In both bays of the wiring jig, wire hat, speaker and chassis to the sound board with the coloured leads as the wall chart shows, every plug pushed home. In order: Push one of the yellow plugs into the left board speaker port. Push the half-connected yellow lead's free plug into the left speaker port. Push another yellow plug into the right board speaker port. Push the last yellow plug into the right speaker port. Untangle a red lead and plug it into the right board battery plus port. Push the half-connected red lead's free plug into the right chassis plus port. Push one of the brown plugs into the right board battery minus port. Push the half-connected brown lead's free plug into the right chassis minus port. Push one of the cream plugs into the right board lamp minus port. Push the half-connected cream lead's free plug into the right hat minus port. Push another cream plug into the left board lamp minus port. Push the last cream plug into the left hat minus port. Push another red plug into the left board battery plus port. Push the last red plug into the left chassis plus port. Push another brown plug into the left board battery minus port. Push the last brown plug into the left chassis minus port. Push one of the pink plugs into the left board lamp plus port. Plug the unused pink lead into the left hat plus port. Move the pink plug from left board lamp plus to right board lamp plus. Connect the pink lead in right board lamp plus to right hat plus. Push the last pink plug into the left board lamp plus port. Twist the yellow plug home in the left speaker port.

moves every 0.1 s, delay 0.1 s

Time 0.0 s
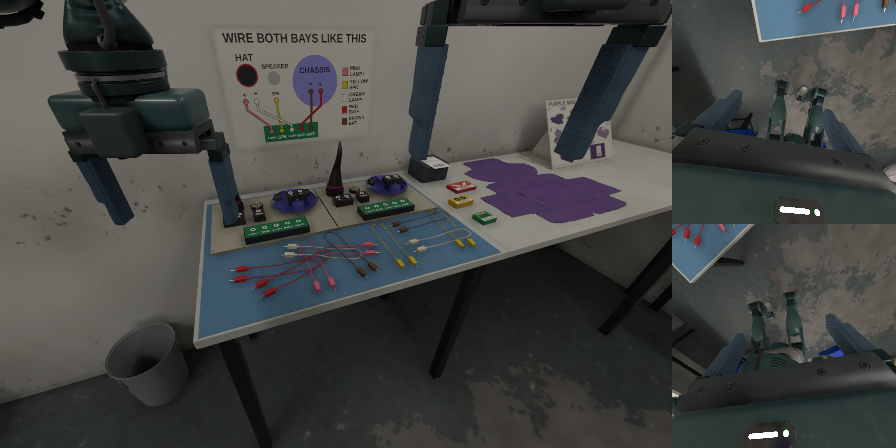C534 R528523304500600500600500500110e592486265 L453546316501600500600499500110e391503275 E499534

hold
B502499501
B507495504
B514490508
B521484513
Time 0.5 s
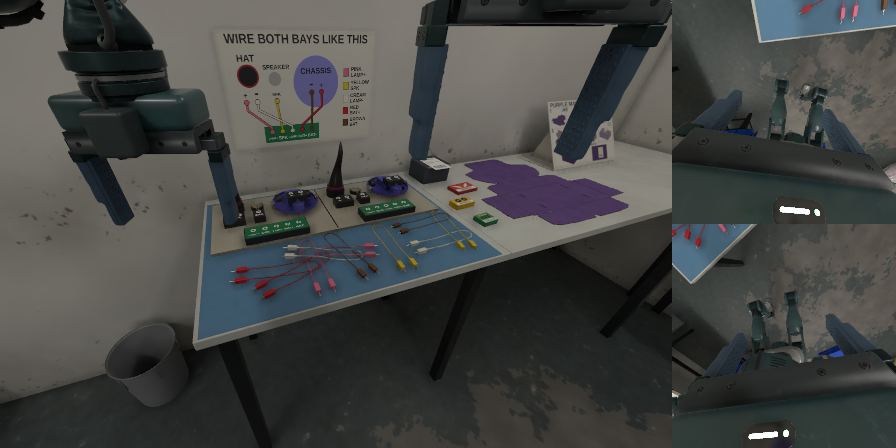C534 R529523304500600501600500500110e592486265 L453546316501600500600499500110e391503275 E499534

B528480517
B534476520
B539472523
B543469526
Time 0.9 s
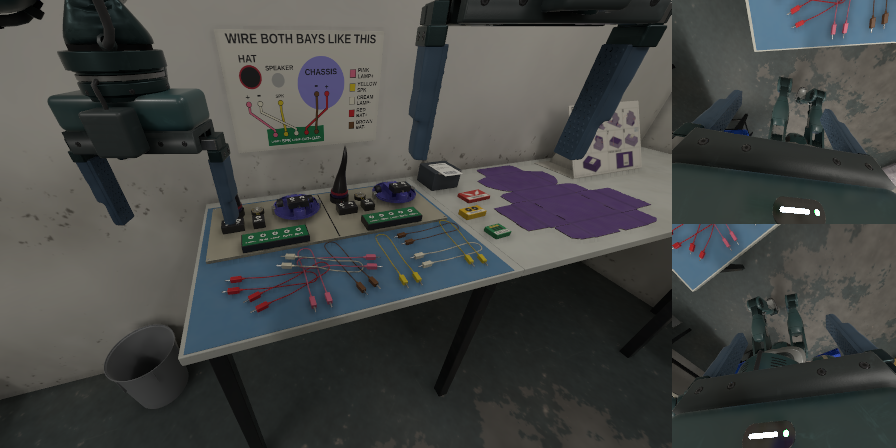C534 R529523304500600501600500500110e591486263 L453546316501600500600499500110e390503274 E499534

B547467528
B551465530
B552464531
B553463531
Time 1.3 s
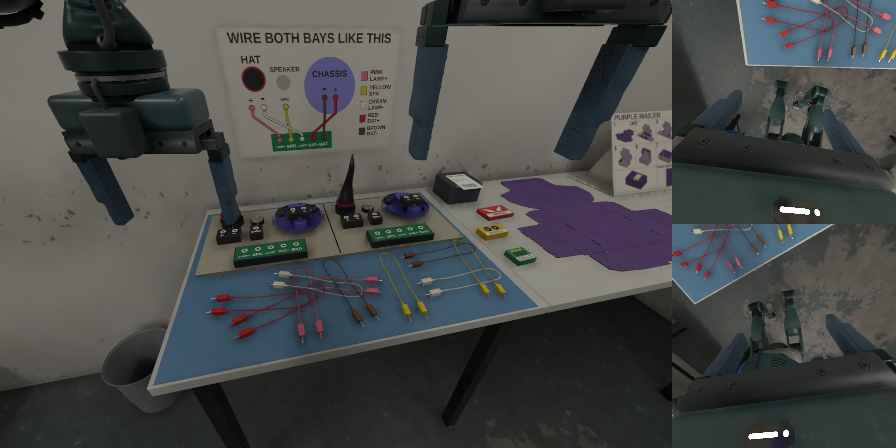C534 R528523304500600500600500500110e590486262 L453546316501600500600499500110e390503274 E499534

B552464531
B551465531
B549466529
B546468527
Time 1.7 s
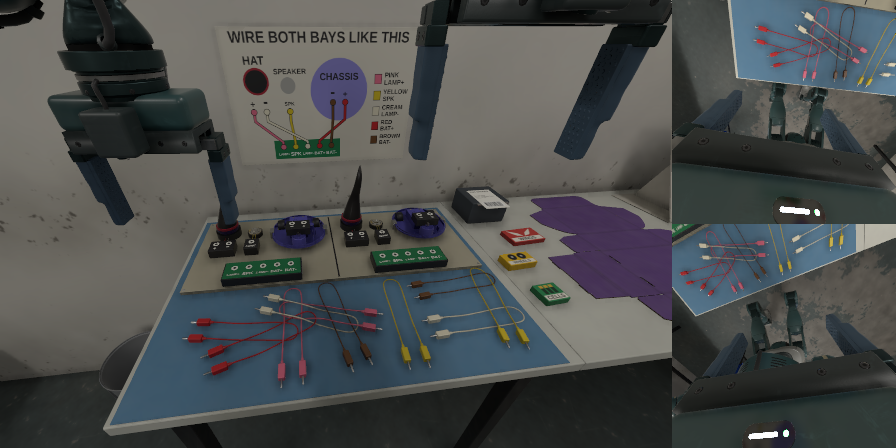C534 R528523304500600500600500500110e592486265 L453546316501600500600499500110e391503275 E499534

B541471525
B536474522
B530478518
B524482514
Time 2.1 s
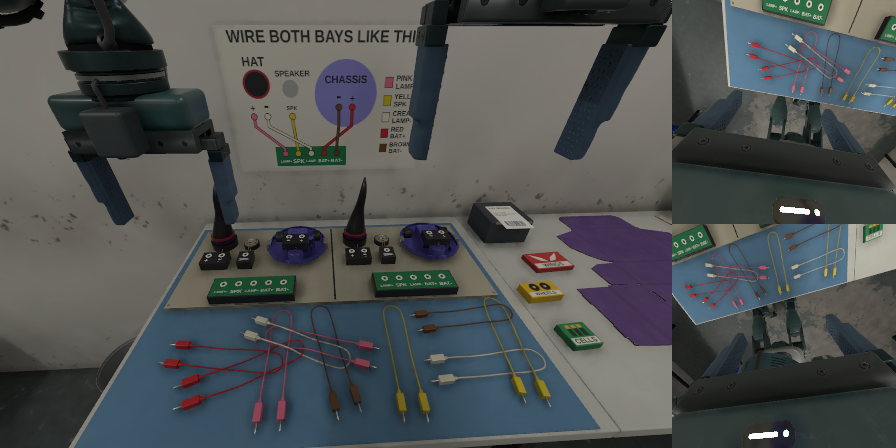C534 R528523304500600500600500500110e591486263 L453546316501600499600499500110e391503274 E499534

B517487511
B511493507
hold
hold
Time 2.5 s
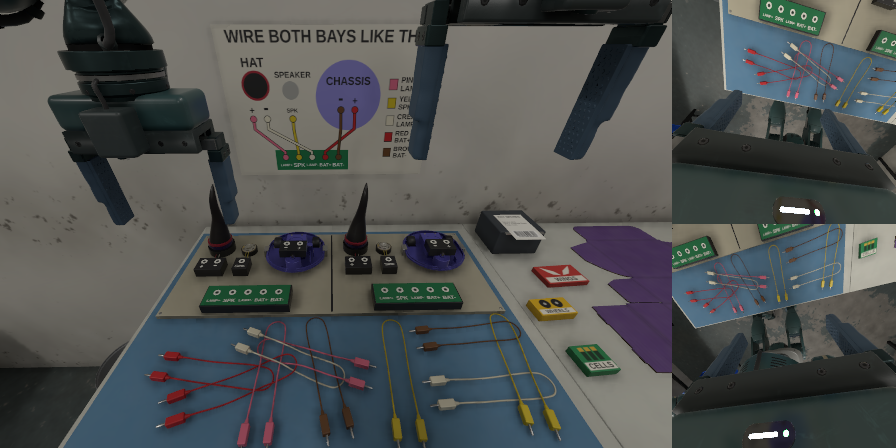C534 R528523304500600500600500500110e592486265 L453546316501600499600499500110e391503275 E499534

hold
hold
hold
hold
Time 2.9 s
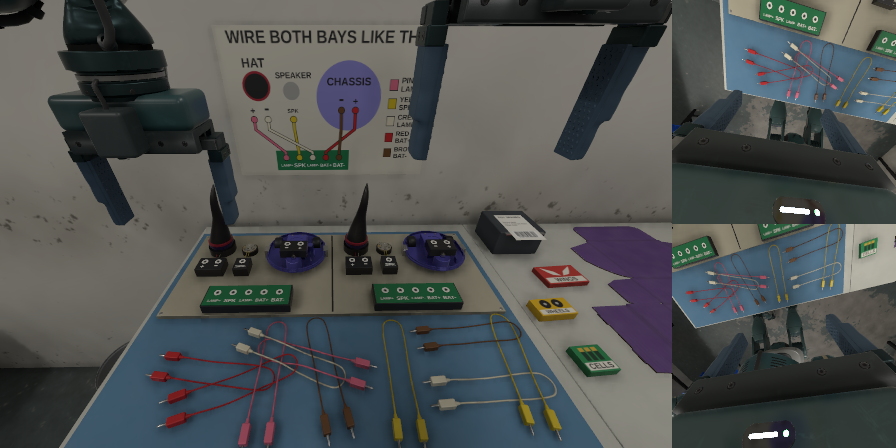C534 R528523304500600500600500500110e592486265 L453546316501600500600499500110e391503275 E499534

hold
R500499500 L500499500
R500494500e500494500 L500494500e500494500
R500487500e500486500 L500487500e500486500
R500479500e500480500 L500479500e500479500
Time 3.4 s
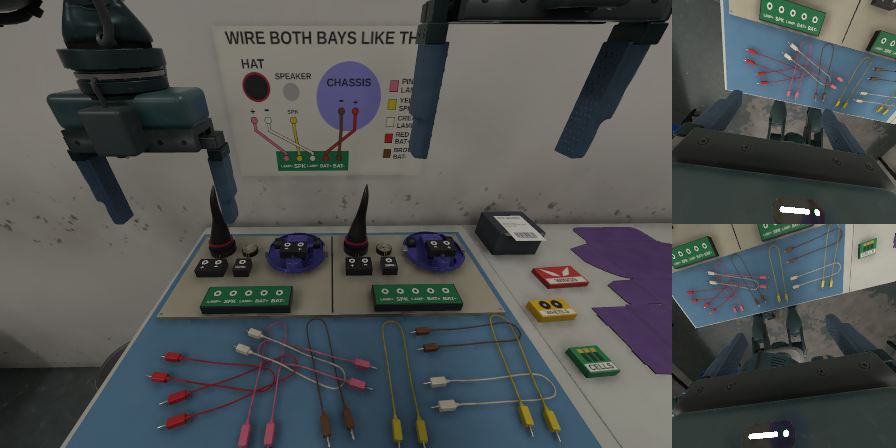C534 R529523304500600500600500500110e592487265 L453546316501600499600499500110e391504275 E499534

R500474500e499478500 L500474500e501477500
R500474500e499478500 L500474500e501477500
R500477500e499478500 L500477500e500478500
R500478500e500478500 L500478500e500478500
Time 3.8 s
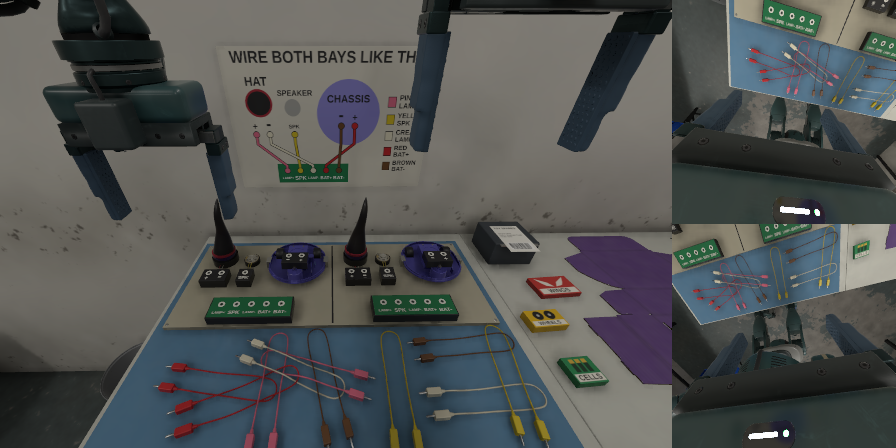C534 R528521304500600500600500500110e591487265 L453545316501600500600499500110e392503275 E499534

R500478500e500478500 L500478500e500478500
R500479500e500478500 L500479500e500479500
R500481500e501479500 L500481500e500479500
R500485500e502480500 L500485500e499480501
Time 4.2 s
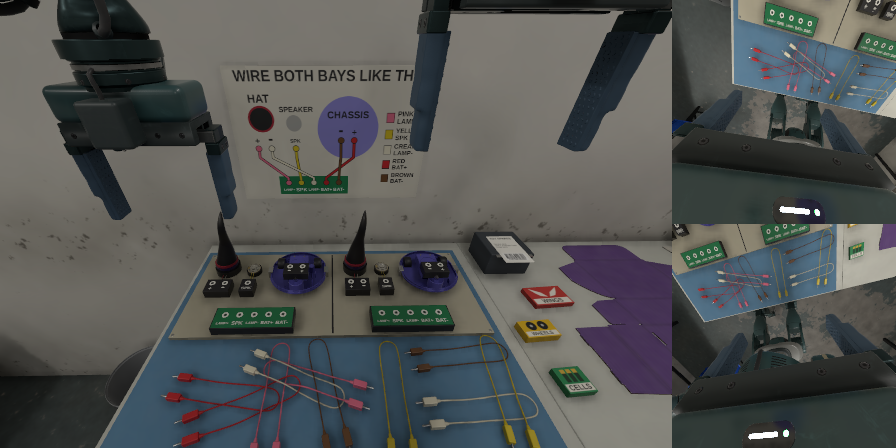C534 R528521304500600500600500500110e591487265 L453545316501600500600499500110e392503275 E499534

R500492500e502488500
hold
L500500500
hold
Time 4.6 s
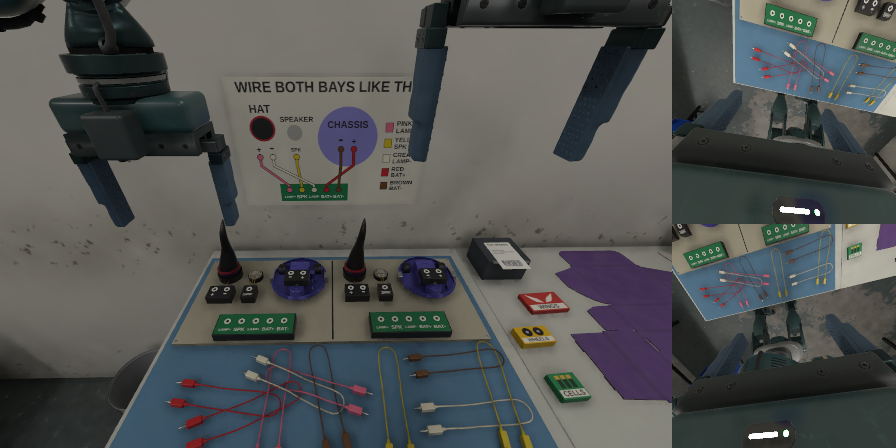C534 R528523304500600500600500500110e592486265 L453547316501600499600499500110e391503275 E499534

hold
E500501
R500500500 E501513
E502531
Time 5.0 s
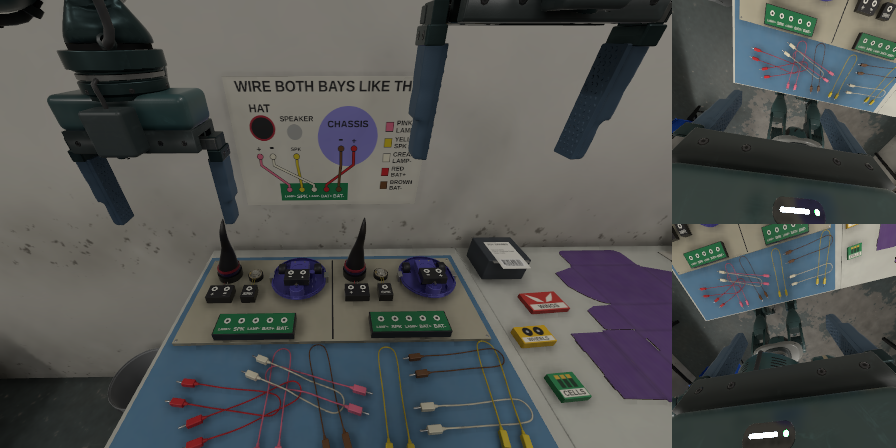C534 R528523304500600500600500500110e592486265 L453546316501600500600499500110e391503275 E499534

E503544
E502539
hold
hold
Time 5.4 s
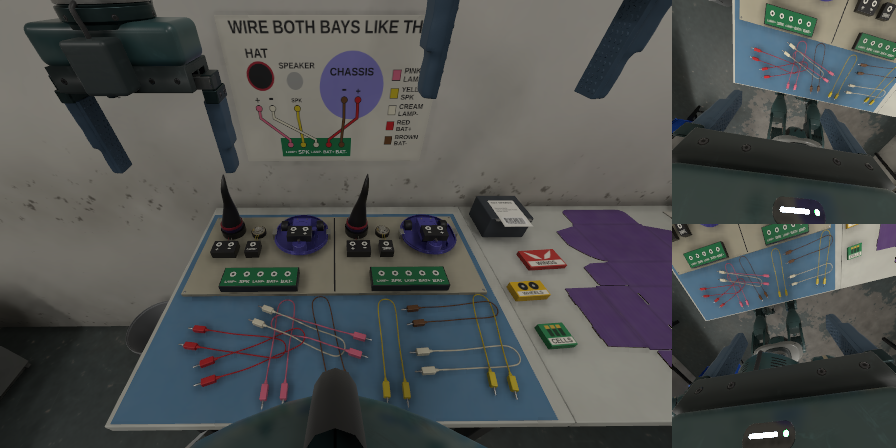C542 R529520304500600500600500499110e592483265 L454543317501600500600499499110e392500277 E500542

hold
hold
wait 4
R498501500499500501500
R495503500499500503500
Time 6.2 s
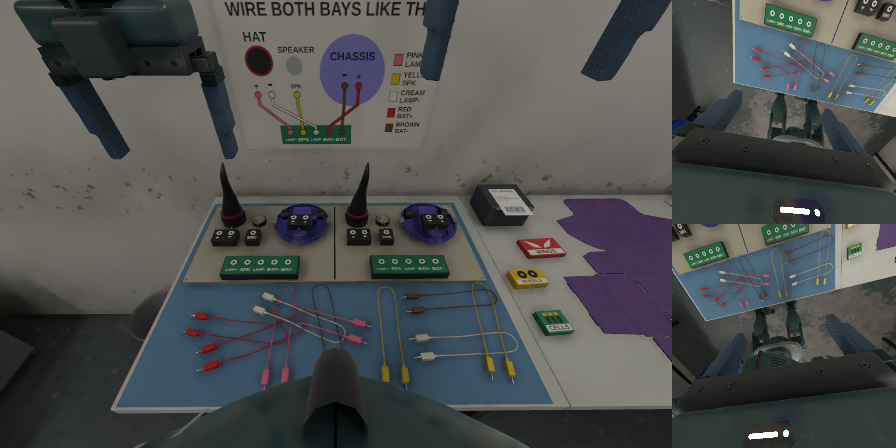C545 R529519304500600500600500499110e592483265 L454542317501600500600499499110e392499277 E500544

R491504499498500504500
R488505498497501506500
R484506498496501508500e503508511
R482507497495502510500e504511514
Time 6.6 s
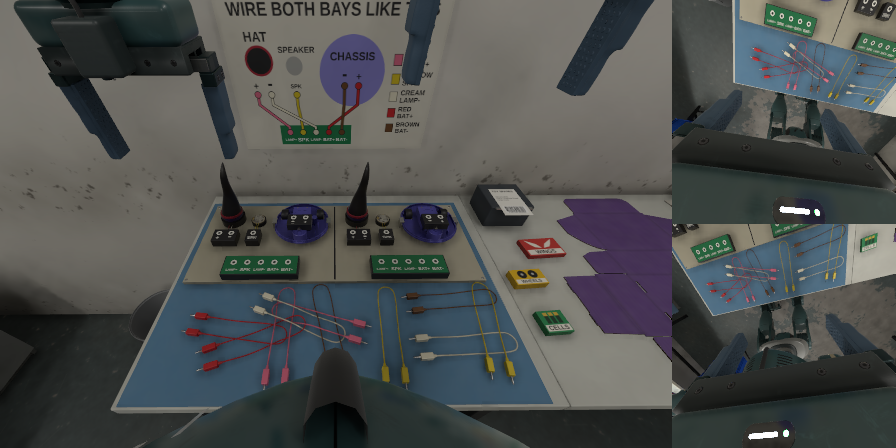C545 R525521304492600497600507498110e592483267 L454542317501600500600499499110e392499277 E500544

R479508496493502511500e504512514
R477507495492503513500e504513514
R474505494491503514500e505515516
R473504492489504515500e505517517
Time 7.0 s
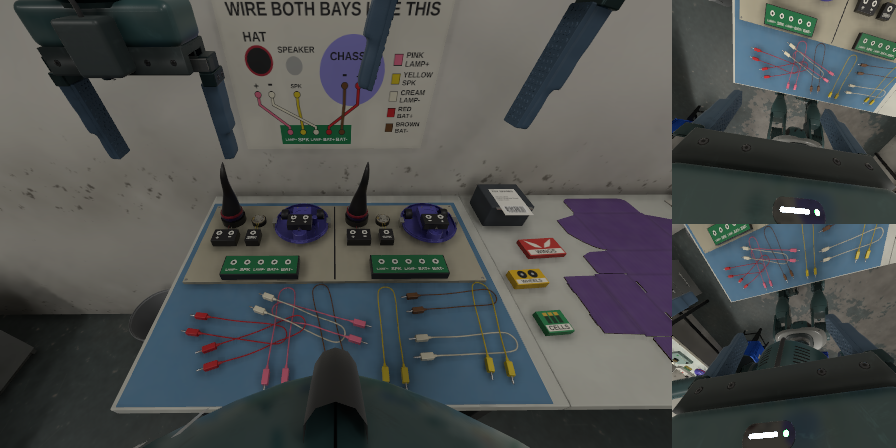C545 R516524302475596488597524493110e594488273 L454542317501600500600499499110e392499277 E500544

R471502491487505517500e506520518
R470499490485507518500e507523518
R471494491483508519500e507524518
R471490491481509519500e507527518
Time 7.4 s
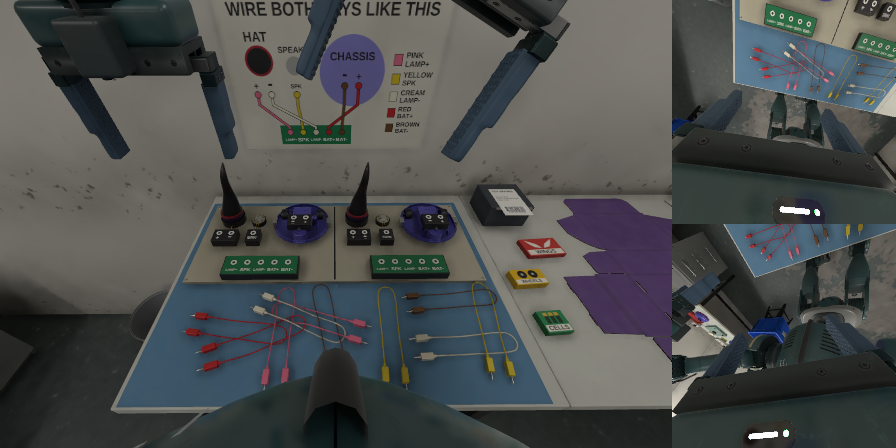C545 R504524298452583473587544479110e596496280 L454542317501600500600499499110e392499277 E500544

R473486492478510520500e508530517
R476481494476511520500e508532516
R480477498473511520500e509534514
R484473502471512520500e508536513
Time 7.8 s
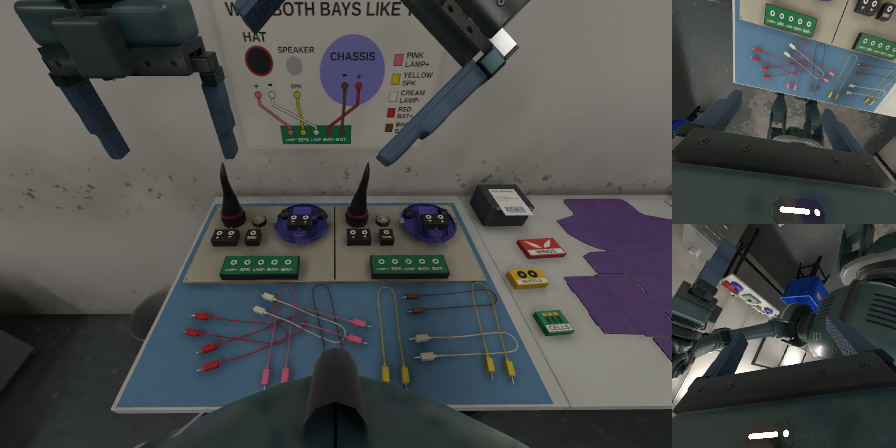C545 R493518295426555460567555451110e599508287 L454542317501600500600499499110e392499277 E500544

R488470507468513519500e509539511
R494468513465513519500e509539508
R501468521463513519500e509540505
R507470528462512518500e510542502
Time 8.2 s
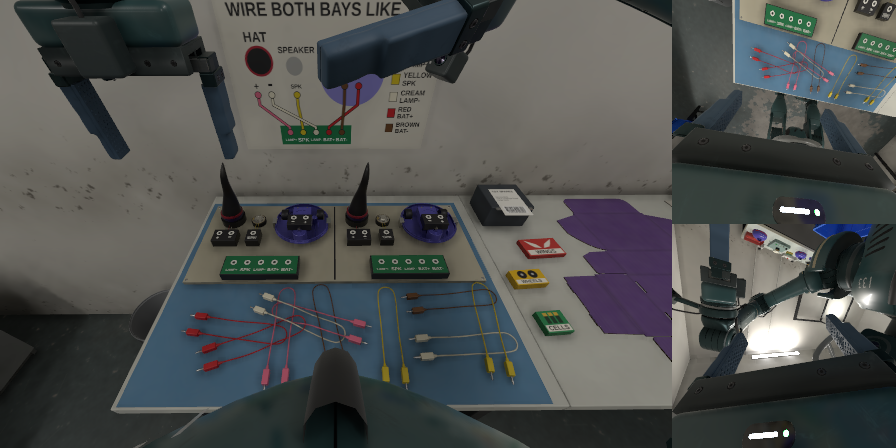C545 R489506298410517459544542421110e603523292 L454542317501600500600499499110e392499277 E500544

R513473535459512517500e509545500
R519478541457512517500e510543496
R526484547456511517500e510542492
R531492551456510517500e508542490
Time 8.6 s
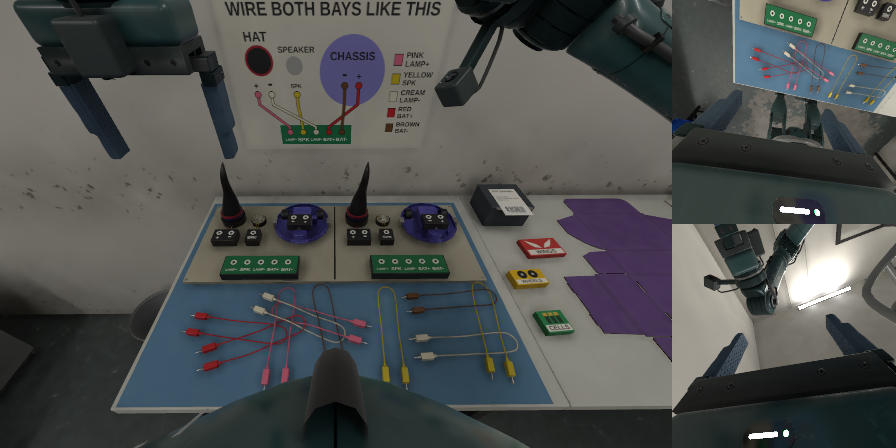C545 R495494315406469483521490403110e607541291 L454542317501600500600499499110e392499277 E500544

R536502555455510517500e509541486
R540512556455510517500e510538482
R544522555455509517500e510537479
R545531552455508518500
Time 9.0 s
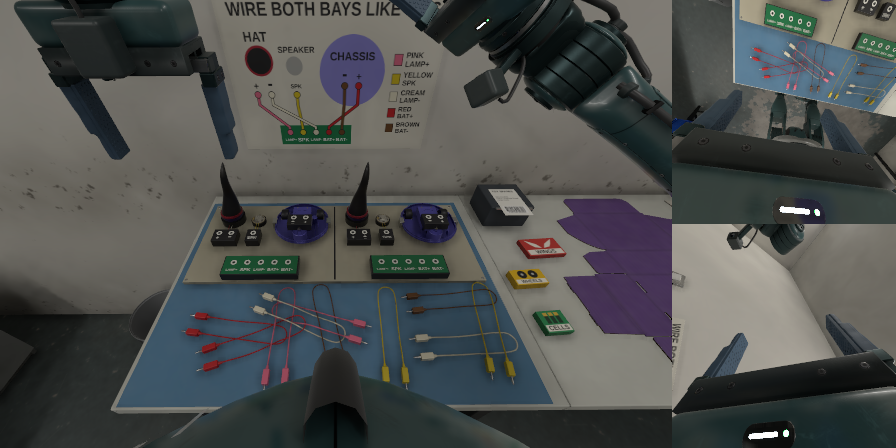C545 R512497338418449525518436425110e611557286 L454542317501600500600499499110e392499277 E500544

R546541548455508518500
R547550543456509517500
R547557536457509517500
R546563529458509517500
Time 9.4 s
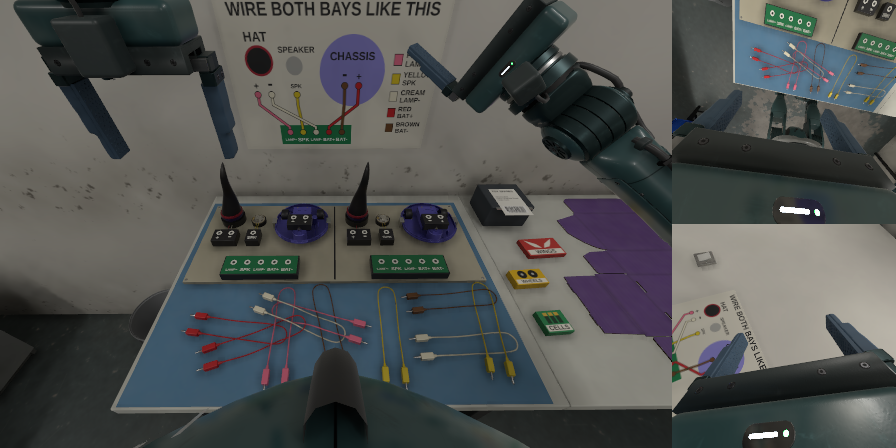C545 R532515357436459565533409475110e615570275 L454542317501600500600499499110e392499277 E500544

R545567521459510517500
R543569512460510516500e507515470
R541569504462510515500e507512470
R539565498465511512500e506509471
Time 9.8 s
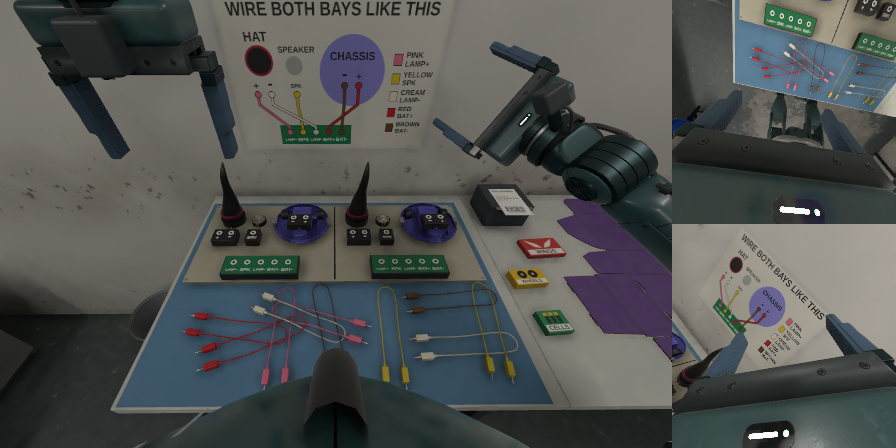C545 R551544363453491588555419521110e618577262 L454542317501600500600499499110e392499277 E500544

R539560492468511509500e505507473
R538554486471509507500e504506473
R536547482474507505500e504505474
R532540478477504503500e504502476
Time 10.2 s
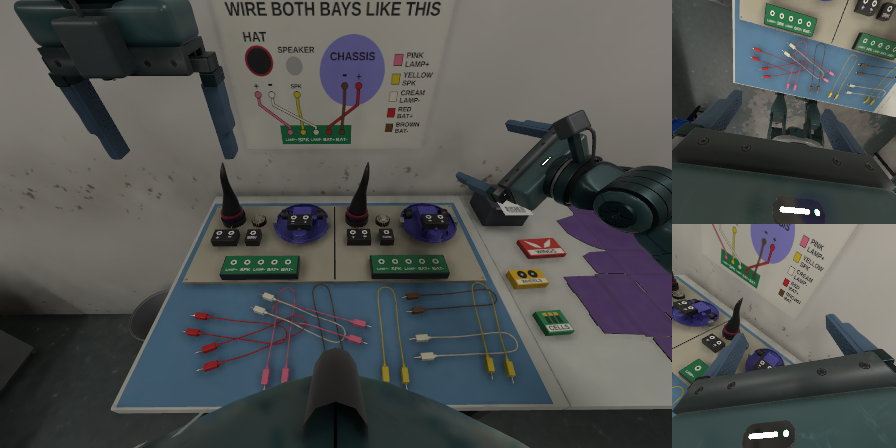C545 R567569359465527590570443544110e621581250 L454542317501600500600499499110e392499277 E500544

R528536475478502503500e504501477
R524532472479501503500e503499478 L500500500
R520526471481499502500e503498480
R516522470483498502500e503497481
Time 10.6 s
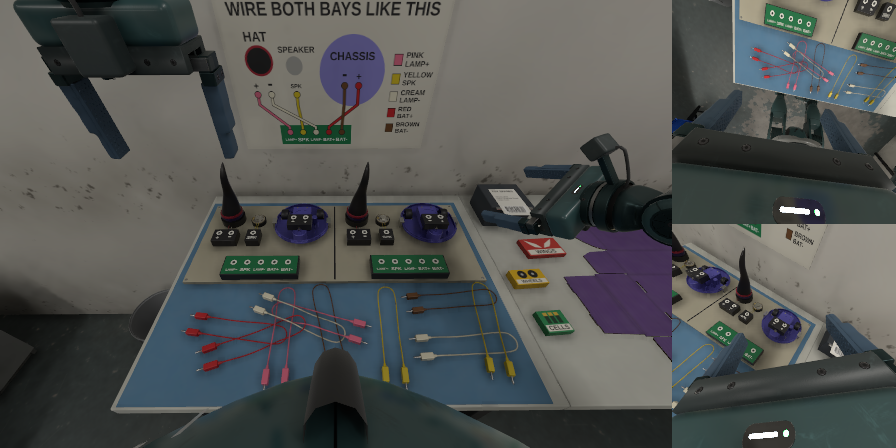C545 R578583347465552578574464557110e622581239 L454542317501600500600499499110e392499277 E500544

R513518470485497502500e503496482
R511514470486496503500e503494484
R509510472487496503500e503494486
R506507474489496502500e502494488
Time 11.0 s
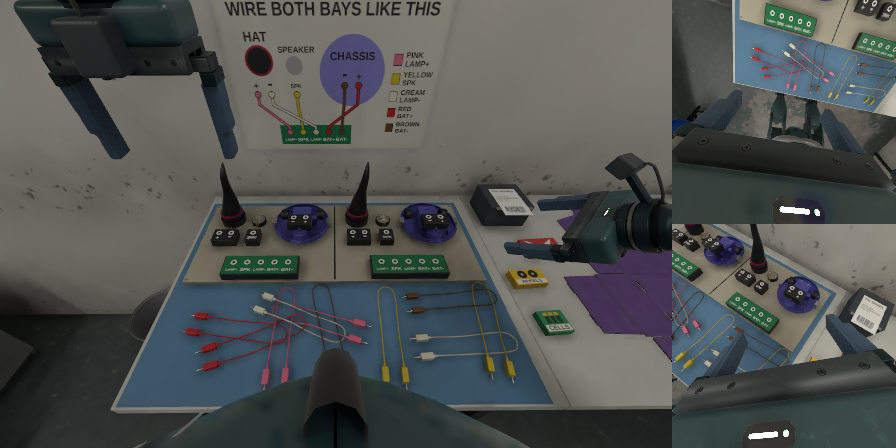C545 R583590335460564565572479566110e623580231 L454542317501600500600499499110e392499277 E500544

R505505476491495502500e502494489
R503504478492495502500e502494490
R503502480493496502500e502494492
R502501483494496502500e502495493
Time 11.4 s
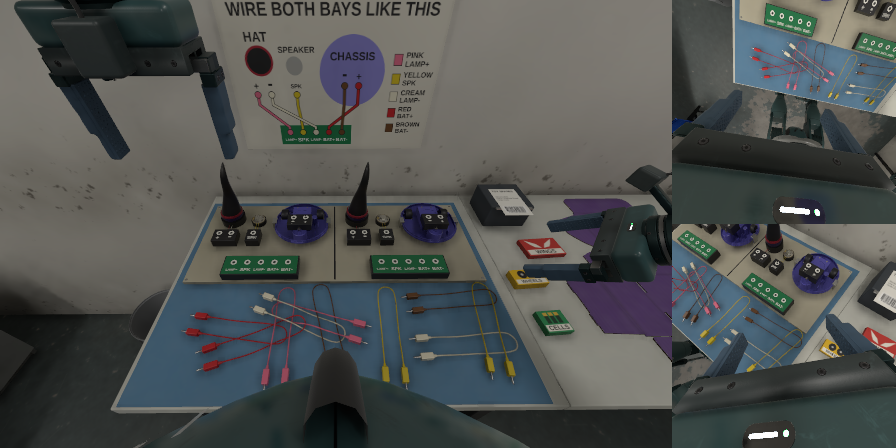C545 R585593324453572551568492573110e624577226 L454542317501600500600499499110e392499277 E500544

R501501486495497501500e501496495
R501500489496497501500e501496496
R501499491497498501500e501497497
R501500495498499501500e501498498
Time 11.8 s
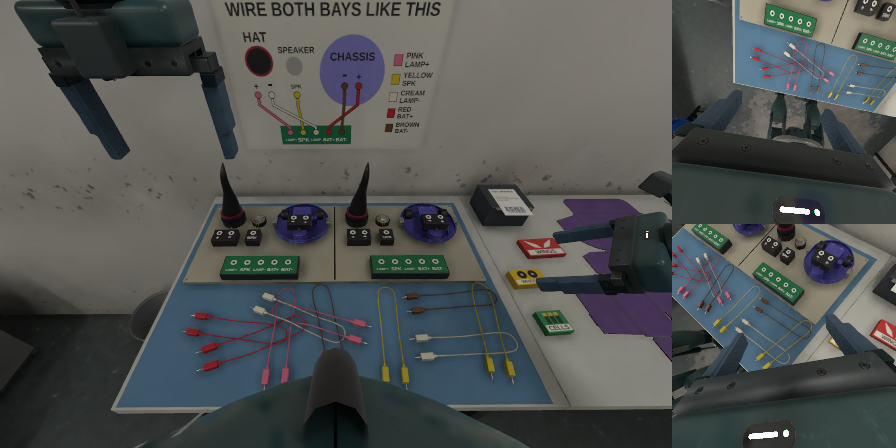C545 R586593318449574544565499576110e624576224 L454542317501600500600499499110e392499277 E500544

R500500497
hold
R500500500
hold
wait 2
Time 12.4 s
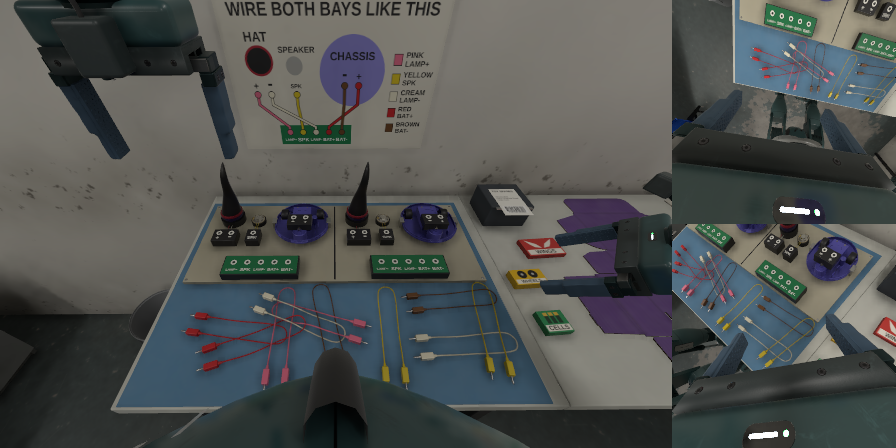C545 R586592317449574543564500576110e624575223 L454542317501600500600499499110e392499277 E500544

L503502499499499499500
L509504497497498496500
L515507495496496493500
L521509493494494491500e501503504
L526510490491492489500e502503505
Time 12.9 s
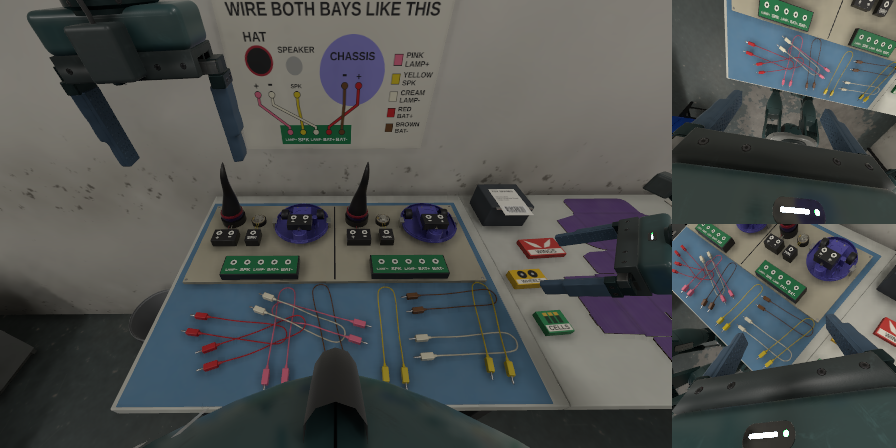C545 R586592317449574543565500576110e624575223 L457544316506600496600494502110e392500278 E500544

L532510487488490486500e502505507
L538509484485487484500e502508510
L542507482481484483500e502509511
L546504481478480482500e503510511
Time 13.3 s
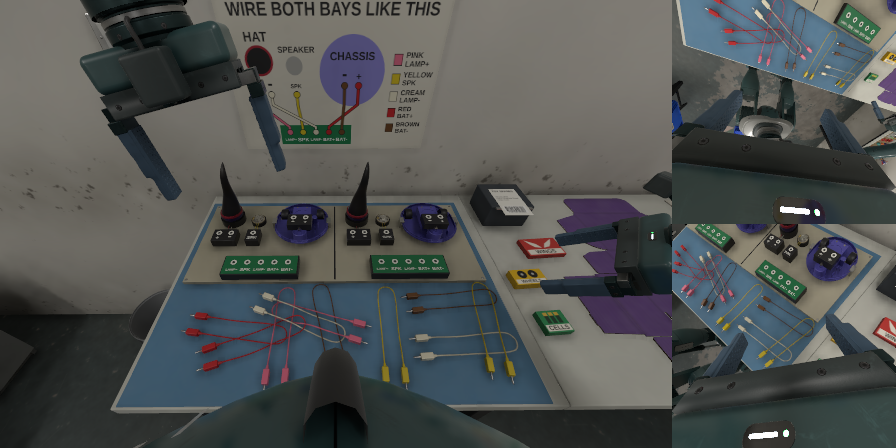C545 R586592317449574543564500576110e624575223 L470548311526595483596478519110e393502281 E500544

L549500482474477482500e503512512
L551495485469474482500e503514513
L551491489464471483500e503515514
L549488495459468485500e503517514
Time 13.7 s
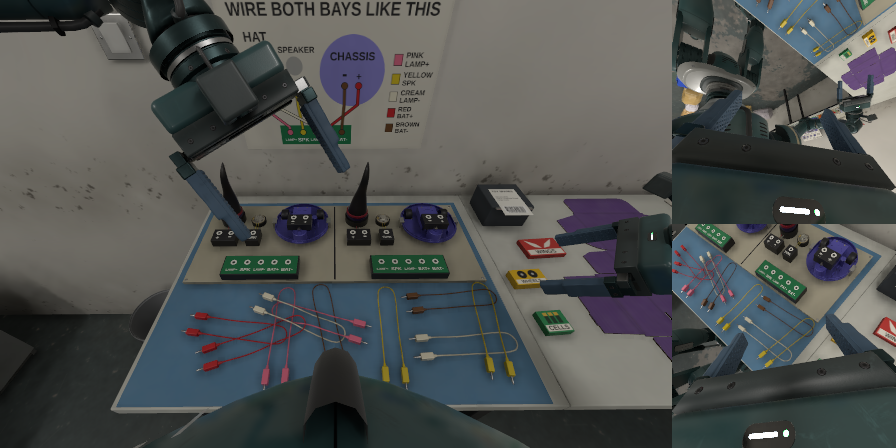C545 R586592317449574543565500576110e624575223 L490548304556574464576470558110e395506287 E500544

L547486503454465487500e503518513
L544486514449463490500e504520514
L539489525445462493500e505521514
L534496536442462495500e505521514
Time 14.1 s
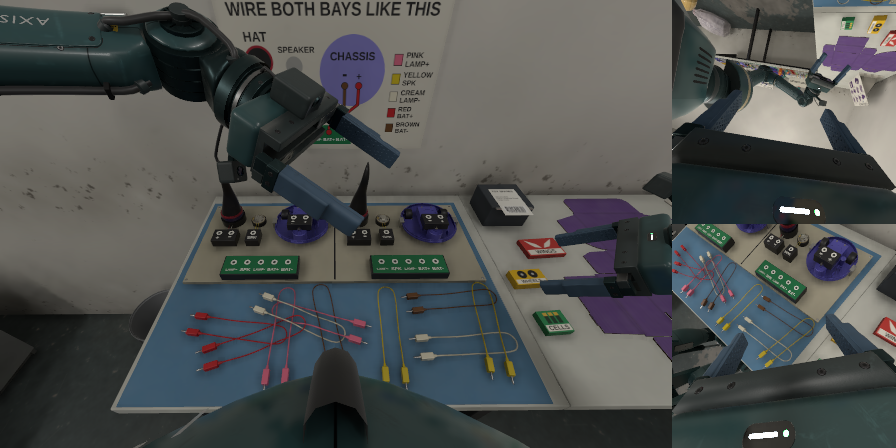C545 R586593317449574543565500576110e624575223 L508544304583542462540503591110e397513292 E500544

L527506544439461497500
L520516550436461499500
L513526552435461500500
L506535552434461501500
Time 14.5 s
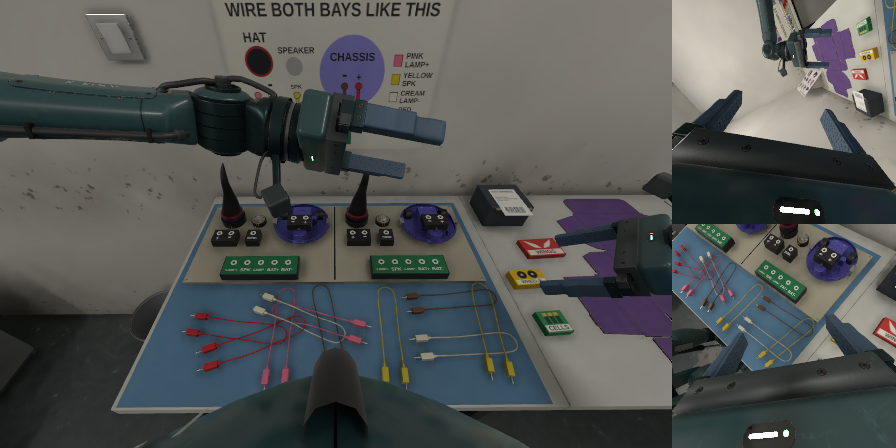C545 R586593317449574543565500576110e624575223 L522545322599514496490583556110e400522298 E500544

L500544547434461502500
L494551540436460502500
L489554531438460502500e510516509
L485555520440460502500e511511508
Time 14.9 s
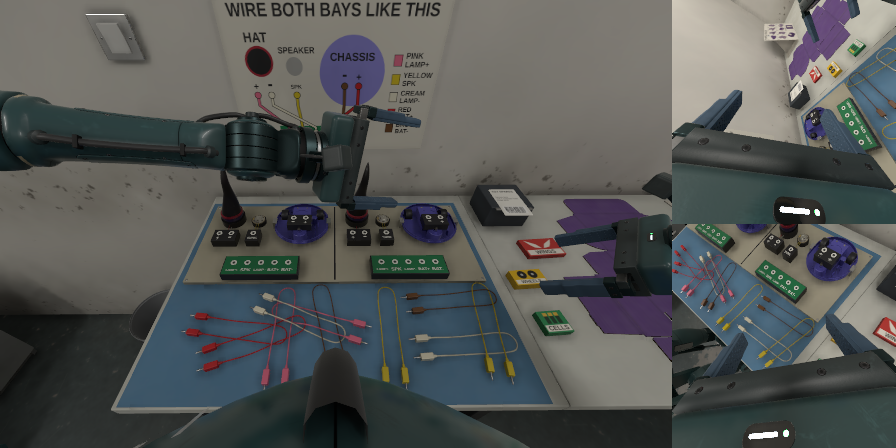C545 R586593317449574543565500576110e624575223 L522563341590531532484589458110e404529302 E500544

L483553508444460503500
L481552496447461505500
L479549486450462507500
L479544478453463509500
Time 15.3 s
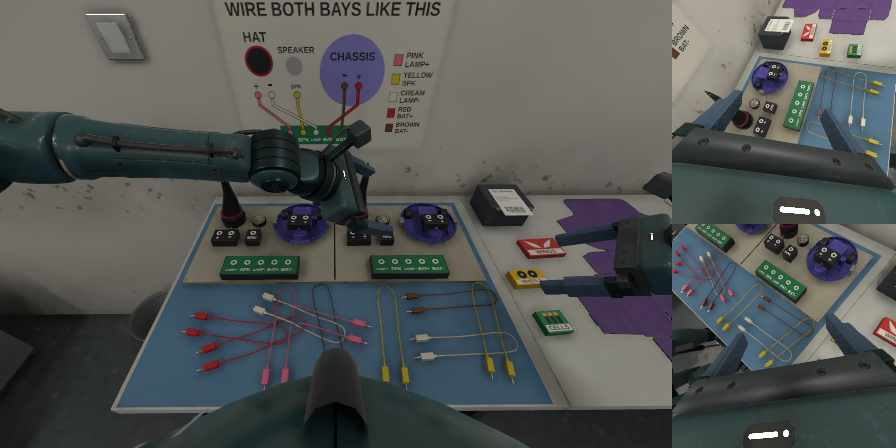C545 R586593317449574543565500576110e624575223 L516583346569561539518537409110e409534306 E500544

L479538470457465511500e512512506
L480531464461467513500e510512505
L480525461465470514500e512512505
Re500498499 L481518461468473515500e510509504
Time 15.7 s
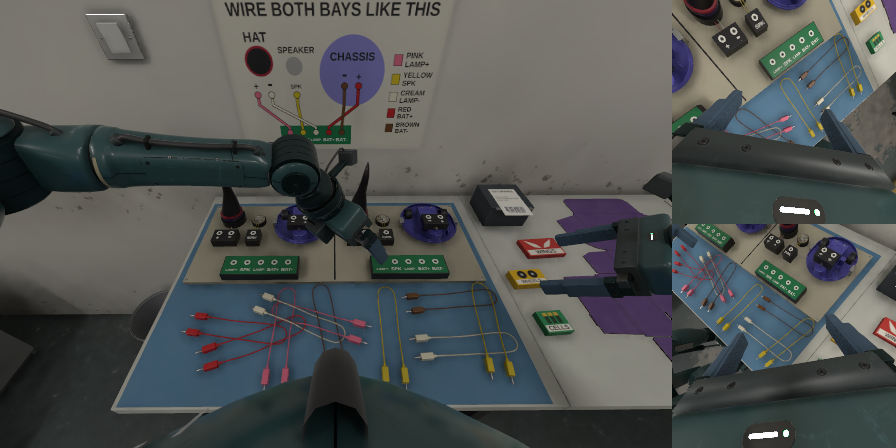C545 R586593317449574543565500576110e624575223 L507600335542589518564485425110e413539308 E500544

L482512461471476516500e509509504
L483506464475479516500e510508504
L485502466478483516500e509506503
L487499470481486515500e507508502
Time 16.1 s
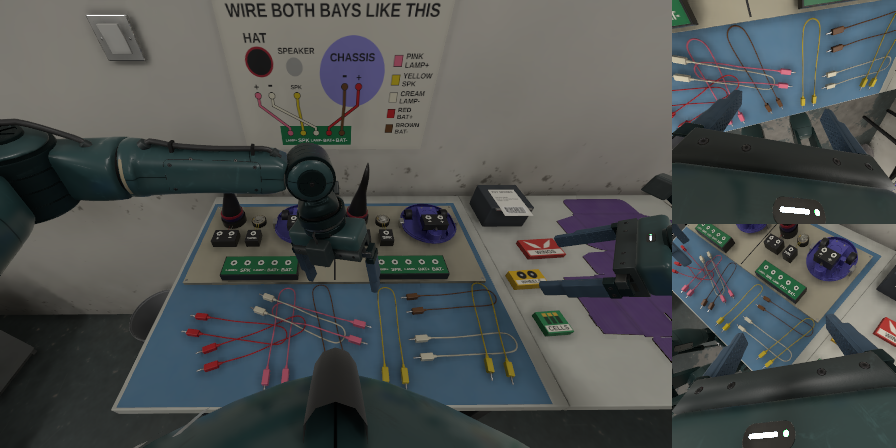C545 R586593317449574543565500576110e624575223 L499607317517597485593479469110e417543309 E500544

L488497475484489513500e507506502
L490496479488491511500e504505501
L492497483490493510500e504505501
L495496488493495507500e504503501
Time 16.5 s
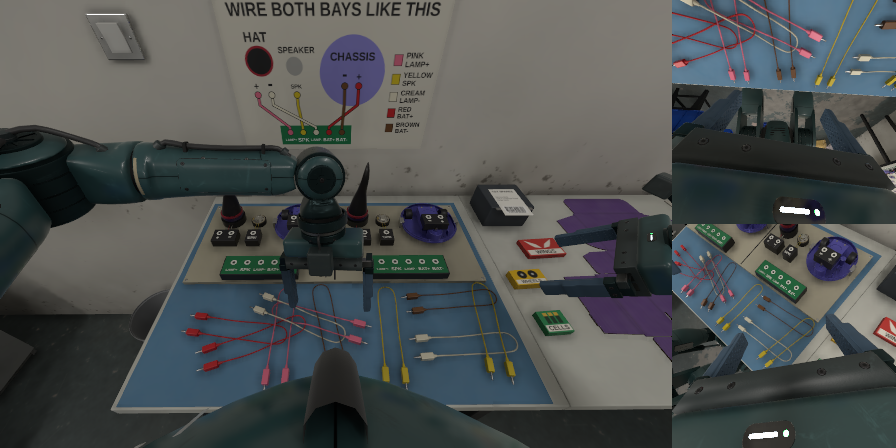C545 R586593317449574543565500576110e624575223 L494606307504594466599491488110e420545310 E500544

L496498493496497505500
L498499497498499503500
hold
L500500500
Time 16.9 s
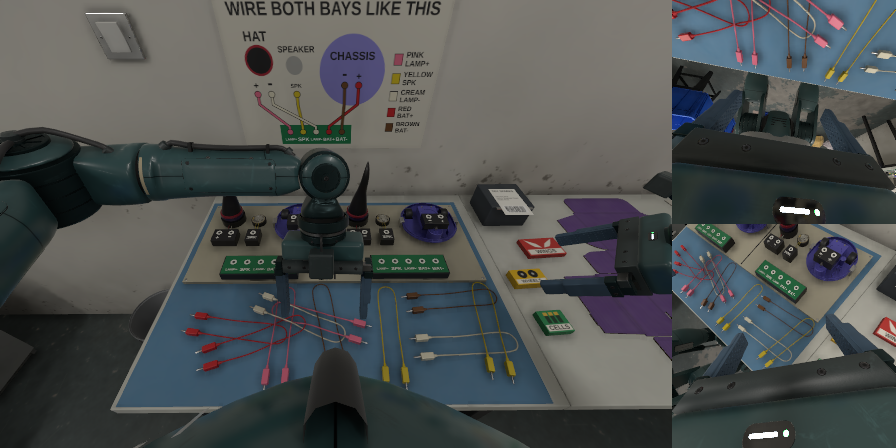C545 R586592317449574543565500576110e624575223 L492604302498591458600500495110e421546310 E500544

hold
hold
L518513497494500500460
L536527495488500500460
L544536494485500500460
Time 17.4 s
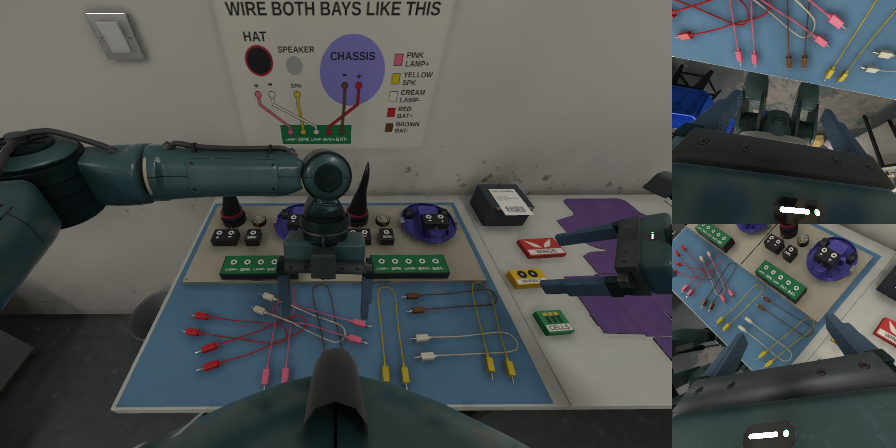C545 R586592317449574543564500576110e624575223 L492604302498590457600500495110e424547311 E500544

L542538495486500500460
L541539494486500500460
L539540494487500500460
L531539493490500500460
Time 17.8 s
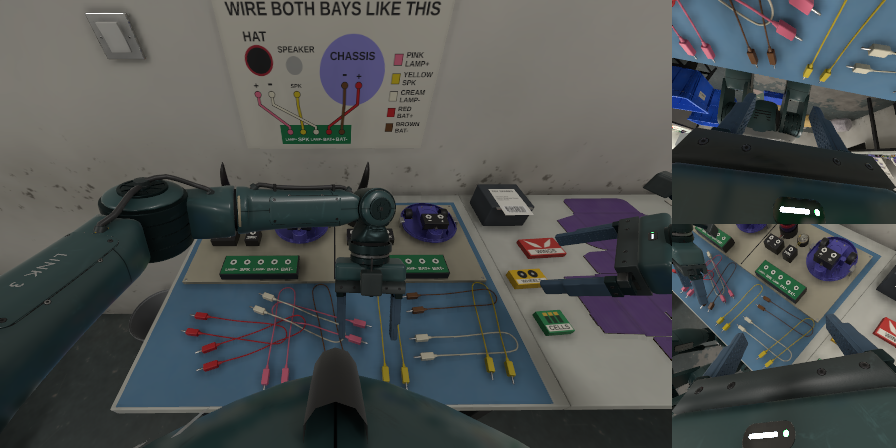C545 R586592317449574543565500576110e625575223 L512621300497578437600500495071e445562310 E500544

L521536492494500500462
L511523495497500500500
L504509498
hold
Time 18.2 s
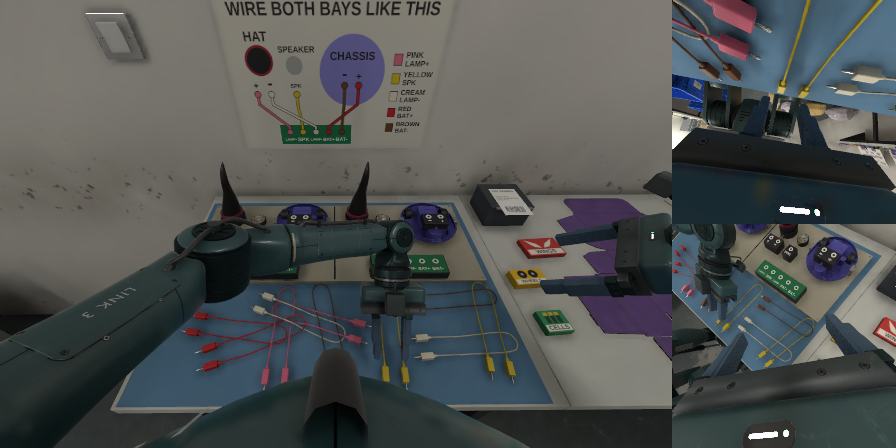C545 R586592317449574543565500576110e624575223 L521635297496570429600500494035e460572304 E500544

hold
L497506496
L495512492501500500500e492502500
L494514491
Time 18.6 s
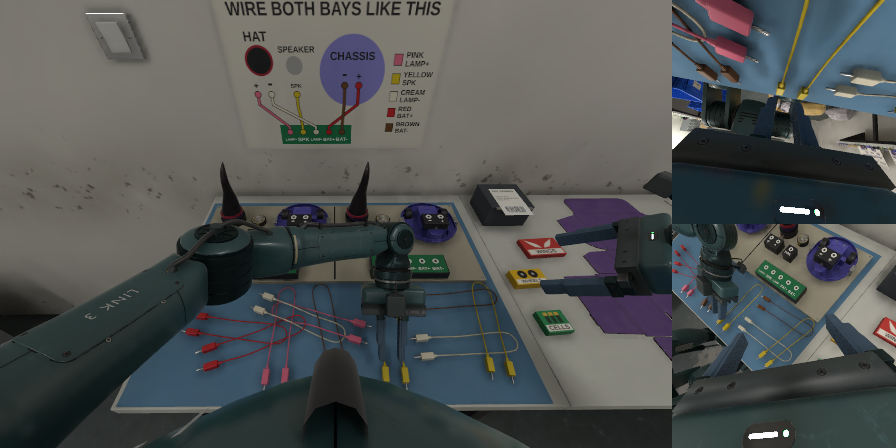C545 R586592317449574543565500576110e624575223 L521636296496570429600500494024e460573304 E500544

L495512493
L497511493
L499509495
L500506497
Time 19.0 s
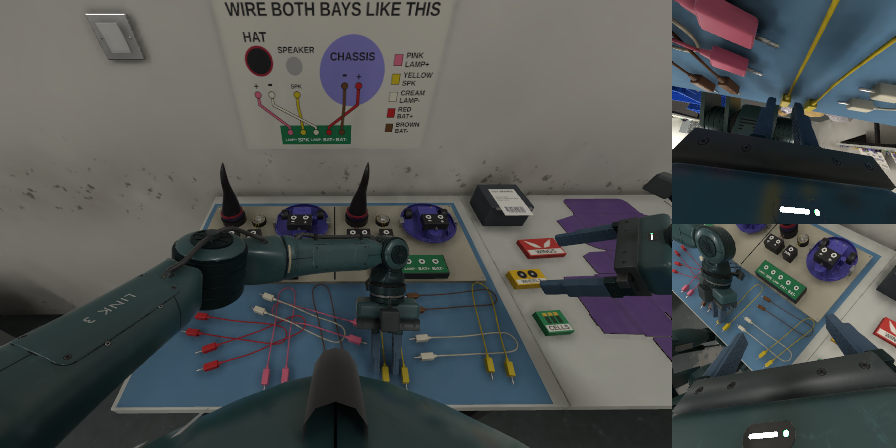C545 R586593317449574543565500576110e624575223 L519642293496571430600500494024e458575303 E500544

hold
hold
L500500500500500500476
hold
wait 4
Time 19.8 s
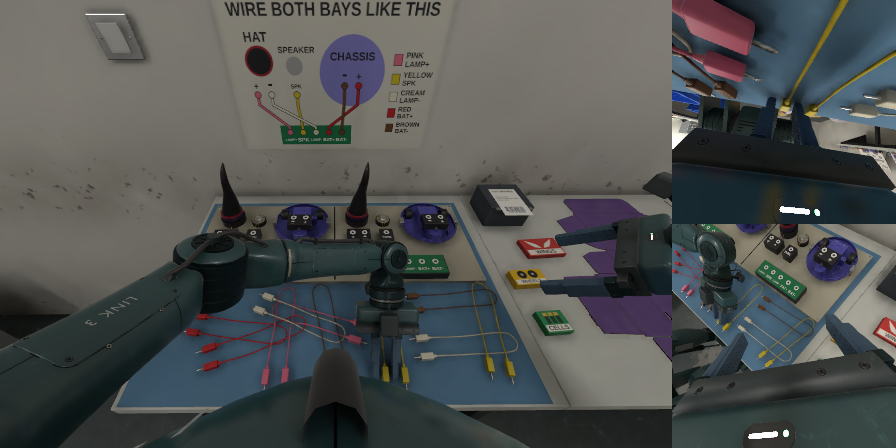C545 R586593317449574543565500576110e624575223 L519643292496571430600500494024e458576303 E500544

hold
hold
L500498500501500499500
L500486500506501498500
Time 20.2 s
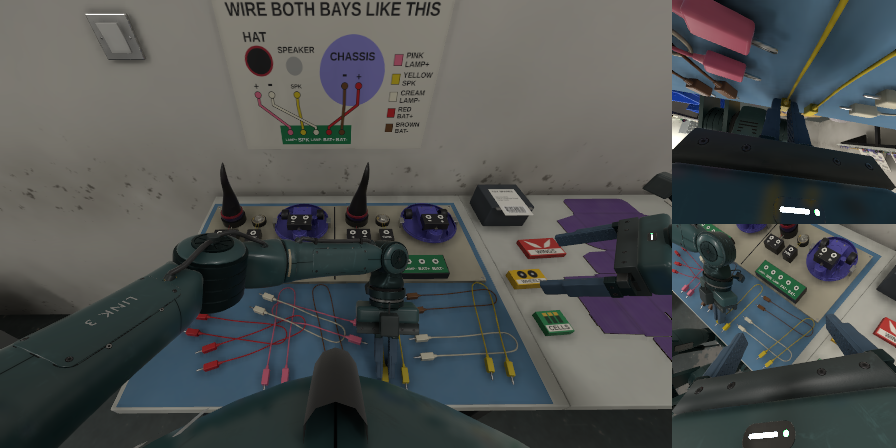C545 R586593317449574543565500576110e624575223 L519643292496571430600500494011e458576303 E500544

L501472499511502497500
L502461498513503496500
L503455496513503496500e485466514
L504452495512503497500e490463512
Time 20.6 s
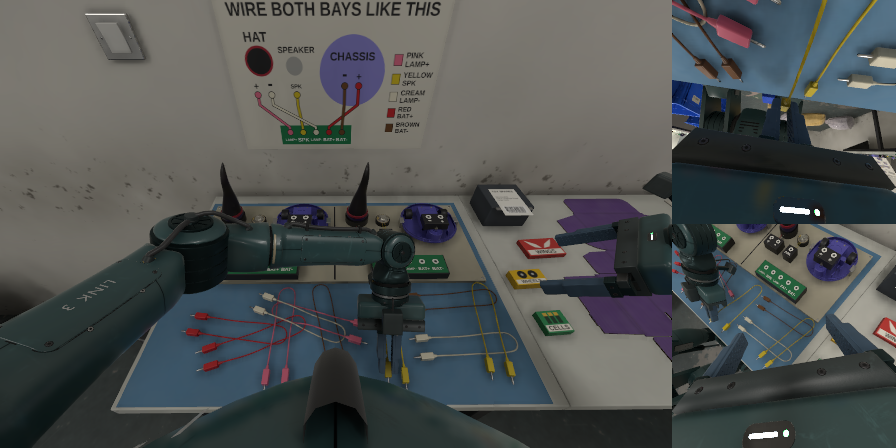C545 R586593317449574543564500576110e624575223 L519633291498580440600497492011e451569307 E500544

L505450493510503497500e494464509
L505449493510503497500
L505448493510503497500
L505449493510503497500
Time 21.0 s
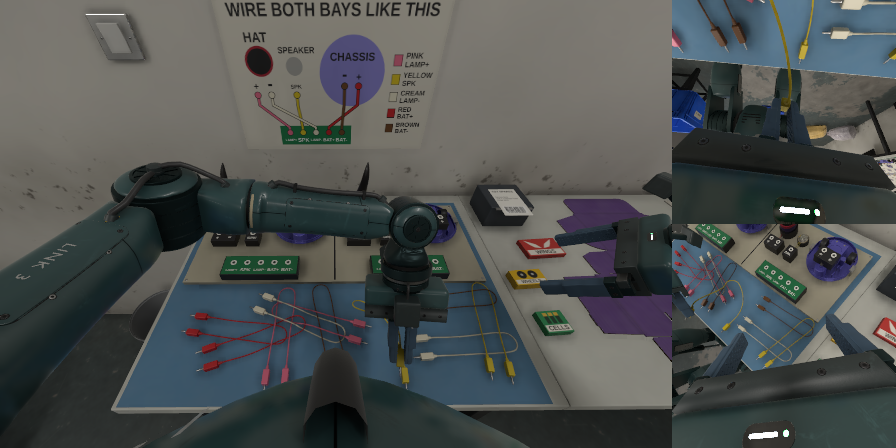C545 R586593317449574543564500576110e624575223 L521613289500589454599493487011e448554312 E500544

L505449494510502497500
L504449495509502498500
L503449496507502498500e502465498
L502449497506502498500e503465496
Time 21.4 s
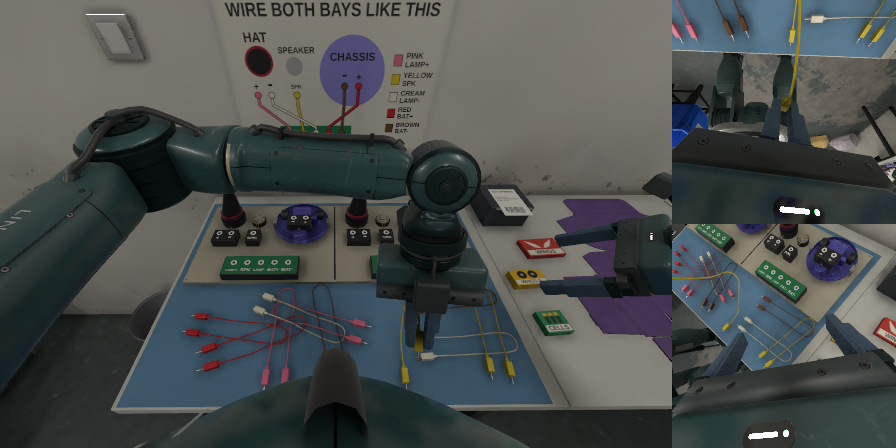C545 R586593317449574543564500576110e624575223 L524591287502595468598492482011e448540312 E500544

L502448497506502498500
L501448497506502499500
L501448498505501499500
L501449499505501499500
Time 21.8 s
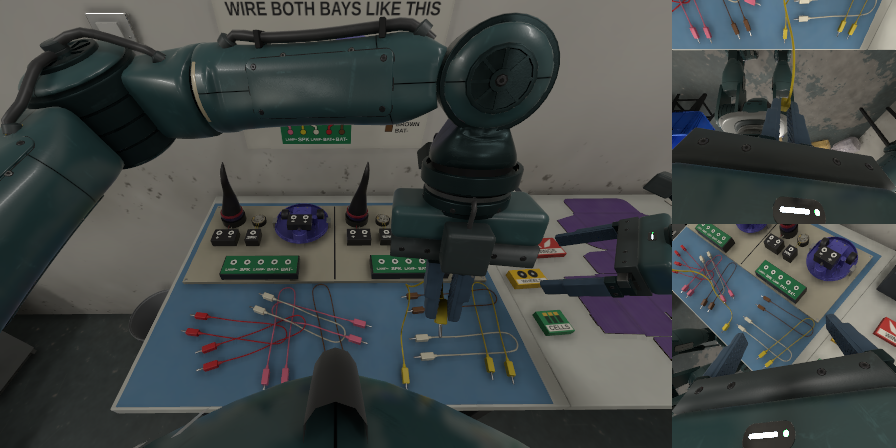C545 R586592317449574543565500576110e624575223 L525569286504597477597491479011e449525310 E500544

L501449499505501499500
L501449498505501499500
L502449498505501498500e505468486
L501449499505502498500e504466483
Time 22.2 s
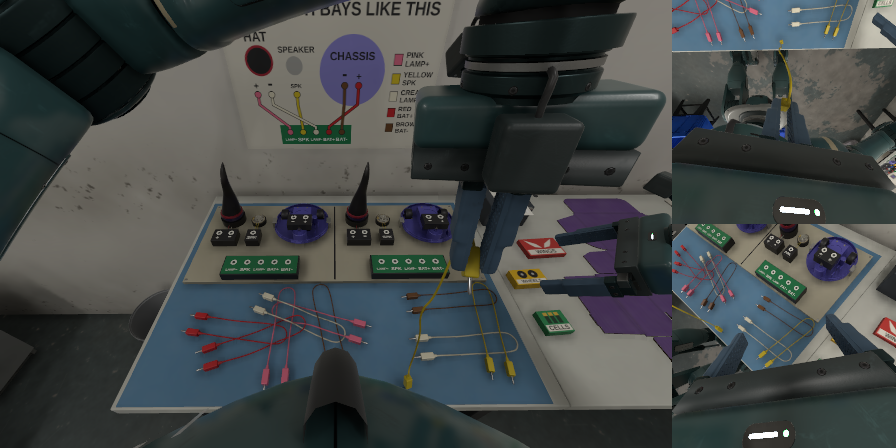C545 R586592317449574543564500576110e624575223 L525549285505598483597491477011e451513306 E500544

L497453499505502499500e498464480
L479474502e479478489
L458496505502500500500
L445508508
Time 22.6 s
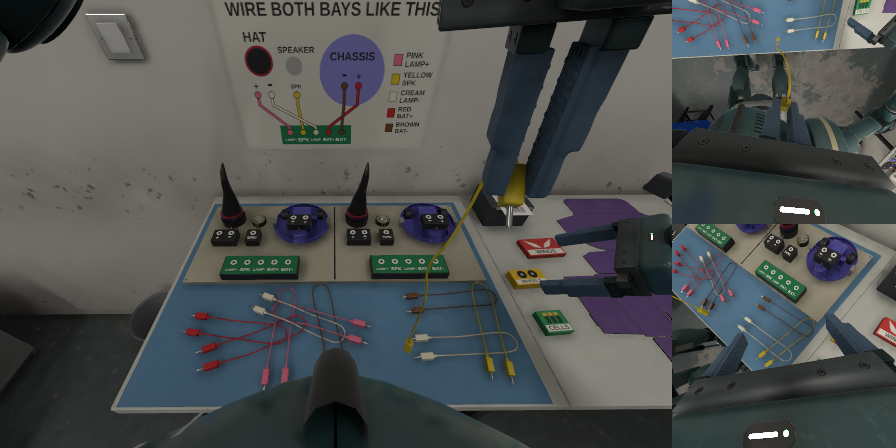C545 R586593317449574543565500576110e624575223 L522529285507599490596490474011e448500300 E500544

L443510508
L445510507
L446510507e446515496
L445510507e443508486
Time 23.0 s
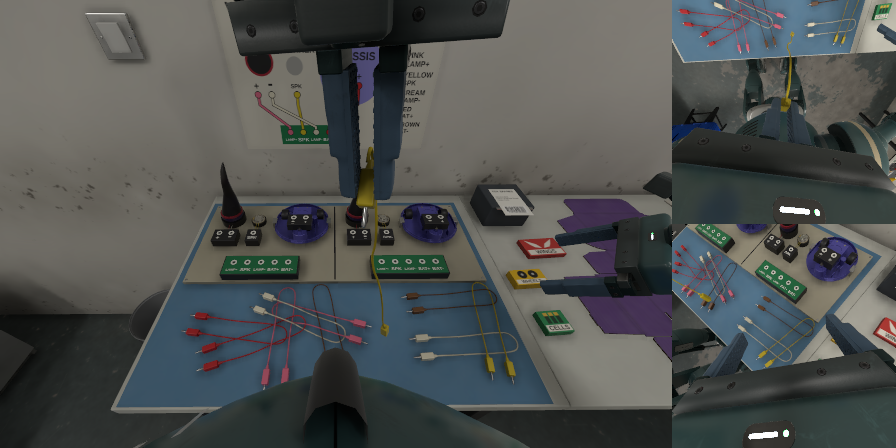C545 R586592317449574543564500576110e624575223 L499533288508599491596490474011e426506302 E500544

L444510507e444509481
L444509507
L445510507e450516476
L445510508e451514470
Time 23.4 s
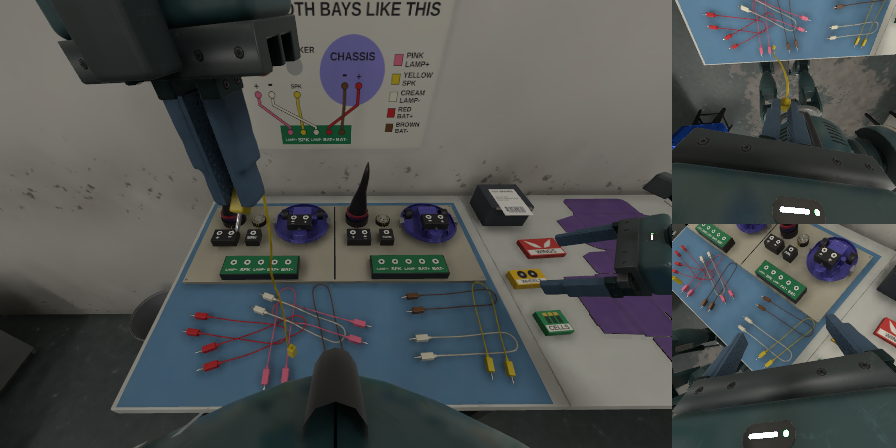C545 R586592317449574543564500576110e624575223 L479536291508599490596490474011e403511296 E500544

L446511507e455518469
L451516506501500501500
L460524506
L477534506501500500500
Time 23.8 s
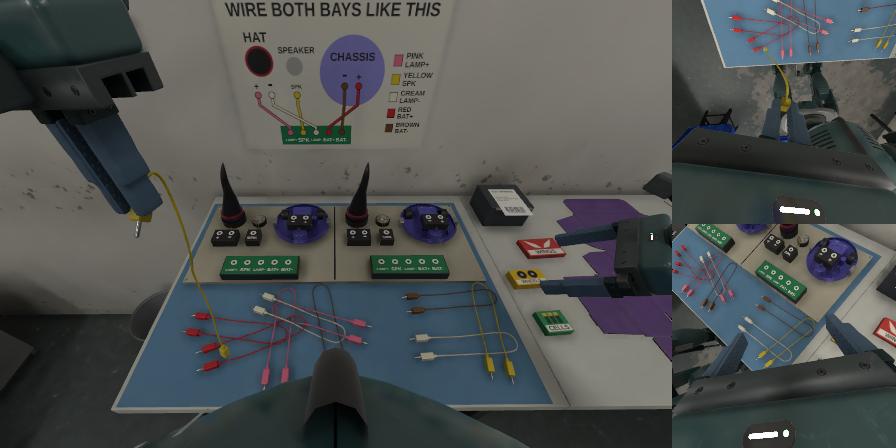C545 R586593317449574543564500576110e624575223 L454542294508599490596490474011e384519283 E500544

L491541508502500500500
L497541521508502498500
L497536535515503496500
L495532544519504494500
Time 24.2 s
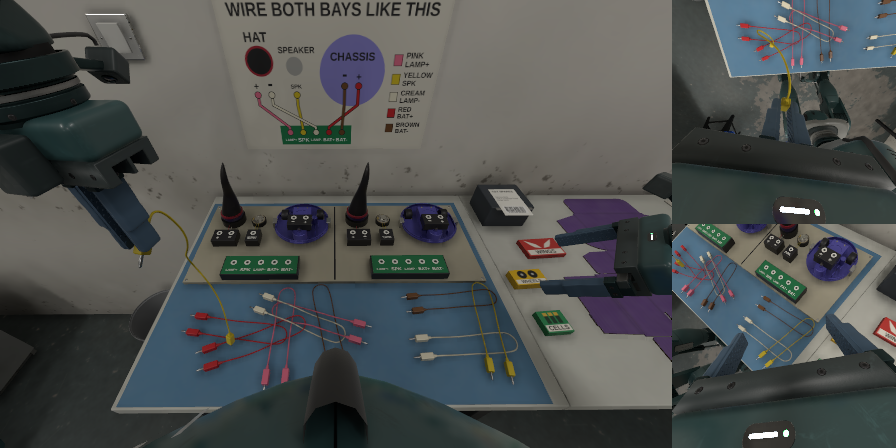C545 R586593317449574543565500576110e624575223 L448556296508599492596490473011e377529278 E500544

L495529548521504494500
L495528550521505494500
L495528550521505494500
L494530549521504494500
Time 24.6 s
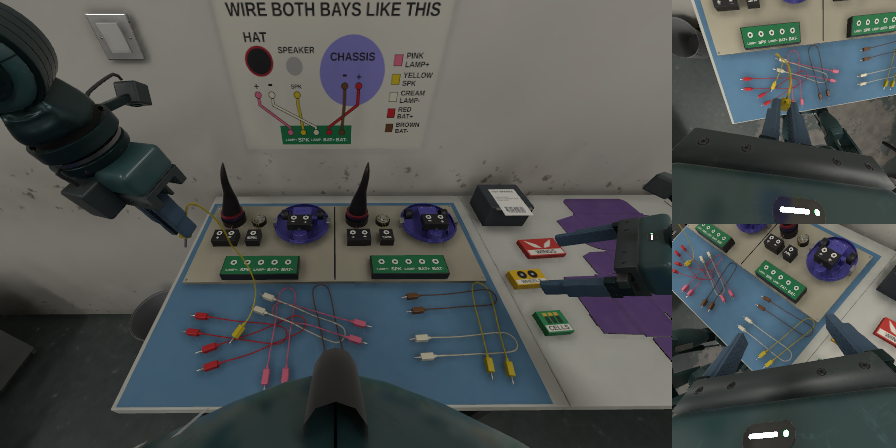C545 R586593317449574543565500576110e624575223 L446571317517596521593491464011e372538273 E500544

L495533546520504494500
L496537542518504494500
L496541539516503495500
L496544535515502496500
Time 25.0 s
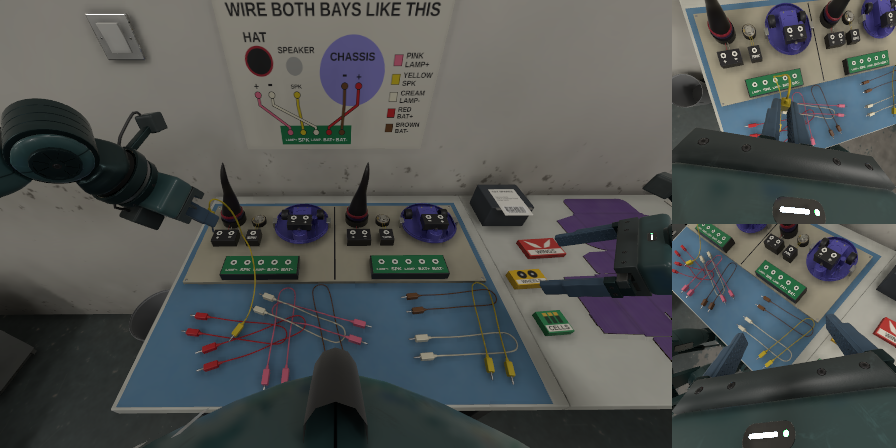C545 R586593317449574543565500576110e624575223 L444586336527586544589494456011e370546267 E500544

L497546532514503496500
L498549528512502496500e503516503
L498550524510502496500
L499550516506501498500
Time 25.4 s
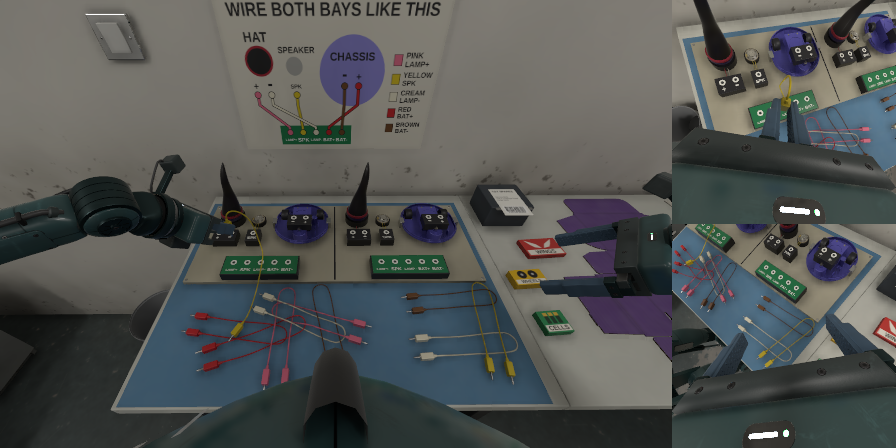C545 R586592317449574543565500576110e624575223 L442605349533574558587499451011e370553267 E500544

L500547507503500499500
L501539502
L500527501
L500514501
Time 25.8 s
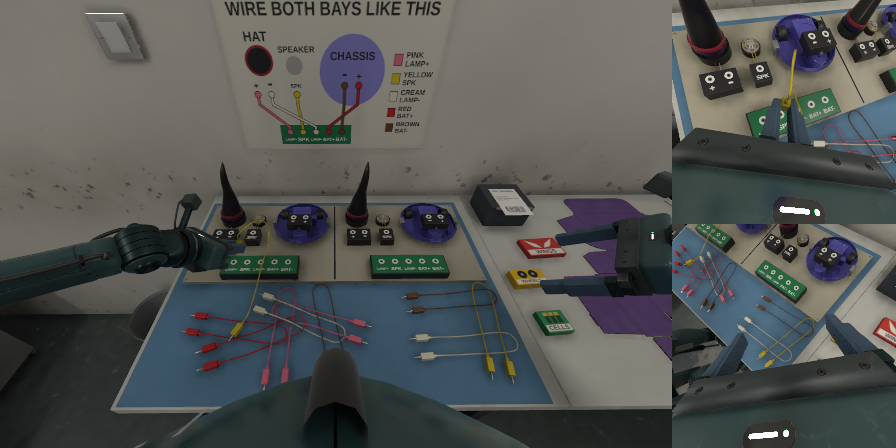C545 R586592317449574543565500576110e624575223 L442624353536570562587500450011e373561269 E500544

hold
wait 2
L500500500
hold
L502503498
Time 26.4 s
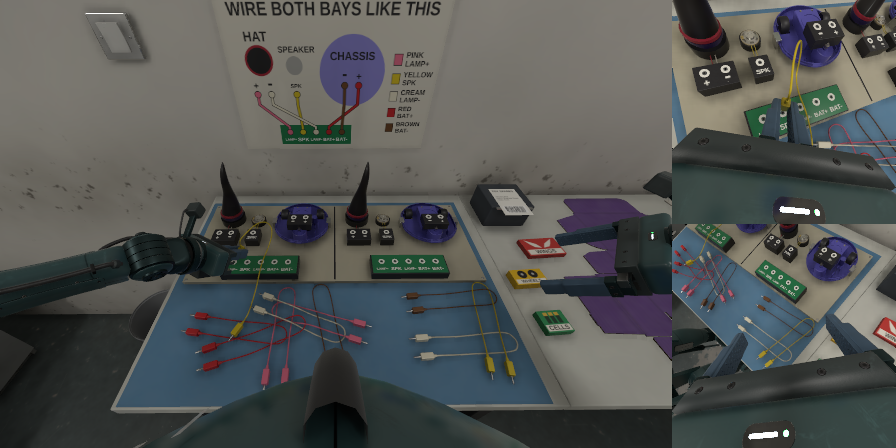C545 R586592317449574543565500576110e624575223 L442628353535570562587500450011e373563270 E500544

L503506497499500501500
L502507498
L500507499
L500506500
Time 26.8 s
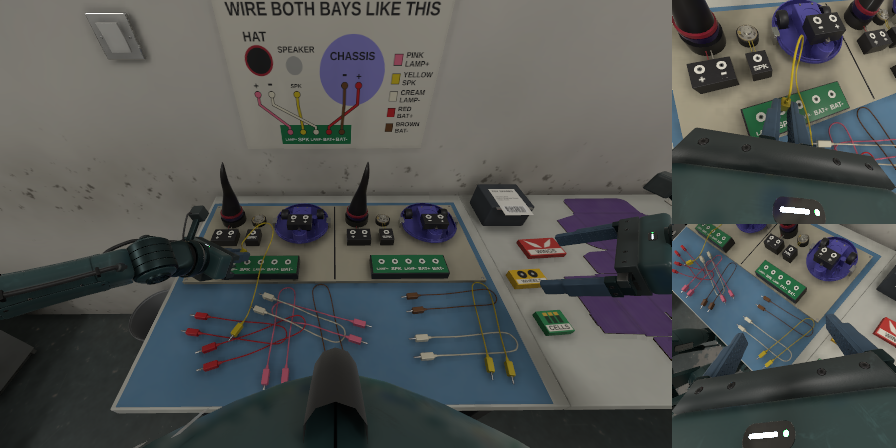C545 R586592317449574543565500576110e624575223 L443630352535571561587500450011e374564270 E500544

L500505500
hold
hold
L500502500
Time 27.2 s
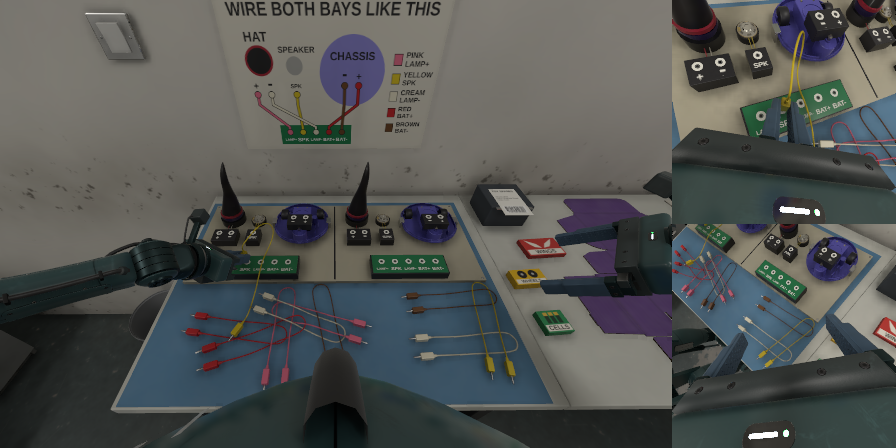C545 R586592317449574543565500576110e624575223 L443631352535571562587500450011e374565270 E500544

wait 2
L500504500
L500507500
L500510500
L501511501
L501512502
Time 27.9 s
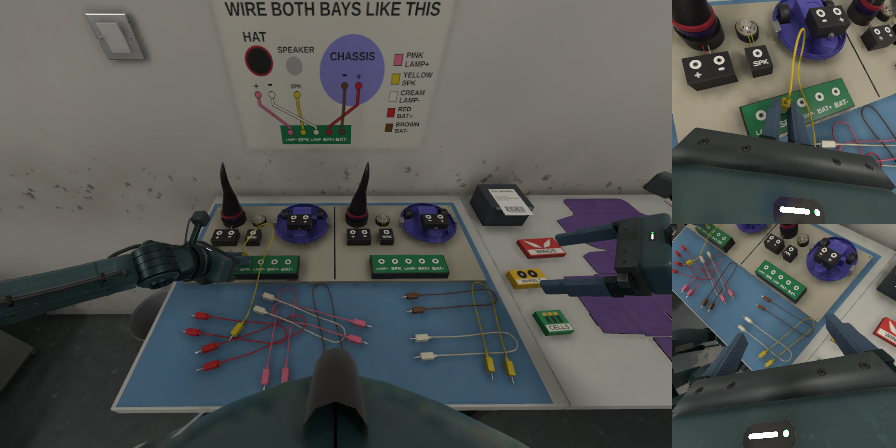C545 R586592317449574543565500576110e624575223 L443633352535570562587500450011e375566270 E500544

L501514502
L501512502
L501509502
L500505501
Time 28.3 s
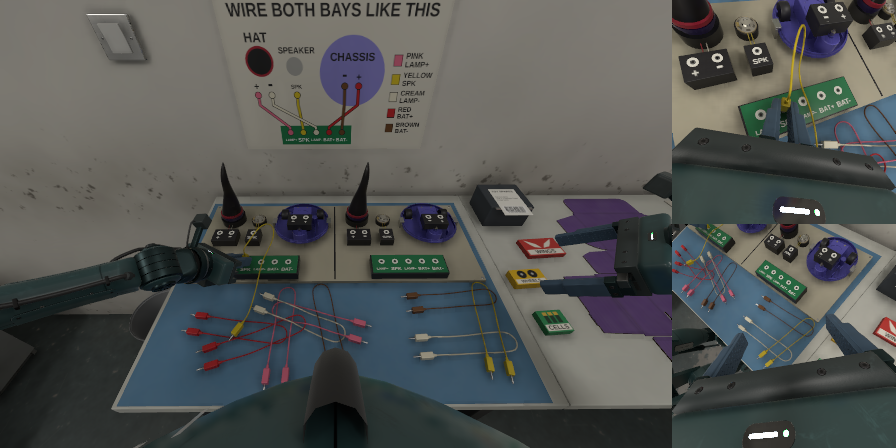C544 R586592317449574543565500576110e624575224 L443634353535570562587501450011e375567271 E500544

L500500500
L500499499
hold
hold
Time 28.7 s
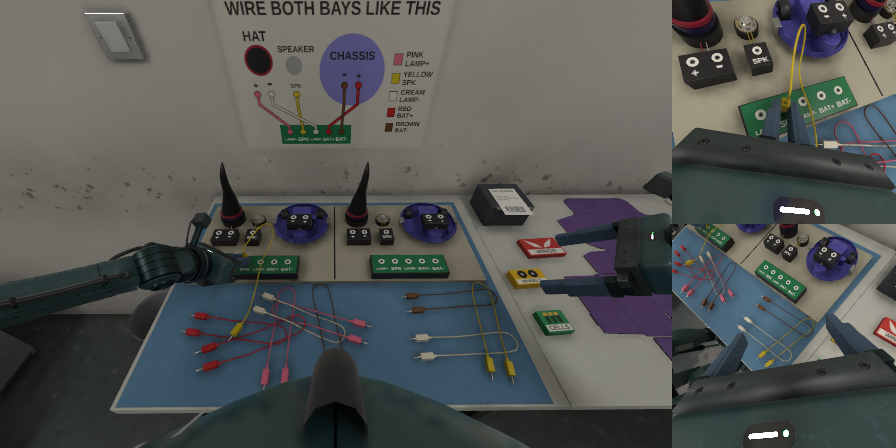C545 R586592317449574543565500576110e624575223 L443634352535571561587500450011e375566270 E500544

hold
L500499500500500500513
hold
hold
hold
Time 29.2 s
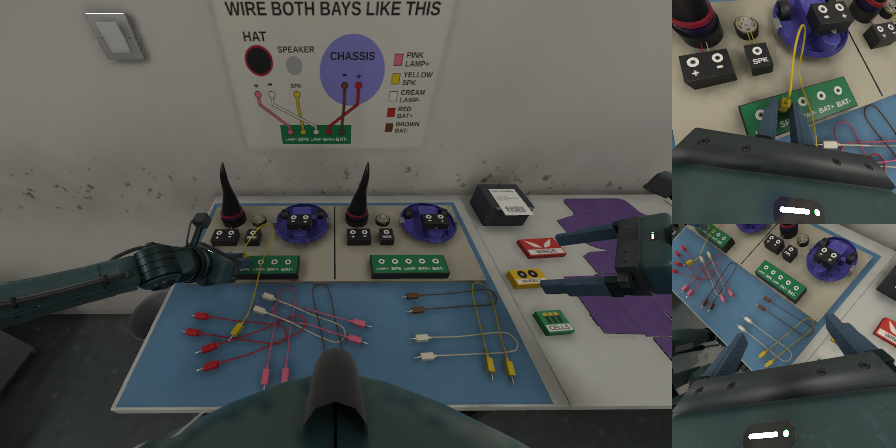C545 R586592317449574543565500576110e624575223 L443634352535571562587501450021e375566270 E500544

L499498499
L496487493
L492476486499500501500
L491469483496500503500
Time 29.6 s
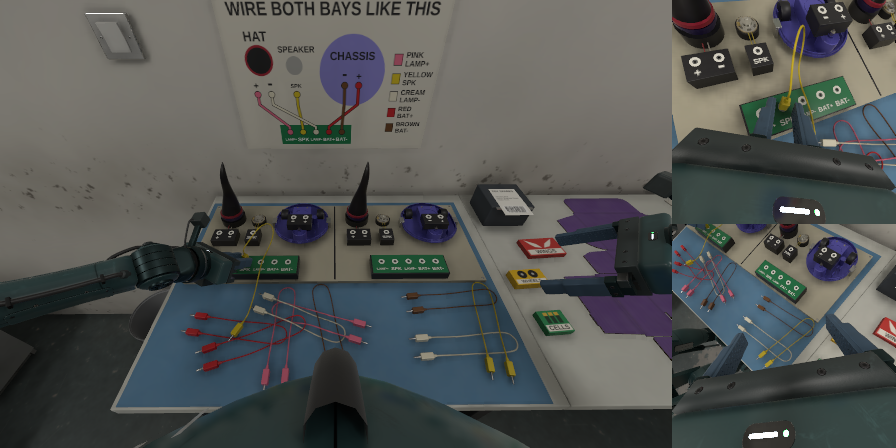C545 R586592317449574543564500576110e624575223 L442632351535571561587500450024e374565269 E500544

L493470482491500505500
L497476485484500508500
L501485486478499511500e508484523
L506496484474500513500
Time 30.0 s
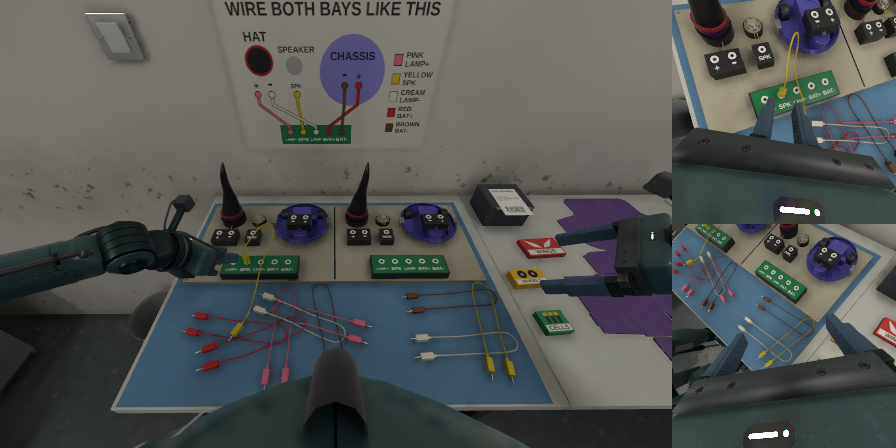C545 R586592317449574543564500576110e624575223 L439620344529580552587500451024e370557267 E500544

L507504482474500514500
L507509481474499514500
L506509482474499514500
L506509482474499513500
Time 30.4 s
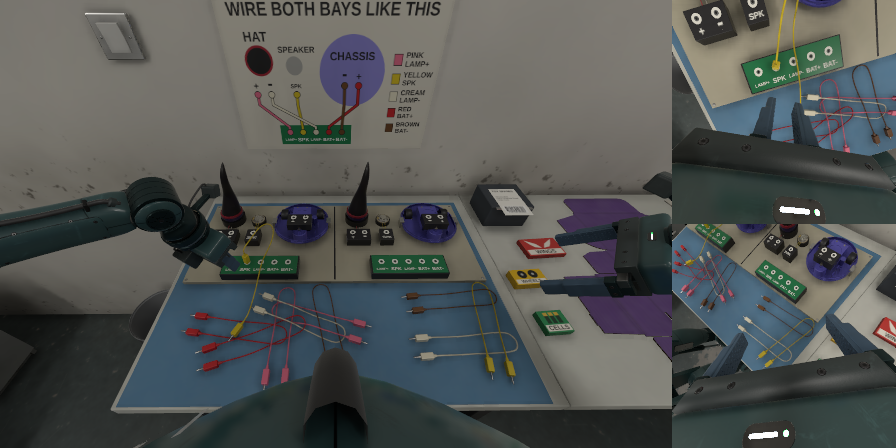C545 R586592317449574543565500576110e624575223 L441619338514596524587499451024e378554280 E500544

L507510482474499513500
L506510483474499514500
L506510483474500514500
L506511483474500513500
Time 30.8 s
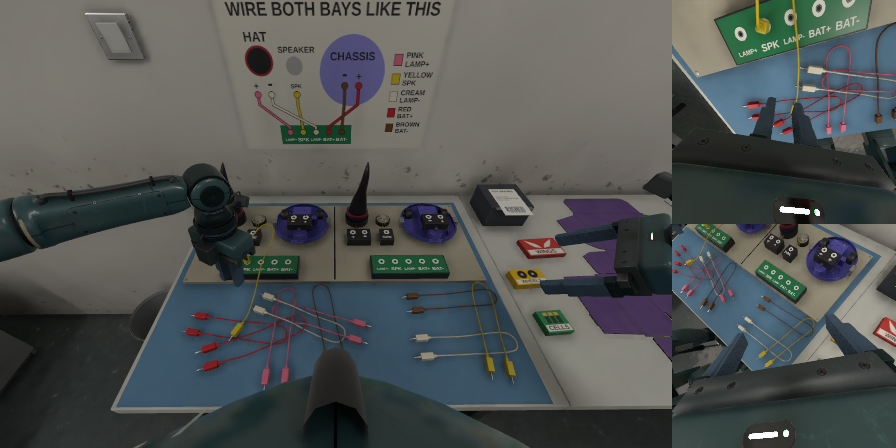C545 R586592317449574543565500576110e624575223 L444624330492598483589499454024e391556294 E500544

L506512483475499513500
L506512484475499514500e543511521
L506514484475500513500e545508519
L504519485479500511500e541507514
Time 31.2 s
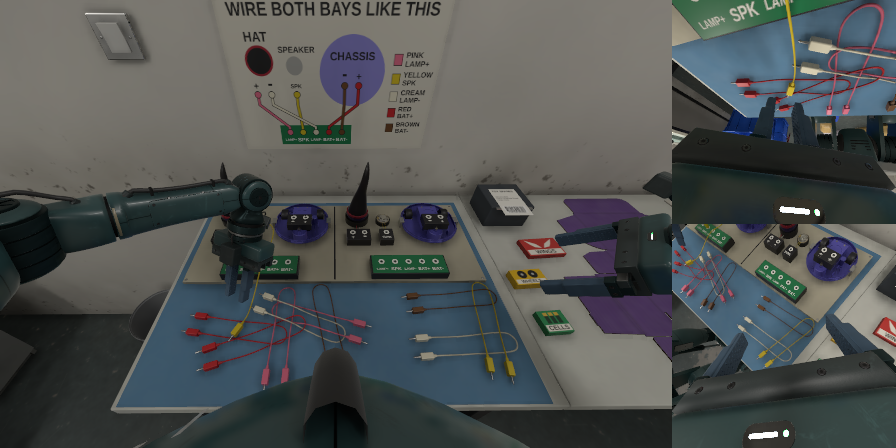C545 R586592317449574543565500576110e624575223 L446628323475582448589499455024e408561303 E500544

L501523486485499508500e533508509
L500516491492499504500e519506504
L500506497
L500501500
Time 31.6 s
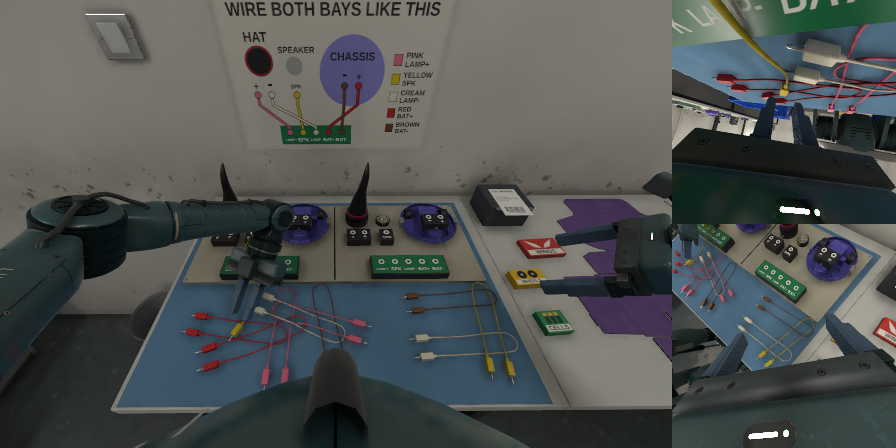C545 R586593317449574543565500576110e624575223 L447636317466564431590500456024e421564307 E500544

hold
L499501500
L497504496498500501500
L495508492497500502500
L494510491497499503500
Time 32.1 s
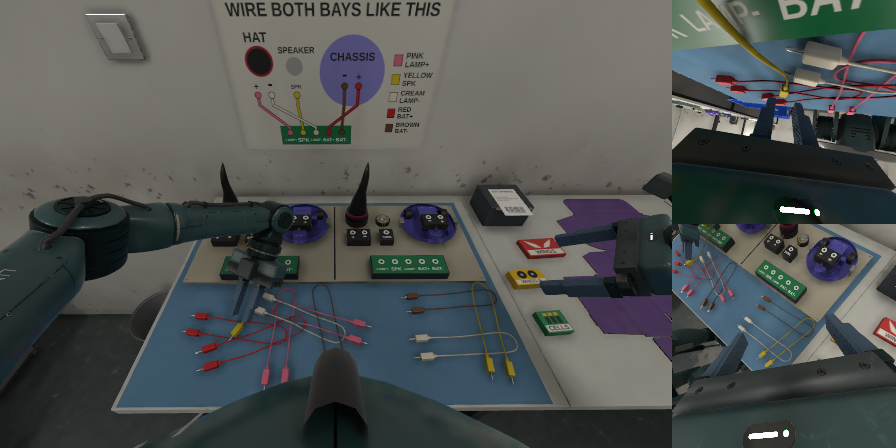C545 R586593317449574543565500576110e624575223 L446636317466563430590500456024e421565307 E500544

L495510493498499502500
L497509495
L498509496499500500500
hold
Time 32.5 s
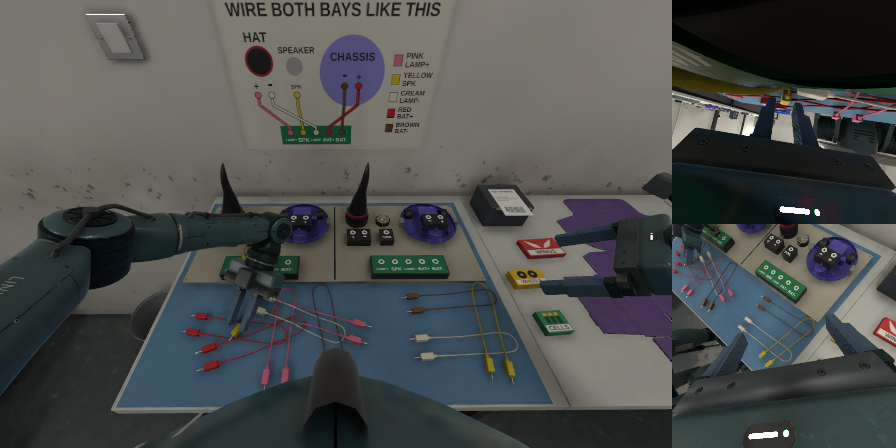C545 R586593317449574543565500576110e624575223 L445640314465560428590501457024e422568306 E500544

L500502499
hold
hold
L500500500500500500476
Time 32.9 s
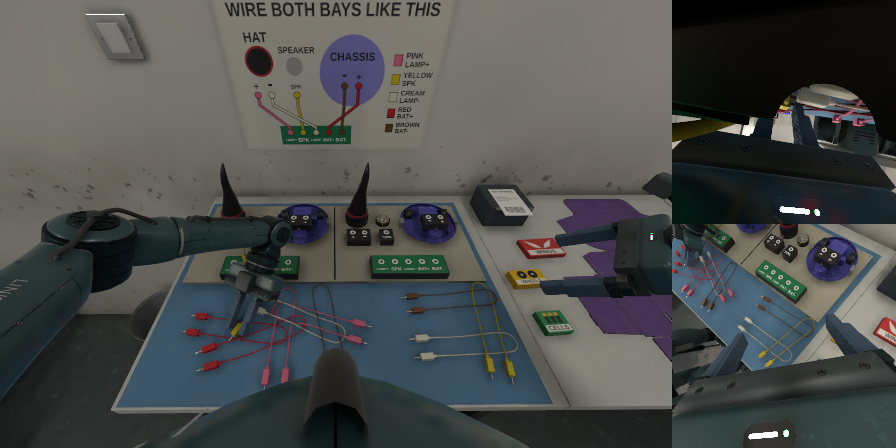C545 R586593317449574543565500576110e624575223 L444642313465559428590500457024e422569306 E500544

hold
hold
hold
hold
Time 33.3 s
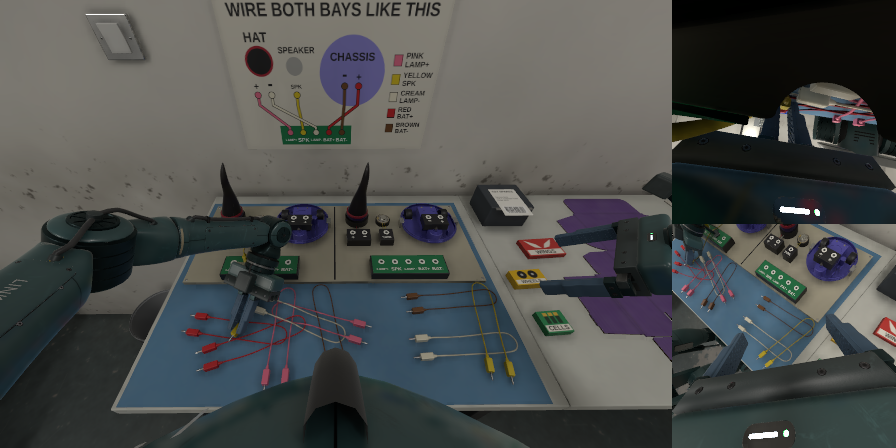C545 R586593317449574543565500576110e624575223 L444642313465559428590500457012e422569306 E500544

hold
L500498500501500499500
L500486501505501496500
L499472503511503492500
L498463509516504489500e460462495
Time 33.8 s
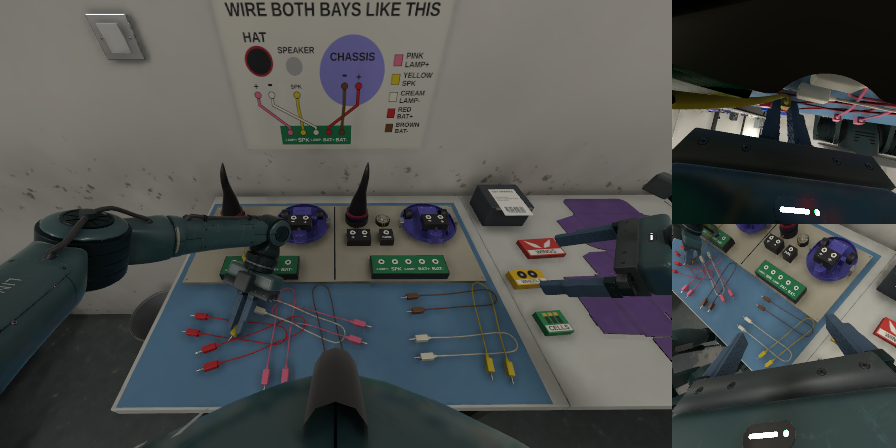C545 R586593317449574543565500576110e624575223 L444641313465561428590500457011e419567306 E500544

L498461517518504486500
L498461528520505484500
L497462537522506483500
L496465540523506483500
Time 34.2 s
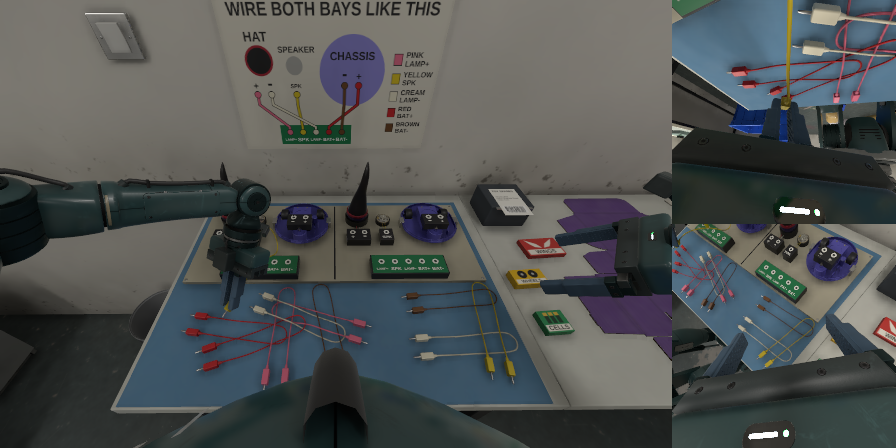C545 R586592317449574543564500576110e624575223 L444626318474581447587495451011e403552303 E500544

L497466540522505483500
L497466539522506483500
L497465540523506483500e476487480
L497466540523506482500e478489480
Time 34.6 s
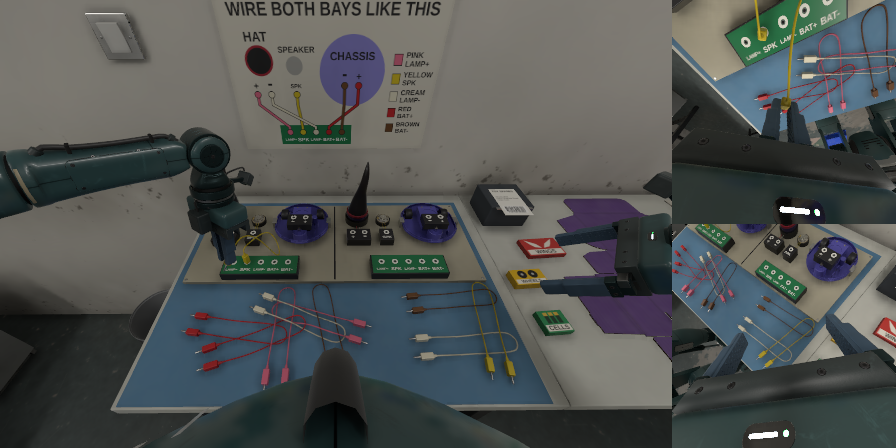C545 R586592317449574543564500576110e624575223 L443610336497598481580491440011e391544296 E500544

L497466540522505482500
L497466540522505483500
L497465541523506483500
L497467541523506482500
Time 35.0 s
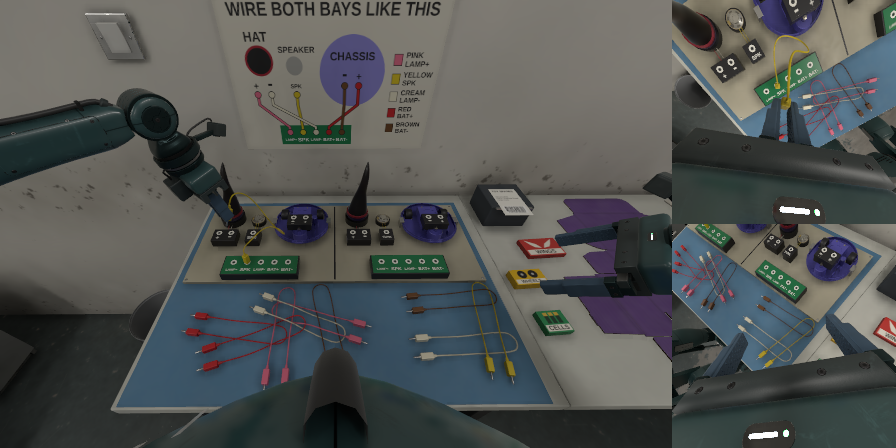C545 R586592317449574543565500576110e624575223 L442595353522597513572493431011e383541288 E500544

L497472540523505483500
L498496535518504486500
L499522528513503490500
L500543518507501494500e503520502
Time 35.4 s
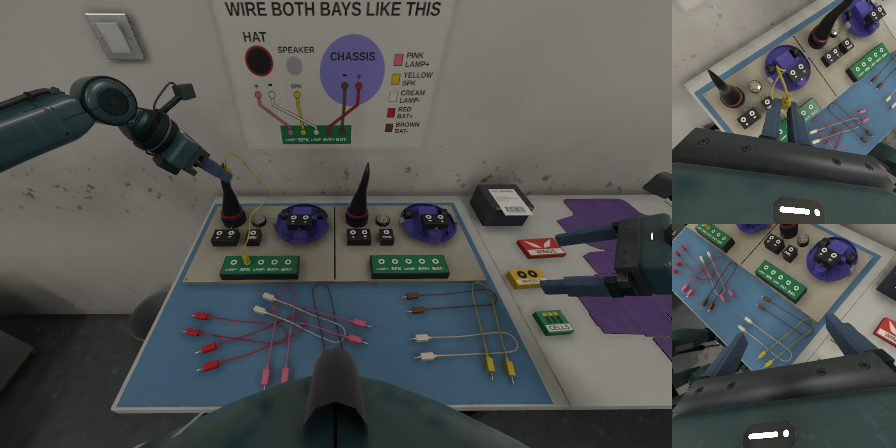C545 R586592317449574543565500576110e624575223 L441585368543583536566498425011e380545284 E500544

L500552510e505519503
L500556506e508520506
L500555505
L500551505
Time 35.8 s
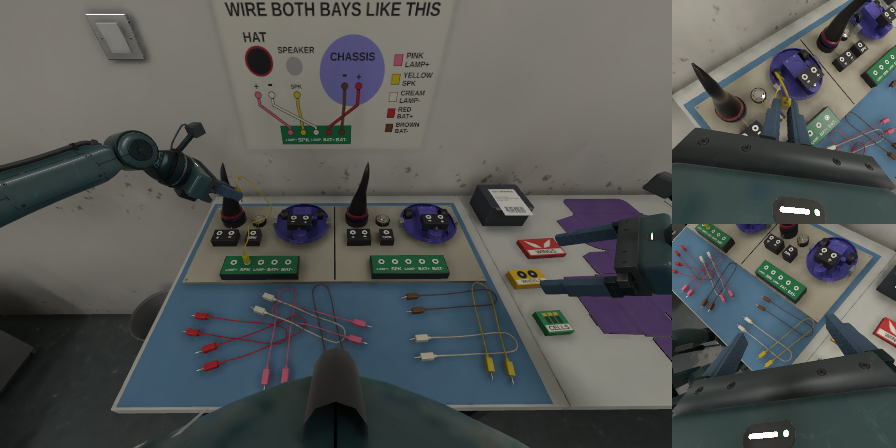C545 R586592317449574543564500576110e624575223 L441603375550576542564500423011e382554285 E500544

L500545504
L500536502
L500527501
L500514500
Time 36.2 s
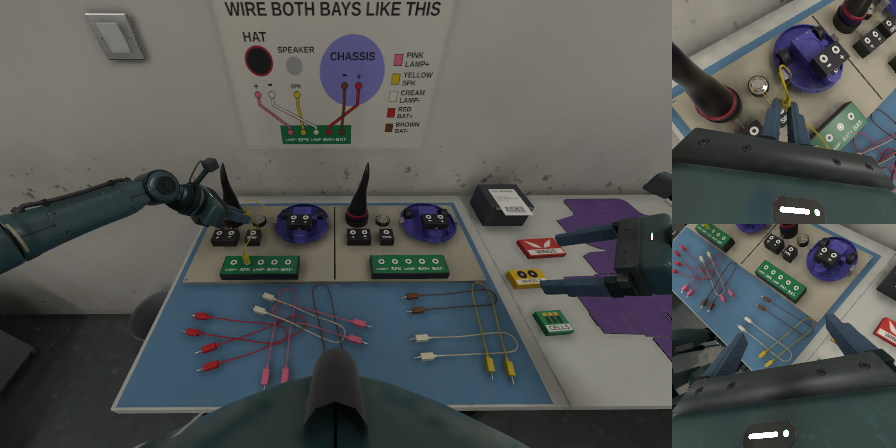C545 R586592317449574543565500576110e624575223 L440624377550576541564500423011e386563287 E500544

hold
hold
hold
L501502501499500501500
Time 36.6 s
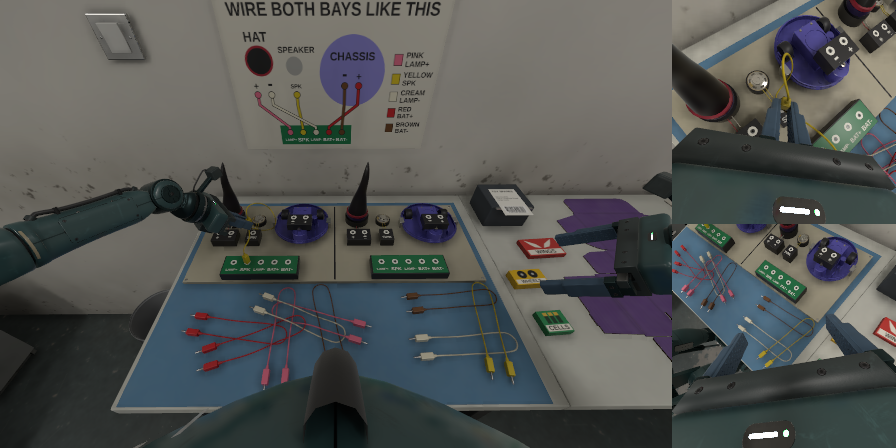C545 R586592317449574543565500576110e624575223 L440628377550576542564500423011e387565288 E500544

L502505501498500501500
L502507500
L500507500
L499506500
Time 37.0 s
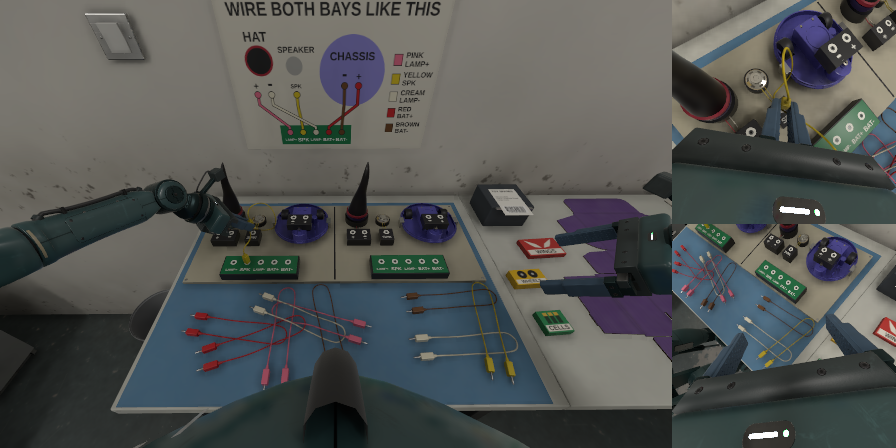C545 R586592317449574543565500576110e624575223 L441630377549577540564499423011e388565288 E500544

L500505500
hold
hold
L500502500
L500500500
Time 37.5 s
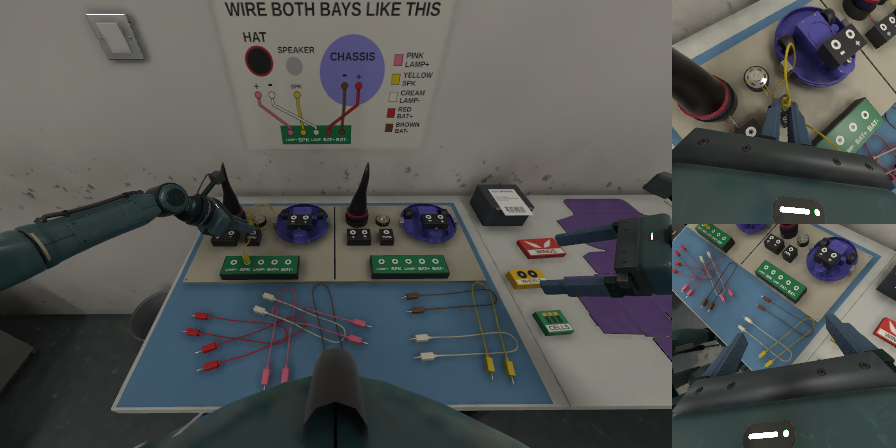C545 R586592317449574543565500576110e624575223 L441632377549577540564500423011e389566289 E500544

L501497500
L501495501
L502496502
hold
L501502501
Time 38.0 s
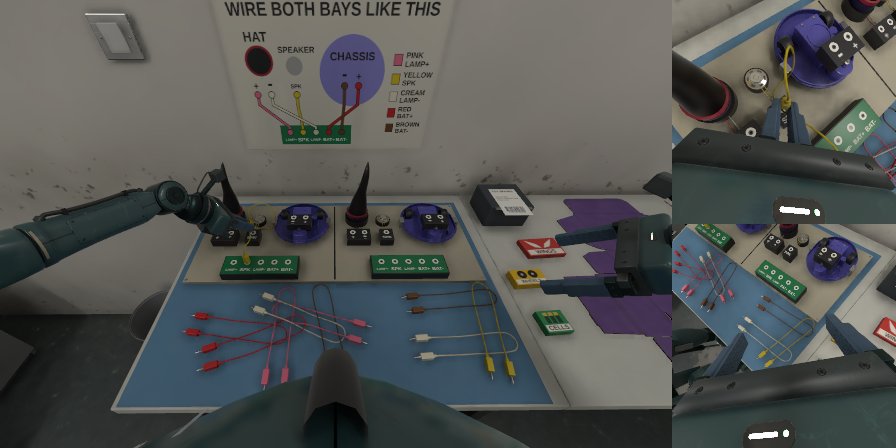C545 R586592317449574543565500576110e624575223 L441630377549577540564499423011e389566289 E500544

L500504500
L500505500e501499502
L500505500
hold
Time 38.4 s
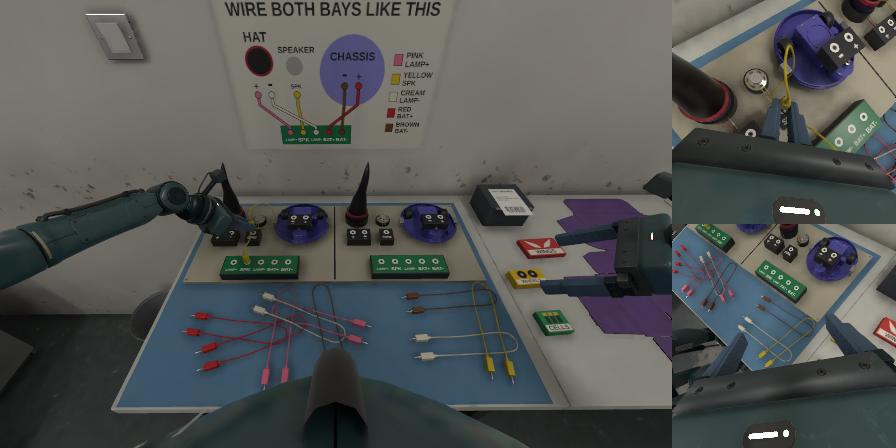C545 R586592317449574543565500576110e624575223 L441631378549577541564500423011e389566289 E500544

hold
L500501500
L500497500
L499495499499500501500
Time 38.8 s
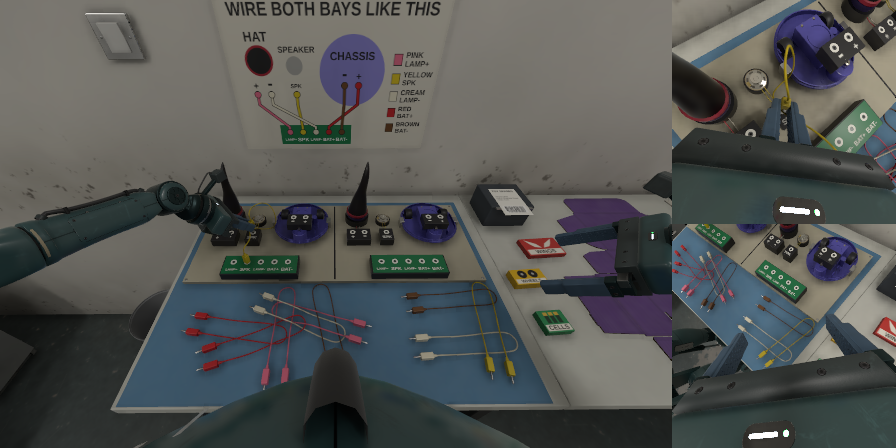C545 R586592317449574543565500576110e624575223 L441631378549577541564499423011e389565289 E500544

L498496498498500501500
L498500498
L499503499
L500505500
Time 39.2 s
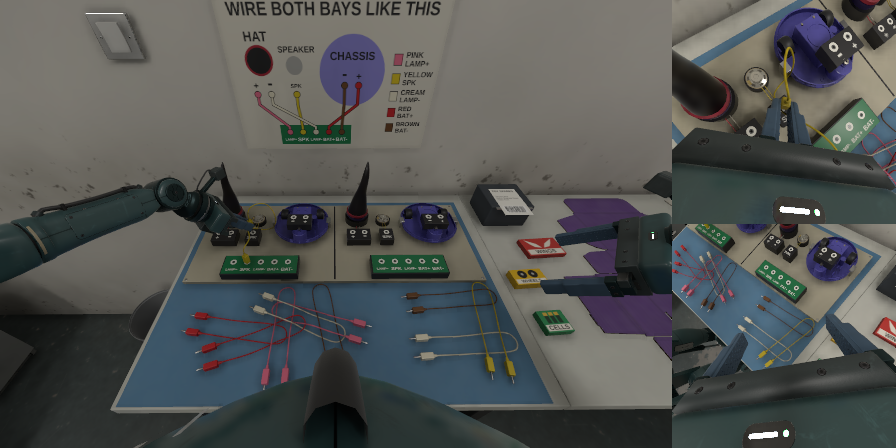C545 R586592317449574543565500576110e624575223 L441630377548578539564499423011e389564289 E500544

L500505500
hold
hold
hold
L500504499
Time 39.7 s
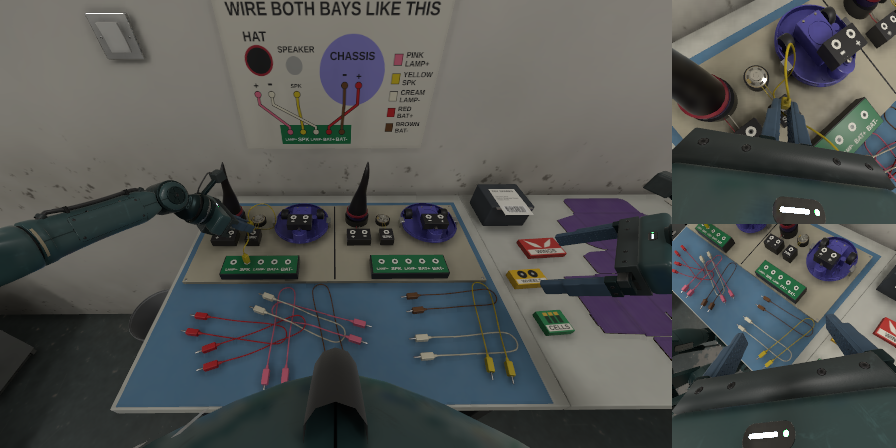C545 R586592317449574543564500576110e624575223 L441631377548578539564499423011e389565289 E500544

L500508500
L500510500
L500511500
L501511500
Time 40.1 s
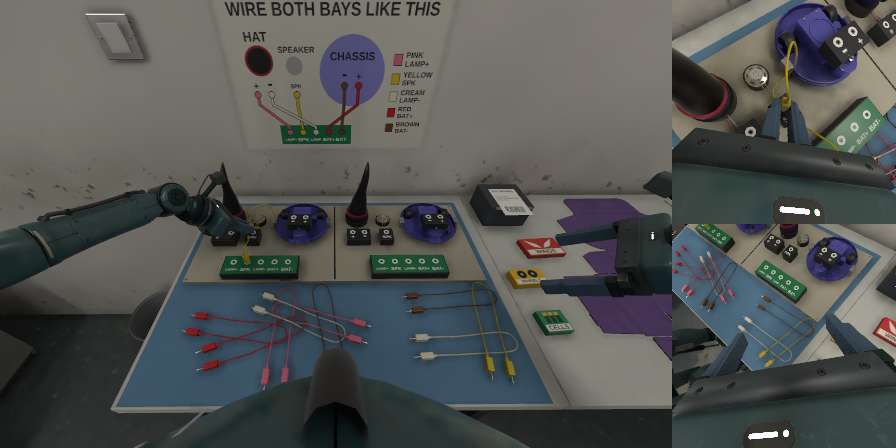C545 R586592317449574543565500576110e624575223 L441633377549578540564499423011e389566289 E500544

L501513501
L501513501
L501509500
L500504500
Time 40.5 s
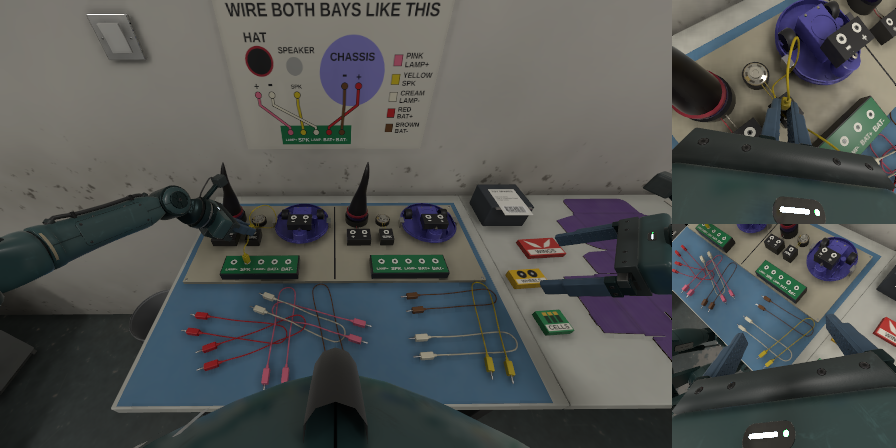C544 R586592317449574543565500576110e624575223 L441634378549578540564499423011e390567290 E500544

L499499499
L499498499
hold
hold
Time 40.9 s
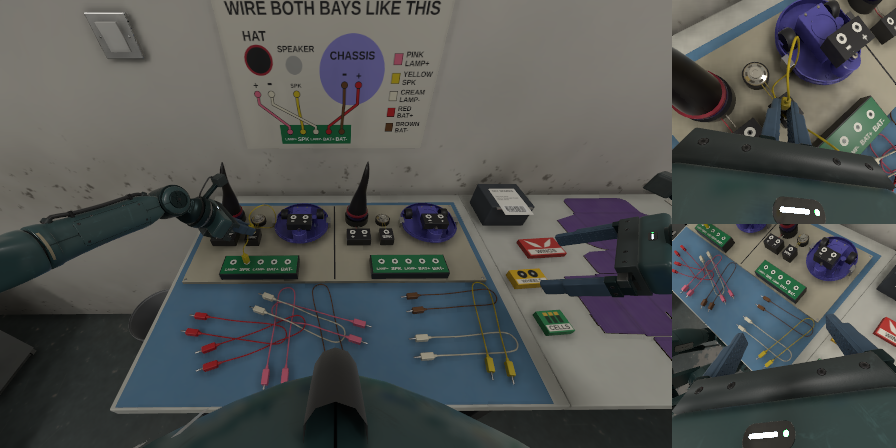C545 R586592317449574543565500576110e624575223 L441634377548578539564499423011e390567289 E500544

Re497505502
Re493514505
Re489522507
Re487524509
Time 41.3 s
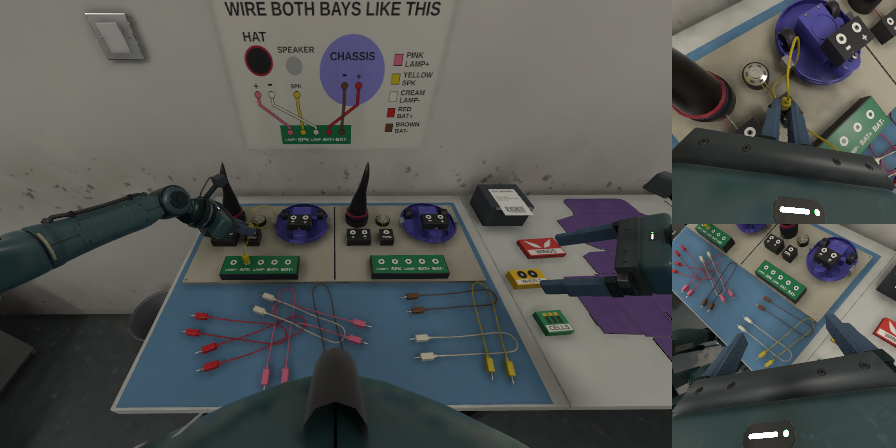C545 R586592317449574543564500576110e623578224 L441634377548578539564499423011e390567289 E500544

R500500500500500499460e486524511 L499499499500500500513
R497507496493503497460e494511510
R492516491483508494460e507491510
R490522489476512491460e517474514 L496491497
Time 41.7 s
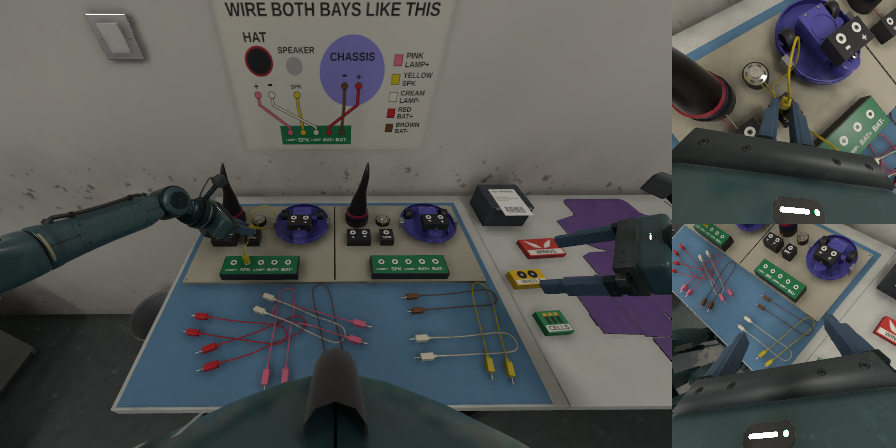C545 R585594316450576541566502575101e619586228 L441634377548578539564499423020e390567289 E500544

R491523490473513490460e520466522 L491479493
R493522490473513491460e517466528 L487469490
R495522490474513491460e509475533 L487466488
R494521491474513491460 L487466483
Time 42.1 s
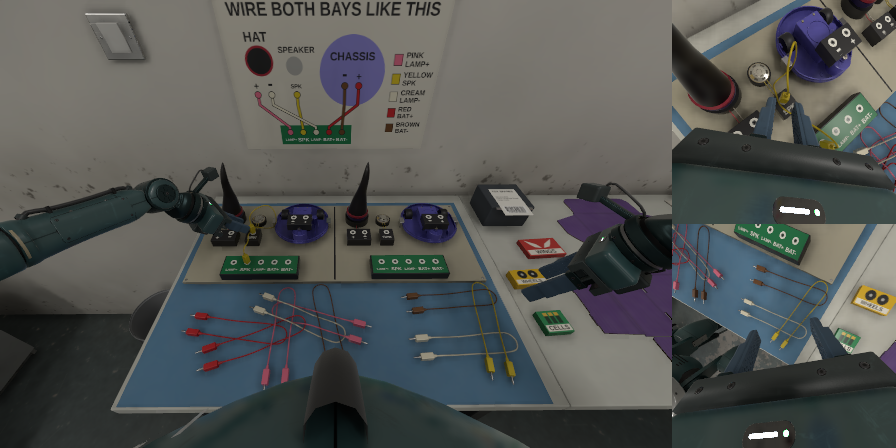C545 R581603312467593517579518559065e626574236 L437626374548578540564499423024e385562286 E500544

R493521492473513490468e493501539 L485466475
R492522491473513490500e490503539 L482469466501500499500
R492522491474513491500e489502536 L480474460
R492521491474513491500e488503533 L479478457
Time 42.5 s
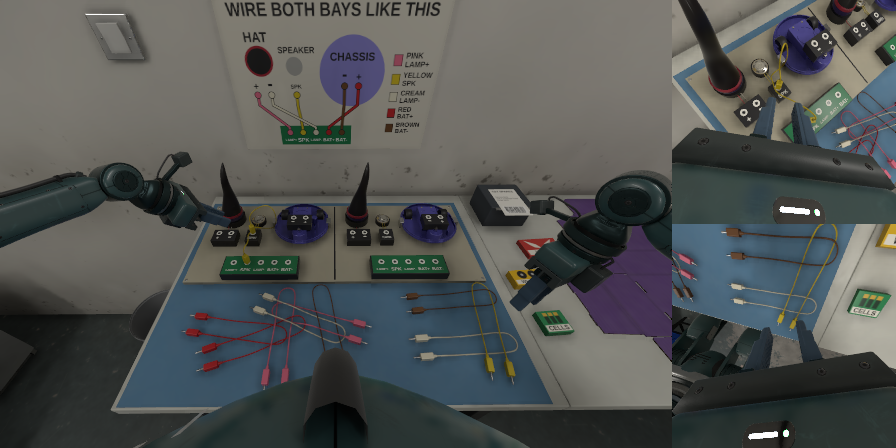C545 R578612309480597485591524535029e624572252 L431613364548578540565499424024e375555275 E500544

R492521492474513491500e486502533 L479479457501501499500
R492522493473513491500e485501532 L479479457
R492522492473513491500e484500531 L478480457
R492521492474512490500e482500530 L478479457501500499500
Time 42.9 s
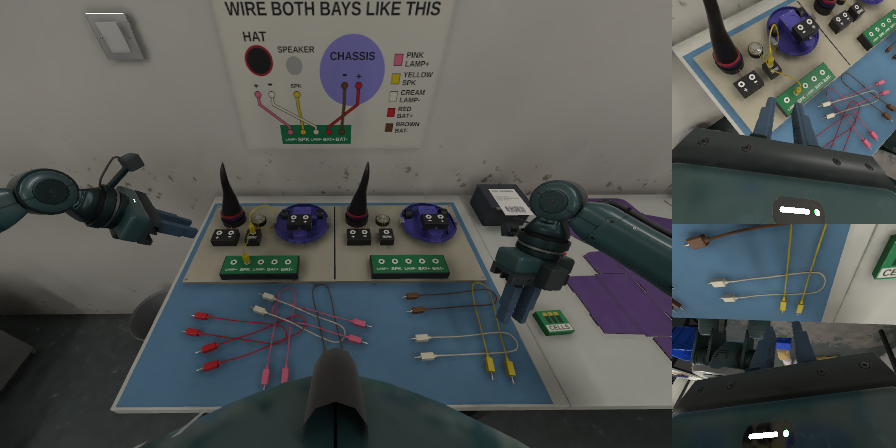C545 R575620305486587452598520508024e619573266 L422603346549577541565500424024e366549256 E500544

R491522492474512490500e480501529 L479479457
R492525491477511492500e481502525 L479479457
R493530490481510493500e483504518 L478480457501501499500
R496524492489506496500e488505511 L482488462
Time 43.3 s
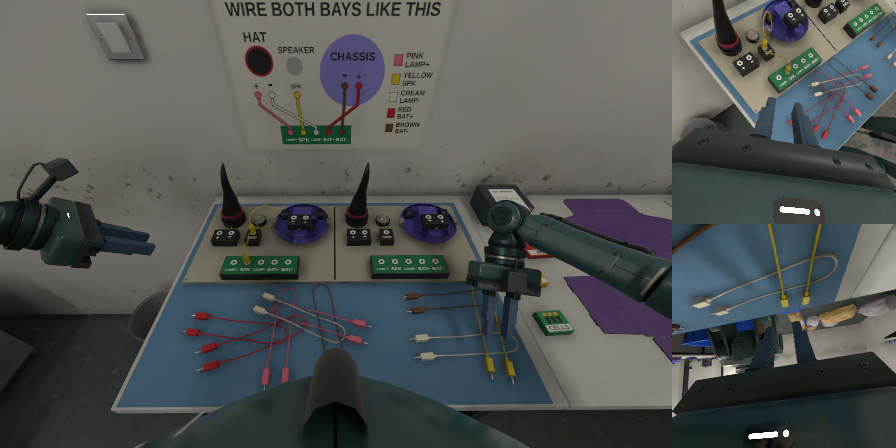C545 R571630302486565425599505486024e611574278 L413594328550576542565500424024e363542235 E500544

R498512496496502498500e494503504 L488499471
Re499500501 L494506483
R500500500500500500500
hold
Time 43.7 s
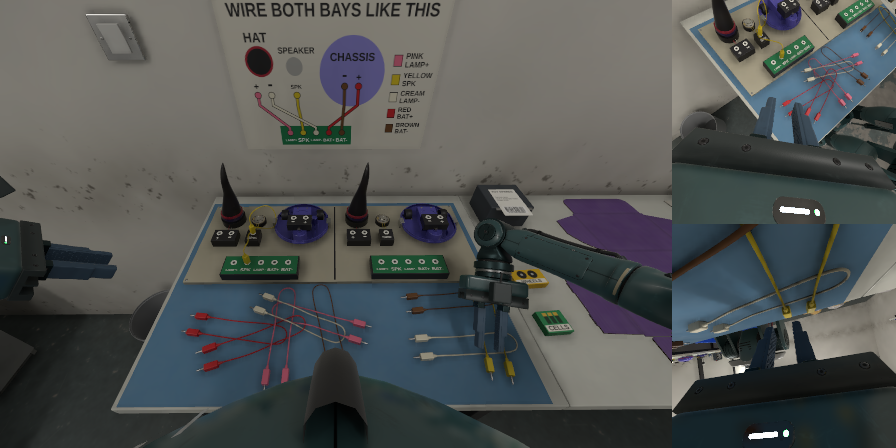C545 R570636300485557420598499481024e608575281 L408592316551575543564500424024e364538221 E500544

hold
R500501499
R501505495e503498499 L499500500
R503509491500499500500e505495497
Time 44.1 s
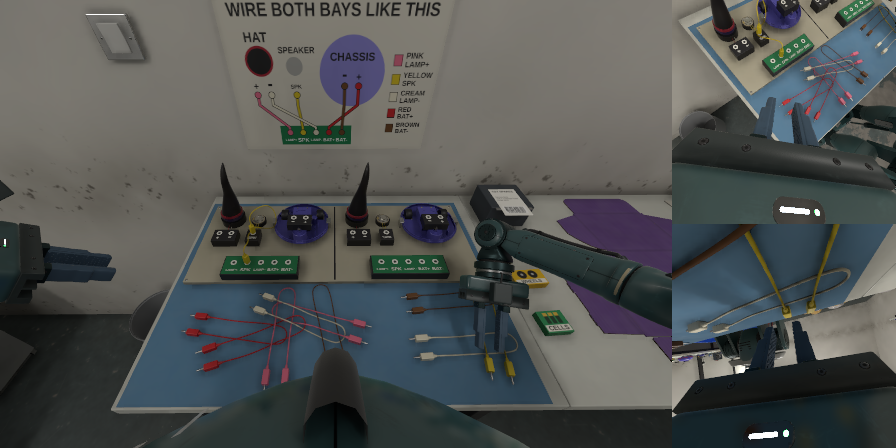C545 R570636300484557420598500481024e608575281 L408593316551575543564500423024e364538221 E500544

R503510489e504497497
R502510490
R501510493
R500509496
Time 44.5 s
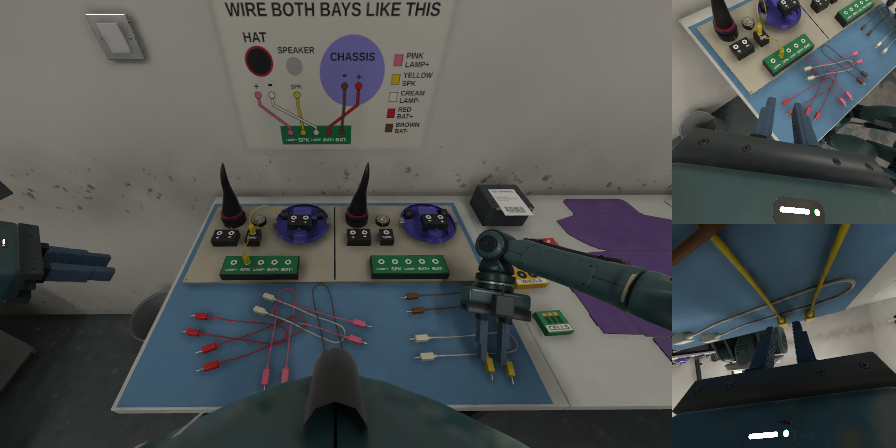C545 R571640295485557419598500482024e609574280 L407593316551575543564500423024e364538221 E500544

R500505498
R500502499500499500500
hold
hold
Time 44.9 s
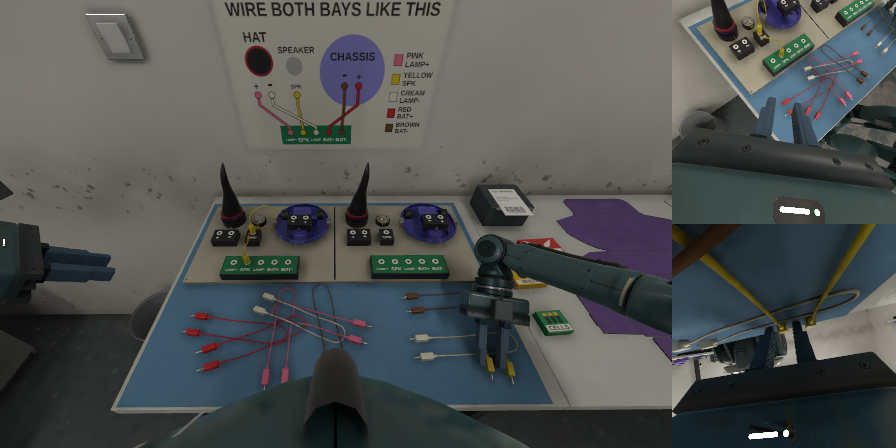C545 R571642294486557419598500482024e609575279 L407593316551575543564500423024e364538221 E500544

R500500500501500500476
hold
hold
hold
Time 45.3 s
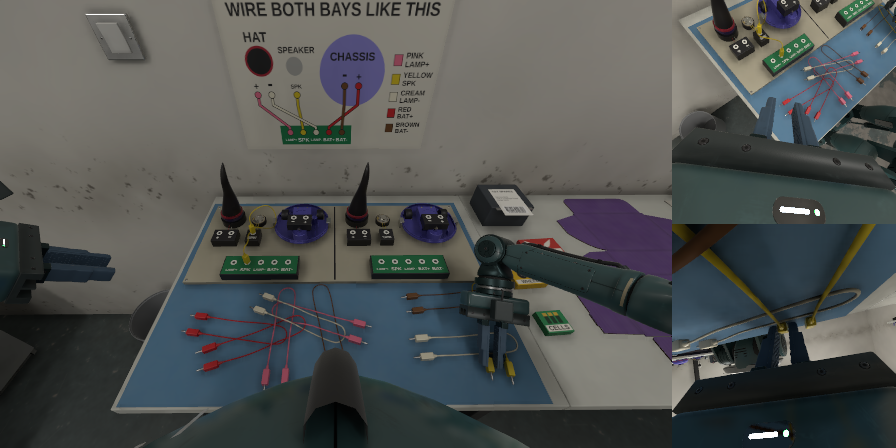C545 R571642294486558420598500482012e609575279 L407593316551575543564500423024e364538221 E500544

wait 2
R500498500
R500486499506500500500
R500472499513499499500
R501461498519499499500
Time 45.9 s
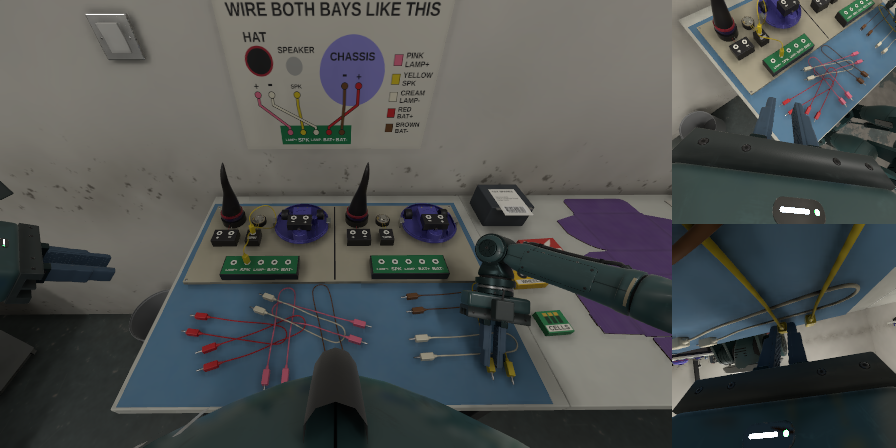C545 R571640294486560421598500483011e611573278 L407593316551575543564500423024e364538220 E500544

R502456496521498499500
R503453495522498498500
R503451494523498498500
R503450494524498498500
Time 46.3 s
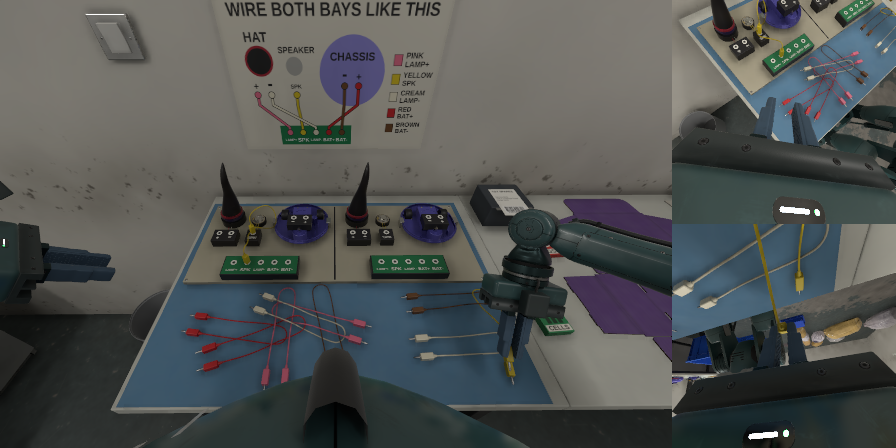C545 R572623293490581443599502486011e623561266 L407593316551575543564500423024e364538221 E500544

R503450494525498498500
R503450494524498498500
R503450495523498499500
R503449496521498499500
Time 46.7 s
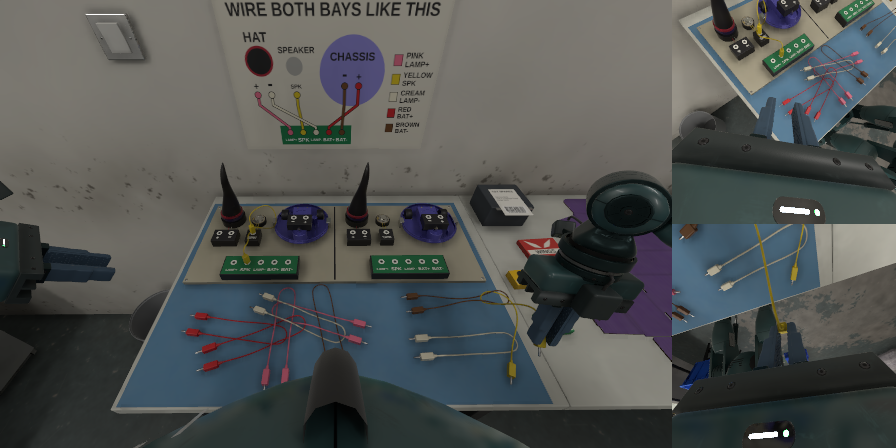C545 R573602291494597476599503489011e630548251 L407593316551575543564500423024e364538221 E500544

R502449497518498499500
R501449497515498498500
R501449498513498499500
R501448499513499499500
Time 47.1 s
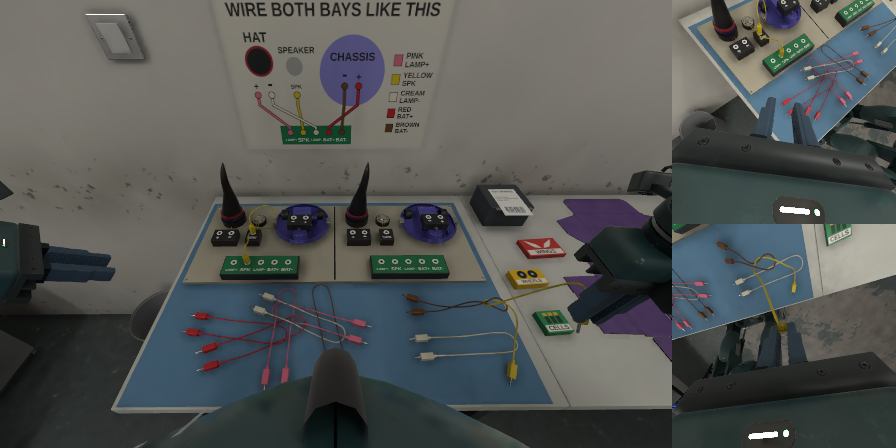C545 R574580290497600504600504493011e632542240 L407593316551575543564500423024e364538221 E500544

R501448499512499499500
R501448499512499499500
R501449500511499499500
R501458500509498499500
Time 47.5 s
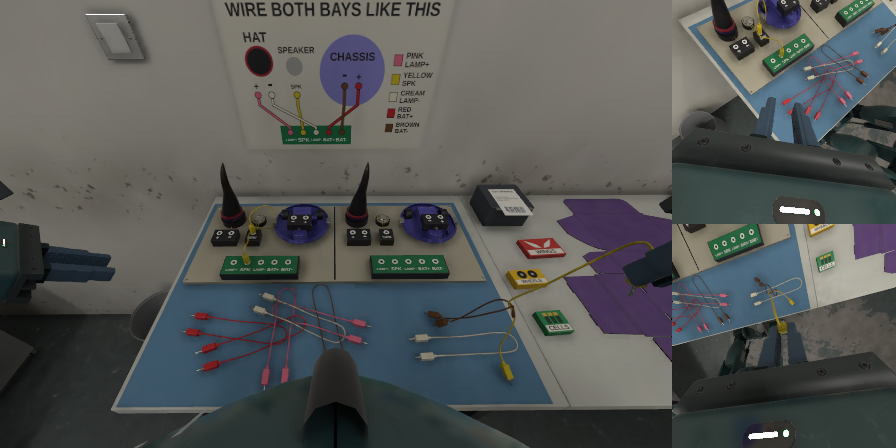C545 R575558289498597523600503495011e632540240 L407593316551575543564500423024e364538221 E500544

R500468500507499500500e497492511
R500474500506499500500e499491505
R500473500506499500500e498486501
R500473500506499500500e498485500
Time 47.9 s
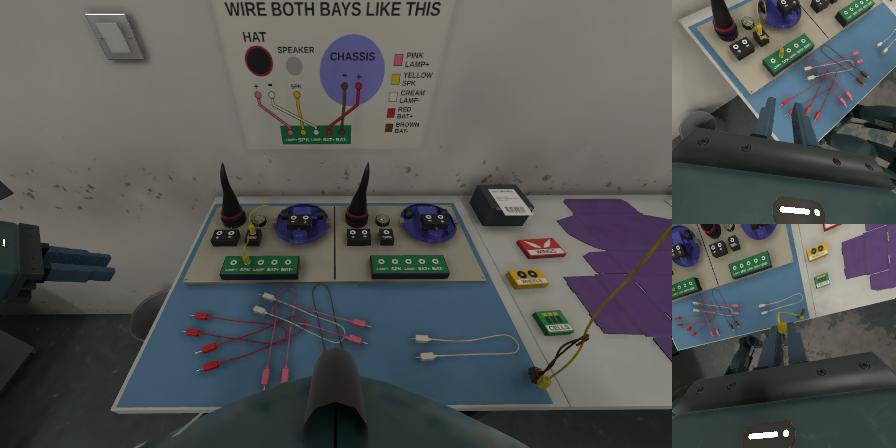C545 R575545289499594533600503496011e631536245 L407593316551575543564500423024e364538221 E500544

R501472499507500499500e498483497
R501471499507500499500e498483497
R498485503506499500500e499489493
R492515511
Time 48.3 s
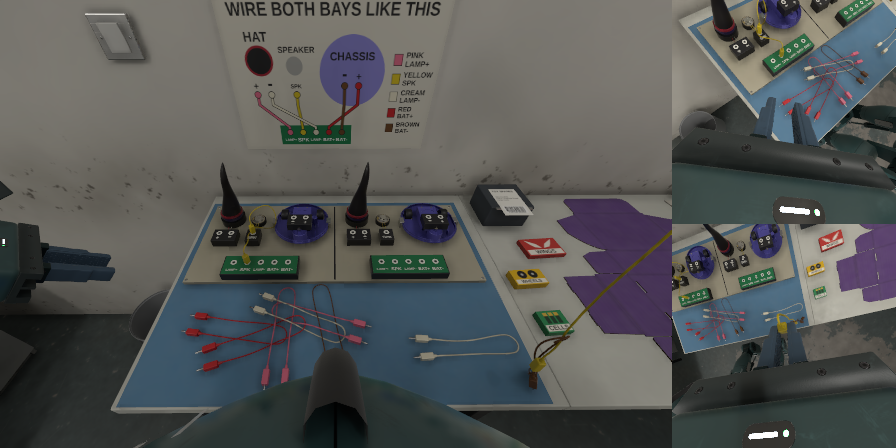C545 R576531288500591543600501497011e630530245 L407592316551575543564500423024e364538221 E500544

R489541517
R488550519
R486549520
R485544523501500500500
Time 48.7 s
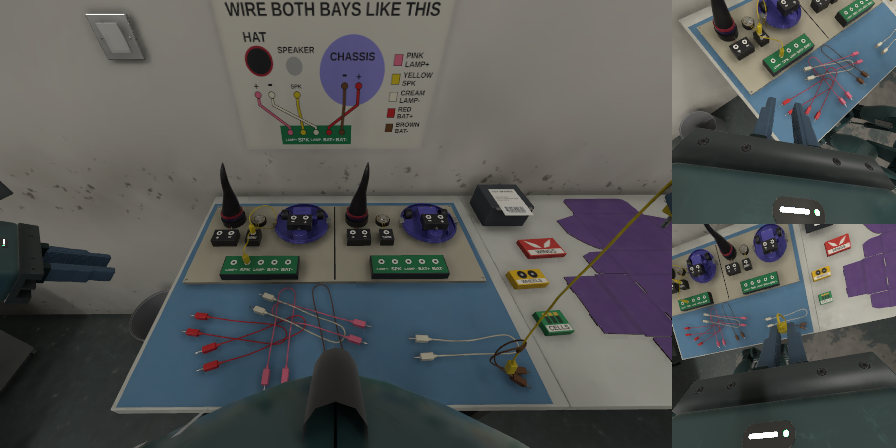C545 R572544294500589545600501498011e631533242 L407593316551575543564500423024e364538221 E500544

R489527517
R495510508
R499501501
hold
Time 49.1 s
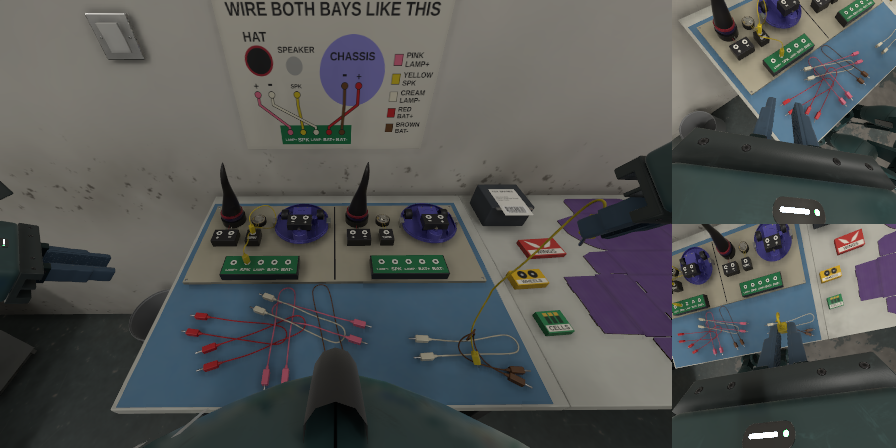C545 R567556301500589545600501498011e631534245 L407593316551575543564500423024e364538220 E500544

hold
hold
R495484501
R491468502
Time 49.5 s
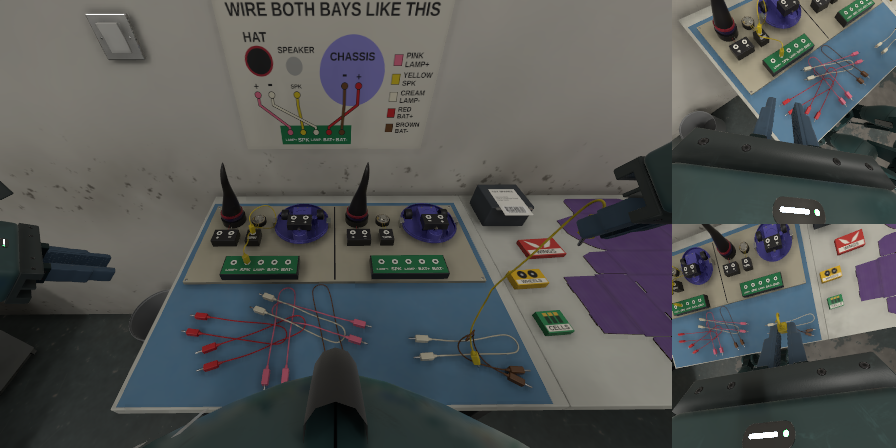C545 R567556301499589545600501498011e631534245 L407593316551575543564500423024e364538221 E500544

R489461503
R490461503 L500500500
R492461501
R493461501
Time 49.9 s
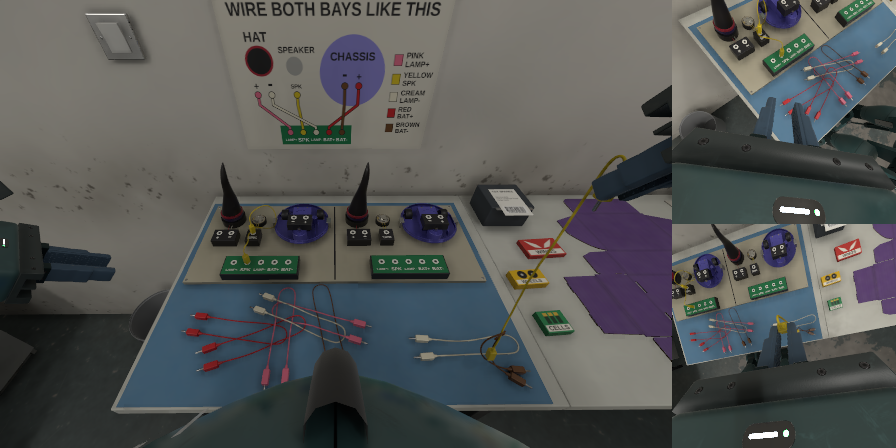C545 R563541302499589545600501498011e628525253 L408593316551575543564500423024e364538221 E500544

R492461501
R492463501e487476511
R495476500e492484504
hold
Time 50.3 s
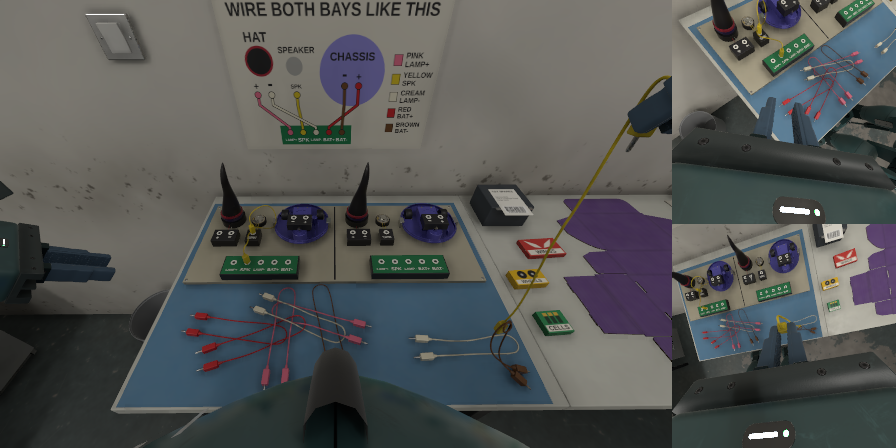C545 R560525302499589545600502498011e623515259 L408593316551575543564500423024e364538221 E500544

hold
hold
hold
hold
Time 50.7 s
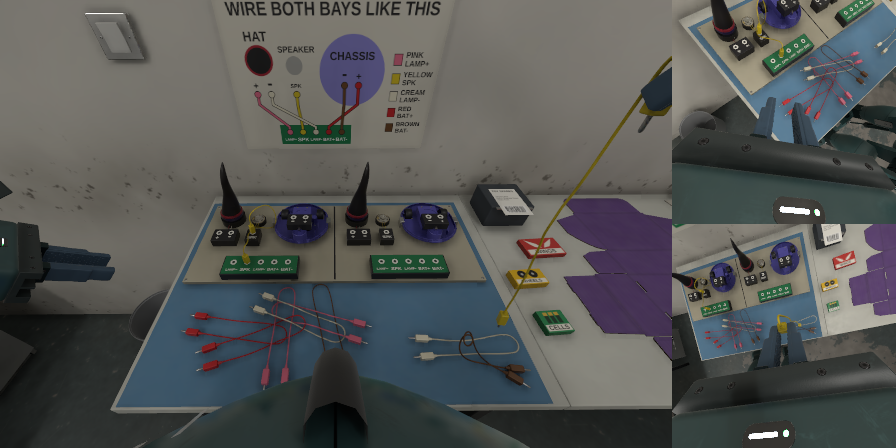C545 R560523302499589545600502498011e622514259 L408592316551575543564500423024e364538221 E500544

hold
hold
hold
hold
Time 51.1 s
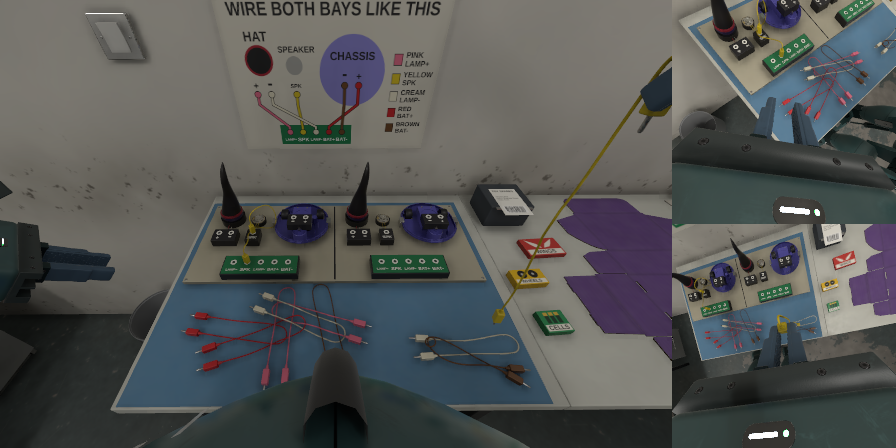C545 R560523302499589545600501498011e622514259 L408592316551575543564500423024e364538221 E500544

hold
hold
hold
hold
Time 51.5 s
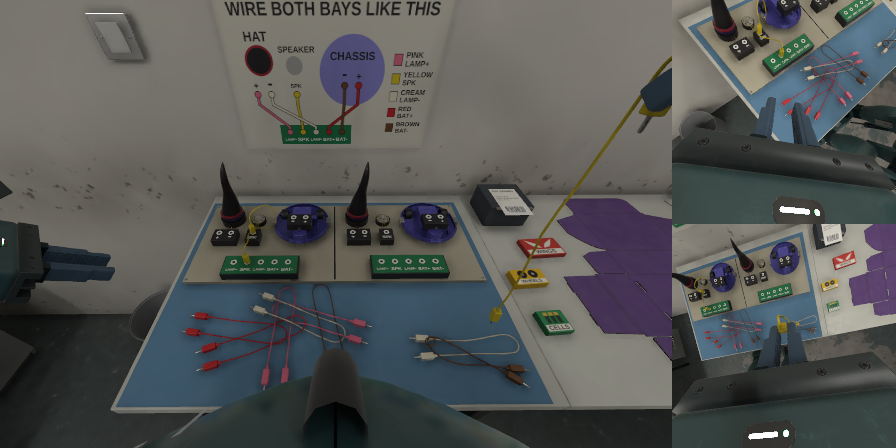C545 R560523302499589545600501498011e622514259 L408592316551575543564500423024e364538221 E500544

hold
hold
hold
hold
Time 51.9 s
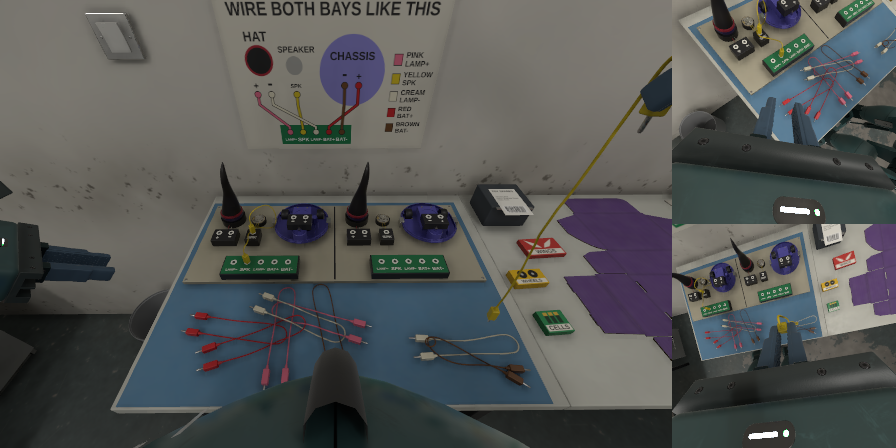C545 R560523302499589545600502498011e622514259 L408592316551575543564500423024e364538221 E500544

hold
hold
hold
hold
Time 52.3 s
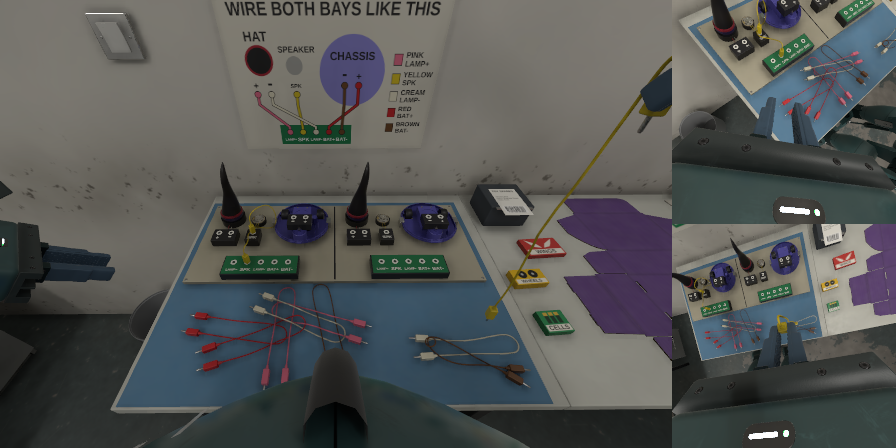C545 R560523302499589545600502498011e622514259 L408592316551575543564500423024e364538221 E500544

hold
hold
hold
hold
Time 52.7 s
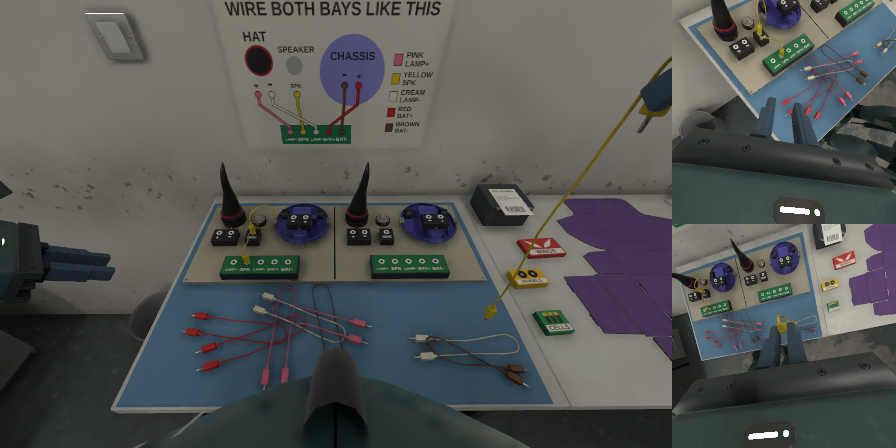C545 R560523302499589545600501498011e622514259 L408592316551575543564500423024e364538221 E500544

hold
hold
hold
R505516506
R511533511
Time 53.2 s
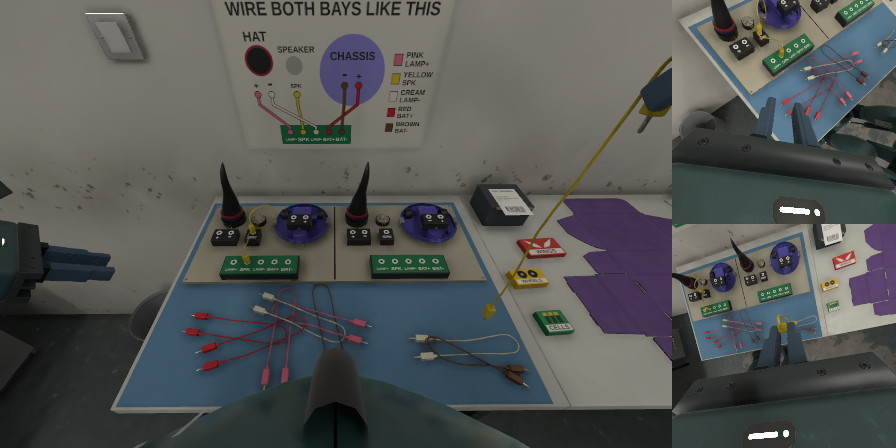C545 R560523303499589546600501498011e622514259 L408592316551575543564500423024e364538221 E500544

R514541513
R513541511
R508541508
R504542506501500500500
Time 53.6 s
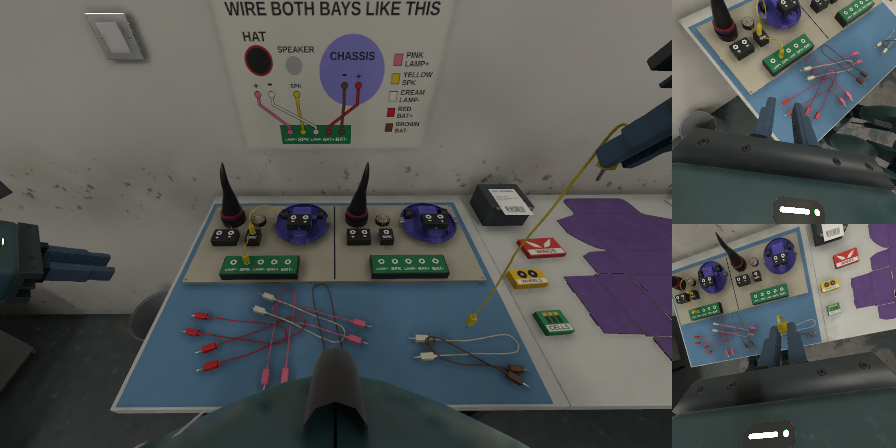C545 R565540307499589545600502498011e627524256 L408592316551575543564500423024e364538221 E500544

R500542506
R495542508502500500500
R486537518502499500500e499503509
R478532528503499500500
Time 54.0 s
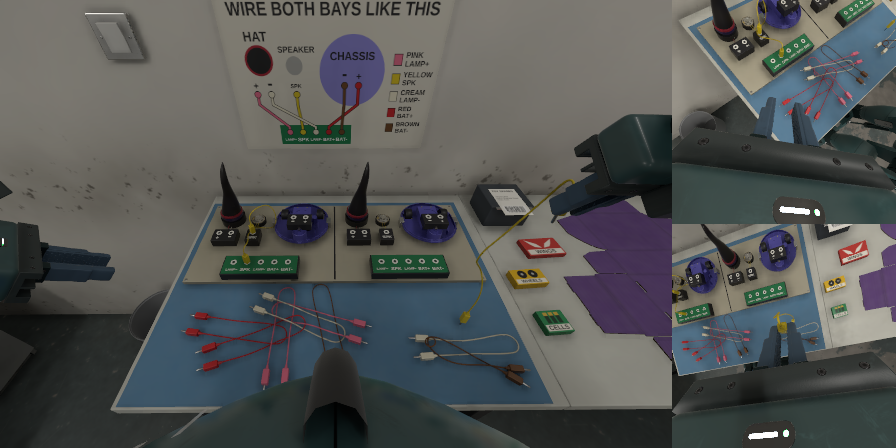C545 R565556310500588547600501498011e629531252 L408592316551575543564500423024e364538221 E500544

R474529535503499500500
R473529536503500500500
R473528536504500500500
R474528536504499500500
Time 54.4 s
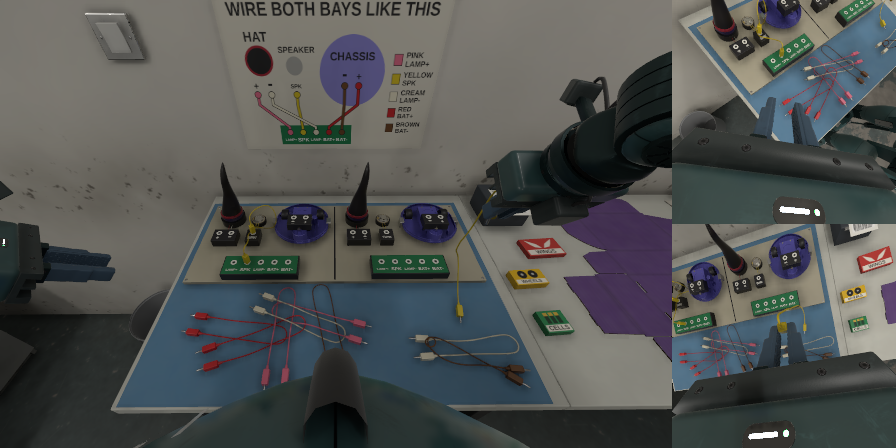C545 R554571325499586550600501499011e624530265 L408592316551575543564500423024e364538221 E500544

R475531535504499501500e478503534
R476534532e478507532
R479537529503500500500e480513529
R481541526503499500500e480518526
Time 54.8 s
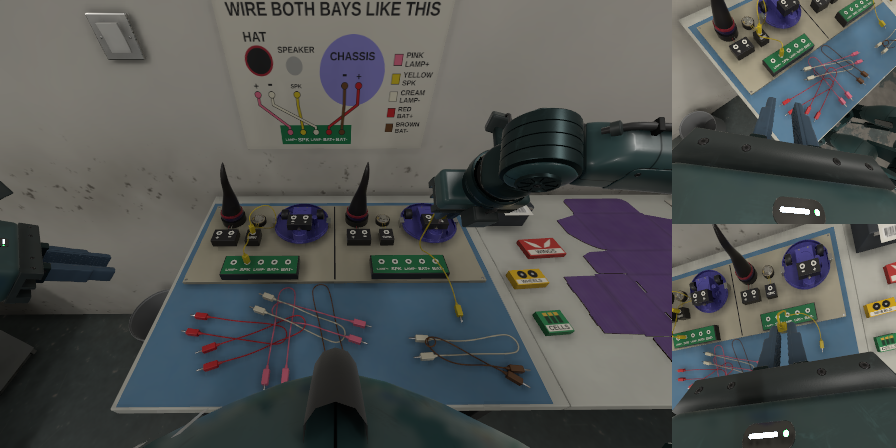C545 R544585339499584554600502500011e616532280 L408592316551575543564500423024e364538221 E500544

R483543524503499500500e480519523
R484545522503500500500e481521521
R487547519e481524518 Le500500500
R489548515502500500500e484524514
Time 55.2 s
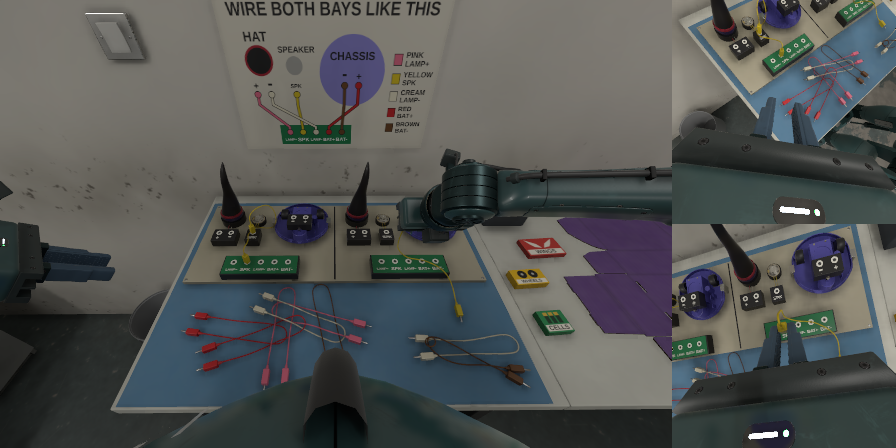C545 R537601347498582557600501501011e608540290 L408592316551575543564500423024e364538221 E500544

R494547510e486524510
R497543505
R500535502
R500525500
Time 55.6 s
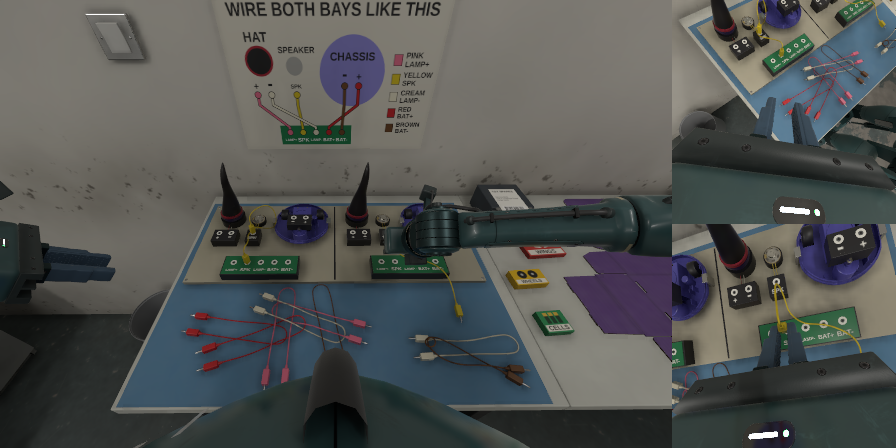C545 R534623351498581558600501501011e602550295 L408593316551575543564500423024e364538221 E500544

R500513500
R500504500
hold
hold
R500502502500500499500
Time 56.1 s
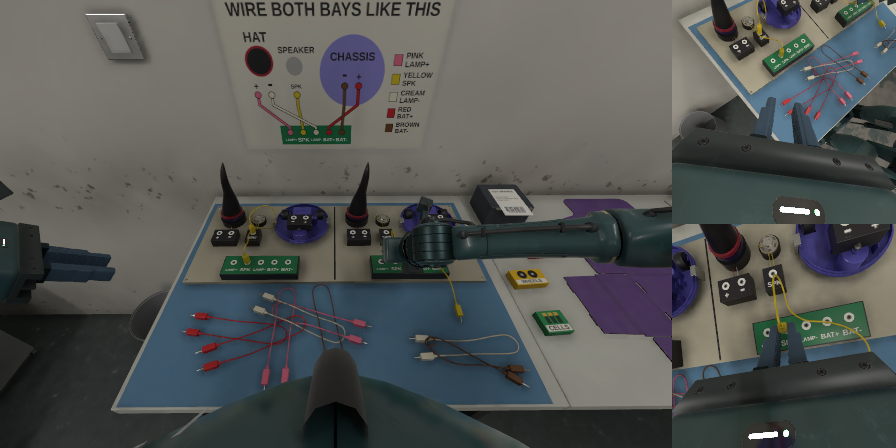C545 R534627351498581558600501501011e601554295 L408592316551575543564500423024e364538221 E500544

R500505503
R500506503500500499500
R501505501
R500505500
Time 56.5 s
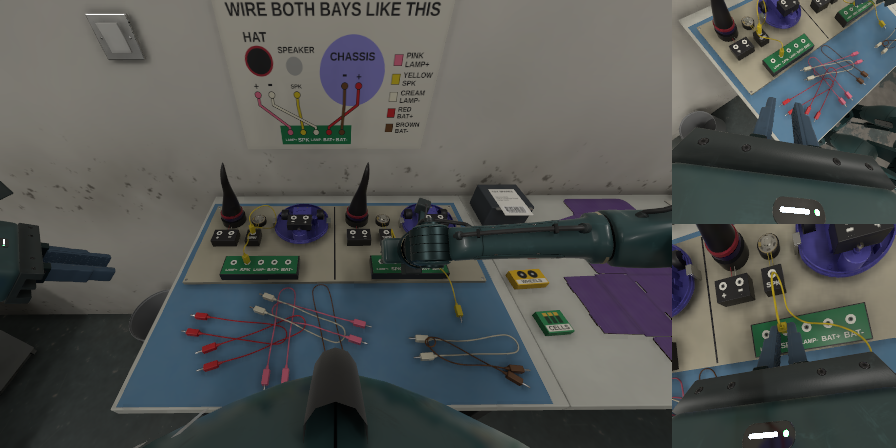C545 R534629352499581558600500501011e600555296 L408592316551575543564500423024e364538221 E500544

R500505500
R500503500
hold
hold
R500503500498500500500
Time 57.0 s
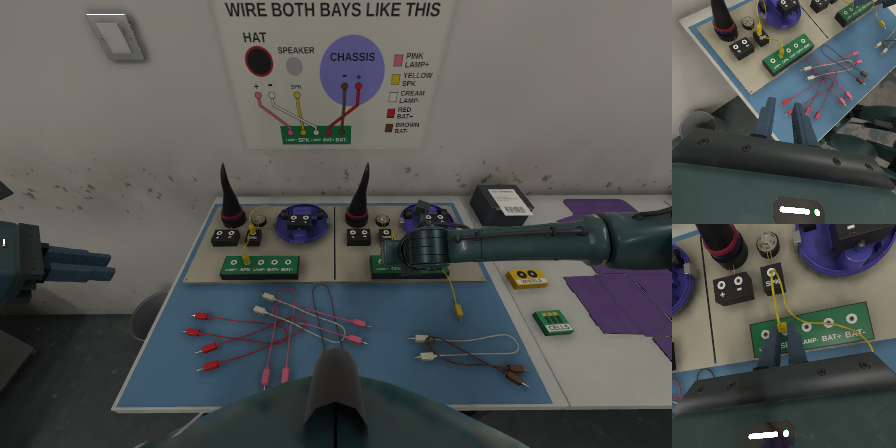C545 R534630352499581559600500501011e600556296 L408593316551575543564500423024e364538221 E500544

R500503499
R500501499498500500500
hold
R500501501
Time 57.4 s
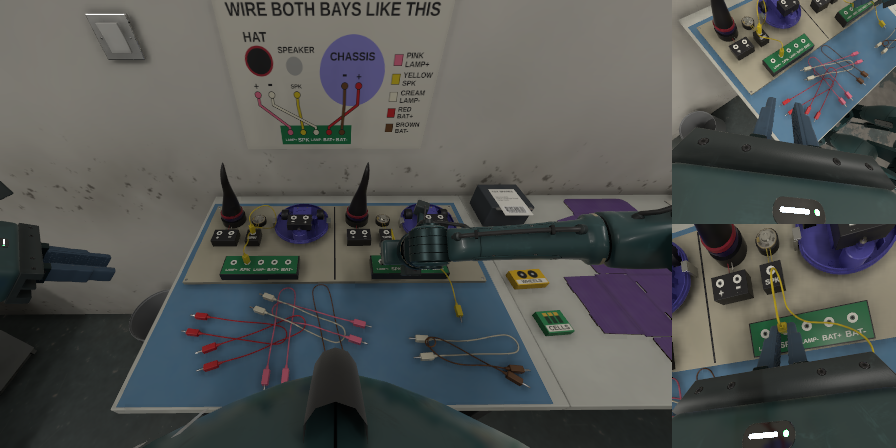C545 R534630352499582557600500501011e600556296 L408593316551575543564500423024e364538221 E500544

R500501502
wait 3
R500501501
hold
hold
R500504500
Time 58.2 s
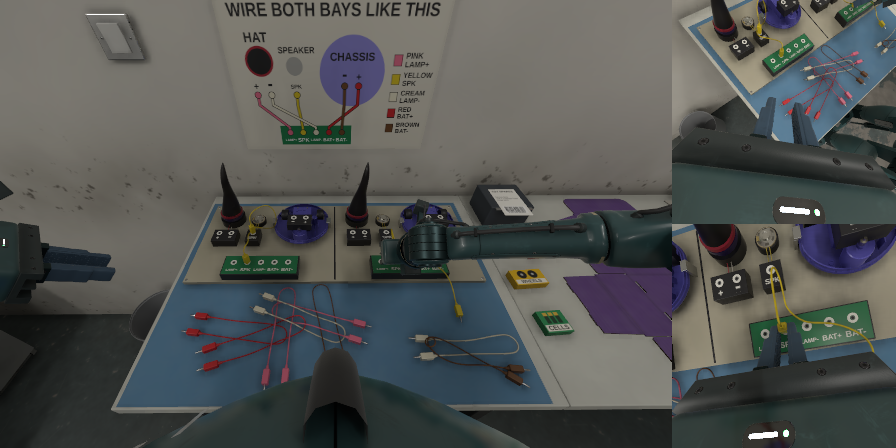C545 R534631352499583556600500501011e600556296 L408592316551575543564500423024e364538221 E500544

R501507500
R501510501e498502501
R500510502
R501511502
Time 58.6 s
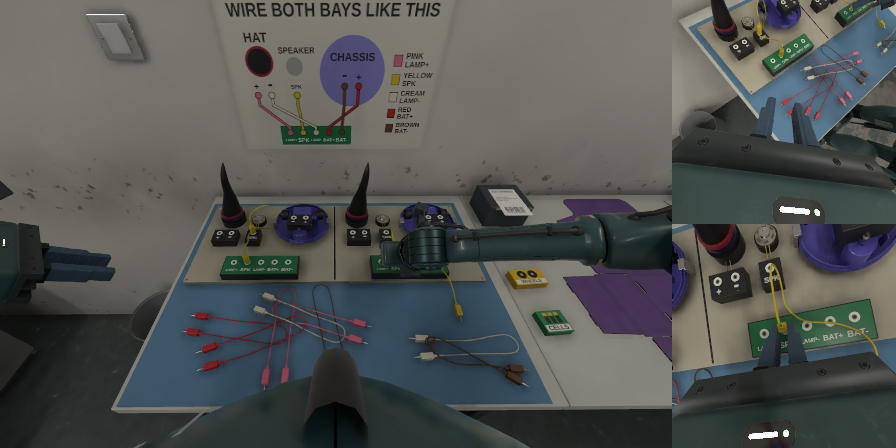C545 R534632353499582557600500502011e600556296 L408592316551575543564500423024e364538221 E500544

R501513503
R501512503
R501508503
R501504501
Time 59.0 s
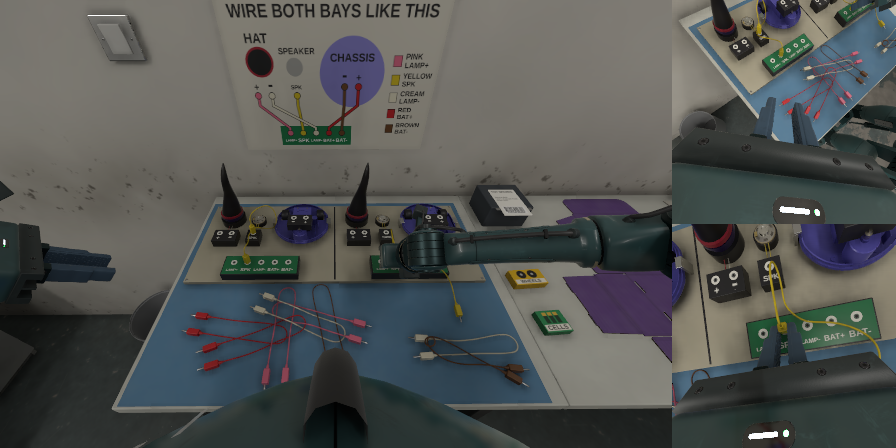C544 R534633353499582557600500502011e599557297 L408593316551575543564500423024e364538221 E500544

R501500500
R501499500
hold
hold
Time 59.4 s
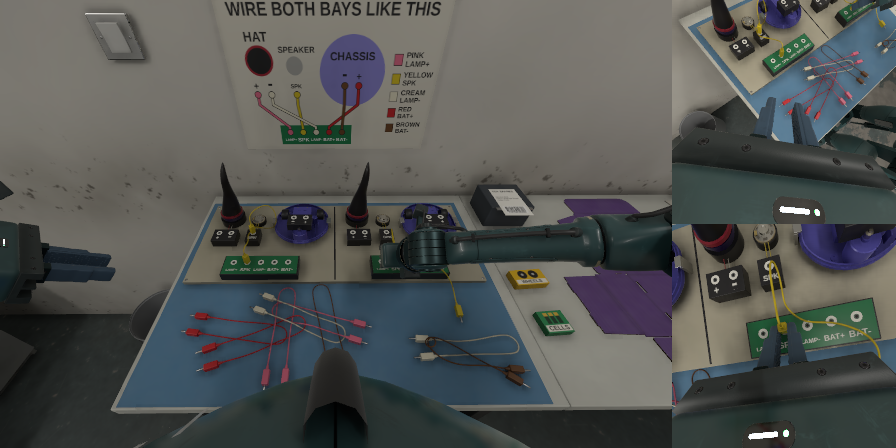C545 R534633352499582557600500502011e599557296 L408593316551575543564500423024e364538221 E500544

hold
R500499500500500500513
hold
hold
hold
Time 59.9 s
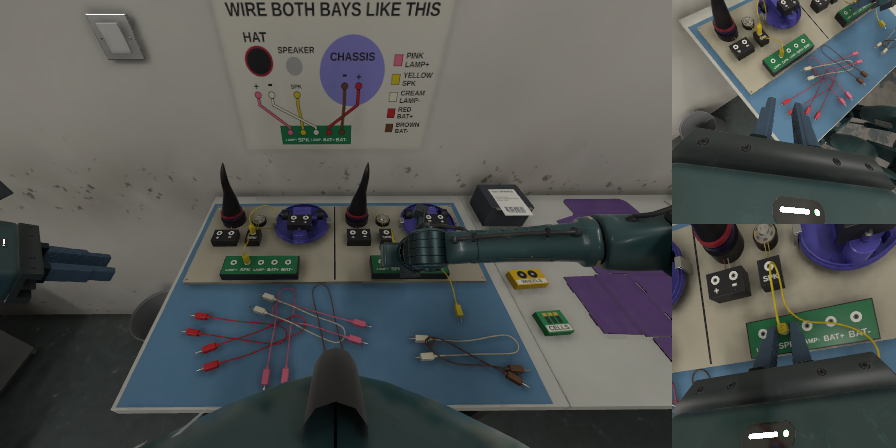C545 R534633352499582557600500502023e599557296 L408592316551575543564500423024e364538221 E500544

R500497499
R500485493
R501472486e508483497
R502466482496500500500e510477496
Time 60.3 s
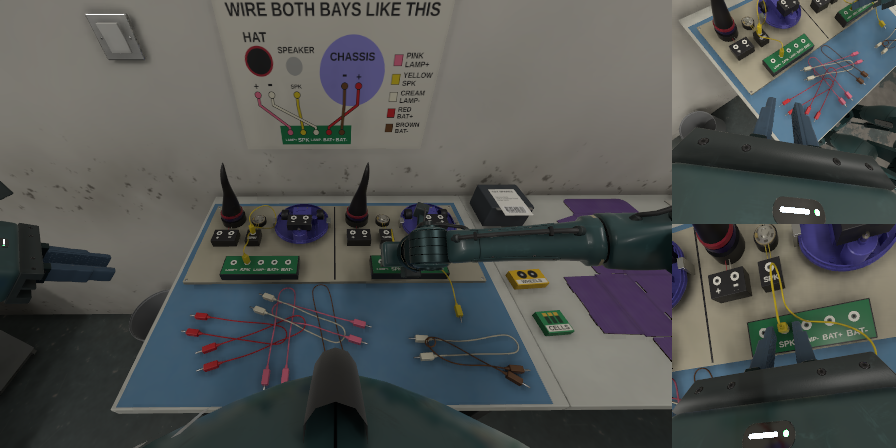C545 R534631351499582557600500502024e600555295 L408593316551575543564500423024e364538221 E500544

R506468483490501500500
R515481485481502500500
R523494486473502500500
R526503486469502501500
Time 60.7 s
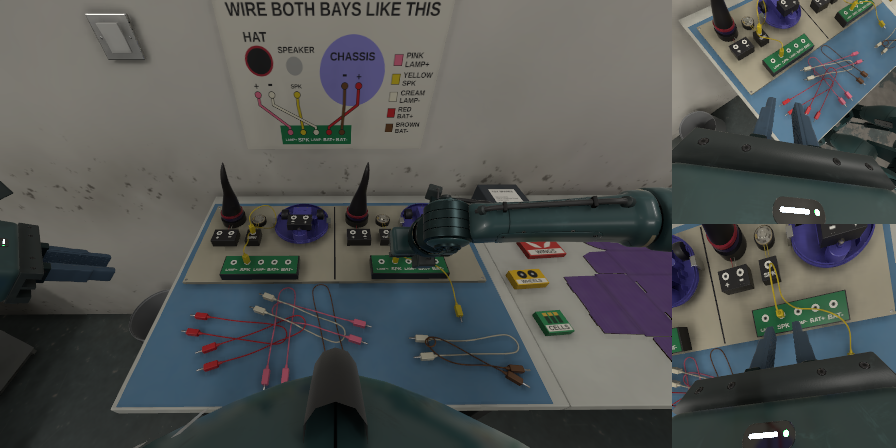C545 R537618344500589545600500500024e605546293 L408592316551575543564500423024e364538221 E500544

R526506486469502501500
R526510486469502501500
R526512486469502501500
R525513487469502501500
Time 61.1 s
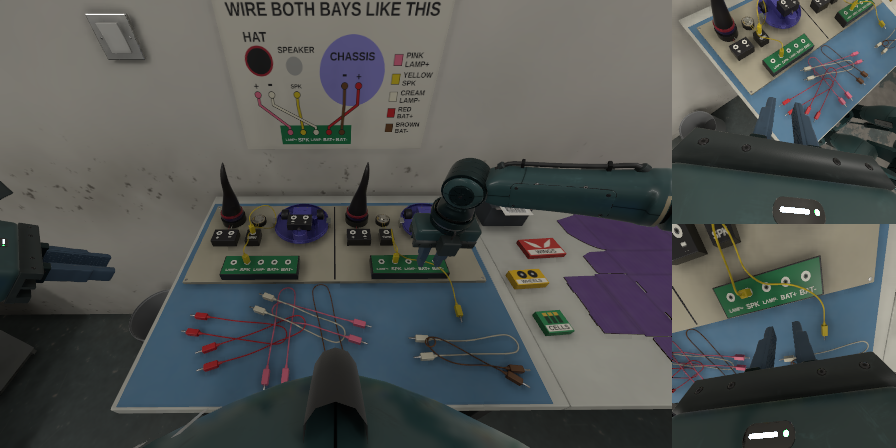C545 R547620339499600507600501498024e606545292 L408592316551575543564500423024e364538221 E500544

R525515487469502501500
R524516488469502501500
R525517488469502500500
R521522487475501500500
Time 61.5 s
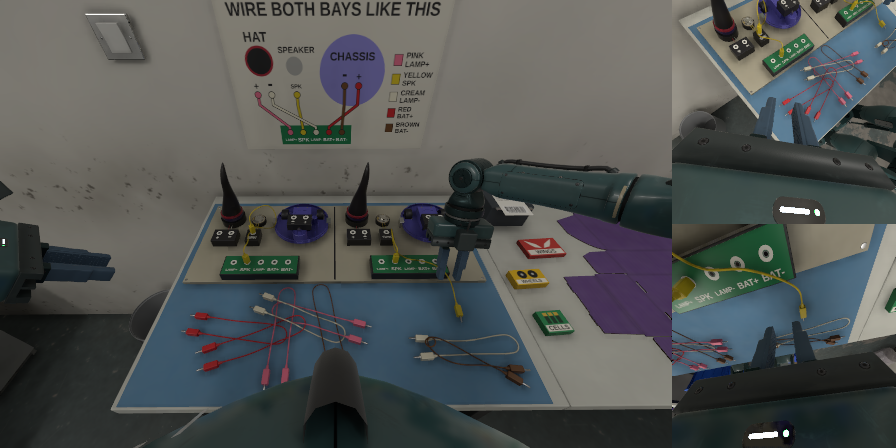C545 R559627332496591458600501494024e600551296 L408592316551575543564500423024e364538221 E500544

R515526487481501500500e476523509
R509518492490501500500
R503507498
hold
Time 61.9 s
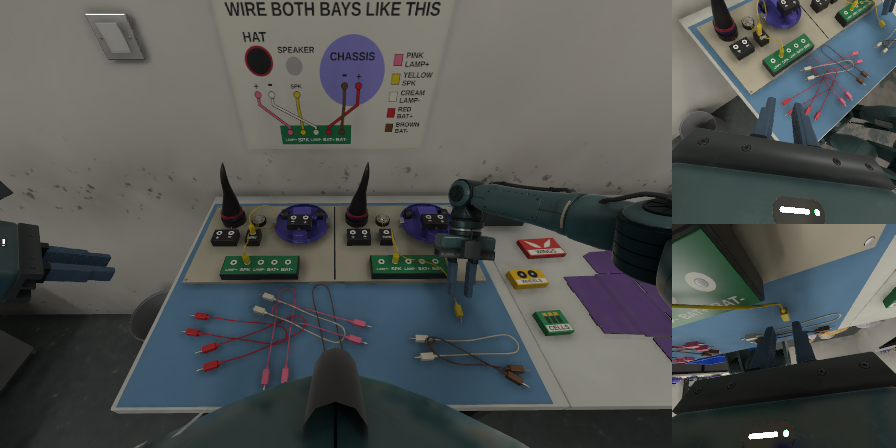C545 R565635327494574433600500492024e591560300 L408592316551575543564500423024e364538221 E500544

R500500500
R500501500
R501505496501499499500
R501510492502498499500
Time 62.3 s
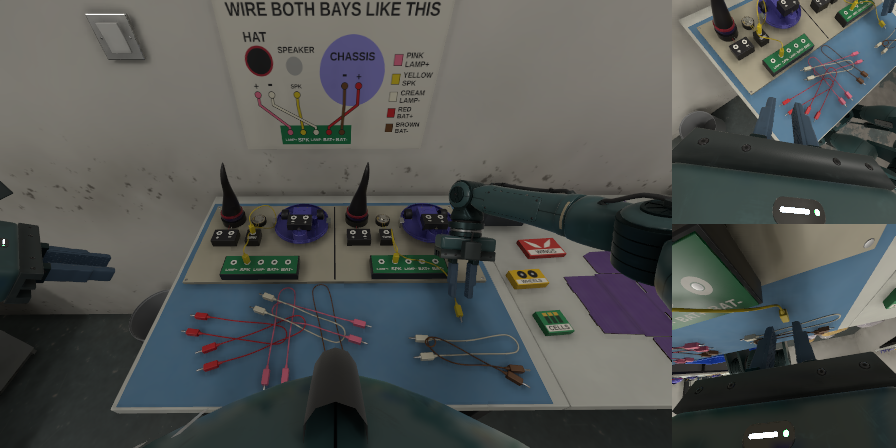C545 R565636327494575434600500492024e591561300 L408592316551575543564500423024e364538221 E500544

R501512490502498499500
R500512491502499500500
R500511493
R500509496
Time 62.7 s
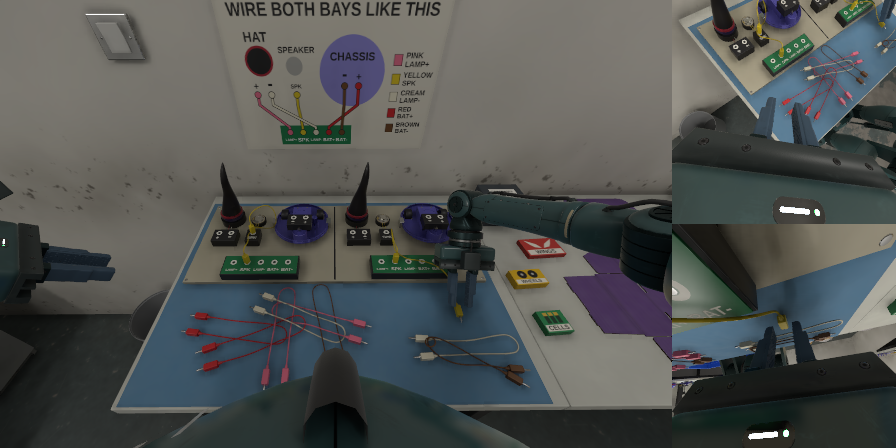C545 R565640324497576436600499494024e594562298 L408592316551575543564500423024e364538221 E500544

R500505498
hold
hold
hold
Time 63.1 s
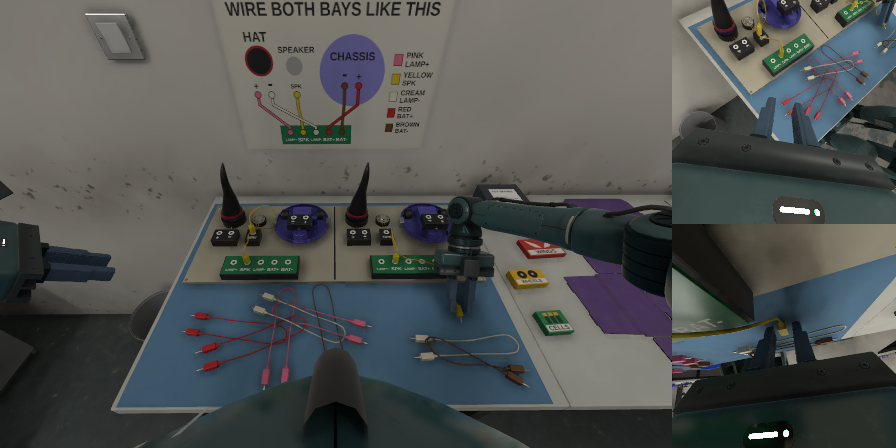C545 R565642323496577436600500494024e594563298 L408592316551575543564500423024e364538221 E500544

R500500500500499500476
hold
hold
hold
hold
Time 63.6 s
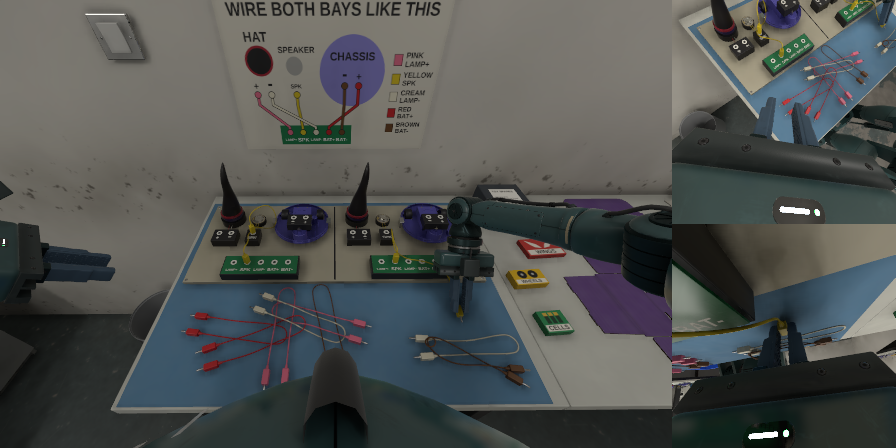C545 R566642323497577436600500495011e594563298 L408592316551575543564500423024e364538221 E500544

hold
R499493501503502498500
R498479501509504496500
R495467507515507493500
R489463516519509491500e518467494
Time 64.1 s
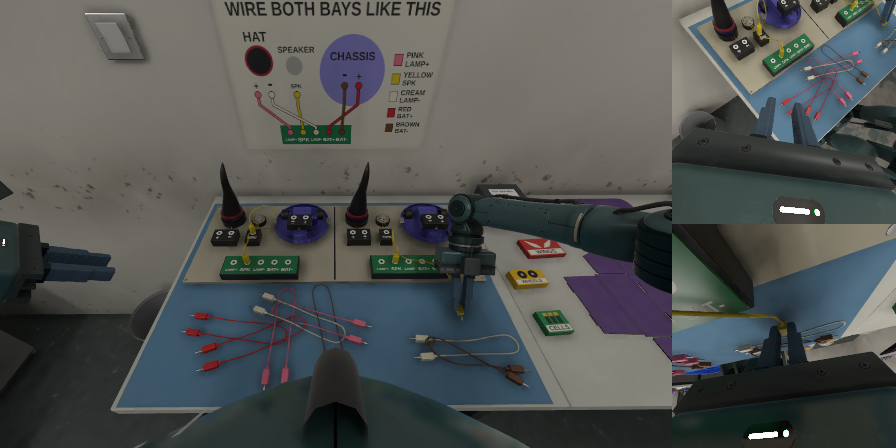C545 R565639323498580440600497492011e598559296 L408592316551575543564500423024e364538220 E500544

R483464524522510489500e508468499
R480465528523511489500e502471501
R480465530524511489500 Le500501500
R479465532524511489500
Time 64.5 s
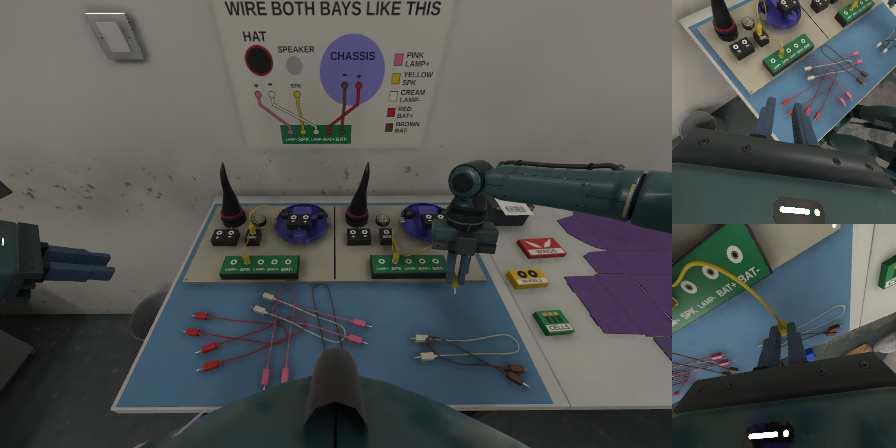C545 R559624332505594468596487476011e603547295 L408593316551575543564500423024e364538221 E500544

R479466532524511488500
R479465532524511488500e480474512
R480466531524511488500
R480465532525511488500
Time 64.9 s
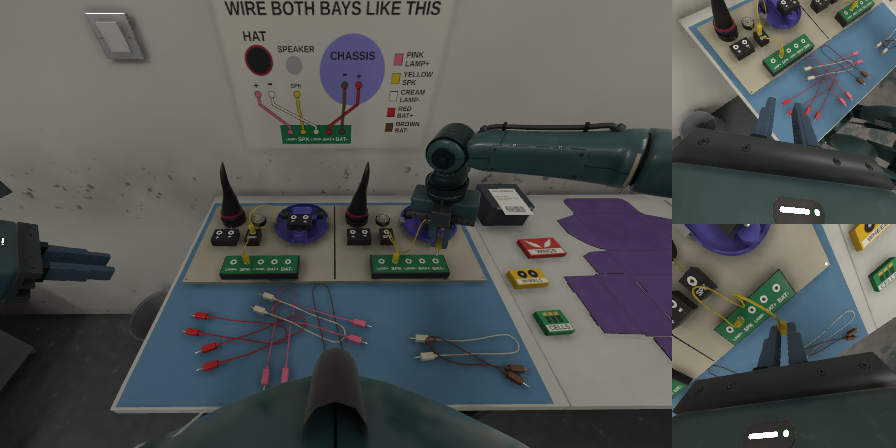C545 R551609345520598500588482456011e597537299 L408592316551575543564500423024e364538221 E500544

R480466532525511488500
R480466532524510488500
R480466533524510488500
R480466534525511488500e455484511
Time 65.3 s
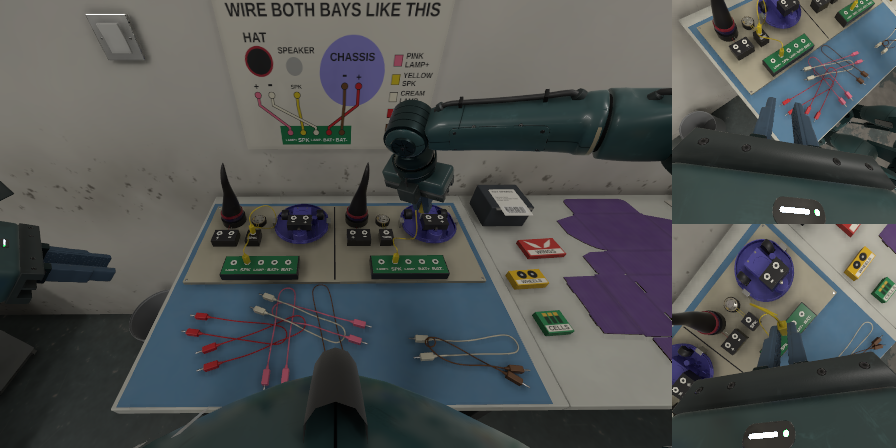C545 R543597357536590526578486439011e584529304 L408593316551575543564500423024e364538221 E500544

R482481531523510489500
R484505526518508491500
R489530519511505494500
R494546512
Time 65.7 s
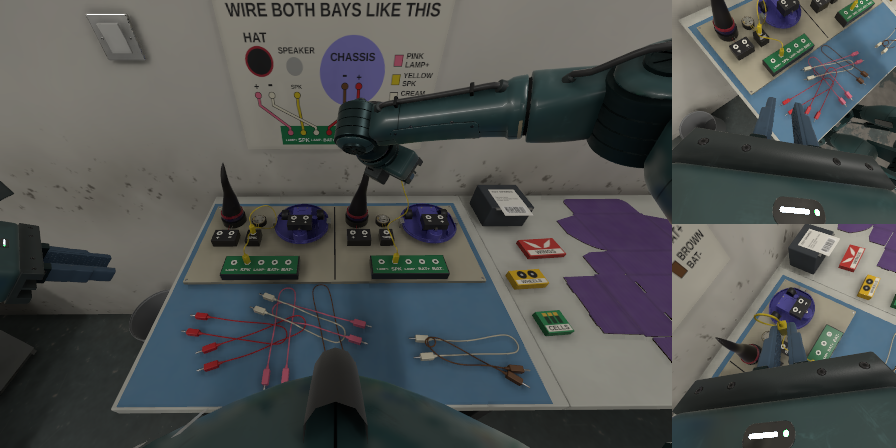C545 R535588372556568547566498425011e566527309 L408593316551575543564500423024e364538221 E500544

R497554507e484532505
R497555505500499501500e487532503
R497553505e485533502
R498549504e486531500
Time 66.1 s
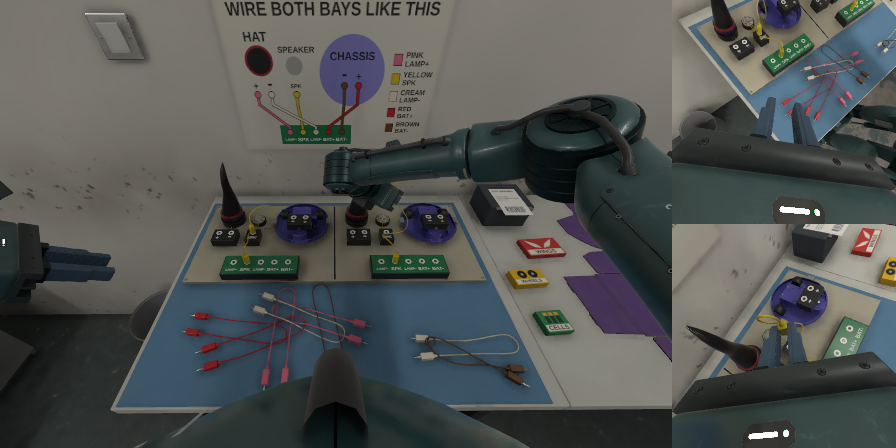C545 R533605375559564549564500423011e558540312 L408592316551575543564500423024e364538221 E500544

R499541503
R499530502
R500520500
R500509500
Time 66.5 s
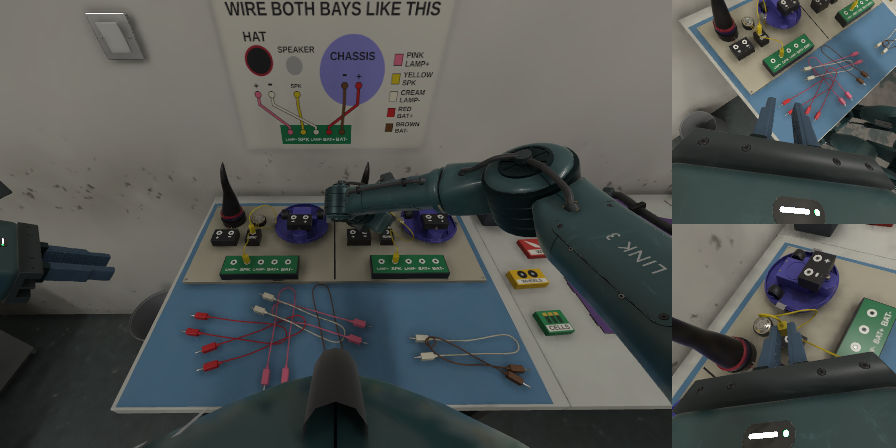C545 R532623377558565549564500424011e553551311 L408592316551575543564500423024e364538220 E500544

R500502500
hold
hold
R500500500500500499500
hold
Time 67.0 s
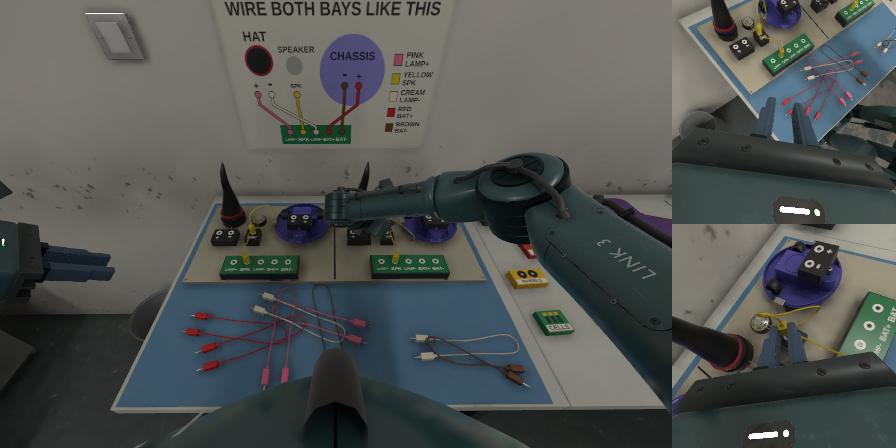C545 R532627377558565549565500424011e552553311 L408592316551575543564500423024e364538221 E500544

R501503500501500500500
R502505501503500500500
R502506500
R500506500
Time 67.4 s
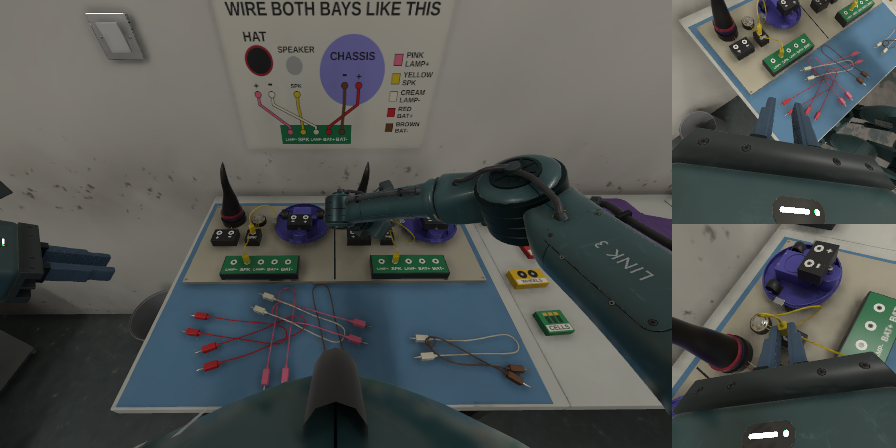C545 R532628377558563550565501424011e552554311 L408592316551575543564500423024e364538221 E500544

R500505500
R500505500
hold
hold
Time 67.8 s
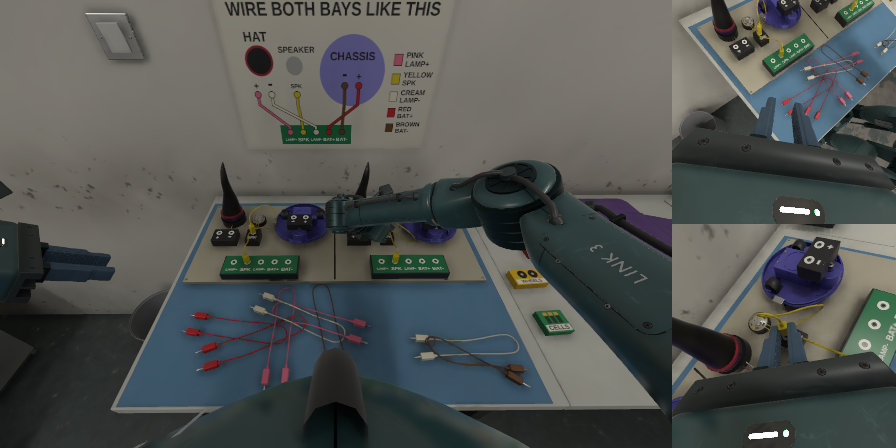C545 R532630377559563551565502424011e552555311 L408592316551575543564500423024e364538221 E500544

R501503501
hold
hold
R501505501
R501508501
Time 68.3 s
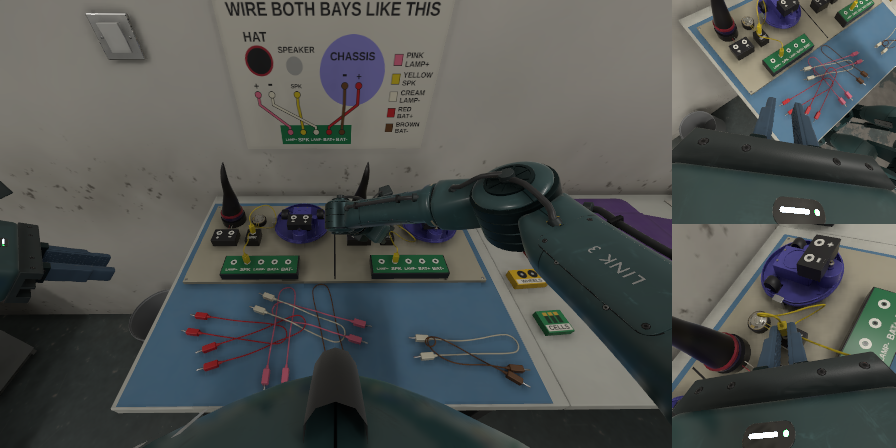C545 R532630377559563551565502424011e552556311 L408592316551575543564500423024e364538221 E500544

R501510501
R502510502
R503512502
R503514503
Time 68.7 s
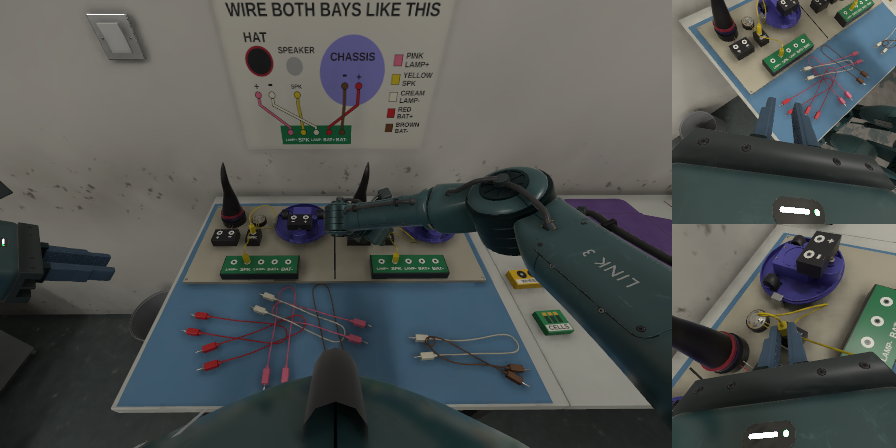C544 R532632378559562551565502424011e551557311 L408592316551575543564500423024e364538221 E500544

hold
hold
R502505502
R502501501
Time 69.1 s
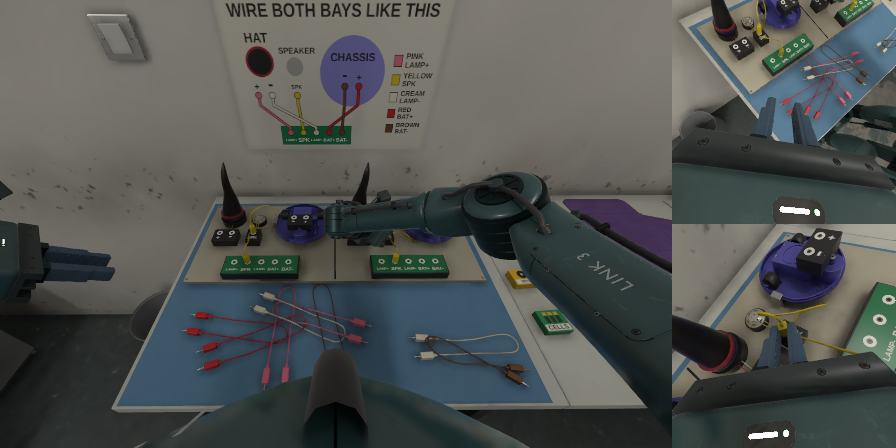C544 R532633378560562551564501424011e550559311 L408592316551575543564500423024e364538221 E500544

R501500501
hold
hold
hold
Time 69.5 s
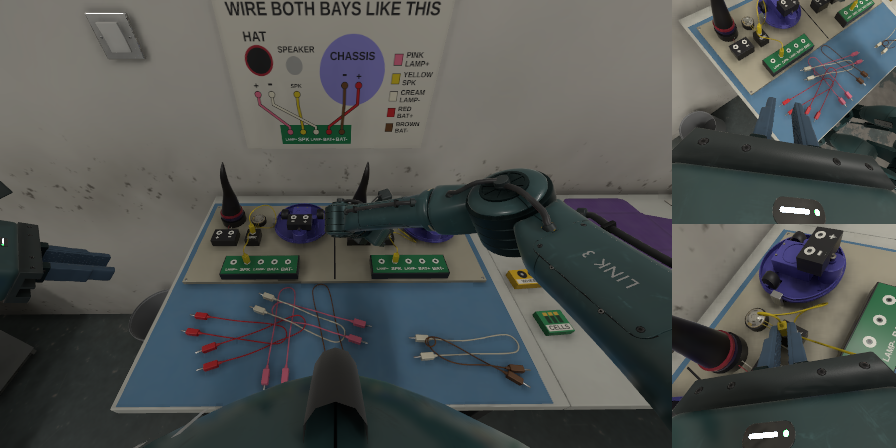C545 R532633377559563551565501424011e551558310 L408592316551575543564500423024e364538221 E500544

R501500501500500500513
hold
R501500500
hold
R498498499
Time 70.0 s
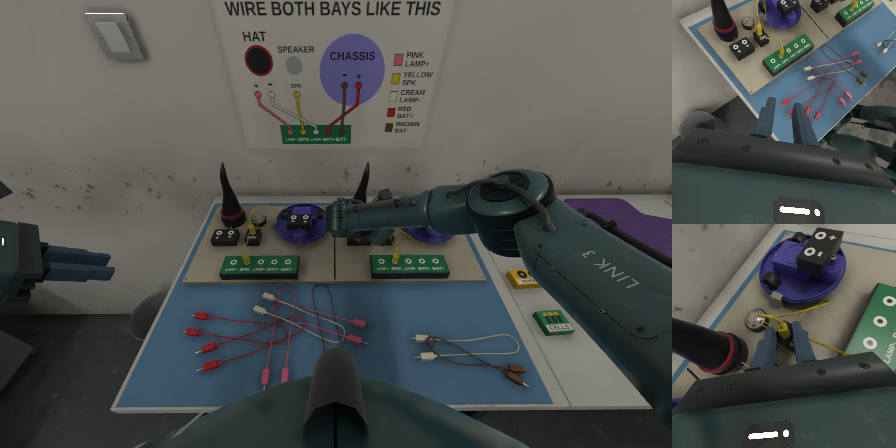C545 R532633377559563551565501424024e551558310 L408592316551575543564500423024e364538221 E500544

R492487494e498488502
R485476487
R481468483499501503500
R480468482496502507500
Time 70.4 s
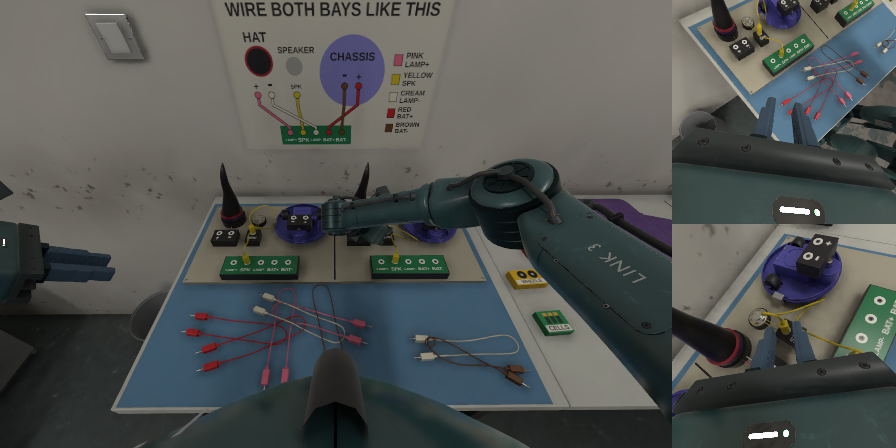C545 R529628375558563551565502424024e551554311 L408593316551575543564500423024e364538221 E500544

R474474477492502514500
R467482470488503520500e515484501
R462494465486504523500e510492501
R459503463486504523500
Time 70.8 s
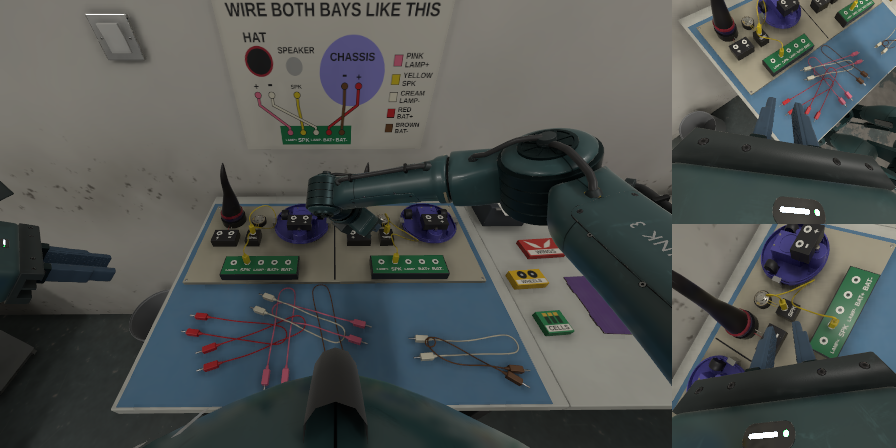C545 R518617365547577543562506422024e556545312 L408593316551575543564500423024e364538221 E500544

R458509462486504523500
R458510462487504523500
R459510463487504523500
R459510463487503523500e507516498
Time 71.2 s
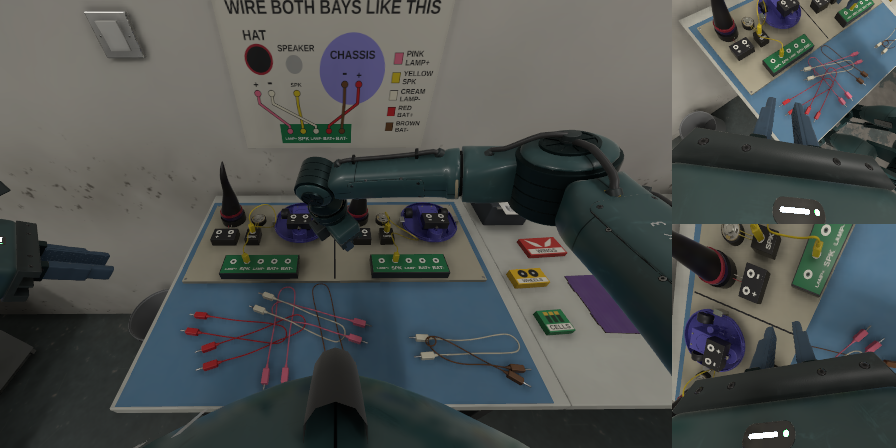C545 R501618350520595524555510417024e559547311 L408591316551575543564500423024e364538220 E500544

R459509463487503523500
R459509463487504523500
R459509463486504523500
R459509463487503523500
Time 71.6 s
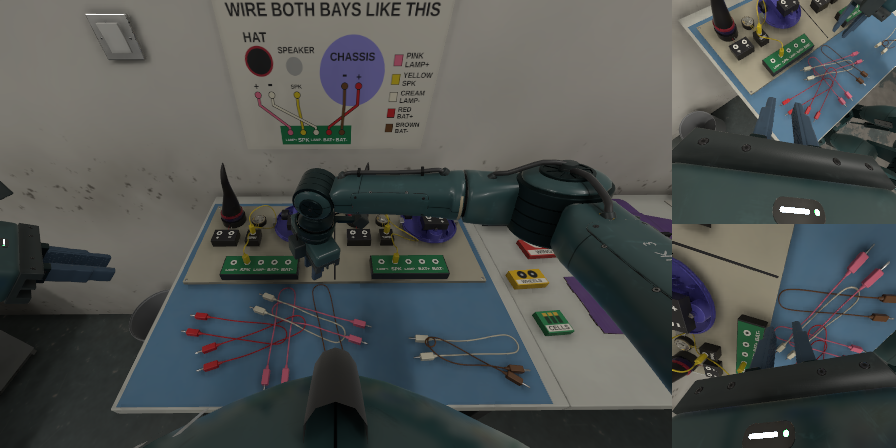C545 R484623334488599506547511412024e562556310 L408593316551575543564500423024e364538221 E500544

R460509463487503523500
R460509463487503523500
R460508464487504523500e501533487
R460509463487503523500
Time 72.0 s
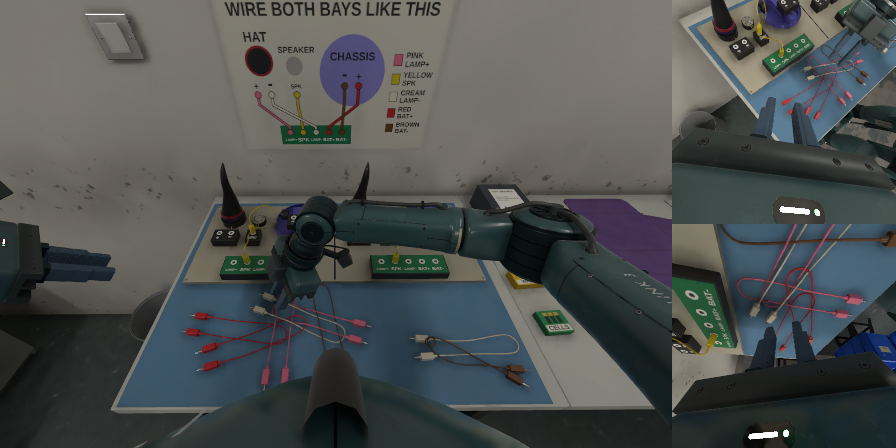C545 R466626319456589489539508408024e564570306 L408592316551575543564500423024e364538221 E500544

R460509463487503523500
R461511465488504522500
R466516471491503517500
R474520480494502512500
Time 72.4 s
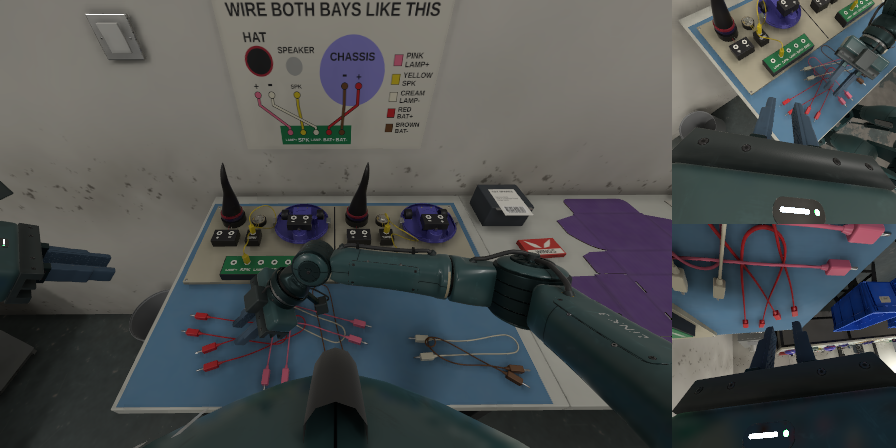C545 R450630304429567477533502405024e562586298 L408593316551575543564500423024e364538221 E500544

R486515490497501506500
R495506496
hold
hold
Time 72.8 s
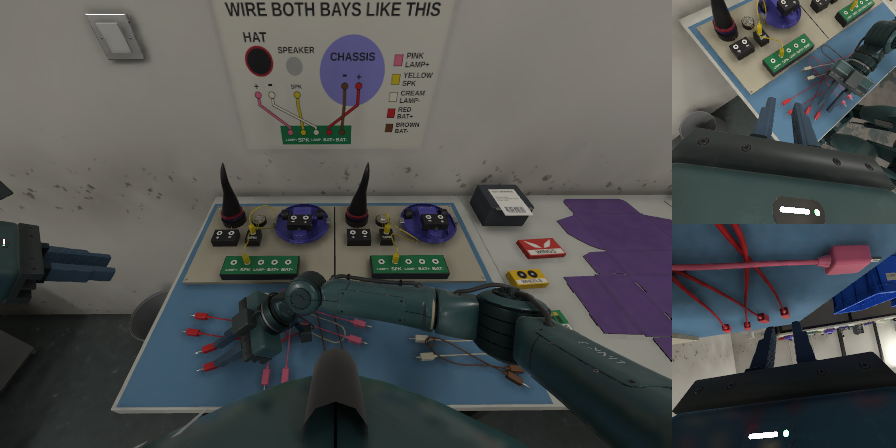C545 R442636298422558475531500405024e558594292 L408593316551575543564500423024e364538221 E500544

R496504497500499500500
R491508495
R490510494499499500500
R492510496
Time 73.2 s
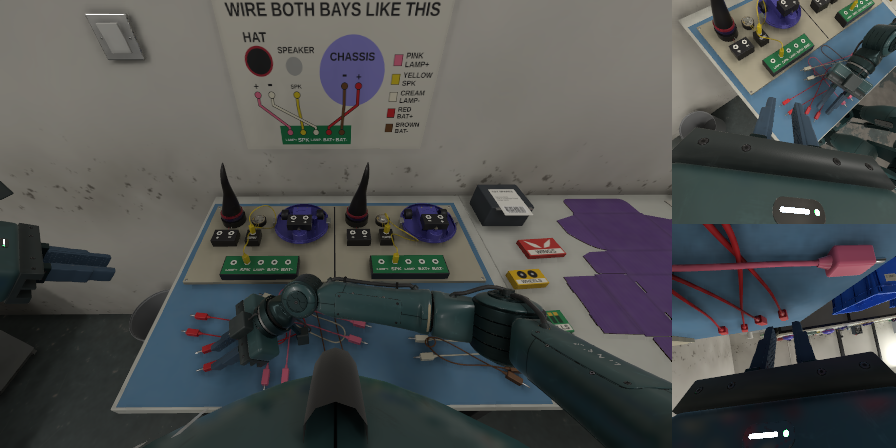C545 R441637297422557474532500405024e556595292 L408593316551575543564500423024e364538221 E500544

R494510497
R495509498
R497506499
hold
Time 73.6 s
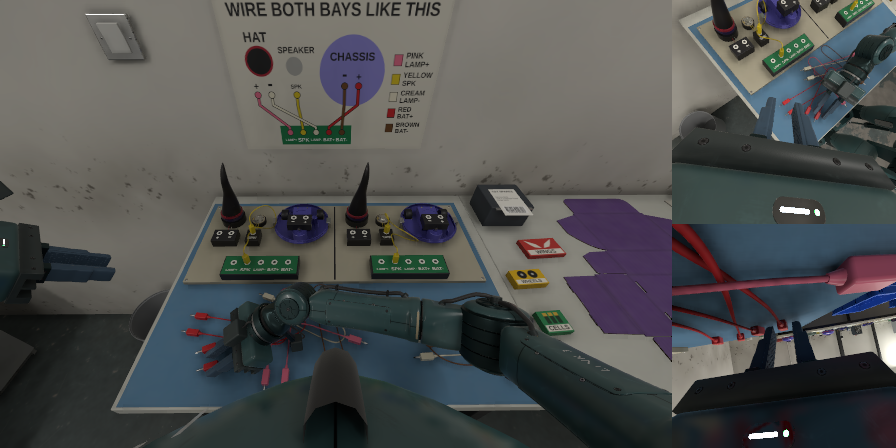C545 R438641295422557474532500405024e552597290 L408593316551575543564500423024e364538221 E500544

hold
hold
R500500500500500500476
hold
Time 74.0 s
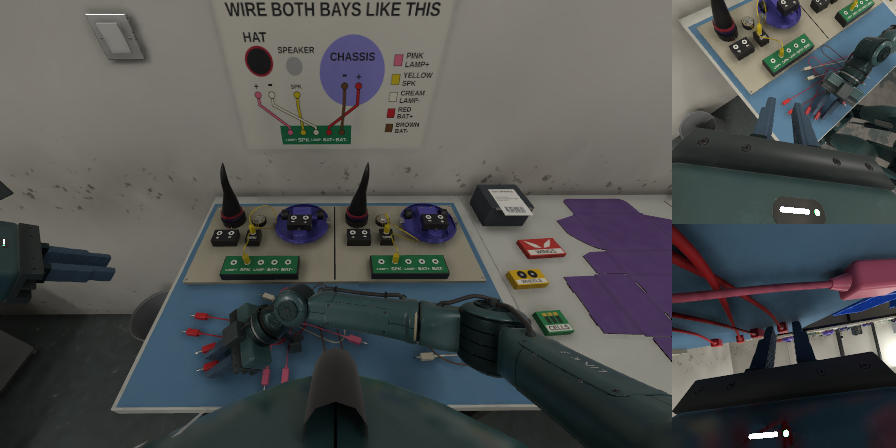C545 R437642295422557474532500405024e552597290 L408593316551575543564500423024e364538221 E500544

hold
hold
hold
hold
R500492500503498499500e501492508
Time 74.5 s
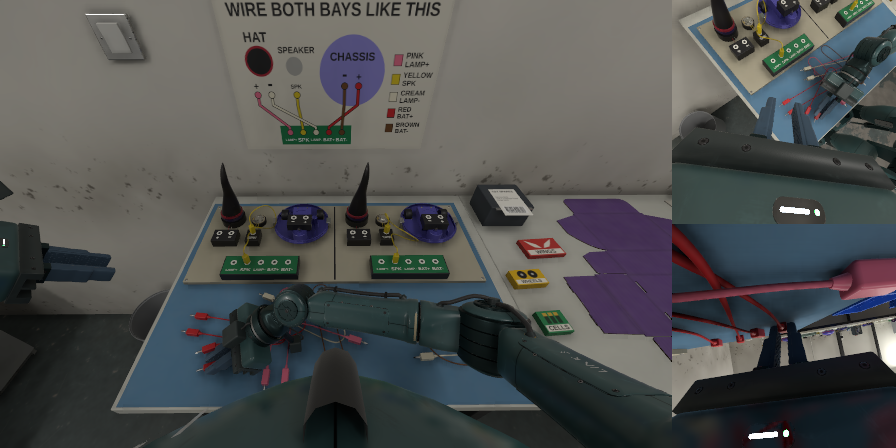C545 R437642295422557474532500405011e552597290 L408593316551575543564500423024e364538221 E500544

R501478500507494497500e500481517
R502464501511491495500e500471524
R504456501512490494500
R507451502512490494500
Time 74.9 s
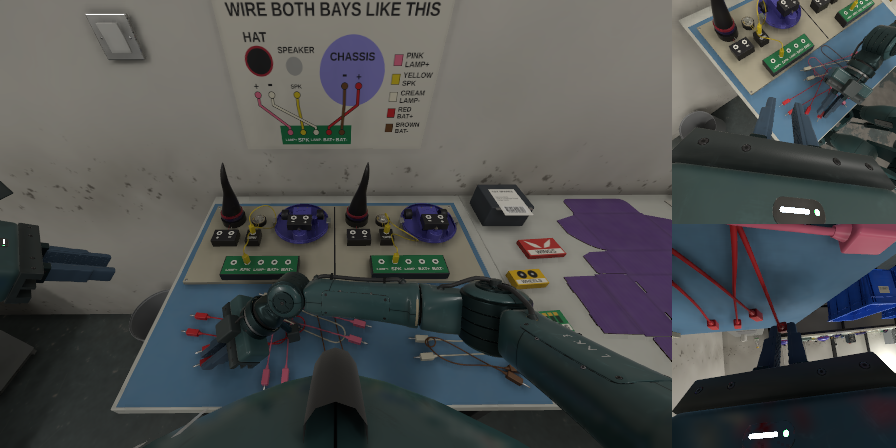C545 R438634295427563474539507408011e552590296 L408592316551575543564500423024e364538221 E500544

R509447504512490494500
R509446505512490494500
R509447504512490494500e496457518
R509447504512490494500e495455516
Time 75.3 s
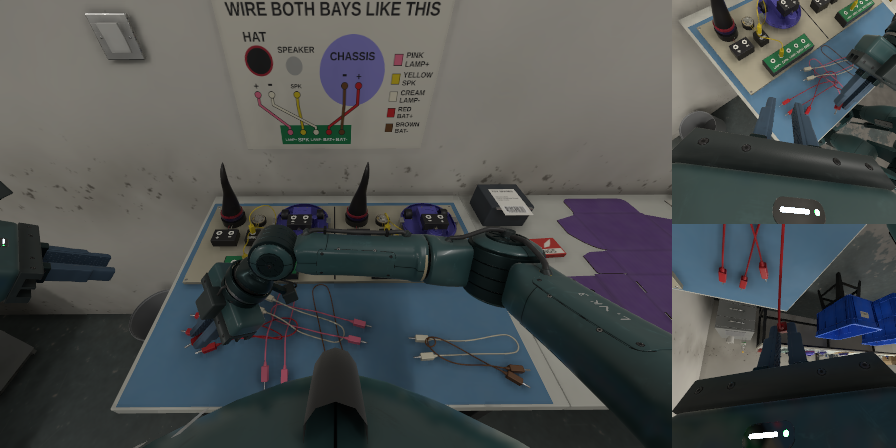C545 R441612297436573476552519417011e552575305 L408592316551575543564500423024e364538221 E500544

R508446504512491495500e493457512
R507446503510492495500e494458509
R505446502508493496500
R504446502507493496500
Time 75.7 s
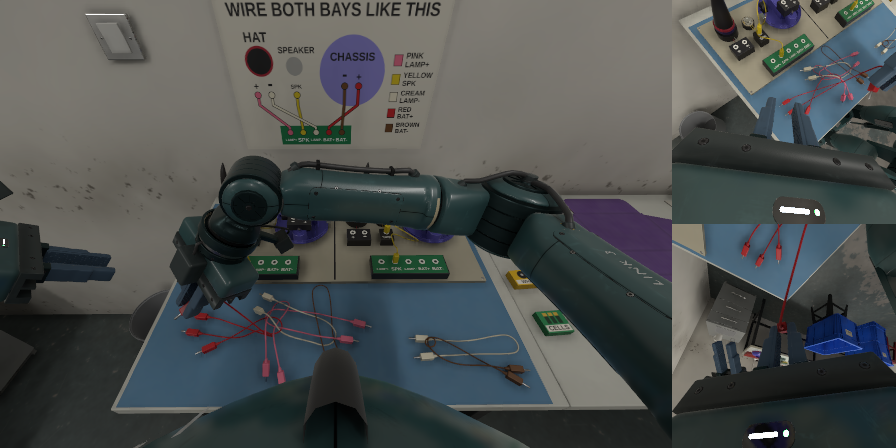C545 R445590299445582482564527428011e550556310 L408593316551575543564500423024e364538221 E500544

R503446502507494497500
R502445501506495497500
R502445501506496498500
R502446501506496498500
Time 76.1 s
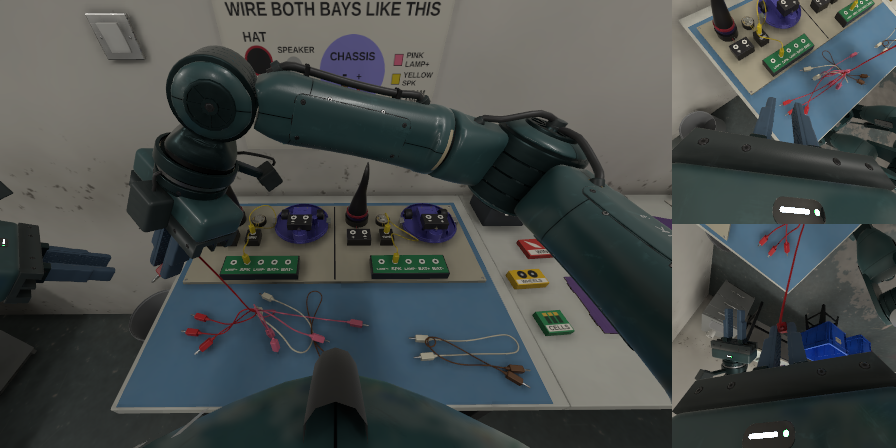C545 R446567300451586485571530437011e546541311 L408592316551575543564500423024e364538221 E500544

R502446501506496497500
R502445501505496497500
R502445501505496498500e489461489
R502445501506496498500
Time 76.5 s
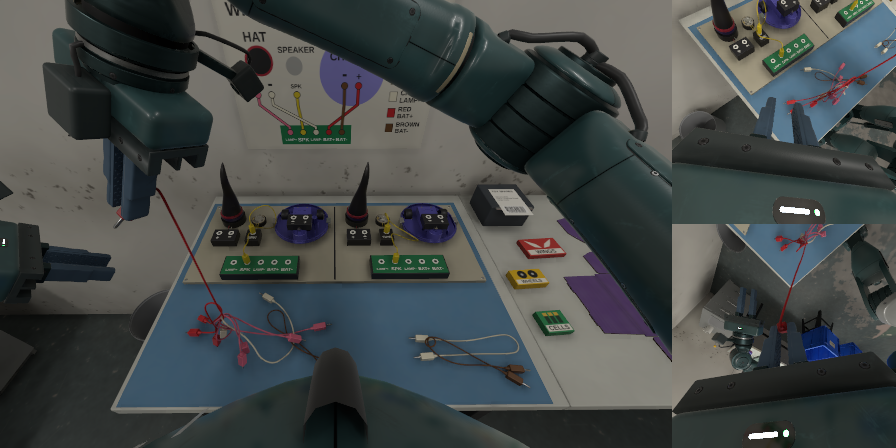C545 R447547300455588489576532443011e541526309 L408592316551575543564500423024e364538221 E500544

R502445501506495497500
R502458500504496498500
R501480500
R500496500501500500500
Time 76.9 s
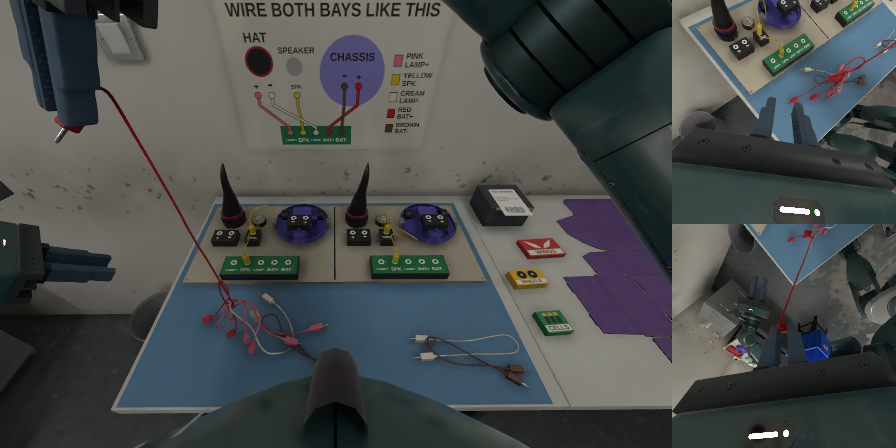C545 R448523300459591493581533451011e536512303 L408593316551575543564500423024e364538221 E500544

R500500501
hold
hold
hold
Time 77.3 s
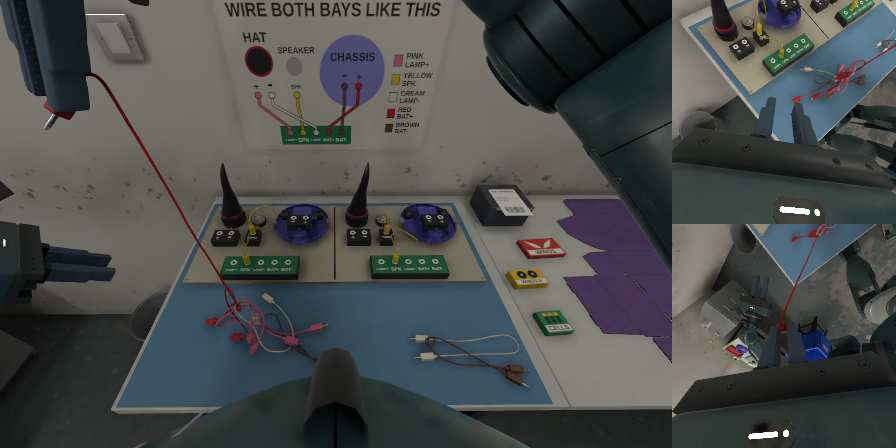C545 R448522300459591494581534452011e536511302 L408593316551575543564500423024e364538221 E500544

hold
hold
hold
hold
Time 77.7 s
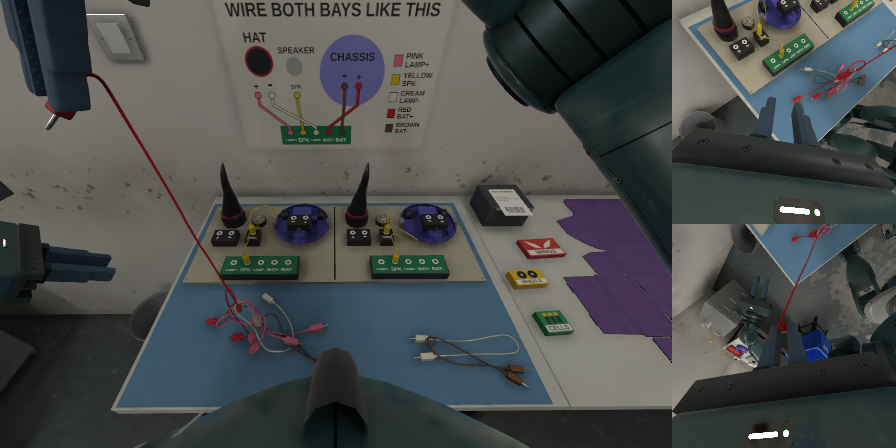C545 R448522300459591494581534452011e536511302 L408593316551575543564500423024e364538221 E500544

hold
hold
hold
hold
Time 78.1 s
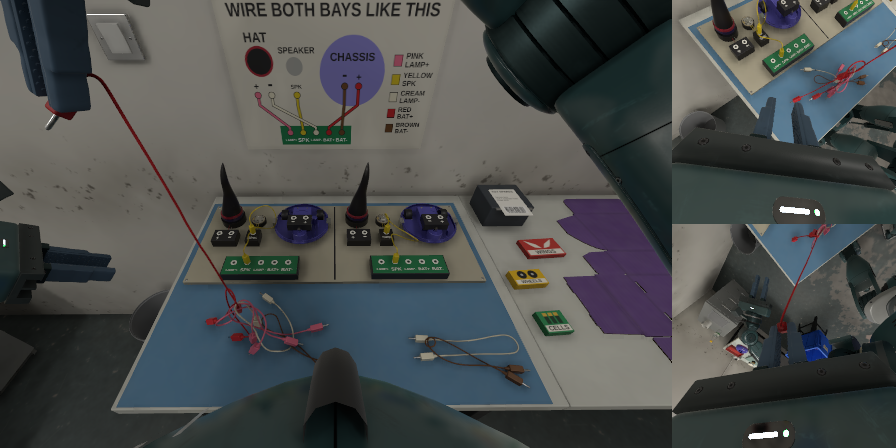C545 R448522301459591494581534452011e536511302 L408593316551575543564500423024e364538221 E500544

hold
hold
R500480506
R500461512e491470481
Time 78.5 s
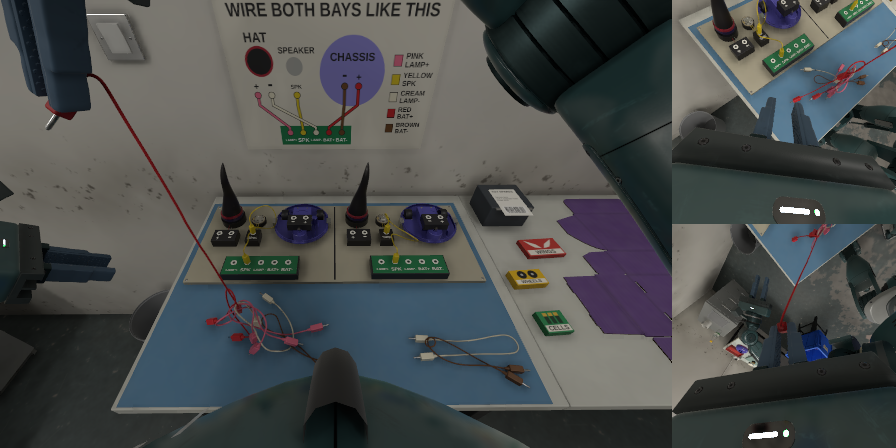C545 R448522301459591494581534452011e536511302 L408593316551575543564500423024e364538221 E500544

R500451514e487462473
R499454513e484465469
R500471508e488479479
R500488504e496492491
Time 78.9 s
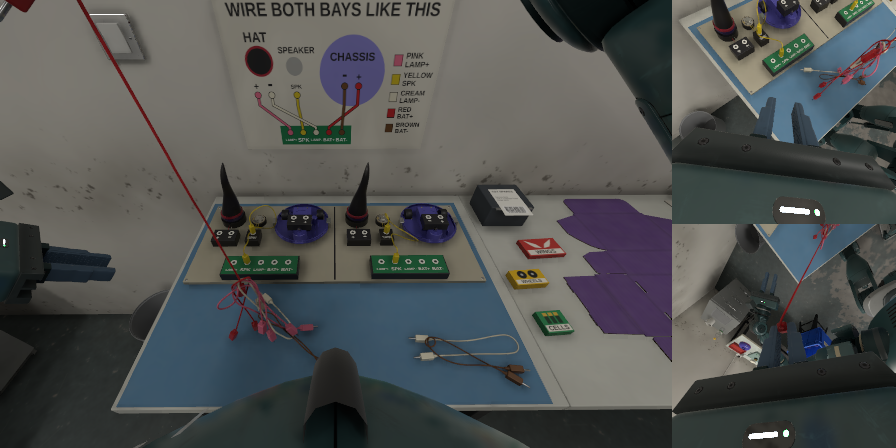C545 R448505306459591493581533452011e531498293 L408593316551575543564500423024e364538221 E500544

Re500499499
hold
hold
hold
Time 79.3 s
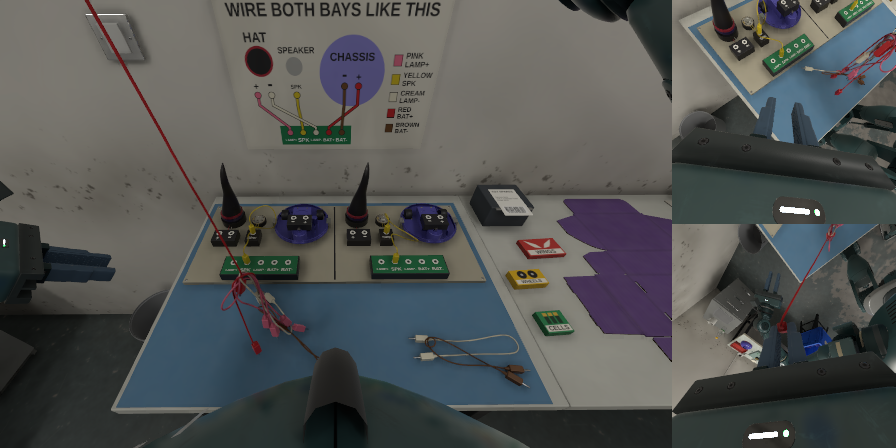C545 R448502307459591494581533452011e529496290 L408593316551575543564500423024e364538221 E500544

R500500500
hold
hold
hold
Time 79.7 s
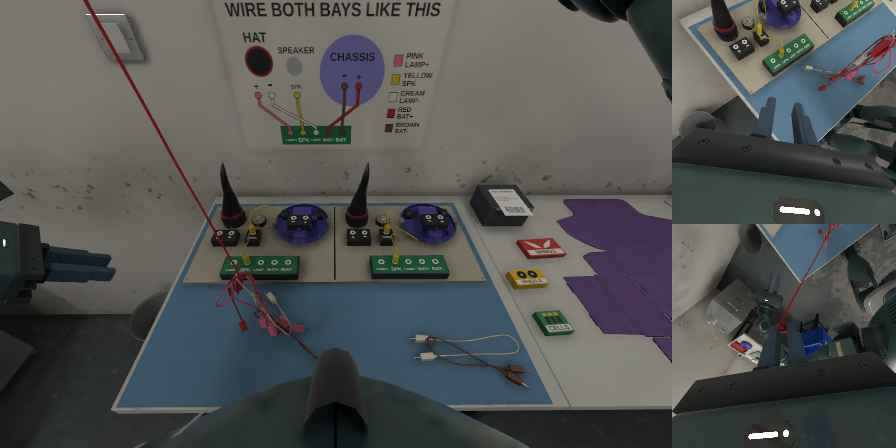C545 R448502307459591494581533451011e529496290 L408593316551575543564500423024e364538221 E500544

hold
hold
hold
hold
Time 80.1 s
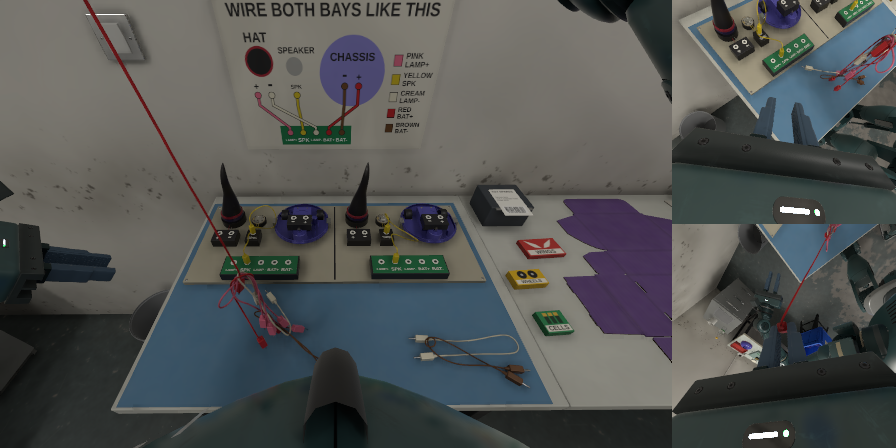C545 R448502307459591494581533451011e529496290 L408593316551575543564500423024e364538221 E500544

hold
hold
hold
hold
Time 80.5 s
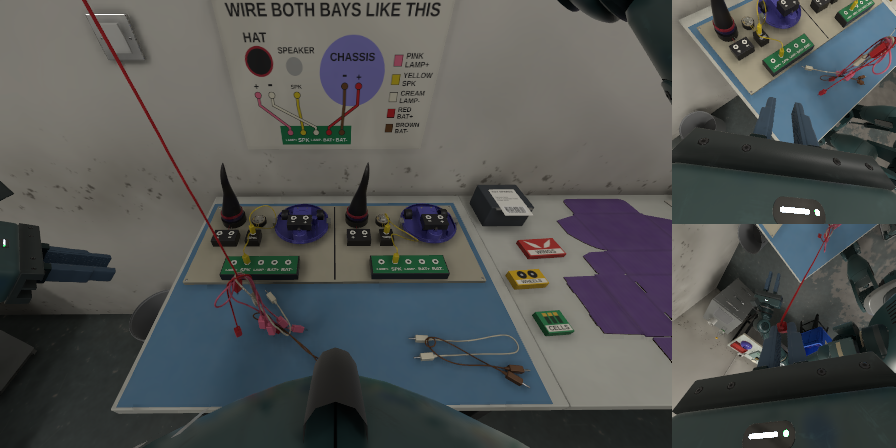C545 R448502307459591494581533451011e529496290 L408593316551575543564500423024e364538221 E500544

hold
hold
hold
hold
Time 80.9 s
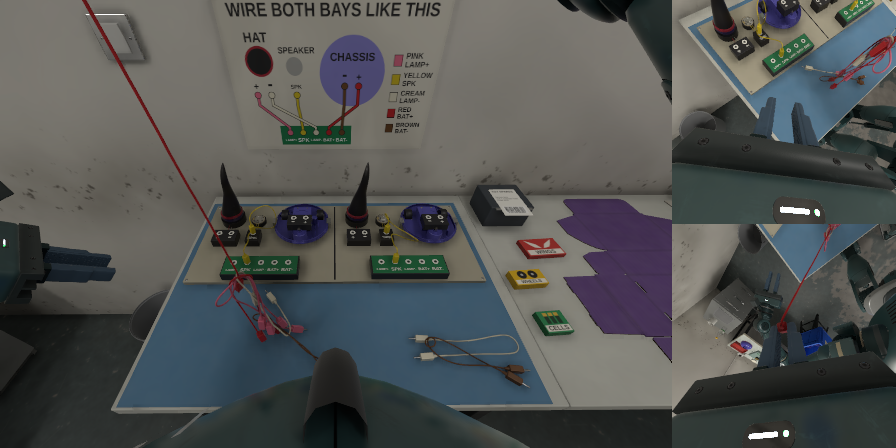C545 R448502307459591494581533451011e529496290 L408593316551575543564500423024e364538221 E500544

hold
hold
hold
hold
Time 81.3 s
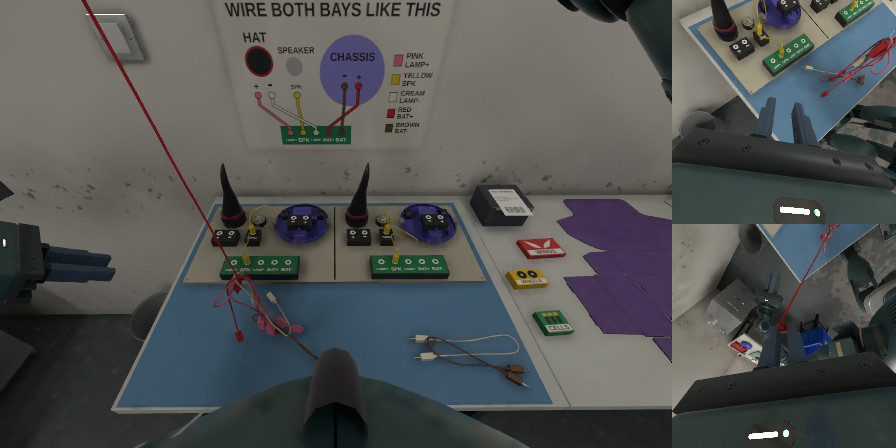C545 R448502307459591494581533451011e529496290 L408593316551575543564500423024e364538221 E500544

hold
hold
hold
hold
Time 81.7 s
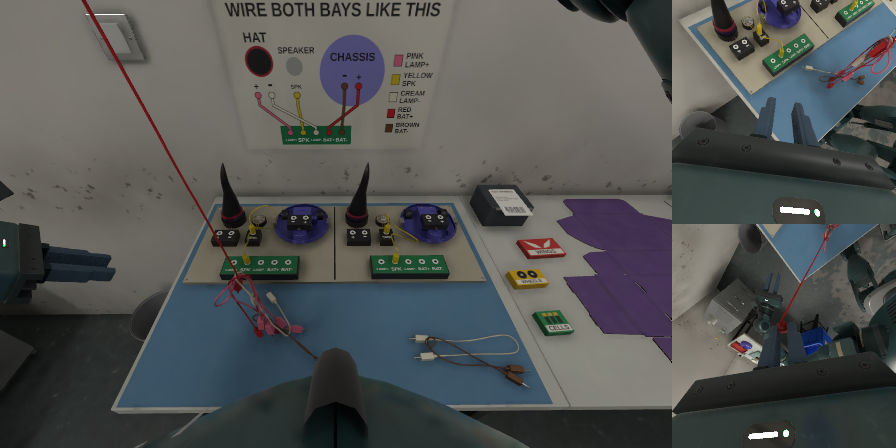C545 R448502307459591494581533451011e529496290 L408593316551575543564500423024e364538221 E500544

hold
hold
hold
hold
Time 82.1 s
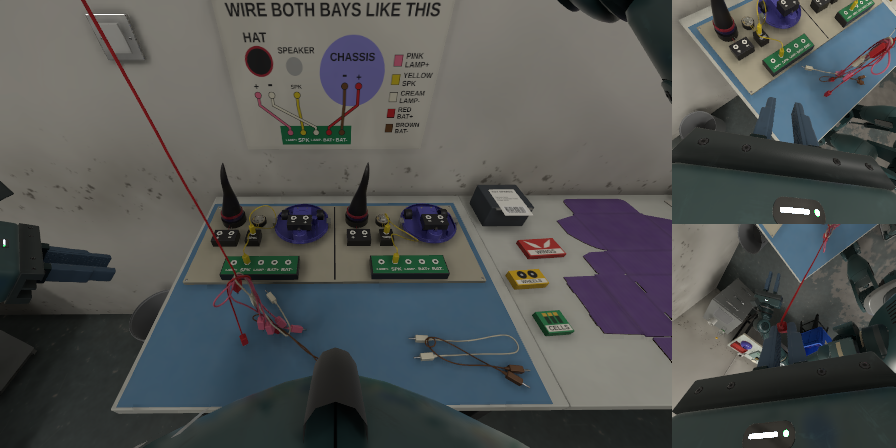C545 R448502307459591494581533451011e529496290 L408593316551575543564500423024e364538221 E500544

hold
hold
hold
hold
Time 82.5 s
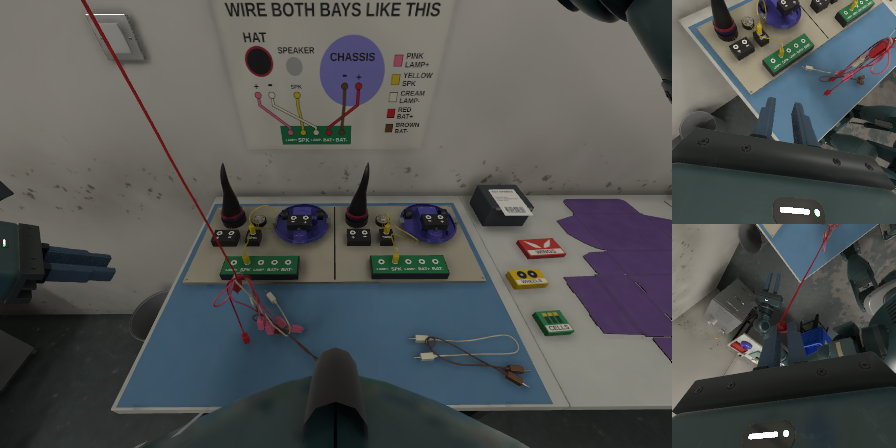C545 R448502307459591494581533451011e529496290 L408593316551575543564500423024e364538221 E500544

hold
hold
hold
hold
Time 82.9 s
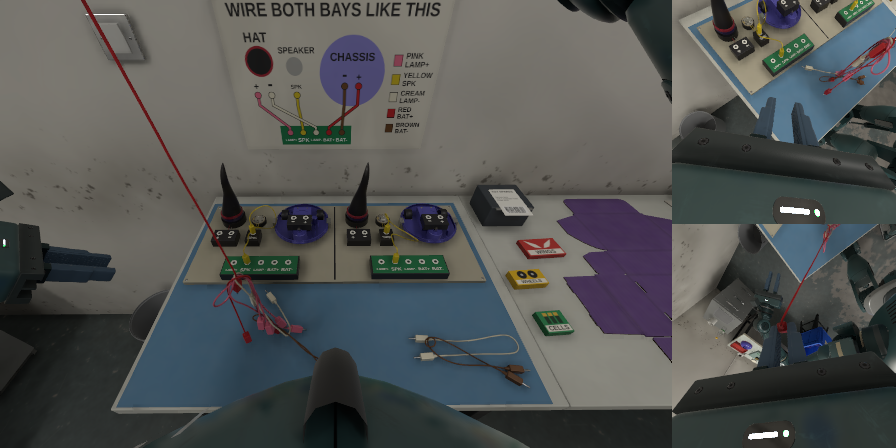C545 R448502307459591494581533451011e529496290 L408593316551575543564500423024e364538221 E500544

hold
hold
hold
R502507499505496502500
R505515497511492505500
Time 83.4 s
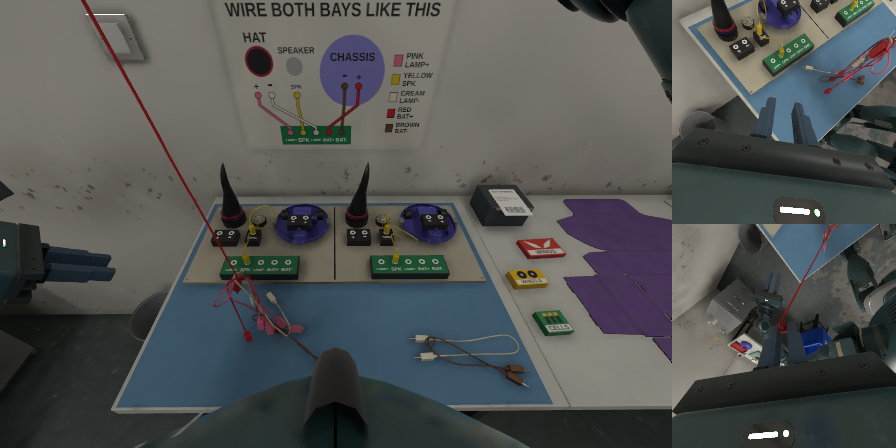C545 R448502307459591494581533451011e529496290 L408593316551575543564500423024e364538221 E500544

R508519497513489506500
R508518497512489506500
R504519498512489505500
R501519500512490505500
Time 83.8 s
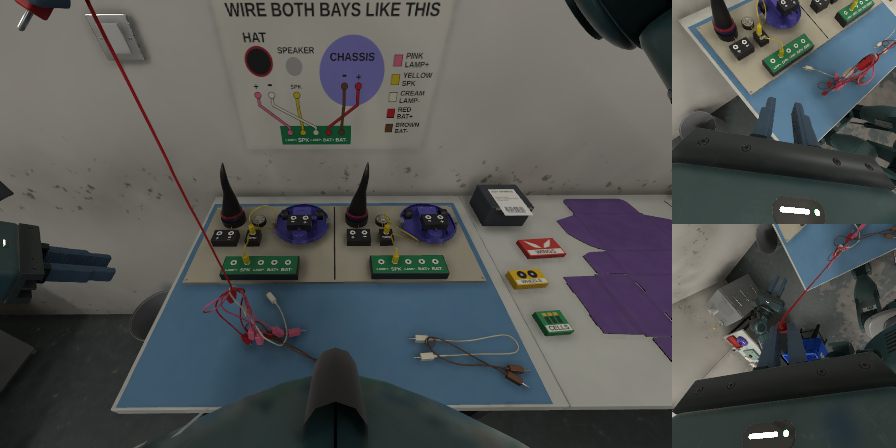C545 R451509306452588503583546469011e541500298 L408593316551575543564500423024e364538221 E500544

R496520506512490505500
R492521512511490505500
R487521516510491505500
R485520518510492505500e501514507
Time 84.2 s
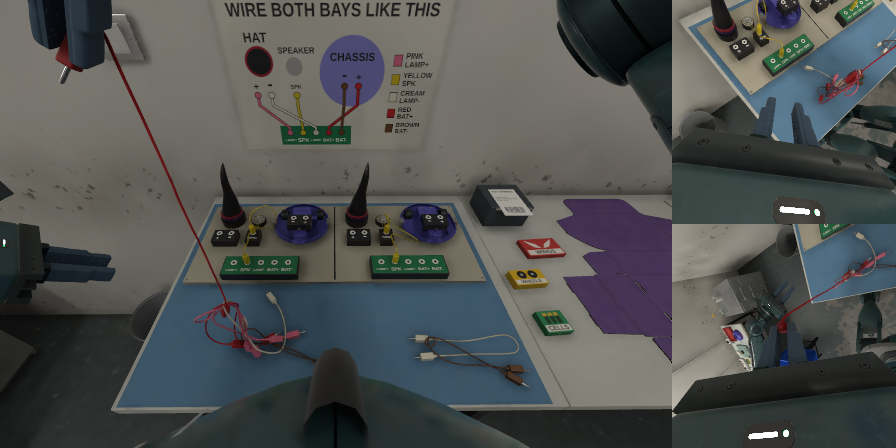C545 R450516307446583510583555488011e546507303 L408593316551575543564500423024e364538221 E500544

R484520518510492504500
R485521518509493504500
R485521517507494503500
R486522516506495503500
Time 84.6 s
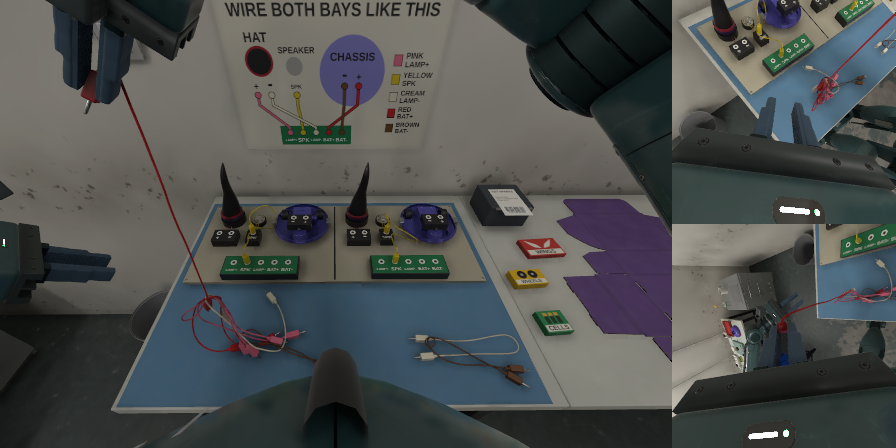C545 R443526315438577514579561508011e546514306 L408593316551575543564500423024e364538221 E500544

R486523515505496503500
R487524515504497502500
R487523514504497502500
R487524514504497502500
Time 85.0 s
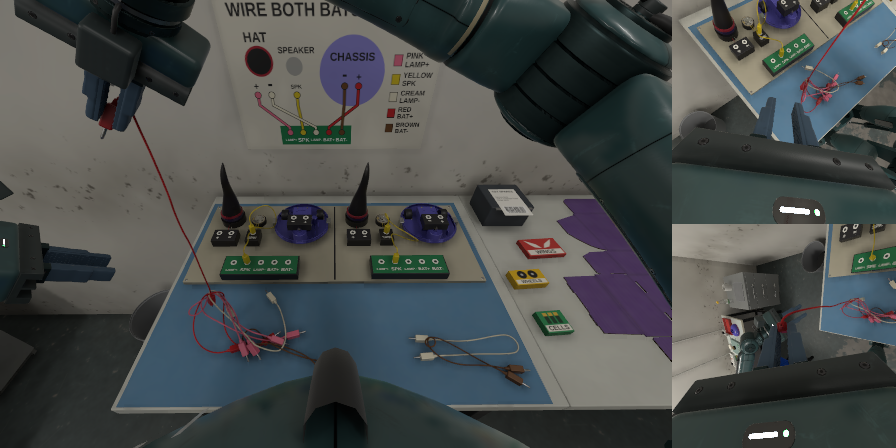C545 R437536322435574516576563518011e544521308 L408593316551575543564500423024e364538221 E500544

R488526513504498501500
R489527512503498501500e495513502
R490526511502498501500
R491527510502499501500
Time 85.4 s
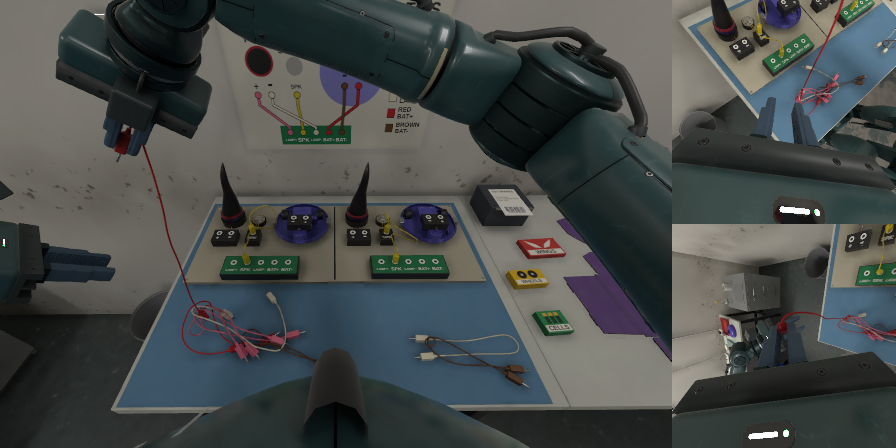C545 R432546327433572517574563524011e541527309 L408593316551575543564500423024e364538221 E500544

R491528510502499501500
R491529509
R493529508
R494527507
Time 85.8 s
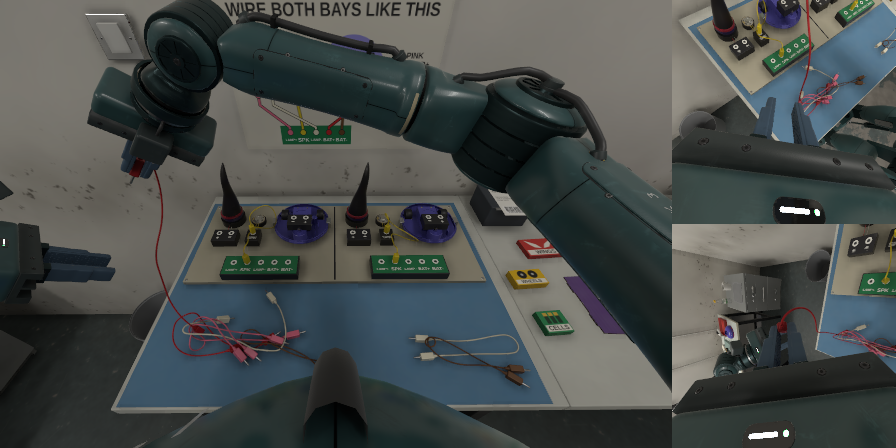C545 R428558331431571517572564527011e539534310 L408593316551575543564500423024e364538221 E500544

R496517504
hold
R500500500
hold
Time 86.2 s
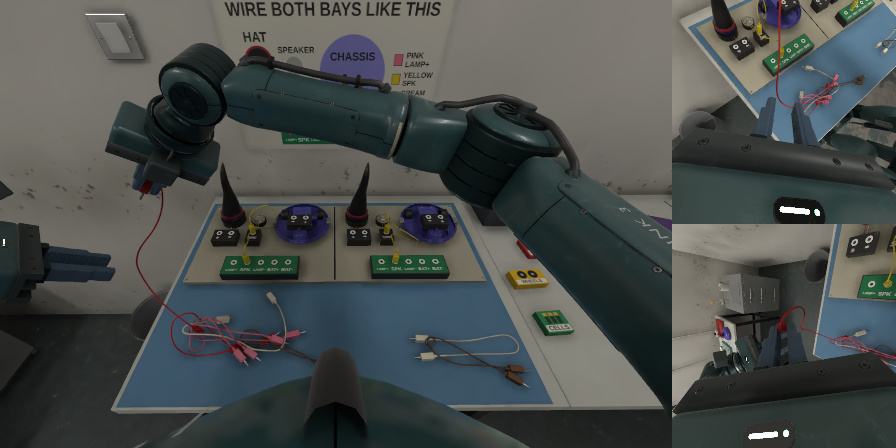C545 R426566333431571517572564527011e538539310 L408593316551575543564500423024e364538221 E500544

hold
hold
hold
hold
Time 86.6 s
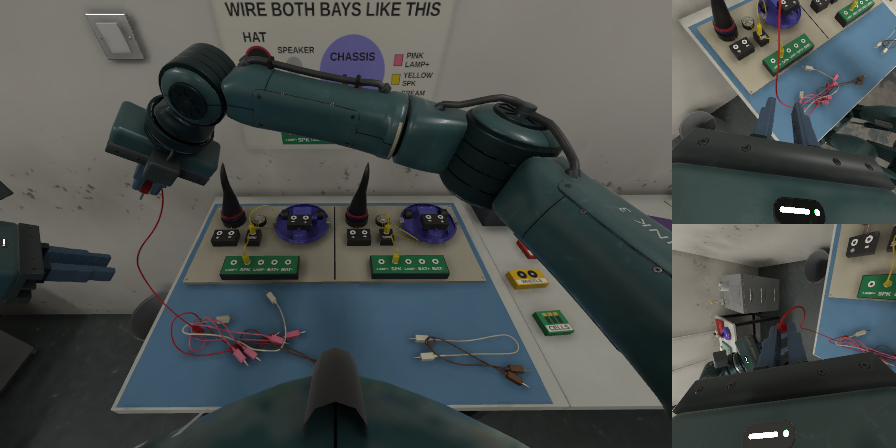C545 R426566333431571517572564527011e538539310 L408593316551575543564500423024e364538221 E500544

hold
R509497482497502498500e509489501
R518494463494504496500
R523492453492505494500
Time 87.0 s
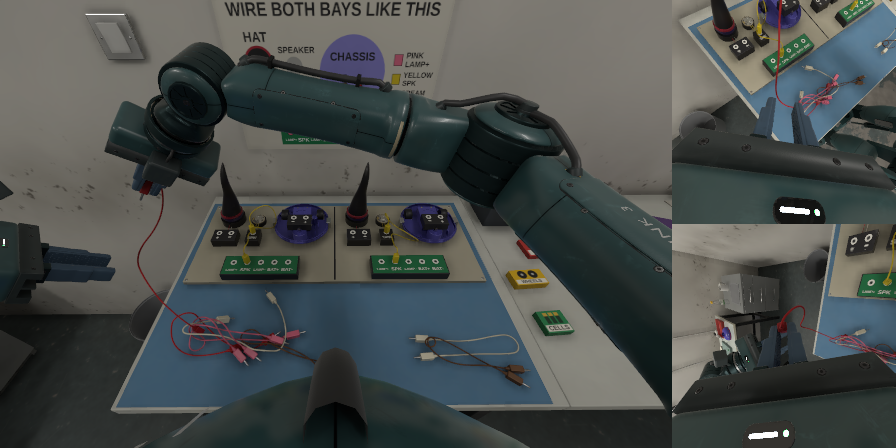C545 R428565331432571517573564525011e539537310 L408592316551575543564500423024e364538220 E500544

R522493453491505494500
R522494454491505494500
R522493453492506494500
R523492453492506494500
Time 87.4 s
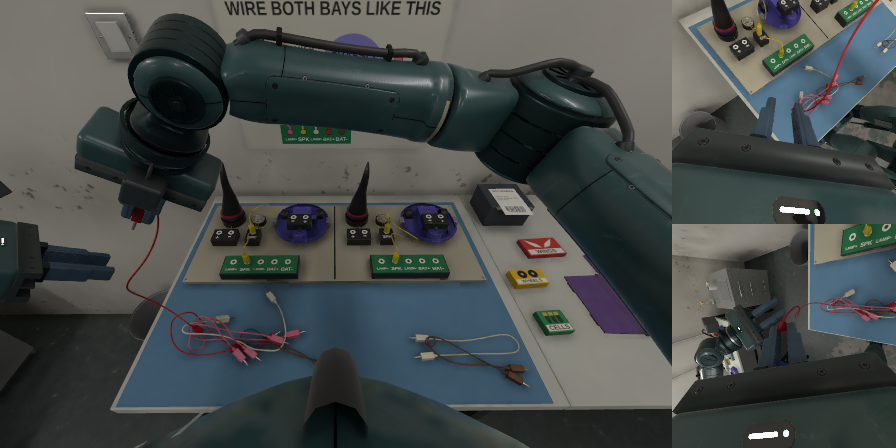C545 R437562311439578513579560512011e545531310 L408592316551575543564500423024e364538220 E500544

R522490455491505494500e504482497
R518476468491505494500
R515462482492505494500
R511453492493505494500
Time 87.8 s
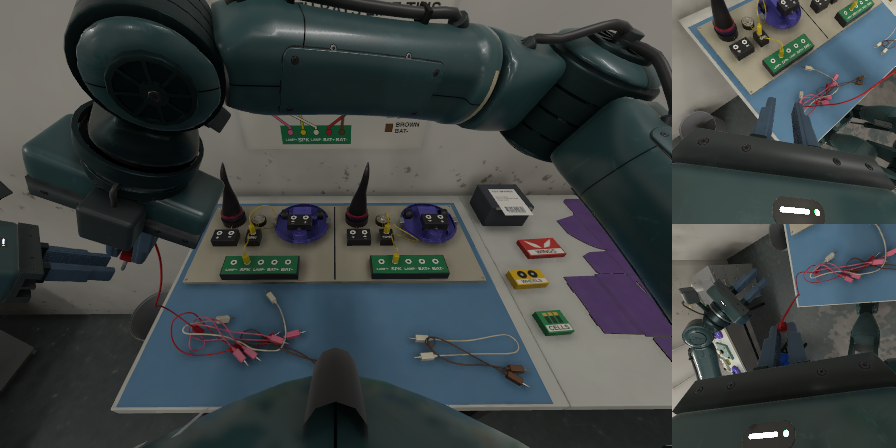C545 R444558295445583510583555501011e547523309 L408592316551575543564500423024e364538221 E500544

R510451497493505495500
R519455498493504496500
R530462497494504496500
R539469497495504497500
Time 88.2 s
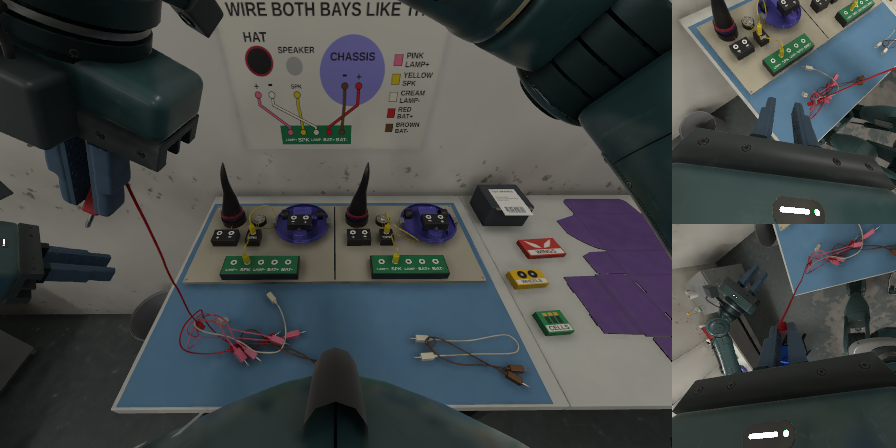C545 R451537292453588503587547488011e547514306 L408593316551575543564500423024e364538221 E500544

R540475497496503497500
R526486498497501497500
R510495500
hold
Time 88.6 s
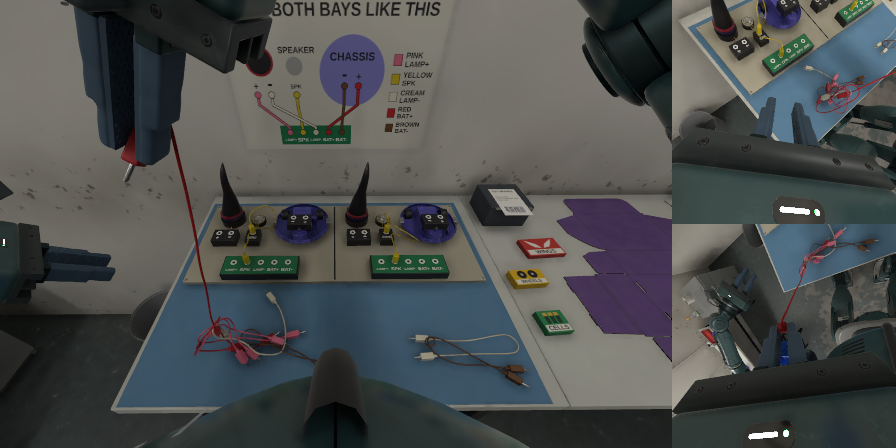C545 R465526291456590500588543481011e555510305 L408592316551575543564500423024e364538221 E500544

hold
hold
hold
hold
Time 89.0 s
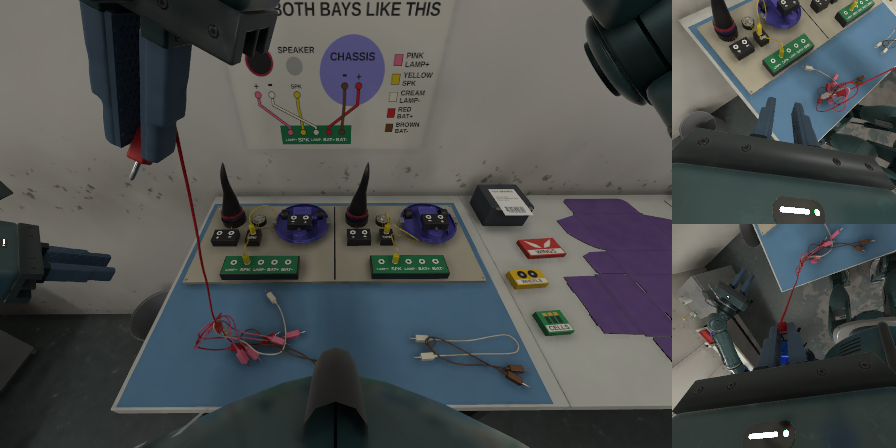C545 R466526291457590500589542481011e555510305 L408592316551575543564500423024e364538221 E500544

hold
L502502498501500499518
L511509490503503496500
L520517481505506492500
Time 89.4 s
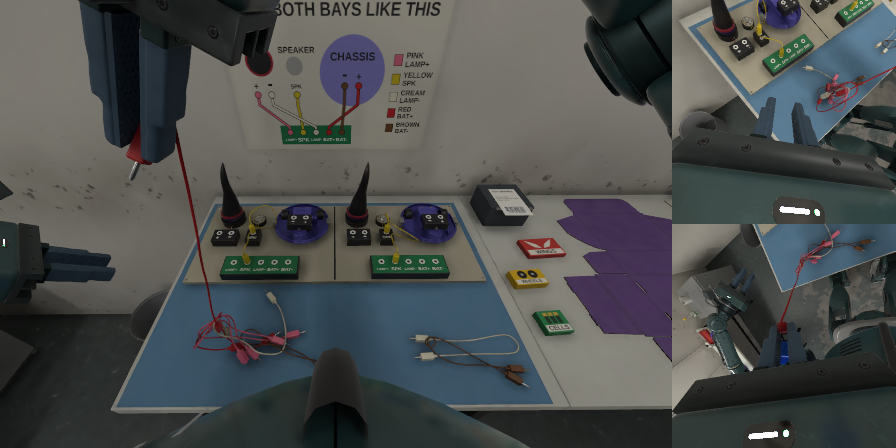C545 R466526291457590500589542481011e555510304 L408593315551574543564500423028e364538220 E500544

L525522476507508490500
L527523475507508489500
L527522476507508489500
Re499500500 L526522476507509490500e501514494
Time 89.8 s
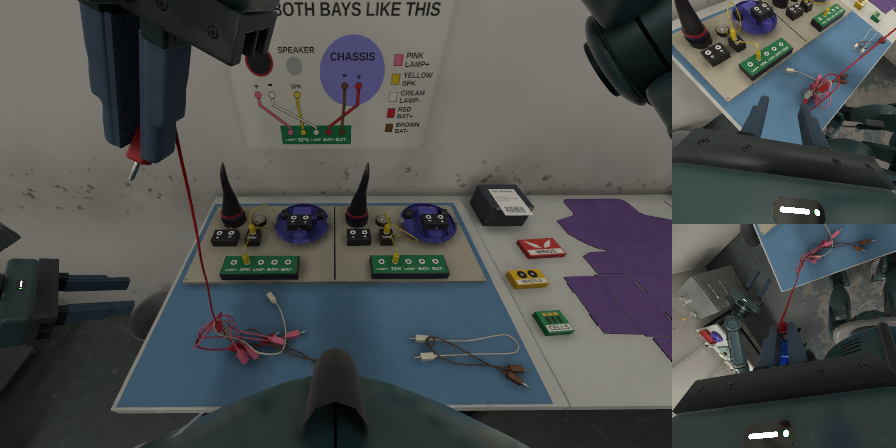C545 R466526291457590500589542481011e555510305 L418601306565563543556499417042e365538216 E500544

Re502498499 L526522476507509490500
L526521477507508490500
L522518483505506493500
L518514492503504496500
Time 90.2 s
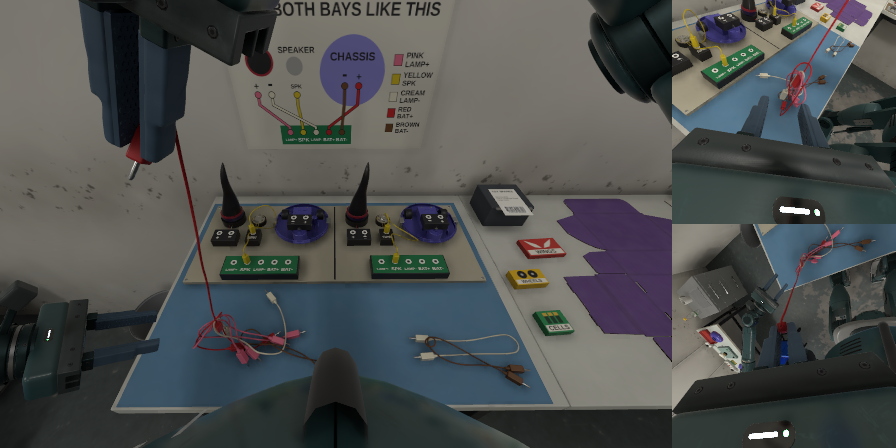C545 R466526291457590500589542481011e556510304 L429610297578547540546499411042e365544214 E500544

L515511499501503498500
L514509503
L514507505
L515507505500500500500
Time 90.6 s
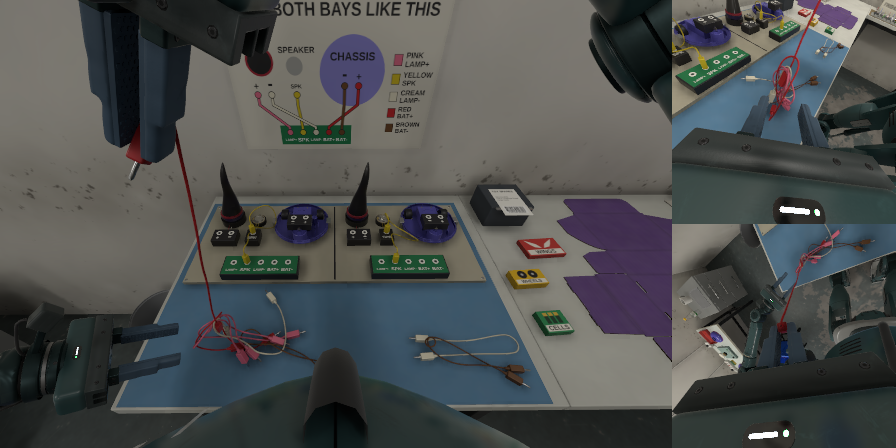C545 R466526291457590500589542481011e556510304 L436615295582542538542500409042e364547220 E500544

L514507506
L512506506
L507503504
hold
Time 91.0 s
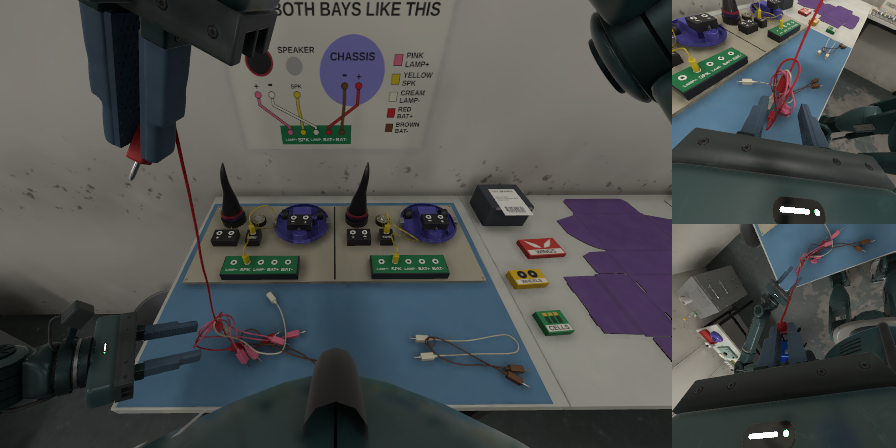C545 R466526291457590500589542481011e556510304 L442617297582542538542500409042e363548228 E500544

hold
hold
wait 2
L503503501497500506497
L506505502495500511500
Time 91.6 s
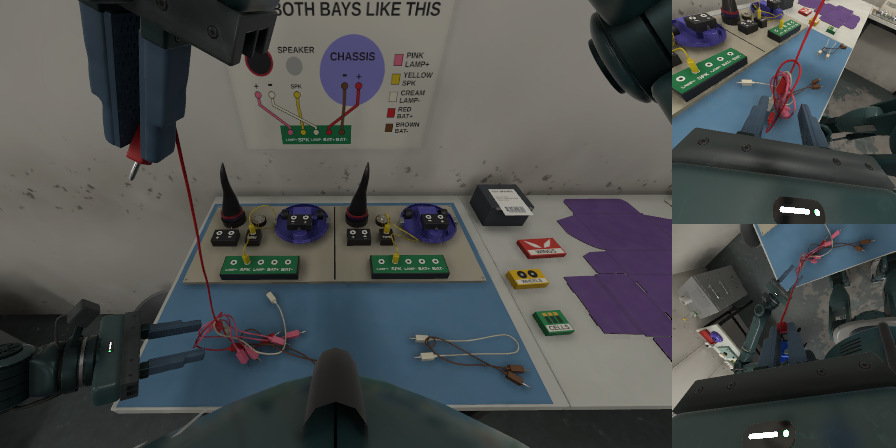C545 R466526291457590500589542481011e556510304 L442617298582542538542500409042e363548229 E500544

R500500500 L505503503496500508500
L502500502499500503497
hold
L500500500500500500497
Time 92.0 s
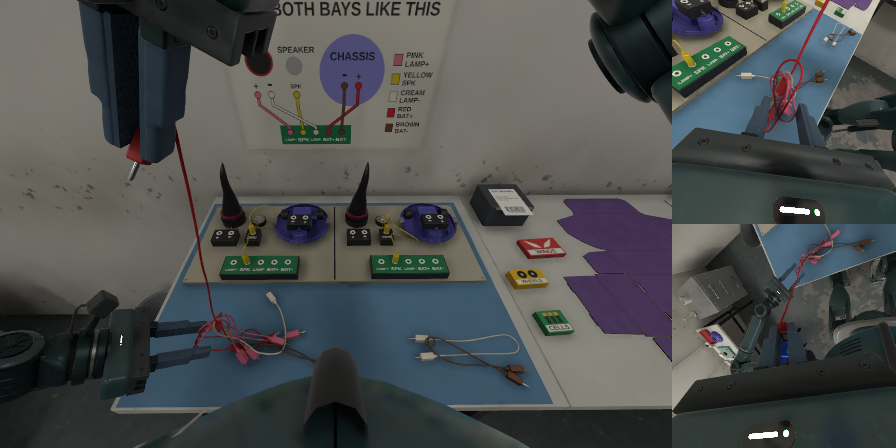C545 R466526291457590500589542481011e556510304 L444619298577553536542500409036e363546232 E500544

hold
L500500500500500500497
hold
L500499500500500500497
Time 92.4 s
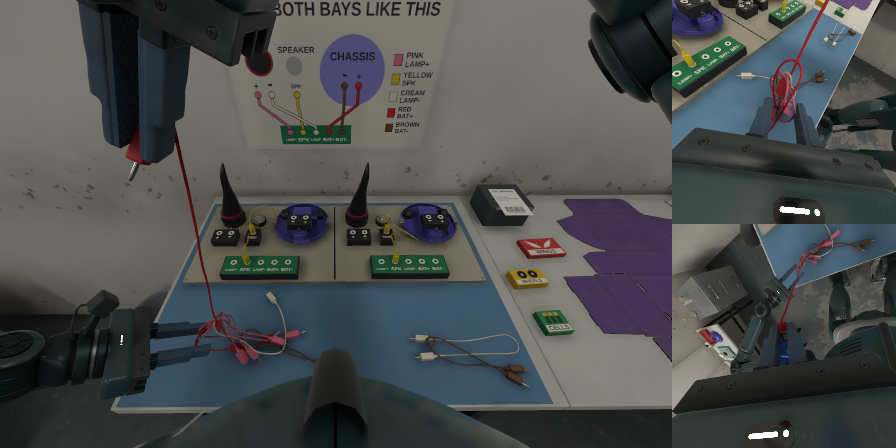C545 R466526291457590500589542481011e556510304 L444619298577553536542500409030e363546232 E500544

L498496502
L496492505500500500497
L493491508
L490492511500500500497
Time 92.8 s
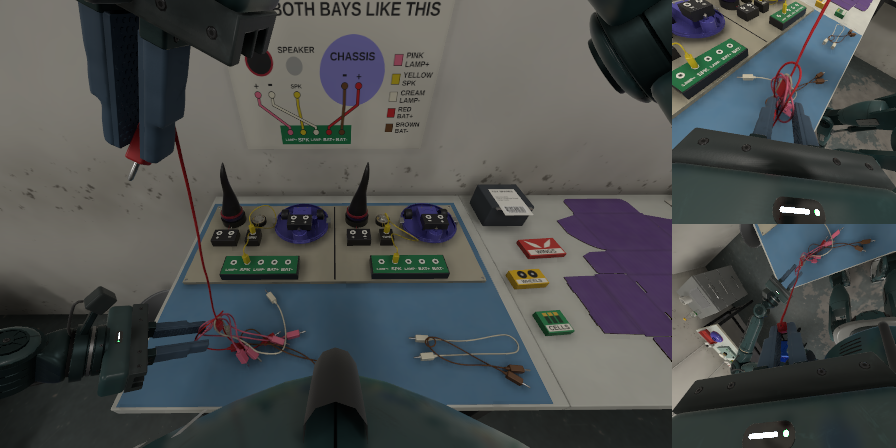C545 R466526291457590500589542481011e556510304 L443617299577553536542500409024e363546231 E500544

L489494513
L490496512500500500497
L494498508
L498500503500500500497
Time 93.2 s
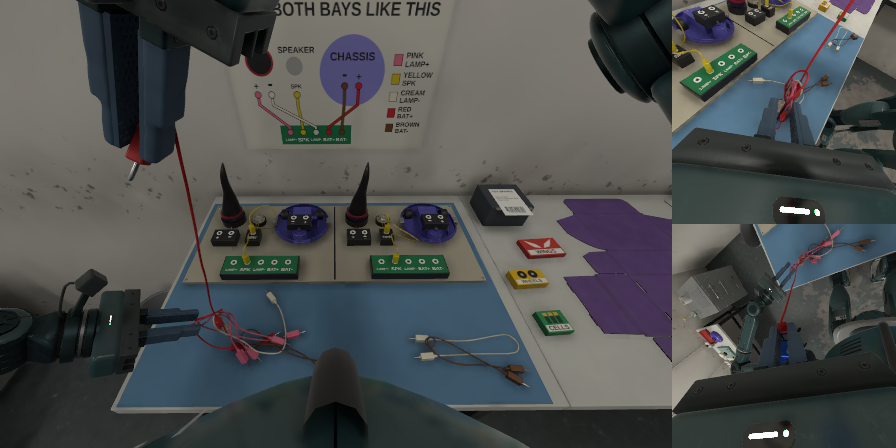C545 R466526291457590500589542481011e556510304 L439615304577553536542500409018e363546231 E500544

hold
L500500500500500500497
hold
L500500500500500500497
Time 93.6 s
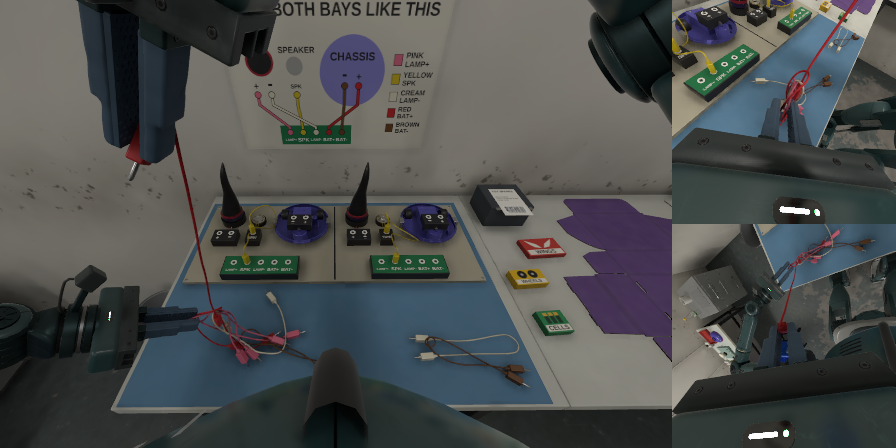C545 R466526291457590500589542481011e556510304 L438615305577553536542500409012e363546232 E500544

hold
L500500500500500500497
hold
hold
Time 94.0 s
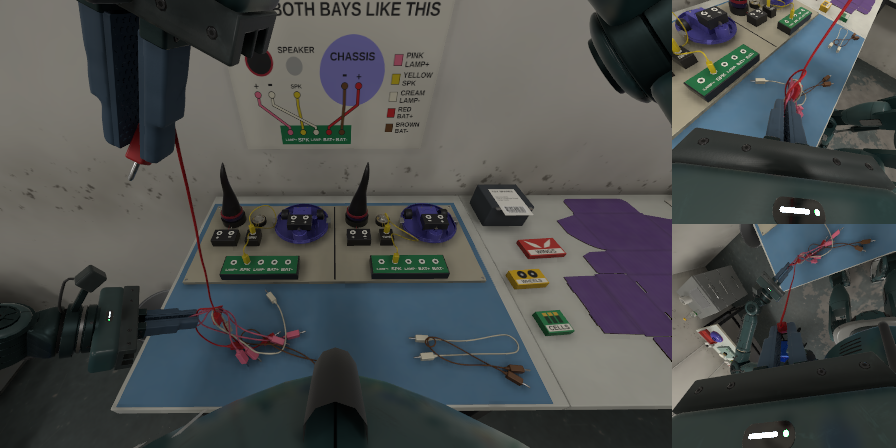C545 R466526291457590500589542481011e556510304 L438615305577553536542500409004e363546232 E500544

hold
L499493500
L497486501
L496482502
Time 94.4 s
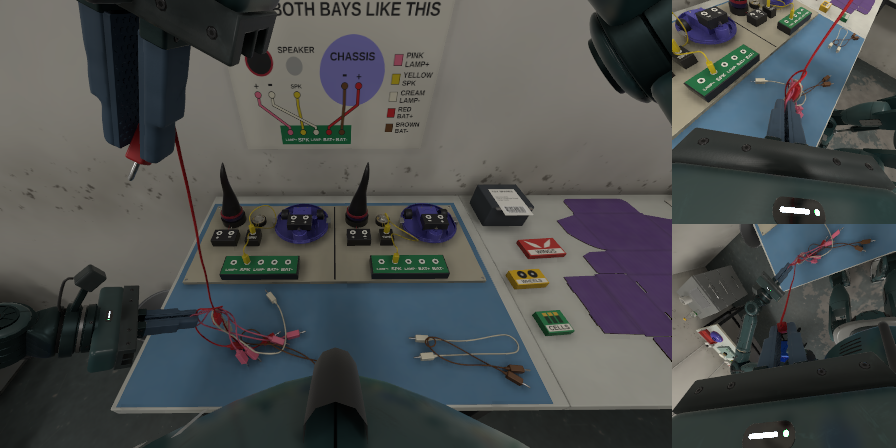C545 R466526291457590500589542481011e556510304 L438614305577553536542500409002e363546231 E500544

L496483503
L494483504
L492484506
L490486507
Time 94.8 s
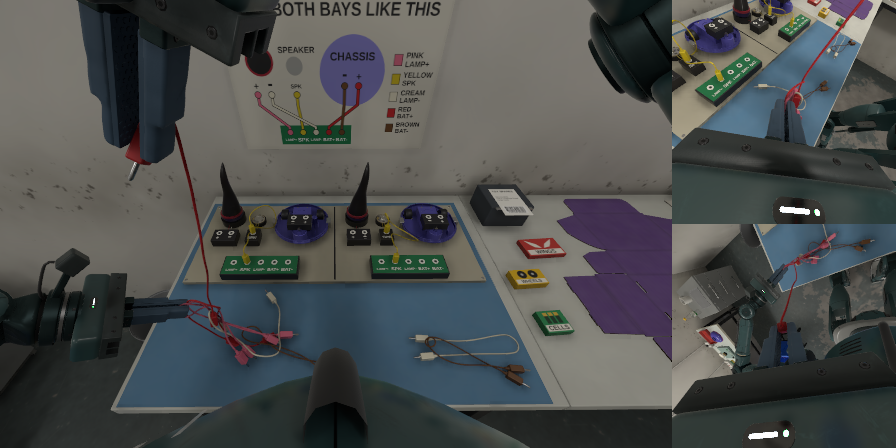C545 R466526291457590500589542481011e556510304 L436607306577553536542500409002e363545227 E500544

L489488508
L489489508
L490489507
L493493505
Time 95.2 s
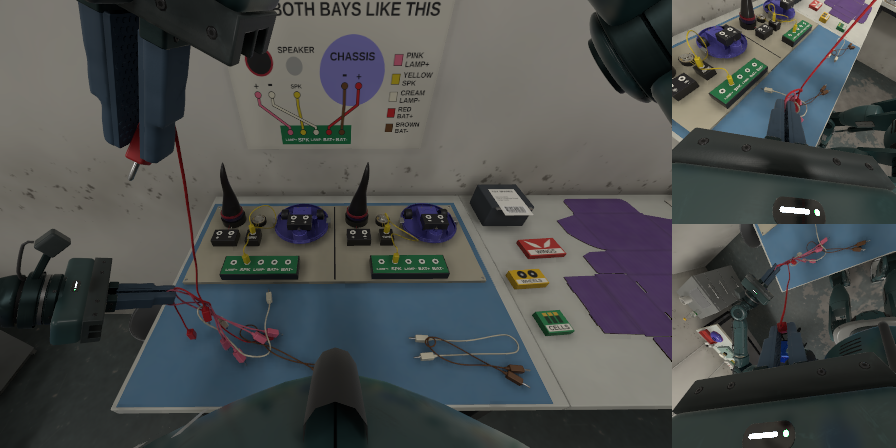C545 R466526291457590500589542481011e556510304 L432601309577553536542500409002e363545226 E500544

hold
hold
hold
hold
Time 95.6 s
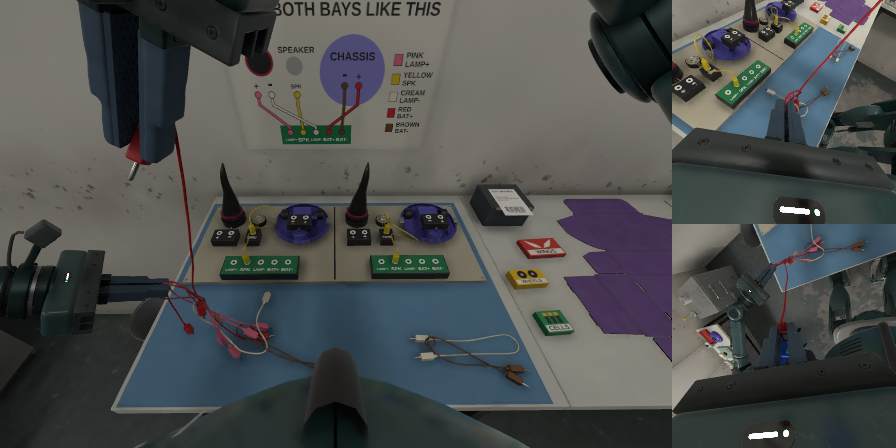C545 R466526291457590500589542481011e556510304 L430600311577553536542500409002e363545225 E500544

hold
hold
hold
hold
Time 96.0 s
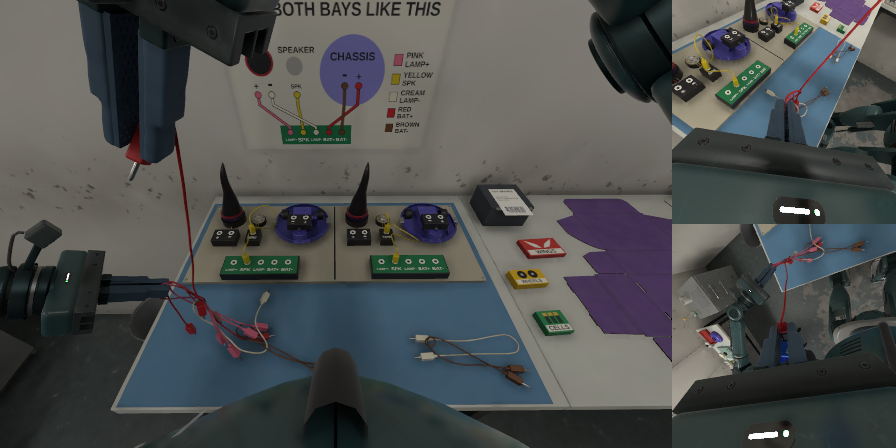C545 R466526291457590500589542481011e556510304 L430600311577553536542500409002e363545225 E500544

hold
hold
hold
hold
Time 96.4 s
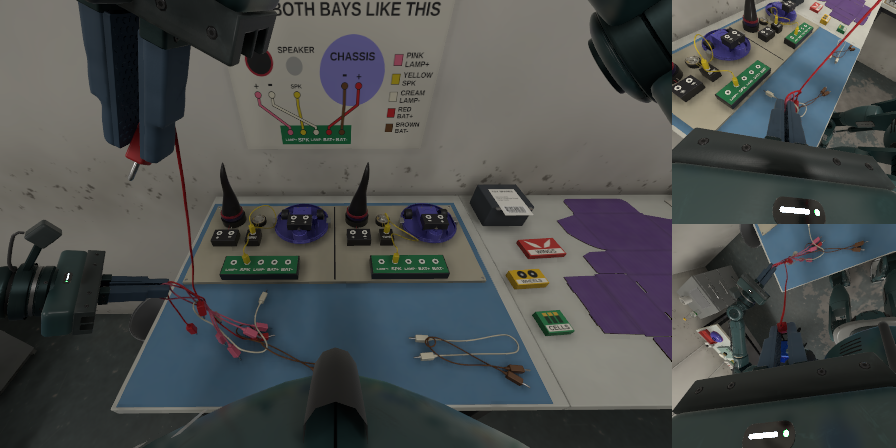C545 R466526291457590500589542481011e556510304 L430600311577553536542500409002e363545225 E500544

R501499500
R506493502
R512486503
R515482504
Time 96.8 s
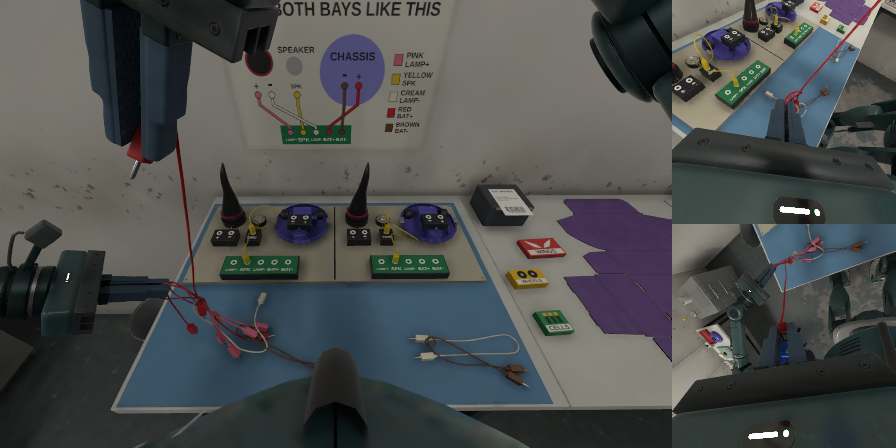C545 R467525291457590500589542481011e556509304 L430600311577553536542500409002e363545225 E500544

R515481504
R514481504
R515482504
R515482505
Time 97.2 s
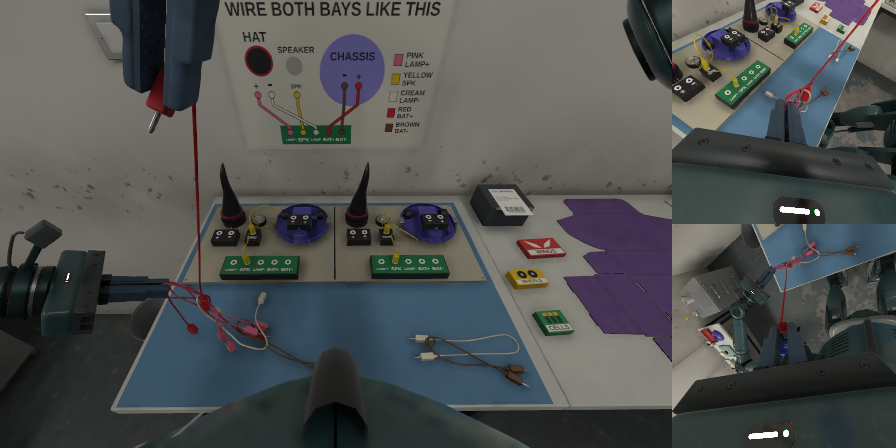C545 R473518293457590499589542481011e560507303 L430600311577553536542500409002e363545225 E500544

R514483504
R509489502
R503496501
hold
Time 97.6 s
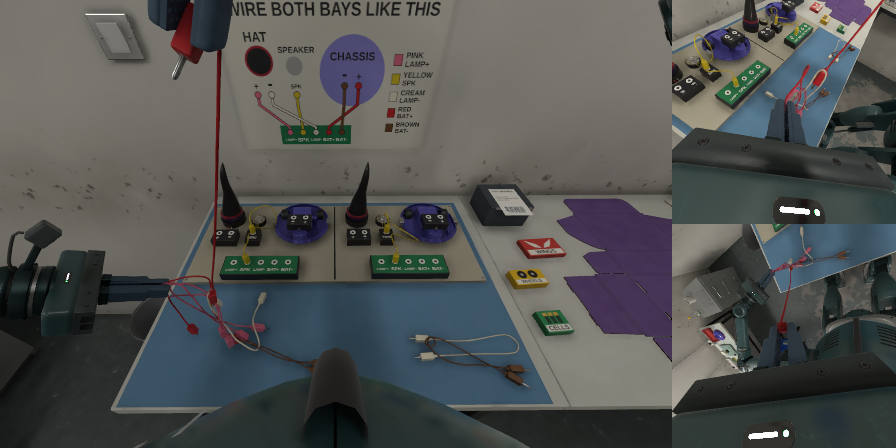C545 R478511294457590500589542481011e563505301 L430600311577553536542500409002e363545225 E500544

hold
hold
hold
hold
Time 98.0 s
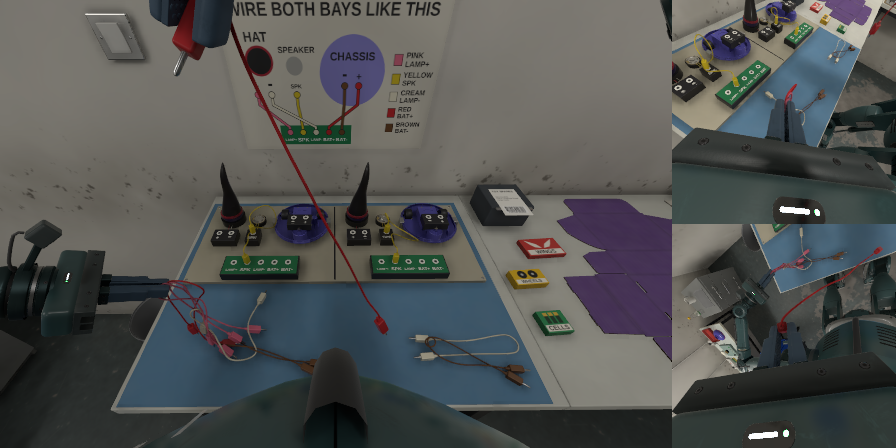C545 R478511295457590500589542481011e563505301 L430600311577553536542500409002e363545225 E500544

hold
hold
hold
hold
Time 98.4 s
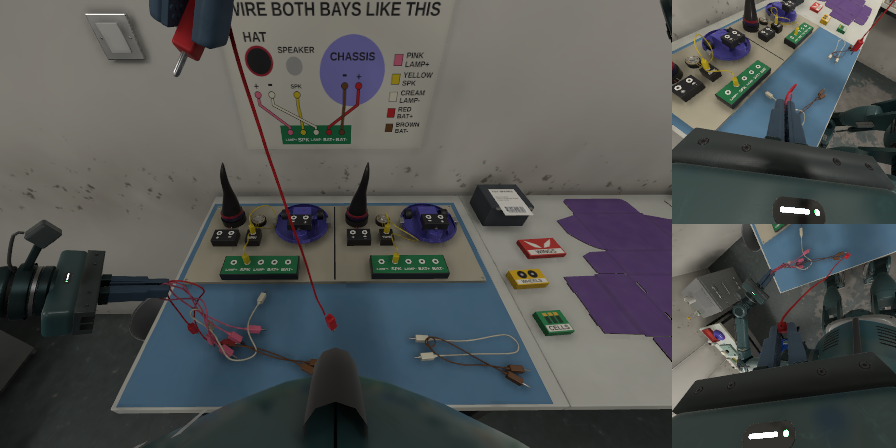C545 R478511295457590500589542481011e563505301 L430600311577553536542500409002e363545225 E500544

hold
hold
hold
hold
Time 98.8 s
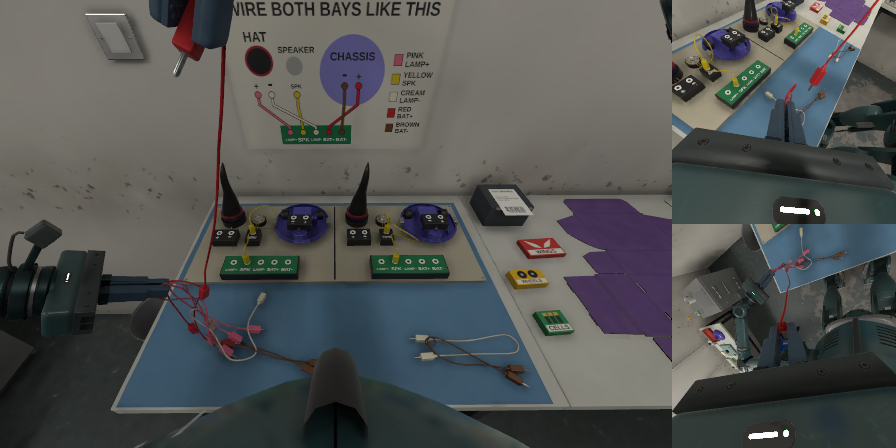C545 R478511295457590500589542481011e563505301 L430600311577553536542500409002e363545225 E500544

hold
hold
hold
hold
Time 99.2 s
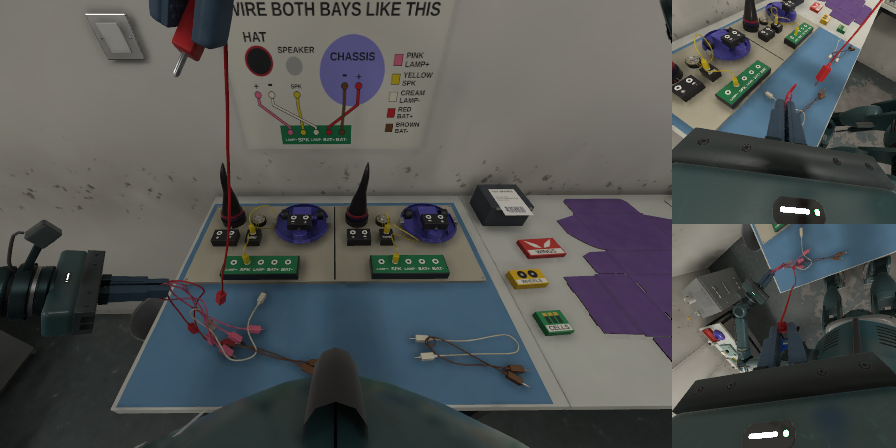C545 R478511295457590499589542481011e563505301 L430600311577553536542500409002e363545225 E500544

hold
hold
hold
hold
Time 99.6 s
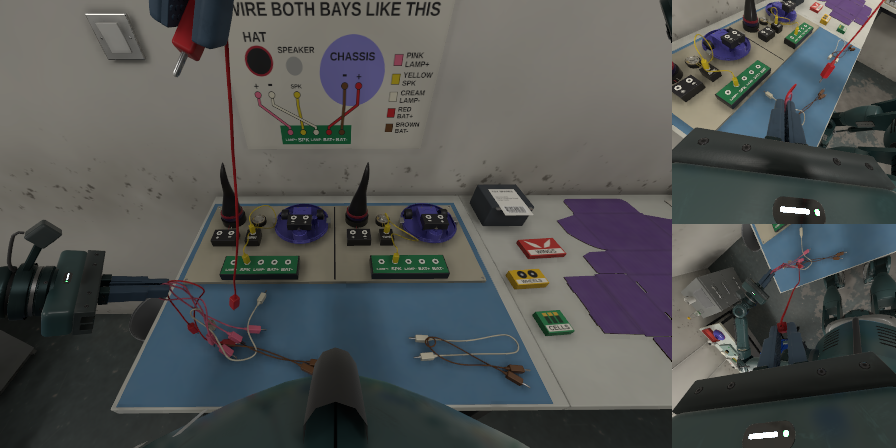C545 R478511295457590500589542481011e563505301 L430600311577553536542500409002e363545225 E500544

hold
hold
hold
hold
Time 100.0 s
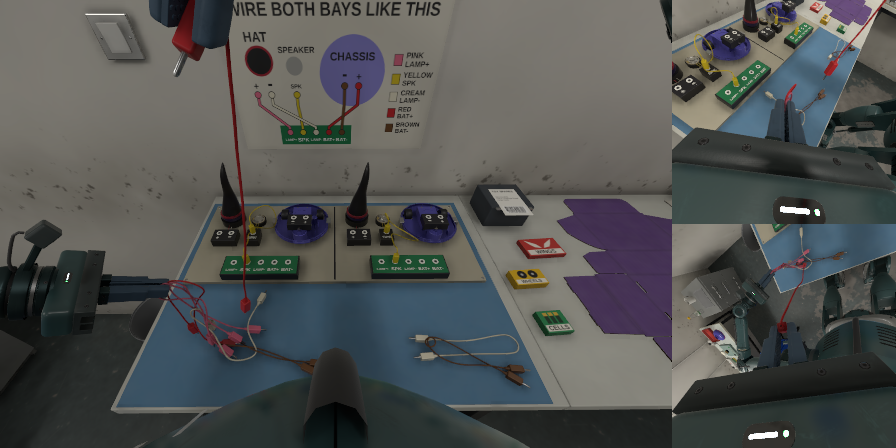C545 R478511295457590500589542481011e563505301 L430600311577553536542500409002e363545225 E500544

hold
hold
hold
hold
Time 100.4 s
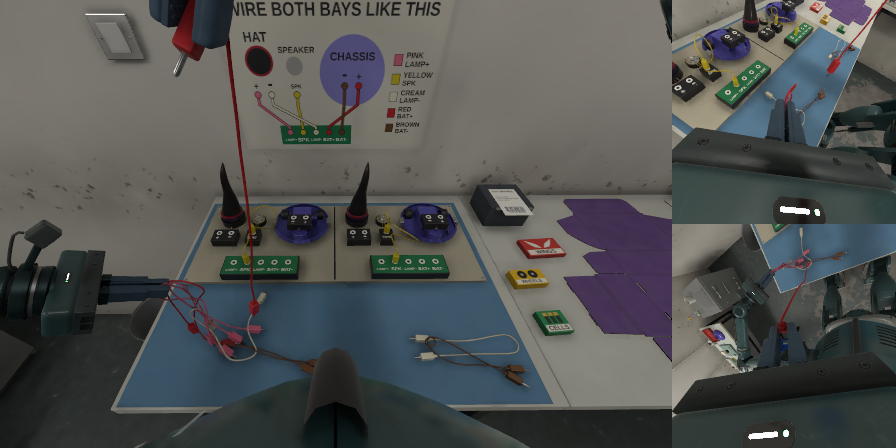C545 R478511295457590500589542481011e563505301 L430600311577553536542500409002e363545225 E500544

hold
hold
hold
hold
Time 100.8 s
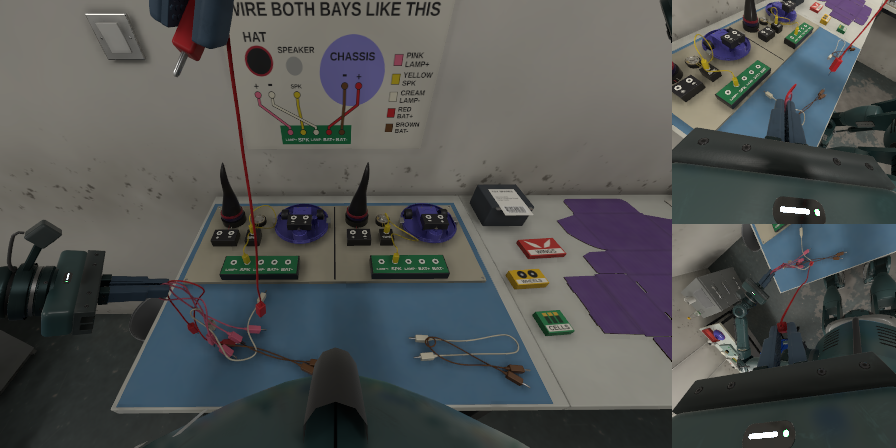C545 R478511295457590500589542481011e563505301 L430600311577553536542500409002e363545225 E500544

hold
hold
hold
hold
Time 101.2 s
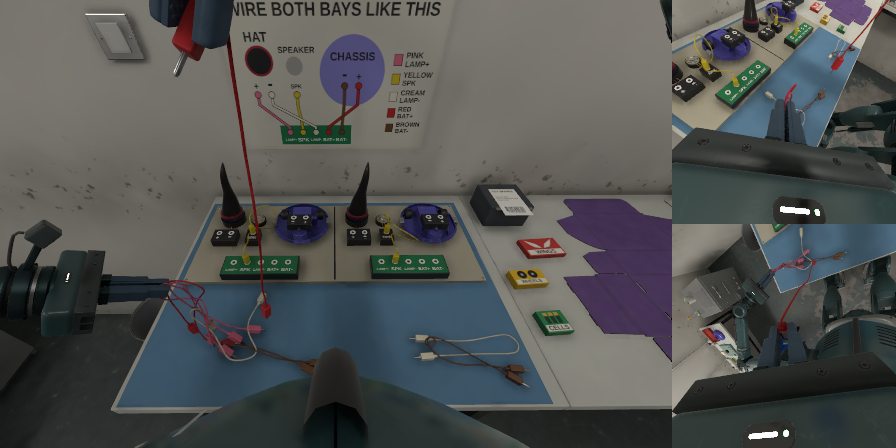C545 R478511295457590500589542481011e563505301 L430600311577553536542500409002e363545225 E500544

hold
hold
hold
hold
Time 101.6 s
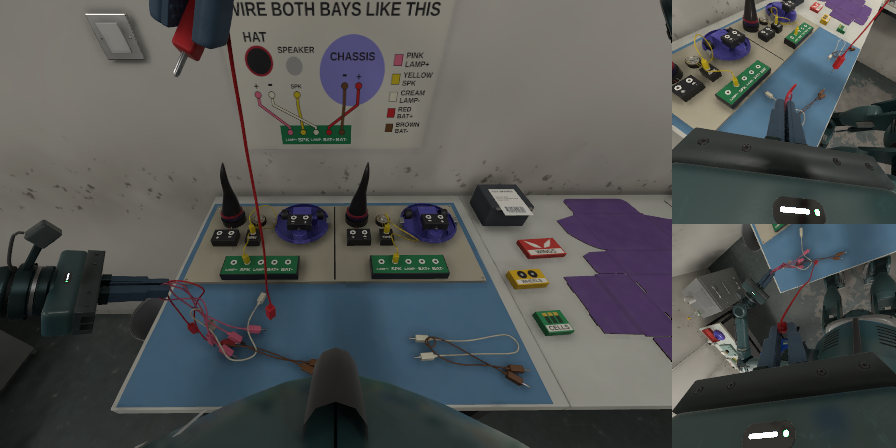C545 R478511295457590500589542481011e563505301 L430600311577553536542500409002e363545225 E500544

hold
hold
L493513500499500502500
L486526501499500503500
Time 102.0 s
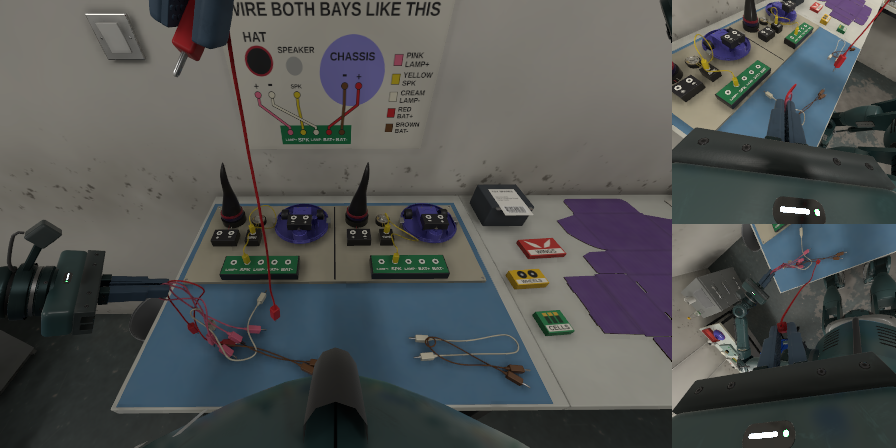C545 R478511295457590500589542481011e563505301 L430600311577553536542500409002e363545225 E500544

R500500500 L482533501498500504500
L482533501498499504500
L483533501498499504500
L484533501498500504500
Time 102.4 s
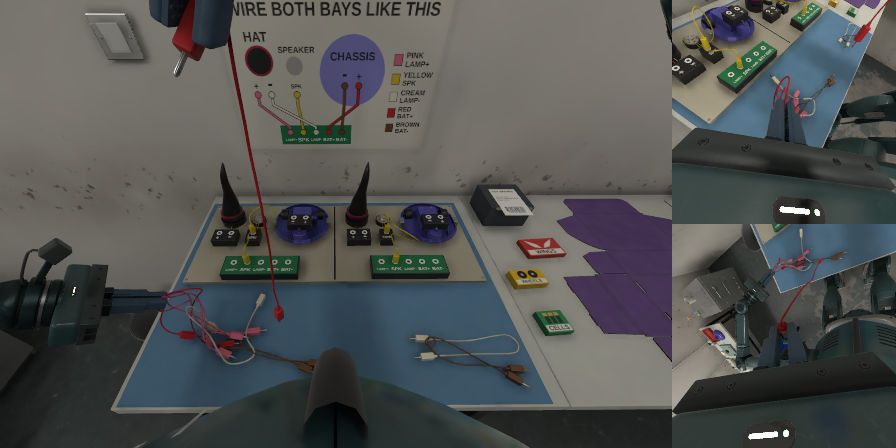C545 R478511295457590500589542481011e563505301 L424610311575557534542500409002e363545229 E500544

L486531501498500504500
L487530502499500504500
L488530502499500504500
L489531502498500504500
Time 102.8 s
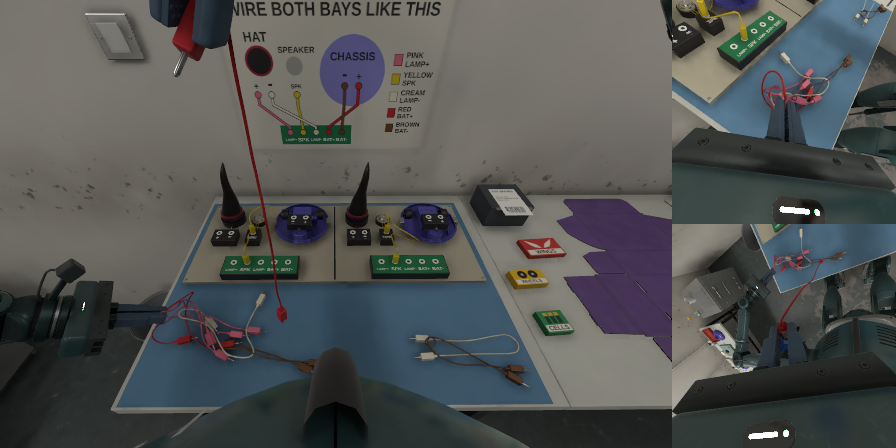C545 R478511295457590500589542481011e563505301 L417625311571562533542500409002e363546236 E500544

L489531502498499503500
L490529502498499503500
L493518501
hold
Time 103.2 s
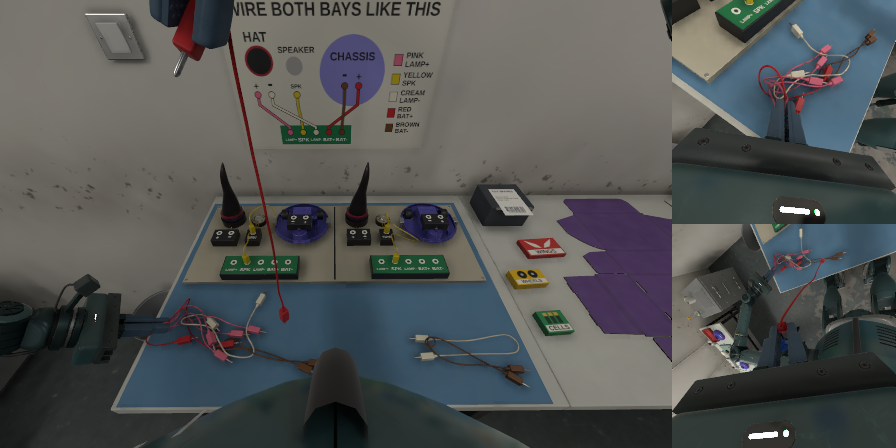C545 R478511295457590500589542481011e563505301 L413637312568566532543500410002e363547244 E500544

L500500500500500501500
hold
L500500500
hold
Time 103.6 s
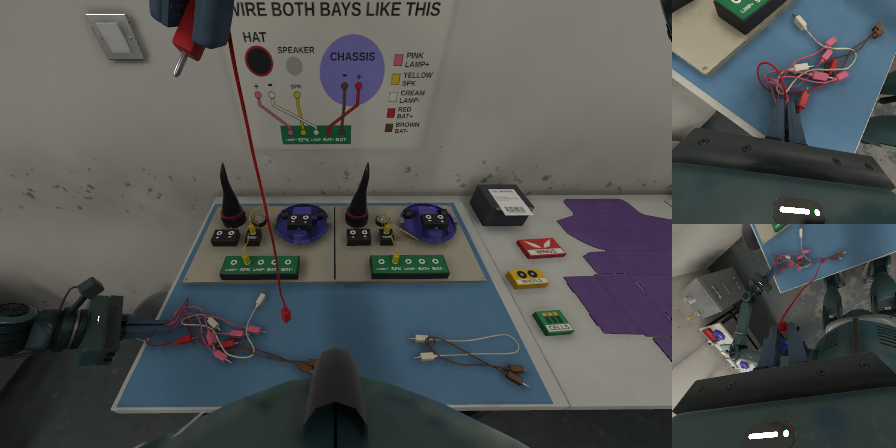C545 R478511295457590500589542481011e563505301 L412639312567567532543500410002e363547246 E500544

hold
hold
hold
hold
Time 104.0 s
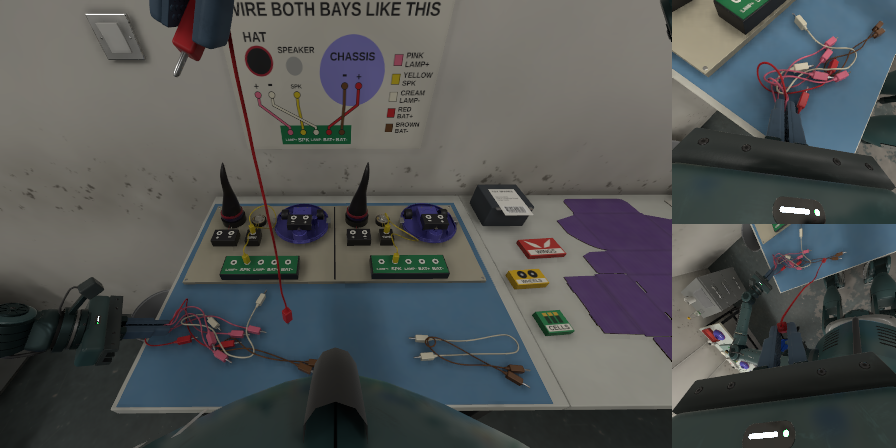C545 R478511295457590500589542481011e563505301 L412639312567567532543500410002e363547245 E500544

hold
L500500499500500500522
hold
L500500500
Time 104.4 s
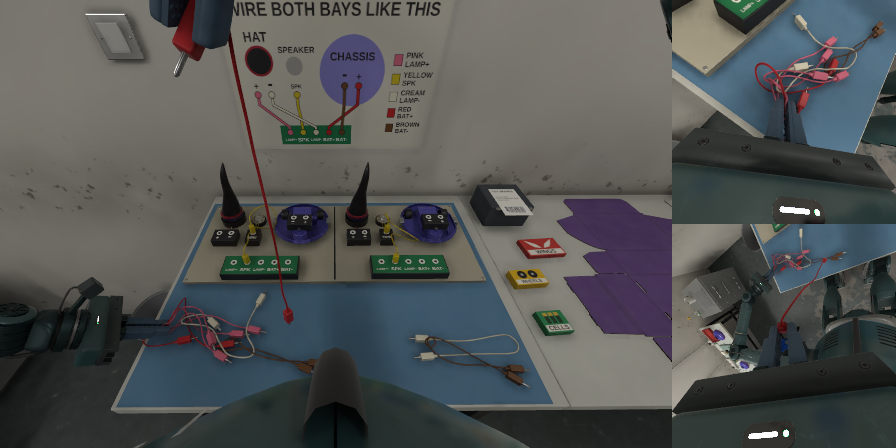C545 R478511295457590500589542481011e563505301 L412639312567567532543500410004e363547245 E500544

hold
L498500500
L489494495
L479486490
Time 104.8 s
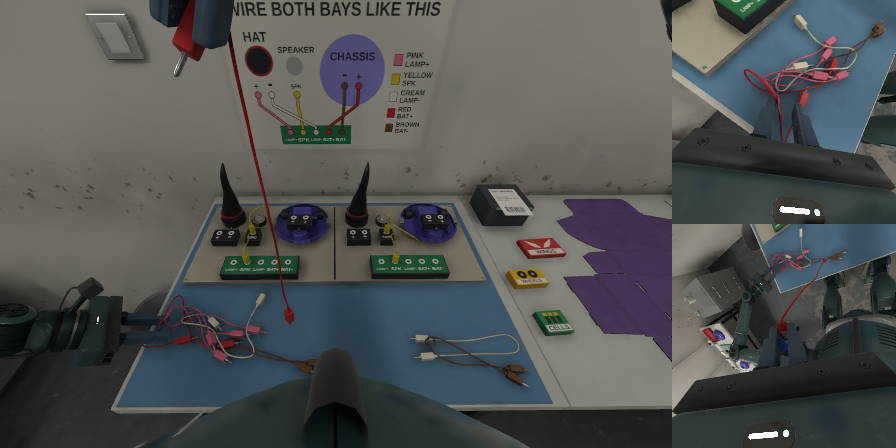C545 R478511295457590500589542481011e563505301 L412639312567567532543500410024e363547245 E500544

L478474491500498501500
L485464496499495501500
L495455503499493502500
L502449507498491503500
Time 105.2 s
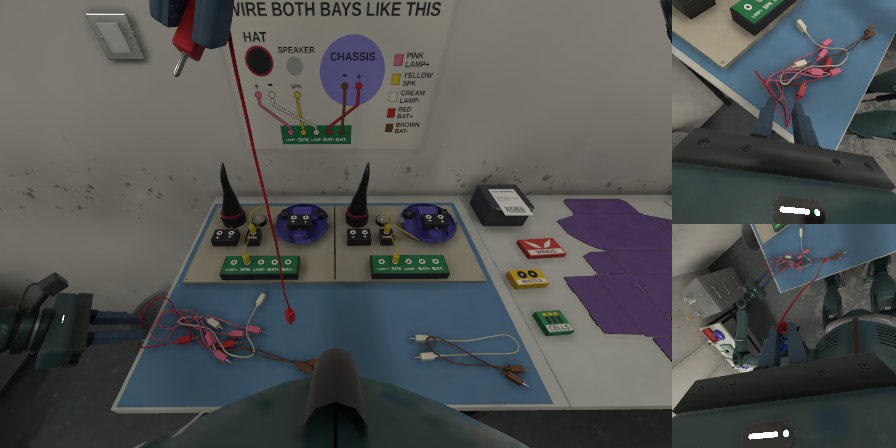C545 R478511295457590499589542481011e563505301 L404629309565568534546500411024e363545233 E500544

L506447510498490503500
L507446510498490503500
L507447510498490502500
L506449509497491502500
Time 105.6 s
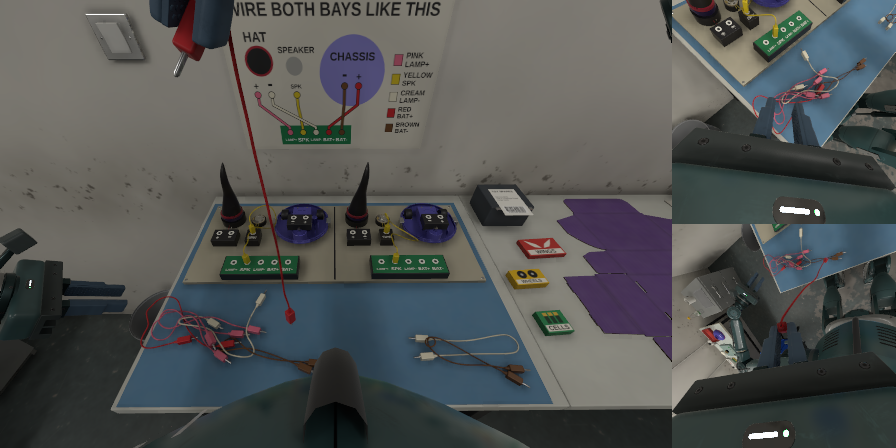C545 R478511295457590499589542481011e563505301 L406607313557572540557501418024e364542222 E500544

L504467506498494501500
L502487502
hold
L500500500500500500500
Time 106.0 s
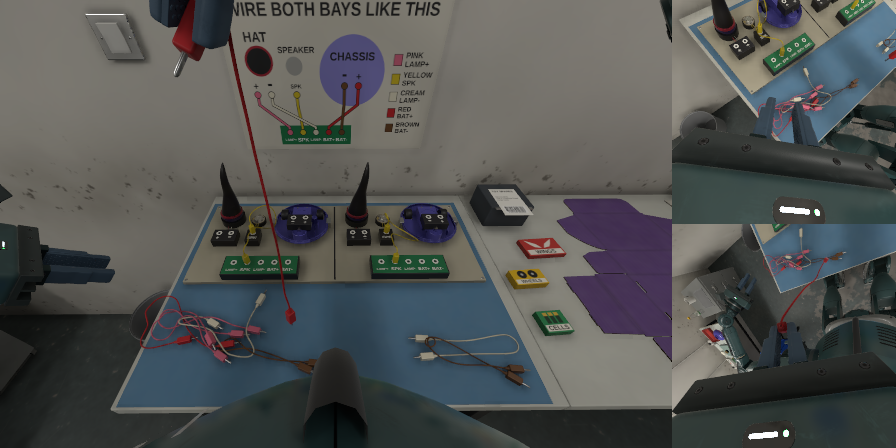C545 R478511295457590500589542481011e563505301 L407593315551574543564500423024e364541220 E500544

hold
hold
hold
hold
R512510502501500500500
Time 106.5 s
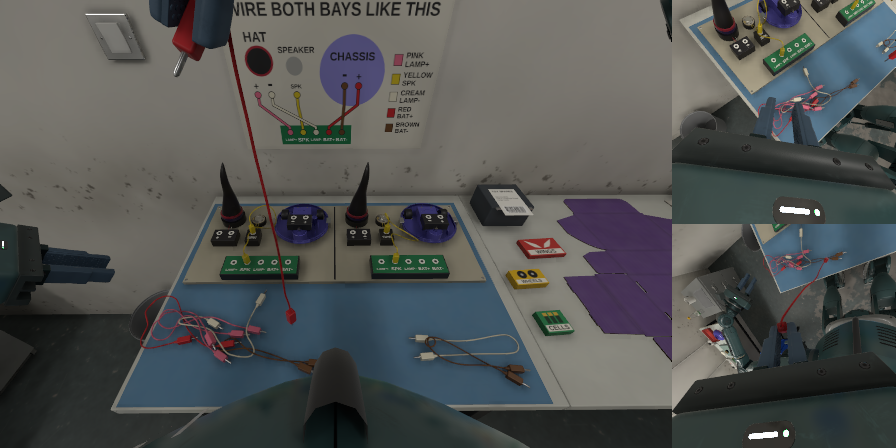C545 R478511295457590500589542481011e563505301 L407593315551574543564500424024e364541220 E500544

R523520504502500499500
R529524506502499499500
R529523506502498499500
R528524505502499498500
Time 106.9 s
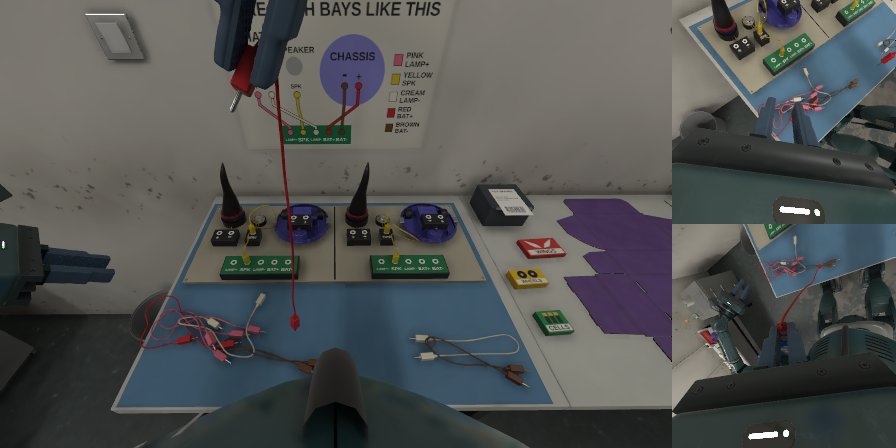C545 R486518296458591501589542483011e570510303 L407593315551574543564500423024e364541220 E500544

R528524505503499498500
R528524505503499498500
R528524505502499498500
R528524505502498498500
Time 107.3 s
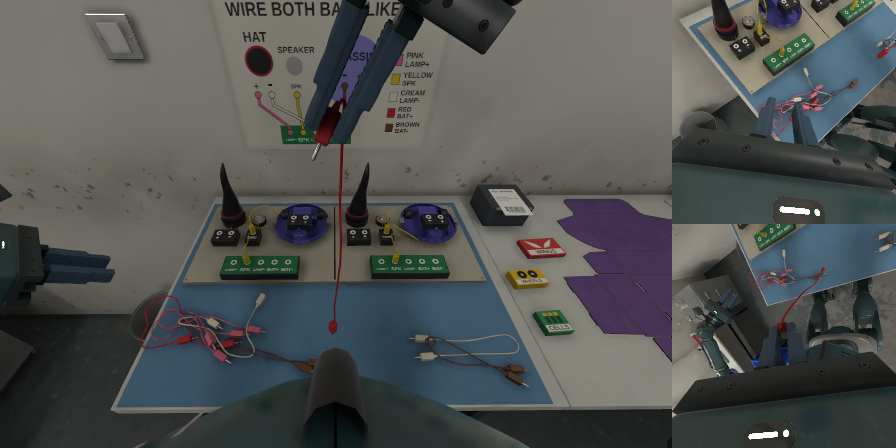C545 R496526298459591504590541486011e583519302 L407593315551574543564500423024e364541220 E500544

R528524506502498499500
R527525505502499499500
R524527504502499498500
R516533503
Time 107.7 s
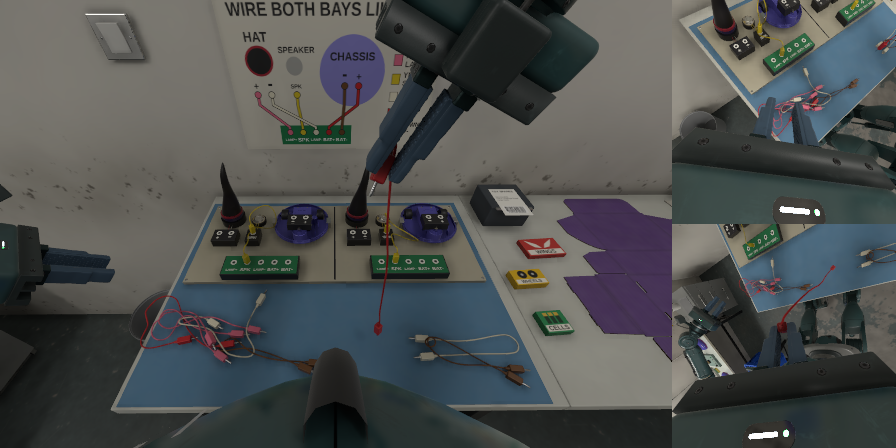C545 R509538300461592506591540489011e594528299 L407593315551574543564500423024e364541220 E500544

R509540504501500499500
R509542509503499498500
R513540517506497497500
R520534527510495495500
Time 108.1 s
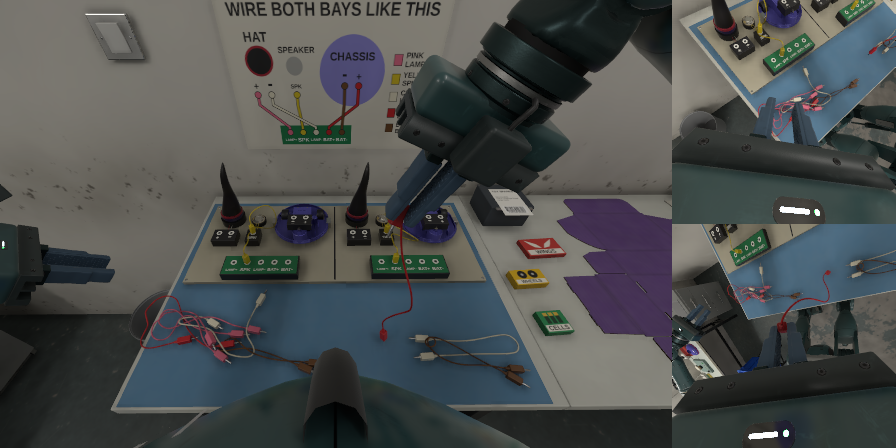C545 R514551301462592508592539491011e602538295 L407593315551574543564500423024e364541220 E500544

R525529535513494494500
R528527538514493493500
R529527539514493493500
R529527539514493493500
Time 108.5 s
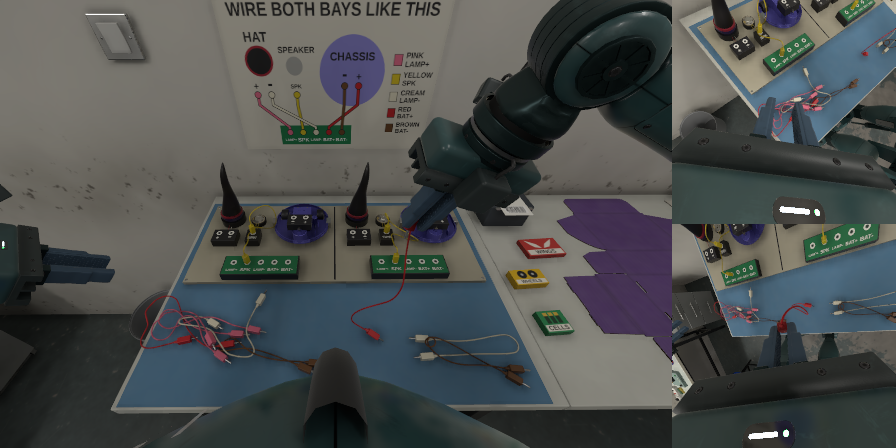C545 R523565313468593519595532503011e609546289 L407593315551574543564500423024e364541220 E500544

R528527539514494493500e515510482
R527529538513494493500e514509482 Le501497500
R525532536513494494500e513511482
R523537532512495495500e510513483
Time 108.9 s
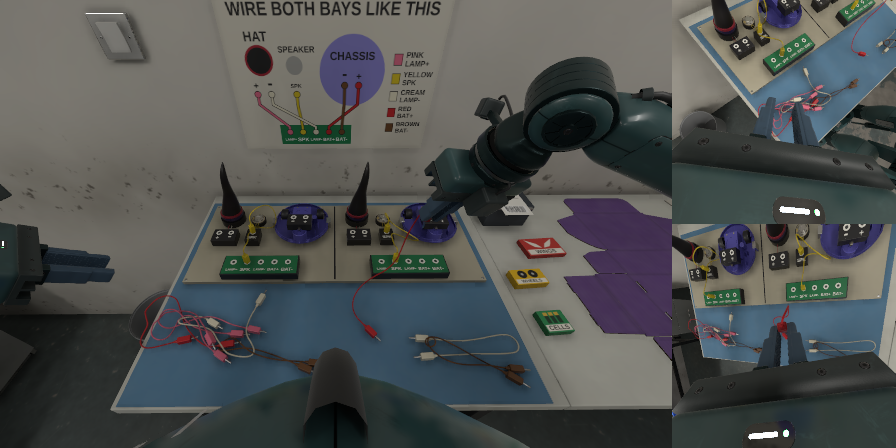C545 R535577329475591534596520518011e615551282 L407593315551574543564500424024e364541220 E500544

R521541529511495495500
R519543527510496495500
R517545525509496496500
R515547522508496497500
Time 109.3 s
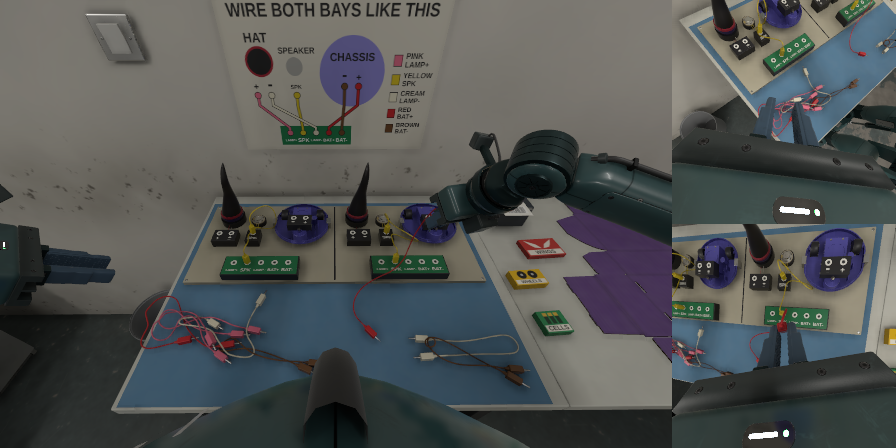C545 R545596344479586547595507529011e619557275 L407593315551574543564500424024e364541220 E500544

R513548518507497497500
R508548512
R502545505
R499536502501500500500e496511501
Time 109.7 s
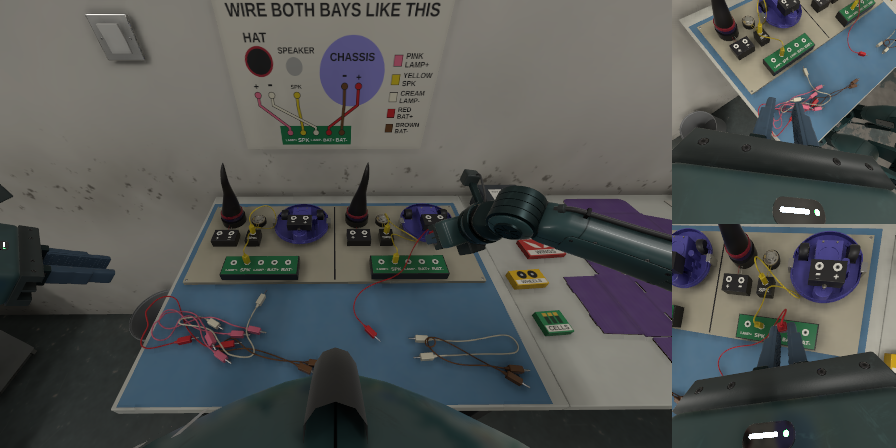C545 R551616351481582553594500534011e619565272 L407593315551574543564500424024e364541220 E500544

R499526500
R500513500
hold
R500500500
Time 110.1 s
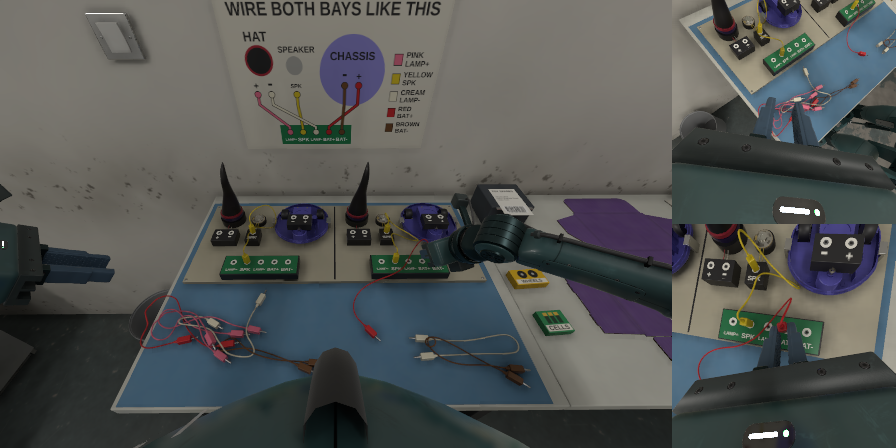C545 R551627351481582554594500534011e617568272 L407593315551574543564500423024e364541220 E500544

hold
R500500501
R500503502
R500506502
R501507501
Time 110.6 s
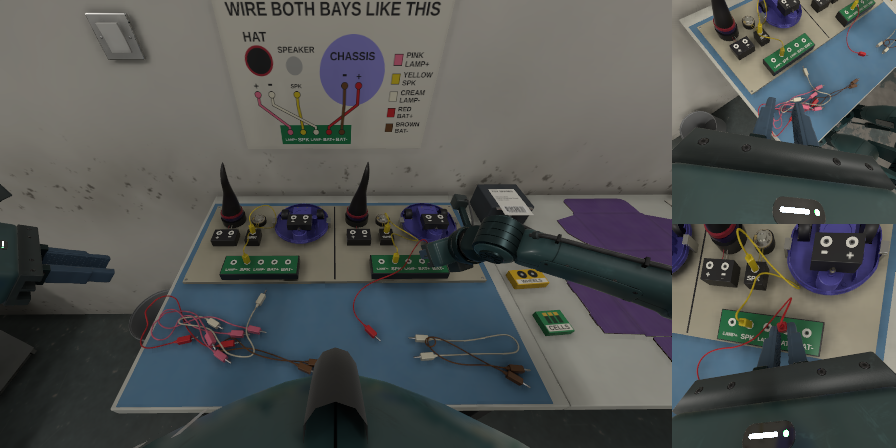C545 R551628352481582554594500534011e617568273 L407593315551574543564500424024e364541220 E500544

R500506501
R500505500
R500505500
R500504500
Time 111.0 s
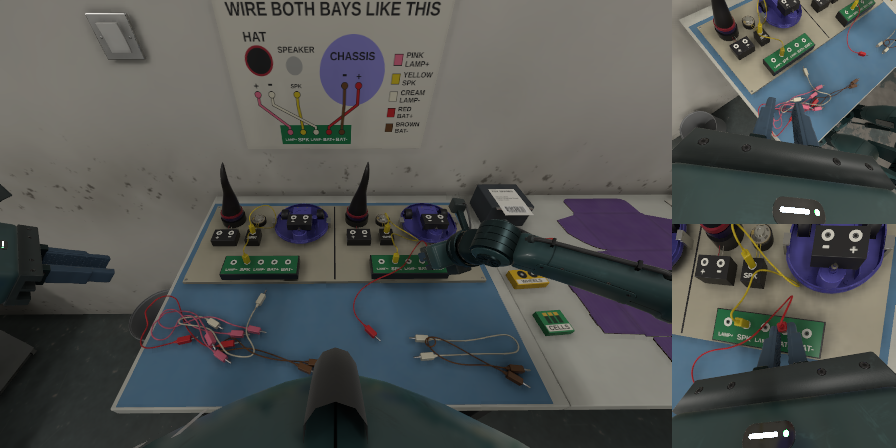C545 R551630352481582554594500534011e617569273 L407593315551574543564500424024e364541220 E500544

hold
hold
R500503499498500499500
R500503499497500499500
R500502499497500499500
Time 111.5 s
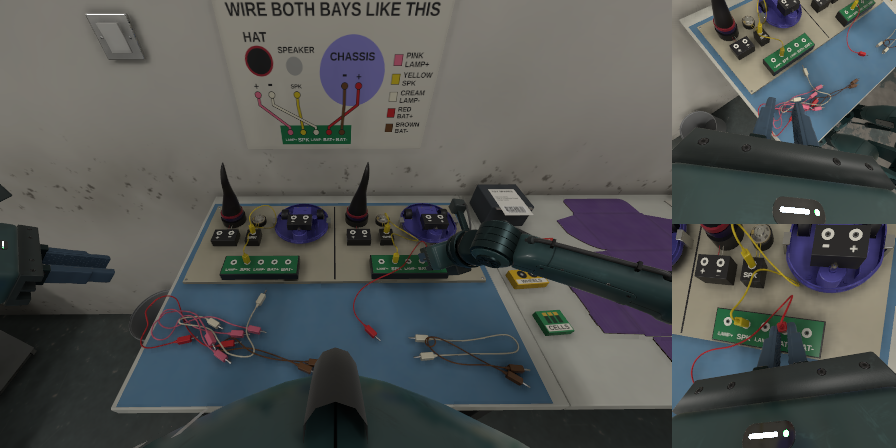C545 R551631352481582554594500534011e616569273 L407593315551574543564500424024e364541220 E500544

hold
R500501501
R500501502
R500501502
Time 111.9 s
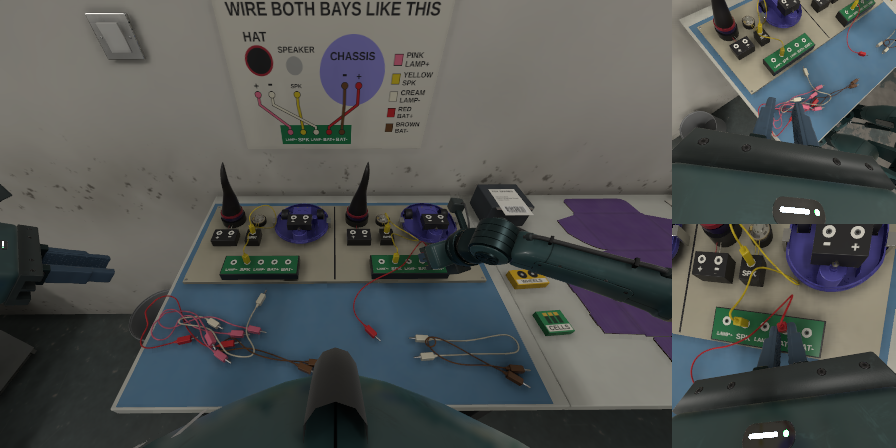C545 R551631352481583552594500534011e616569273 L407593315551574543564500423024e364541220 E500544

hold
R500501501
R500501500
hold
hold
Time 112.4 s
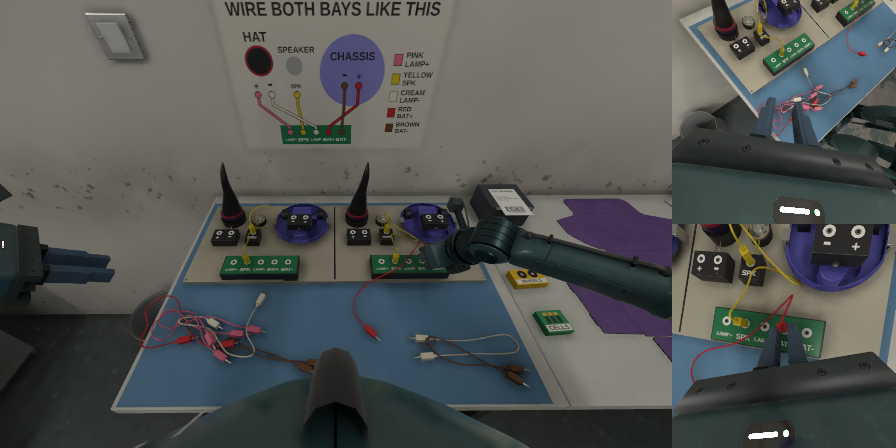C545 R551631352482583552594500534011e616569274 L407593315551574543564500424024e364541220 E500544

R500504500
R500508500
R500510501
R500510501
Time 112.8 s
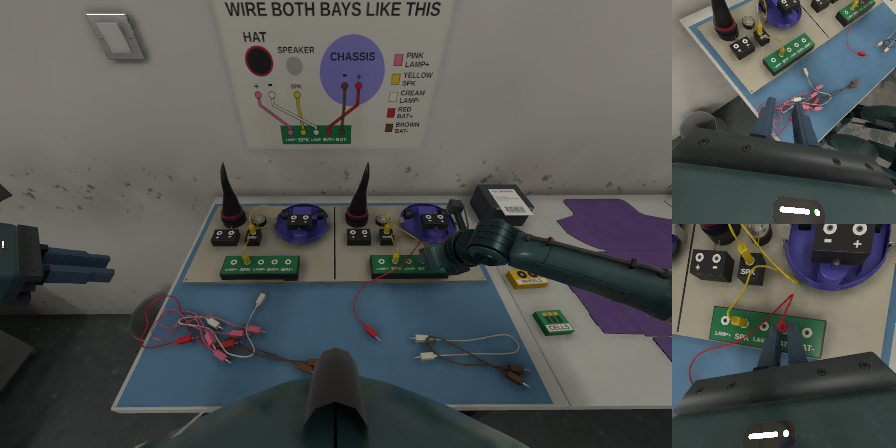C545 R551632352481583552594500534011e616570274 L407593315551574543564500424024e364541220 E500544

R500512502
R499514503
hold
R500509502
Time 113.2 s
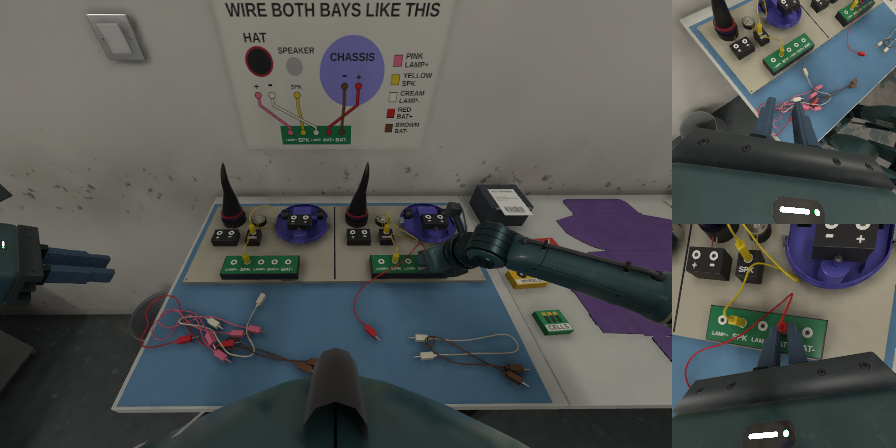C544 R551634353481583553594500534011e615571274 L407593316551574543564500424024e364541220 E500544

R500505501
R500500500
R500499500
hold
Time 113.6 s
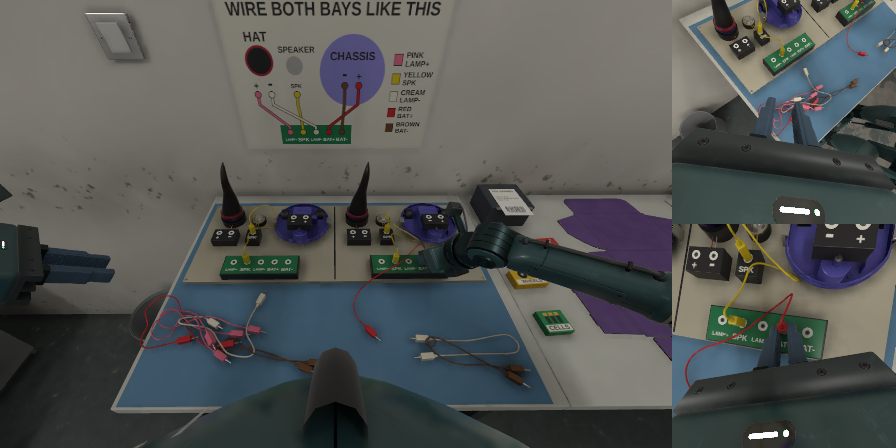C545 R551634352481583552594500534011e615571273 L407593315551574543564500423024e364541220 E500544

L500500500
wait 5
R500498500
hold
hold
R500498500500500500513
hold
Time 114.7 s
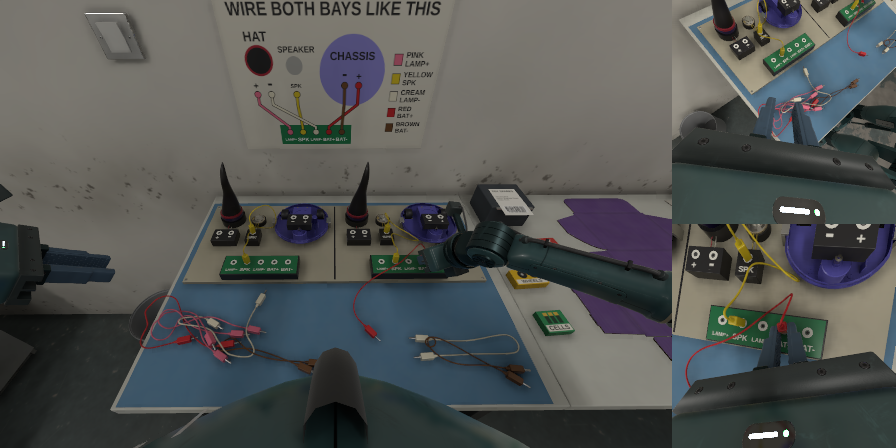C545 R551634352481584552594500534011e615571273 L407593315551575543564500424024e364541220 E500544

hold
hold
R501494496
R503481490
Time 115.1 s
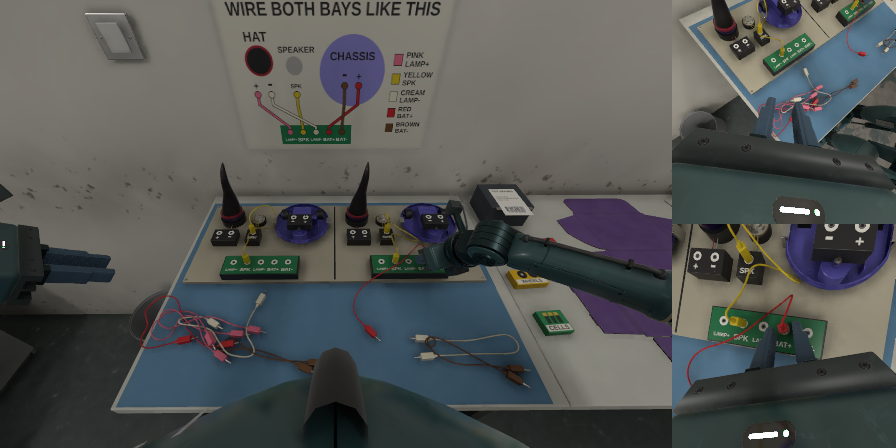C545 R551633352481583552594500534024e615570274 L407593315551574543564500424024e364541220 E500544

R504469485499500499500
R503465484497499498500
R495470484492498495500
R483480482484496491500
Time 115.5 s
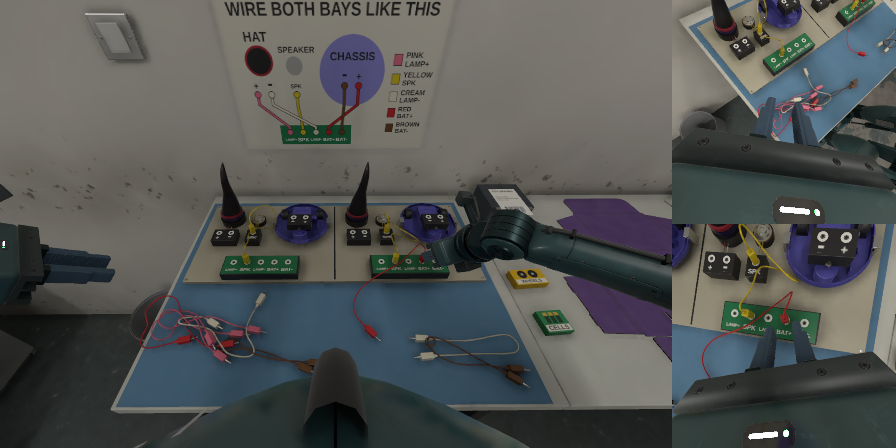C545 R552622347482585550594499534024e619565271 L407593316551574543564500423024e364541220 E500544

R473489479477494487500e472493542
R469498477475493485500
R467504476475493485500 L500500500
R467507475475493485500
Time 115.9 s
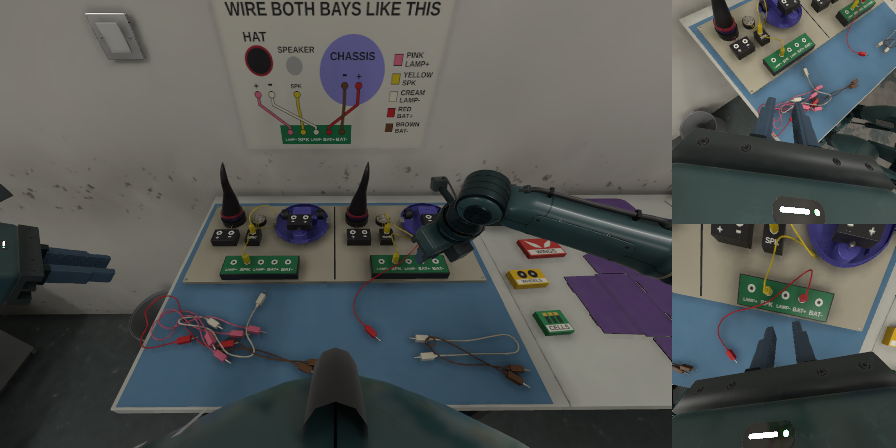C545 R543616339494597524591495542024e610562285 L407593315551574543564500424024e364541220 E500544

R468508476475493485500
R469511477475493485500
R470514478476494485500e442496529
R470516479476494485500e439487526
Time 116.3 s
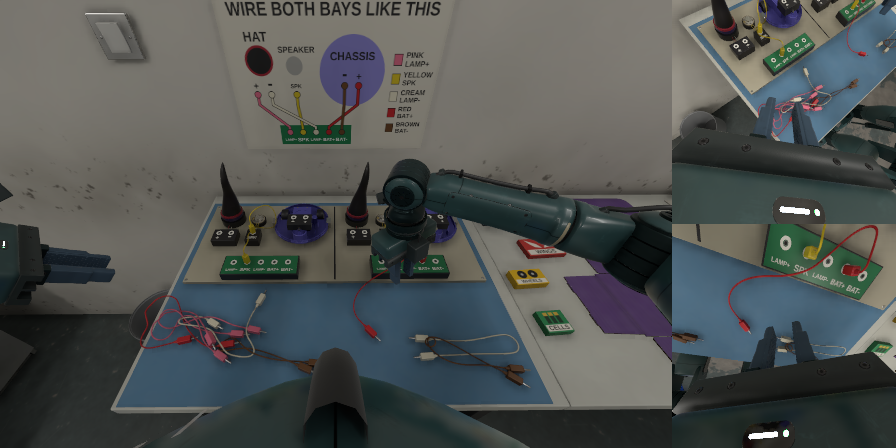C545 R530620328515598488585493553024e589565300 L407593315551575543564500424024e364541220 E500544

R471518480476494485500e434487521
R472519480476494486500e430495513
R476521481479494488500e435502504
R483526484484495491500e446513496
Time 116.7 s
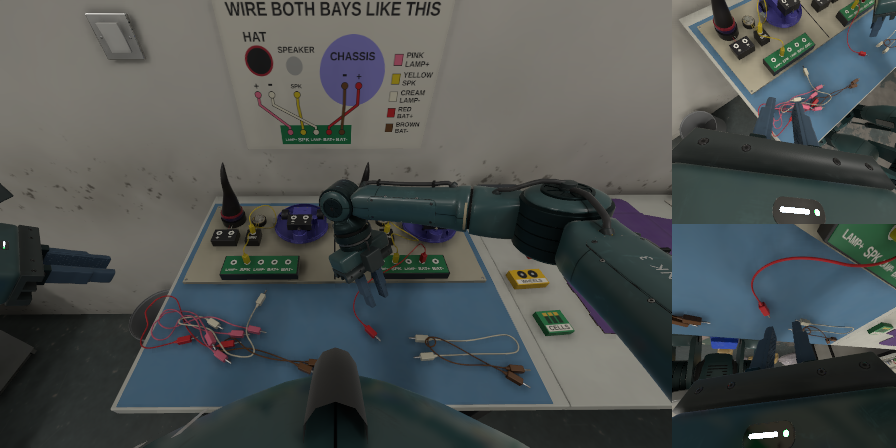C545 R517627320537583458578497562024e562561309 L407593315551575543564500424024e364541220 E500544

R491524488490497494500e465517493
R497513494
hold
hold
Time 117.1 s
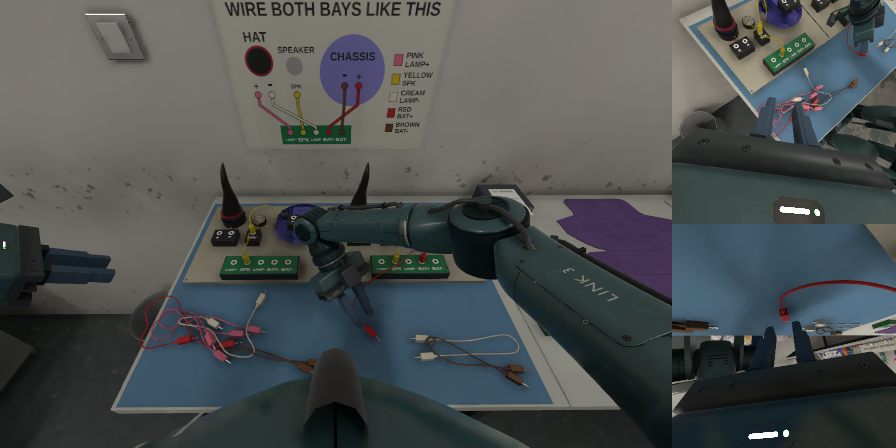C545 R512636314547570447575500567024e546566308 L407593315551575543564500424024e364541220 E500544

hold
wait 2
R500501501
hold
R500501500
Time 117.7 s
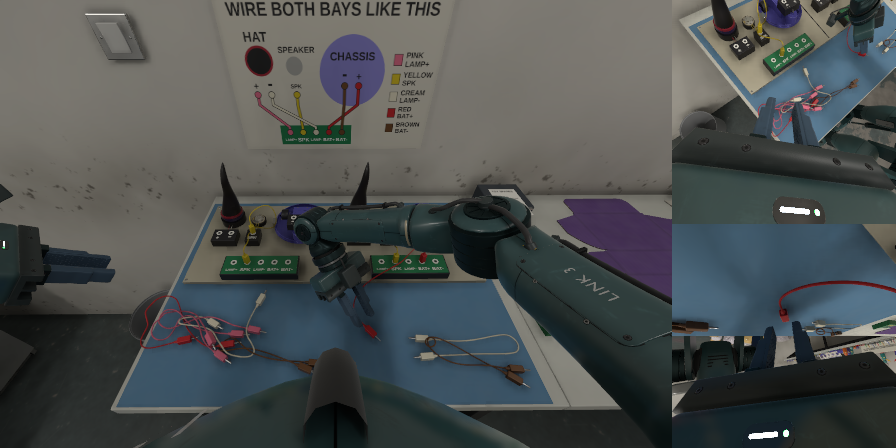C545 R512636315547571447575500566024e546566308 L407593315551574543564500424024e364541220 E500544

hold
hold
R504505496
R507509493
R508511493
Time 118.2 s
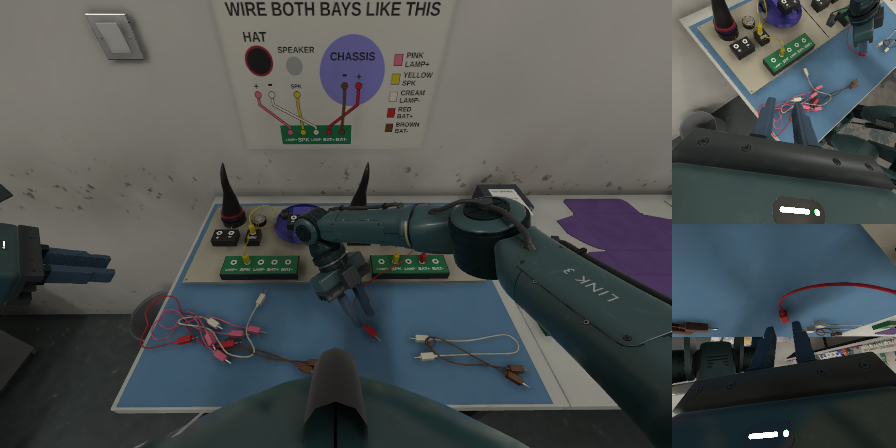C545 R513637314547571447575500566024e546566308 L407593315551574543564500424024e364541220 E500544

R507510495
R505509495
R503508496
R502506498
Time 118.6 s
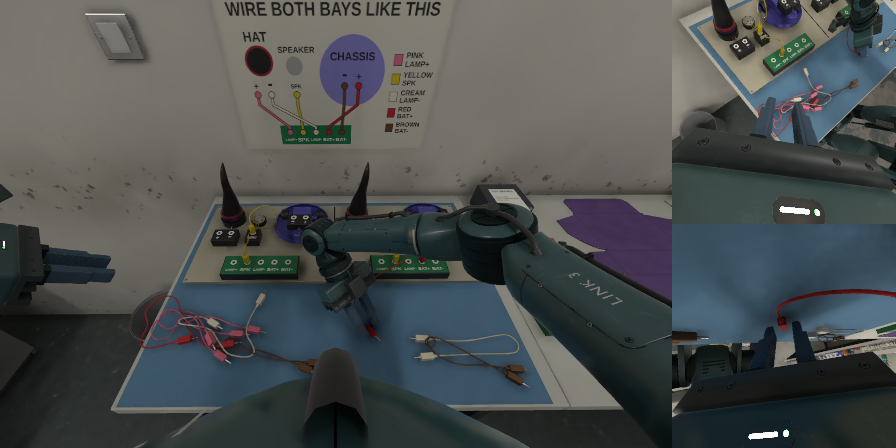C545 R516641312547571447575500566024e549568307 L407593315551574543564500424024e364541220 E500544

hold
hold
hold
R500499500500500499476
hold
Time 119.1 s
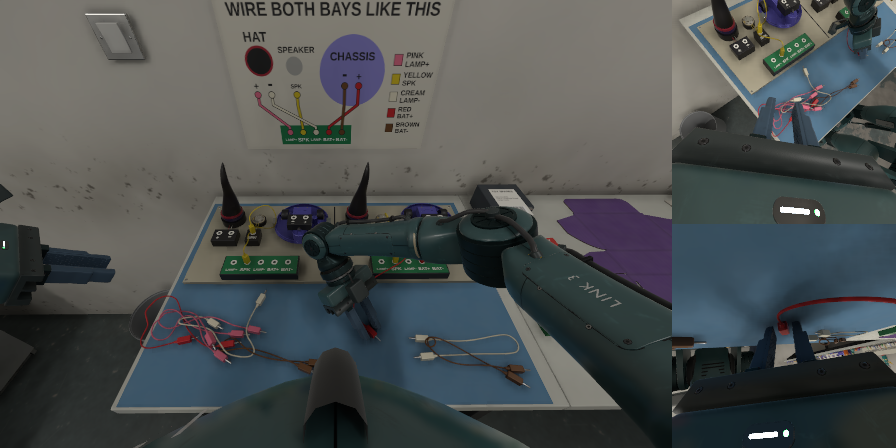C545 R516642311547571447575500566024e549569307 L407593315551574543564500424024e364541220 E500544

hold
hold
hold
hold
R500493501503500503500
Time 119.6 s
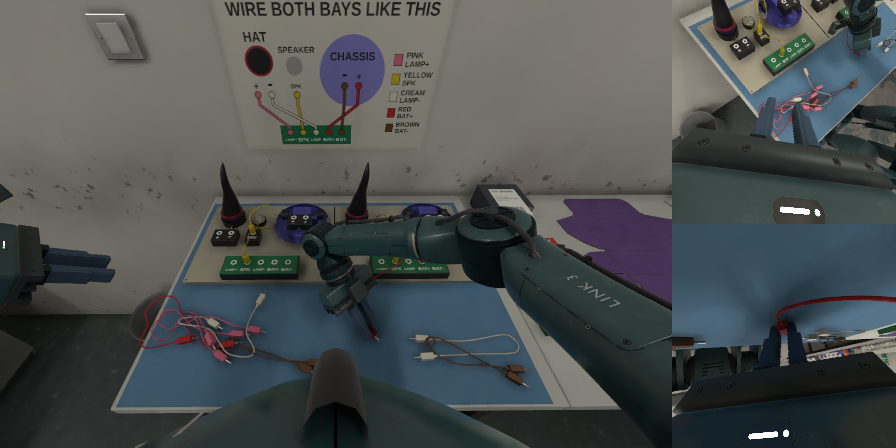C545 R516642311547571447575499566011e549569307 L407593315551574543564500424024e364541220 E500544

R501479502508500507500
R507467510512501512500
R516464521515501514500e552464505
R523465531517501515500e555465499
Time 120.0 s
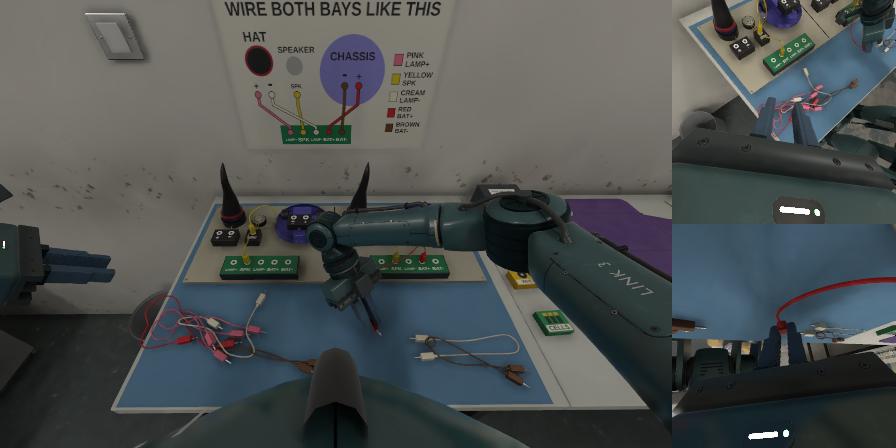C545 R517637312543577453575499567011e559562309 L407593315551574543564500423024e364541220 E500544

R526468535517500516500e554469493
R527469536517500516500
R527469537517500515500
R528469538518500515500
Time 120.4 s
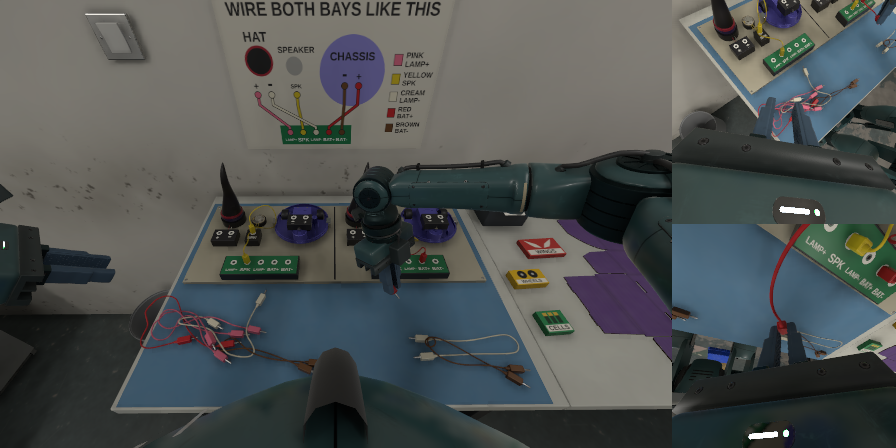C545 R528621327520595477575500566011e582549306 L407593315551574543564500423024e364541220 E500544

R528470538518500515500
R528469538518501515500
R527469538517501515500
R527469538517500515500
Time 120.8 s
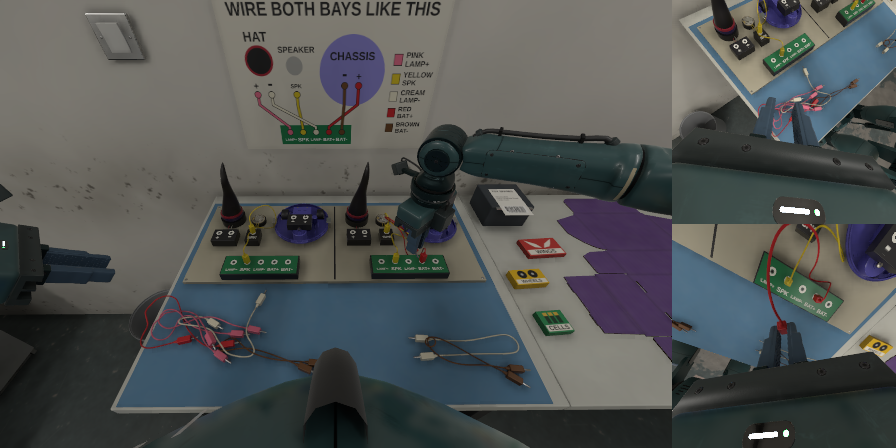C545 R540608343499600503576499565011e601544296 L407593315551574543564500423024e364541220 E500544

R527470539518500515500e528497474
R528470539518500515500e525499475
R528469538518501515500e520500478
R528469539518501516500
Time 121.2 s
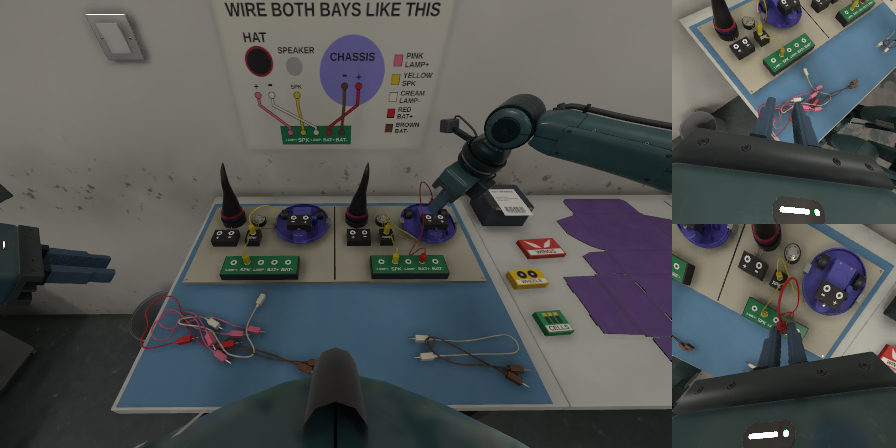C545 R551595359477593527576499565011e612543286 L407593315551574543564500424024e364541220 E500544

R528470540519501516500
R527486537517500514500
R522513530512500510500
R516537522507501506500
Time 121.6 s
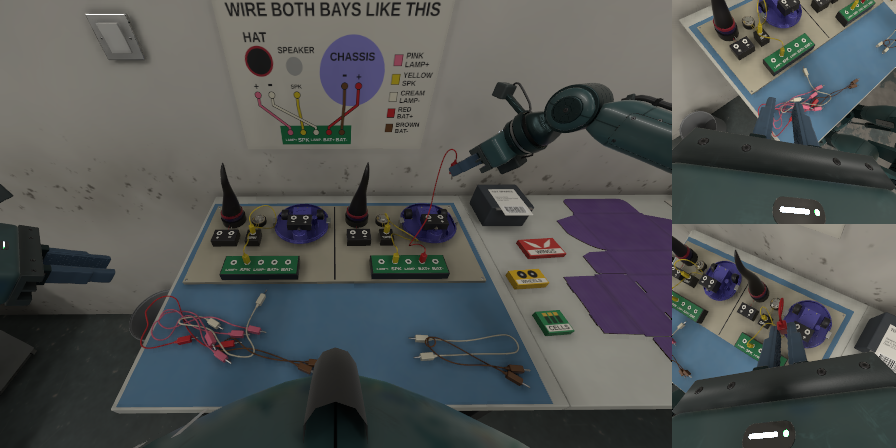C545 R563585375459576549577500564011e618546279 L407593316551574543564500424024e364541220 E500544

R509551513
R505554508501500500500
R504553505e492519505
R503545504e492516505
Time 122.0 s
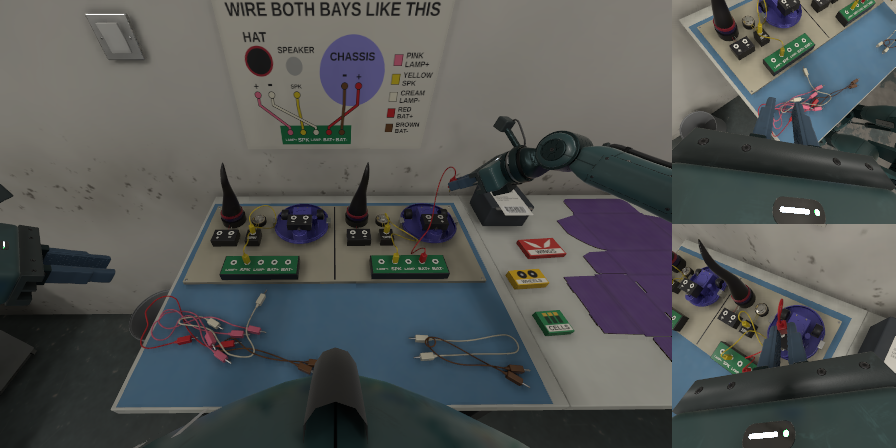C545 R568603381455571554577500564011e616555280 L407593315551574543564500424024e364541220 E500544

R502534502e494513503
R501521501
R501509500
R500501500
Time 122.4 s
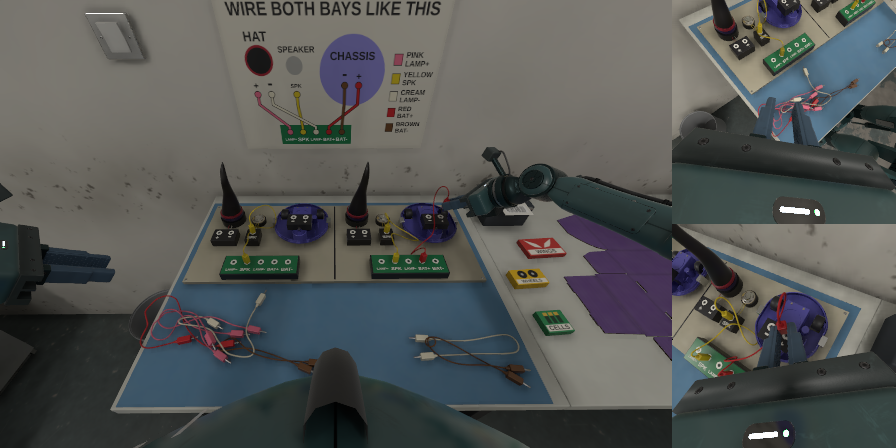C545 R569618382455571554577500564011e613561282 L407593315551575543564500423024e364541220 E500544

hold
hold
hold
R499503500
R498506500
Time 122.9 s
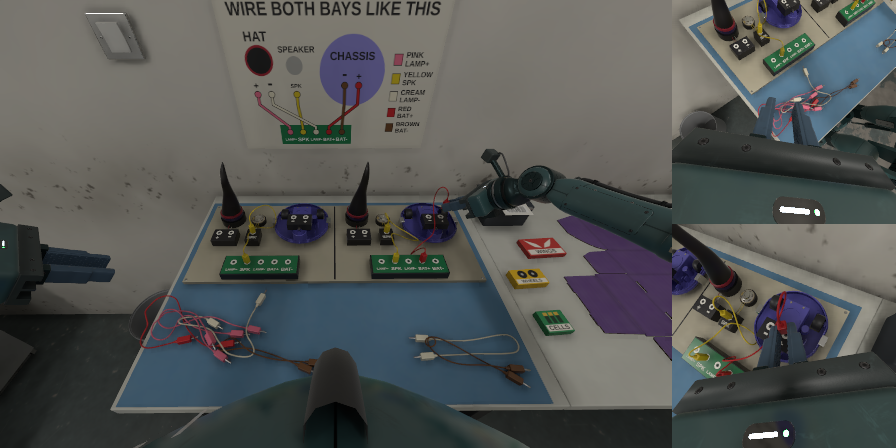C545 R569618382455571554577500564011e613561282 L407593315551574543564500424024e364541220 E500544

R498508500
R499508500
R500508500
R500506500
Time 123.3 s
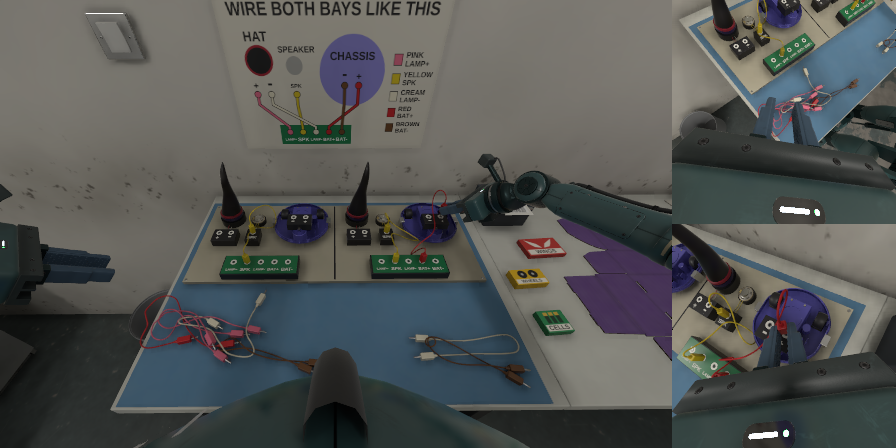C545 R568622382455571554577500564011e612562282 L407593315551574543564500424024e364541220 E500544

hold
hold
R500500501
R500497501
R499496501
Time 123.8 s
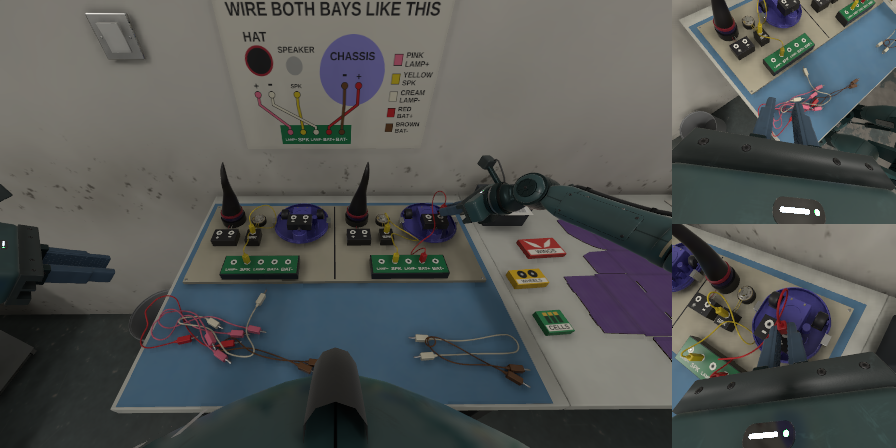C545 R568622382455571554577500564011e612563282 L407593316551574543564500424024e364541220 E500544

R499497501
R499500501
R500503501
R500505500
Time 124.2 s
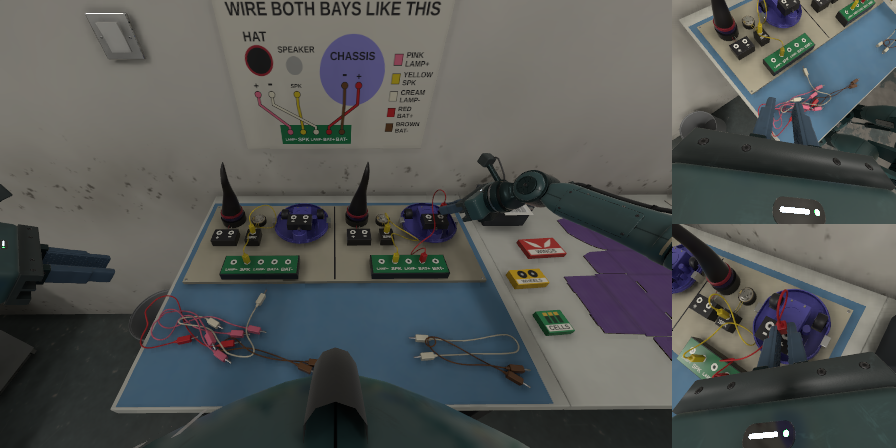C545 R568621383455571554577500564011e612562283 L407593315551574543564500423024e364541220 E500544

R500505500
hold
hold
hold
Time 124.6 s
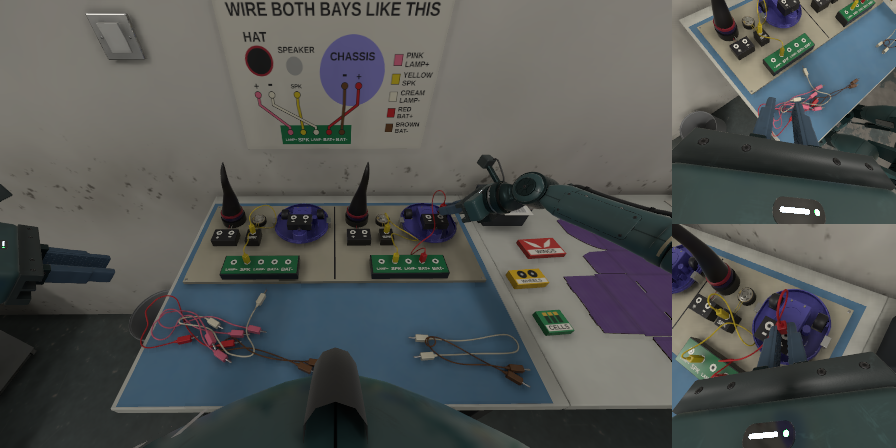C545 R568622383454570554577500564011e612563283 L407593316551574543564500424024e364541220 E500544

R500501500
R500498499
R501496498
R502496497
R502500498
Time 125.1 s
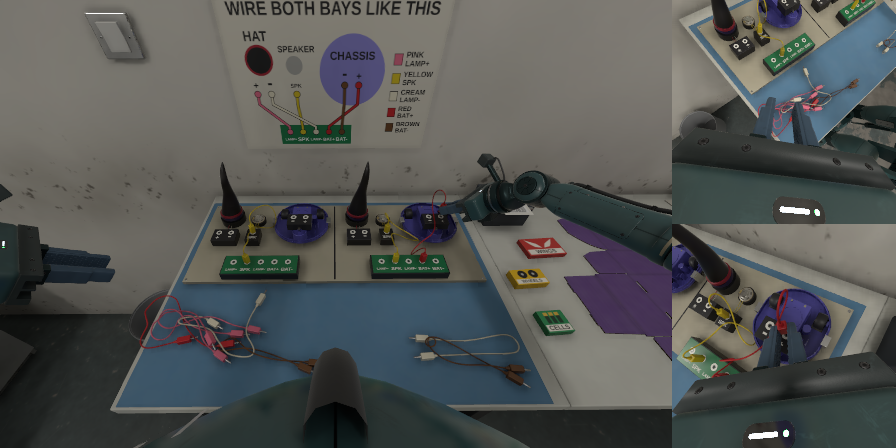C545 R568621382455571554577500564011e612562282 L407593315551574543564500423024e364541220 E500544

R501504499
R500505500
R499505500
hold
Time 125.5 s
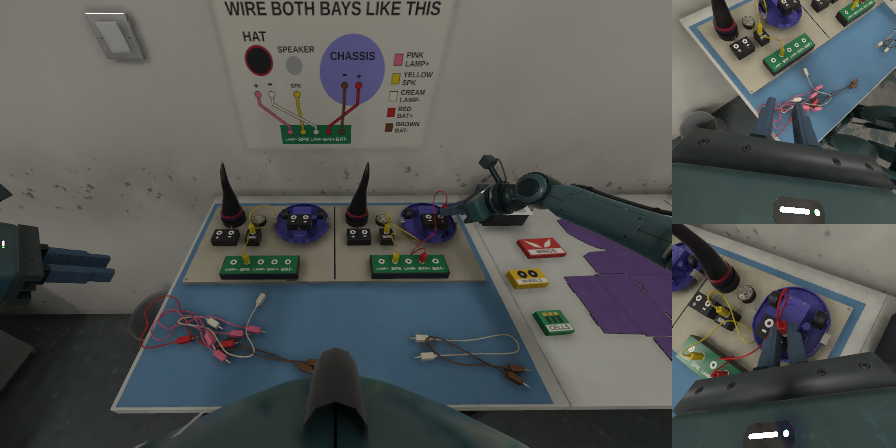C545 R568622382455571554577500564011e613563282 L407593315551574543564500423024e364541220 E500544

hold
hold
R501505499
R501508499
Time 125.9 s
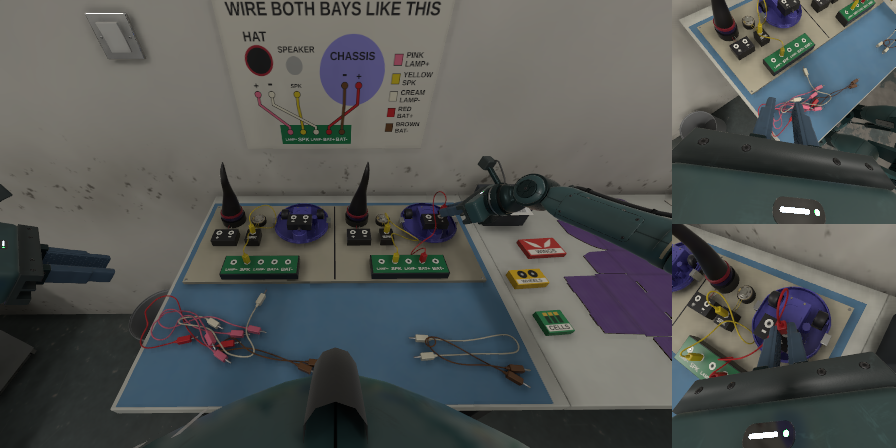C545 R568622382455571554577500564011e612563282 L407593315551574543564500424024e364541220 E500544

R500510500
R500512500
R500512501
R499514501
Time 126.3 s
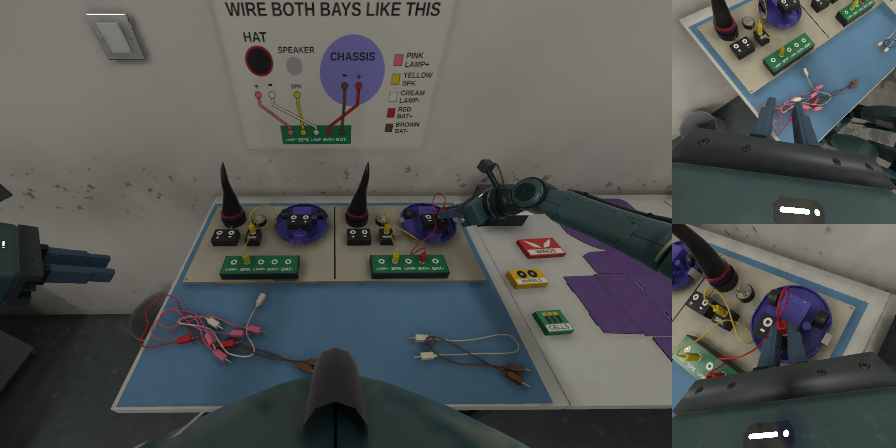C544 R568624383454570555577500564011e612565282 L407593316551574543564500424024e364541220 E500544

hold
hold
R500504500
R501500499
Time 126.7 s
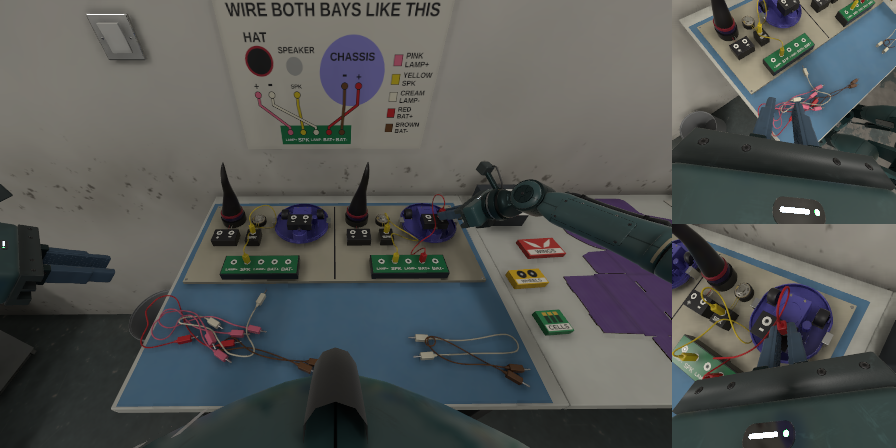C544 R568625383454570555577500564011e611565283 L407593316551574543564500424024e364541220 E500544

R501499499
hold
hold
R500499499500500500513
hold
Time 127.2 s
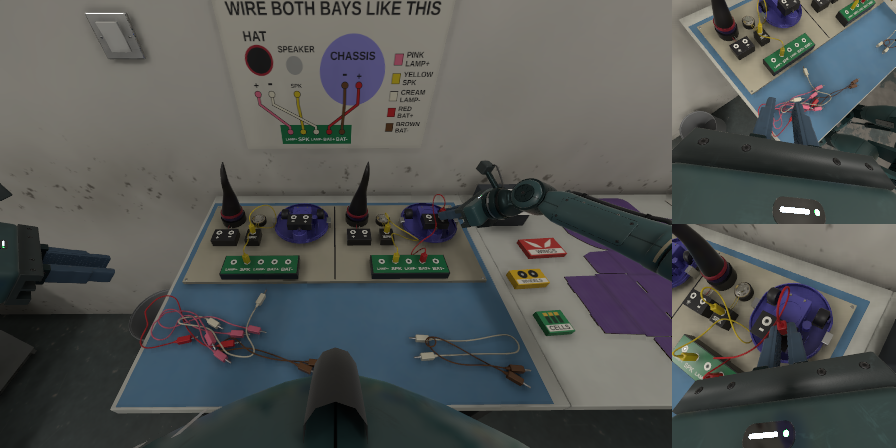C545 R568625382455571554577500564011e612565282 L407593315551574543564500423024e364541220 E500544

hold
hold
R503492497e505491497
R509479490
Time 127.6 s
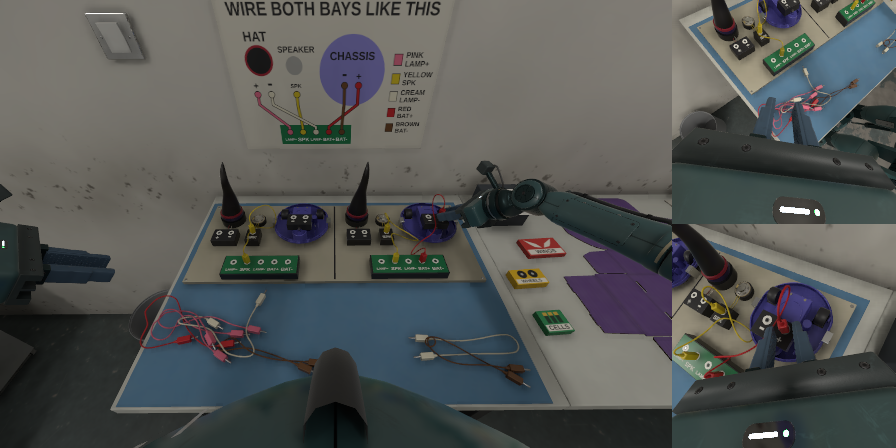C545 R568625382454571554577500564024e612565282 L407593315551574543564500424024e364541220 E500544

R513468483499500498500
R511465479496499495500
R506473472490498490500
R501489461483497484500
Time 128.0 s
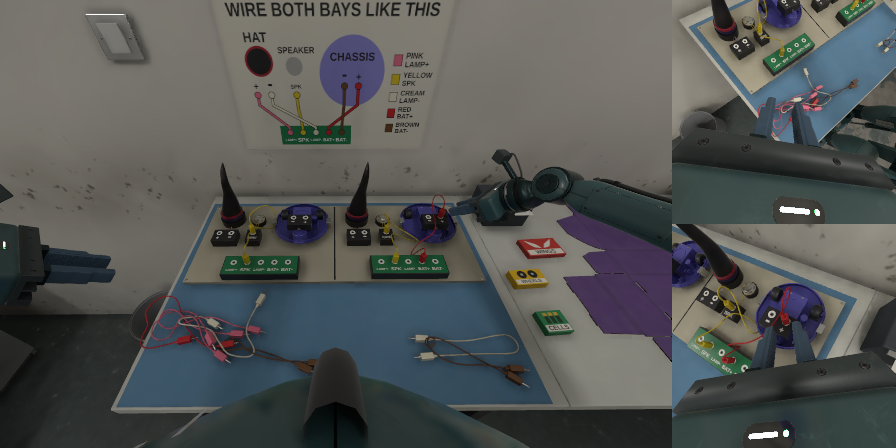C545 R572616377456572554577499564024e618557276 L407593316551574543564500424024e364541220 E500544

R498503453480497479500
R498510451479497477500
R498514450479497477500e494488511
R497516449478497477500
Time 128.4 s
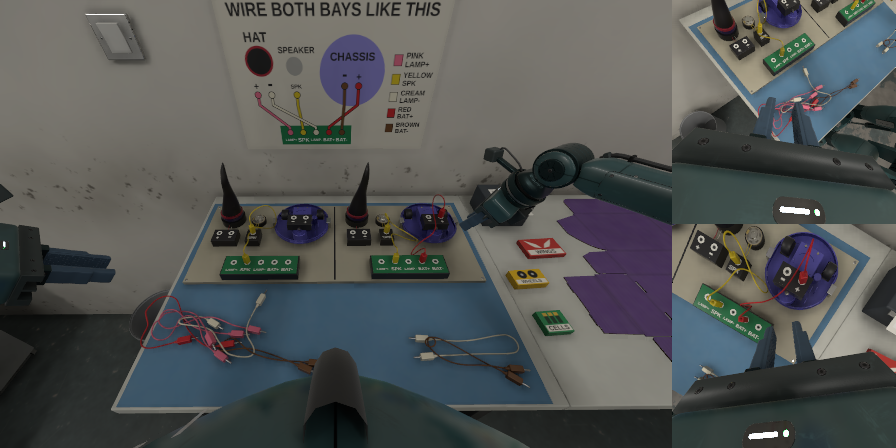C545 R573612358478593530573495568024e620550275 L407593316551574543564500424024e364541220 E500544

R497516448478497477500
R497516448478496477500
R498515449478496476500
R498515449478496476500e478502525
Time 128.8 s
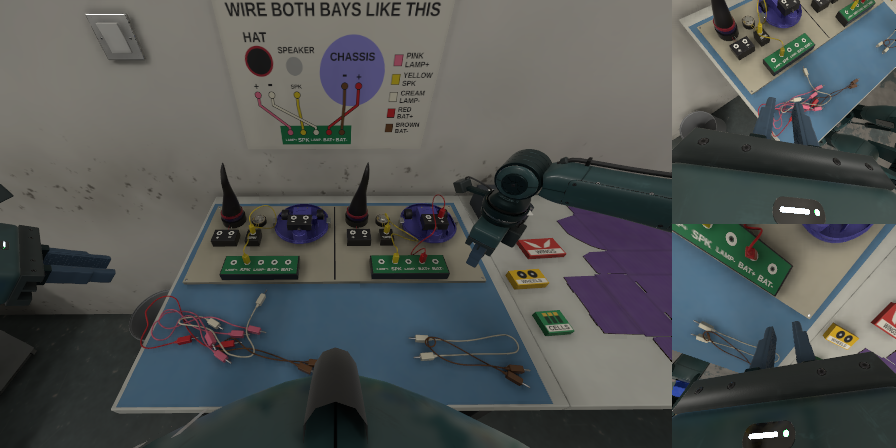C545 R572618337509600501568494573024e616548281 L407593315551574543564500424024e364541220 E500544

R497515448478497477500e476505525
R497515448478497477500e474511524
R496515448478497477500e468512526
R496515448478496477500e461506529
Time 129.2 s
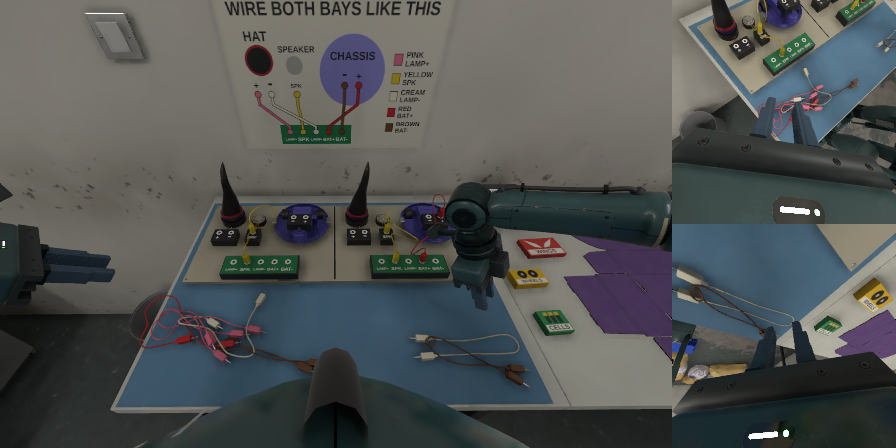C545 R571624315541587473563495578024e607550291 L407593315551575543564500423024e364541220 E500544

R499518454480497479500e462508525
R503523463485498484500e471518515
R504521476491499490500
R503511489
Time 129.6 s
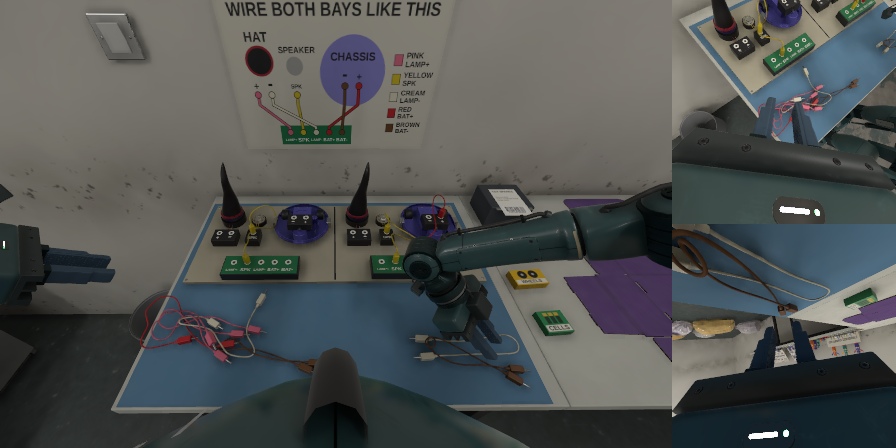C545 R570632297565561455558499581024e593555300 L407593315551574543564500424024e364541220 E500544

hold
R499500500
hold
R502505500
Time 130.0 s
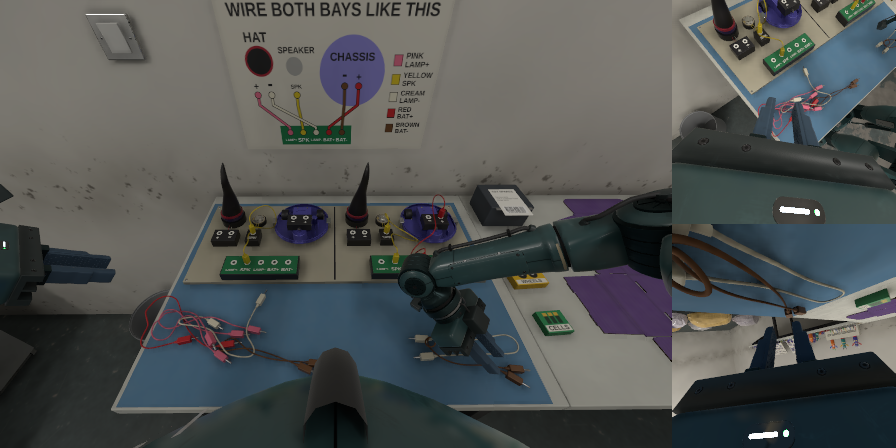C545 R571635294567557453558499582024e591558301 L407593315551574543564500424024e364541220 E500544

R507513499
R511517497499500500500
R512516496
R511511495
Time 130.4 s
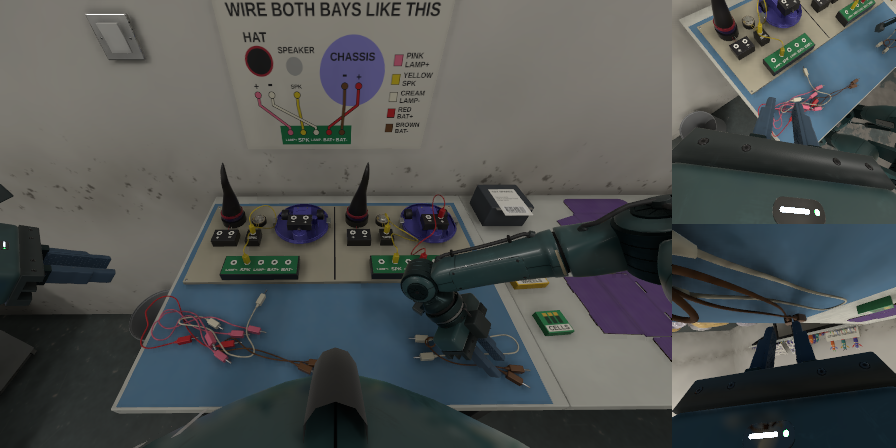C545 R573639293567557453558500582024e592560300 L407593315551574543564500423024e364541220 E500544

R511505493
R511501492
R512500492
R510500493
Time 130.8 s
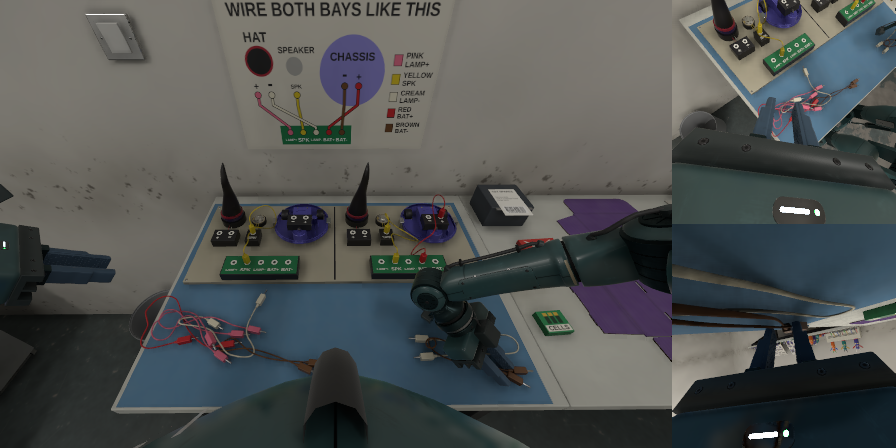C545 R578642290567557453557500582024e595561298 L407593315551574543564500423024e364541220 E500544

hold
hold
hold
R503500496500500501500
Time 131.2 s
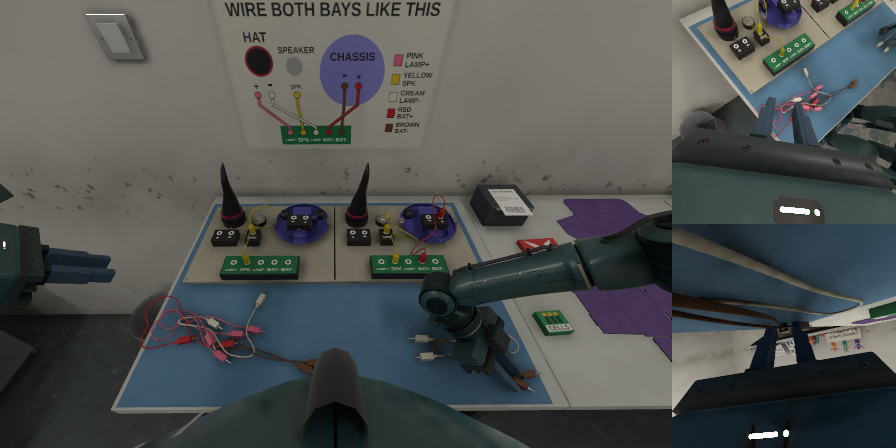C545 R580642289567557453558500582024e597560297 L407593315551574543564500424024e364541220 E500544

R505499493
R505499494
hold
hold
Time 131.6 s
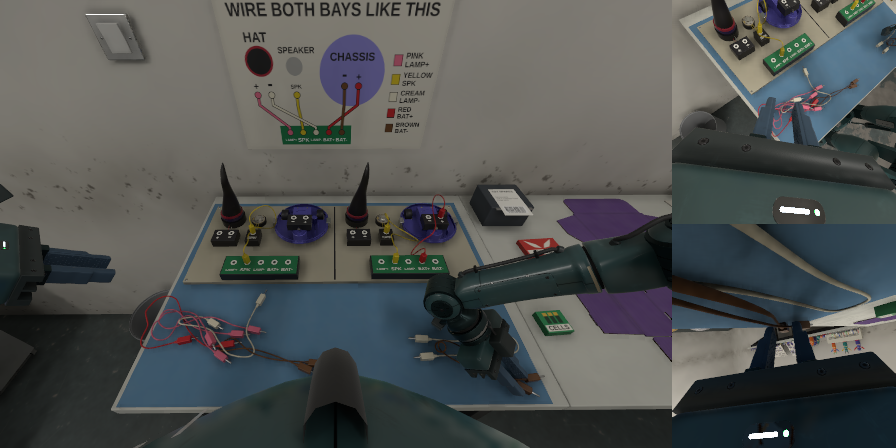C545 R582642287567558453557501582024e599560295 L407593315551574543564500423024e364541220 E500544

hold
hold
hold
R502500496501500499500
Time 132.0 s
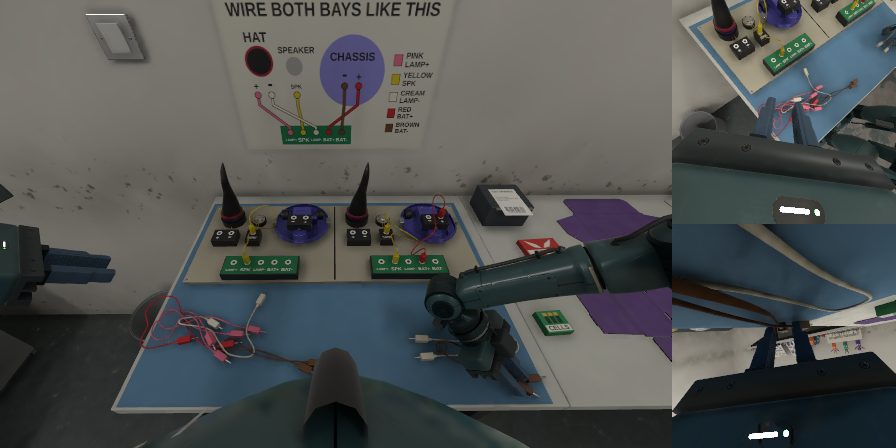C545 R582642287567558453557501582024e599560295 L407593315551574543564500424024e364541220 E500544

R503500493
R503500494
R501500497500501500500
hold
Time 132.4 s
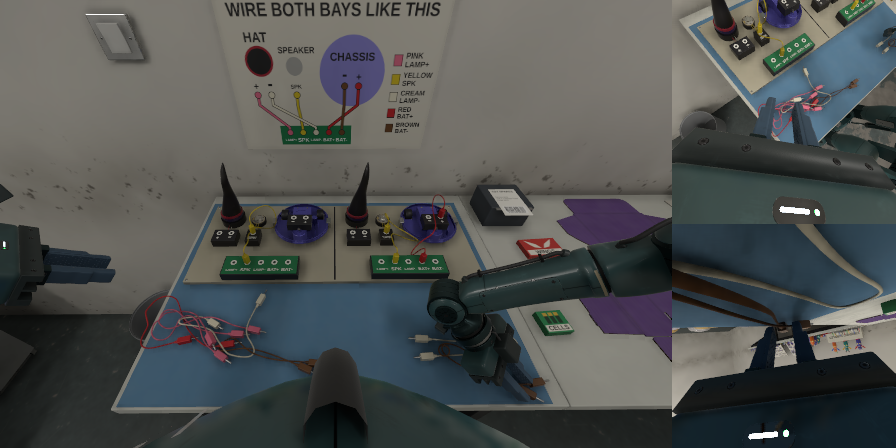C545 R583642285567558453557499582024e600560295 L407593315551574543564500424024e364541220 E500544

hold
hold
hold
R501492501500488503497
R502484502501476505500e503483502
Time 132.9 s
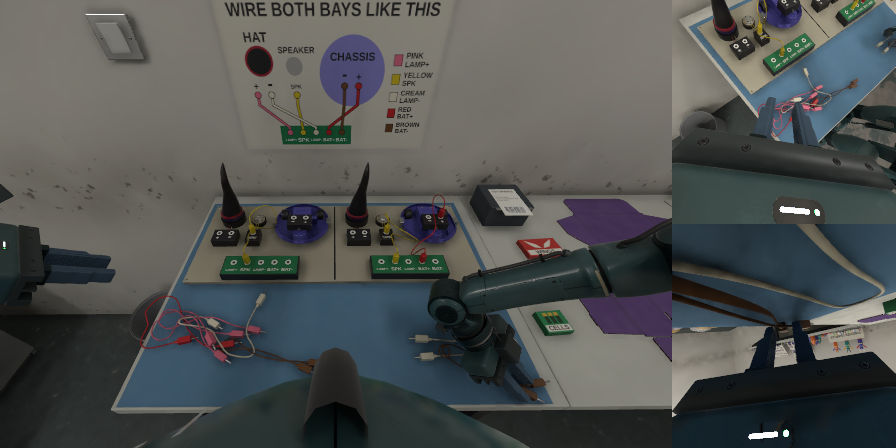C545 R583642285567558453558499581024e600560294 L407593315551574543564500424024e364541220 E500544

R502482502501471506500e504480502
R502486502501471507500e504483500
R502489502501472507500
R502491502501473506500
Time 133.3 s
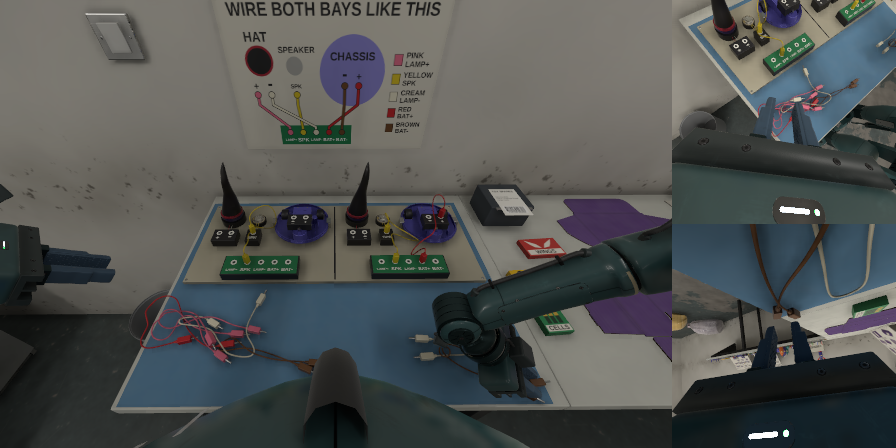C545 R584635286574564480524502597021e602553295 L407593315551574543564500423024e364541220 E500544

R504499502501476505500
R505507502501481504500e508501493
R504508502501489502500e506505494
R502504500500496501500
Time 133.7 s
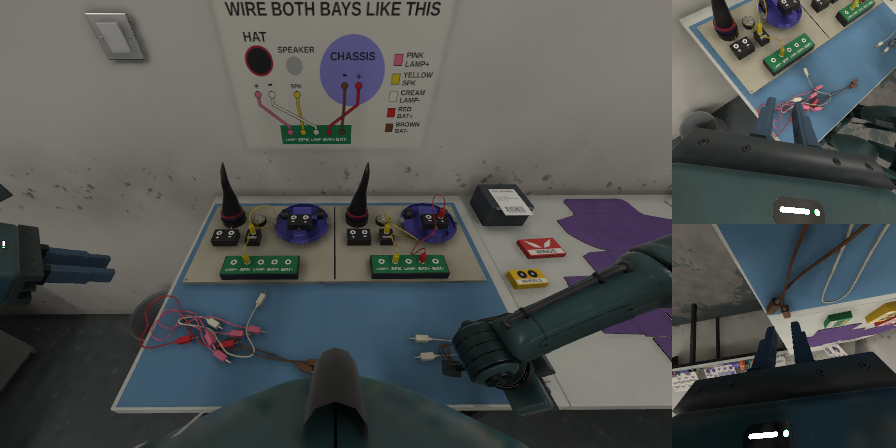C545 R585634287571570507490500599021e605550293 L407593315551574543564500423024e364541220 E500544

hold
hold
R504504502500502500500e507504494
R509509505500503500500e511508489
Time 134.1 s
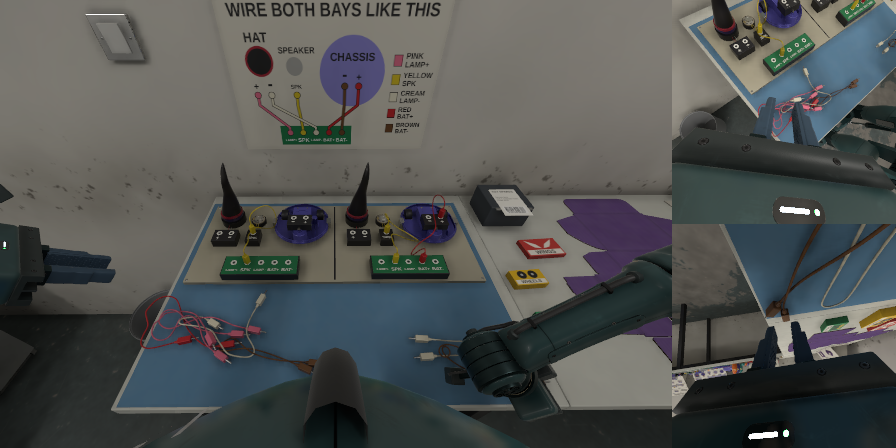C545 R585636287570571510486500599021e606551292 L407593315551574543564500424024e364541220 E500544

R510511505500503500500e511510488
R508510503501503500500e507509491
R506509501e506507493
R505508501e506508492
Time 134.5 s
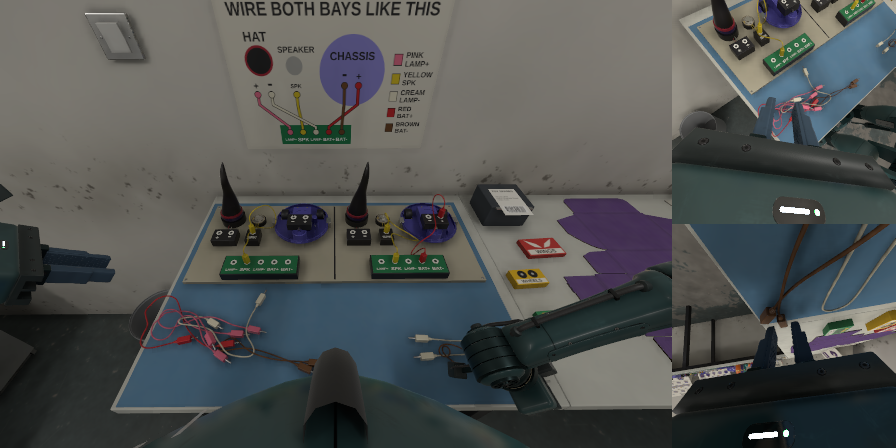C545 R588639288570571507490500599021e610554287 L407593315551574543564500423024e364541220 E500544

R503506500e503505496
Re501503498
hold
hold
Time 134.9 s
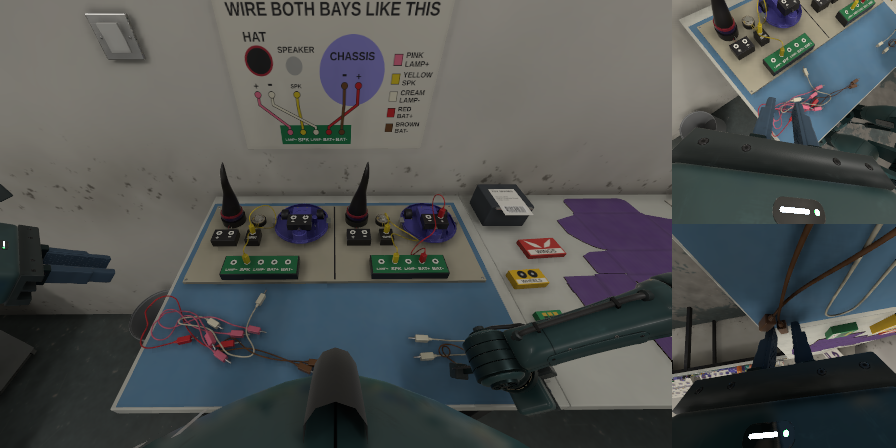C545 R590642288570571507491500600021e611556285 L407593315551574543564500424024e364541220 E500544

hold
R500500500500500500479
hold
hold
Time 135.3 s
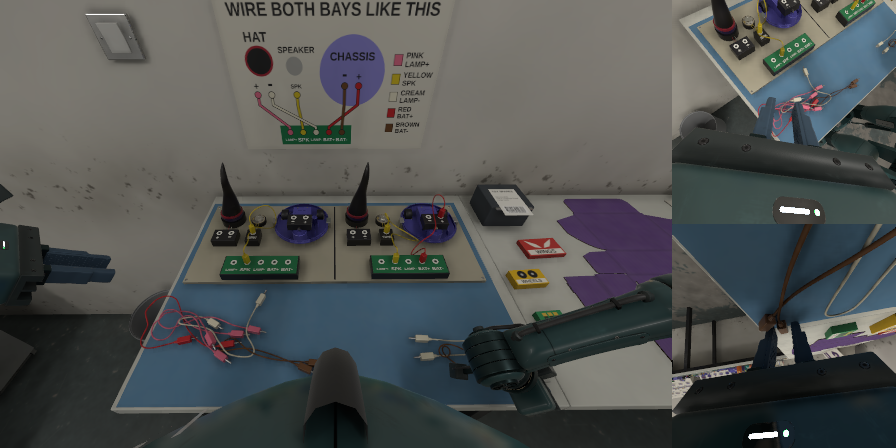C545 R590642288570571507491500600021e611556285 L407593315551574543564500424024e364541220 E500544

hold
R500498500500500501500
R499486500502503506500e516492483
R499472501505506511500e530484466
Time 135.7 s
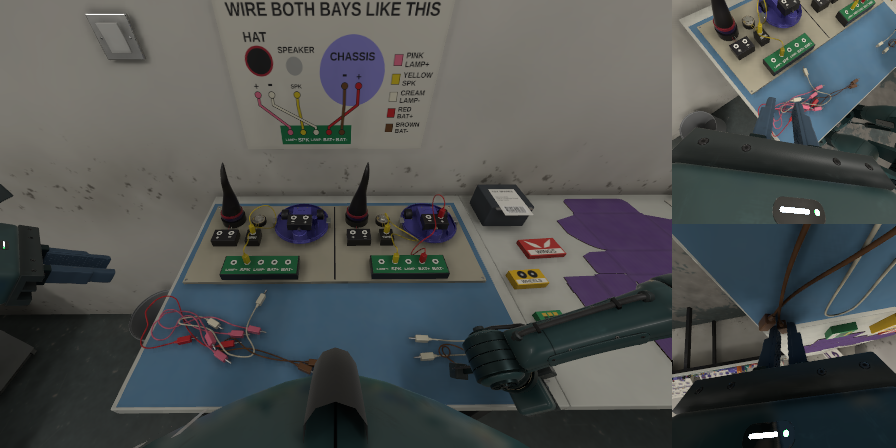C545 R590642288570571507491500600011e612556285 L407593315551574543564500424024e364541220 E500544

R500461505509510516500e536476452
R500457510510512519500e535473444
R500455517511513521500e530476439
R501454521512513522500
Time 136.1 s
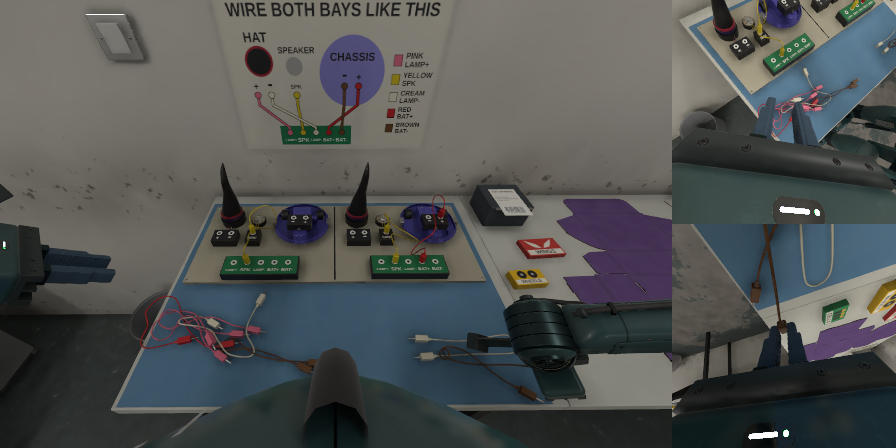C545 R590627290554584507505489599011e625547267 L407593315551574543564500423024e364541220 E500544

R504453520512514523500
R507453515512514523500
R507453509512513523500e504510435
R506452502511513522500e499518442
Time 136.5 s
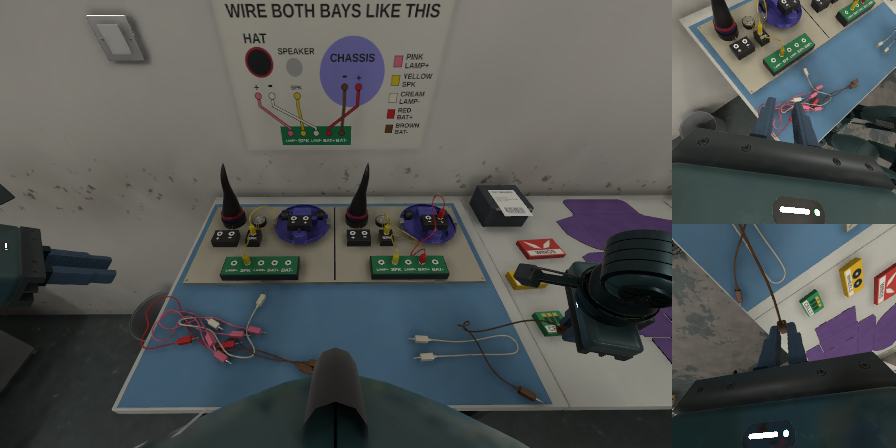C545 R592608298527595514530478593011e632544240 L407594315551574543564500423024e364541220 E500544

R503450496510512521500
R501449492509511519500
R497448488508510516500
R493448486506509514500
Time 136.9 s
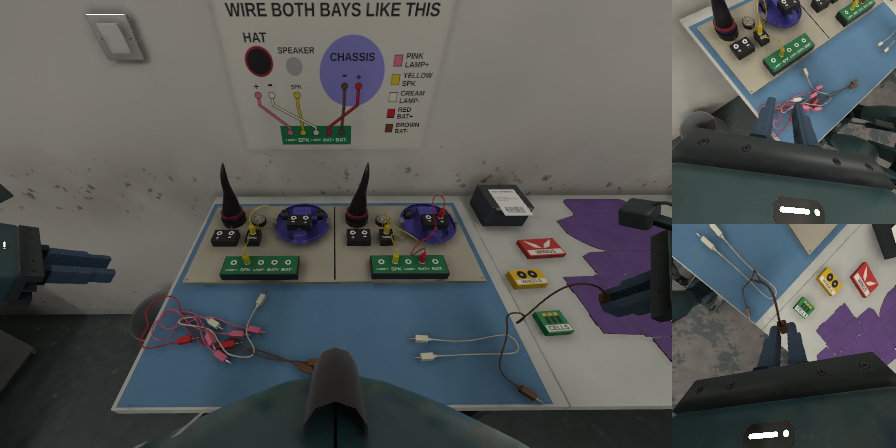C545 R593589297504597525550476583011e630551219 L407593315551574543564500423024e364541220 E500544

R487448484505508513500e499510498
R485448483505507512500e501508505
R485447486505507512500e503500512
R488447490505507512500e504492516
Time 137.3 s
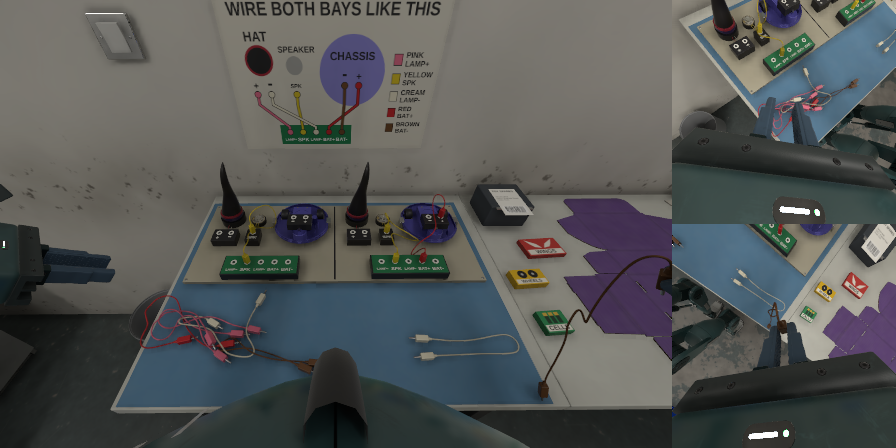C545 R590567291489593536565479573011e629555216 L407593315551574543564500423024e364541220 E500544

R490448494505507512500e505488518
R493447496505507513500e504484519
R495447498505507513500e504483521
R495451499505506511500
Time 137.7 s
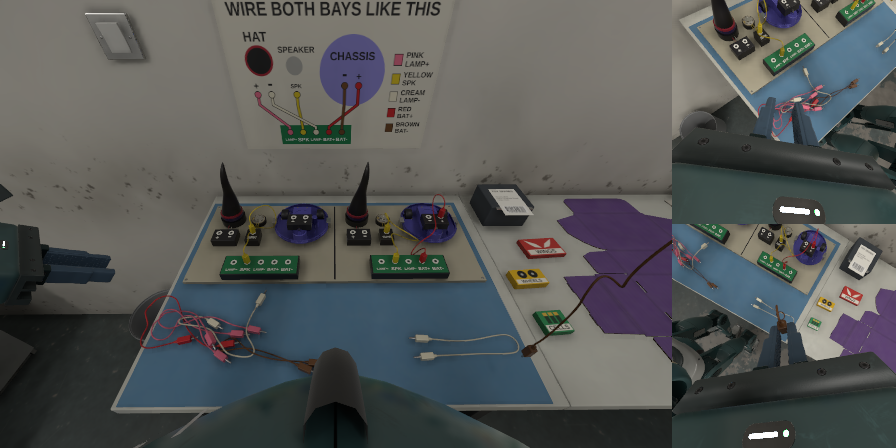C545 R585542287476585547576486563011e631551223 L407593315551574543564500424024e364541220 E500544

R482474502503504507500
R467499506
R459513509
R460514510
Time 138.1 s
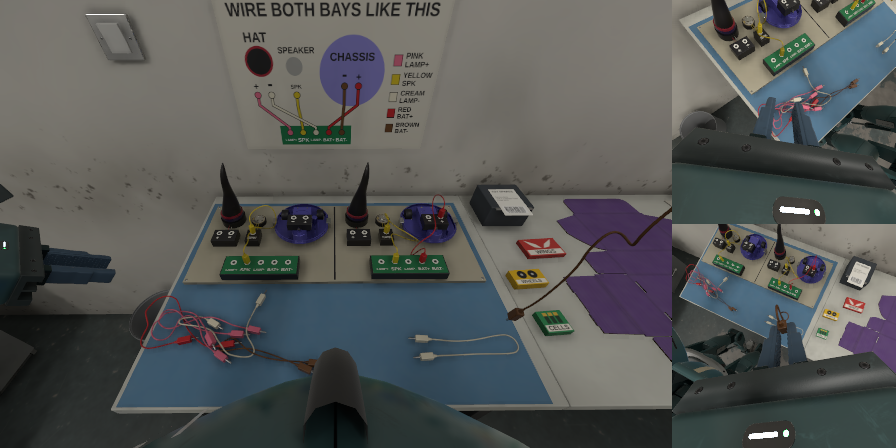C545 R577531288471580552581492558011e632545230 L407593315551574543564500424024e364541220 E500544

R461514513
R461514517
R463514524
R464514529
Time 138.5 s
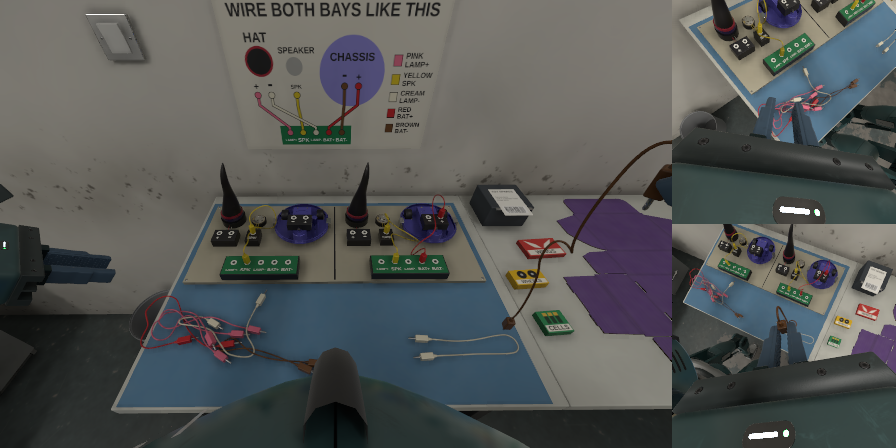C545 R561536293471580553581492558011e632537238 L407593315551575543564500424024e364541220 E500544

R459514530
R452515528e482469548
R453522527e479473546
R461530528
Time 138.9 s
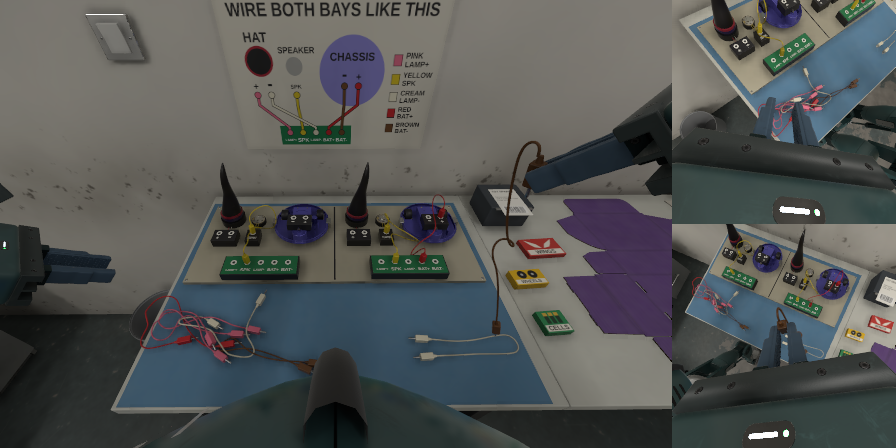C545 R544542305471580552581492558011e627525255 L407593315551575543564500424024e364541220 E500544

R479539529
R496543529
R514540525501501502500
R525533520502502503500
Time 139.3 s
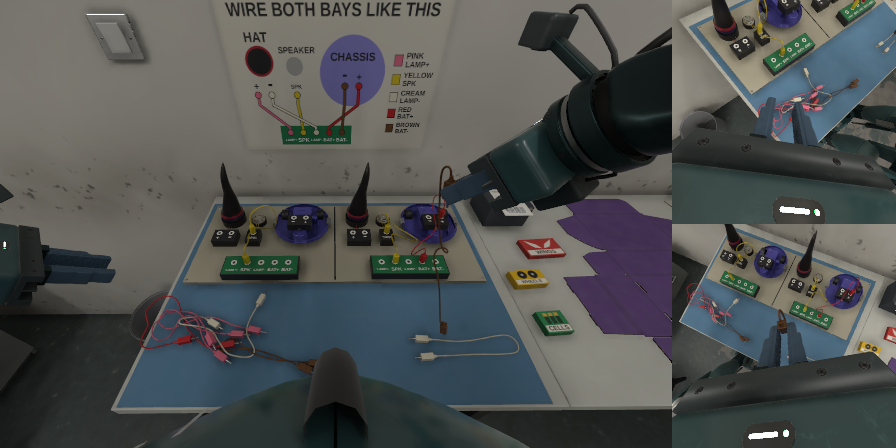C545 R534557317470580552581492558011e622524268 L407593315551574543564500424024e364541220 E500544

R528529516502502503500
R525528513502502503500
R520528513502503503500
R517527515502503503500
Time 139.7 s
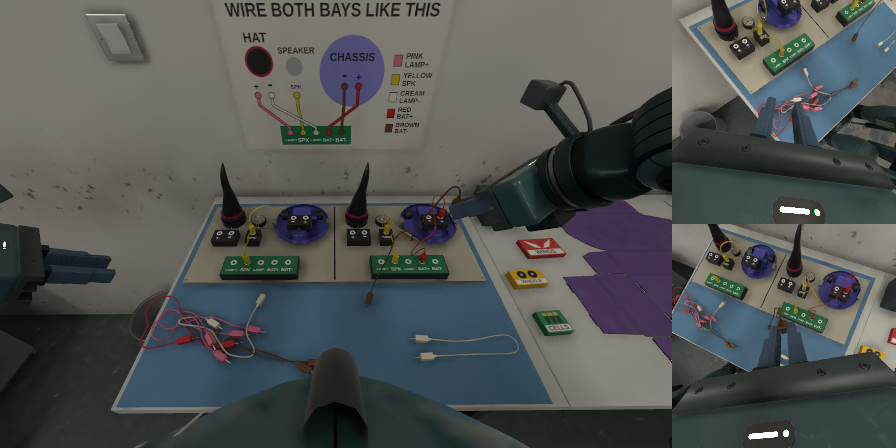C545 R543570324468577555583495556011e628535259 L407593315551574543564500424024e364541220 E500544

R516528521502502503500
R516531527502502503500
R516536530501502503500
R515540531501502503500
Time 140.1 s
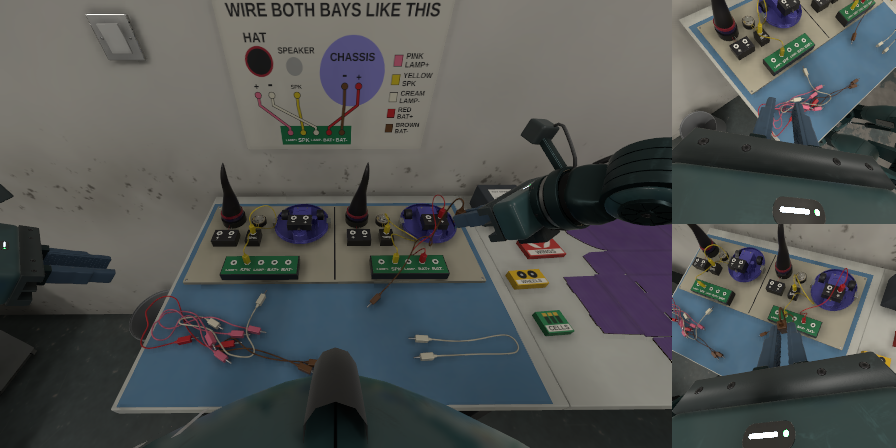C545 R550582333466574558585497553011e629540255 L407593315551574543564500424024e364541220 E500544

R514543531e497507513
R512545530502501502500e495507516
R511547527502501502500e493511517
R510549522501502502500e492514518
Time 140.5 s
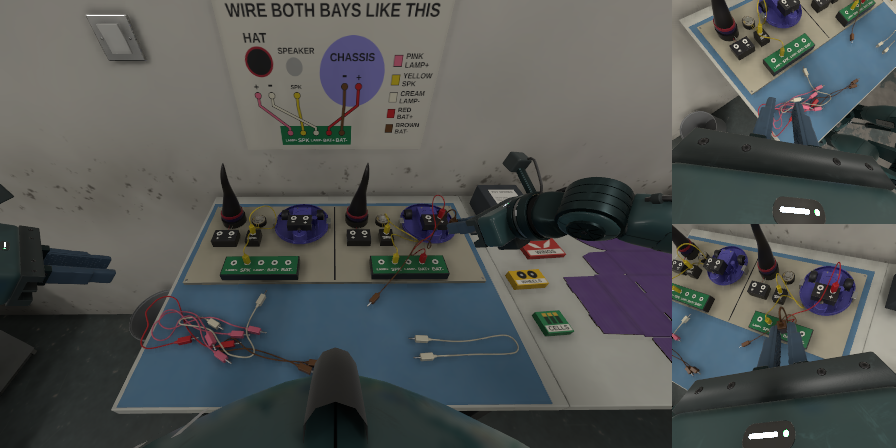C545 R556598344465572559586499552011e628544260 L407593315551574543564500424024e364541220 E500544

R506549514
R502548507
R500539502
R500527500
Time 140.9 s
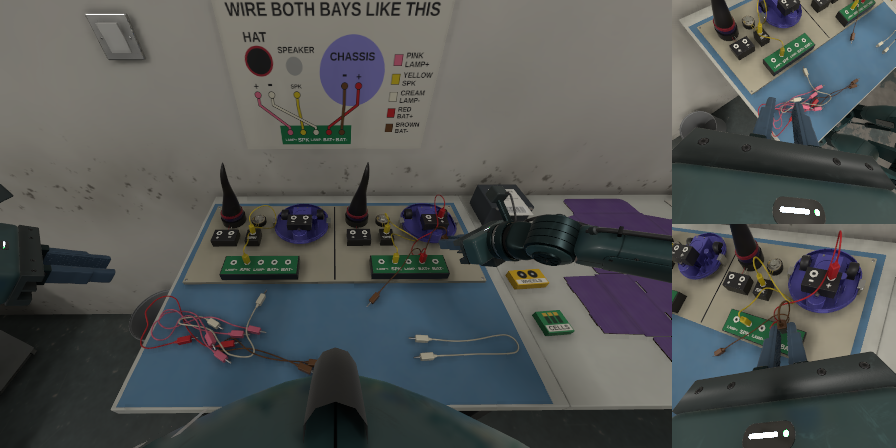C545 R559621352464571561586500550011e625550267 L407593315551574543564500424024e364541220 E500544

R500513499
hold
R500500500
hold
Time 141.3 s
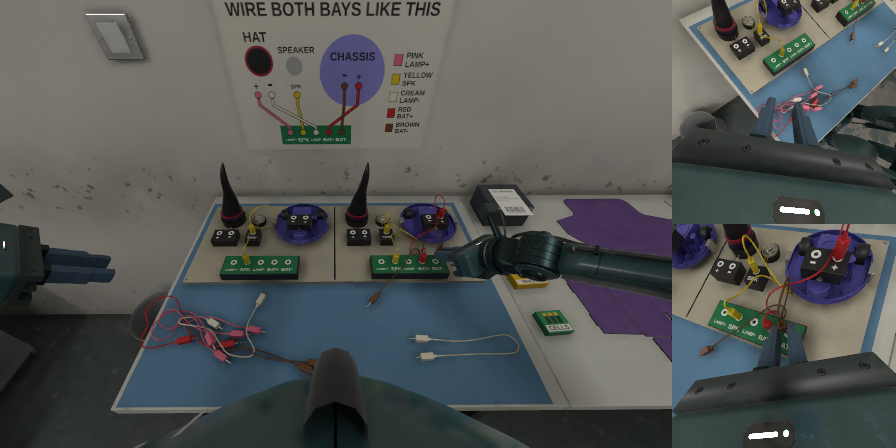C545 R559628352464571561587500550011e624554268 L407593315551574543564500424024e364541220 E500544

hold
R501503501
R502505502
R501506502
R500506501
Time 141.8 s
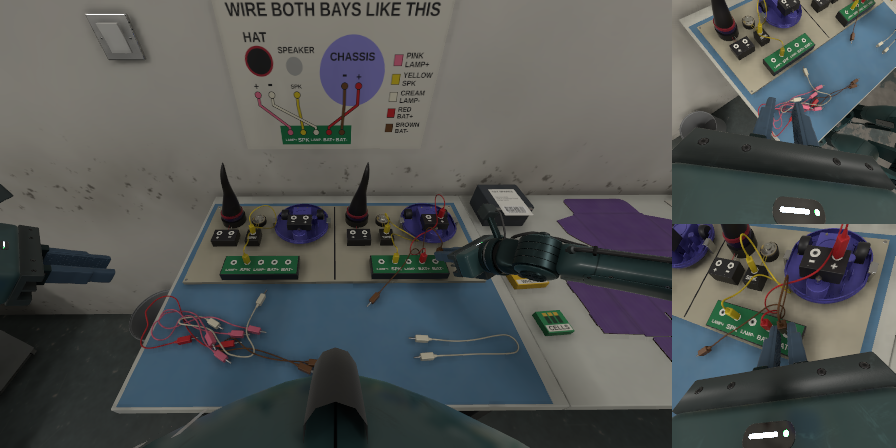C545 R559629352464571561587500550011e623554268 L407593315551574543564500424024e364541220 E500544

R500506500
R500505500
R500504500
hold
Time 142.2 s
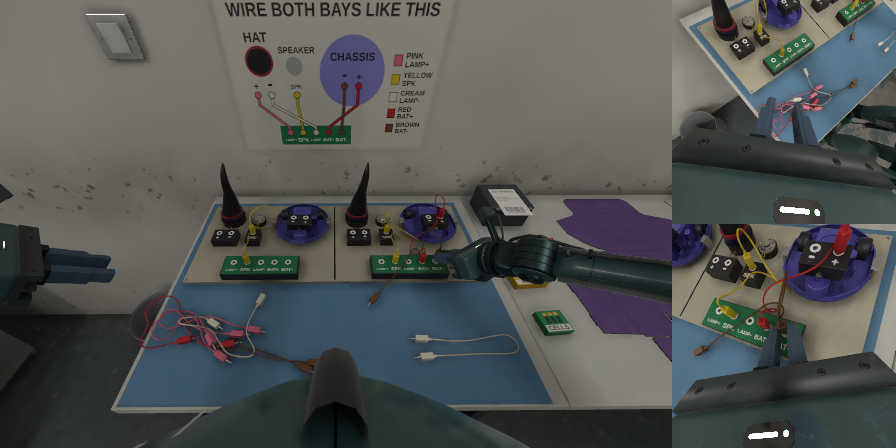C545 R559631352464570561587500550011e623555269 L407593316551574543564500424024e364541220 E500544

hold
hold
R500503499
hold
hold
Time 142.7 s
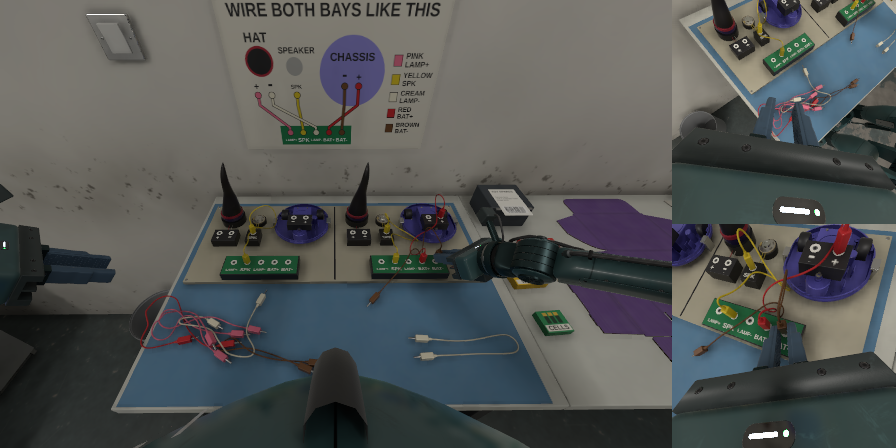C545 R559631352464570561587500550011e623555269 L407593316551574543564500424024e364541220 E500544

R500501501
R499501503
hold
hold
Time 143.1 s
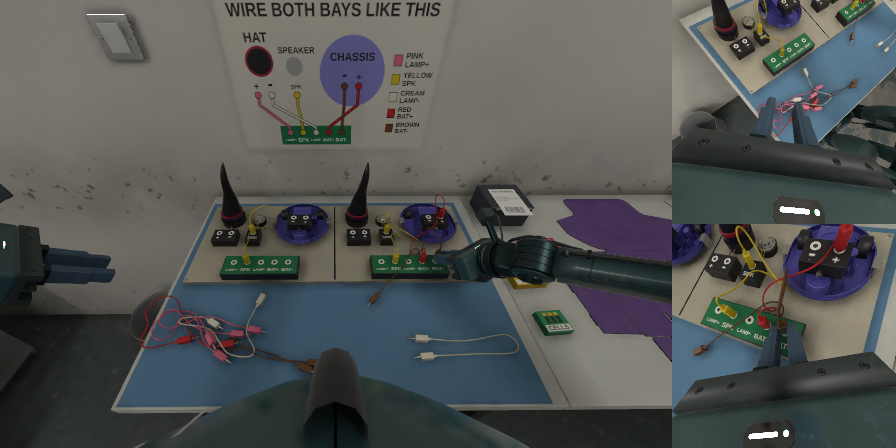C545 R559631352464571561587501550011e623555269 L407593316551574543564500423024e364541220 E500544

hold
R500501501
hold
hold
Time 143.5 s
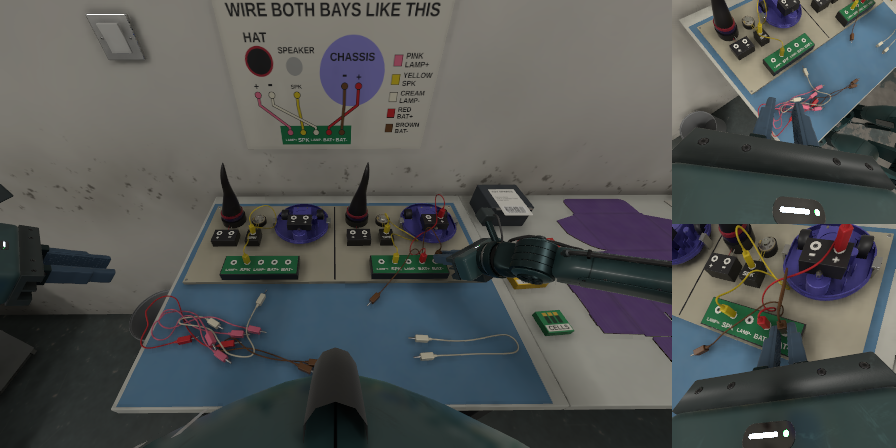C545 R559631352464571561587500550011e623555269 L407593316551574543564500424024e364541220 E500544

hold
R500504501
R500508501
R500510501
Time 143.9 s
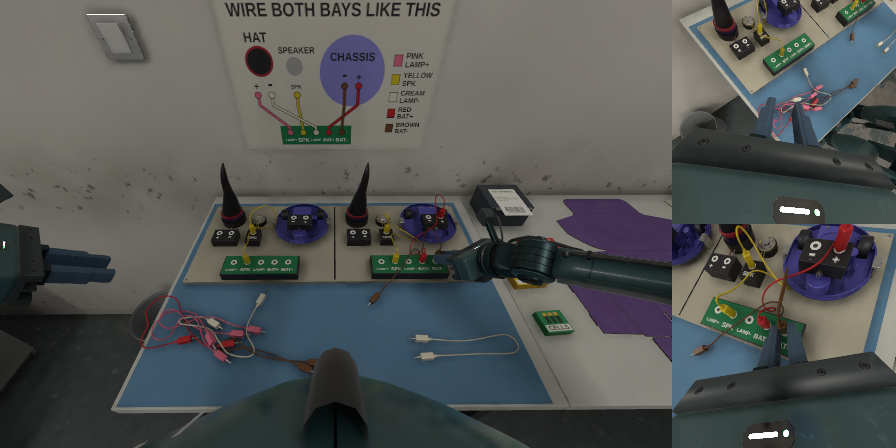C545 R559632352464571561587500550011e623556269 L407593316551574543564500424024e364541220 E500544

R500510502
R499512502
R499513503
R499512503
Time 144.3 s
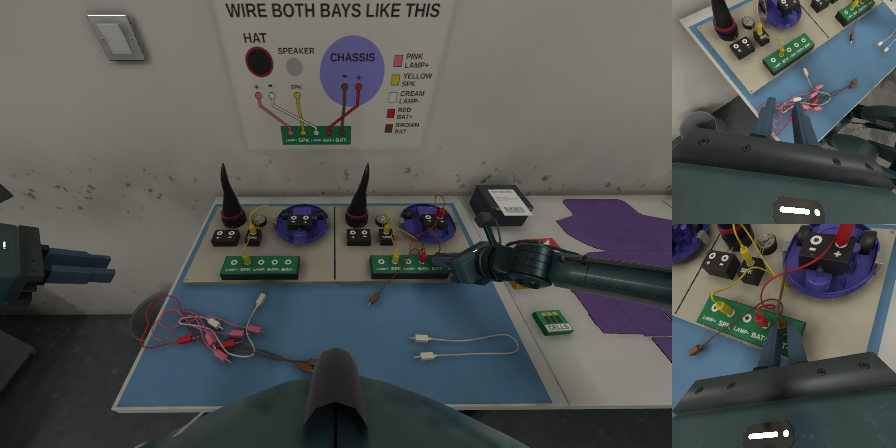C544 R559634353464570562587500550011e622557270 L407593316551574543564500424024e364541220 E500544

R500509502
R500504501
R501500500
R500499500499500499500
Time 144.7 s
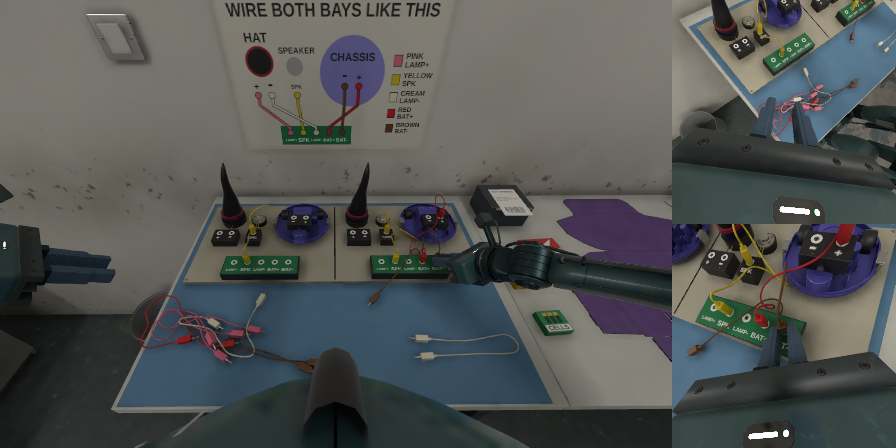C545 R559634352464570562587500550011e622558269 L407593316551574543564500424024e364541220 E500544

R500499500
hold
hold
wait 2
R501499500500500500513
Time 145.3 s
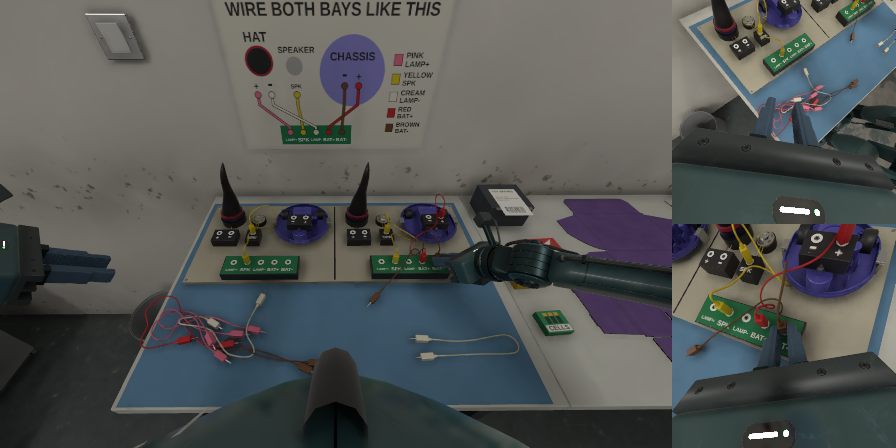C545 R559634352465571561587500550011e622557269 L407593315551574543564500423024e364541220 E500544

hold
hold
hold
R502493495
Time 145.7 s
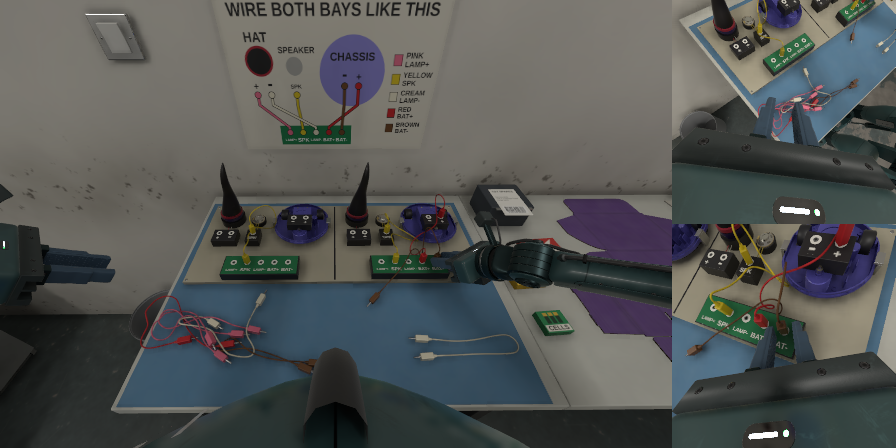C545 R559634352465571561587500550024e622557269 L407593315551574543564500424024e364541220 E500544

R506480488
R508469483497502501500e512478482
R505464483493506501500e510475485
R496466487487511502500e504480496
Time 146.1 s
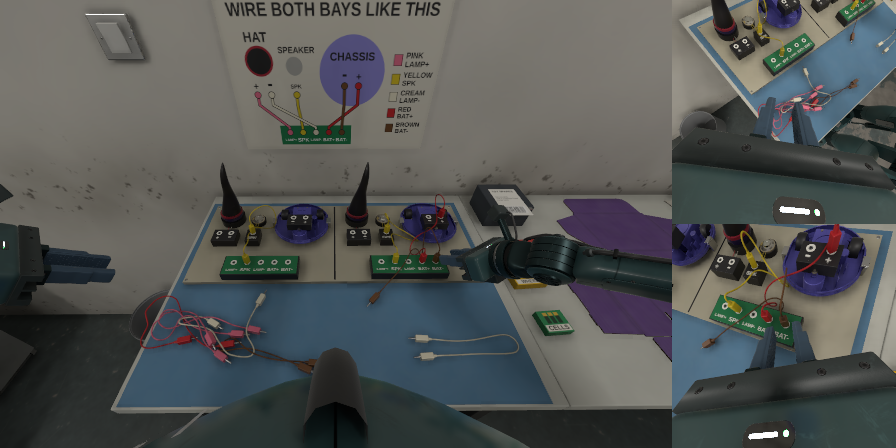C545 R562624347465572560588502548024e625552264 L407593316551574543564500424024e364541220 E500544

R487473490480515503500e496488511
R479482492476517503500e489492525
R472492492475518503500e483492535
R468499492476519503500
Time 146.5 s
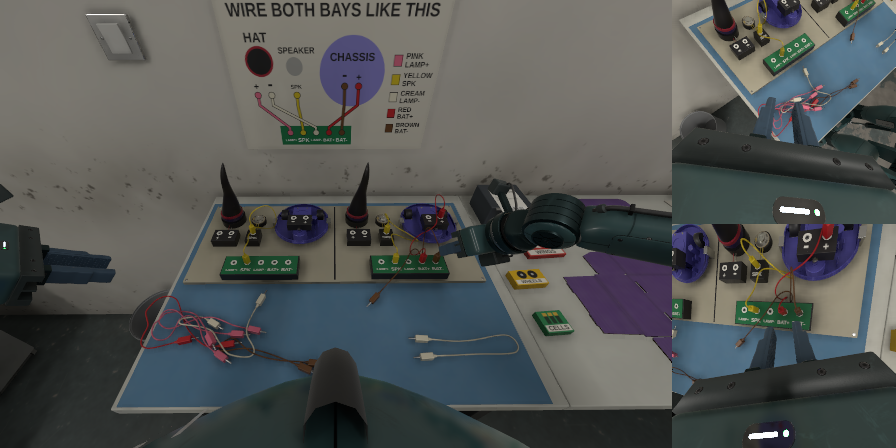C545 R556614343474586544595516525024e625546267 L407593316551574543564500424024e364541220 E500544

R467501492476519503500
R467501492475519503500
R467501491475519503500
R467502491476519503500
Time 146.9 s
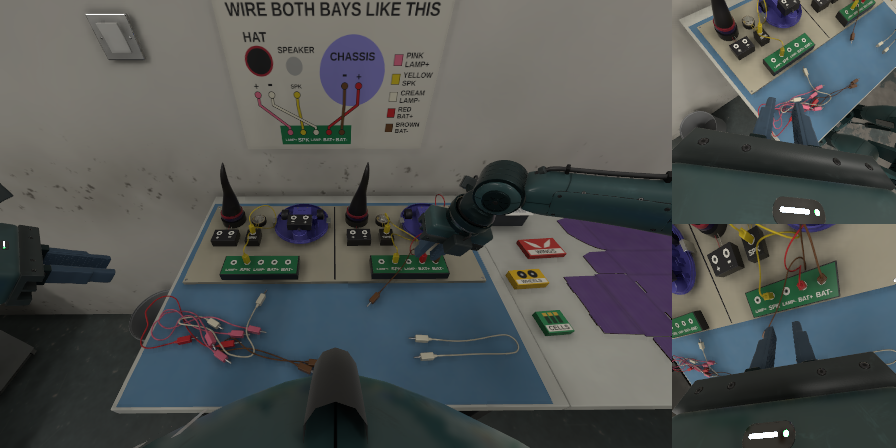C545 R542614339479596518597523491024e615544283 L407593315551575543564500424024e364541220 E500544

R468503492476519504500
R472508494476519504500e474506522
R479517495476519503500
R484524496477519503500
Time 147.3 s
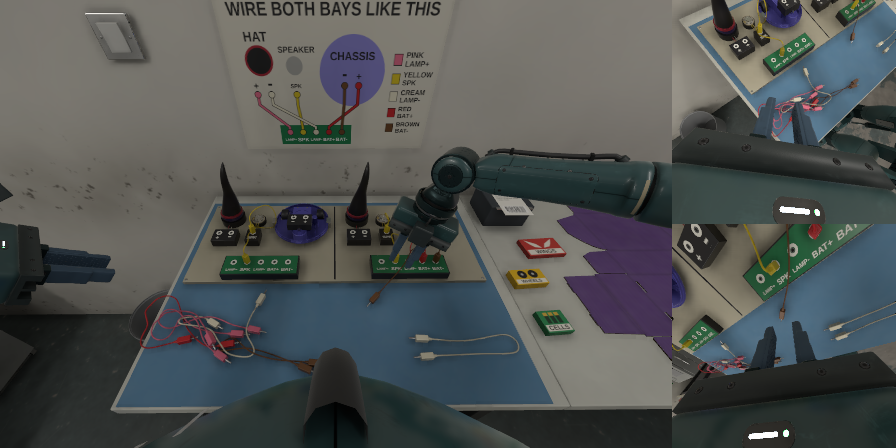C545 R530616336475596491588519457024e603546295 L407593315551575543564500424024e364540220 E500544

R485528497477519503500
R487532497479517503500
R488535496483513503500
R492529496489508502500
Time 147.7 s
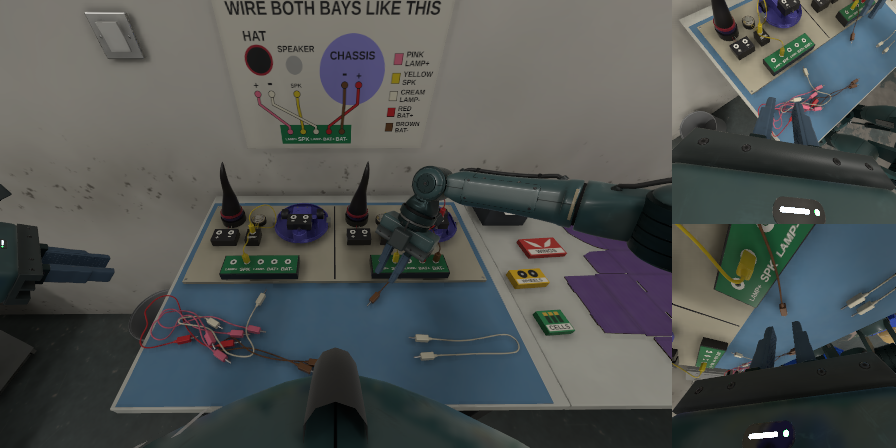C545 R524629334466588468573504432024e594555300 L407593315551574543564500424024e364541220 E500544

R496515498496504501500
hold
hold
hold
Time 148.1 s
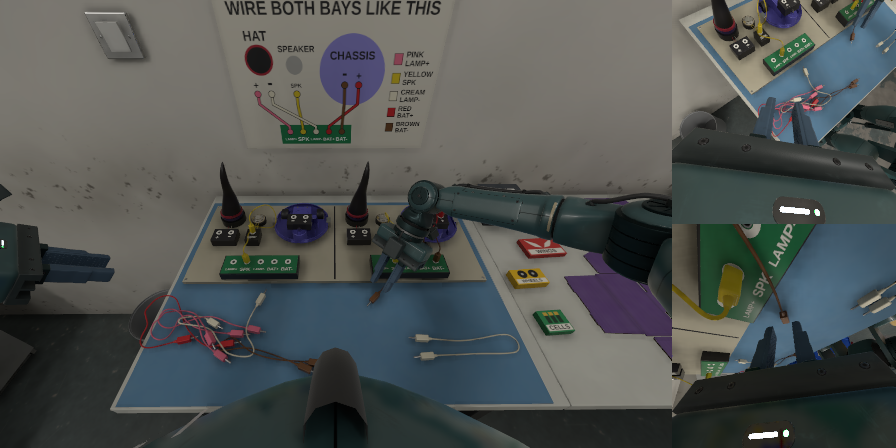C545 R522634334463586464569500428024e590561301 L407593315551574543564500424024e364541220 E500544

hold
R498506497501499498500
R496512494502499497500
R494514493502499497500e496500501
R495512495502500498500
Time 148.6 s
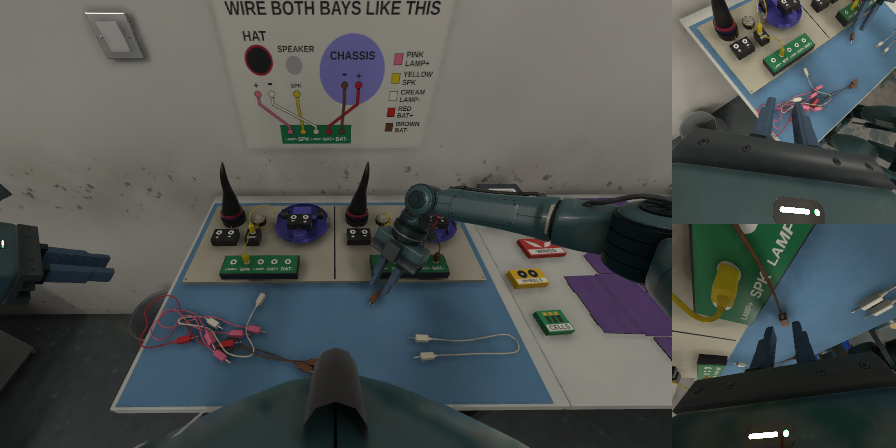C545 R521637332465587465570500429024e590561301 L407593315551574543564500424024e364541220 E500544

R497510497
R498510497
R498506498
hold
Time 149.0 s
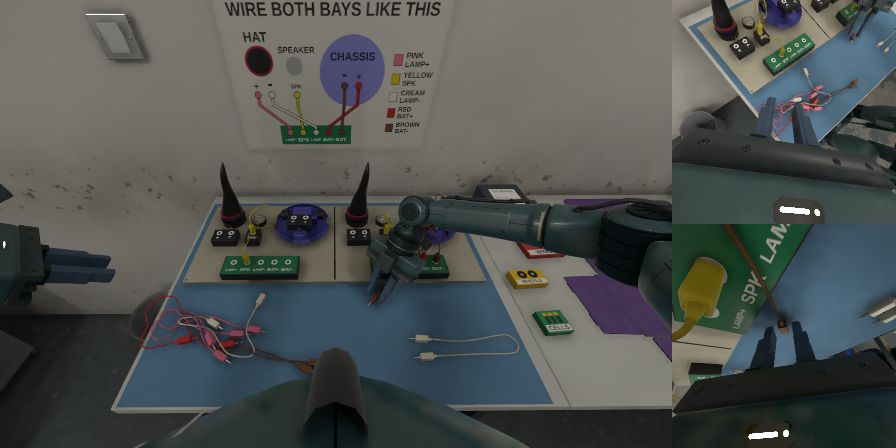C545 R520642331467588467570500429024e588563301 L407593315551574543564500424024e364541220 E500544

hold
hold
R500500500500500500476
hold
hold
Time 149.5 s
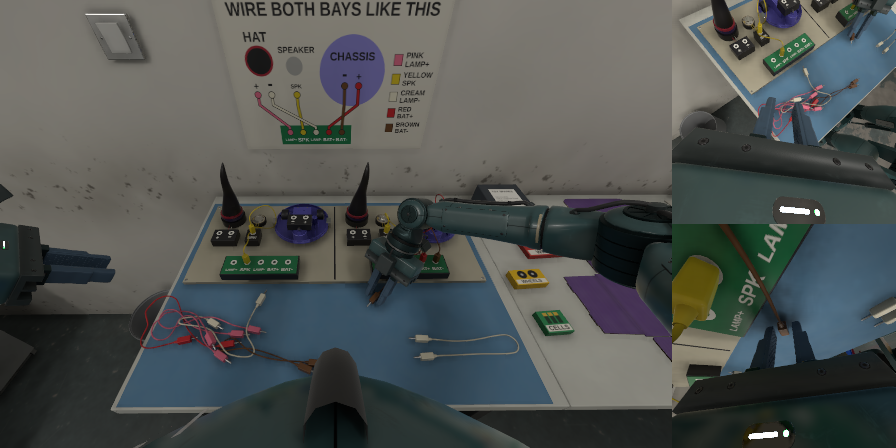C545 R519642331467588467570500429024e588563301 L407593315551574543564500423024e364541220 E500544

hold
hold
hold
R500492500503500497500
R501478501507500493500
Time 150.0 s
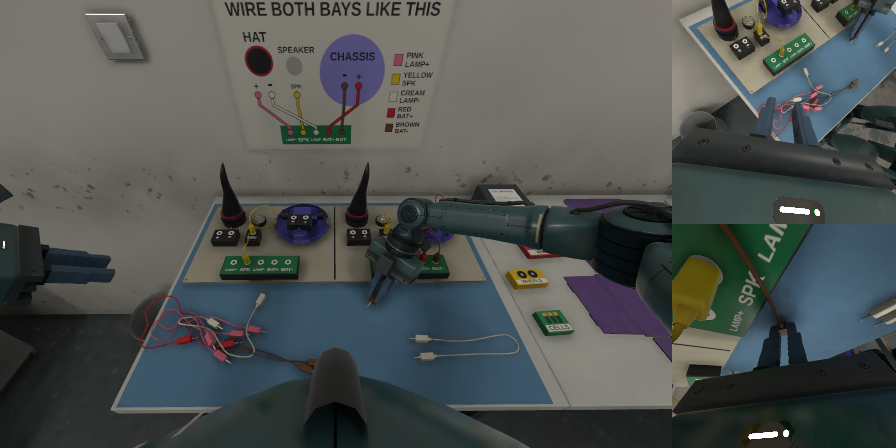C545 R519642331467588467570500429011e588563301 L407593315551574543564500424024e364541220 E500544

R503465504511501489500
R506457508513501486500
R510455514514501484500e498458506
R514455518514501483500e494456505
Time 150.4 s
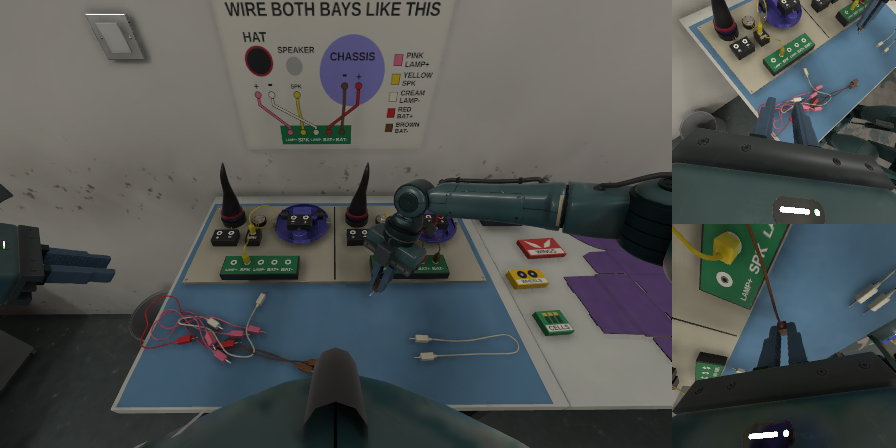C545 R520632332477595478569500428011e591552302 L407593315551574543564500424024e364541220 E500544

R518458523515501483500
R523462530515501483500
R526467534515501483500
R527468536516501483500
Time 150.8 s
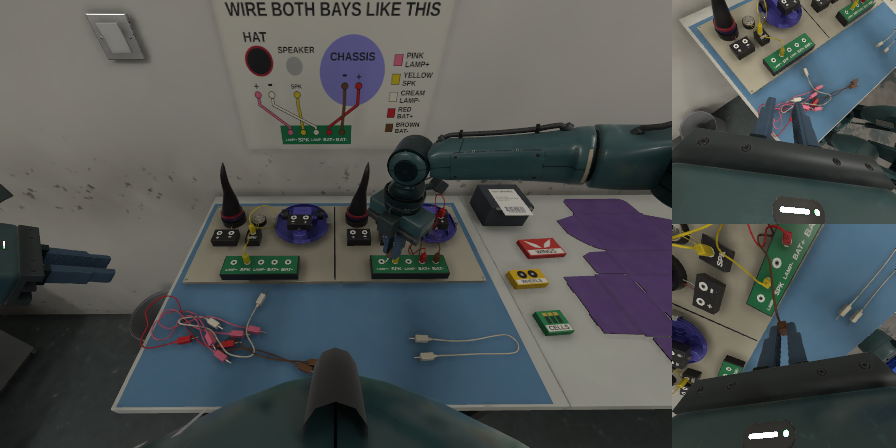C545 R528612342504600502568499427011e589536304 L407593316551574543564500424024e364541220 E500544

R527469535516501483500
R527468535516501483500
R527468535516501483500e488479500
R527468536516501483500e488481500
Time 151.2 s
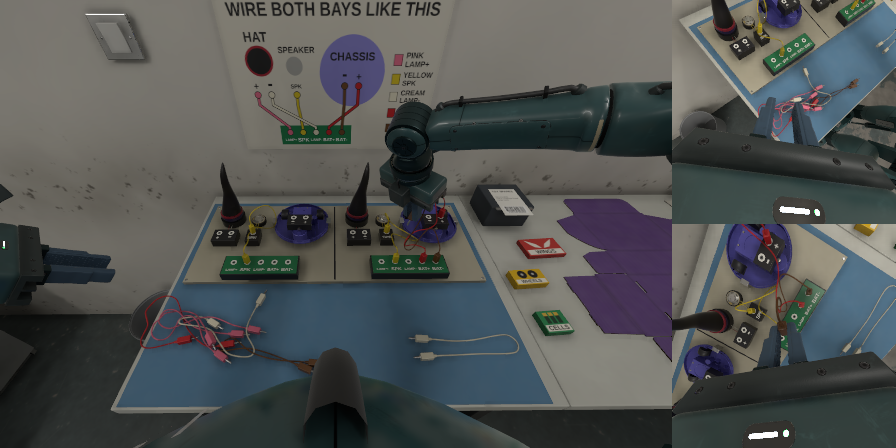C545 R538600355525594521567499426011e585527304 L407593315551574543564500424024e364541220 E500544

R528469536516501483500e488486501
R529471537516502483500e489490501
R526488534514501485500e488499504
R520516527510501489500e488513508
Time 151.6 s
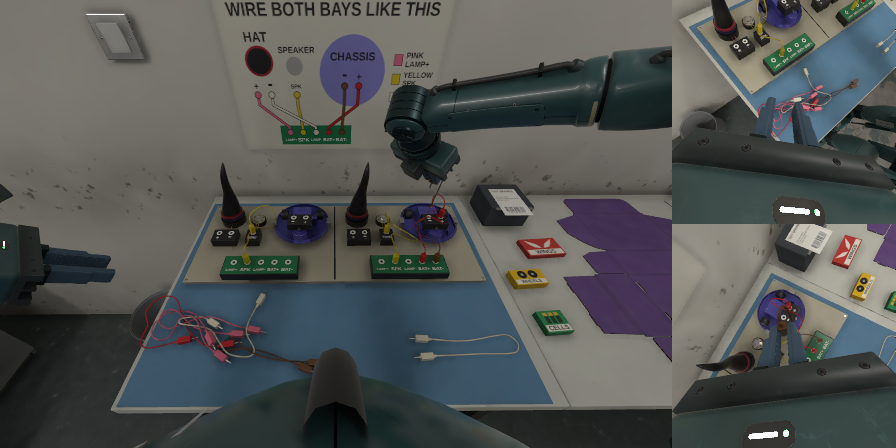C545 R550587370547578540565499424011e581520304 L407593316551574543564500424024e364541220 E500544

R514540518506500493500e490525510
R509552511e495535509
R505553507e498540507
R504551505e497537505
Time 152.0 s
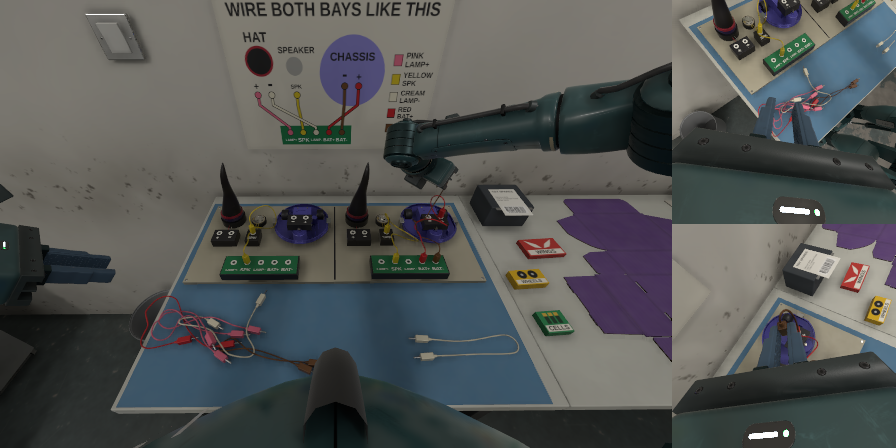C545 R558598381558565549564500424011e577529307 L407593315551574543564500424024e364541220 E500544

R503543504e494529504
R501533502e493521503
R500520500e496511501
R500509499
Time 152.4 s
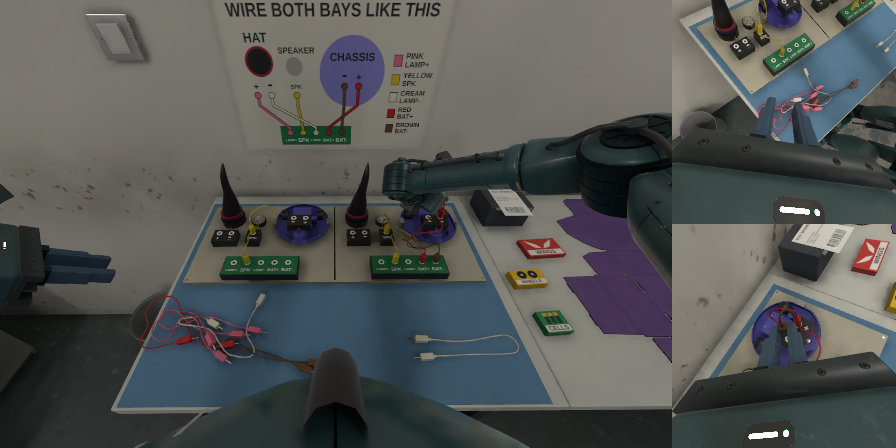C545 R559616383558565549565500424011e574542309 L407593315551574543564500424024e364541220 E500544

hold
hold
hold
R500503501500500501500
R501505501501500502500
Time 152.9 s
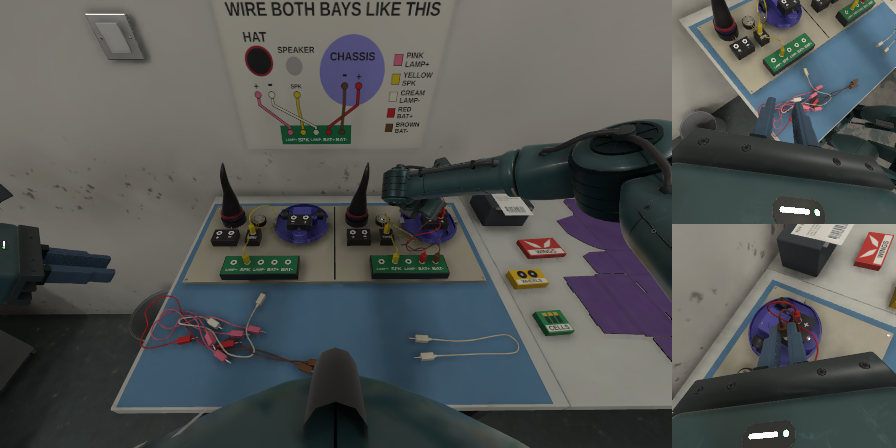C545 R559618382558565549565500424011e574543309 L407593315551574543564500423024e364541220 E500544

R501507501501500502500
R500506500
R500506500
R500505500
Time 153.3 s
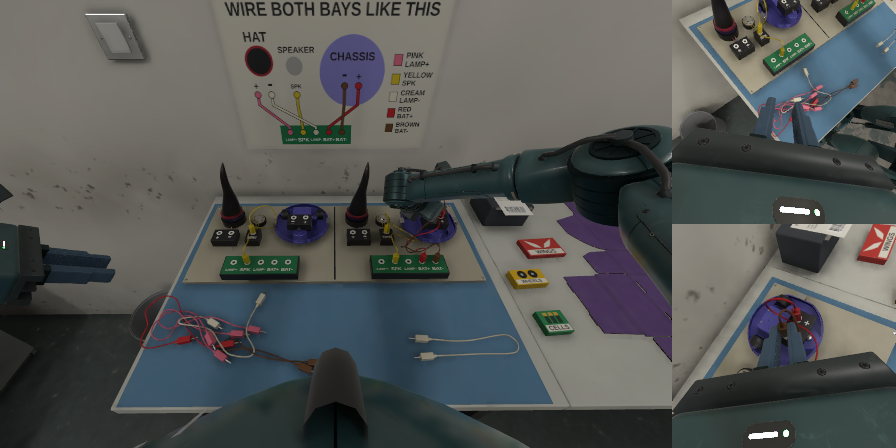C545 R560620383556566550565502424011e574545309 L407593315551574543564500424024e364541220 E500544

R500506500
hold
hold
R500501500
R500497500
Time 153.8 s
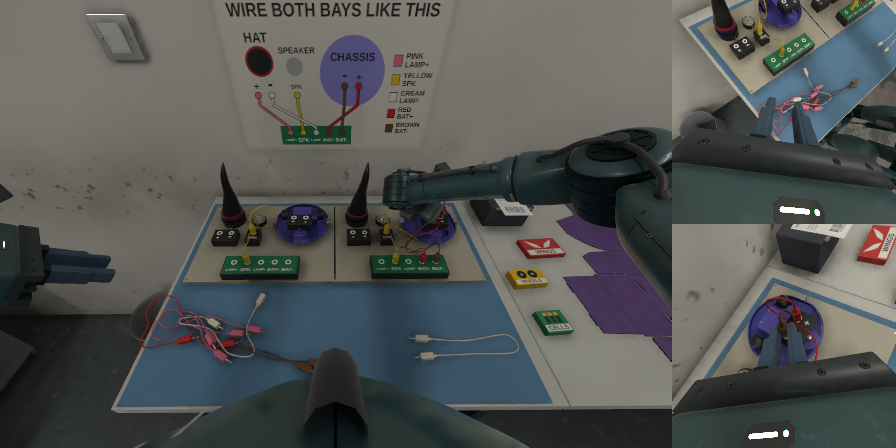C545 R560620383557565550565502424011e574545310 L407593316551574543564500424024e364541220 E500544

R498496499
R496496497
R496500497
R499503499
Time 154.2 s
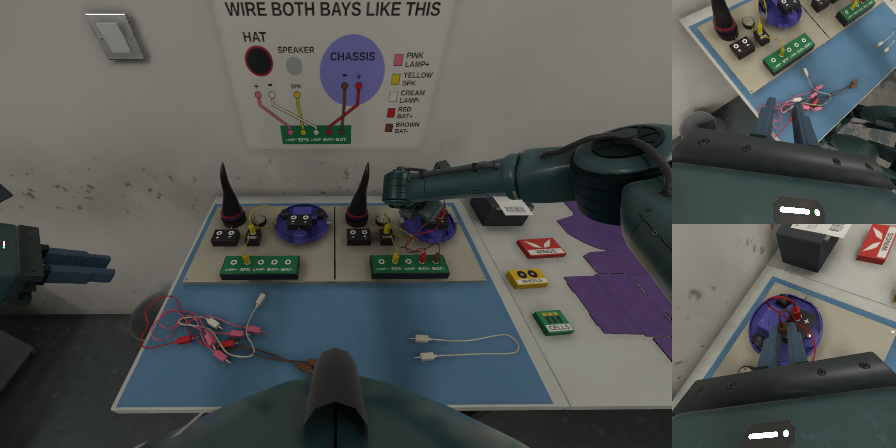C545 R559619382556566550565502424011e575544309 L407593315551574543564500423024e364541220 E500544

R500505500
R500505501
hold
R500504500
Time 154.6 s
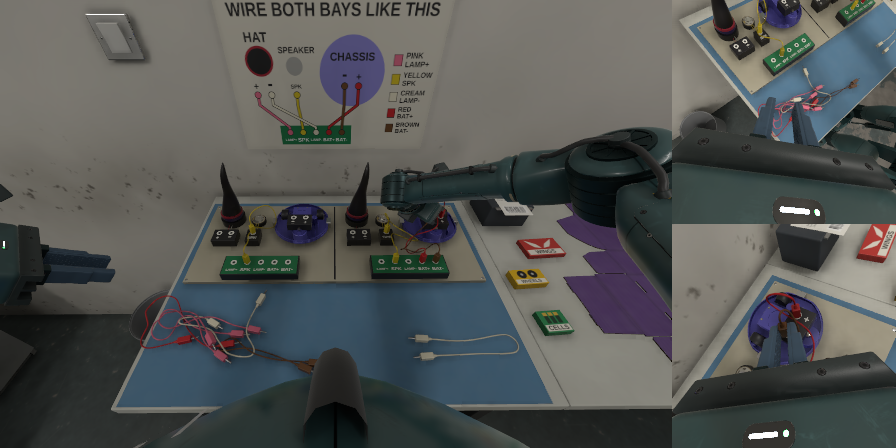C545 R559620382557565550565502424011e574545309 L407593316551574543564500424024e364541220 E500544

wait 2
R500500500
R500497500
R501497501501500498500
R502498501502500495500
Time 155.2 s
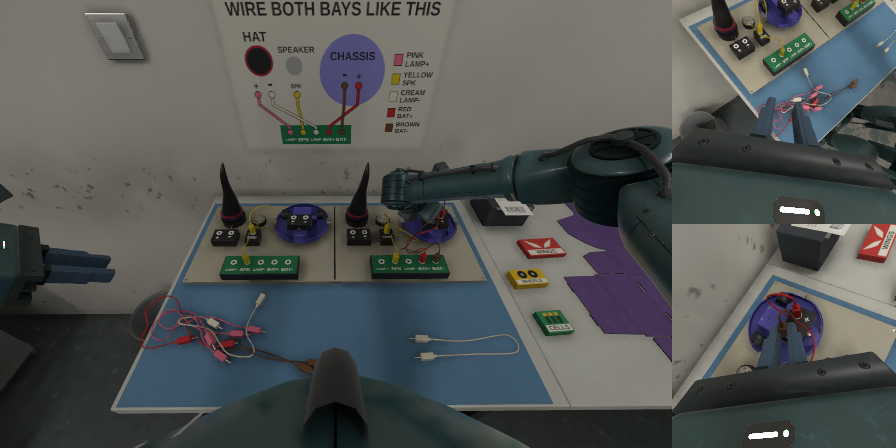C545 R558620382556566550565502424011e574545309 L407593315551574543564500423024e364541220 E500544

R501501500502500495500e496508501
R500503500
R500505500
R499505500
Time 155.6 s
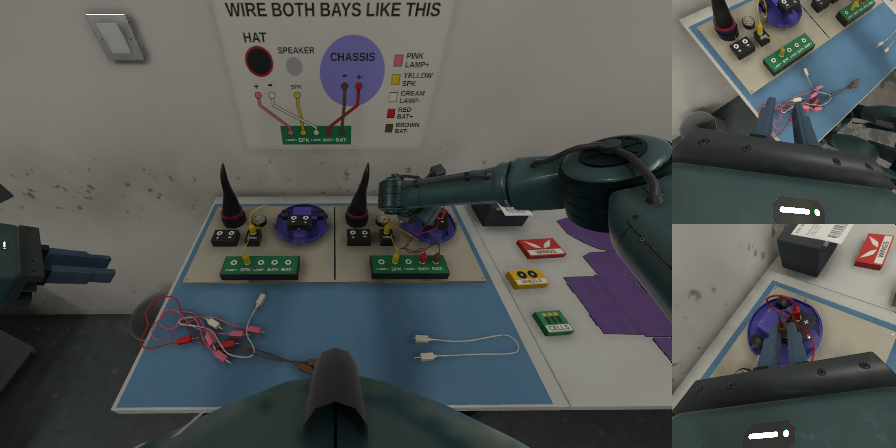C545 R559620382560561551565500424011e573547309 L407593315551574543564500424024e364541220 E500544

hold
hold
R500501500
R499497500
R498496499
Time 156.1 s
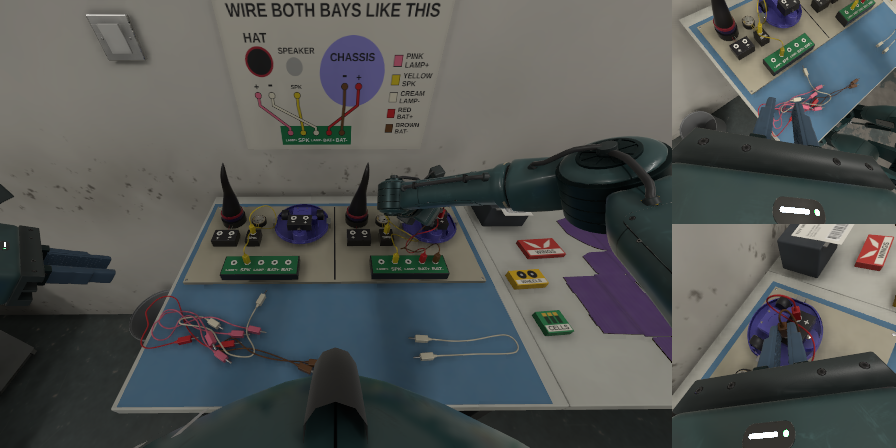C545 R559620382560561552565501424011e573547309 L407593316551574543564500424024e364541220 E500544

R497497498
R498501498
R499503500
R500505500
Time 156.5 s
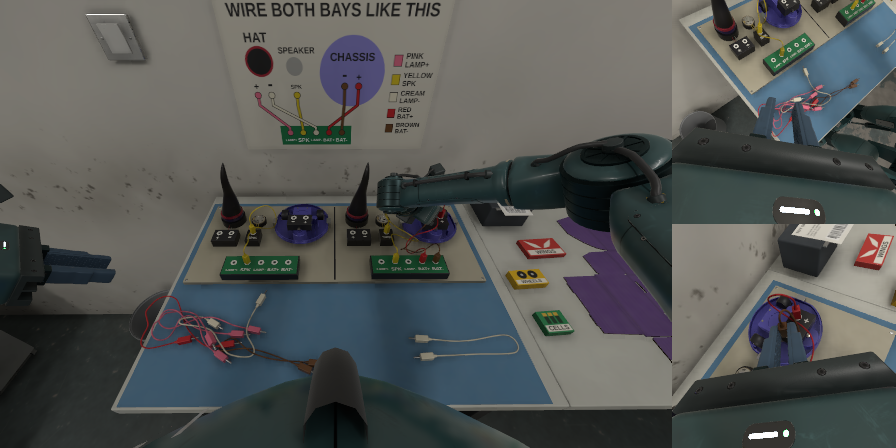C545 R558620382560562551565501424011e573547309 L407593315551574543564500423024e364541220 E500544

R500505500
hold
hold
hold
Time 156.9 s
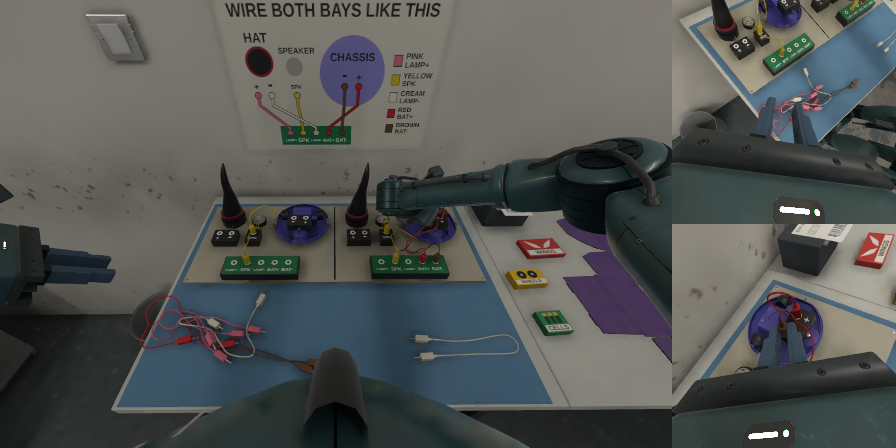C545 R558621382560561552565501424011e573548310 L407593316551574543564500424024e364541220 E500544

R500500500
R501497500
R504496502
R506497503
R505499503
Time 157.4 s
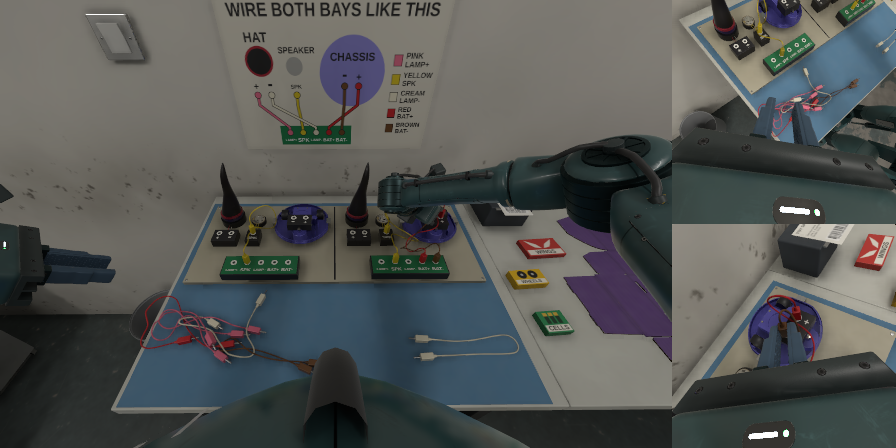C545 R559620382560562551565501424011e574547309 L407593315551574543564500423024e364541220 E500544

hold
R500502501
R500504500
R500505500
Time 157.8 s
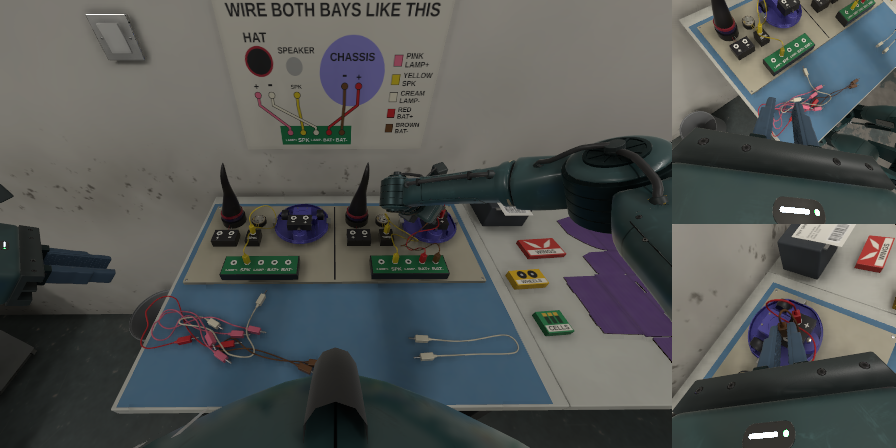C545 R560620383560562551565501424011e574547309 L407593315551574543564500424024e364541220 E500544

R500505500
R500503500
hold
hold
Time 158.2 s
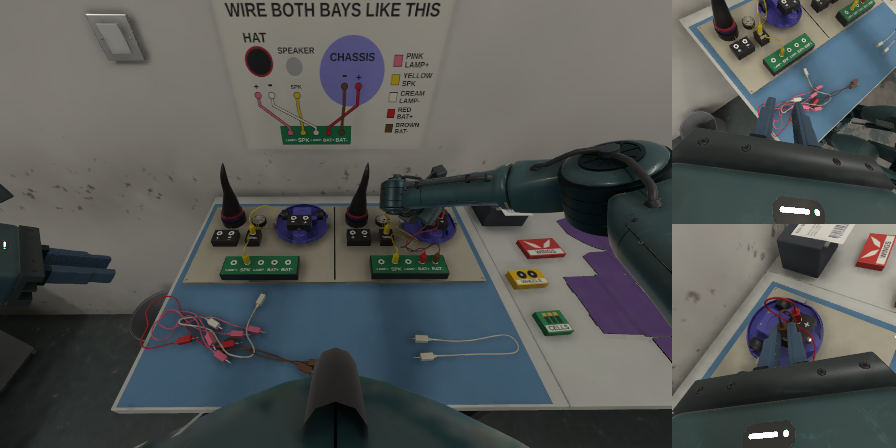C545 R560621383560561551565501424011e574548309 L407593315551574543564500424024e364541220 E500544

R499504499
R499507499
R500510500
R500511500
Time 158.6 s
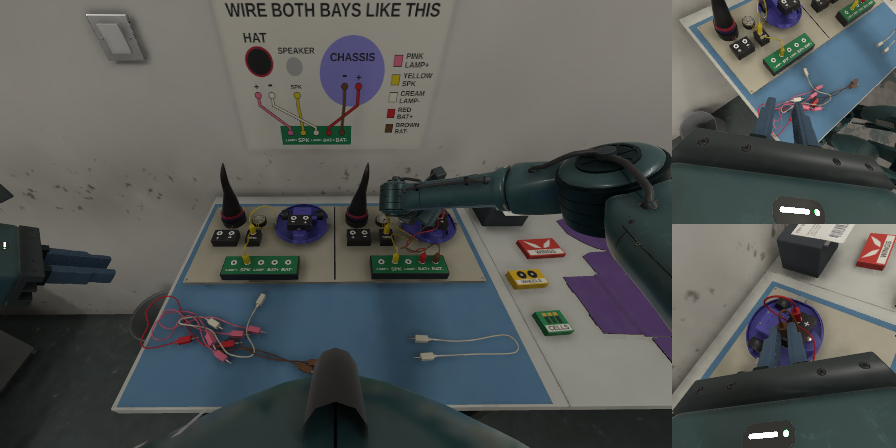C545 R560622383560561552565501424011e573549309 L407593316551574543564500424024e364541220 E500544

R501512500
R501514501
R502513501
R502510501
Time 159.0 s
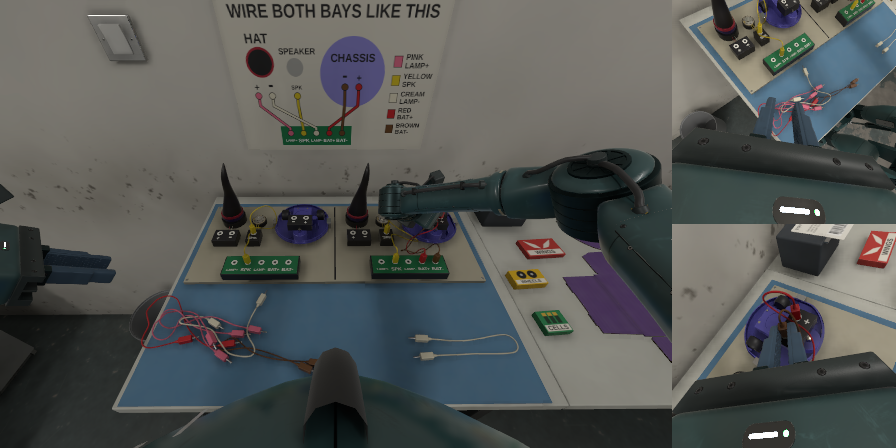C544 R560624383561560552565501424011e573551310 L407593316551574543564500424024e364541220 E500544

R501504500
R500499499
R500498499
hold
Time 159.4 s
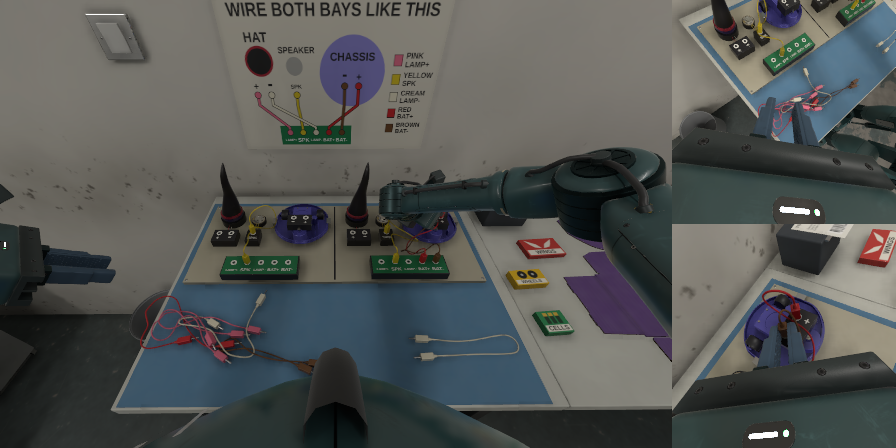C545 R560624383560561552565501424011e573550309 L407593315551575543564500423024e364540220 E500544

hold
R500498499500501500513
hold
hold
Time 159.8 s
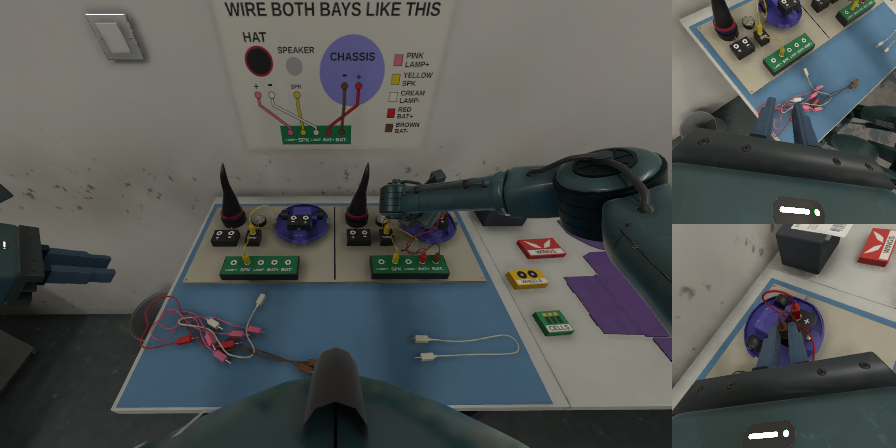C545 R560624382560561551565501424017e573550309 L407593315551574543564500423024e364541220 E500544

hold
R496494497
R488482490e501486501
R483471484499500503500e506476500
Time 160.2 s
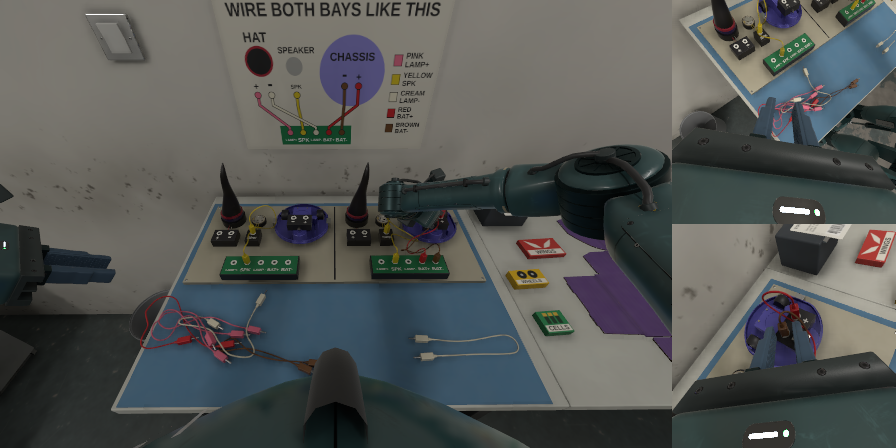C545 R559622381560561551564501424024e573550309 L407593315551574543564500424024e364540220 E500544

R484466482497502507500
R489473478495504513500
R493486470492506521500
R496496465491508526500
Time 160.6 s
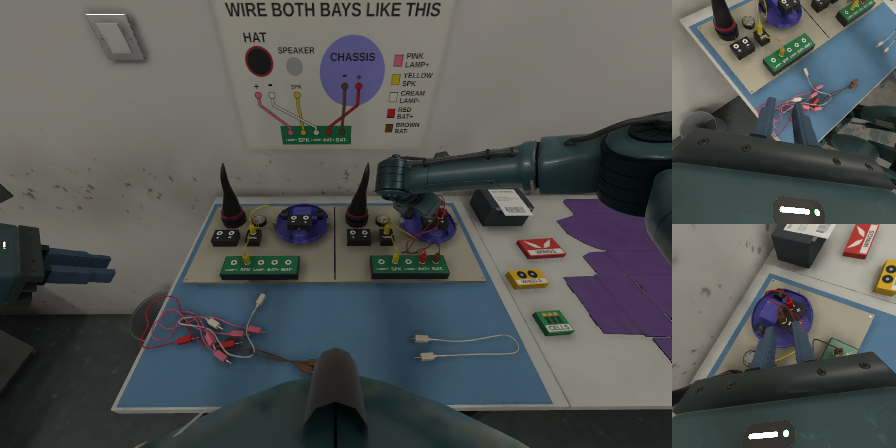C545 R553610373553571546561505421024e578540308 L407593315551574543564500424024e364541220 E500544

R496503462490508528500e543499480
R496507460490508528500e541502478
R496508459490508529500e543505473
R496508459490508529500
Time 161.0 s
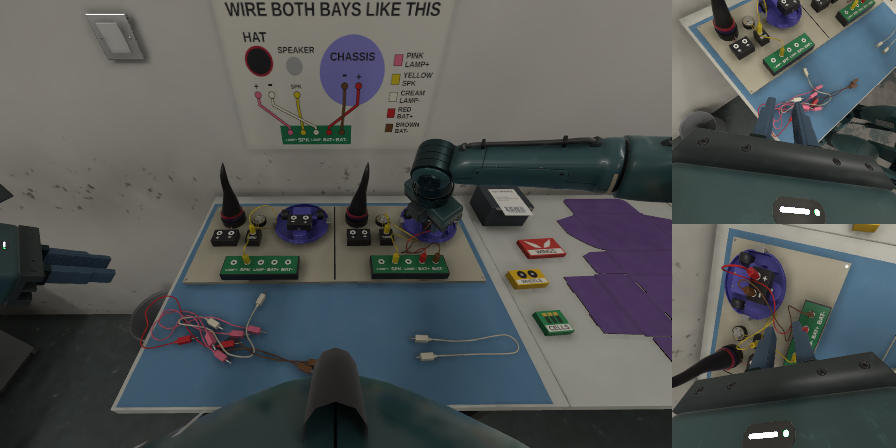C545 R551611359528590532550515415024e596539300 L407593315551574543564500423024e364541220 E500544

R497508458490508529500
R497509459490509528500
R497509460489509528500
R497511461489508529500
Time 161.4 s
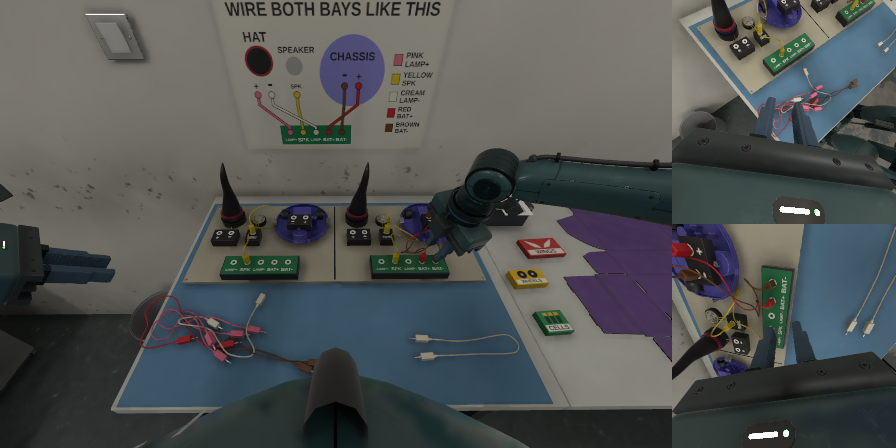C545 R550614340488598517529520406024e612544286 L407593315551574543564500423024e364541220 E500544

R497514463490508529500
R498518464490508528500
R498520465490508528500
R499521465490508528500
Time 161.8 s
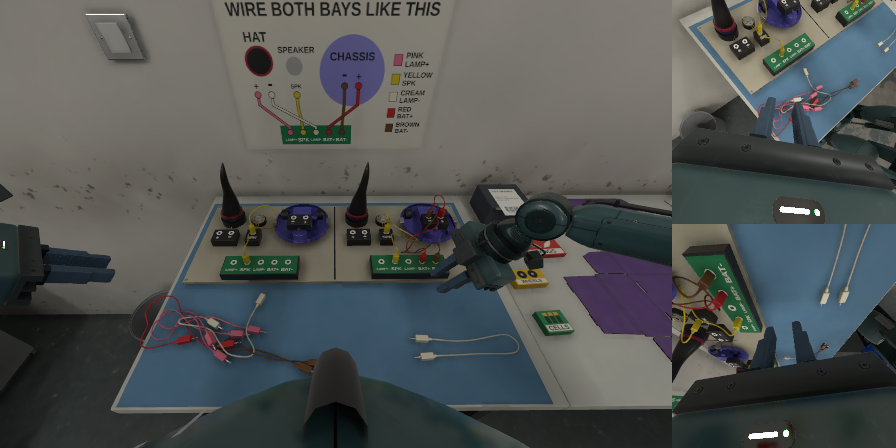C545 R548620324451587506511514402024e623550269 L407593315551574543564500423024e364541220 E500544

R499521465491508528500
R498524470492507524500
R495528478493506519500
R494524486496504513500
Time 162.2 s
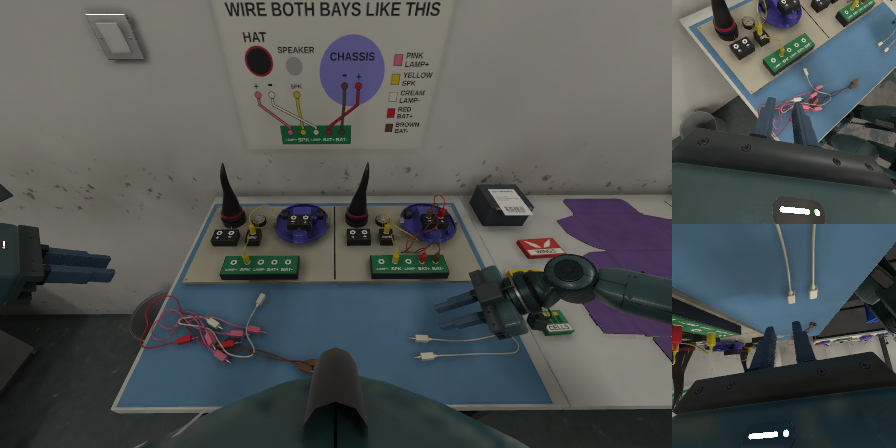C545 R547629312425566504498504400024e628556256 L407593316551574543564500423024e364541220 E500544

R496513493
hold
hold
hold
hold
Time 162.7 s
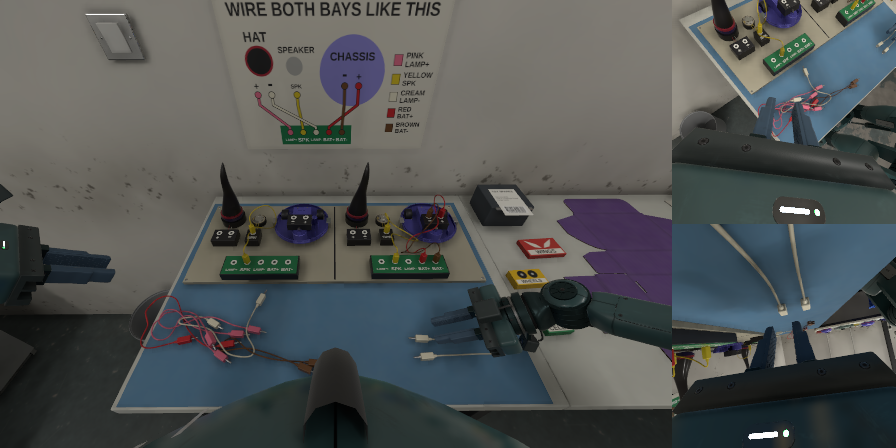C545 R546635308418557505494500400024e627560255 L407593315551574543564500424024e364541220 E500544

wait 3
R495505499
R491511499499499500500
R489514499e495506511
R491513499
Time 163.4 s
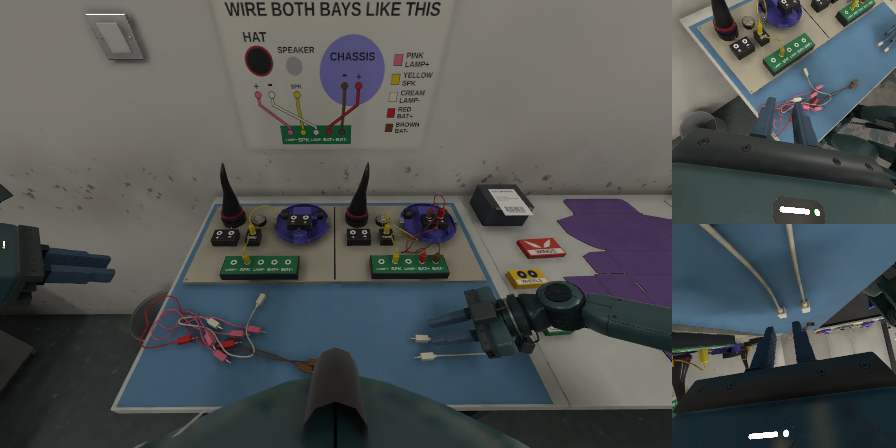C545 R544637308418557504495500400024e626561257 L407593315551574543564500424024e364541220 E500544

R493511500
R496510500
hold
R499502500
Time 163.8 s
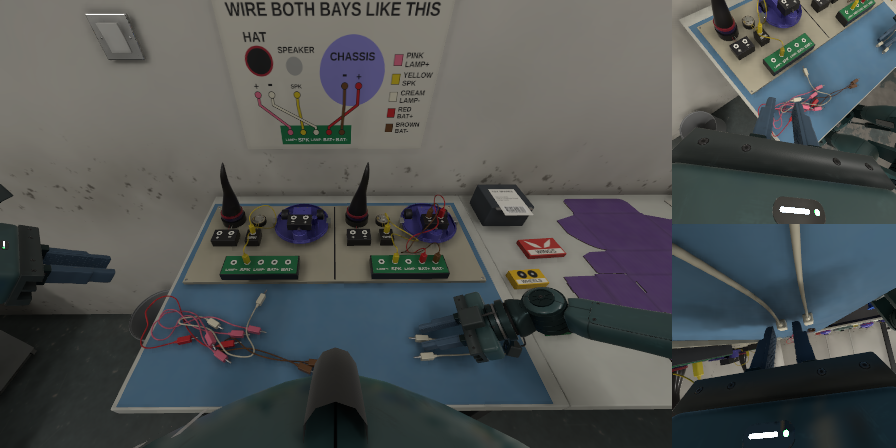C545 R541642308418557503495499400024e625564260 L407593315551574543564500424024e364541220 E500544

hold
hold
R500500500500500500476
hold
hold
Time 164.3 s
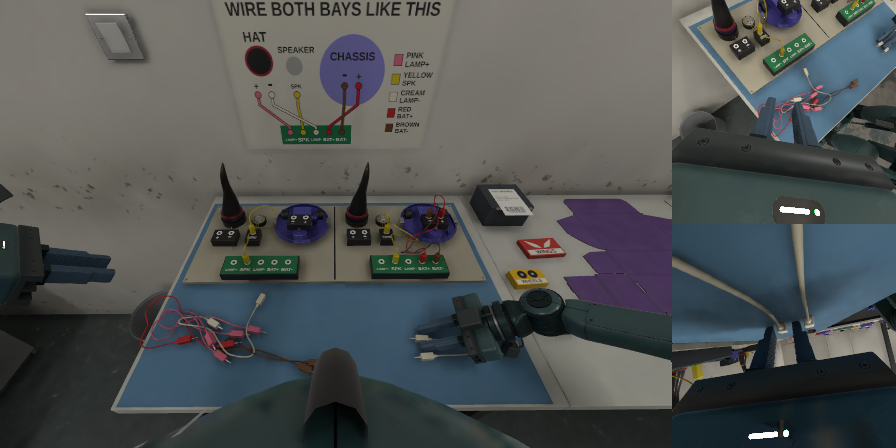C545 R540642308418557503495499400024e624564260 L407593315551574543564500424024e364541220 E500544

hold
hold
hold
R500492501502498497500
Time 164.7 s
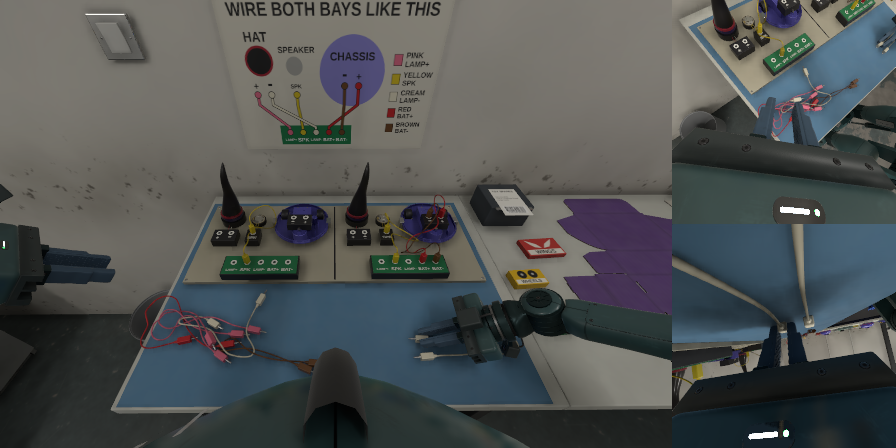C545 R540642308418557503495499400011e624564260 L407593315551574543564500424024e364541220 E500544

R500478502506494491500
R499469507510490486500
R498469515512486482500
R498474523514485479500
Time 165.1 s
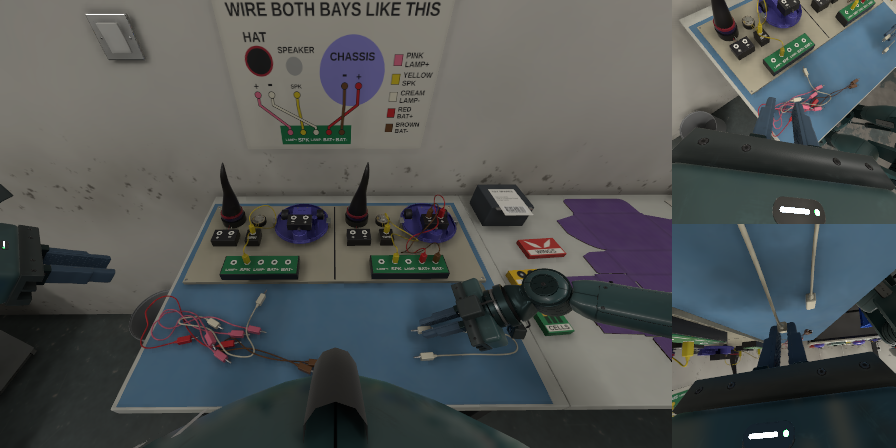C545 R540635309425566502504507400011e626558261 L407593316551574543564500424024e364541220 E500544

R499478527515485478500
R500479528515484478500
R500480528514484478500
R500480528514485478500e484481529
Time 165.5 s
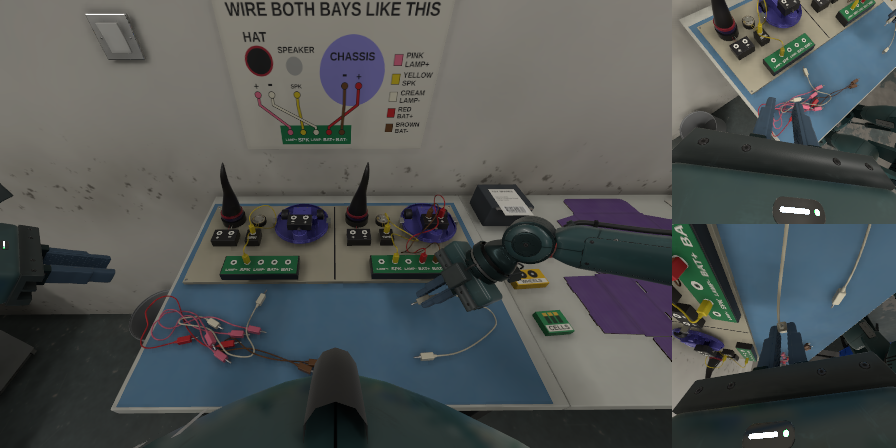C545 R540624321451587504534523409011e622551271 L407593315551574543564500424024e364541220 E500544

R500480528515485478500e481481529
R500480528515484478500e480481528
R500481529515484478500e477482527
R501482529515485478500
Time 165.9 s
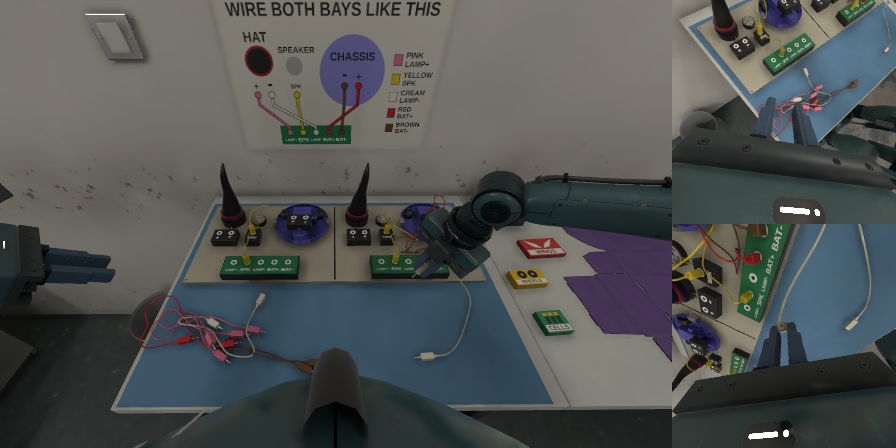C545 R541615333479596516561526425011e615544283 L407593315551574543564500424024e364541220 E500544

R501484529515485478500
R502494527515485478500
R502511524514485478500
R502524521514485478500
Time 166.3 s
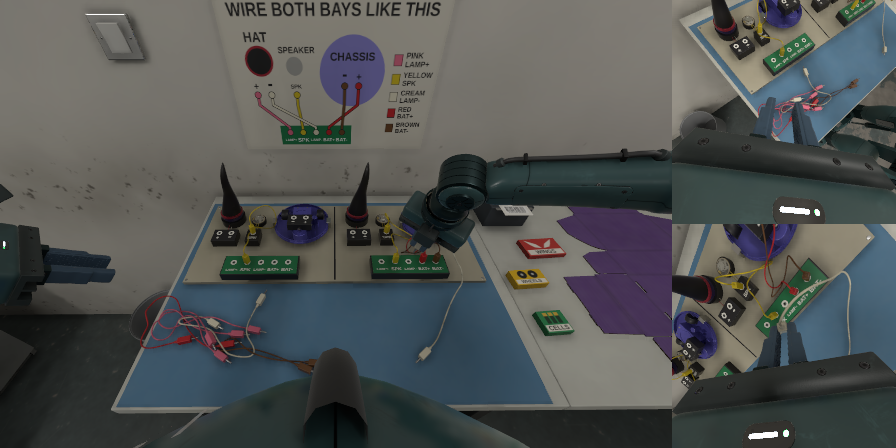C545 R541611344501595532580518443011e606538292 L407593315551574543564500424024e364541220 E500544

R502532518514485479500e474510519
R501532512512487483500
R500529506507493491500
R501521501503498497500
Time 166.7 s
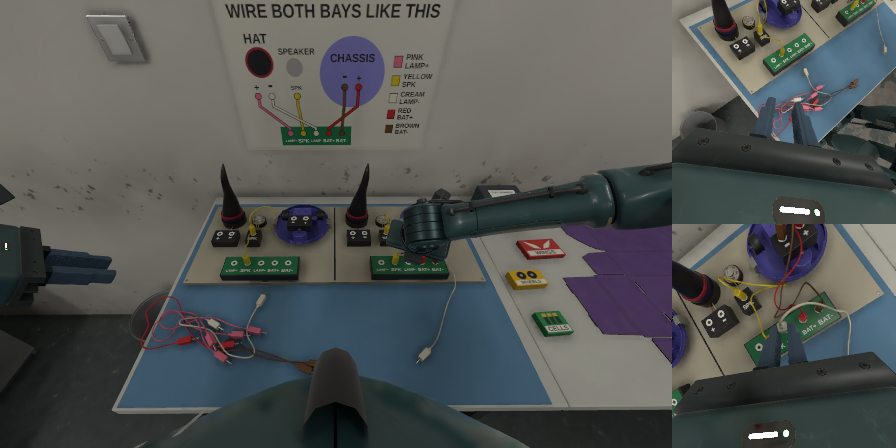C545 R542624351520582553594500465011e595542300 L407594315551574543564500424024e364541220 E500544

hold
R500502499
hold
hold
R500503501
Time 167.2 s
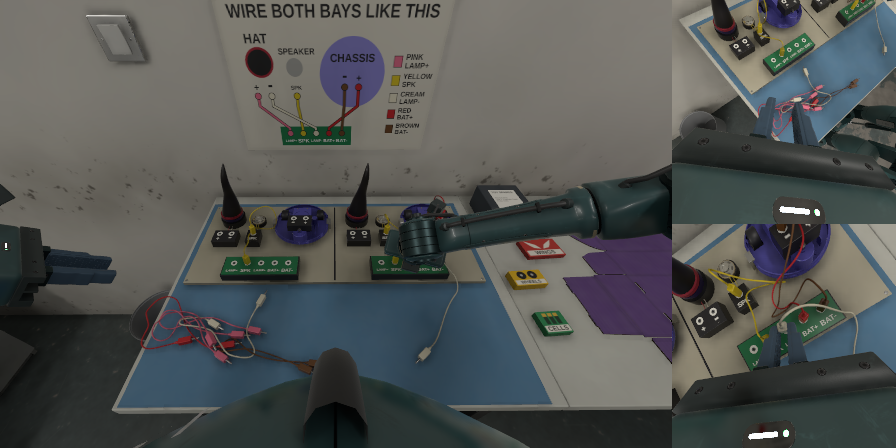C545 R542628352520581554594500465011e594546301 L407594315551574543564500423024e364541220 E500544

R500506502
R500507501
R500507501
R500506500
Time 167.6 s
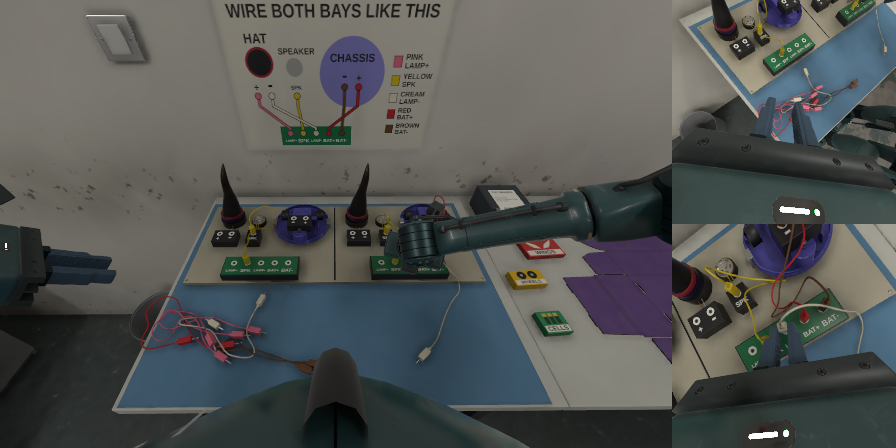C545 R542630352520582554594500465011e593547301 L407594315551574543564500424024e364541220 E500544

R500506500
hold
R500503500499499500500
R500502500
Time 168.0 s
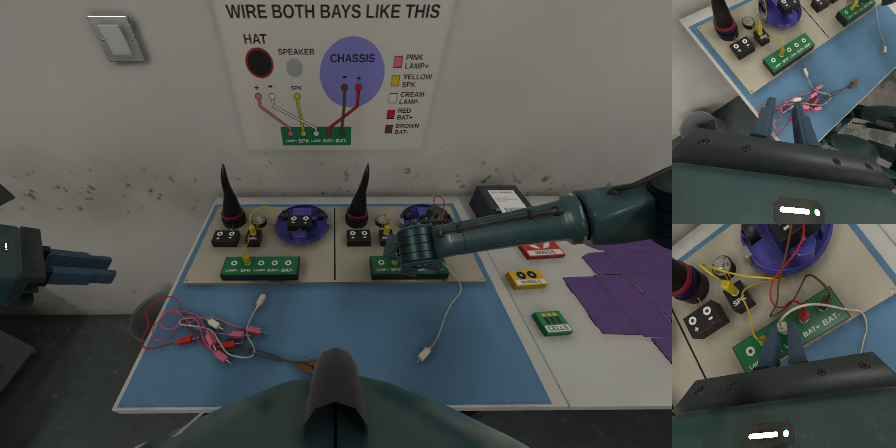C545 R542632352521581554594500465011e593548302 L407594316551574543564500424024e364541220 E500544

hold
R500502500
R500504500
R500507500
R500510501e497501502
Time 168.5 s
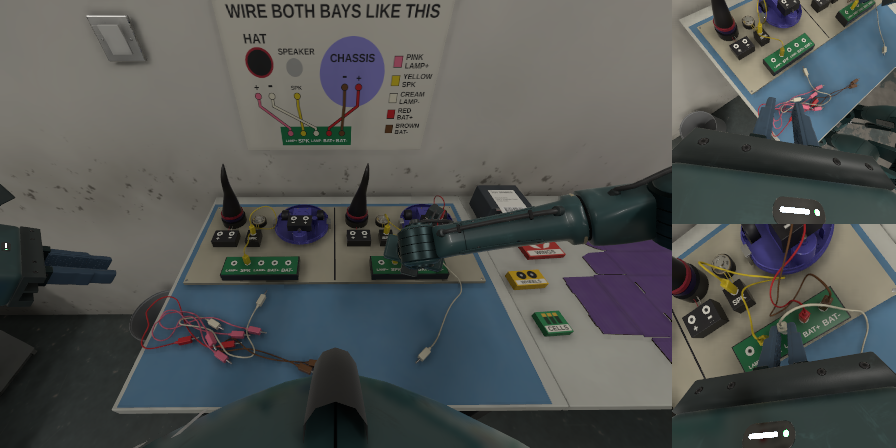C545 R542632352520582554594500466011e593548301 L407594316551574543564500424024e364541220 E500544

R500510501e496504502
R501511502e497506501
R501513503e497506501
R501511503
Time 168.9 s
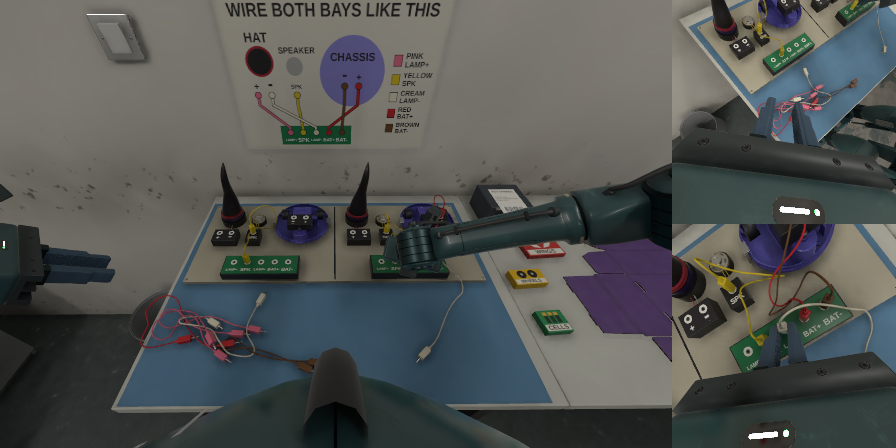C544 R542633353521581555594499466011e592549302 L407593316551574543564500423024e364540220 E500544

R501508502
R501504501
R500500500
R500499500
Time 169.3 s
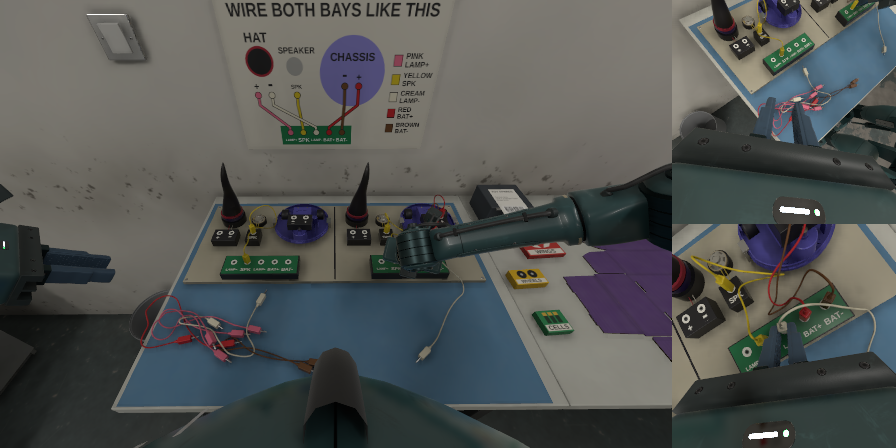C545 R542633352520581555594500466011e592548302 L407593316551574543564500423024e364541220 E500544

hold
hold
R500499500500500500513
hold
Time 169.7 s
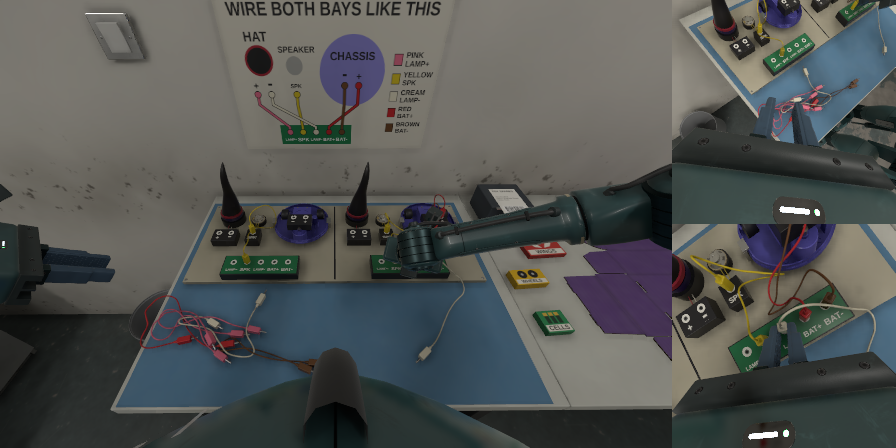C545 R542633352520582554594500466011e592548302 L407593315551574543564500423024e364541220 E500544

hold
hold
R499493497
R496479490
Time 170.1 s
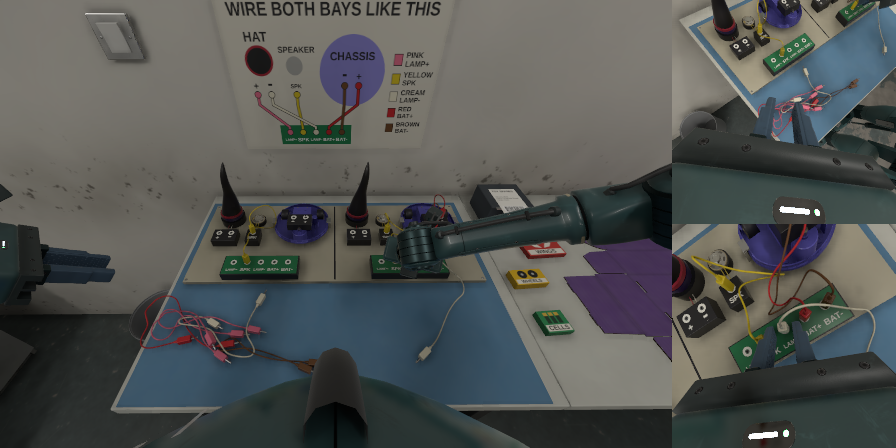C545 R542633352520582554594499466024e592548302 L407593315551574543564500424024e364541220 E500544

R494468484498501501500
R495465482495502504500e510478494 Le500500500
R498468483489504508500
R500472483483506512500
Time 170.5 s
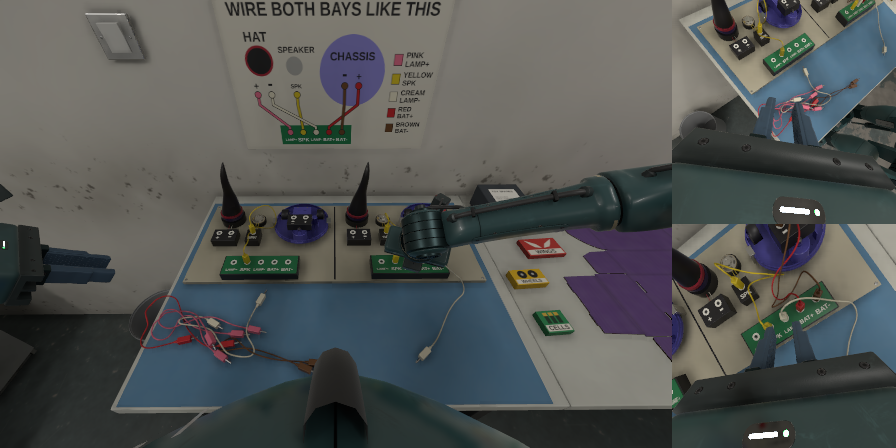C545 R540622347519584551594501465024e595542300 L407593315551574543564500424024e364541220 E500544

R501483480478507515500
R502496476477507517500
R503507474477507517500
R504512473476507517500
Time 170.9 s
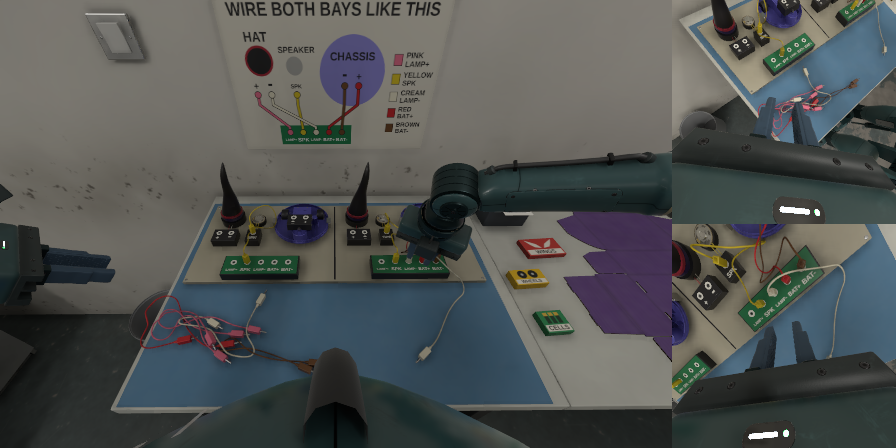C545 R541615337501598521588509454024e604538294 L407593315551574543564500423024e364541220 E500544

R503514473476507517500
R503513474477507517500
R504513474477507516500
R504513474477508516500e510516488
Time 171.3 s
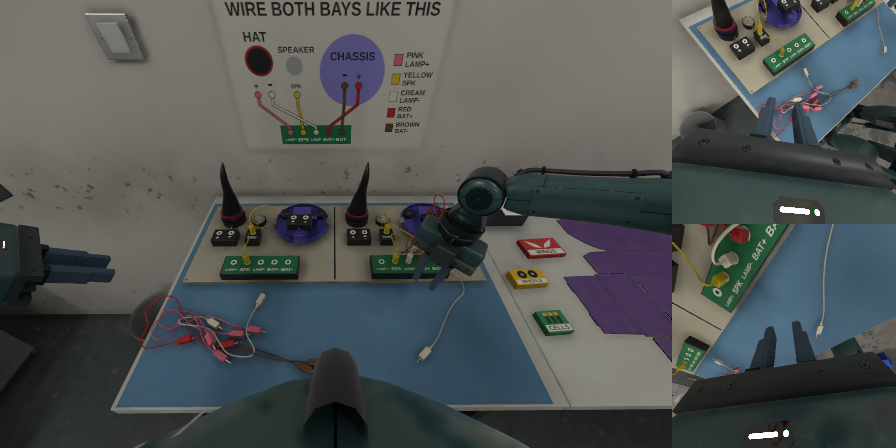C545 R542620325477597488580512441024e611544287 L407593315551574543564500423024e364541220 E500544

R504513474477508516500e509517488
R504513474477507517500e507519489
R505514474477507517500
R505514474477507516500
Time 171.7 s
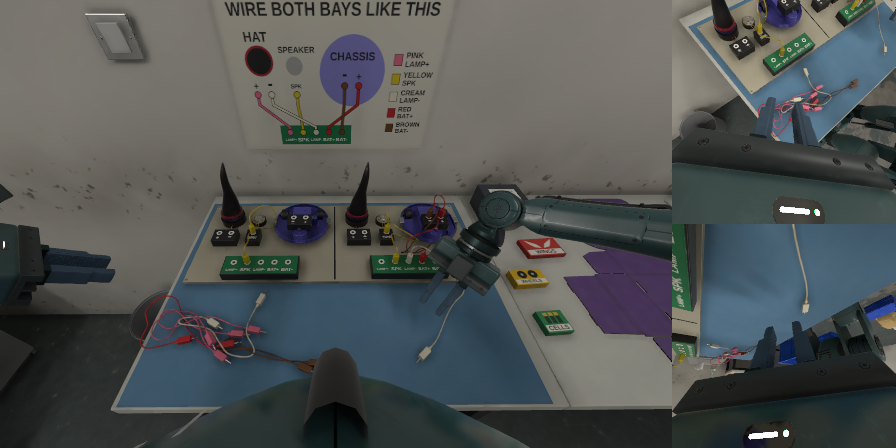C545 R544626314453580462571508430024e615552282 L407593315551574543564500423024e364541220 E500544

R503517475479506515500
R499522479483505512500
R497521484489504507500
hold
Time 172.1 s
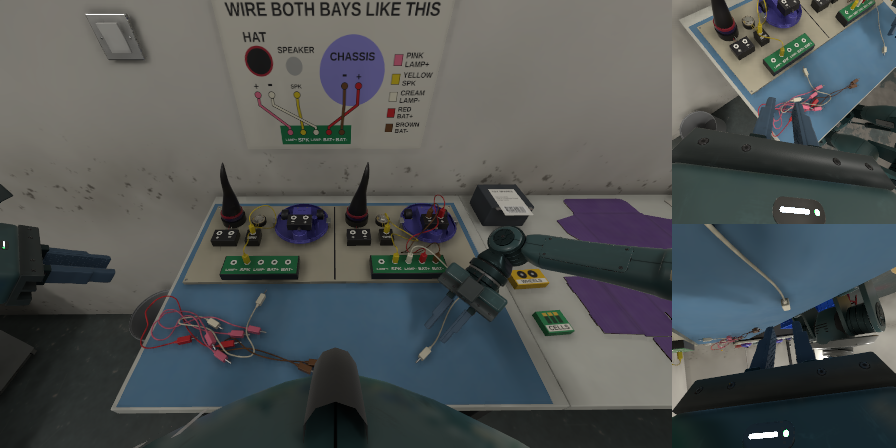C545 R544634305435556448563501423024e615562279 L407593315551574543564500424024e364541220 E500544

R499503498
hold
hold
hold
R497505497501499499500
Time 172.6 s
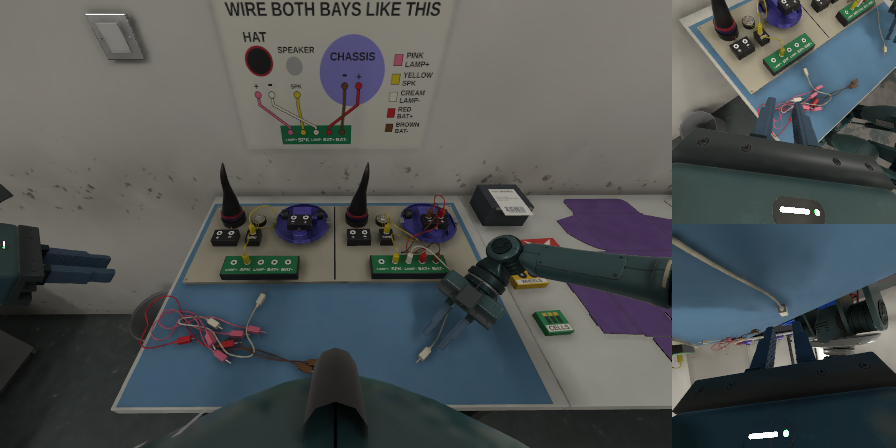C545 R544635303434554448562500422024e614564279 L407593315551574543564500424024e364541220 E500544

R495510494
R494512492501499498500
R495511494502499498500
R496510496
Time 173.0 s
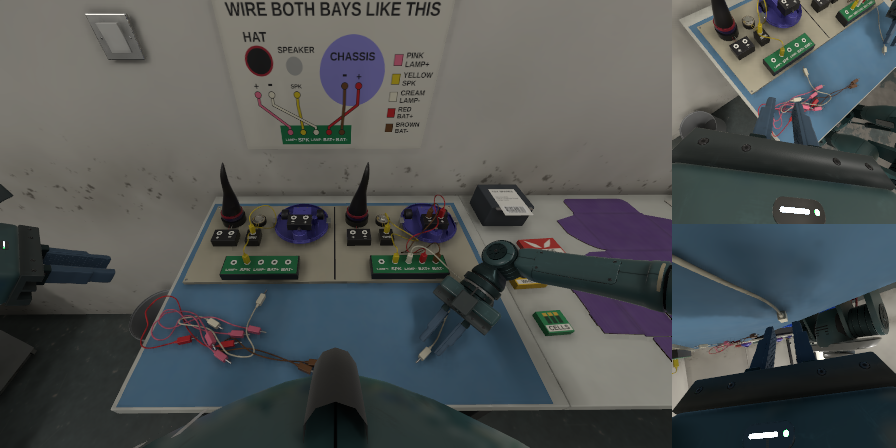C545 R542638302435555447563500422024e614565279 L407593315551574543564500424024e364541220 E500544

R497509497
R498506498
hold
hold
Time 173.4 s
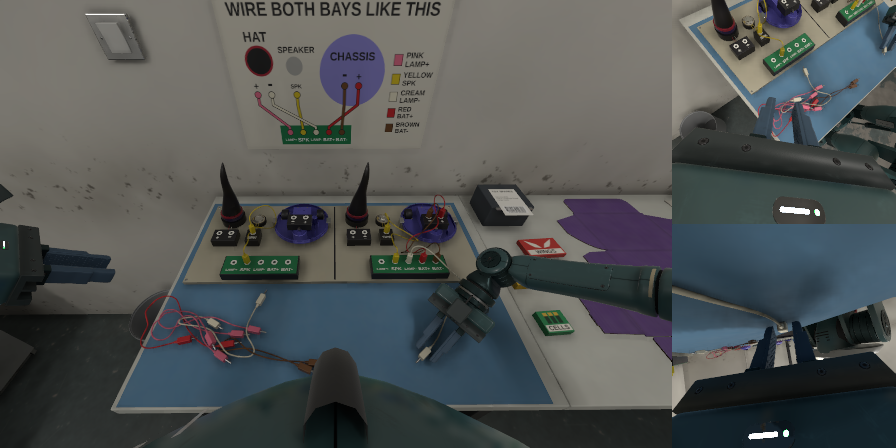C545 R541642300437557448564500423024e613567279 L407593315551574543564500423024e364541220 E500544

hold
R500500501500500500476
hold
R500500500
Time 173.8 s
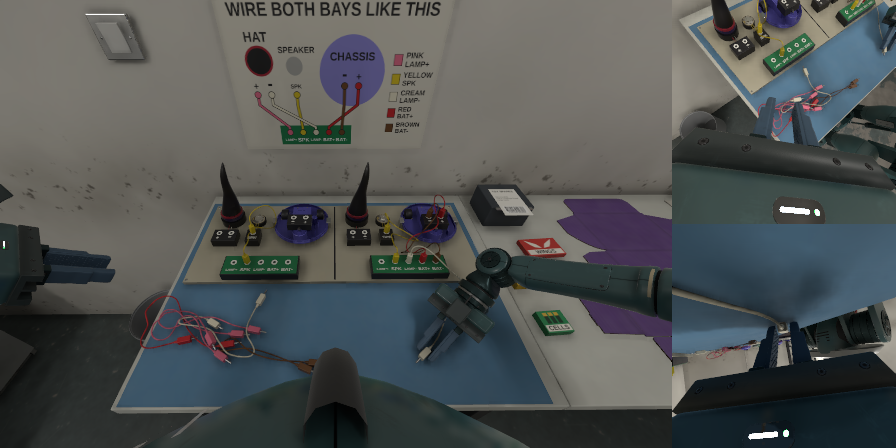C545 R541642300437557448564500423014e613567279 L407593315551574543564500424024e364541220 E500544

hold
hold
hold
R500492501502500497500
R499477502507499493500e510476498
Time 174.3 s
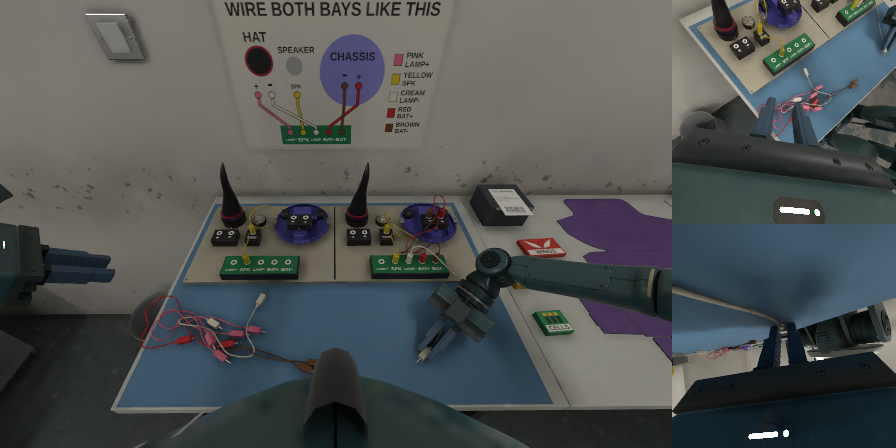C545 R541642300437557448564500423011e613567279 L407593315551574543564500424024e364541220 E500544

R495466511513498488500
R491463524516498484500
R487464535517498483500
R486466541517498483500
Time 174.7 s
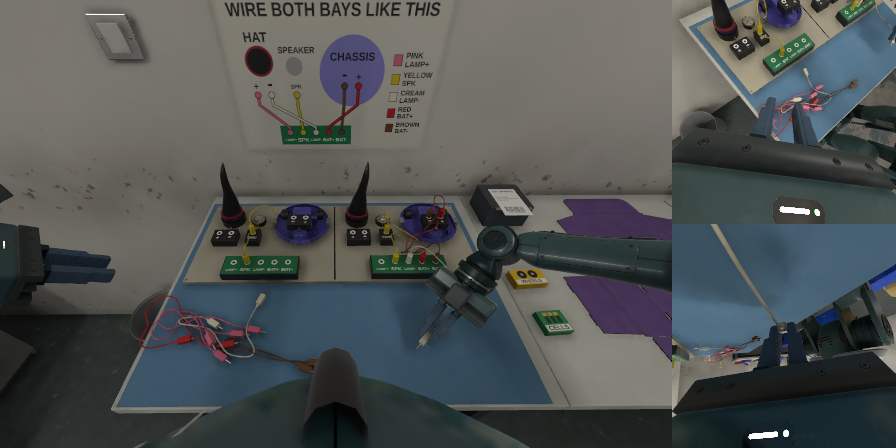C545 R539631305449574457566502425011e615556281 L407593316551574543564500424024e364541220 E500544

R485467543518498482500
R485467544518498482500e473467528 Le500500499
R486467543518498482500
R486467544518498482500
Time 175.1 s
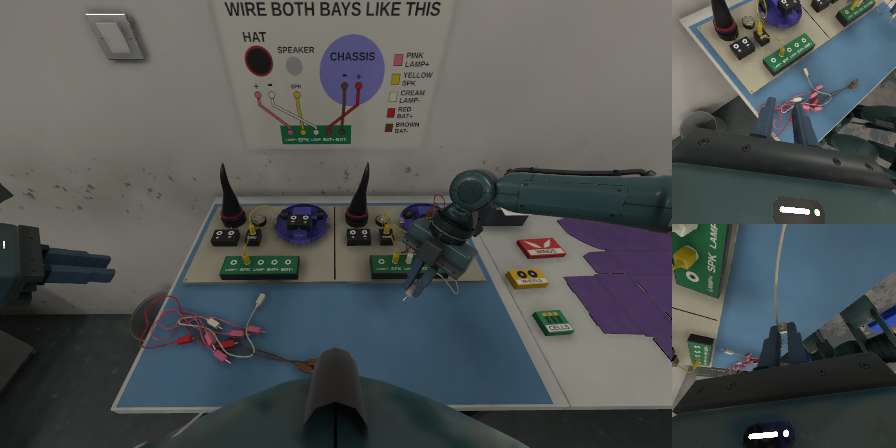C545 R533616323472593478569504427011e607543291 L407593315551574543564500424024e364541220 E500544

R486467544518498482500
R486467544518497482500
R486467544518497482500e457470517
R486467544518498482500e454471514
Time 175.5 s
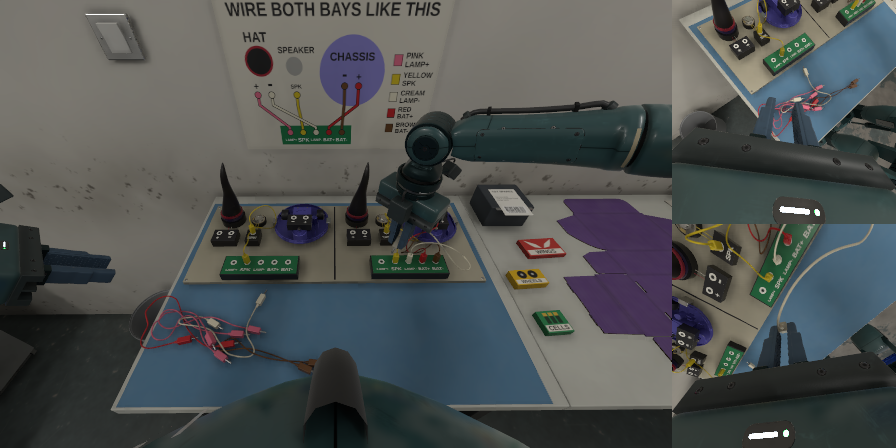C545 R528603341498600502572503431011e592531301 L407593315551575543564500424024e364541220 E500544

R486467544519498482500e455475510
R487467544519498482500e454480508
R487477544518498483500e453488507
R488495543516498484500e454500507
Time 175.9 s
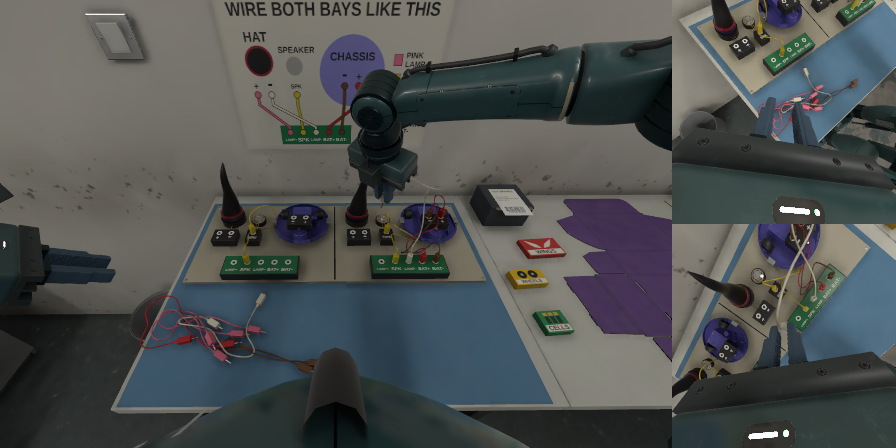C545 R522589360523593528575502434011e573520306 L407593315551575543564500424024e364541220 E500544

R490519534512498488500
R494541520
R498555510
R499560506e487535507
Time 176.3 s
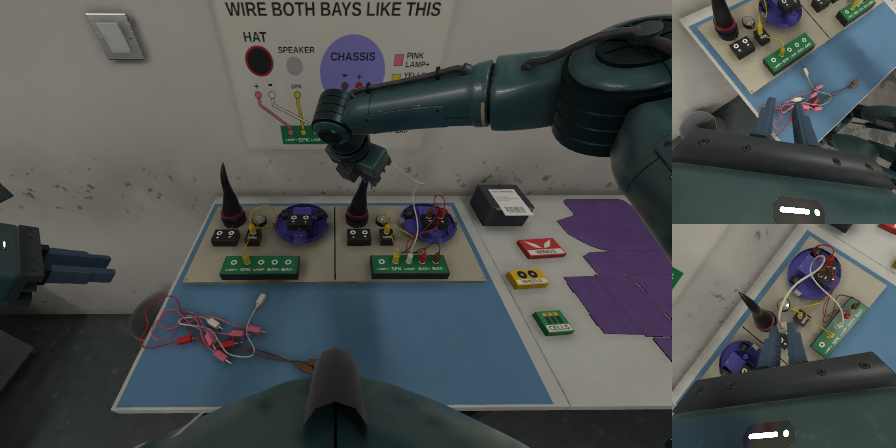C545 R518594374537582544576500435011e557525310 L407593315551574543564500424024e364541220 E500544

R498558505500499500500e487534504
R498554505e485534503
R499546504
R500534502
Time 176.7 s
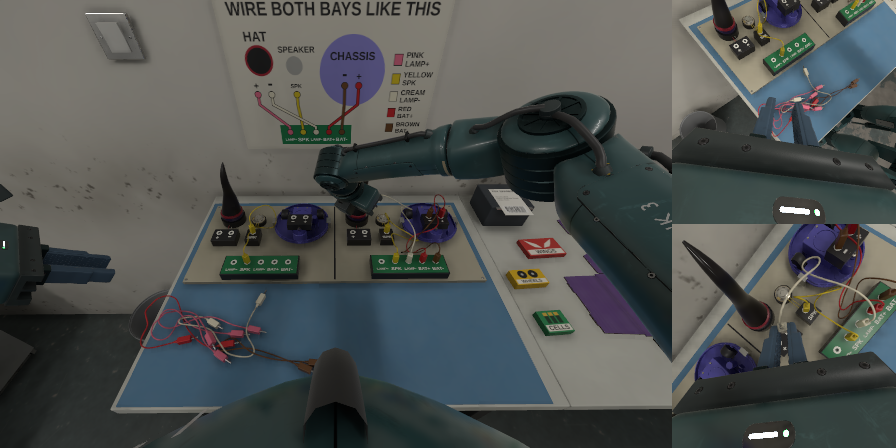C545 R517617376537582544577500436011e552539312 L407593315551575543564500424024e364541220 E500544

R500521500
R500509500
hold
hold
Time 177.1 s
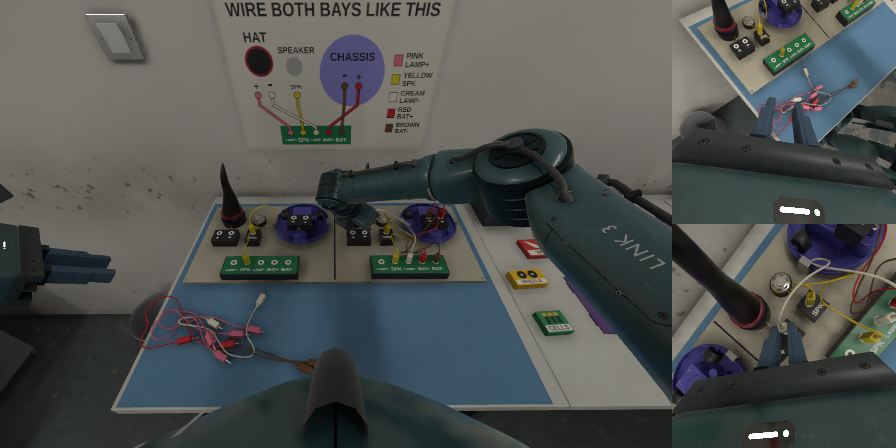C545 R517628377537582544577500436011e549547311 L407593315551574543564500424024e364541220 E500544

hold
hold
hold
hold
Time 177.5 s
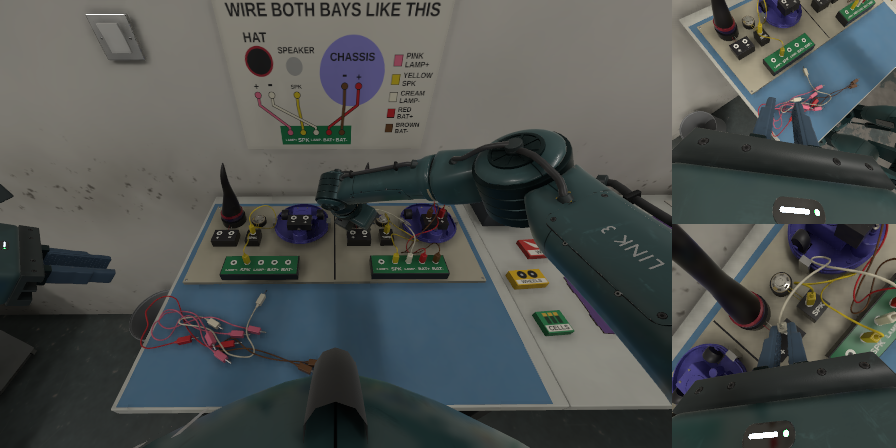C545 R517628377537582544577500436011e549547311 L407593315551574543564500424024e364541220 E500544

hold
hold
R501503500501500499500
R501506499502500499500
R500507499
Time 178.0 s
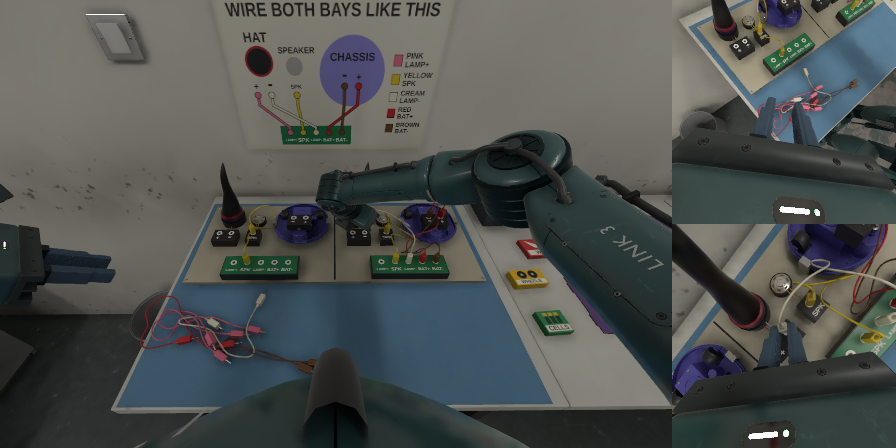C545 R517628377537581545577500436011e549547311 L407593315551574543564500423024e364541220 E500544

R500506500
R500505500e501509500
R500505500e502510500
hold
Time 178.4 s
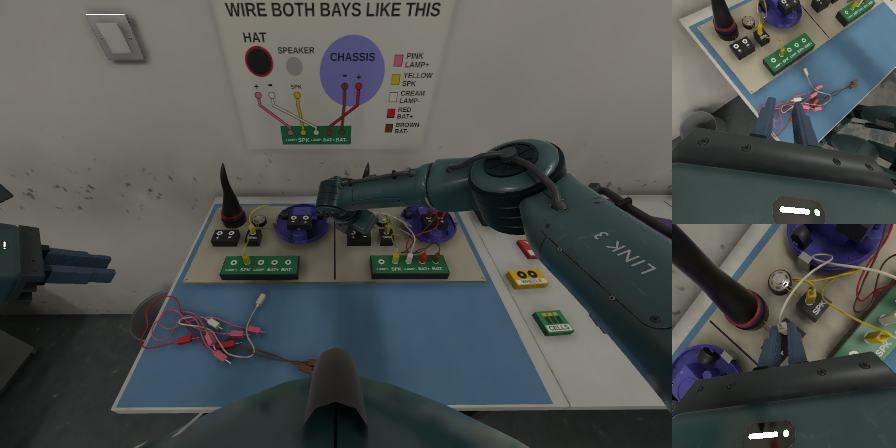C545 R517631377537581545577500436011e549549311 L407593315551574543564500423024e364541220 E500544

R501502500
hold
hold
R501504500
R501507501
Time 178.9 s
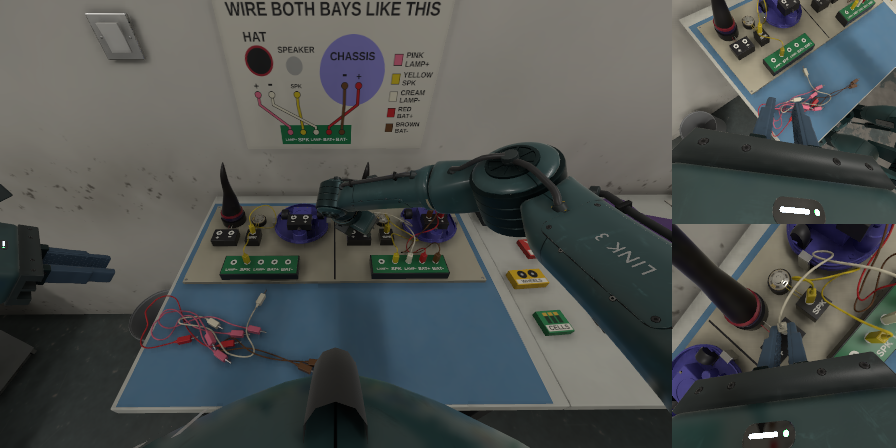C545 R517631377537581546577501436011e550550311 L407593316551574543564500424024e364541220 E500544

R501510501
R502511501
R502512502
R503513503
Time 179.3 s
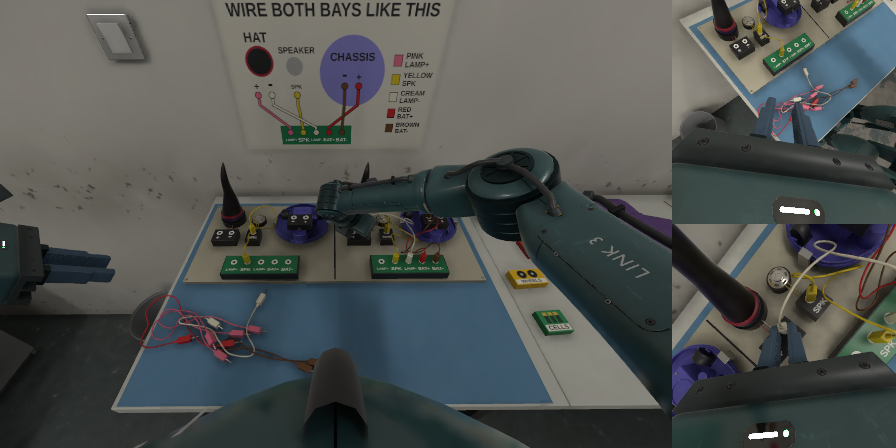C544 R517632377538580546577501436011e549552311 L407593316551574543564500424024e364541220 E500544

R503511503
R503508502500500500500
R502504501
R501500500
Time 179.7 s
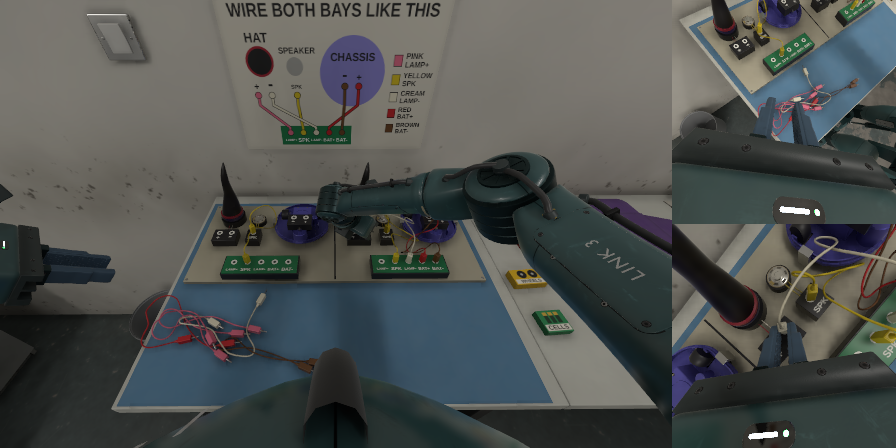C544 R517633377538580546577500436011e548553311 L407593316551574543564500424024e364541220 E500544

R501499500
hold
hold
hold
R501499500500500500513 L510506503505508508500
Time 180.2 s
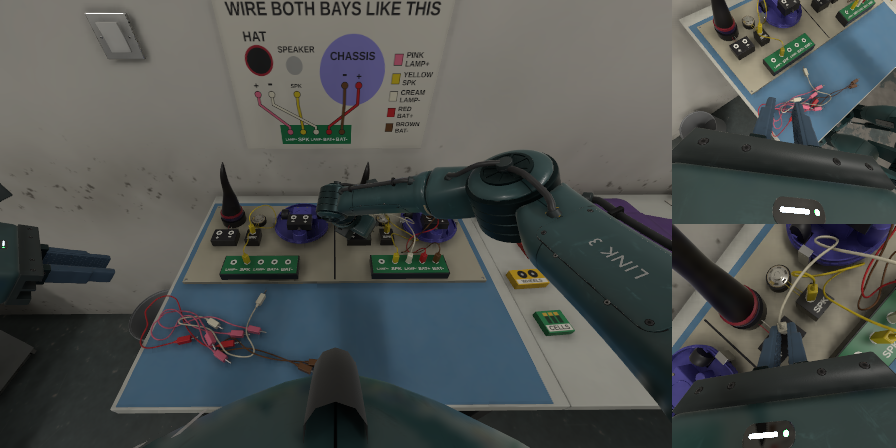C545 R517633377537581546577501436011e549552311 L407593315551574543564500423024e364541220 E500544

R500496499 L519513505511516515500
R495486494 L521515506513520519500
R491473489 L518515504513519519500
R492464485500498500500e509472503 L517513504513519519500
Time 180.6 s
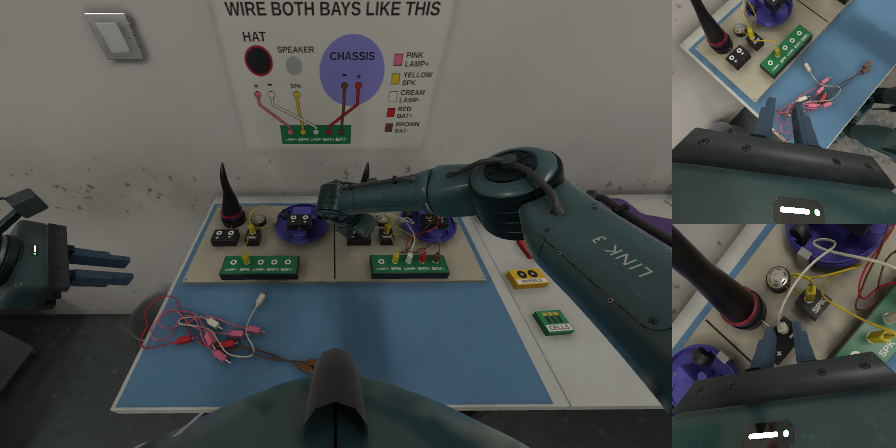C545 R517632376537581546577501436024e550551311 L412596317547577543551516416024e363541224 E500544

R499464483500495499500e518469501 L517513504513519519500
R514470480501487499500e538465498 L516513505513519519500
R529476475501480500500e557464493 L516513504513519519500
R538481471501477500500e566466486 L517513503513519519500
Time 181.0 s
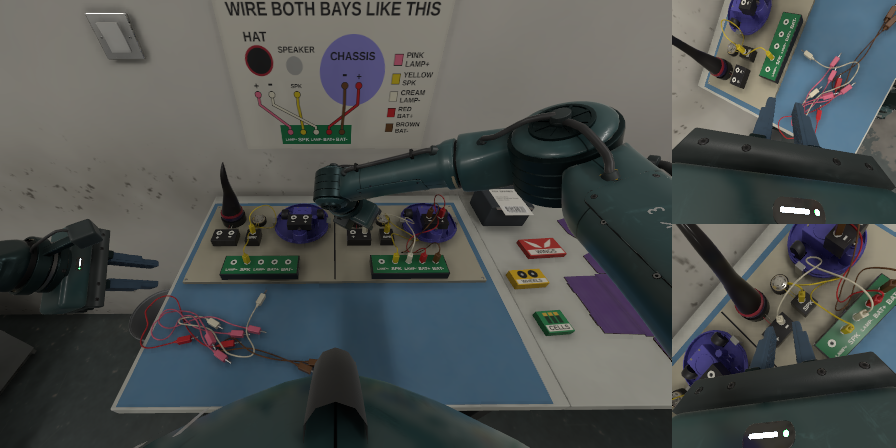C545 R517617369534580550583501444024e559538311 L420603319537580547514545412024e363542231 E500544

R539484469501477500500 L517513504513519519500
R539486468501477500500e568485473 L517513505513519519500
R540486468501476500500e575495463 L517513505513519519500
R540485468501476500500e577508453 L518513504513519519500
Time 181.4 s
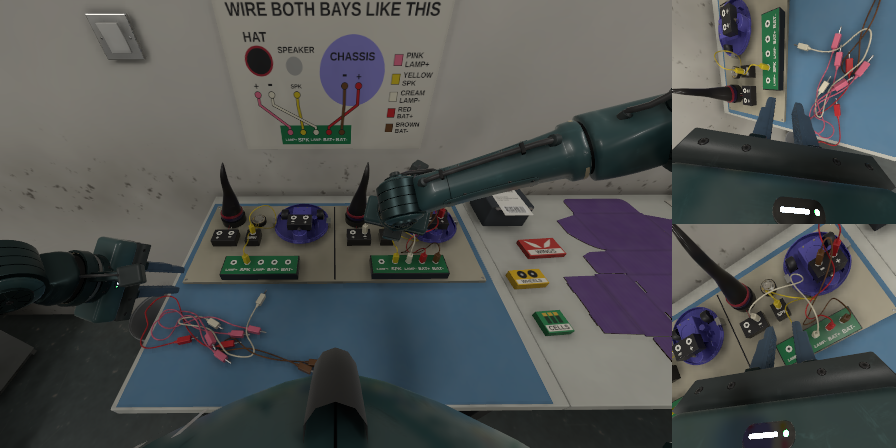C545 R533609357515579560596502474024e586527303 L427609321529580553475559423024e363544239 E500544

R540485468501476500500e576517441 L518513504513519520500
R540485469501476500500e568520431 L517513504514519520500
R540485470502476500500e558520422 L517513504514519519500
R539484471502477500500e547520417 L517512503513519518500
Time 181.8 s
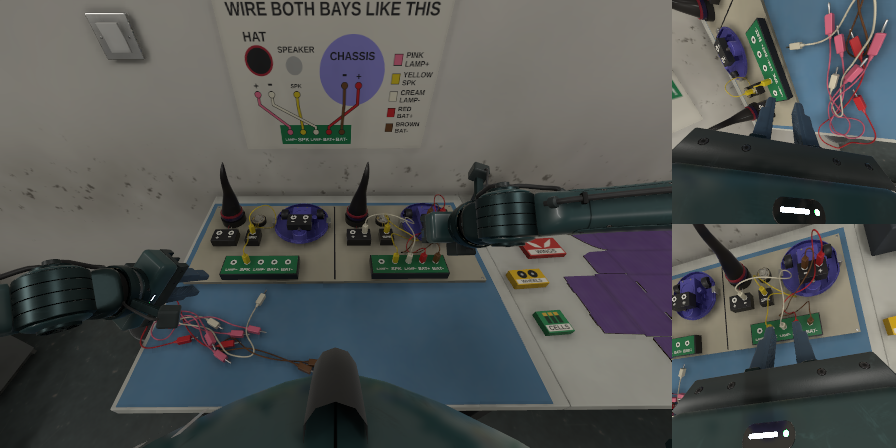C545 R549603343493578562600502508024e617532279 L434614323523576560439560447024e364548249 E500544

R538485472502478500500e533522417 L516512503512518517500
R537486473502478500500 L515512504512517517500
R535486474502479500500 L515513503511516517500
R536486475502479500500 L515512503511516517500
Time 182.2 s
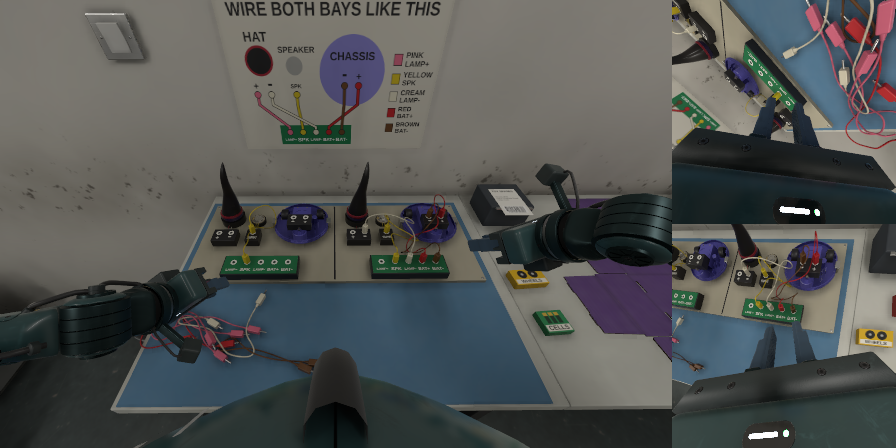C545 R565596331473576559592502540024e631541245 L441619324521570568415548477024e366553257 E500544

R536487474502479499500 L514513503511517517500
R536488474502479499500 L513513503512517517500
R530497478501481500500 L512515502512517517500
R522507484500484500500 L512518502512518517500
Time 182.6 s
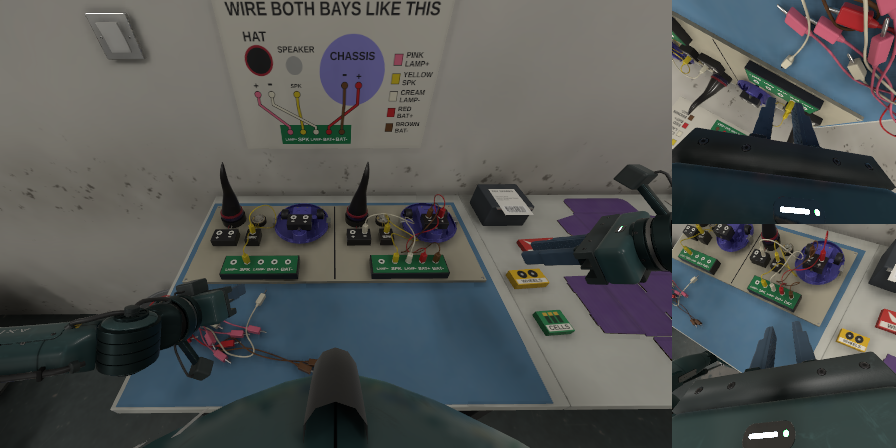C545 R580590320457575550576500565024e631551222 L447624325522564574404526506024e370559264 E500544

R512509492500490500500 L511525505511516515500e511513515
L509528507508512512500
L506519505504507507500
hold
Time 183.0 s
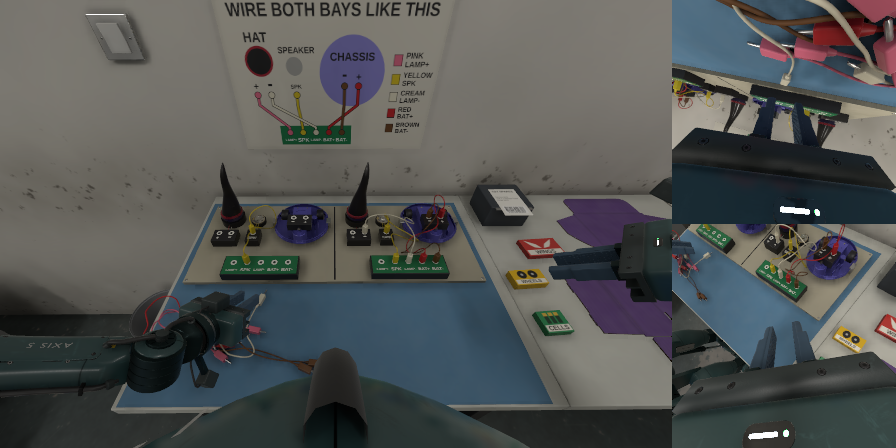C545 R586592315449574544564500576024e630553217 L451634327526558577405502531024e374565269 E500544

L500501500500500500500
hold
L500501501
L501505504
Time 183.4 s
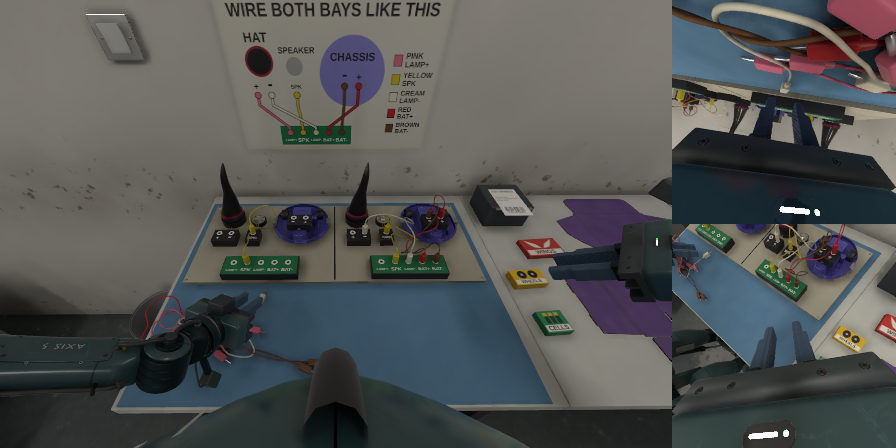C545 R586593315449574543565500576024e630553218 L452636328527557577406500533024e375566270 E500544

L503510508
L503512509
L503511508
L502509506
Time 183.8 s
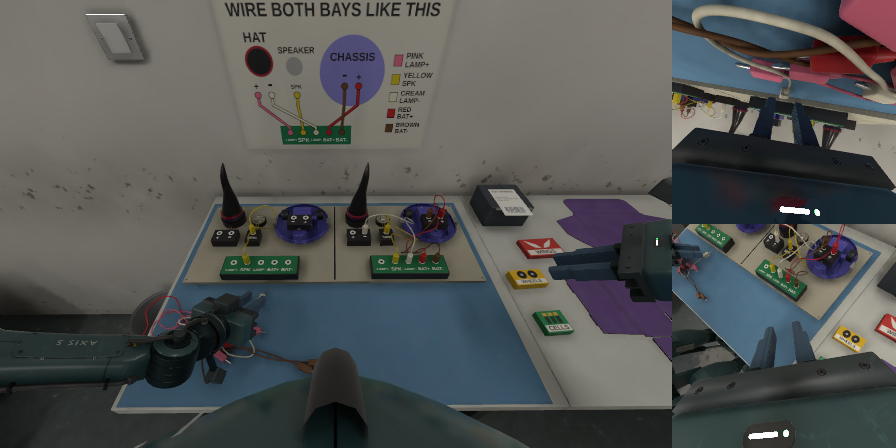C545 R586593315449574543565500576024e630553218 L453640330527557577406500533024e377568272 E500544

L502508504
L501505502
hold
hold
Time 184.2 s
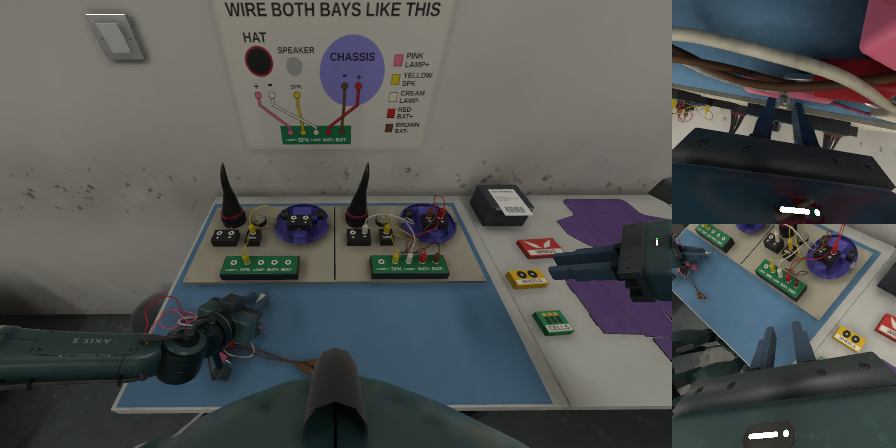C545 R586593315449574543565500576024e630553218 L454643332527557577405500533024e379570274 E500544

hold
L500500500500500499476
hold
hold
hold
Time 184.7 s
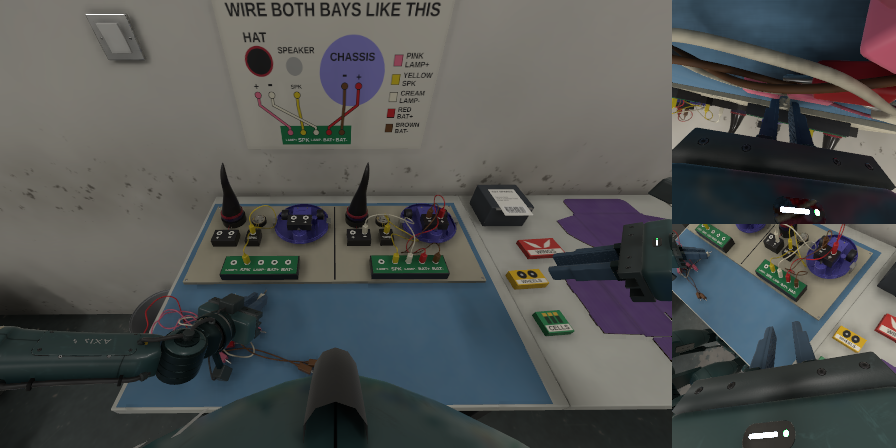C545 R586593315449574543565500576024e630553218 L454643332527557577405501533012e379570274 E500544

hold
hold
L500492500500497498500
L501478499498493493500
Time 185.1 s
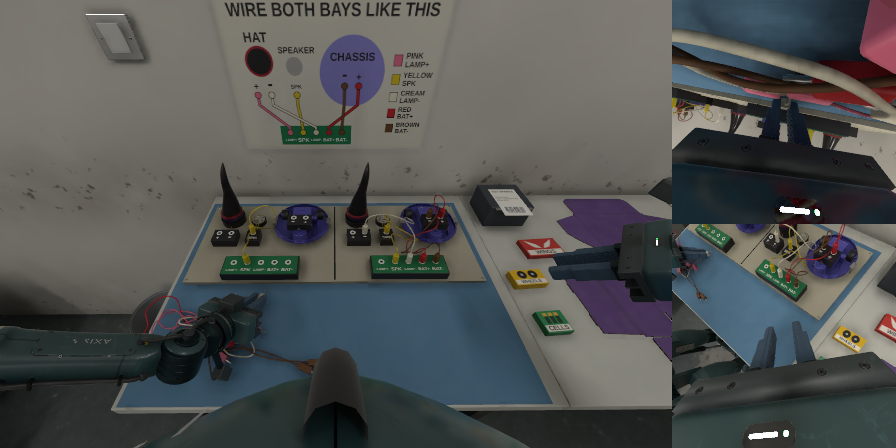C545 R586593315449574543565500576024e630553218 L454643332527557577405501532011e379570273 E500544

L507466495497489489500
L517462489497487487500
L526461485497486487500
L532461484496486486500
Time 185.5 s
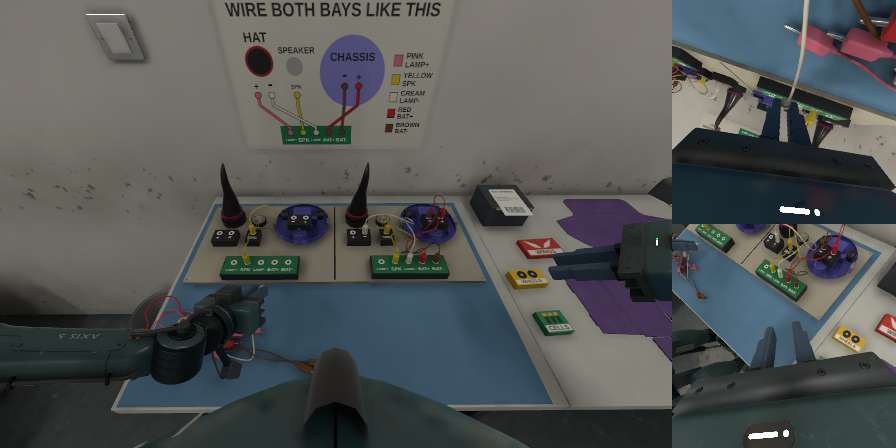C545 R586593316449574543565500576024e630553218 L458629329523556579403517516011e377569273 E500544

L535462484496486486500e525514526
L537462485496485486500
L539461488496485486500
L542461491496485486500
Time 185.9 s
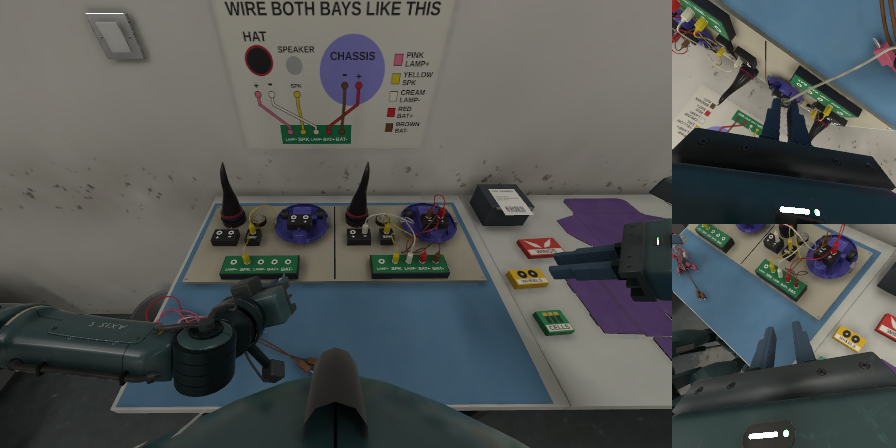C545 R586592315449574543565500576024e630553218 L473612322518557580407537494011e387574282 E500544

L540458492496485485500
L533454494496484484500
L521456497496485485500
L508464501497487488500e529496515
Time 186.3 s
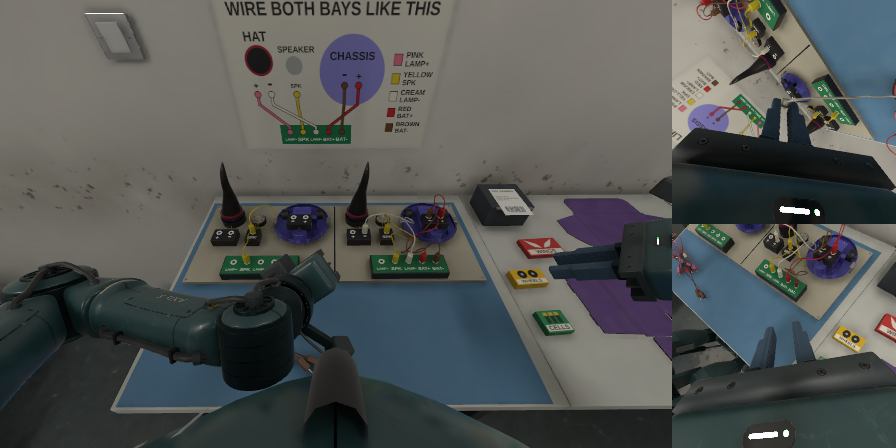C545 R586592315449574543565500576024e630553218 L488594319512558580421555472011e410582295 E500544

L500470505498490490500e511467521
L496471507498491491500e501446525
L488465510497489490500e490446519
L479459513496487488500e480452509
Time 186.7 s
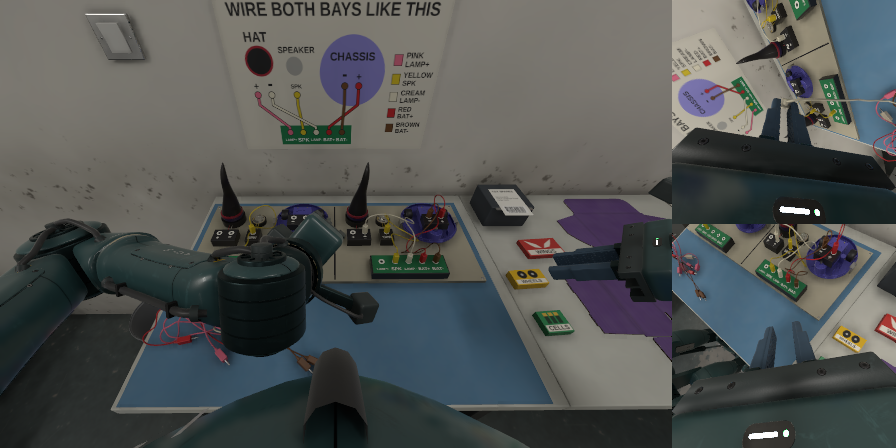C545 R586593315449574543565500576024e630553218 L488581322508559580435564459011e417571304 E500544

L471455514496487486500e470452499
L466454512496486486500e464450492
Re500498501 L461454507496486487500e458446482
L457456501497486487500e452444471
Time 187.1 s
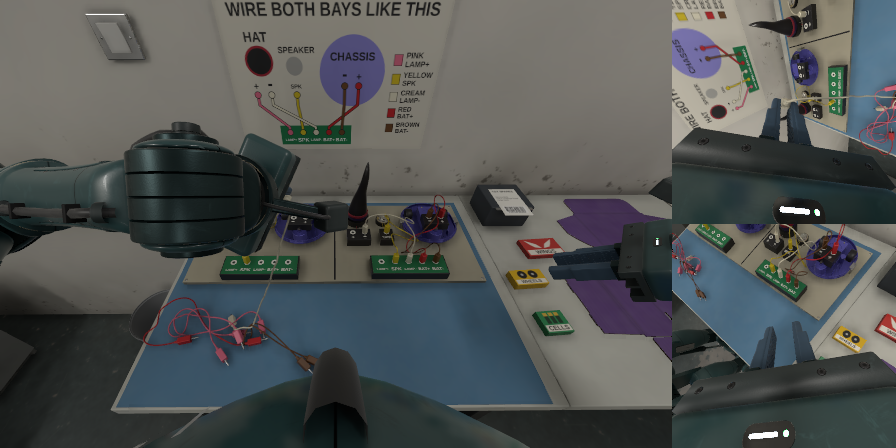C545 R586593315449574543565500576024e630553218 L476562327504563578459572444011e406551305 E500544

L453457494497486487500e448446458
L451457488496486486500e451458450
L451457480496486486500e459475451
Re500502499 L454458475496486486500
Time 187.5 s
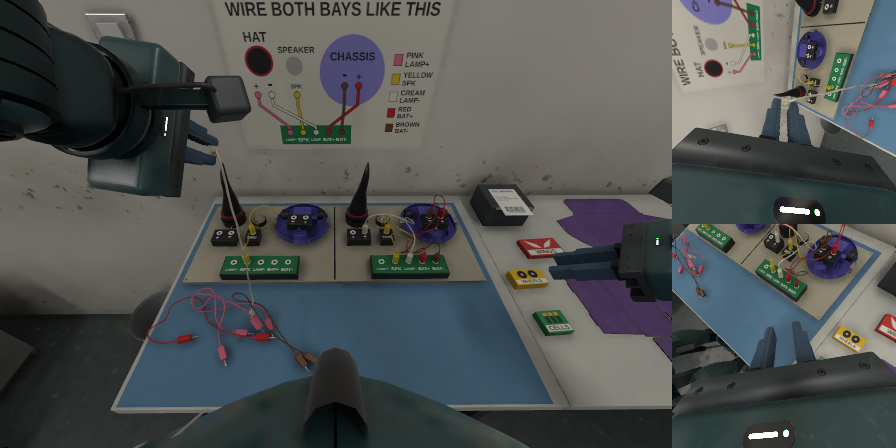C545 R586592315449574543565500576024e630553218 L456544324501566576487575435011e386529289 E500544

L457459478496486487500
L461460485496486488500e482490466
L475473493497491492500e489490476
hold
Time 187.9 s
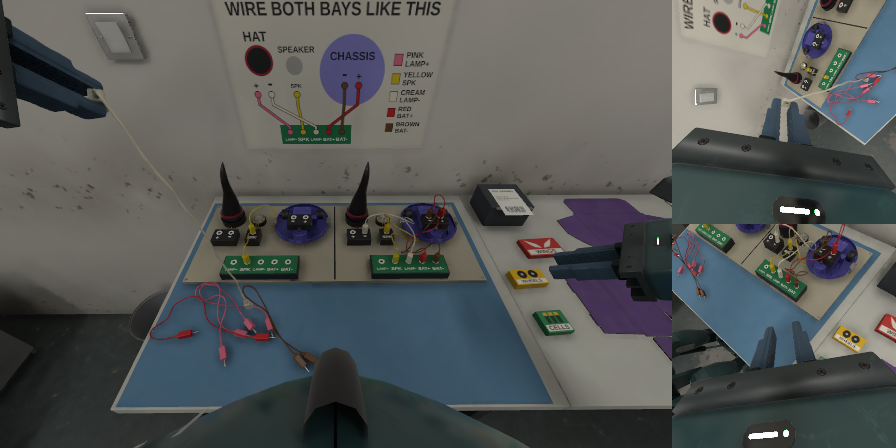C545 R586592316449574543565500576024e630553218 L441528316500569573511572432011e374525272 E500544

L499500501
hold
hold
hold
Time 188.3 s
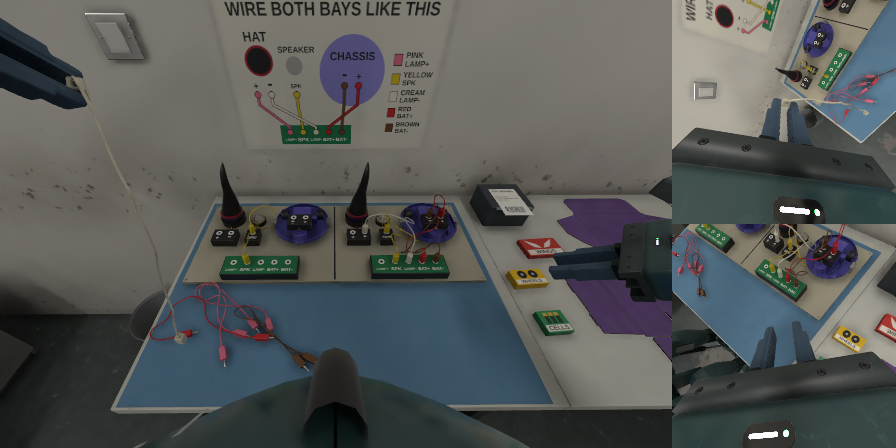C545 R586592315449574543565500576024e630553218 L438526316500570572515571431011e373524269 E500544

hold
hold
hold
hold
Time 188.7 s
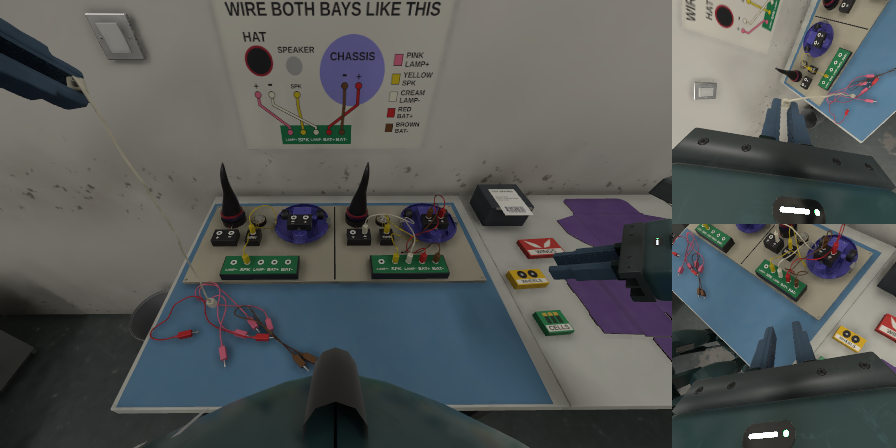C545 R586592315449574543565500576024e630553218 L438526316500570572515571431011e373524270 E500544

hold
hold
hold
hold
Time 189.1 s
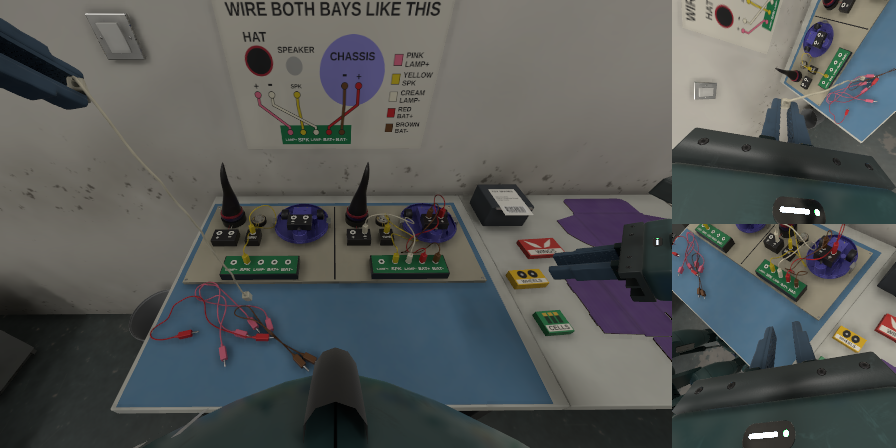C545 R586592315449574543565500576024e630553218 L438526316500570572515571431011e373524270 E500544

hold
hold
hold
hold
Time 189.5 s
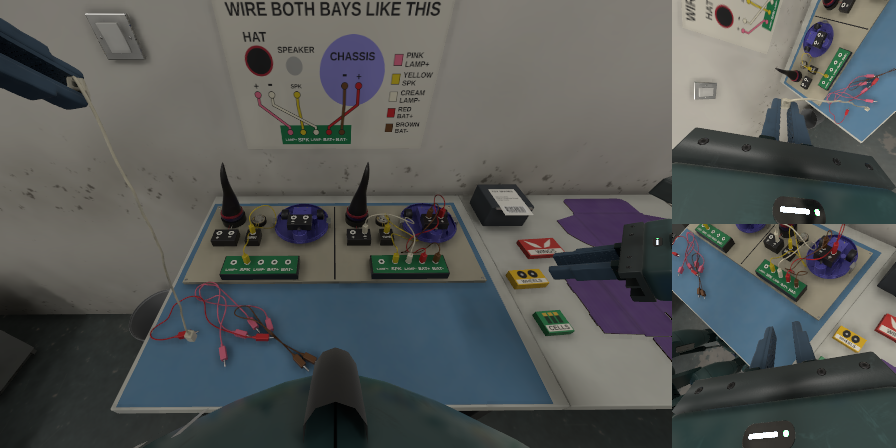C545 R586592315449574543565500576024e630553218 L438526316500570572515571431011e373524270 E500544

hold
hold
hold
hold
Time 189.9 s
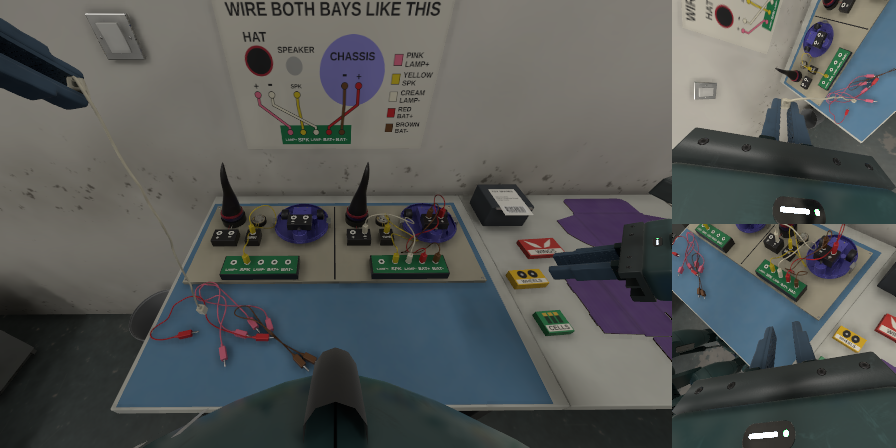C545 R586592315449574543565500576024e630553218 L438526316500570572515571431011e373524270 E500544

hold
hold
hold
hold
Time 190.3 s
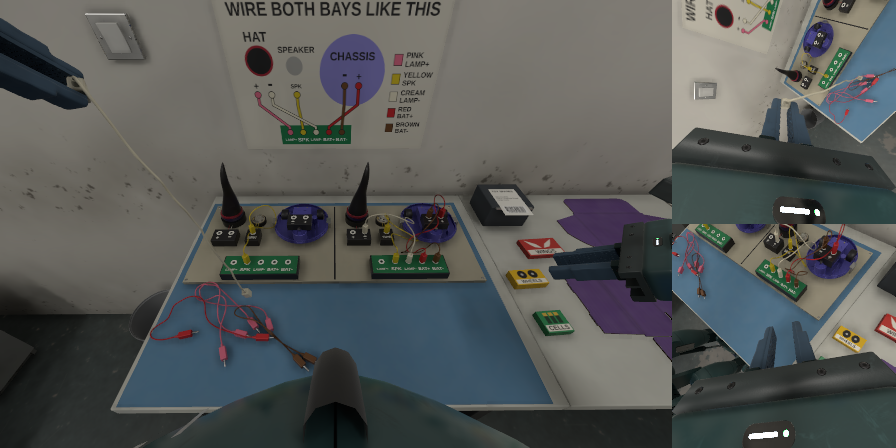C545 R586592315449574543565500576024e630553218 L438526316500570572515571431011e373524270 E500544

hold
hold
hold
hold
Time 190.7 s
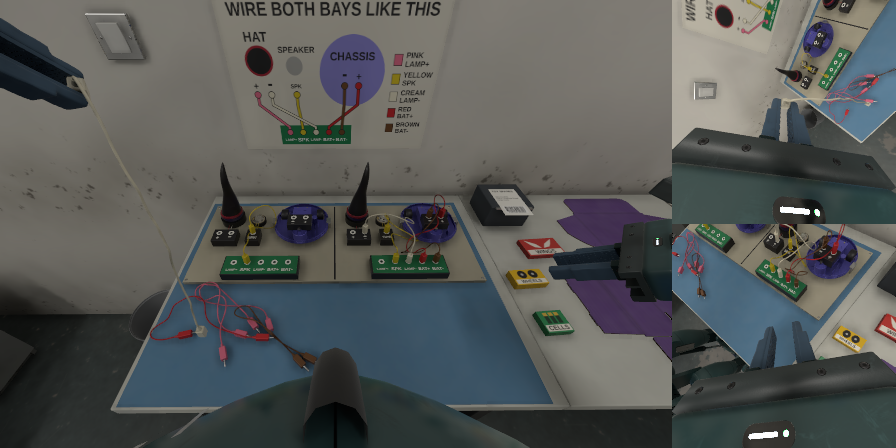C545 R586592315449574543565500576024e630553218 L438526316500570572515571431011e373524270 E500544

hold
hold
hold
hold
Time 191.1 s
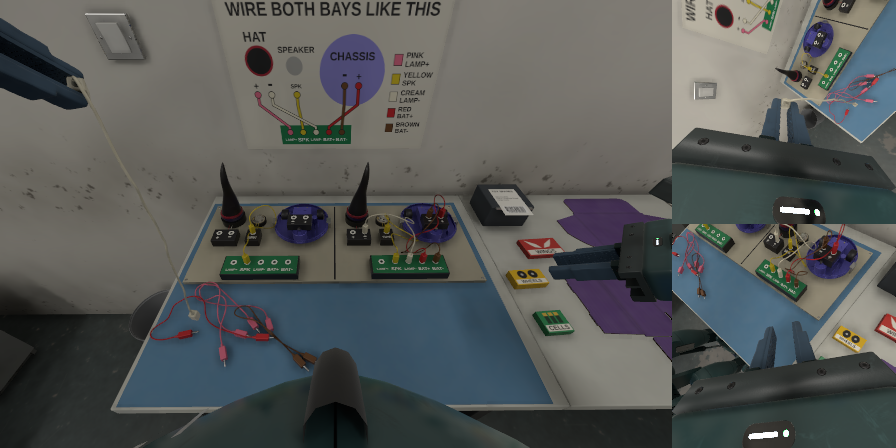C545 R586592315449574543565500576024e630553218 L438526316500570572515571431011e373524270 E500544

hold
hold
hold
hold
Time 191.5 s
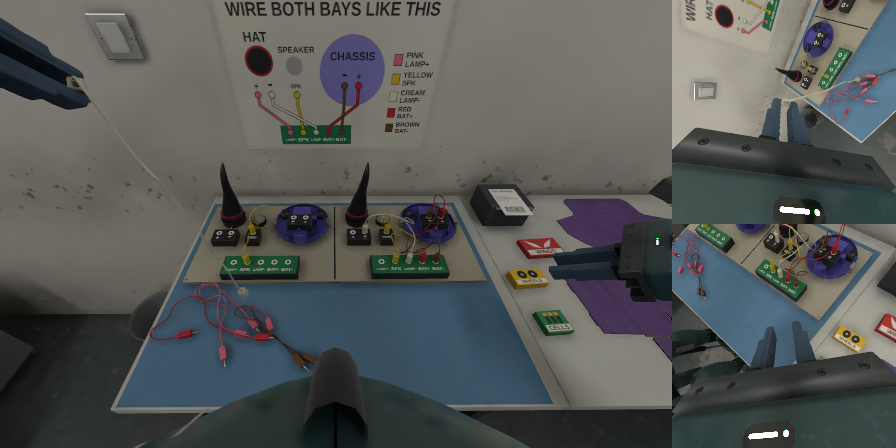C545 R586592315449574543565500576024e630553218 L438526316500570572515571431011e373524270 E500544

L518505497499498498500
L535509494499497496500e519478520
L544512493499496496500e524467518
L543512493499496496500e527467518
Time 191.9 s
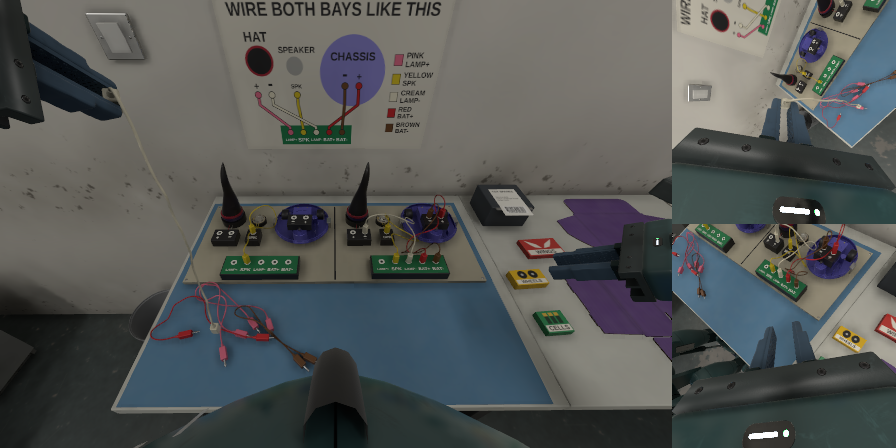C545 R586592315449574543565500576024e630553218 L445528315500570571519570431011e377520274 E500544

L542512493499496496500e532471522
L542512493498496496500e535470519
L543512493498496495500e538472518
L543511492499496495500e541477519
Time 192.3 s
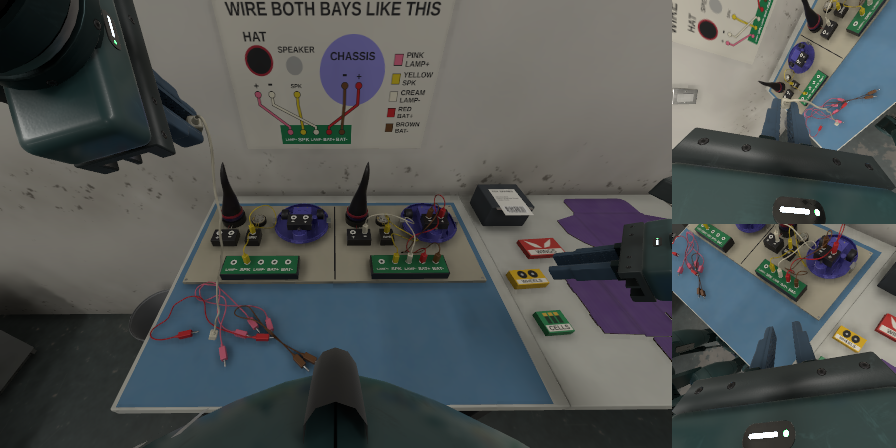C545 R586592315449574543565500576024e630553218 L465533311499571570528567432011e391506282 E500544

L543512493499497496500e544482520
L542513493498497496500
L541514493498496496500
L538518494499496496500
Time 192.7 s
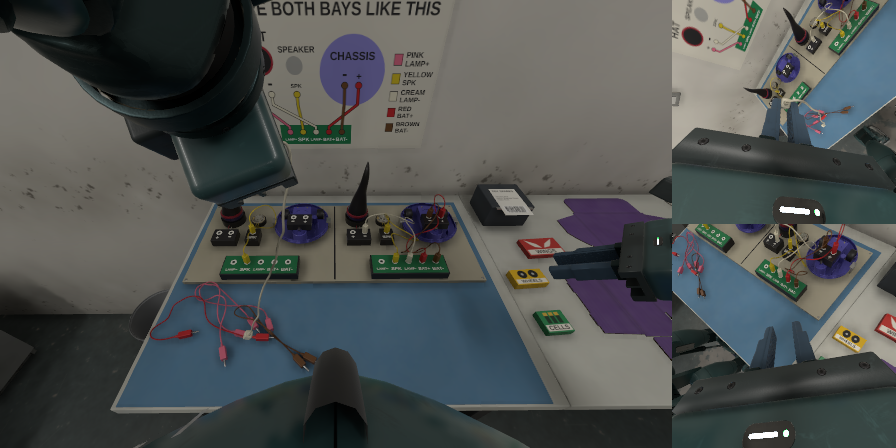C545 R586592315449574543565500576024e630553218 L483538308499573569536564432011e409497290 E500544

L526528496500498497500
L511539499499499497500
L495542508498497495500
L484539517498492492500
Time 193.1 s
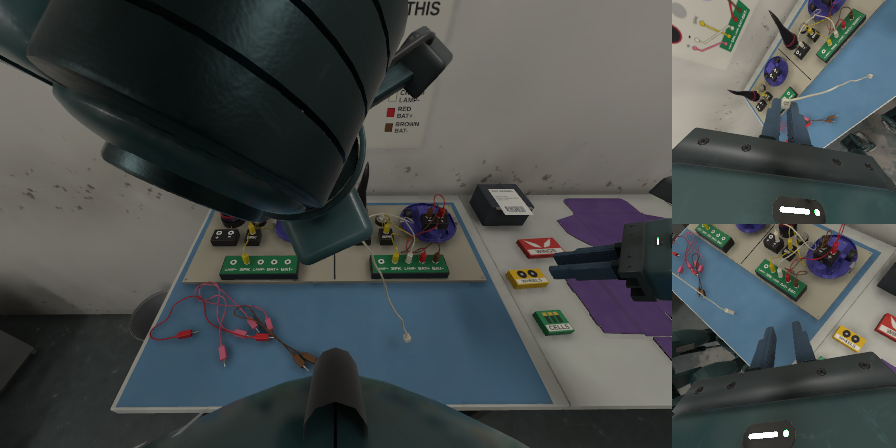C545 R586592316449574543565500576024e630553218 L491551308499573568541562433011e423498296 E500544

L475533526497488488500
L471529531496486486500e457530500
L468527533496484484500e454534495
L468526534496484484500e456539492
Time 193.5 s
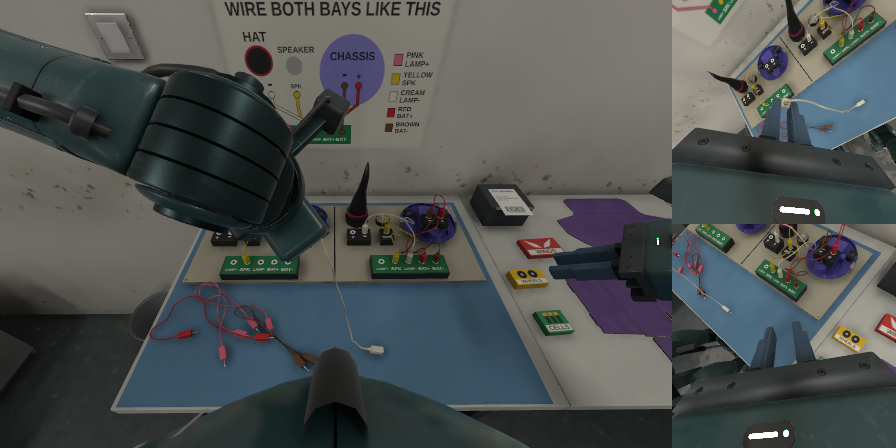C545 R586592315449574543565500576024e630553218 L481565319501576564562550440011e411510299 E500544

L469527534496484485500
L469528534496484485500
L470530532497485485500
L472533531497486486500
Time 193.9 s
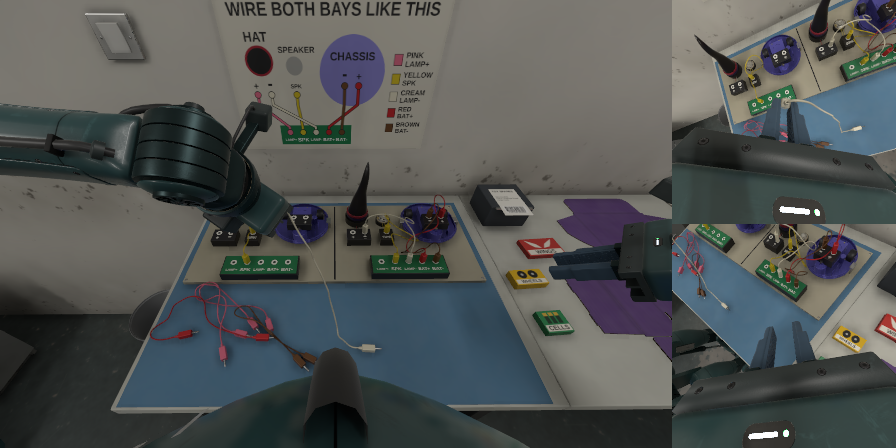C545 R586592315449574543565500576024e630553218 L468577333504580560584530455011e394525295 E500544

L475538528497487488500
L478541525497488489500
L480544523498489489500e488524490
L481545521498490490500e491520492
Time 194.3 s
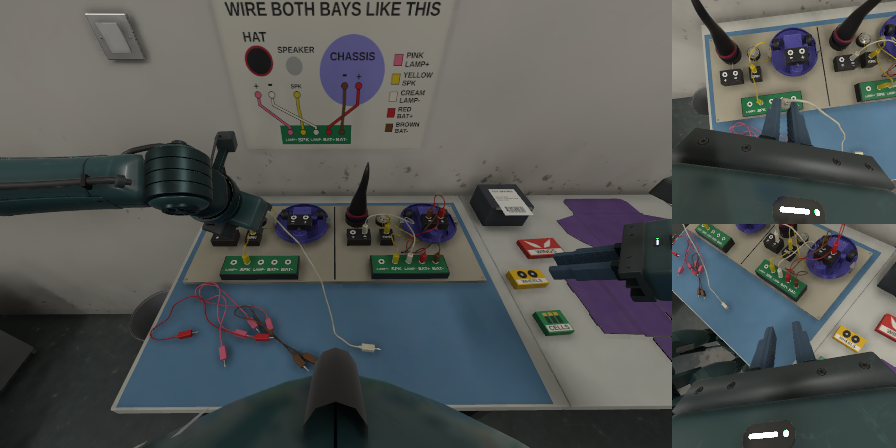C545 R586592315449574543565500576024e630553218 L458594344507582557595513471011e385538289 E500544

L483547519498492491500
L487548516498493493500
L492548509499496496500
L498544504500498498500
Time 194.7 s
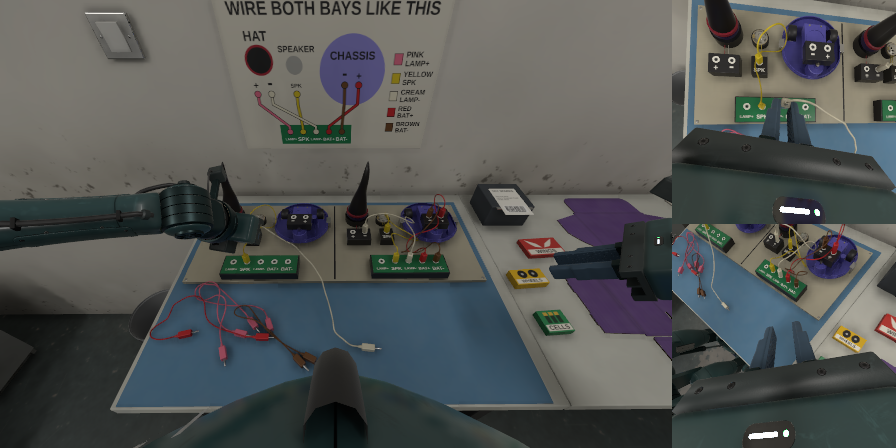C545 R586592315449574543565500576024e630553218 L452611351509582556598502481011e382547287 E500544

L501535500e505515503
L501525500
L501513500
hold
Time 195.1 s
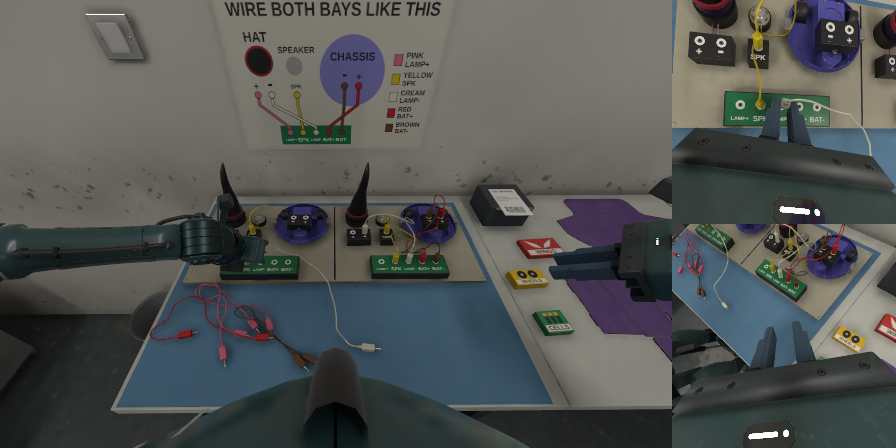C545 R586592315449574543565500576024e630553218 L451628352510582556599500483011e384554288 E500544

L500500500
hold
hold
hold
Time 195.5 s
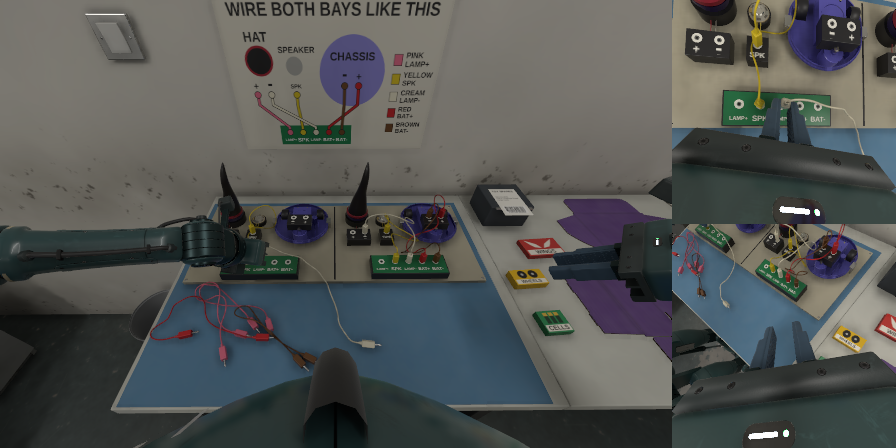C545 R586592315449574543565500576024e630553218 L451628351510582556599500483011e385555288 E500544

hold
L499503501
L498505502
L499506501
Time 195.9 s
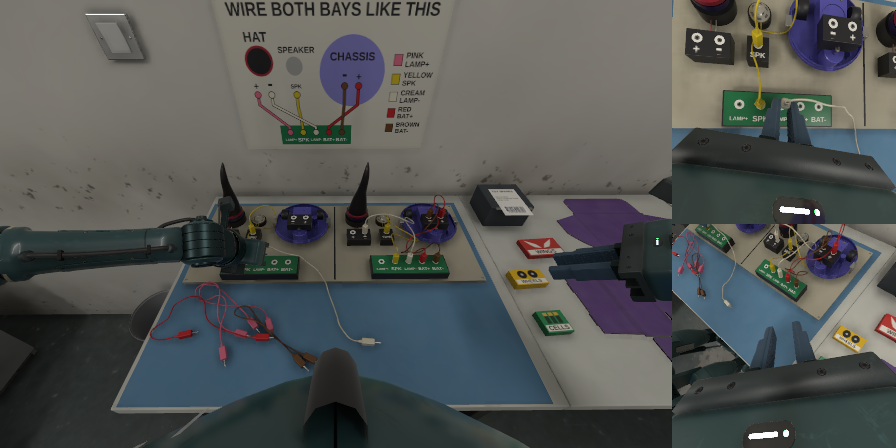C545 R586592315449574543565500576024e630553218 L451629352510582556599500483011e385555288 E500544

L500506500
L500506500
L500505500
L500503500
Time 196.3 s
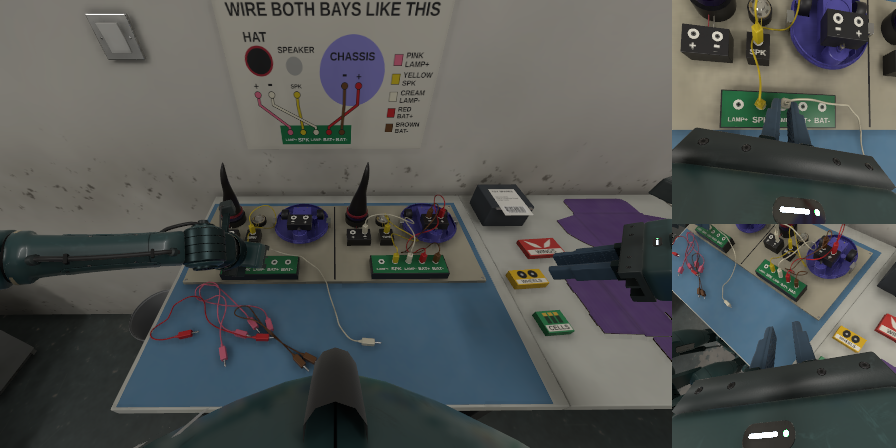C545 R586592316449574543565500576024e630553218 L451631352510582556598500483011e385557288 E500544

R500500500
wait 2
L500504500
L500507501
L500510501
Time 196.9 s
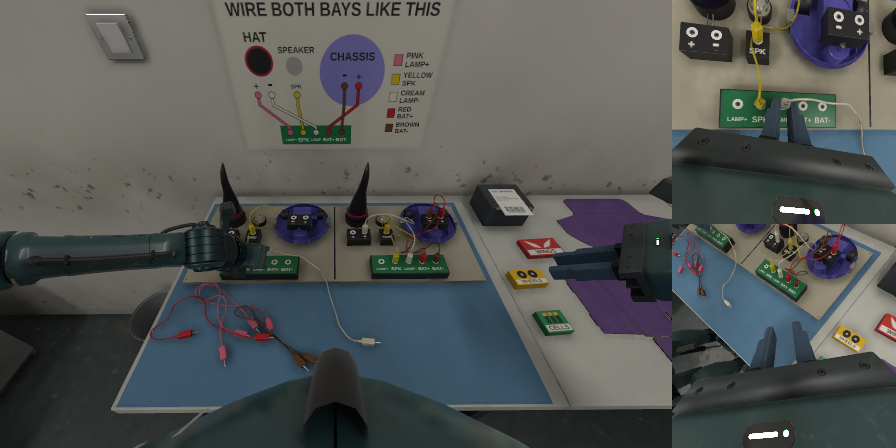C545 R586592315449574543565500576024e630553218 L451631352510582556598500483011e385557288 E500544

L500511502
L500512502
L500513503
L500511503
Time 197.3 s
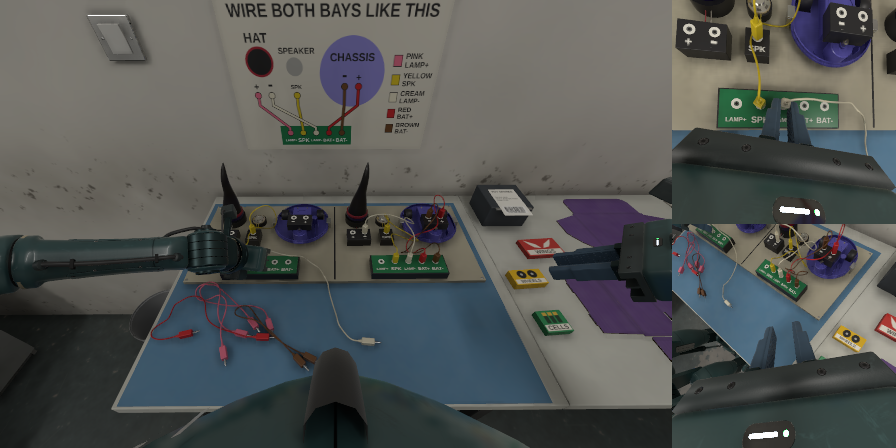C544 R586592316449574544565500576024e630553218 L451634352510582557598500483011e386558289 E500544

hold
L499504501
L499500500
L499499499
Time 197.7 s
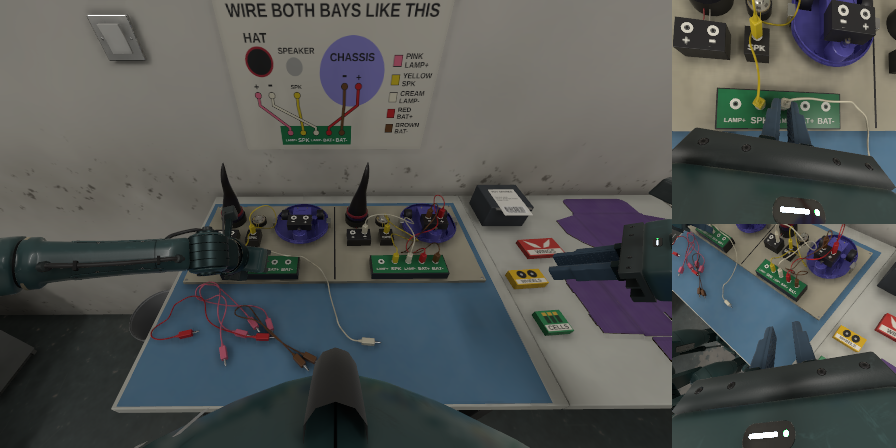C545 R586592316449574543565500576024e630553218 L451634352510582557598500483011e386559289 E500544

hold
hold
hold
L499499500500500500513
hold
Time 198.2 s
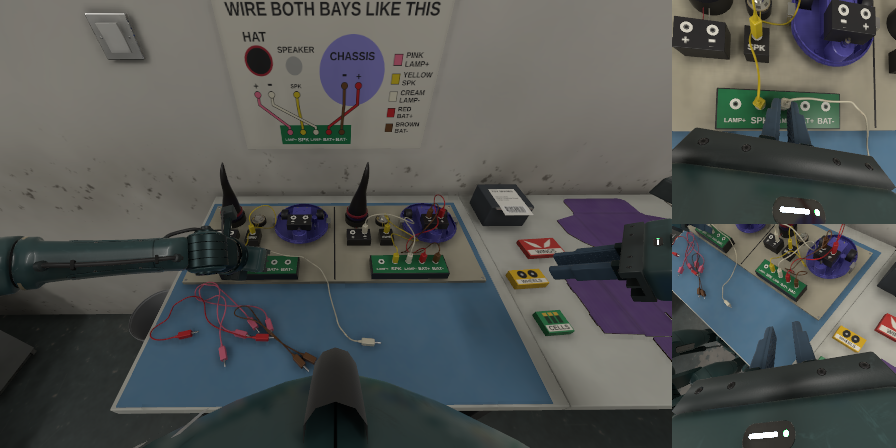C545 R586592315449574543565500576024e630553218 L451634352510582556598500483011e386559288 E500544

L500499499
hold
L500497499
L499486494e496491498
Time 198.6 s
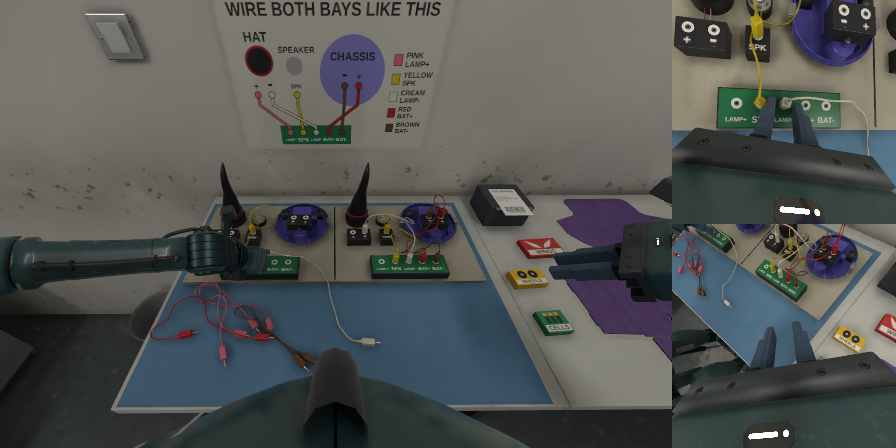C545 R586592315449574543565500576024e630553218 L451634352510582556598500483024e385558288 E500544

L498472487499500500500e490484493
L499465484497498498500e488481491
L502464484494495496500e492482494
L509470486489490492500e499485501
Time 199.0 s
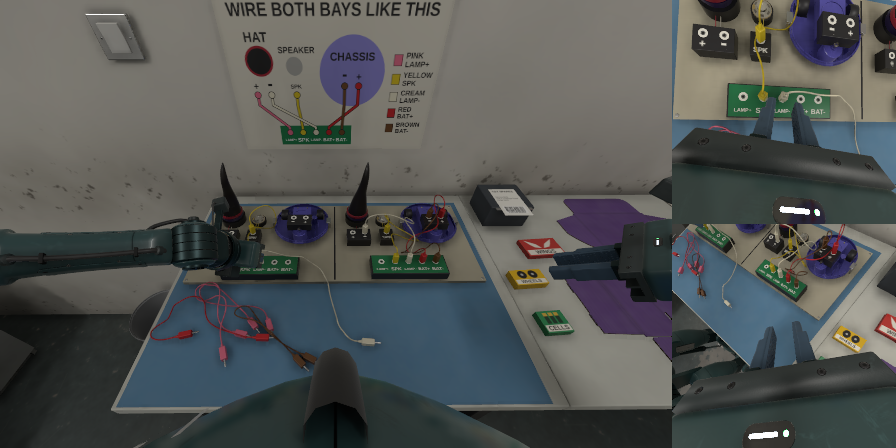C545 R586592315449574543565500576024e630553218 L450624347510583555599499484024e382553286 E500544

L516479486484485488500
L524492484481483485500
L529503481480482484500
L530509480480482485500
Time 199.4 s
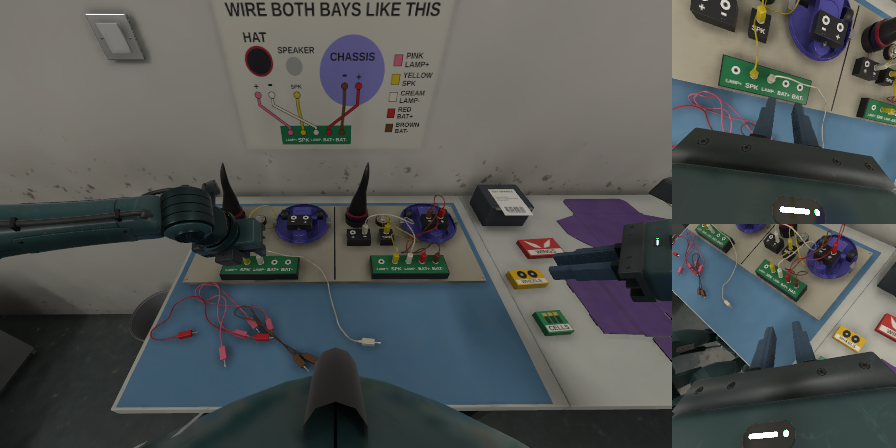C545 R586592315449574543565500576024e630553218 L456615341515591540598482505024e383549287 E500544

L530510480480482485500
L530510481480482485500
L529510481481483485500e509512506
L529509481481483485500e507512504
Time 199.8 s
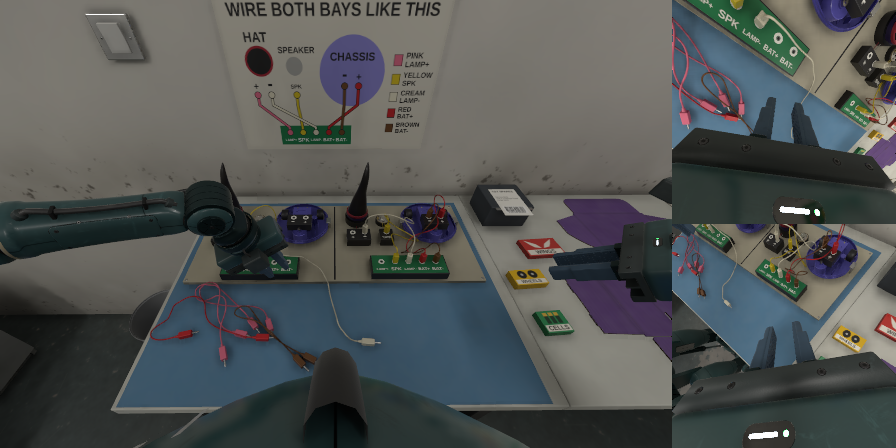C545 R586592315449574543565500576024e630553218 L469619333527594519587468537024e388554291 E500544

L529509481481483485500e506514502
L529509481481482485500e505517500
L529509481481482485500e504518498
L529509482481483485500
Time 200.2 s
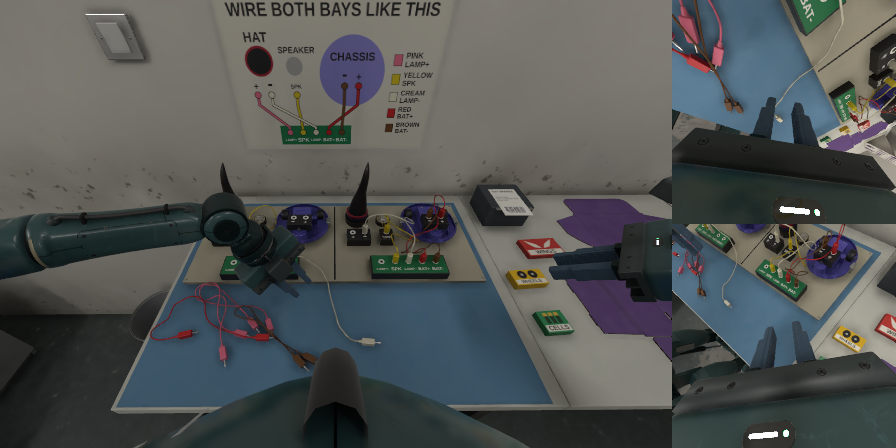C545 R586592315449574543565500576024e630553218 L481623325544590502566466567024e391560292 E500544

L529509482481483484500
L528509482481483485500
L528509482481482485500
L529509482481482484500
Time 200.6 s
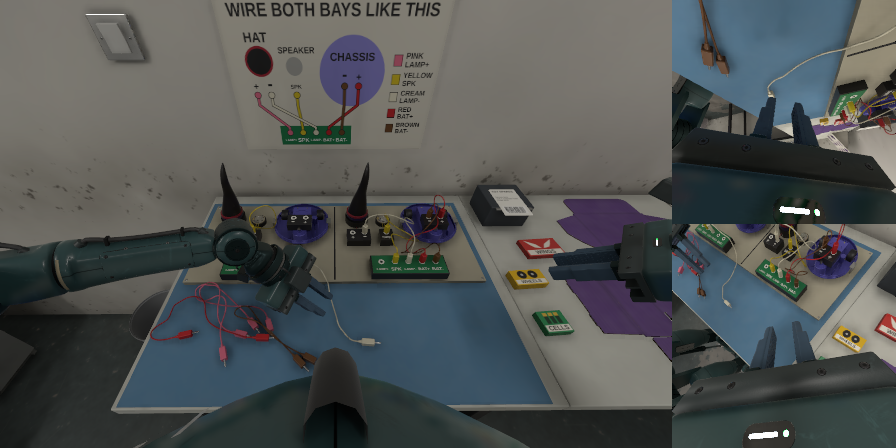C545 R586593315449574543565500576024e630553218 L492626318561579493543475587024e392569291 E500544

L529511482481482484500
L526516485485486488500
L521521489489490492500e511521495
L512515495495495496500
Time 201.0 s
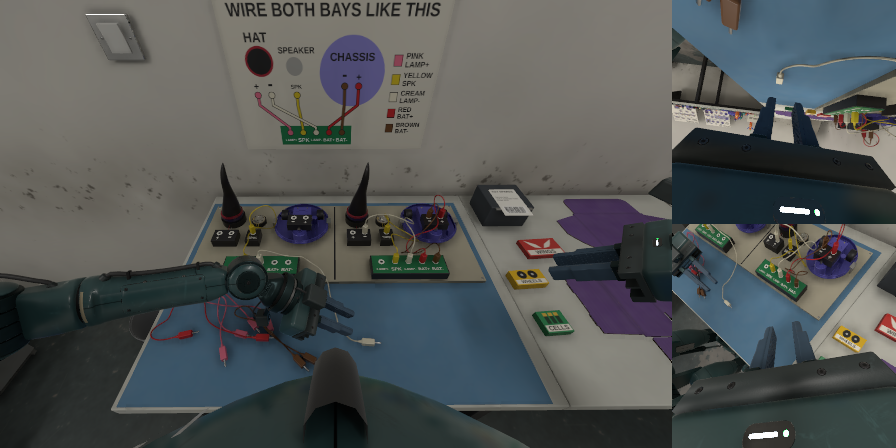C545 R586593315449574543565500576024e630553218 L505632309579561492513496599024e395580287 E500544

L504506499
hold
L500500500500500500500
L501501499
L505506498
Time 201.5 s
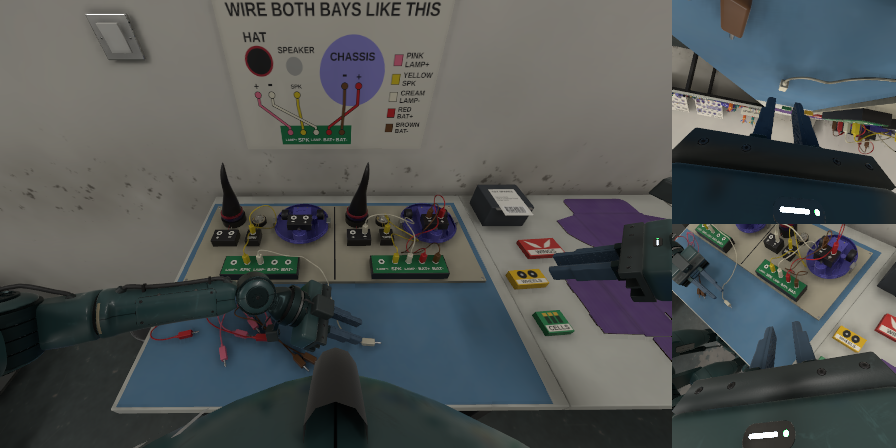C545 R586592315449574543565500576024e630553218 L508636308581558493508500600024e397583286 E500544

L509511497500501499500
L511514497
L510513497500501500500
L508512498
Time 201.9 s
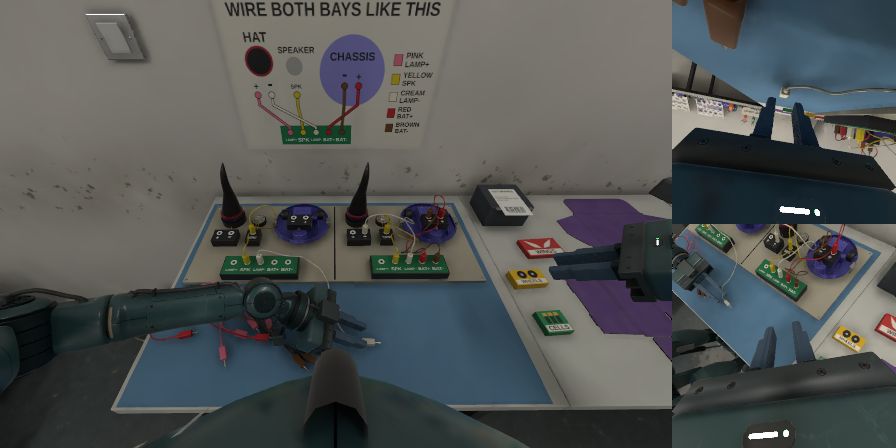C545 R586592315449574543565500576024e630553218 L511639307582557492509500600024e400586286 E500544

L506510499
L503507500
hold
L500501500
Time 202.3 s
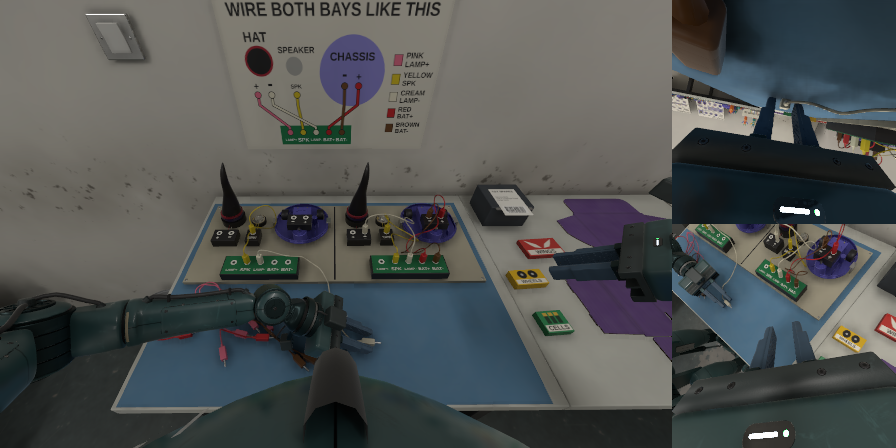C545 R586592315449574543565500576024e630553218 L514644306582557492510500600024e403588286 E500544

hold
L500501500500500500476
hold
hold
hold
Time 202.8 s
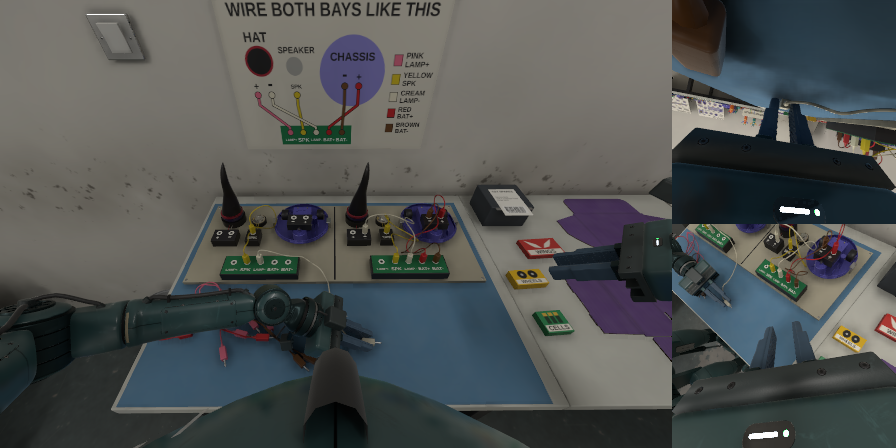C545 R586592315449574543565500576024e630553218 L514644306582557492510500600012e403588286 E500544

hold
hold
L500499500501501501500
L499486501505505502500
L496472503510510504500
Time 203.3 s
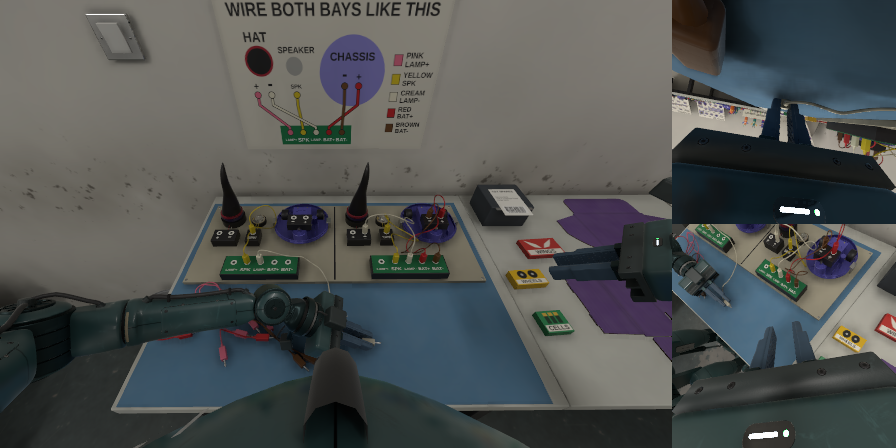C545 R586592315449574543565500576024e630553218 L514644306581557492510500599011e403588286 E500544

L485467511515515507500
L474470519519518508500e487468513
L466473526521520508500
L464475528521520509500
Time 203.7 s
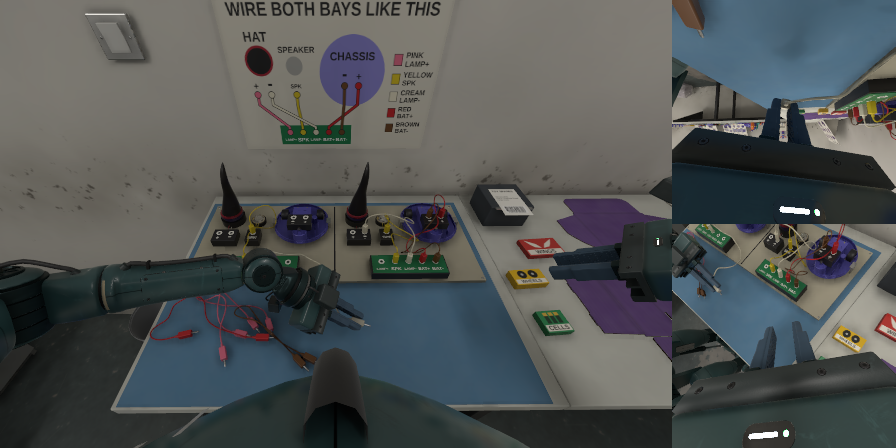C545 R586592315449574543565500576024e630553218 L506630312573567489534478592011e399577291 E500544

L463475529521520509500
L463475529521520509500
L462476529521520509500
L462476530521520509500
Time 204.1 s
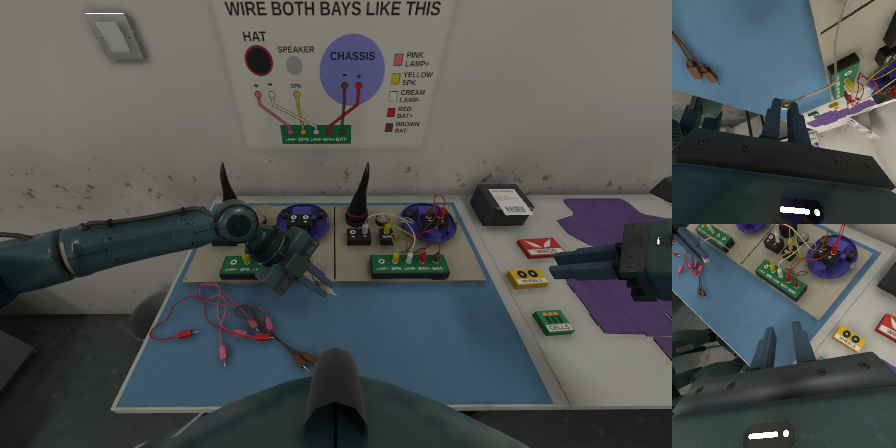C545 R586592315449574543565500576024e630553218 L491619325561579491561460568011e394566293 E500544

L462477530521520509500e489476498
L462476530521520509500
L462476530521520509500
L462476530521519509500
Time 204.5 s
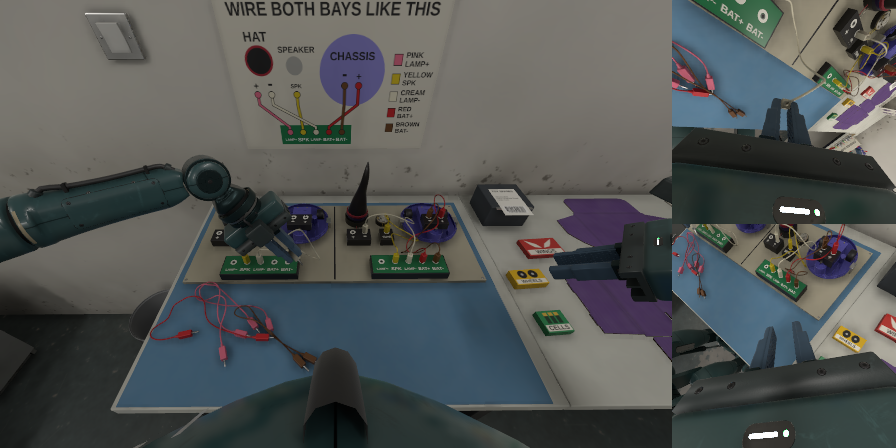C545 R586592315449574543565500576024e630553218 L475609337550587500582453533011e389557292 E500544

L462476530521519509500
L462476531522520509500
L461476531522520509500
L461476531521520509500
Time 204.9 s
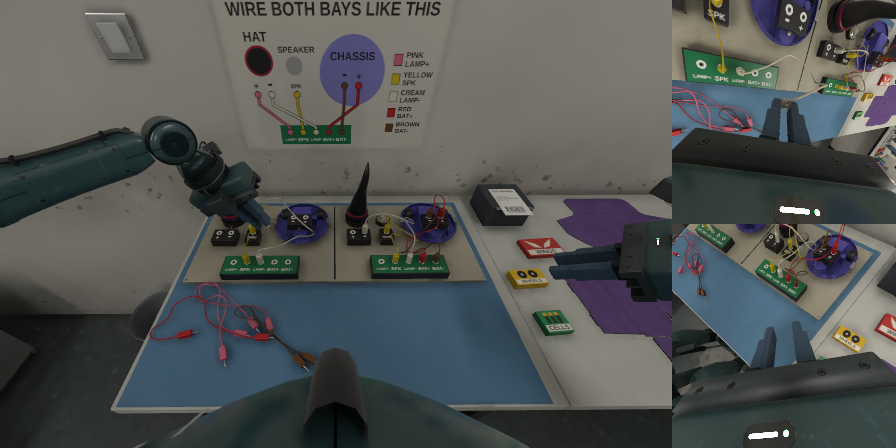C545 R586592315449574543565500576024e630553218 L459599350541590514591459494011e385551289 E500544

L462475531521520510500e491488491
L462476531522520510500e492488492
L461475532522520509500
L461480532521520509500
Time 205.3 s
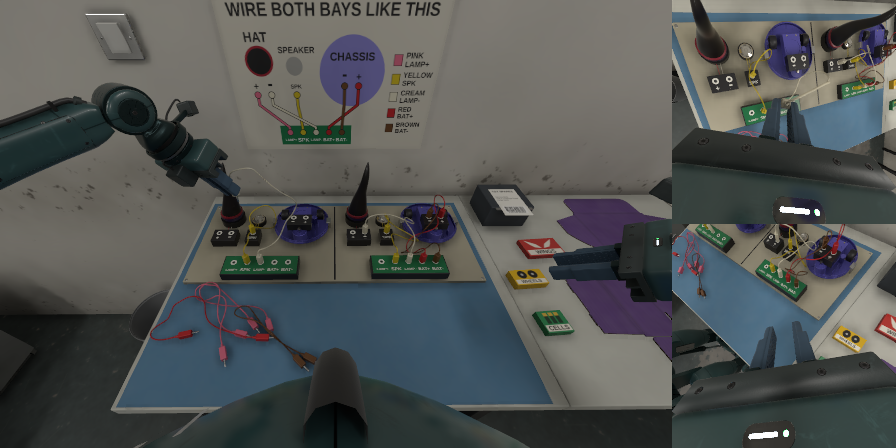C545 R586592315449574543565500576024e630553218 L443589363536588531588479457011e381547286 E500544

L466498529518517508500
L473521523514512506500
L482540515508507503500
L490550508
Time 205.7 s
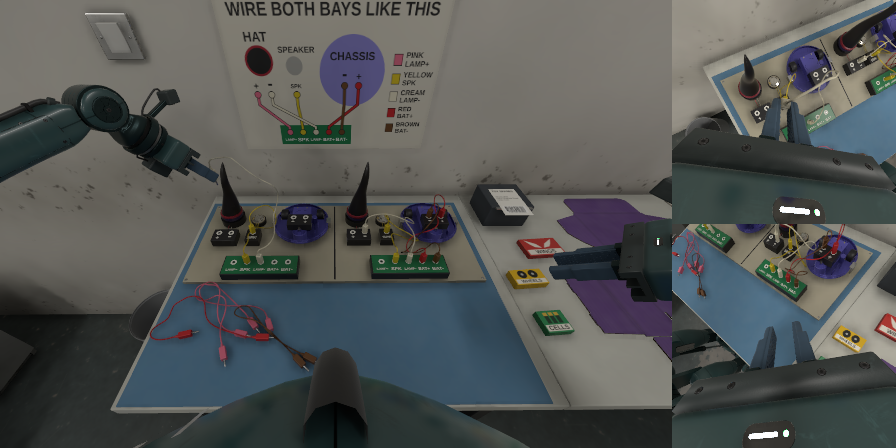C545 R586592315449574543565500576024e630553218 L430591374536583542577499436011e379548283 E500544

L495555505501500500500
L496555504e505518502
L496552504
L497547503
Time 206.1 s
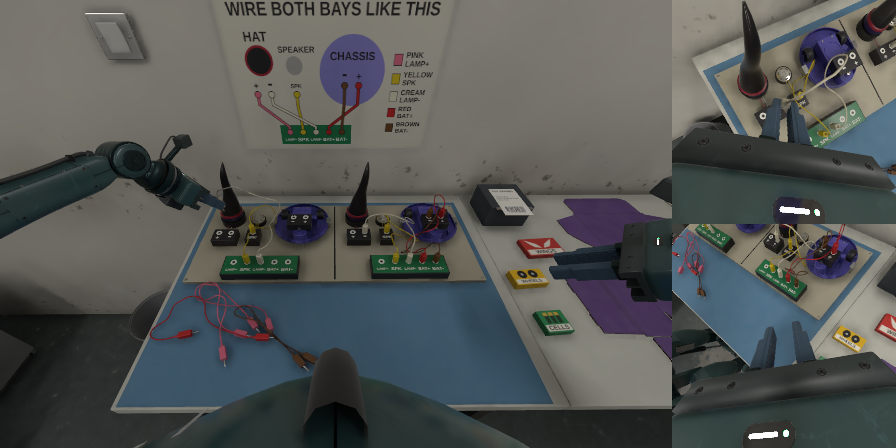C545 R586592315449574543565500576024e630553218 L427611376537583543576500435011e381556283 E500544

L497538502
L499527501
L500513500
L501505499
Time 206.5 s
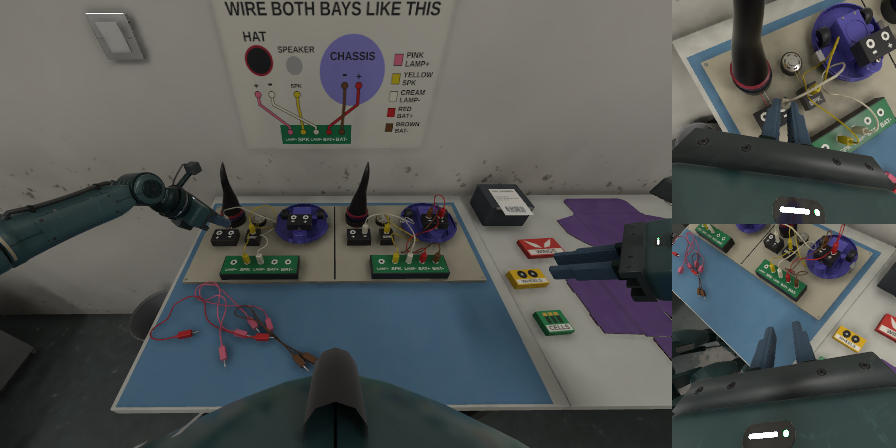C545 R586592315449574543565500576024e630553218 L426627377537582543576500435011e384563285 E500544

hold
hold
L499502500499500501500
L499505500
L500506500499500501500
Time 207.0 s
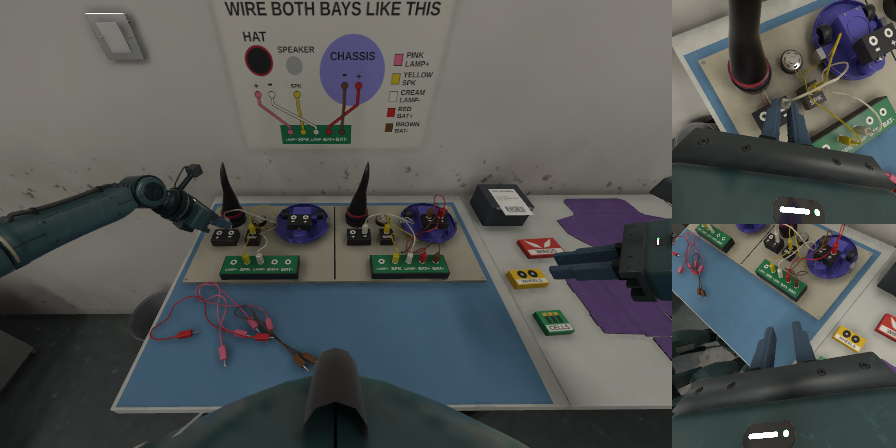C545 R586592315449574543565500576024e630553218 L426628377536583543576500435011e384564285 E500544

L499506499
L500505499
L500505500
hold
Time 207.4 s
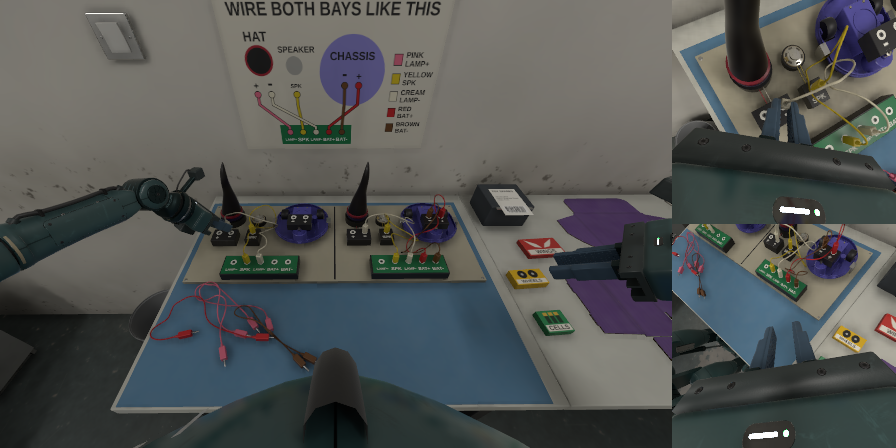C545 R586592315449574543565500576024e630553218 L426631377535584542576500435011e385565285 E500544

hold
hold
L499504500
L499508500
L500510500
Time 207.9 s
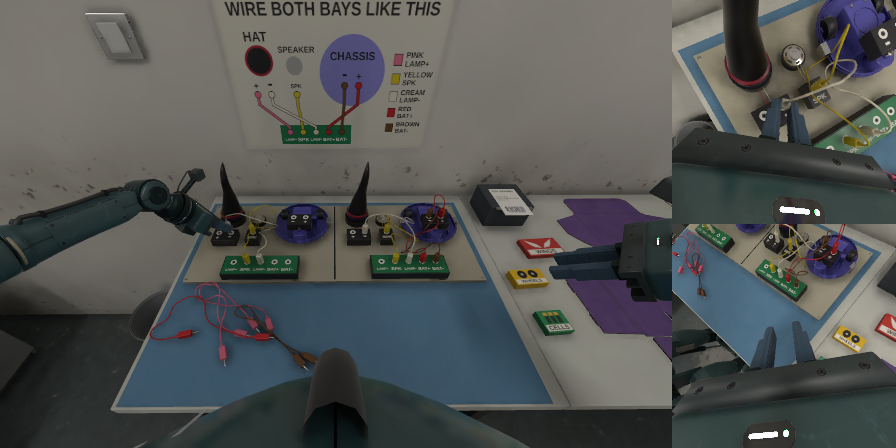C545 R586592315449574543565500576024e630553218 L426631377536583542576500435011e385565285 E500544

L500511501
L501512501
L501513502
L501513502
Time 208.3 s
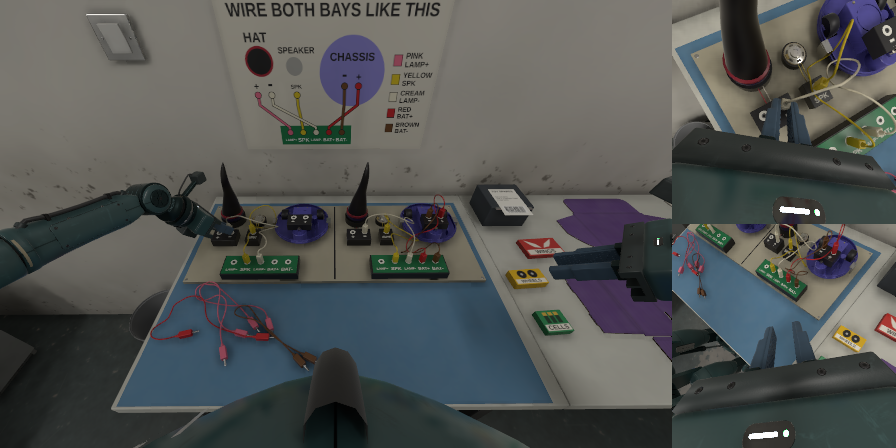C544 R586592316449574544565500576024e630553218 L426633378536583543576500435011e386566286 E500544

L500508501
L500504500
L499500500
L499499499
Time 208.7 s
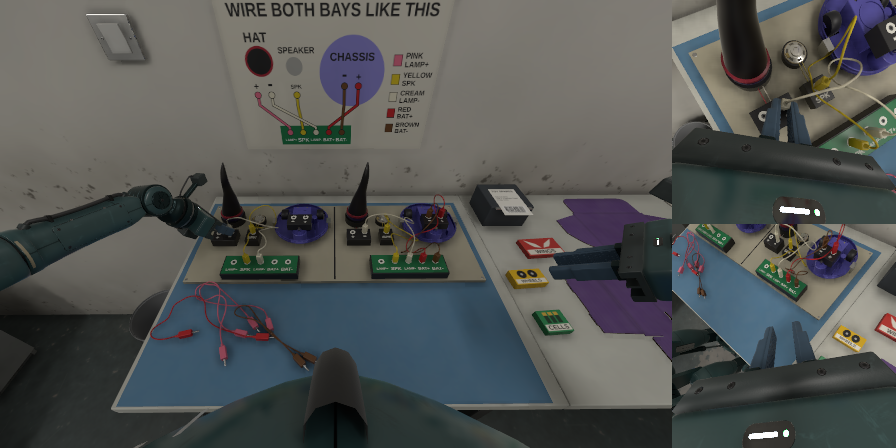C545 R586592316449574543565500576024e630553218 L426634377536583543576500435011e386567286 E500544

hold
L499498500
hold
L499498500500500500513
hold
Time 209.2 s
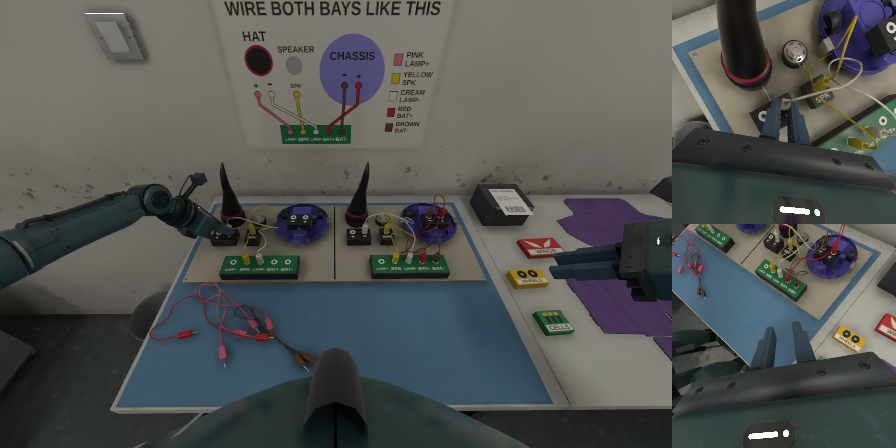C545 R586592315449574543565500576024e630553218 L426634377536583542576500435011e386566285 E500544

hold
hold
L500498499
L496486495e492490495
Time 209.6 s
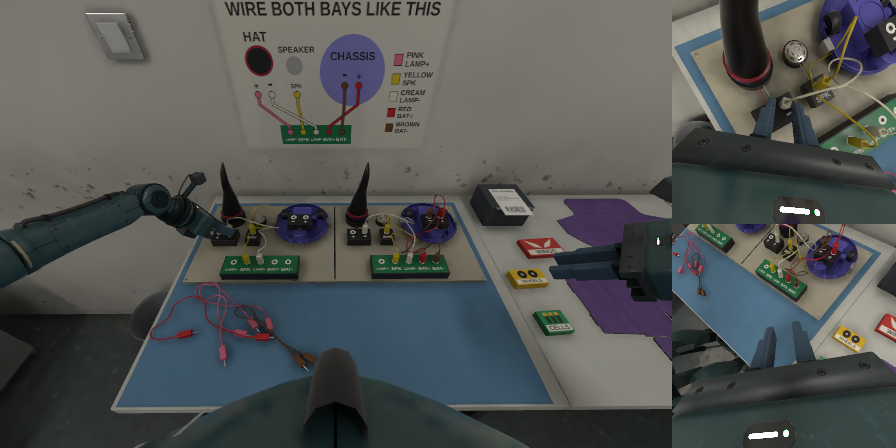C545 R586592315449574543565500576024e630553218 L426634377536583542576500435024e386566285 E500544

L492472490500499500500e484482488
L490463486497496498500e482479486
L491464484493492496500
L494472483487487492500
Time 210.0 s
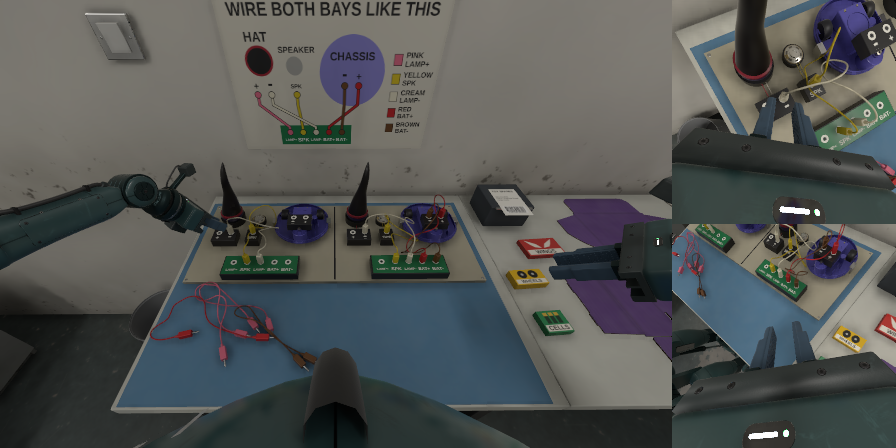C545 R586592315449574543565500576024e630553218 L423624373535584542578499437024e380561282 E500544

L496483480483482489500
L497491477481479488500
L497495475481479488500
L497498473481479488500
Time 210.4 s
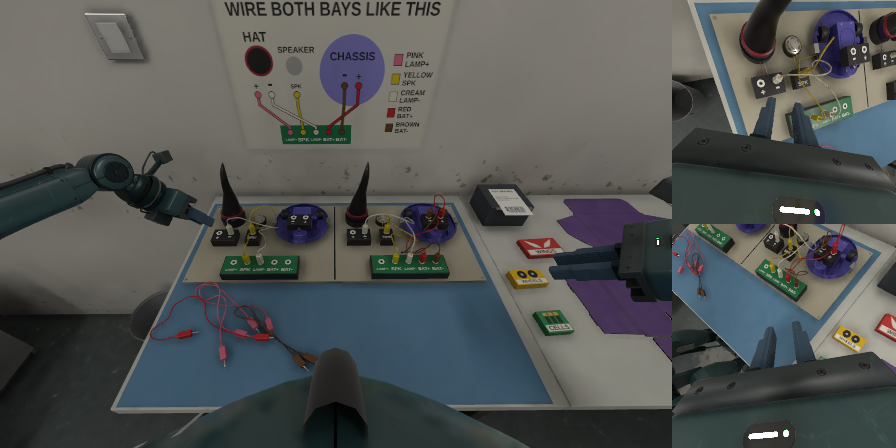C545 R586592315449574543565500576024e630553218 L421616365537587532589476461024e376556277 E500544

L497500472481479488500
L496501472481479488500
L496502473481479488500
L496503473481479488500
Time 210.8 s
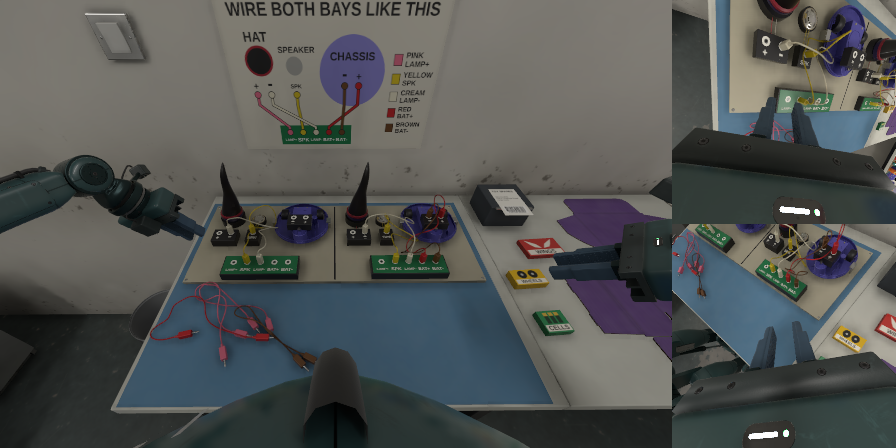C545 R586592315449574543565500576024e630553218 L420615353544587521590455498024e373555272 E500544

L497505474481479488500
L496507474481479488500
L496508475481479488500e493496484
L496510475481479488500
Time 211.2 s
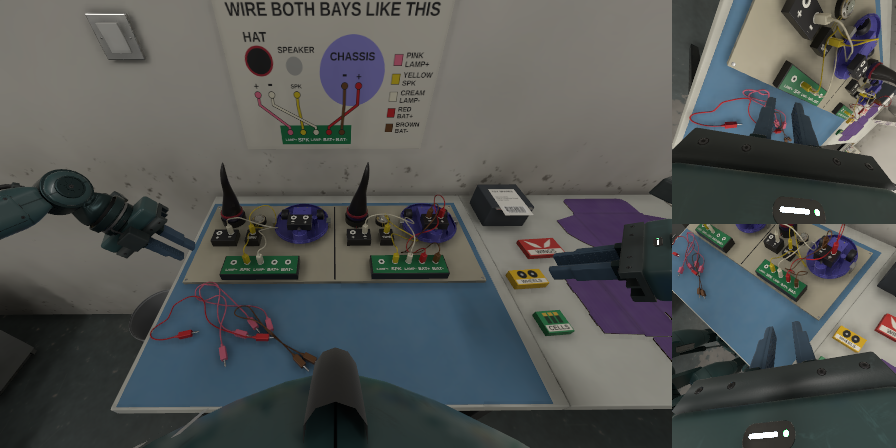C545 R586592315449574543565500576024e630553218 L418617342553584513575446538024e369554265 E500544

L496510476482479488500
L496512475481479488500
L496511476481479488500
L496511476481479488500
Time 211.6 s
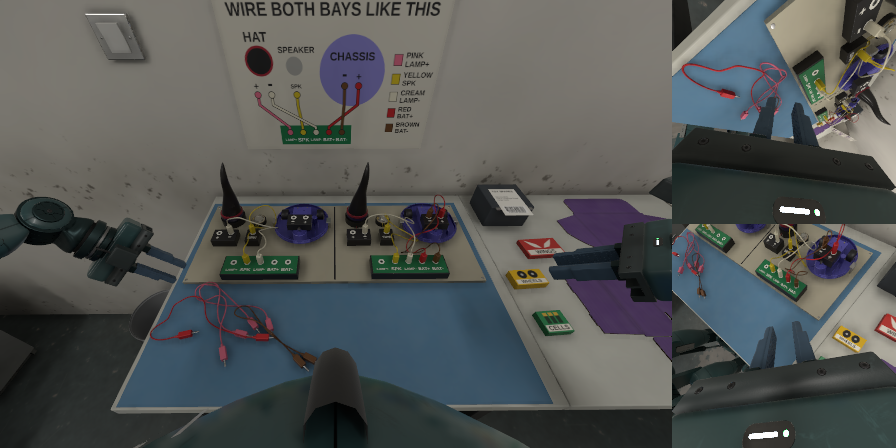C545 R586592315449574543565500576024e630553218 L416621332563577510549451572024e367553258 E500544

L496511476482479488500
L496512476482479488500
L496512476481480488500
L495512476481480488500
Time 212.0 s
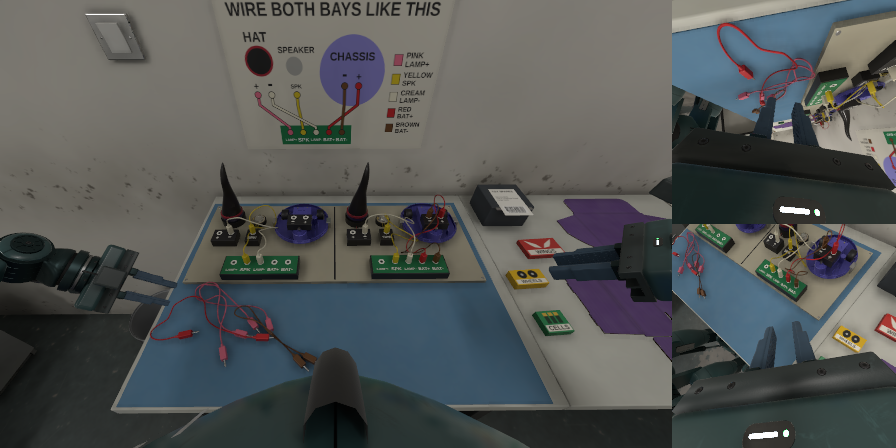C545 R586592315449574543565500576024e630553218 L415625323571569511519466592024e365552251 E500544

L496513477482480489500
L499518481485482490500
L503523486489486492500
L503517493494493496500
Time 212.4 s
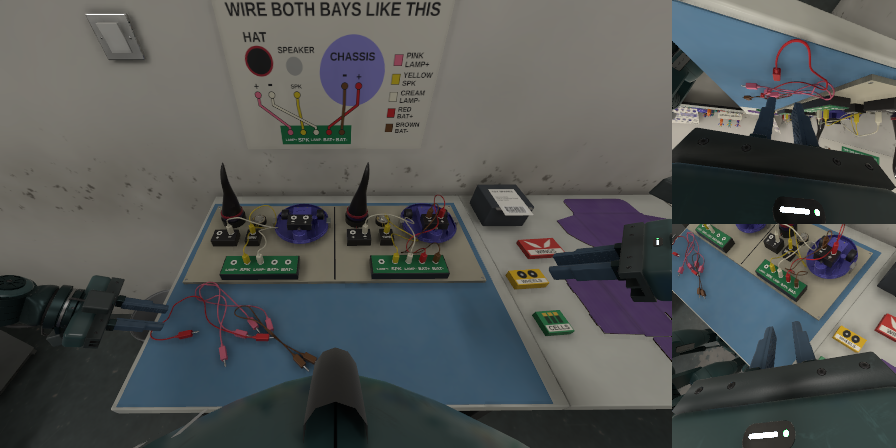C545 R586592315449574543565500576024e630553218 L413631313579559517484494598024e364552246 E500544

L502507498497498499500
hold
hold
L505504500501500500500
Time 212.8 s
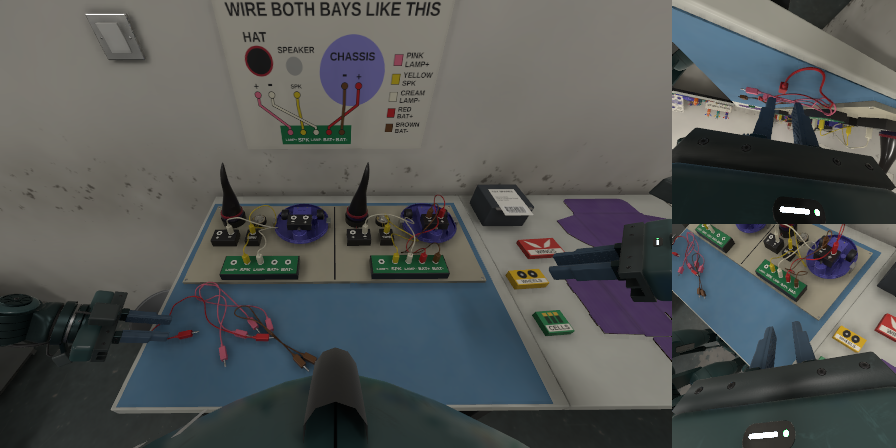C545 R586592315449574543565500576024e630553218 L414636311580558519477500597024e364553247 E500544

L511509500
L513511500
L510510500
L507510501
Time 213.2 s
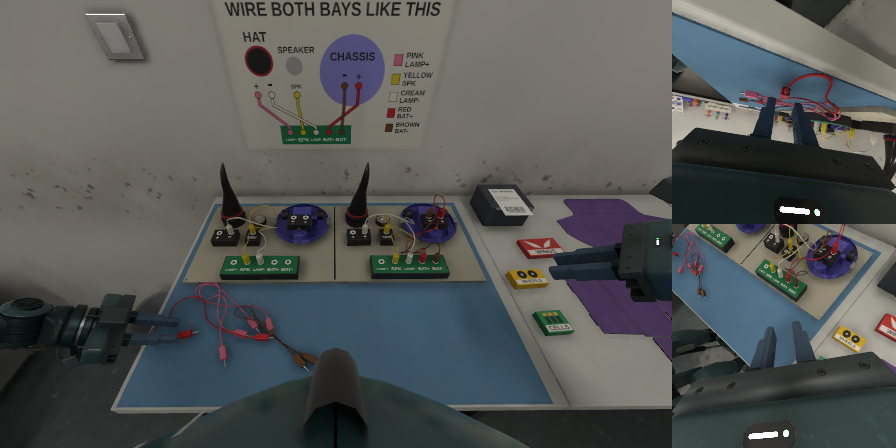C545 R586592315449574543565500576024e630553218 L418639311580557519477500597024e364555248 E500544

L505509501
L503506501
hold
hold
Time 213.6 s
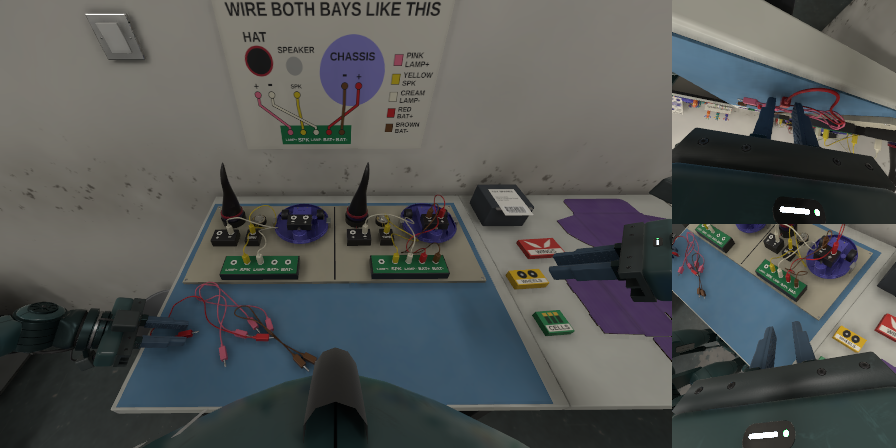C545 R586592315449574543565500576024e630553218 L420642311580557519477500597024e365557250 E500544

hold
L500500500500500500476
hold
hold
hold
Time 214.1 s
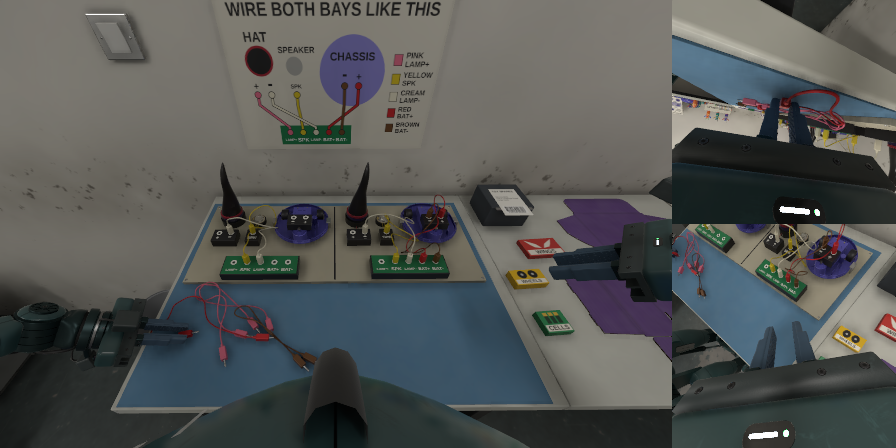C545 R586592315449574543565500576024e630553218 L420642311580557519477500597012e365557250 E500544

hold
hold
L500492500502502502500
L500478500505506506500
L502464499507509509500
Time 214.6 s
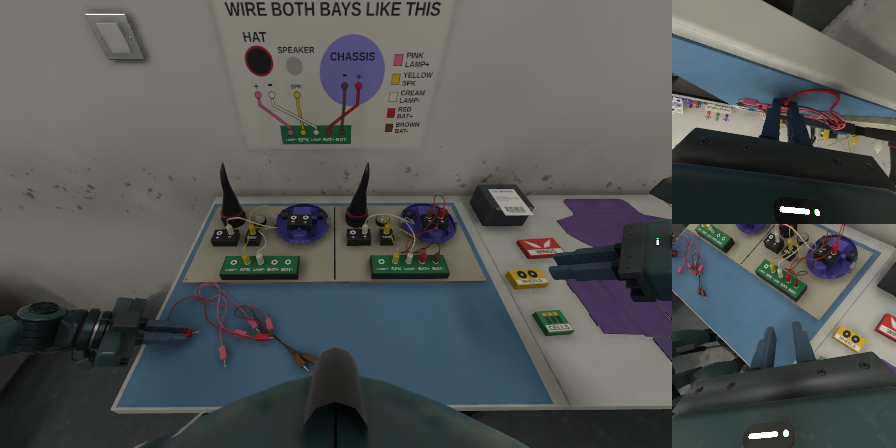C545 R586592315449574543565500576024e630553218 L420642311580558519477499597011e365557249 E500544

L505456498508510510500
L509451498508510510500
L511449498508511510500
L512448498508511510500
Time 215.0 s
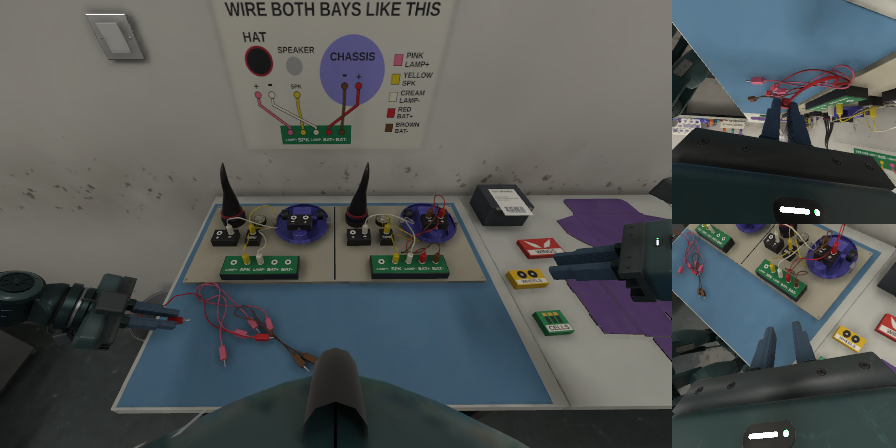C545 R586592315449574543565500576024e630553218 L422624310573567515492486599011e363547242 E500544

L512448498508510510500
L512448498508510510500
L513448498508510510500
L513448499508511510500
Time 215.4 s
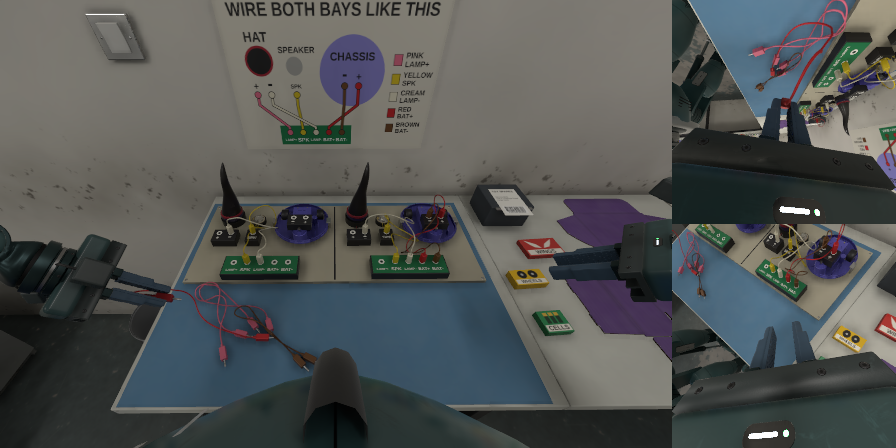C545 R586592315449574543565500576024e630553218 L426605310565574514508475597011e362542237 E500544

L513448499508511510500
L514448499508510510500
L514449500508510510500
L514449500508511510500
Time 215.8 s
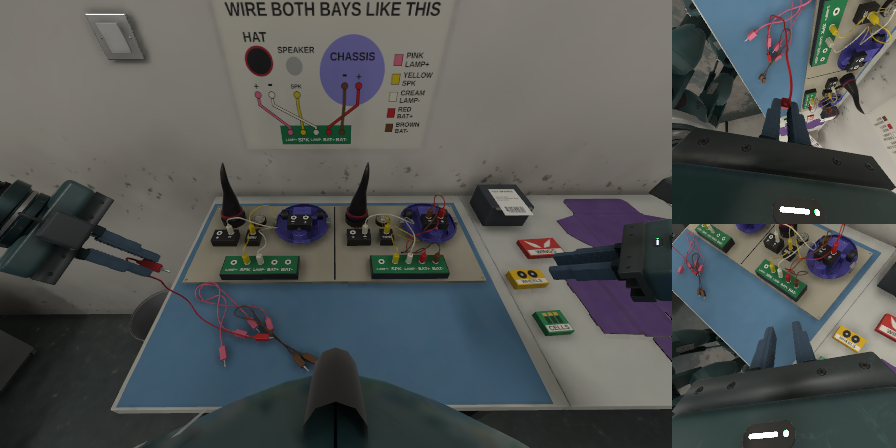C545 R586592315449574543565500576024e630553218 L432581309554583514529466589011e363541239 E500544

Re500501500 L514449501508511510500e505498538
L514449500507510510500e509493542
L514448500508510510500e512489545
L515449500508510510500e517483547
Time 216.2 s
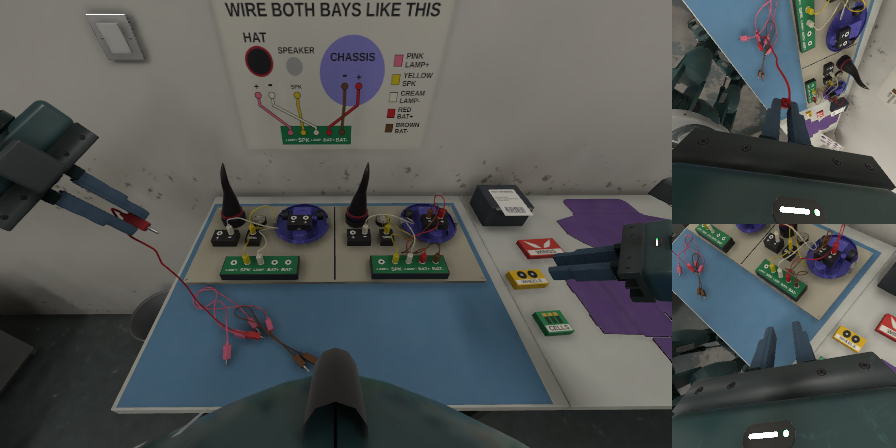C545 R586593315449574543565500576024e630553218 L437562310545588516545462581011e365541254 E500544

L515449501508510510500
L514449501508510511500
L514449501508511511500e525466535
L511460500506508508500e519468520
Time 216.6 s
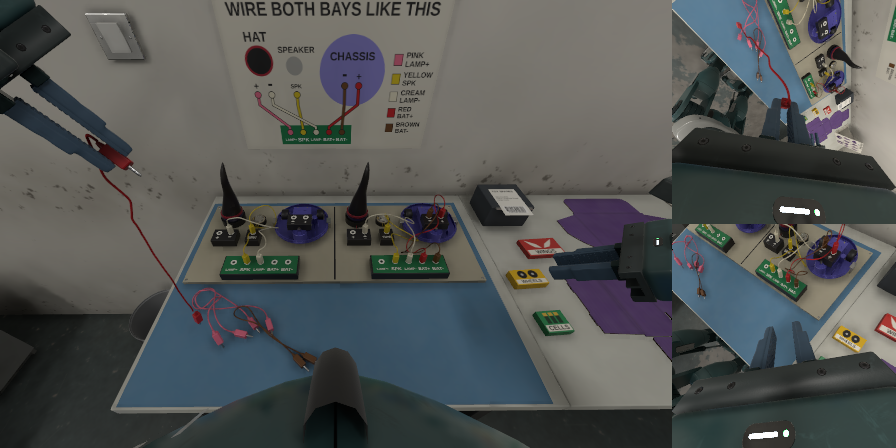C545 R586592315449574543565500576024e630553218 L444537310533592522564462567011e373532273 E500544

L506480499503504504500e509482507
L501496500e502494500
Le499500499
hold
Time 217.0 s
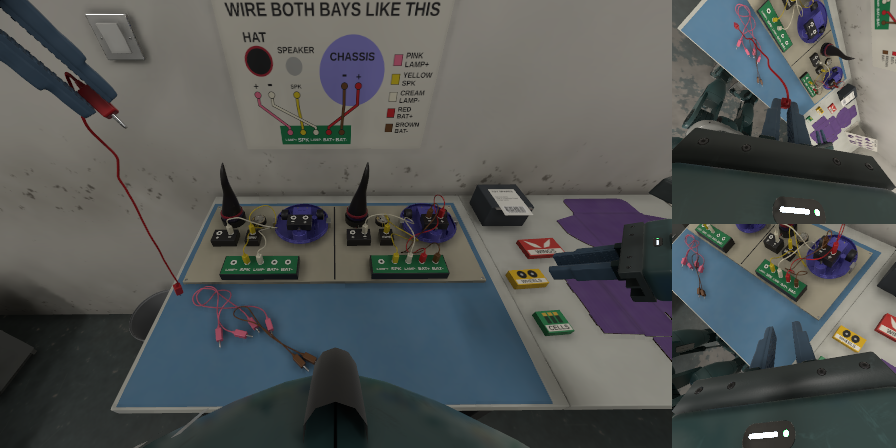C545 R586592315449574543565500576024e630553218 L447527310527593524572463559011e378524278 E500544

hold
hold
hold
hold
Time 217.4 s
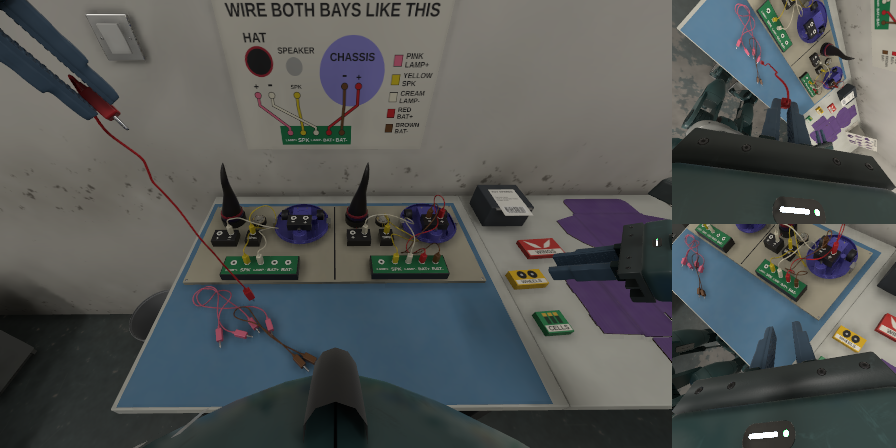C545 R586593315449574543565500576024e630553218 L447527310528593525572463559011e378524278 E500544

hold
hold
hold
hold
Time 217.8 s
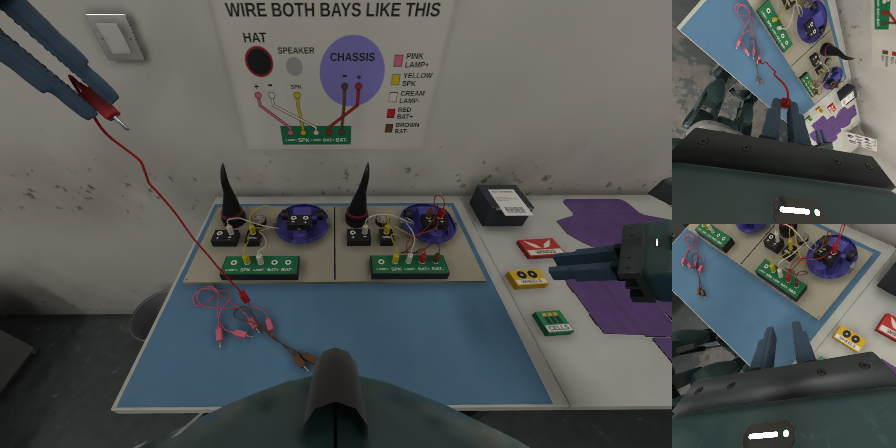C545 R586593315449574543565500576024e630553218 L447527310528593525572463559011e378524278 E500544

hold
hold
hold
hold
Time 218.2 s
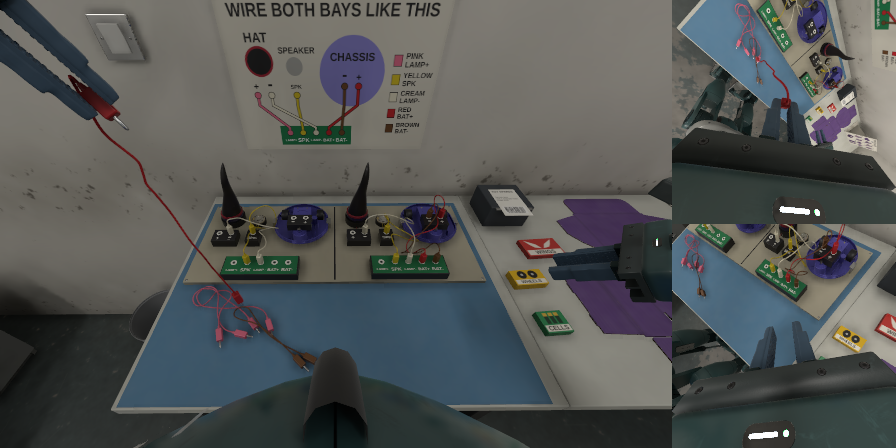C545 R586593315449574543565500576024e630553218 L447527310528593524572463559011e378524278 E500544

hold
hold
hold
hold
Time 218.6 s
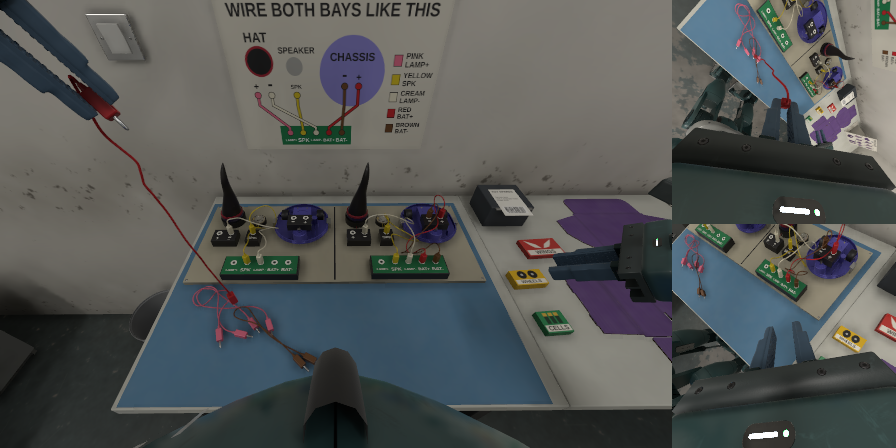C545 R586593315449574543565500576024e630553218 L447527310528593524572463559011e378524278 E500544

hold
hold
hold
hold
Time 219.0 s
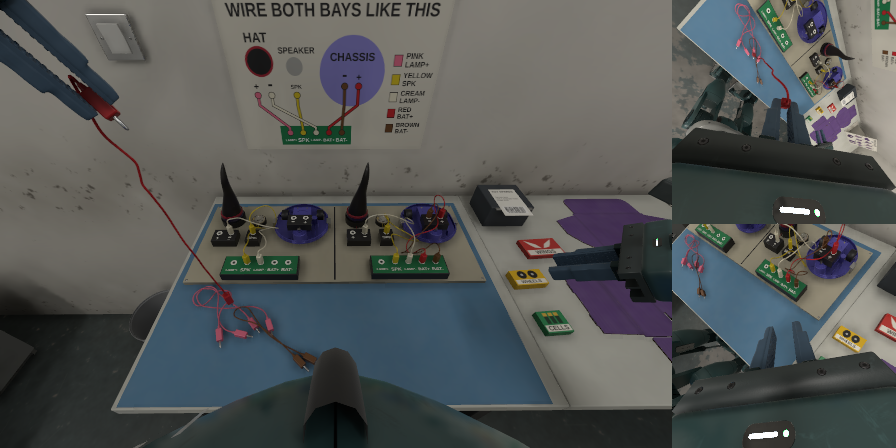C545 R586593315449574543565500576024e630553218 L447527310528593525572463559011e378524278 E500544

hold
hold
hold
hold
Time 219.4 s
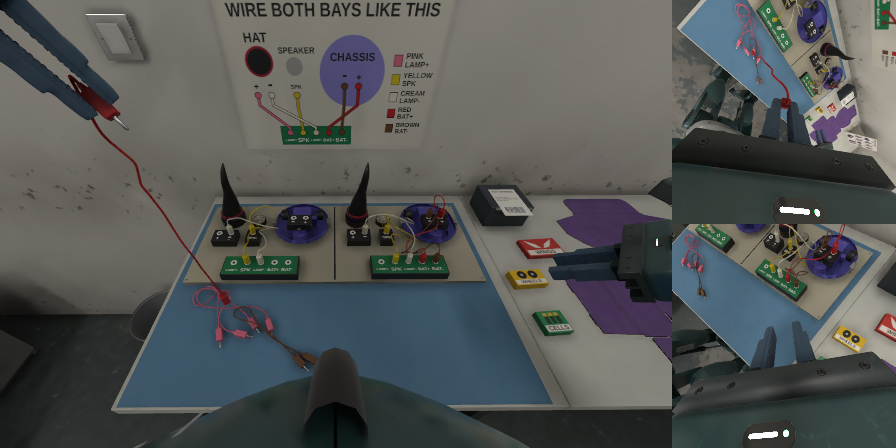C545 R586593315449574543565500576024e630553218 L447527310528593525572463559011e378524278 E500544

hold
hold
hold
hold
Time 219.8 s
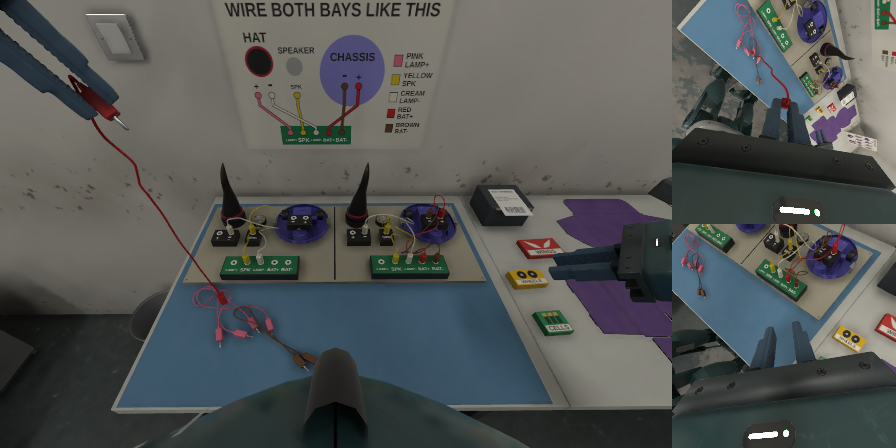C545 R586593315449574543565500576024e630553218 L447527310528593525572463559011e378524278 E500544

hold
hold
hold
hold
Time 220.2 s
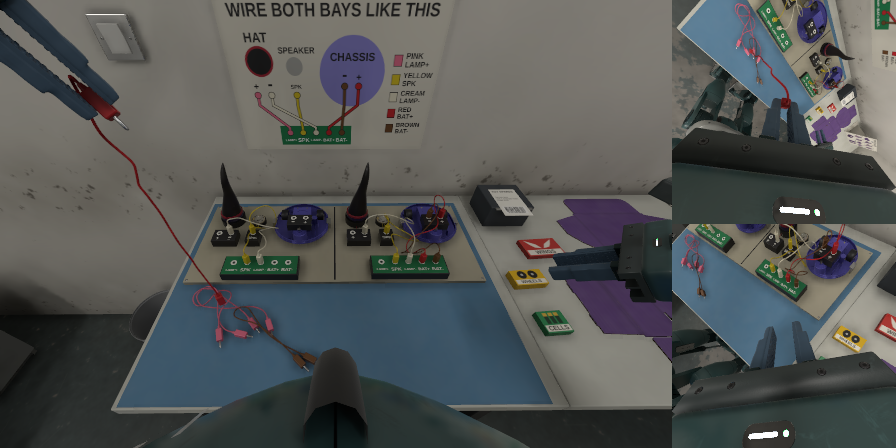C545 R586593315449574543565500576024e630553218 L447527310528593524572463559011e378524278 E500544

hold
L520505498501501501500
L540510496502502502500
L551512496502503503500
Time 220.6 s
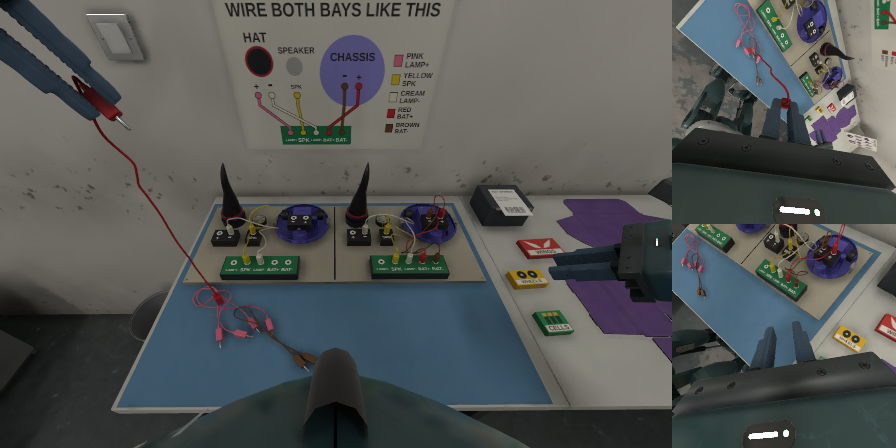C545 R586593315449574543565500576024e630553218 L450528310527593525572463559011e379524279 E500544

L551512496502503502500
L550512495502503502500
L549512495502502502500
L550511495502502502500
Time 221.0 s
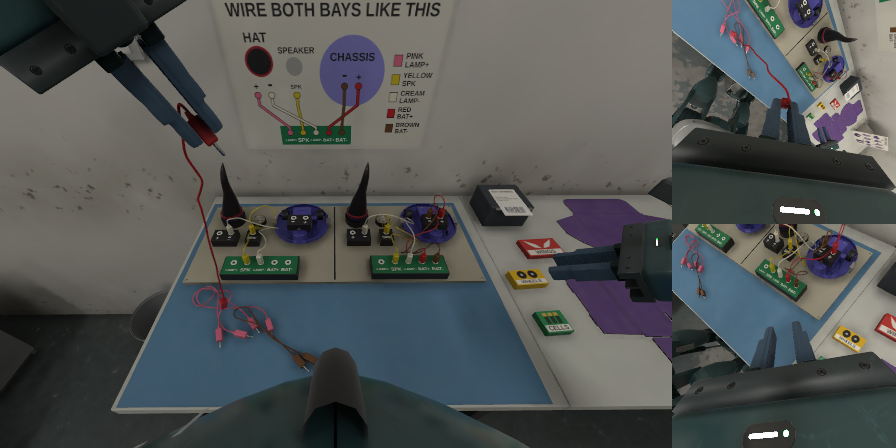C545 R586593315449574543565500576024e630553218 L470533308524593527576465555011e392518291 E500544

L550512495502503502500
L550512495502503502500
L549512495502503501500
L547515495502503502500
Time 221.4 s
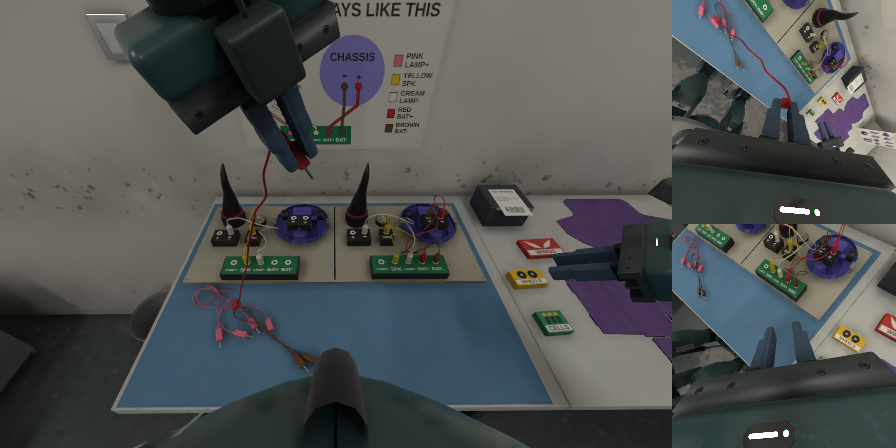C545 R586593315449574543565500576024e630553218 L489537306522593528579466552011e410513300 E500544

L543521496e539495509
L527531498501501501500
L509539501501501500500
L490540511502503502500
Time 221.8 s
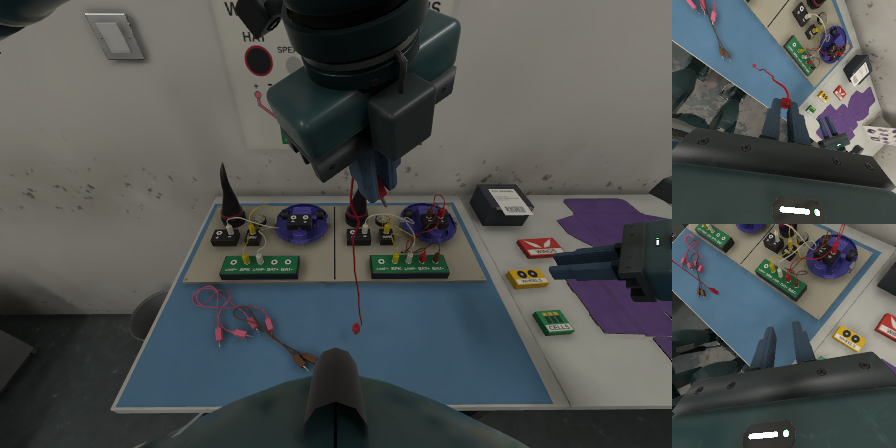C545 R586592315449574543565500576024e630553218 L508546305520593530581467548011e426511304 E500544

L478537521504506505500
L470532529506508508500
L466527532507509509500
L464525534508509509500
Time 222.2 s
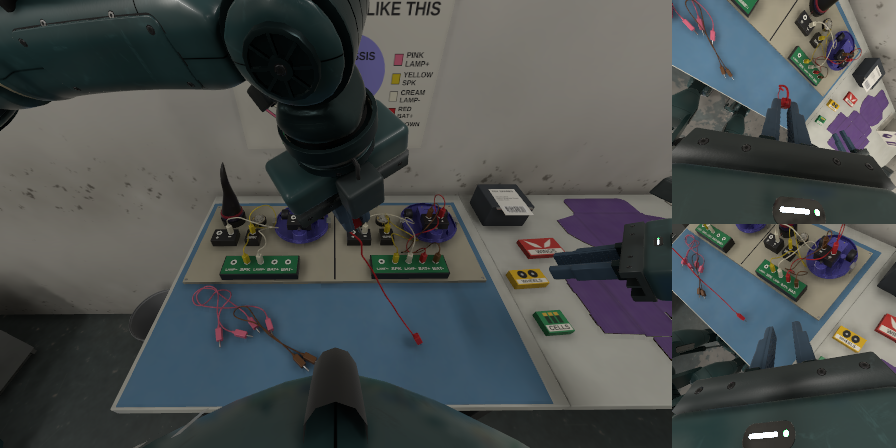C545 R586592315449574543565500576024e630553218 L501562312516593534587470540011e419520306 E500544

L464525535508509509500
L464526535508508510500e473513491
L464526534508508510500e474513490
L466528533508509509500e475514489
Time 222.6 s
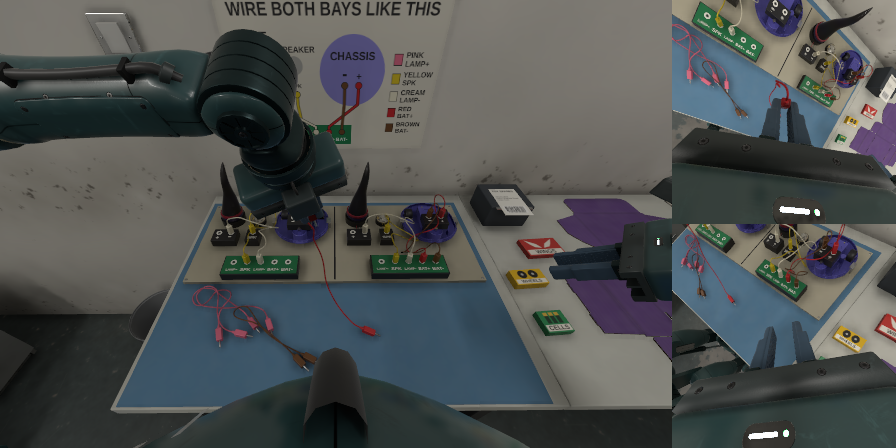C545 R586592315449574543565500576024e630553218 L486573326509590542594479525011e407527303 E500544

L467532531507509508500
L470537529506507508500
L473540526506506507500
L476543524506506506500
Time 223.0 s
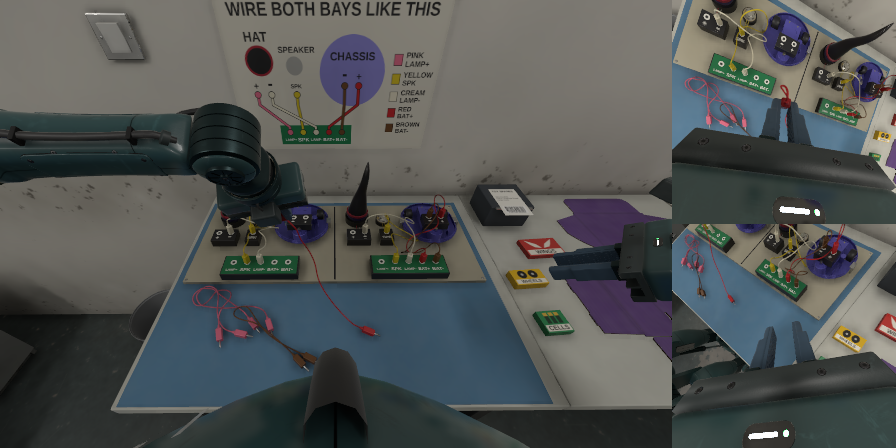C545 R586592315449574543565500576024e630553218 L472587339504587549599489512011e397534299 E500544

L477544523505506506500e490519494
L479546521504505506500e494518497
L483548517504504504500e497521497
L490549510503503502500e502524500
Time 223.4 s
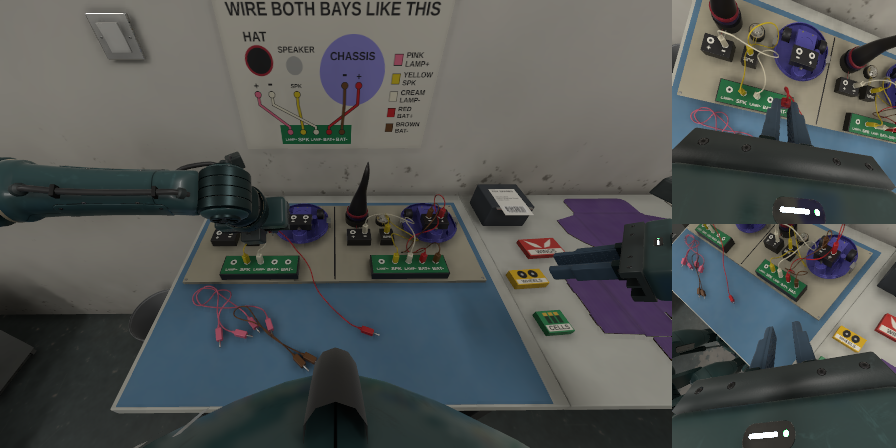C545 R586592315449574543565500576024e630553218 L463603348501584555600497504011e393542297 E500544

L496546504e504524501
L500538501500500500500e505520502
L500526501e505512502
L500513500e503507501
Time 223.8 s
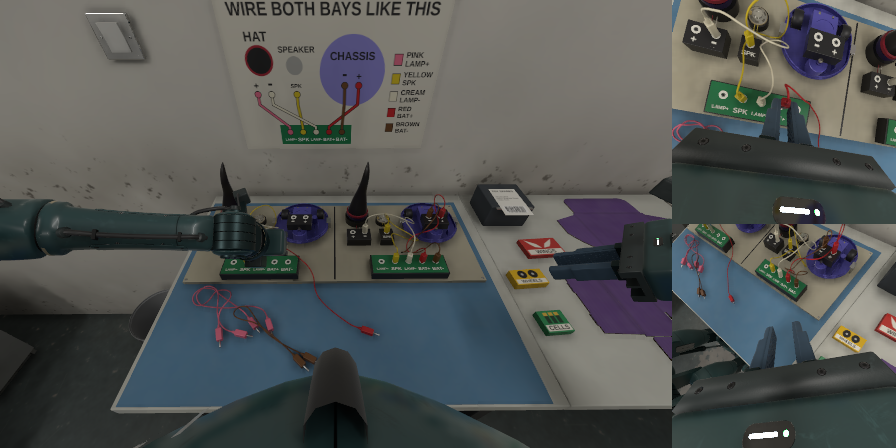C545 R586592315449574543565500576024e630553218 L459624352500582557600500500011e394552297 E500544

hold
hold
hold
L500500500
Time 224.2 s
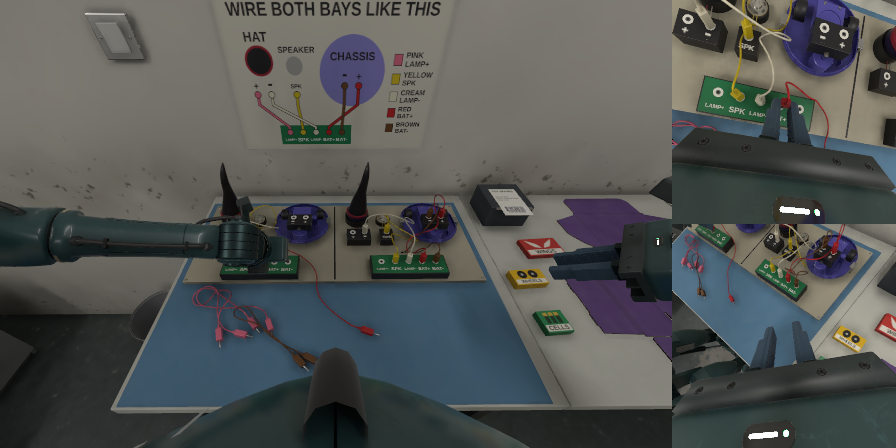C545 R586592315449574543565500576024e630553218 L459628352500582557600500500011e395554297 E500544

hold
L500502500500500501500
L499504501500500502500
L499506501500500502500
L499507501
L500507500
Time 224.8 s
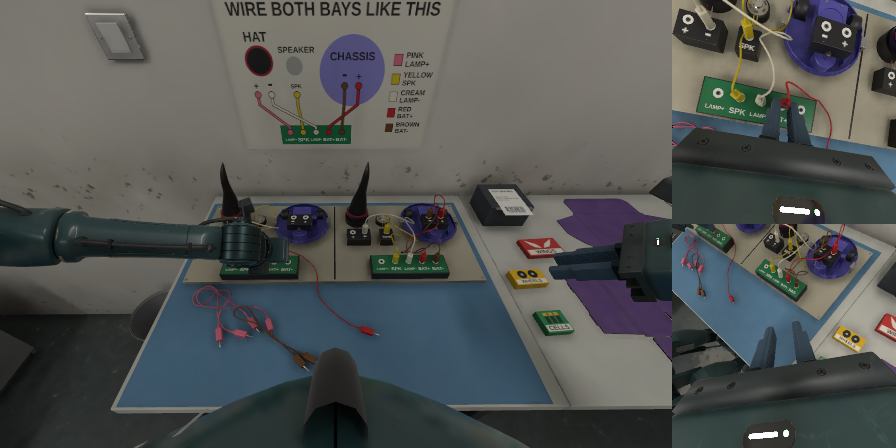C545 R586592315449574543565500576024e630553218 L459629352499582557600502500011e396554298 E500544

L500505500
L500504500
hold
hold
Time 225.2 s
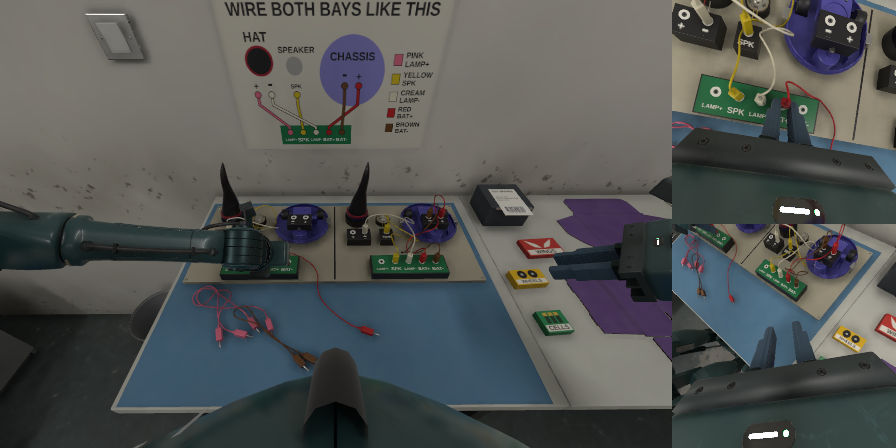C545 R586592315449574543565500576024e630553218 L459631352498582557600502500011e396556298 E500544

hold
L500504500
L500507500
L500510501
L500511501
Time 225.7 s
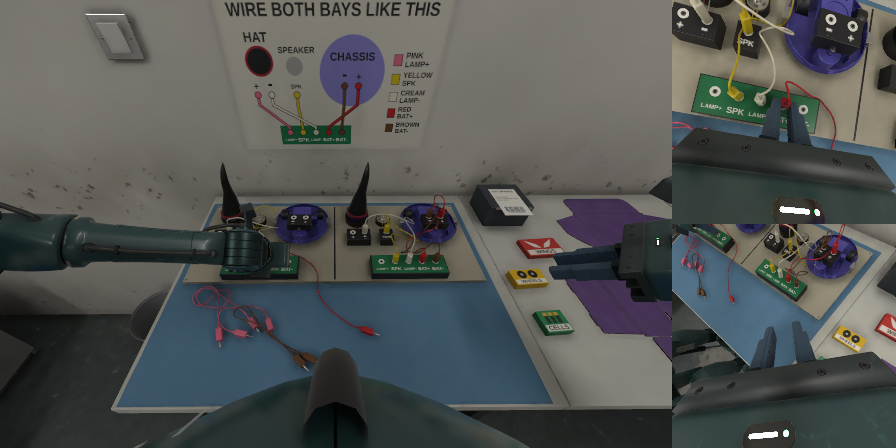C545 R586592315449574543565500576024e630553218 L459632352498582558600502500011e396556298 E500544

L500512502
L500513503
L500511503
L499509502
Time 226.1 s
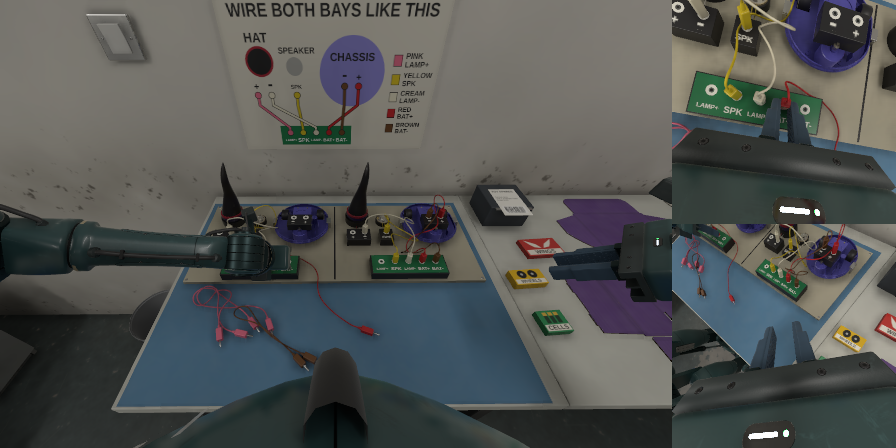C544 R586592316449574544565500576024e630553218 L459634353498582558600502500011e397558298 E500544

L499504501
L500500500
L500499500
hold
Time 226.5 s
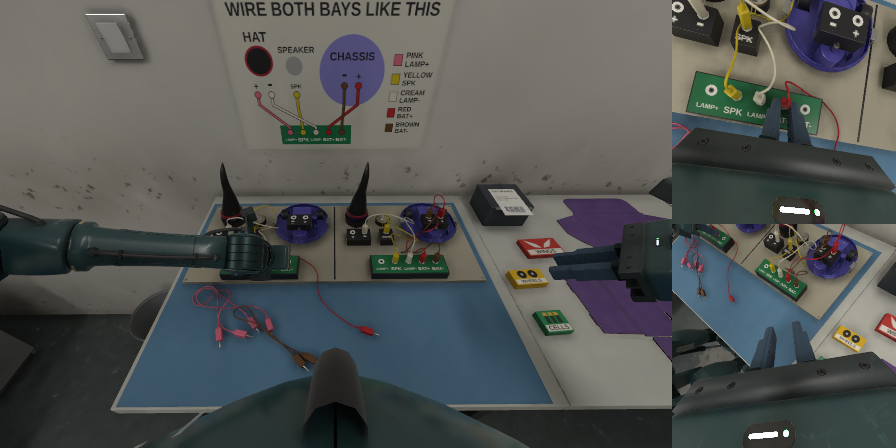C545 R586592315449574543565500576024e630553218 L459634352498582558600502500011e396558298 E500544

hold
hold
L500499500500500500513
hold
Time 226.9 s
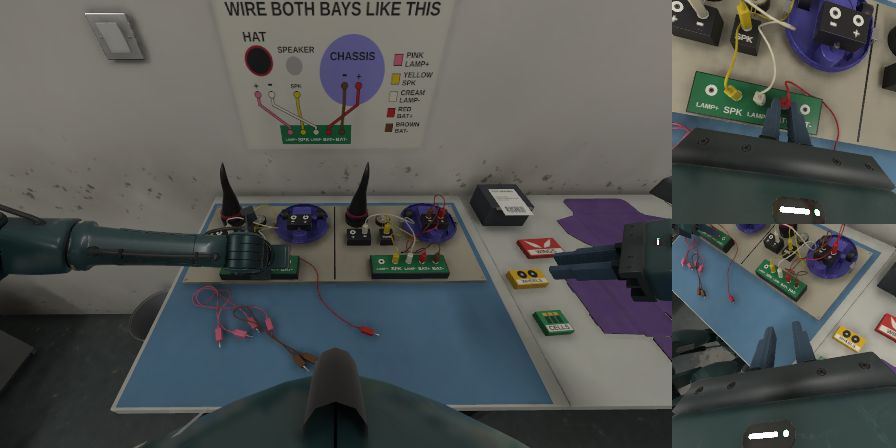C545 R586592315449574543565500576024e630553218 L459634352498582557600502500012e396558298 E500544

hold
hold
L500498498e500495501
L500486493
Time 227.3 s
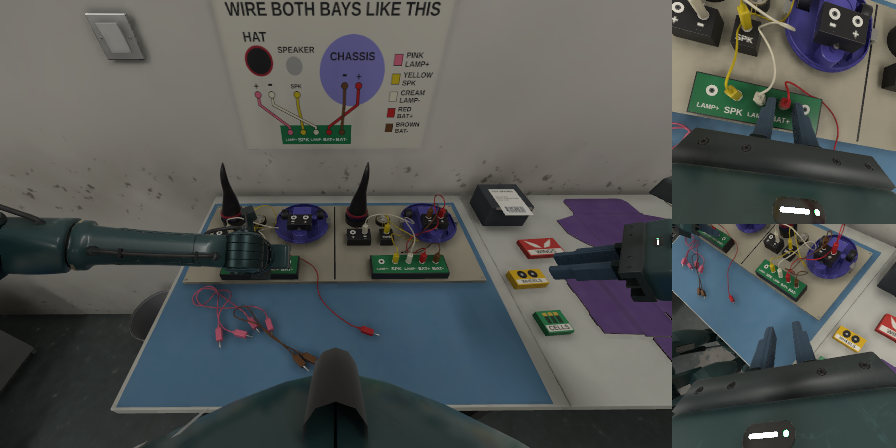C545 R586592315449574543565500576024e630553218 L459634352498582557600502500024e396557298 E500544

L501473487
L502466483497498498500
L504465483494496496500
L510472486488492492500e498482501
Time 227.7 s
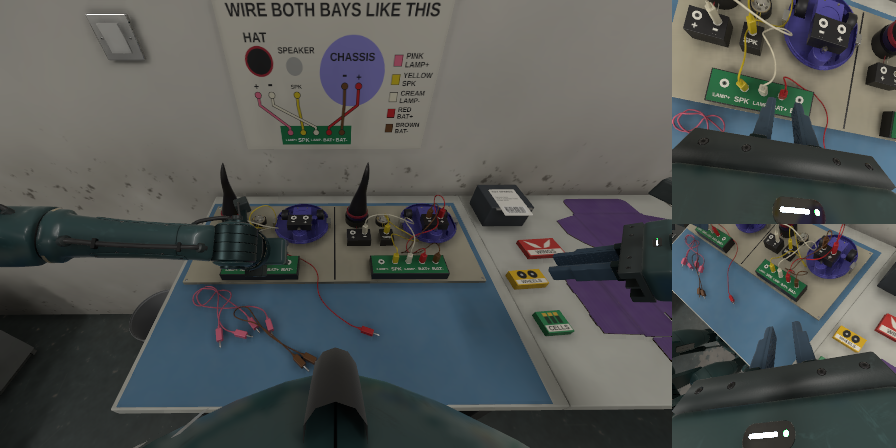C545 R586593315449574543565500576024e630553218 L460623346499584555600500502024e394553297 E500544

L517481487482488488500
L523494486479485485500
L527504483478485485500
L528510481478485485500
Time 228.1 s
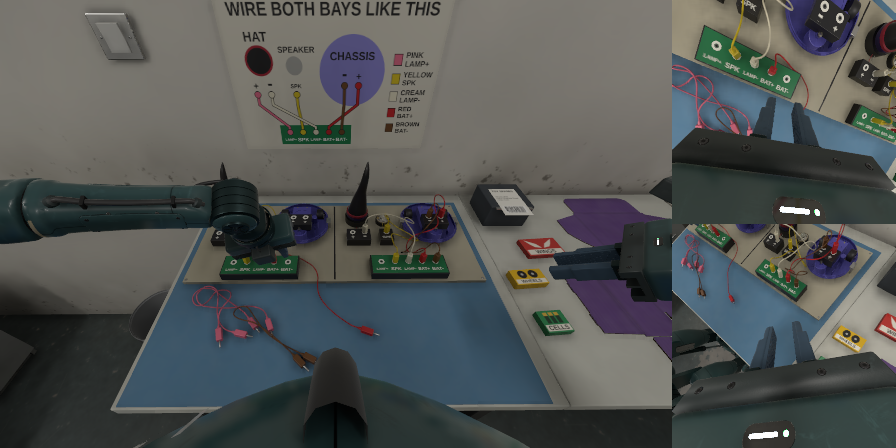C545 R586592315449574543565500576024e630553218 L467617340507594533597486522024e394548298 E500544

L529510482479486485500
L528511483479486484500
L528511483479485484500
L527510483479485485500
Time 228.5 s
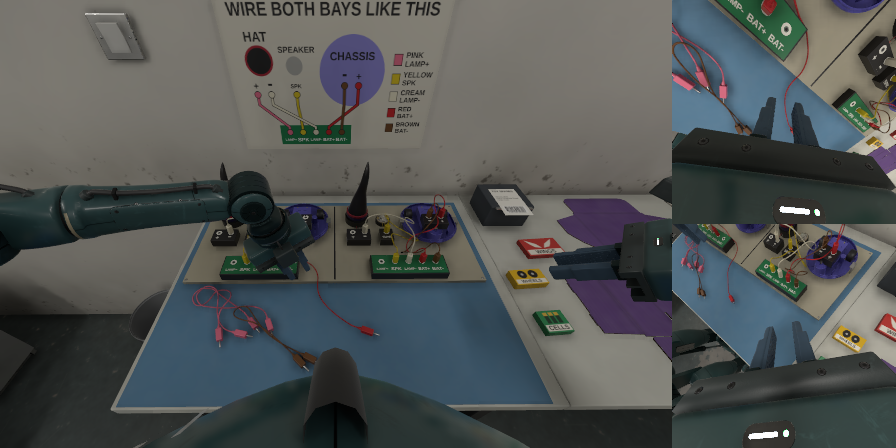C545 R586592315449574543565500576024e630553218 L478620334521597509587477544024e399554300 E500544

L528510483479486485500e507518500
L527510483479486485500
L527510484479485485500
L527511484479485485500
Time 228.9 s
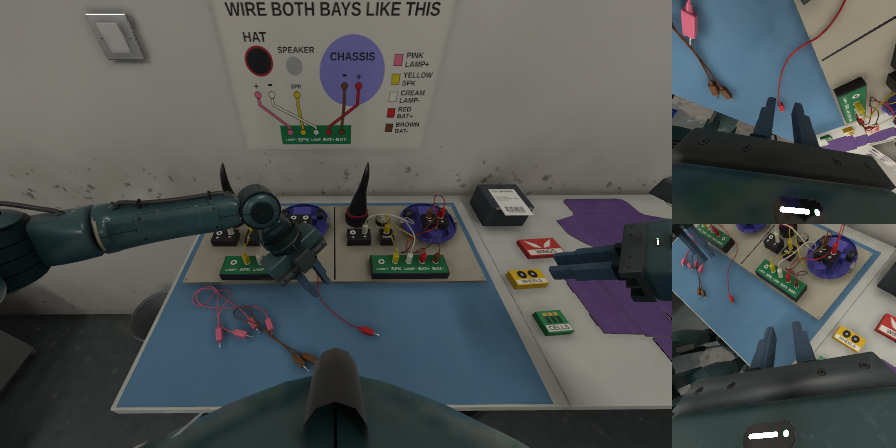C545 R586592315449574543565500576024e630553218 L489625326542590487569478568024e401562300 E500544

L527511484479486484500
L527511483479485484500
L527512484479485485500
L524517486483488488500
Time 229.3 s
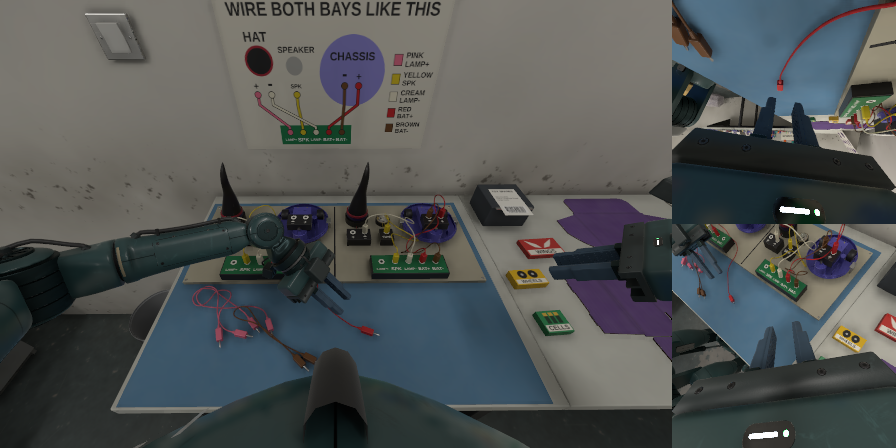C545 R586592315449574543565500576024e630553218 L502630318567569473546491589024e403574296 E500544

L521521489489492491500
L512516494494496495500
L504506498
hold
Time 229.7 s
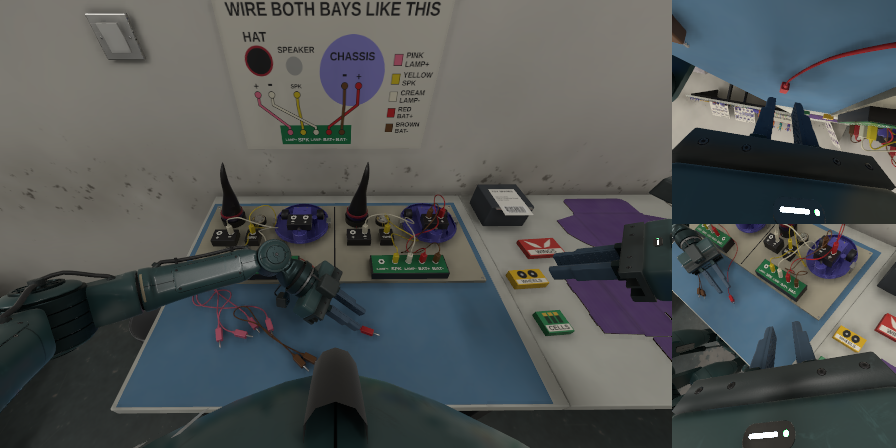C545 R586592315449574543565500576024e630553218 L509637315577557470536500593024e407585292 E500544

L500500499
L501501499
L505505498
L508509495501501500500
L509511495
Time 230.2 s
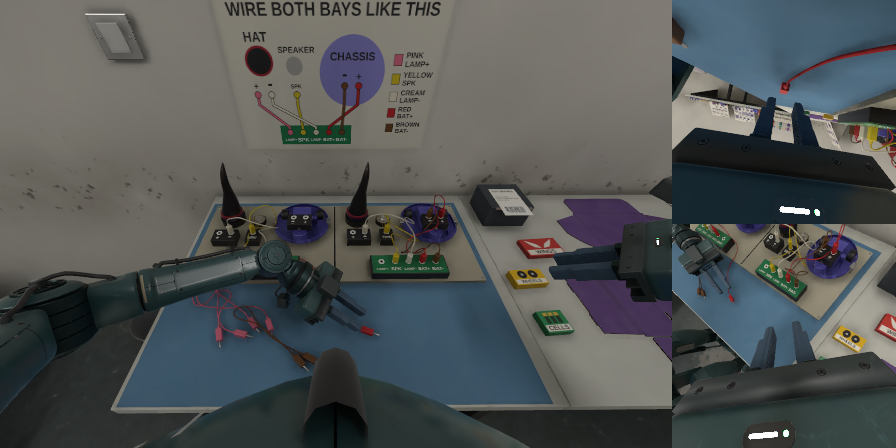C545 R586592315449574543565500576024e630553218 L510637314576557470536500593024e408585292 E500544

L507511496
L506510498e506502502
L504509498
L502505499
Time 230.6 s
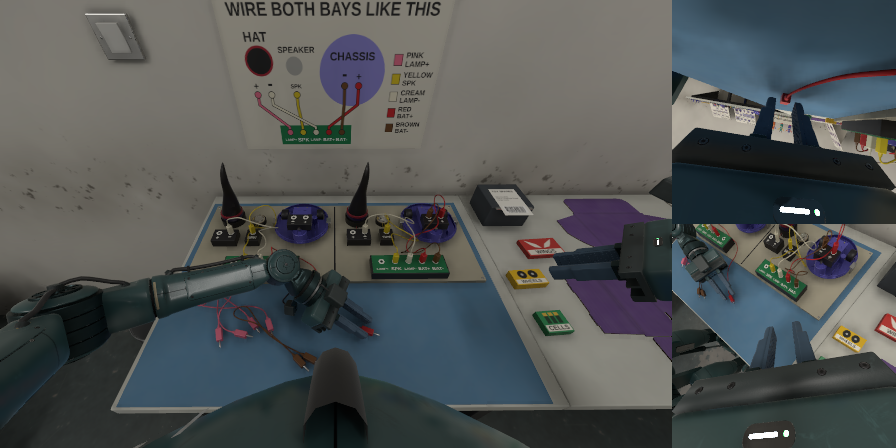C545 R586592315449574543565500576024e630553218 L513641312576557470537500593024e411587292 E500544

hold
hold
L500500500500500500476
hold
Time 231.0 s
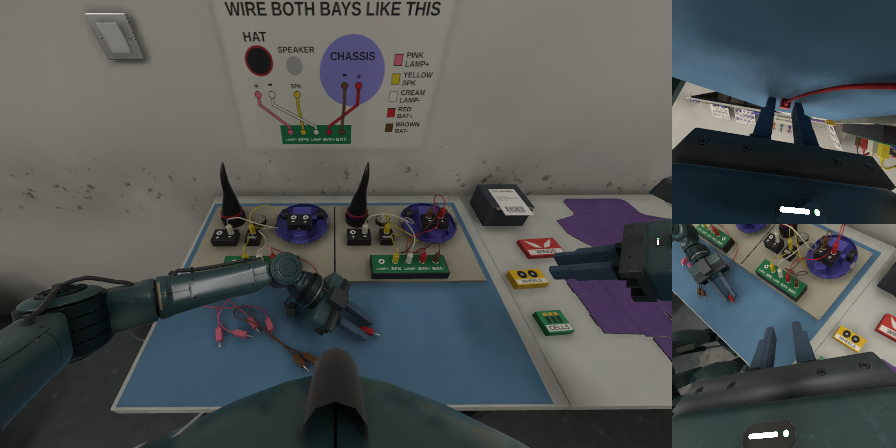C545 R586592315449574543565500576024e630553218 L514643312576558470537499593024e411588292 E500544

hold
hold
L500498500501500501500
L500486501504502505500
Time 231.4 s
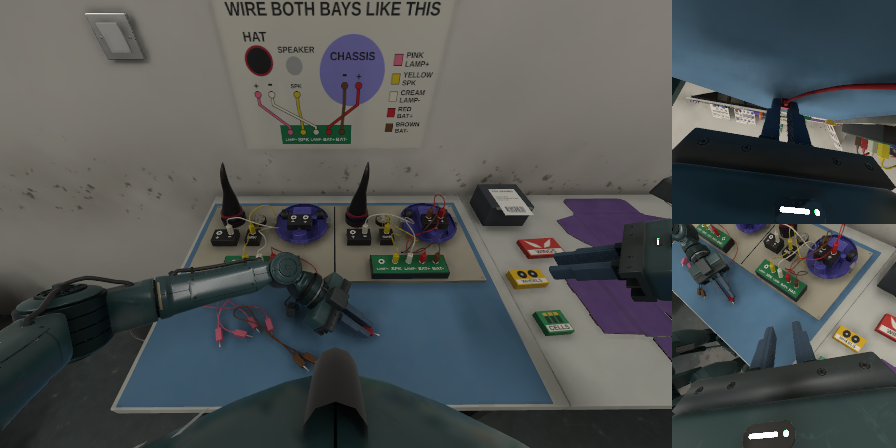C545 R586592315449574543565500576024e630553218 L514643312576558470537499593011e412588292 E500544

L498473504508505510500
L493466513512507514500
L487466524514507517500
L483466532515508519500
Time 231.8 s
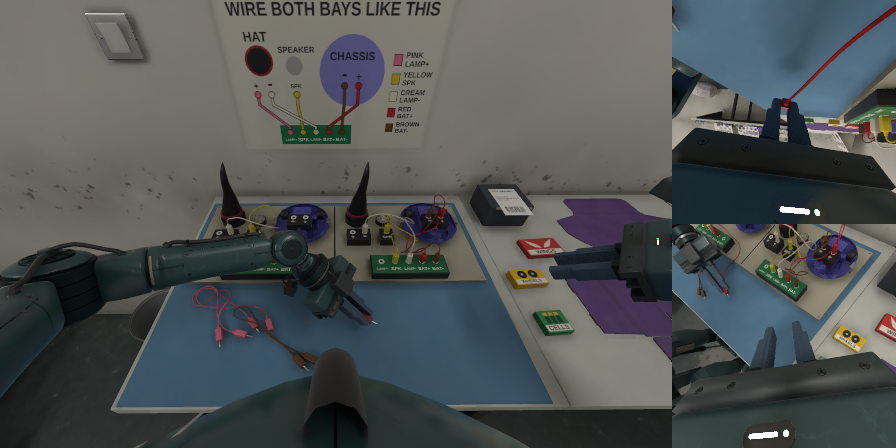C545 R586592315449574543565500576024e630553218 L512634314567569473542494590011e411578298 E500544

L482468535516508519500
L481469536516508519500
L481470536516508519500e514459514
L481469537516508519500e516459512
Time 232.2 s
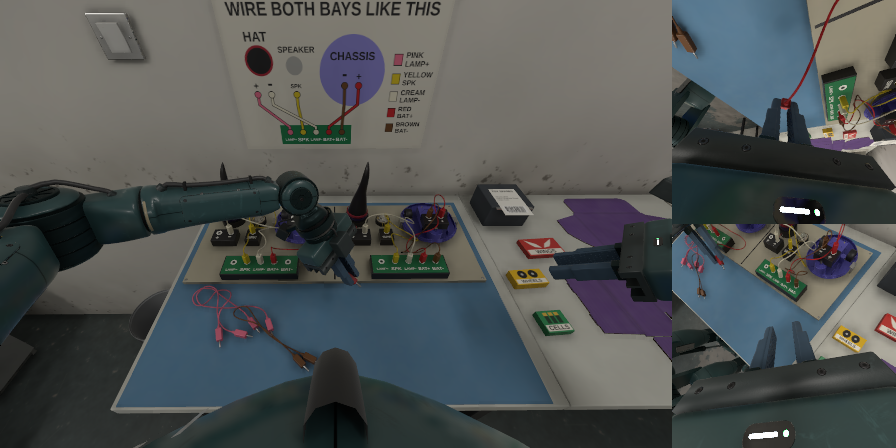C545 R586592315449574543565500576024e630553218 L504619331540591487556487582011e415560306 E500544

L480469538516508519500e516460509
L480469538516508519500
L480468538516508519500
L481469537516508518500
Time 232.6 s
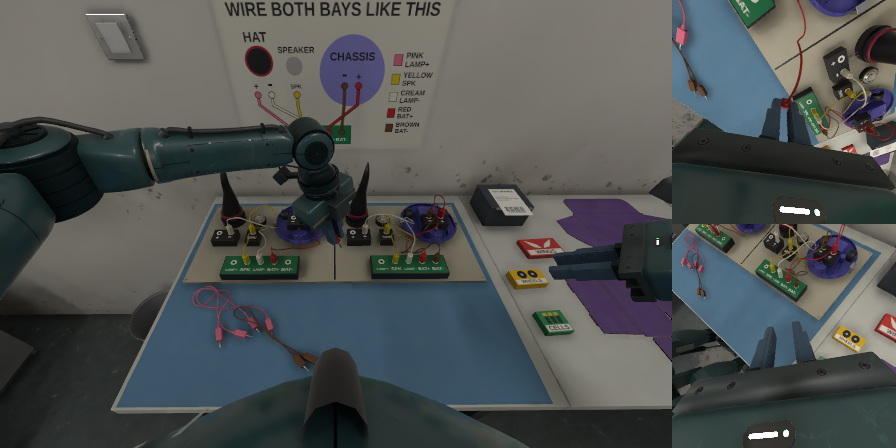C545 R586592315449574543565500576024e630553218 L496605347513599506569486571011e421544310 E500544

L480469537516507518500
L480469538516507519500
L480469539516508519500
L480472540516508519500e516479499
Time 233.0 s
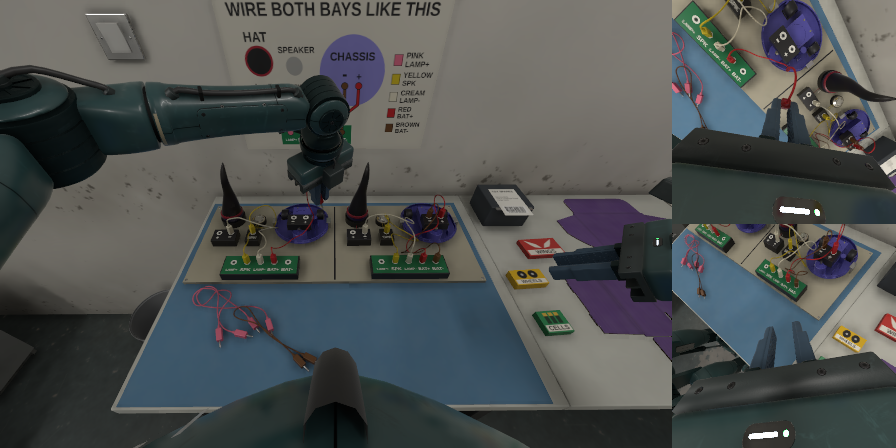C545 R586592315449574543565500576024e630553218 L487592363489595529580491560011e428533311 E500544

L479480540516508519500e515484499
L483505532512506514500
L488532522507503508500
L493549514
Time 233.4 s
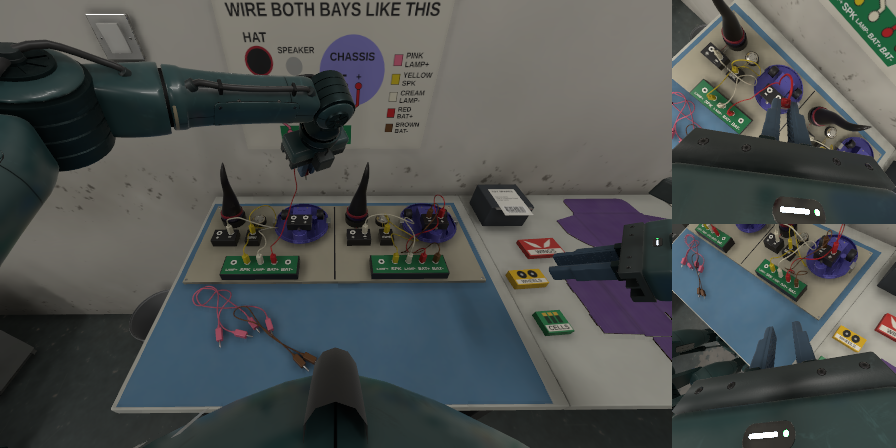C545 R586592315449574543565500576024e630553218 L479589378472583547586500551011e434527311 E500544

L496553509
L497550506e507527503
L498544505e507522501
L499535503e506518500
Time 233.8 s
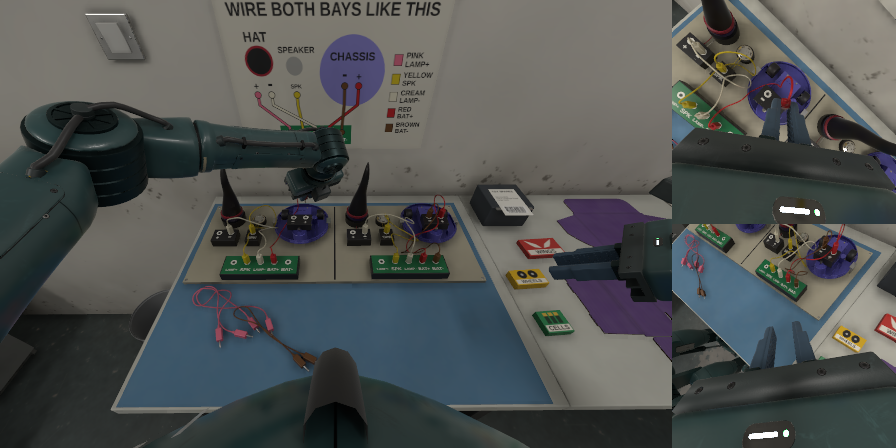C545 R586592315449574543565500576024e630553218 L478610382471582549586501550011e437539313 E500544

L500525501
L500513500
hold
hold
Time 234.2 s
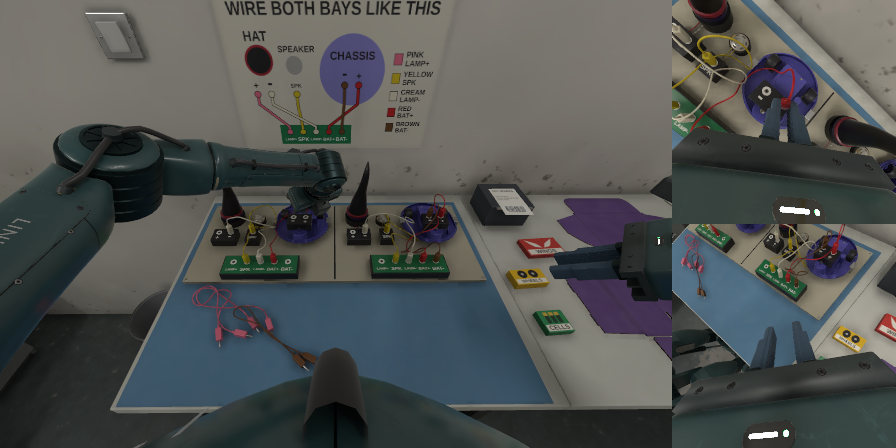C545 R586592315449574543565500576024e630553218 L477618382471582549586501550011e439545313 E500544

L500500500
hold
L499503501501500501500
L498505502
L498506501501500501500
L499505501
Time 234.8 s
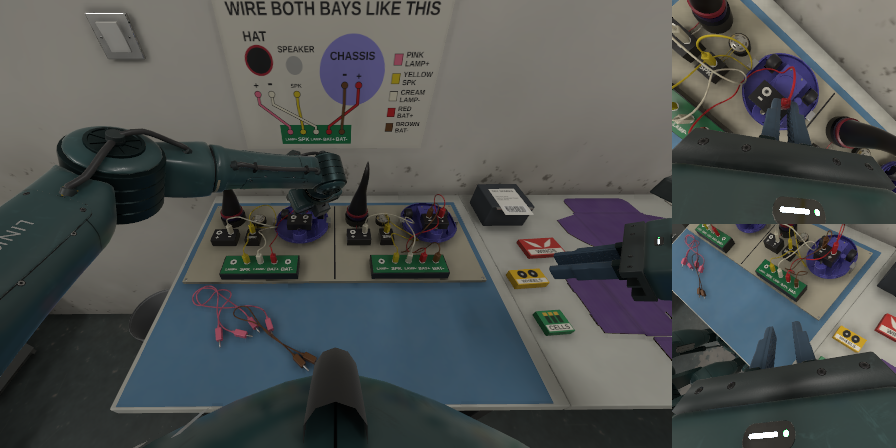C545 R586592315449574543565500576024e630553218 L477619383470582550586501550011e439546313 E500544

L500506500
L500505500
L500504500
hold
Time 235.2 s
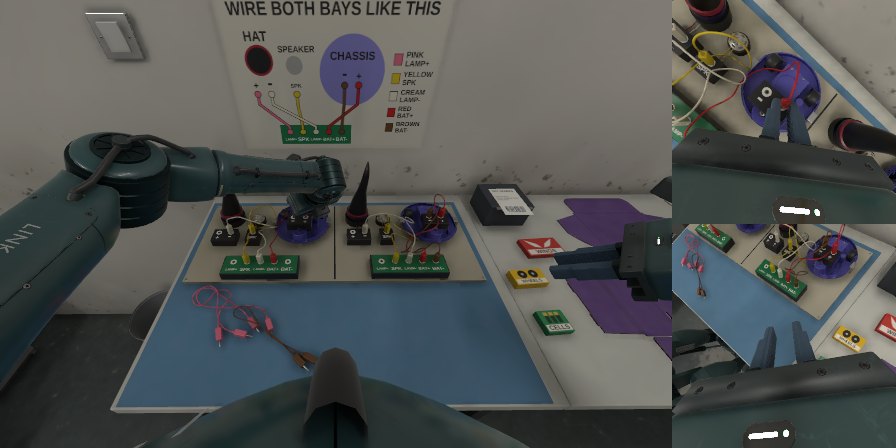C545 R586592315449574543565500576024e630553218 L477621383470581550586501550011e440547313 E500544

hold
hold
L500504500
L500507500
L500510500
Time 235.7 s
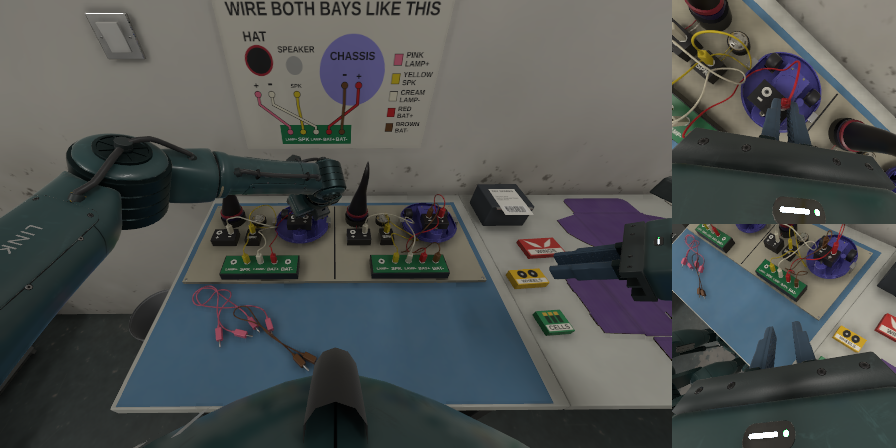C545 R586592315449574543565500576024e630553218 L477622383470581550586501550011e440548313 E500544

L499511500
L499512501
L499513502
L499513502
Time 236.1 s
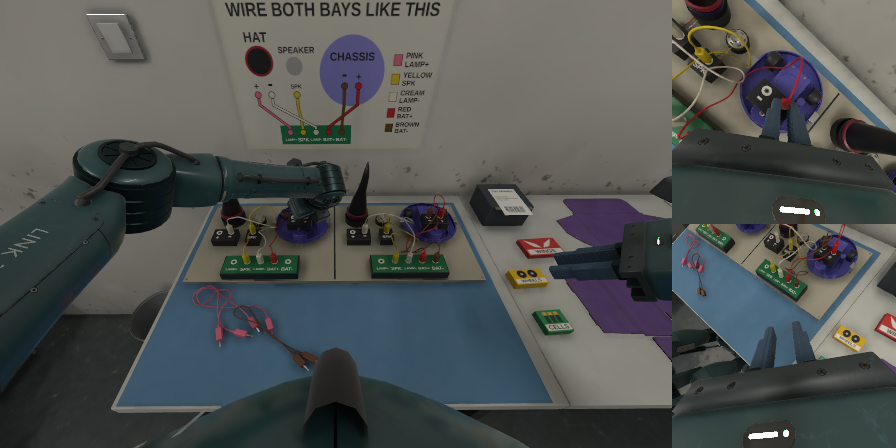C544 R586592316449574544565500576024e630553218 L477624384470581551586501550011e440549313 E500544

L499508501
L499504500
L500500499
L500499499
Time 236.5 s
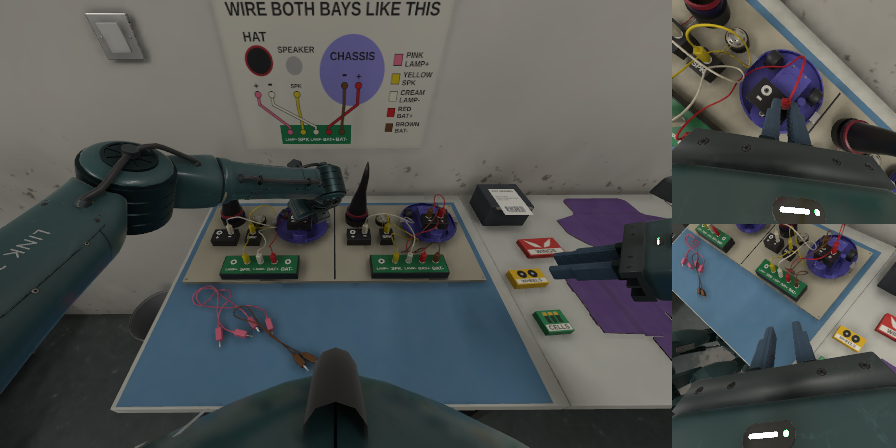C545 R586592315449574543565500576024e630553218 L477624383470581551586501550011e440550313 E500544

hold
hold
hold
L500499499500500500523
hold
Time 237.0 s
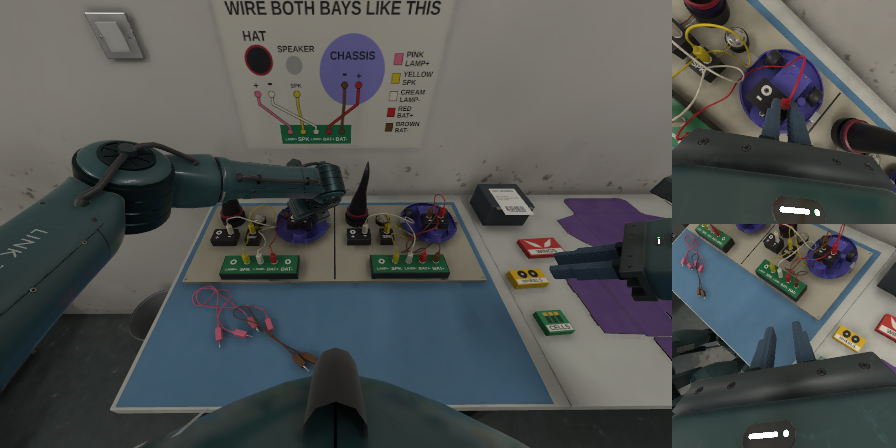C545 R586592315449574543565500576024e630553218 L477624383470581550587501550011e440549312 E500544

hold
hold
L501497499
L504486494
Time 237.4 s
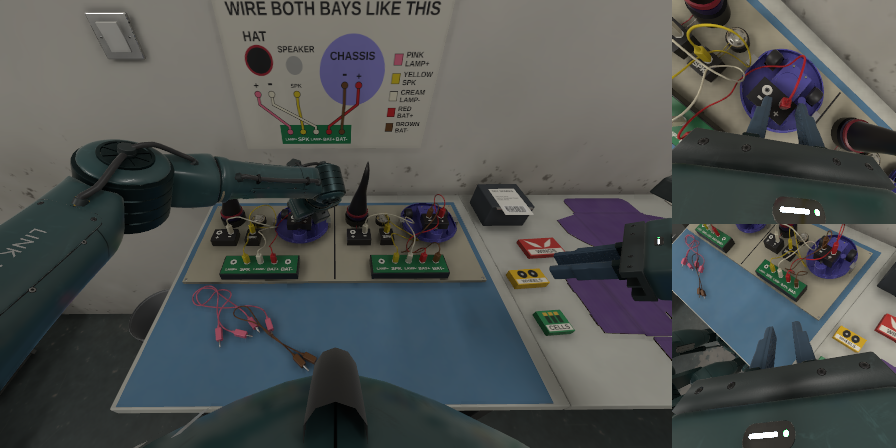C545 R586592315449574543565500576024e630553218 L477624383470581550587501550034e440549312 E500544

L507474488e495480501
Re500498500 L508467485498500499500e493474500
L507468481495500497500
L503481471488498492500
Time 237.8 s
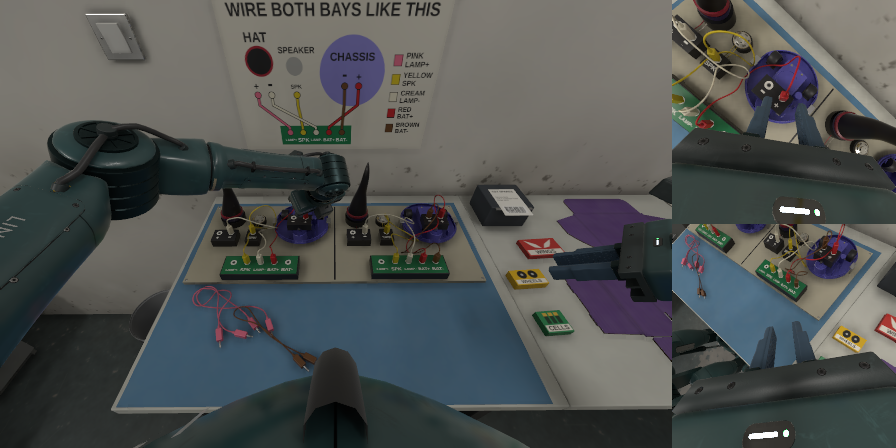C545 R586593315449574543565500576024e630553218 L479615379471582550587501550034e438543313 E500544

L498494461482497486500
L496505454478496483500
L496511451476496482500e463508492
L497514451476496482500e465512491
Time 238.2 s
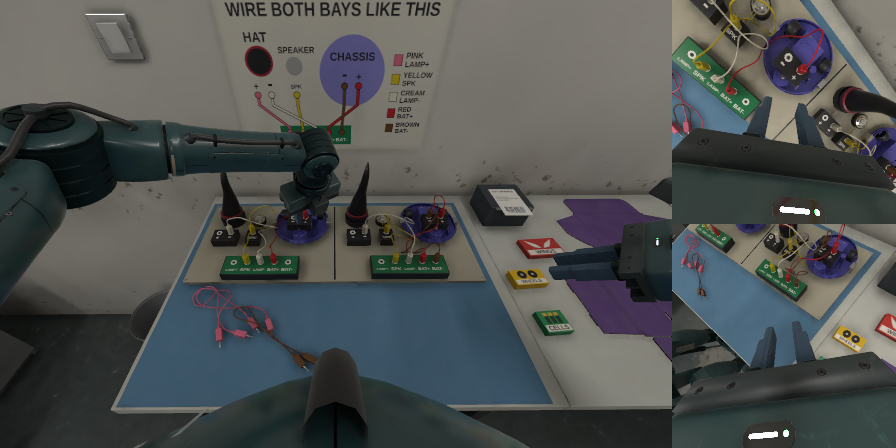C545 R586592315449574543565500576024e630553218 L479611364484594529584497553034e426540311 E500544

L497513452476496482500e465516489
L496514451476496482500
L496516452476496482500
L497517452477496482500
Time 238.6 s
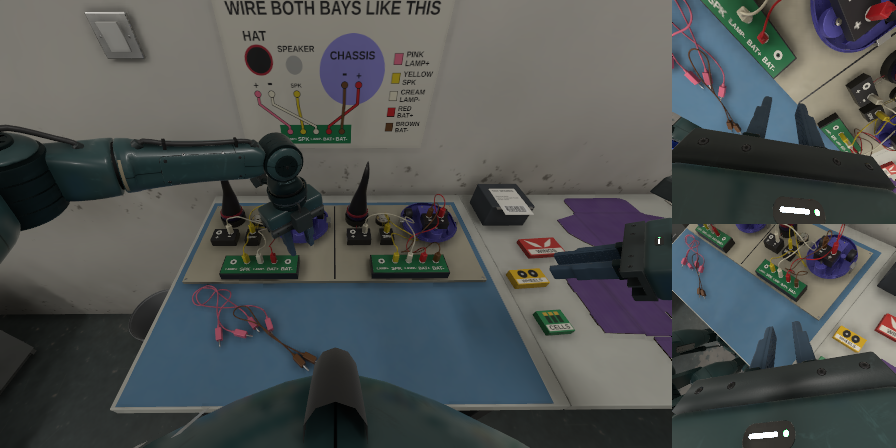C545 R586592315449574543565500576024e630553218 L478616343509600496580495559034e411545307 E500544

L497517453477496482500
L496517453477497482500e475526480
L495517454476497482500
L496517454477496482500
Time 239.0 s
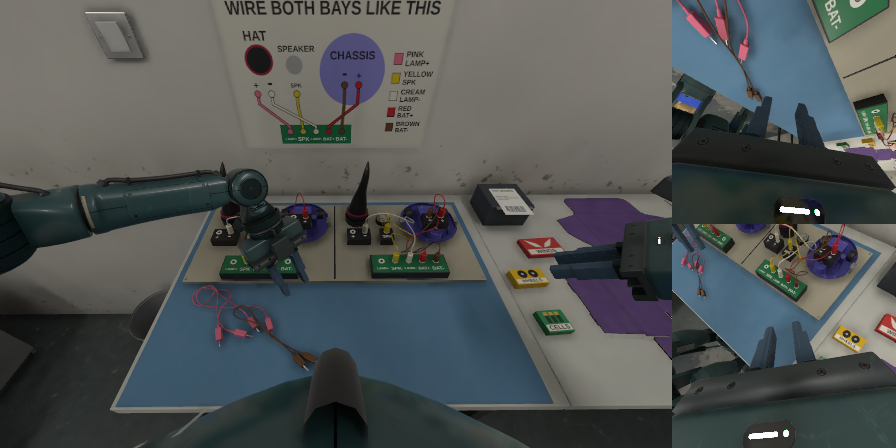C545 R586592315449574543565500576024e630553218 L476623323534587465576496565034e399557300 E500544

L497518455478496483500
L500522462483497486500
L502524472488498490500
L502517485493499495500
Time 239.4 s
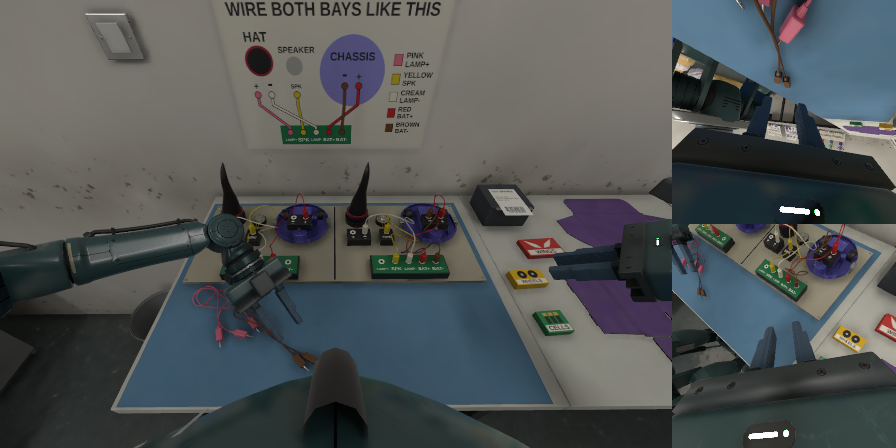C545 R586592315449574543565500576024e630553218 L475631305555563445571499570034e393570290 E500544

L501506495
hold
hold
L506503489
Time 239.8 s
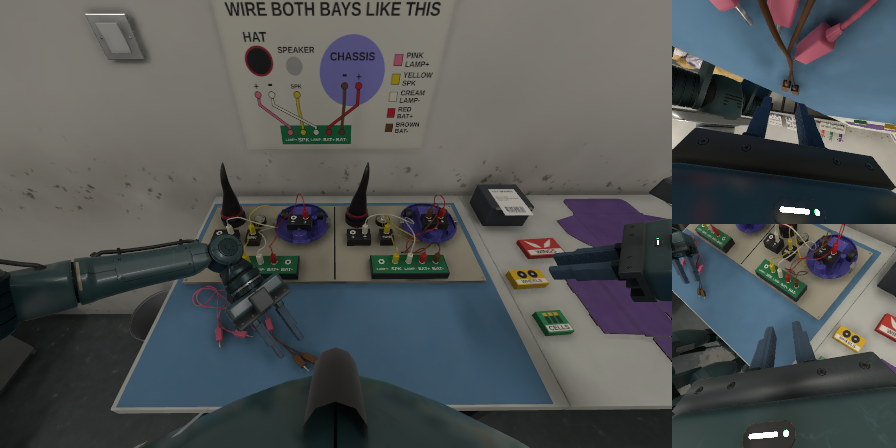C545 R586592315449574543565500576024e630553218 L476635301558557442571500571034e393574288 E500544

L512506478501499500500
L515508473501498500500e496503495
L513508477501497500500
L508509485
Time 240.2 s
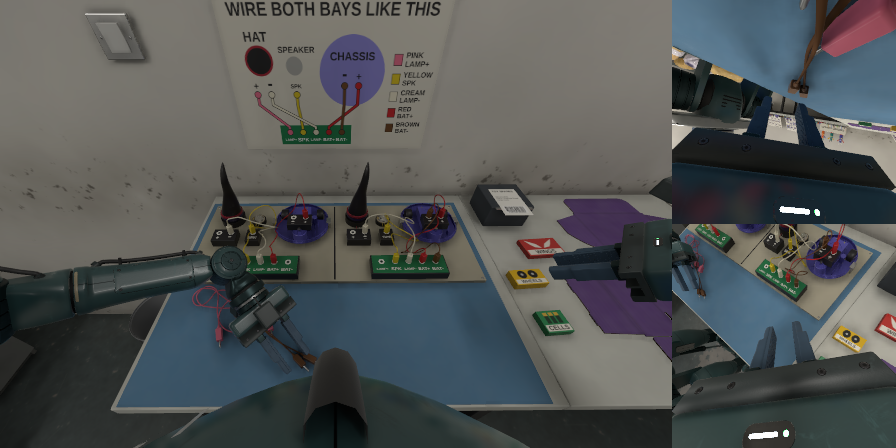C545 R586592315449574543565500576024e630553218 L480637294559557443570500572034e392575287 E500544

L504511494
L502510499
L501507501
L502504504
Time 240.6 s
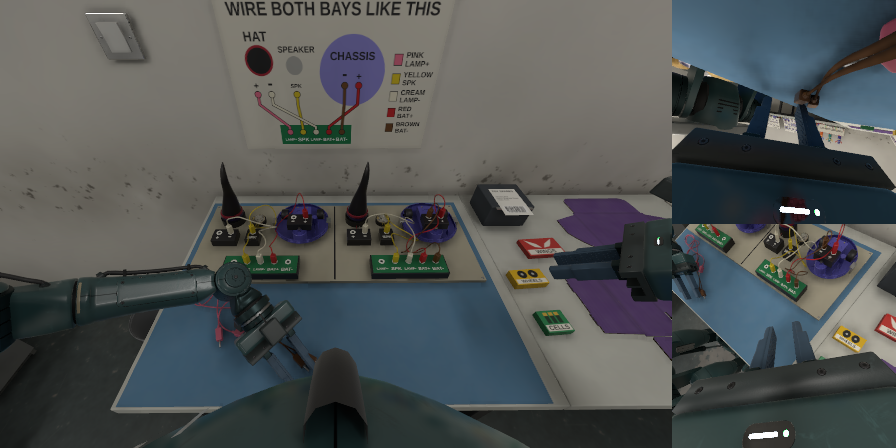C545 R586592315449574543565500576024e630553218 L482641290559558444569500573034e392577286 E500544

L503503507
L503502510
L503500510
L501500510
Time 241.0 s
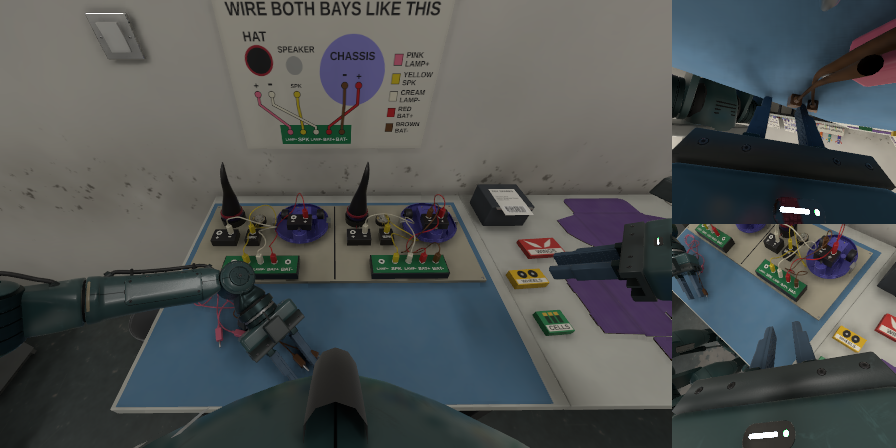C545 R586592315449574543565500576024e630553218 L483642292559558444569500573034e394577287 E500544

L499500509
hold
hold
hold
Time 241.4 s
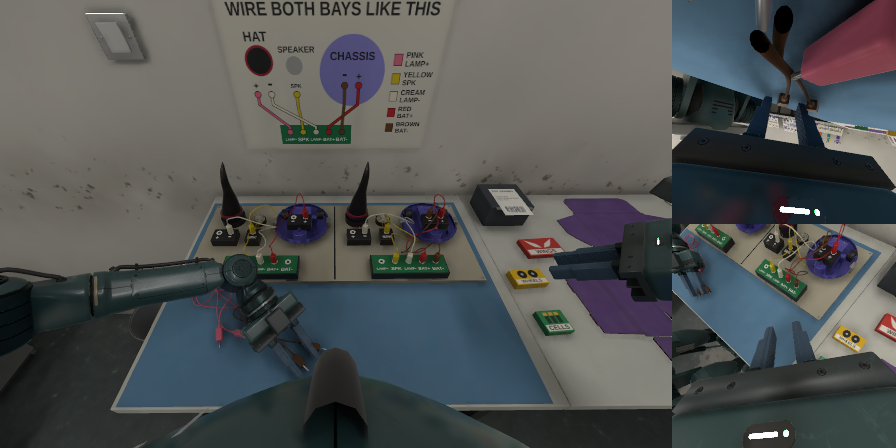C545 R586592315449574543565500576024e630553218 L483642295559558444569500573034e395578288 E500544

L497500501499500500490
L494500501
L493500502
L494500503
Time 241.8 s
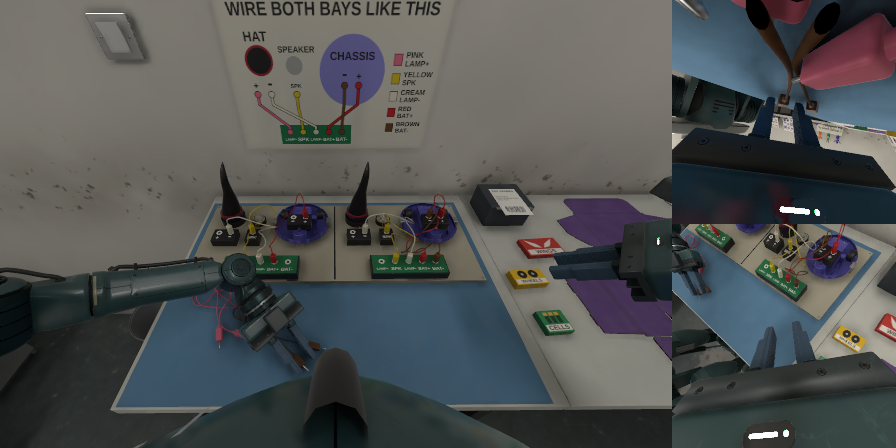C545 R586592315449574543565500576024e630553218 L482642296559557444569500573026e395578288 E500544

L494501504
L495501504
L497500503
L499500501
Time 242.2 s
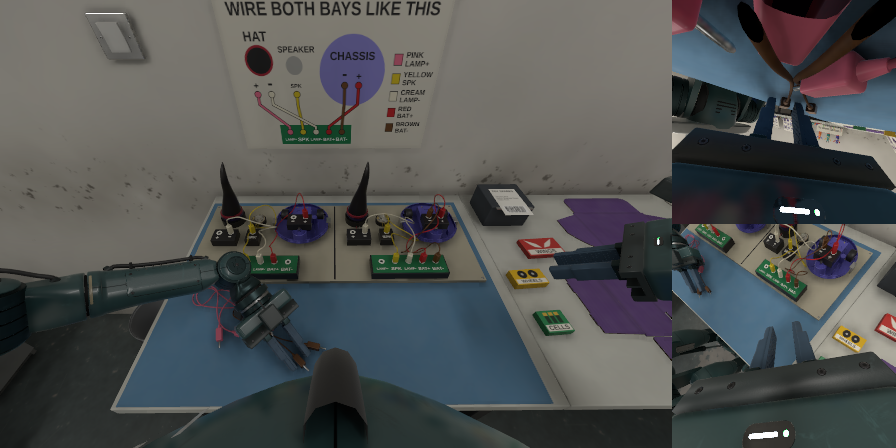C545 R586592315449574543565500576024e630553218 L480642297559557444569500573024e394577288 E500544

hold
hold
L500500500500500500476
hold
hold
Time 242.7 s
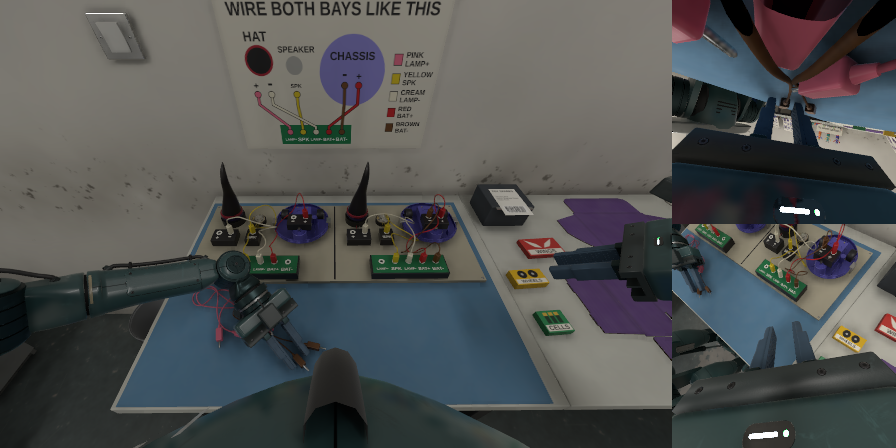C545 R586592315449574543565500576024e630553218 L479642297559557444569500573024e394577288 E500544

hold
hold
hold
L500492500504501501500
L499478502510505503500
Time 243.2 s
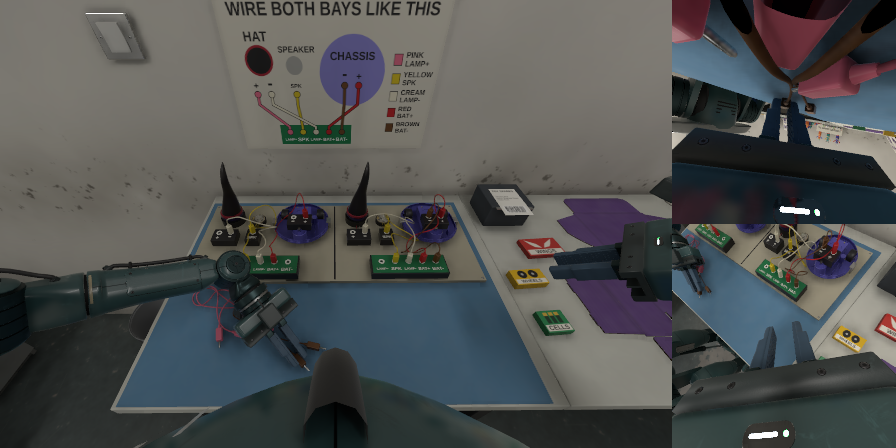C545 R586592315449574543565500576024e630553218 L479642297559557444569500573011e394577288 E500544

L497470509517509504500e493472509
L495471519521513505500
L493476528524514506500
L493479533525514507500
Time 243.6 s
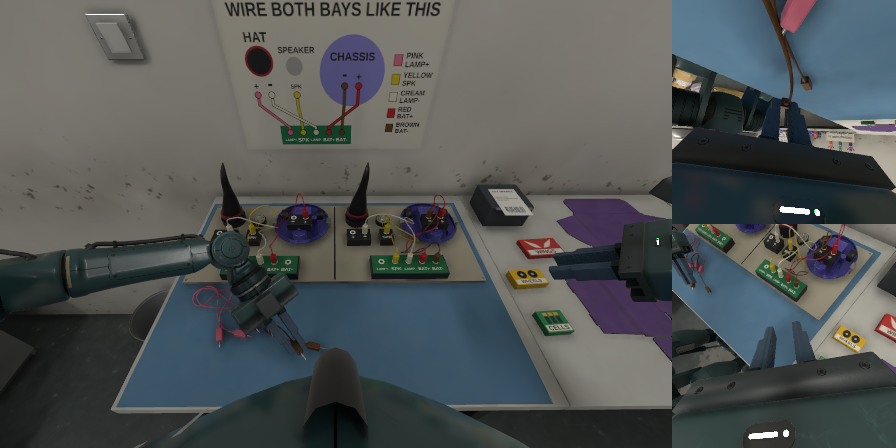C545 R586592315449574543565500576024e630553218 L478632301550571451577489563011e392568291 E500544

L492481535526514507500
L492481535526514506500
L492482535526514506500
L492481535525514507500
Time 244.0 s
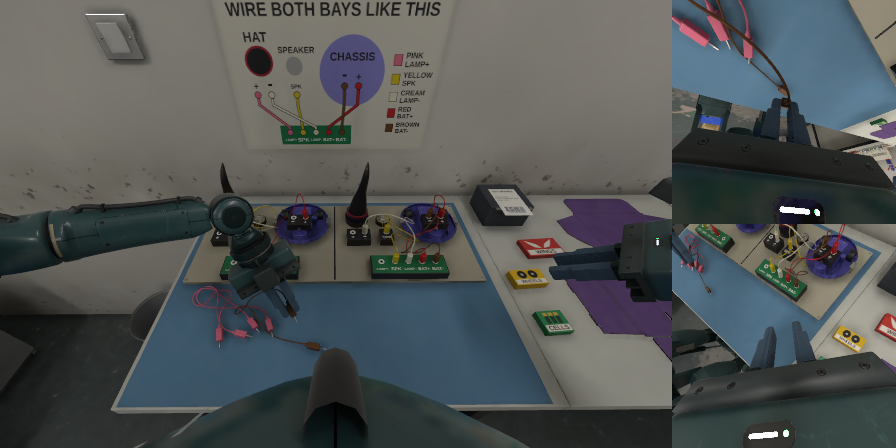C545 R586592315449574543565500576024e630553218 L475624316535590473589477539011e393558295 E500544

L492481536525514507500e503479506
L492481536526514506500e500479503
L491483535526514506500
L491486535526514507500
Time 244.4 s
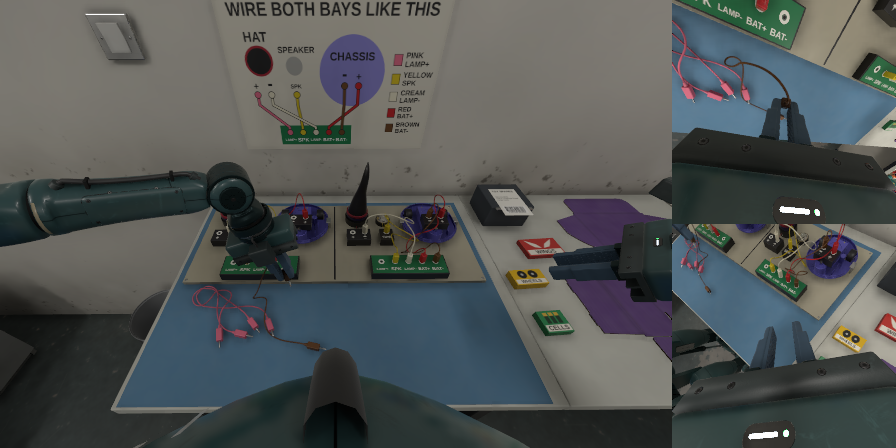C545 R586592315449574543565500576024e630553218 L472616331523597502597477511011e393550297 E500544

L492494533526514507500
L494504530526514506500
L494516525525514506500
L495528521524513506500
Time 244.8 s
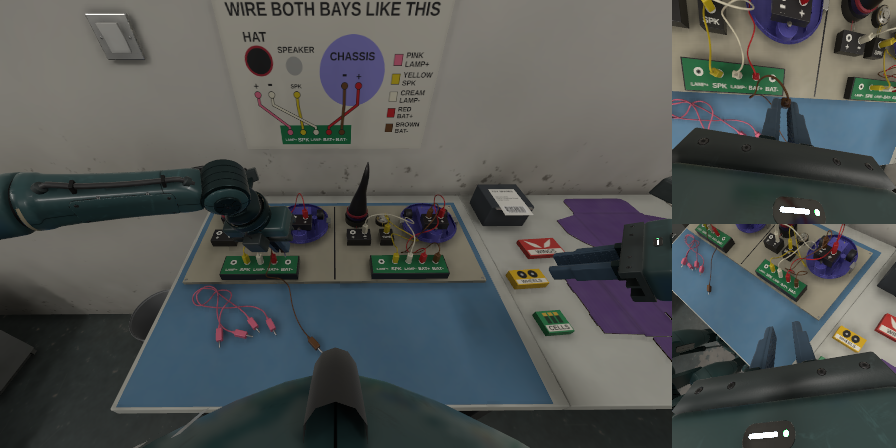C545 R586592315449574543565500576024e630553218 L468613345518593533598487483011e392548296 E500544

L496532514519510504500
L498530507510506502500
L499521502504502501500
hold
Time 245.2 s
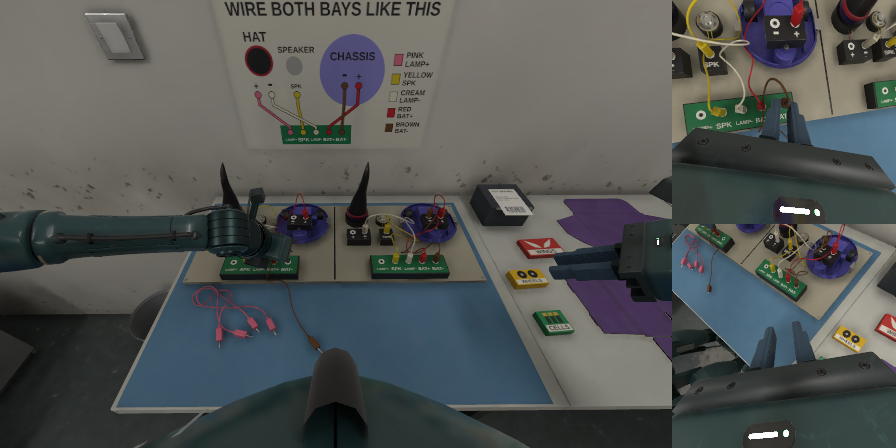C545 R586592315449574543565500576024e630553218 L467625351519582553594500466011e392556294 E500544

hold
hold
L499503501e501499501
L500506502e502499502
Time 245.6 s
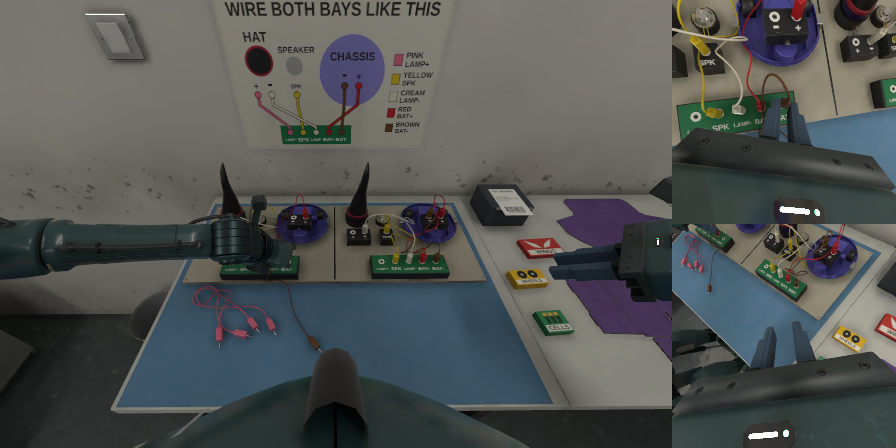C545 R586592315449574543565500576024e630553218 L467627351519582554594501466011e392557294 E500544

L500508502
L500507501
L500507500
L500505500
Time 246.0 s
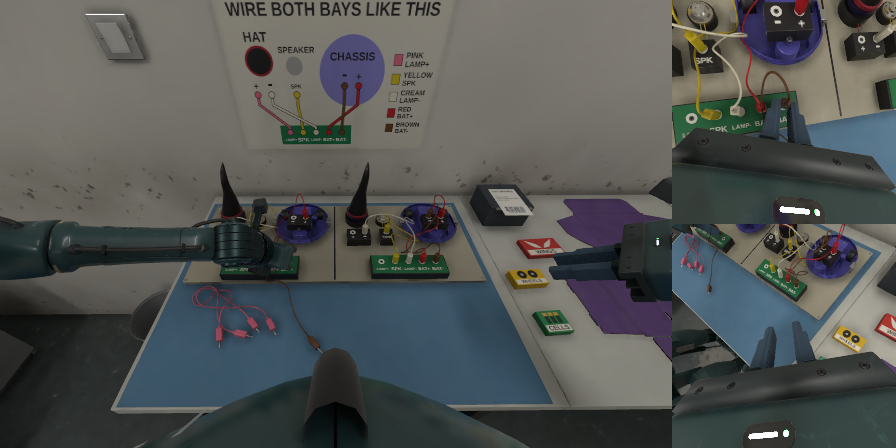C545 R586592315449574543565500576024e630553218 L467630352519582554594501466011e393558295 E500544

L500503500
hold
hold
L499504500
L499508500
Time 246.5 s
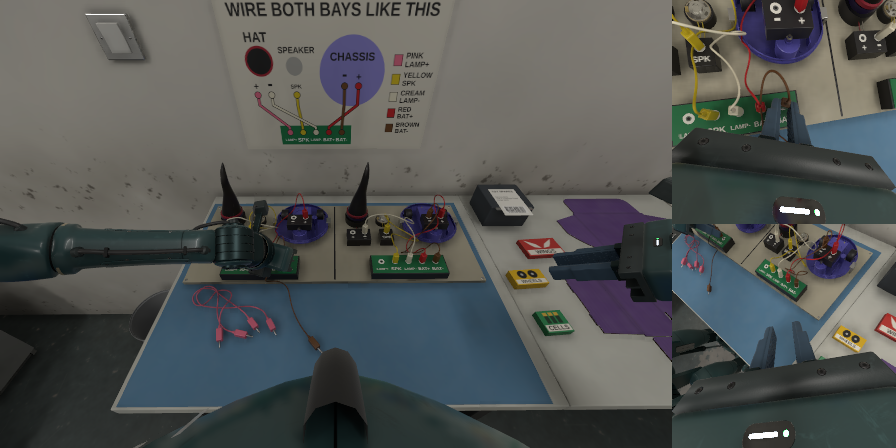C545 R586592315449574543565500576024e630553218 L467631352519582554594500466011e393559295 E500544

L500510500
L500511501
L500512502499500500500
L500513502
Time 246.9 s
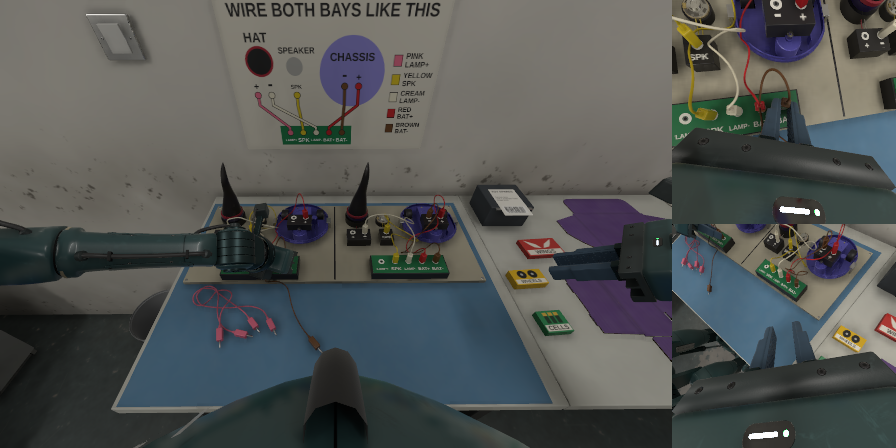C545 R586592316449574543565500576024e630553218 L467633352519581555594501466011e393560295 E500544

L500511502
L499509502
L499504501
L499500500
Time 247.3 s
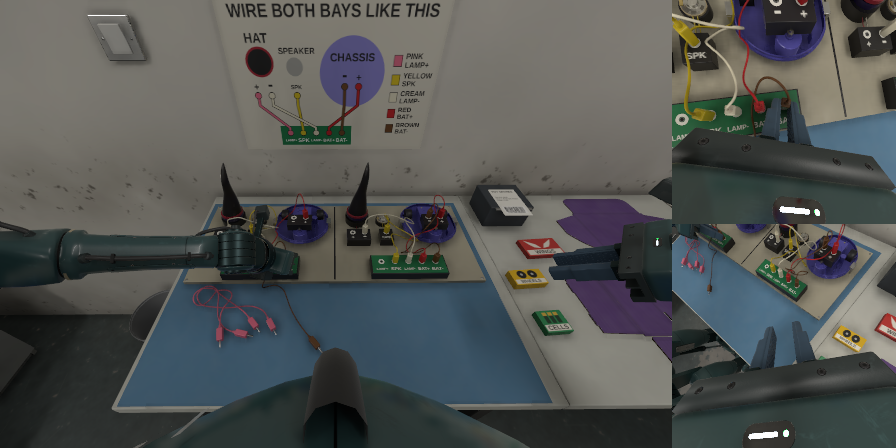C544 R586592316449574544565500576024e630553218 L467634353520581555594500466011e393561295 E500544

L499499499
hold
hold
hold
L499499499500500500513
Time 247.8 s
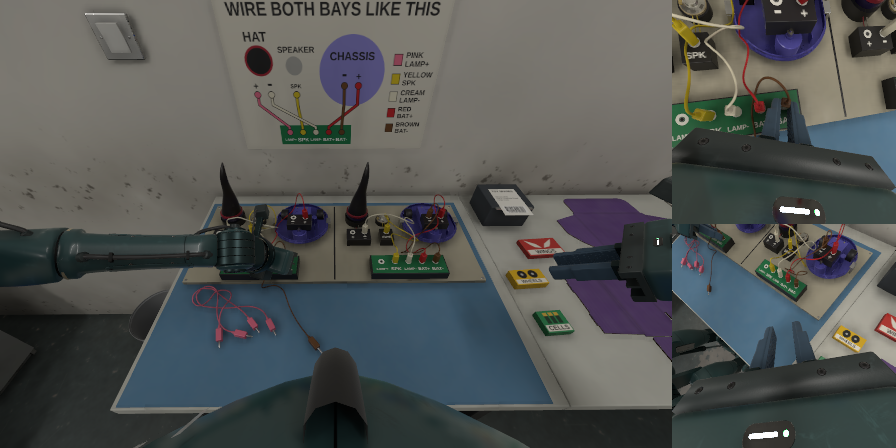C545 R586592315449574543565500576024e630553218 L467634352520582554594500466011e393560294 E500544

hold
hold
hold
L500497500
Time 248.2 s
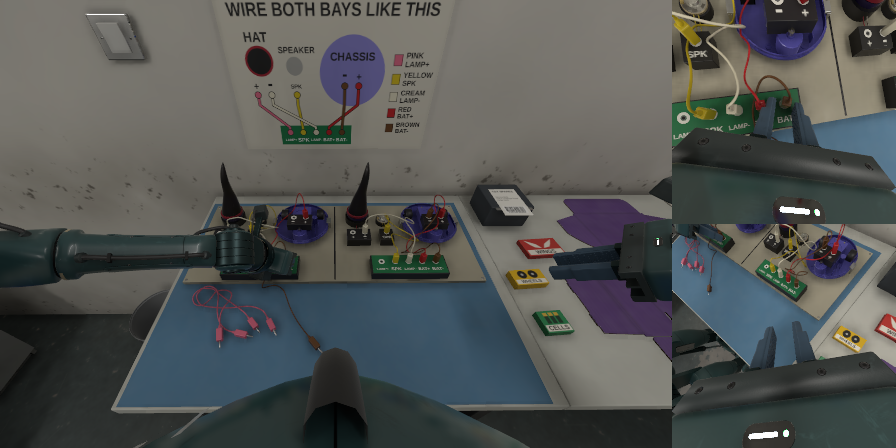C545 R586592315449574543565500576024e630553218 L467634352520582554594500466024e393560294 E500544

L499483498
L498469495499499500500e493481499
L499461492494497499500e495475501
L501463489488494498500e498474503
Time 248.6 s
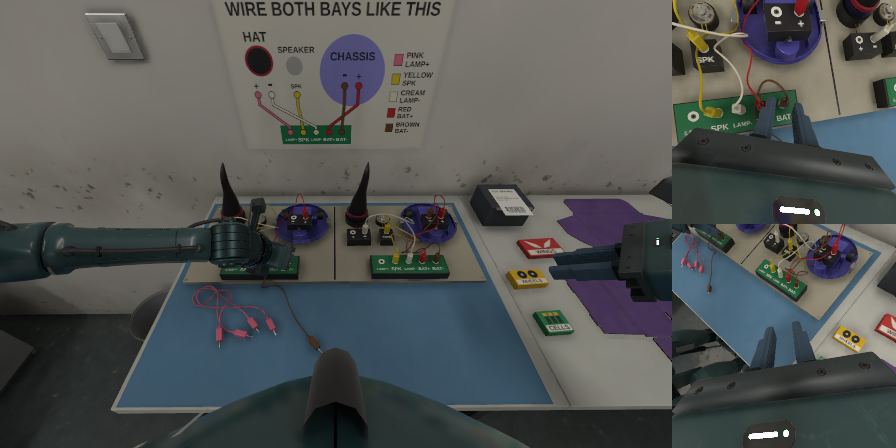C545 R586592315449574543565500576024e630553218 L466627351519582554594500466024e391557294 E500544

L504471485480491497500
L508481481475488496500
L510494478472487495500
L511504477472487495500
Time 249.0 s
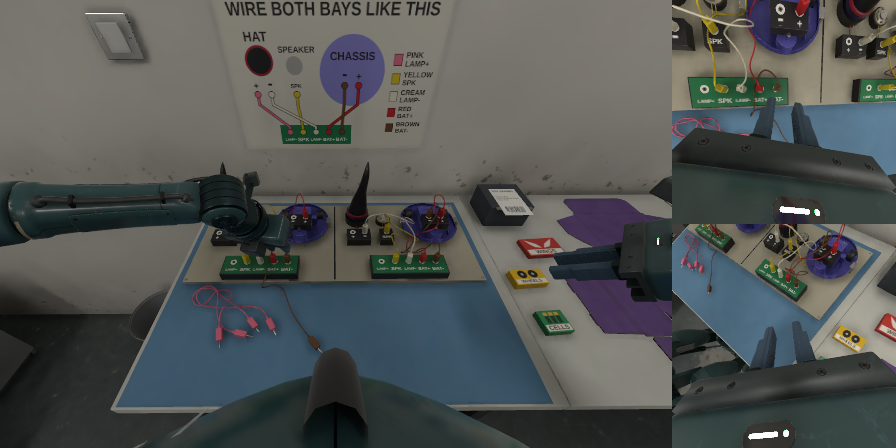C545 R586592315449574543565500576024e630553218 L468615345517592534597489480024e392548296 E500544

L511511475472487495500
L511513475471486495500
L510514476471486495500
L510513478473487495500e512513506
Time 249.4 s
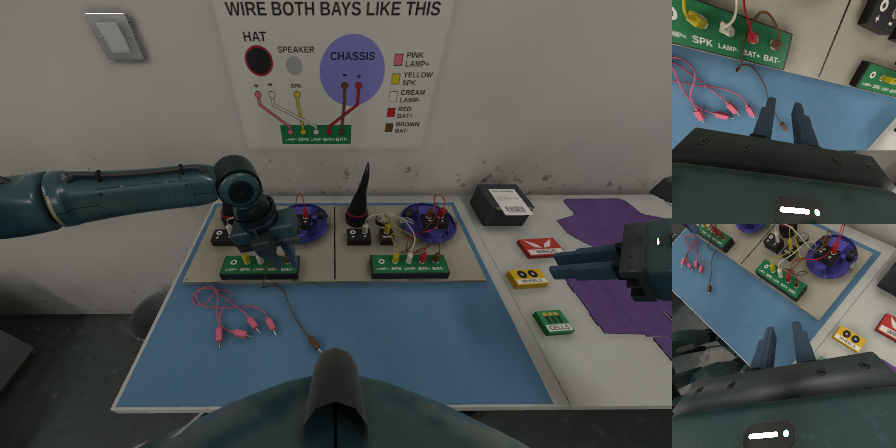C545 R586592315449574543565500576024e630553218 L472618335521598499598479507024e397550299 E500544

L510513478474487495500
L510513478473487495500
L509514478473487495500
L510514478473487495500
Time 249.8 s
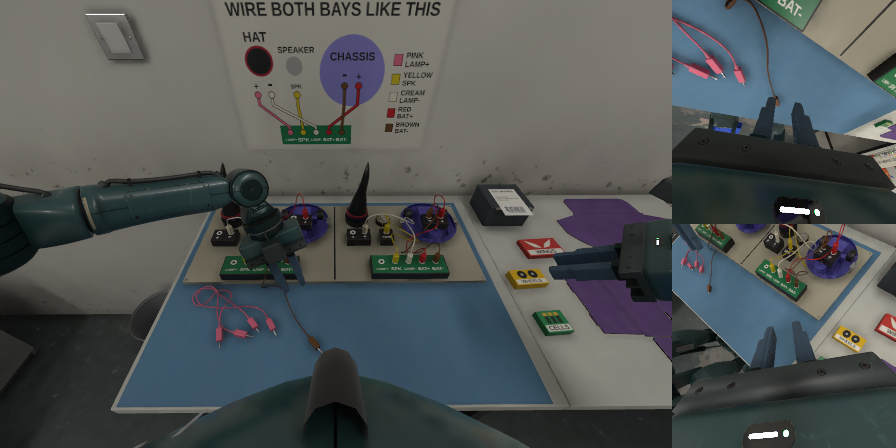C545 R586592315449574543565500576024e630553218 L476623325531589467592481533024e401557301 E500544

L510514477472486495500
L510515478473487496500
L510520480478489496500
L510524482483492497500
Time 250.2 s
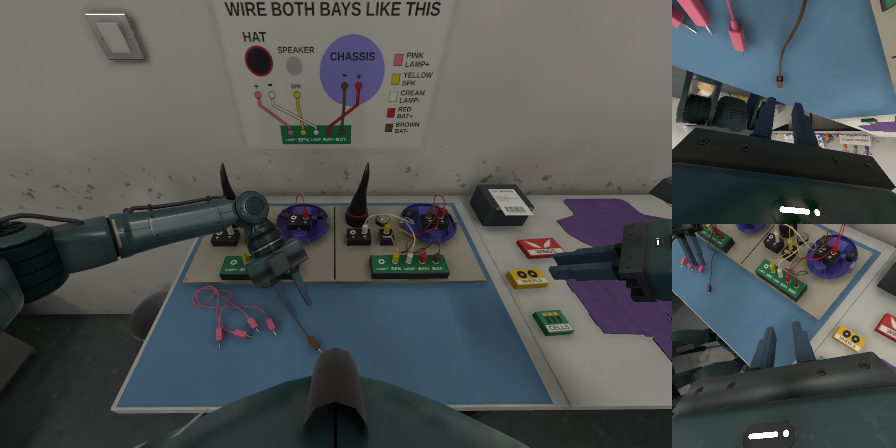C545 R586592315449574543565500576024e630553218 L480628317543571445584491554024e404568299 E500544

L506517488491495498500
hold
L500500500500500500500
hold
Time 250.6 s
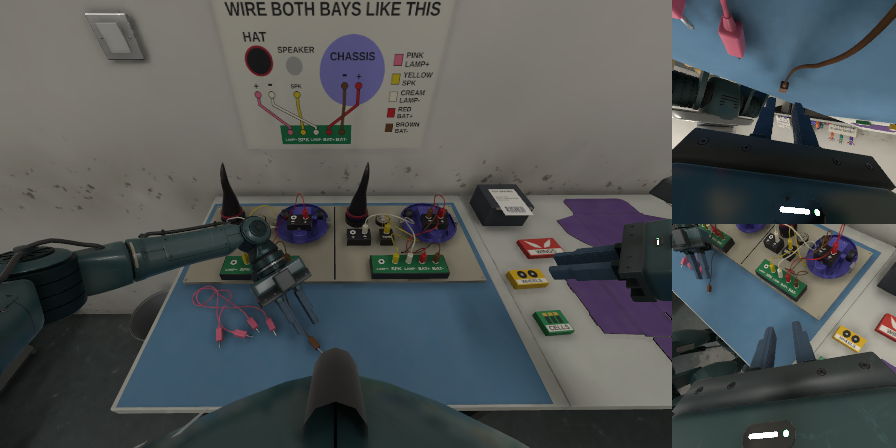C545 R586592315449574543565500576024e630553218 L483636311552557436577500563024e406575297 E500544

hold
L502505496501499500500e499499500
L504510492501498500500
L505512490500498500500
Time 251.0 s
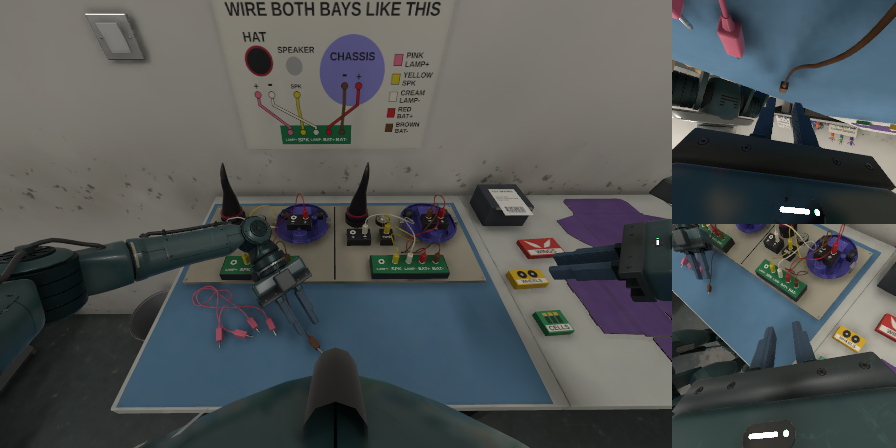C545 R586592315449574543565500576024e630553218 L484636310552558437577500563024e406575297 E500544

L505512492500498500500
L505511494
L503509496
L502506498
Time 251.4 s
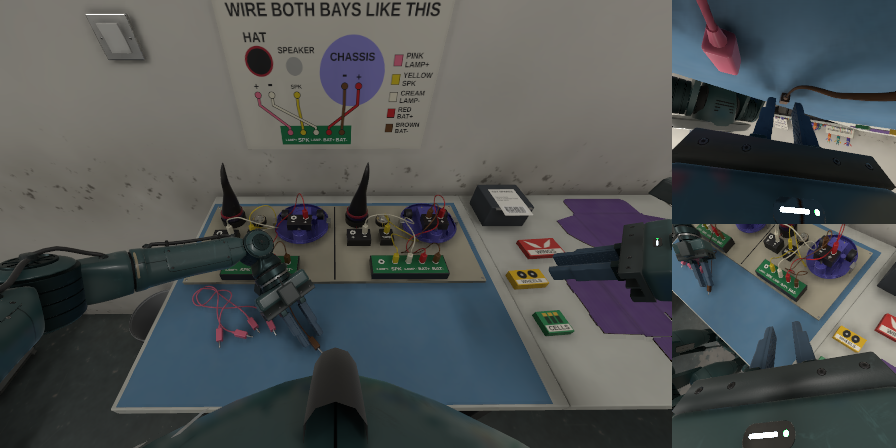C545 R586593315449574543565500576024e630553218 L485641307553558438576500565024e406578296 E500544

hold
hold
hold
L500500500500500500476
hold
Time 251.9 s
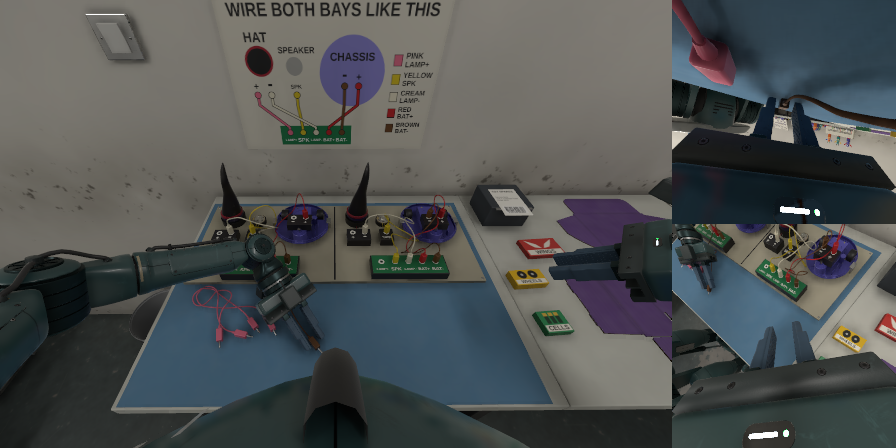C545 R586593315449574543565500576024e630553218 L486643306553558438576500565024e407578296 E500544

hold
hold
hold
hold
L499492500503502500500
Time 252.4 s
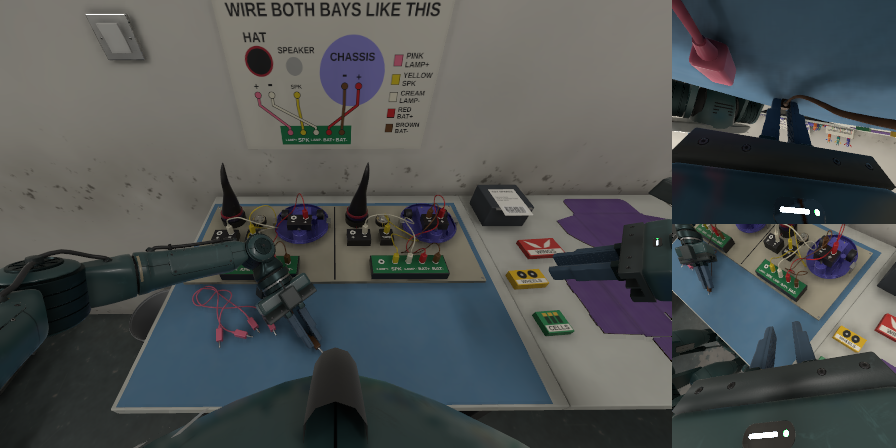C545 R586593315449574543565500576024e630553218 L486643306553558438576500565011e407578296 E500544

L499478501509506499500
L497469509515511499500
L495467519519514499500
L493468528522516498500e498472511
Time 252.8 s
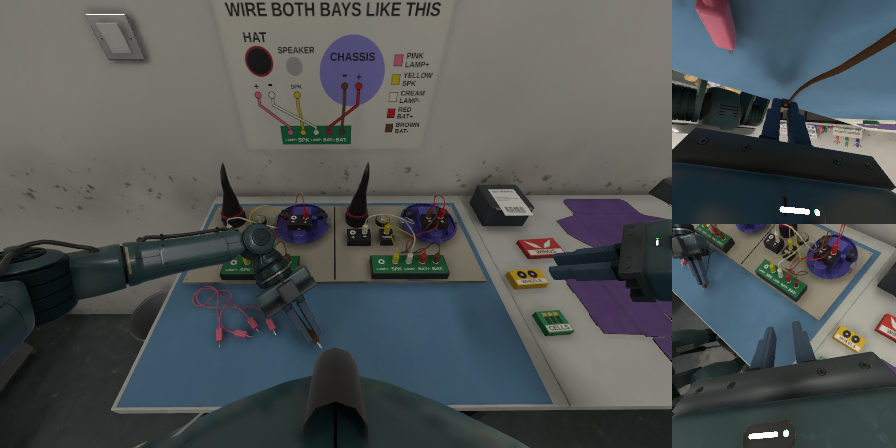C545 R586593315449574543565500576024e630553218 L486637307551562440579494561011e404573297 E500544

L492470533523516498500e500471511
L491472535524517499500
L491472536524517499500
L491472536524517498500
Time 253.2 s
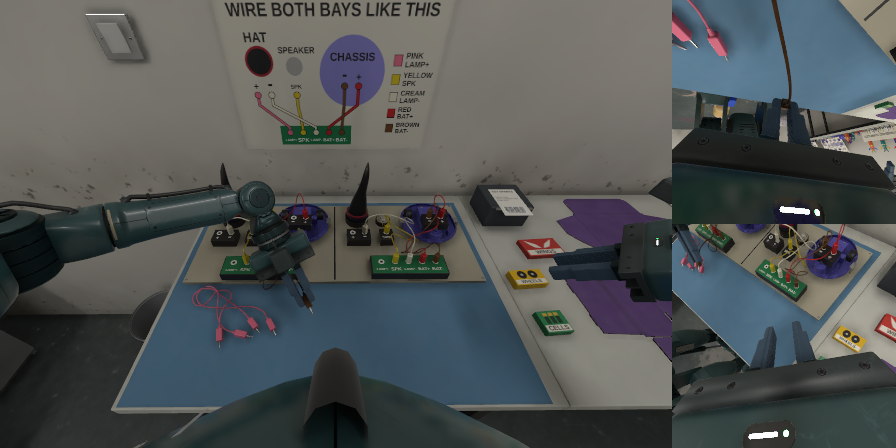C545 R586593315449574543565500576024e630553218 L482623320539580455591475532011e404562301 E500544

L491472536524517498500
L491472536524516498500
L491472537524516499500
L491472537524516499500e496482500
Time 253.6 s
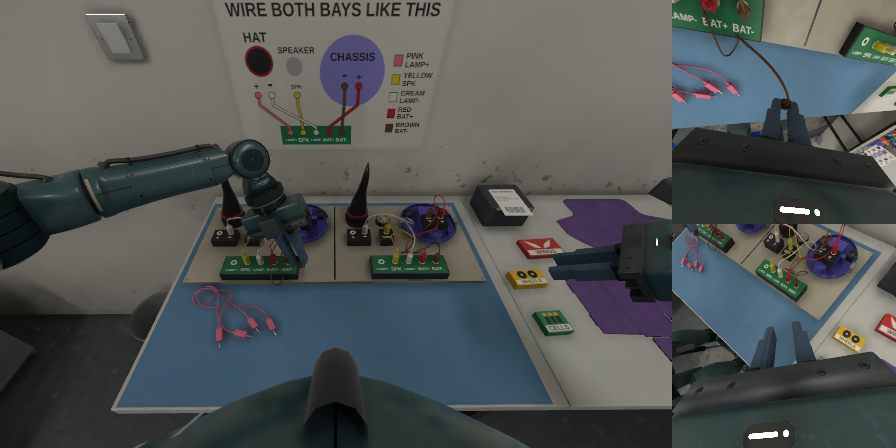C545 R586593315449574543565500576024e630553218 L479613334533590473594466502011e403554302 E500544

L491472537524517498500e495482499
L491473536524517498500
L491473537524516498500
L491472537524516498500
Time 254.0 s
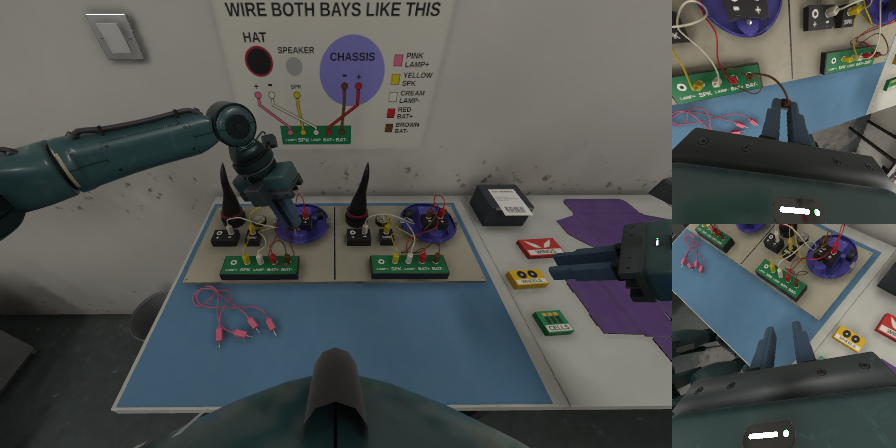C545 R586593315449574543565500576024e630553218 L475600351532595500588470464011e401547302 E500544

L491472537524516498500
L491473538525516498500
L491477539525517498500
L492494535521514499500e497504498
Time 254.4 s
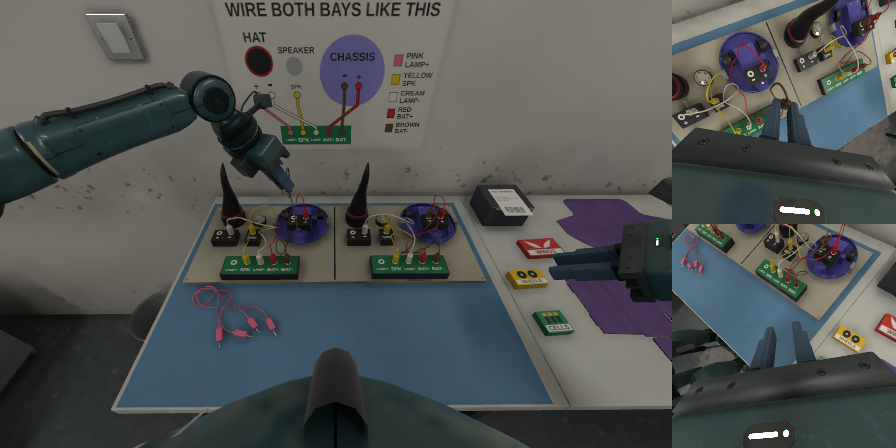C545 R586593315449574543565500576024e630553218 L472590365537590521578482439011e398545301 E500544

L494521528514509499500
L496541519508505499500
L497551513
L498551509
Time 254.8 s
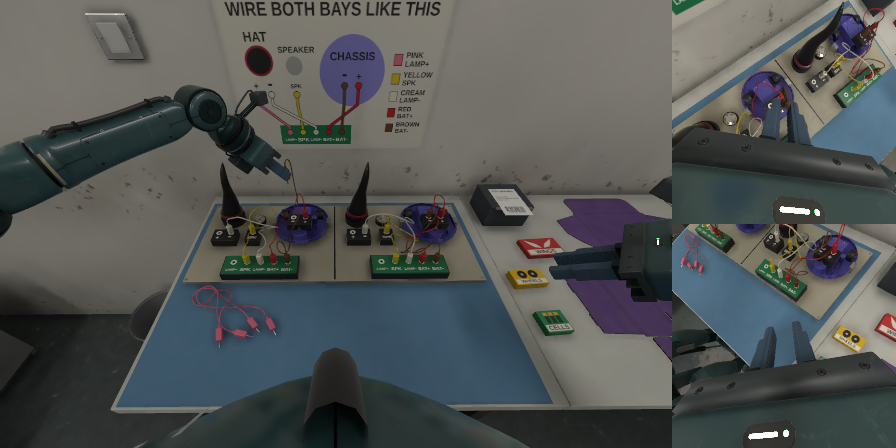C545 R586592315449574543565500576024e630553218 L469594379545582536564499423011e398550300 E500544

L500549506
L500541505e508516501
L500531502
L499518501
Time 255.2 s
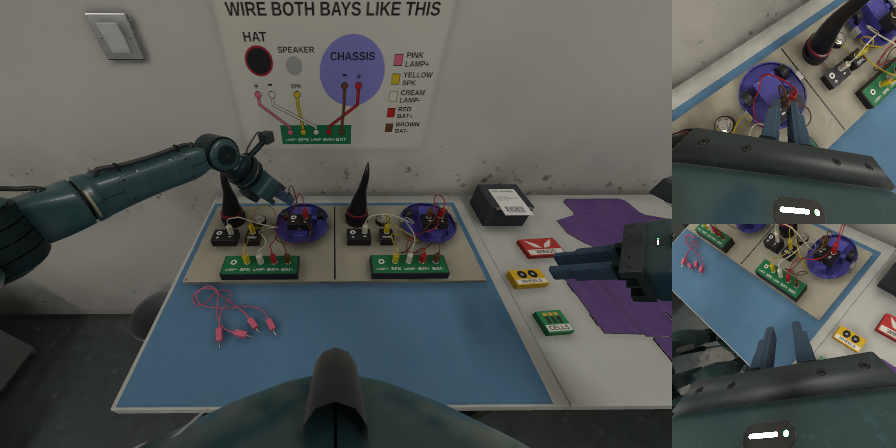C545 R586592315449574543565500576024e630553218 L468612382545581537564500423011e402559301 E500544

L499509500
L500502500
hold
hold
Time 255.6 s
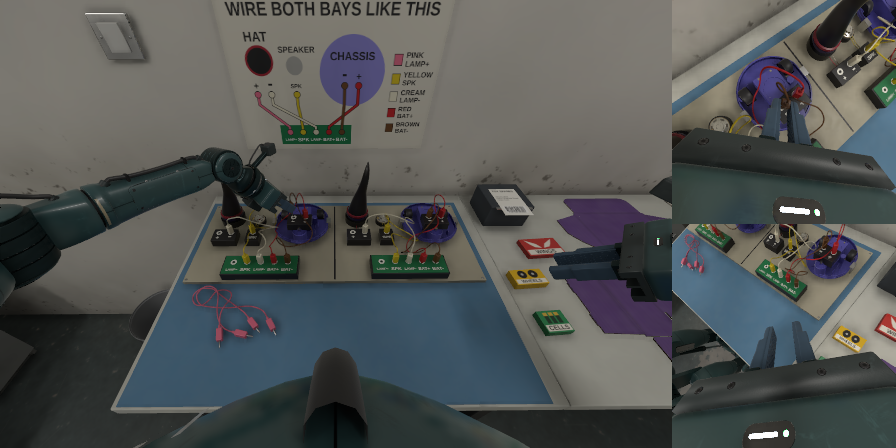C545 R586592315449574543565500576024e630553218 L468619382545581537564500423011e403561301 E500544

hold
L500503501
L501506501
L501507501
L500506500
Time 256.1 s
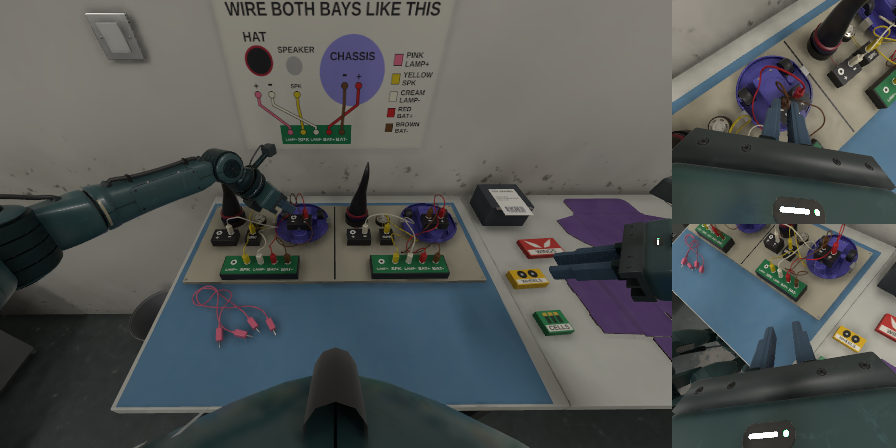C545 R586592315449574543565500576024e630553218 L468620383545581537564499423011e403562301 E500544

L500506500
L500506500
hold
hold
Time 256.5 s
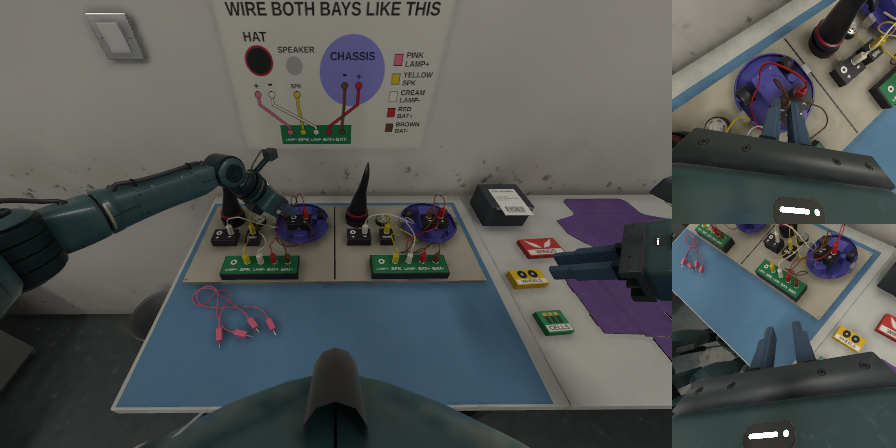C545 R586592315449574543565500576024e630553218 L468622383545581537564500423011e404563301 E500544

hold
L499505500
L500508500
L500510500
L500511501
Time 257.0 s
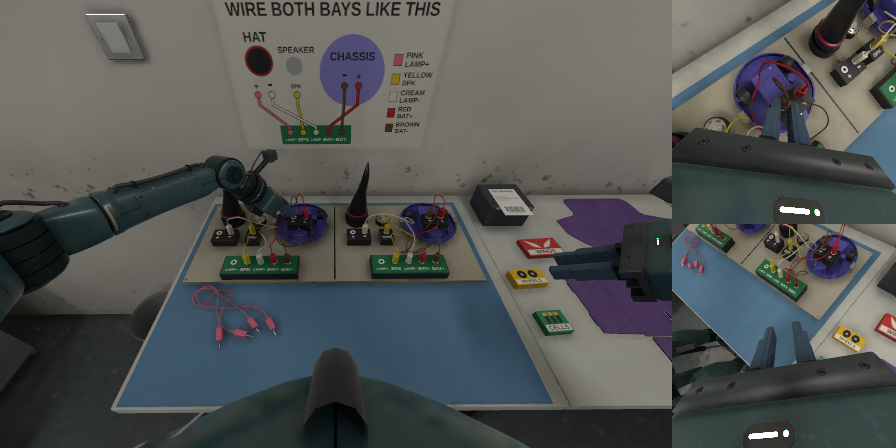C545 R586592316449574543565500576024e630553218 L468623383545581537564500423011e404564301 E500544

L501512501
L501514502
hold
L501508501
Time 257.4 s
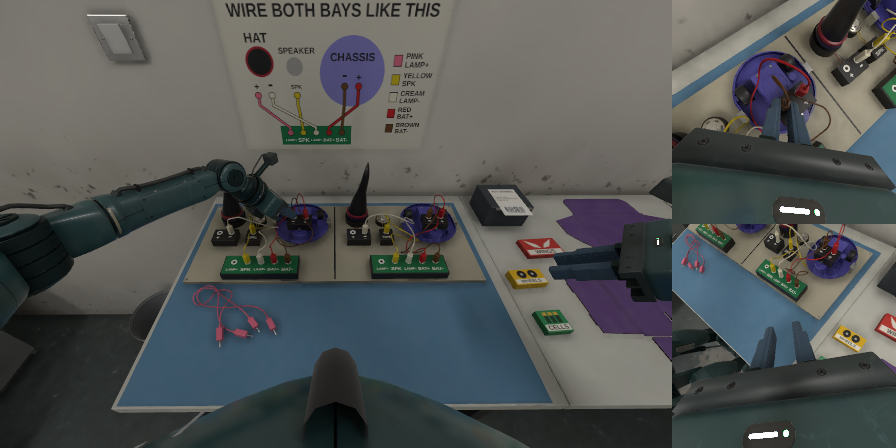C544 R586592316449574544565500576024e630553218 L468624383545581537564500423011e405565301 E500544

L500504500
L499500500
L499499500
L499498500
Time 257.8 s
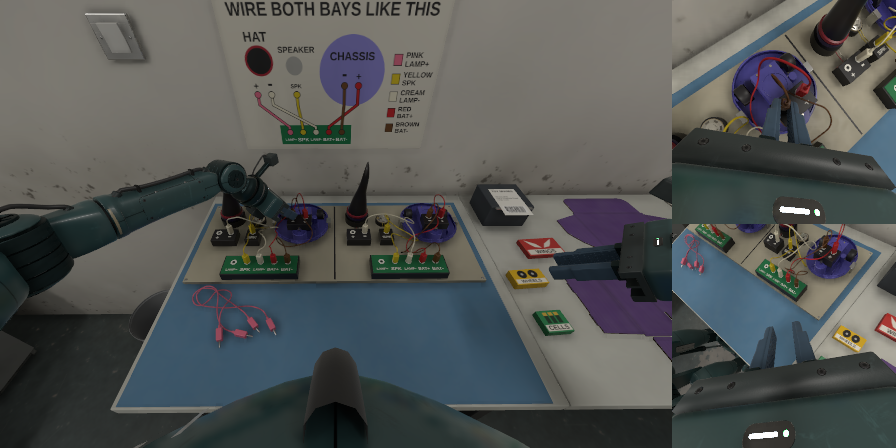C545 R586592315449574543565500576024e630553218 L468625383545581537564500423011e405565301 E500544

hold
hold
L499498500500500500513
hold
hold
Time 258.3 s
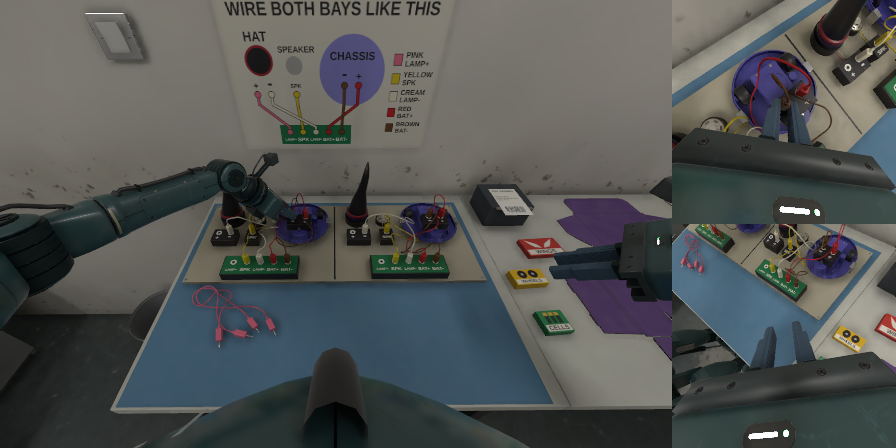C545 R586592315449574543565500576024e630553218 L468625383545581537564499423016e405565301 E500544

hold
L498492497
L492479493
L487467489499499501500e480481493
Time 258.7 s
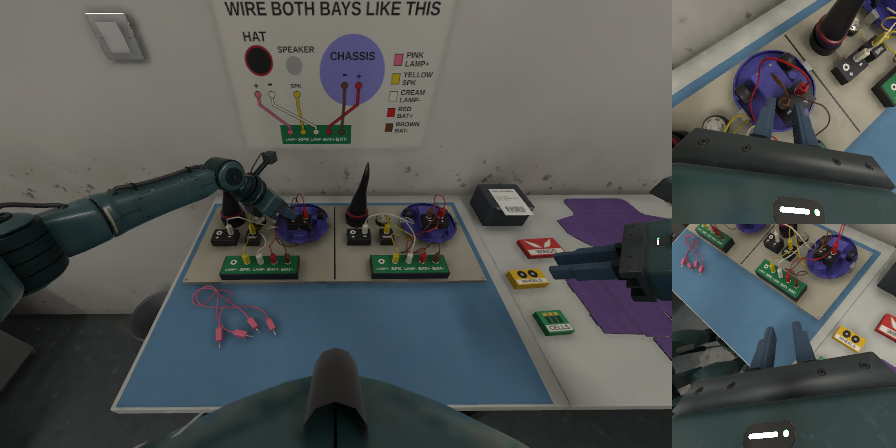C545 R586592315449574543565500576024e630553218 L468624382545581537564499423024e404564300 E500544

L486464485496497501500e481475495
L486472479489494503500e486477496
L485486472481490505500
L485497466476487506500
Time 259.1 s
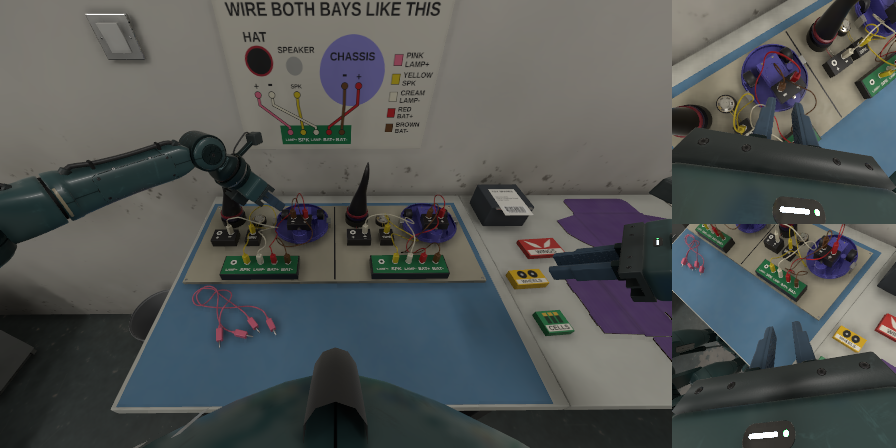C545 R586592315449574543565500576024e630553218 L461610375540586531569494428024e396556298 E500544

L483503462474485506500
L483506461474485507500
L483506461474485507500
L483507461473486507500
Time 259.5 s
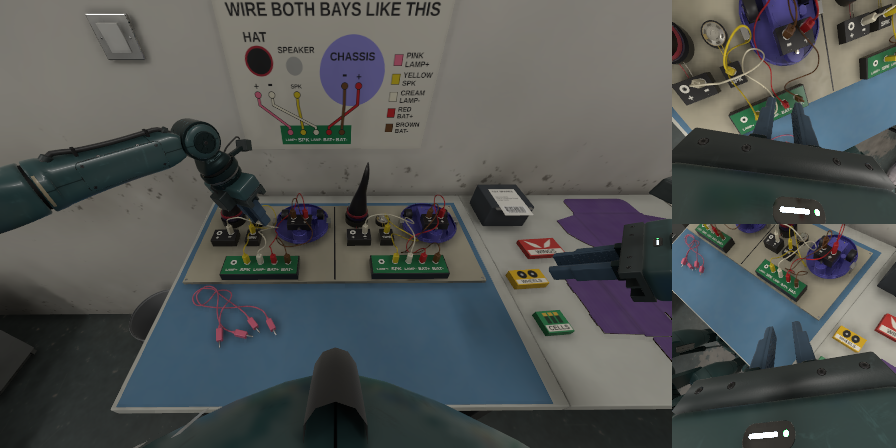C545 R586592315449574543565500576024e630553218 L454610359527596506584479450024e394551297 E500544

L482506461473485507500e500496501
L482507461473485507500e498498498
L483508462474485506500e498503498
L484511463473485506500e500507499
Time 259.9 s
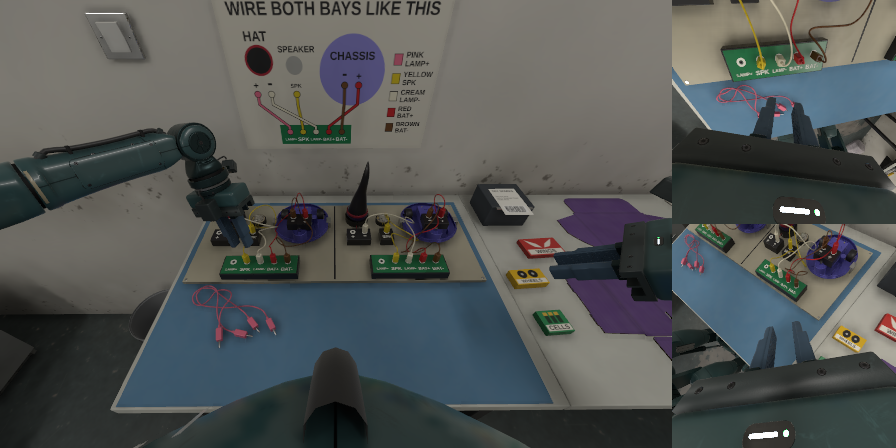C545 R586592315449574543565500576024e630554218 L447613343520595475594474478024e393550297 E500544

L484514464473485507500e500510498
L485517466474486507500e500512497
L485520467474486506500e502515499
L486522469474485506500
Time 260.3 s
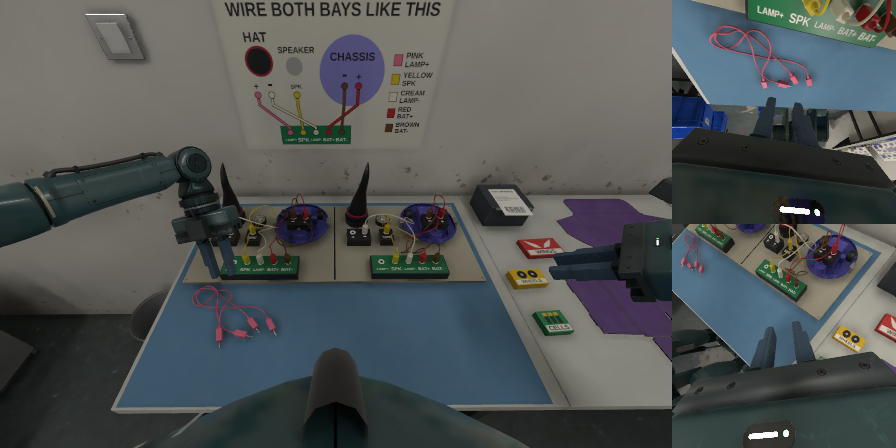C545 R586592315449574543565500576024e630553218 L440619328520582446598481508024e393554296 E500544

L487524471475485507500
L490528475478487506500
L495533480483491504500
L499528487490495502500
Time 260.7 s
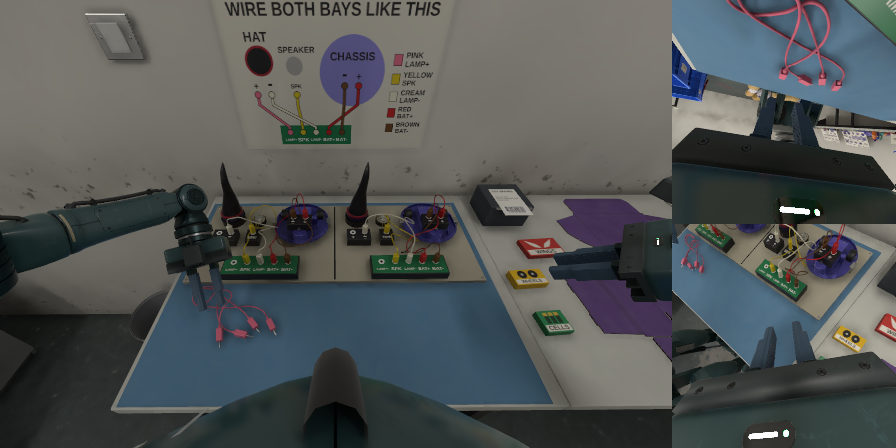C545 R586592315449574543565500576024e630553218 L435629317527561426595497532024e395562295 E500544

L501515494496498501500
hold
L500500500
hold
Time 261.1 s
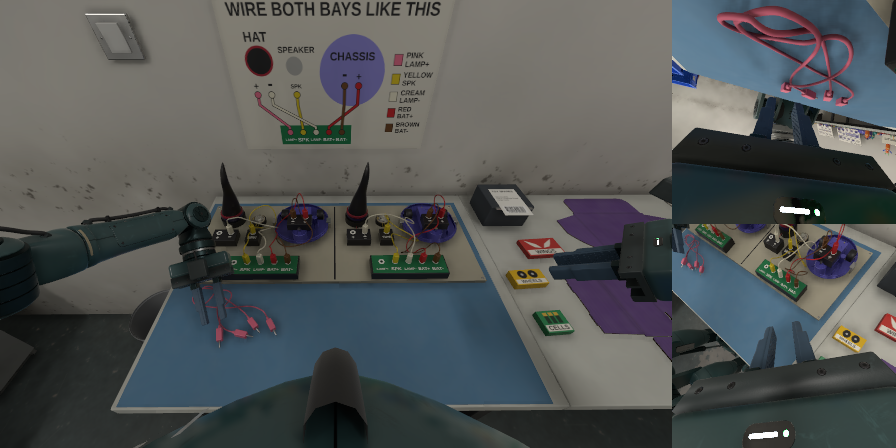C545 R586592315449574543565500576024e630553218 L435635314528557423594500535024e398568295 E500544

L501502498502502501500
L502507494506505502500
L503511492508507502500
L503512492507506502500
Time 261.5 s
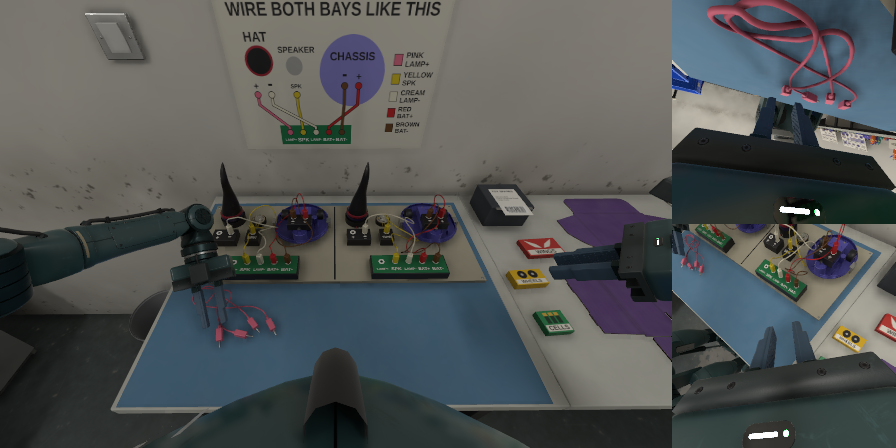C545 R586592315449574543565500576024e630553218 L436636313525560424595500531024e396567294 E500544

L502511493504504501500
L501510494
L501508497
hold
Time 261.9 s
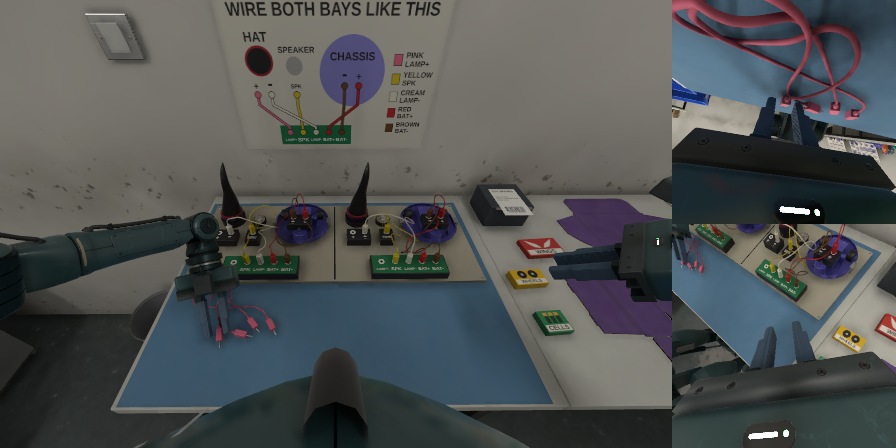C545 R586592315449574543565500576024e630553218 L436641310519566427597500525024e395568293 E500544

hold
hold
L500500499500500500476
hold
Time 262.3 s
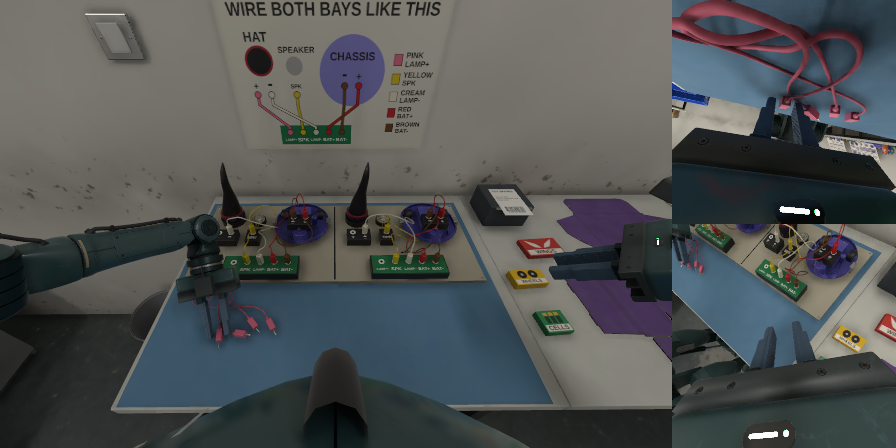C545 R586592315449574543565500576024e630553218 L437642310519566427597500525024e395568293 E500544

hold
hold
hold
hold
L500492501504500502500e494490500
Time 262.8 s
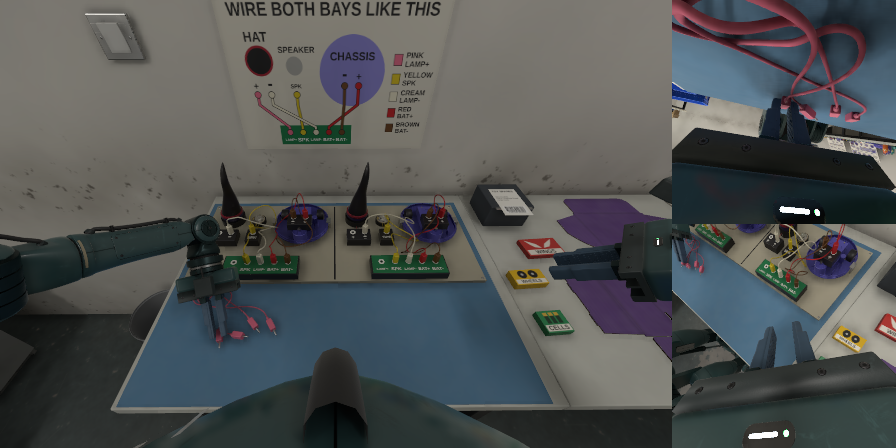C545 R586592315449574543565500576024e630553218 L437642310519566427597500525011e395568293 E500544

L500478503511500504500e481477493
L501471509519499506500e476471490
L502475515524498507500e478471489
L503482521527498508500e483478489
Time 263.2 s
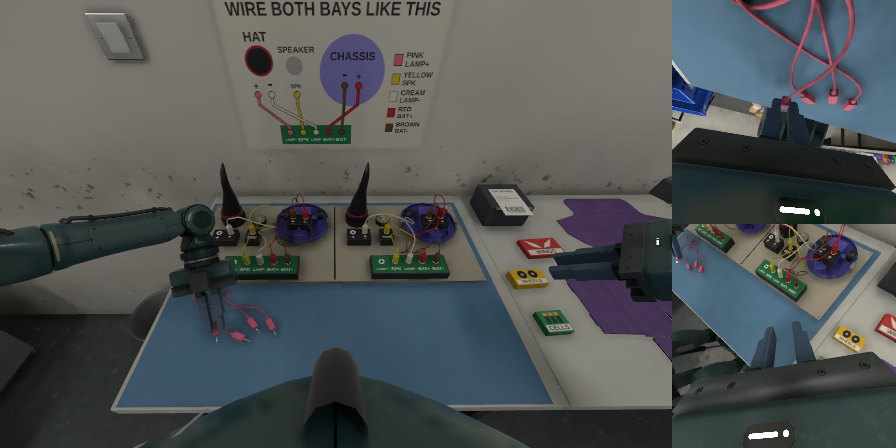C545 R586592315449574543565500576024e630553218 L437635311516577438597501526011e389561291 E500544

L504486524528498509500e488481492
L504488526529498509500e491483494
L503489526529499509500e493487495
L502490526529499509500
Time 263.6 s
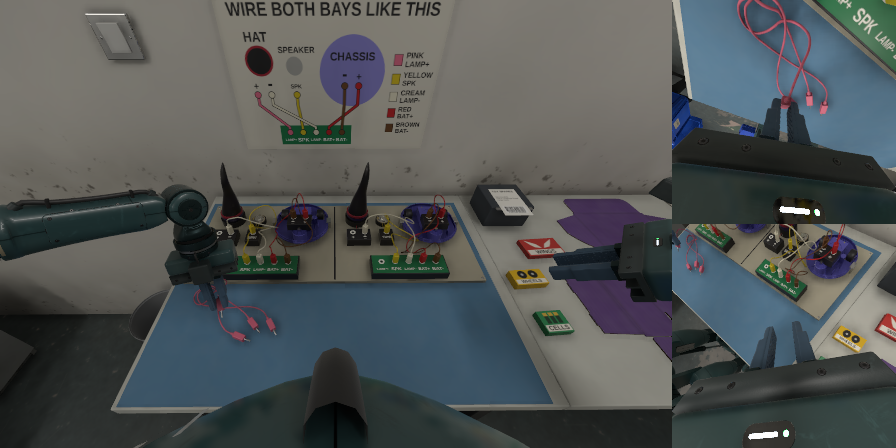C545 R586592315449574543565500576024e630553218 L438629321506596473596502529011e383552287 E500544

L500492527528498509500
L498494527528498509500
L496495527529499509500
L495496528529499509500
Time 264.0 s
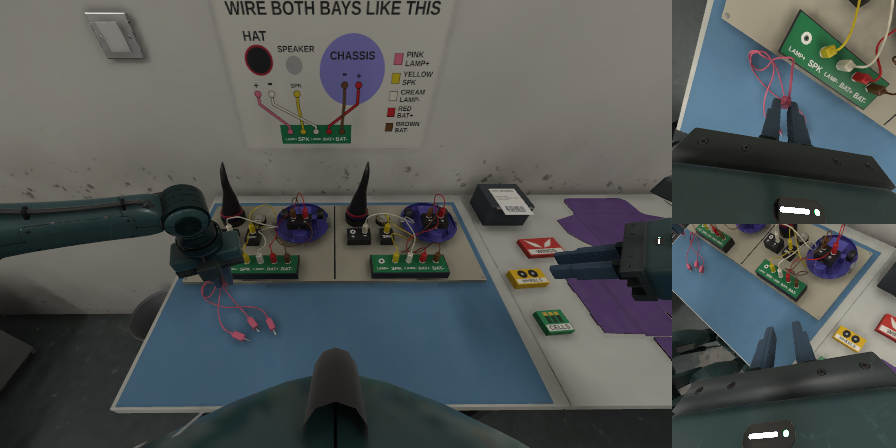C545 R586592315449574543565500576024e630553218 L439625332493599514595502531011e382549286 E500544

L493498529529498509500
L492501528526498508500
L494503526522499507500e505510504
L495506522515500505500e508509506
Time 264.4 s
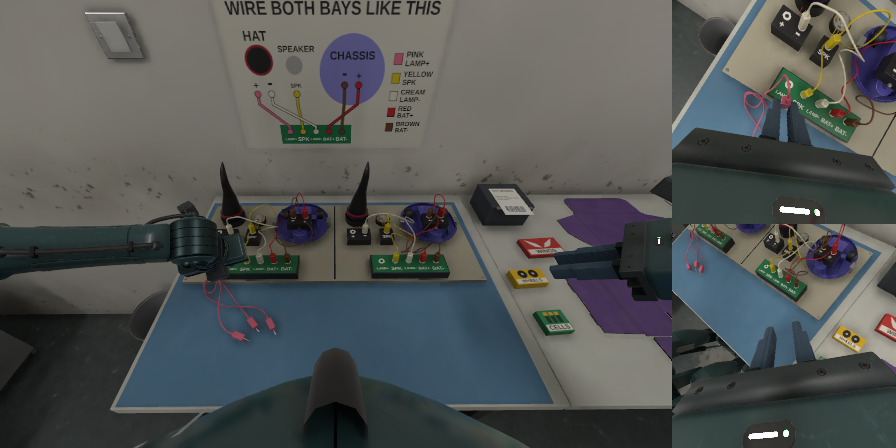C545 R586592315449574543565500576024e630553218 L436624344481584551594501534011e383553287 E500544

L498508519e507506506
L499508513e506504505
hold
L500501500500500500500
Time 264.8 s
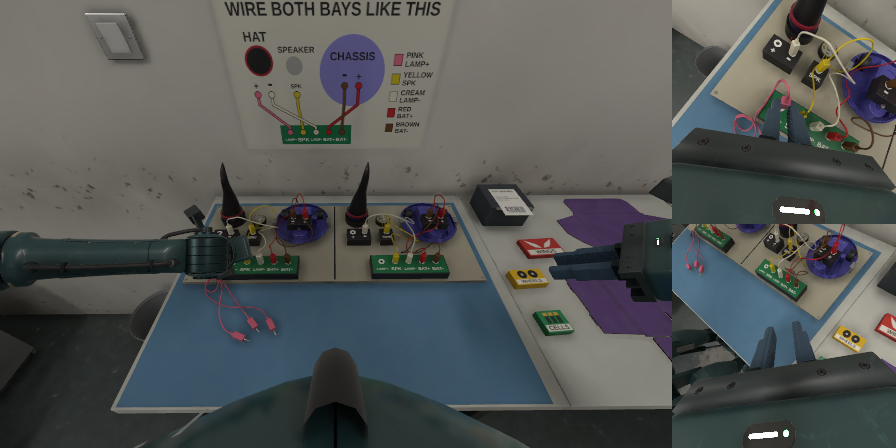C545 R586592315449574543565500576024e630553218 L435627352477575562594500534011e386556289 E500544

hold
L500500500
L500502500
L499505500
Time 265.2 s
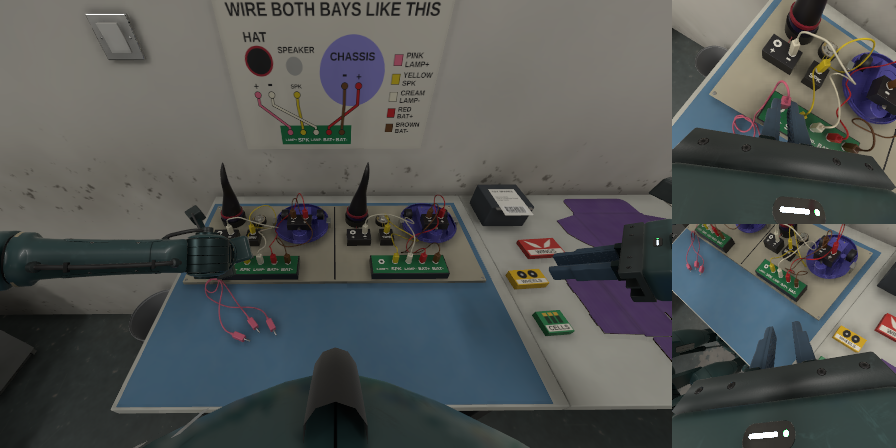C545 R586592315449574543565500576024e630553218 L435628352477575562594500534011e386556289 E500544

L499506500
L500506501
L500506501
L500506500
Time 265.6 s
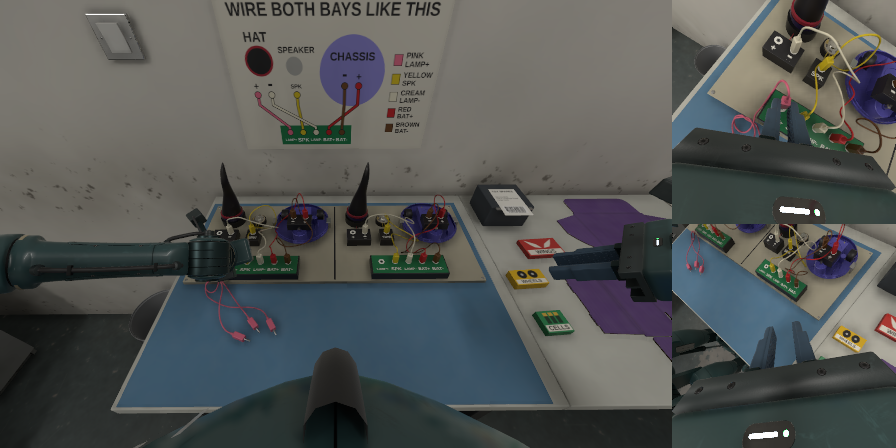C545 R586592315449574543565500576024e630553218 L435630352477575562594500534011e386557289 E500544

L499505499
L500504500500500500500
L500502500
hold
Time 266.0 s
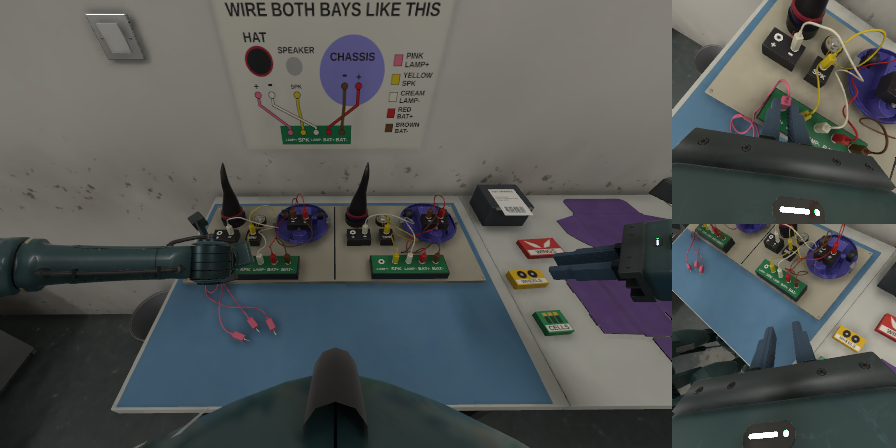C545 R586592315449574543565500576024e630553218 L435631352477575562594500534011e386558289 E500544

hold
L499504500
L499507500
L499510501
L499510501
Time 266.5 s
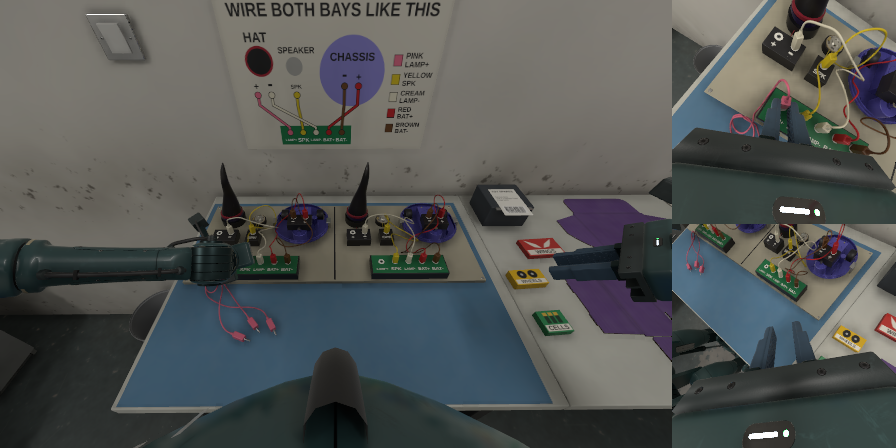C545 R586592315449574543565500576024e630553218 L435632352477575563594500534011e386559289 E500544

L499512502
L498514503
hold
L498509502
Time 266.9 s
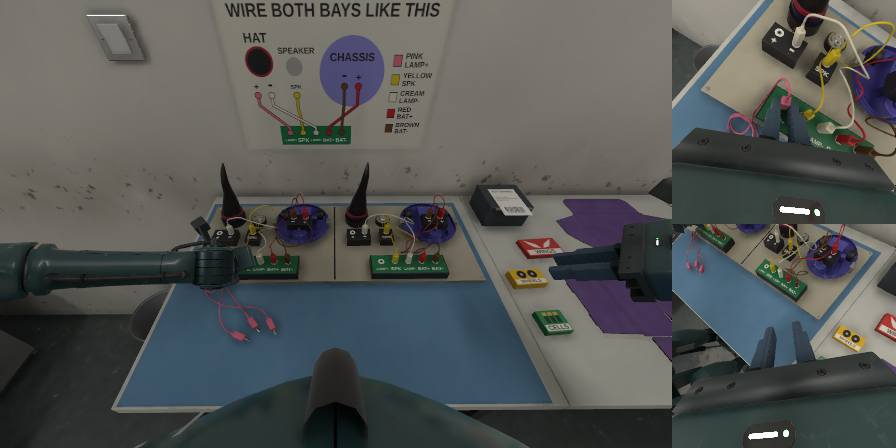C544 R586592316449574544565500576024e630553218 L435634352477574563594501534011e387560290 E500544

L499504501
L499500500
L499499500
hold
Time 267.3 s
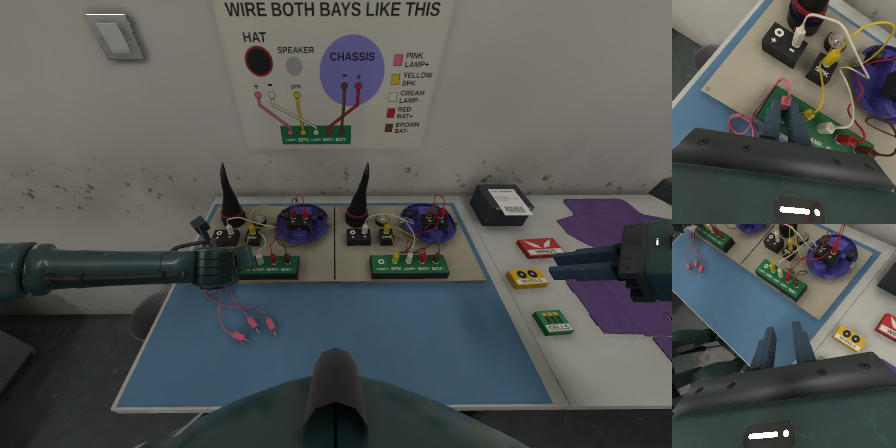C545 R586593315449574543565500576024e630553218 L435634352477575562594501534011e387560289 E500544

hold
hold
L500499500500500500513
hold
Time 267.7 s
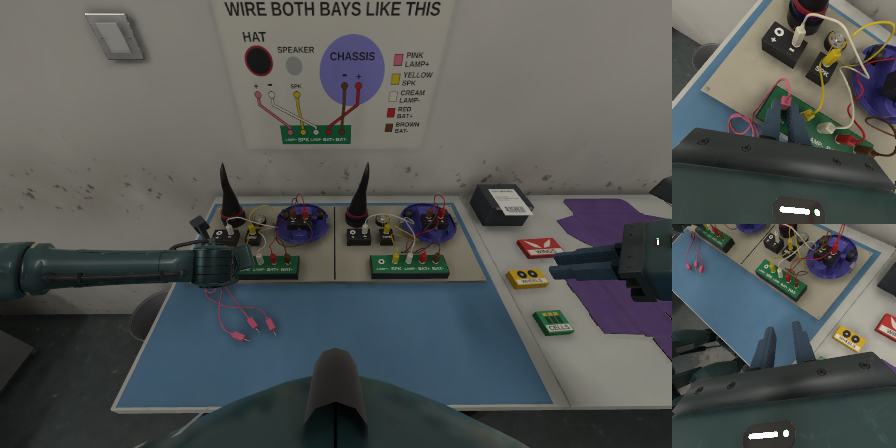C545 R586592315449574543565500576024e630553218 L435634352477575562594500534011e387560289 E500544

hold
hold
L500498498e500496501
L503486491e497492499
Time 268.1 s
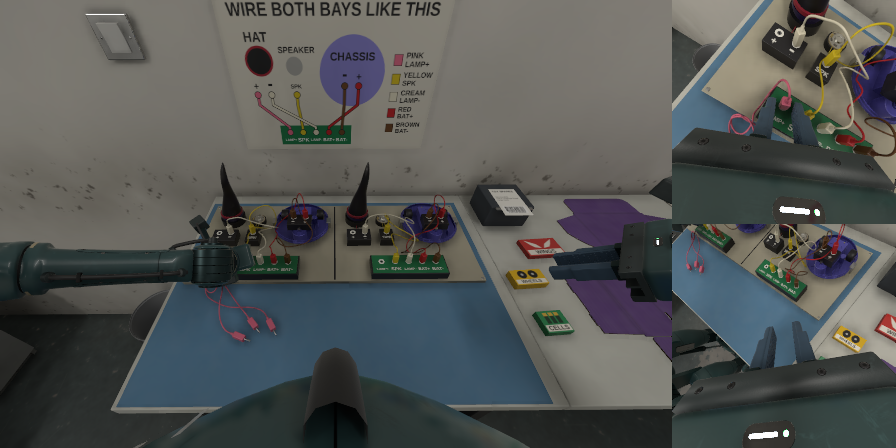C545 R586592315449574543565500576024e630553218 L435634352477575562594500534024e387560289 E500544

L506473484500499499500e493488496
L507466480496497496500e490483494
L506465480490495491500
L504469483484492485500
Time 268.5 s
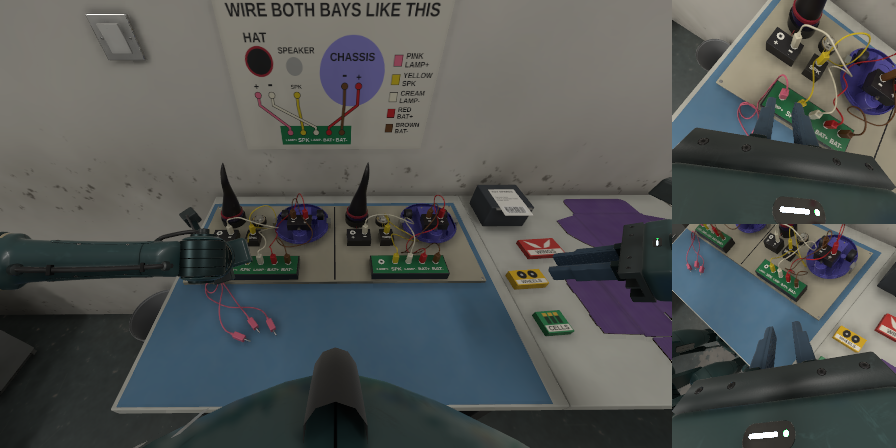C545 R586593315449574543565500576024e630553218 L437623345479578559593498536024e384555288 E500544

L503476485481490481500
L503489484479490480500
L503500481479490479500
L504508478479489478500
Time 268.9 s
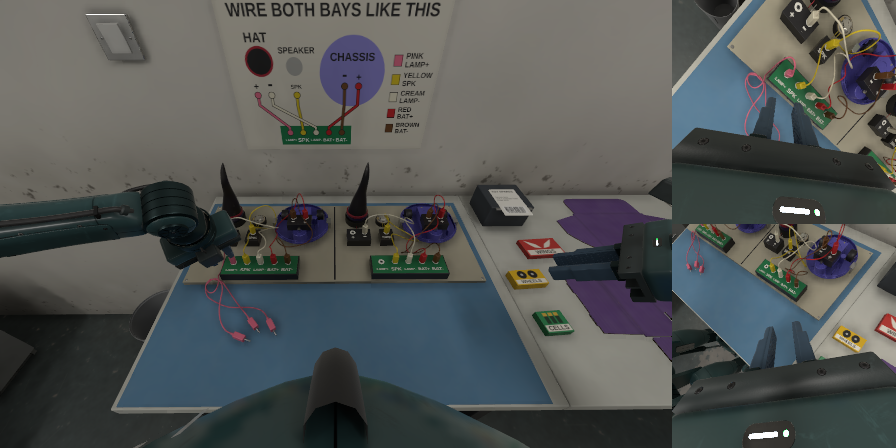C545 R586593315449574543565500576024e630553218 L438615338496594533585486551024e379549283 E500544

L503511477478489478500
L503513478478489479500
L503512479480490480500
L503512479480490480500
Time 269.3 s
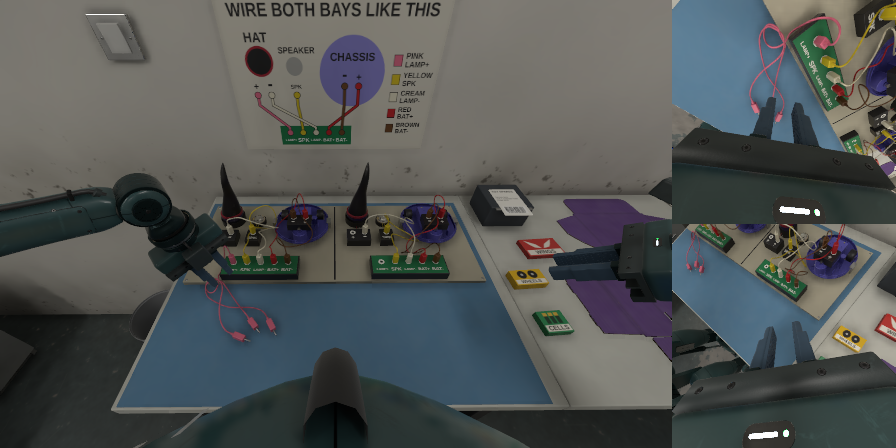C545 R586593315449574543565500576024e630553218 L440620328522597504569481569024e375550277 E500544

L502512478479489479500
L503513478479489479500
L503513479479489479500e497510491
L503514481480489479500e499512494
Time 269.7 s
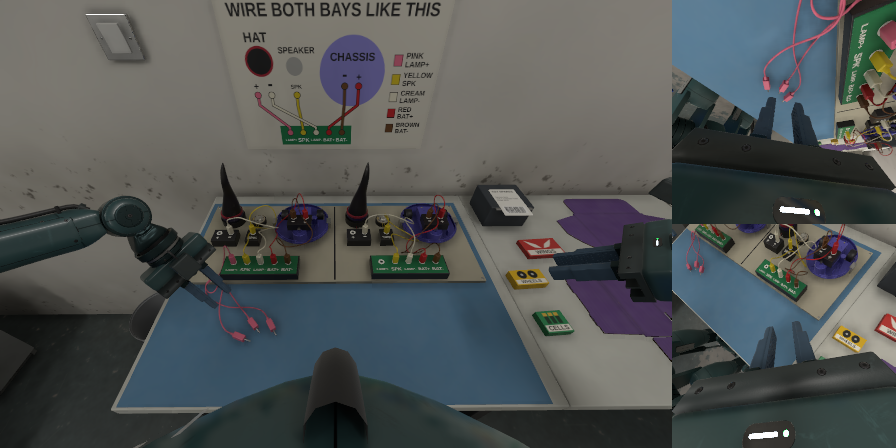C545 R586593315449574543565500576024e630553218 L441625319551584483552486584024e372555271 E500544

L502517483480490480500
L505524485483492483500
L508527488487494487500
L506519492493496493500
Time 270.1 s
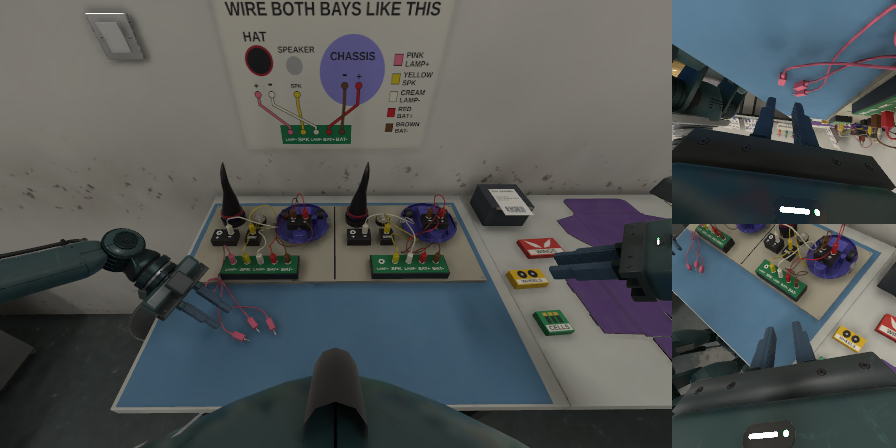C545 R586592315449574543565500576024e630553218 L442631313572564472539496592024e373561270 E500544

hold
hold
hold
L504505499500501500500
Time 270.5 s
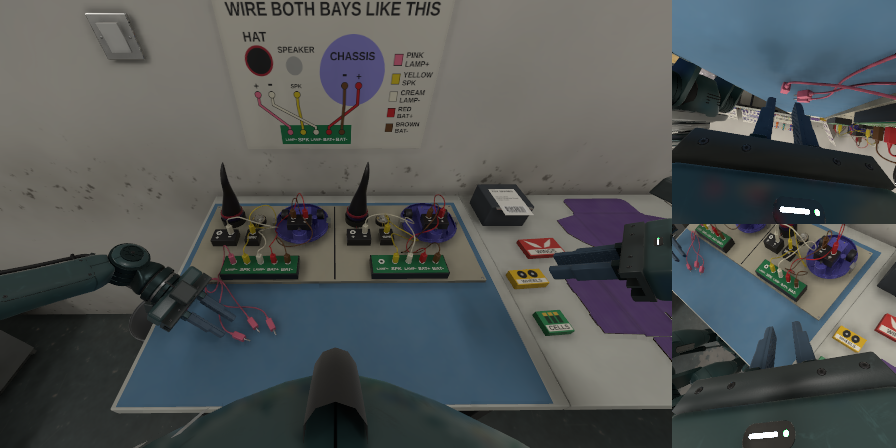C545 R586592315449574543565500576024e630553218 L443636311577558471535500594024e374565270 E500544

L508510497
L509512496
L508511496500501500500
L506510497
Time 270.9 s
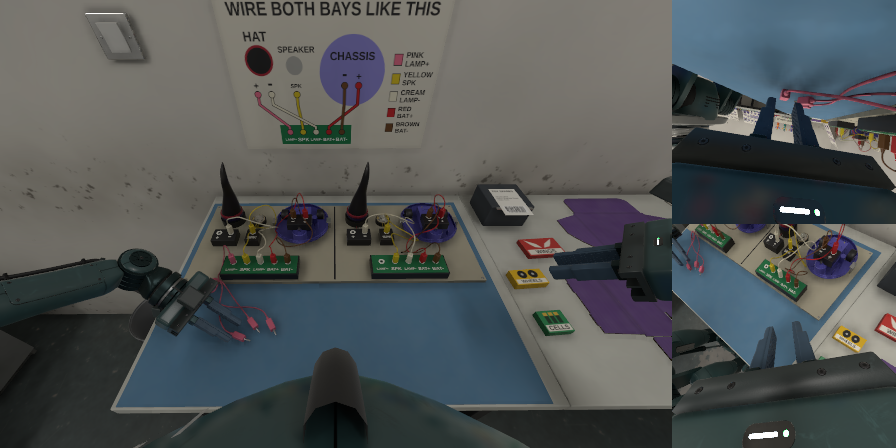C545 R586592315449574543565500576024e630553218 L446639310576557471536500593024e375566271 E500544

L504509498
hold
hold
L500500500
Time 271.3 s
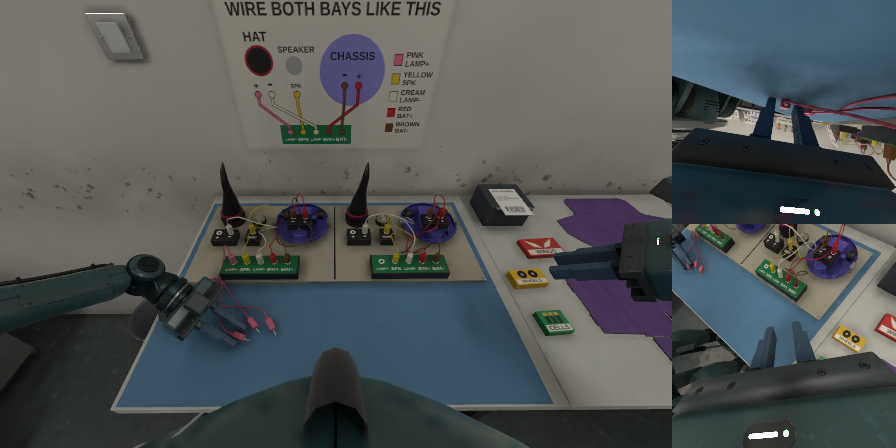C545 R586592315449574543565500576024e630553218 L448642309576557470537500593024e377568272 E500544

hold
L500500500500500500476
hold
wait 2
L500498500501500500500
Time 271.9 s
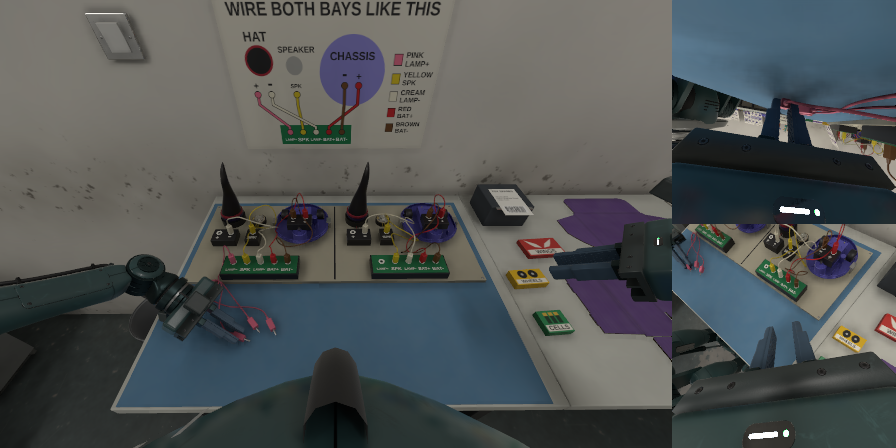C545 R586592315449574543565500576024e630553218 L448642309576557470537500593011e377568272 E500544

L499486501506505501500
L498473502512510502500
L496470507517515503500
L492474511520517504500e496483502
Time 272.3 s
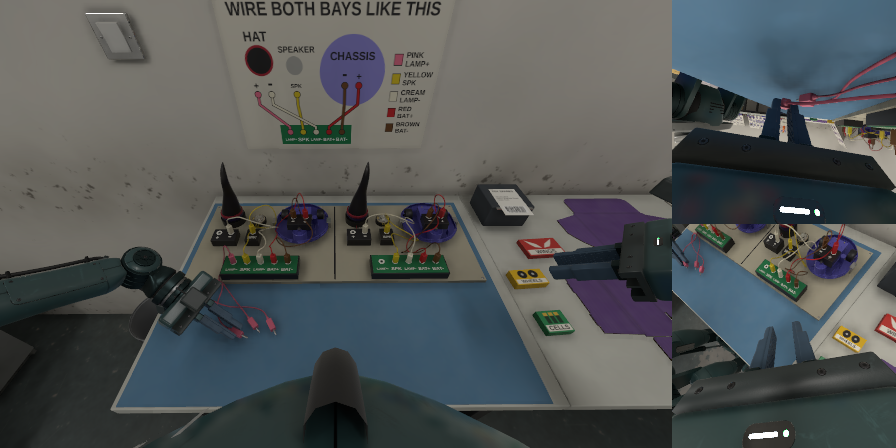C545 R586592315449574543565500576024e630553218 L447637310573561470543492590011e375565271 E500544

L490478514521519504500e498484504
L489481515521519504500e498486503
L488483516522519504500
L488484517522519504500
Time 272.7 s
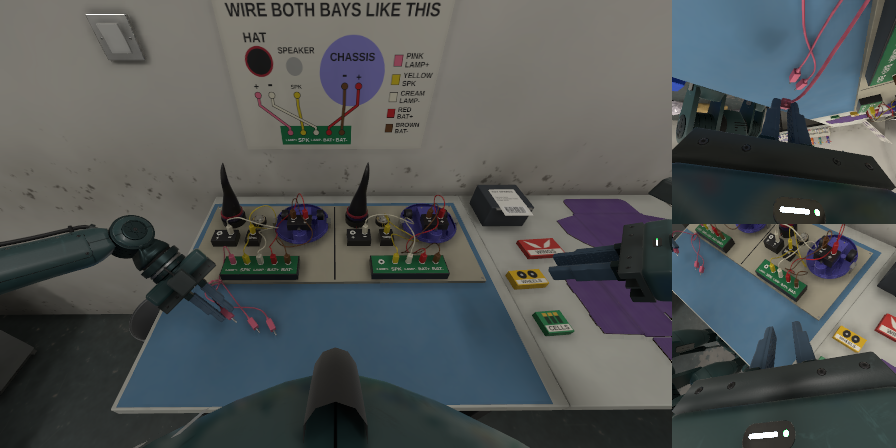C545 R586593315449574543565500576024e630553218 L444628315562573472566471570011e374559272 E500544

L488483516522519504500
L489483516521518504500
L488484518522518504500
L488486519522519504500
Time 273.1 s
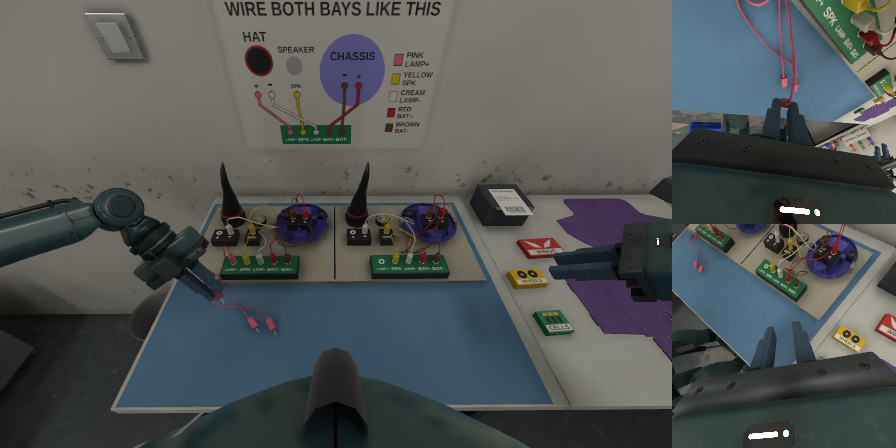C545 R586592315449574543565500576024e630553218 L439620322551584482582458538011e372555271 E500544

L488487521522519504500
L488489523521518504500
L488491526522518504500
L488493528522518504500
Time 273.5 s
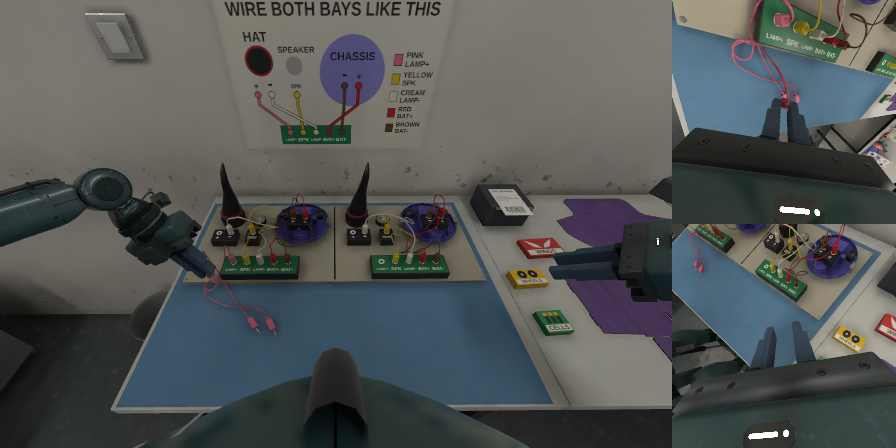C545 R586592315449574543565500576024e630553218 L434615331544590496590456500011e372553270 E500544

L488495530522519504500e500496501
L488496532522519504500
L487497533522518504500
L487498534522518504500
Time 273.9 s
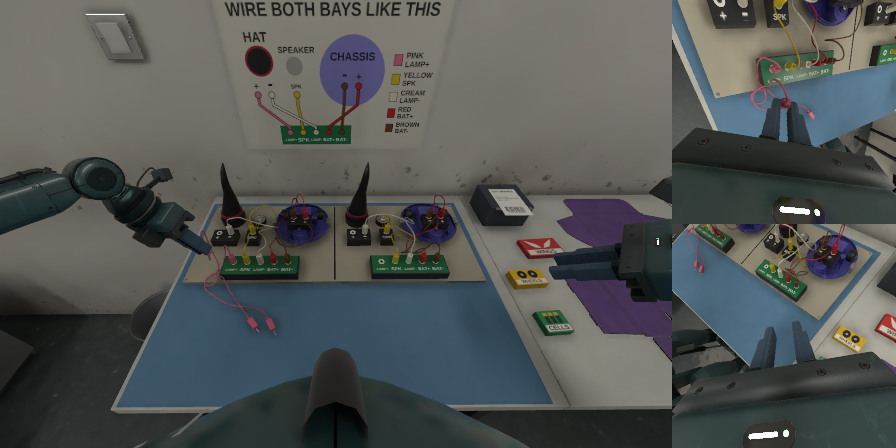C545 R586592315449574543565500576024e630553218 L429613343540591513587467462011e372552271 E500544

L486502538522518504500
L485508543521517504500
L485515546518514503500
L486520545514511502500
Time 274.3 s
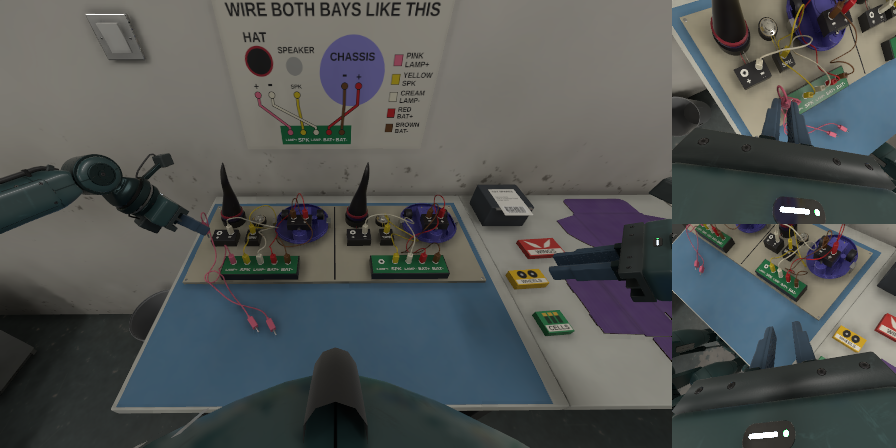C545 R586592315449574543565500576024e630553218 L423614359542586530574487434011e374555274 E500544

L489522536509507502500
L493522525505504501500
L497522515503502501500e513509513
L499521508
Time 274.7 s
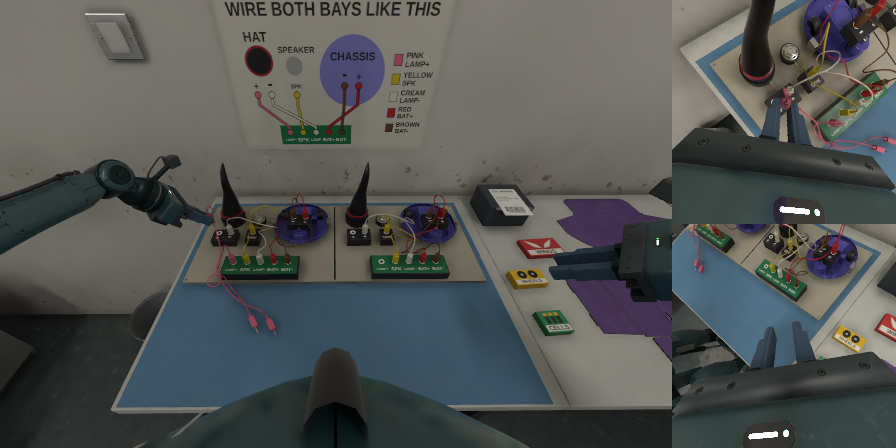C545 R586592315449574543565500576024e630553218 L418621373544582536565499424011e382562282 E500544

L500512504
L500505501
hold
hold
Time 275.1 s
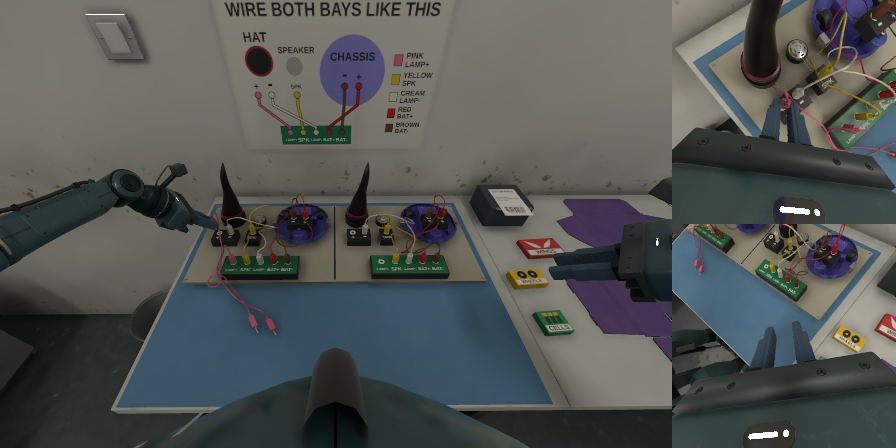C545 R586593315449574543565500576024e630553218 L418628377544582537564500423011e384564285 E500544

L500502500
L501505500
L501507500
L500506500
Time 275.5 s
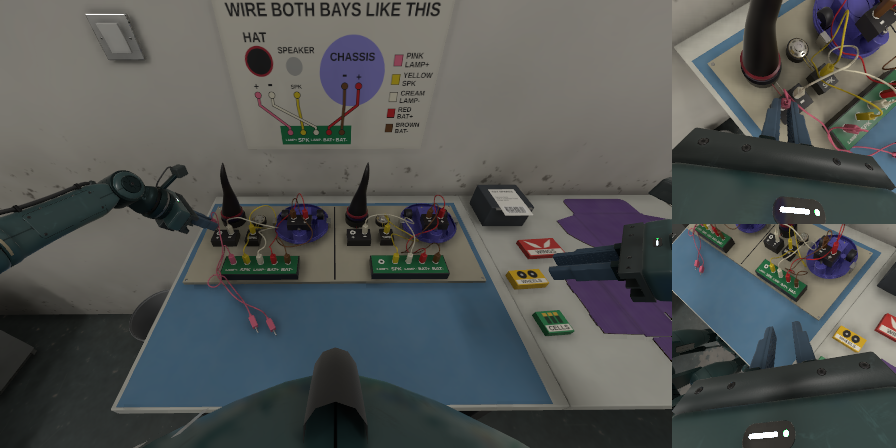C545 R586593315449574543565500576024e630553218 L418629377544582537564500423011e385564285 E500544

L500505500
L500505500
hold
hold
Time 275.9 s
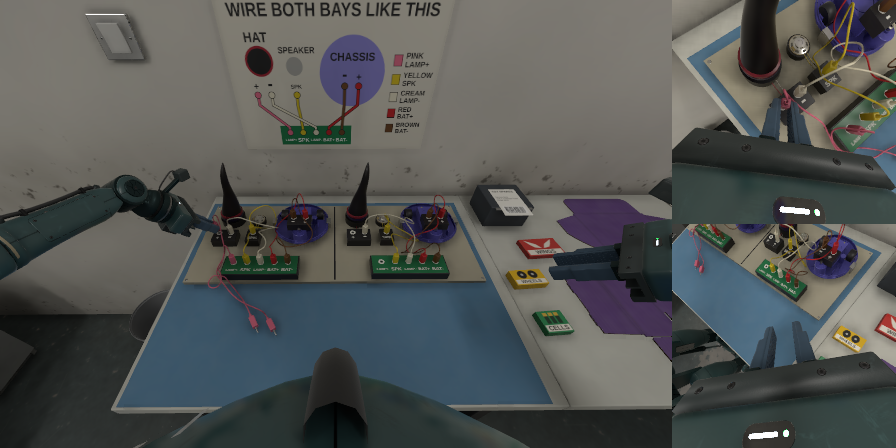C545 R586593315449574543565500576024e630553218 L418631377544582537564500424011e385566285 E500544

hold
hold
L500504500
L500507500
L500510500
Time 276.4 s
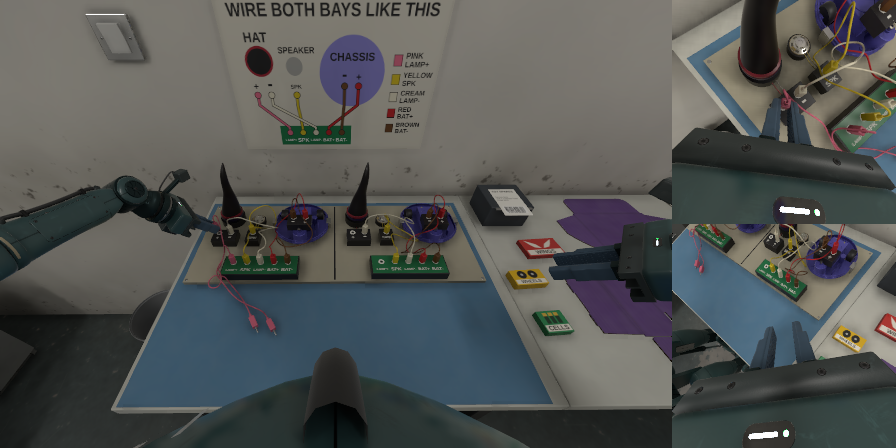C545 R586593315449574543565500576024e630553218 L418632377544582537564500423011e385566285 E500544

L501512500499500500500
L501512500
L502514501
hold
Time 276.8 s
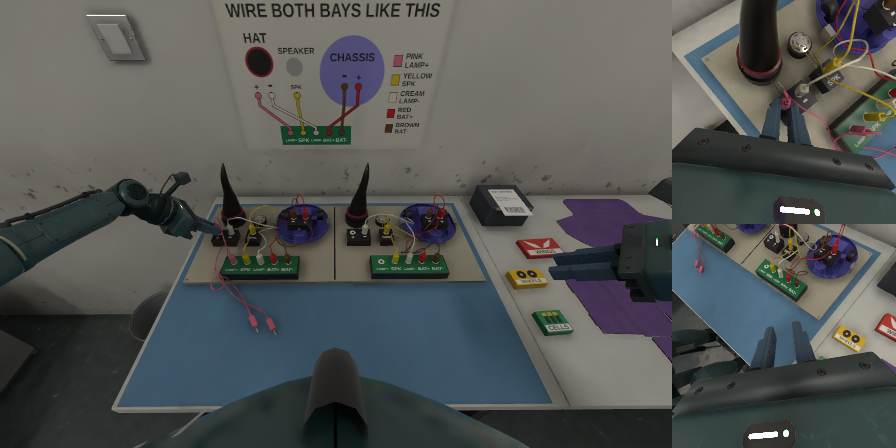C544 R586593316449574544565500576024e630553218 L418633377545581538564500424011e386567286 E500544

L501508500
L500504500
L499500499
L499499499
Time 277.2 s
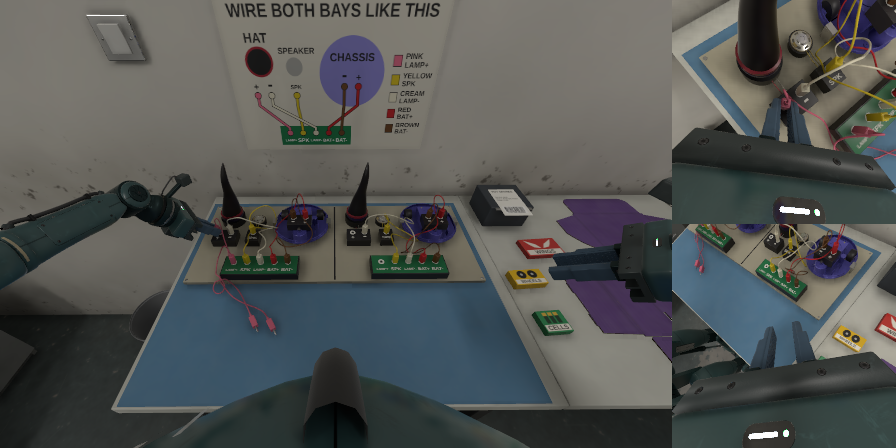C545 R586593316449574543565500576024e630553218 L418634377544581537564500423011e386568286 E500544

hold
hold
L500499499500500500513
hold
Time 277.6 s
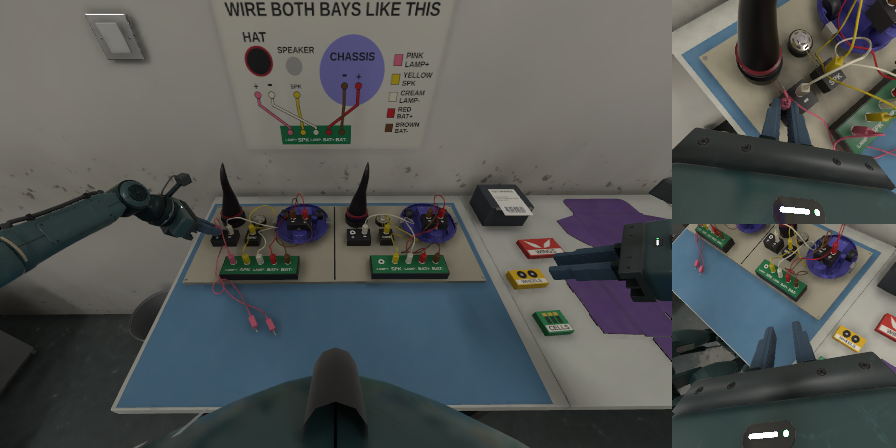C545 R586592315449574543565500576024e630553218 L418634377544582537564500423011e386567285 E500544

hold
hold
L497492499
L492478494
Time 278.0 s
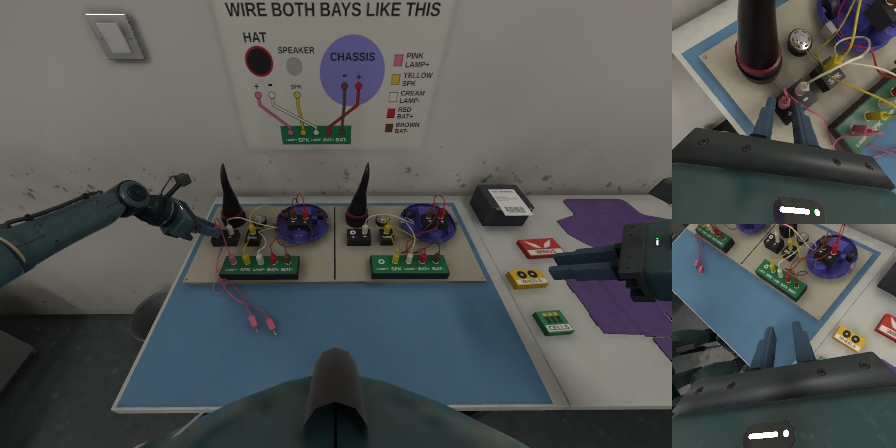C545 R586593315449574543565500576024e630553218 L418634376544582537564500423024e386567285 E500544

L489467490500498500500
L490463488500495500500e479478482
L497468487500489500500
L507476484499480500500
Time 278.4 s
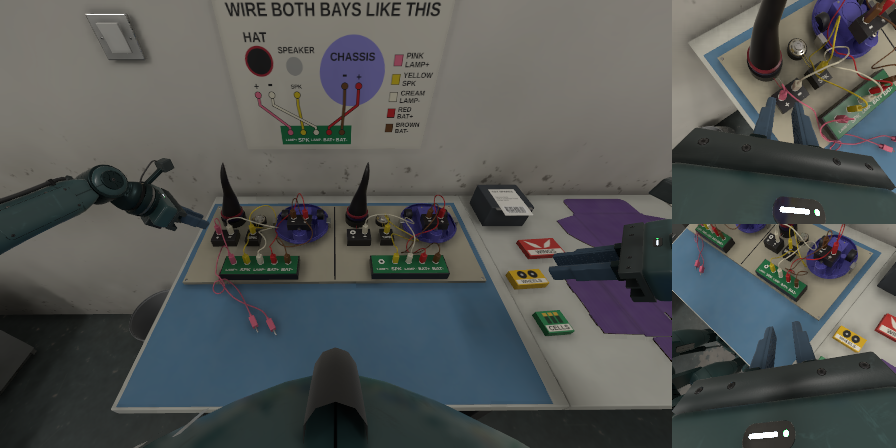C545 R586592315449574543565500576024e630553218 L414620373542582540569500427024e379561280 E500544

L516485480499475499500
L520491478500474499500
L521496476499474499500e493500487
L522498476499473499500
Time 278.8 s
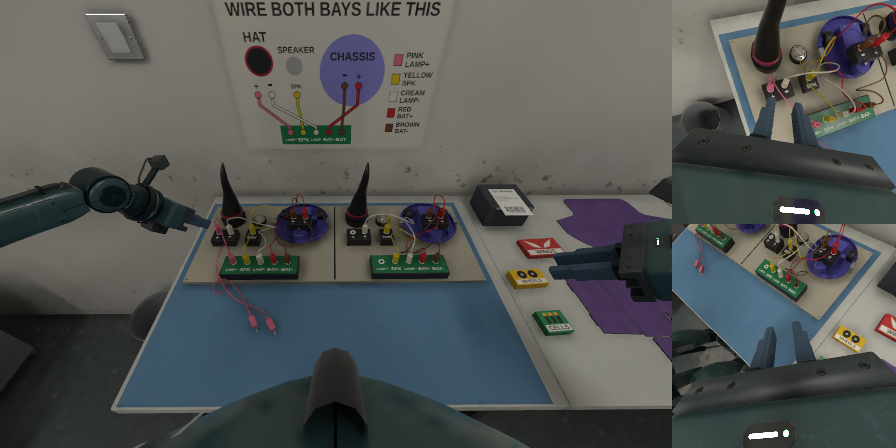C545 R586592315449574543565500576024e630553218 L420615364525582551589501455024e373554272 E500544

L523500475499472499500
L524499475500471499500
L524501475500470499500
L521507477500470499500
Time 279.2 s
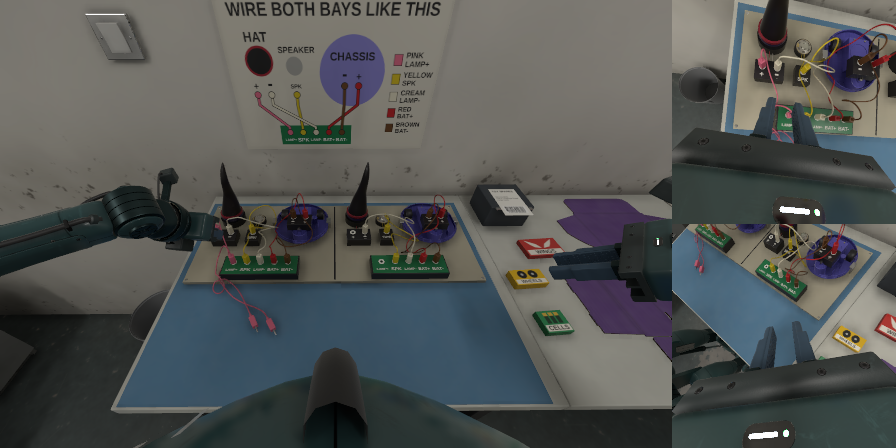C545 R586592315449574543565500576024e630553218 L430614353503582557600500494024e373557272 E500544

L518516482499471499500
L511527490499477500500
L505531497500484500500
L501521499500492500500
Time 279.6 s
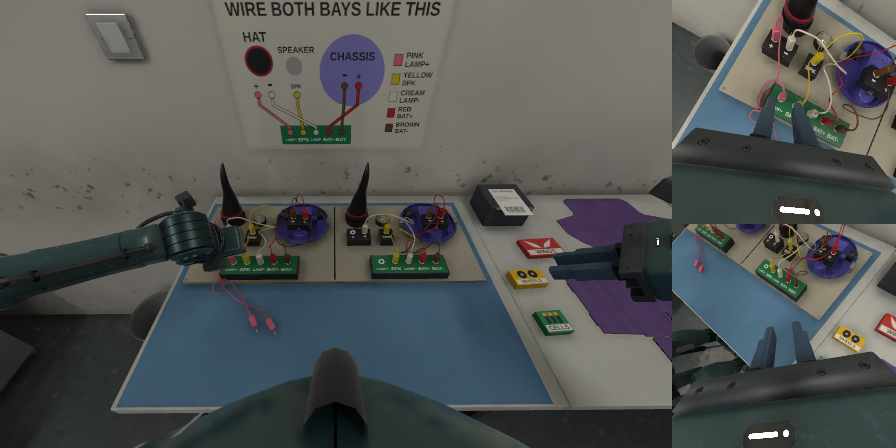C545 R586592315449574543565500576024e630553218 L436622347482582555595500530024e381565280 E500544

L500507500
hold
hold
L499507503
L499513506e503501503
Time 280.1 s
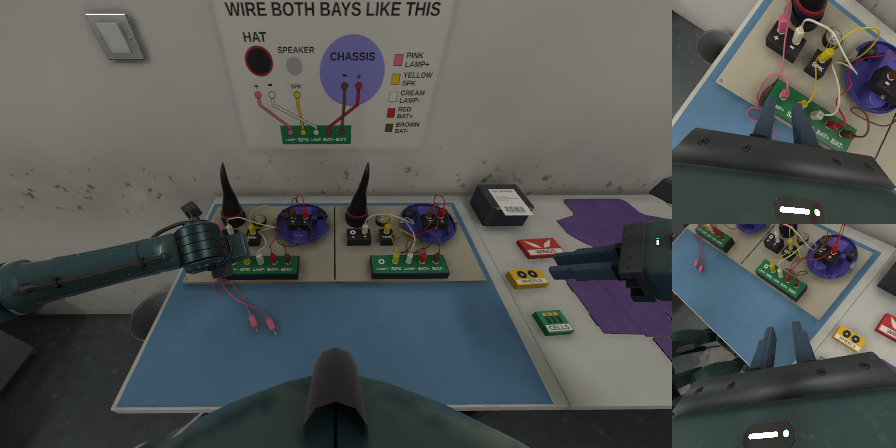C545 R586592315449574543565500576024e630553218 L436625347480582554594500534024e383569281 E500544

L498515507
L498512508
L498512507
L498511506
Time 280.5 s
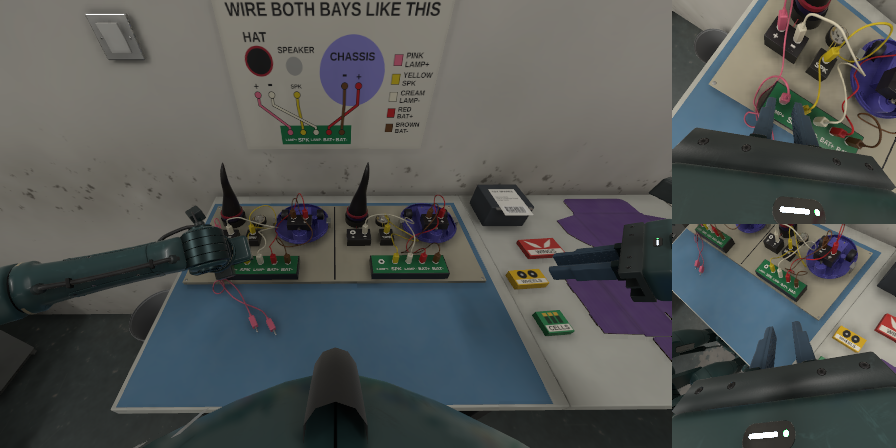C545 R586592315449574543565500576024e630553218 L435631350480582554594500534024e384570282 E500544

L498507504
hold
hold
hold
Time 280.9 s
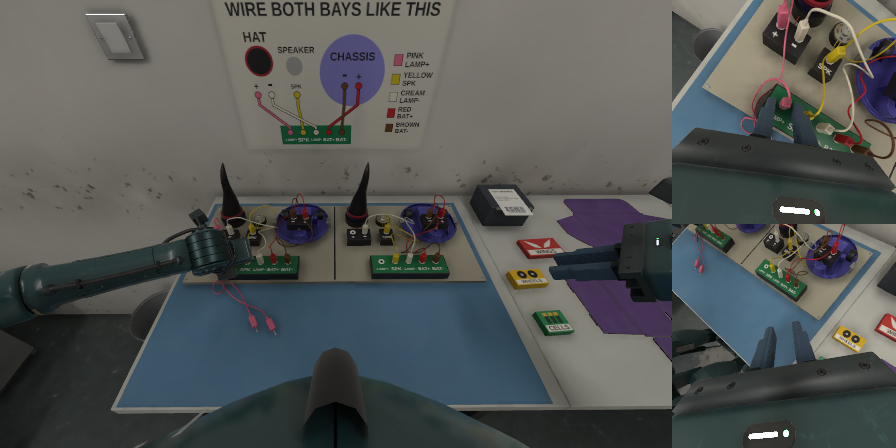C545 R586592315449574543565500576024e630553218 L435634352480582554594500534024e385571282 E500544

L500500500499500500500
L500500500499500500476
hold
hold
hold
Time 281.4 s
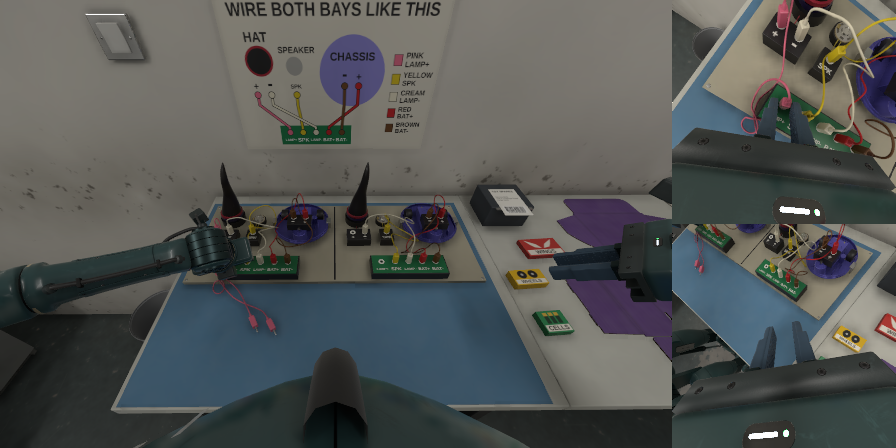C545 R586592315449574543565500576024e630553218 L435634352480582553594500534013e385571282 E500544

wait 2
L500499500
L500496500
L500492500
L500488500
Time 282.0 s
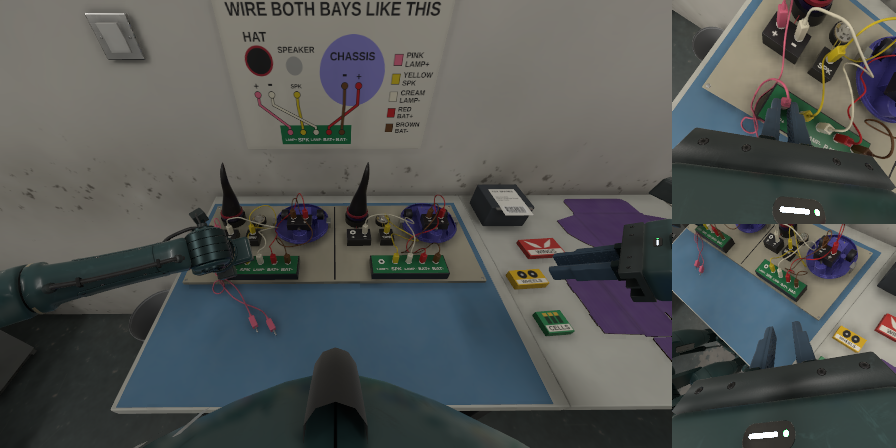C545 R586592315449574543565500576024e630553217 L435634351480582553594500534011e385571282 E500544

L500485500501500500500
L500486500
L500491499
hold
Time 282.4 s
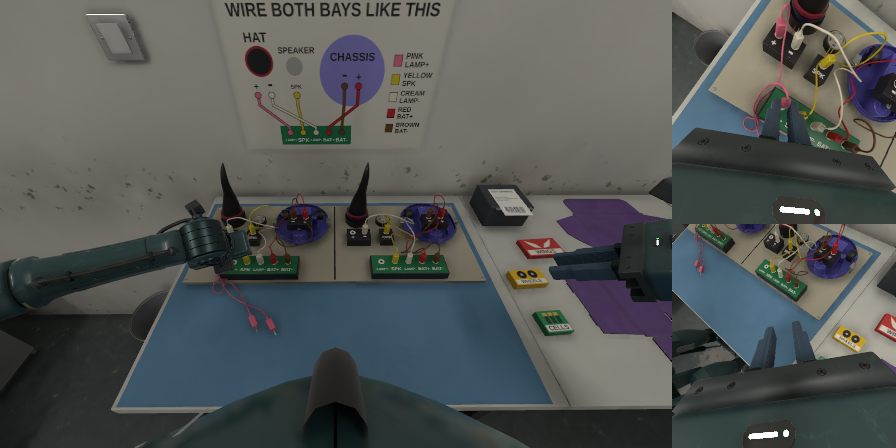C545 R586592315449574543565500576024e630553218 L435628352481582554594500534011e384569282 E500544

L500498500
L500500500
hold
L500498500500501500500
L500486499500505500500
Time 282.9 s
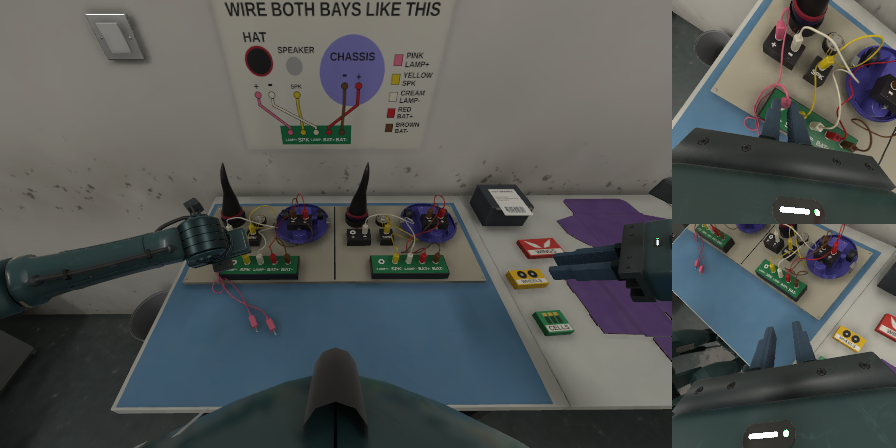C545 R586592315449574543565500576024e630553218 L435627352481582553594500534011e384569282 E500544

L500472498501508500500
L500461494501508500500
L501456489500506500500e488478494
L502453485
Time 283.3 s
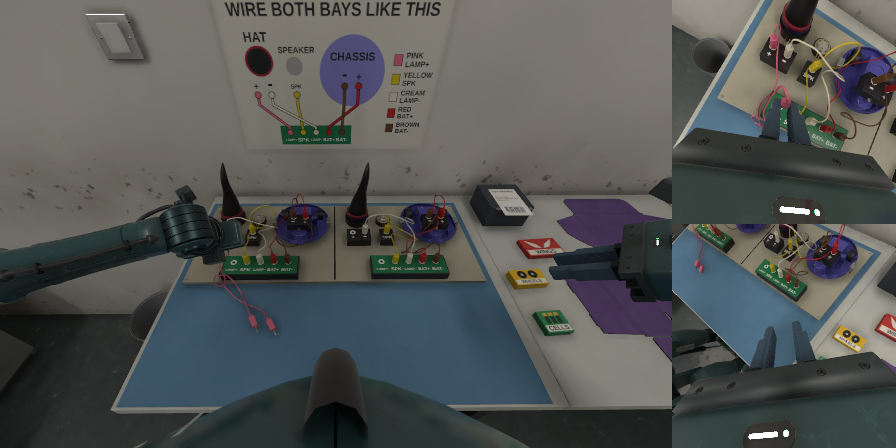C545 R586592315449574543565500576024e630553218 L435617350486582556597500526011e381564280 E500544

L502452482500502500500
L502452481500502501500
L503451482
L504451483500501500500
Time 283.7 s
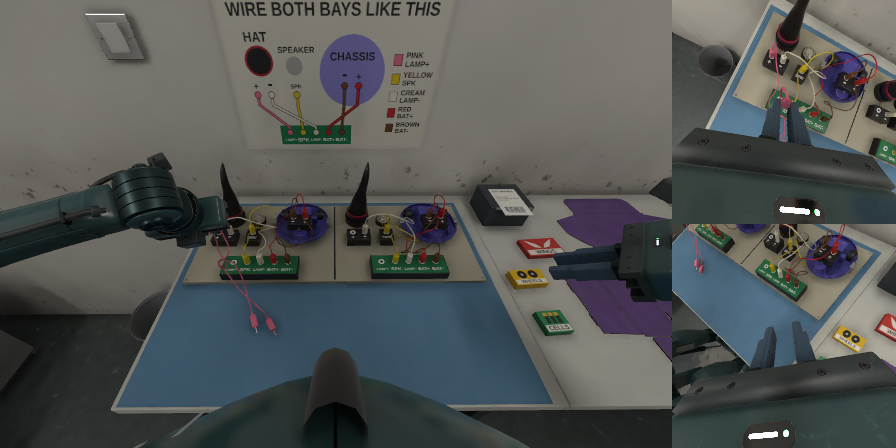C545 R586592315449574543565500576024e630553218 L436597343488582556598500521011e377556278 E500544

L504451483500501500500e497479501
L505451484500502500500
L506450484
L508451485499501500500
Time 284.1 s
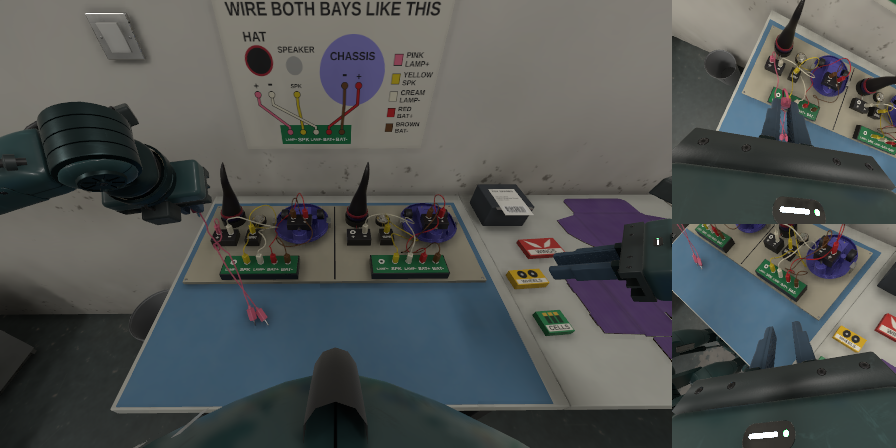C545 R586592315449574543565500576024e630553218 L438577336489582557598500519011e376547278 E500544

L508450485499502500500
L507450485e507471508
L508451485500502501500e505460502
L508451485e505454497
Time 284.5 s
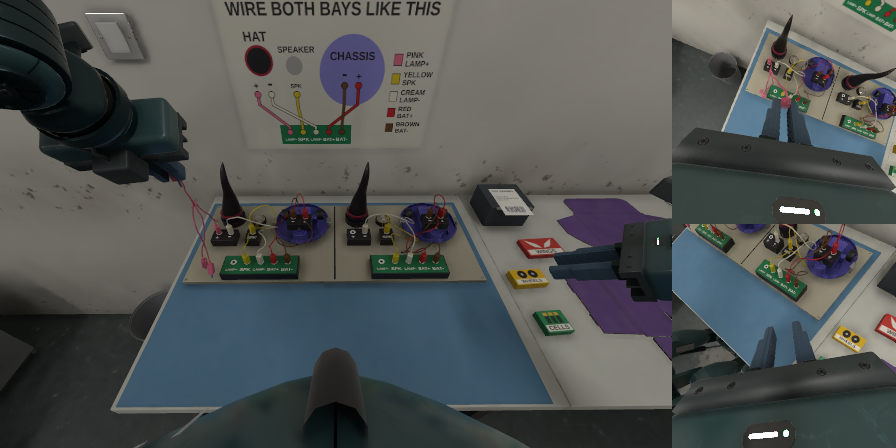C545 R586592315449574543565500576024e630553218 L441556330491582556599500517011e378538282 E500544

L508450485500502500500e506454492
L508450485e506455489
L507453485500502500500e508458487
L505470490e505473490
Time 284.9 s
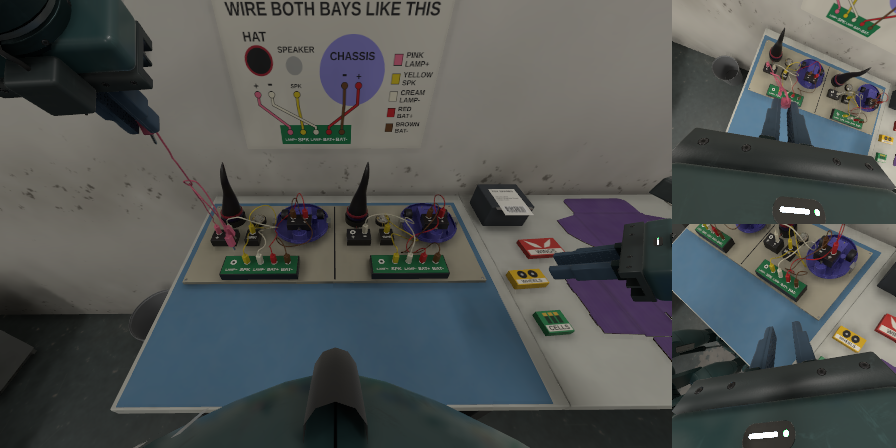C545 R586592315449574543565500576024e630553218 L444535324492582556599500515011e381519279 E500544

hold
hold
hold
L500499500
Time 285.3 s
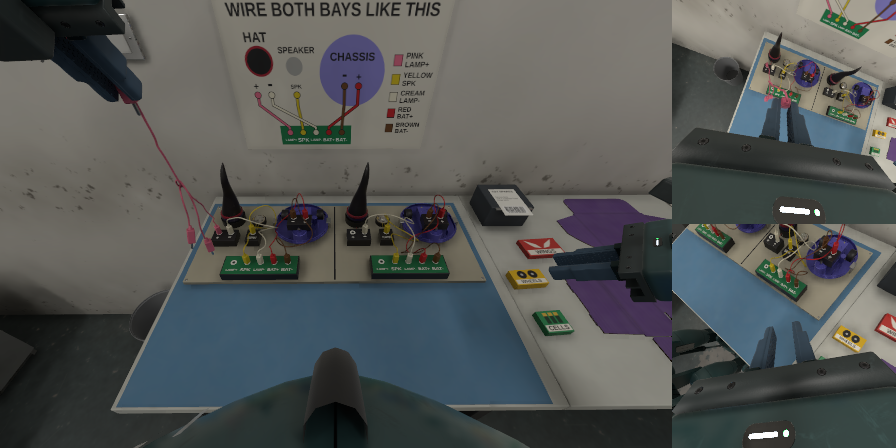C545 R586593315449574543565500576024e630553218 L445528321492582556599500514011e382512277 E500544

hold
hold
hold
hold
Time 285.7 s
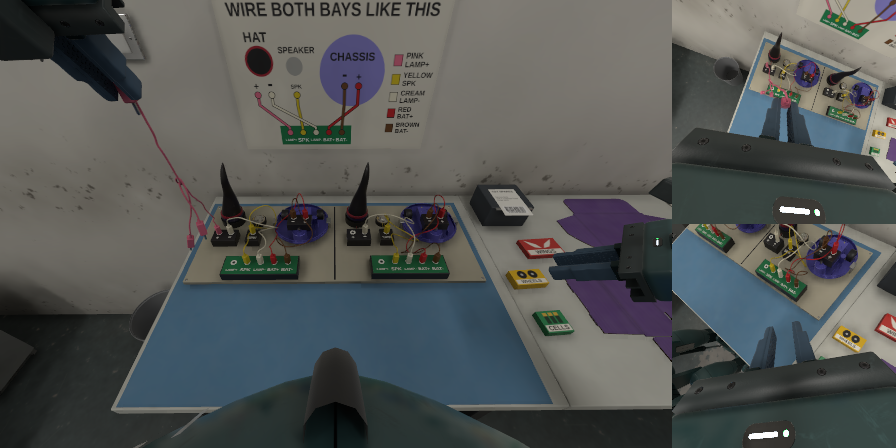C545 R586593315449574543565500576024e630553218 L445528321492582556599500514011e382512277 E500544

hold
hold
hold
hold
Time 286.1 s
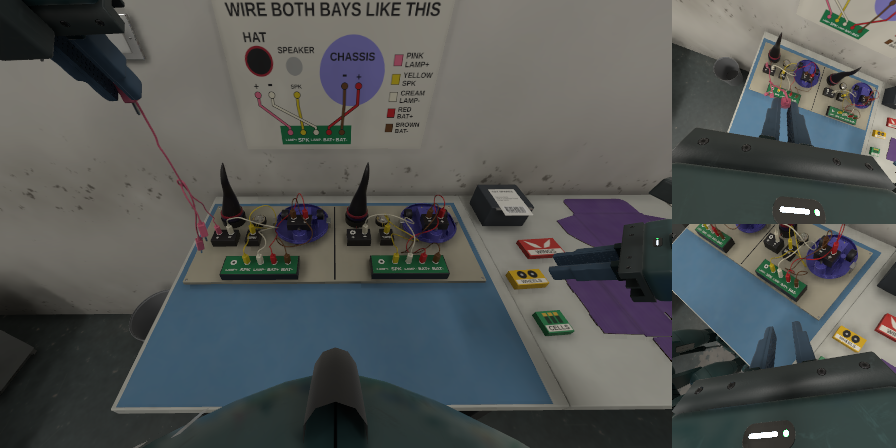C545 R586593315449574543565500576024e630553218 L445528322492582557599500514011e382512277 E500544

hold
hold
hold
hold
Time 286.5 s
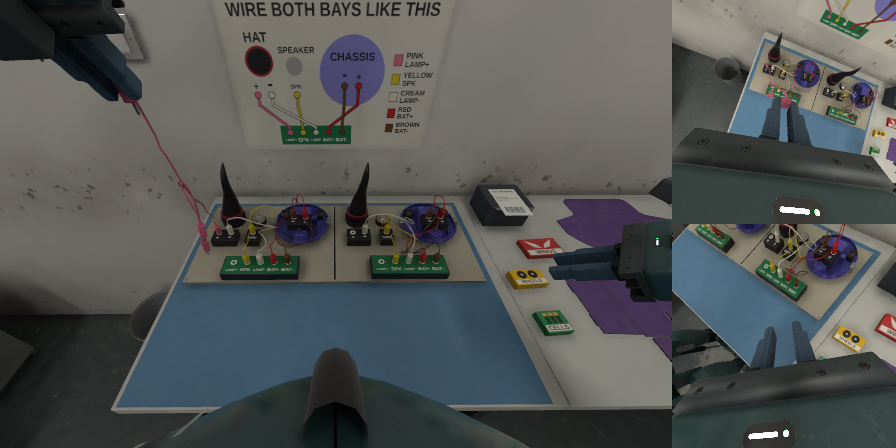C545 R586593315449574543565500576024e630553218 L445528322492582557599500514011e382512277 E500544

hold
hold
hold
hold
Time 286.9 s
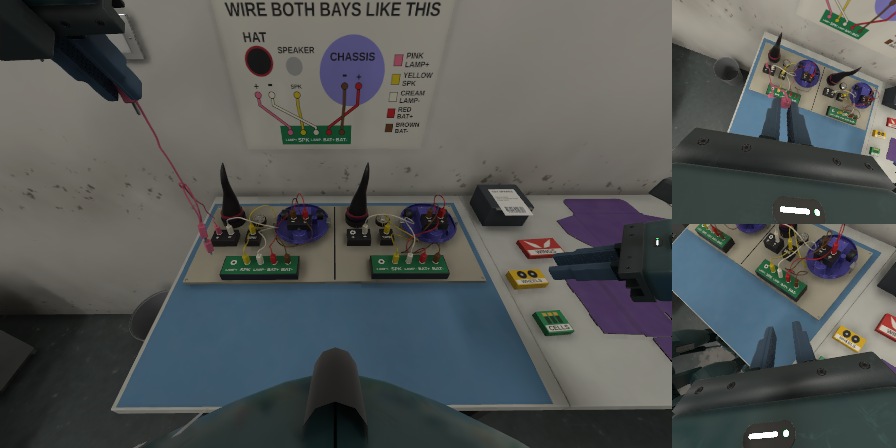C545 R586593315449574543565500576024e630553218 L445528322492582557599500514011e382512277 E500544

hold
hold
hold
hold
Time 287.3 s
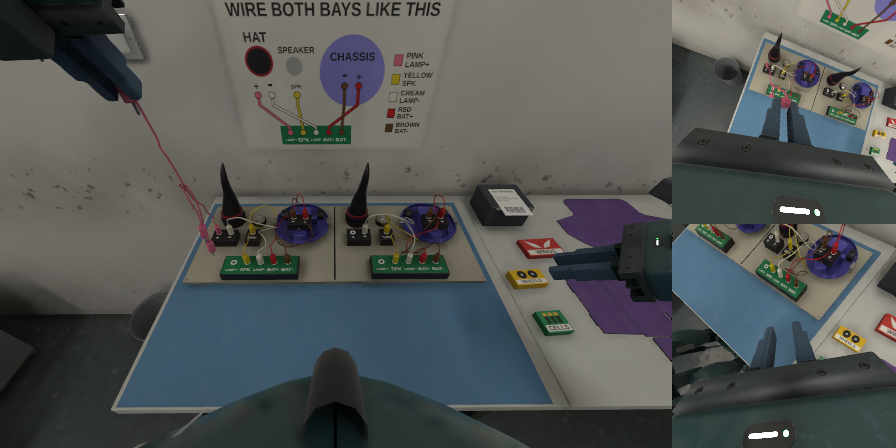C545 R586593315449574543565500576024e630553218 L445528322492582557599500514011e382512277 E500544

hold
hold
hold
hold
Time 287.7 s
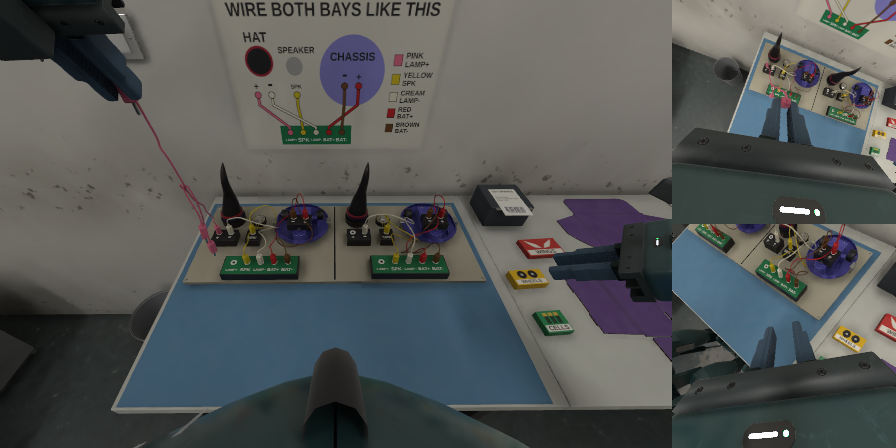C545 R586593315449574543565500576024e630553218 L445528322492582557599500514011e382512277 E500544

R476498504502501502510
R453496508503501504500
R441495509504501505500
R441495510504502505500
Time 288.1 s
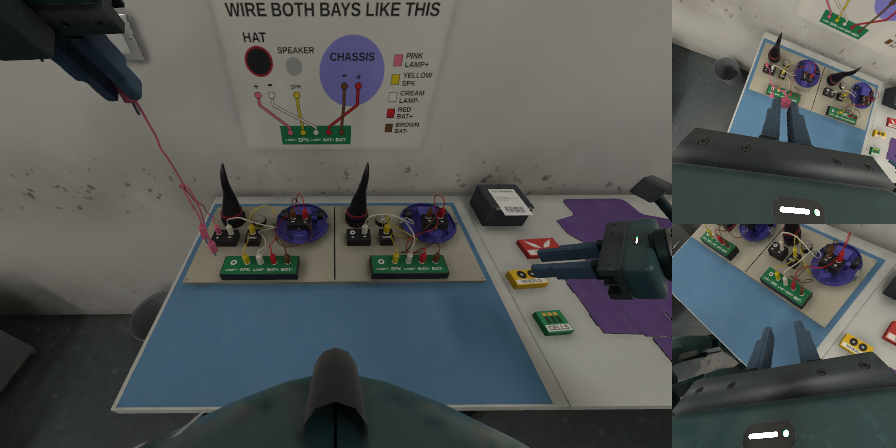C545 R579592317448573545565500576030e631551221 L445528322492582557599500514011e382512277 E500544

R440494510505502506500
R441494509505501506500
R441495508505501505500
R440496507505502505500
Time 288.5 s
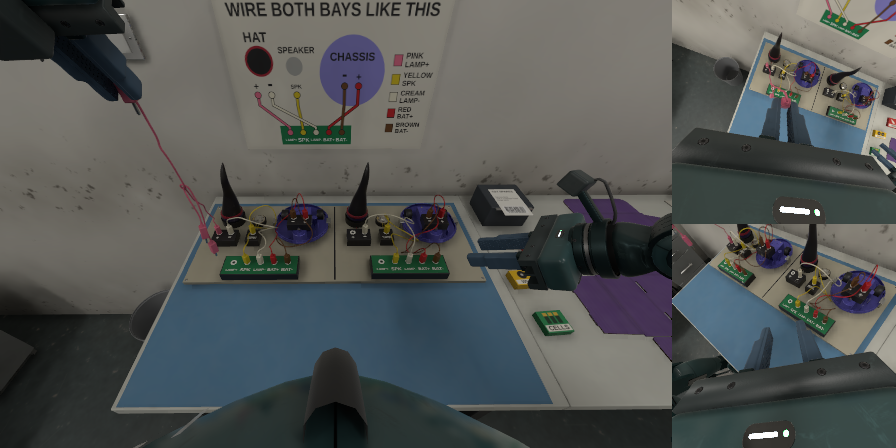C545 R552590322444565552567499574034e632544237 L445528322492582557599500514011e382512277 E500544

R439496506505502506500e486498561 Le500500500
R439497505505502506500e481511561 Le501500500
R440498504506503507500e474521562 Le500500500
R440498504507503507500e467526560
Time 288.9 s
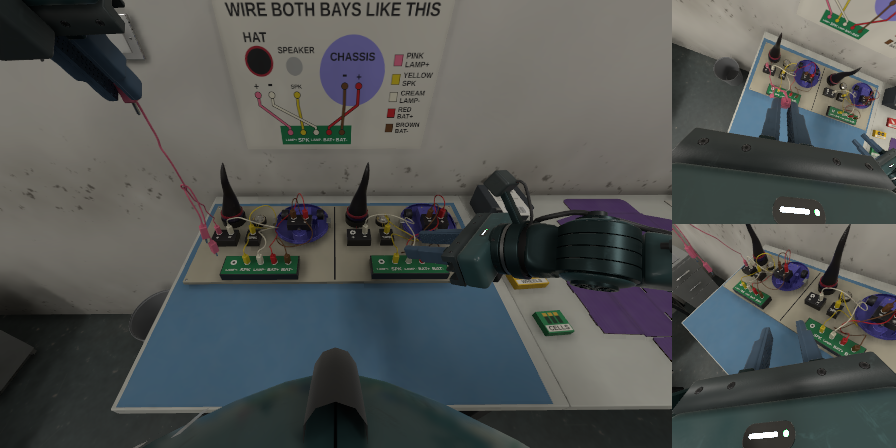C545 R531589325442558557569499572034e627543262 L445528321492582557599500514011e382512277 E500544

R440499503508504507500e459532558
R439500501508505507500e450538555
R440500500509505508500e444540547
R440501499509505508500e438543538
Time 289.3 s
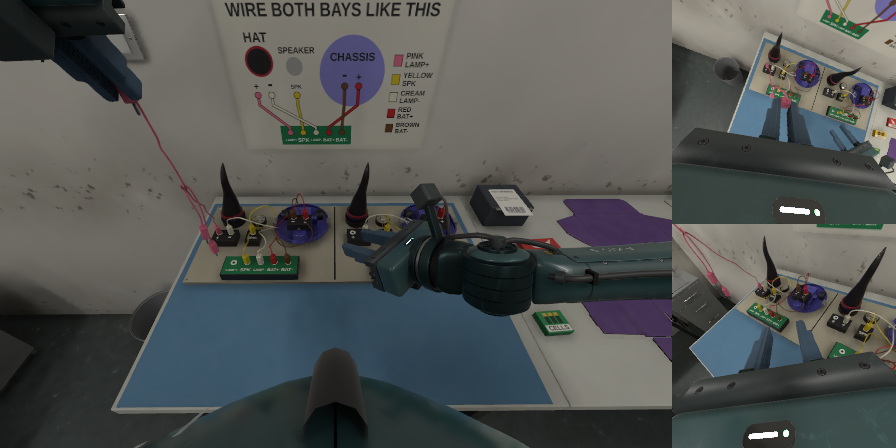C545 R506588326440546565573498568034e611555286 L445528321492582557599500514011e382512277 E500544

R441502497510506508500e434543529
R441503496510506508500e431540521
R441503496510506508500e430537512
R441503496509506508500e431532505
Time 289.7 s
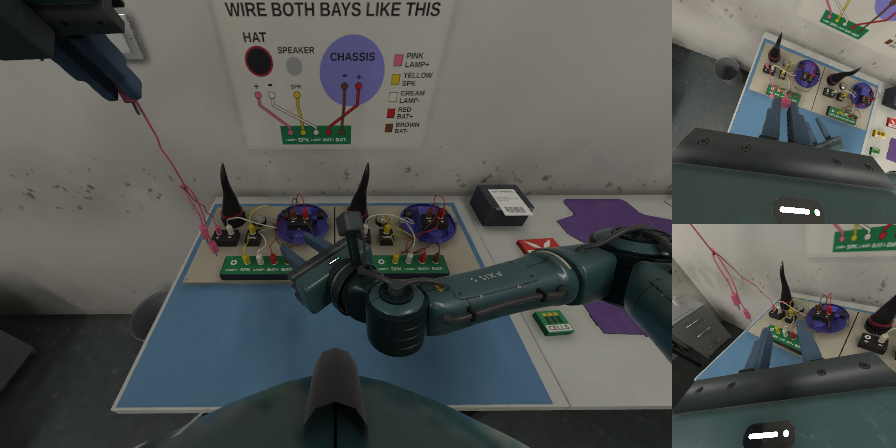C545 R481589326441530575578498562034e584572300 L445528321492582557599500514011e382512277 E500544

R444504498507505507500e436525500 L500500500
R448504500506504505500e443516497
R454503504e452508496
R460502506e461502497
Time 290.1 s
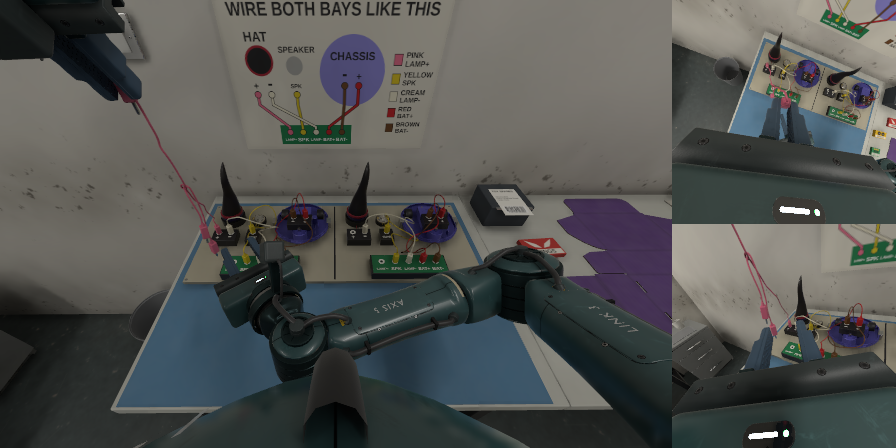C545 R457590325445515582583500555034e557582301 L445528322492582556599500514011e382512277 E500544

R476502505
R491501502
hold
R501501501501500500500
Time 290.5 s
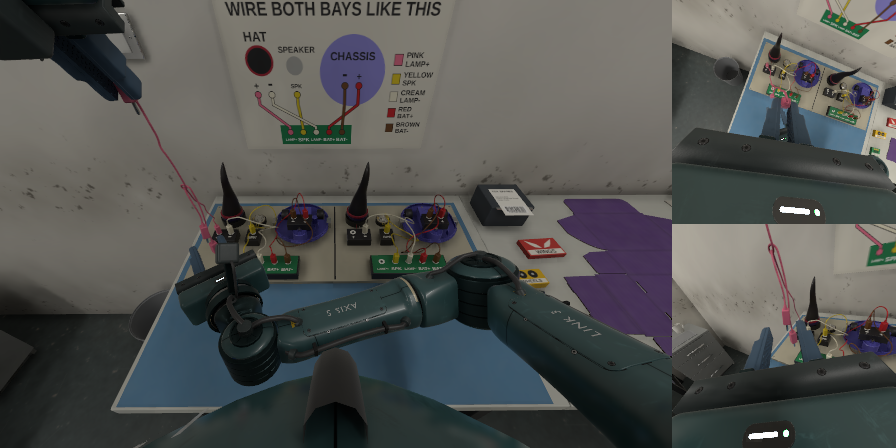C545 R444590327446513583584500554034e547583300 L445528322492582556599500514011e382512277 E500544

hold
R500501500500500500500
R499500501
R495500509
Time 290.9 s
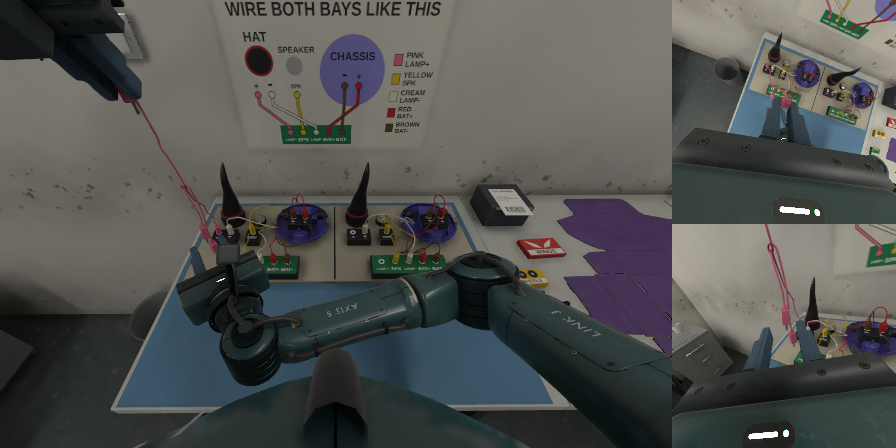C545 R444590327446512583584500554034e547583300 L445528322492582557599500514011e382512277 E500544

R491500517
R490500519
R491500516
R493500511e495494502
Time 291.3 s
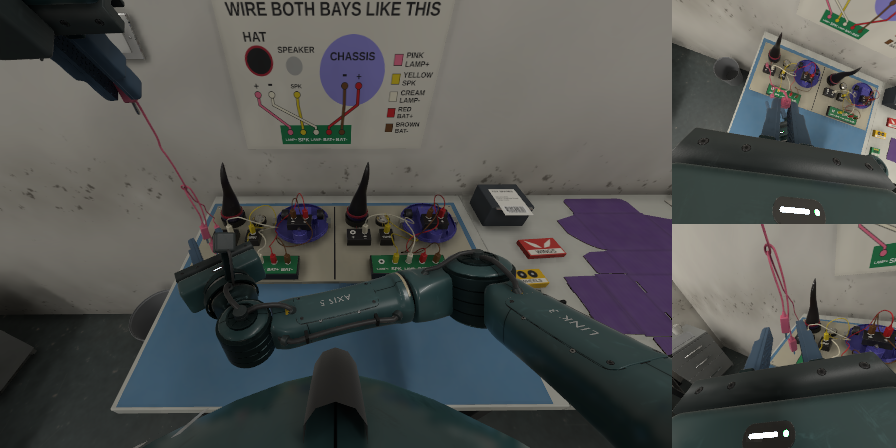C545 R441591332446512583584500554034e545582300 L445528322492582557599500514011e382512277 E500544

R496500507
R498500504
hold
hold
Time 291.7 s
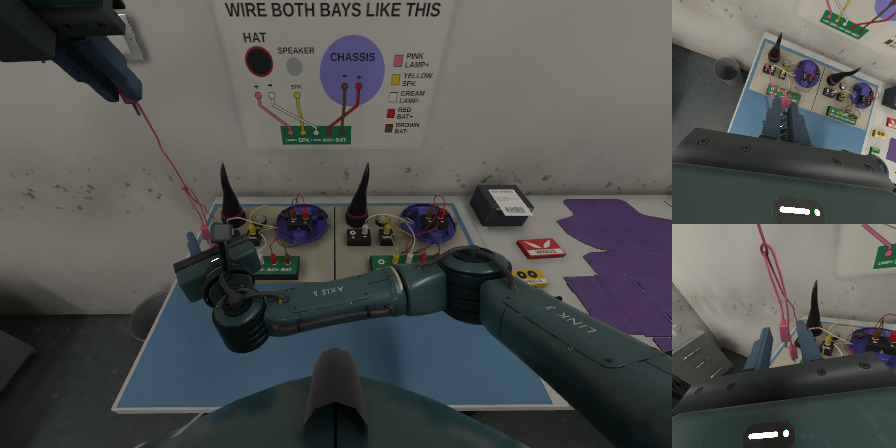C545 R439591336446512583584500554034e543581301 L445528322492582557599500514011e382512277 E500544

hold
hold
R500500500500500500466
hold
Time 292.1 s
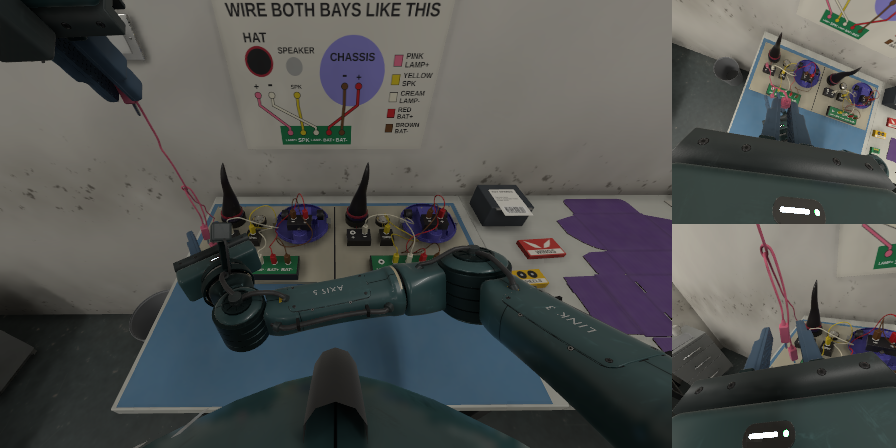C545 R439591336446512583584500554034e543581301 L445528322492582557599500514011e382512277 E500544

hold
hold
hold
hold
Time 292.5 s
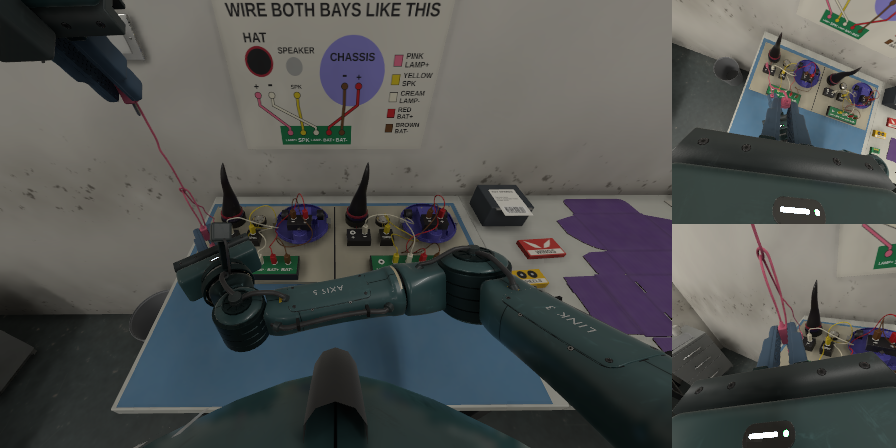C545 R439591336446512583584500554011e543581301 L445528322492582557599500514011e382512277 E500544

hold
hold
hold
R502504490499499499500
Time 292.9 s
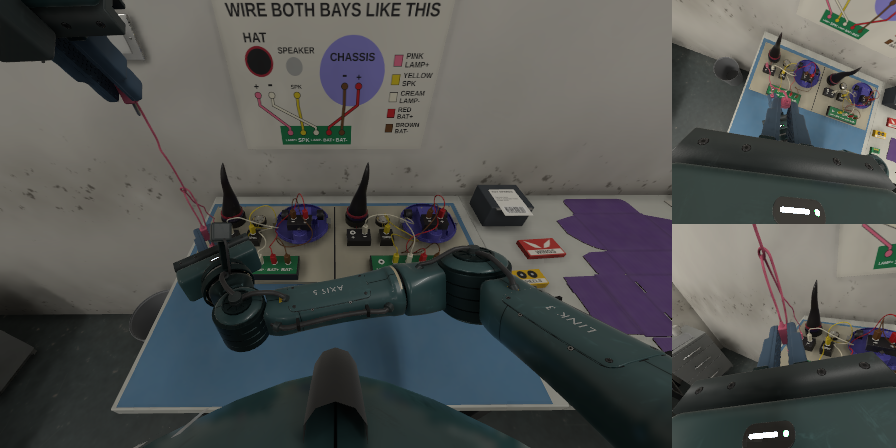C545 R439591336446512583584500554011e543581301 L445528322492582557599500514011e382512277 E500544

R505508481497498498500
R507511477496498497500
R506512479496498497500e505504499
R505514479496498497500
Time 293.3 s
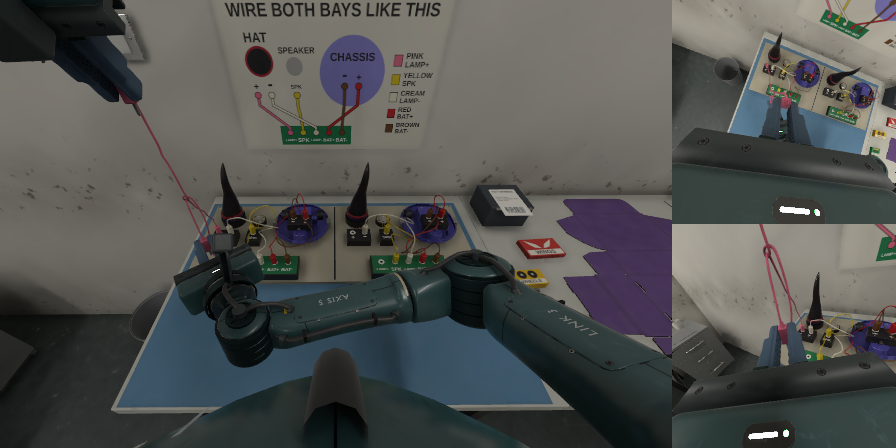C545 R440593330445516582583500556011e545583300 L445528322492582557599500513011e382512277 E500544

R505517480496498496500
R505520482495497496500 L500499500501500500500
R504522484494497496500
R504524484494497495500e503505497
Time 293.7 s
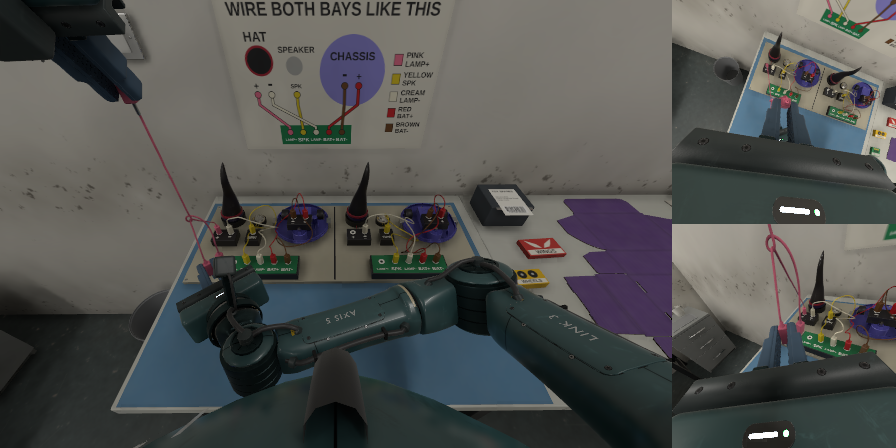C545 R442599322443523579581499559011e547585299 L445528322492582556599500513011e382512277 E500544

R503524484494497495500e502504498
R503523484494497495500e502504497
R503523485494497496500e503505496
R504523485495497496500e503505496
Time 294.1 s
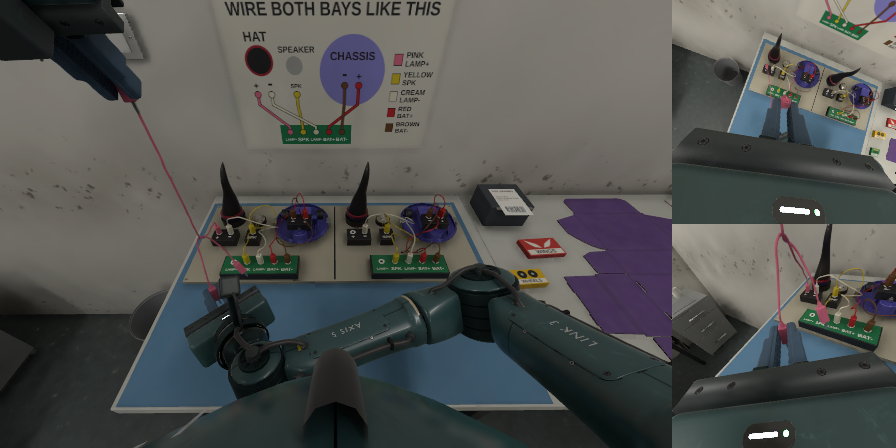C545 R443608316442533574578499562011e548587297 L445528322492582557599500514011e382512277 E500544

R504523485495497495500
R504523485494497495500
R503522486494498496500
R502514491496499497500
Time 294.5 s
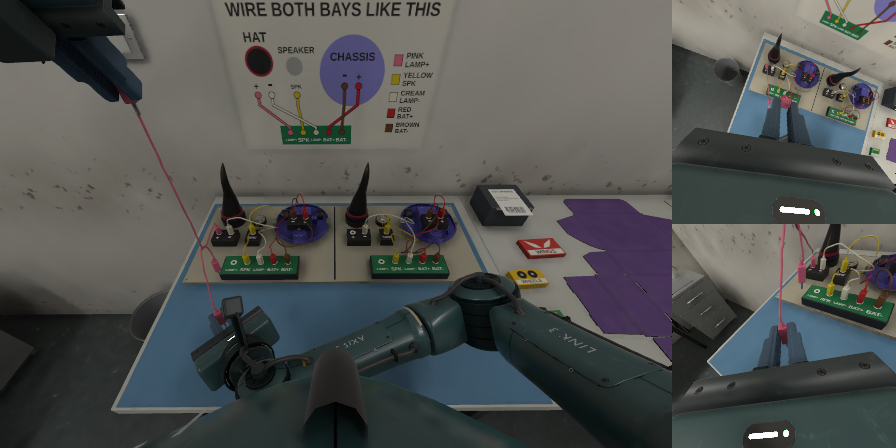C545 R445619309441544568575500566011e549590295 L445528322492582557599500514011e382512277 E500544

R501505496499499499500
hold
hold
hold
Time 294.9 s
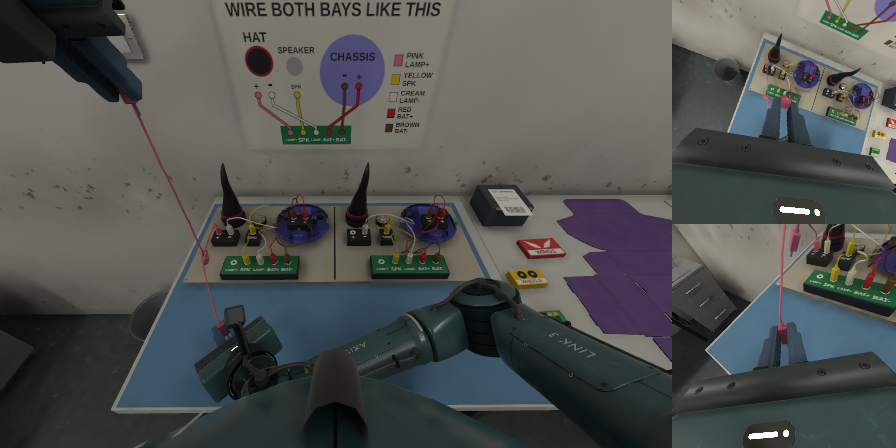C545 R446623306441547566574500567011e550591295 L445528322492582557599500514011e382512277 E500544

hold
hold
hold
hold
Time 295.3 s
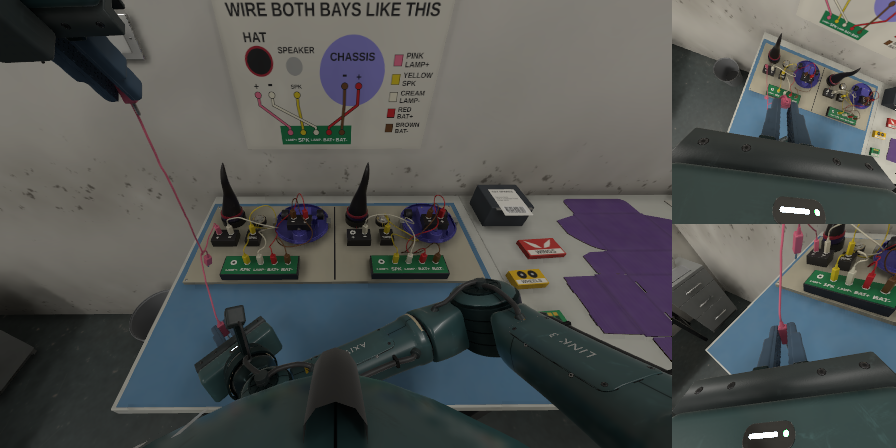C545 R446623306441547566574500567011e550591295 L445528322492582557599500514011e382512277 E500544

hold
hold
hold
hold
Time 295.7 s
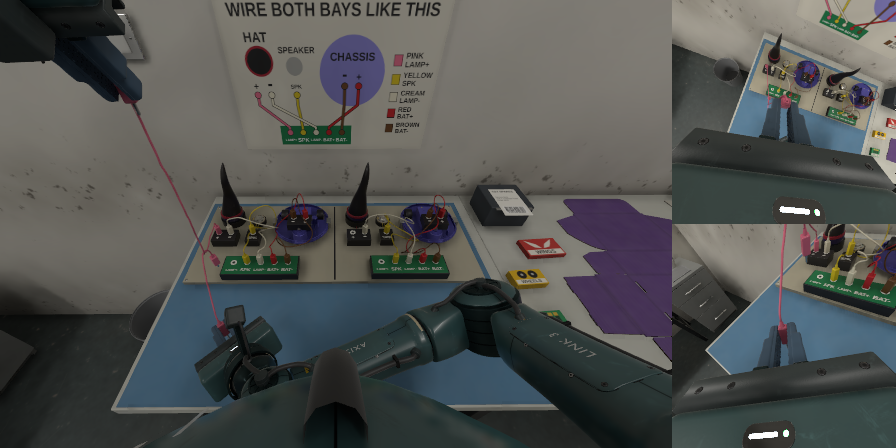C545 R446623306441547566574500567011e550591295 L445528322492582557599500514011e382512277 E500544

hold
hold
R500501499499500499500 L502495501
R500503498498500498500 L504490502e505490499
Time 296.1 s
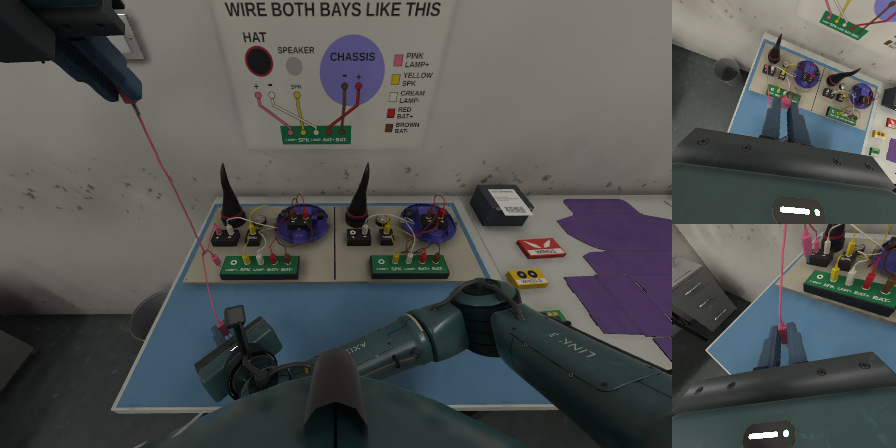C545 R446623306441547566574500567011e550591295 L445528322492582557599500514011e382512277 E500544

R501504498 L505487502e506487497
R502505497498500499500 L504487502e506488497
R502505496498500498500 L504487502e506488498
R501505497498500498500 L504486502e506488498
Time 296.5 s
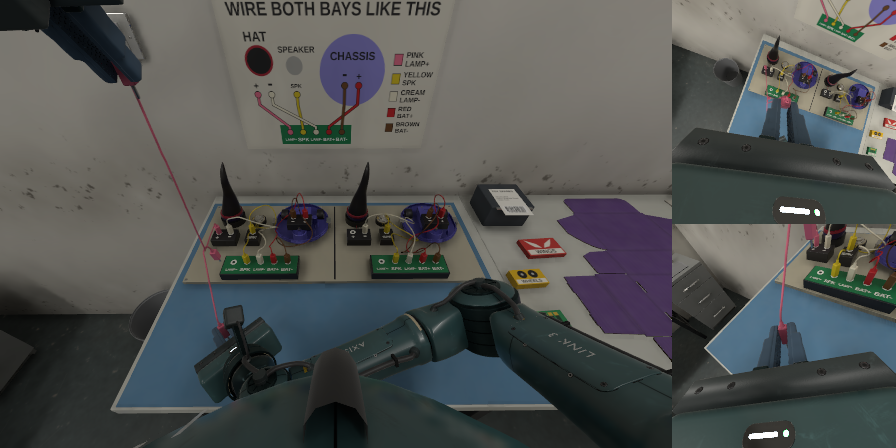C545 R446624306442549565574500567011e550591294 L447523323492582557599500514011e384508276 E500544

R501505497498500498500 L504487502e506488497
R501505496498500498500 L504487502e506489497
R501504496498500498500 L505487502e507488497
R501504497 L505487502e507489497
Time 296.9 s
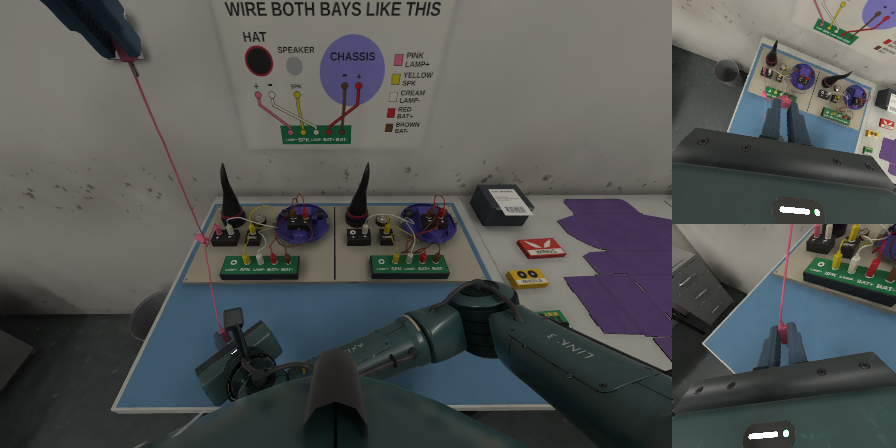C545 R446626304443553563574500567011e549592294 L448518324492582557599500514011e387503275 E500544

R501503498499500499500 L504488502e507489497
R501503498498500499500 L503489502e506490497
R500502499 L502493501e504493498
hold
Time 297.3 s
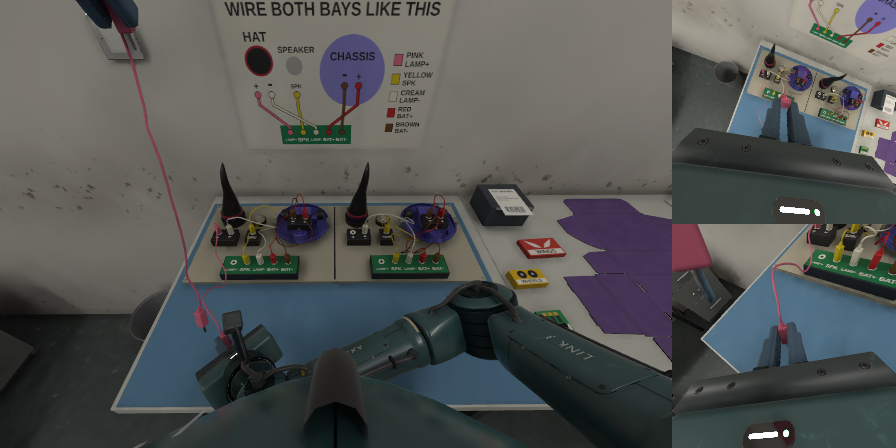C545 R447628303444555562574500567011e549592294 L450513325492582557599500514011e389499274 E500544

hold
hold
hold
L500500500
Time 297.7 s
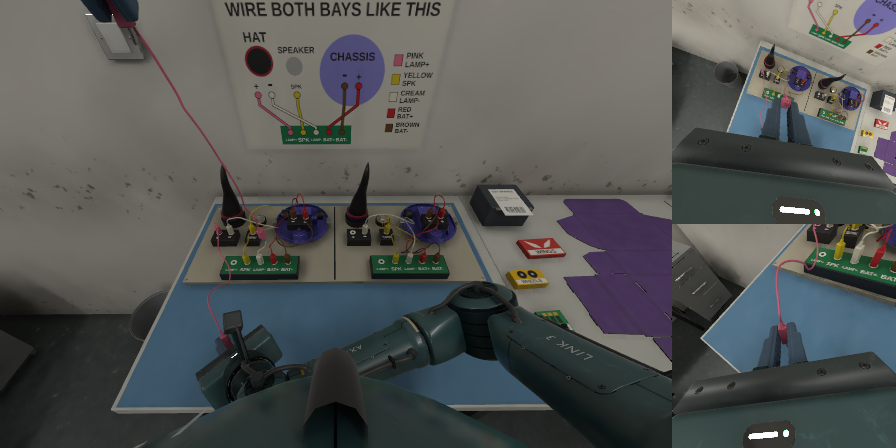C545 R446628303444556562574501567011e549592294 L450512325492582557599500514011e389498274 E500544

hold
hold
hold
hold
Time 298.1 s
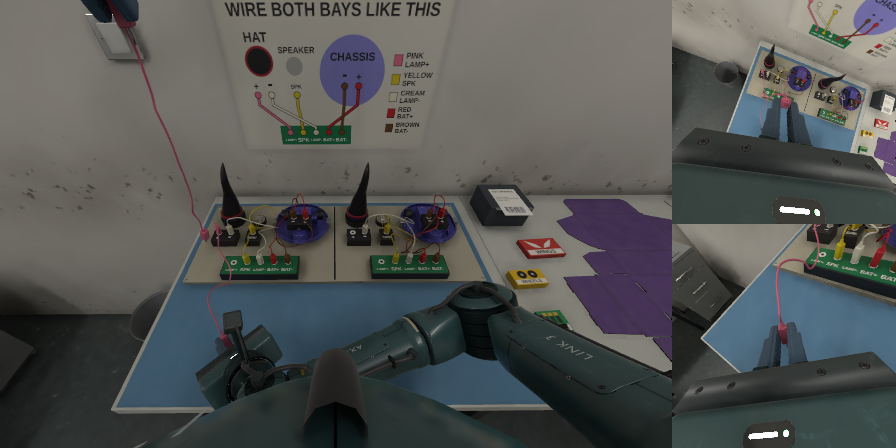C545 R446628303444556562574501567011e549592294 L450512325493582557599500514011e389498274 E500544

hold
hold
hold
hold
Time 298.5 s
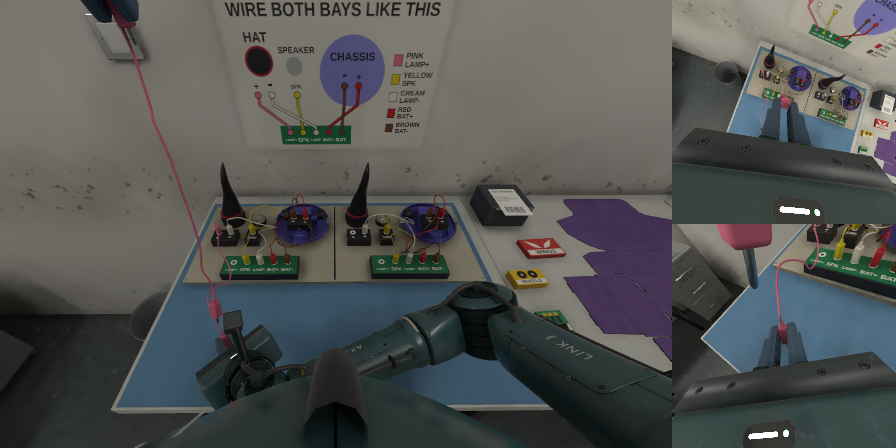C545 R446628303444556562574500567011e549592294 L450512325493582557599500514011e389498274 E500544

hold
hold
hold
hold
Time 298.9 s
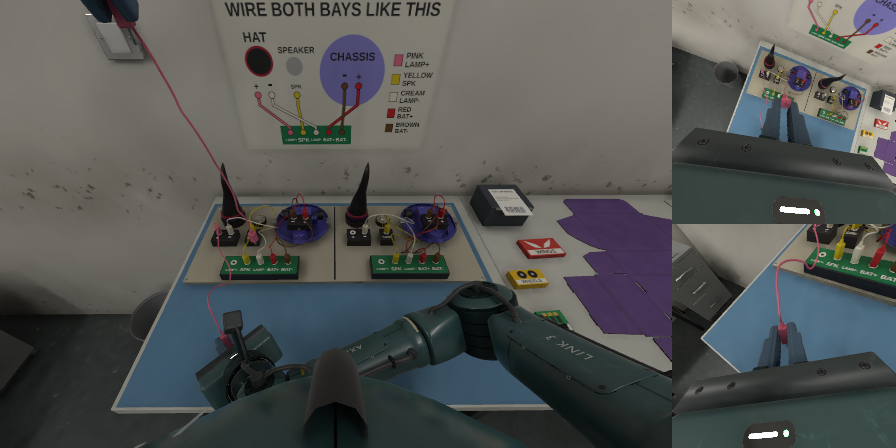C545 R446628303444556562574500567011e549592294 L450512325493582557599500514011e389498274 E500544

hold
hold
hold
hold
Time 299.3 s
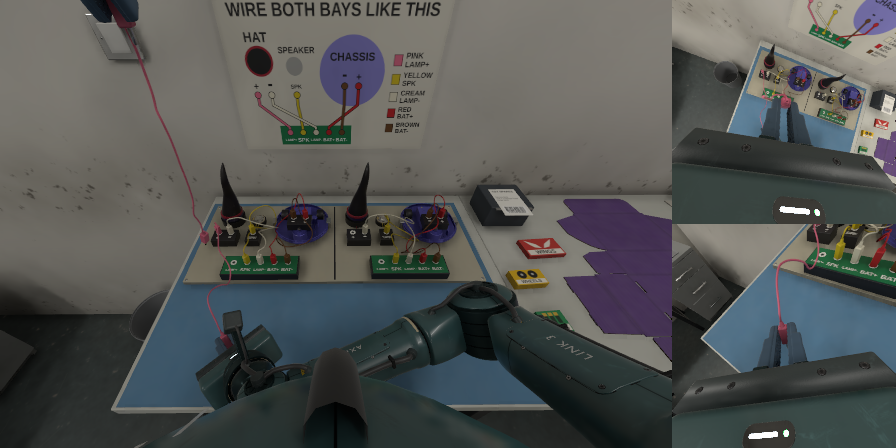C545 R446628303444556562574500567011e549592294 L450512325492582557599500514011e389498274 E500544

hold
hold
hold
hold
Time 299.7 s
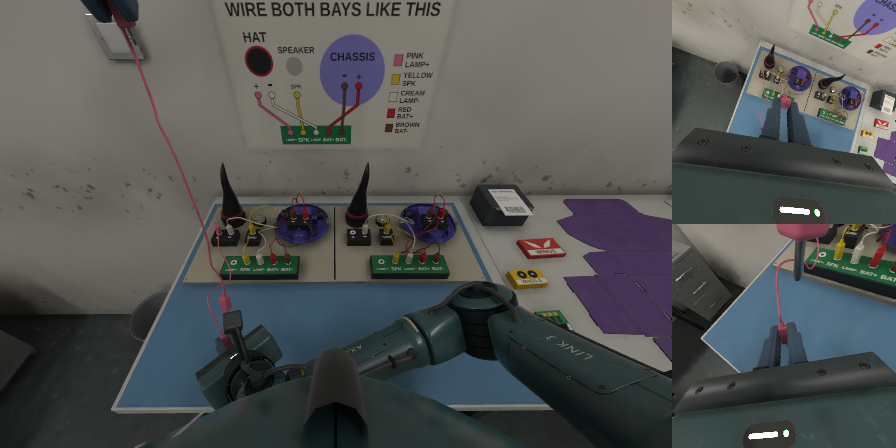C545 R446628303444556562574500567011e549592294 L450512325493582557599500514011e389498274 E500544

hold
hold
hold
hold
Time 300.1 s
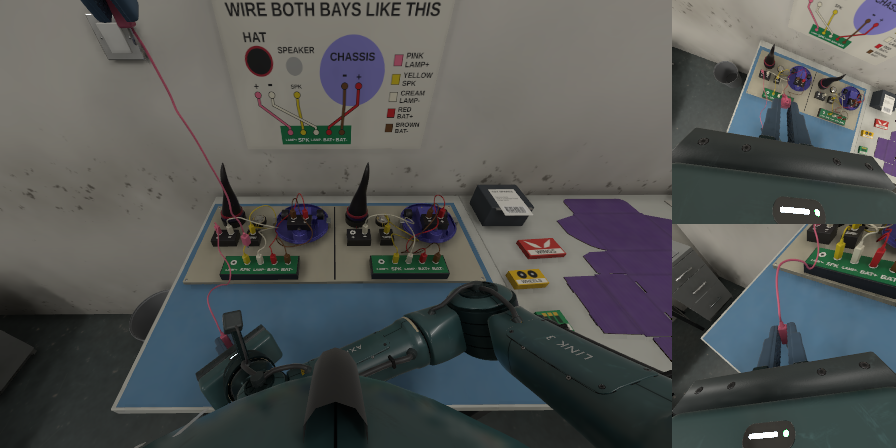C545 R446628303444556562574500567011e549592294 L450512325492582557599500514011e389498274 E500544

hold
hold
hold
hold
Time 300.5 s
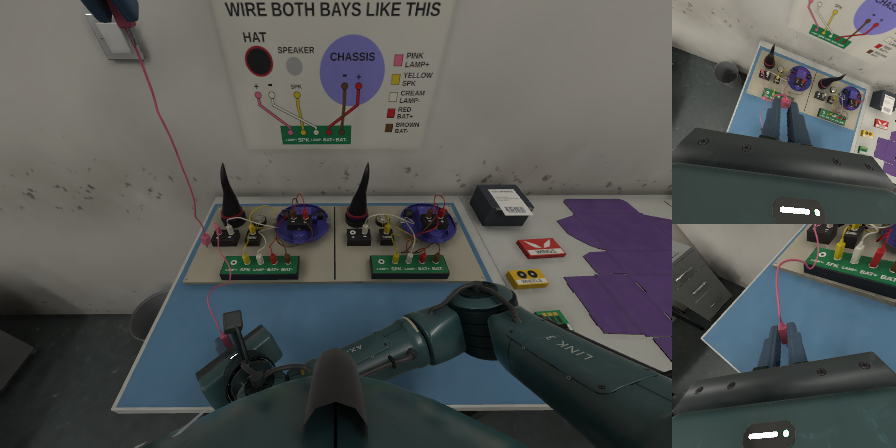C545 R446628303444556562574500567011e549592294 L450512325492582557599500514011e389498274 E500544

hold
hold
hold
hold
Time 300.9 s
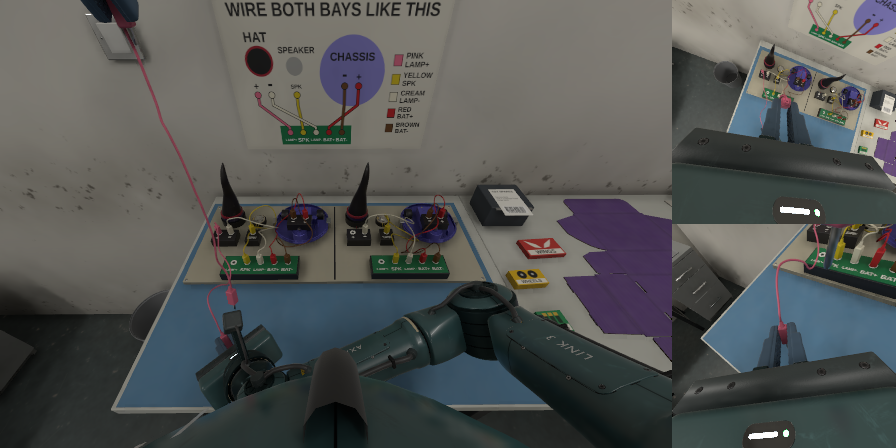C545 R446628303444556562574500567011e549592294 L450512325493582557599500514011e389498274 E500544

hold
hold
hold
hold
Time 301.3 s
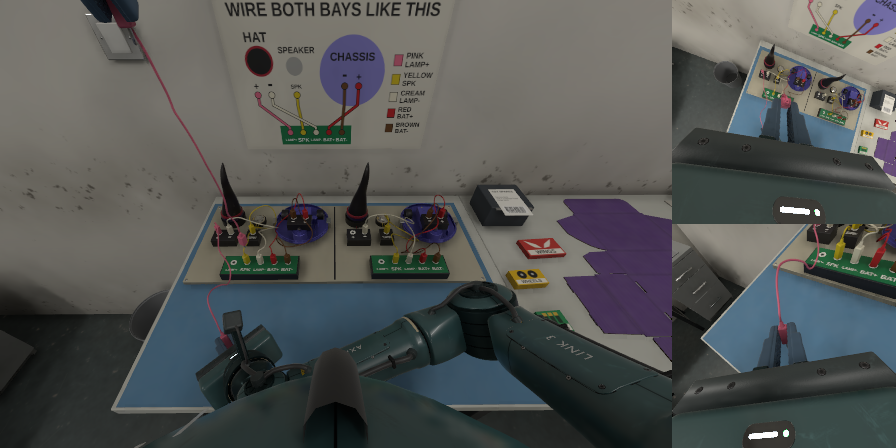C545 R446628303444556562574500567011e549592294 L450512325492582557599500514011e389498274 E500544

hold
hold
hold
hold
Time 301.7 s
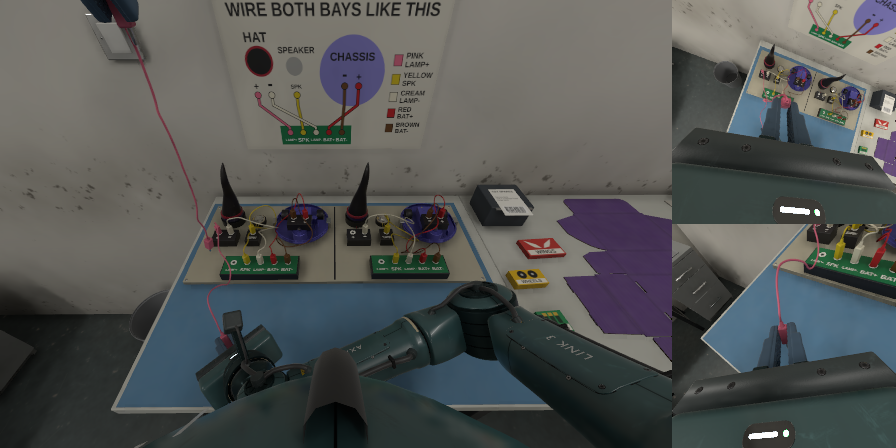C545 R446628303444556562574500567011e549592294 L450512325492582557599500514011e389498274 E500544

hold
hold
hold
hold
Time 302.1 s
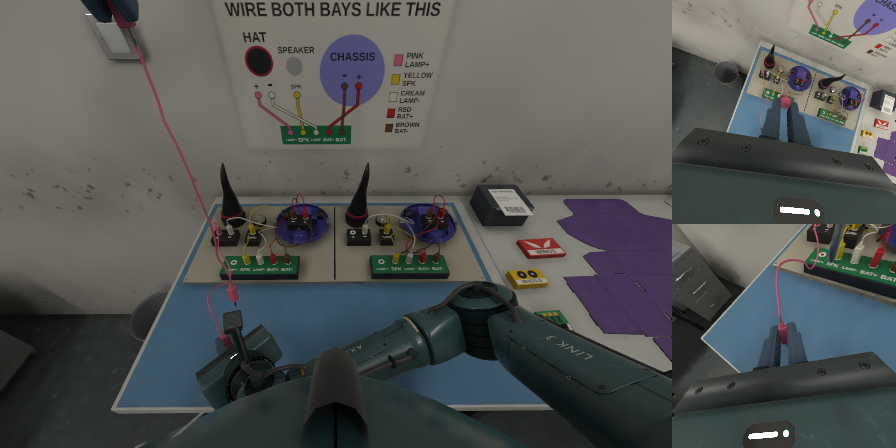C545 R446628303444556562574500567011e549592294 L450512325493582557599500514011e389498274 E500544

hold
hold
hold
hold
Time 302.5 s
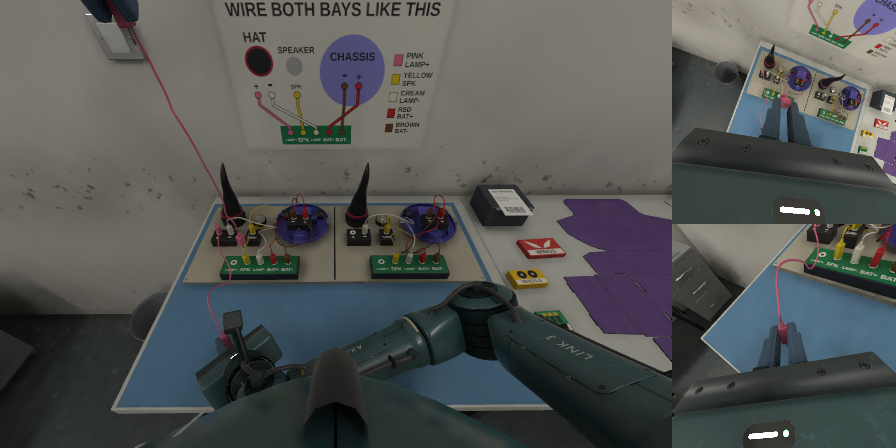C545 R446628303444556562574500567011e549592294 L450512325492582557599500514011e389498274 E500544

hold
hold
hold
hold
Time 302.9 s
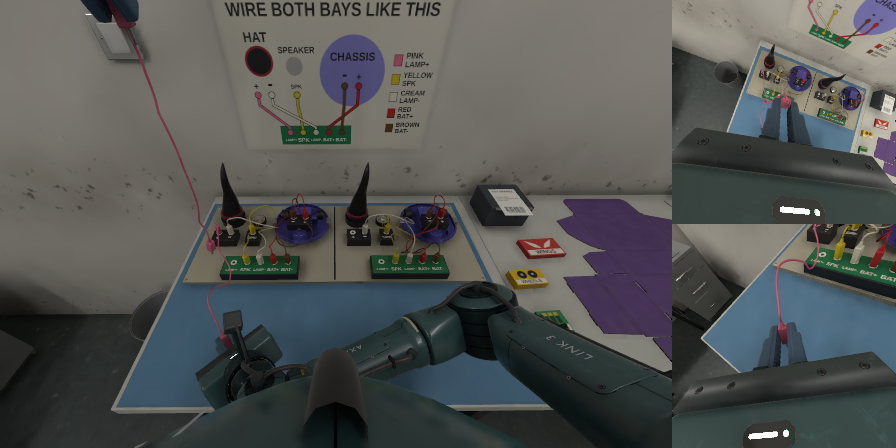C545 R446628303444556562574500567011e549592294 L450512325492582557599500514011e389498274 E500544

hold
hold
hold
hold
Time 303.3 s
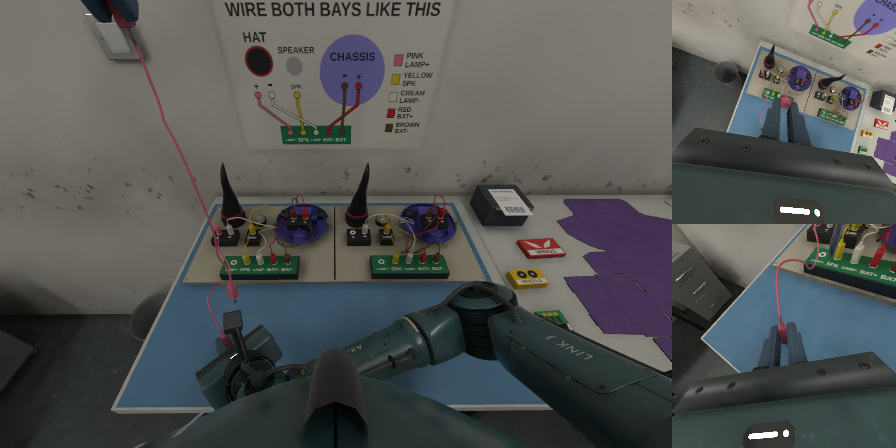C545 R446628303444556562574500567011e549592294 L450512325493582557599500514011e389498274 E500544

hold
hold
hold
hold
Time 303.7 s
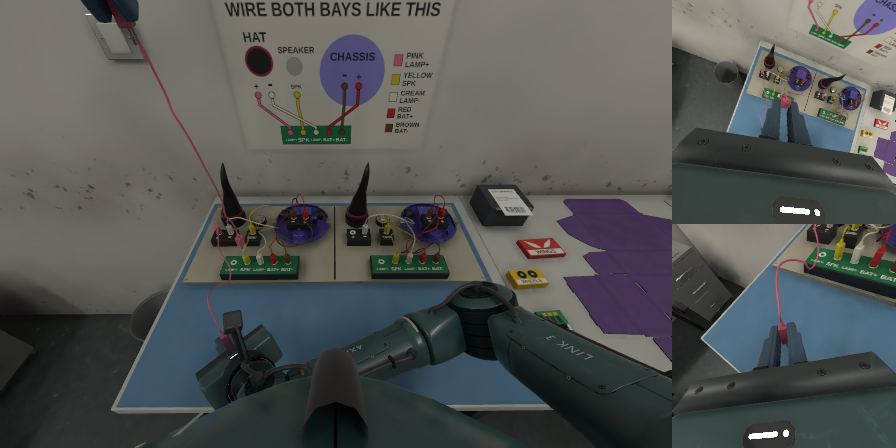C545 R446628303444556562574500567011e549592294 L450512325492582557599500514011e389498274 E500544

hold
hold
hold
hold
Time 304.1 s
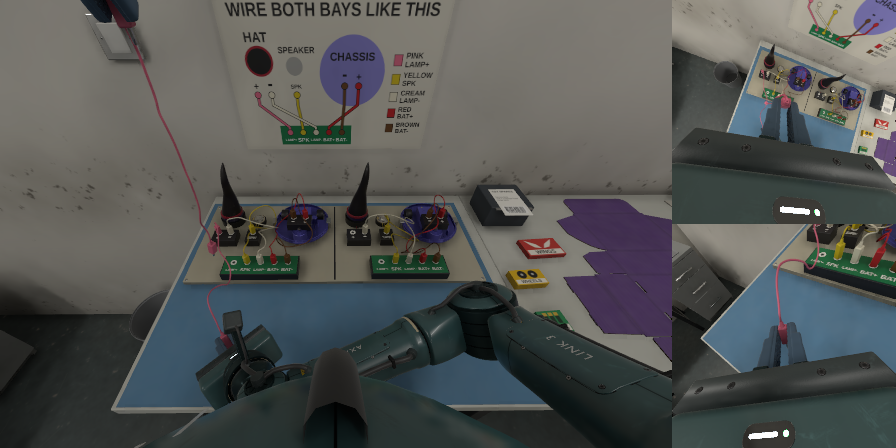C545 R446628303444556562574500567011e549592294 L450512325492582557599500514011e389498274 E500544

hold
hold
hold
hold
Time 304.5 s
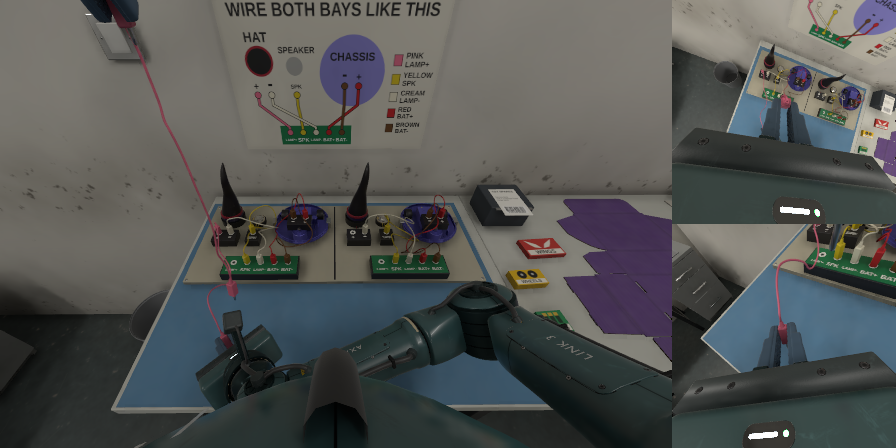C545 R446628303444556562574500567011e549592294 L450512325493582557599500514011e389498274 E500544

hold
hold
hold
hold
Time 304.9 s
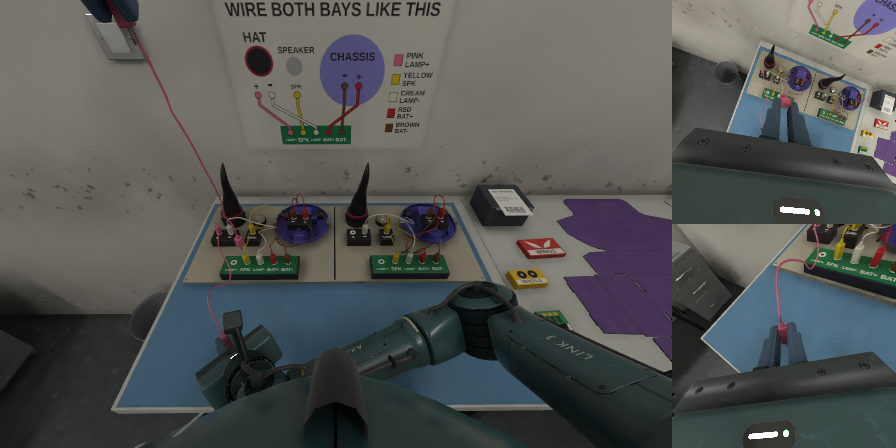C545 R446628303444556562574500567011e549592294 L450512325492582557599500514011e389498274 E500544

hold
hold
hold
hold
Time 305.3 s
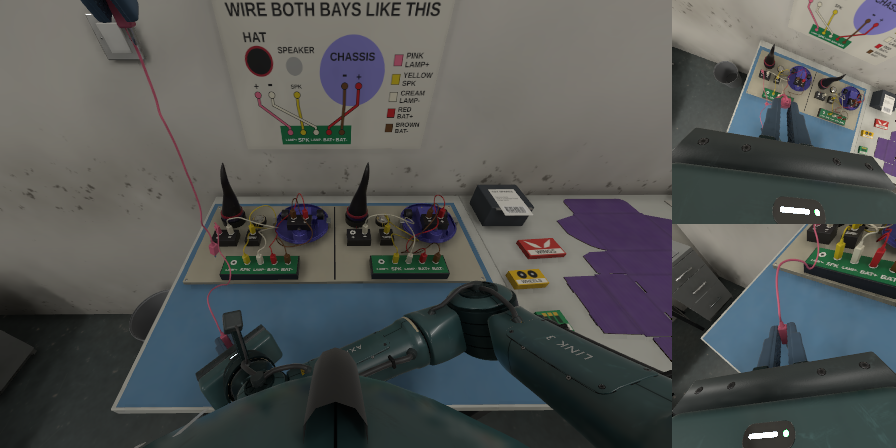C545 R446628303444556562574500567011e549592294 L450512325492582557599500514011e389498274 E500544

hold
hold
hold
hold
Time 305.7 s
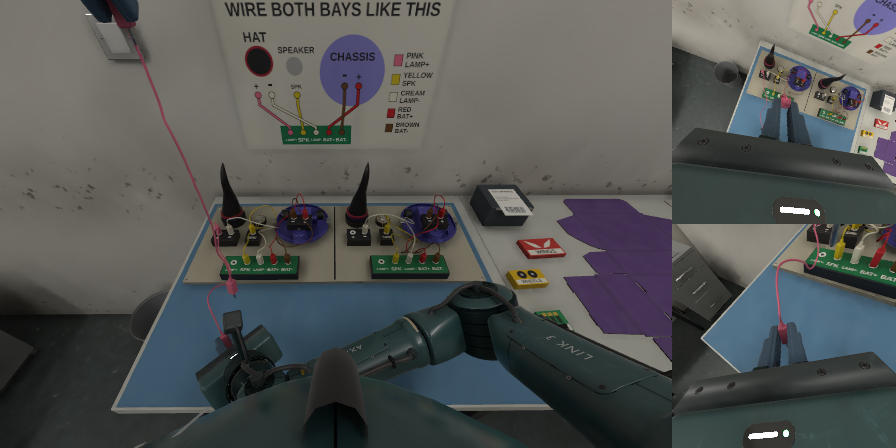C545 R446628303444556562574500567011e549592294 L450512325492582557599500514011e389498274 E500544

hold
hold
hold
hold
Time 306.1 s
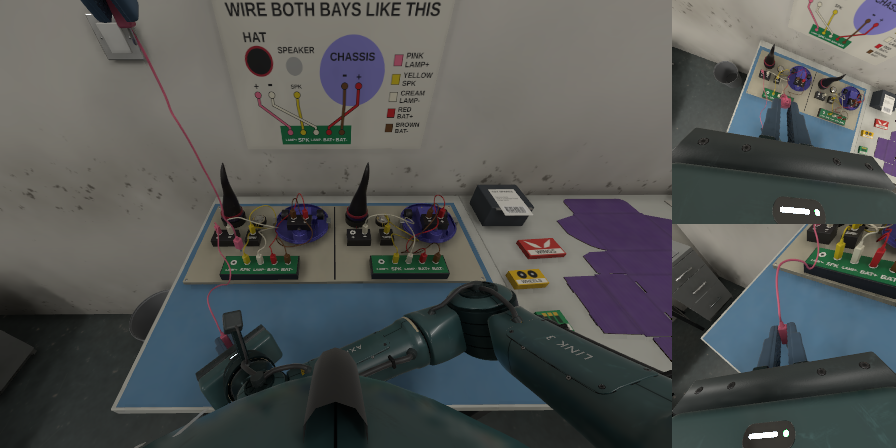C545 R446628303444556562574500567011e549592294 L450512325492582557599500514011e389498274 E500544

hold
R504504500491505495500
R508508500481511490500e487497501
R509509499477513487500
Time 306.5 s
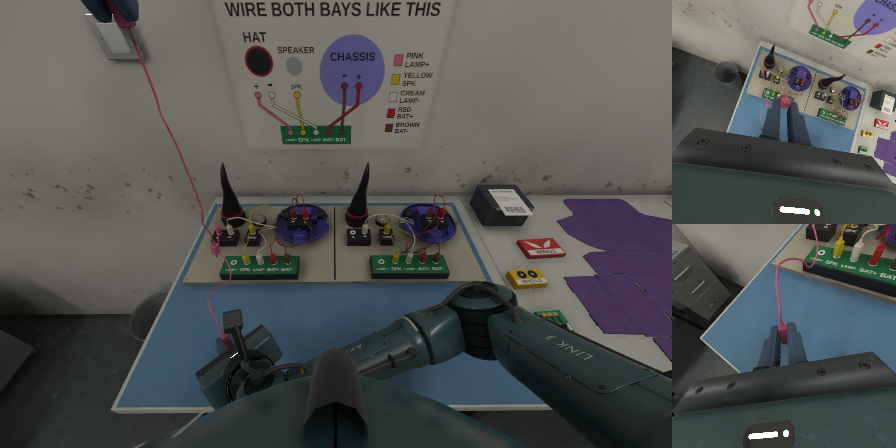C545 R447629303447560560576502565011e548592294 L450512325492582557599500514011e389498274 E500544

R508509499477513487500
R509510499477514487500
R509510499477514488500
R509509499477514488500
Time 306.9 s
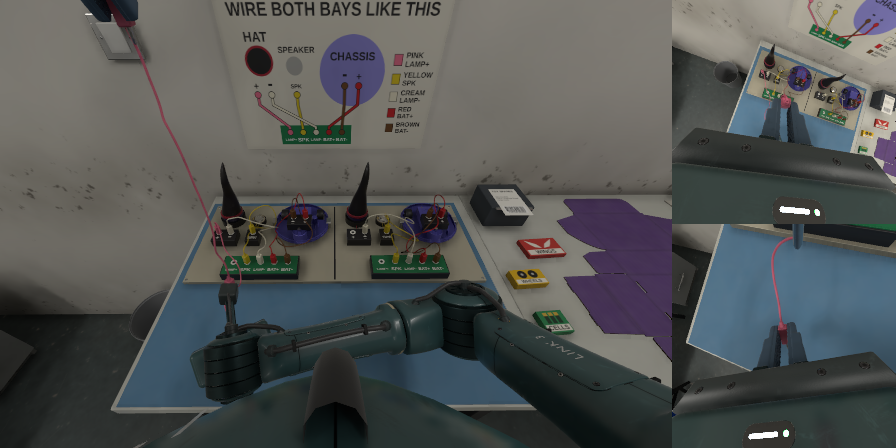C545 R451633303471585543588506547011e541591293 L450512325492582557599500514011e389498274 E500544

R509510499477514488500
R509512500478513488500
R508513500480511489500
R505514499487507493500
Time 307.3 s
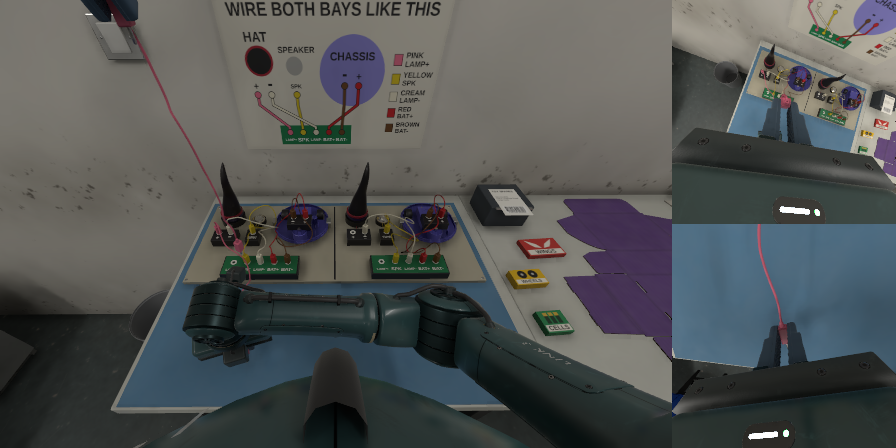C545 R455637302493599515596503528011e534591291 L450512325492582557599500514011e389498274 E500544

R502514499494503497500
R500510500499501500500
hold
R500500500
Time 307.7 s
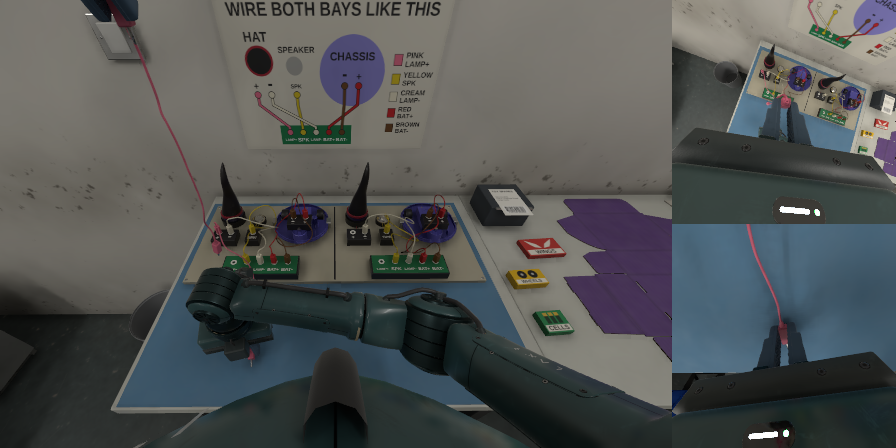C545 R456642302500600503598499521011e531592289 L450512325492582557599500514011e389498274 E500544

hold
hold
hold
R500500500500500500513
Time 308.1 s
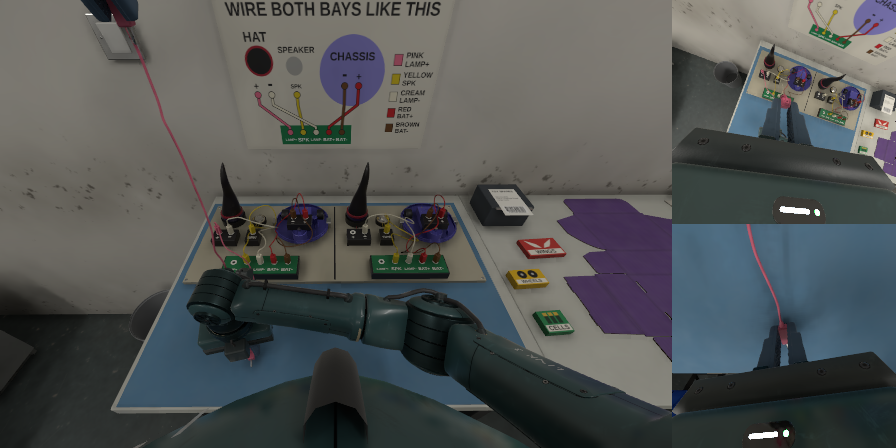C545 R456642302500600503598500521011e531592289 L450512325493582557599500514011e389498274 E500544

hold
hold
hold
R500493500
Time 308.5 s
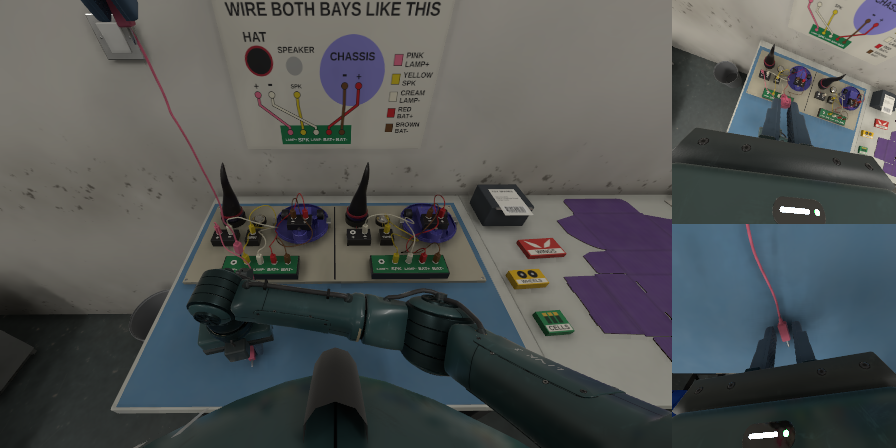C545 R456642302500600503598500521024e531592289 L450512325493582557599500514011e389498274 E500544

R501479501e501492507
R510468502502498500500e510490512
R526467505504495501500
R541470507506493502500
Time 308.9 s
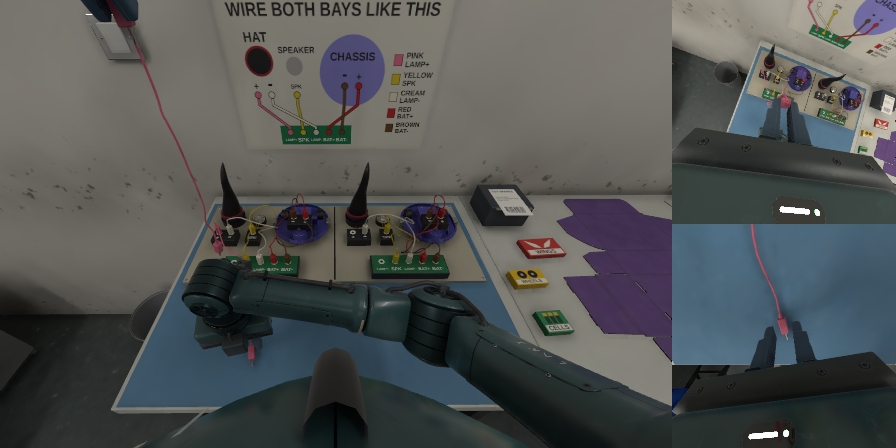C545 R457635302499600505598500522024e533590292 L450512325493582557599500514011e390498274 E500544

R551474509508492503500
R555476510509491503500e562486517
R556477509508490503500e565479515
R556477509508490503500
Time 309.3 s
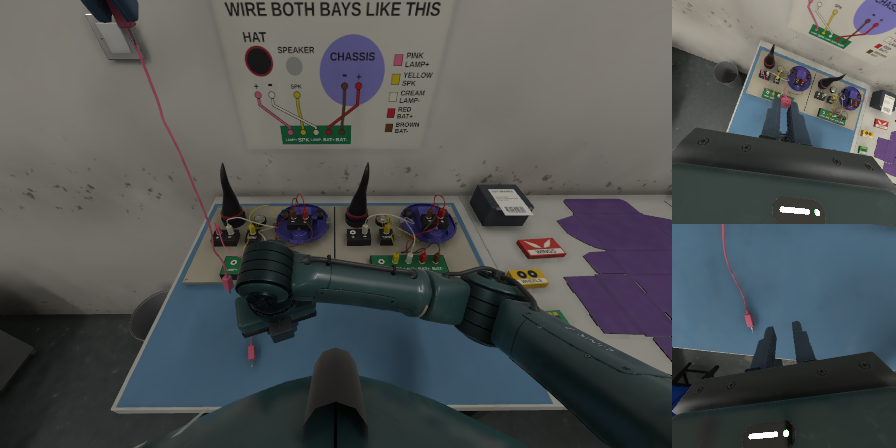C545 R474625305495599514595501531024e554587298 L450512325493582557599500513011e389498274 E500544

R557479508508491503500
R557480508508492504500
R558481507508492504500
R558482507507491504500
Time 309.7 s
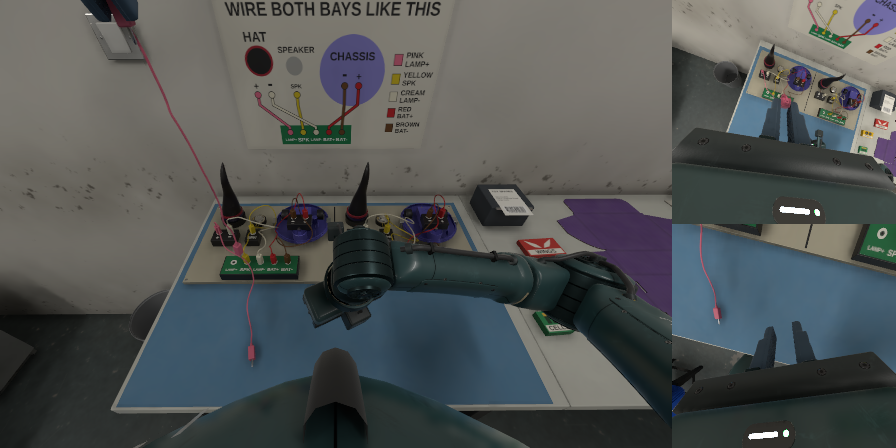C545 R500614309486596526589501545024e581581296 L450512325493582557599500513011e389498274 E500544

R557484506507492504500
R557485505507492505500
R558485504507492505500
R558485505506493505500
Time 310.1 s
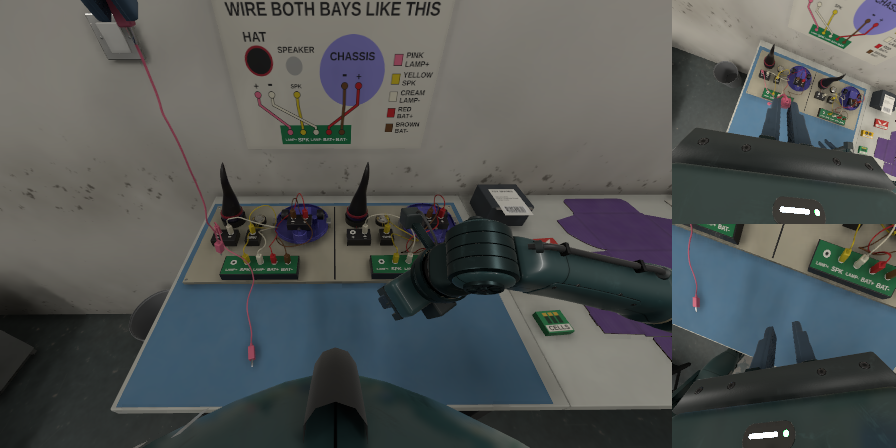C545 R524607312476591534583502556024e611572279 L450512325493582557599500513011e389498274 E500544

R558486505506493505500
R558486505506493505500
R559486505507493505500
R559485505507493505500
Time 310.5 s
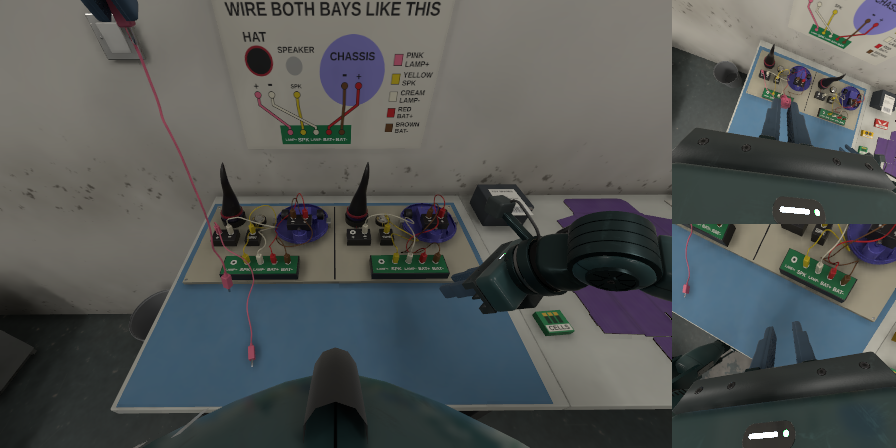C545 R549601313465586538576502565024e630553250 L450512325493582557599500514011e389498274 E500544

R559486506507493505500
R559485506507493505500
R559485506507493505500
R548487504506493504500
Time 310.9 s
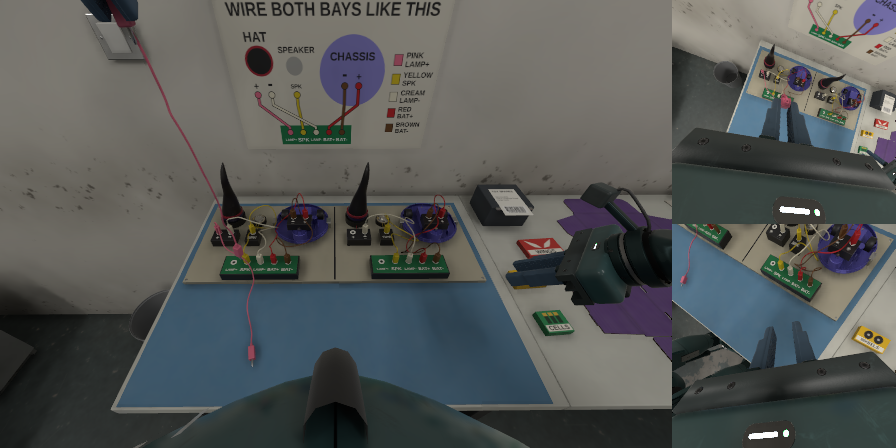C545 R573595315455579542569501572024e631534227 L450512325493582557599500514011e389498274 E500544

R525494502504496502500
hold
hold
hold
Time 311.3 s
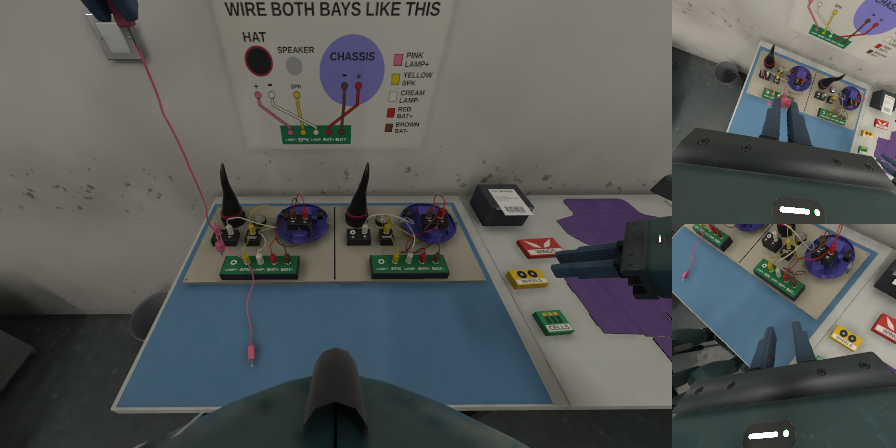C545 R586592316449574544564499576024e630531221 L450512325492582557599500514011e389498274 E500544

hold
hold
hold
hold
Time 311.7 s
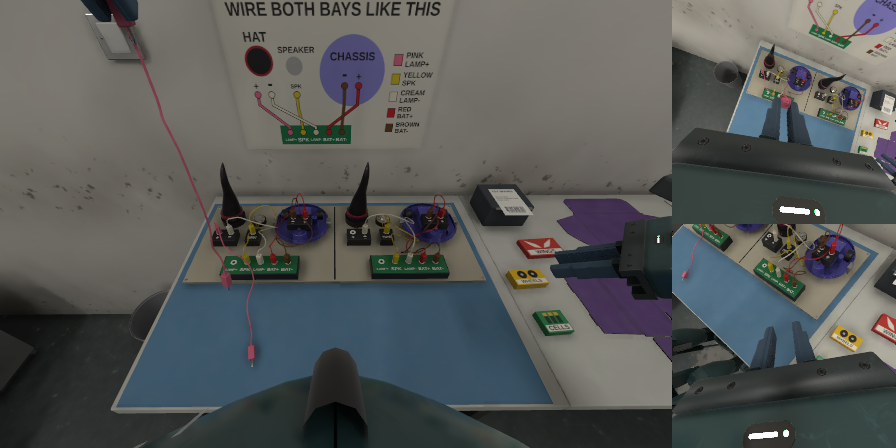C545 R586592316449575543564499576024e630531221 L450512325492582557599500514011e389498274 E500544

hold
R500501500
hold
hold
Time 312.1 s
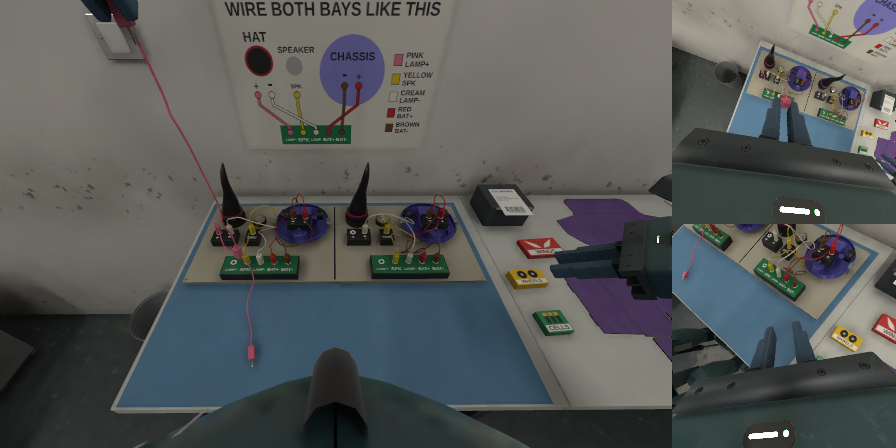C545 R586592316449575543564499577024e630531221 L450512325492582557599500514011e389498274 E500544

hold
hold
hold
hold
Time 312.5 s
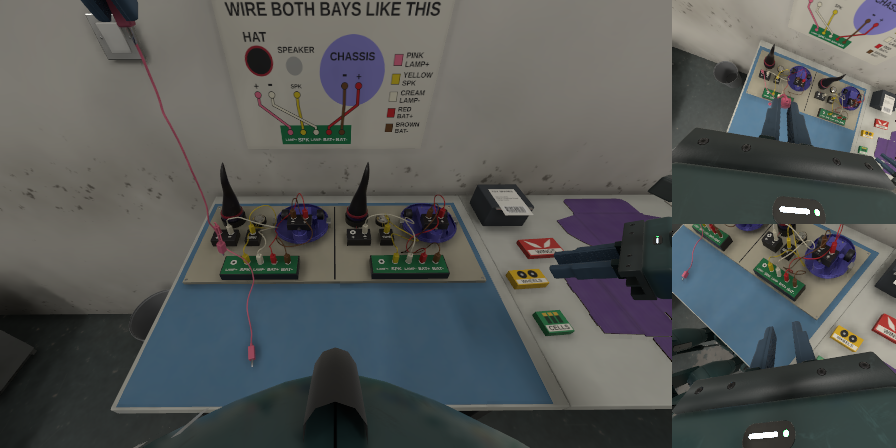C545 R586593316449575543564499577024e630531221 L450512325492582557599500514011e389498274 E500544

hold
hold
hold
hold
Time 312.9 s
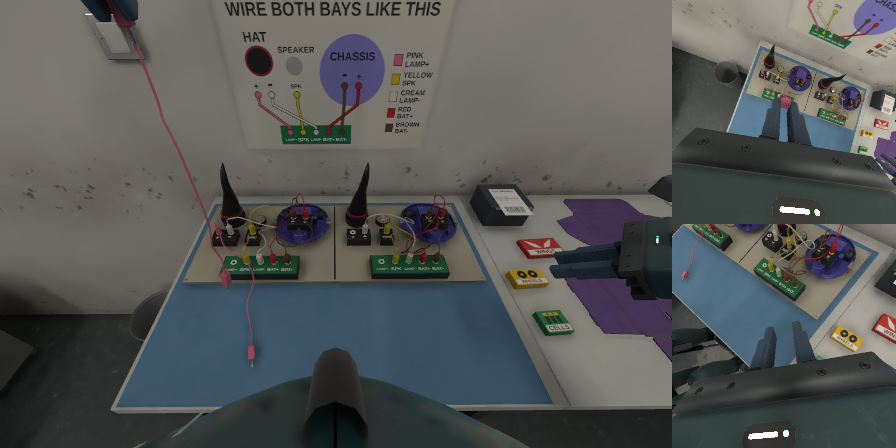C545 R586593316449575543564499577024e630531221 L450512325492582557599500514011e389498274 E500544

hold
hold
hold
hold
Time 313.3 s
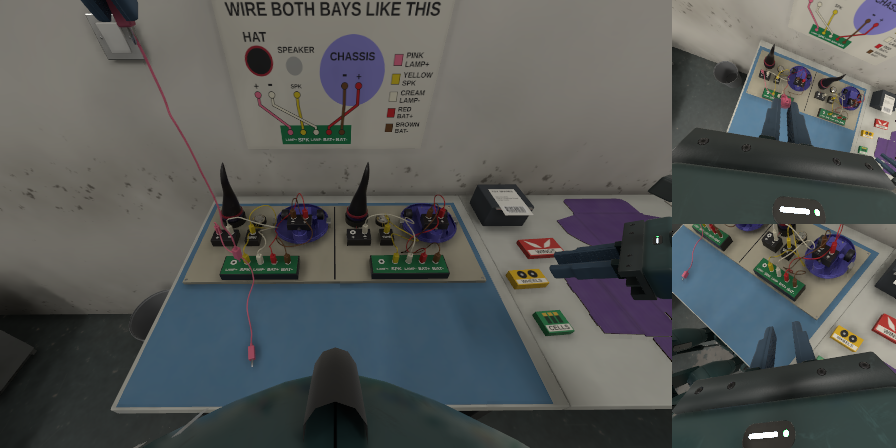C545 R586592316449575543564499577024e630531221 L450512325492582557599500514011e389498274 E500544

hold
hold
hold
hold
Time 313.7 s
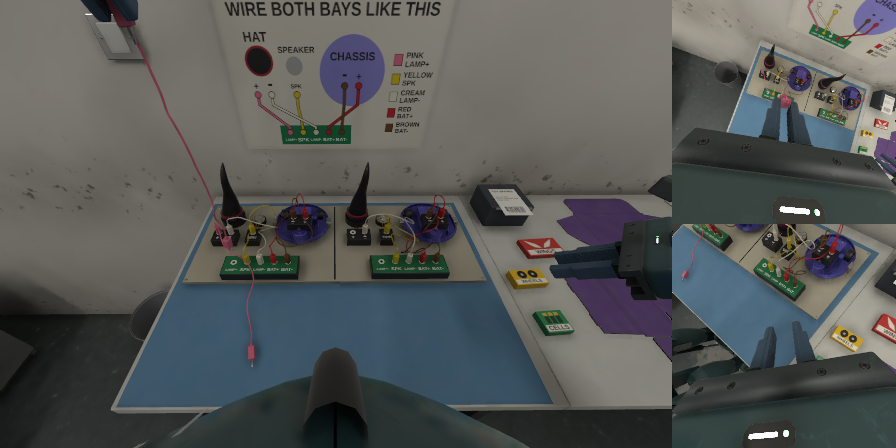C545 R586592316449575543564499577024e630531221 L450512325492582557599500514011e389498274 E500544

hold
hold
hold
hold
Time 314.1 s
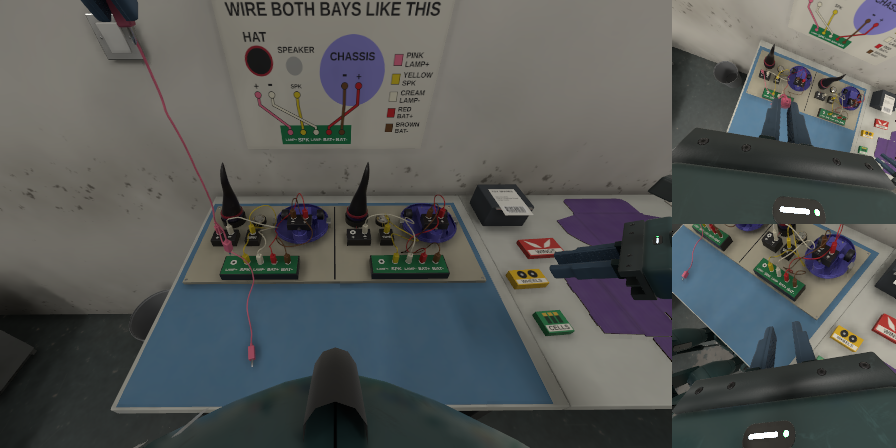C545 R586592316449575543564499577024e630531221 L450512325492582557599500514011e389498274 E500544

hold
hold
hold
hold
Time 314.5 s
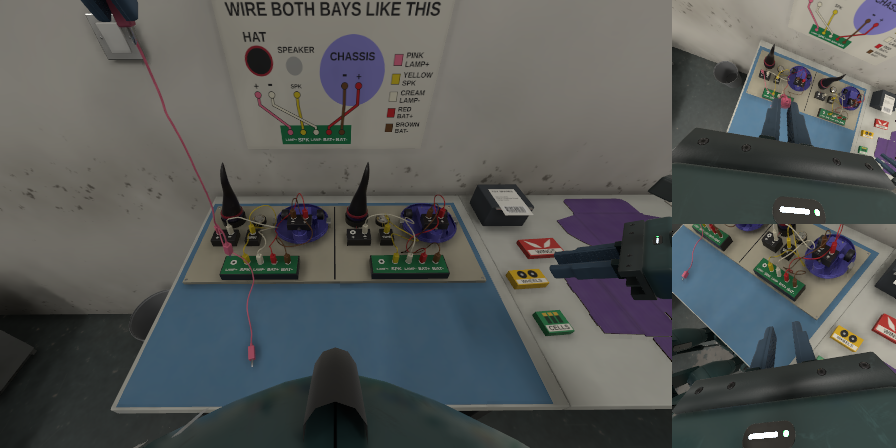C545 R586592316449575543564499577024e630531221 L450512325492582557599500514011e389498274 E500544

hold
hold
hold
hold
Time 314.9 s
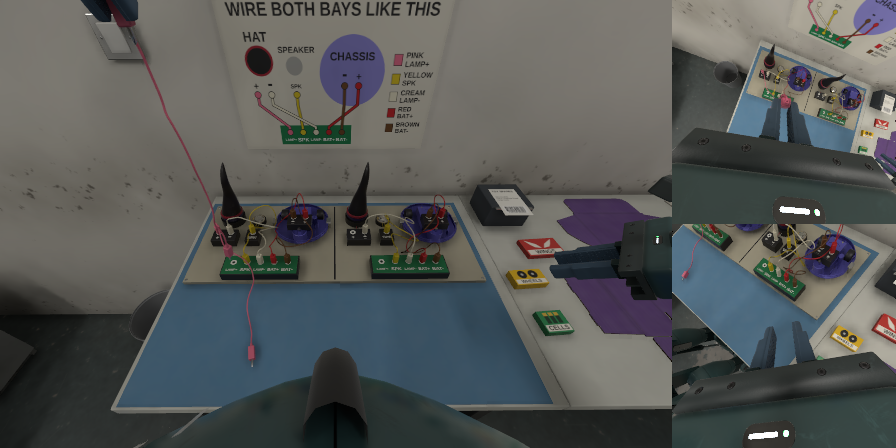C545 R586592316449575543564499577024e630531221 L450512325492582557599500514011e389498274 E500544

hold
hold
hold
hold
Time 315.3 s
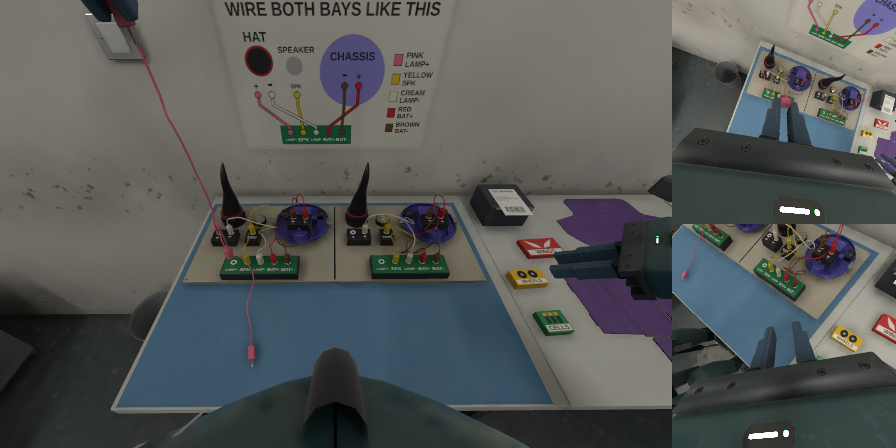C545 R586592316449575543564499577024e630531221 L450512325492582557599500514011e389498274 E500544

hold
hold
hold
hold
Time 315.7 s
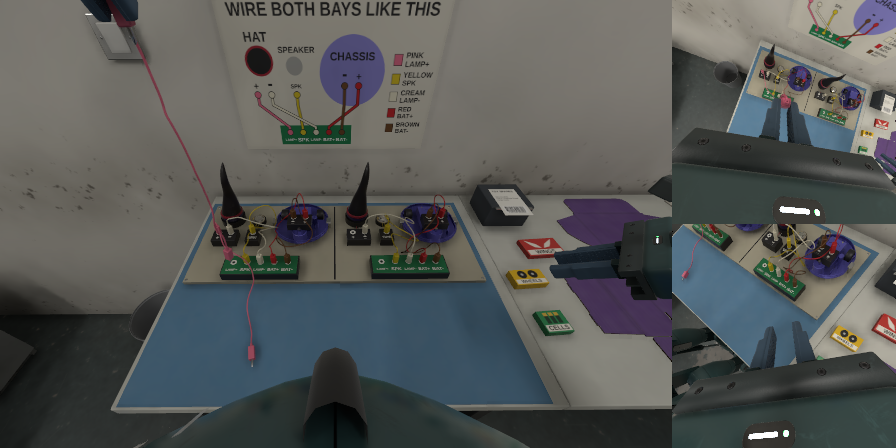C545 R586592316449575543564499577024e630531221 L450512325492582557599500514011e389498274 E500544

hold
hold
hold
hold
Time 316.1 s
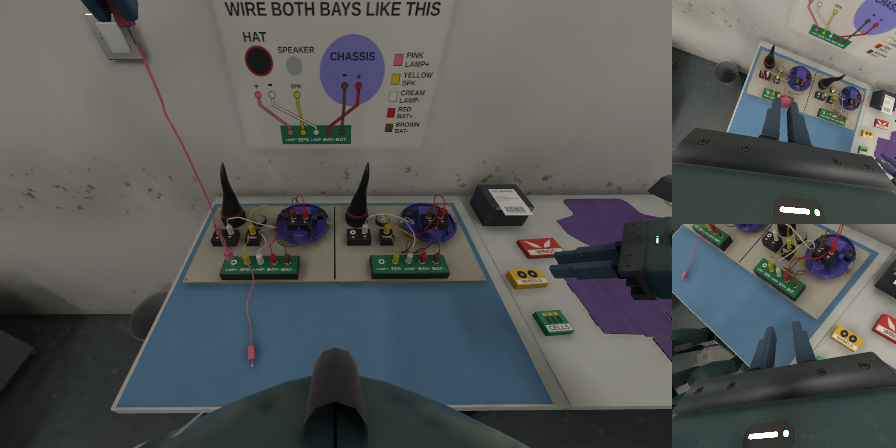C545 R586592316449575543564499577024e630531221 L450512325492582557599500514011e389498274 E500544

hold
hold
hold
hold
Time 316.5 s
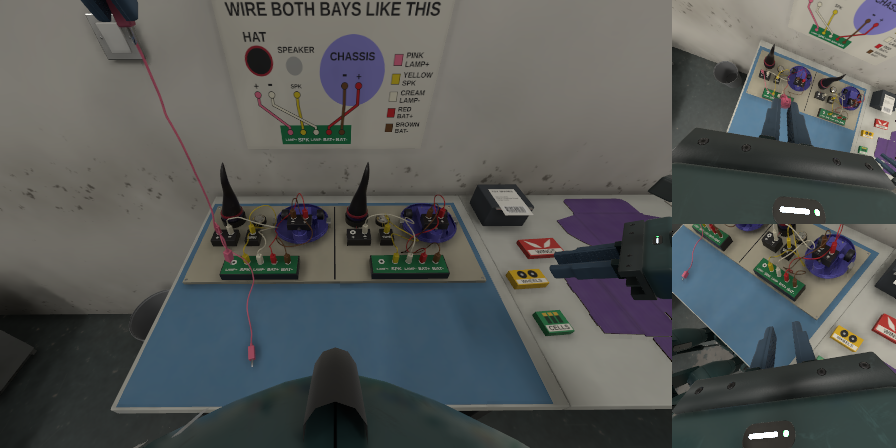C545 R586592316449575543564499577024e630531221 L450512325492582557599500514011e389498274 E500544

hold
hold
L514511495
L527521489
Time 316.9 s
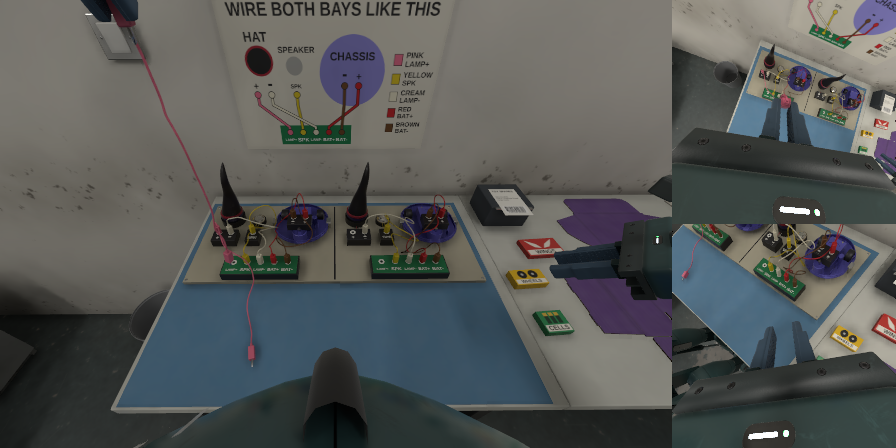C545 R586592316449575543564499577024e630531221 L450513325493582557599499514011e389498274 E500544

L534526486
L535526486499501500500
L534527486
L534527486e522490511
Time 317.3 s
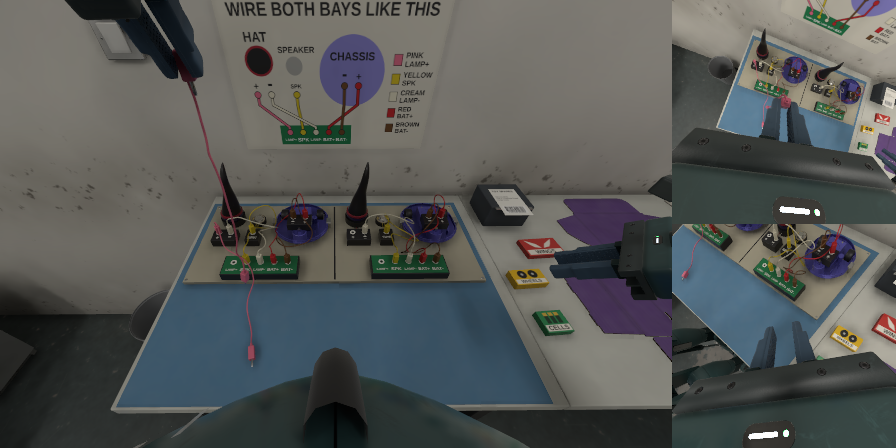C545 R586592316449575543564499577024e630531221 L464523319492582557599500513011e396496278 E500544

L533527486500501500500
L534526485
L534526486
L533527486499501499500
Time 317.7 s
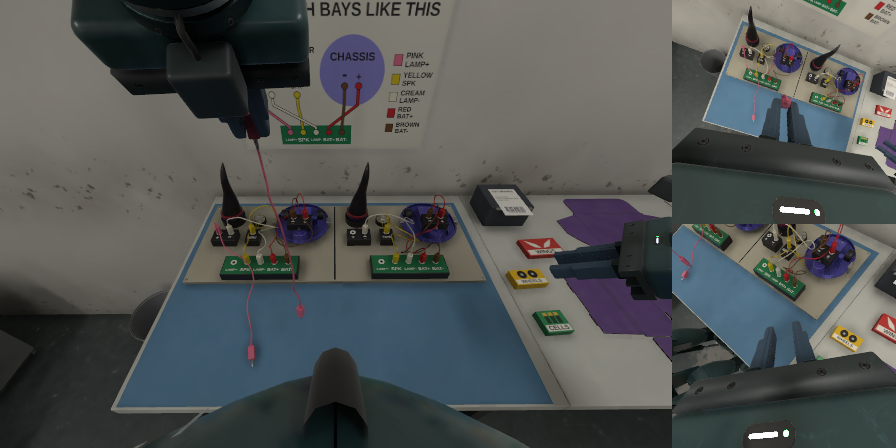C545 R586593316449575543564499577024e630531221 L479534313492582557599501513011e407492283 E500544

L531529487
L527532488
L518538493500501500500e524503512
L509543499e516508513
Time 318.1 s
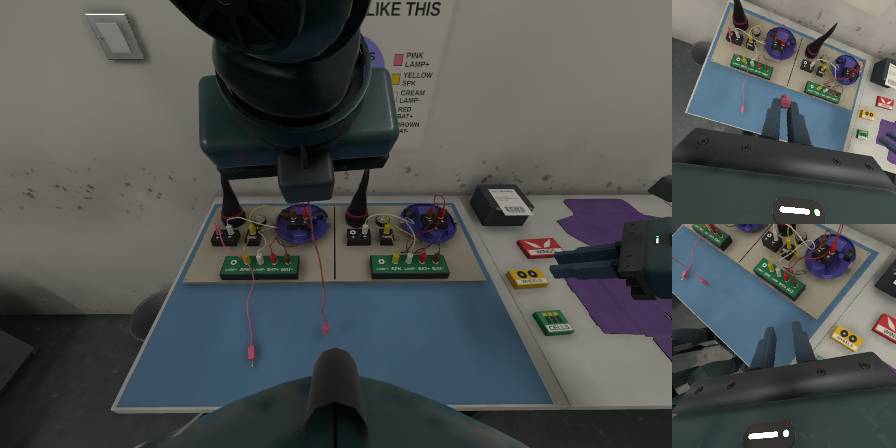C545 R586593316449575543564499577024e630531221 L491547308493582557599500512011e421491289 E500544

L509542511500502500500e515514517
L516538522e519518520
L523533532500502500500e521520520
L527530537500503499500e522521518
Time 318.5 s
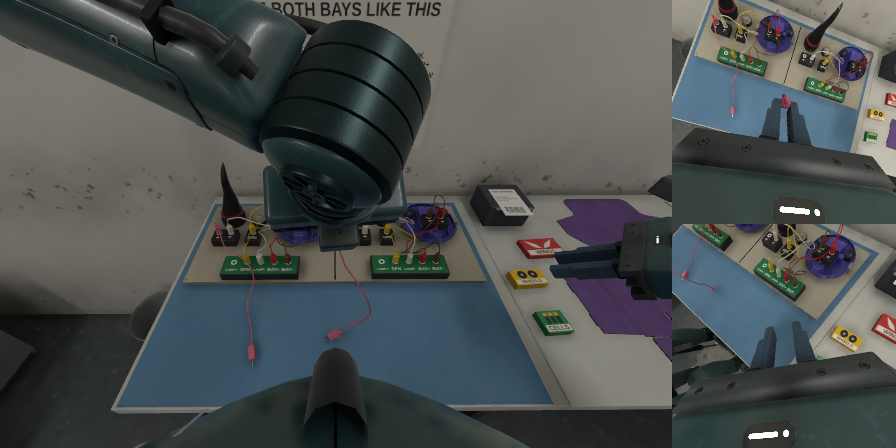C545 R586592316450575543564499576024e630531221 L496564314494582557599501510011e429496296 E500544

L529528539500503499500e522522517
L528528539500503500500e523523515
L528530539500503500500e524524514
L527532537500503499500
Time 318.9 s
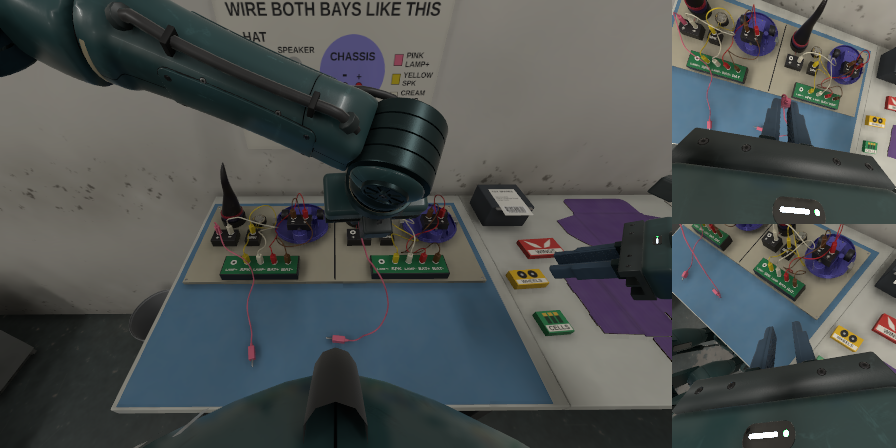C545 R586593316449575543564499577024e630531221 L508577330496582557600501506011e439505303 E500544

L525536534501503499500
L522540531
L519543528501502500500
L517546525500502500500e522532506
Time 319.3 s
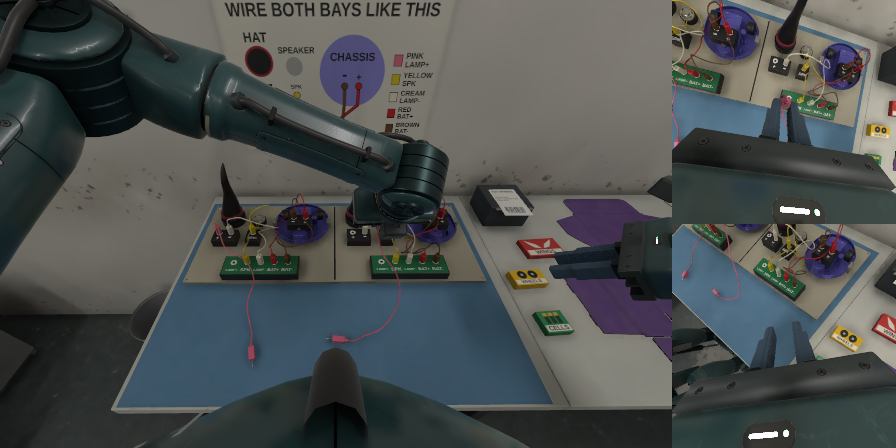C545 R586593316450575543564499576024e630531221 L517591342498582557600500503011e449517308 E500544

L515548522500502500500e521533504
L513549519500502499500e519535503
L508549512e515536502
L504546506e505540502
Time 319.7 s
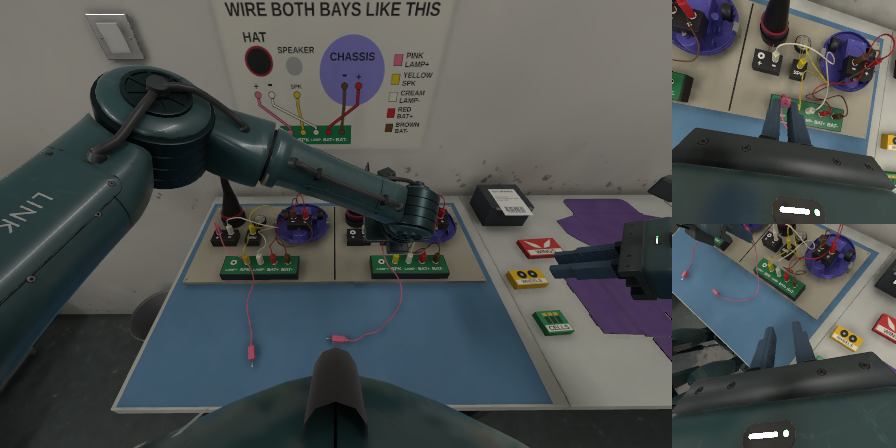C545 R586593316449575543564499576024e630531221 L523613352499582557600501500011e458532310 E500544

Re500499500 L501537502e502536501
L499526501
L499514500
L500505500
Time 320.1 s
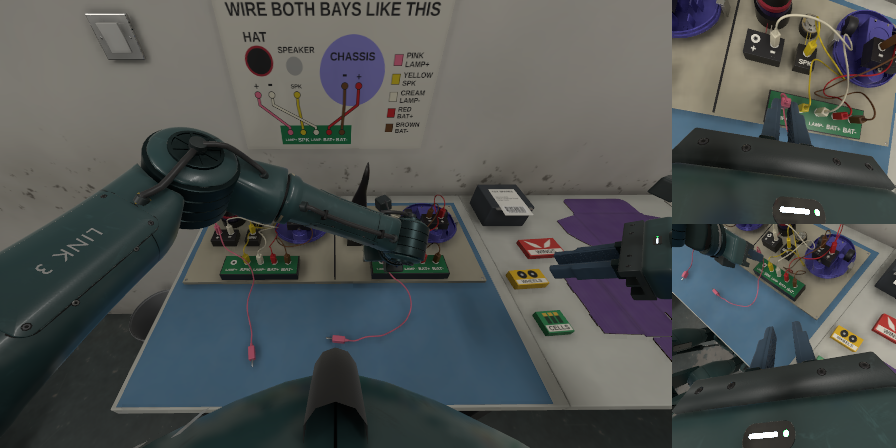C545 R586593316449575543564499576024e630531221 L524628353500582557600500500011e460545310 E500544

hold
hold
L499500501
L498501501
L499504501
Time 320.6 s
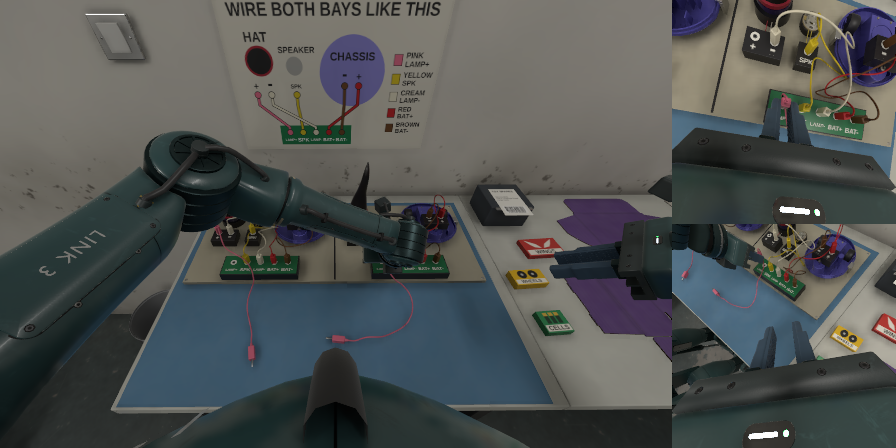C545 R586593316449575543564499577024e630531221 L524628353500582557600500500011e460546310 E500544

L500505500e499508500
L500504500e498508500
Re500502500
L504500501
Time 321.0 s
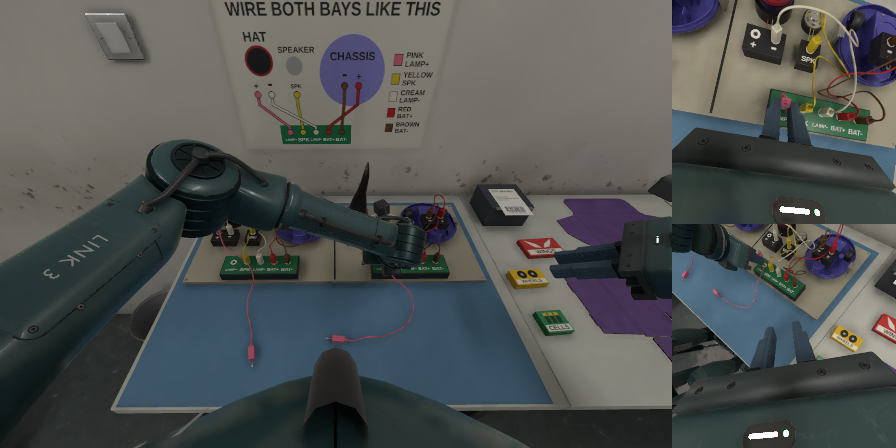C545 R586593316449575543564499577024e630531221 L523630353500582557600500500011e459549310 E500544

L508500502e505507498
L507499501
hold
L497496500
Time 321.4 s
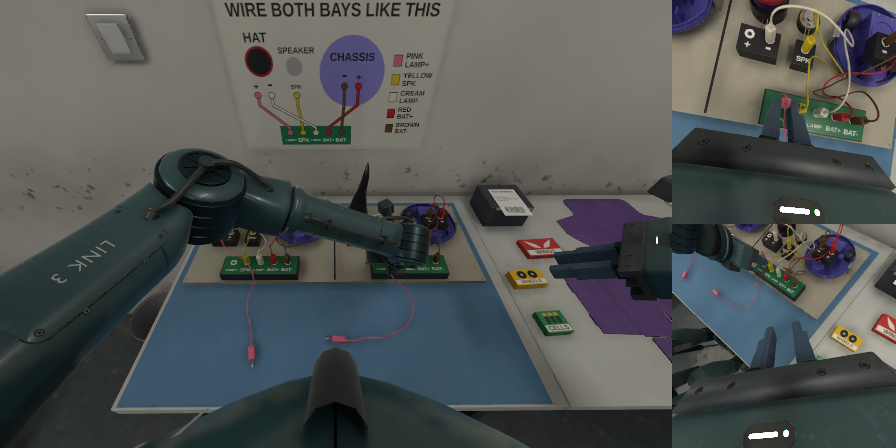C545 R586593316449575543564499577024e630531221 L526630353500582557600500500011e461551310 E500544

L494493499
hold
hold
L500500500
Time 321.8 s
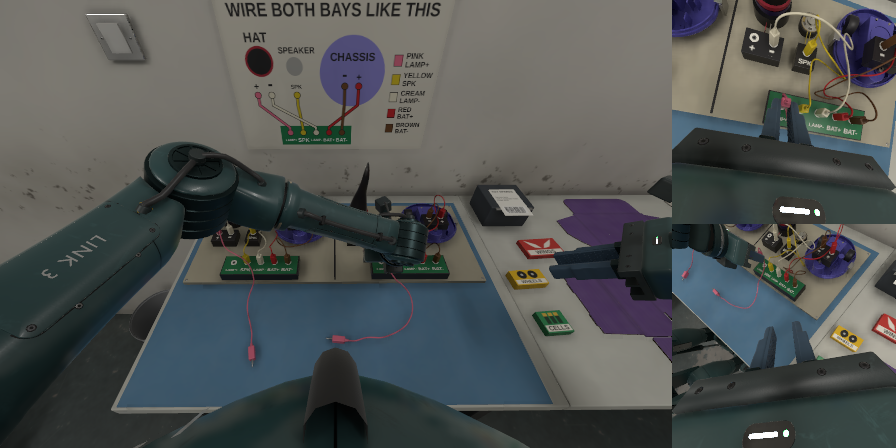C545 R586593316449575543564499577024e630531221 L524628353500582557600500500011e459549310 E500544

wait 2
L499503501
L499505501
L500506501
L500505500
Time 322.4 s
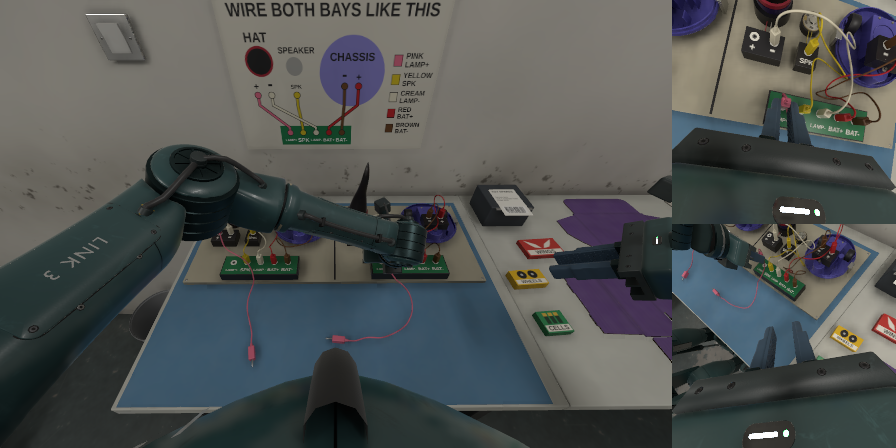C545 R586593316449575543564499577024e630531221 L524629353500582557600500500011e459550310 E500544

L500505500
L500505500
hold
R500500500
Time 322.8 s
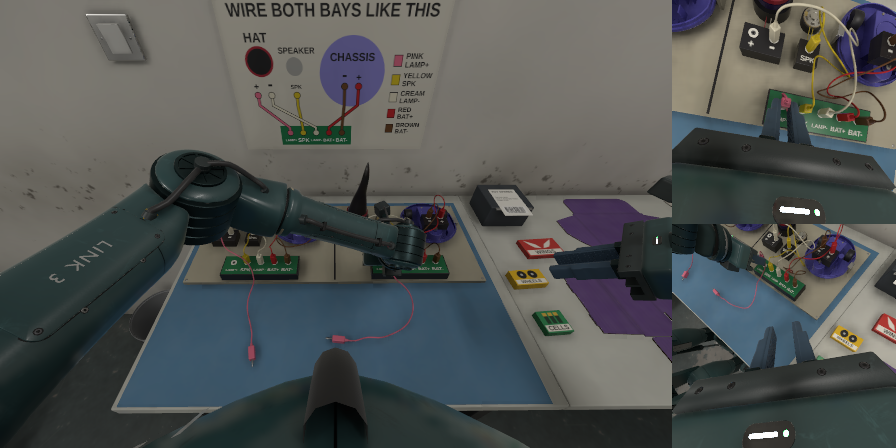C545 R586593316449575543564499577024e630531221 L524631353500582557600500500011e459551310 E500544

hold
hold
L499505501
L499508501
L499510501
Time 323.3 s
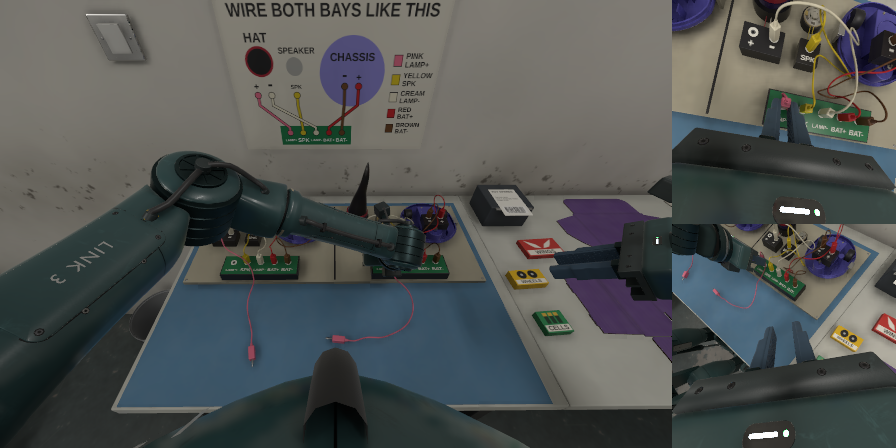C545 R586593316449575543564499577024e630531221 L524632353500582557600500500011e459552310 E500544

L499510502
L499512503
L499513504
hold
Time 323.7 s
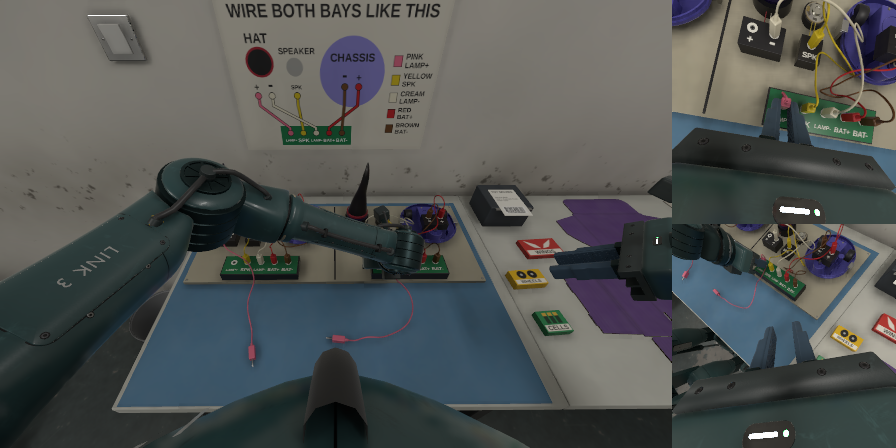C544 R586593316449575544564499577024e630531222 L524634354500582558600500500011e460553310 E500544

hold
L499505502
L499501501
L499500500
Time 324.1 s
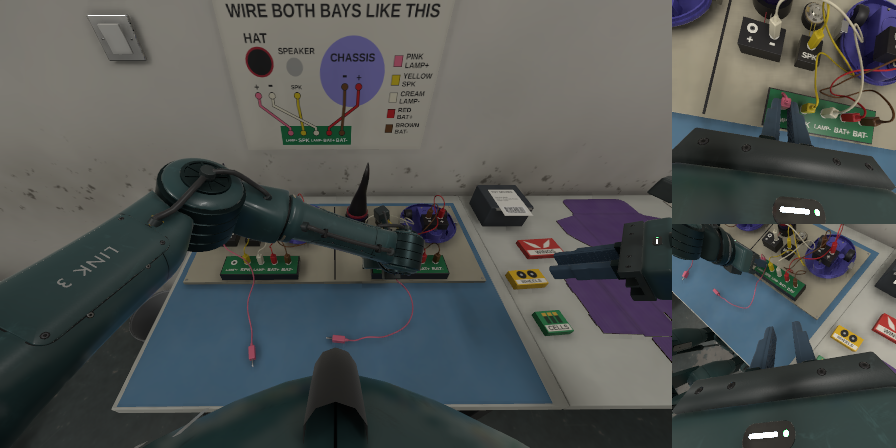C545 R586593316449575543564499577024e630531221 L524634353500582558600500500011e460553310 E500544

hold
hold
L499497501
L499492501
L499488500e500491502
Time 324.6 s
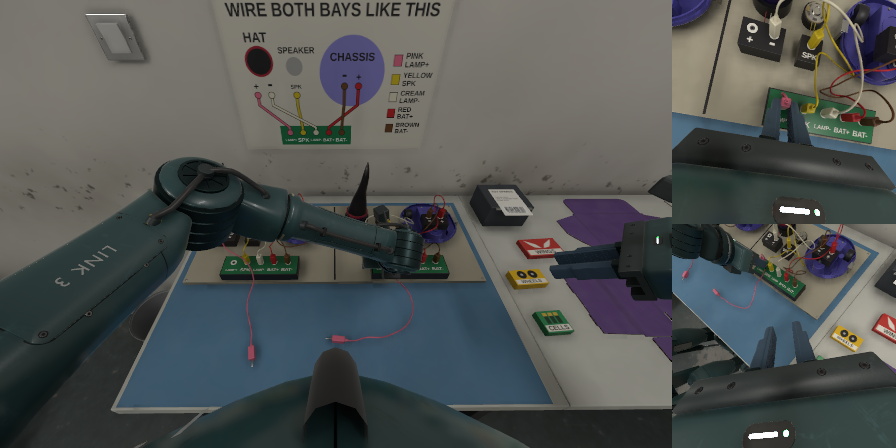C545 R586593316449575543564499577024e630531221 L524633353500582557600500500011e459553310 E500544

L499485500501501500500e497486502
L500488499501511500500
L501492499500522500500
L500496499500527500500
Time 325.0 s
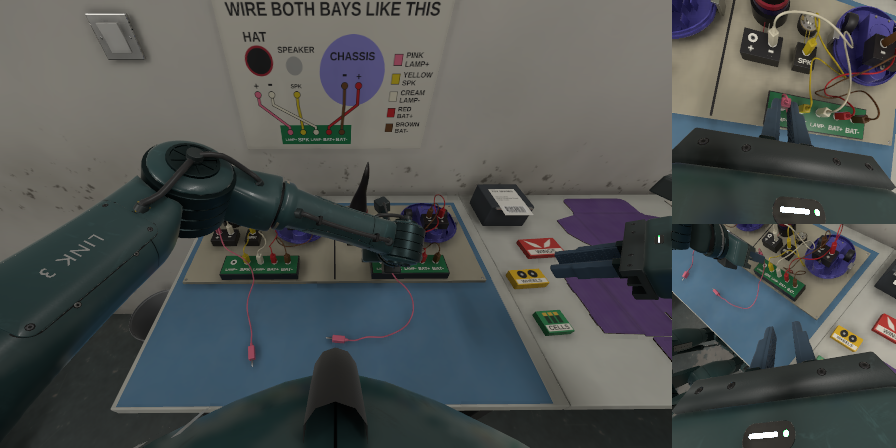C545 R586592316449575543564499577024e630531221 L524628353503582558600500494011e457548311 E500544

L500497500500528500500
L500499499500528500500e478489503
L500500500500528499500
L500501500500528499500
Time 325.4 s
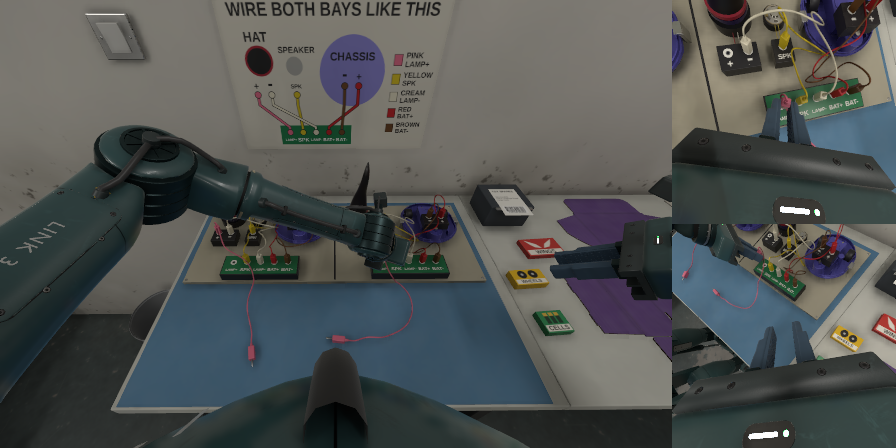C545 R586592316449575543564499577024e630531221 L524627353525582551590500456011e447544312 E500544

L499501500500528500500
L499501500500527500500
L499501501500525500500e492498500
L500501502501524500500
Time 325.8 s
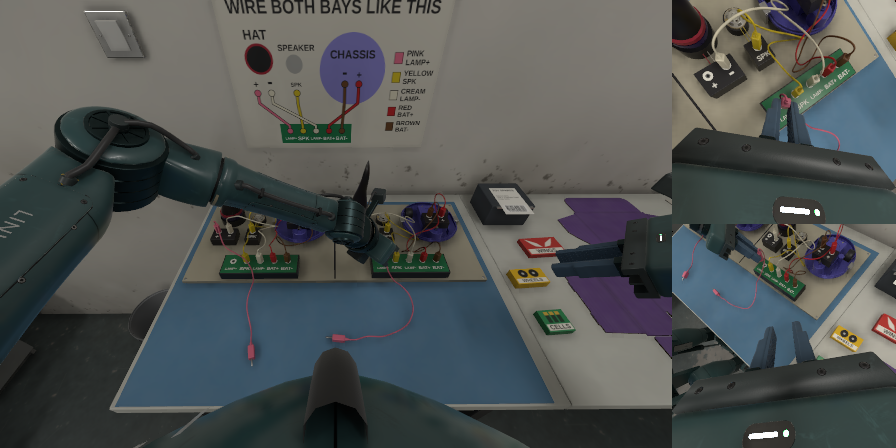C545 R586591316449575543564499577024e630531221 L524627352542582539569500427011e441541313 E500544

L500501501501523500500e485521499
L500501501501520499500
L499500500500512499500
hold
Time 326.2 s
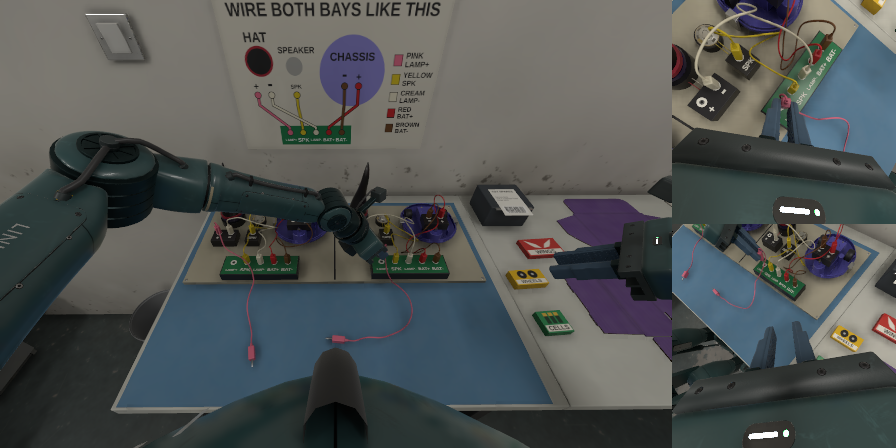C545 R586593316449575543564499577024e630531221 L524628353553582521538499407011e435548312 E500544

hold
hold
L500503501501500501500
L500506501502500502500
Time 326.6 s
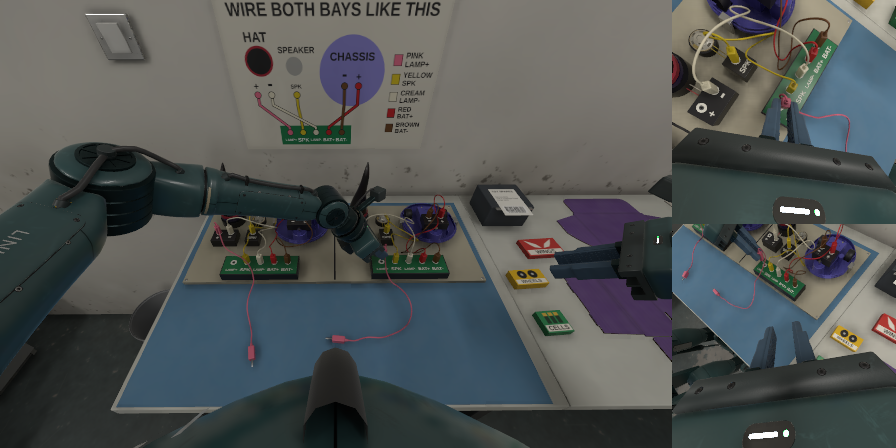C545 R586592316449575543564499577024e630531221 L524628353554582519534499406011e434550312 E500544

L500508501
L500507501
L500506500
L500505500
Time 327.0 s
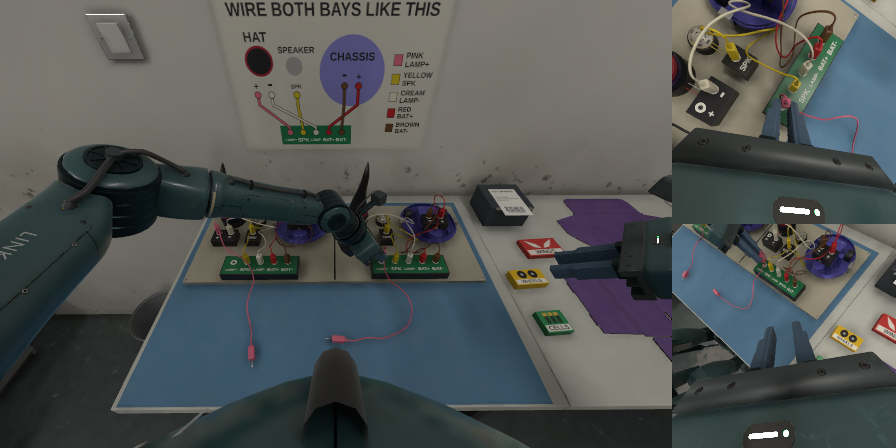C545 R586592316449575543564499577024e630531221 L523631353553582520534501406011e436551312 E500544

hold
hold
hold
L500505500
L500508500
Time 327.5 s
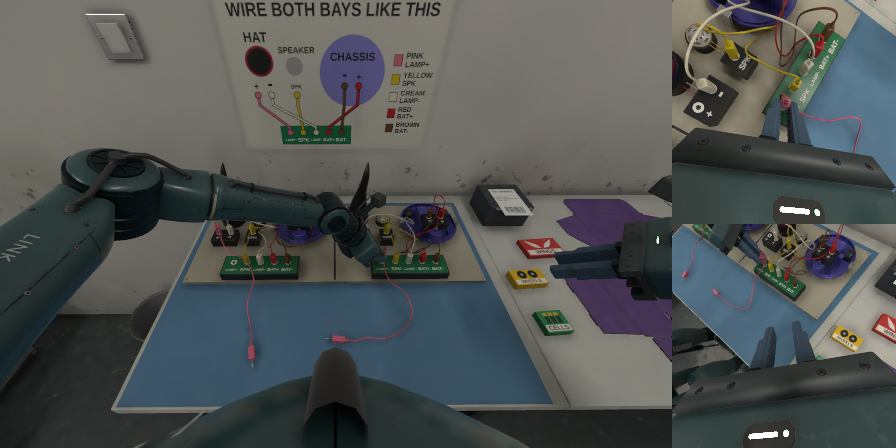C545 R586592316449575543564499577024e630531221 L523632353553582520534501406011e436551312 E500544

L500510500
L501511501
L502513501
L502514501
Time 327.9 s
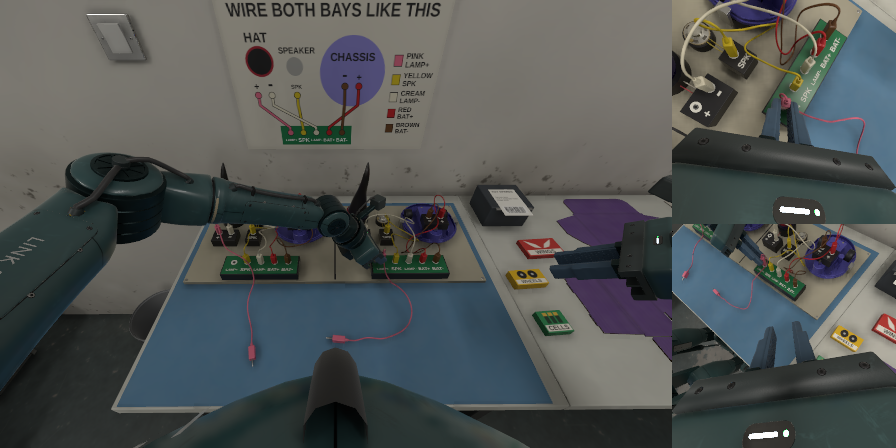C545 R586592316449575543564499577024e630531221 L524633354554582520534501406011e436553312 E500544

L502511501
hold
L501506500
L500502500
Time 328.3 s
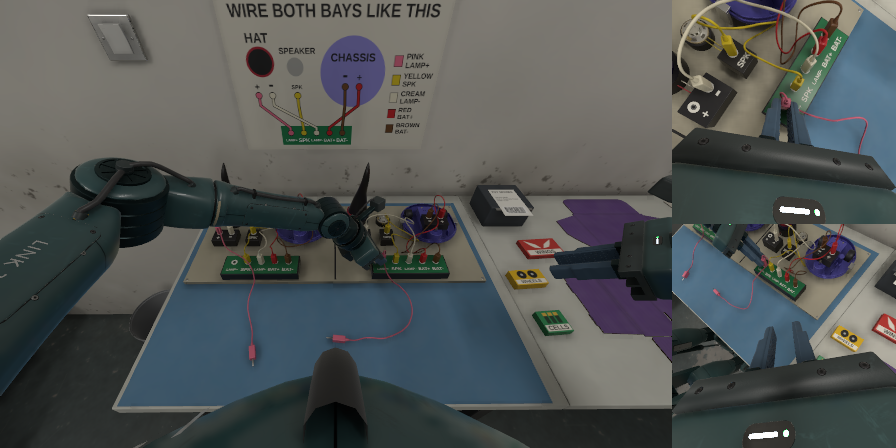C544 R586592316450575544564499577024e631531222 L524634354554582520534501406011e436554313 E500544

L500502500
L500502500
hold
hold
R486506498491508504500
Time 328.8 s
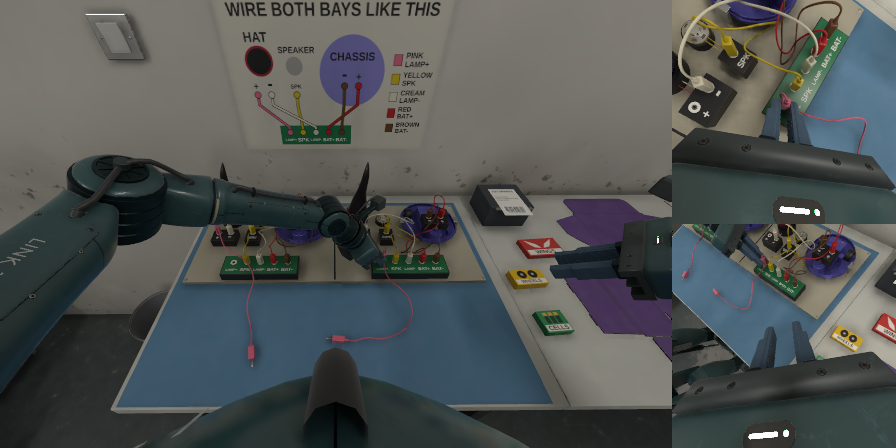C545 R586592316449575543564499577024e630531221 L524634353553582520534501406011e436553312 E500544

R471512496482515508500
R465516496479519510500
R468516496479520509500
R469515495479520509500
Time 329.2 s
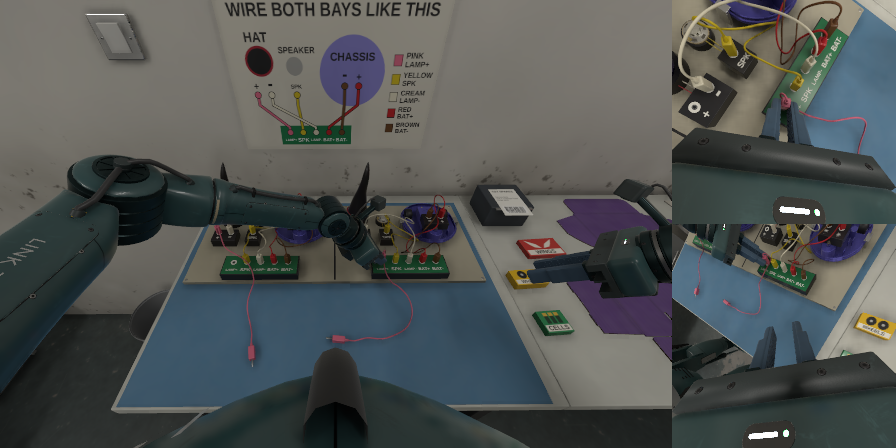C545 R577596315450578537576519562024e631533227 L524634353553582520534501406011e436553312 E500544

R469515495478519510500
R470515496478519510500
R470515496478520509500
R469514496478520509500
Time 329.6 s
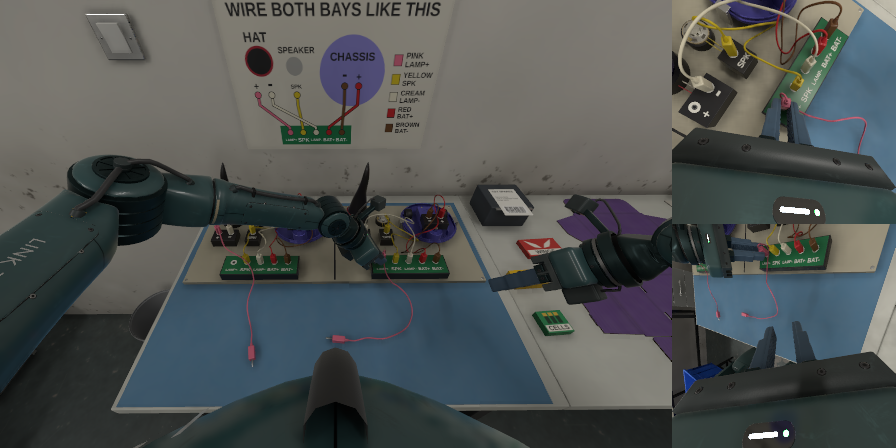C545 R564603313448581527585544529024e632542236 L524634353553582520534501406011e436553312 E500544

R469514496479520509500
R470515497479520509500
R469515497478520510500e494520522
R470514497478519510500
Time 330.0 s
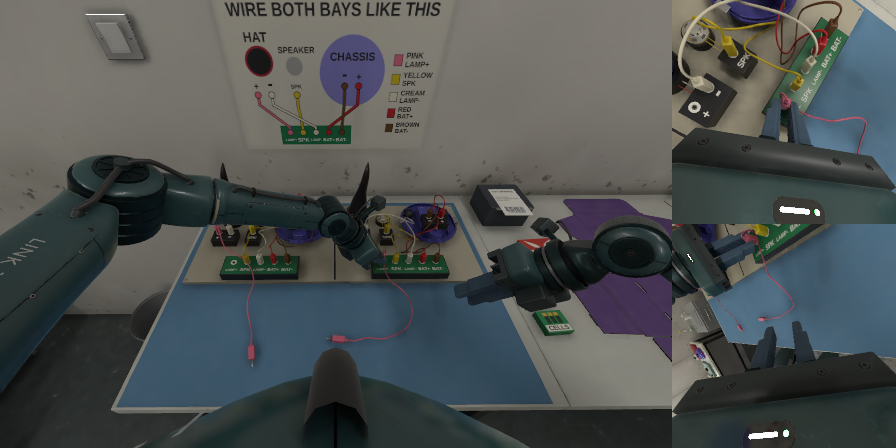C545 R551609311444581517581558489024e631553246 L524634353553582520534501406011e436553312 E500544

R470514497479519509500
R470515497479520509500
R470514497479520509500
R470514497479520509500
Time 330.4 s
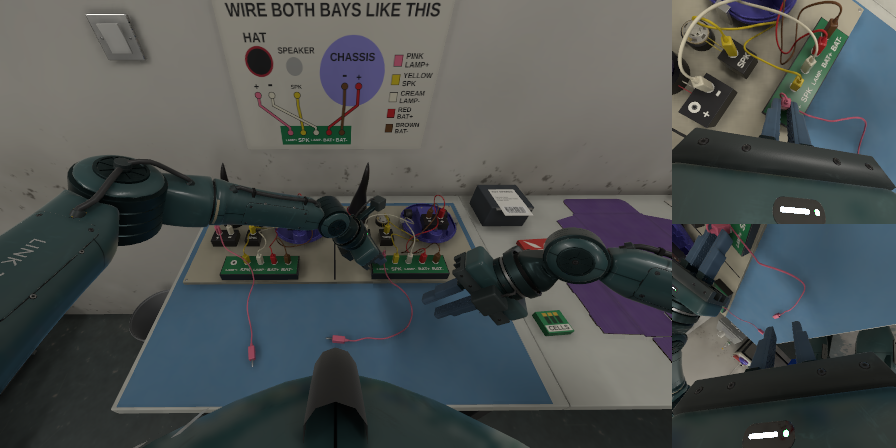C545 R539614310438578510567559454024e627561254 L524634353553582520534501406011e436553312 E500544

R470514497479520509500
R470515497478520509500
R471515498479519510500
R470515498479519510500
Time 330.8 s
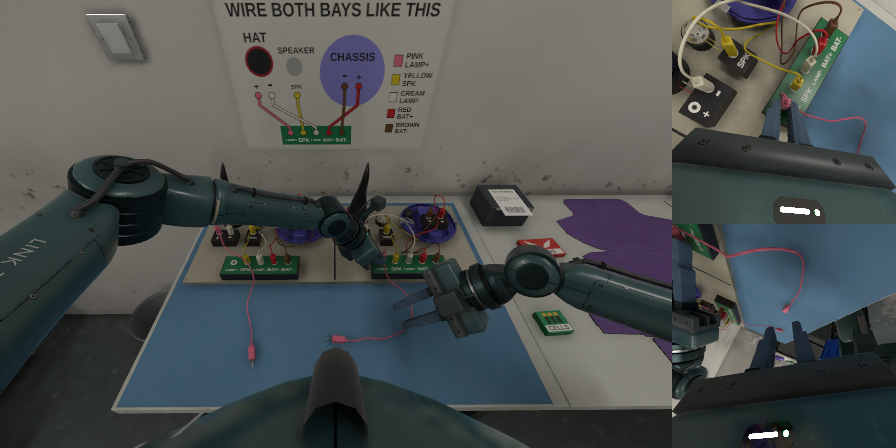C545 R525621309430571506538544418024e623570260 L524634353553582520534501406011e436553312 E500544

R471515498479520509500
R471515498479520509500
R471516498479519509500
R473521499483516507500
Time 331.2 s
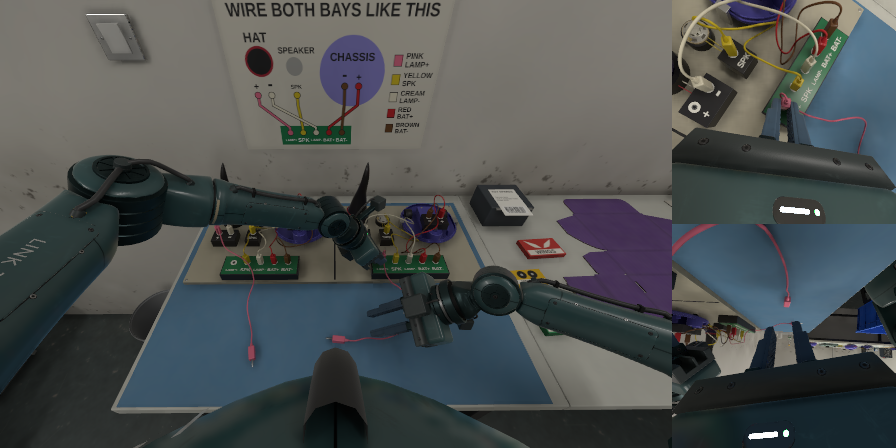C545 R514626308423563506511523403024e617579263 L524634353553582520534501406011e436553312 E500544

R477524500487512505500
R486517500493506503500
R495507500498502501500
hold
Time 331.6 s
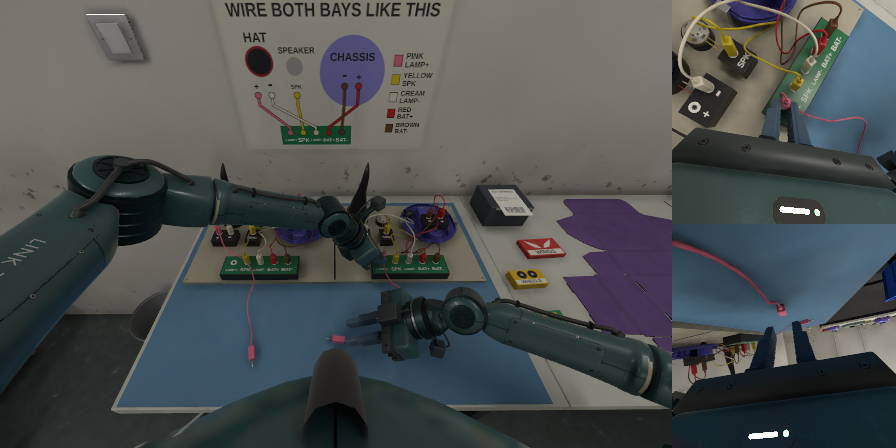C545 R503635308418557509489499401024e611588264 L524634353553582520534501406011e436553312 E500544

hold
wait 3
R501499501
hold
hold
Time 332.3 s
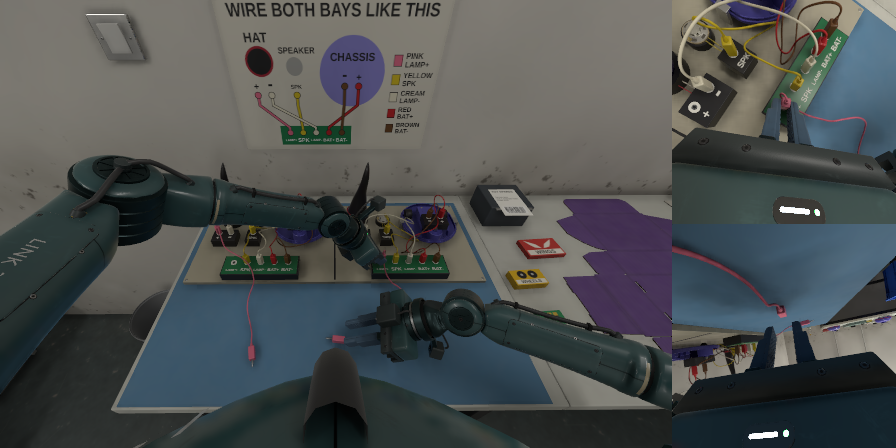C545 R503636308418557509489500401024e611588264 L524634353553582520534501406011e436553312 E500544

hold
R495505501
R491511501e493506506
R490513500
R492511500
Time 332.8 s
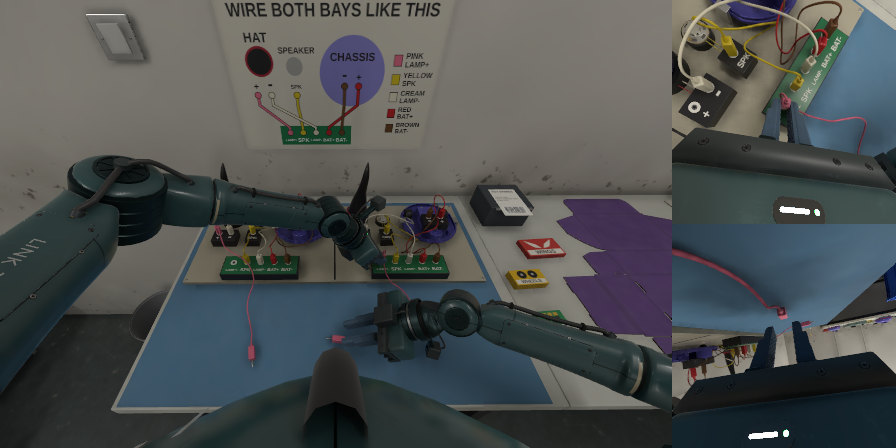C545 R501637308418557509489500401024e609589265 L524634353553582520534501406011e436553312 E500544

R494511500
R495510500
hold
R499502501
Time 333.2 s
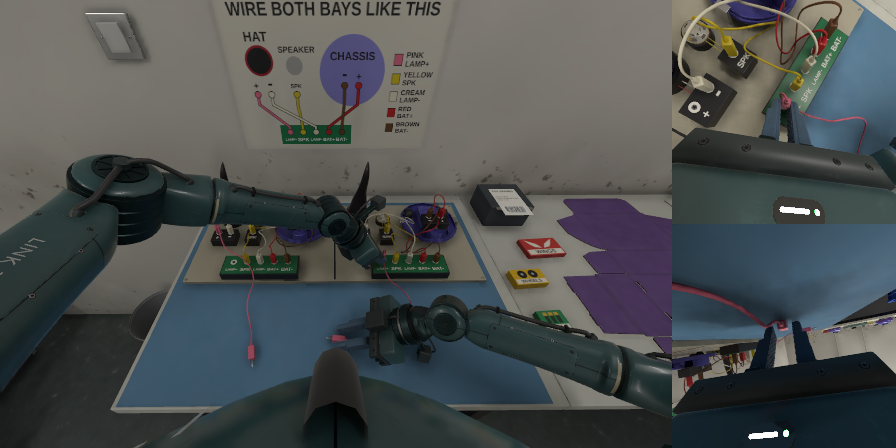C545 R498642308418557509489500401024e606591266 L524633353553582520534501406011e436553312 E500544

hold
hold
R500500500500499500476
hold
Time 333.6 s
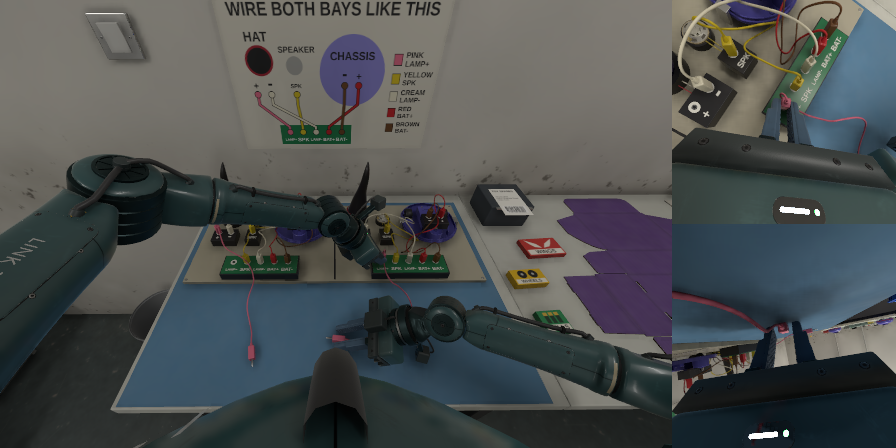C545 R498642308418557509489500401024e606592266 L524633353553582520534501406011e436553312 E500544

R500500500
hold
hold
hold
R500498500501500499500
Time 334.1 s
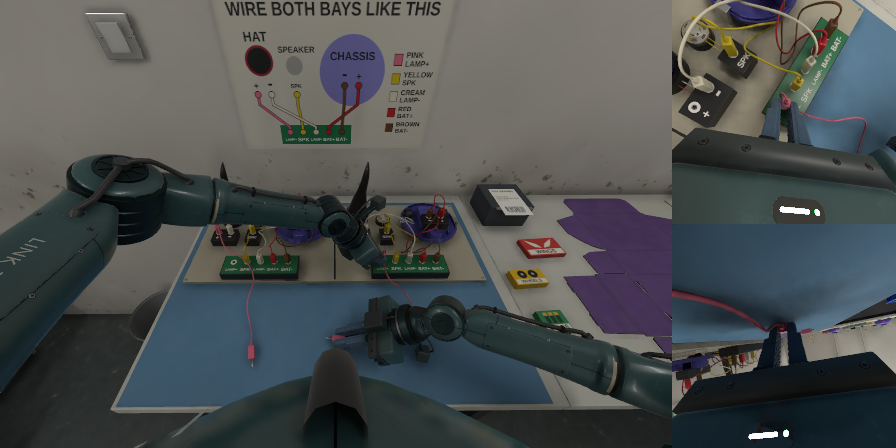C545 R498642308418557508490500401011e606592266 L524633353553582520534501406011e436553312 E500544

R501486500504496496500
R504473500507492492500
R514466500511488488500 L499500500
R525465500513486486500 L499498500
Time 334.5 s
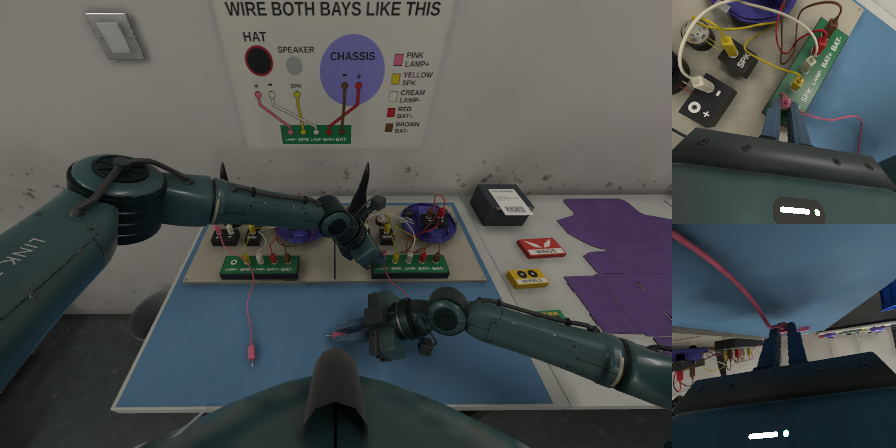C545 R499636308421561507495506400011e607589268 L524634353553582520534501406011e436553312 E500544

R533465500514484484500
R537465500514483483500
R538465501515483483500
R538466503515483483500
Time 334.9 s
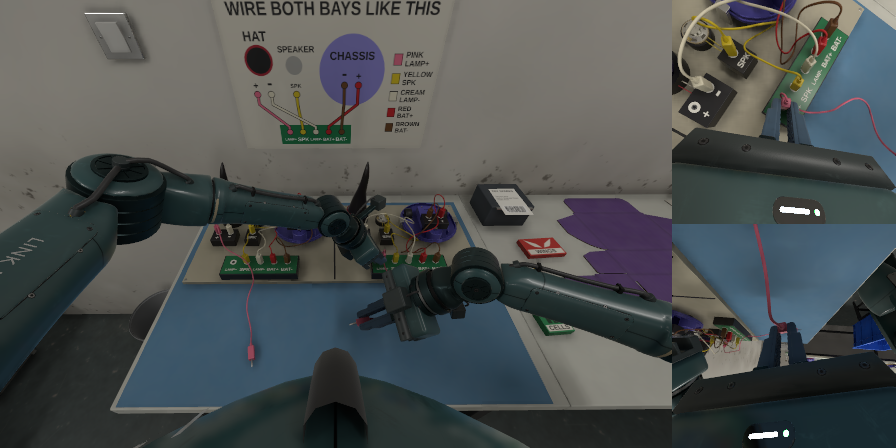C545 R512622308436576506520524405011e614576271 L523633353553582520534501406011e436553312 E500544

R538465505515483483500e513467500
R538465508515483483500e512468499
R537465510515483483500
R536465510514483483500
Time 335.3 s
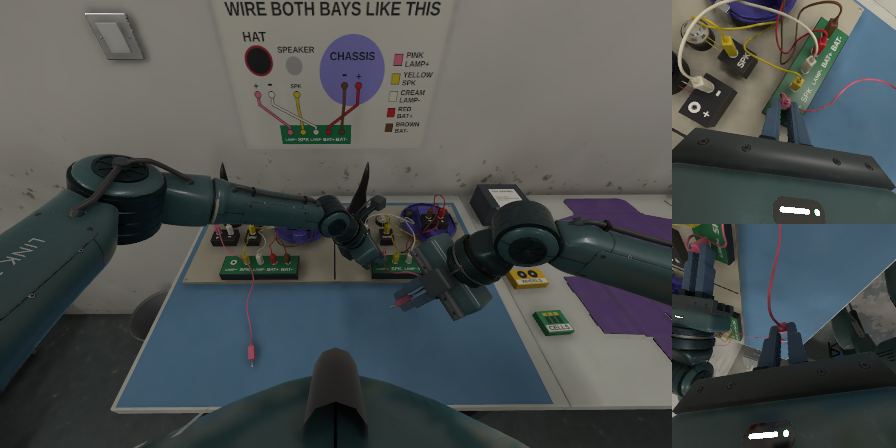C545 R528607310454588511549535420011e620563270 L523634353553582520534501406011e436553312 E500544

R536464511514483483500
R536464512515483483500
R536464511515483483500
R536464512515483483500
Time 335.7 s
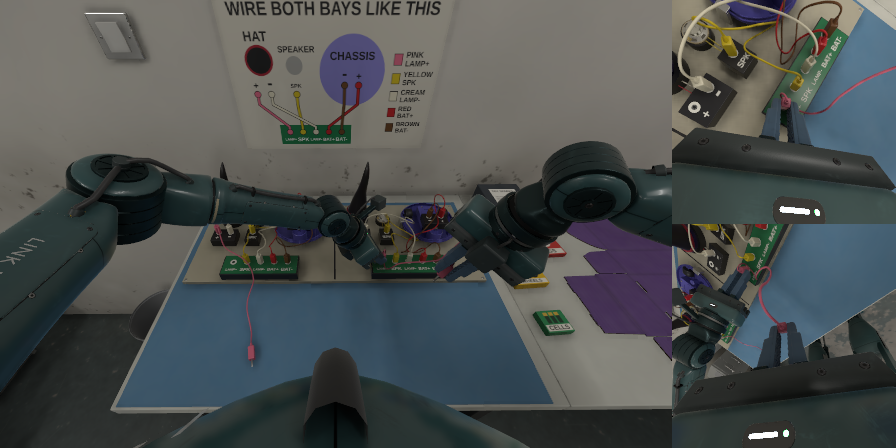C545 R543592315473594521575535443011e624553268 L523633353553582520534501406011e436553312 E500544

R536464512515483483500
R536464512515484483500
R537464512516484483500
R535466512515485484500
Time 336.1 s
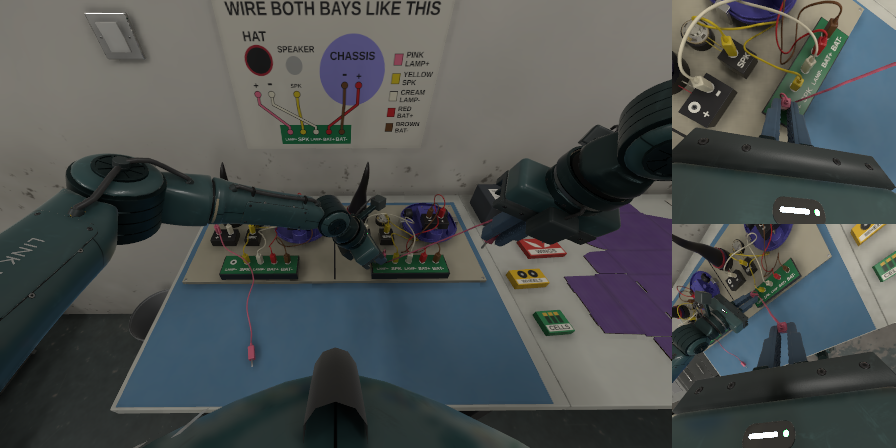C545 R558577320489592537593523470011e627547262 L524633353553582520534501406011e436553312 E500544

R522479507509490490500
R508492503
hold
hold
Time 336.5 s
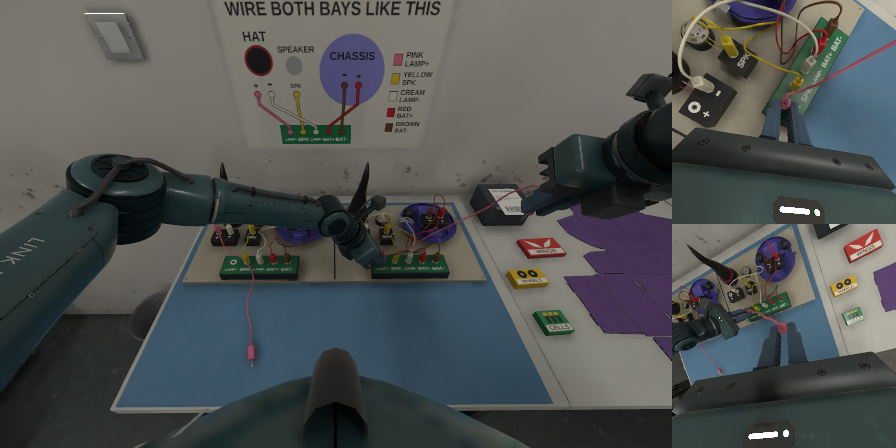C545 R568568323496588548598512487011e629544256 L523633353553582520534501406011e436553312 E500544

R499500499
hold
L500499500
L500502500
L500504500
L500506500
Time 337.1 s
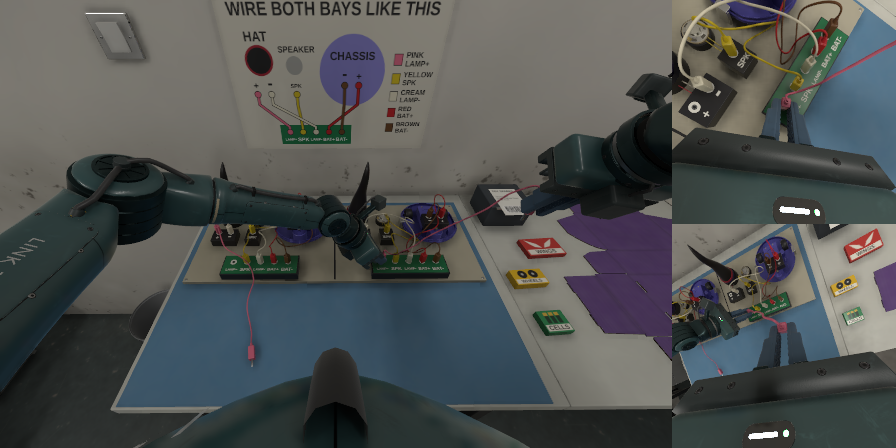C545 R568568323496588548598512487011e629544256 L524633353553582520534501406011e436553312 E500544

L501509501
L501510501
L502510501
hold
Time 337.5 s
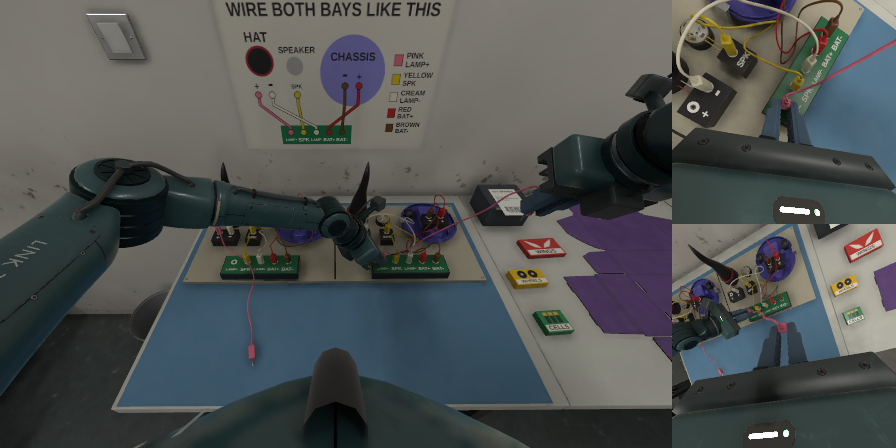C544 R568568323496588548598512487011e629544256 L524634354554582520534501406011e436554312 E500544

L501508501
L500503500
L499500500
hold
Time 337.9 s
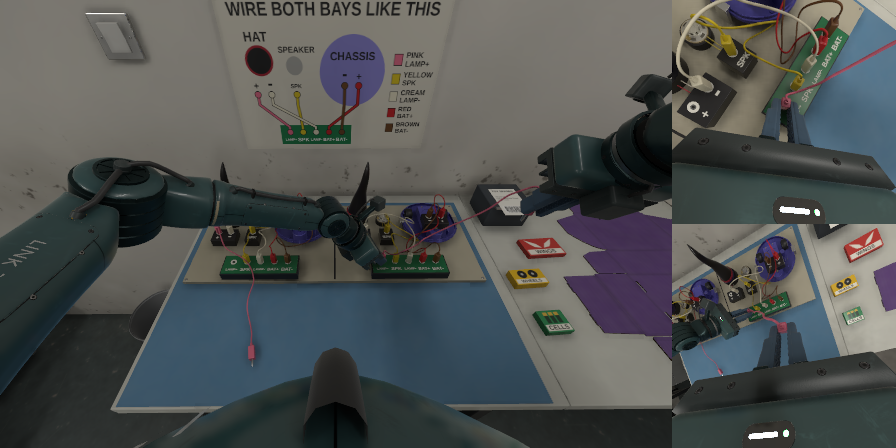C545 R568568323496588548598512487011e629544256 L523634353553582520534501406011e436554312 E500544

R500499500
hold
hold
L500500500500500500513
hold
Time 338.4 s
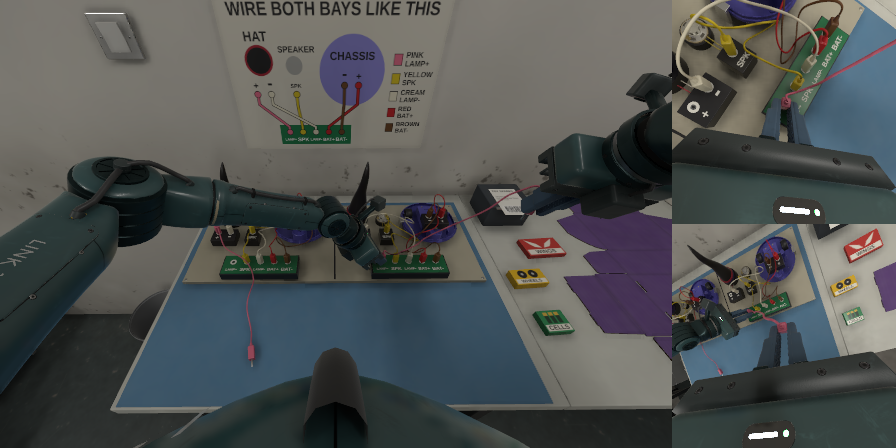C545 R568568323496588548598512487011e629544256 L523634353553582520534501406011e436554312 E500544

hold
hold
L497492498e497490501
L491479496e488479501
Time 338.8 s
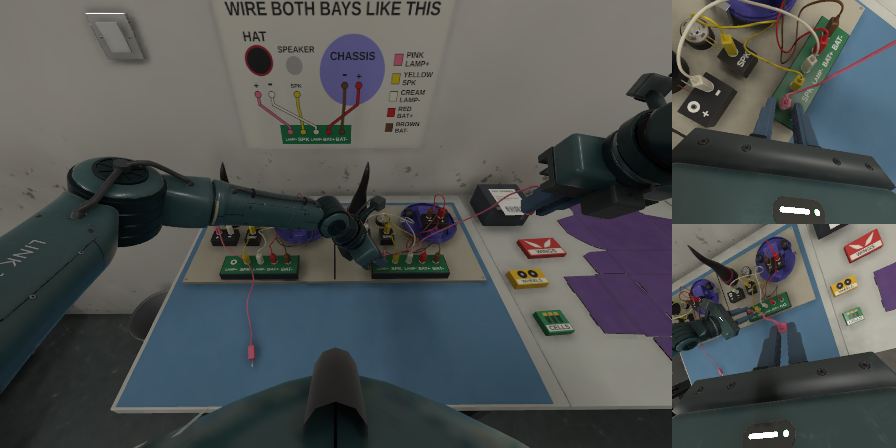C545 R568568323496588548598512487011e629544256 L523634353553582520534501406024e436554312 E500544

L485469494499499501500e481471500
L483466492497498502500
L481470489492494504500
L477478485485489507500
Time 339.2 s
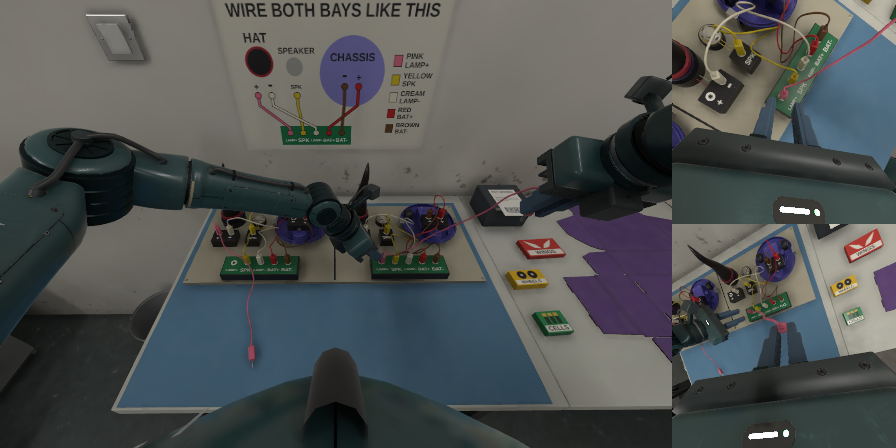C545 R568568323496588548598512487011e629544256 L518624351552583520536500407024e429544312 E500544

R491502508501500499500 L472488481480486510500
R475505523502498498500 L469497478478484511500
R462508534502497497500 L467504477478484511500e494491498
R459508538502497497500e470505555 L466507478478484511500
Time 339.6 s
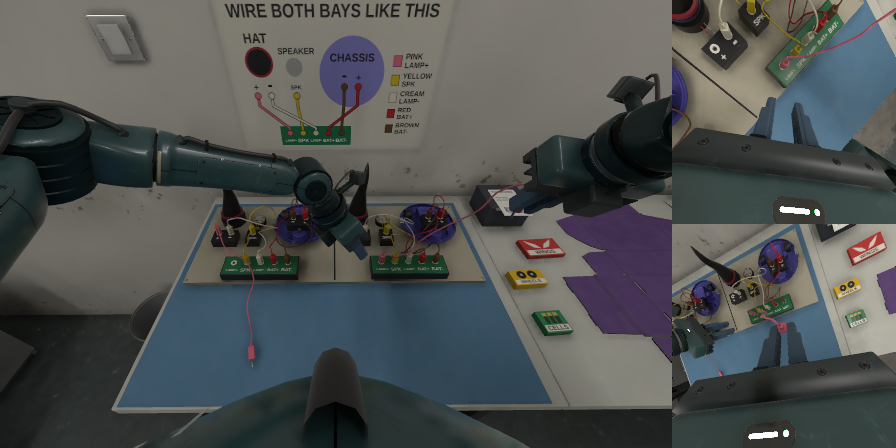C545 R564569327496587549599511488011e626545263 L507617344538592507554484417024e424537311 E500544

R459508537503498498500 L467507477478484511500
R459507537504498498500 L467507476477484511500
R458509537503497497500 L467509477477484511500
R459508538503497497500 L467508478478484511500
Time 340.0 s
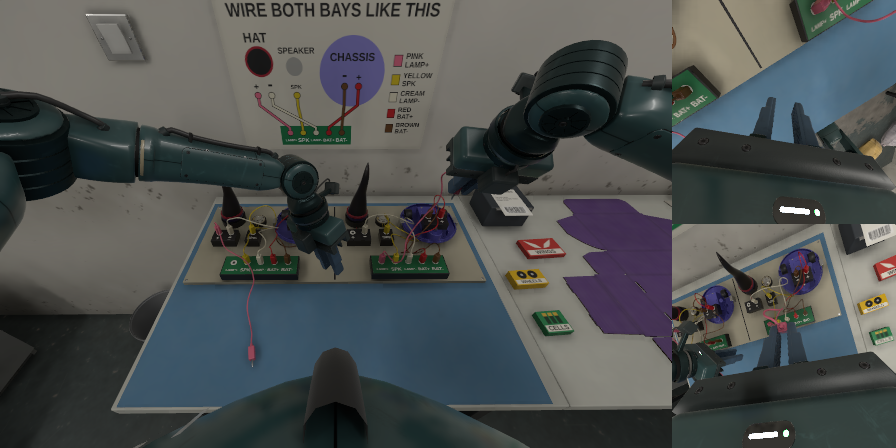C545 R549572341498586551599508491011e613548285 L495619335526596488572472437024e421536310 E500544

R459508538503497498500 L467508478479484512500
R459508537503497498500 L467507478478484512500e493505498
R459509537503497497500 L468507479478484511500
R459510538504497497500 L468507479479484510500
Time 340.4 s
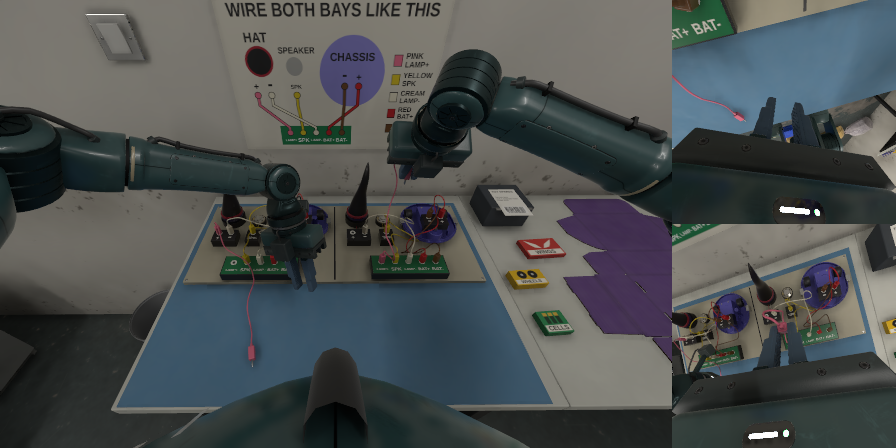C545 R529576358499584554600503496011e597549299 L480623325516590460591470470024e417538309 E500544

R463518534e462503517 L468508478479484511500e484520494
R471531527502498499500e471509511 L468509478478483511500e484524492
R481544519e481518505 L469510479478483511500e484527491
R490553511501499500500e489525500 L469512480478484511500e485526491
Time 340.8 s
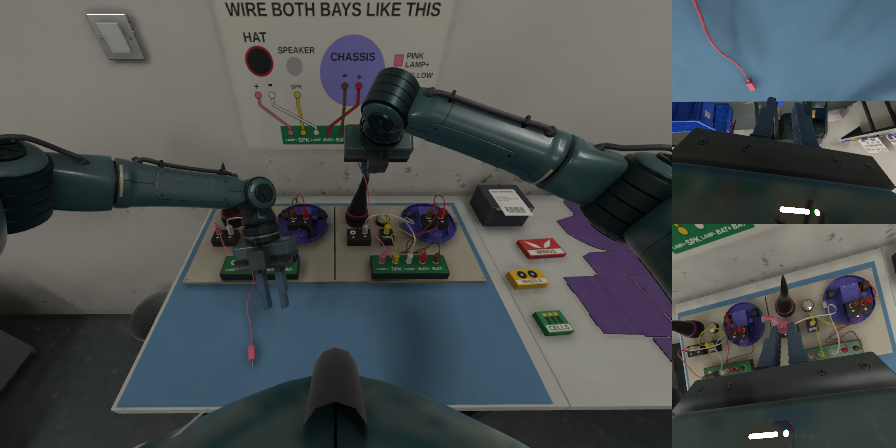C545 R514584372501582557600500499011e581551307 L466625315515576437598481501024e411545307 E500544

R495555506e494526497 L474517481481486509500e489527492
R496556504e494526496 L482524482486489507500e492530491
R496555504e492524496 L490523486491493505500
R496552504 L495513493
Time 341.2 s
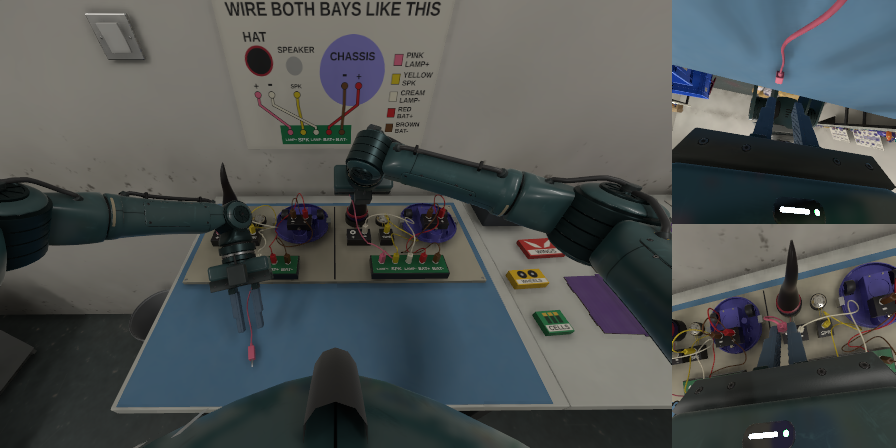C545 R511607376500582557600500500011e576561306 L455632307521560423597497524024e405557303 E500544

R498543503
R499533501
R500520500
R500509500
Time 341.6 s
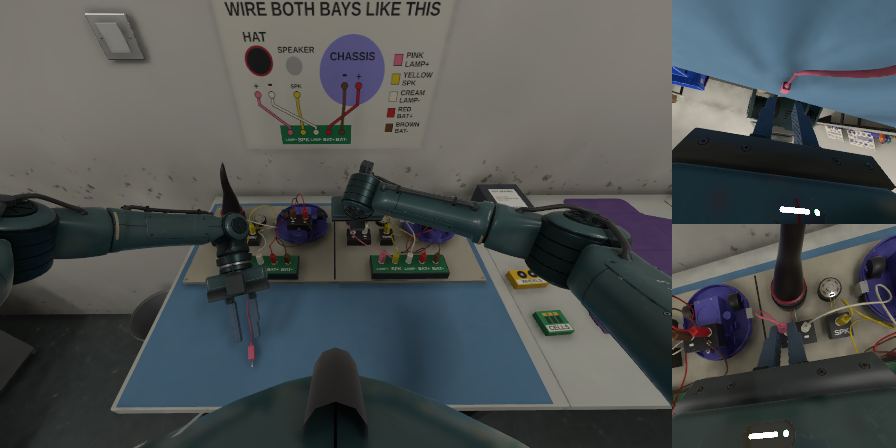C545 R509625377500582557600500500011e572570305 L454636306522558421596500527024e405559302 E500544

hold
hold
hold
hold
R500496500500489500500
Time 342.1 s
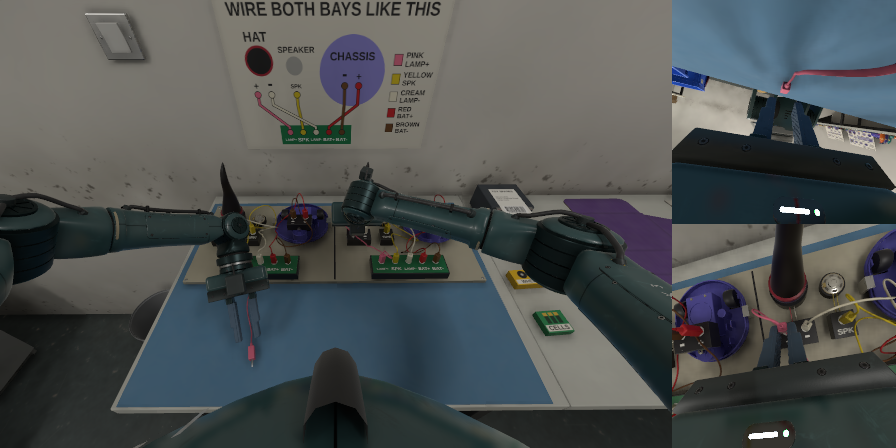C545 R510627377500582557600500500011e572571304 L454636306521558421596500526024e405559302 E500544

R500494500500477500500
R502493500500472500500
R501494499500472500500e521489497
R501493500500472500500e518487498
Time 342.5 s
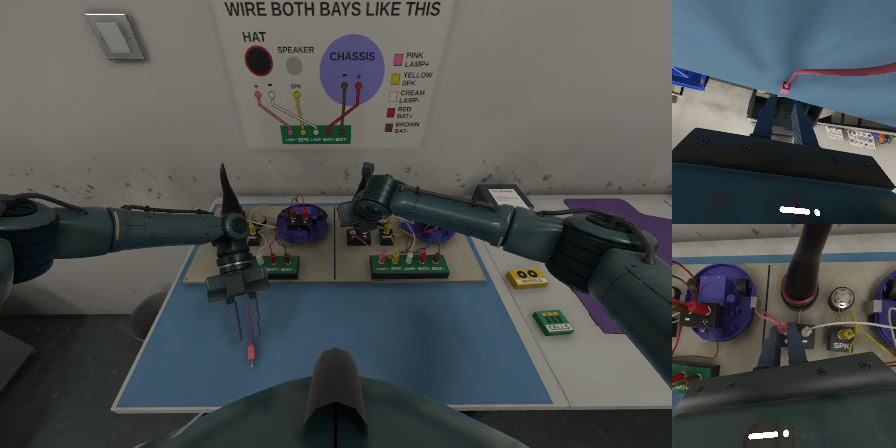C545 R510625377483582555595500531011e579569303 L454635306521558421596500526024e405559302 E500544

R501494500500473500500
R501498500500479500500
R500502500501487500500
R500508500500501500500
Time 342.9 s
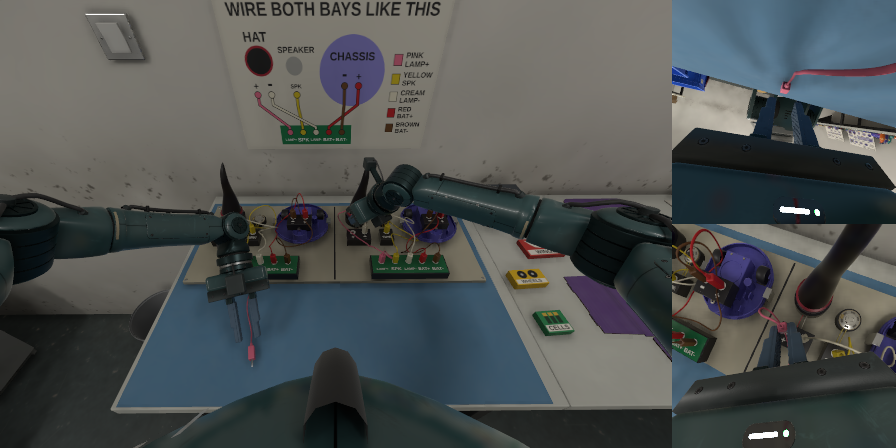C545 R510624377465582546580500561011e584565302 L454636306521558421596500526024e405559302 E500544

R500512499500512500500
R500509499500512500500
hold
hold
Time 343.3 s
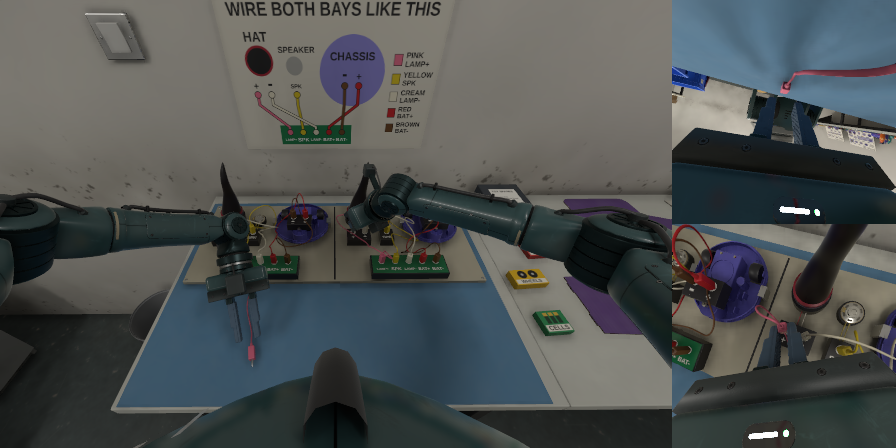C545 R510627377470582549586500551011e583567302 L454636306521558421596500526024e405559302 E500544

R499500500
hold
R500503500
R500507501
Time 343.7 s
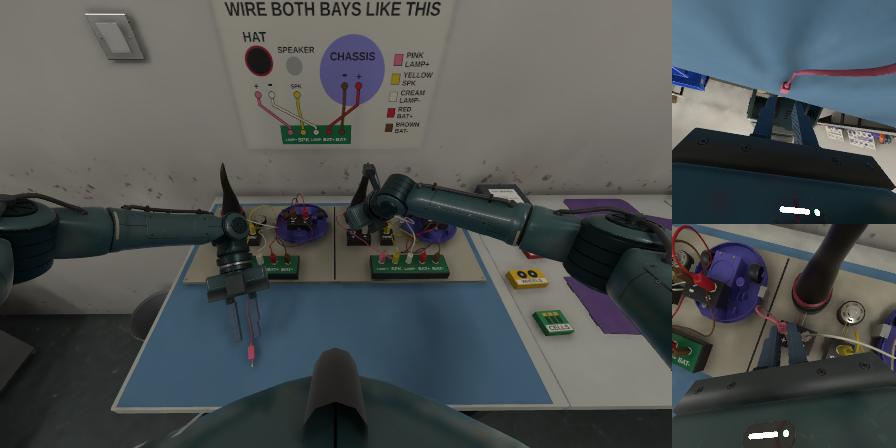C545 R510627377470582549586500551011e583568302 L454636306521558421596500526024e405559302 E500544

R500508501
R500506500
R500504500
R499502499
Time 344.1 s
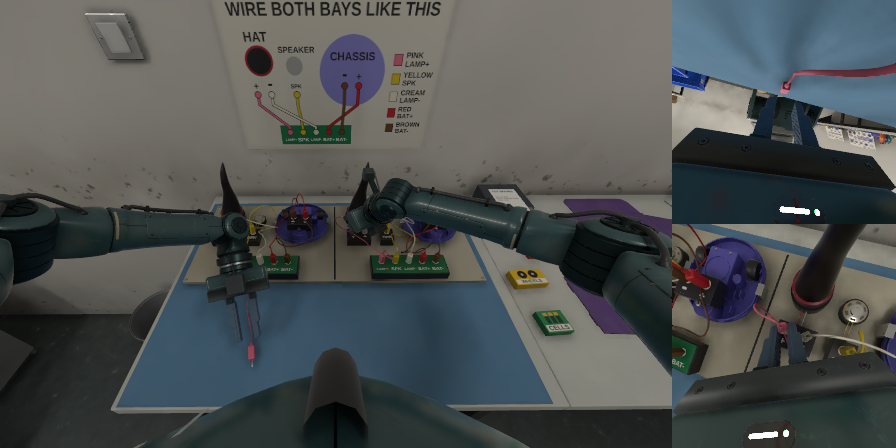C545 R510630377470582549586500551011e582569302 L454636306521558421596500526024e405559302 E500544

R496500495
R492500491
R490500489
R490500489
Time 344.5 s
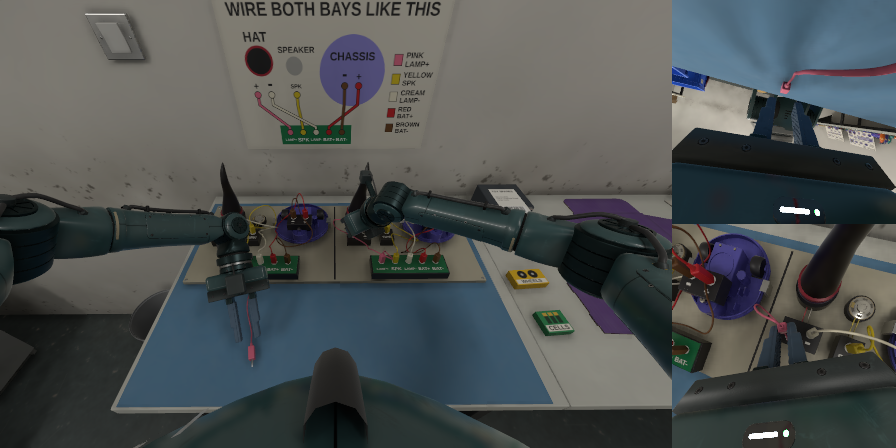C545 R508630374470582549586500551011e582569302 L454636306521558421596500526024e405559302 E500544

R494500493
R498500498
R504498504
R508496509
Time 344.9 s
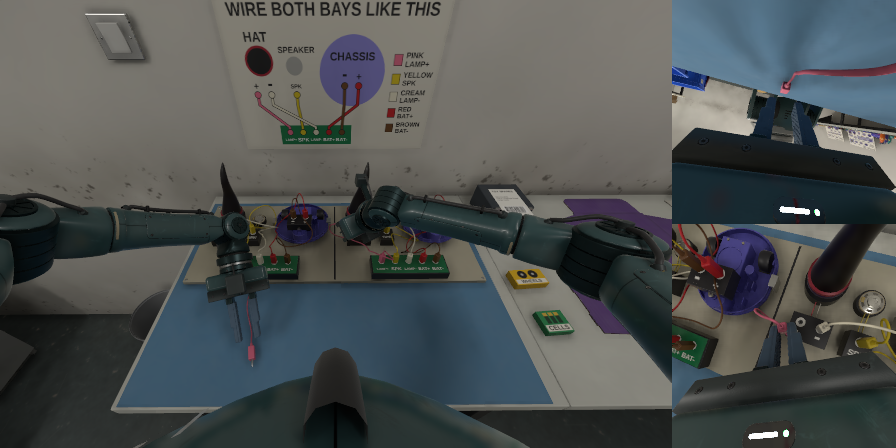C545 R506630372470582549586500551011e582570301 L454636306521558421596500526024e405559302 E500544

R511495512e502493502
R510496511e501492503
R507497507e501496501
hold
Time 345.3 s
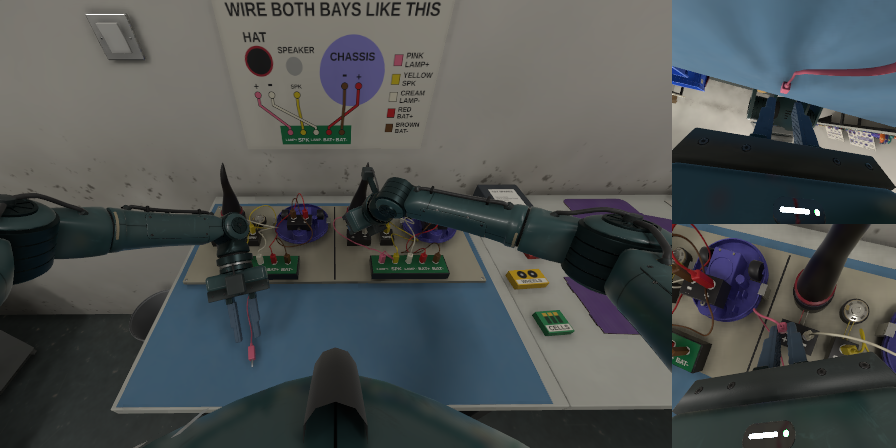C545 R509629376470582549586500551011e583568302 L454636306521558421596500526024e405559302 E500544

hold
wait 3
R499500500
hold
hold
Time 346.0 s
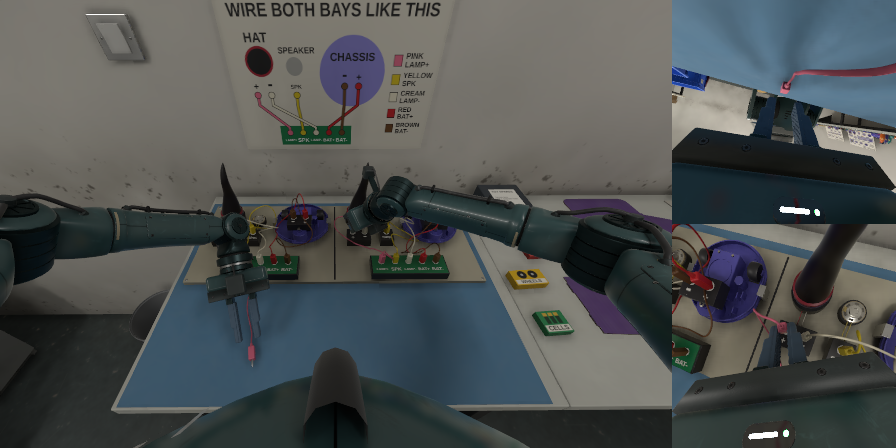C545 R510629377470582549586500552011e583568302 L454636306521558421596500526024e405560302 E500544

hold
R501502500
R501504500
R501505501
R500505501
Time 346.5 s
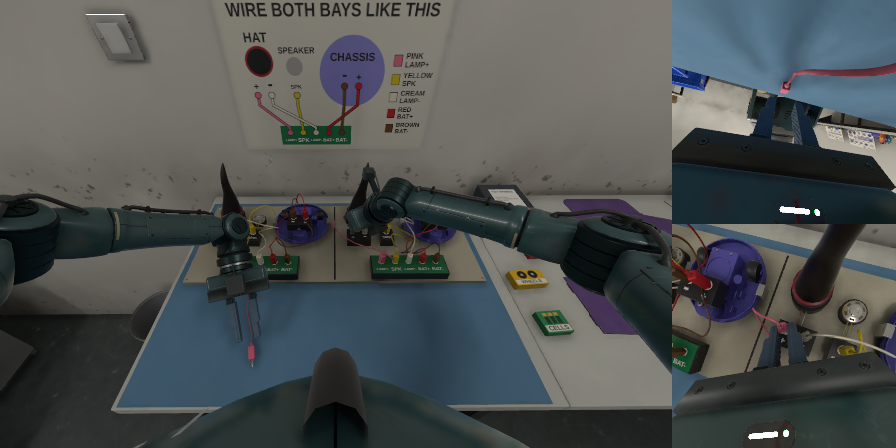C545 R510630377470582549586500551011e583568302 L454636306521558421596500526024e405560302 E500544

R500506500
R500506499
hold
hold
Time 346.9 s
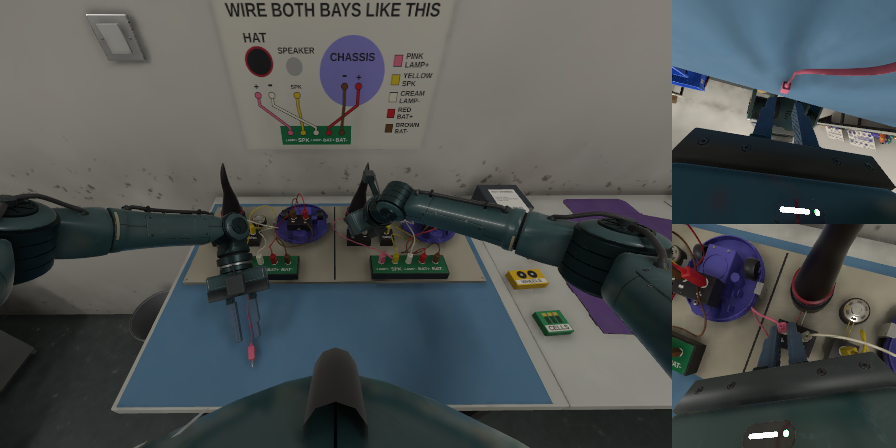C545 R510631377470582550586500551011e582569302 L454636306521558421596500526024e405560302 E500544

hold
R500505500
R500508500
R500510500
R500511501
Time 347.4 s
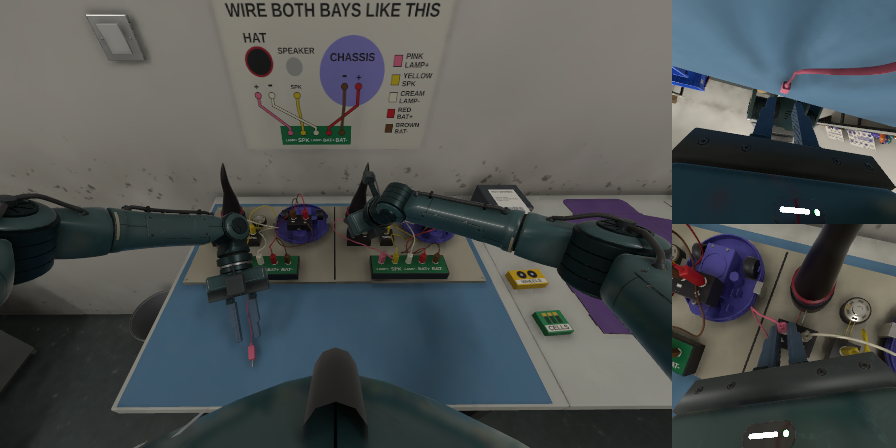C545 R510632377470582550586500551011e582570302 L454636306521558421596500526024e405560303 E500544

R499512502
R499514502
R499513502499500499500 L500501501
R500509501
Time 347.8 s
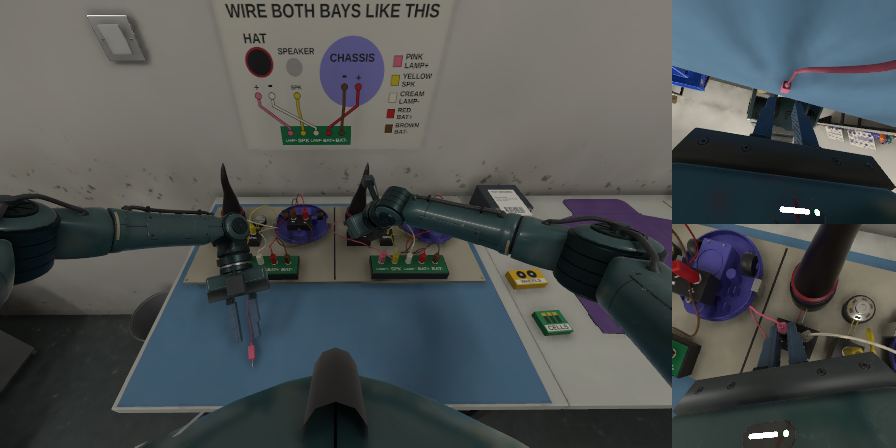C544 R510634377470581550586500551011e581571302 L454636306521558421596500526024e405560303 E500544

R500505501
R501501500
R501500499
hold
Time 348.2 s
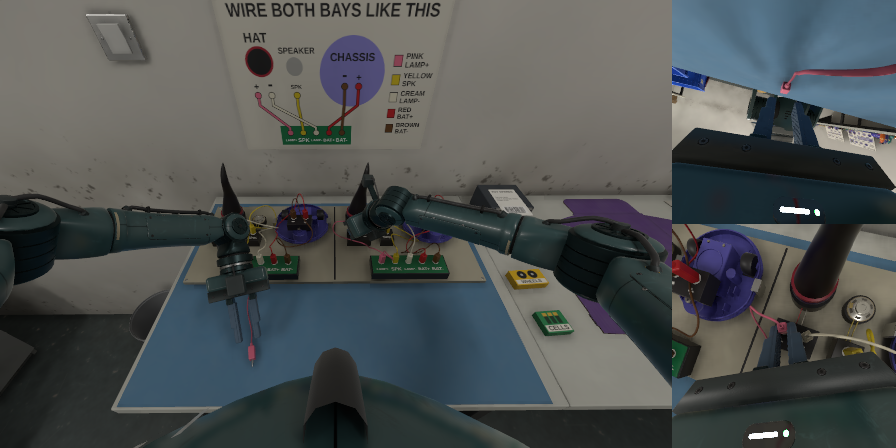C545 R510634377470582550586500551011e581571301 L454636306521558421596500526024e405560303 E500544

hold
L501505495500501500500
L502510491
L502512490499501499500
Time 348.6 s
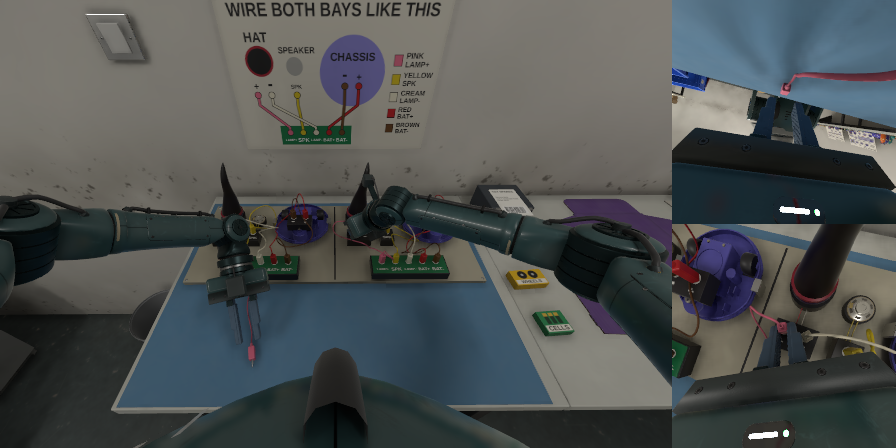C545 R510634377470582549586500552011e582571301 L454637304521558421597500526024e405560302 E500544

L502510493
L502510494500501500500
L501509495
hold
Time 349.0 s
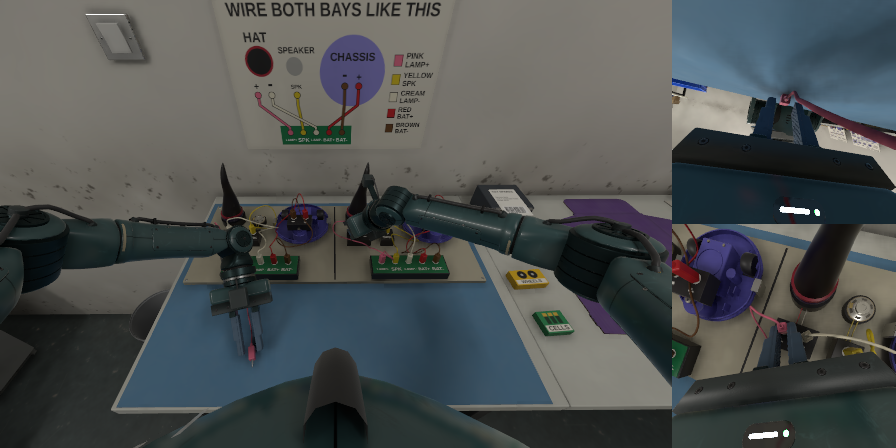C545 R510634377470582549586500552011e582571301 L455642301520557420597500524024e406563302 E500544

hold
hold
R501499499500500499510 L500500500500500500476
R501499499500500499506
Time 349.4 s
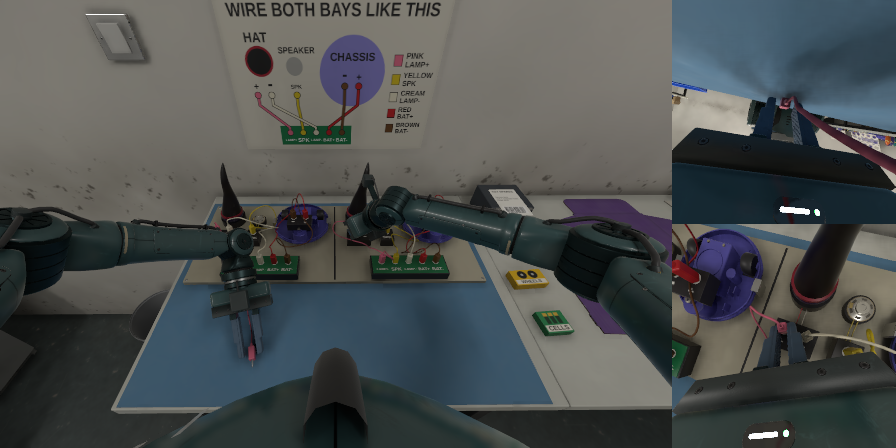C545 R510634377470582549586500552012e582571301 L455642301520557420597500524024e406564302 E500544

R500499500
hold
hold
hold
R500491498 L500492501504501499500
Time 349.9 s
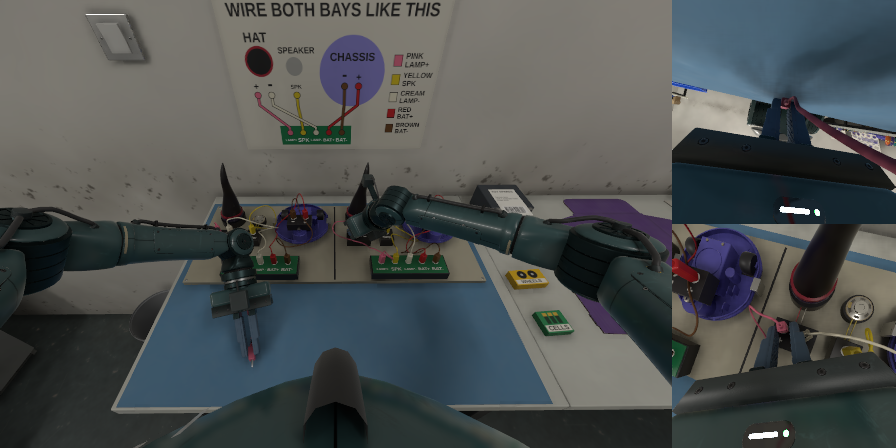C545 R510634377471582549586499552017e582571301 L455642301520557420597500524011e406564302 E500544

R502477496 L499478502511504499500
R505464494e515481501 L495469510519507498500
R507460492500499501500 L490469522525509497500
R515463486500498501500 L486472531527510496500e479464490
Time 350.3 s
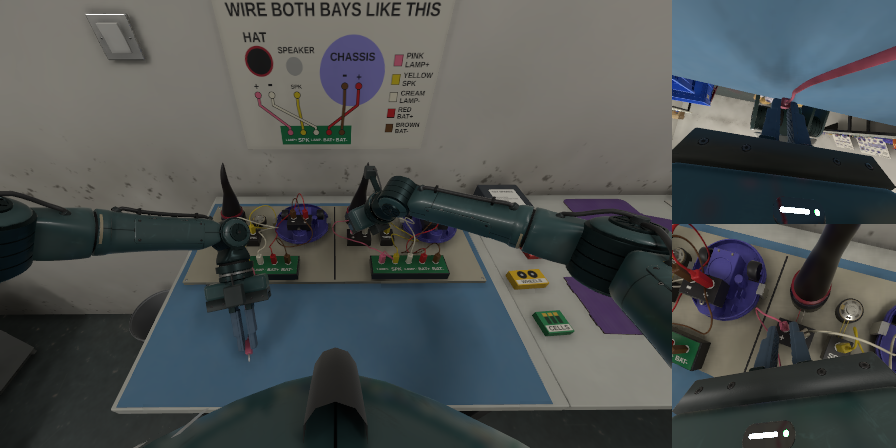C545 R511625375471582550586499551017e585567301 L454635302517568429598495519011e400555300 E500544

R527469478500496501500 L485475536528510496500e480467488
R537475471501495501500 L484477537529511497500
R540481468501495501500 L484477537529511497500
R540484467501495501500 L484476538529511496500
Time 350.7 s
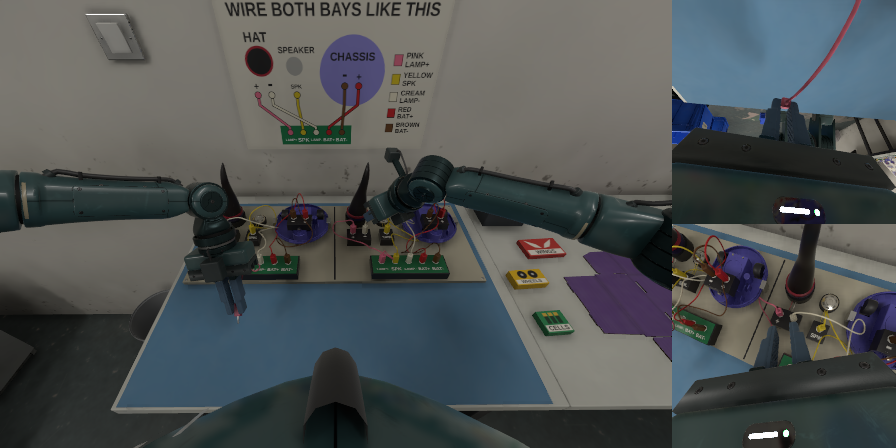C545 R521612367468581549583500556017e599560295 L448624316513590459599485500011e391542295 E500544

R541486467501495501500 L483478537529510496500
R542486467501494502500 L483478538529510497500
R543486467501494502500 L483477539530511497500e481491476
R542486467501495501500 L484486538530511496500
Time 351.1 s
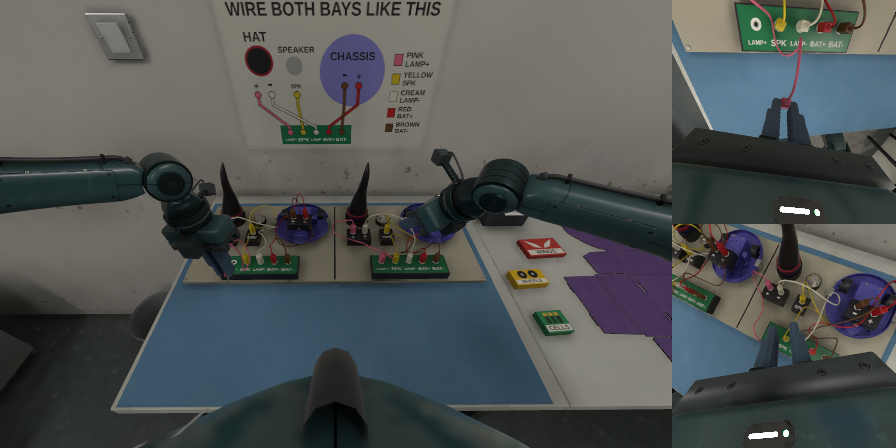C545 R538605353463579548579500561017e617555279 L442615332515599497596484478011e382536286 E500544

R542486467501495501500 L486502535529511496500
R542485467501495501500 L488520530528510496500
R542486468501495501500 L490534524527509496500
R542486467501495501500 L494537515522507497500
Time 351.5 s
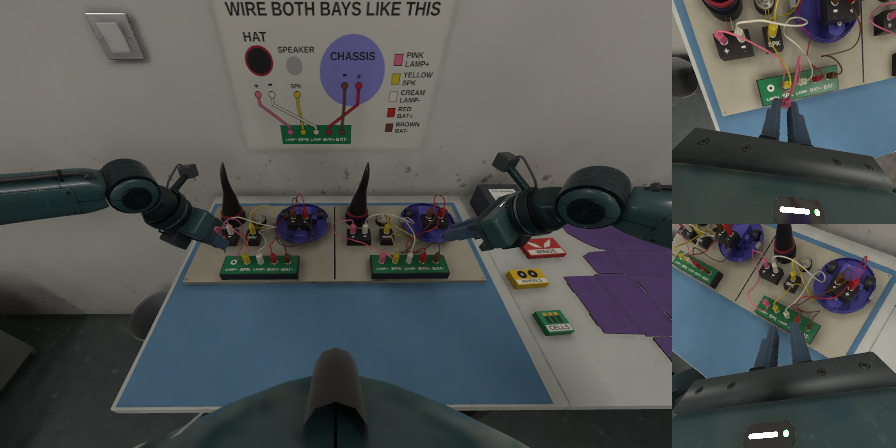C545 R556598339458578547574500567017e629549257 L436615347523591534590493458011e375539277 E500544

R543485467502495501500 L497533507512504498500
R543485468502495502500 L500522502504502499500
R543486468501494502500 L500511500
R538492471501495501500e497491455
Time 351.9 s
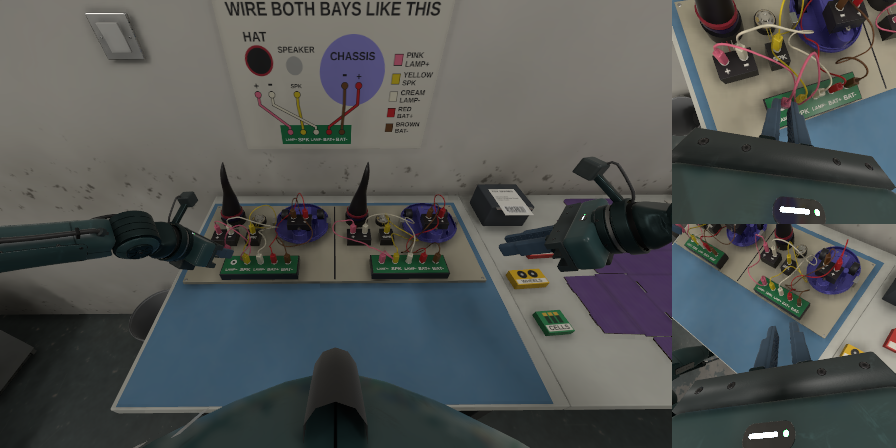C545 R571593327454576545570500571017e632542233 L434626352529581550587500450011e374546276 E500544

R529502478501496501500
R518509487
R508507495500499500500
hold
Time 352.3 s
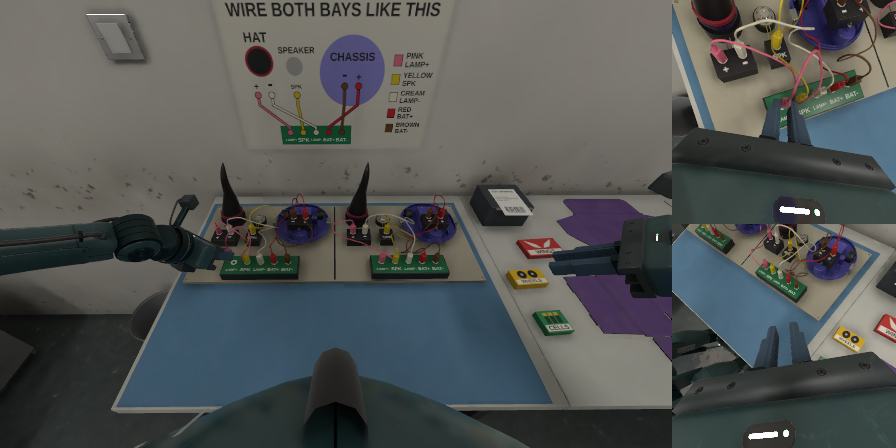C545 R585592315449575543565500576017e631539219 L434628351529581550587500450011e374547276 E500544

hold
L500503500
L500506501
L500507501
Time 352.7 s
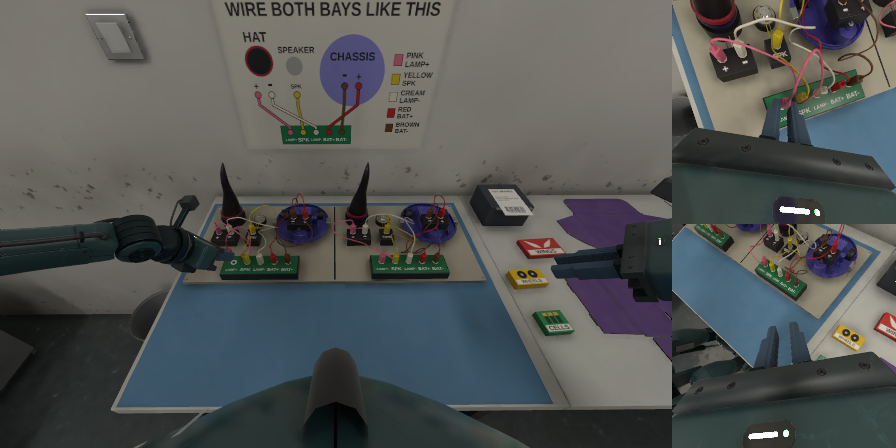C545 R586592315449575543565500576017e631539219 L434629351529582550587500450011e374547276 E500544

L500507501
L501506500
L501505500
L500503500
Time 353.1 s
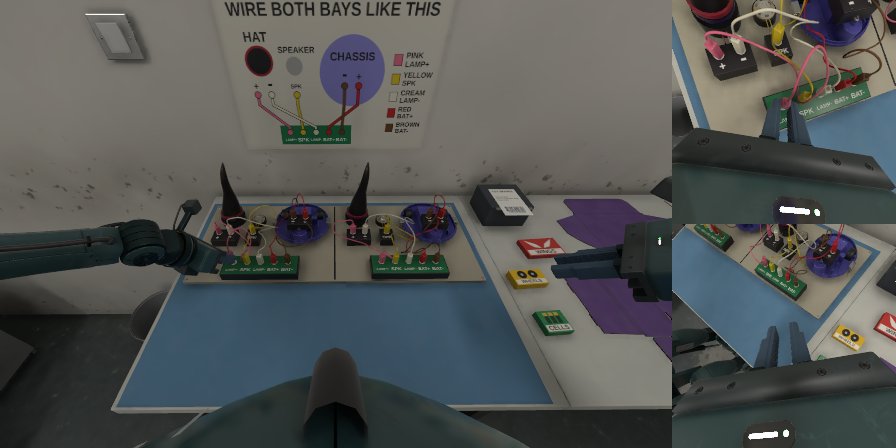C545 R586592315449575543565500576017e631539219 L434631352529582550587500450011e375548277 E500544

hold
hold
L500504500
L500507500
L500510500e502502503
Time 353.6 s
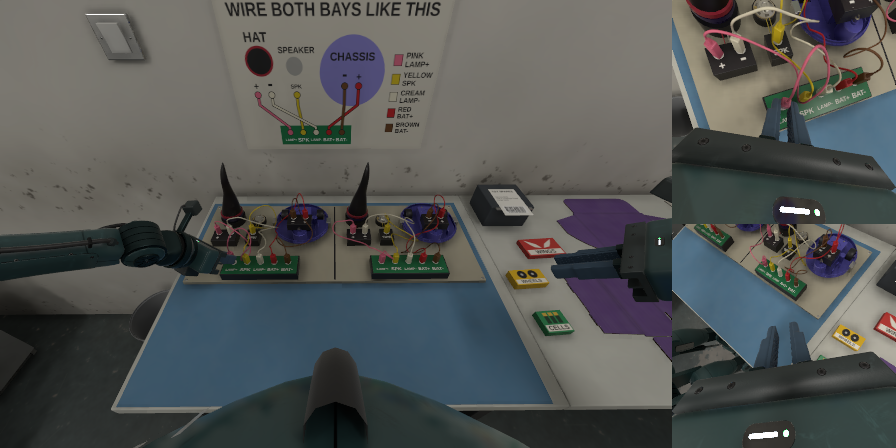C545 R586592315449575543565500576017e631539219 L434632352529581550587500450011e375549277 E500544

L501511501e504502506
L501512502
L501513502
R500500502 L501512502
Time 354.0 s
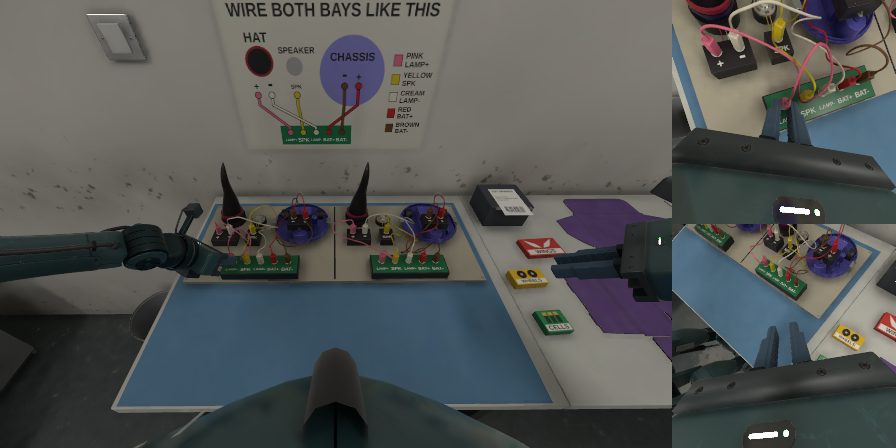C544 R586592315449575543565500576017e631539219 L434633352529581551587500450011e376549279 E500544

L501508501
L500504500
L500500499
L500499499
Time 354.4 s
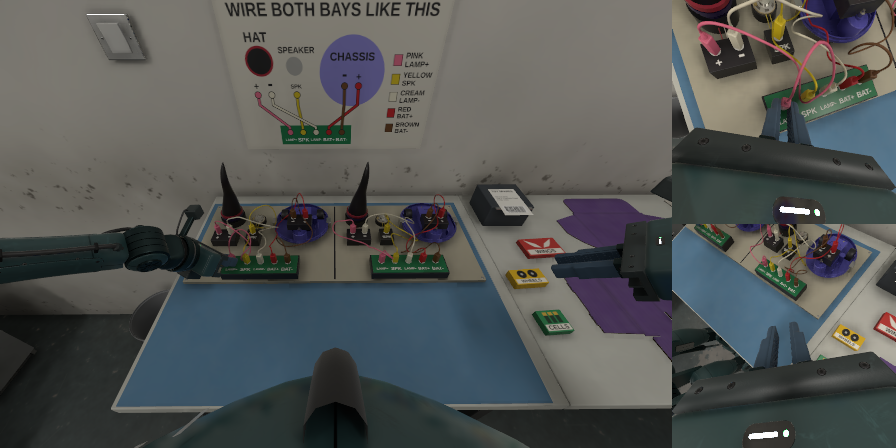C545 R586592315449575543565500576017e631539219 L434634352529581551587500450011e376549278 E500544

L500499499500500500500
hold
hold
L500499499500500500513
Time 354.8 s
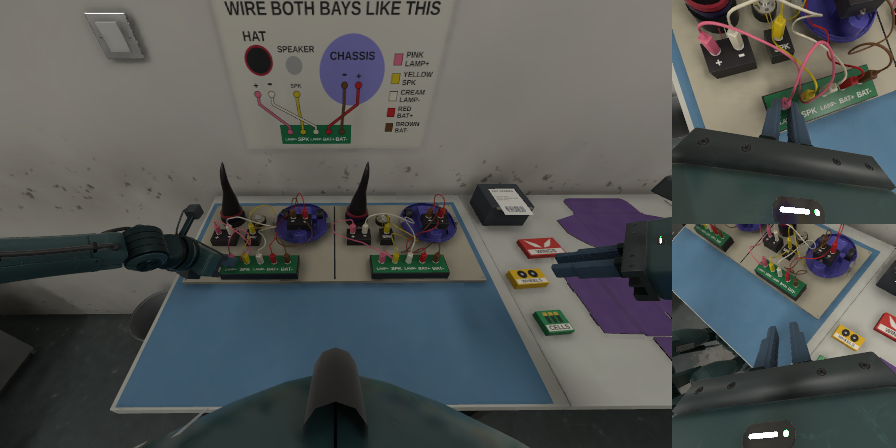C545 R586592315449575543565500576017e631539219 L434634352529581551587500450011e376549278 E500544

hold
hold
hold
L499497500
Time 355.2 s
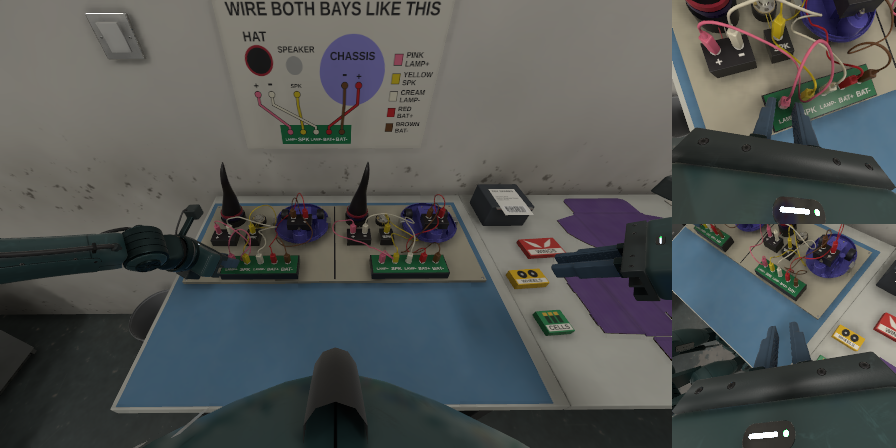C545 R586592315449575543565500576017e631539219 L434634351529581551587500450024e375549278 E500544

L496486495
L493473489
L493464487500499500500
L497460491499497500500
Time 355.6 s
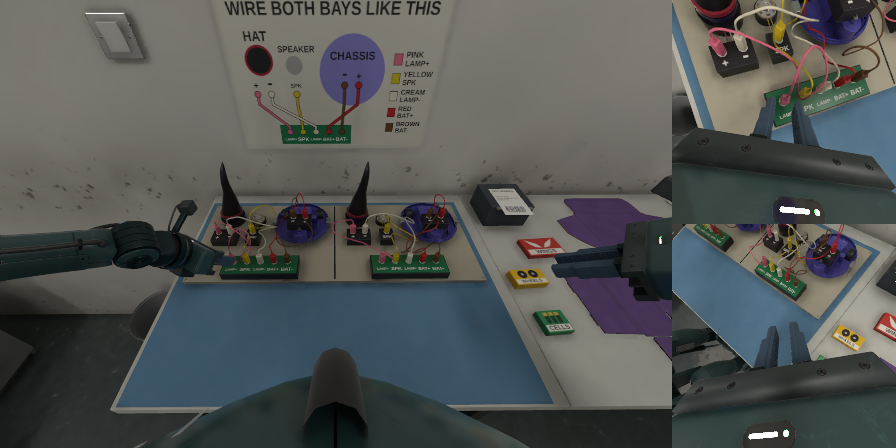C545 R586592315449575543565500576017e631539219 L433630350529581551587500450024e373547274 E500544

L502459504499494501500e498485495
L506462517499493501500e505485510
L507479530499493500500e512490522
L507499538499494500500e518497531
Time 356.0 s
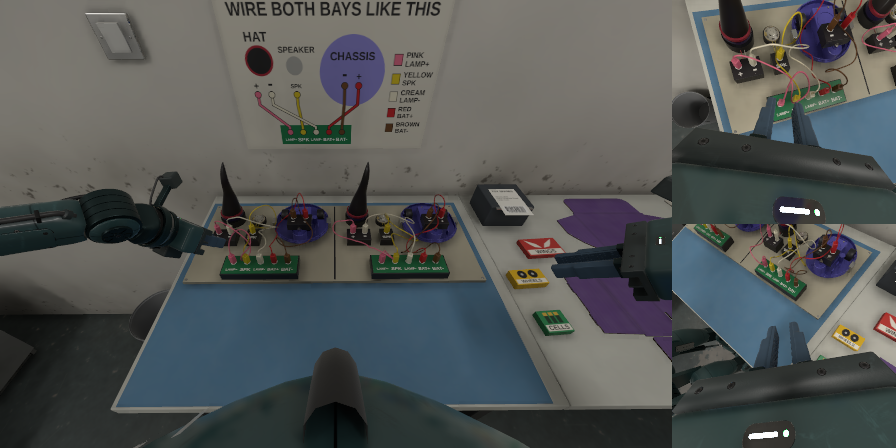C545 R586592315449575543565500576017e631539219 L433612350525582552590500457024e371541271 E500544

L506514534500496500500e519504530
L507519526
L506524519500499500500
L507525518
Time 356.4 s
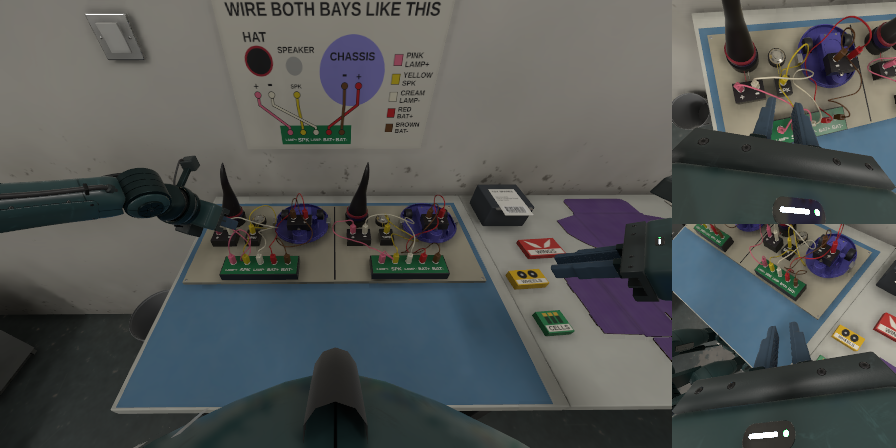C545 R586592315449575543565500576017e631539219 L436615364522582553593500462024e379541283 E500544

L507525517
L506524515
L504515509
hold
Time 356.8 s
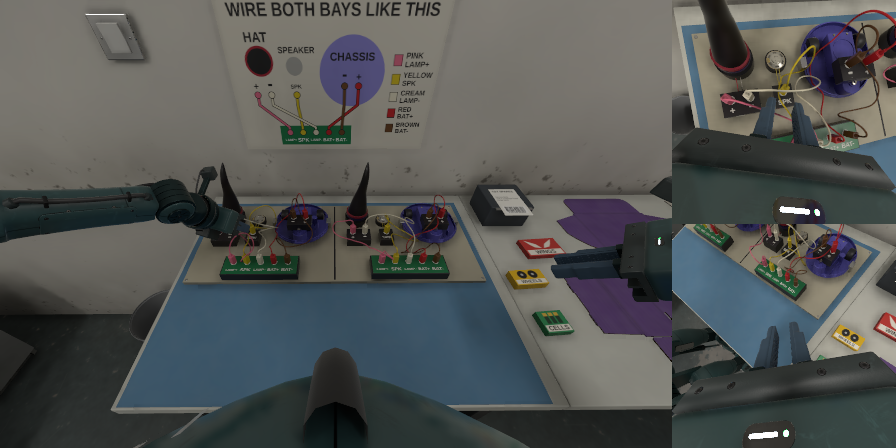C545 R586592315449575543565500576017e631539219 L438625371521582553593500462024e385547290 E500544

hold
hold
L500505504
L502510508500500499500
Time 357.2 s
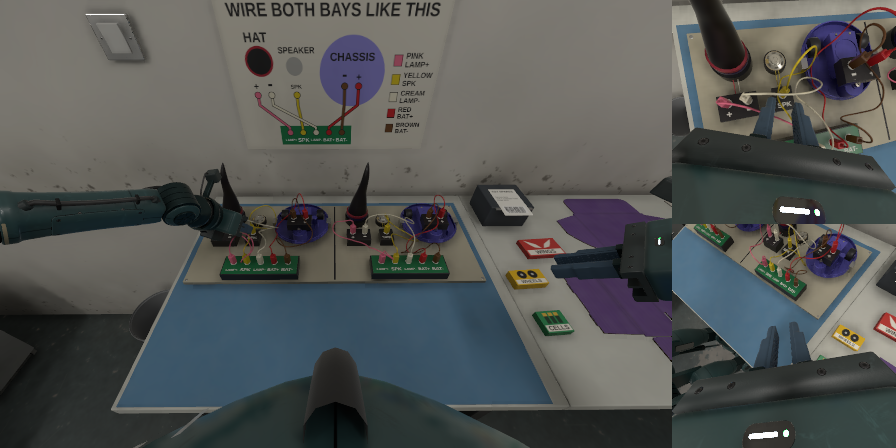C545 R586592315449575543565500576017e631539219 L439627372521582553593500462024e386547291 E500544

L503513510
L503511509
L503510507
L503510506501500500500
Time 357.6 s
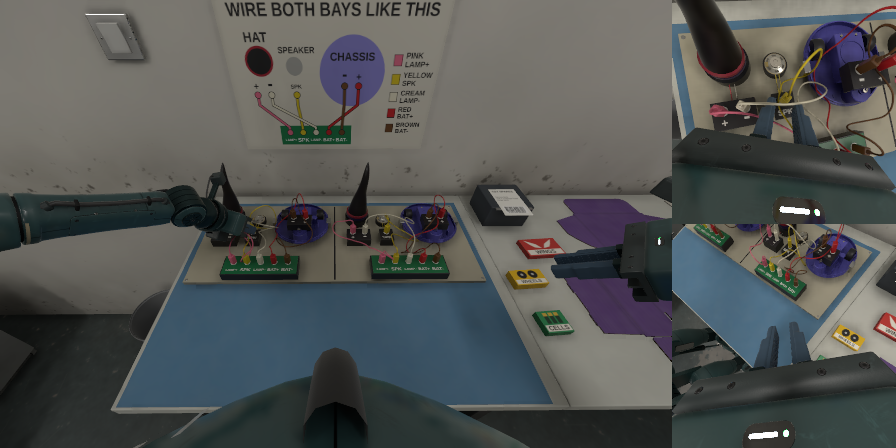C545 R586592315449575543565500576017e631539219 L440631375522582553593499462024e389550293 E500544

Le504501503
L500502502
hold
hold
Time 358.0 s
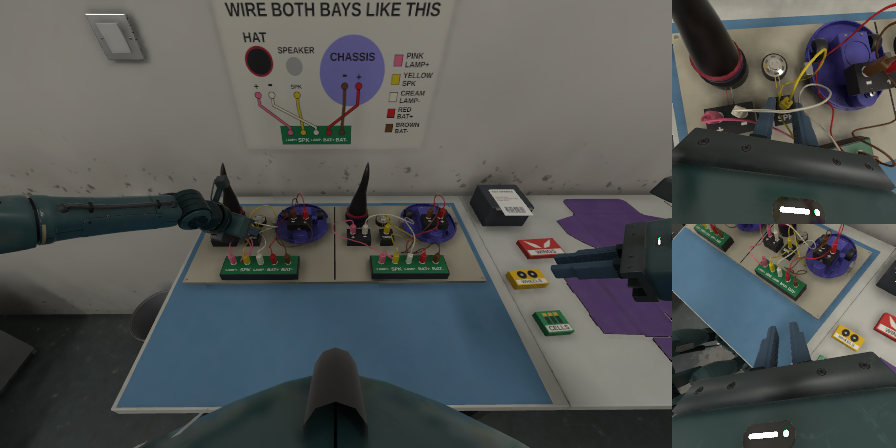C545 R586592315449575543565500576017e631539219 L440634377522582554593500462024e391551295 E500544

hold
L500500500500500500490
L500500500500500500490
L500500500500500500490
L500500500500500500492
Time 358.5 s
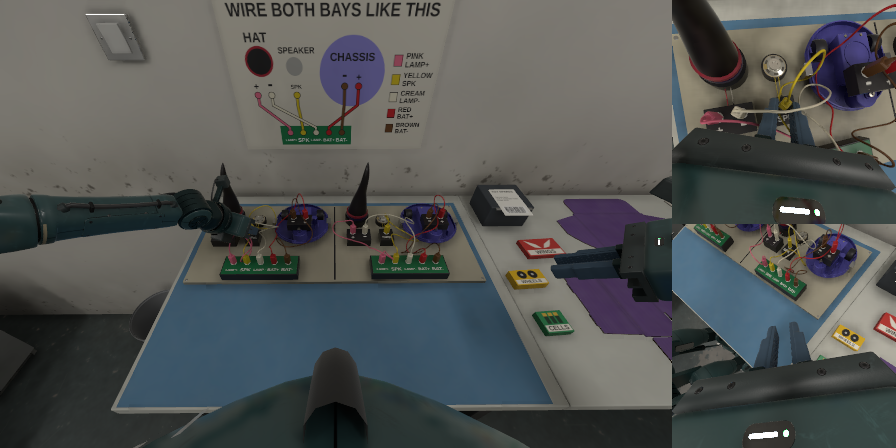C545 R586592315449575543565500576017e631539219 L440634377522582554593500462016e391551295 E500544

L500500500500500500492
L500500500500500500493
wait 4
L500500499499492500500
L500500499499485500500
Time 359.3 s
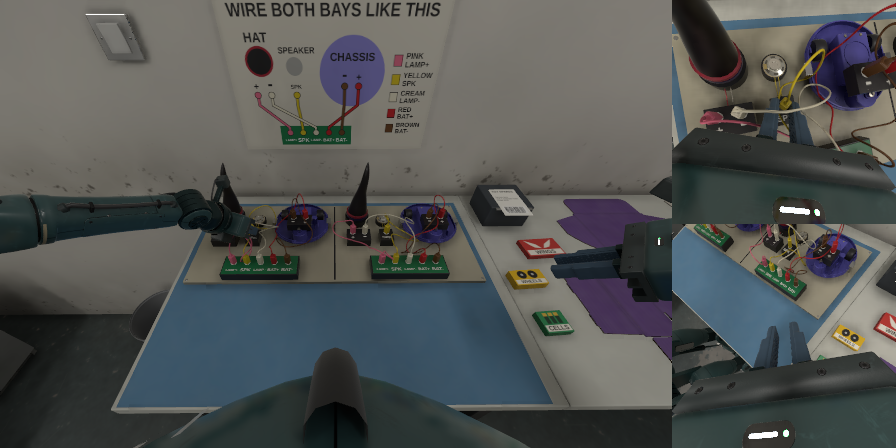C545 R586592315449575543565500576017e631539219 L440634377522582554593500462015e391551295 E500544

L500500500500482500500
L500500500500482499494
L500500501500482499494
L500500501500482499494e509502507
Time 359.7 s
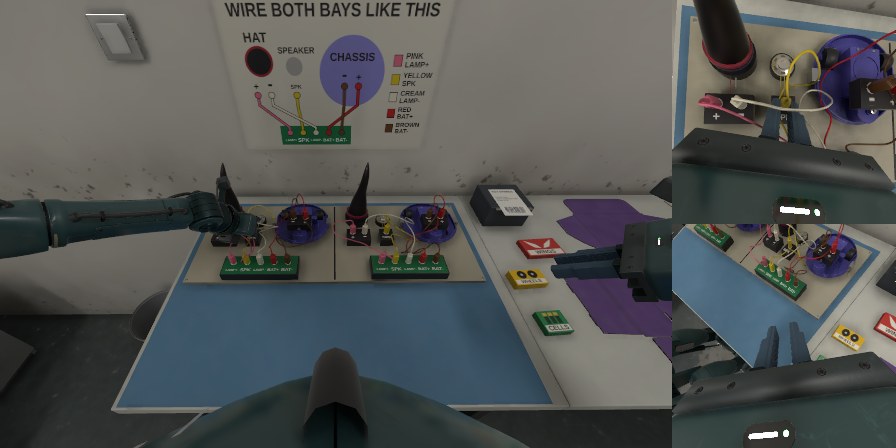C545 R586592315449575543565500576017e631539219 L440634377508582557599500485011e393554296 E500544

L500500501500482499500
L500500501500482500500
L500500501500482500500
L500500501500483500500
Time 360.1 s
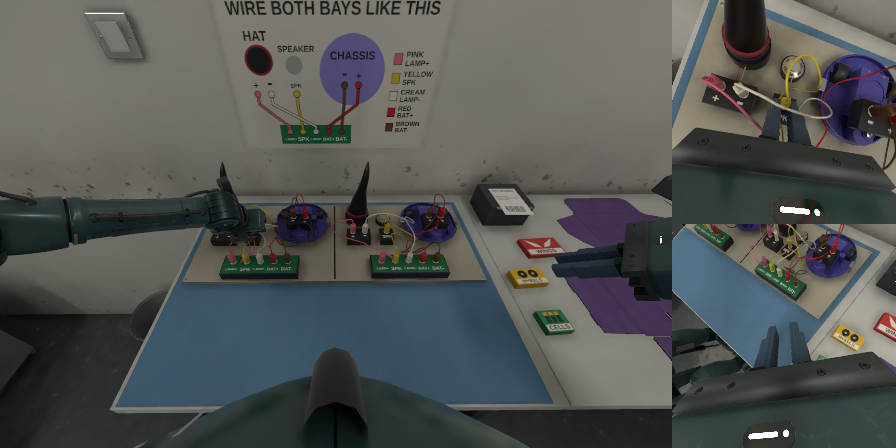C545 R586592315449575543565500576017e631539219 L441633377495582557600500509011e397555299 E500544

L500500501500489499500
hold
hold
hold
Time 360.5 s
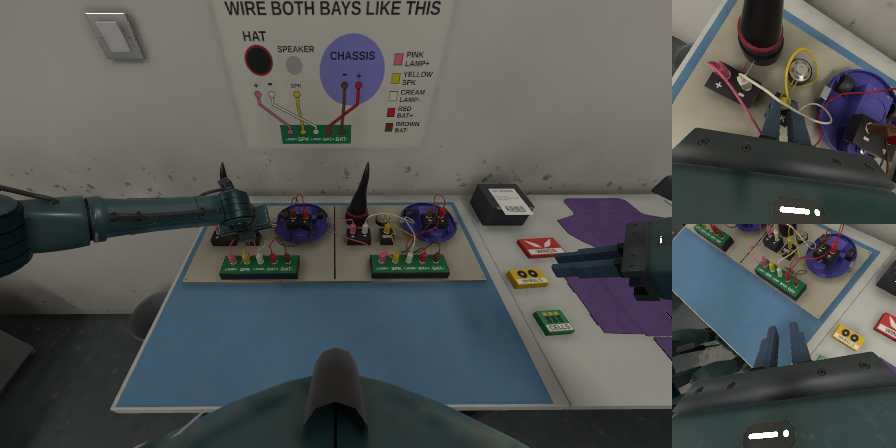C545 R586592315449575543565500576017e631539219 L441633377484582555596500528011e400556301 E500544

L500501500500508500500
L499501500500517500500
L499501500501521500500
L499501500501521501500
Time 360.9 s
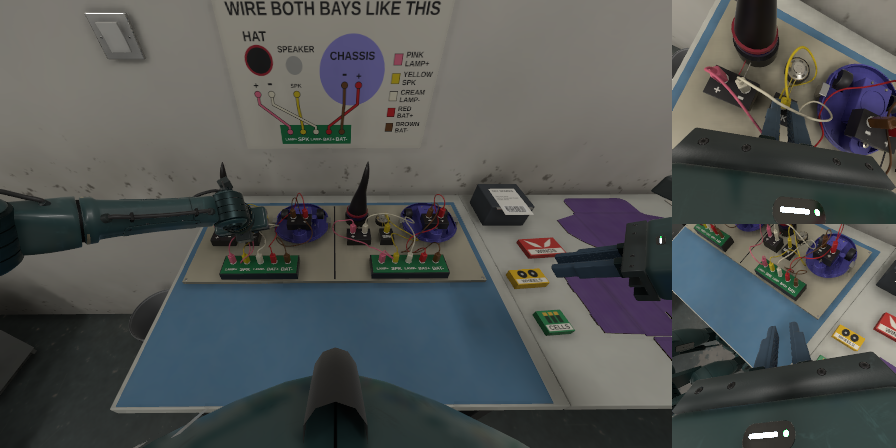C545 R586592315449575543565500576017e631539219 L441633377488582556598500521011e398556299 E500544

L500500501500520501500e491493494
L500501501500519501500
L500502501500512501500
L500504501
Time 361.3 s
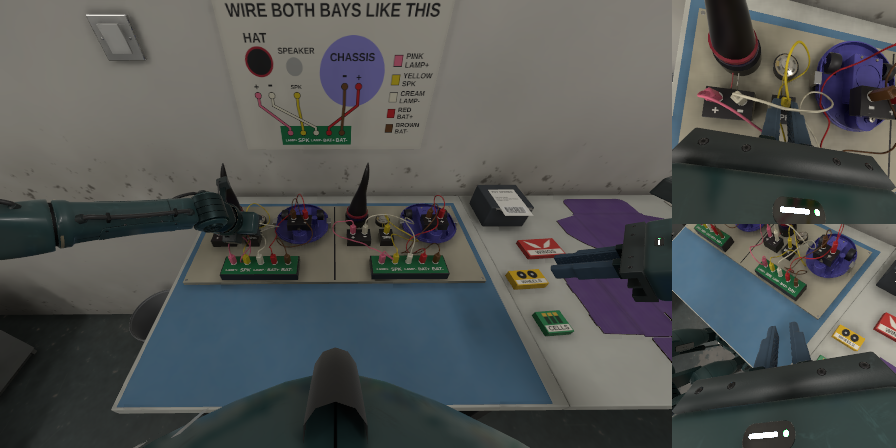C545 R586593315449575543565500576017e631539219 L441634377507582557599500488011e393554296 E500544

L500506502
L500508502500500500500
L500510502
L500511503
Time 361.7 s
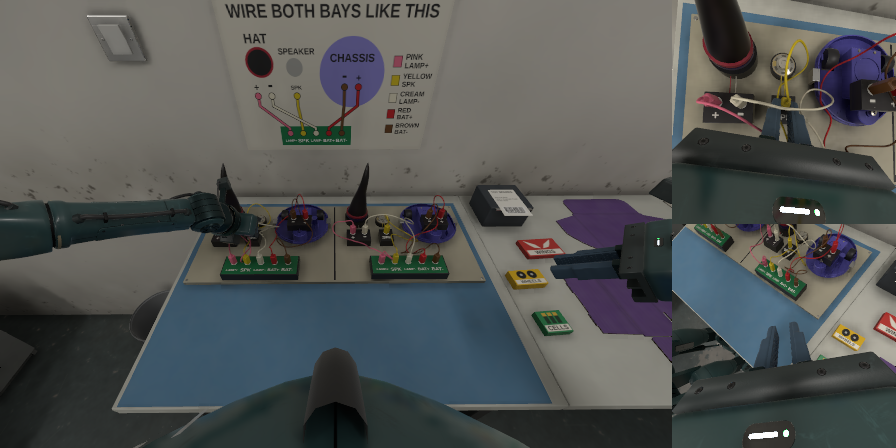C544 R586593315449575543565500576017e631539219 L440634377509582557599500484011e393554296 E500544

hold
L500510502
L500506501
L500501500
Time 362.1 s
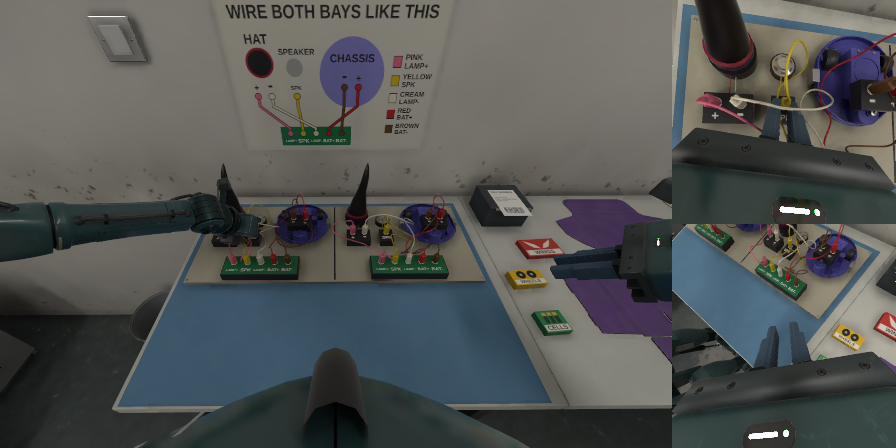C544 R586593316449574543565500576017e631539220 L440634378509581558599500483011e393555296 E500544

L500500500
hold
hold
L500500500500500500513
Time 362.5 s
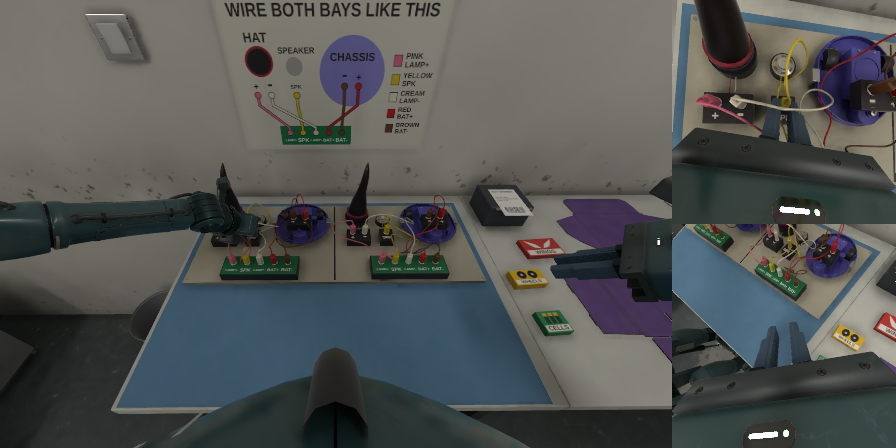C545 R586593315449575543565500576017e631539219 L441634377509582557599500483011e393554296 E500544

hold
hold
hold
L499494496e496493498
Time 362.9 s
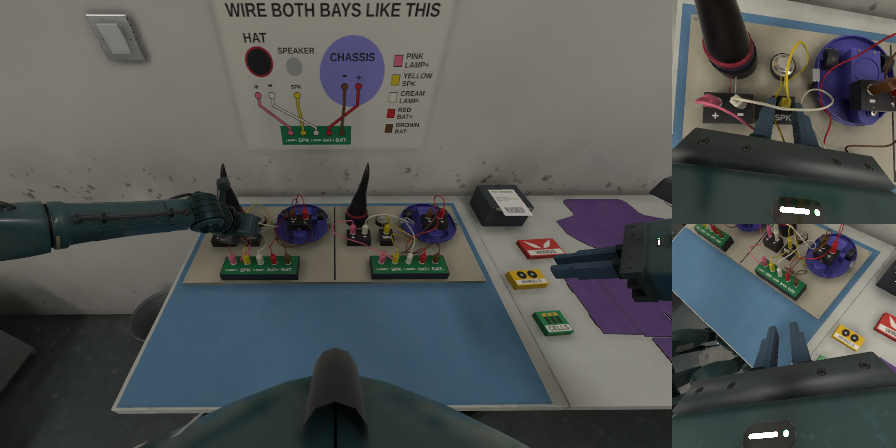C545 R586593315449575543565500576017e631539219 L441634377509582557599500483024e393554296 E500544

L498484488e489487493
L496473480
L495467476
L495462474
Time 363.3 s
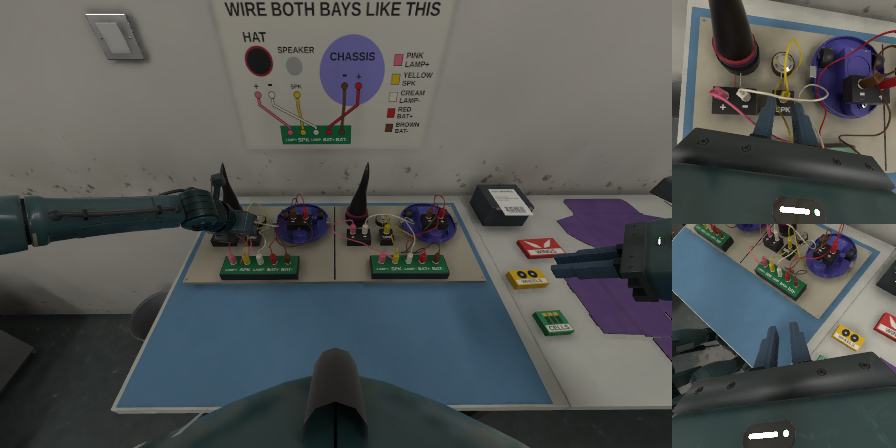C545 R586592315449575543565500576017e631539219 L440628372509582557599500484024e388550293 E500544

L495458471
L491459467500503500500
L485464463501508500500
L477472460502513499500
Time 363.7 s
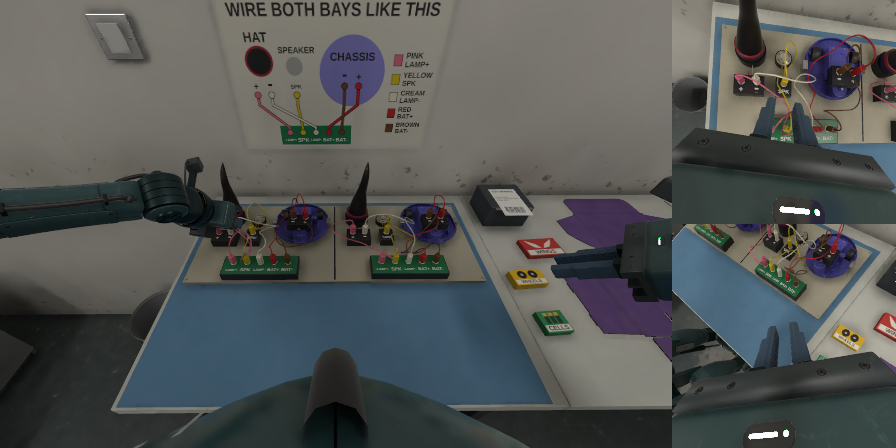C545 R586592315449575543565500576017e631539219 L437611360510581557598500482024e378543282 E500544

L472479458502518499500
L468485457503520499500
L468487456503521499500
L467487456503521499500
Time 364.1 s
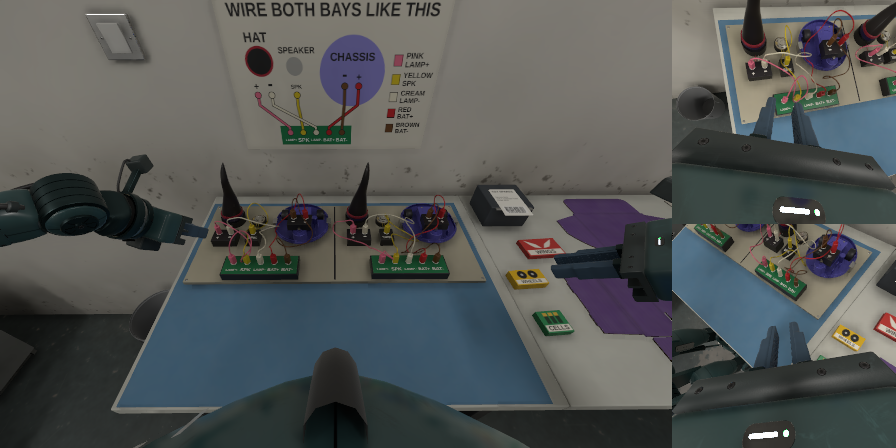C545 R586592315449575543565500576017e631539219 L427602343525579556592499460024e366542257 E500544

L468486457503522499500
L468487457503522498500e502515438
L468487456503522498500
L475489466503517498500
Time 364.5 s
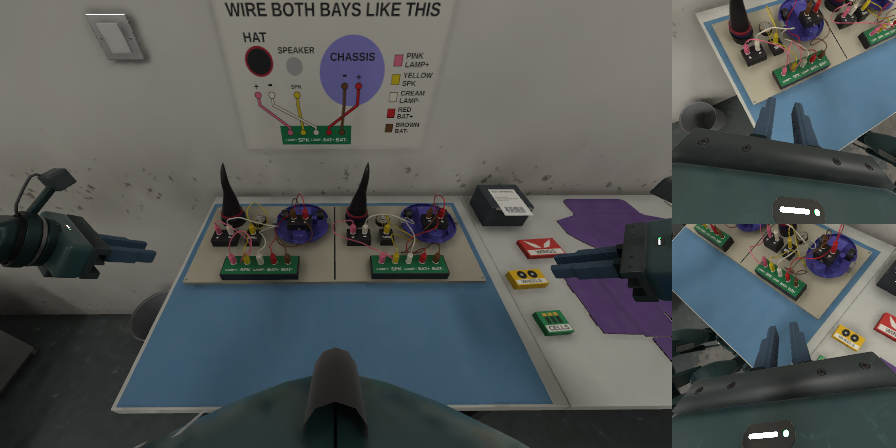C545 R586592315449575543565500576017e631539219 L414596325543576548576499435024e363546229 E500544

L487494483
L497499496500503500500
hold
hold
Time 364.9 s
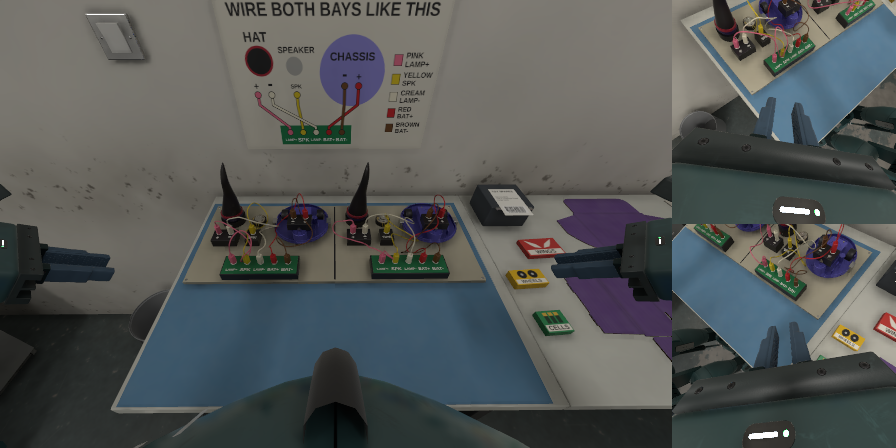C545 R586592315449575543565500576017e631539219 L407593316551574543564500424024e364549219 E500544

hold
hold
hold
hold
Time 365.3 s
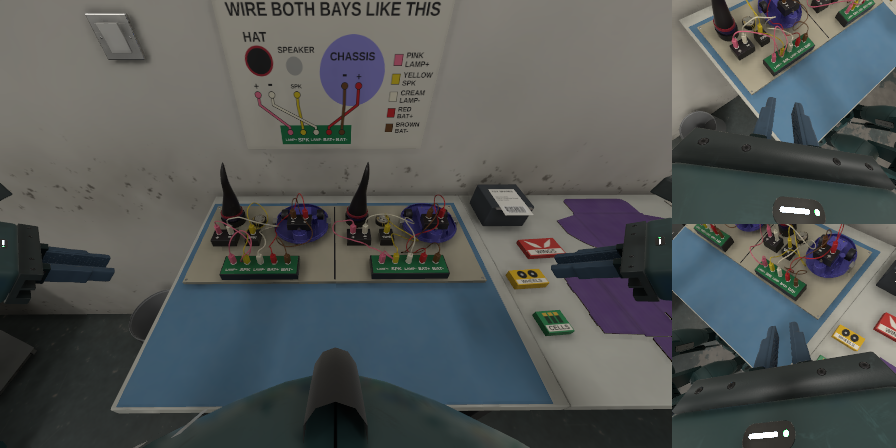C545 R586592315449575543565500576017e631539219 L407593316551574543564500423024e364549219 E500544

hold
hold
hold
hold
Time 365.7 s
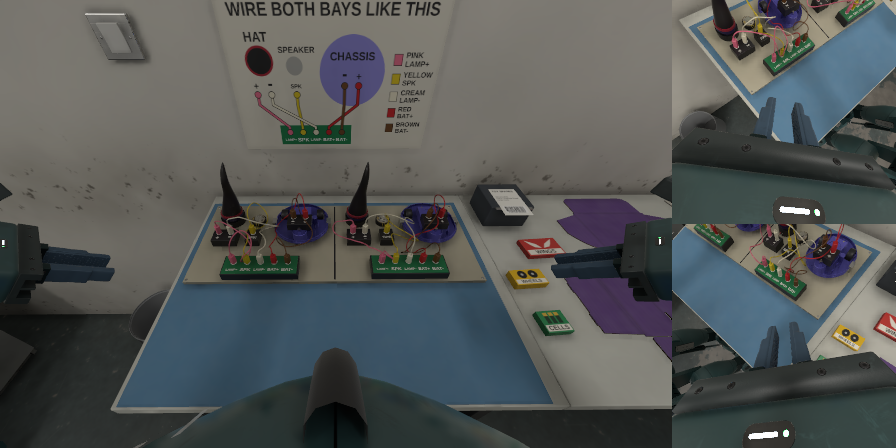C545 R586592315449575543565500576017e631539219 L407593316551574543564500423024e364549219 E500544

done
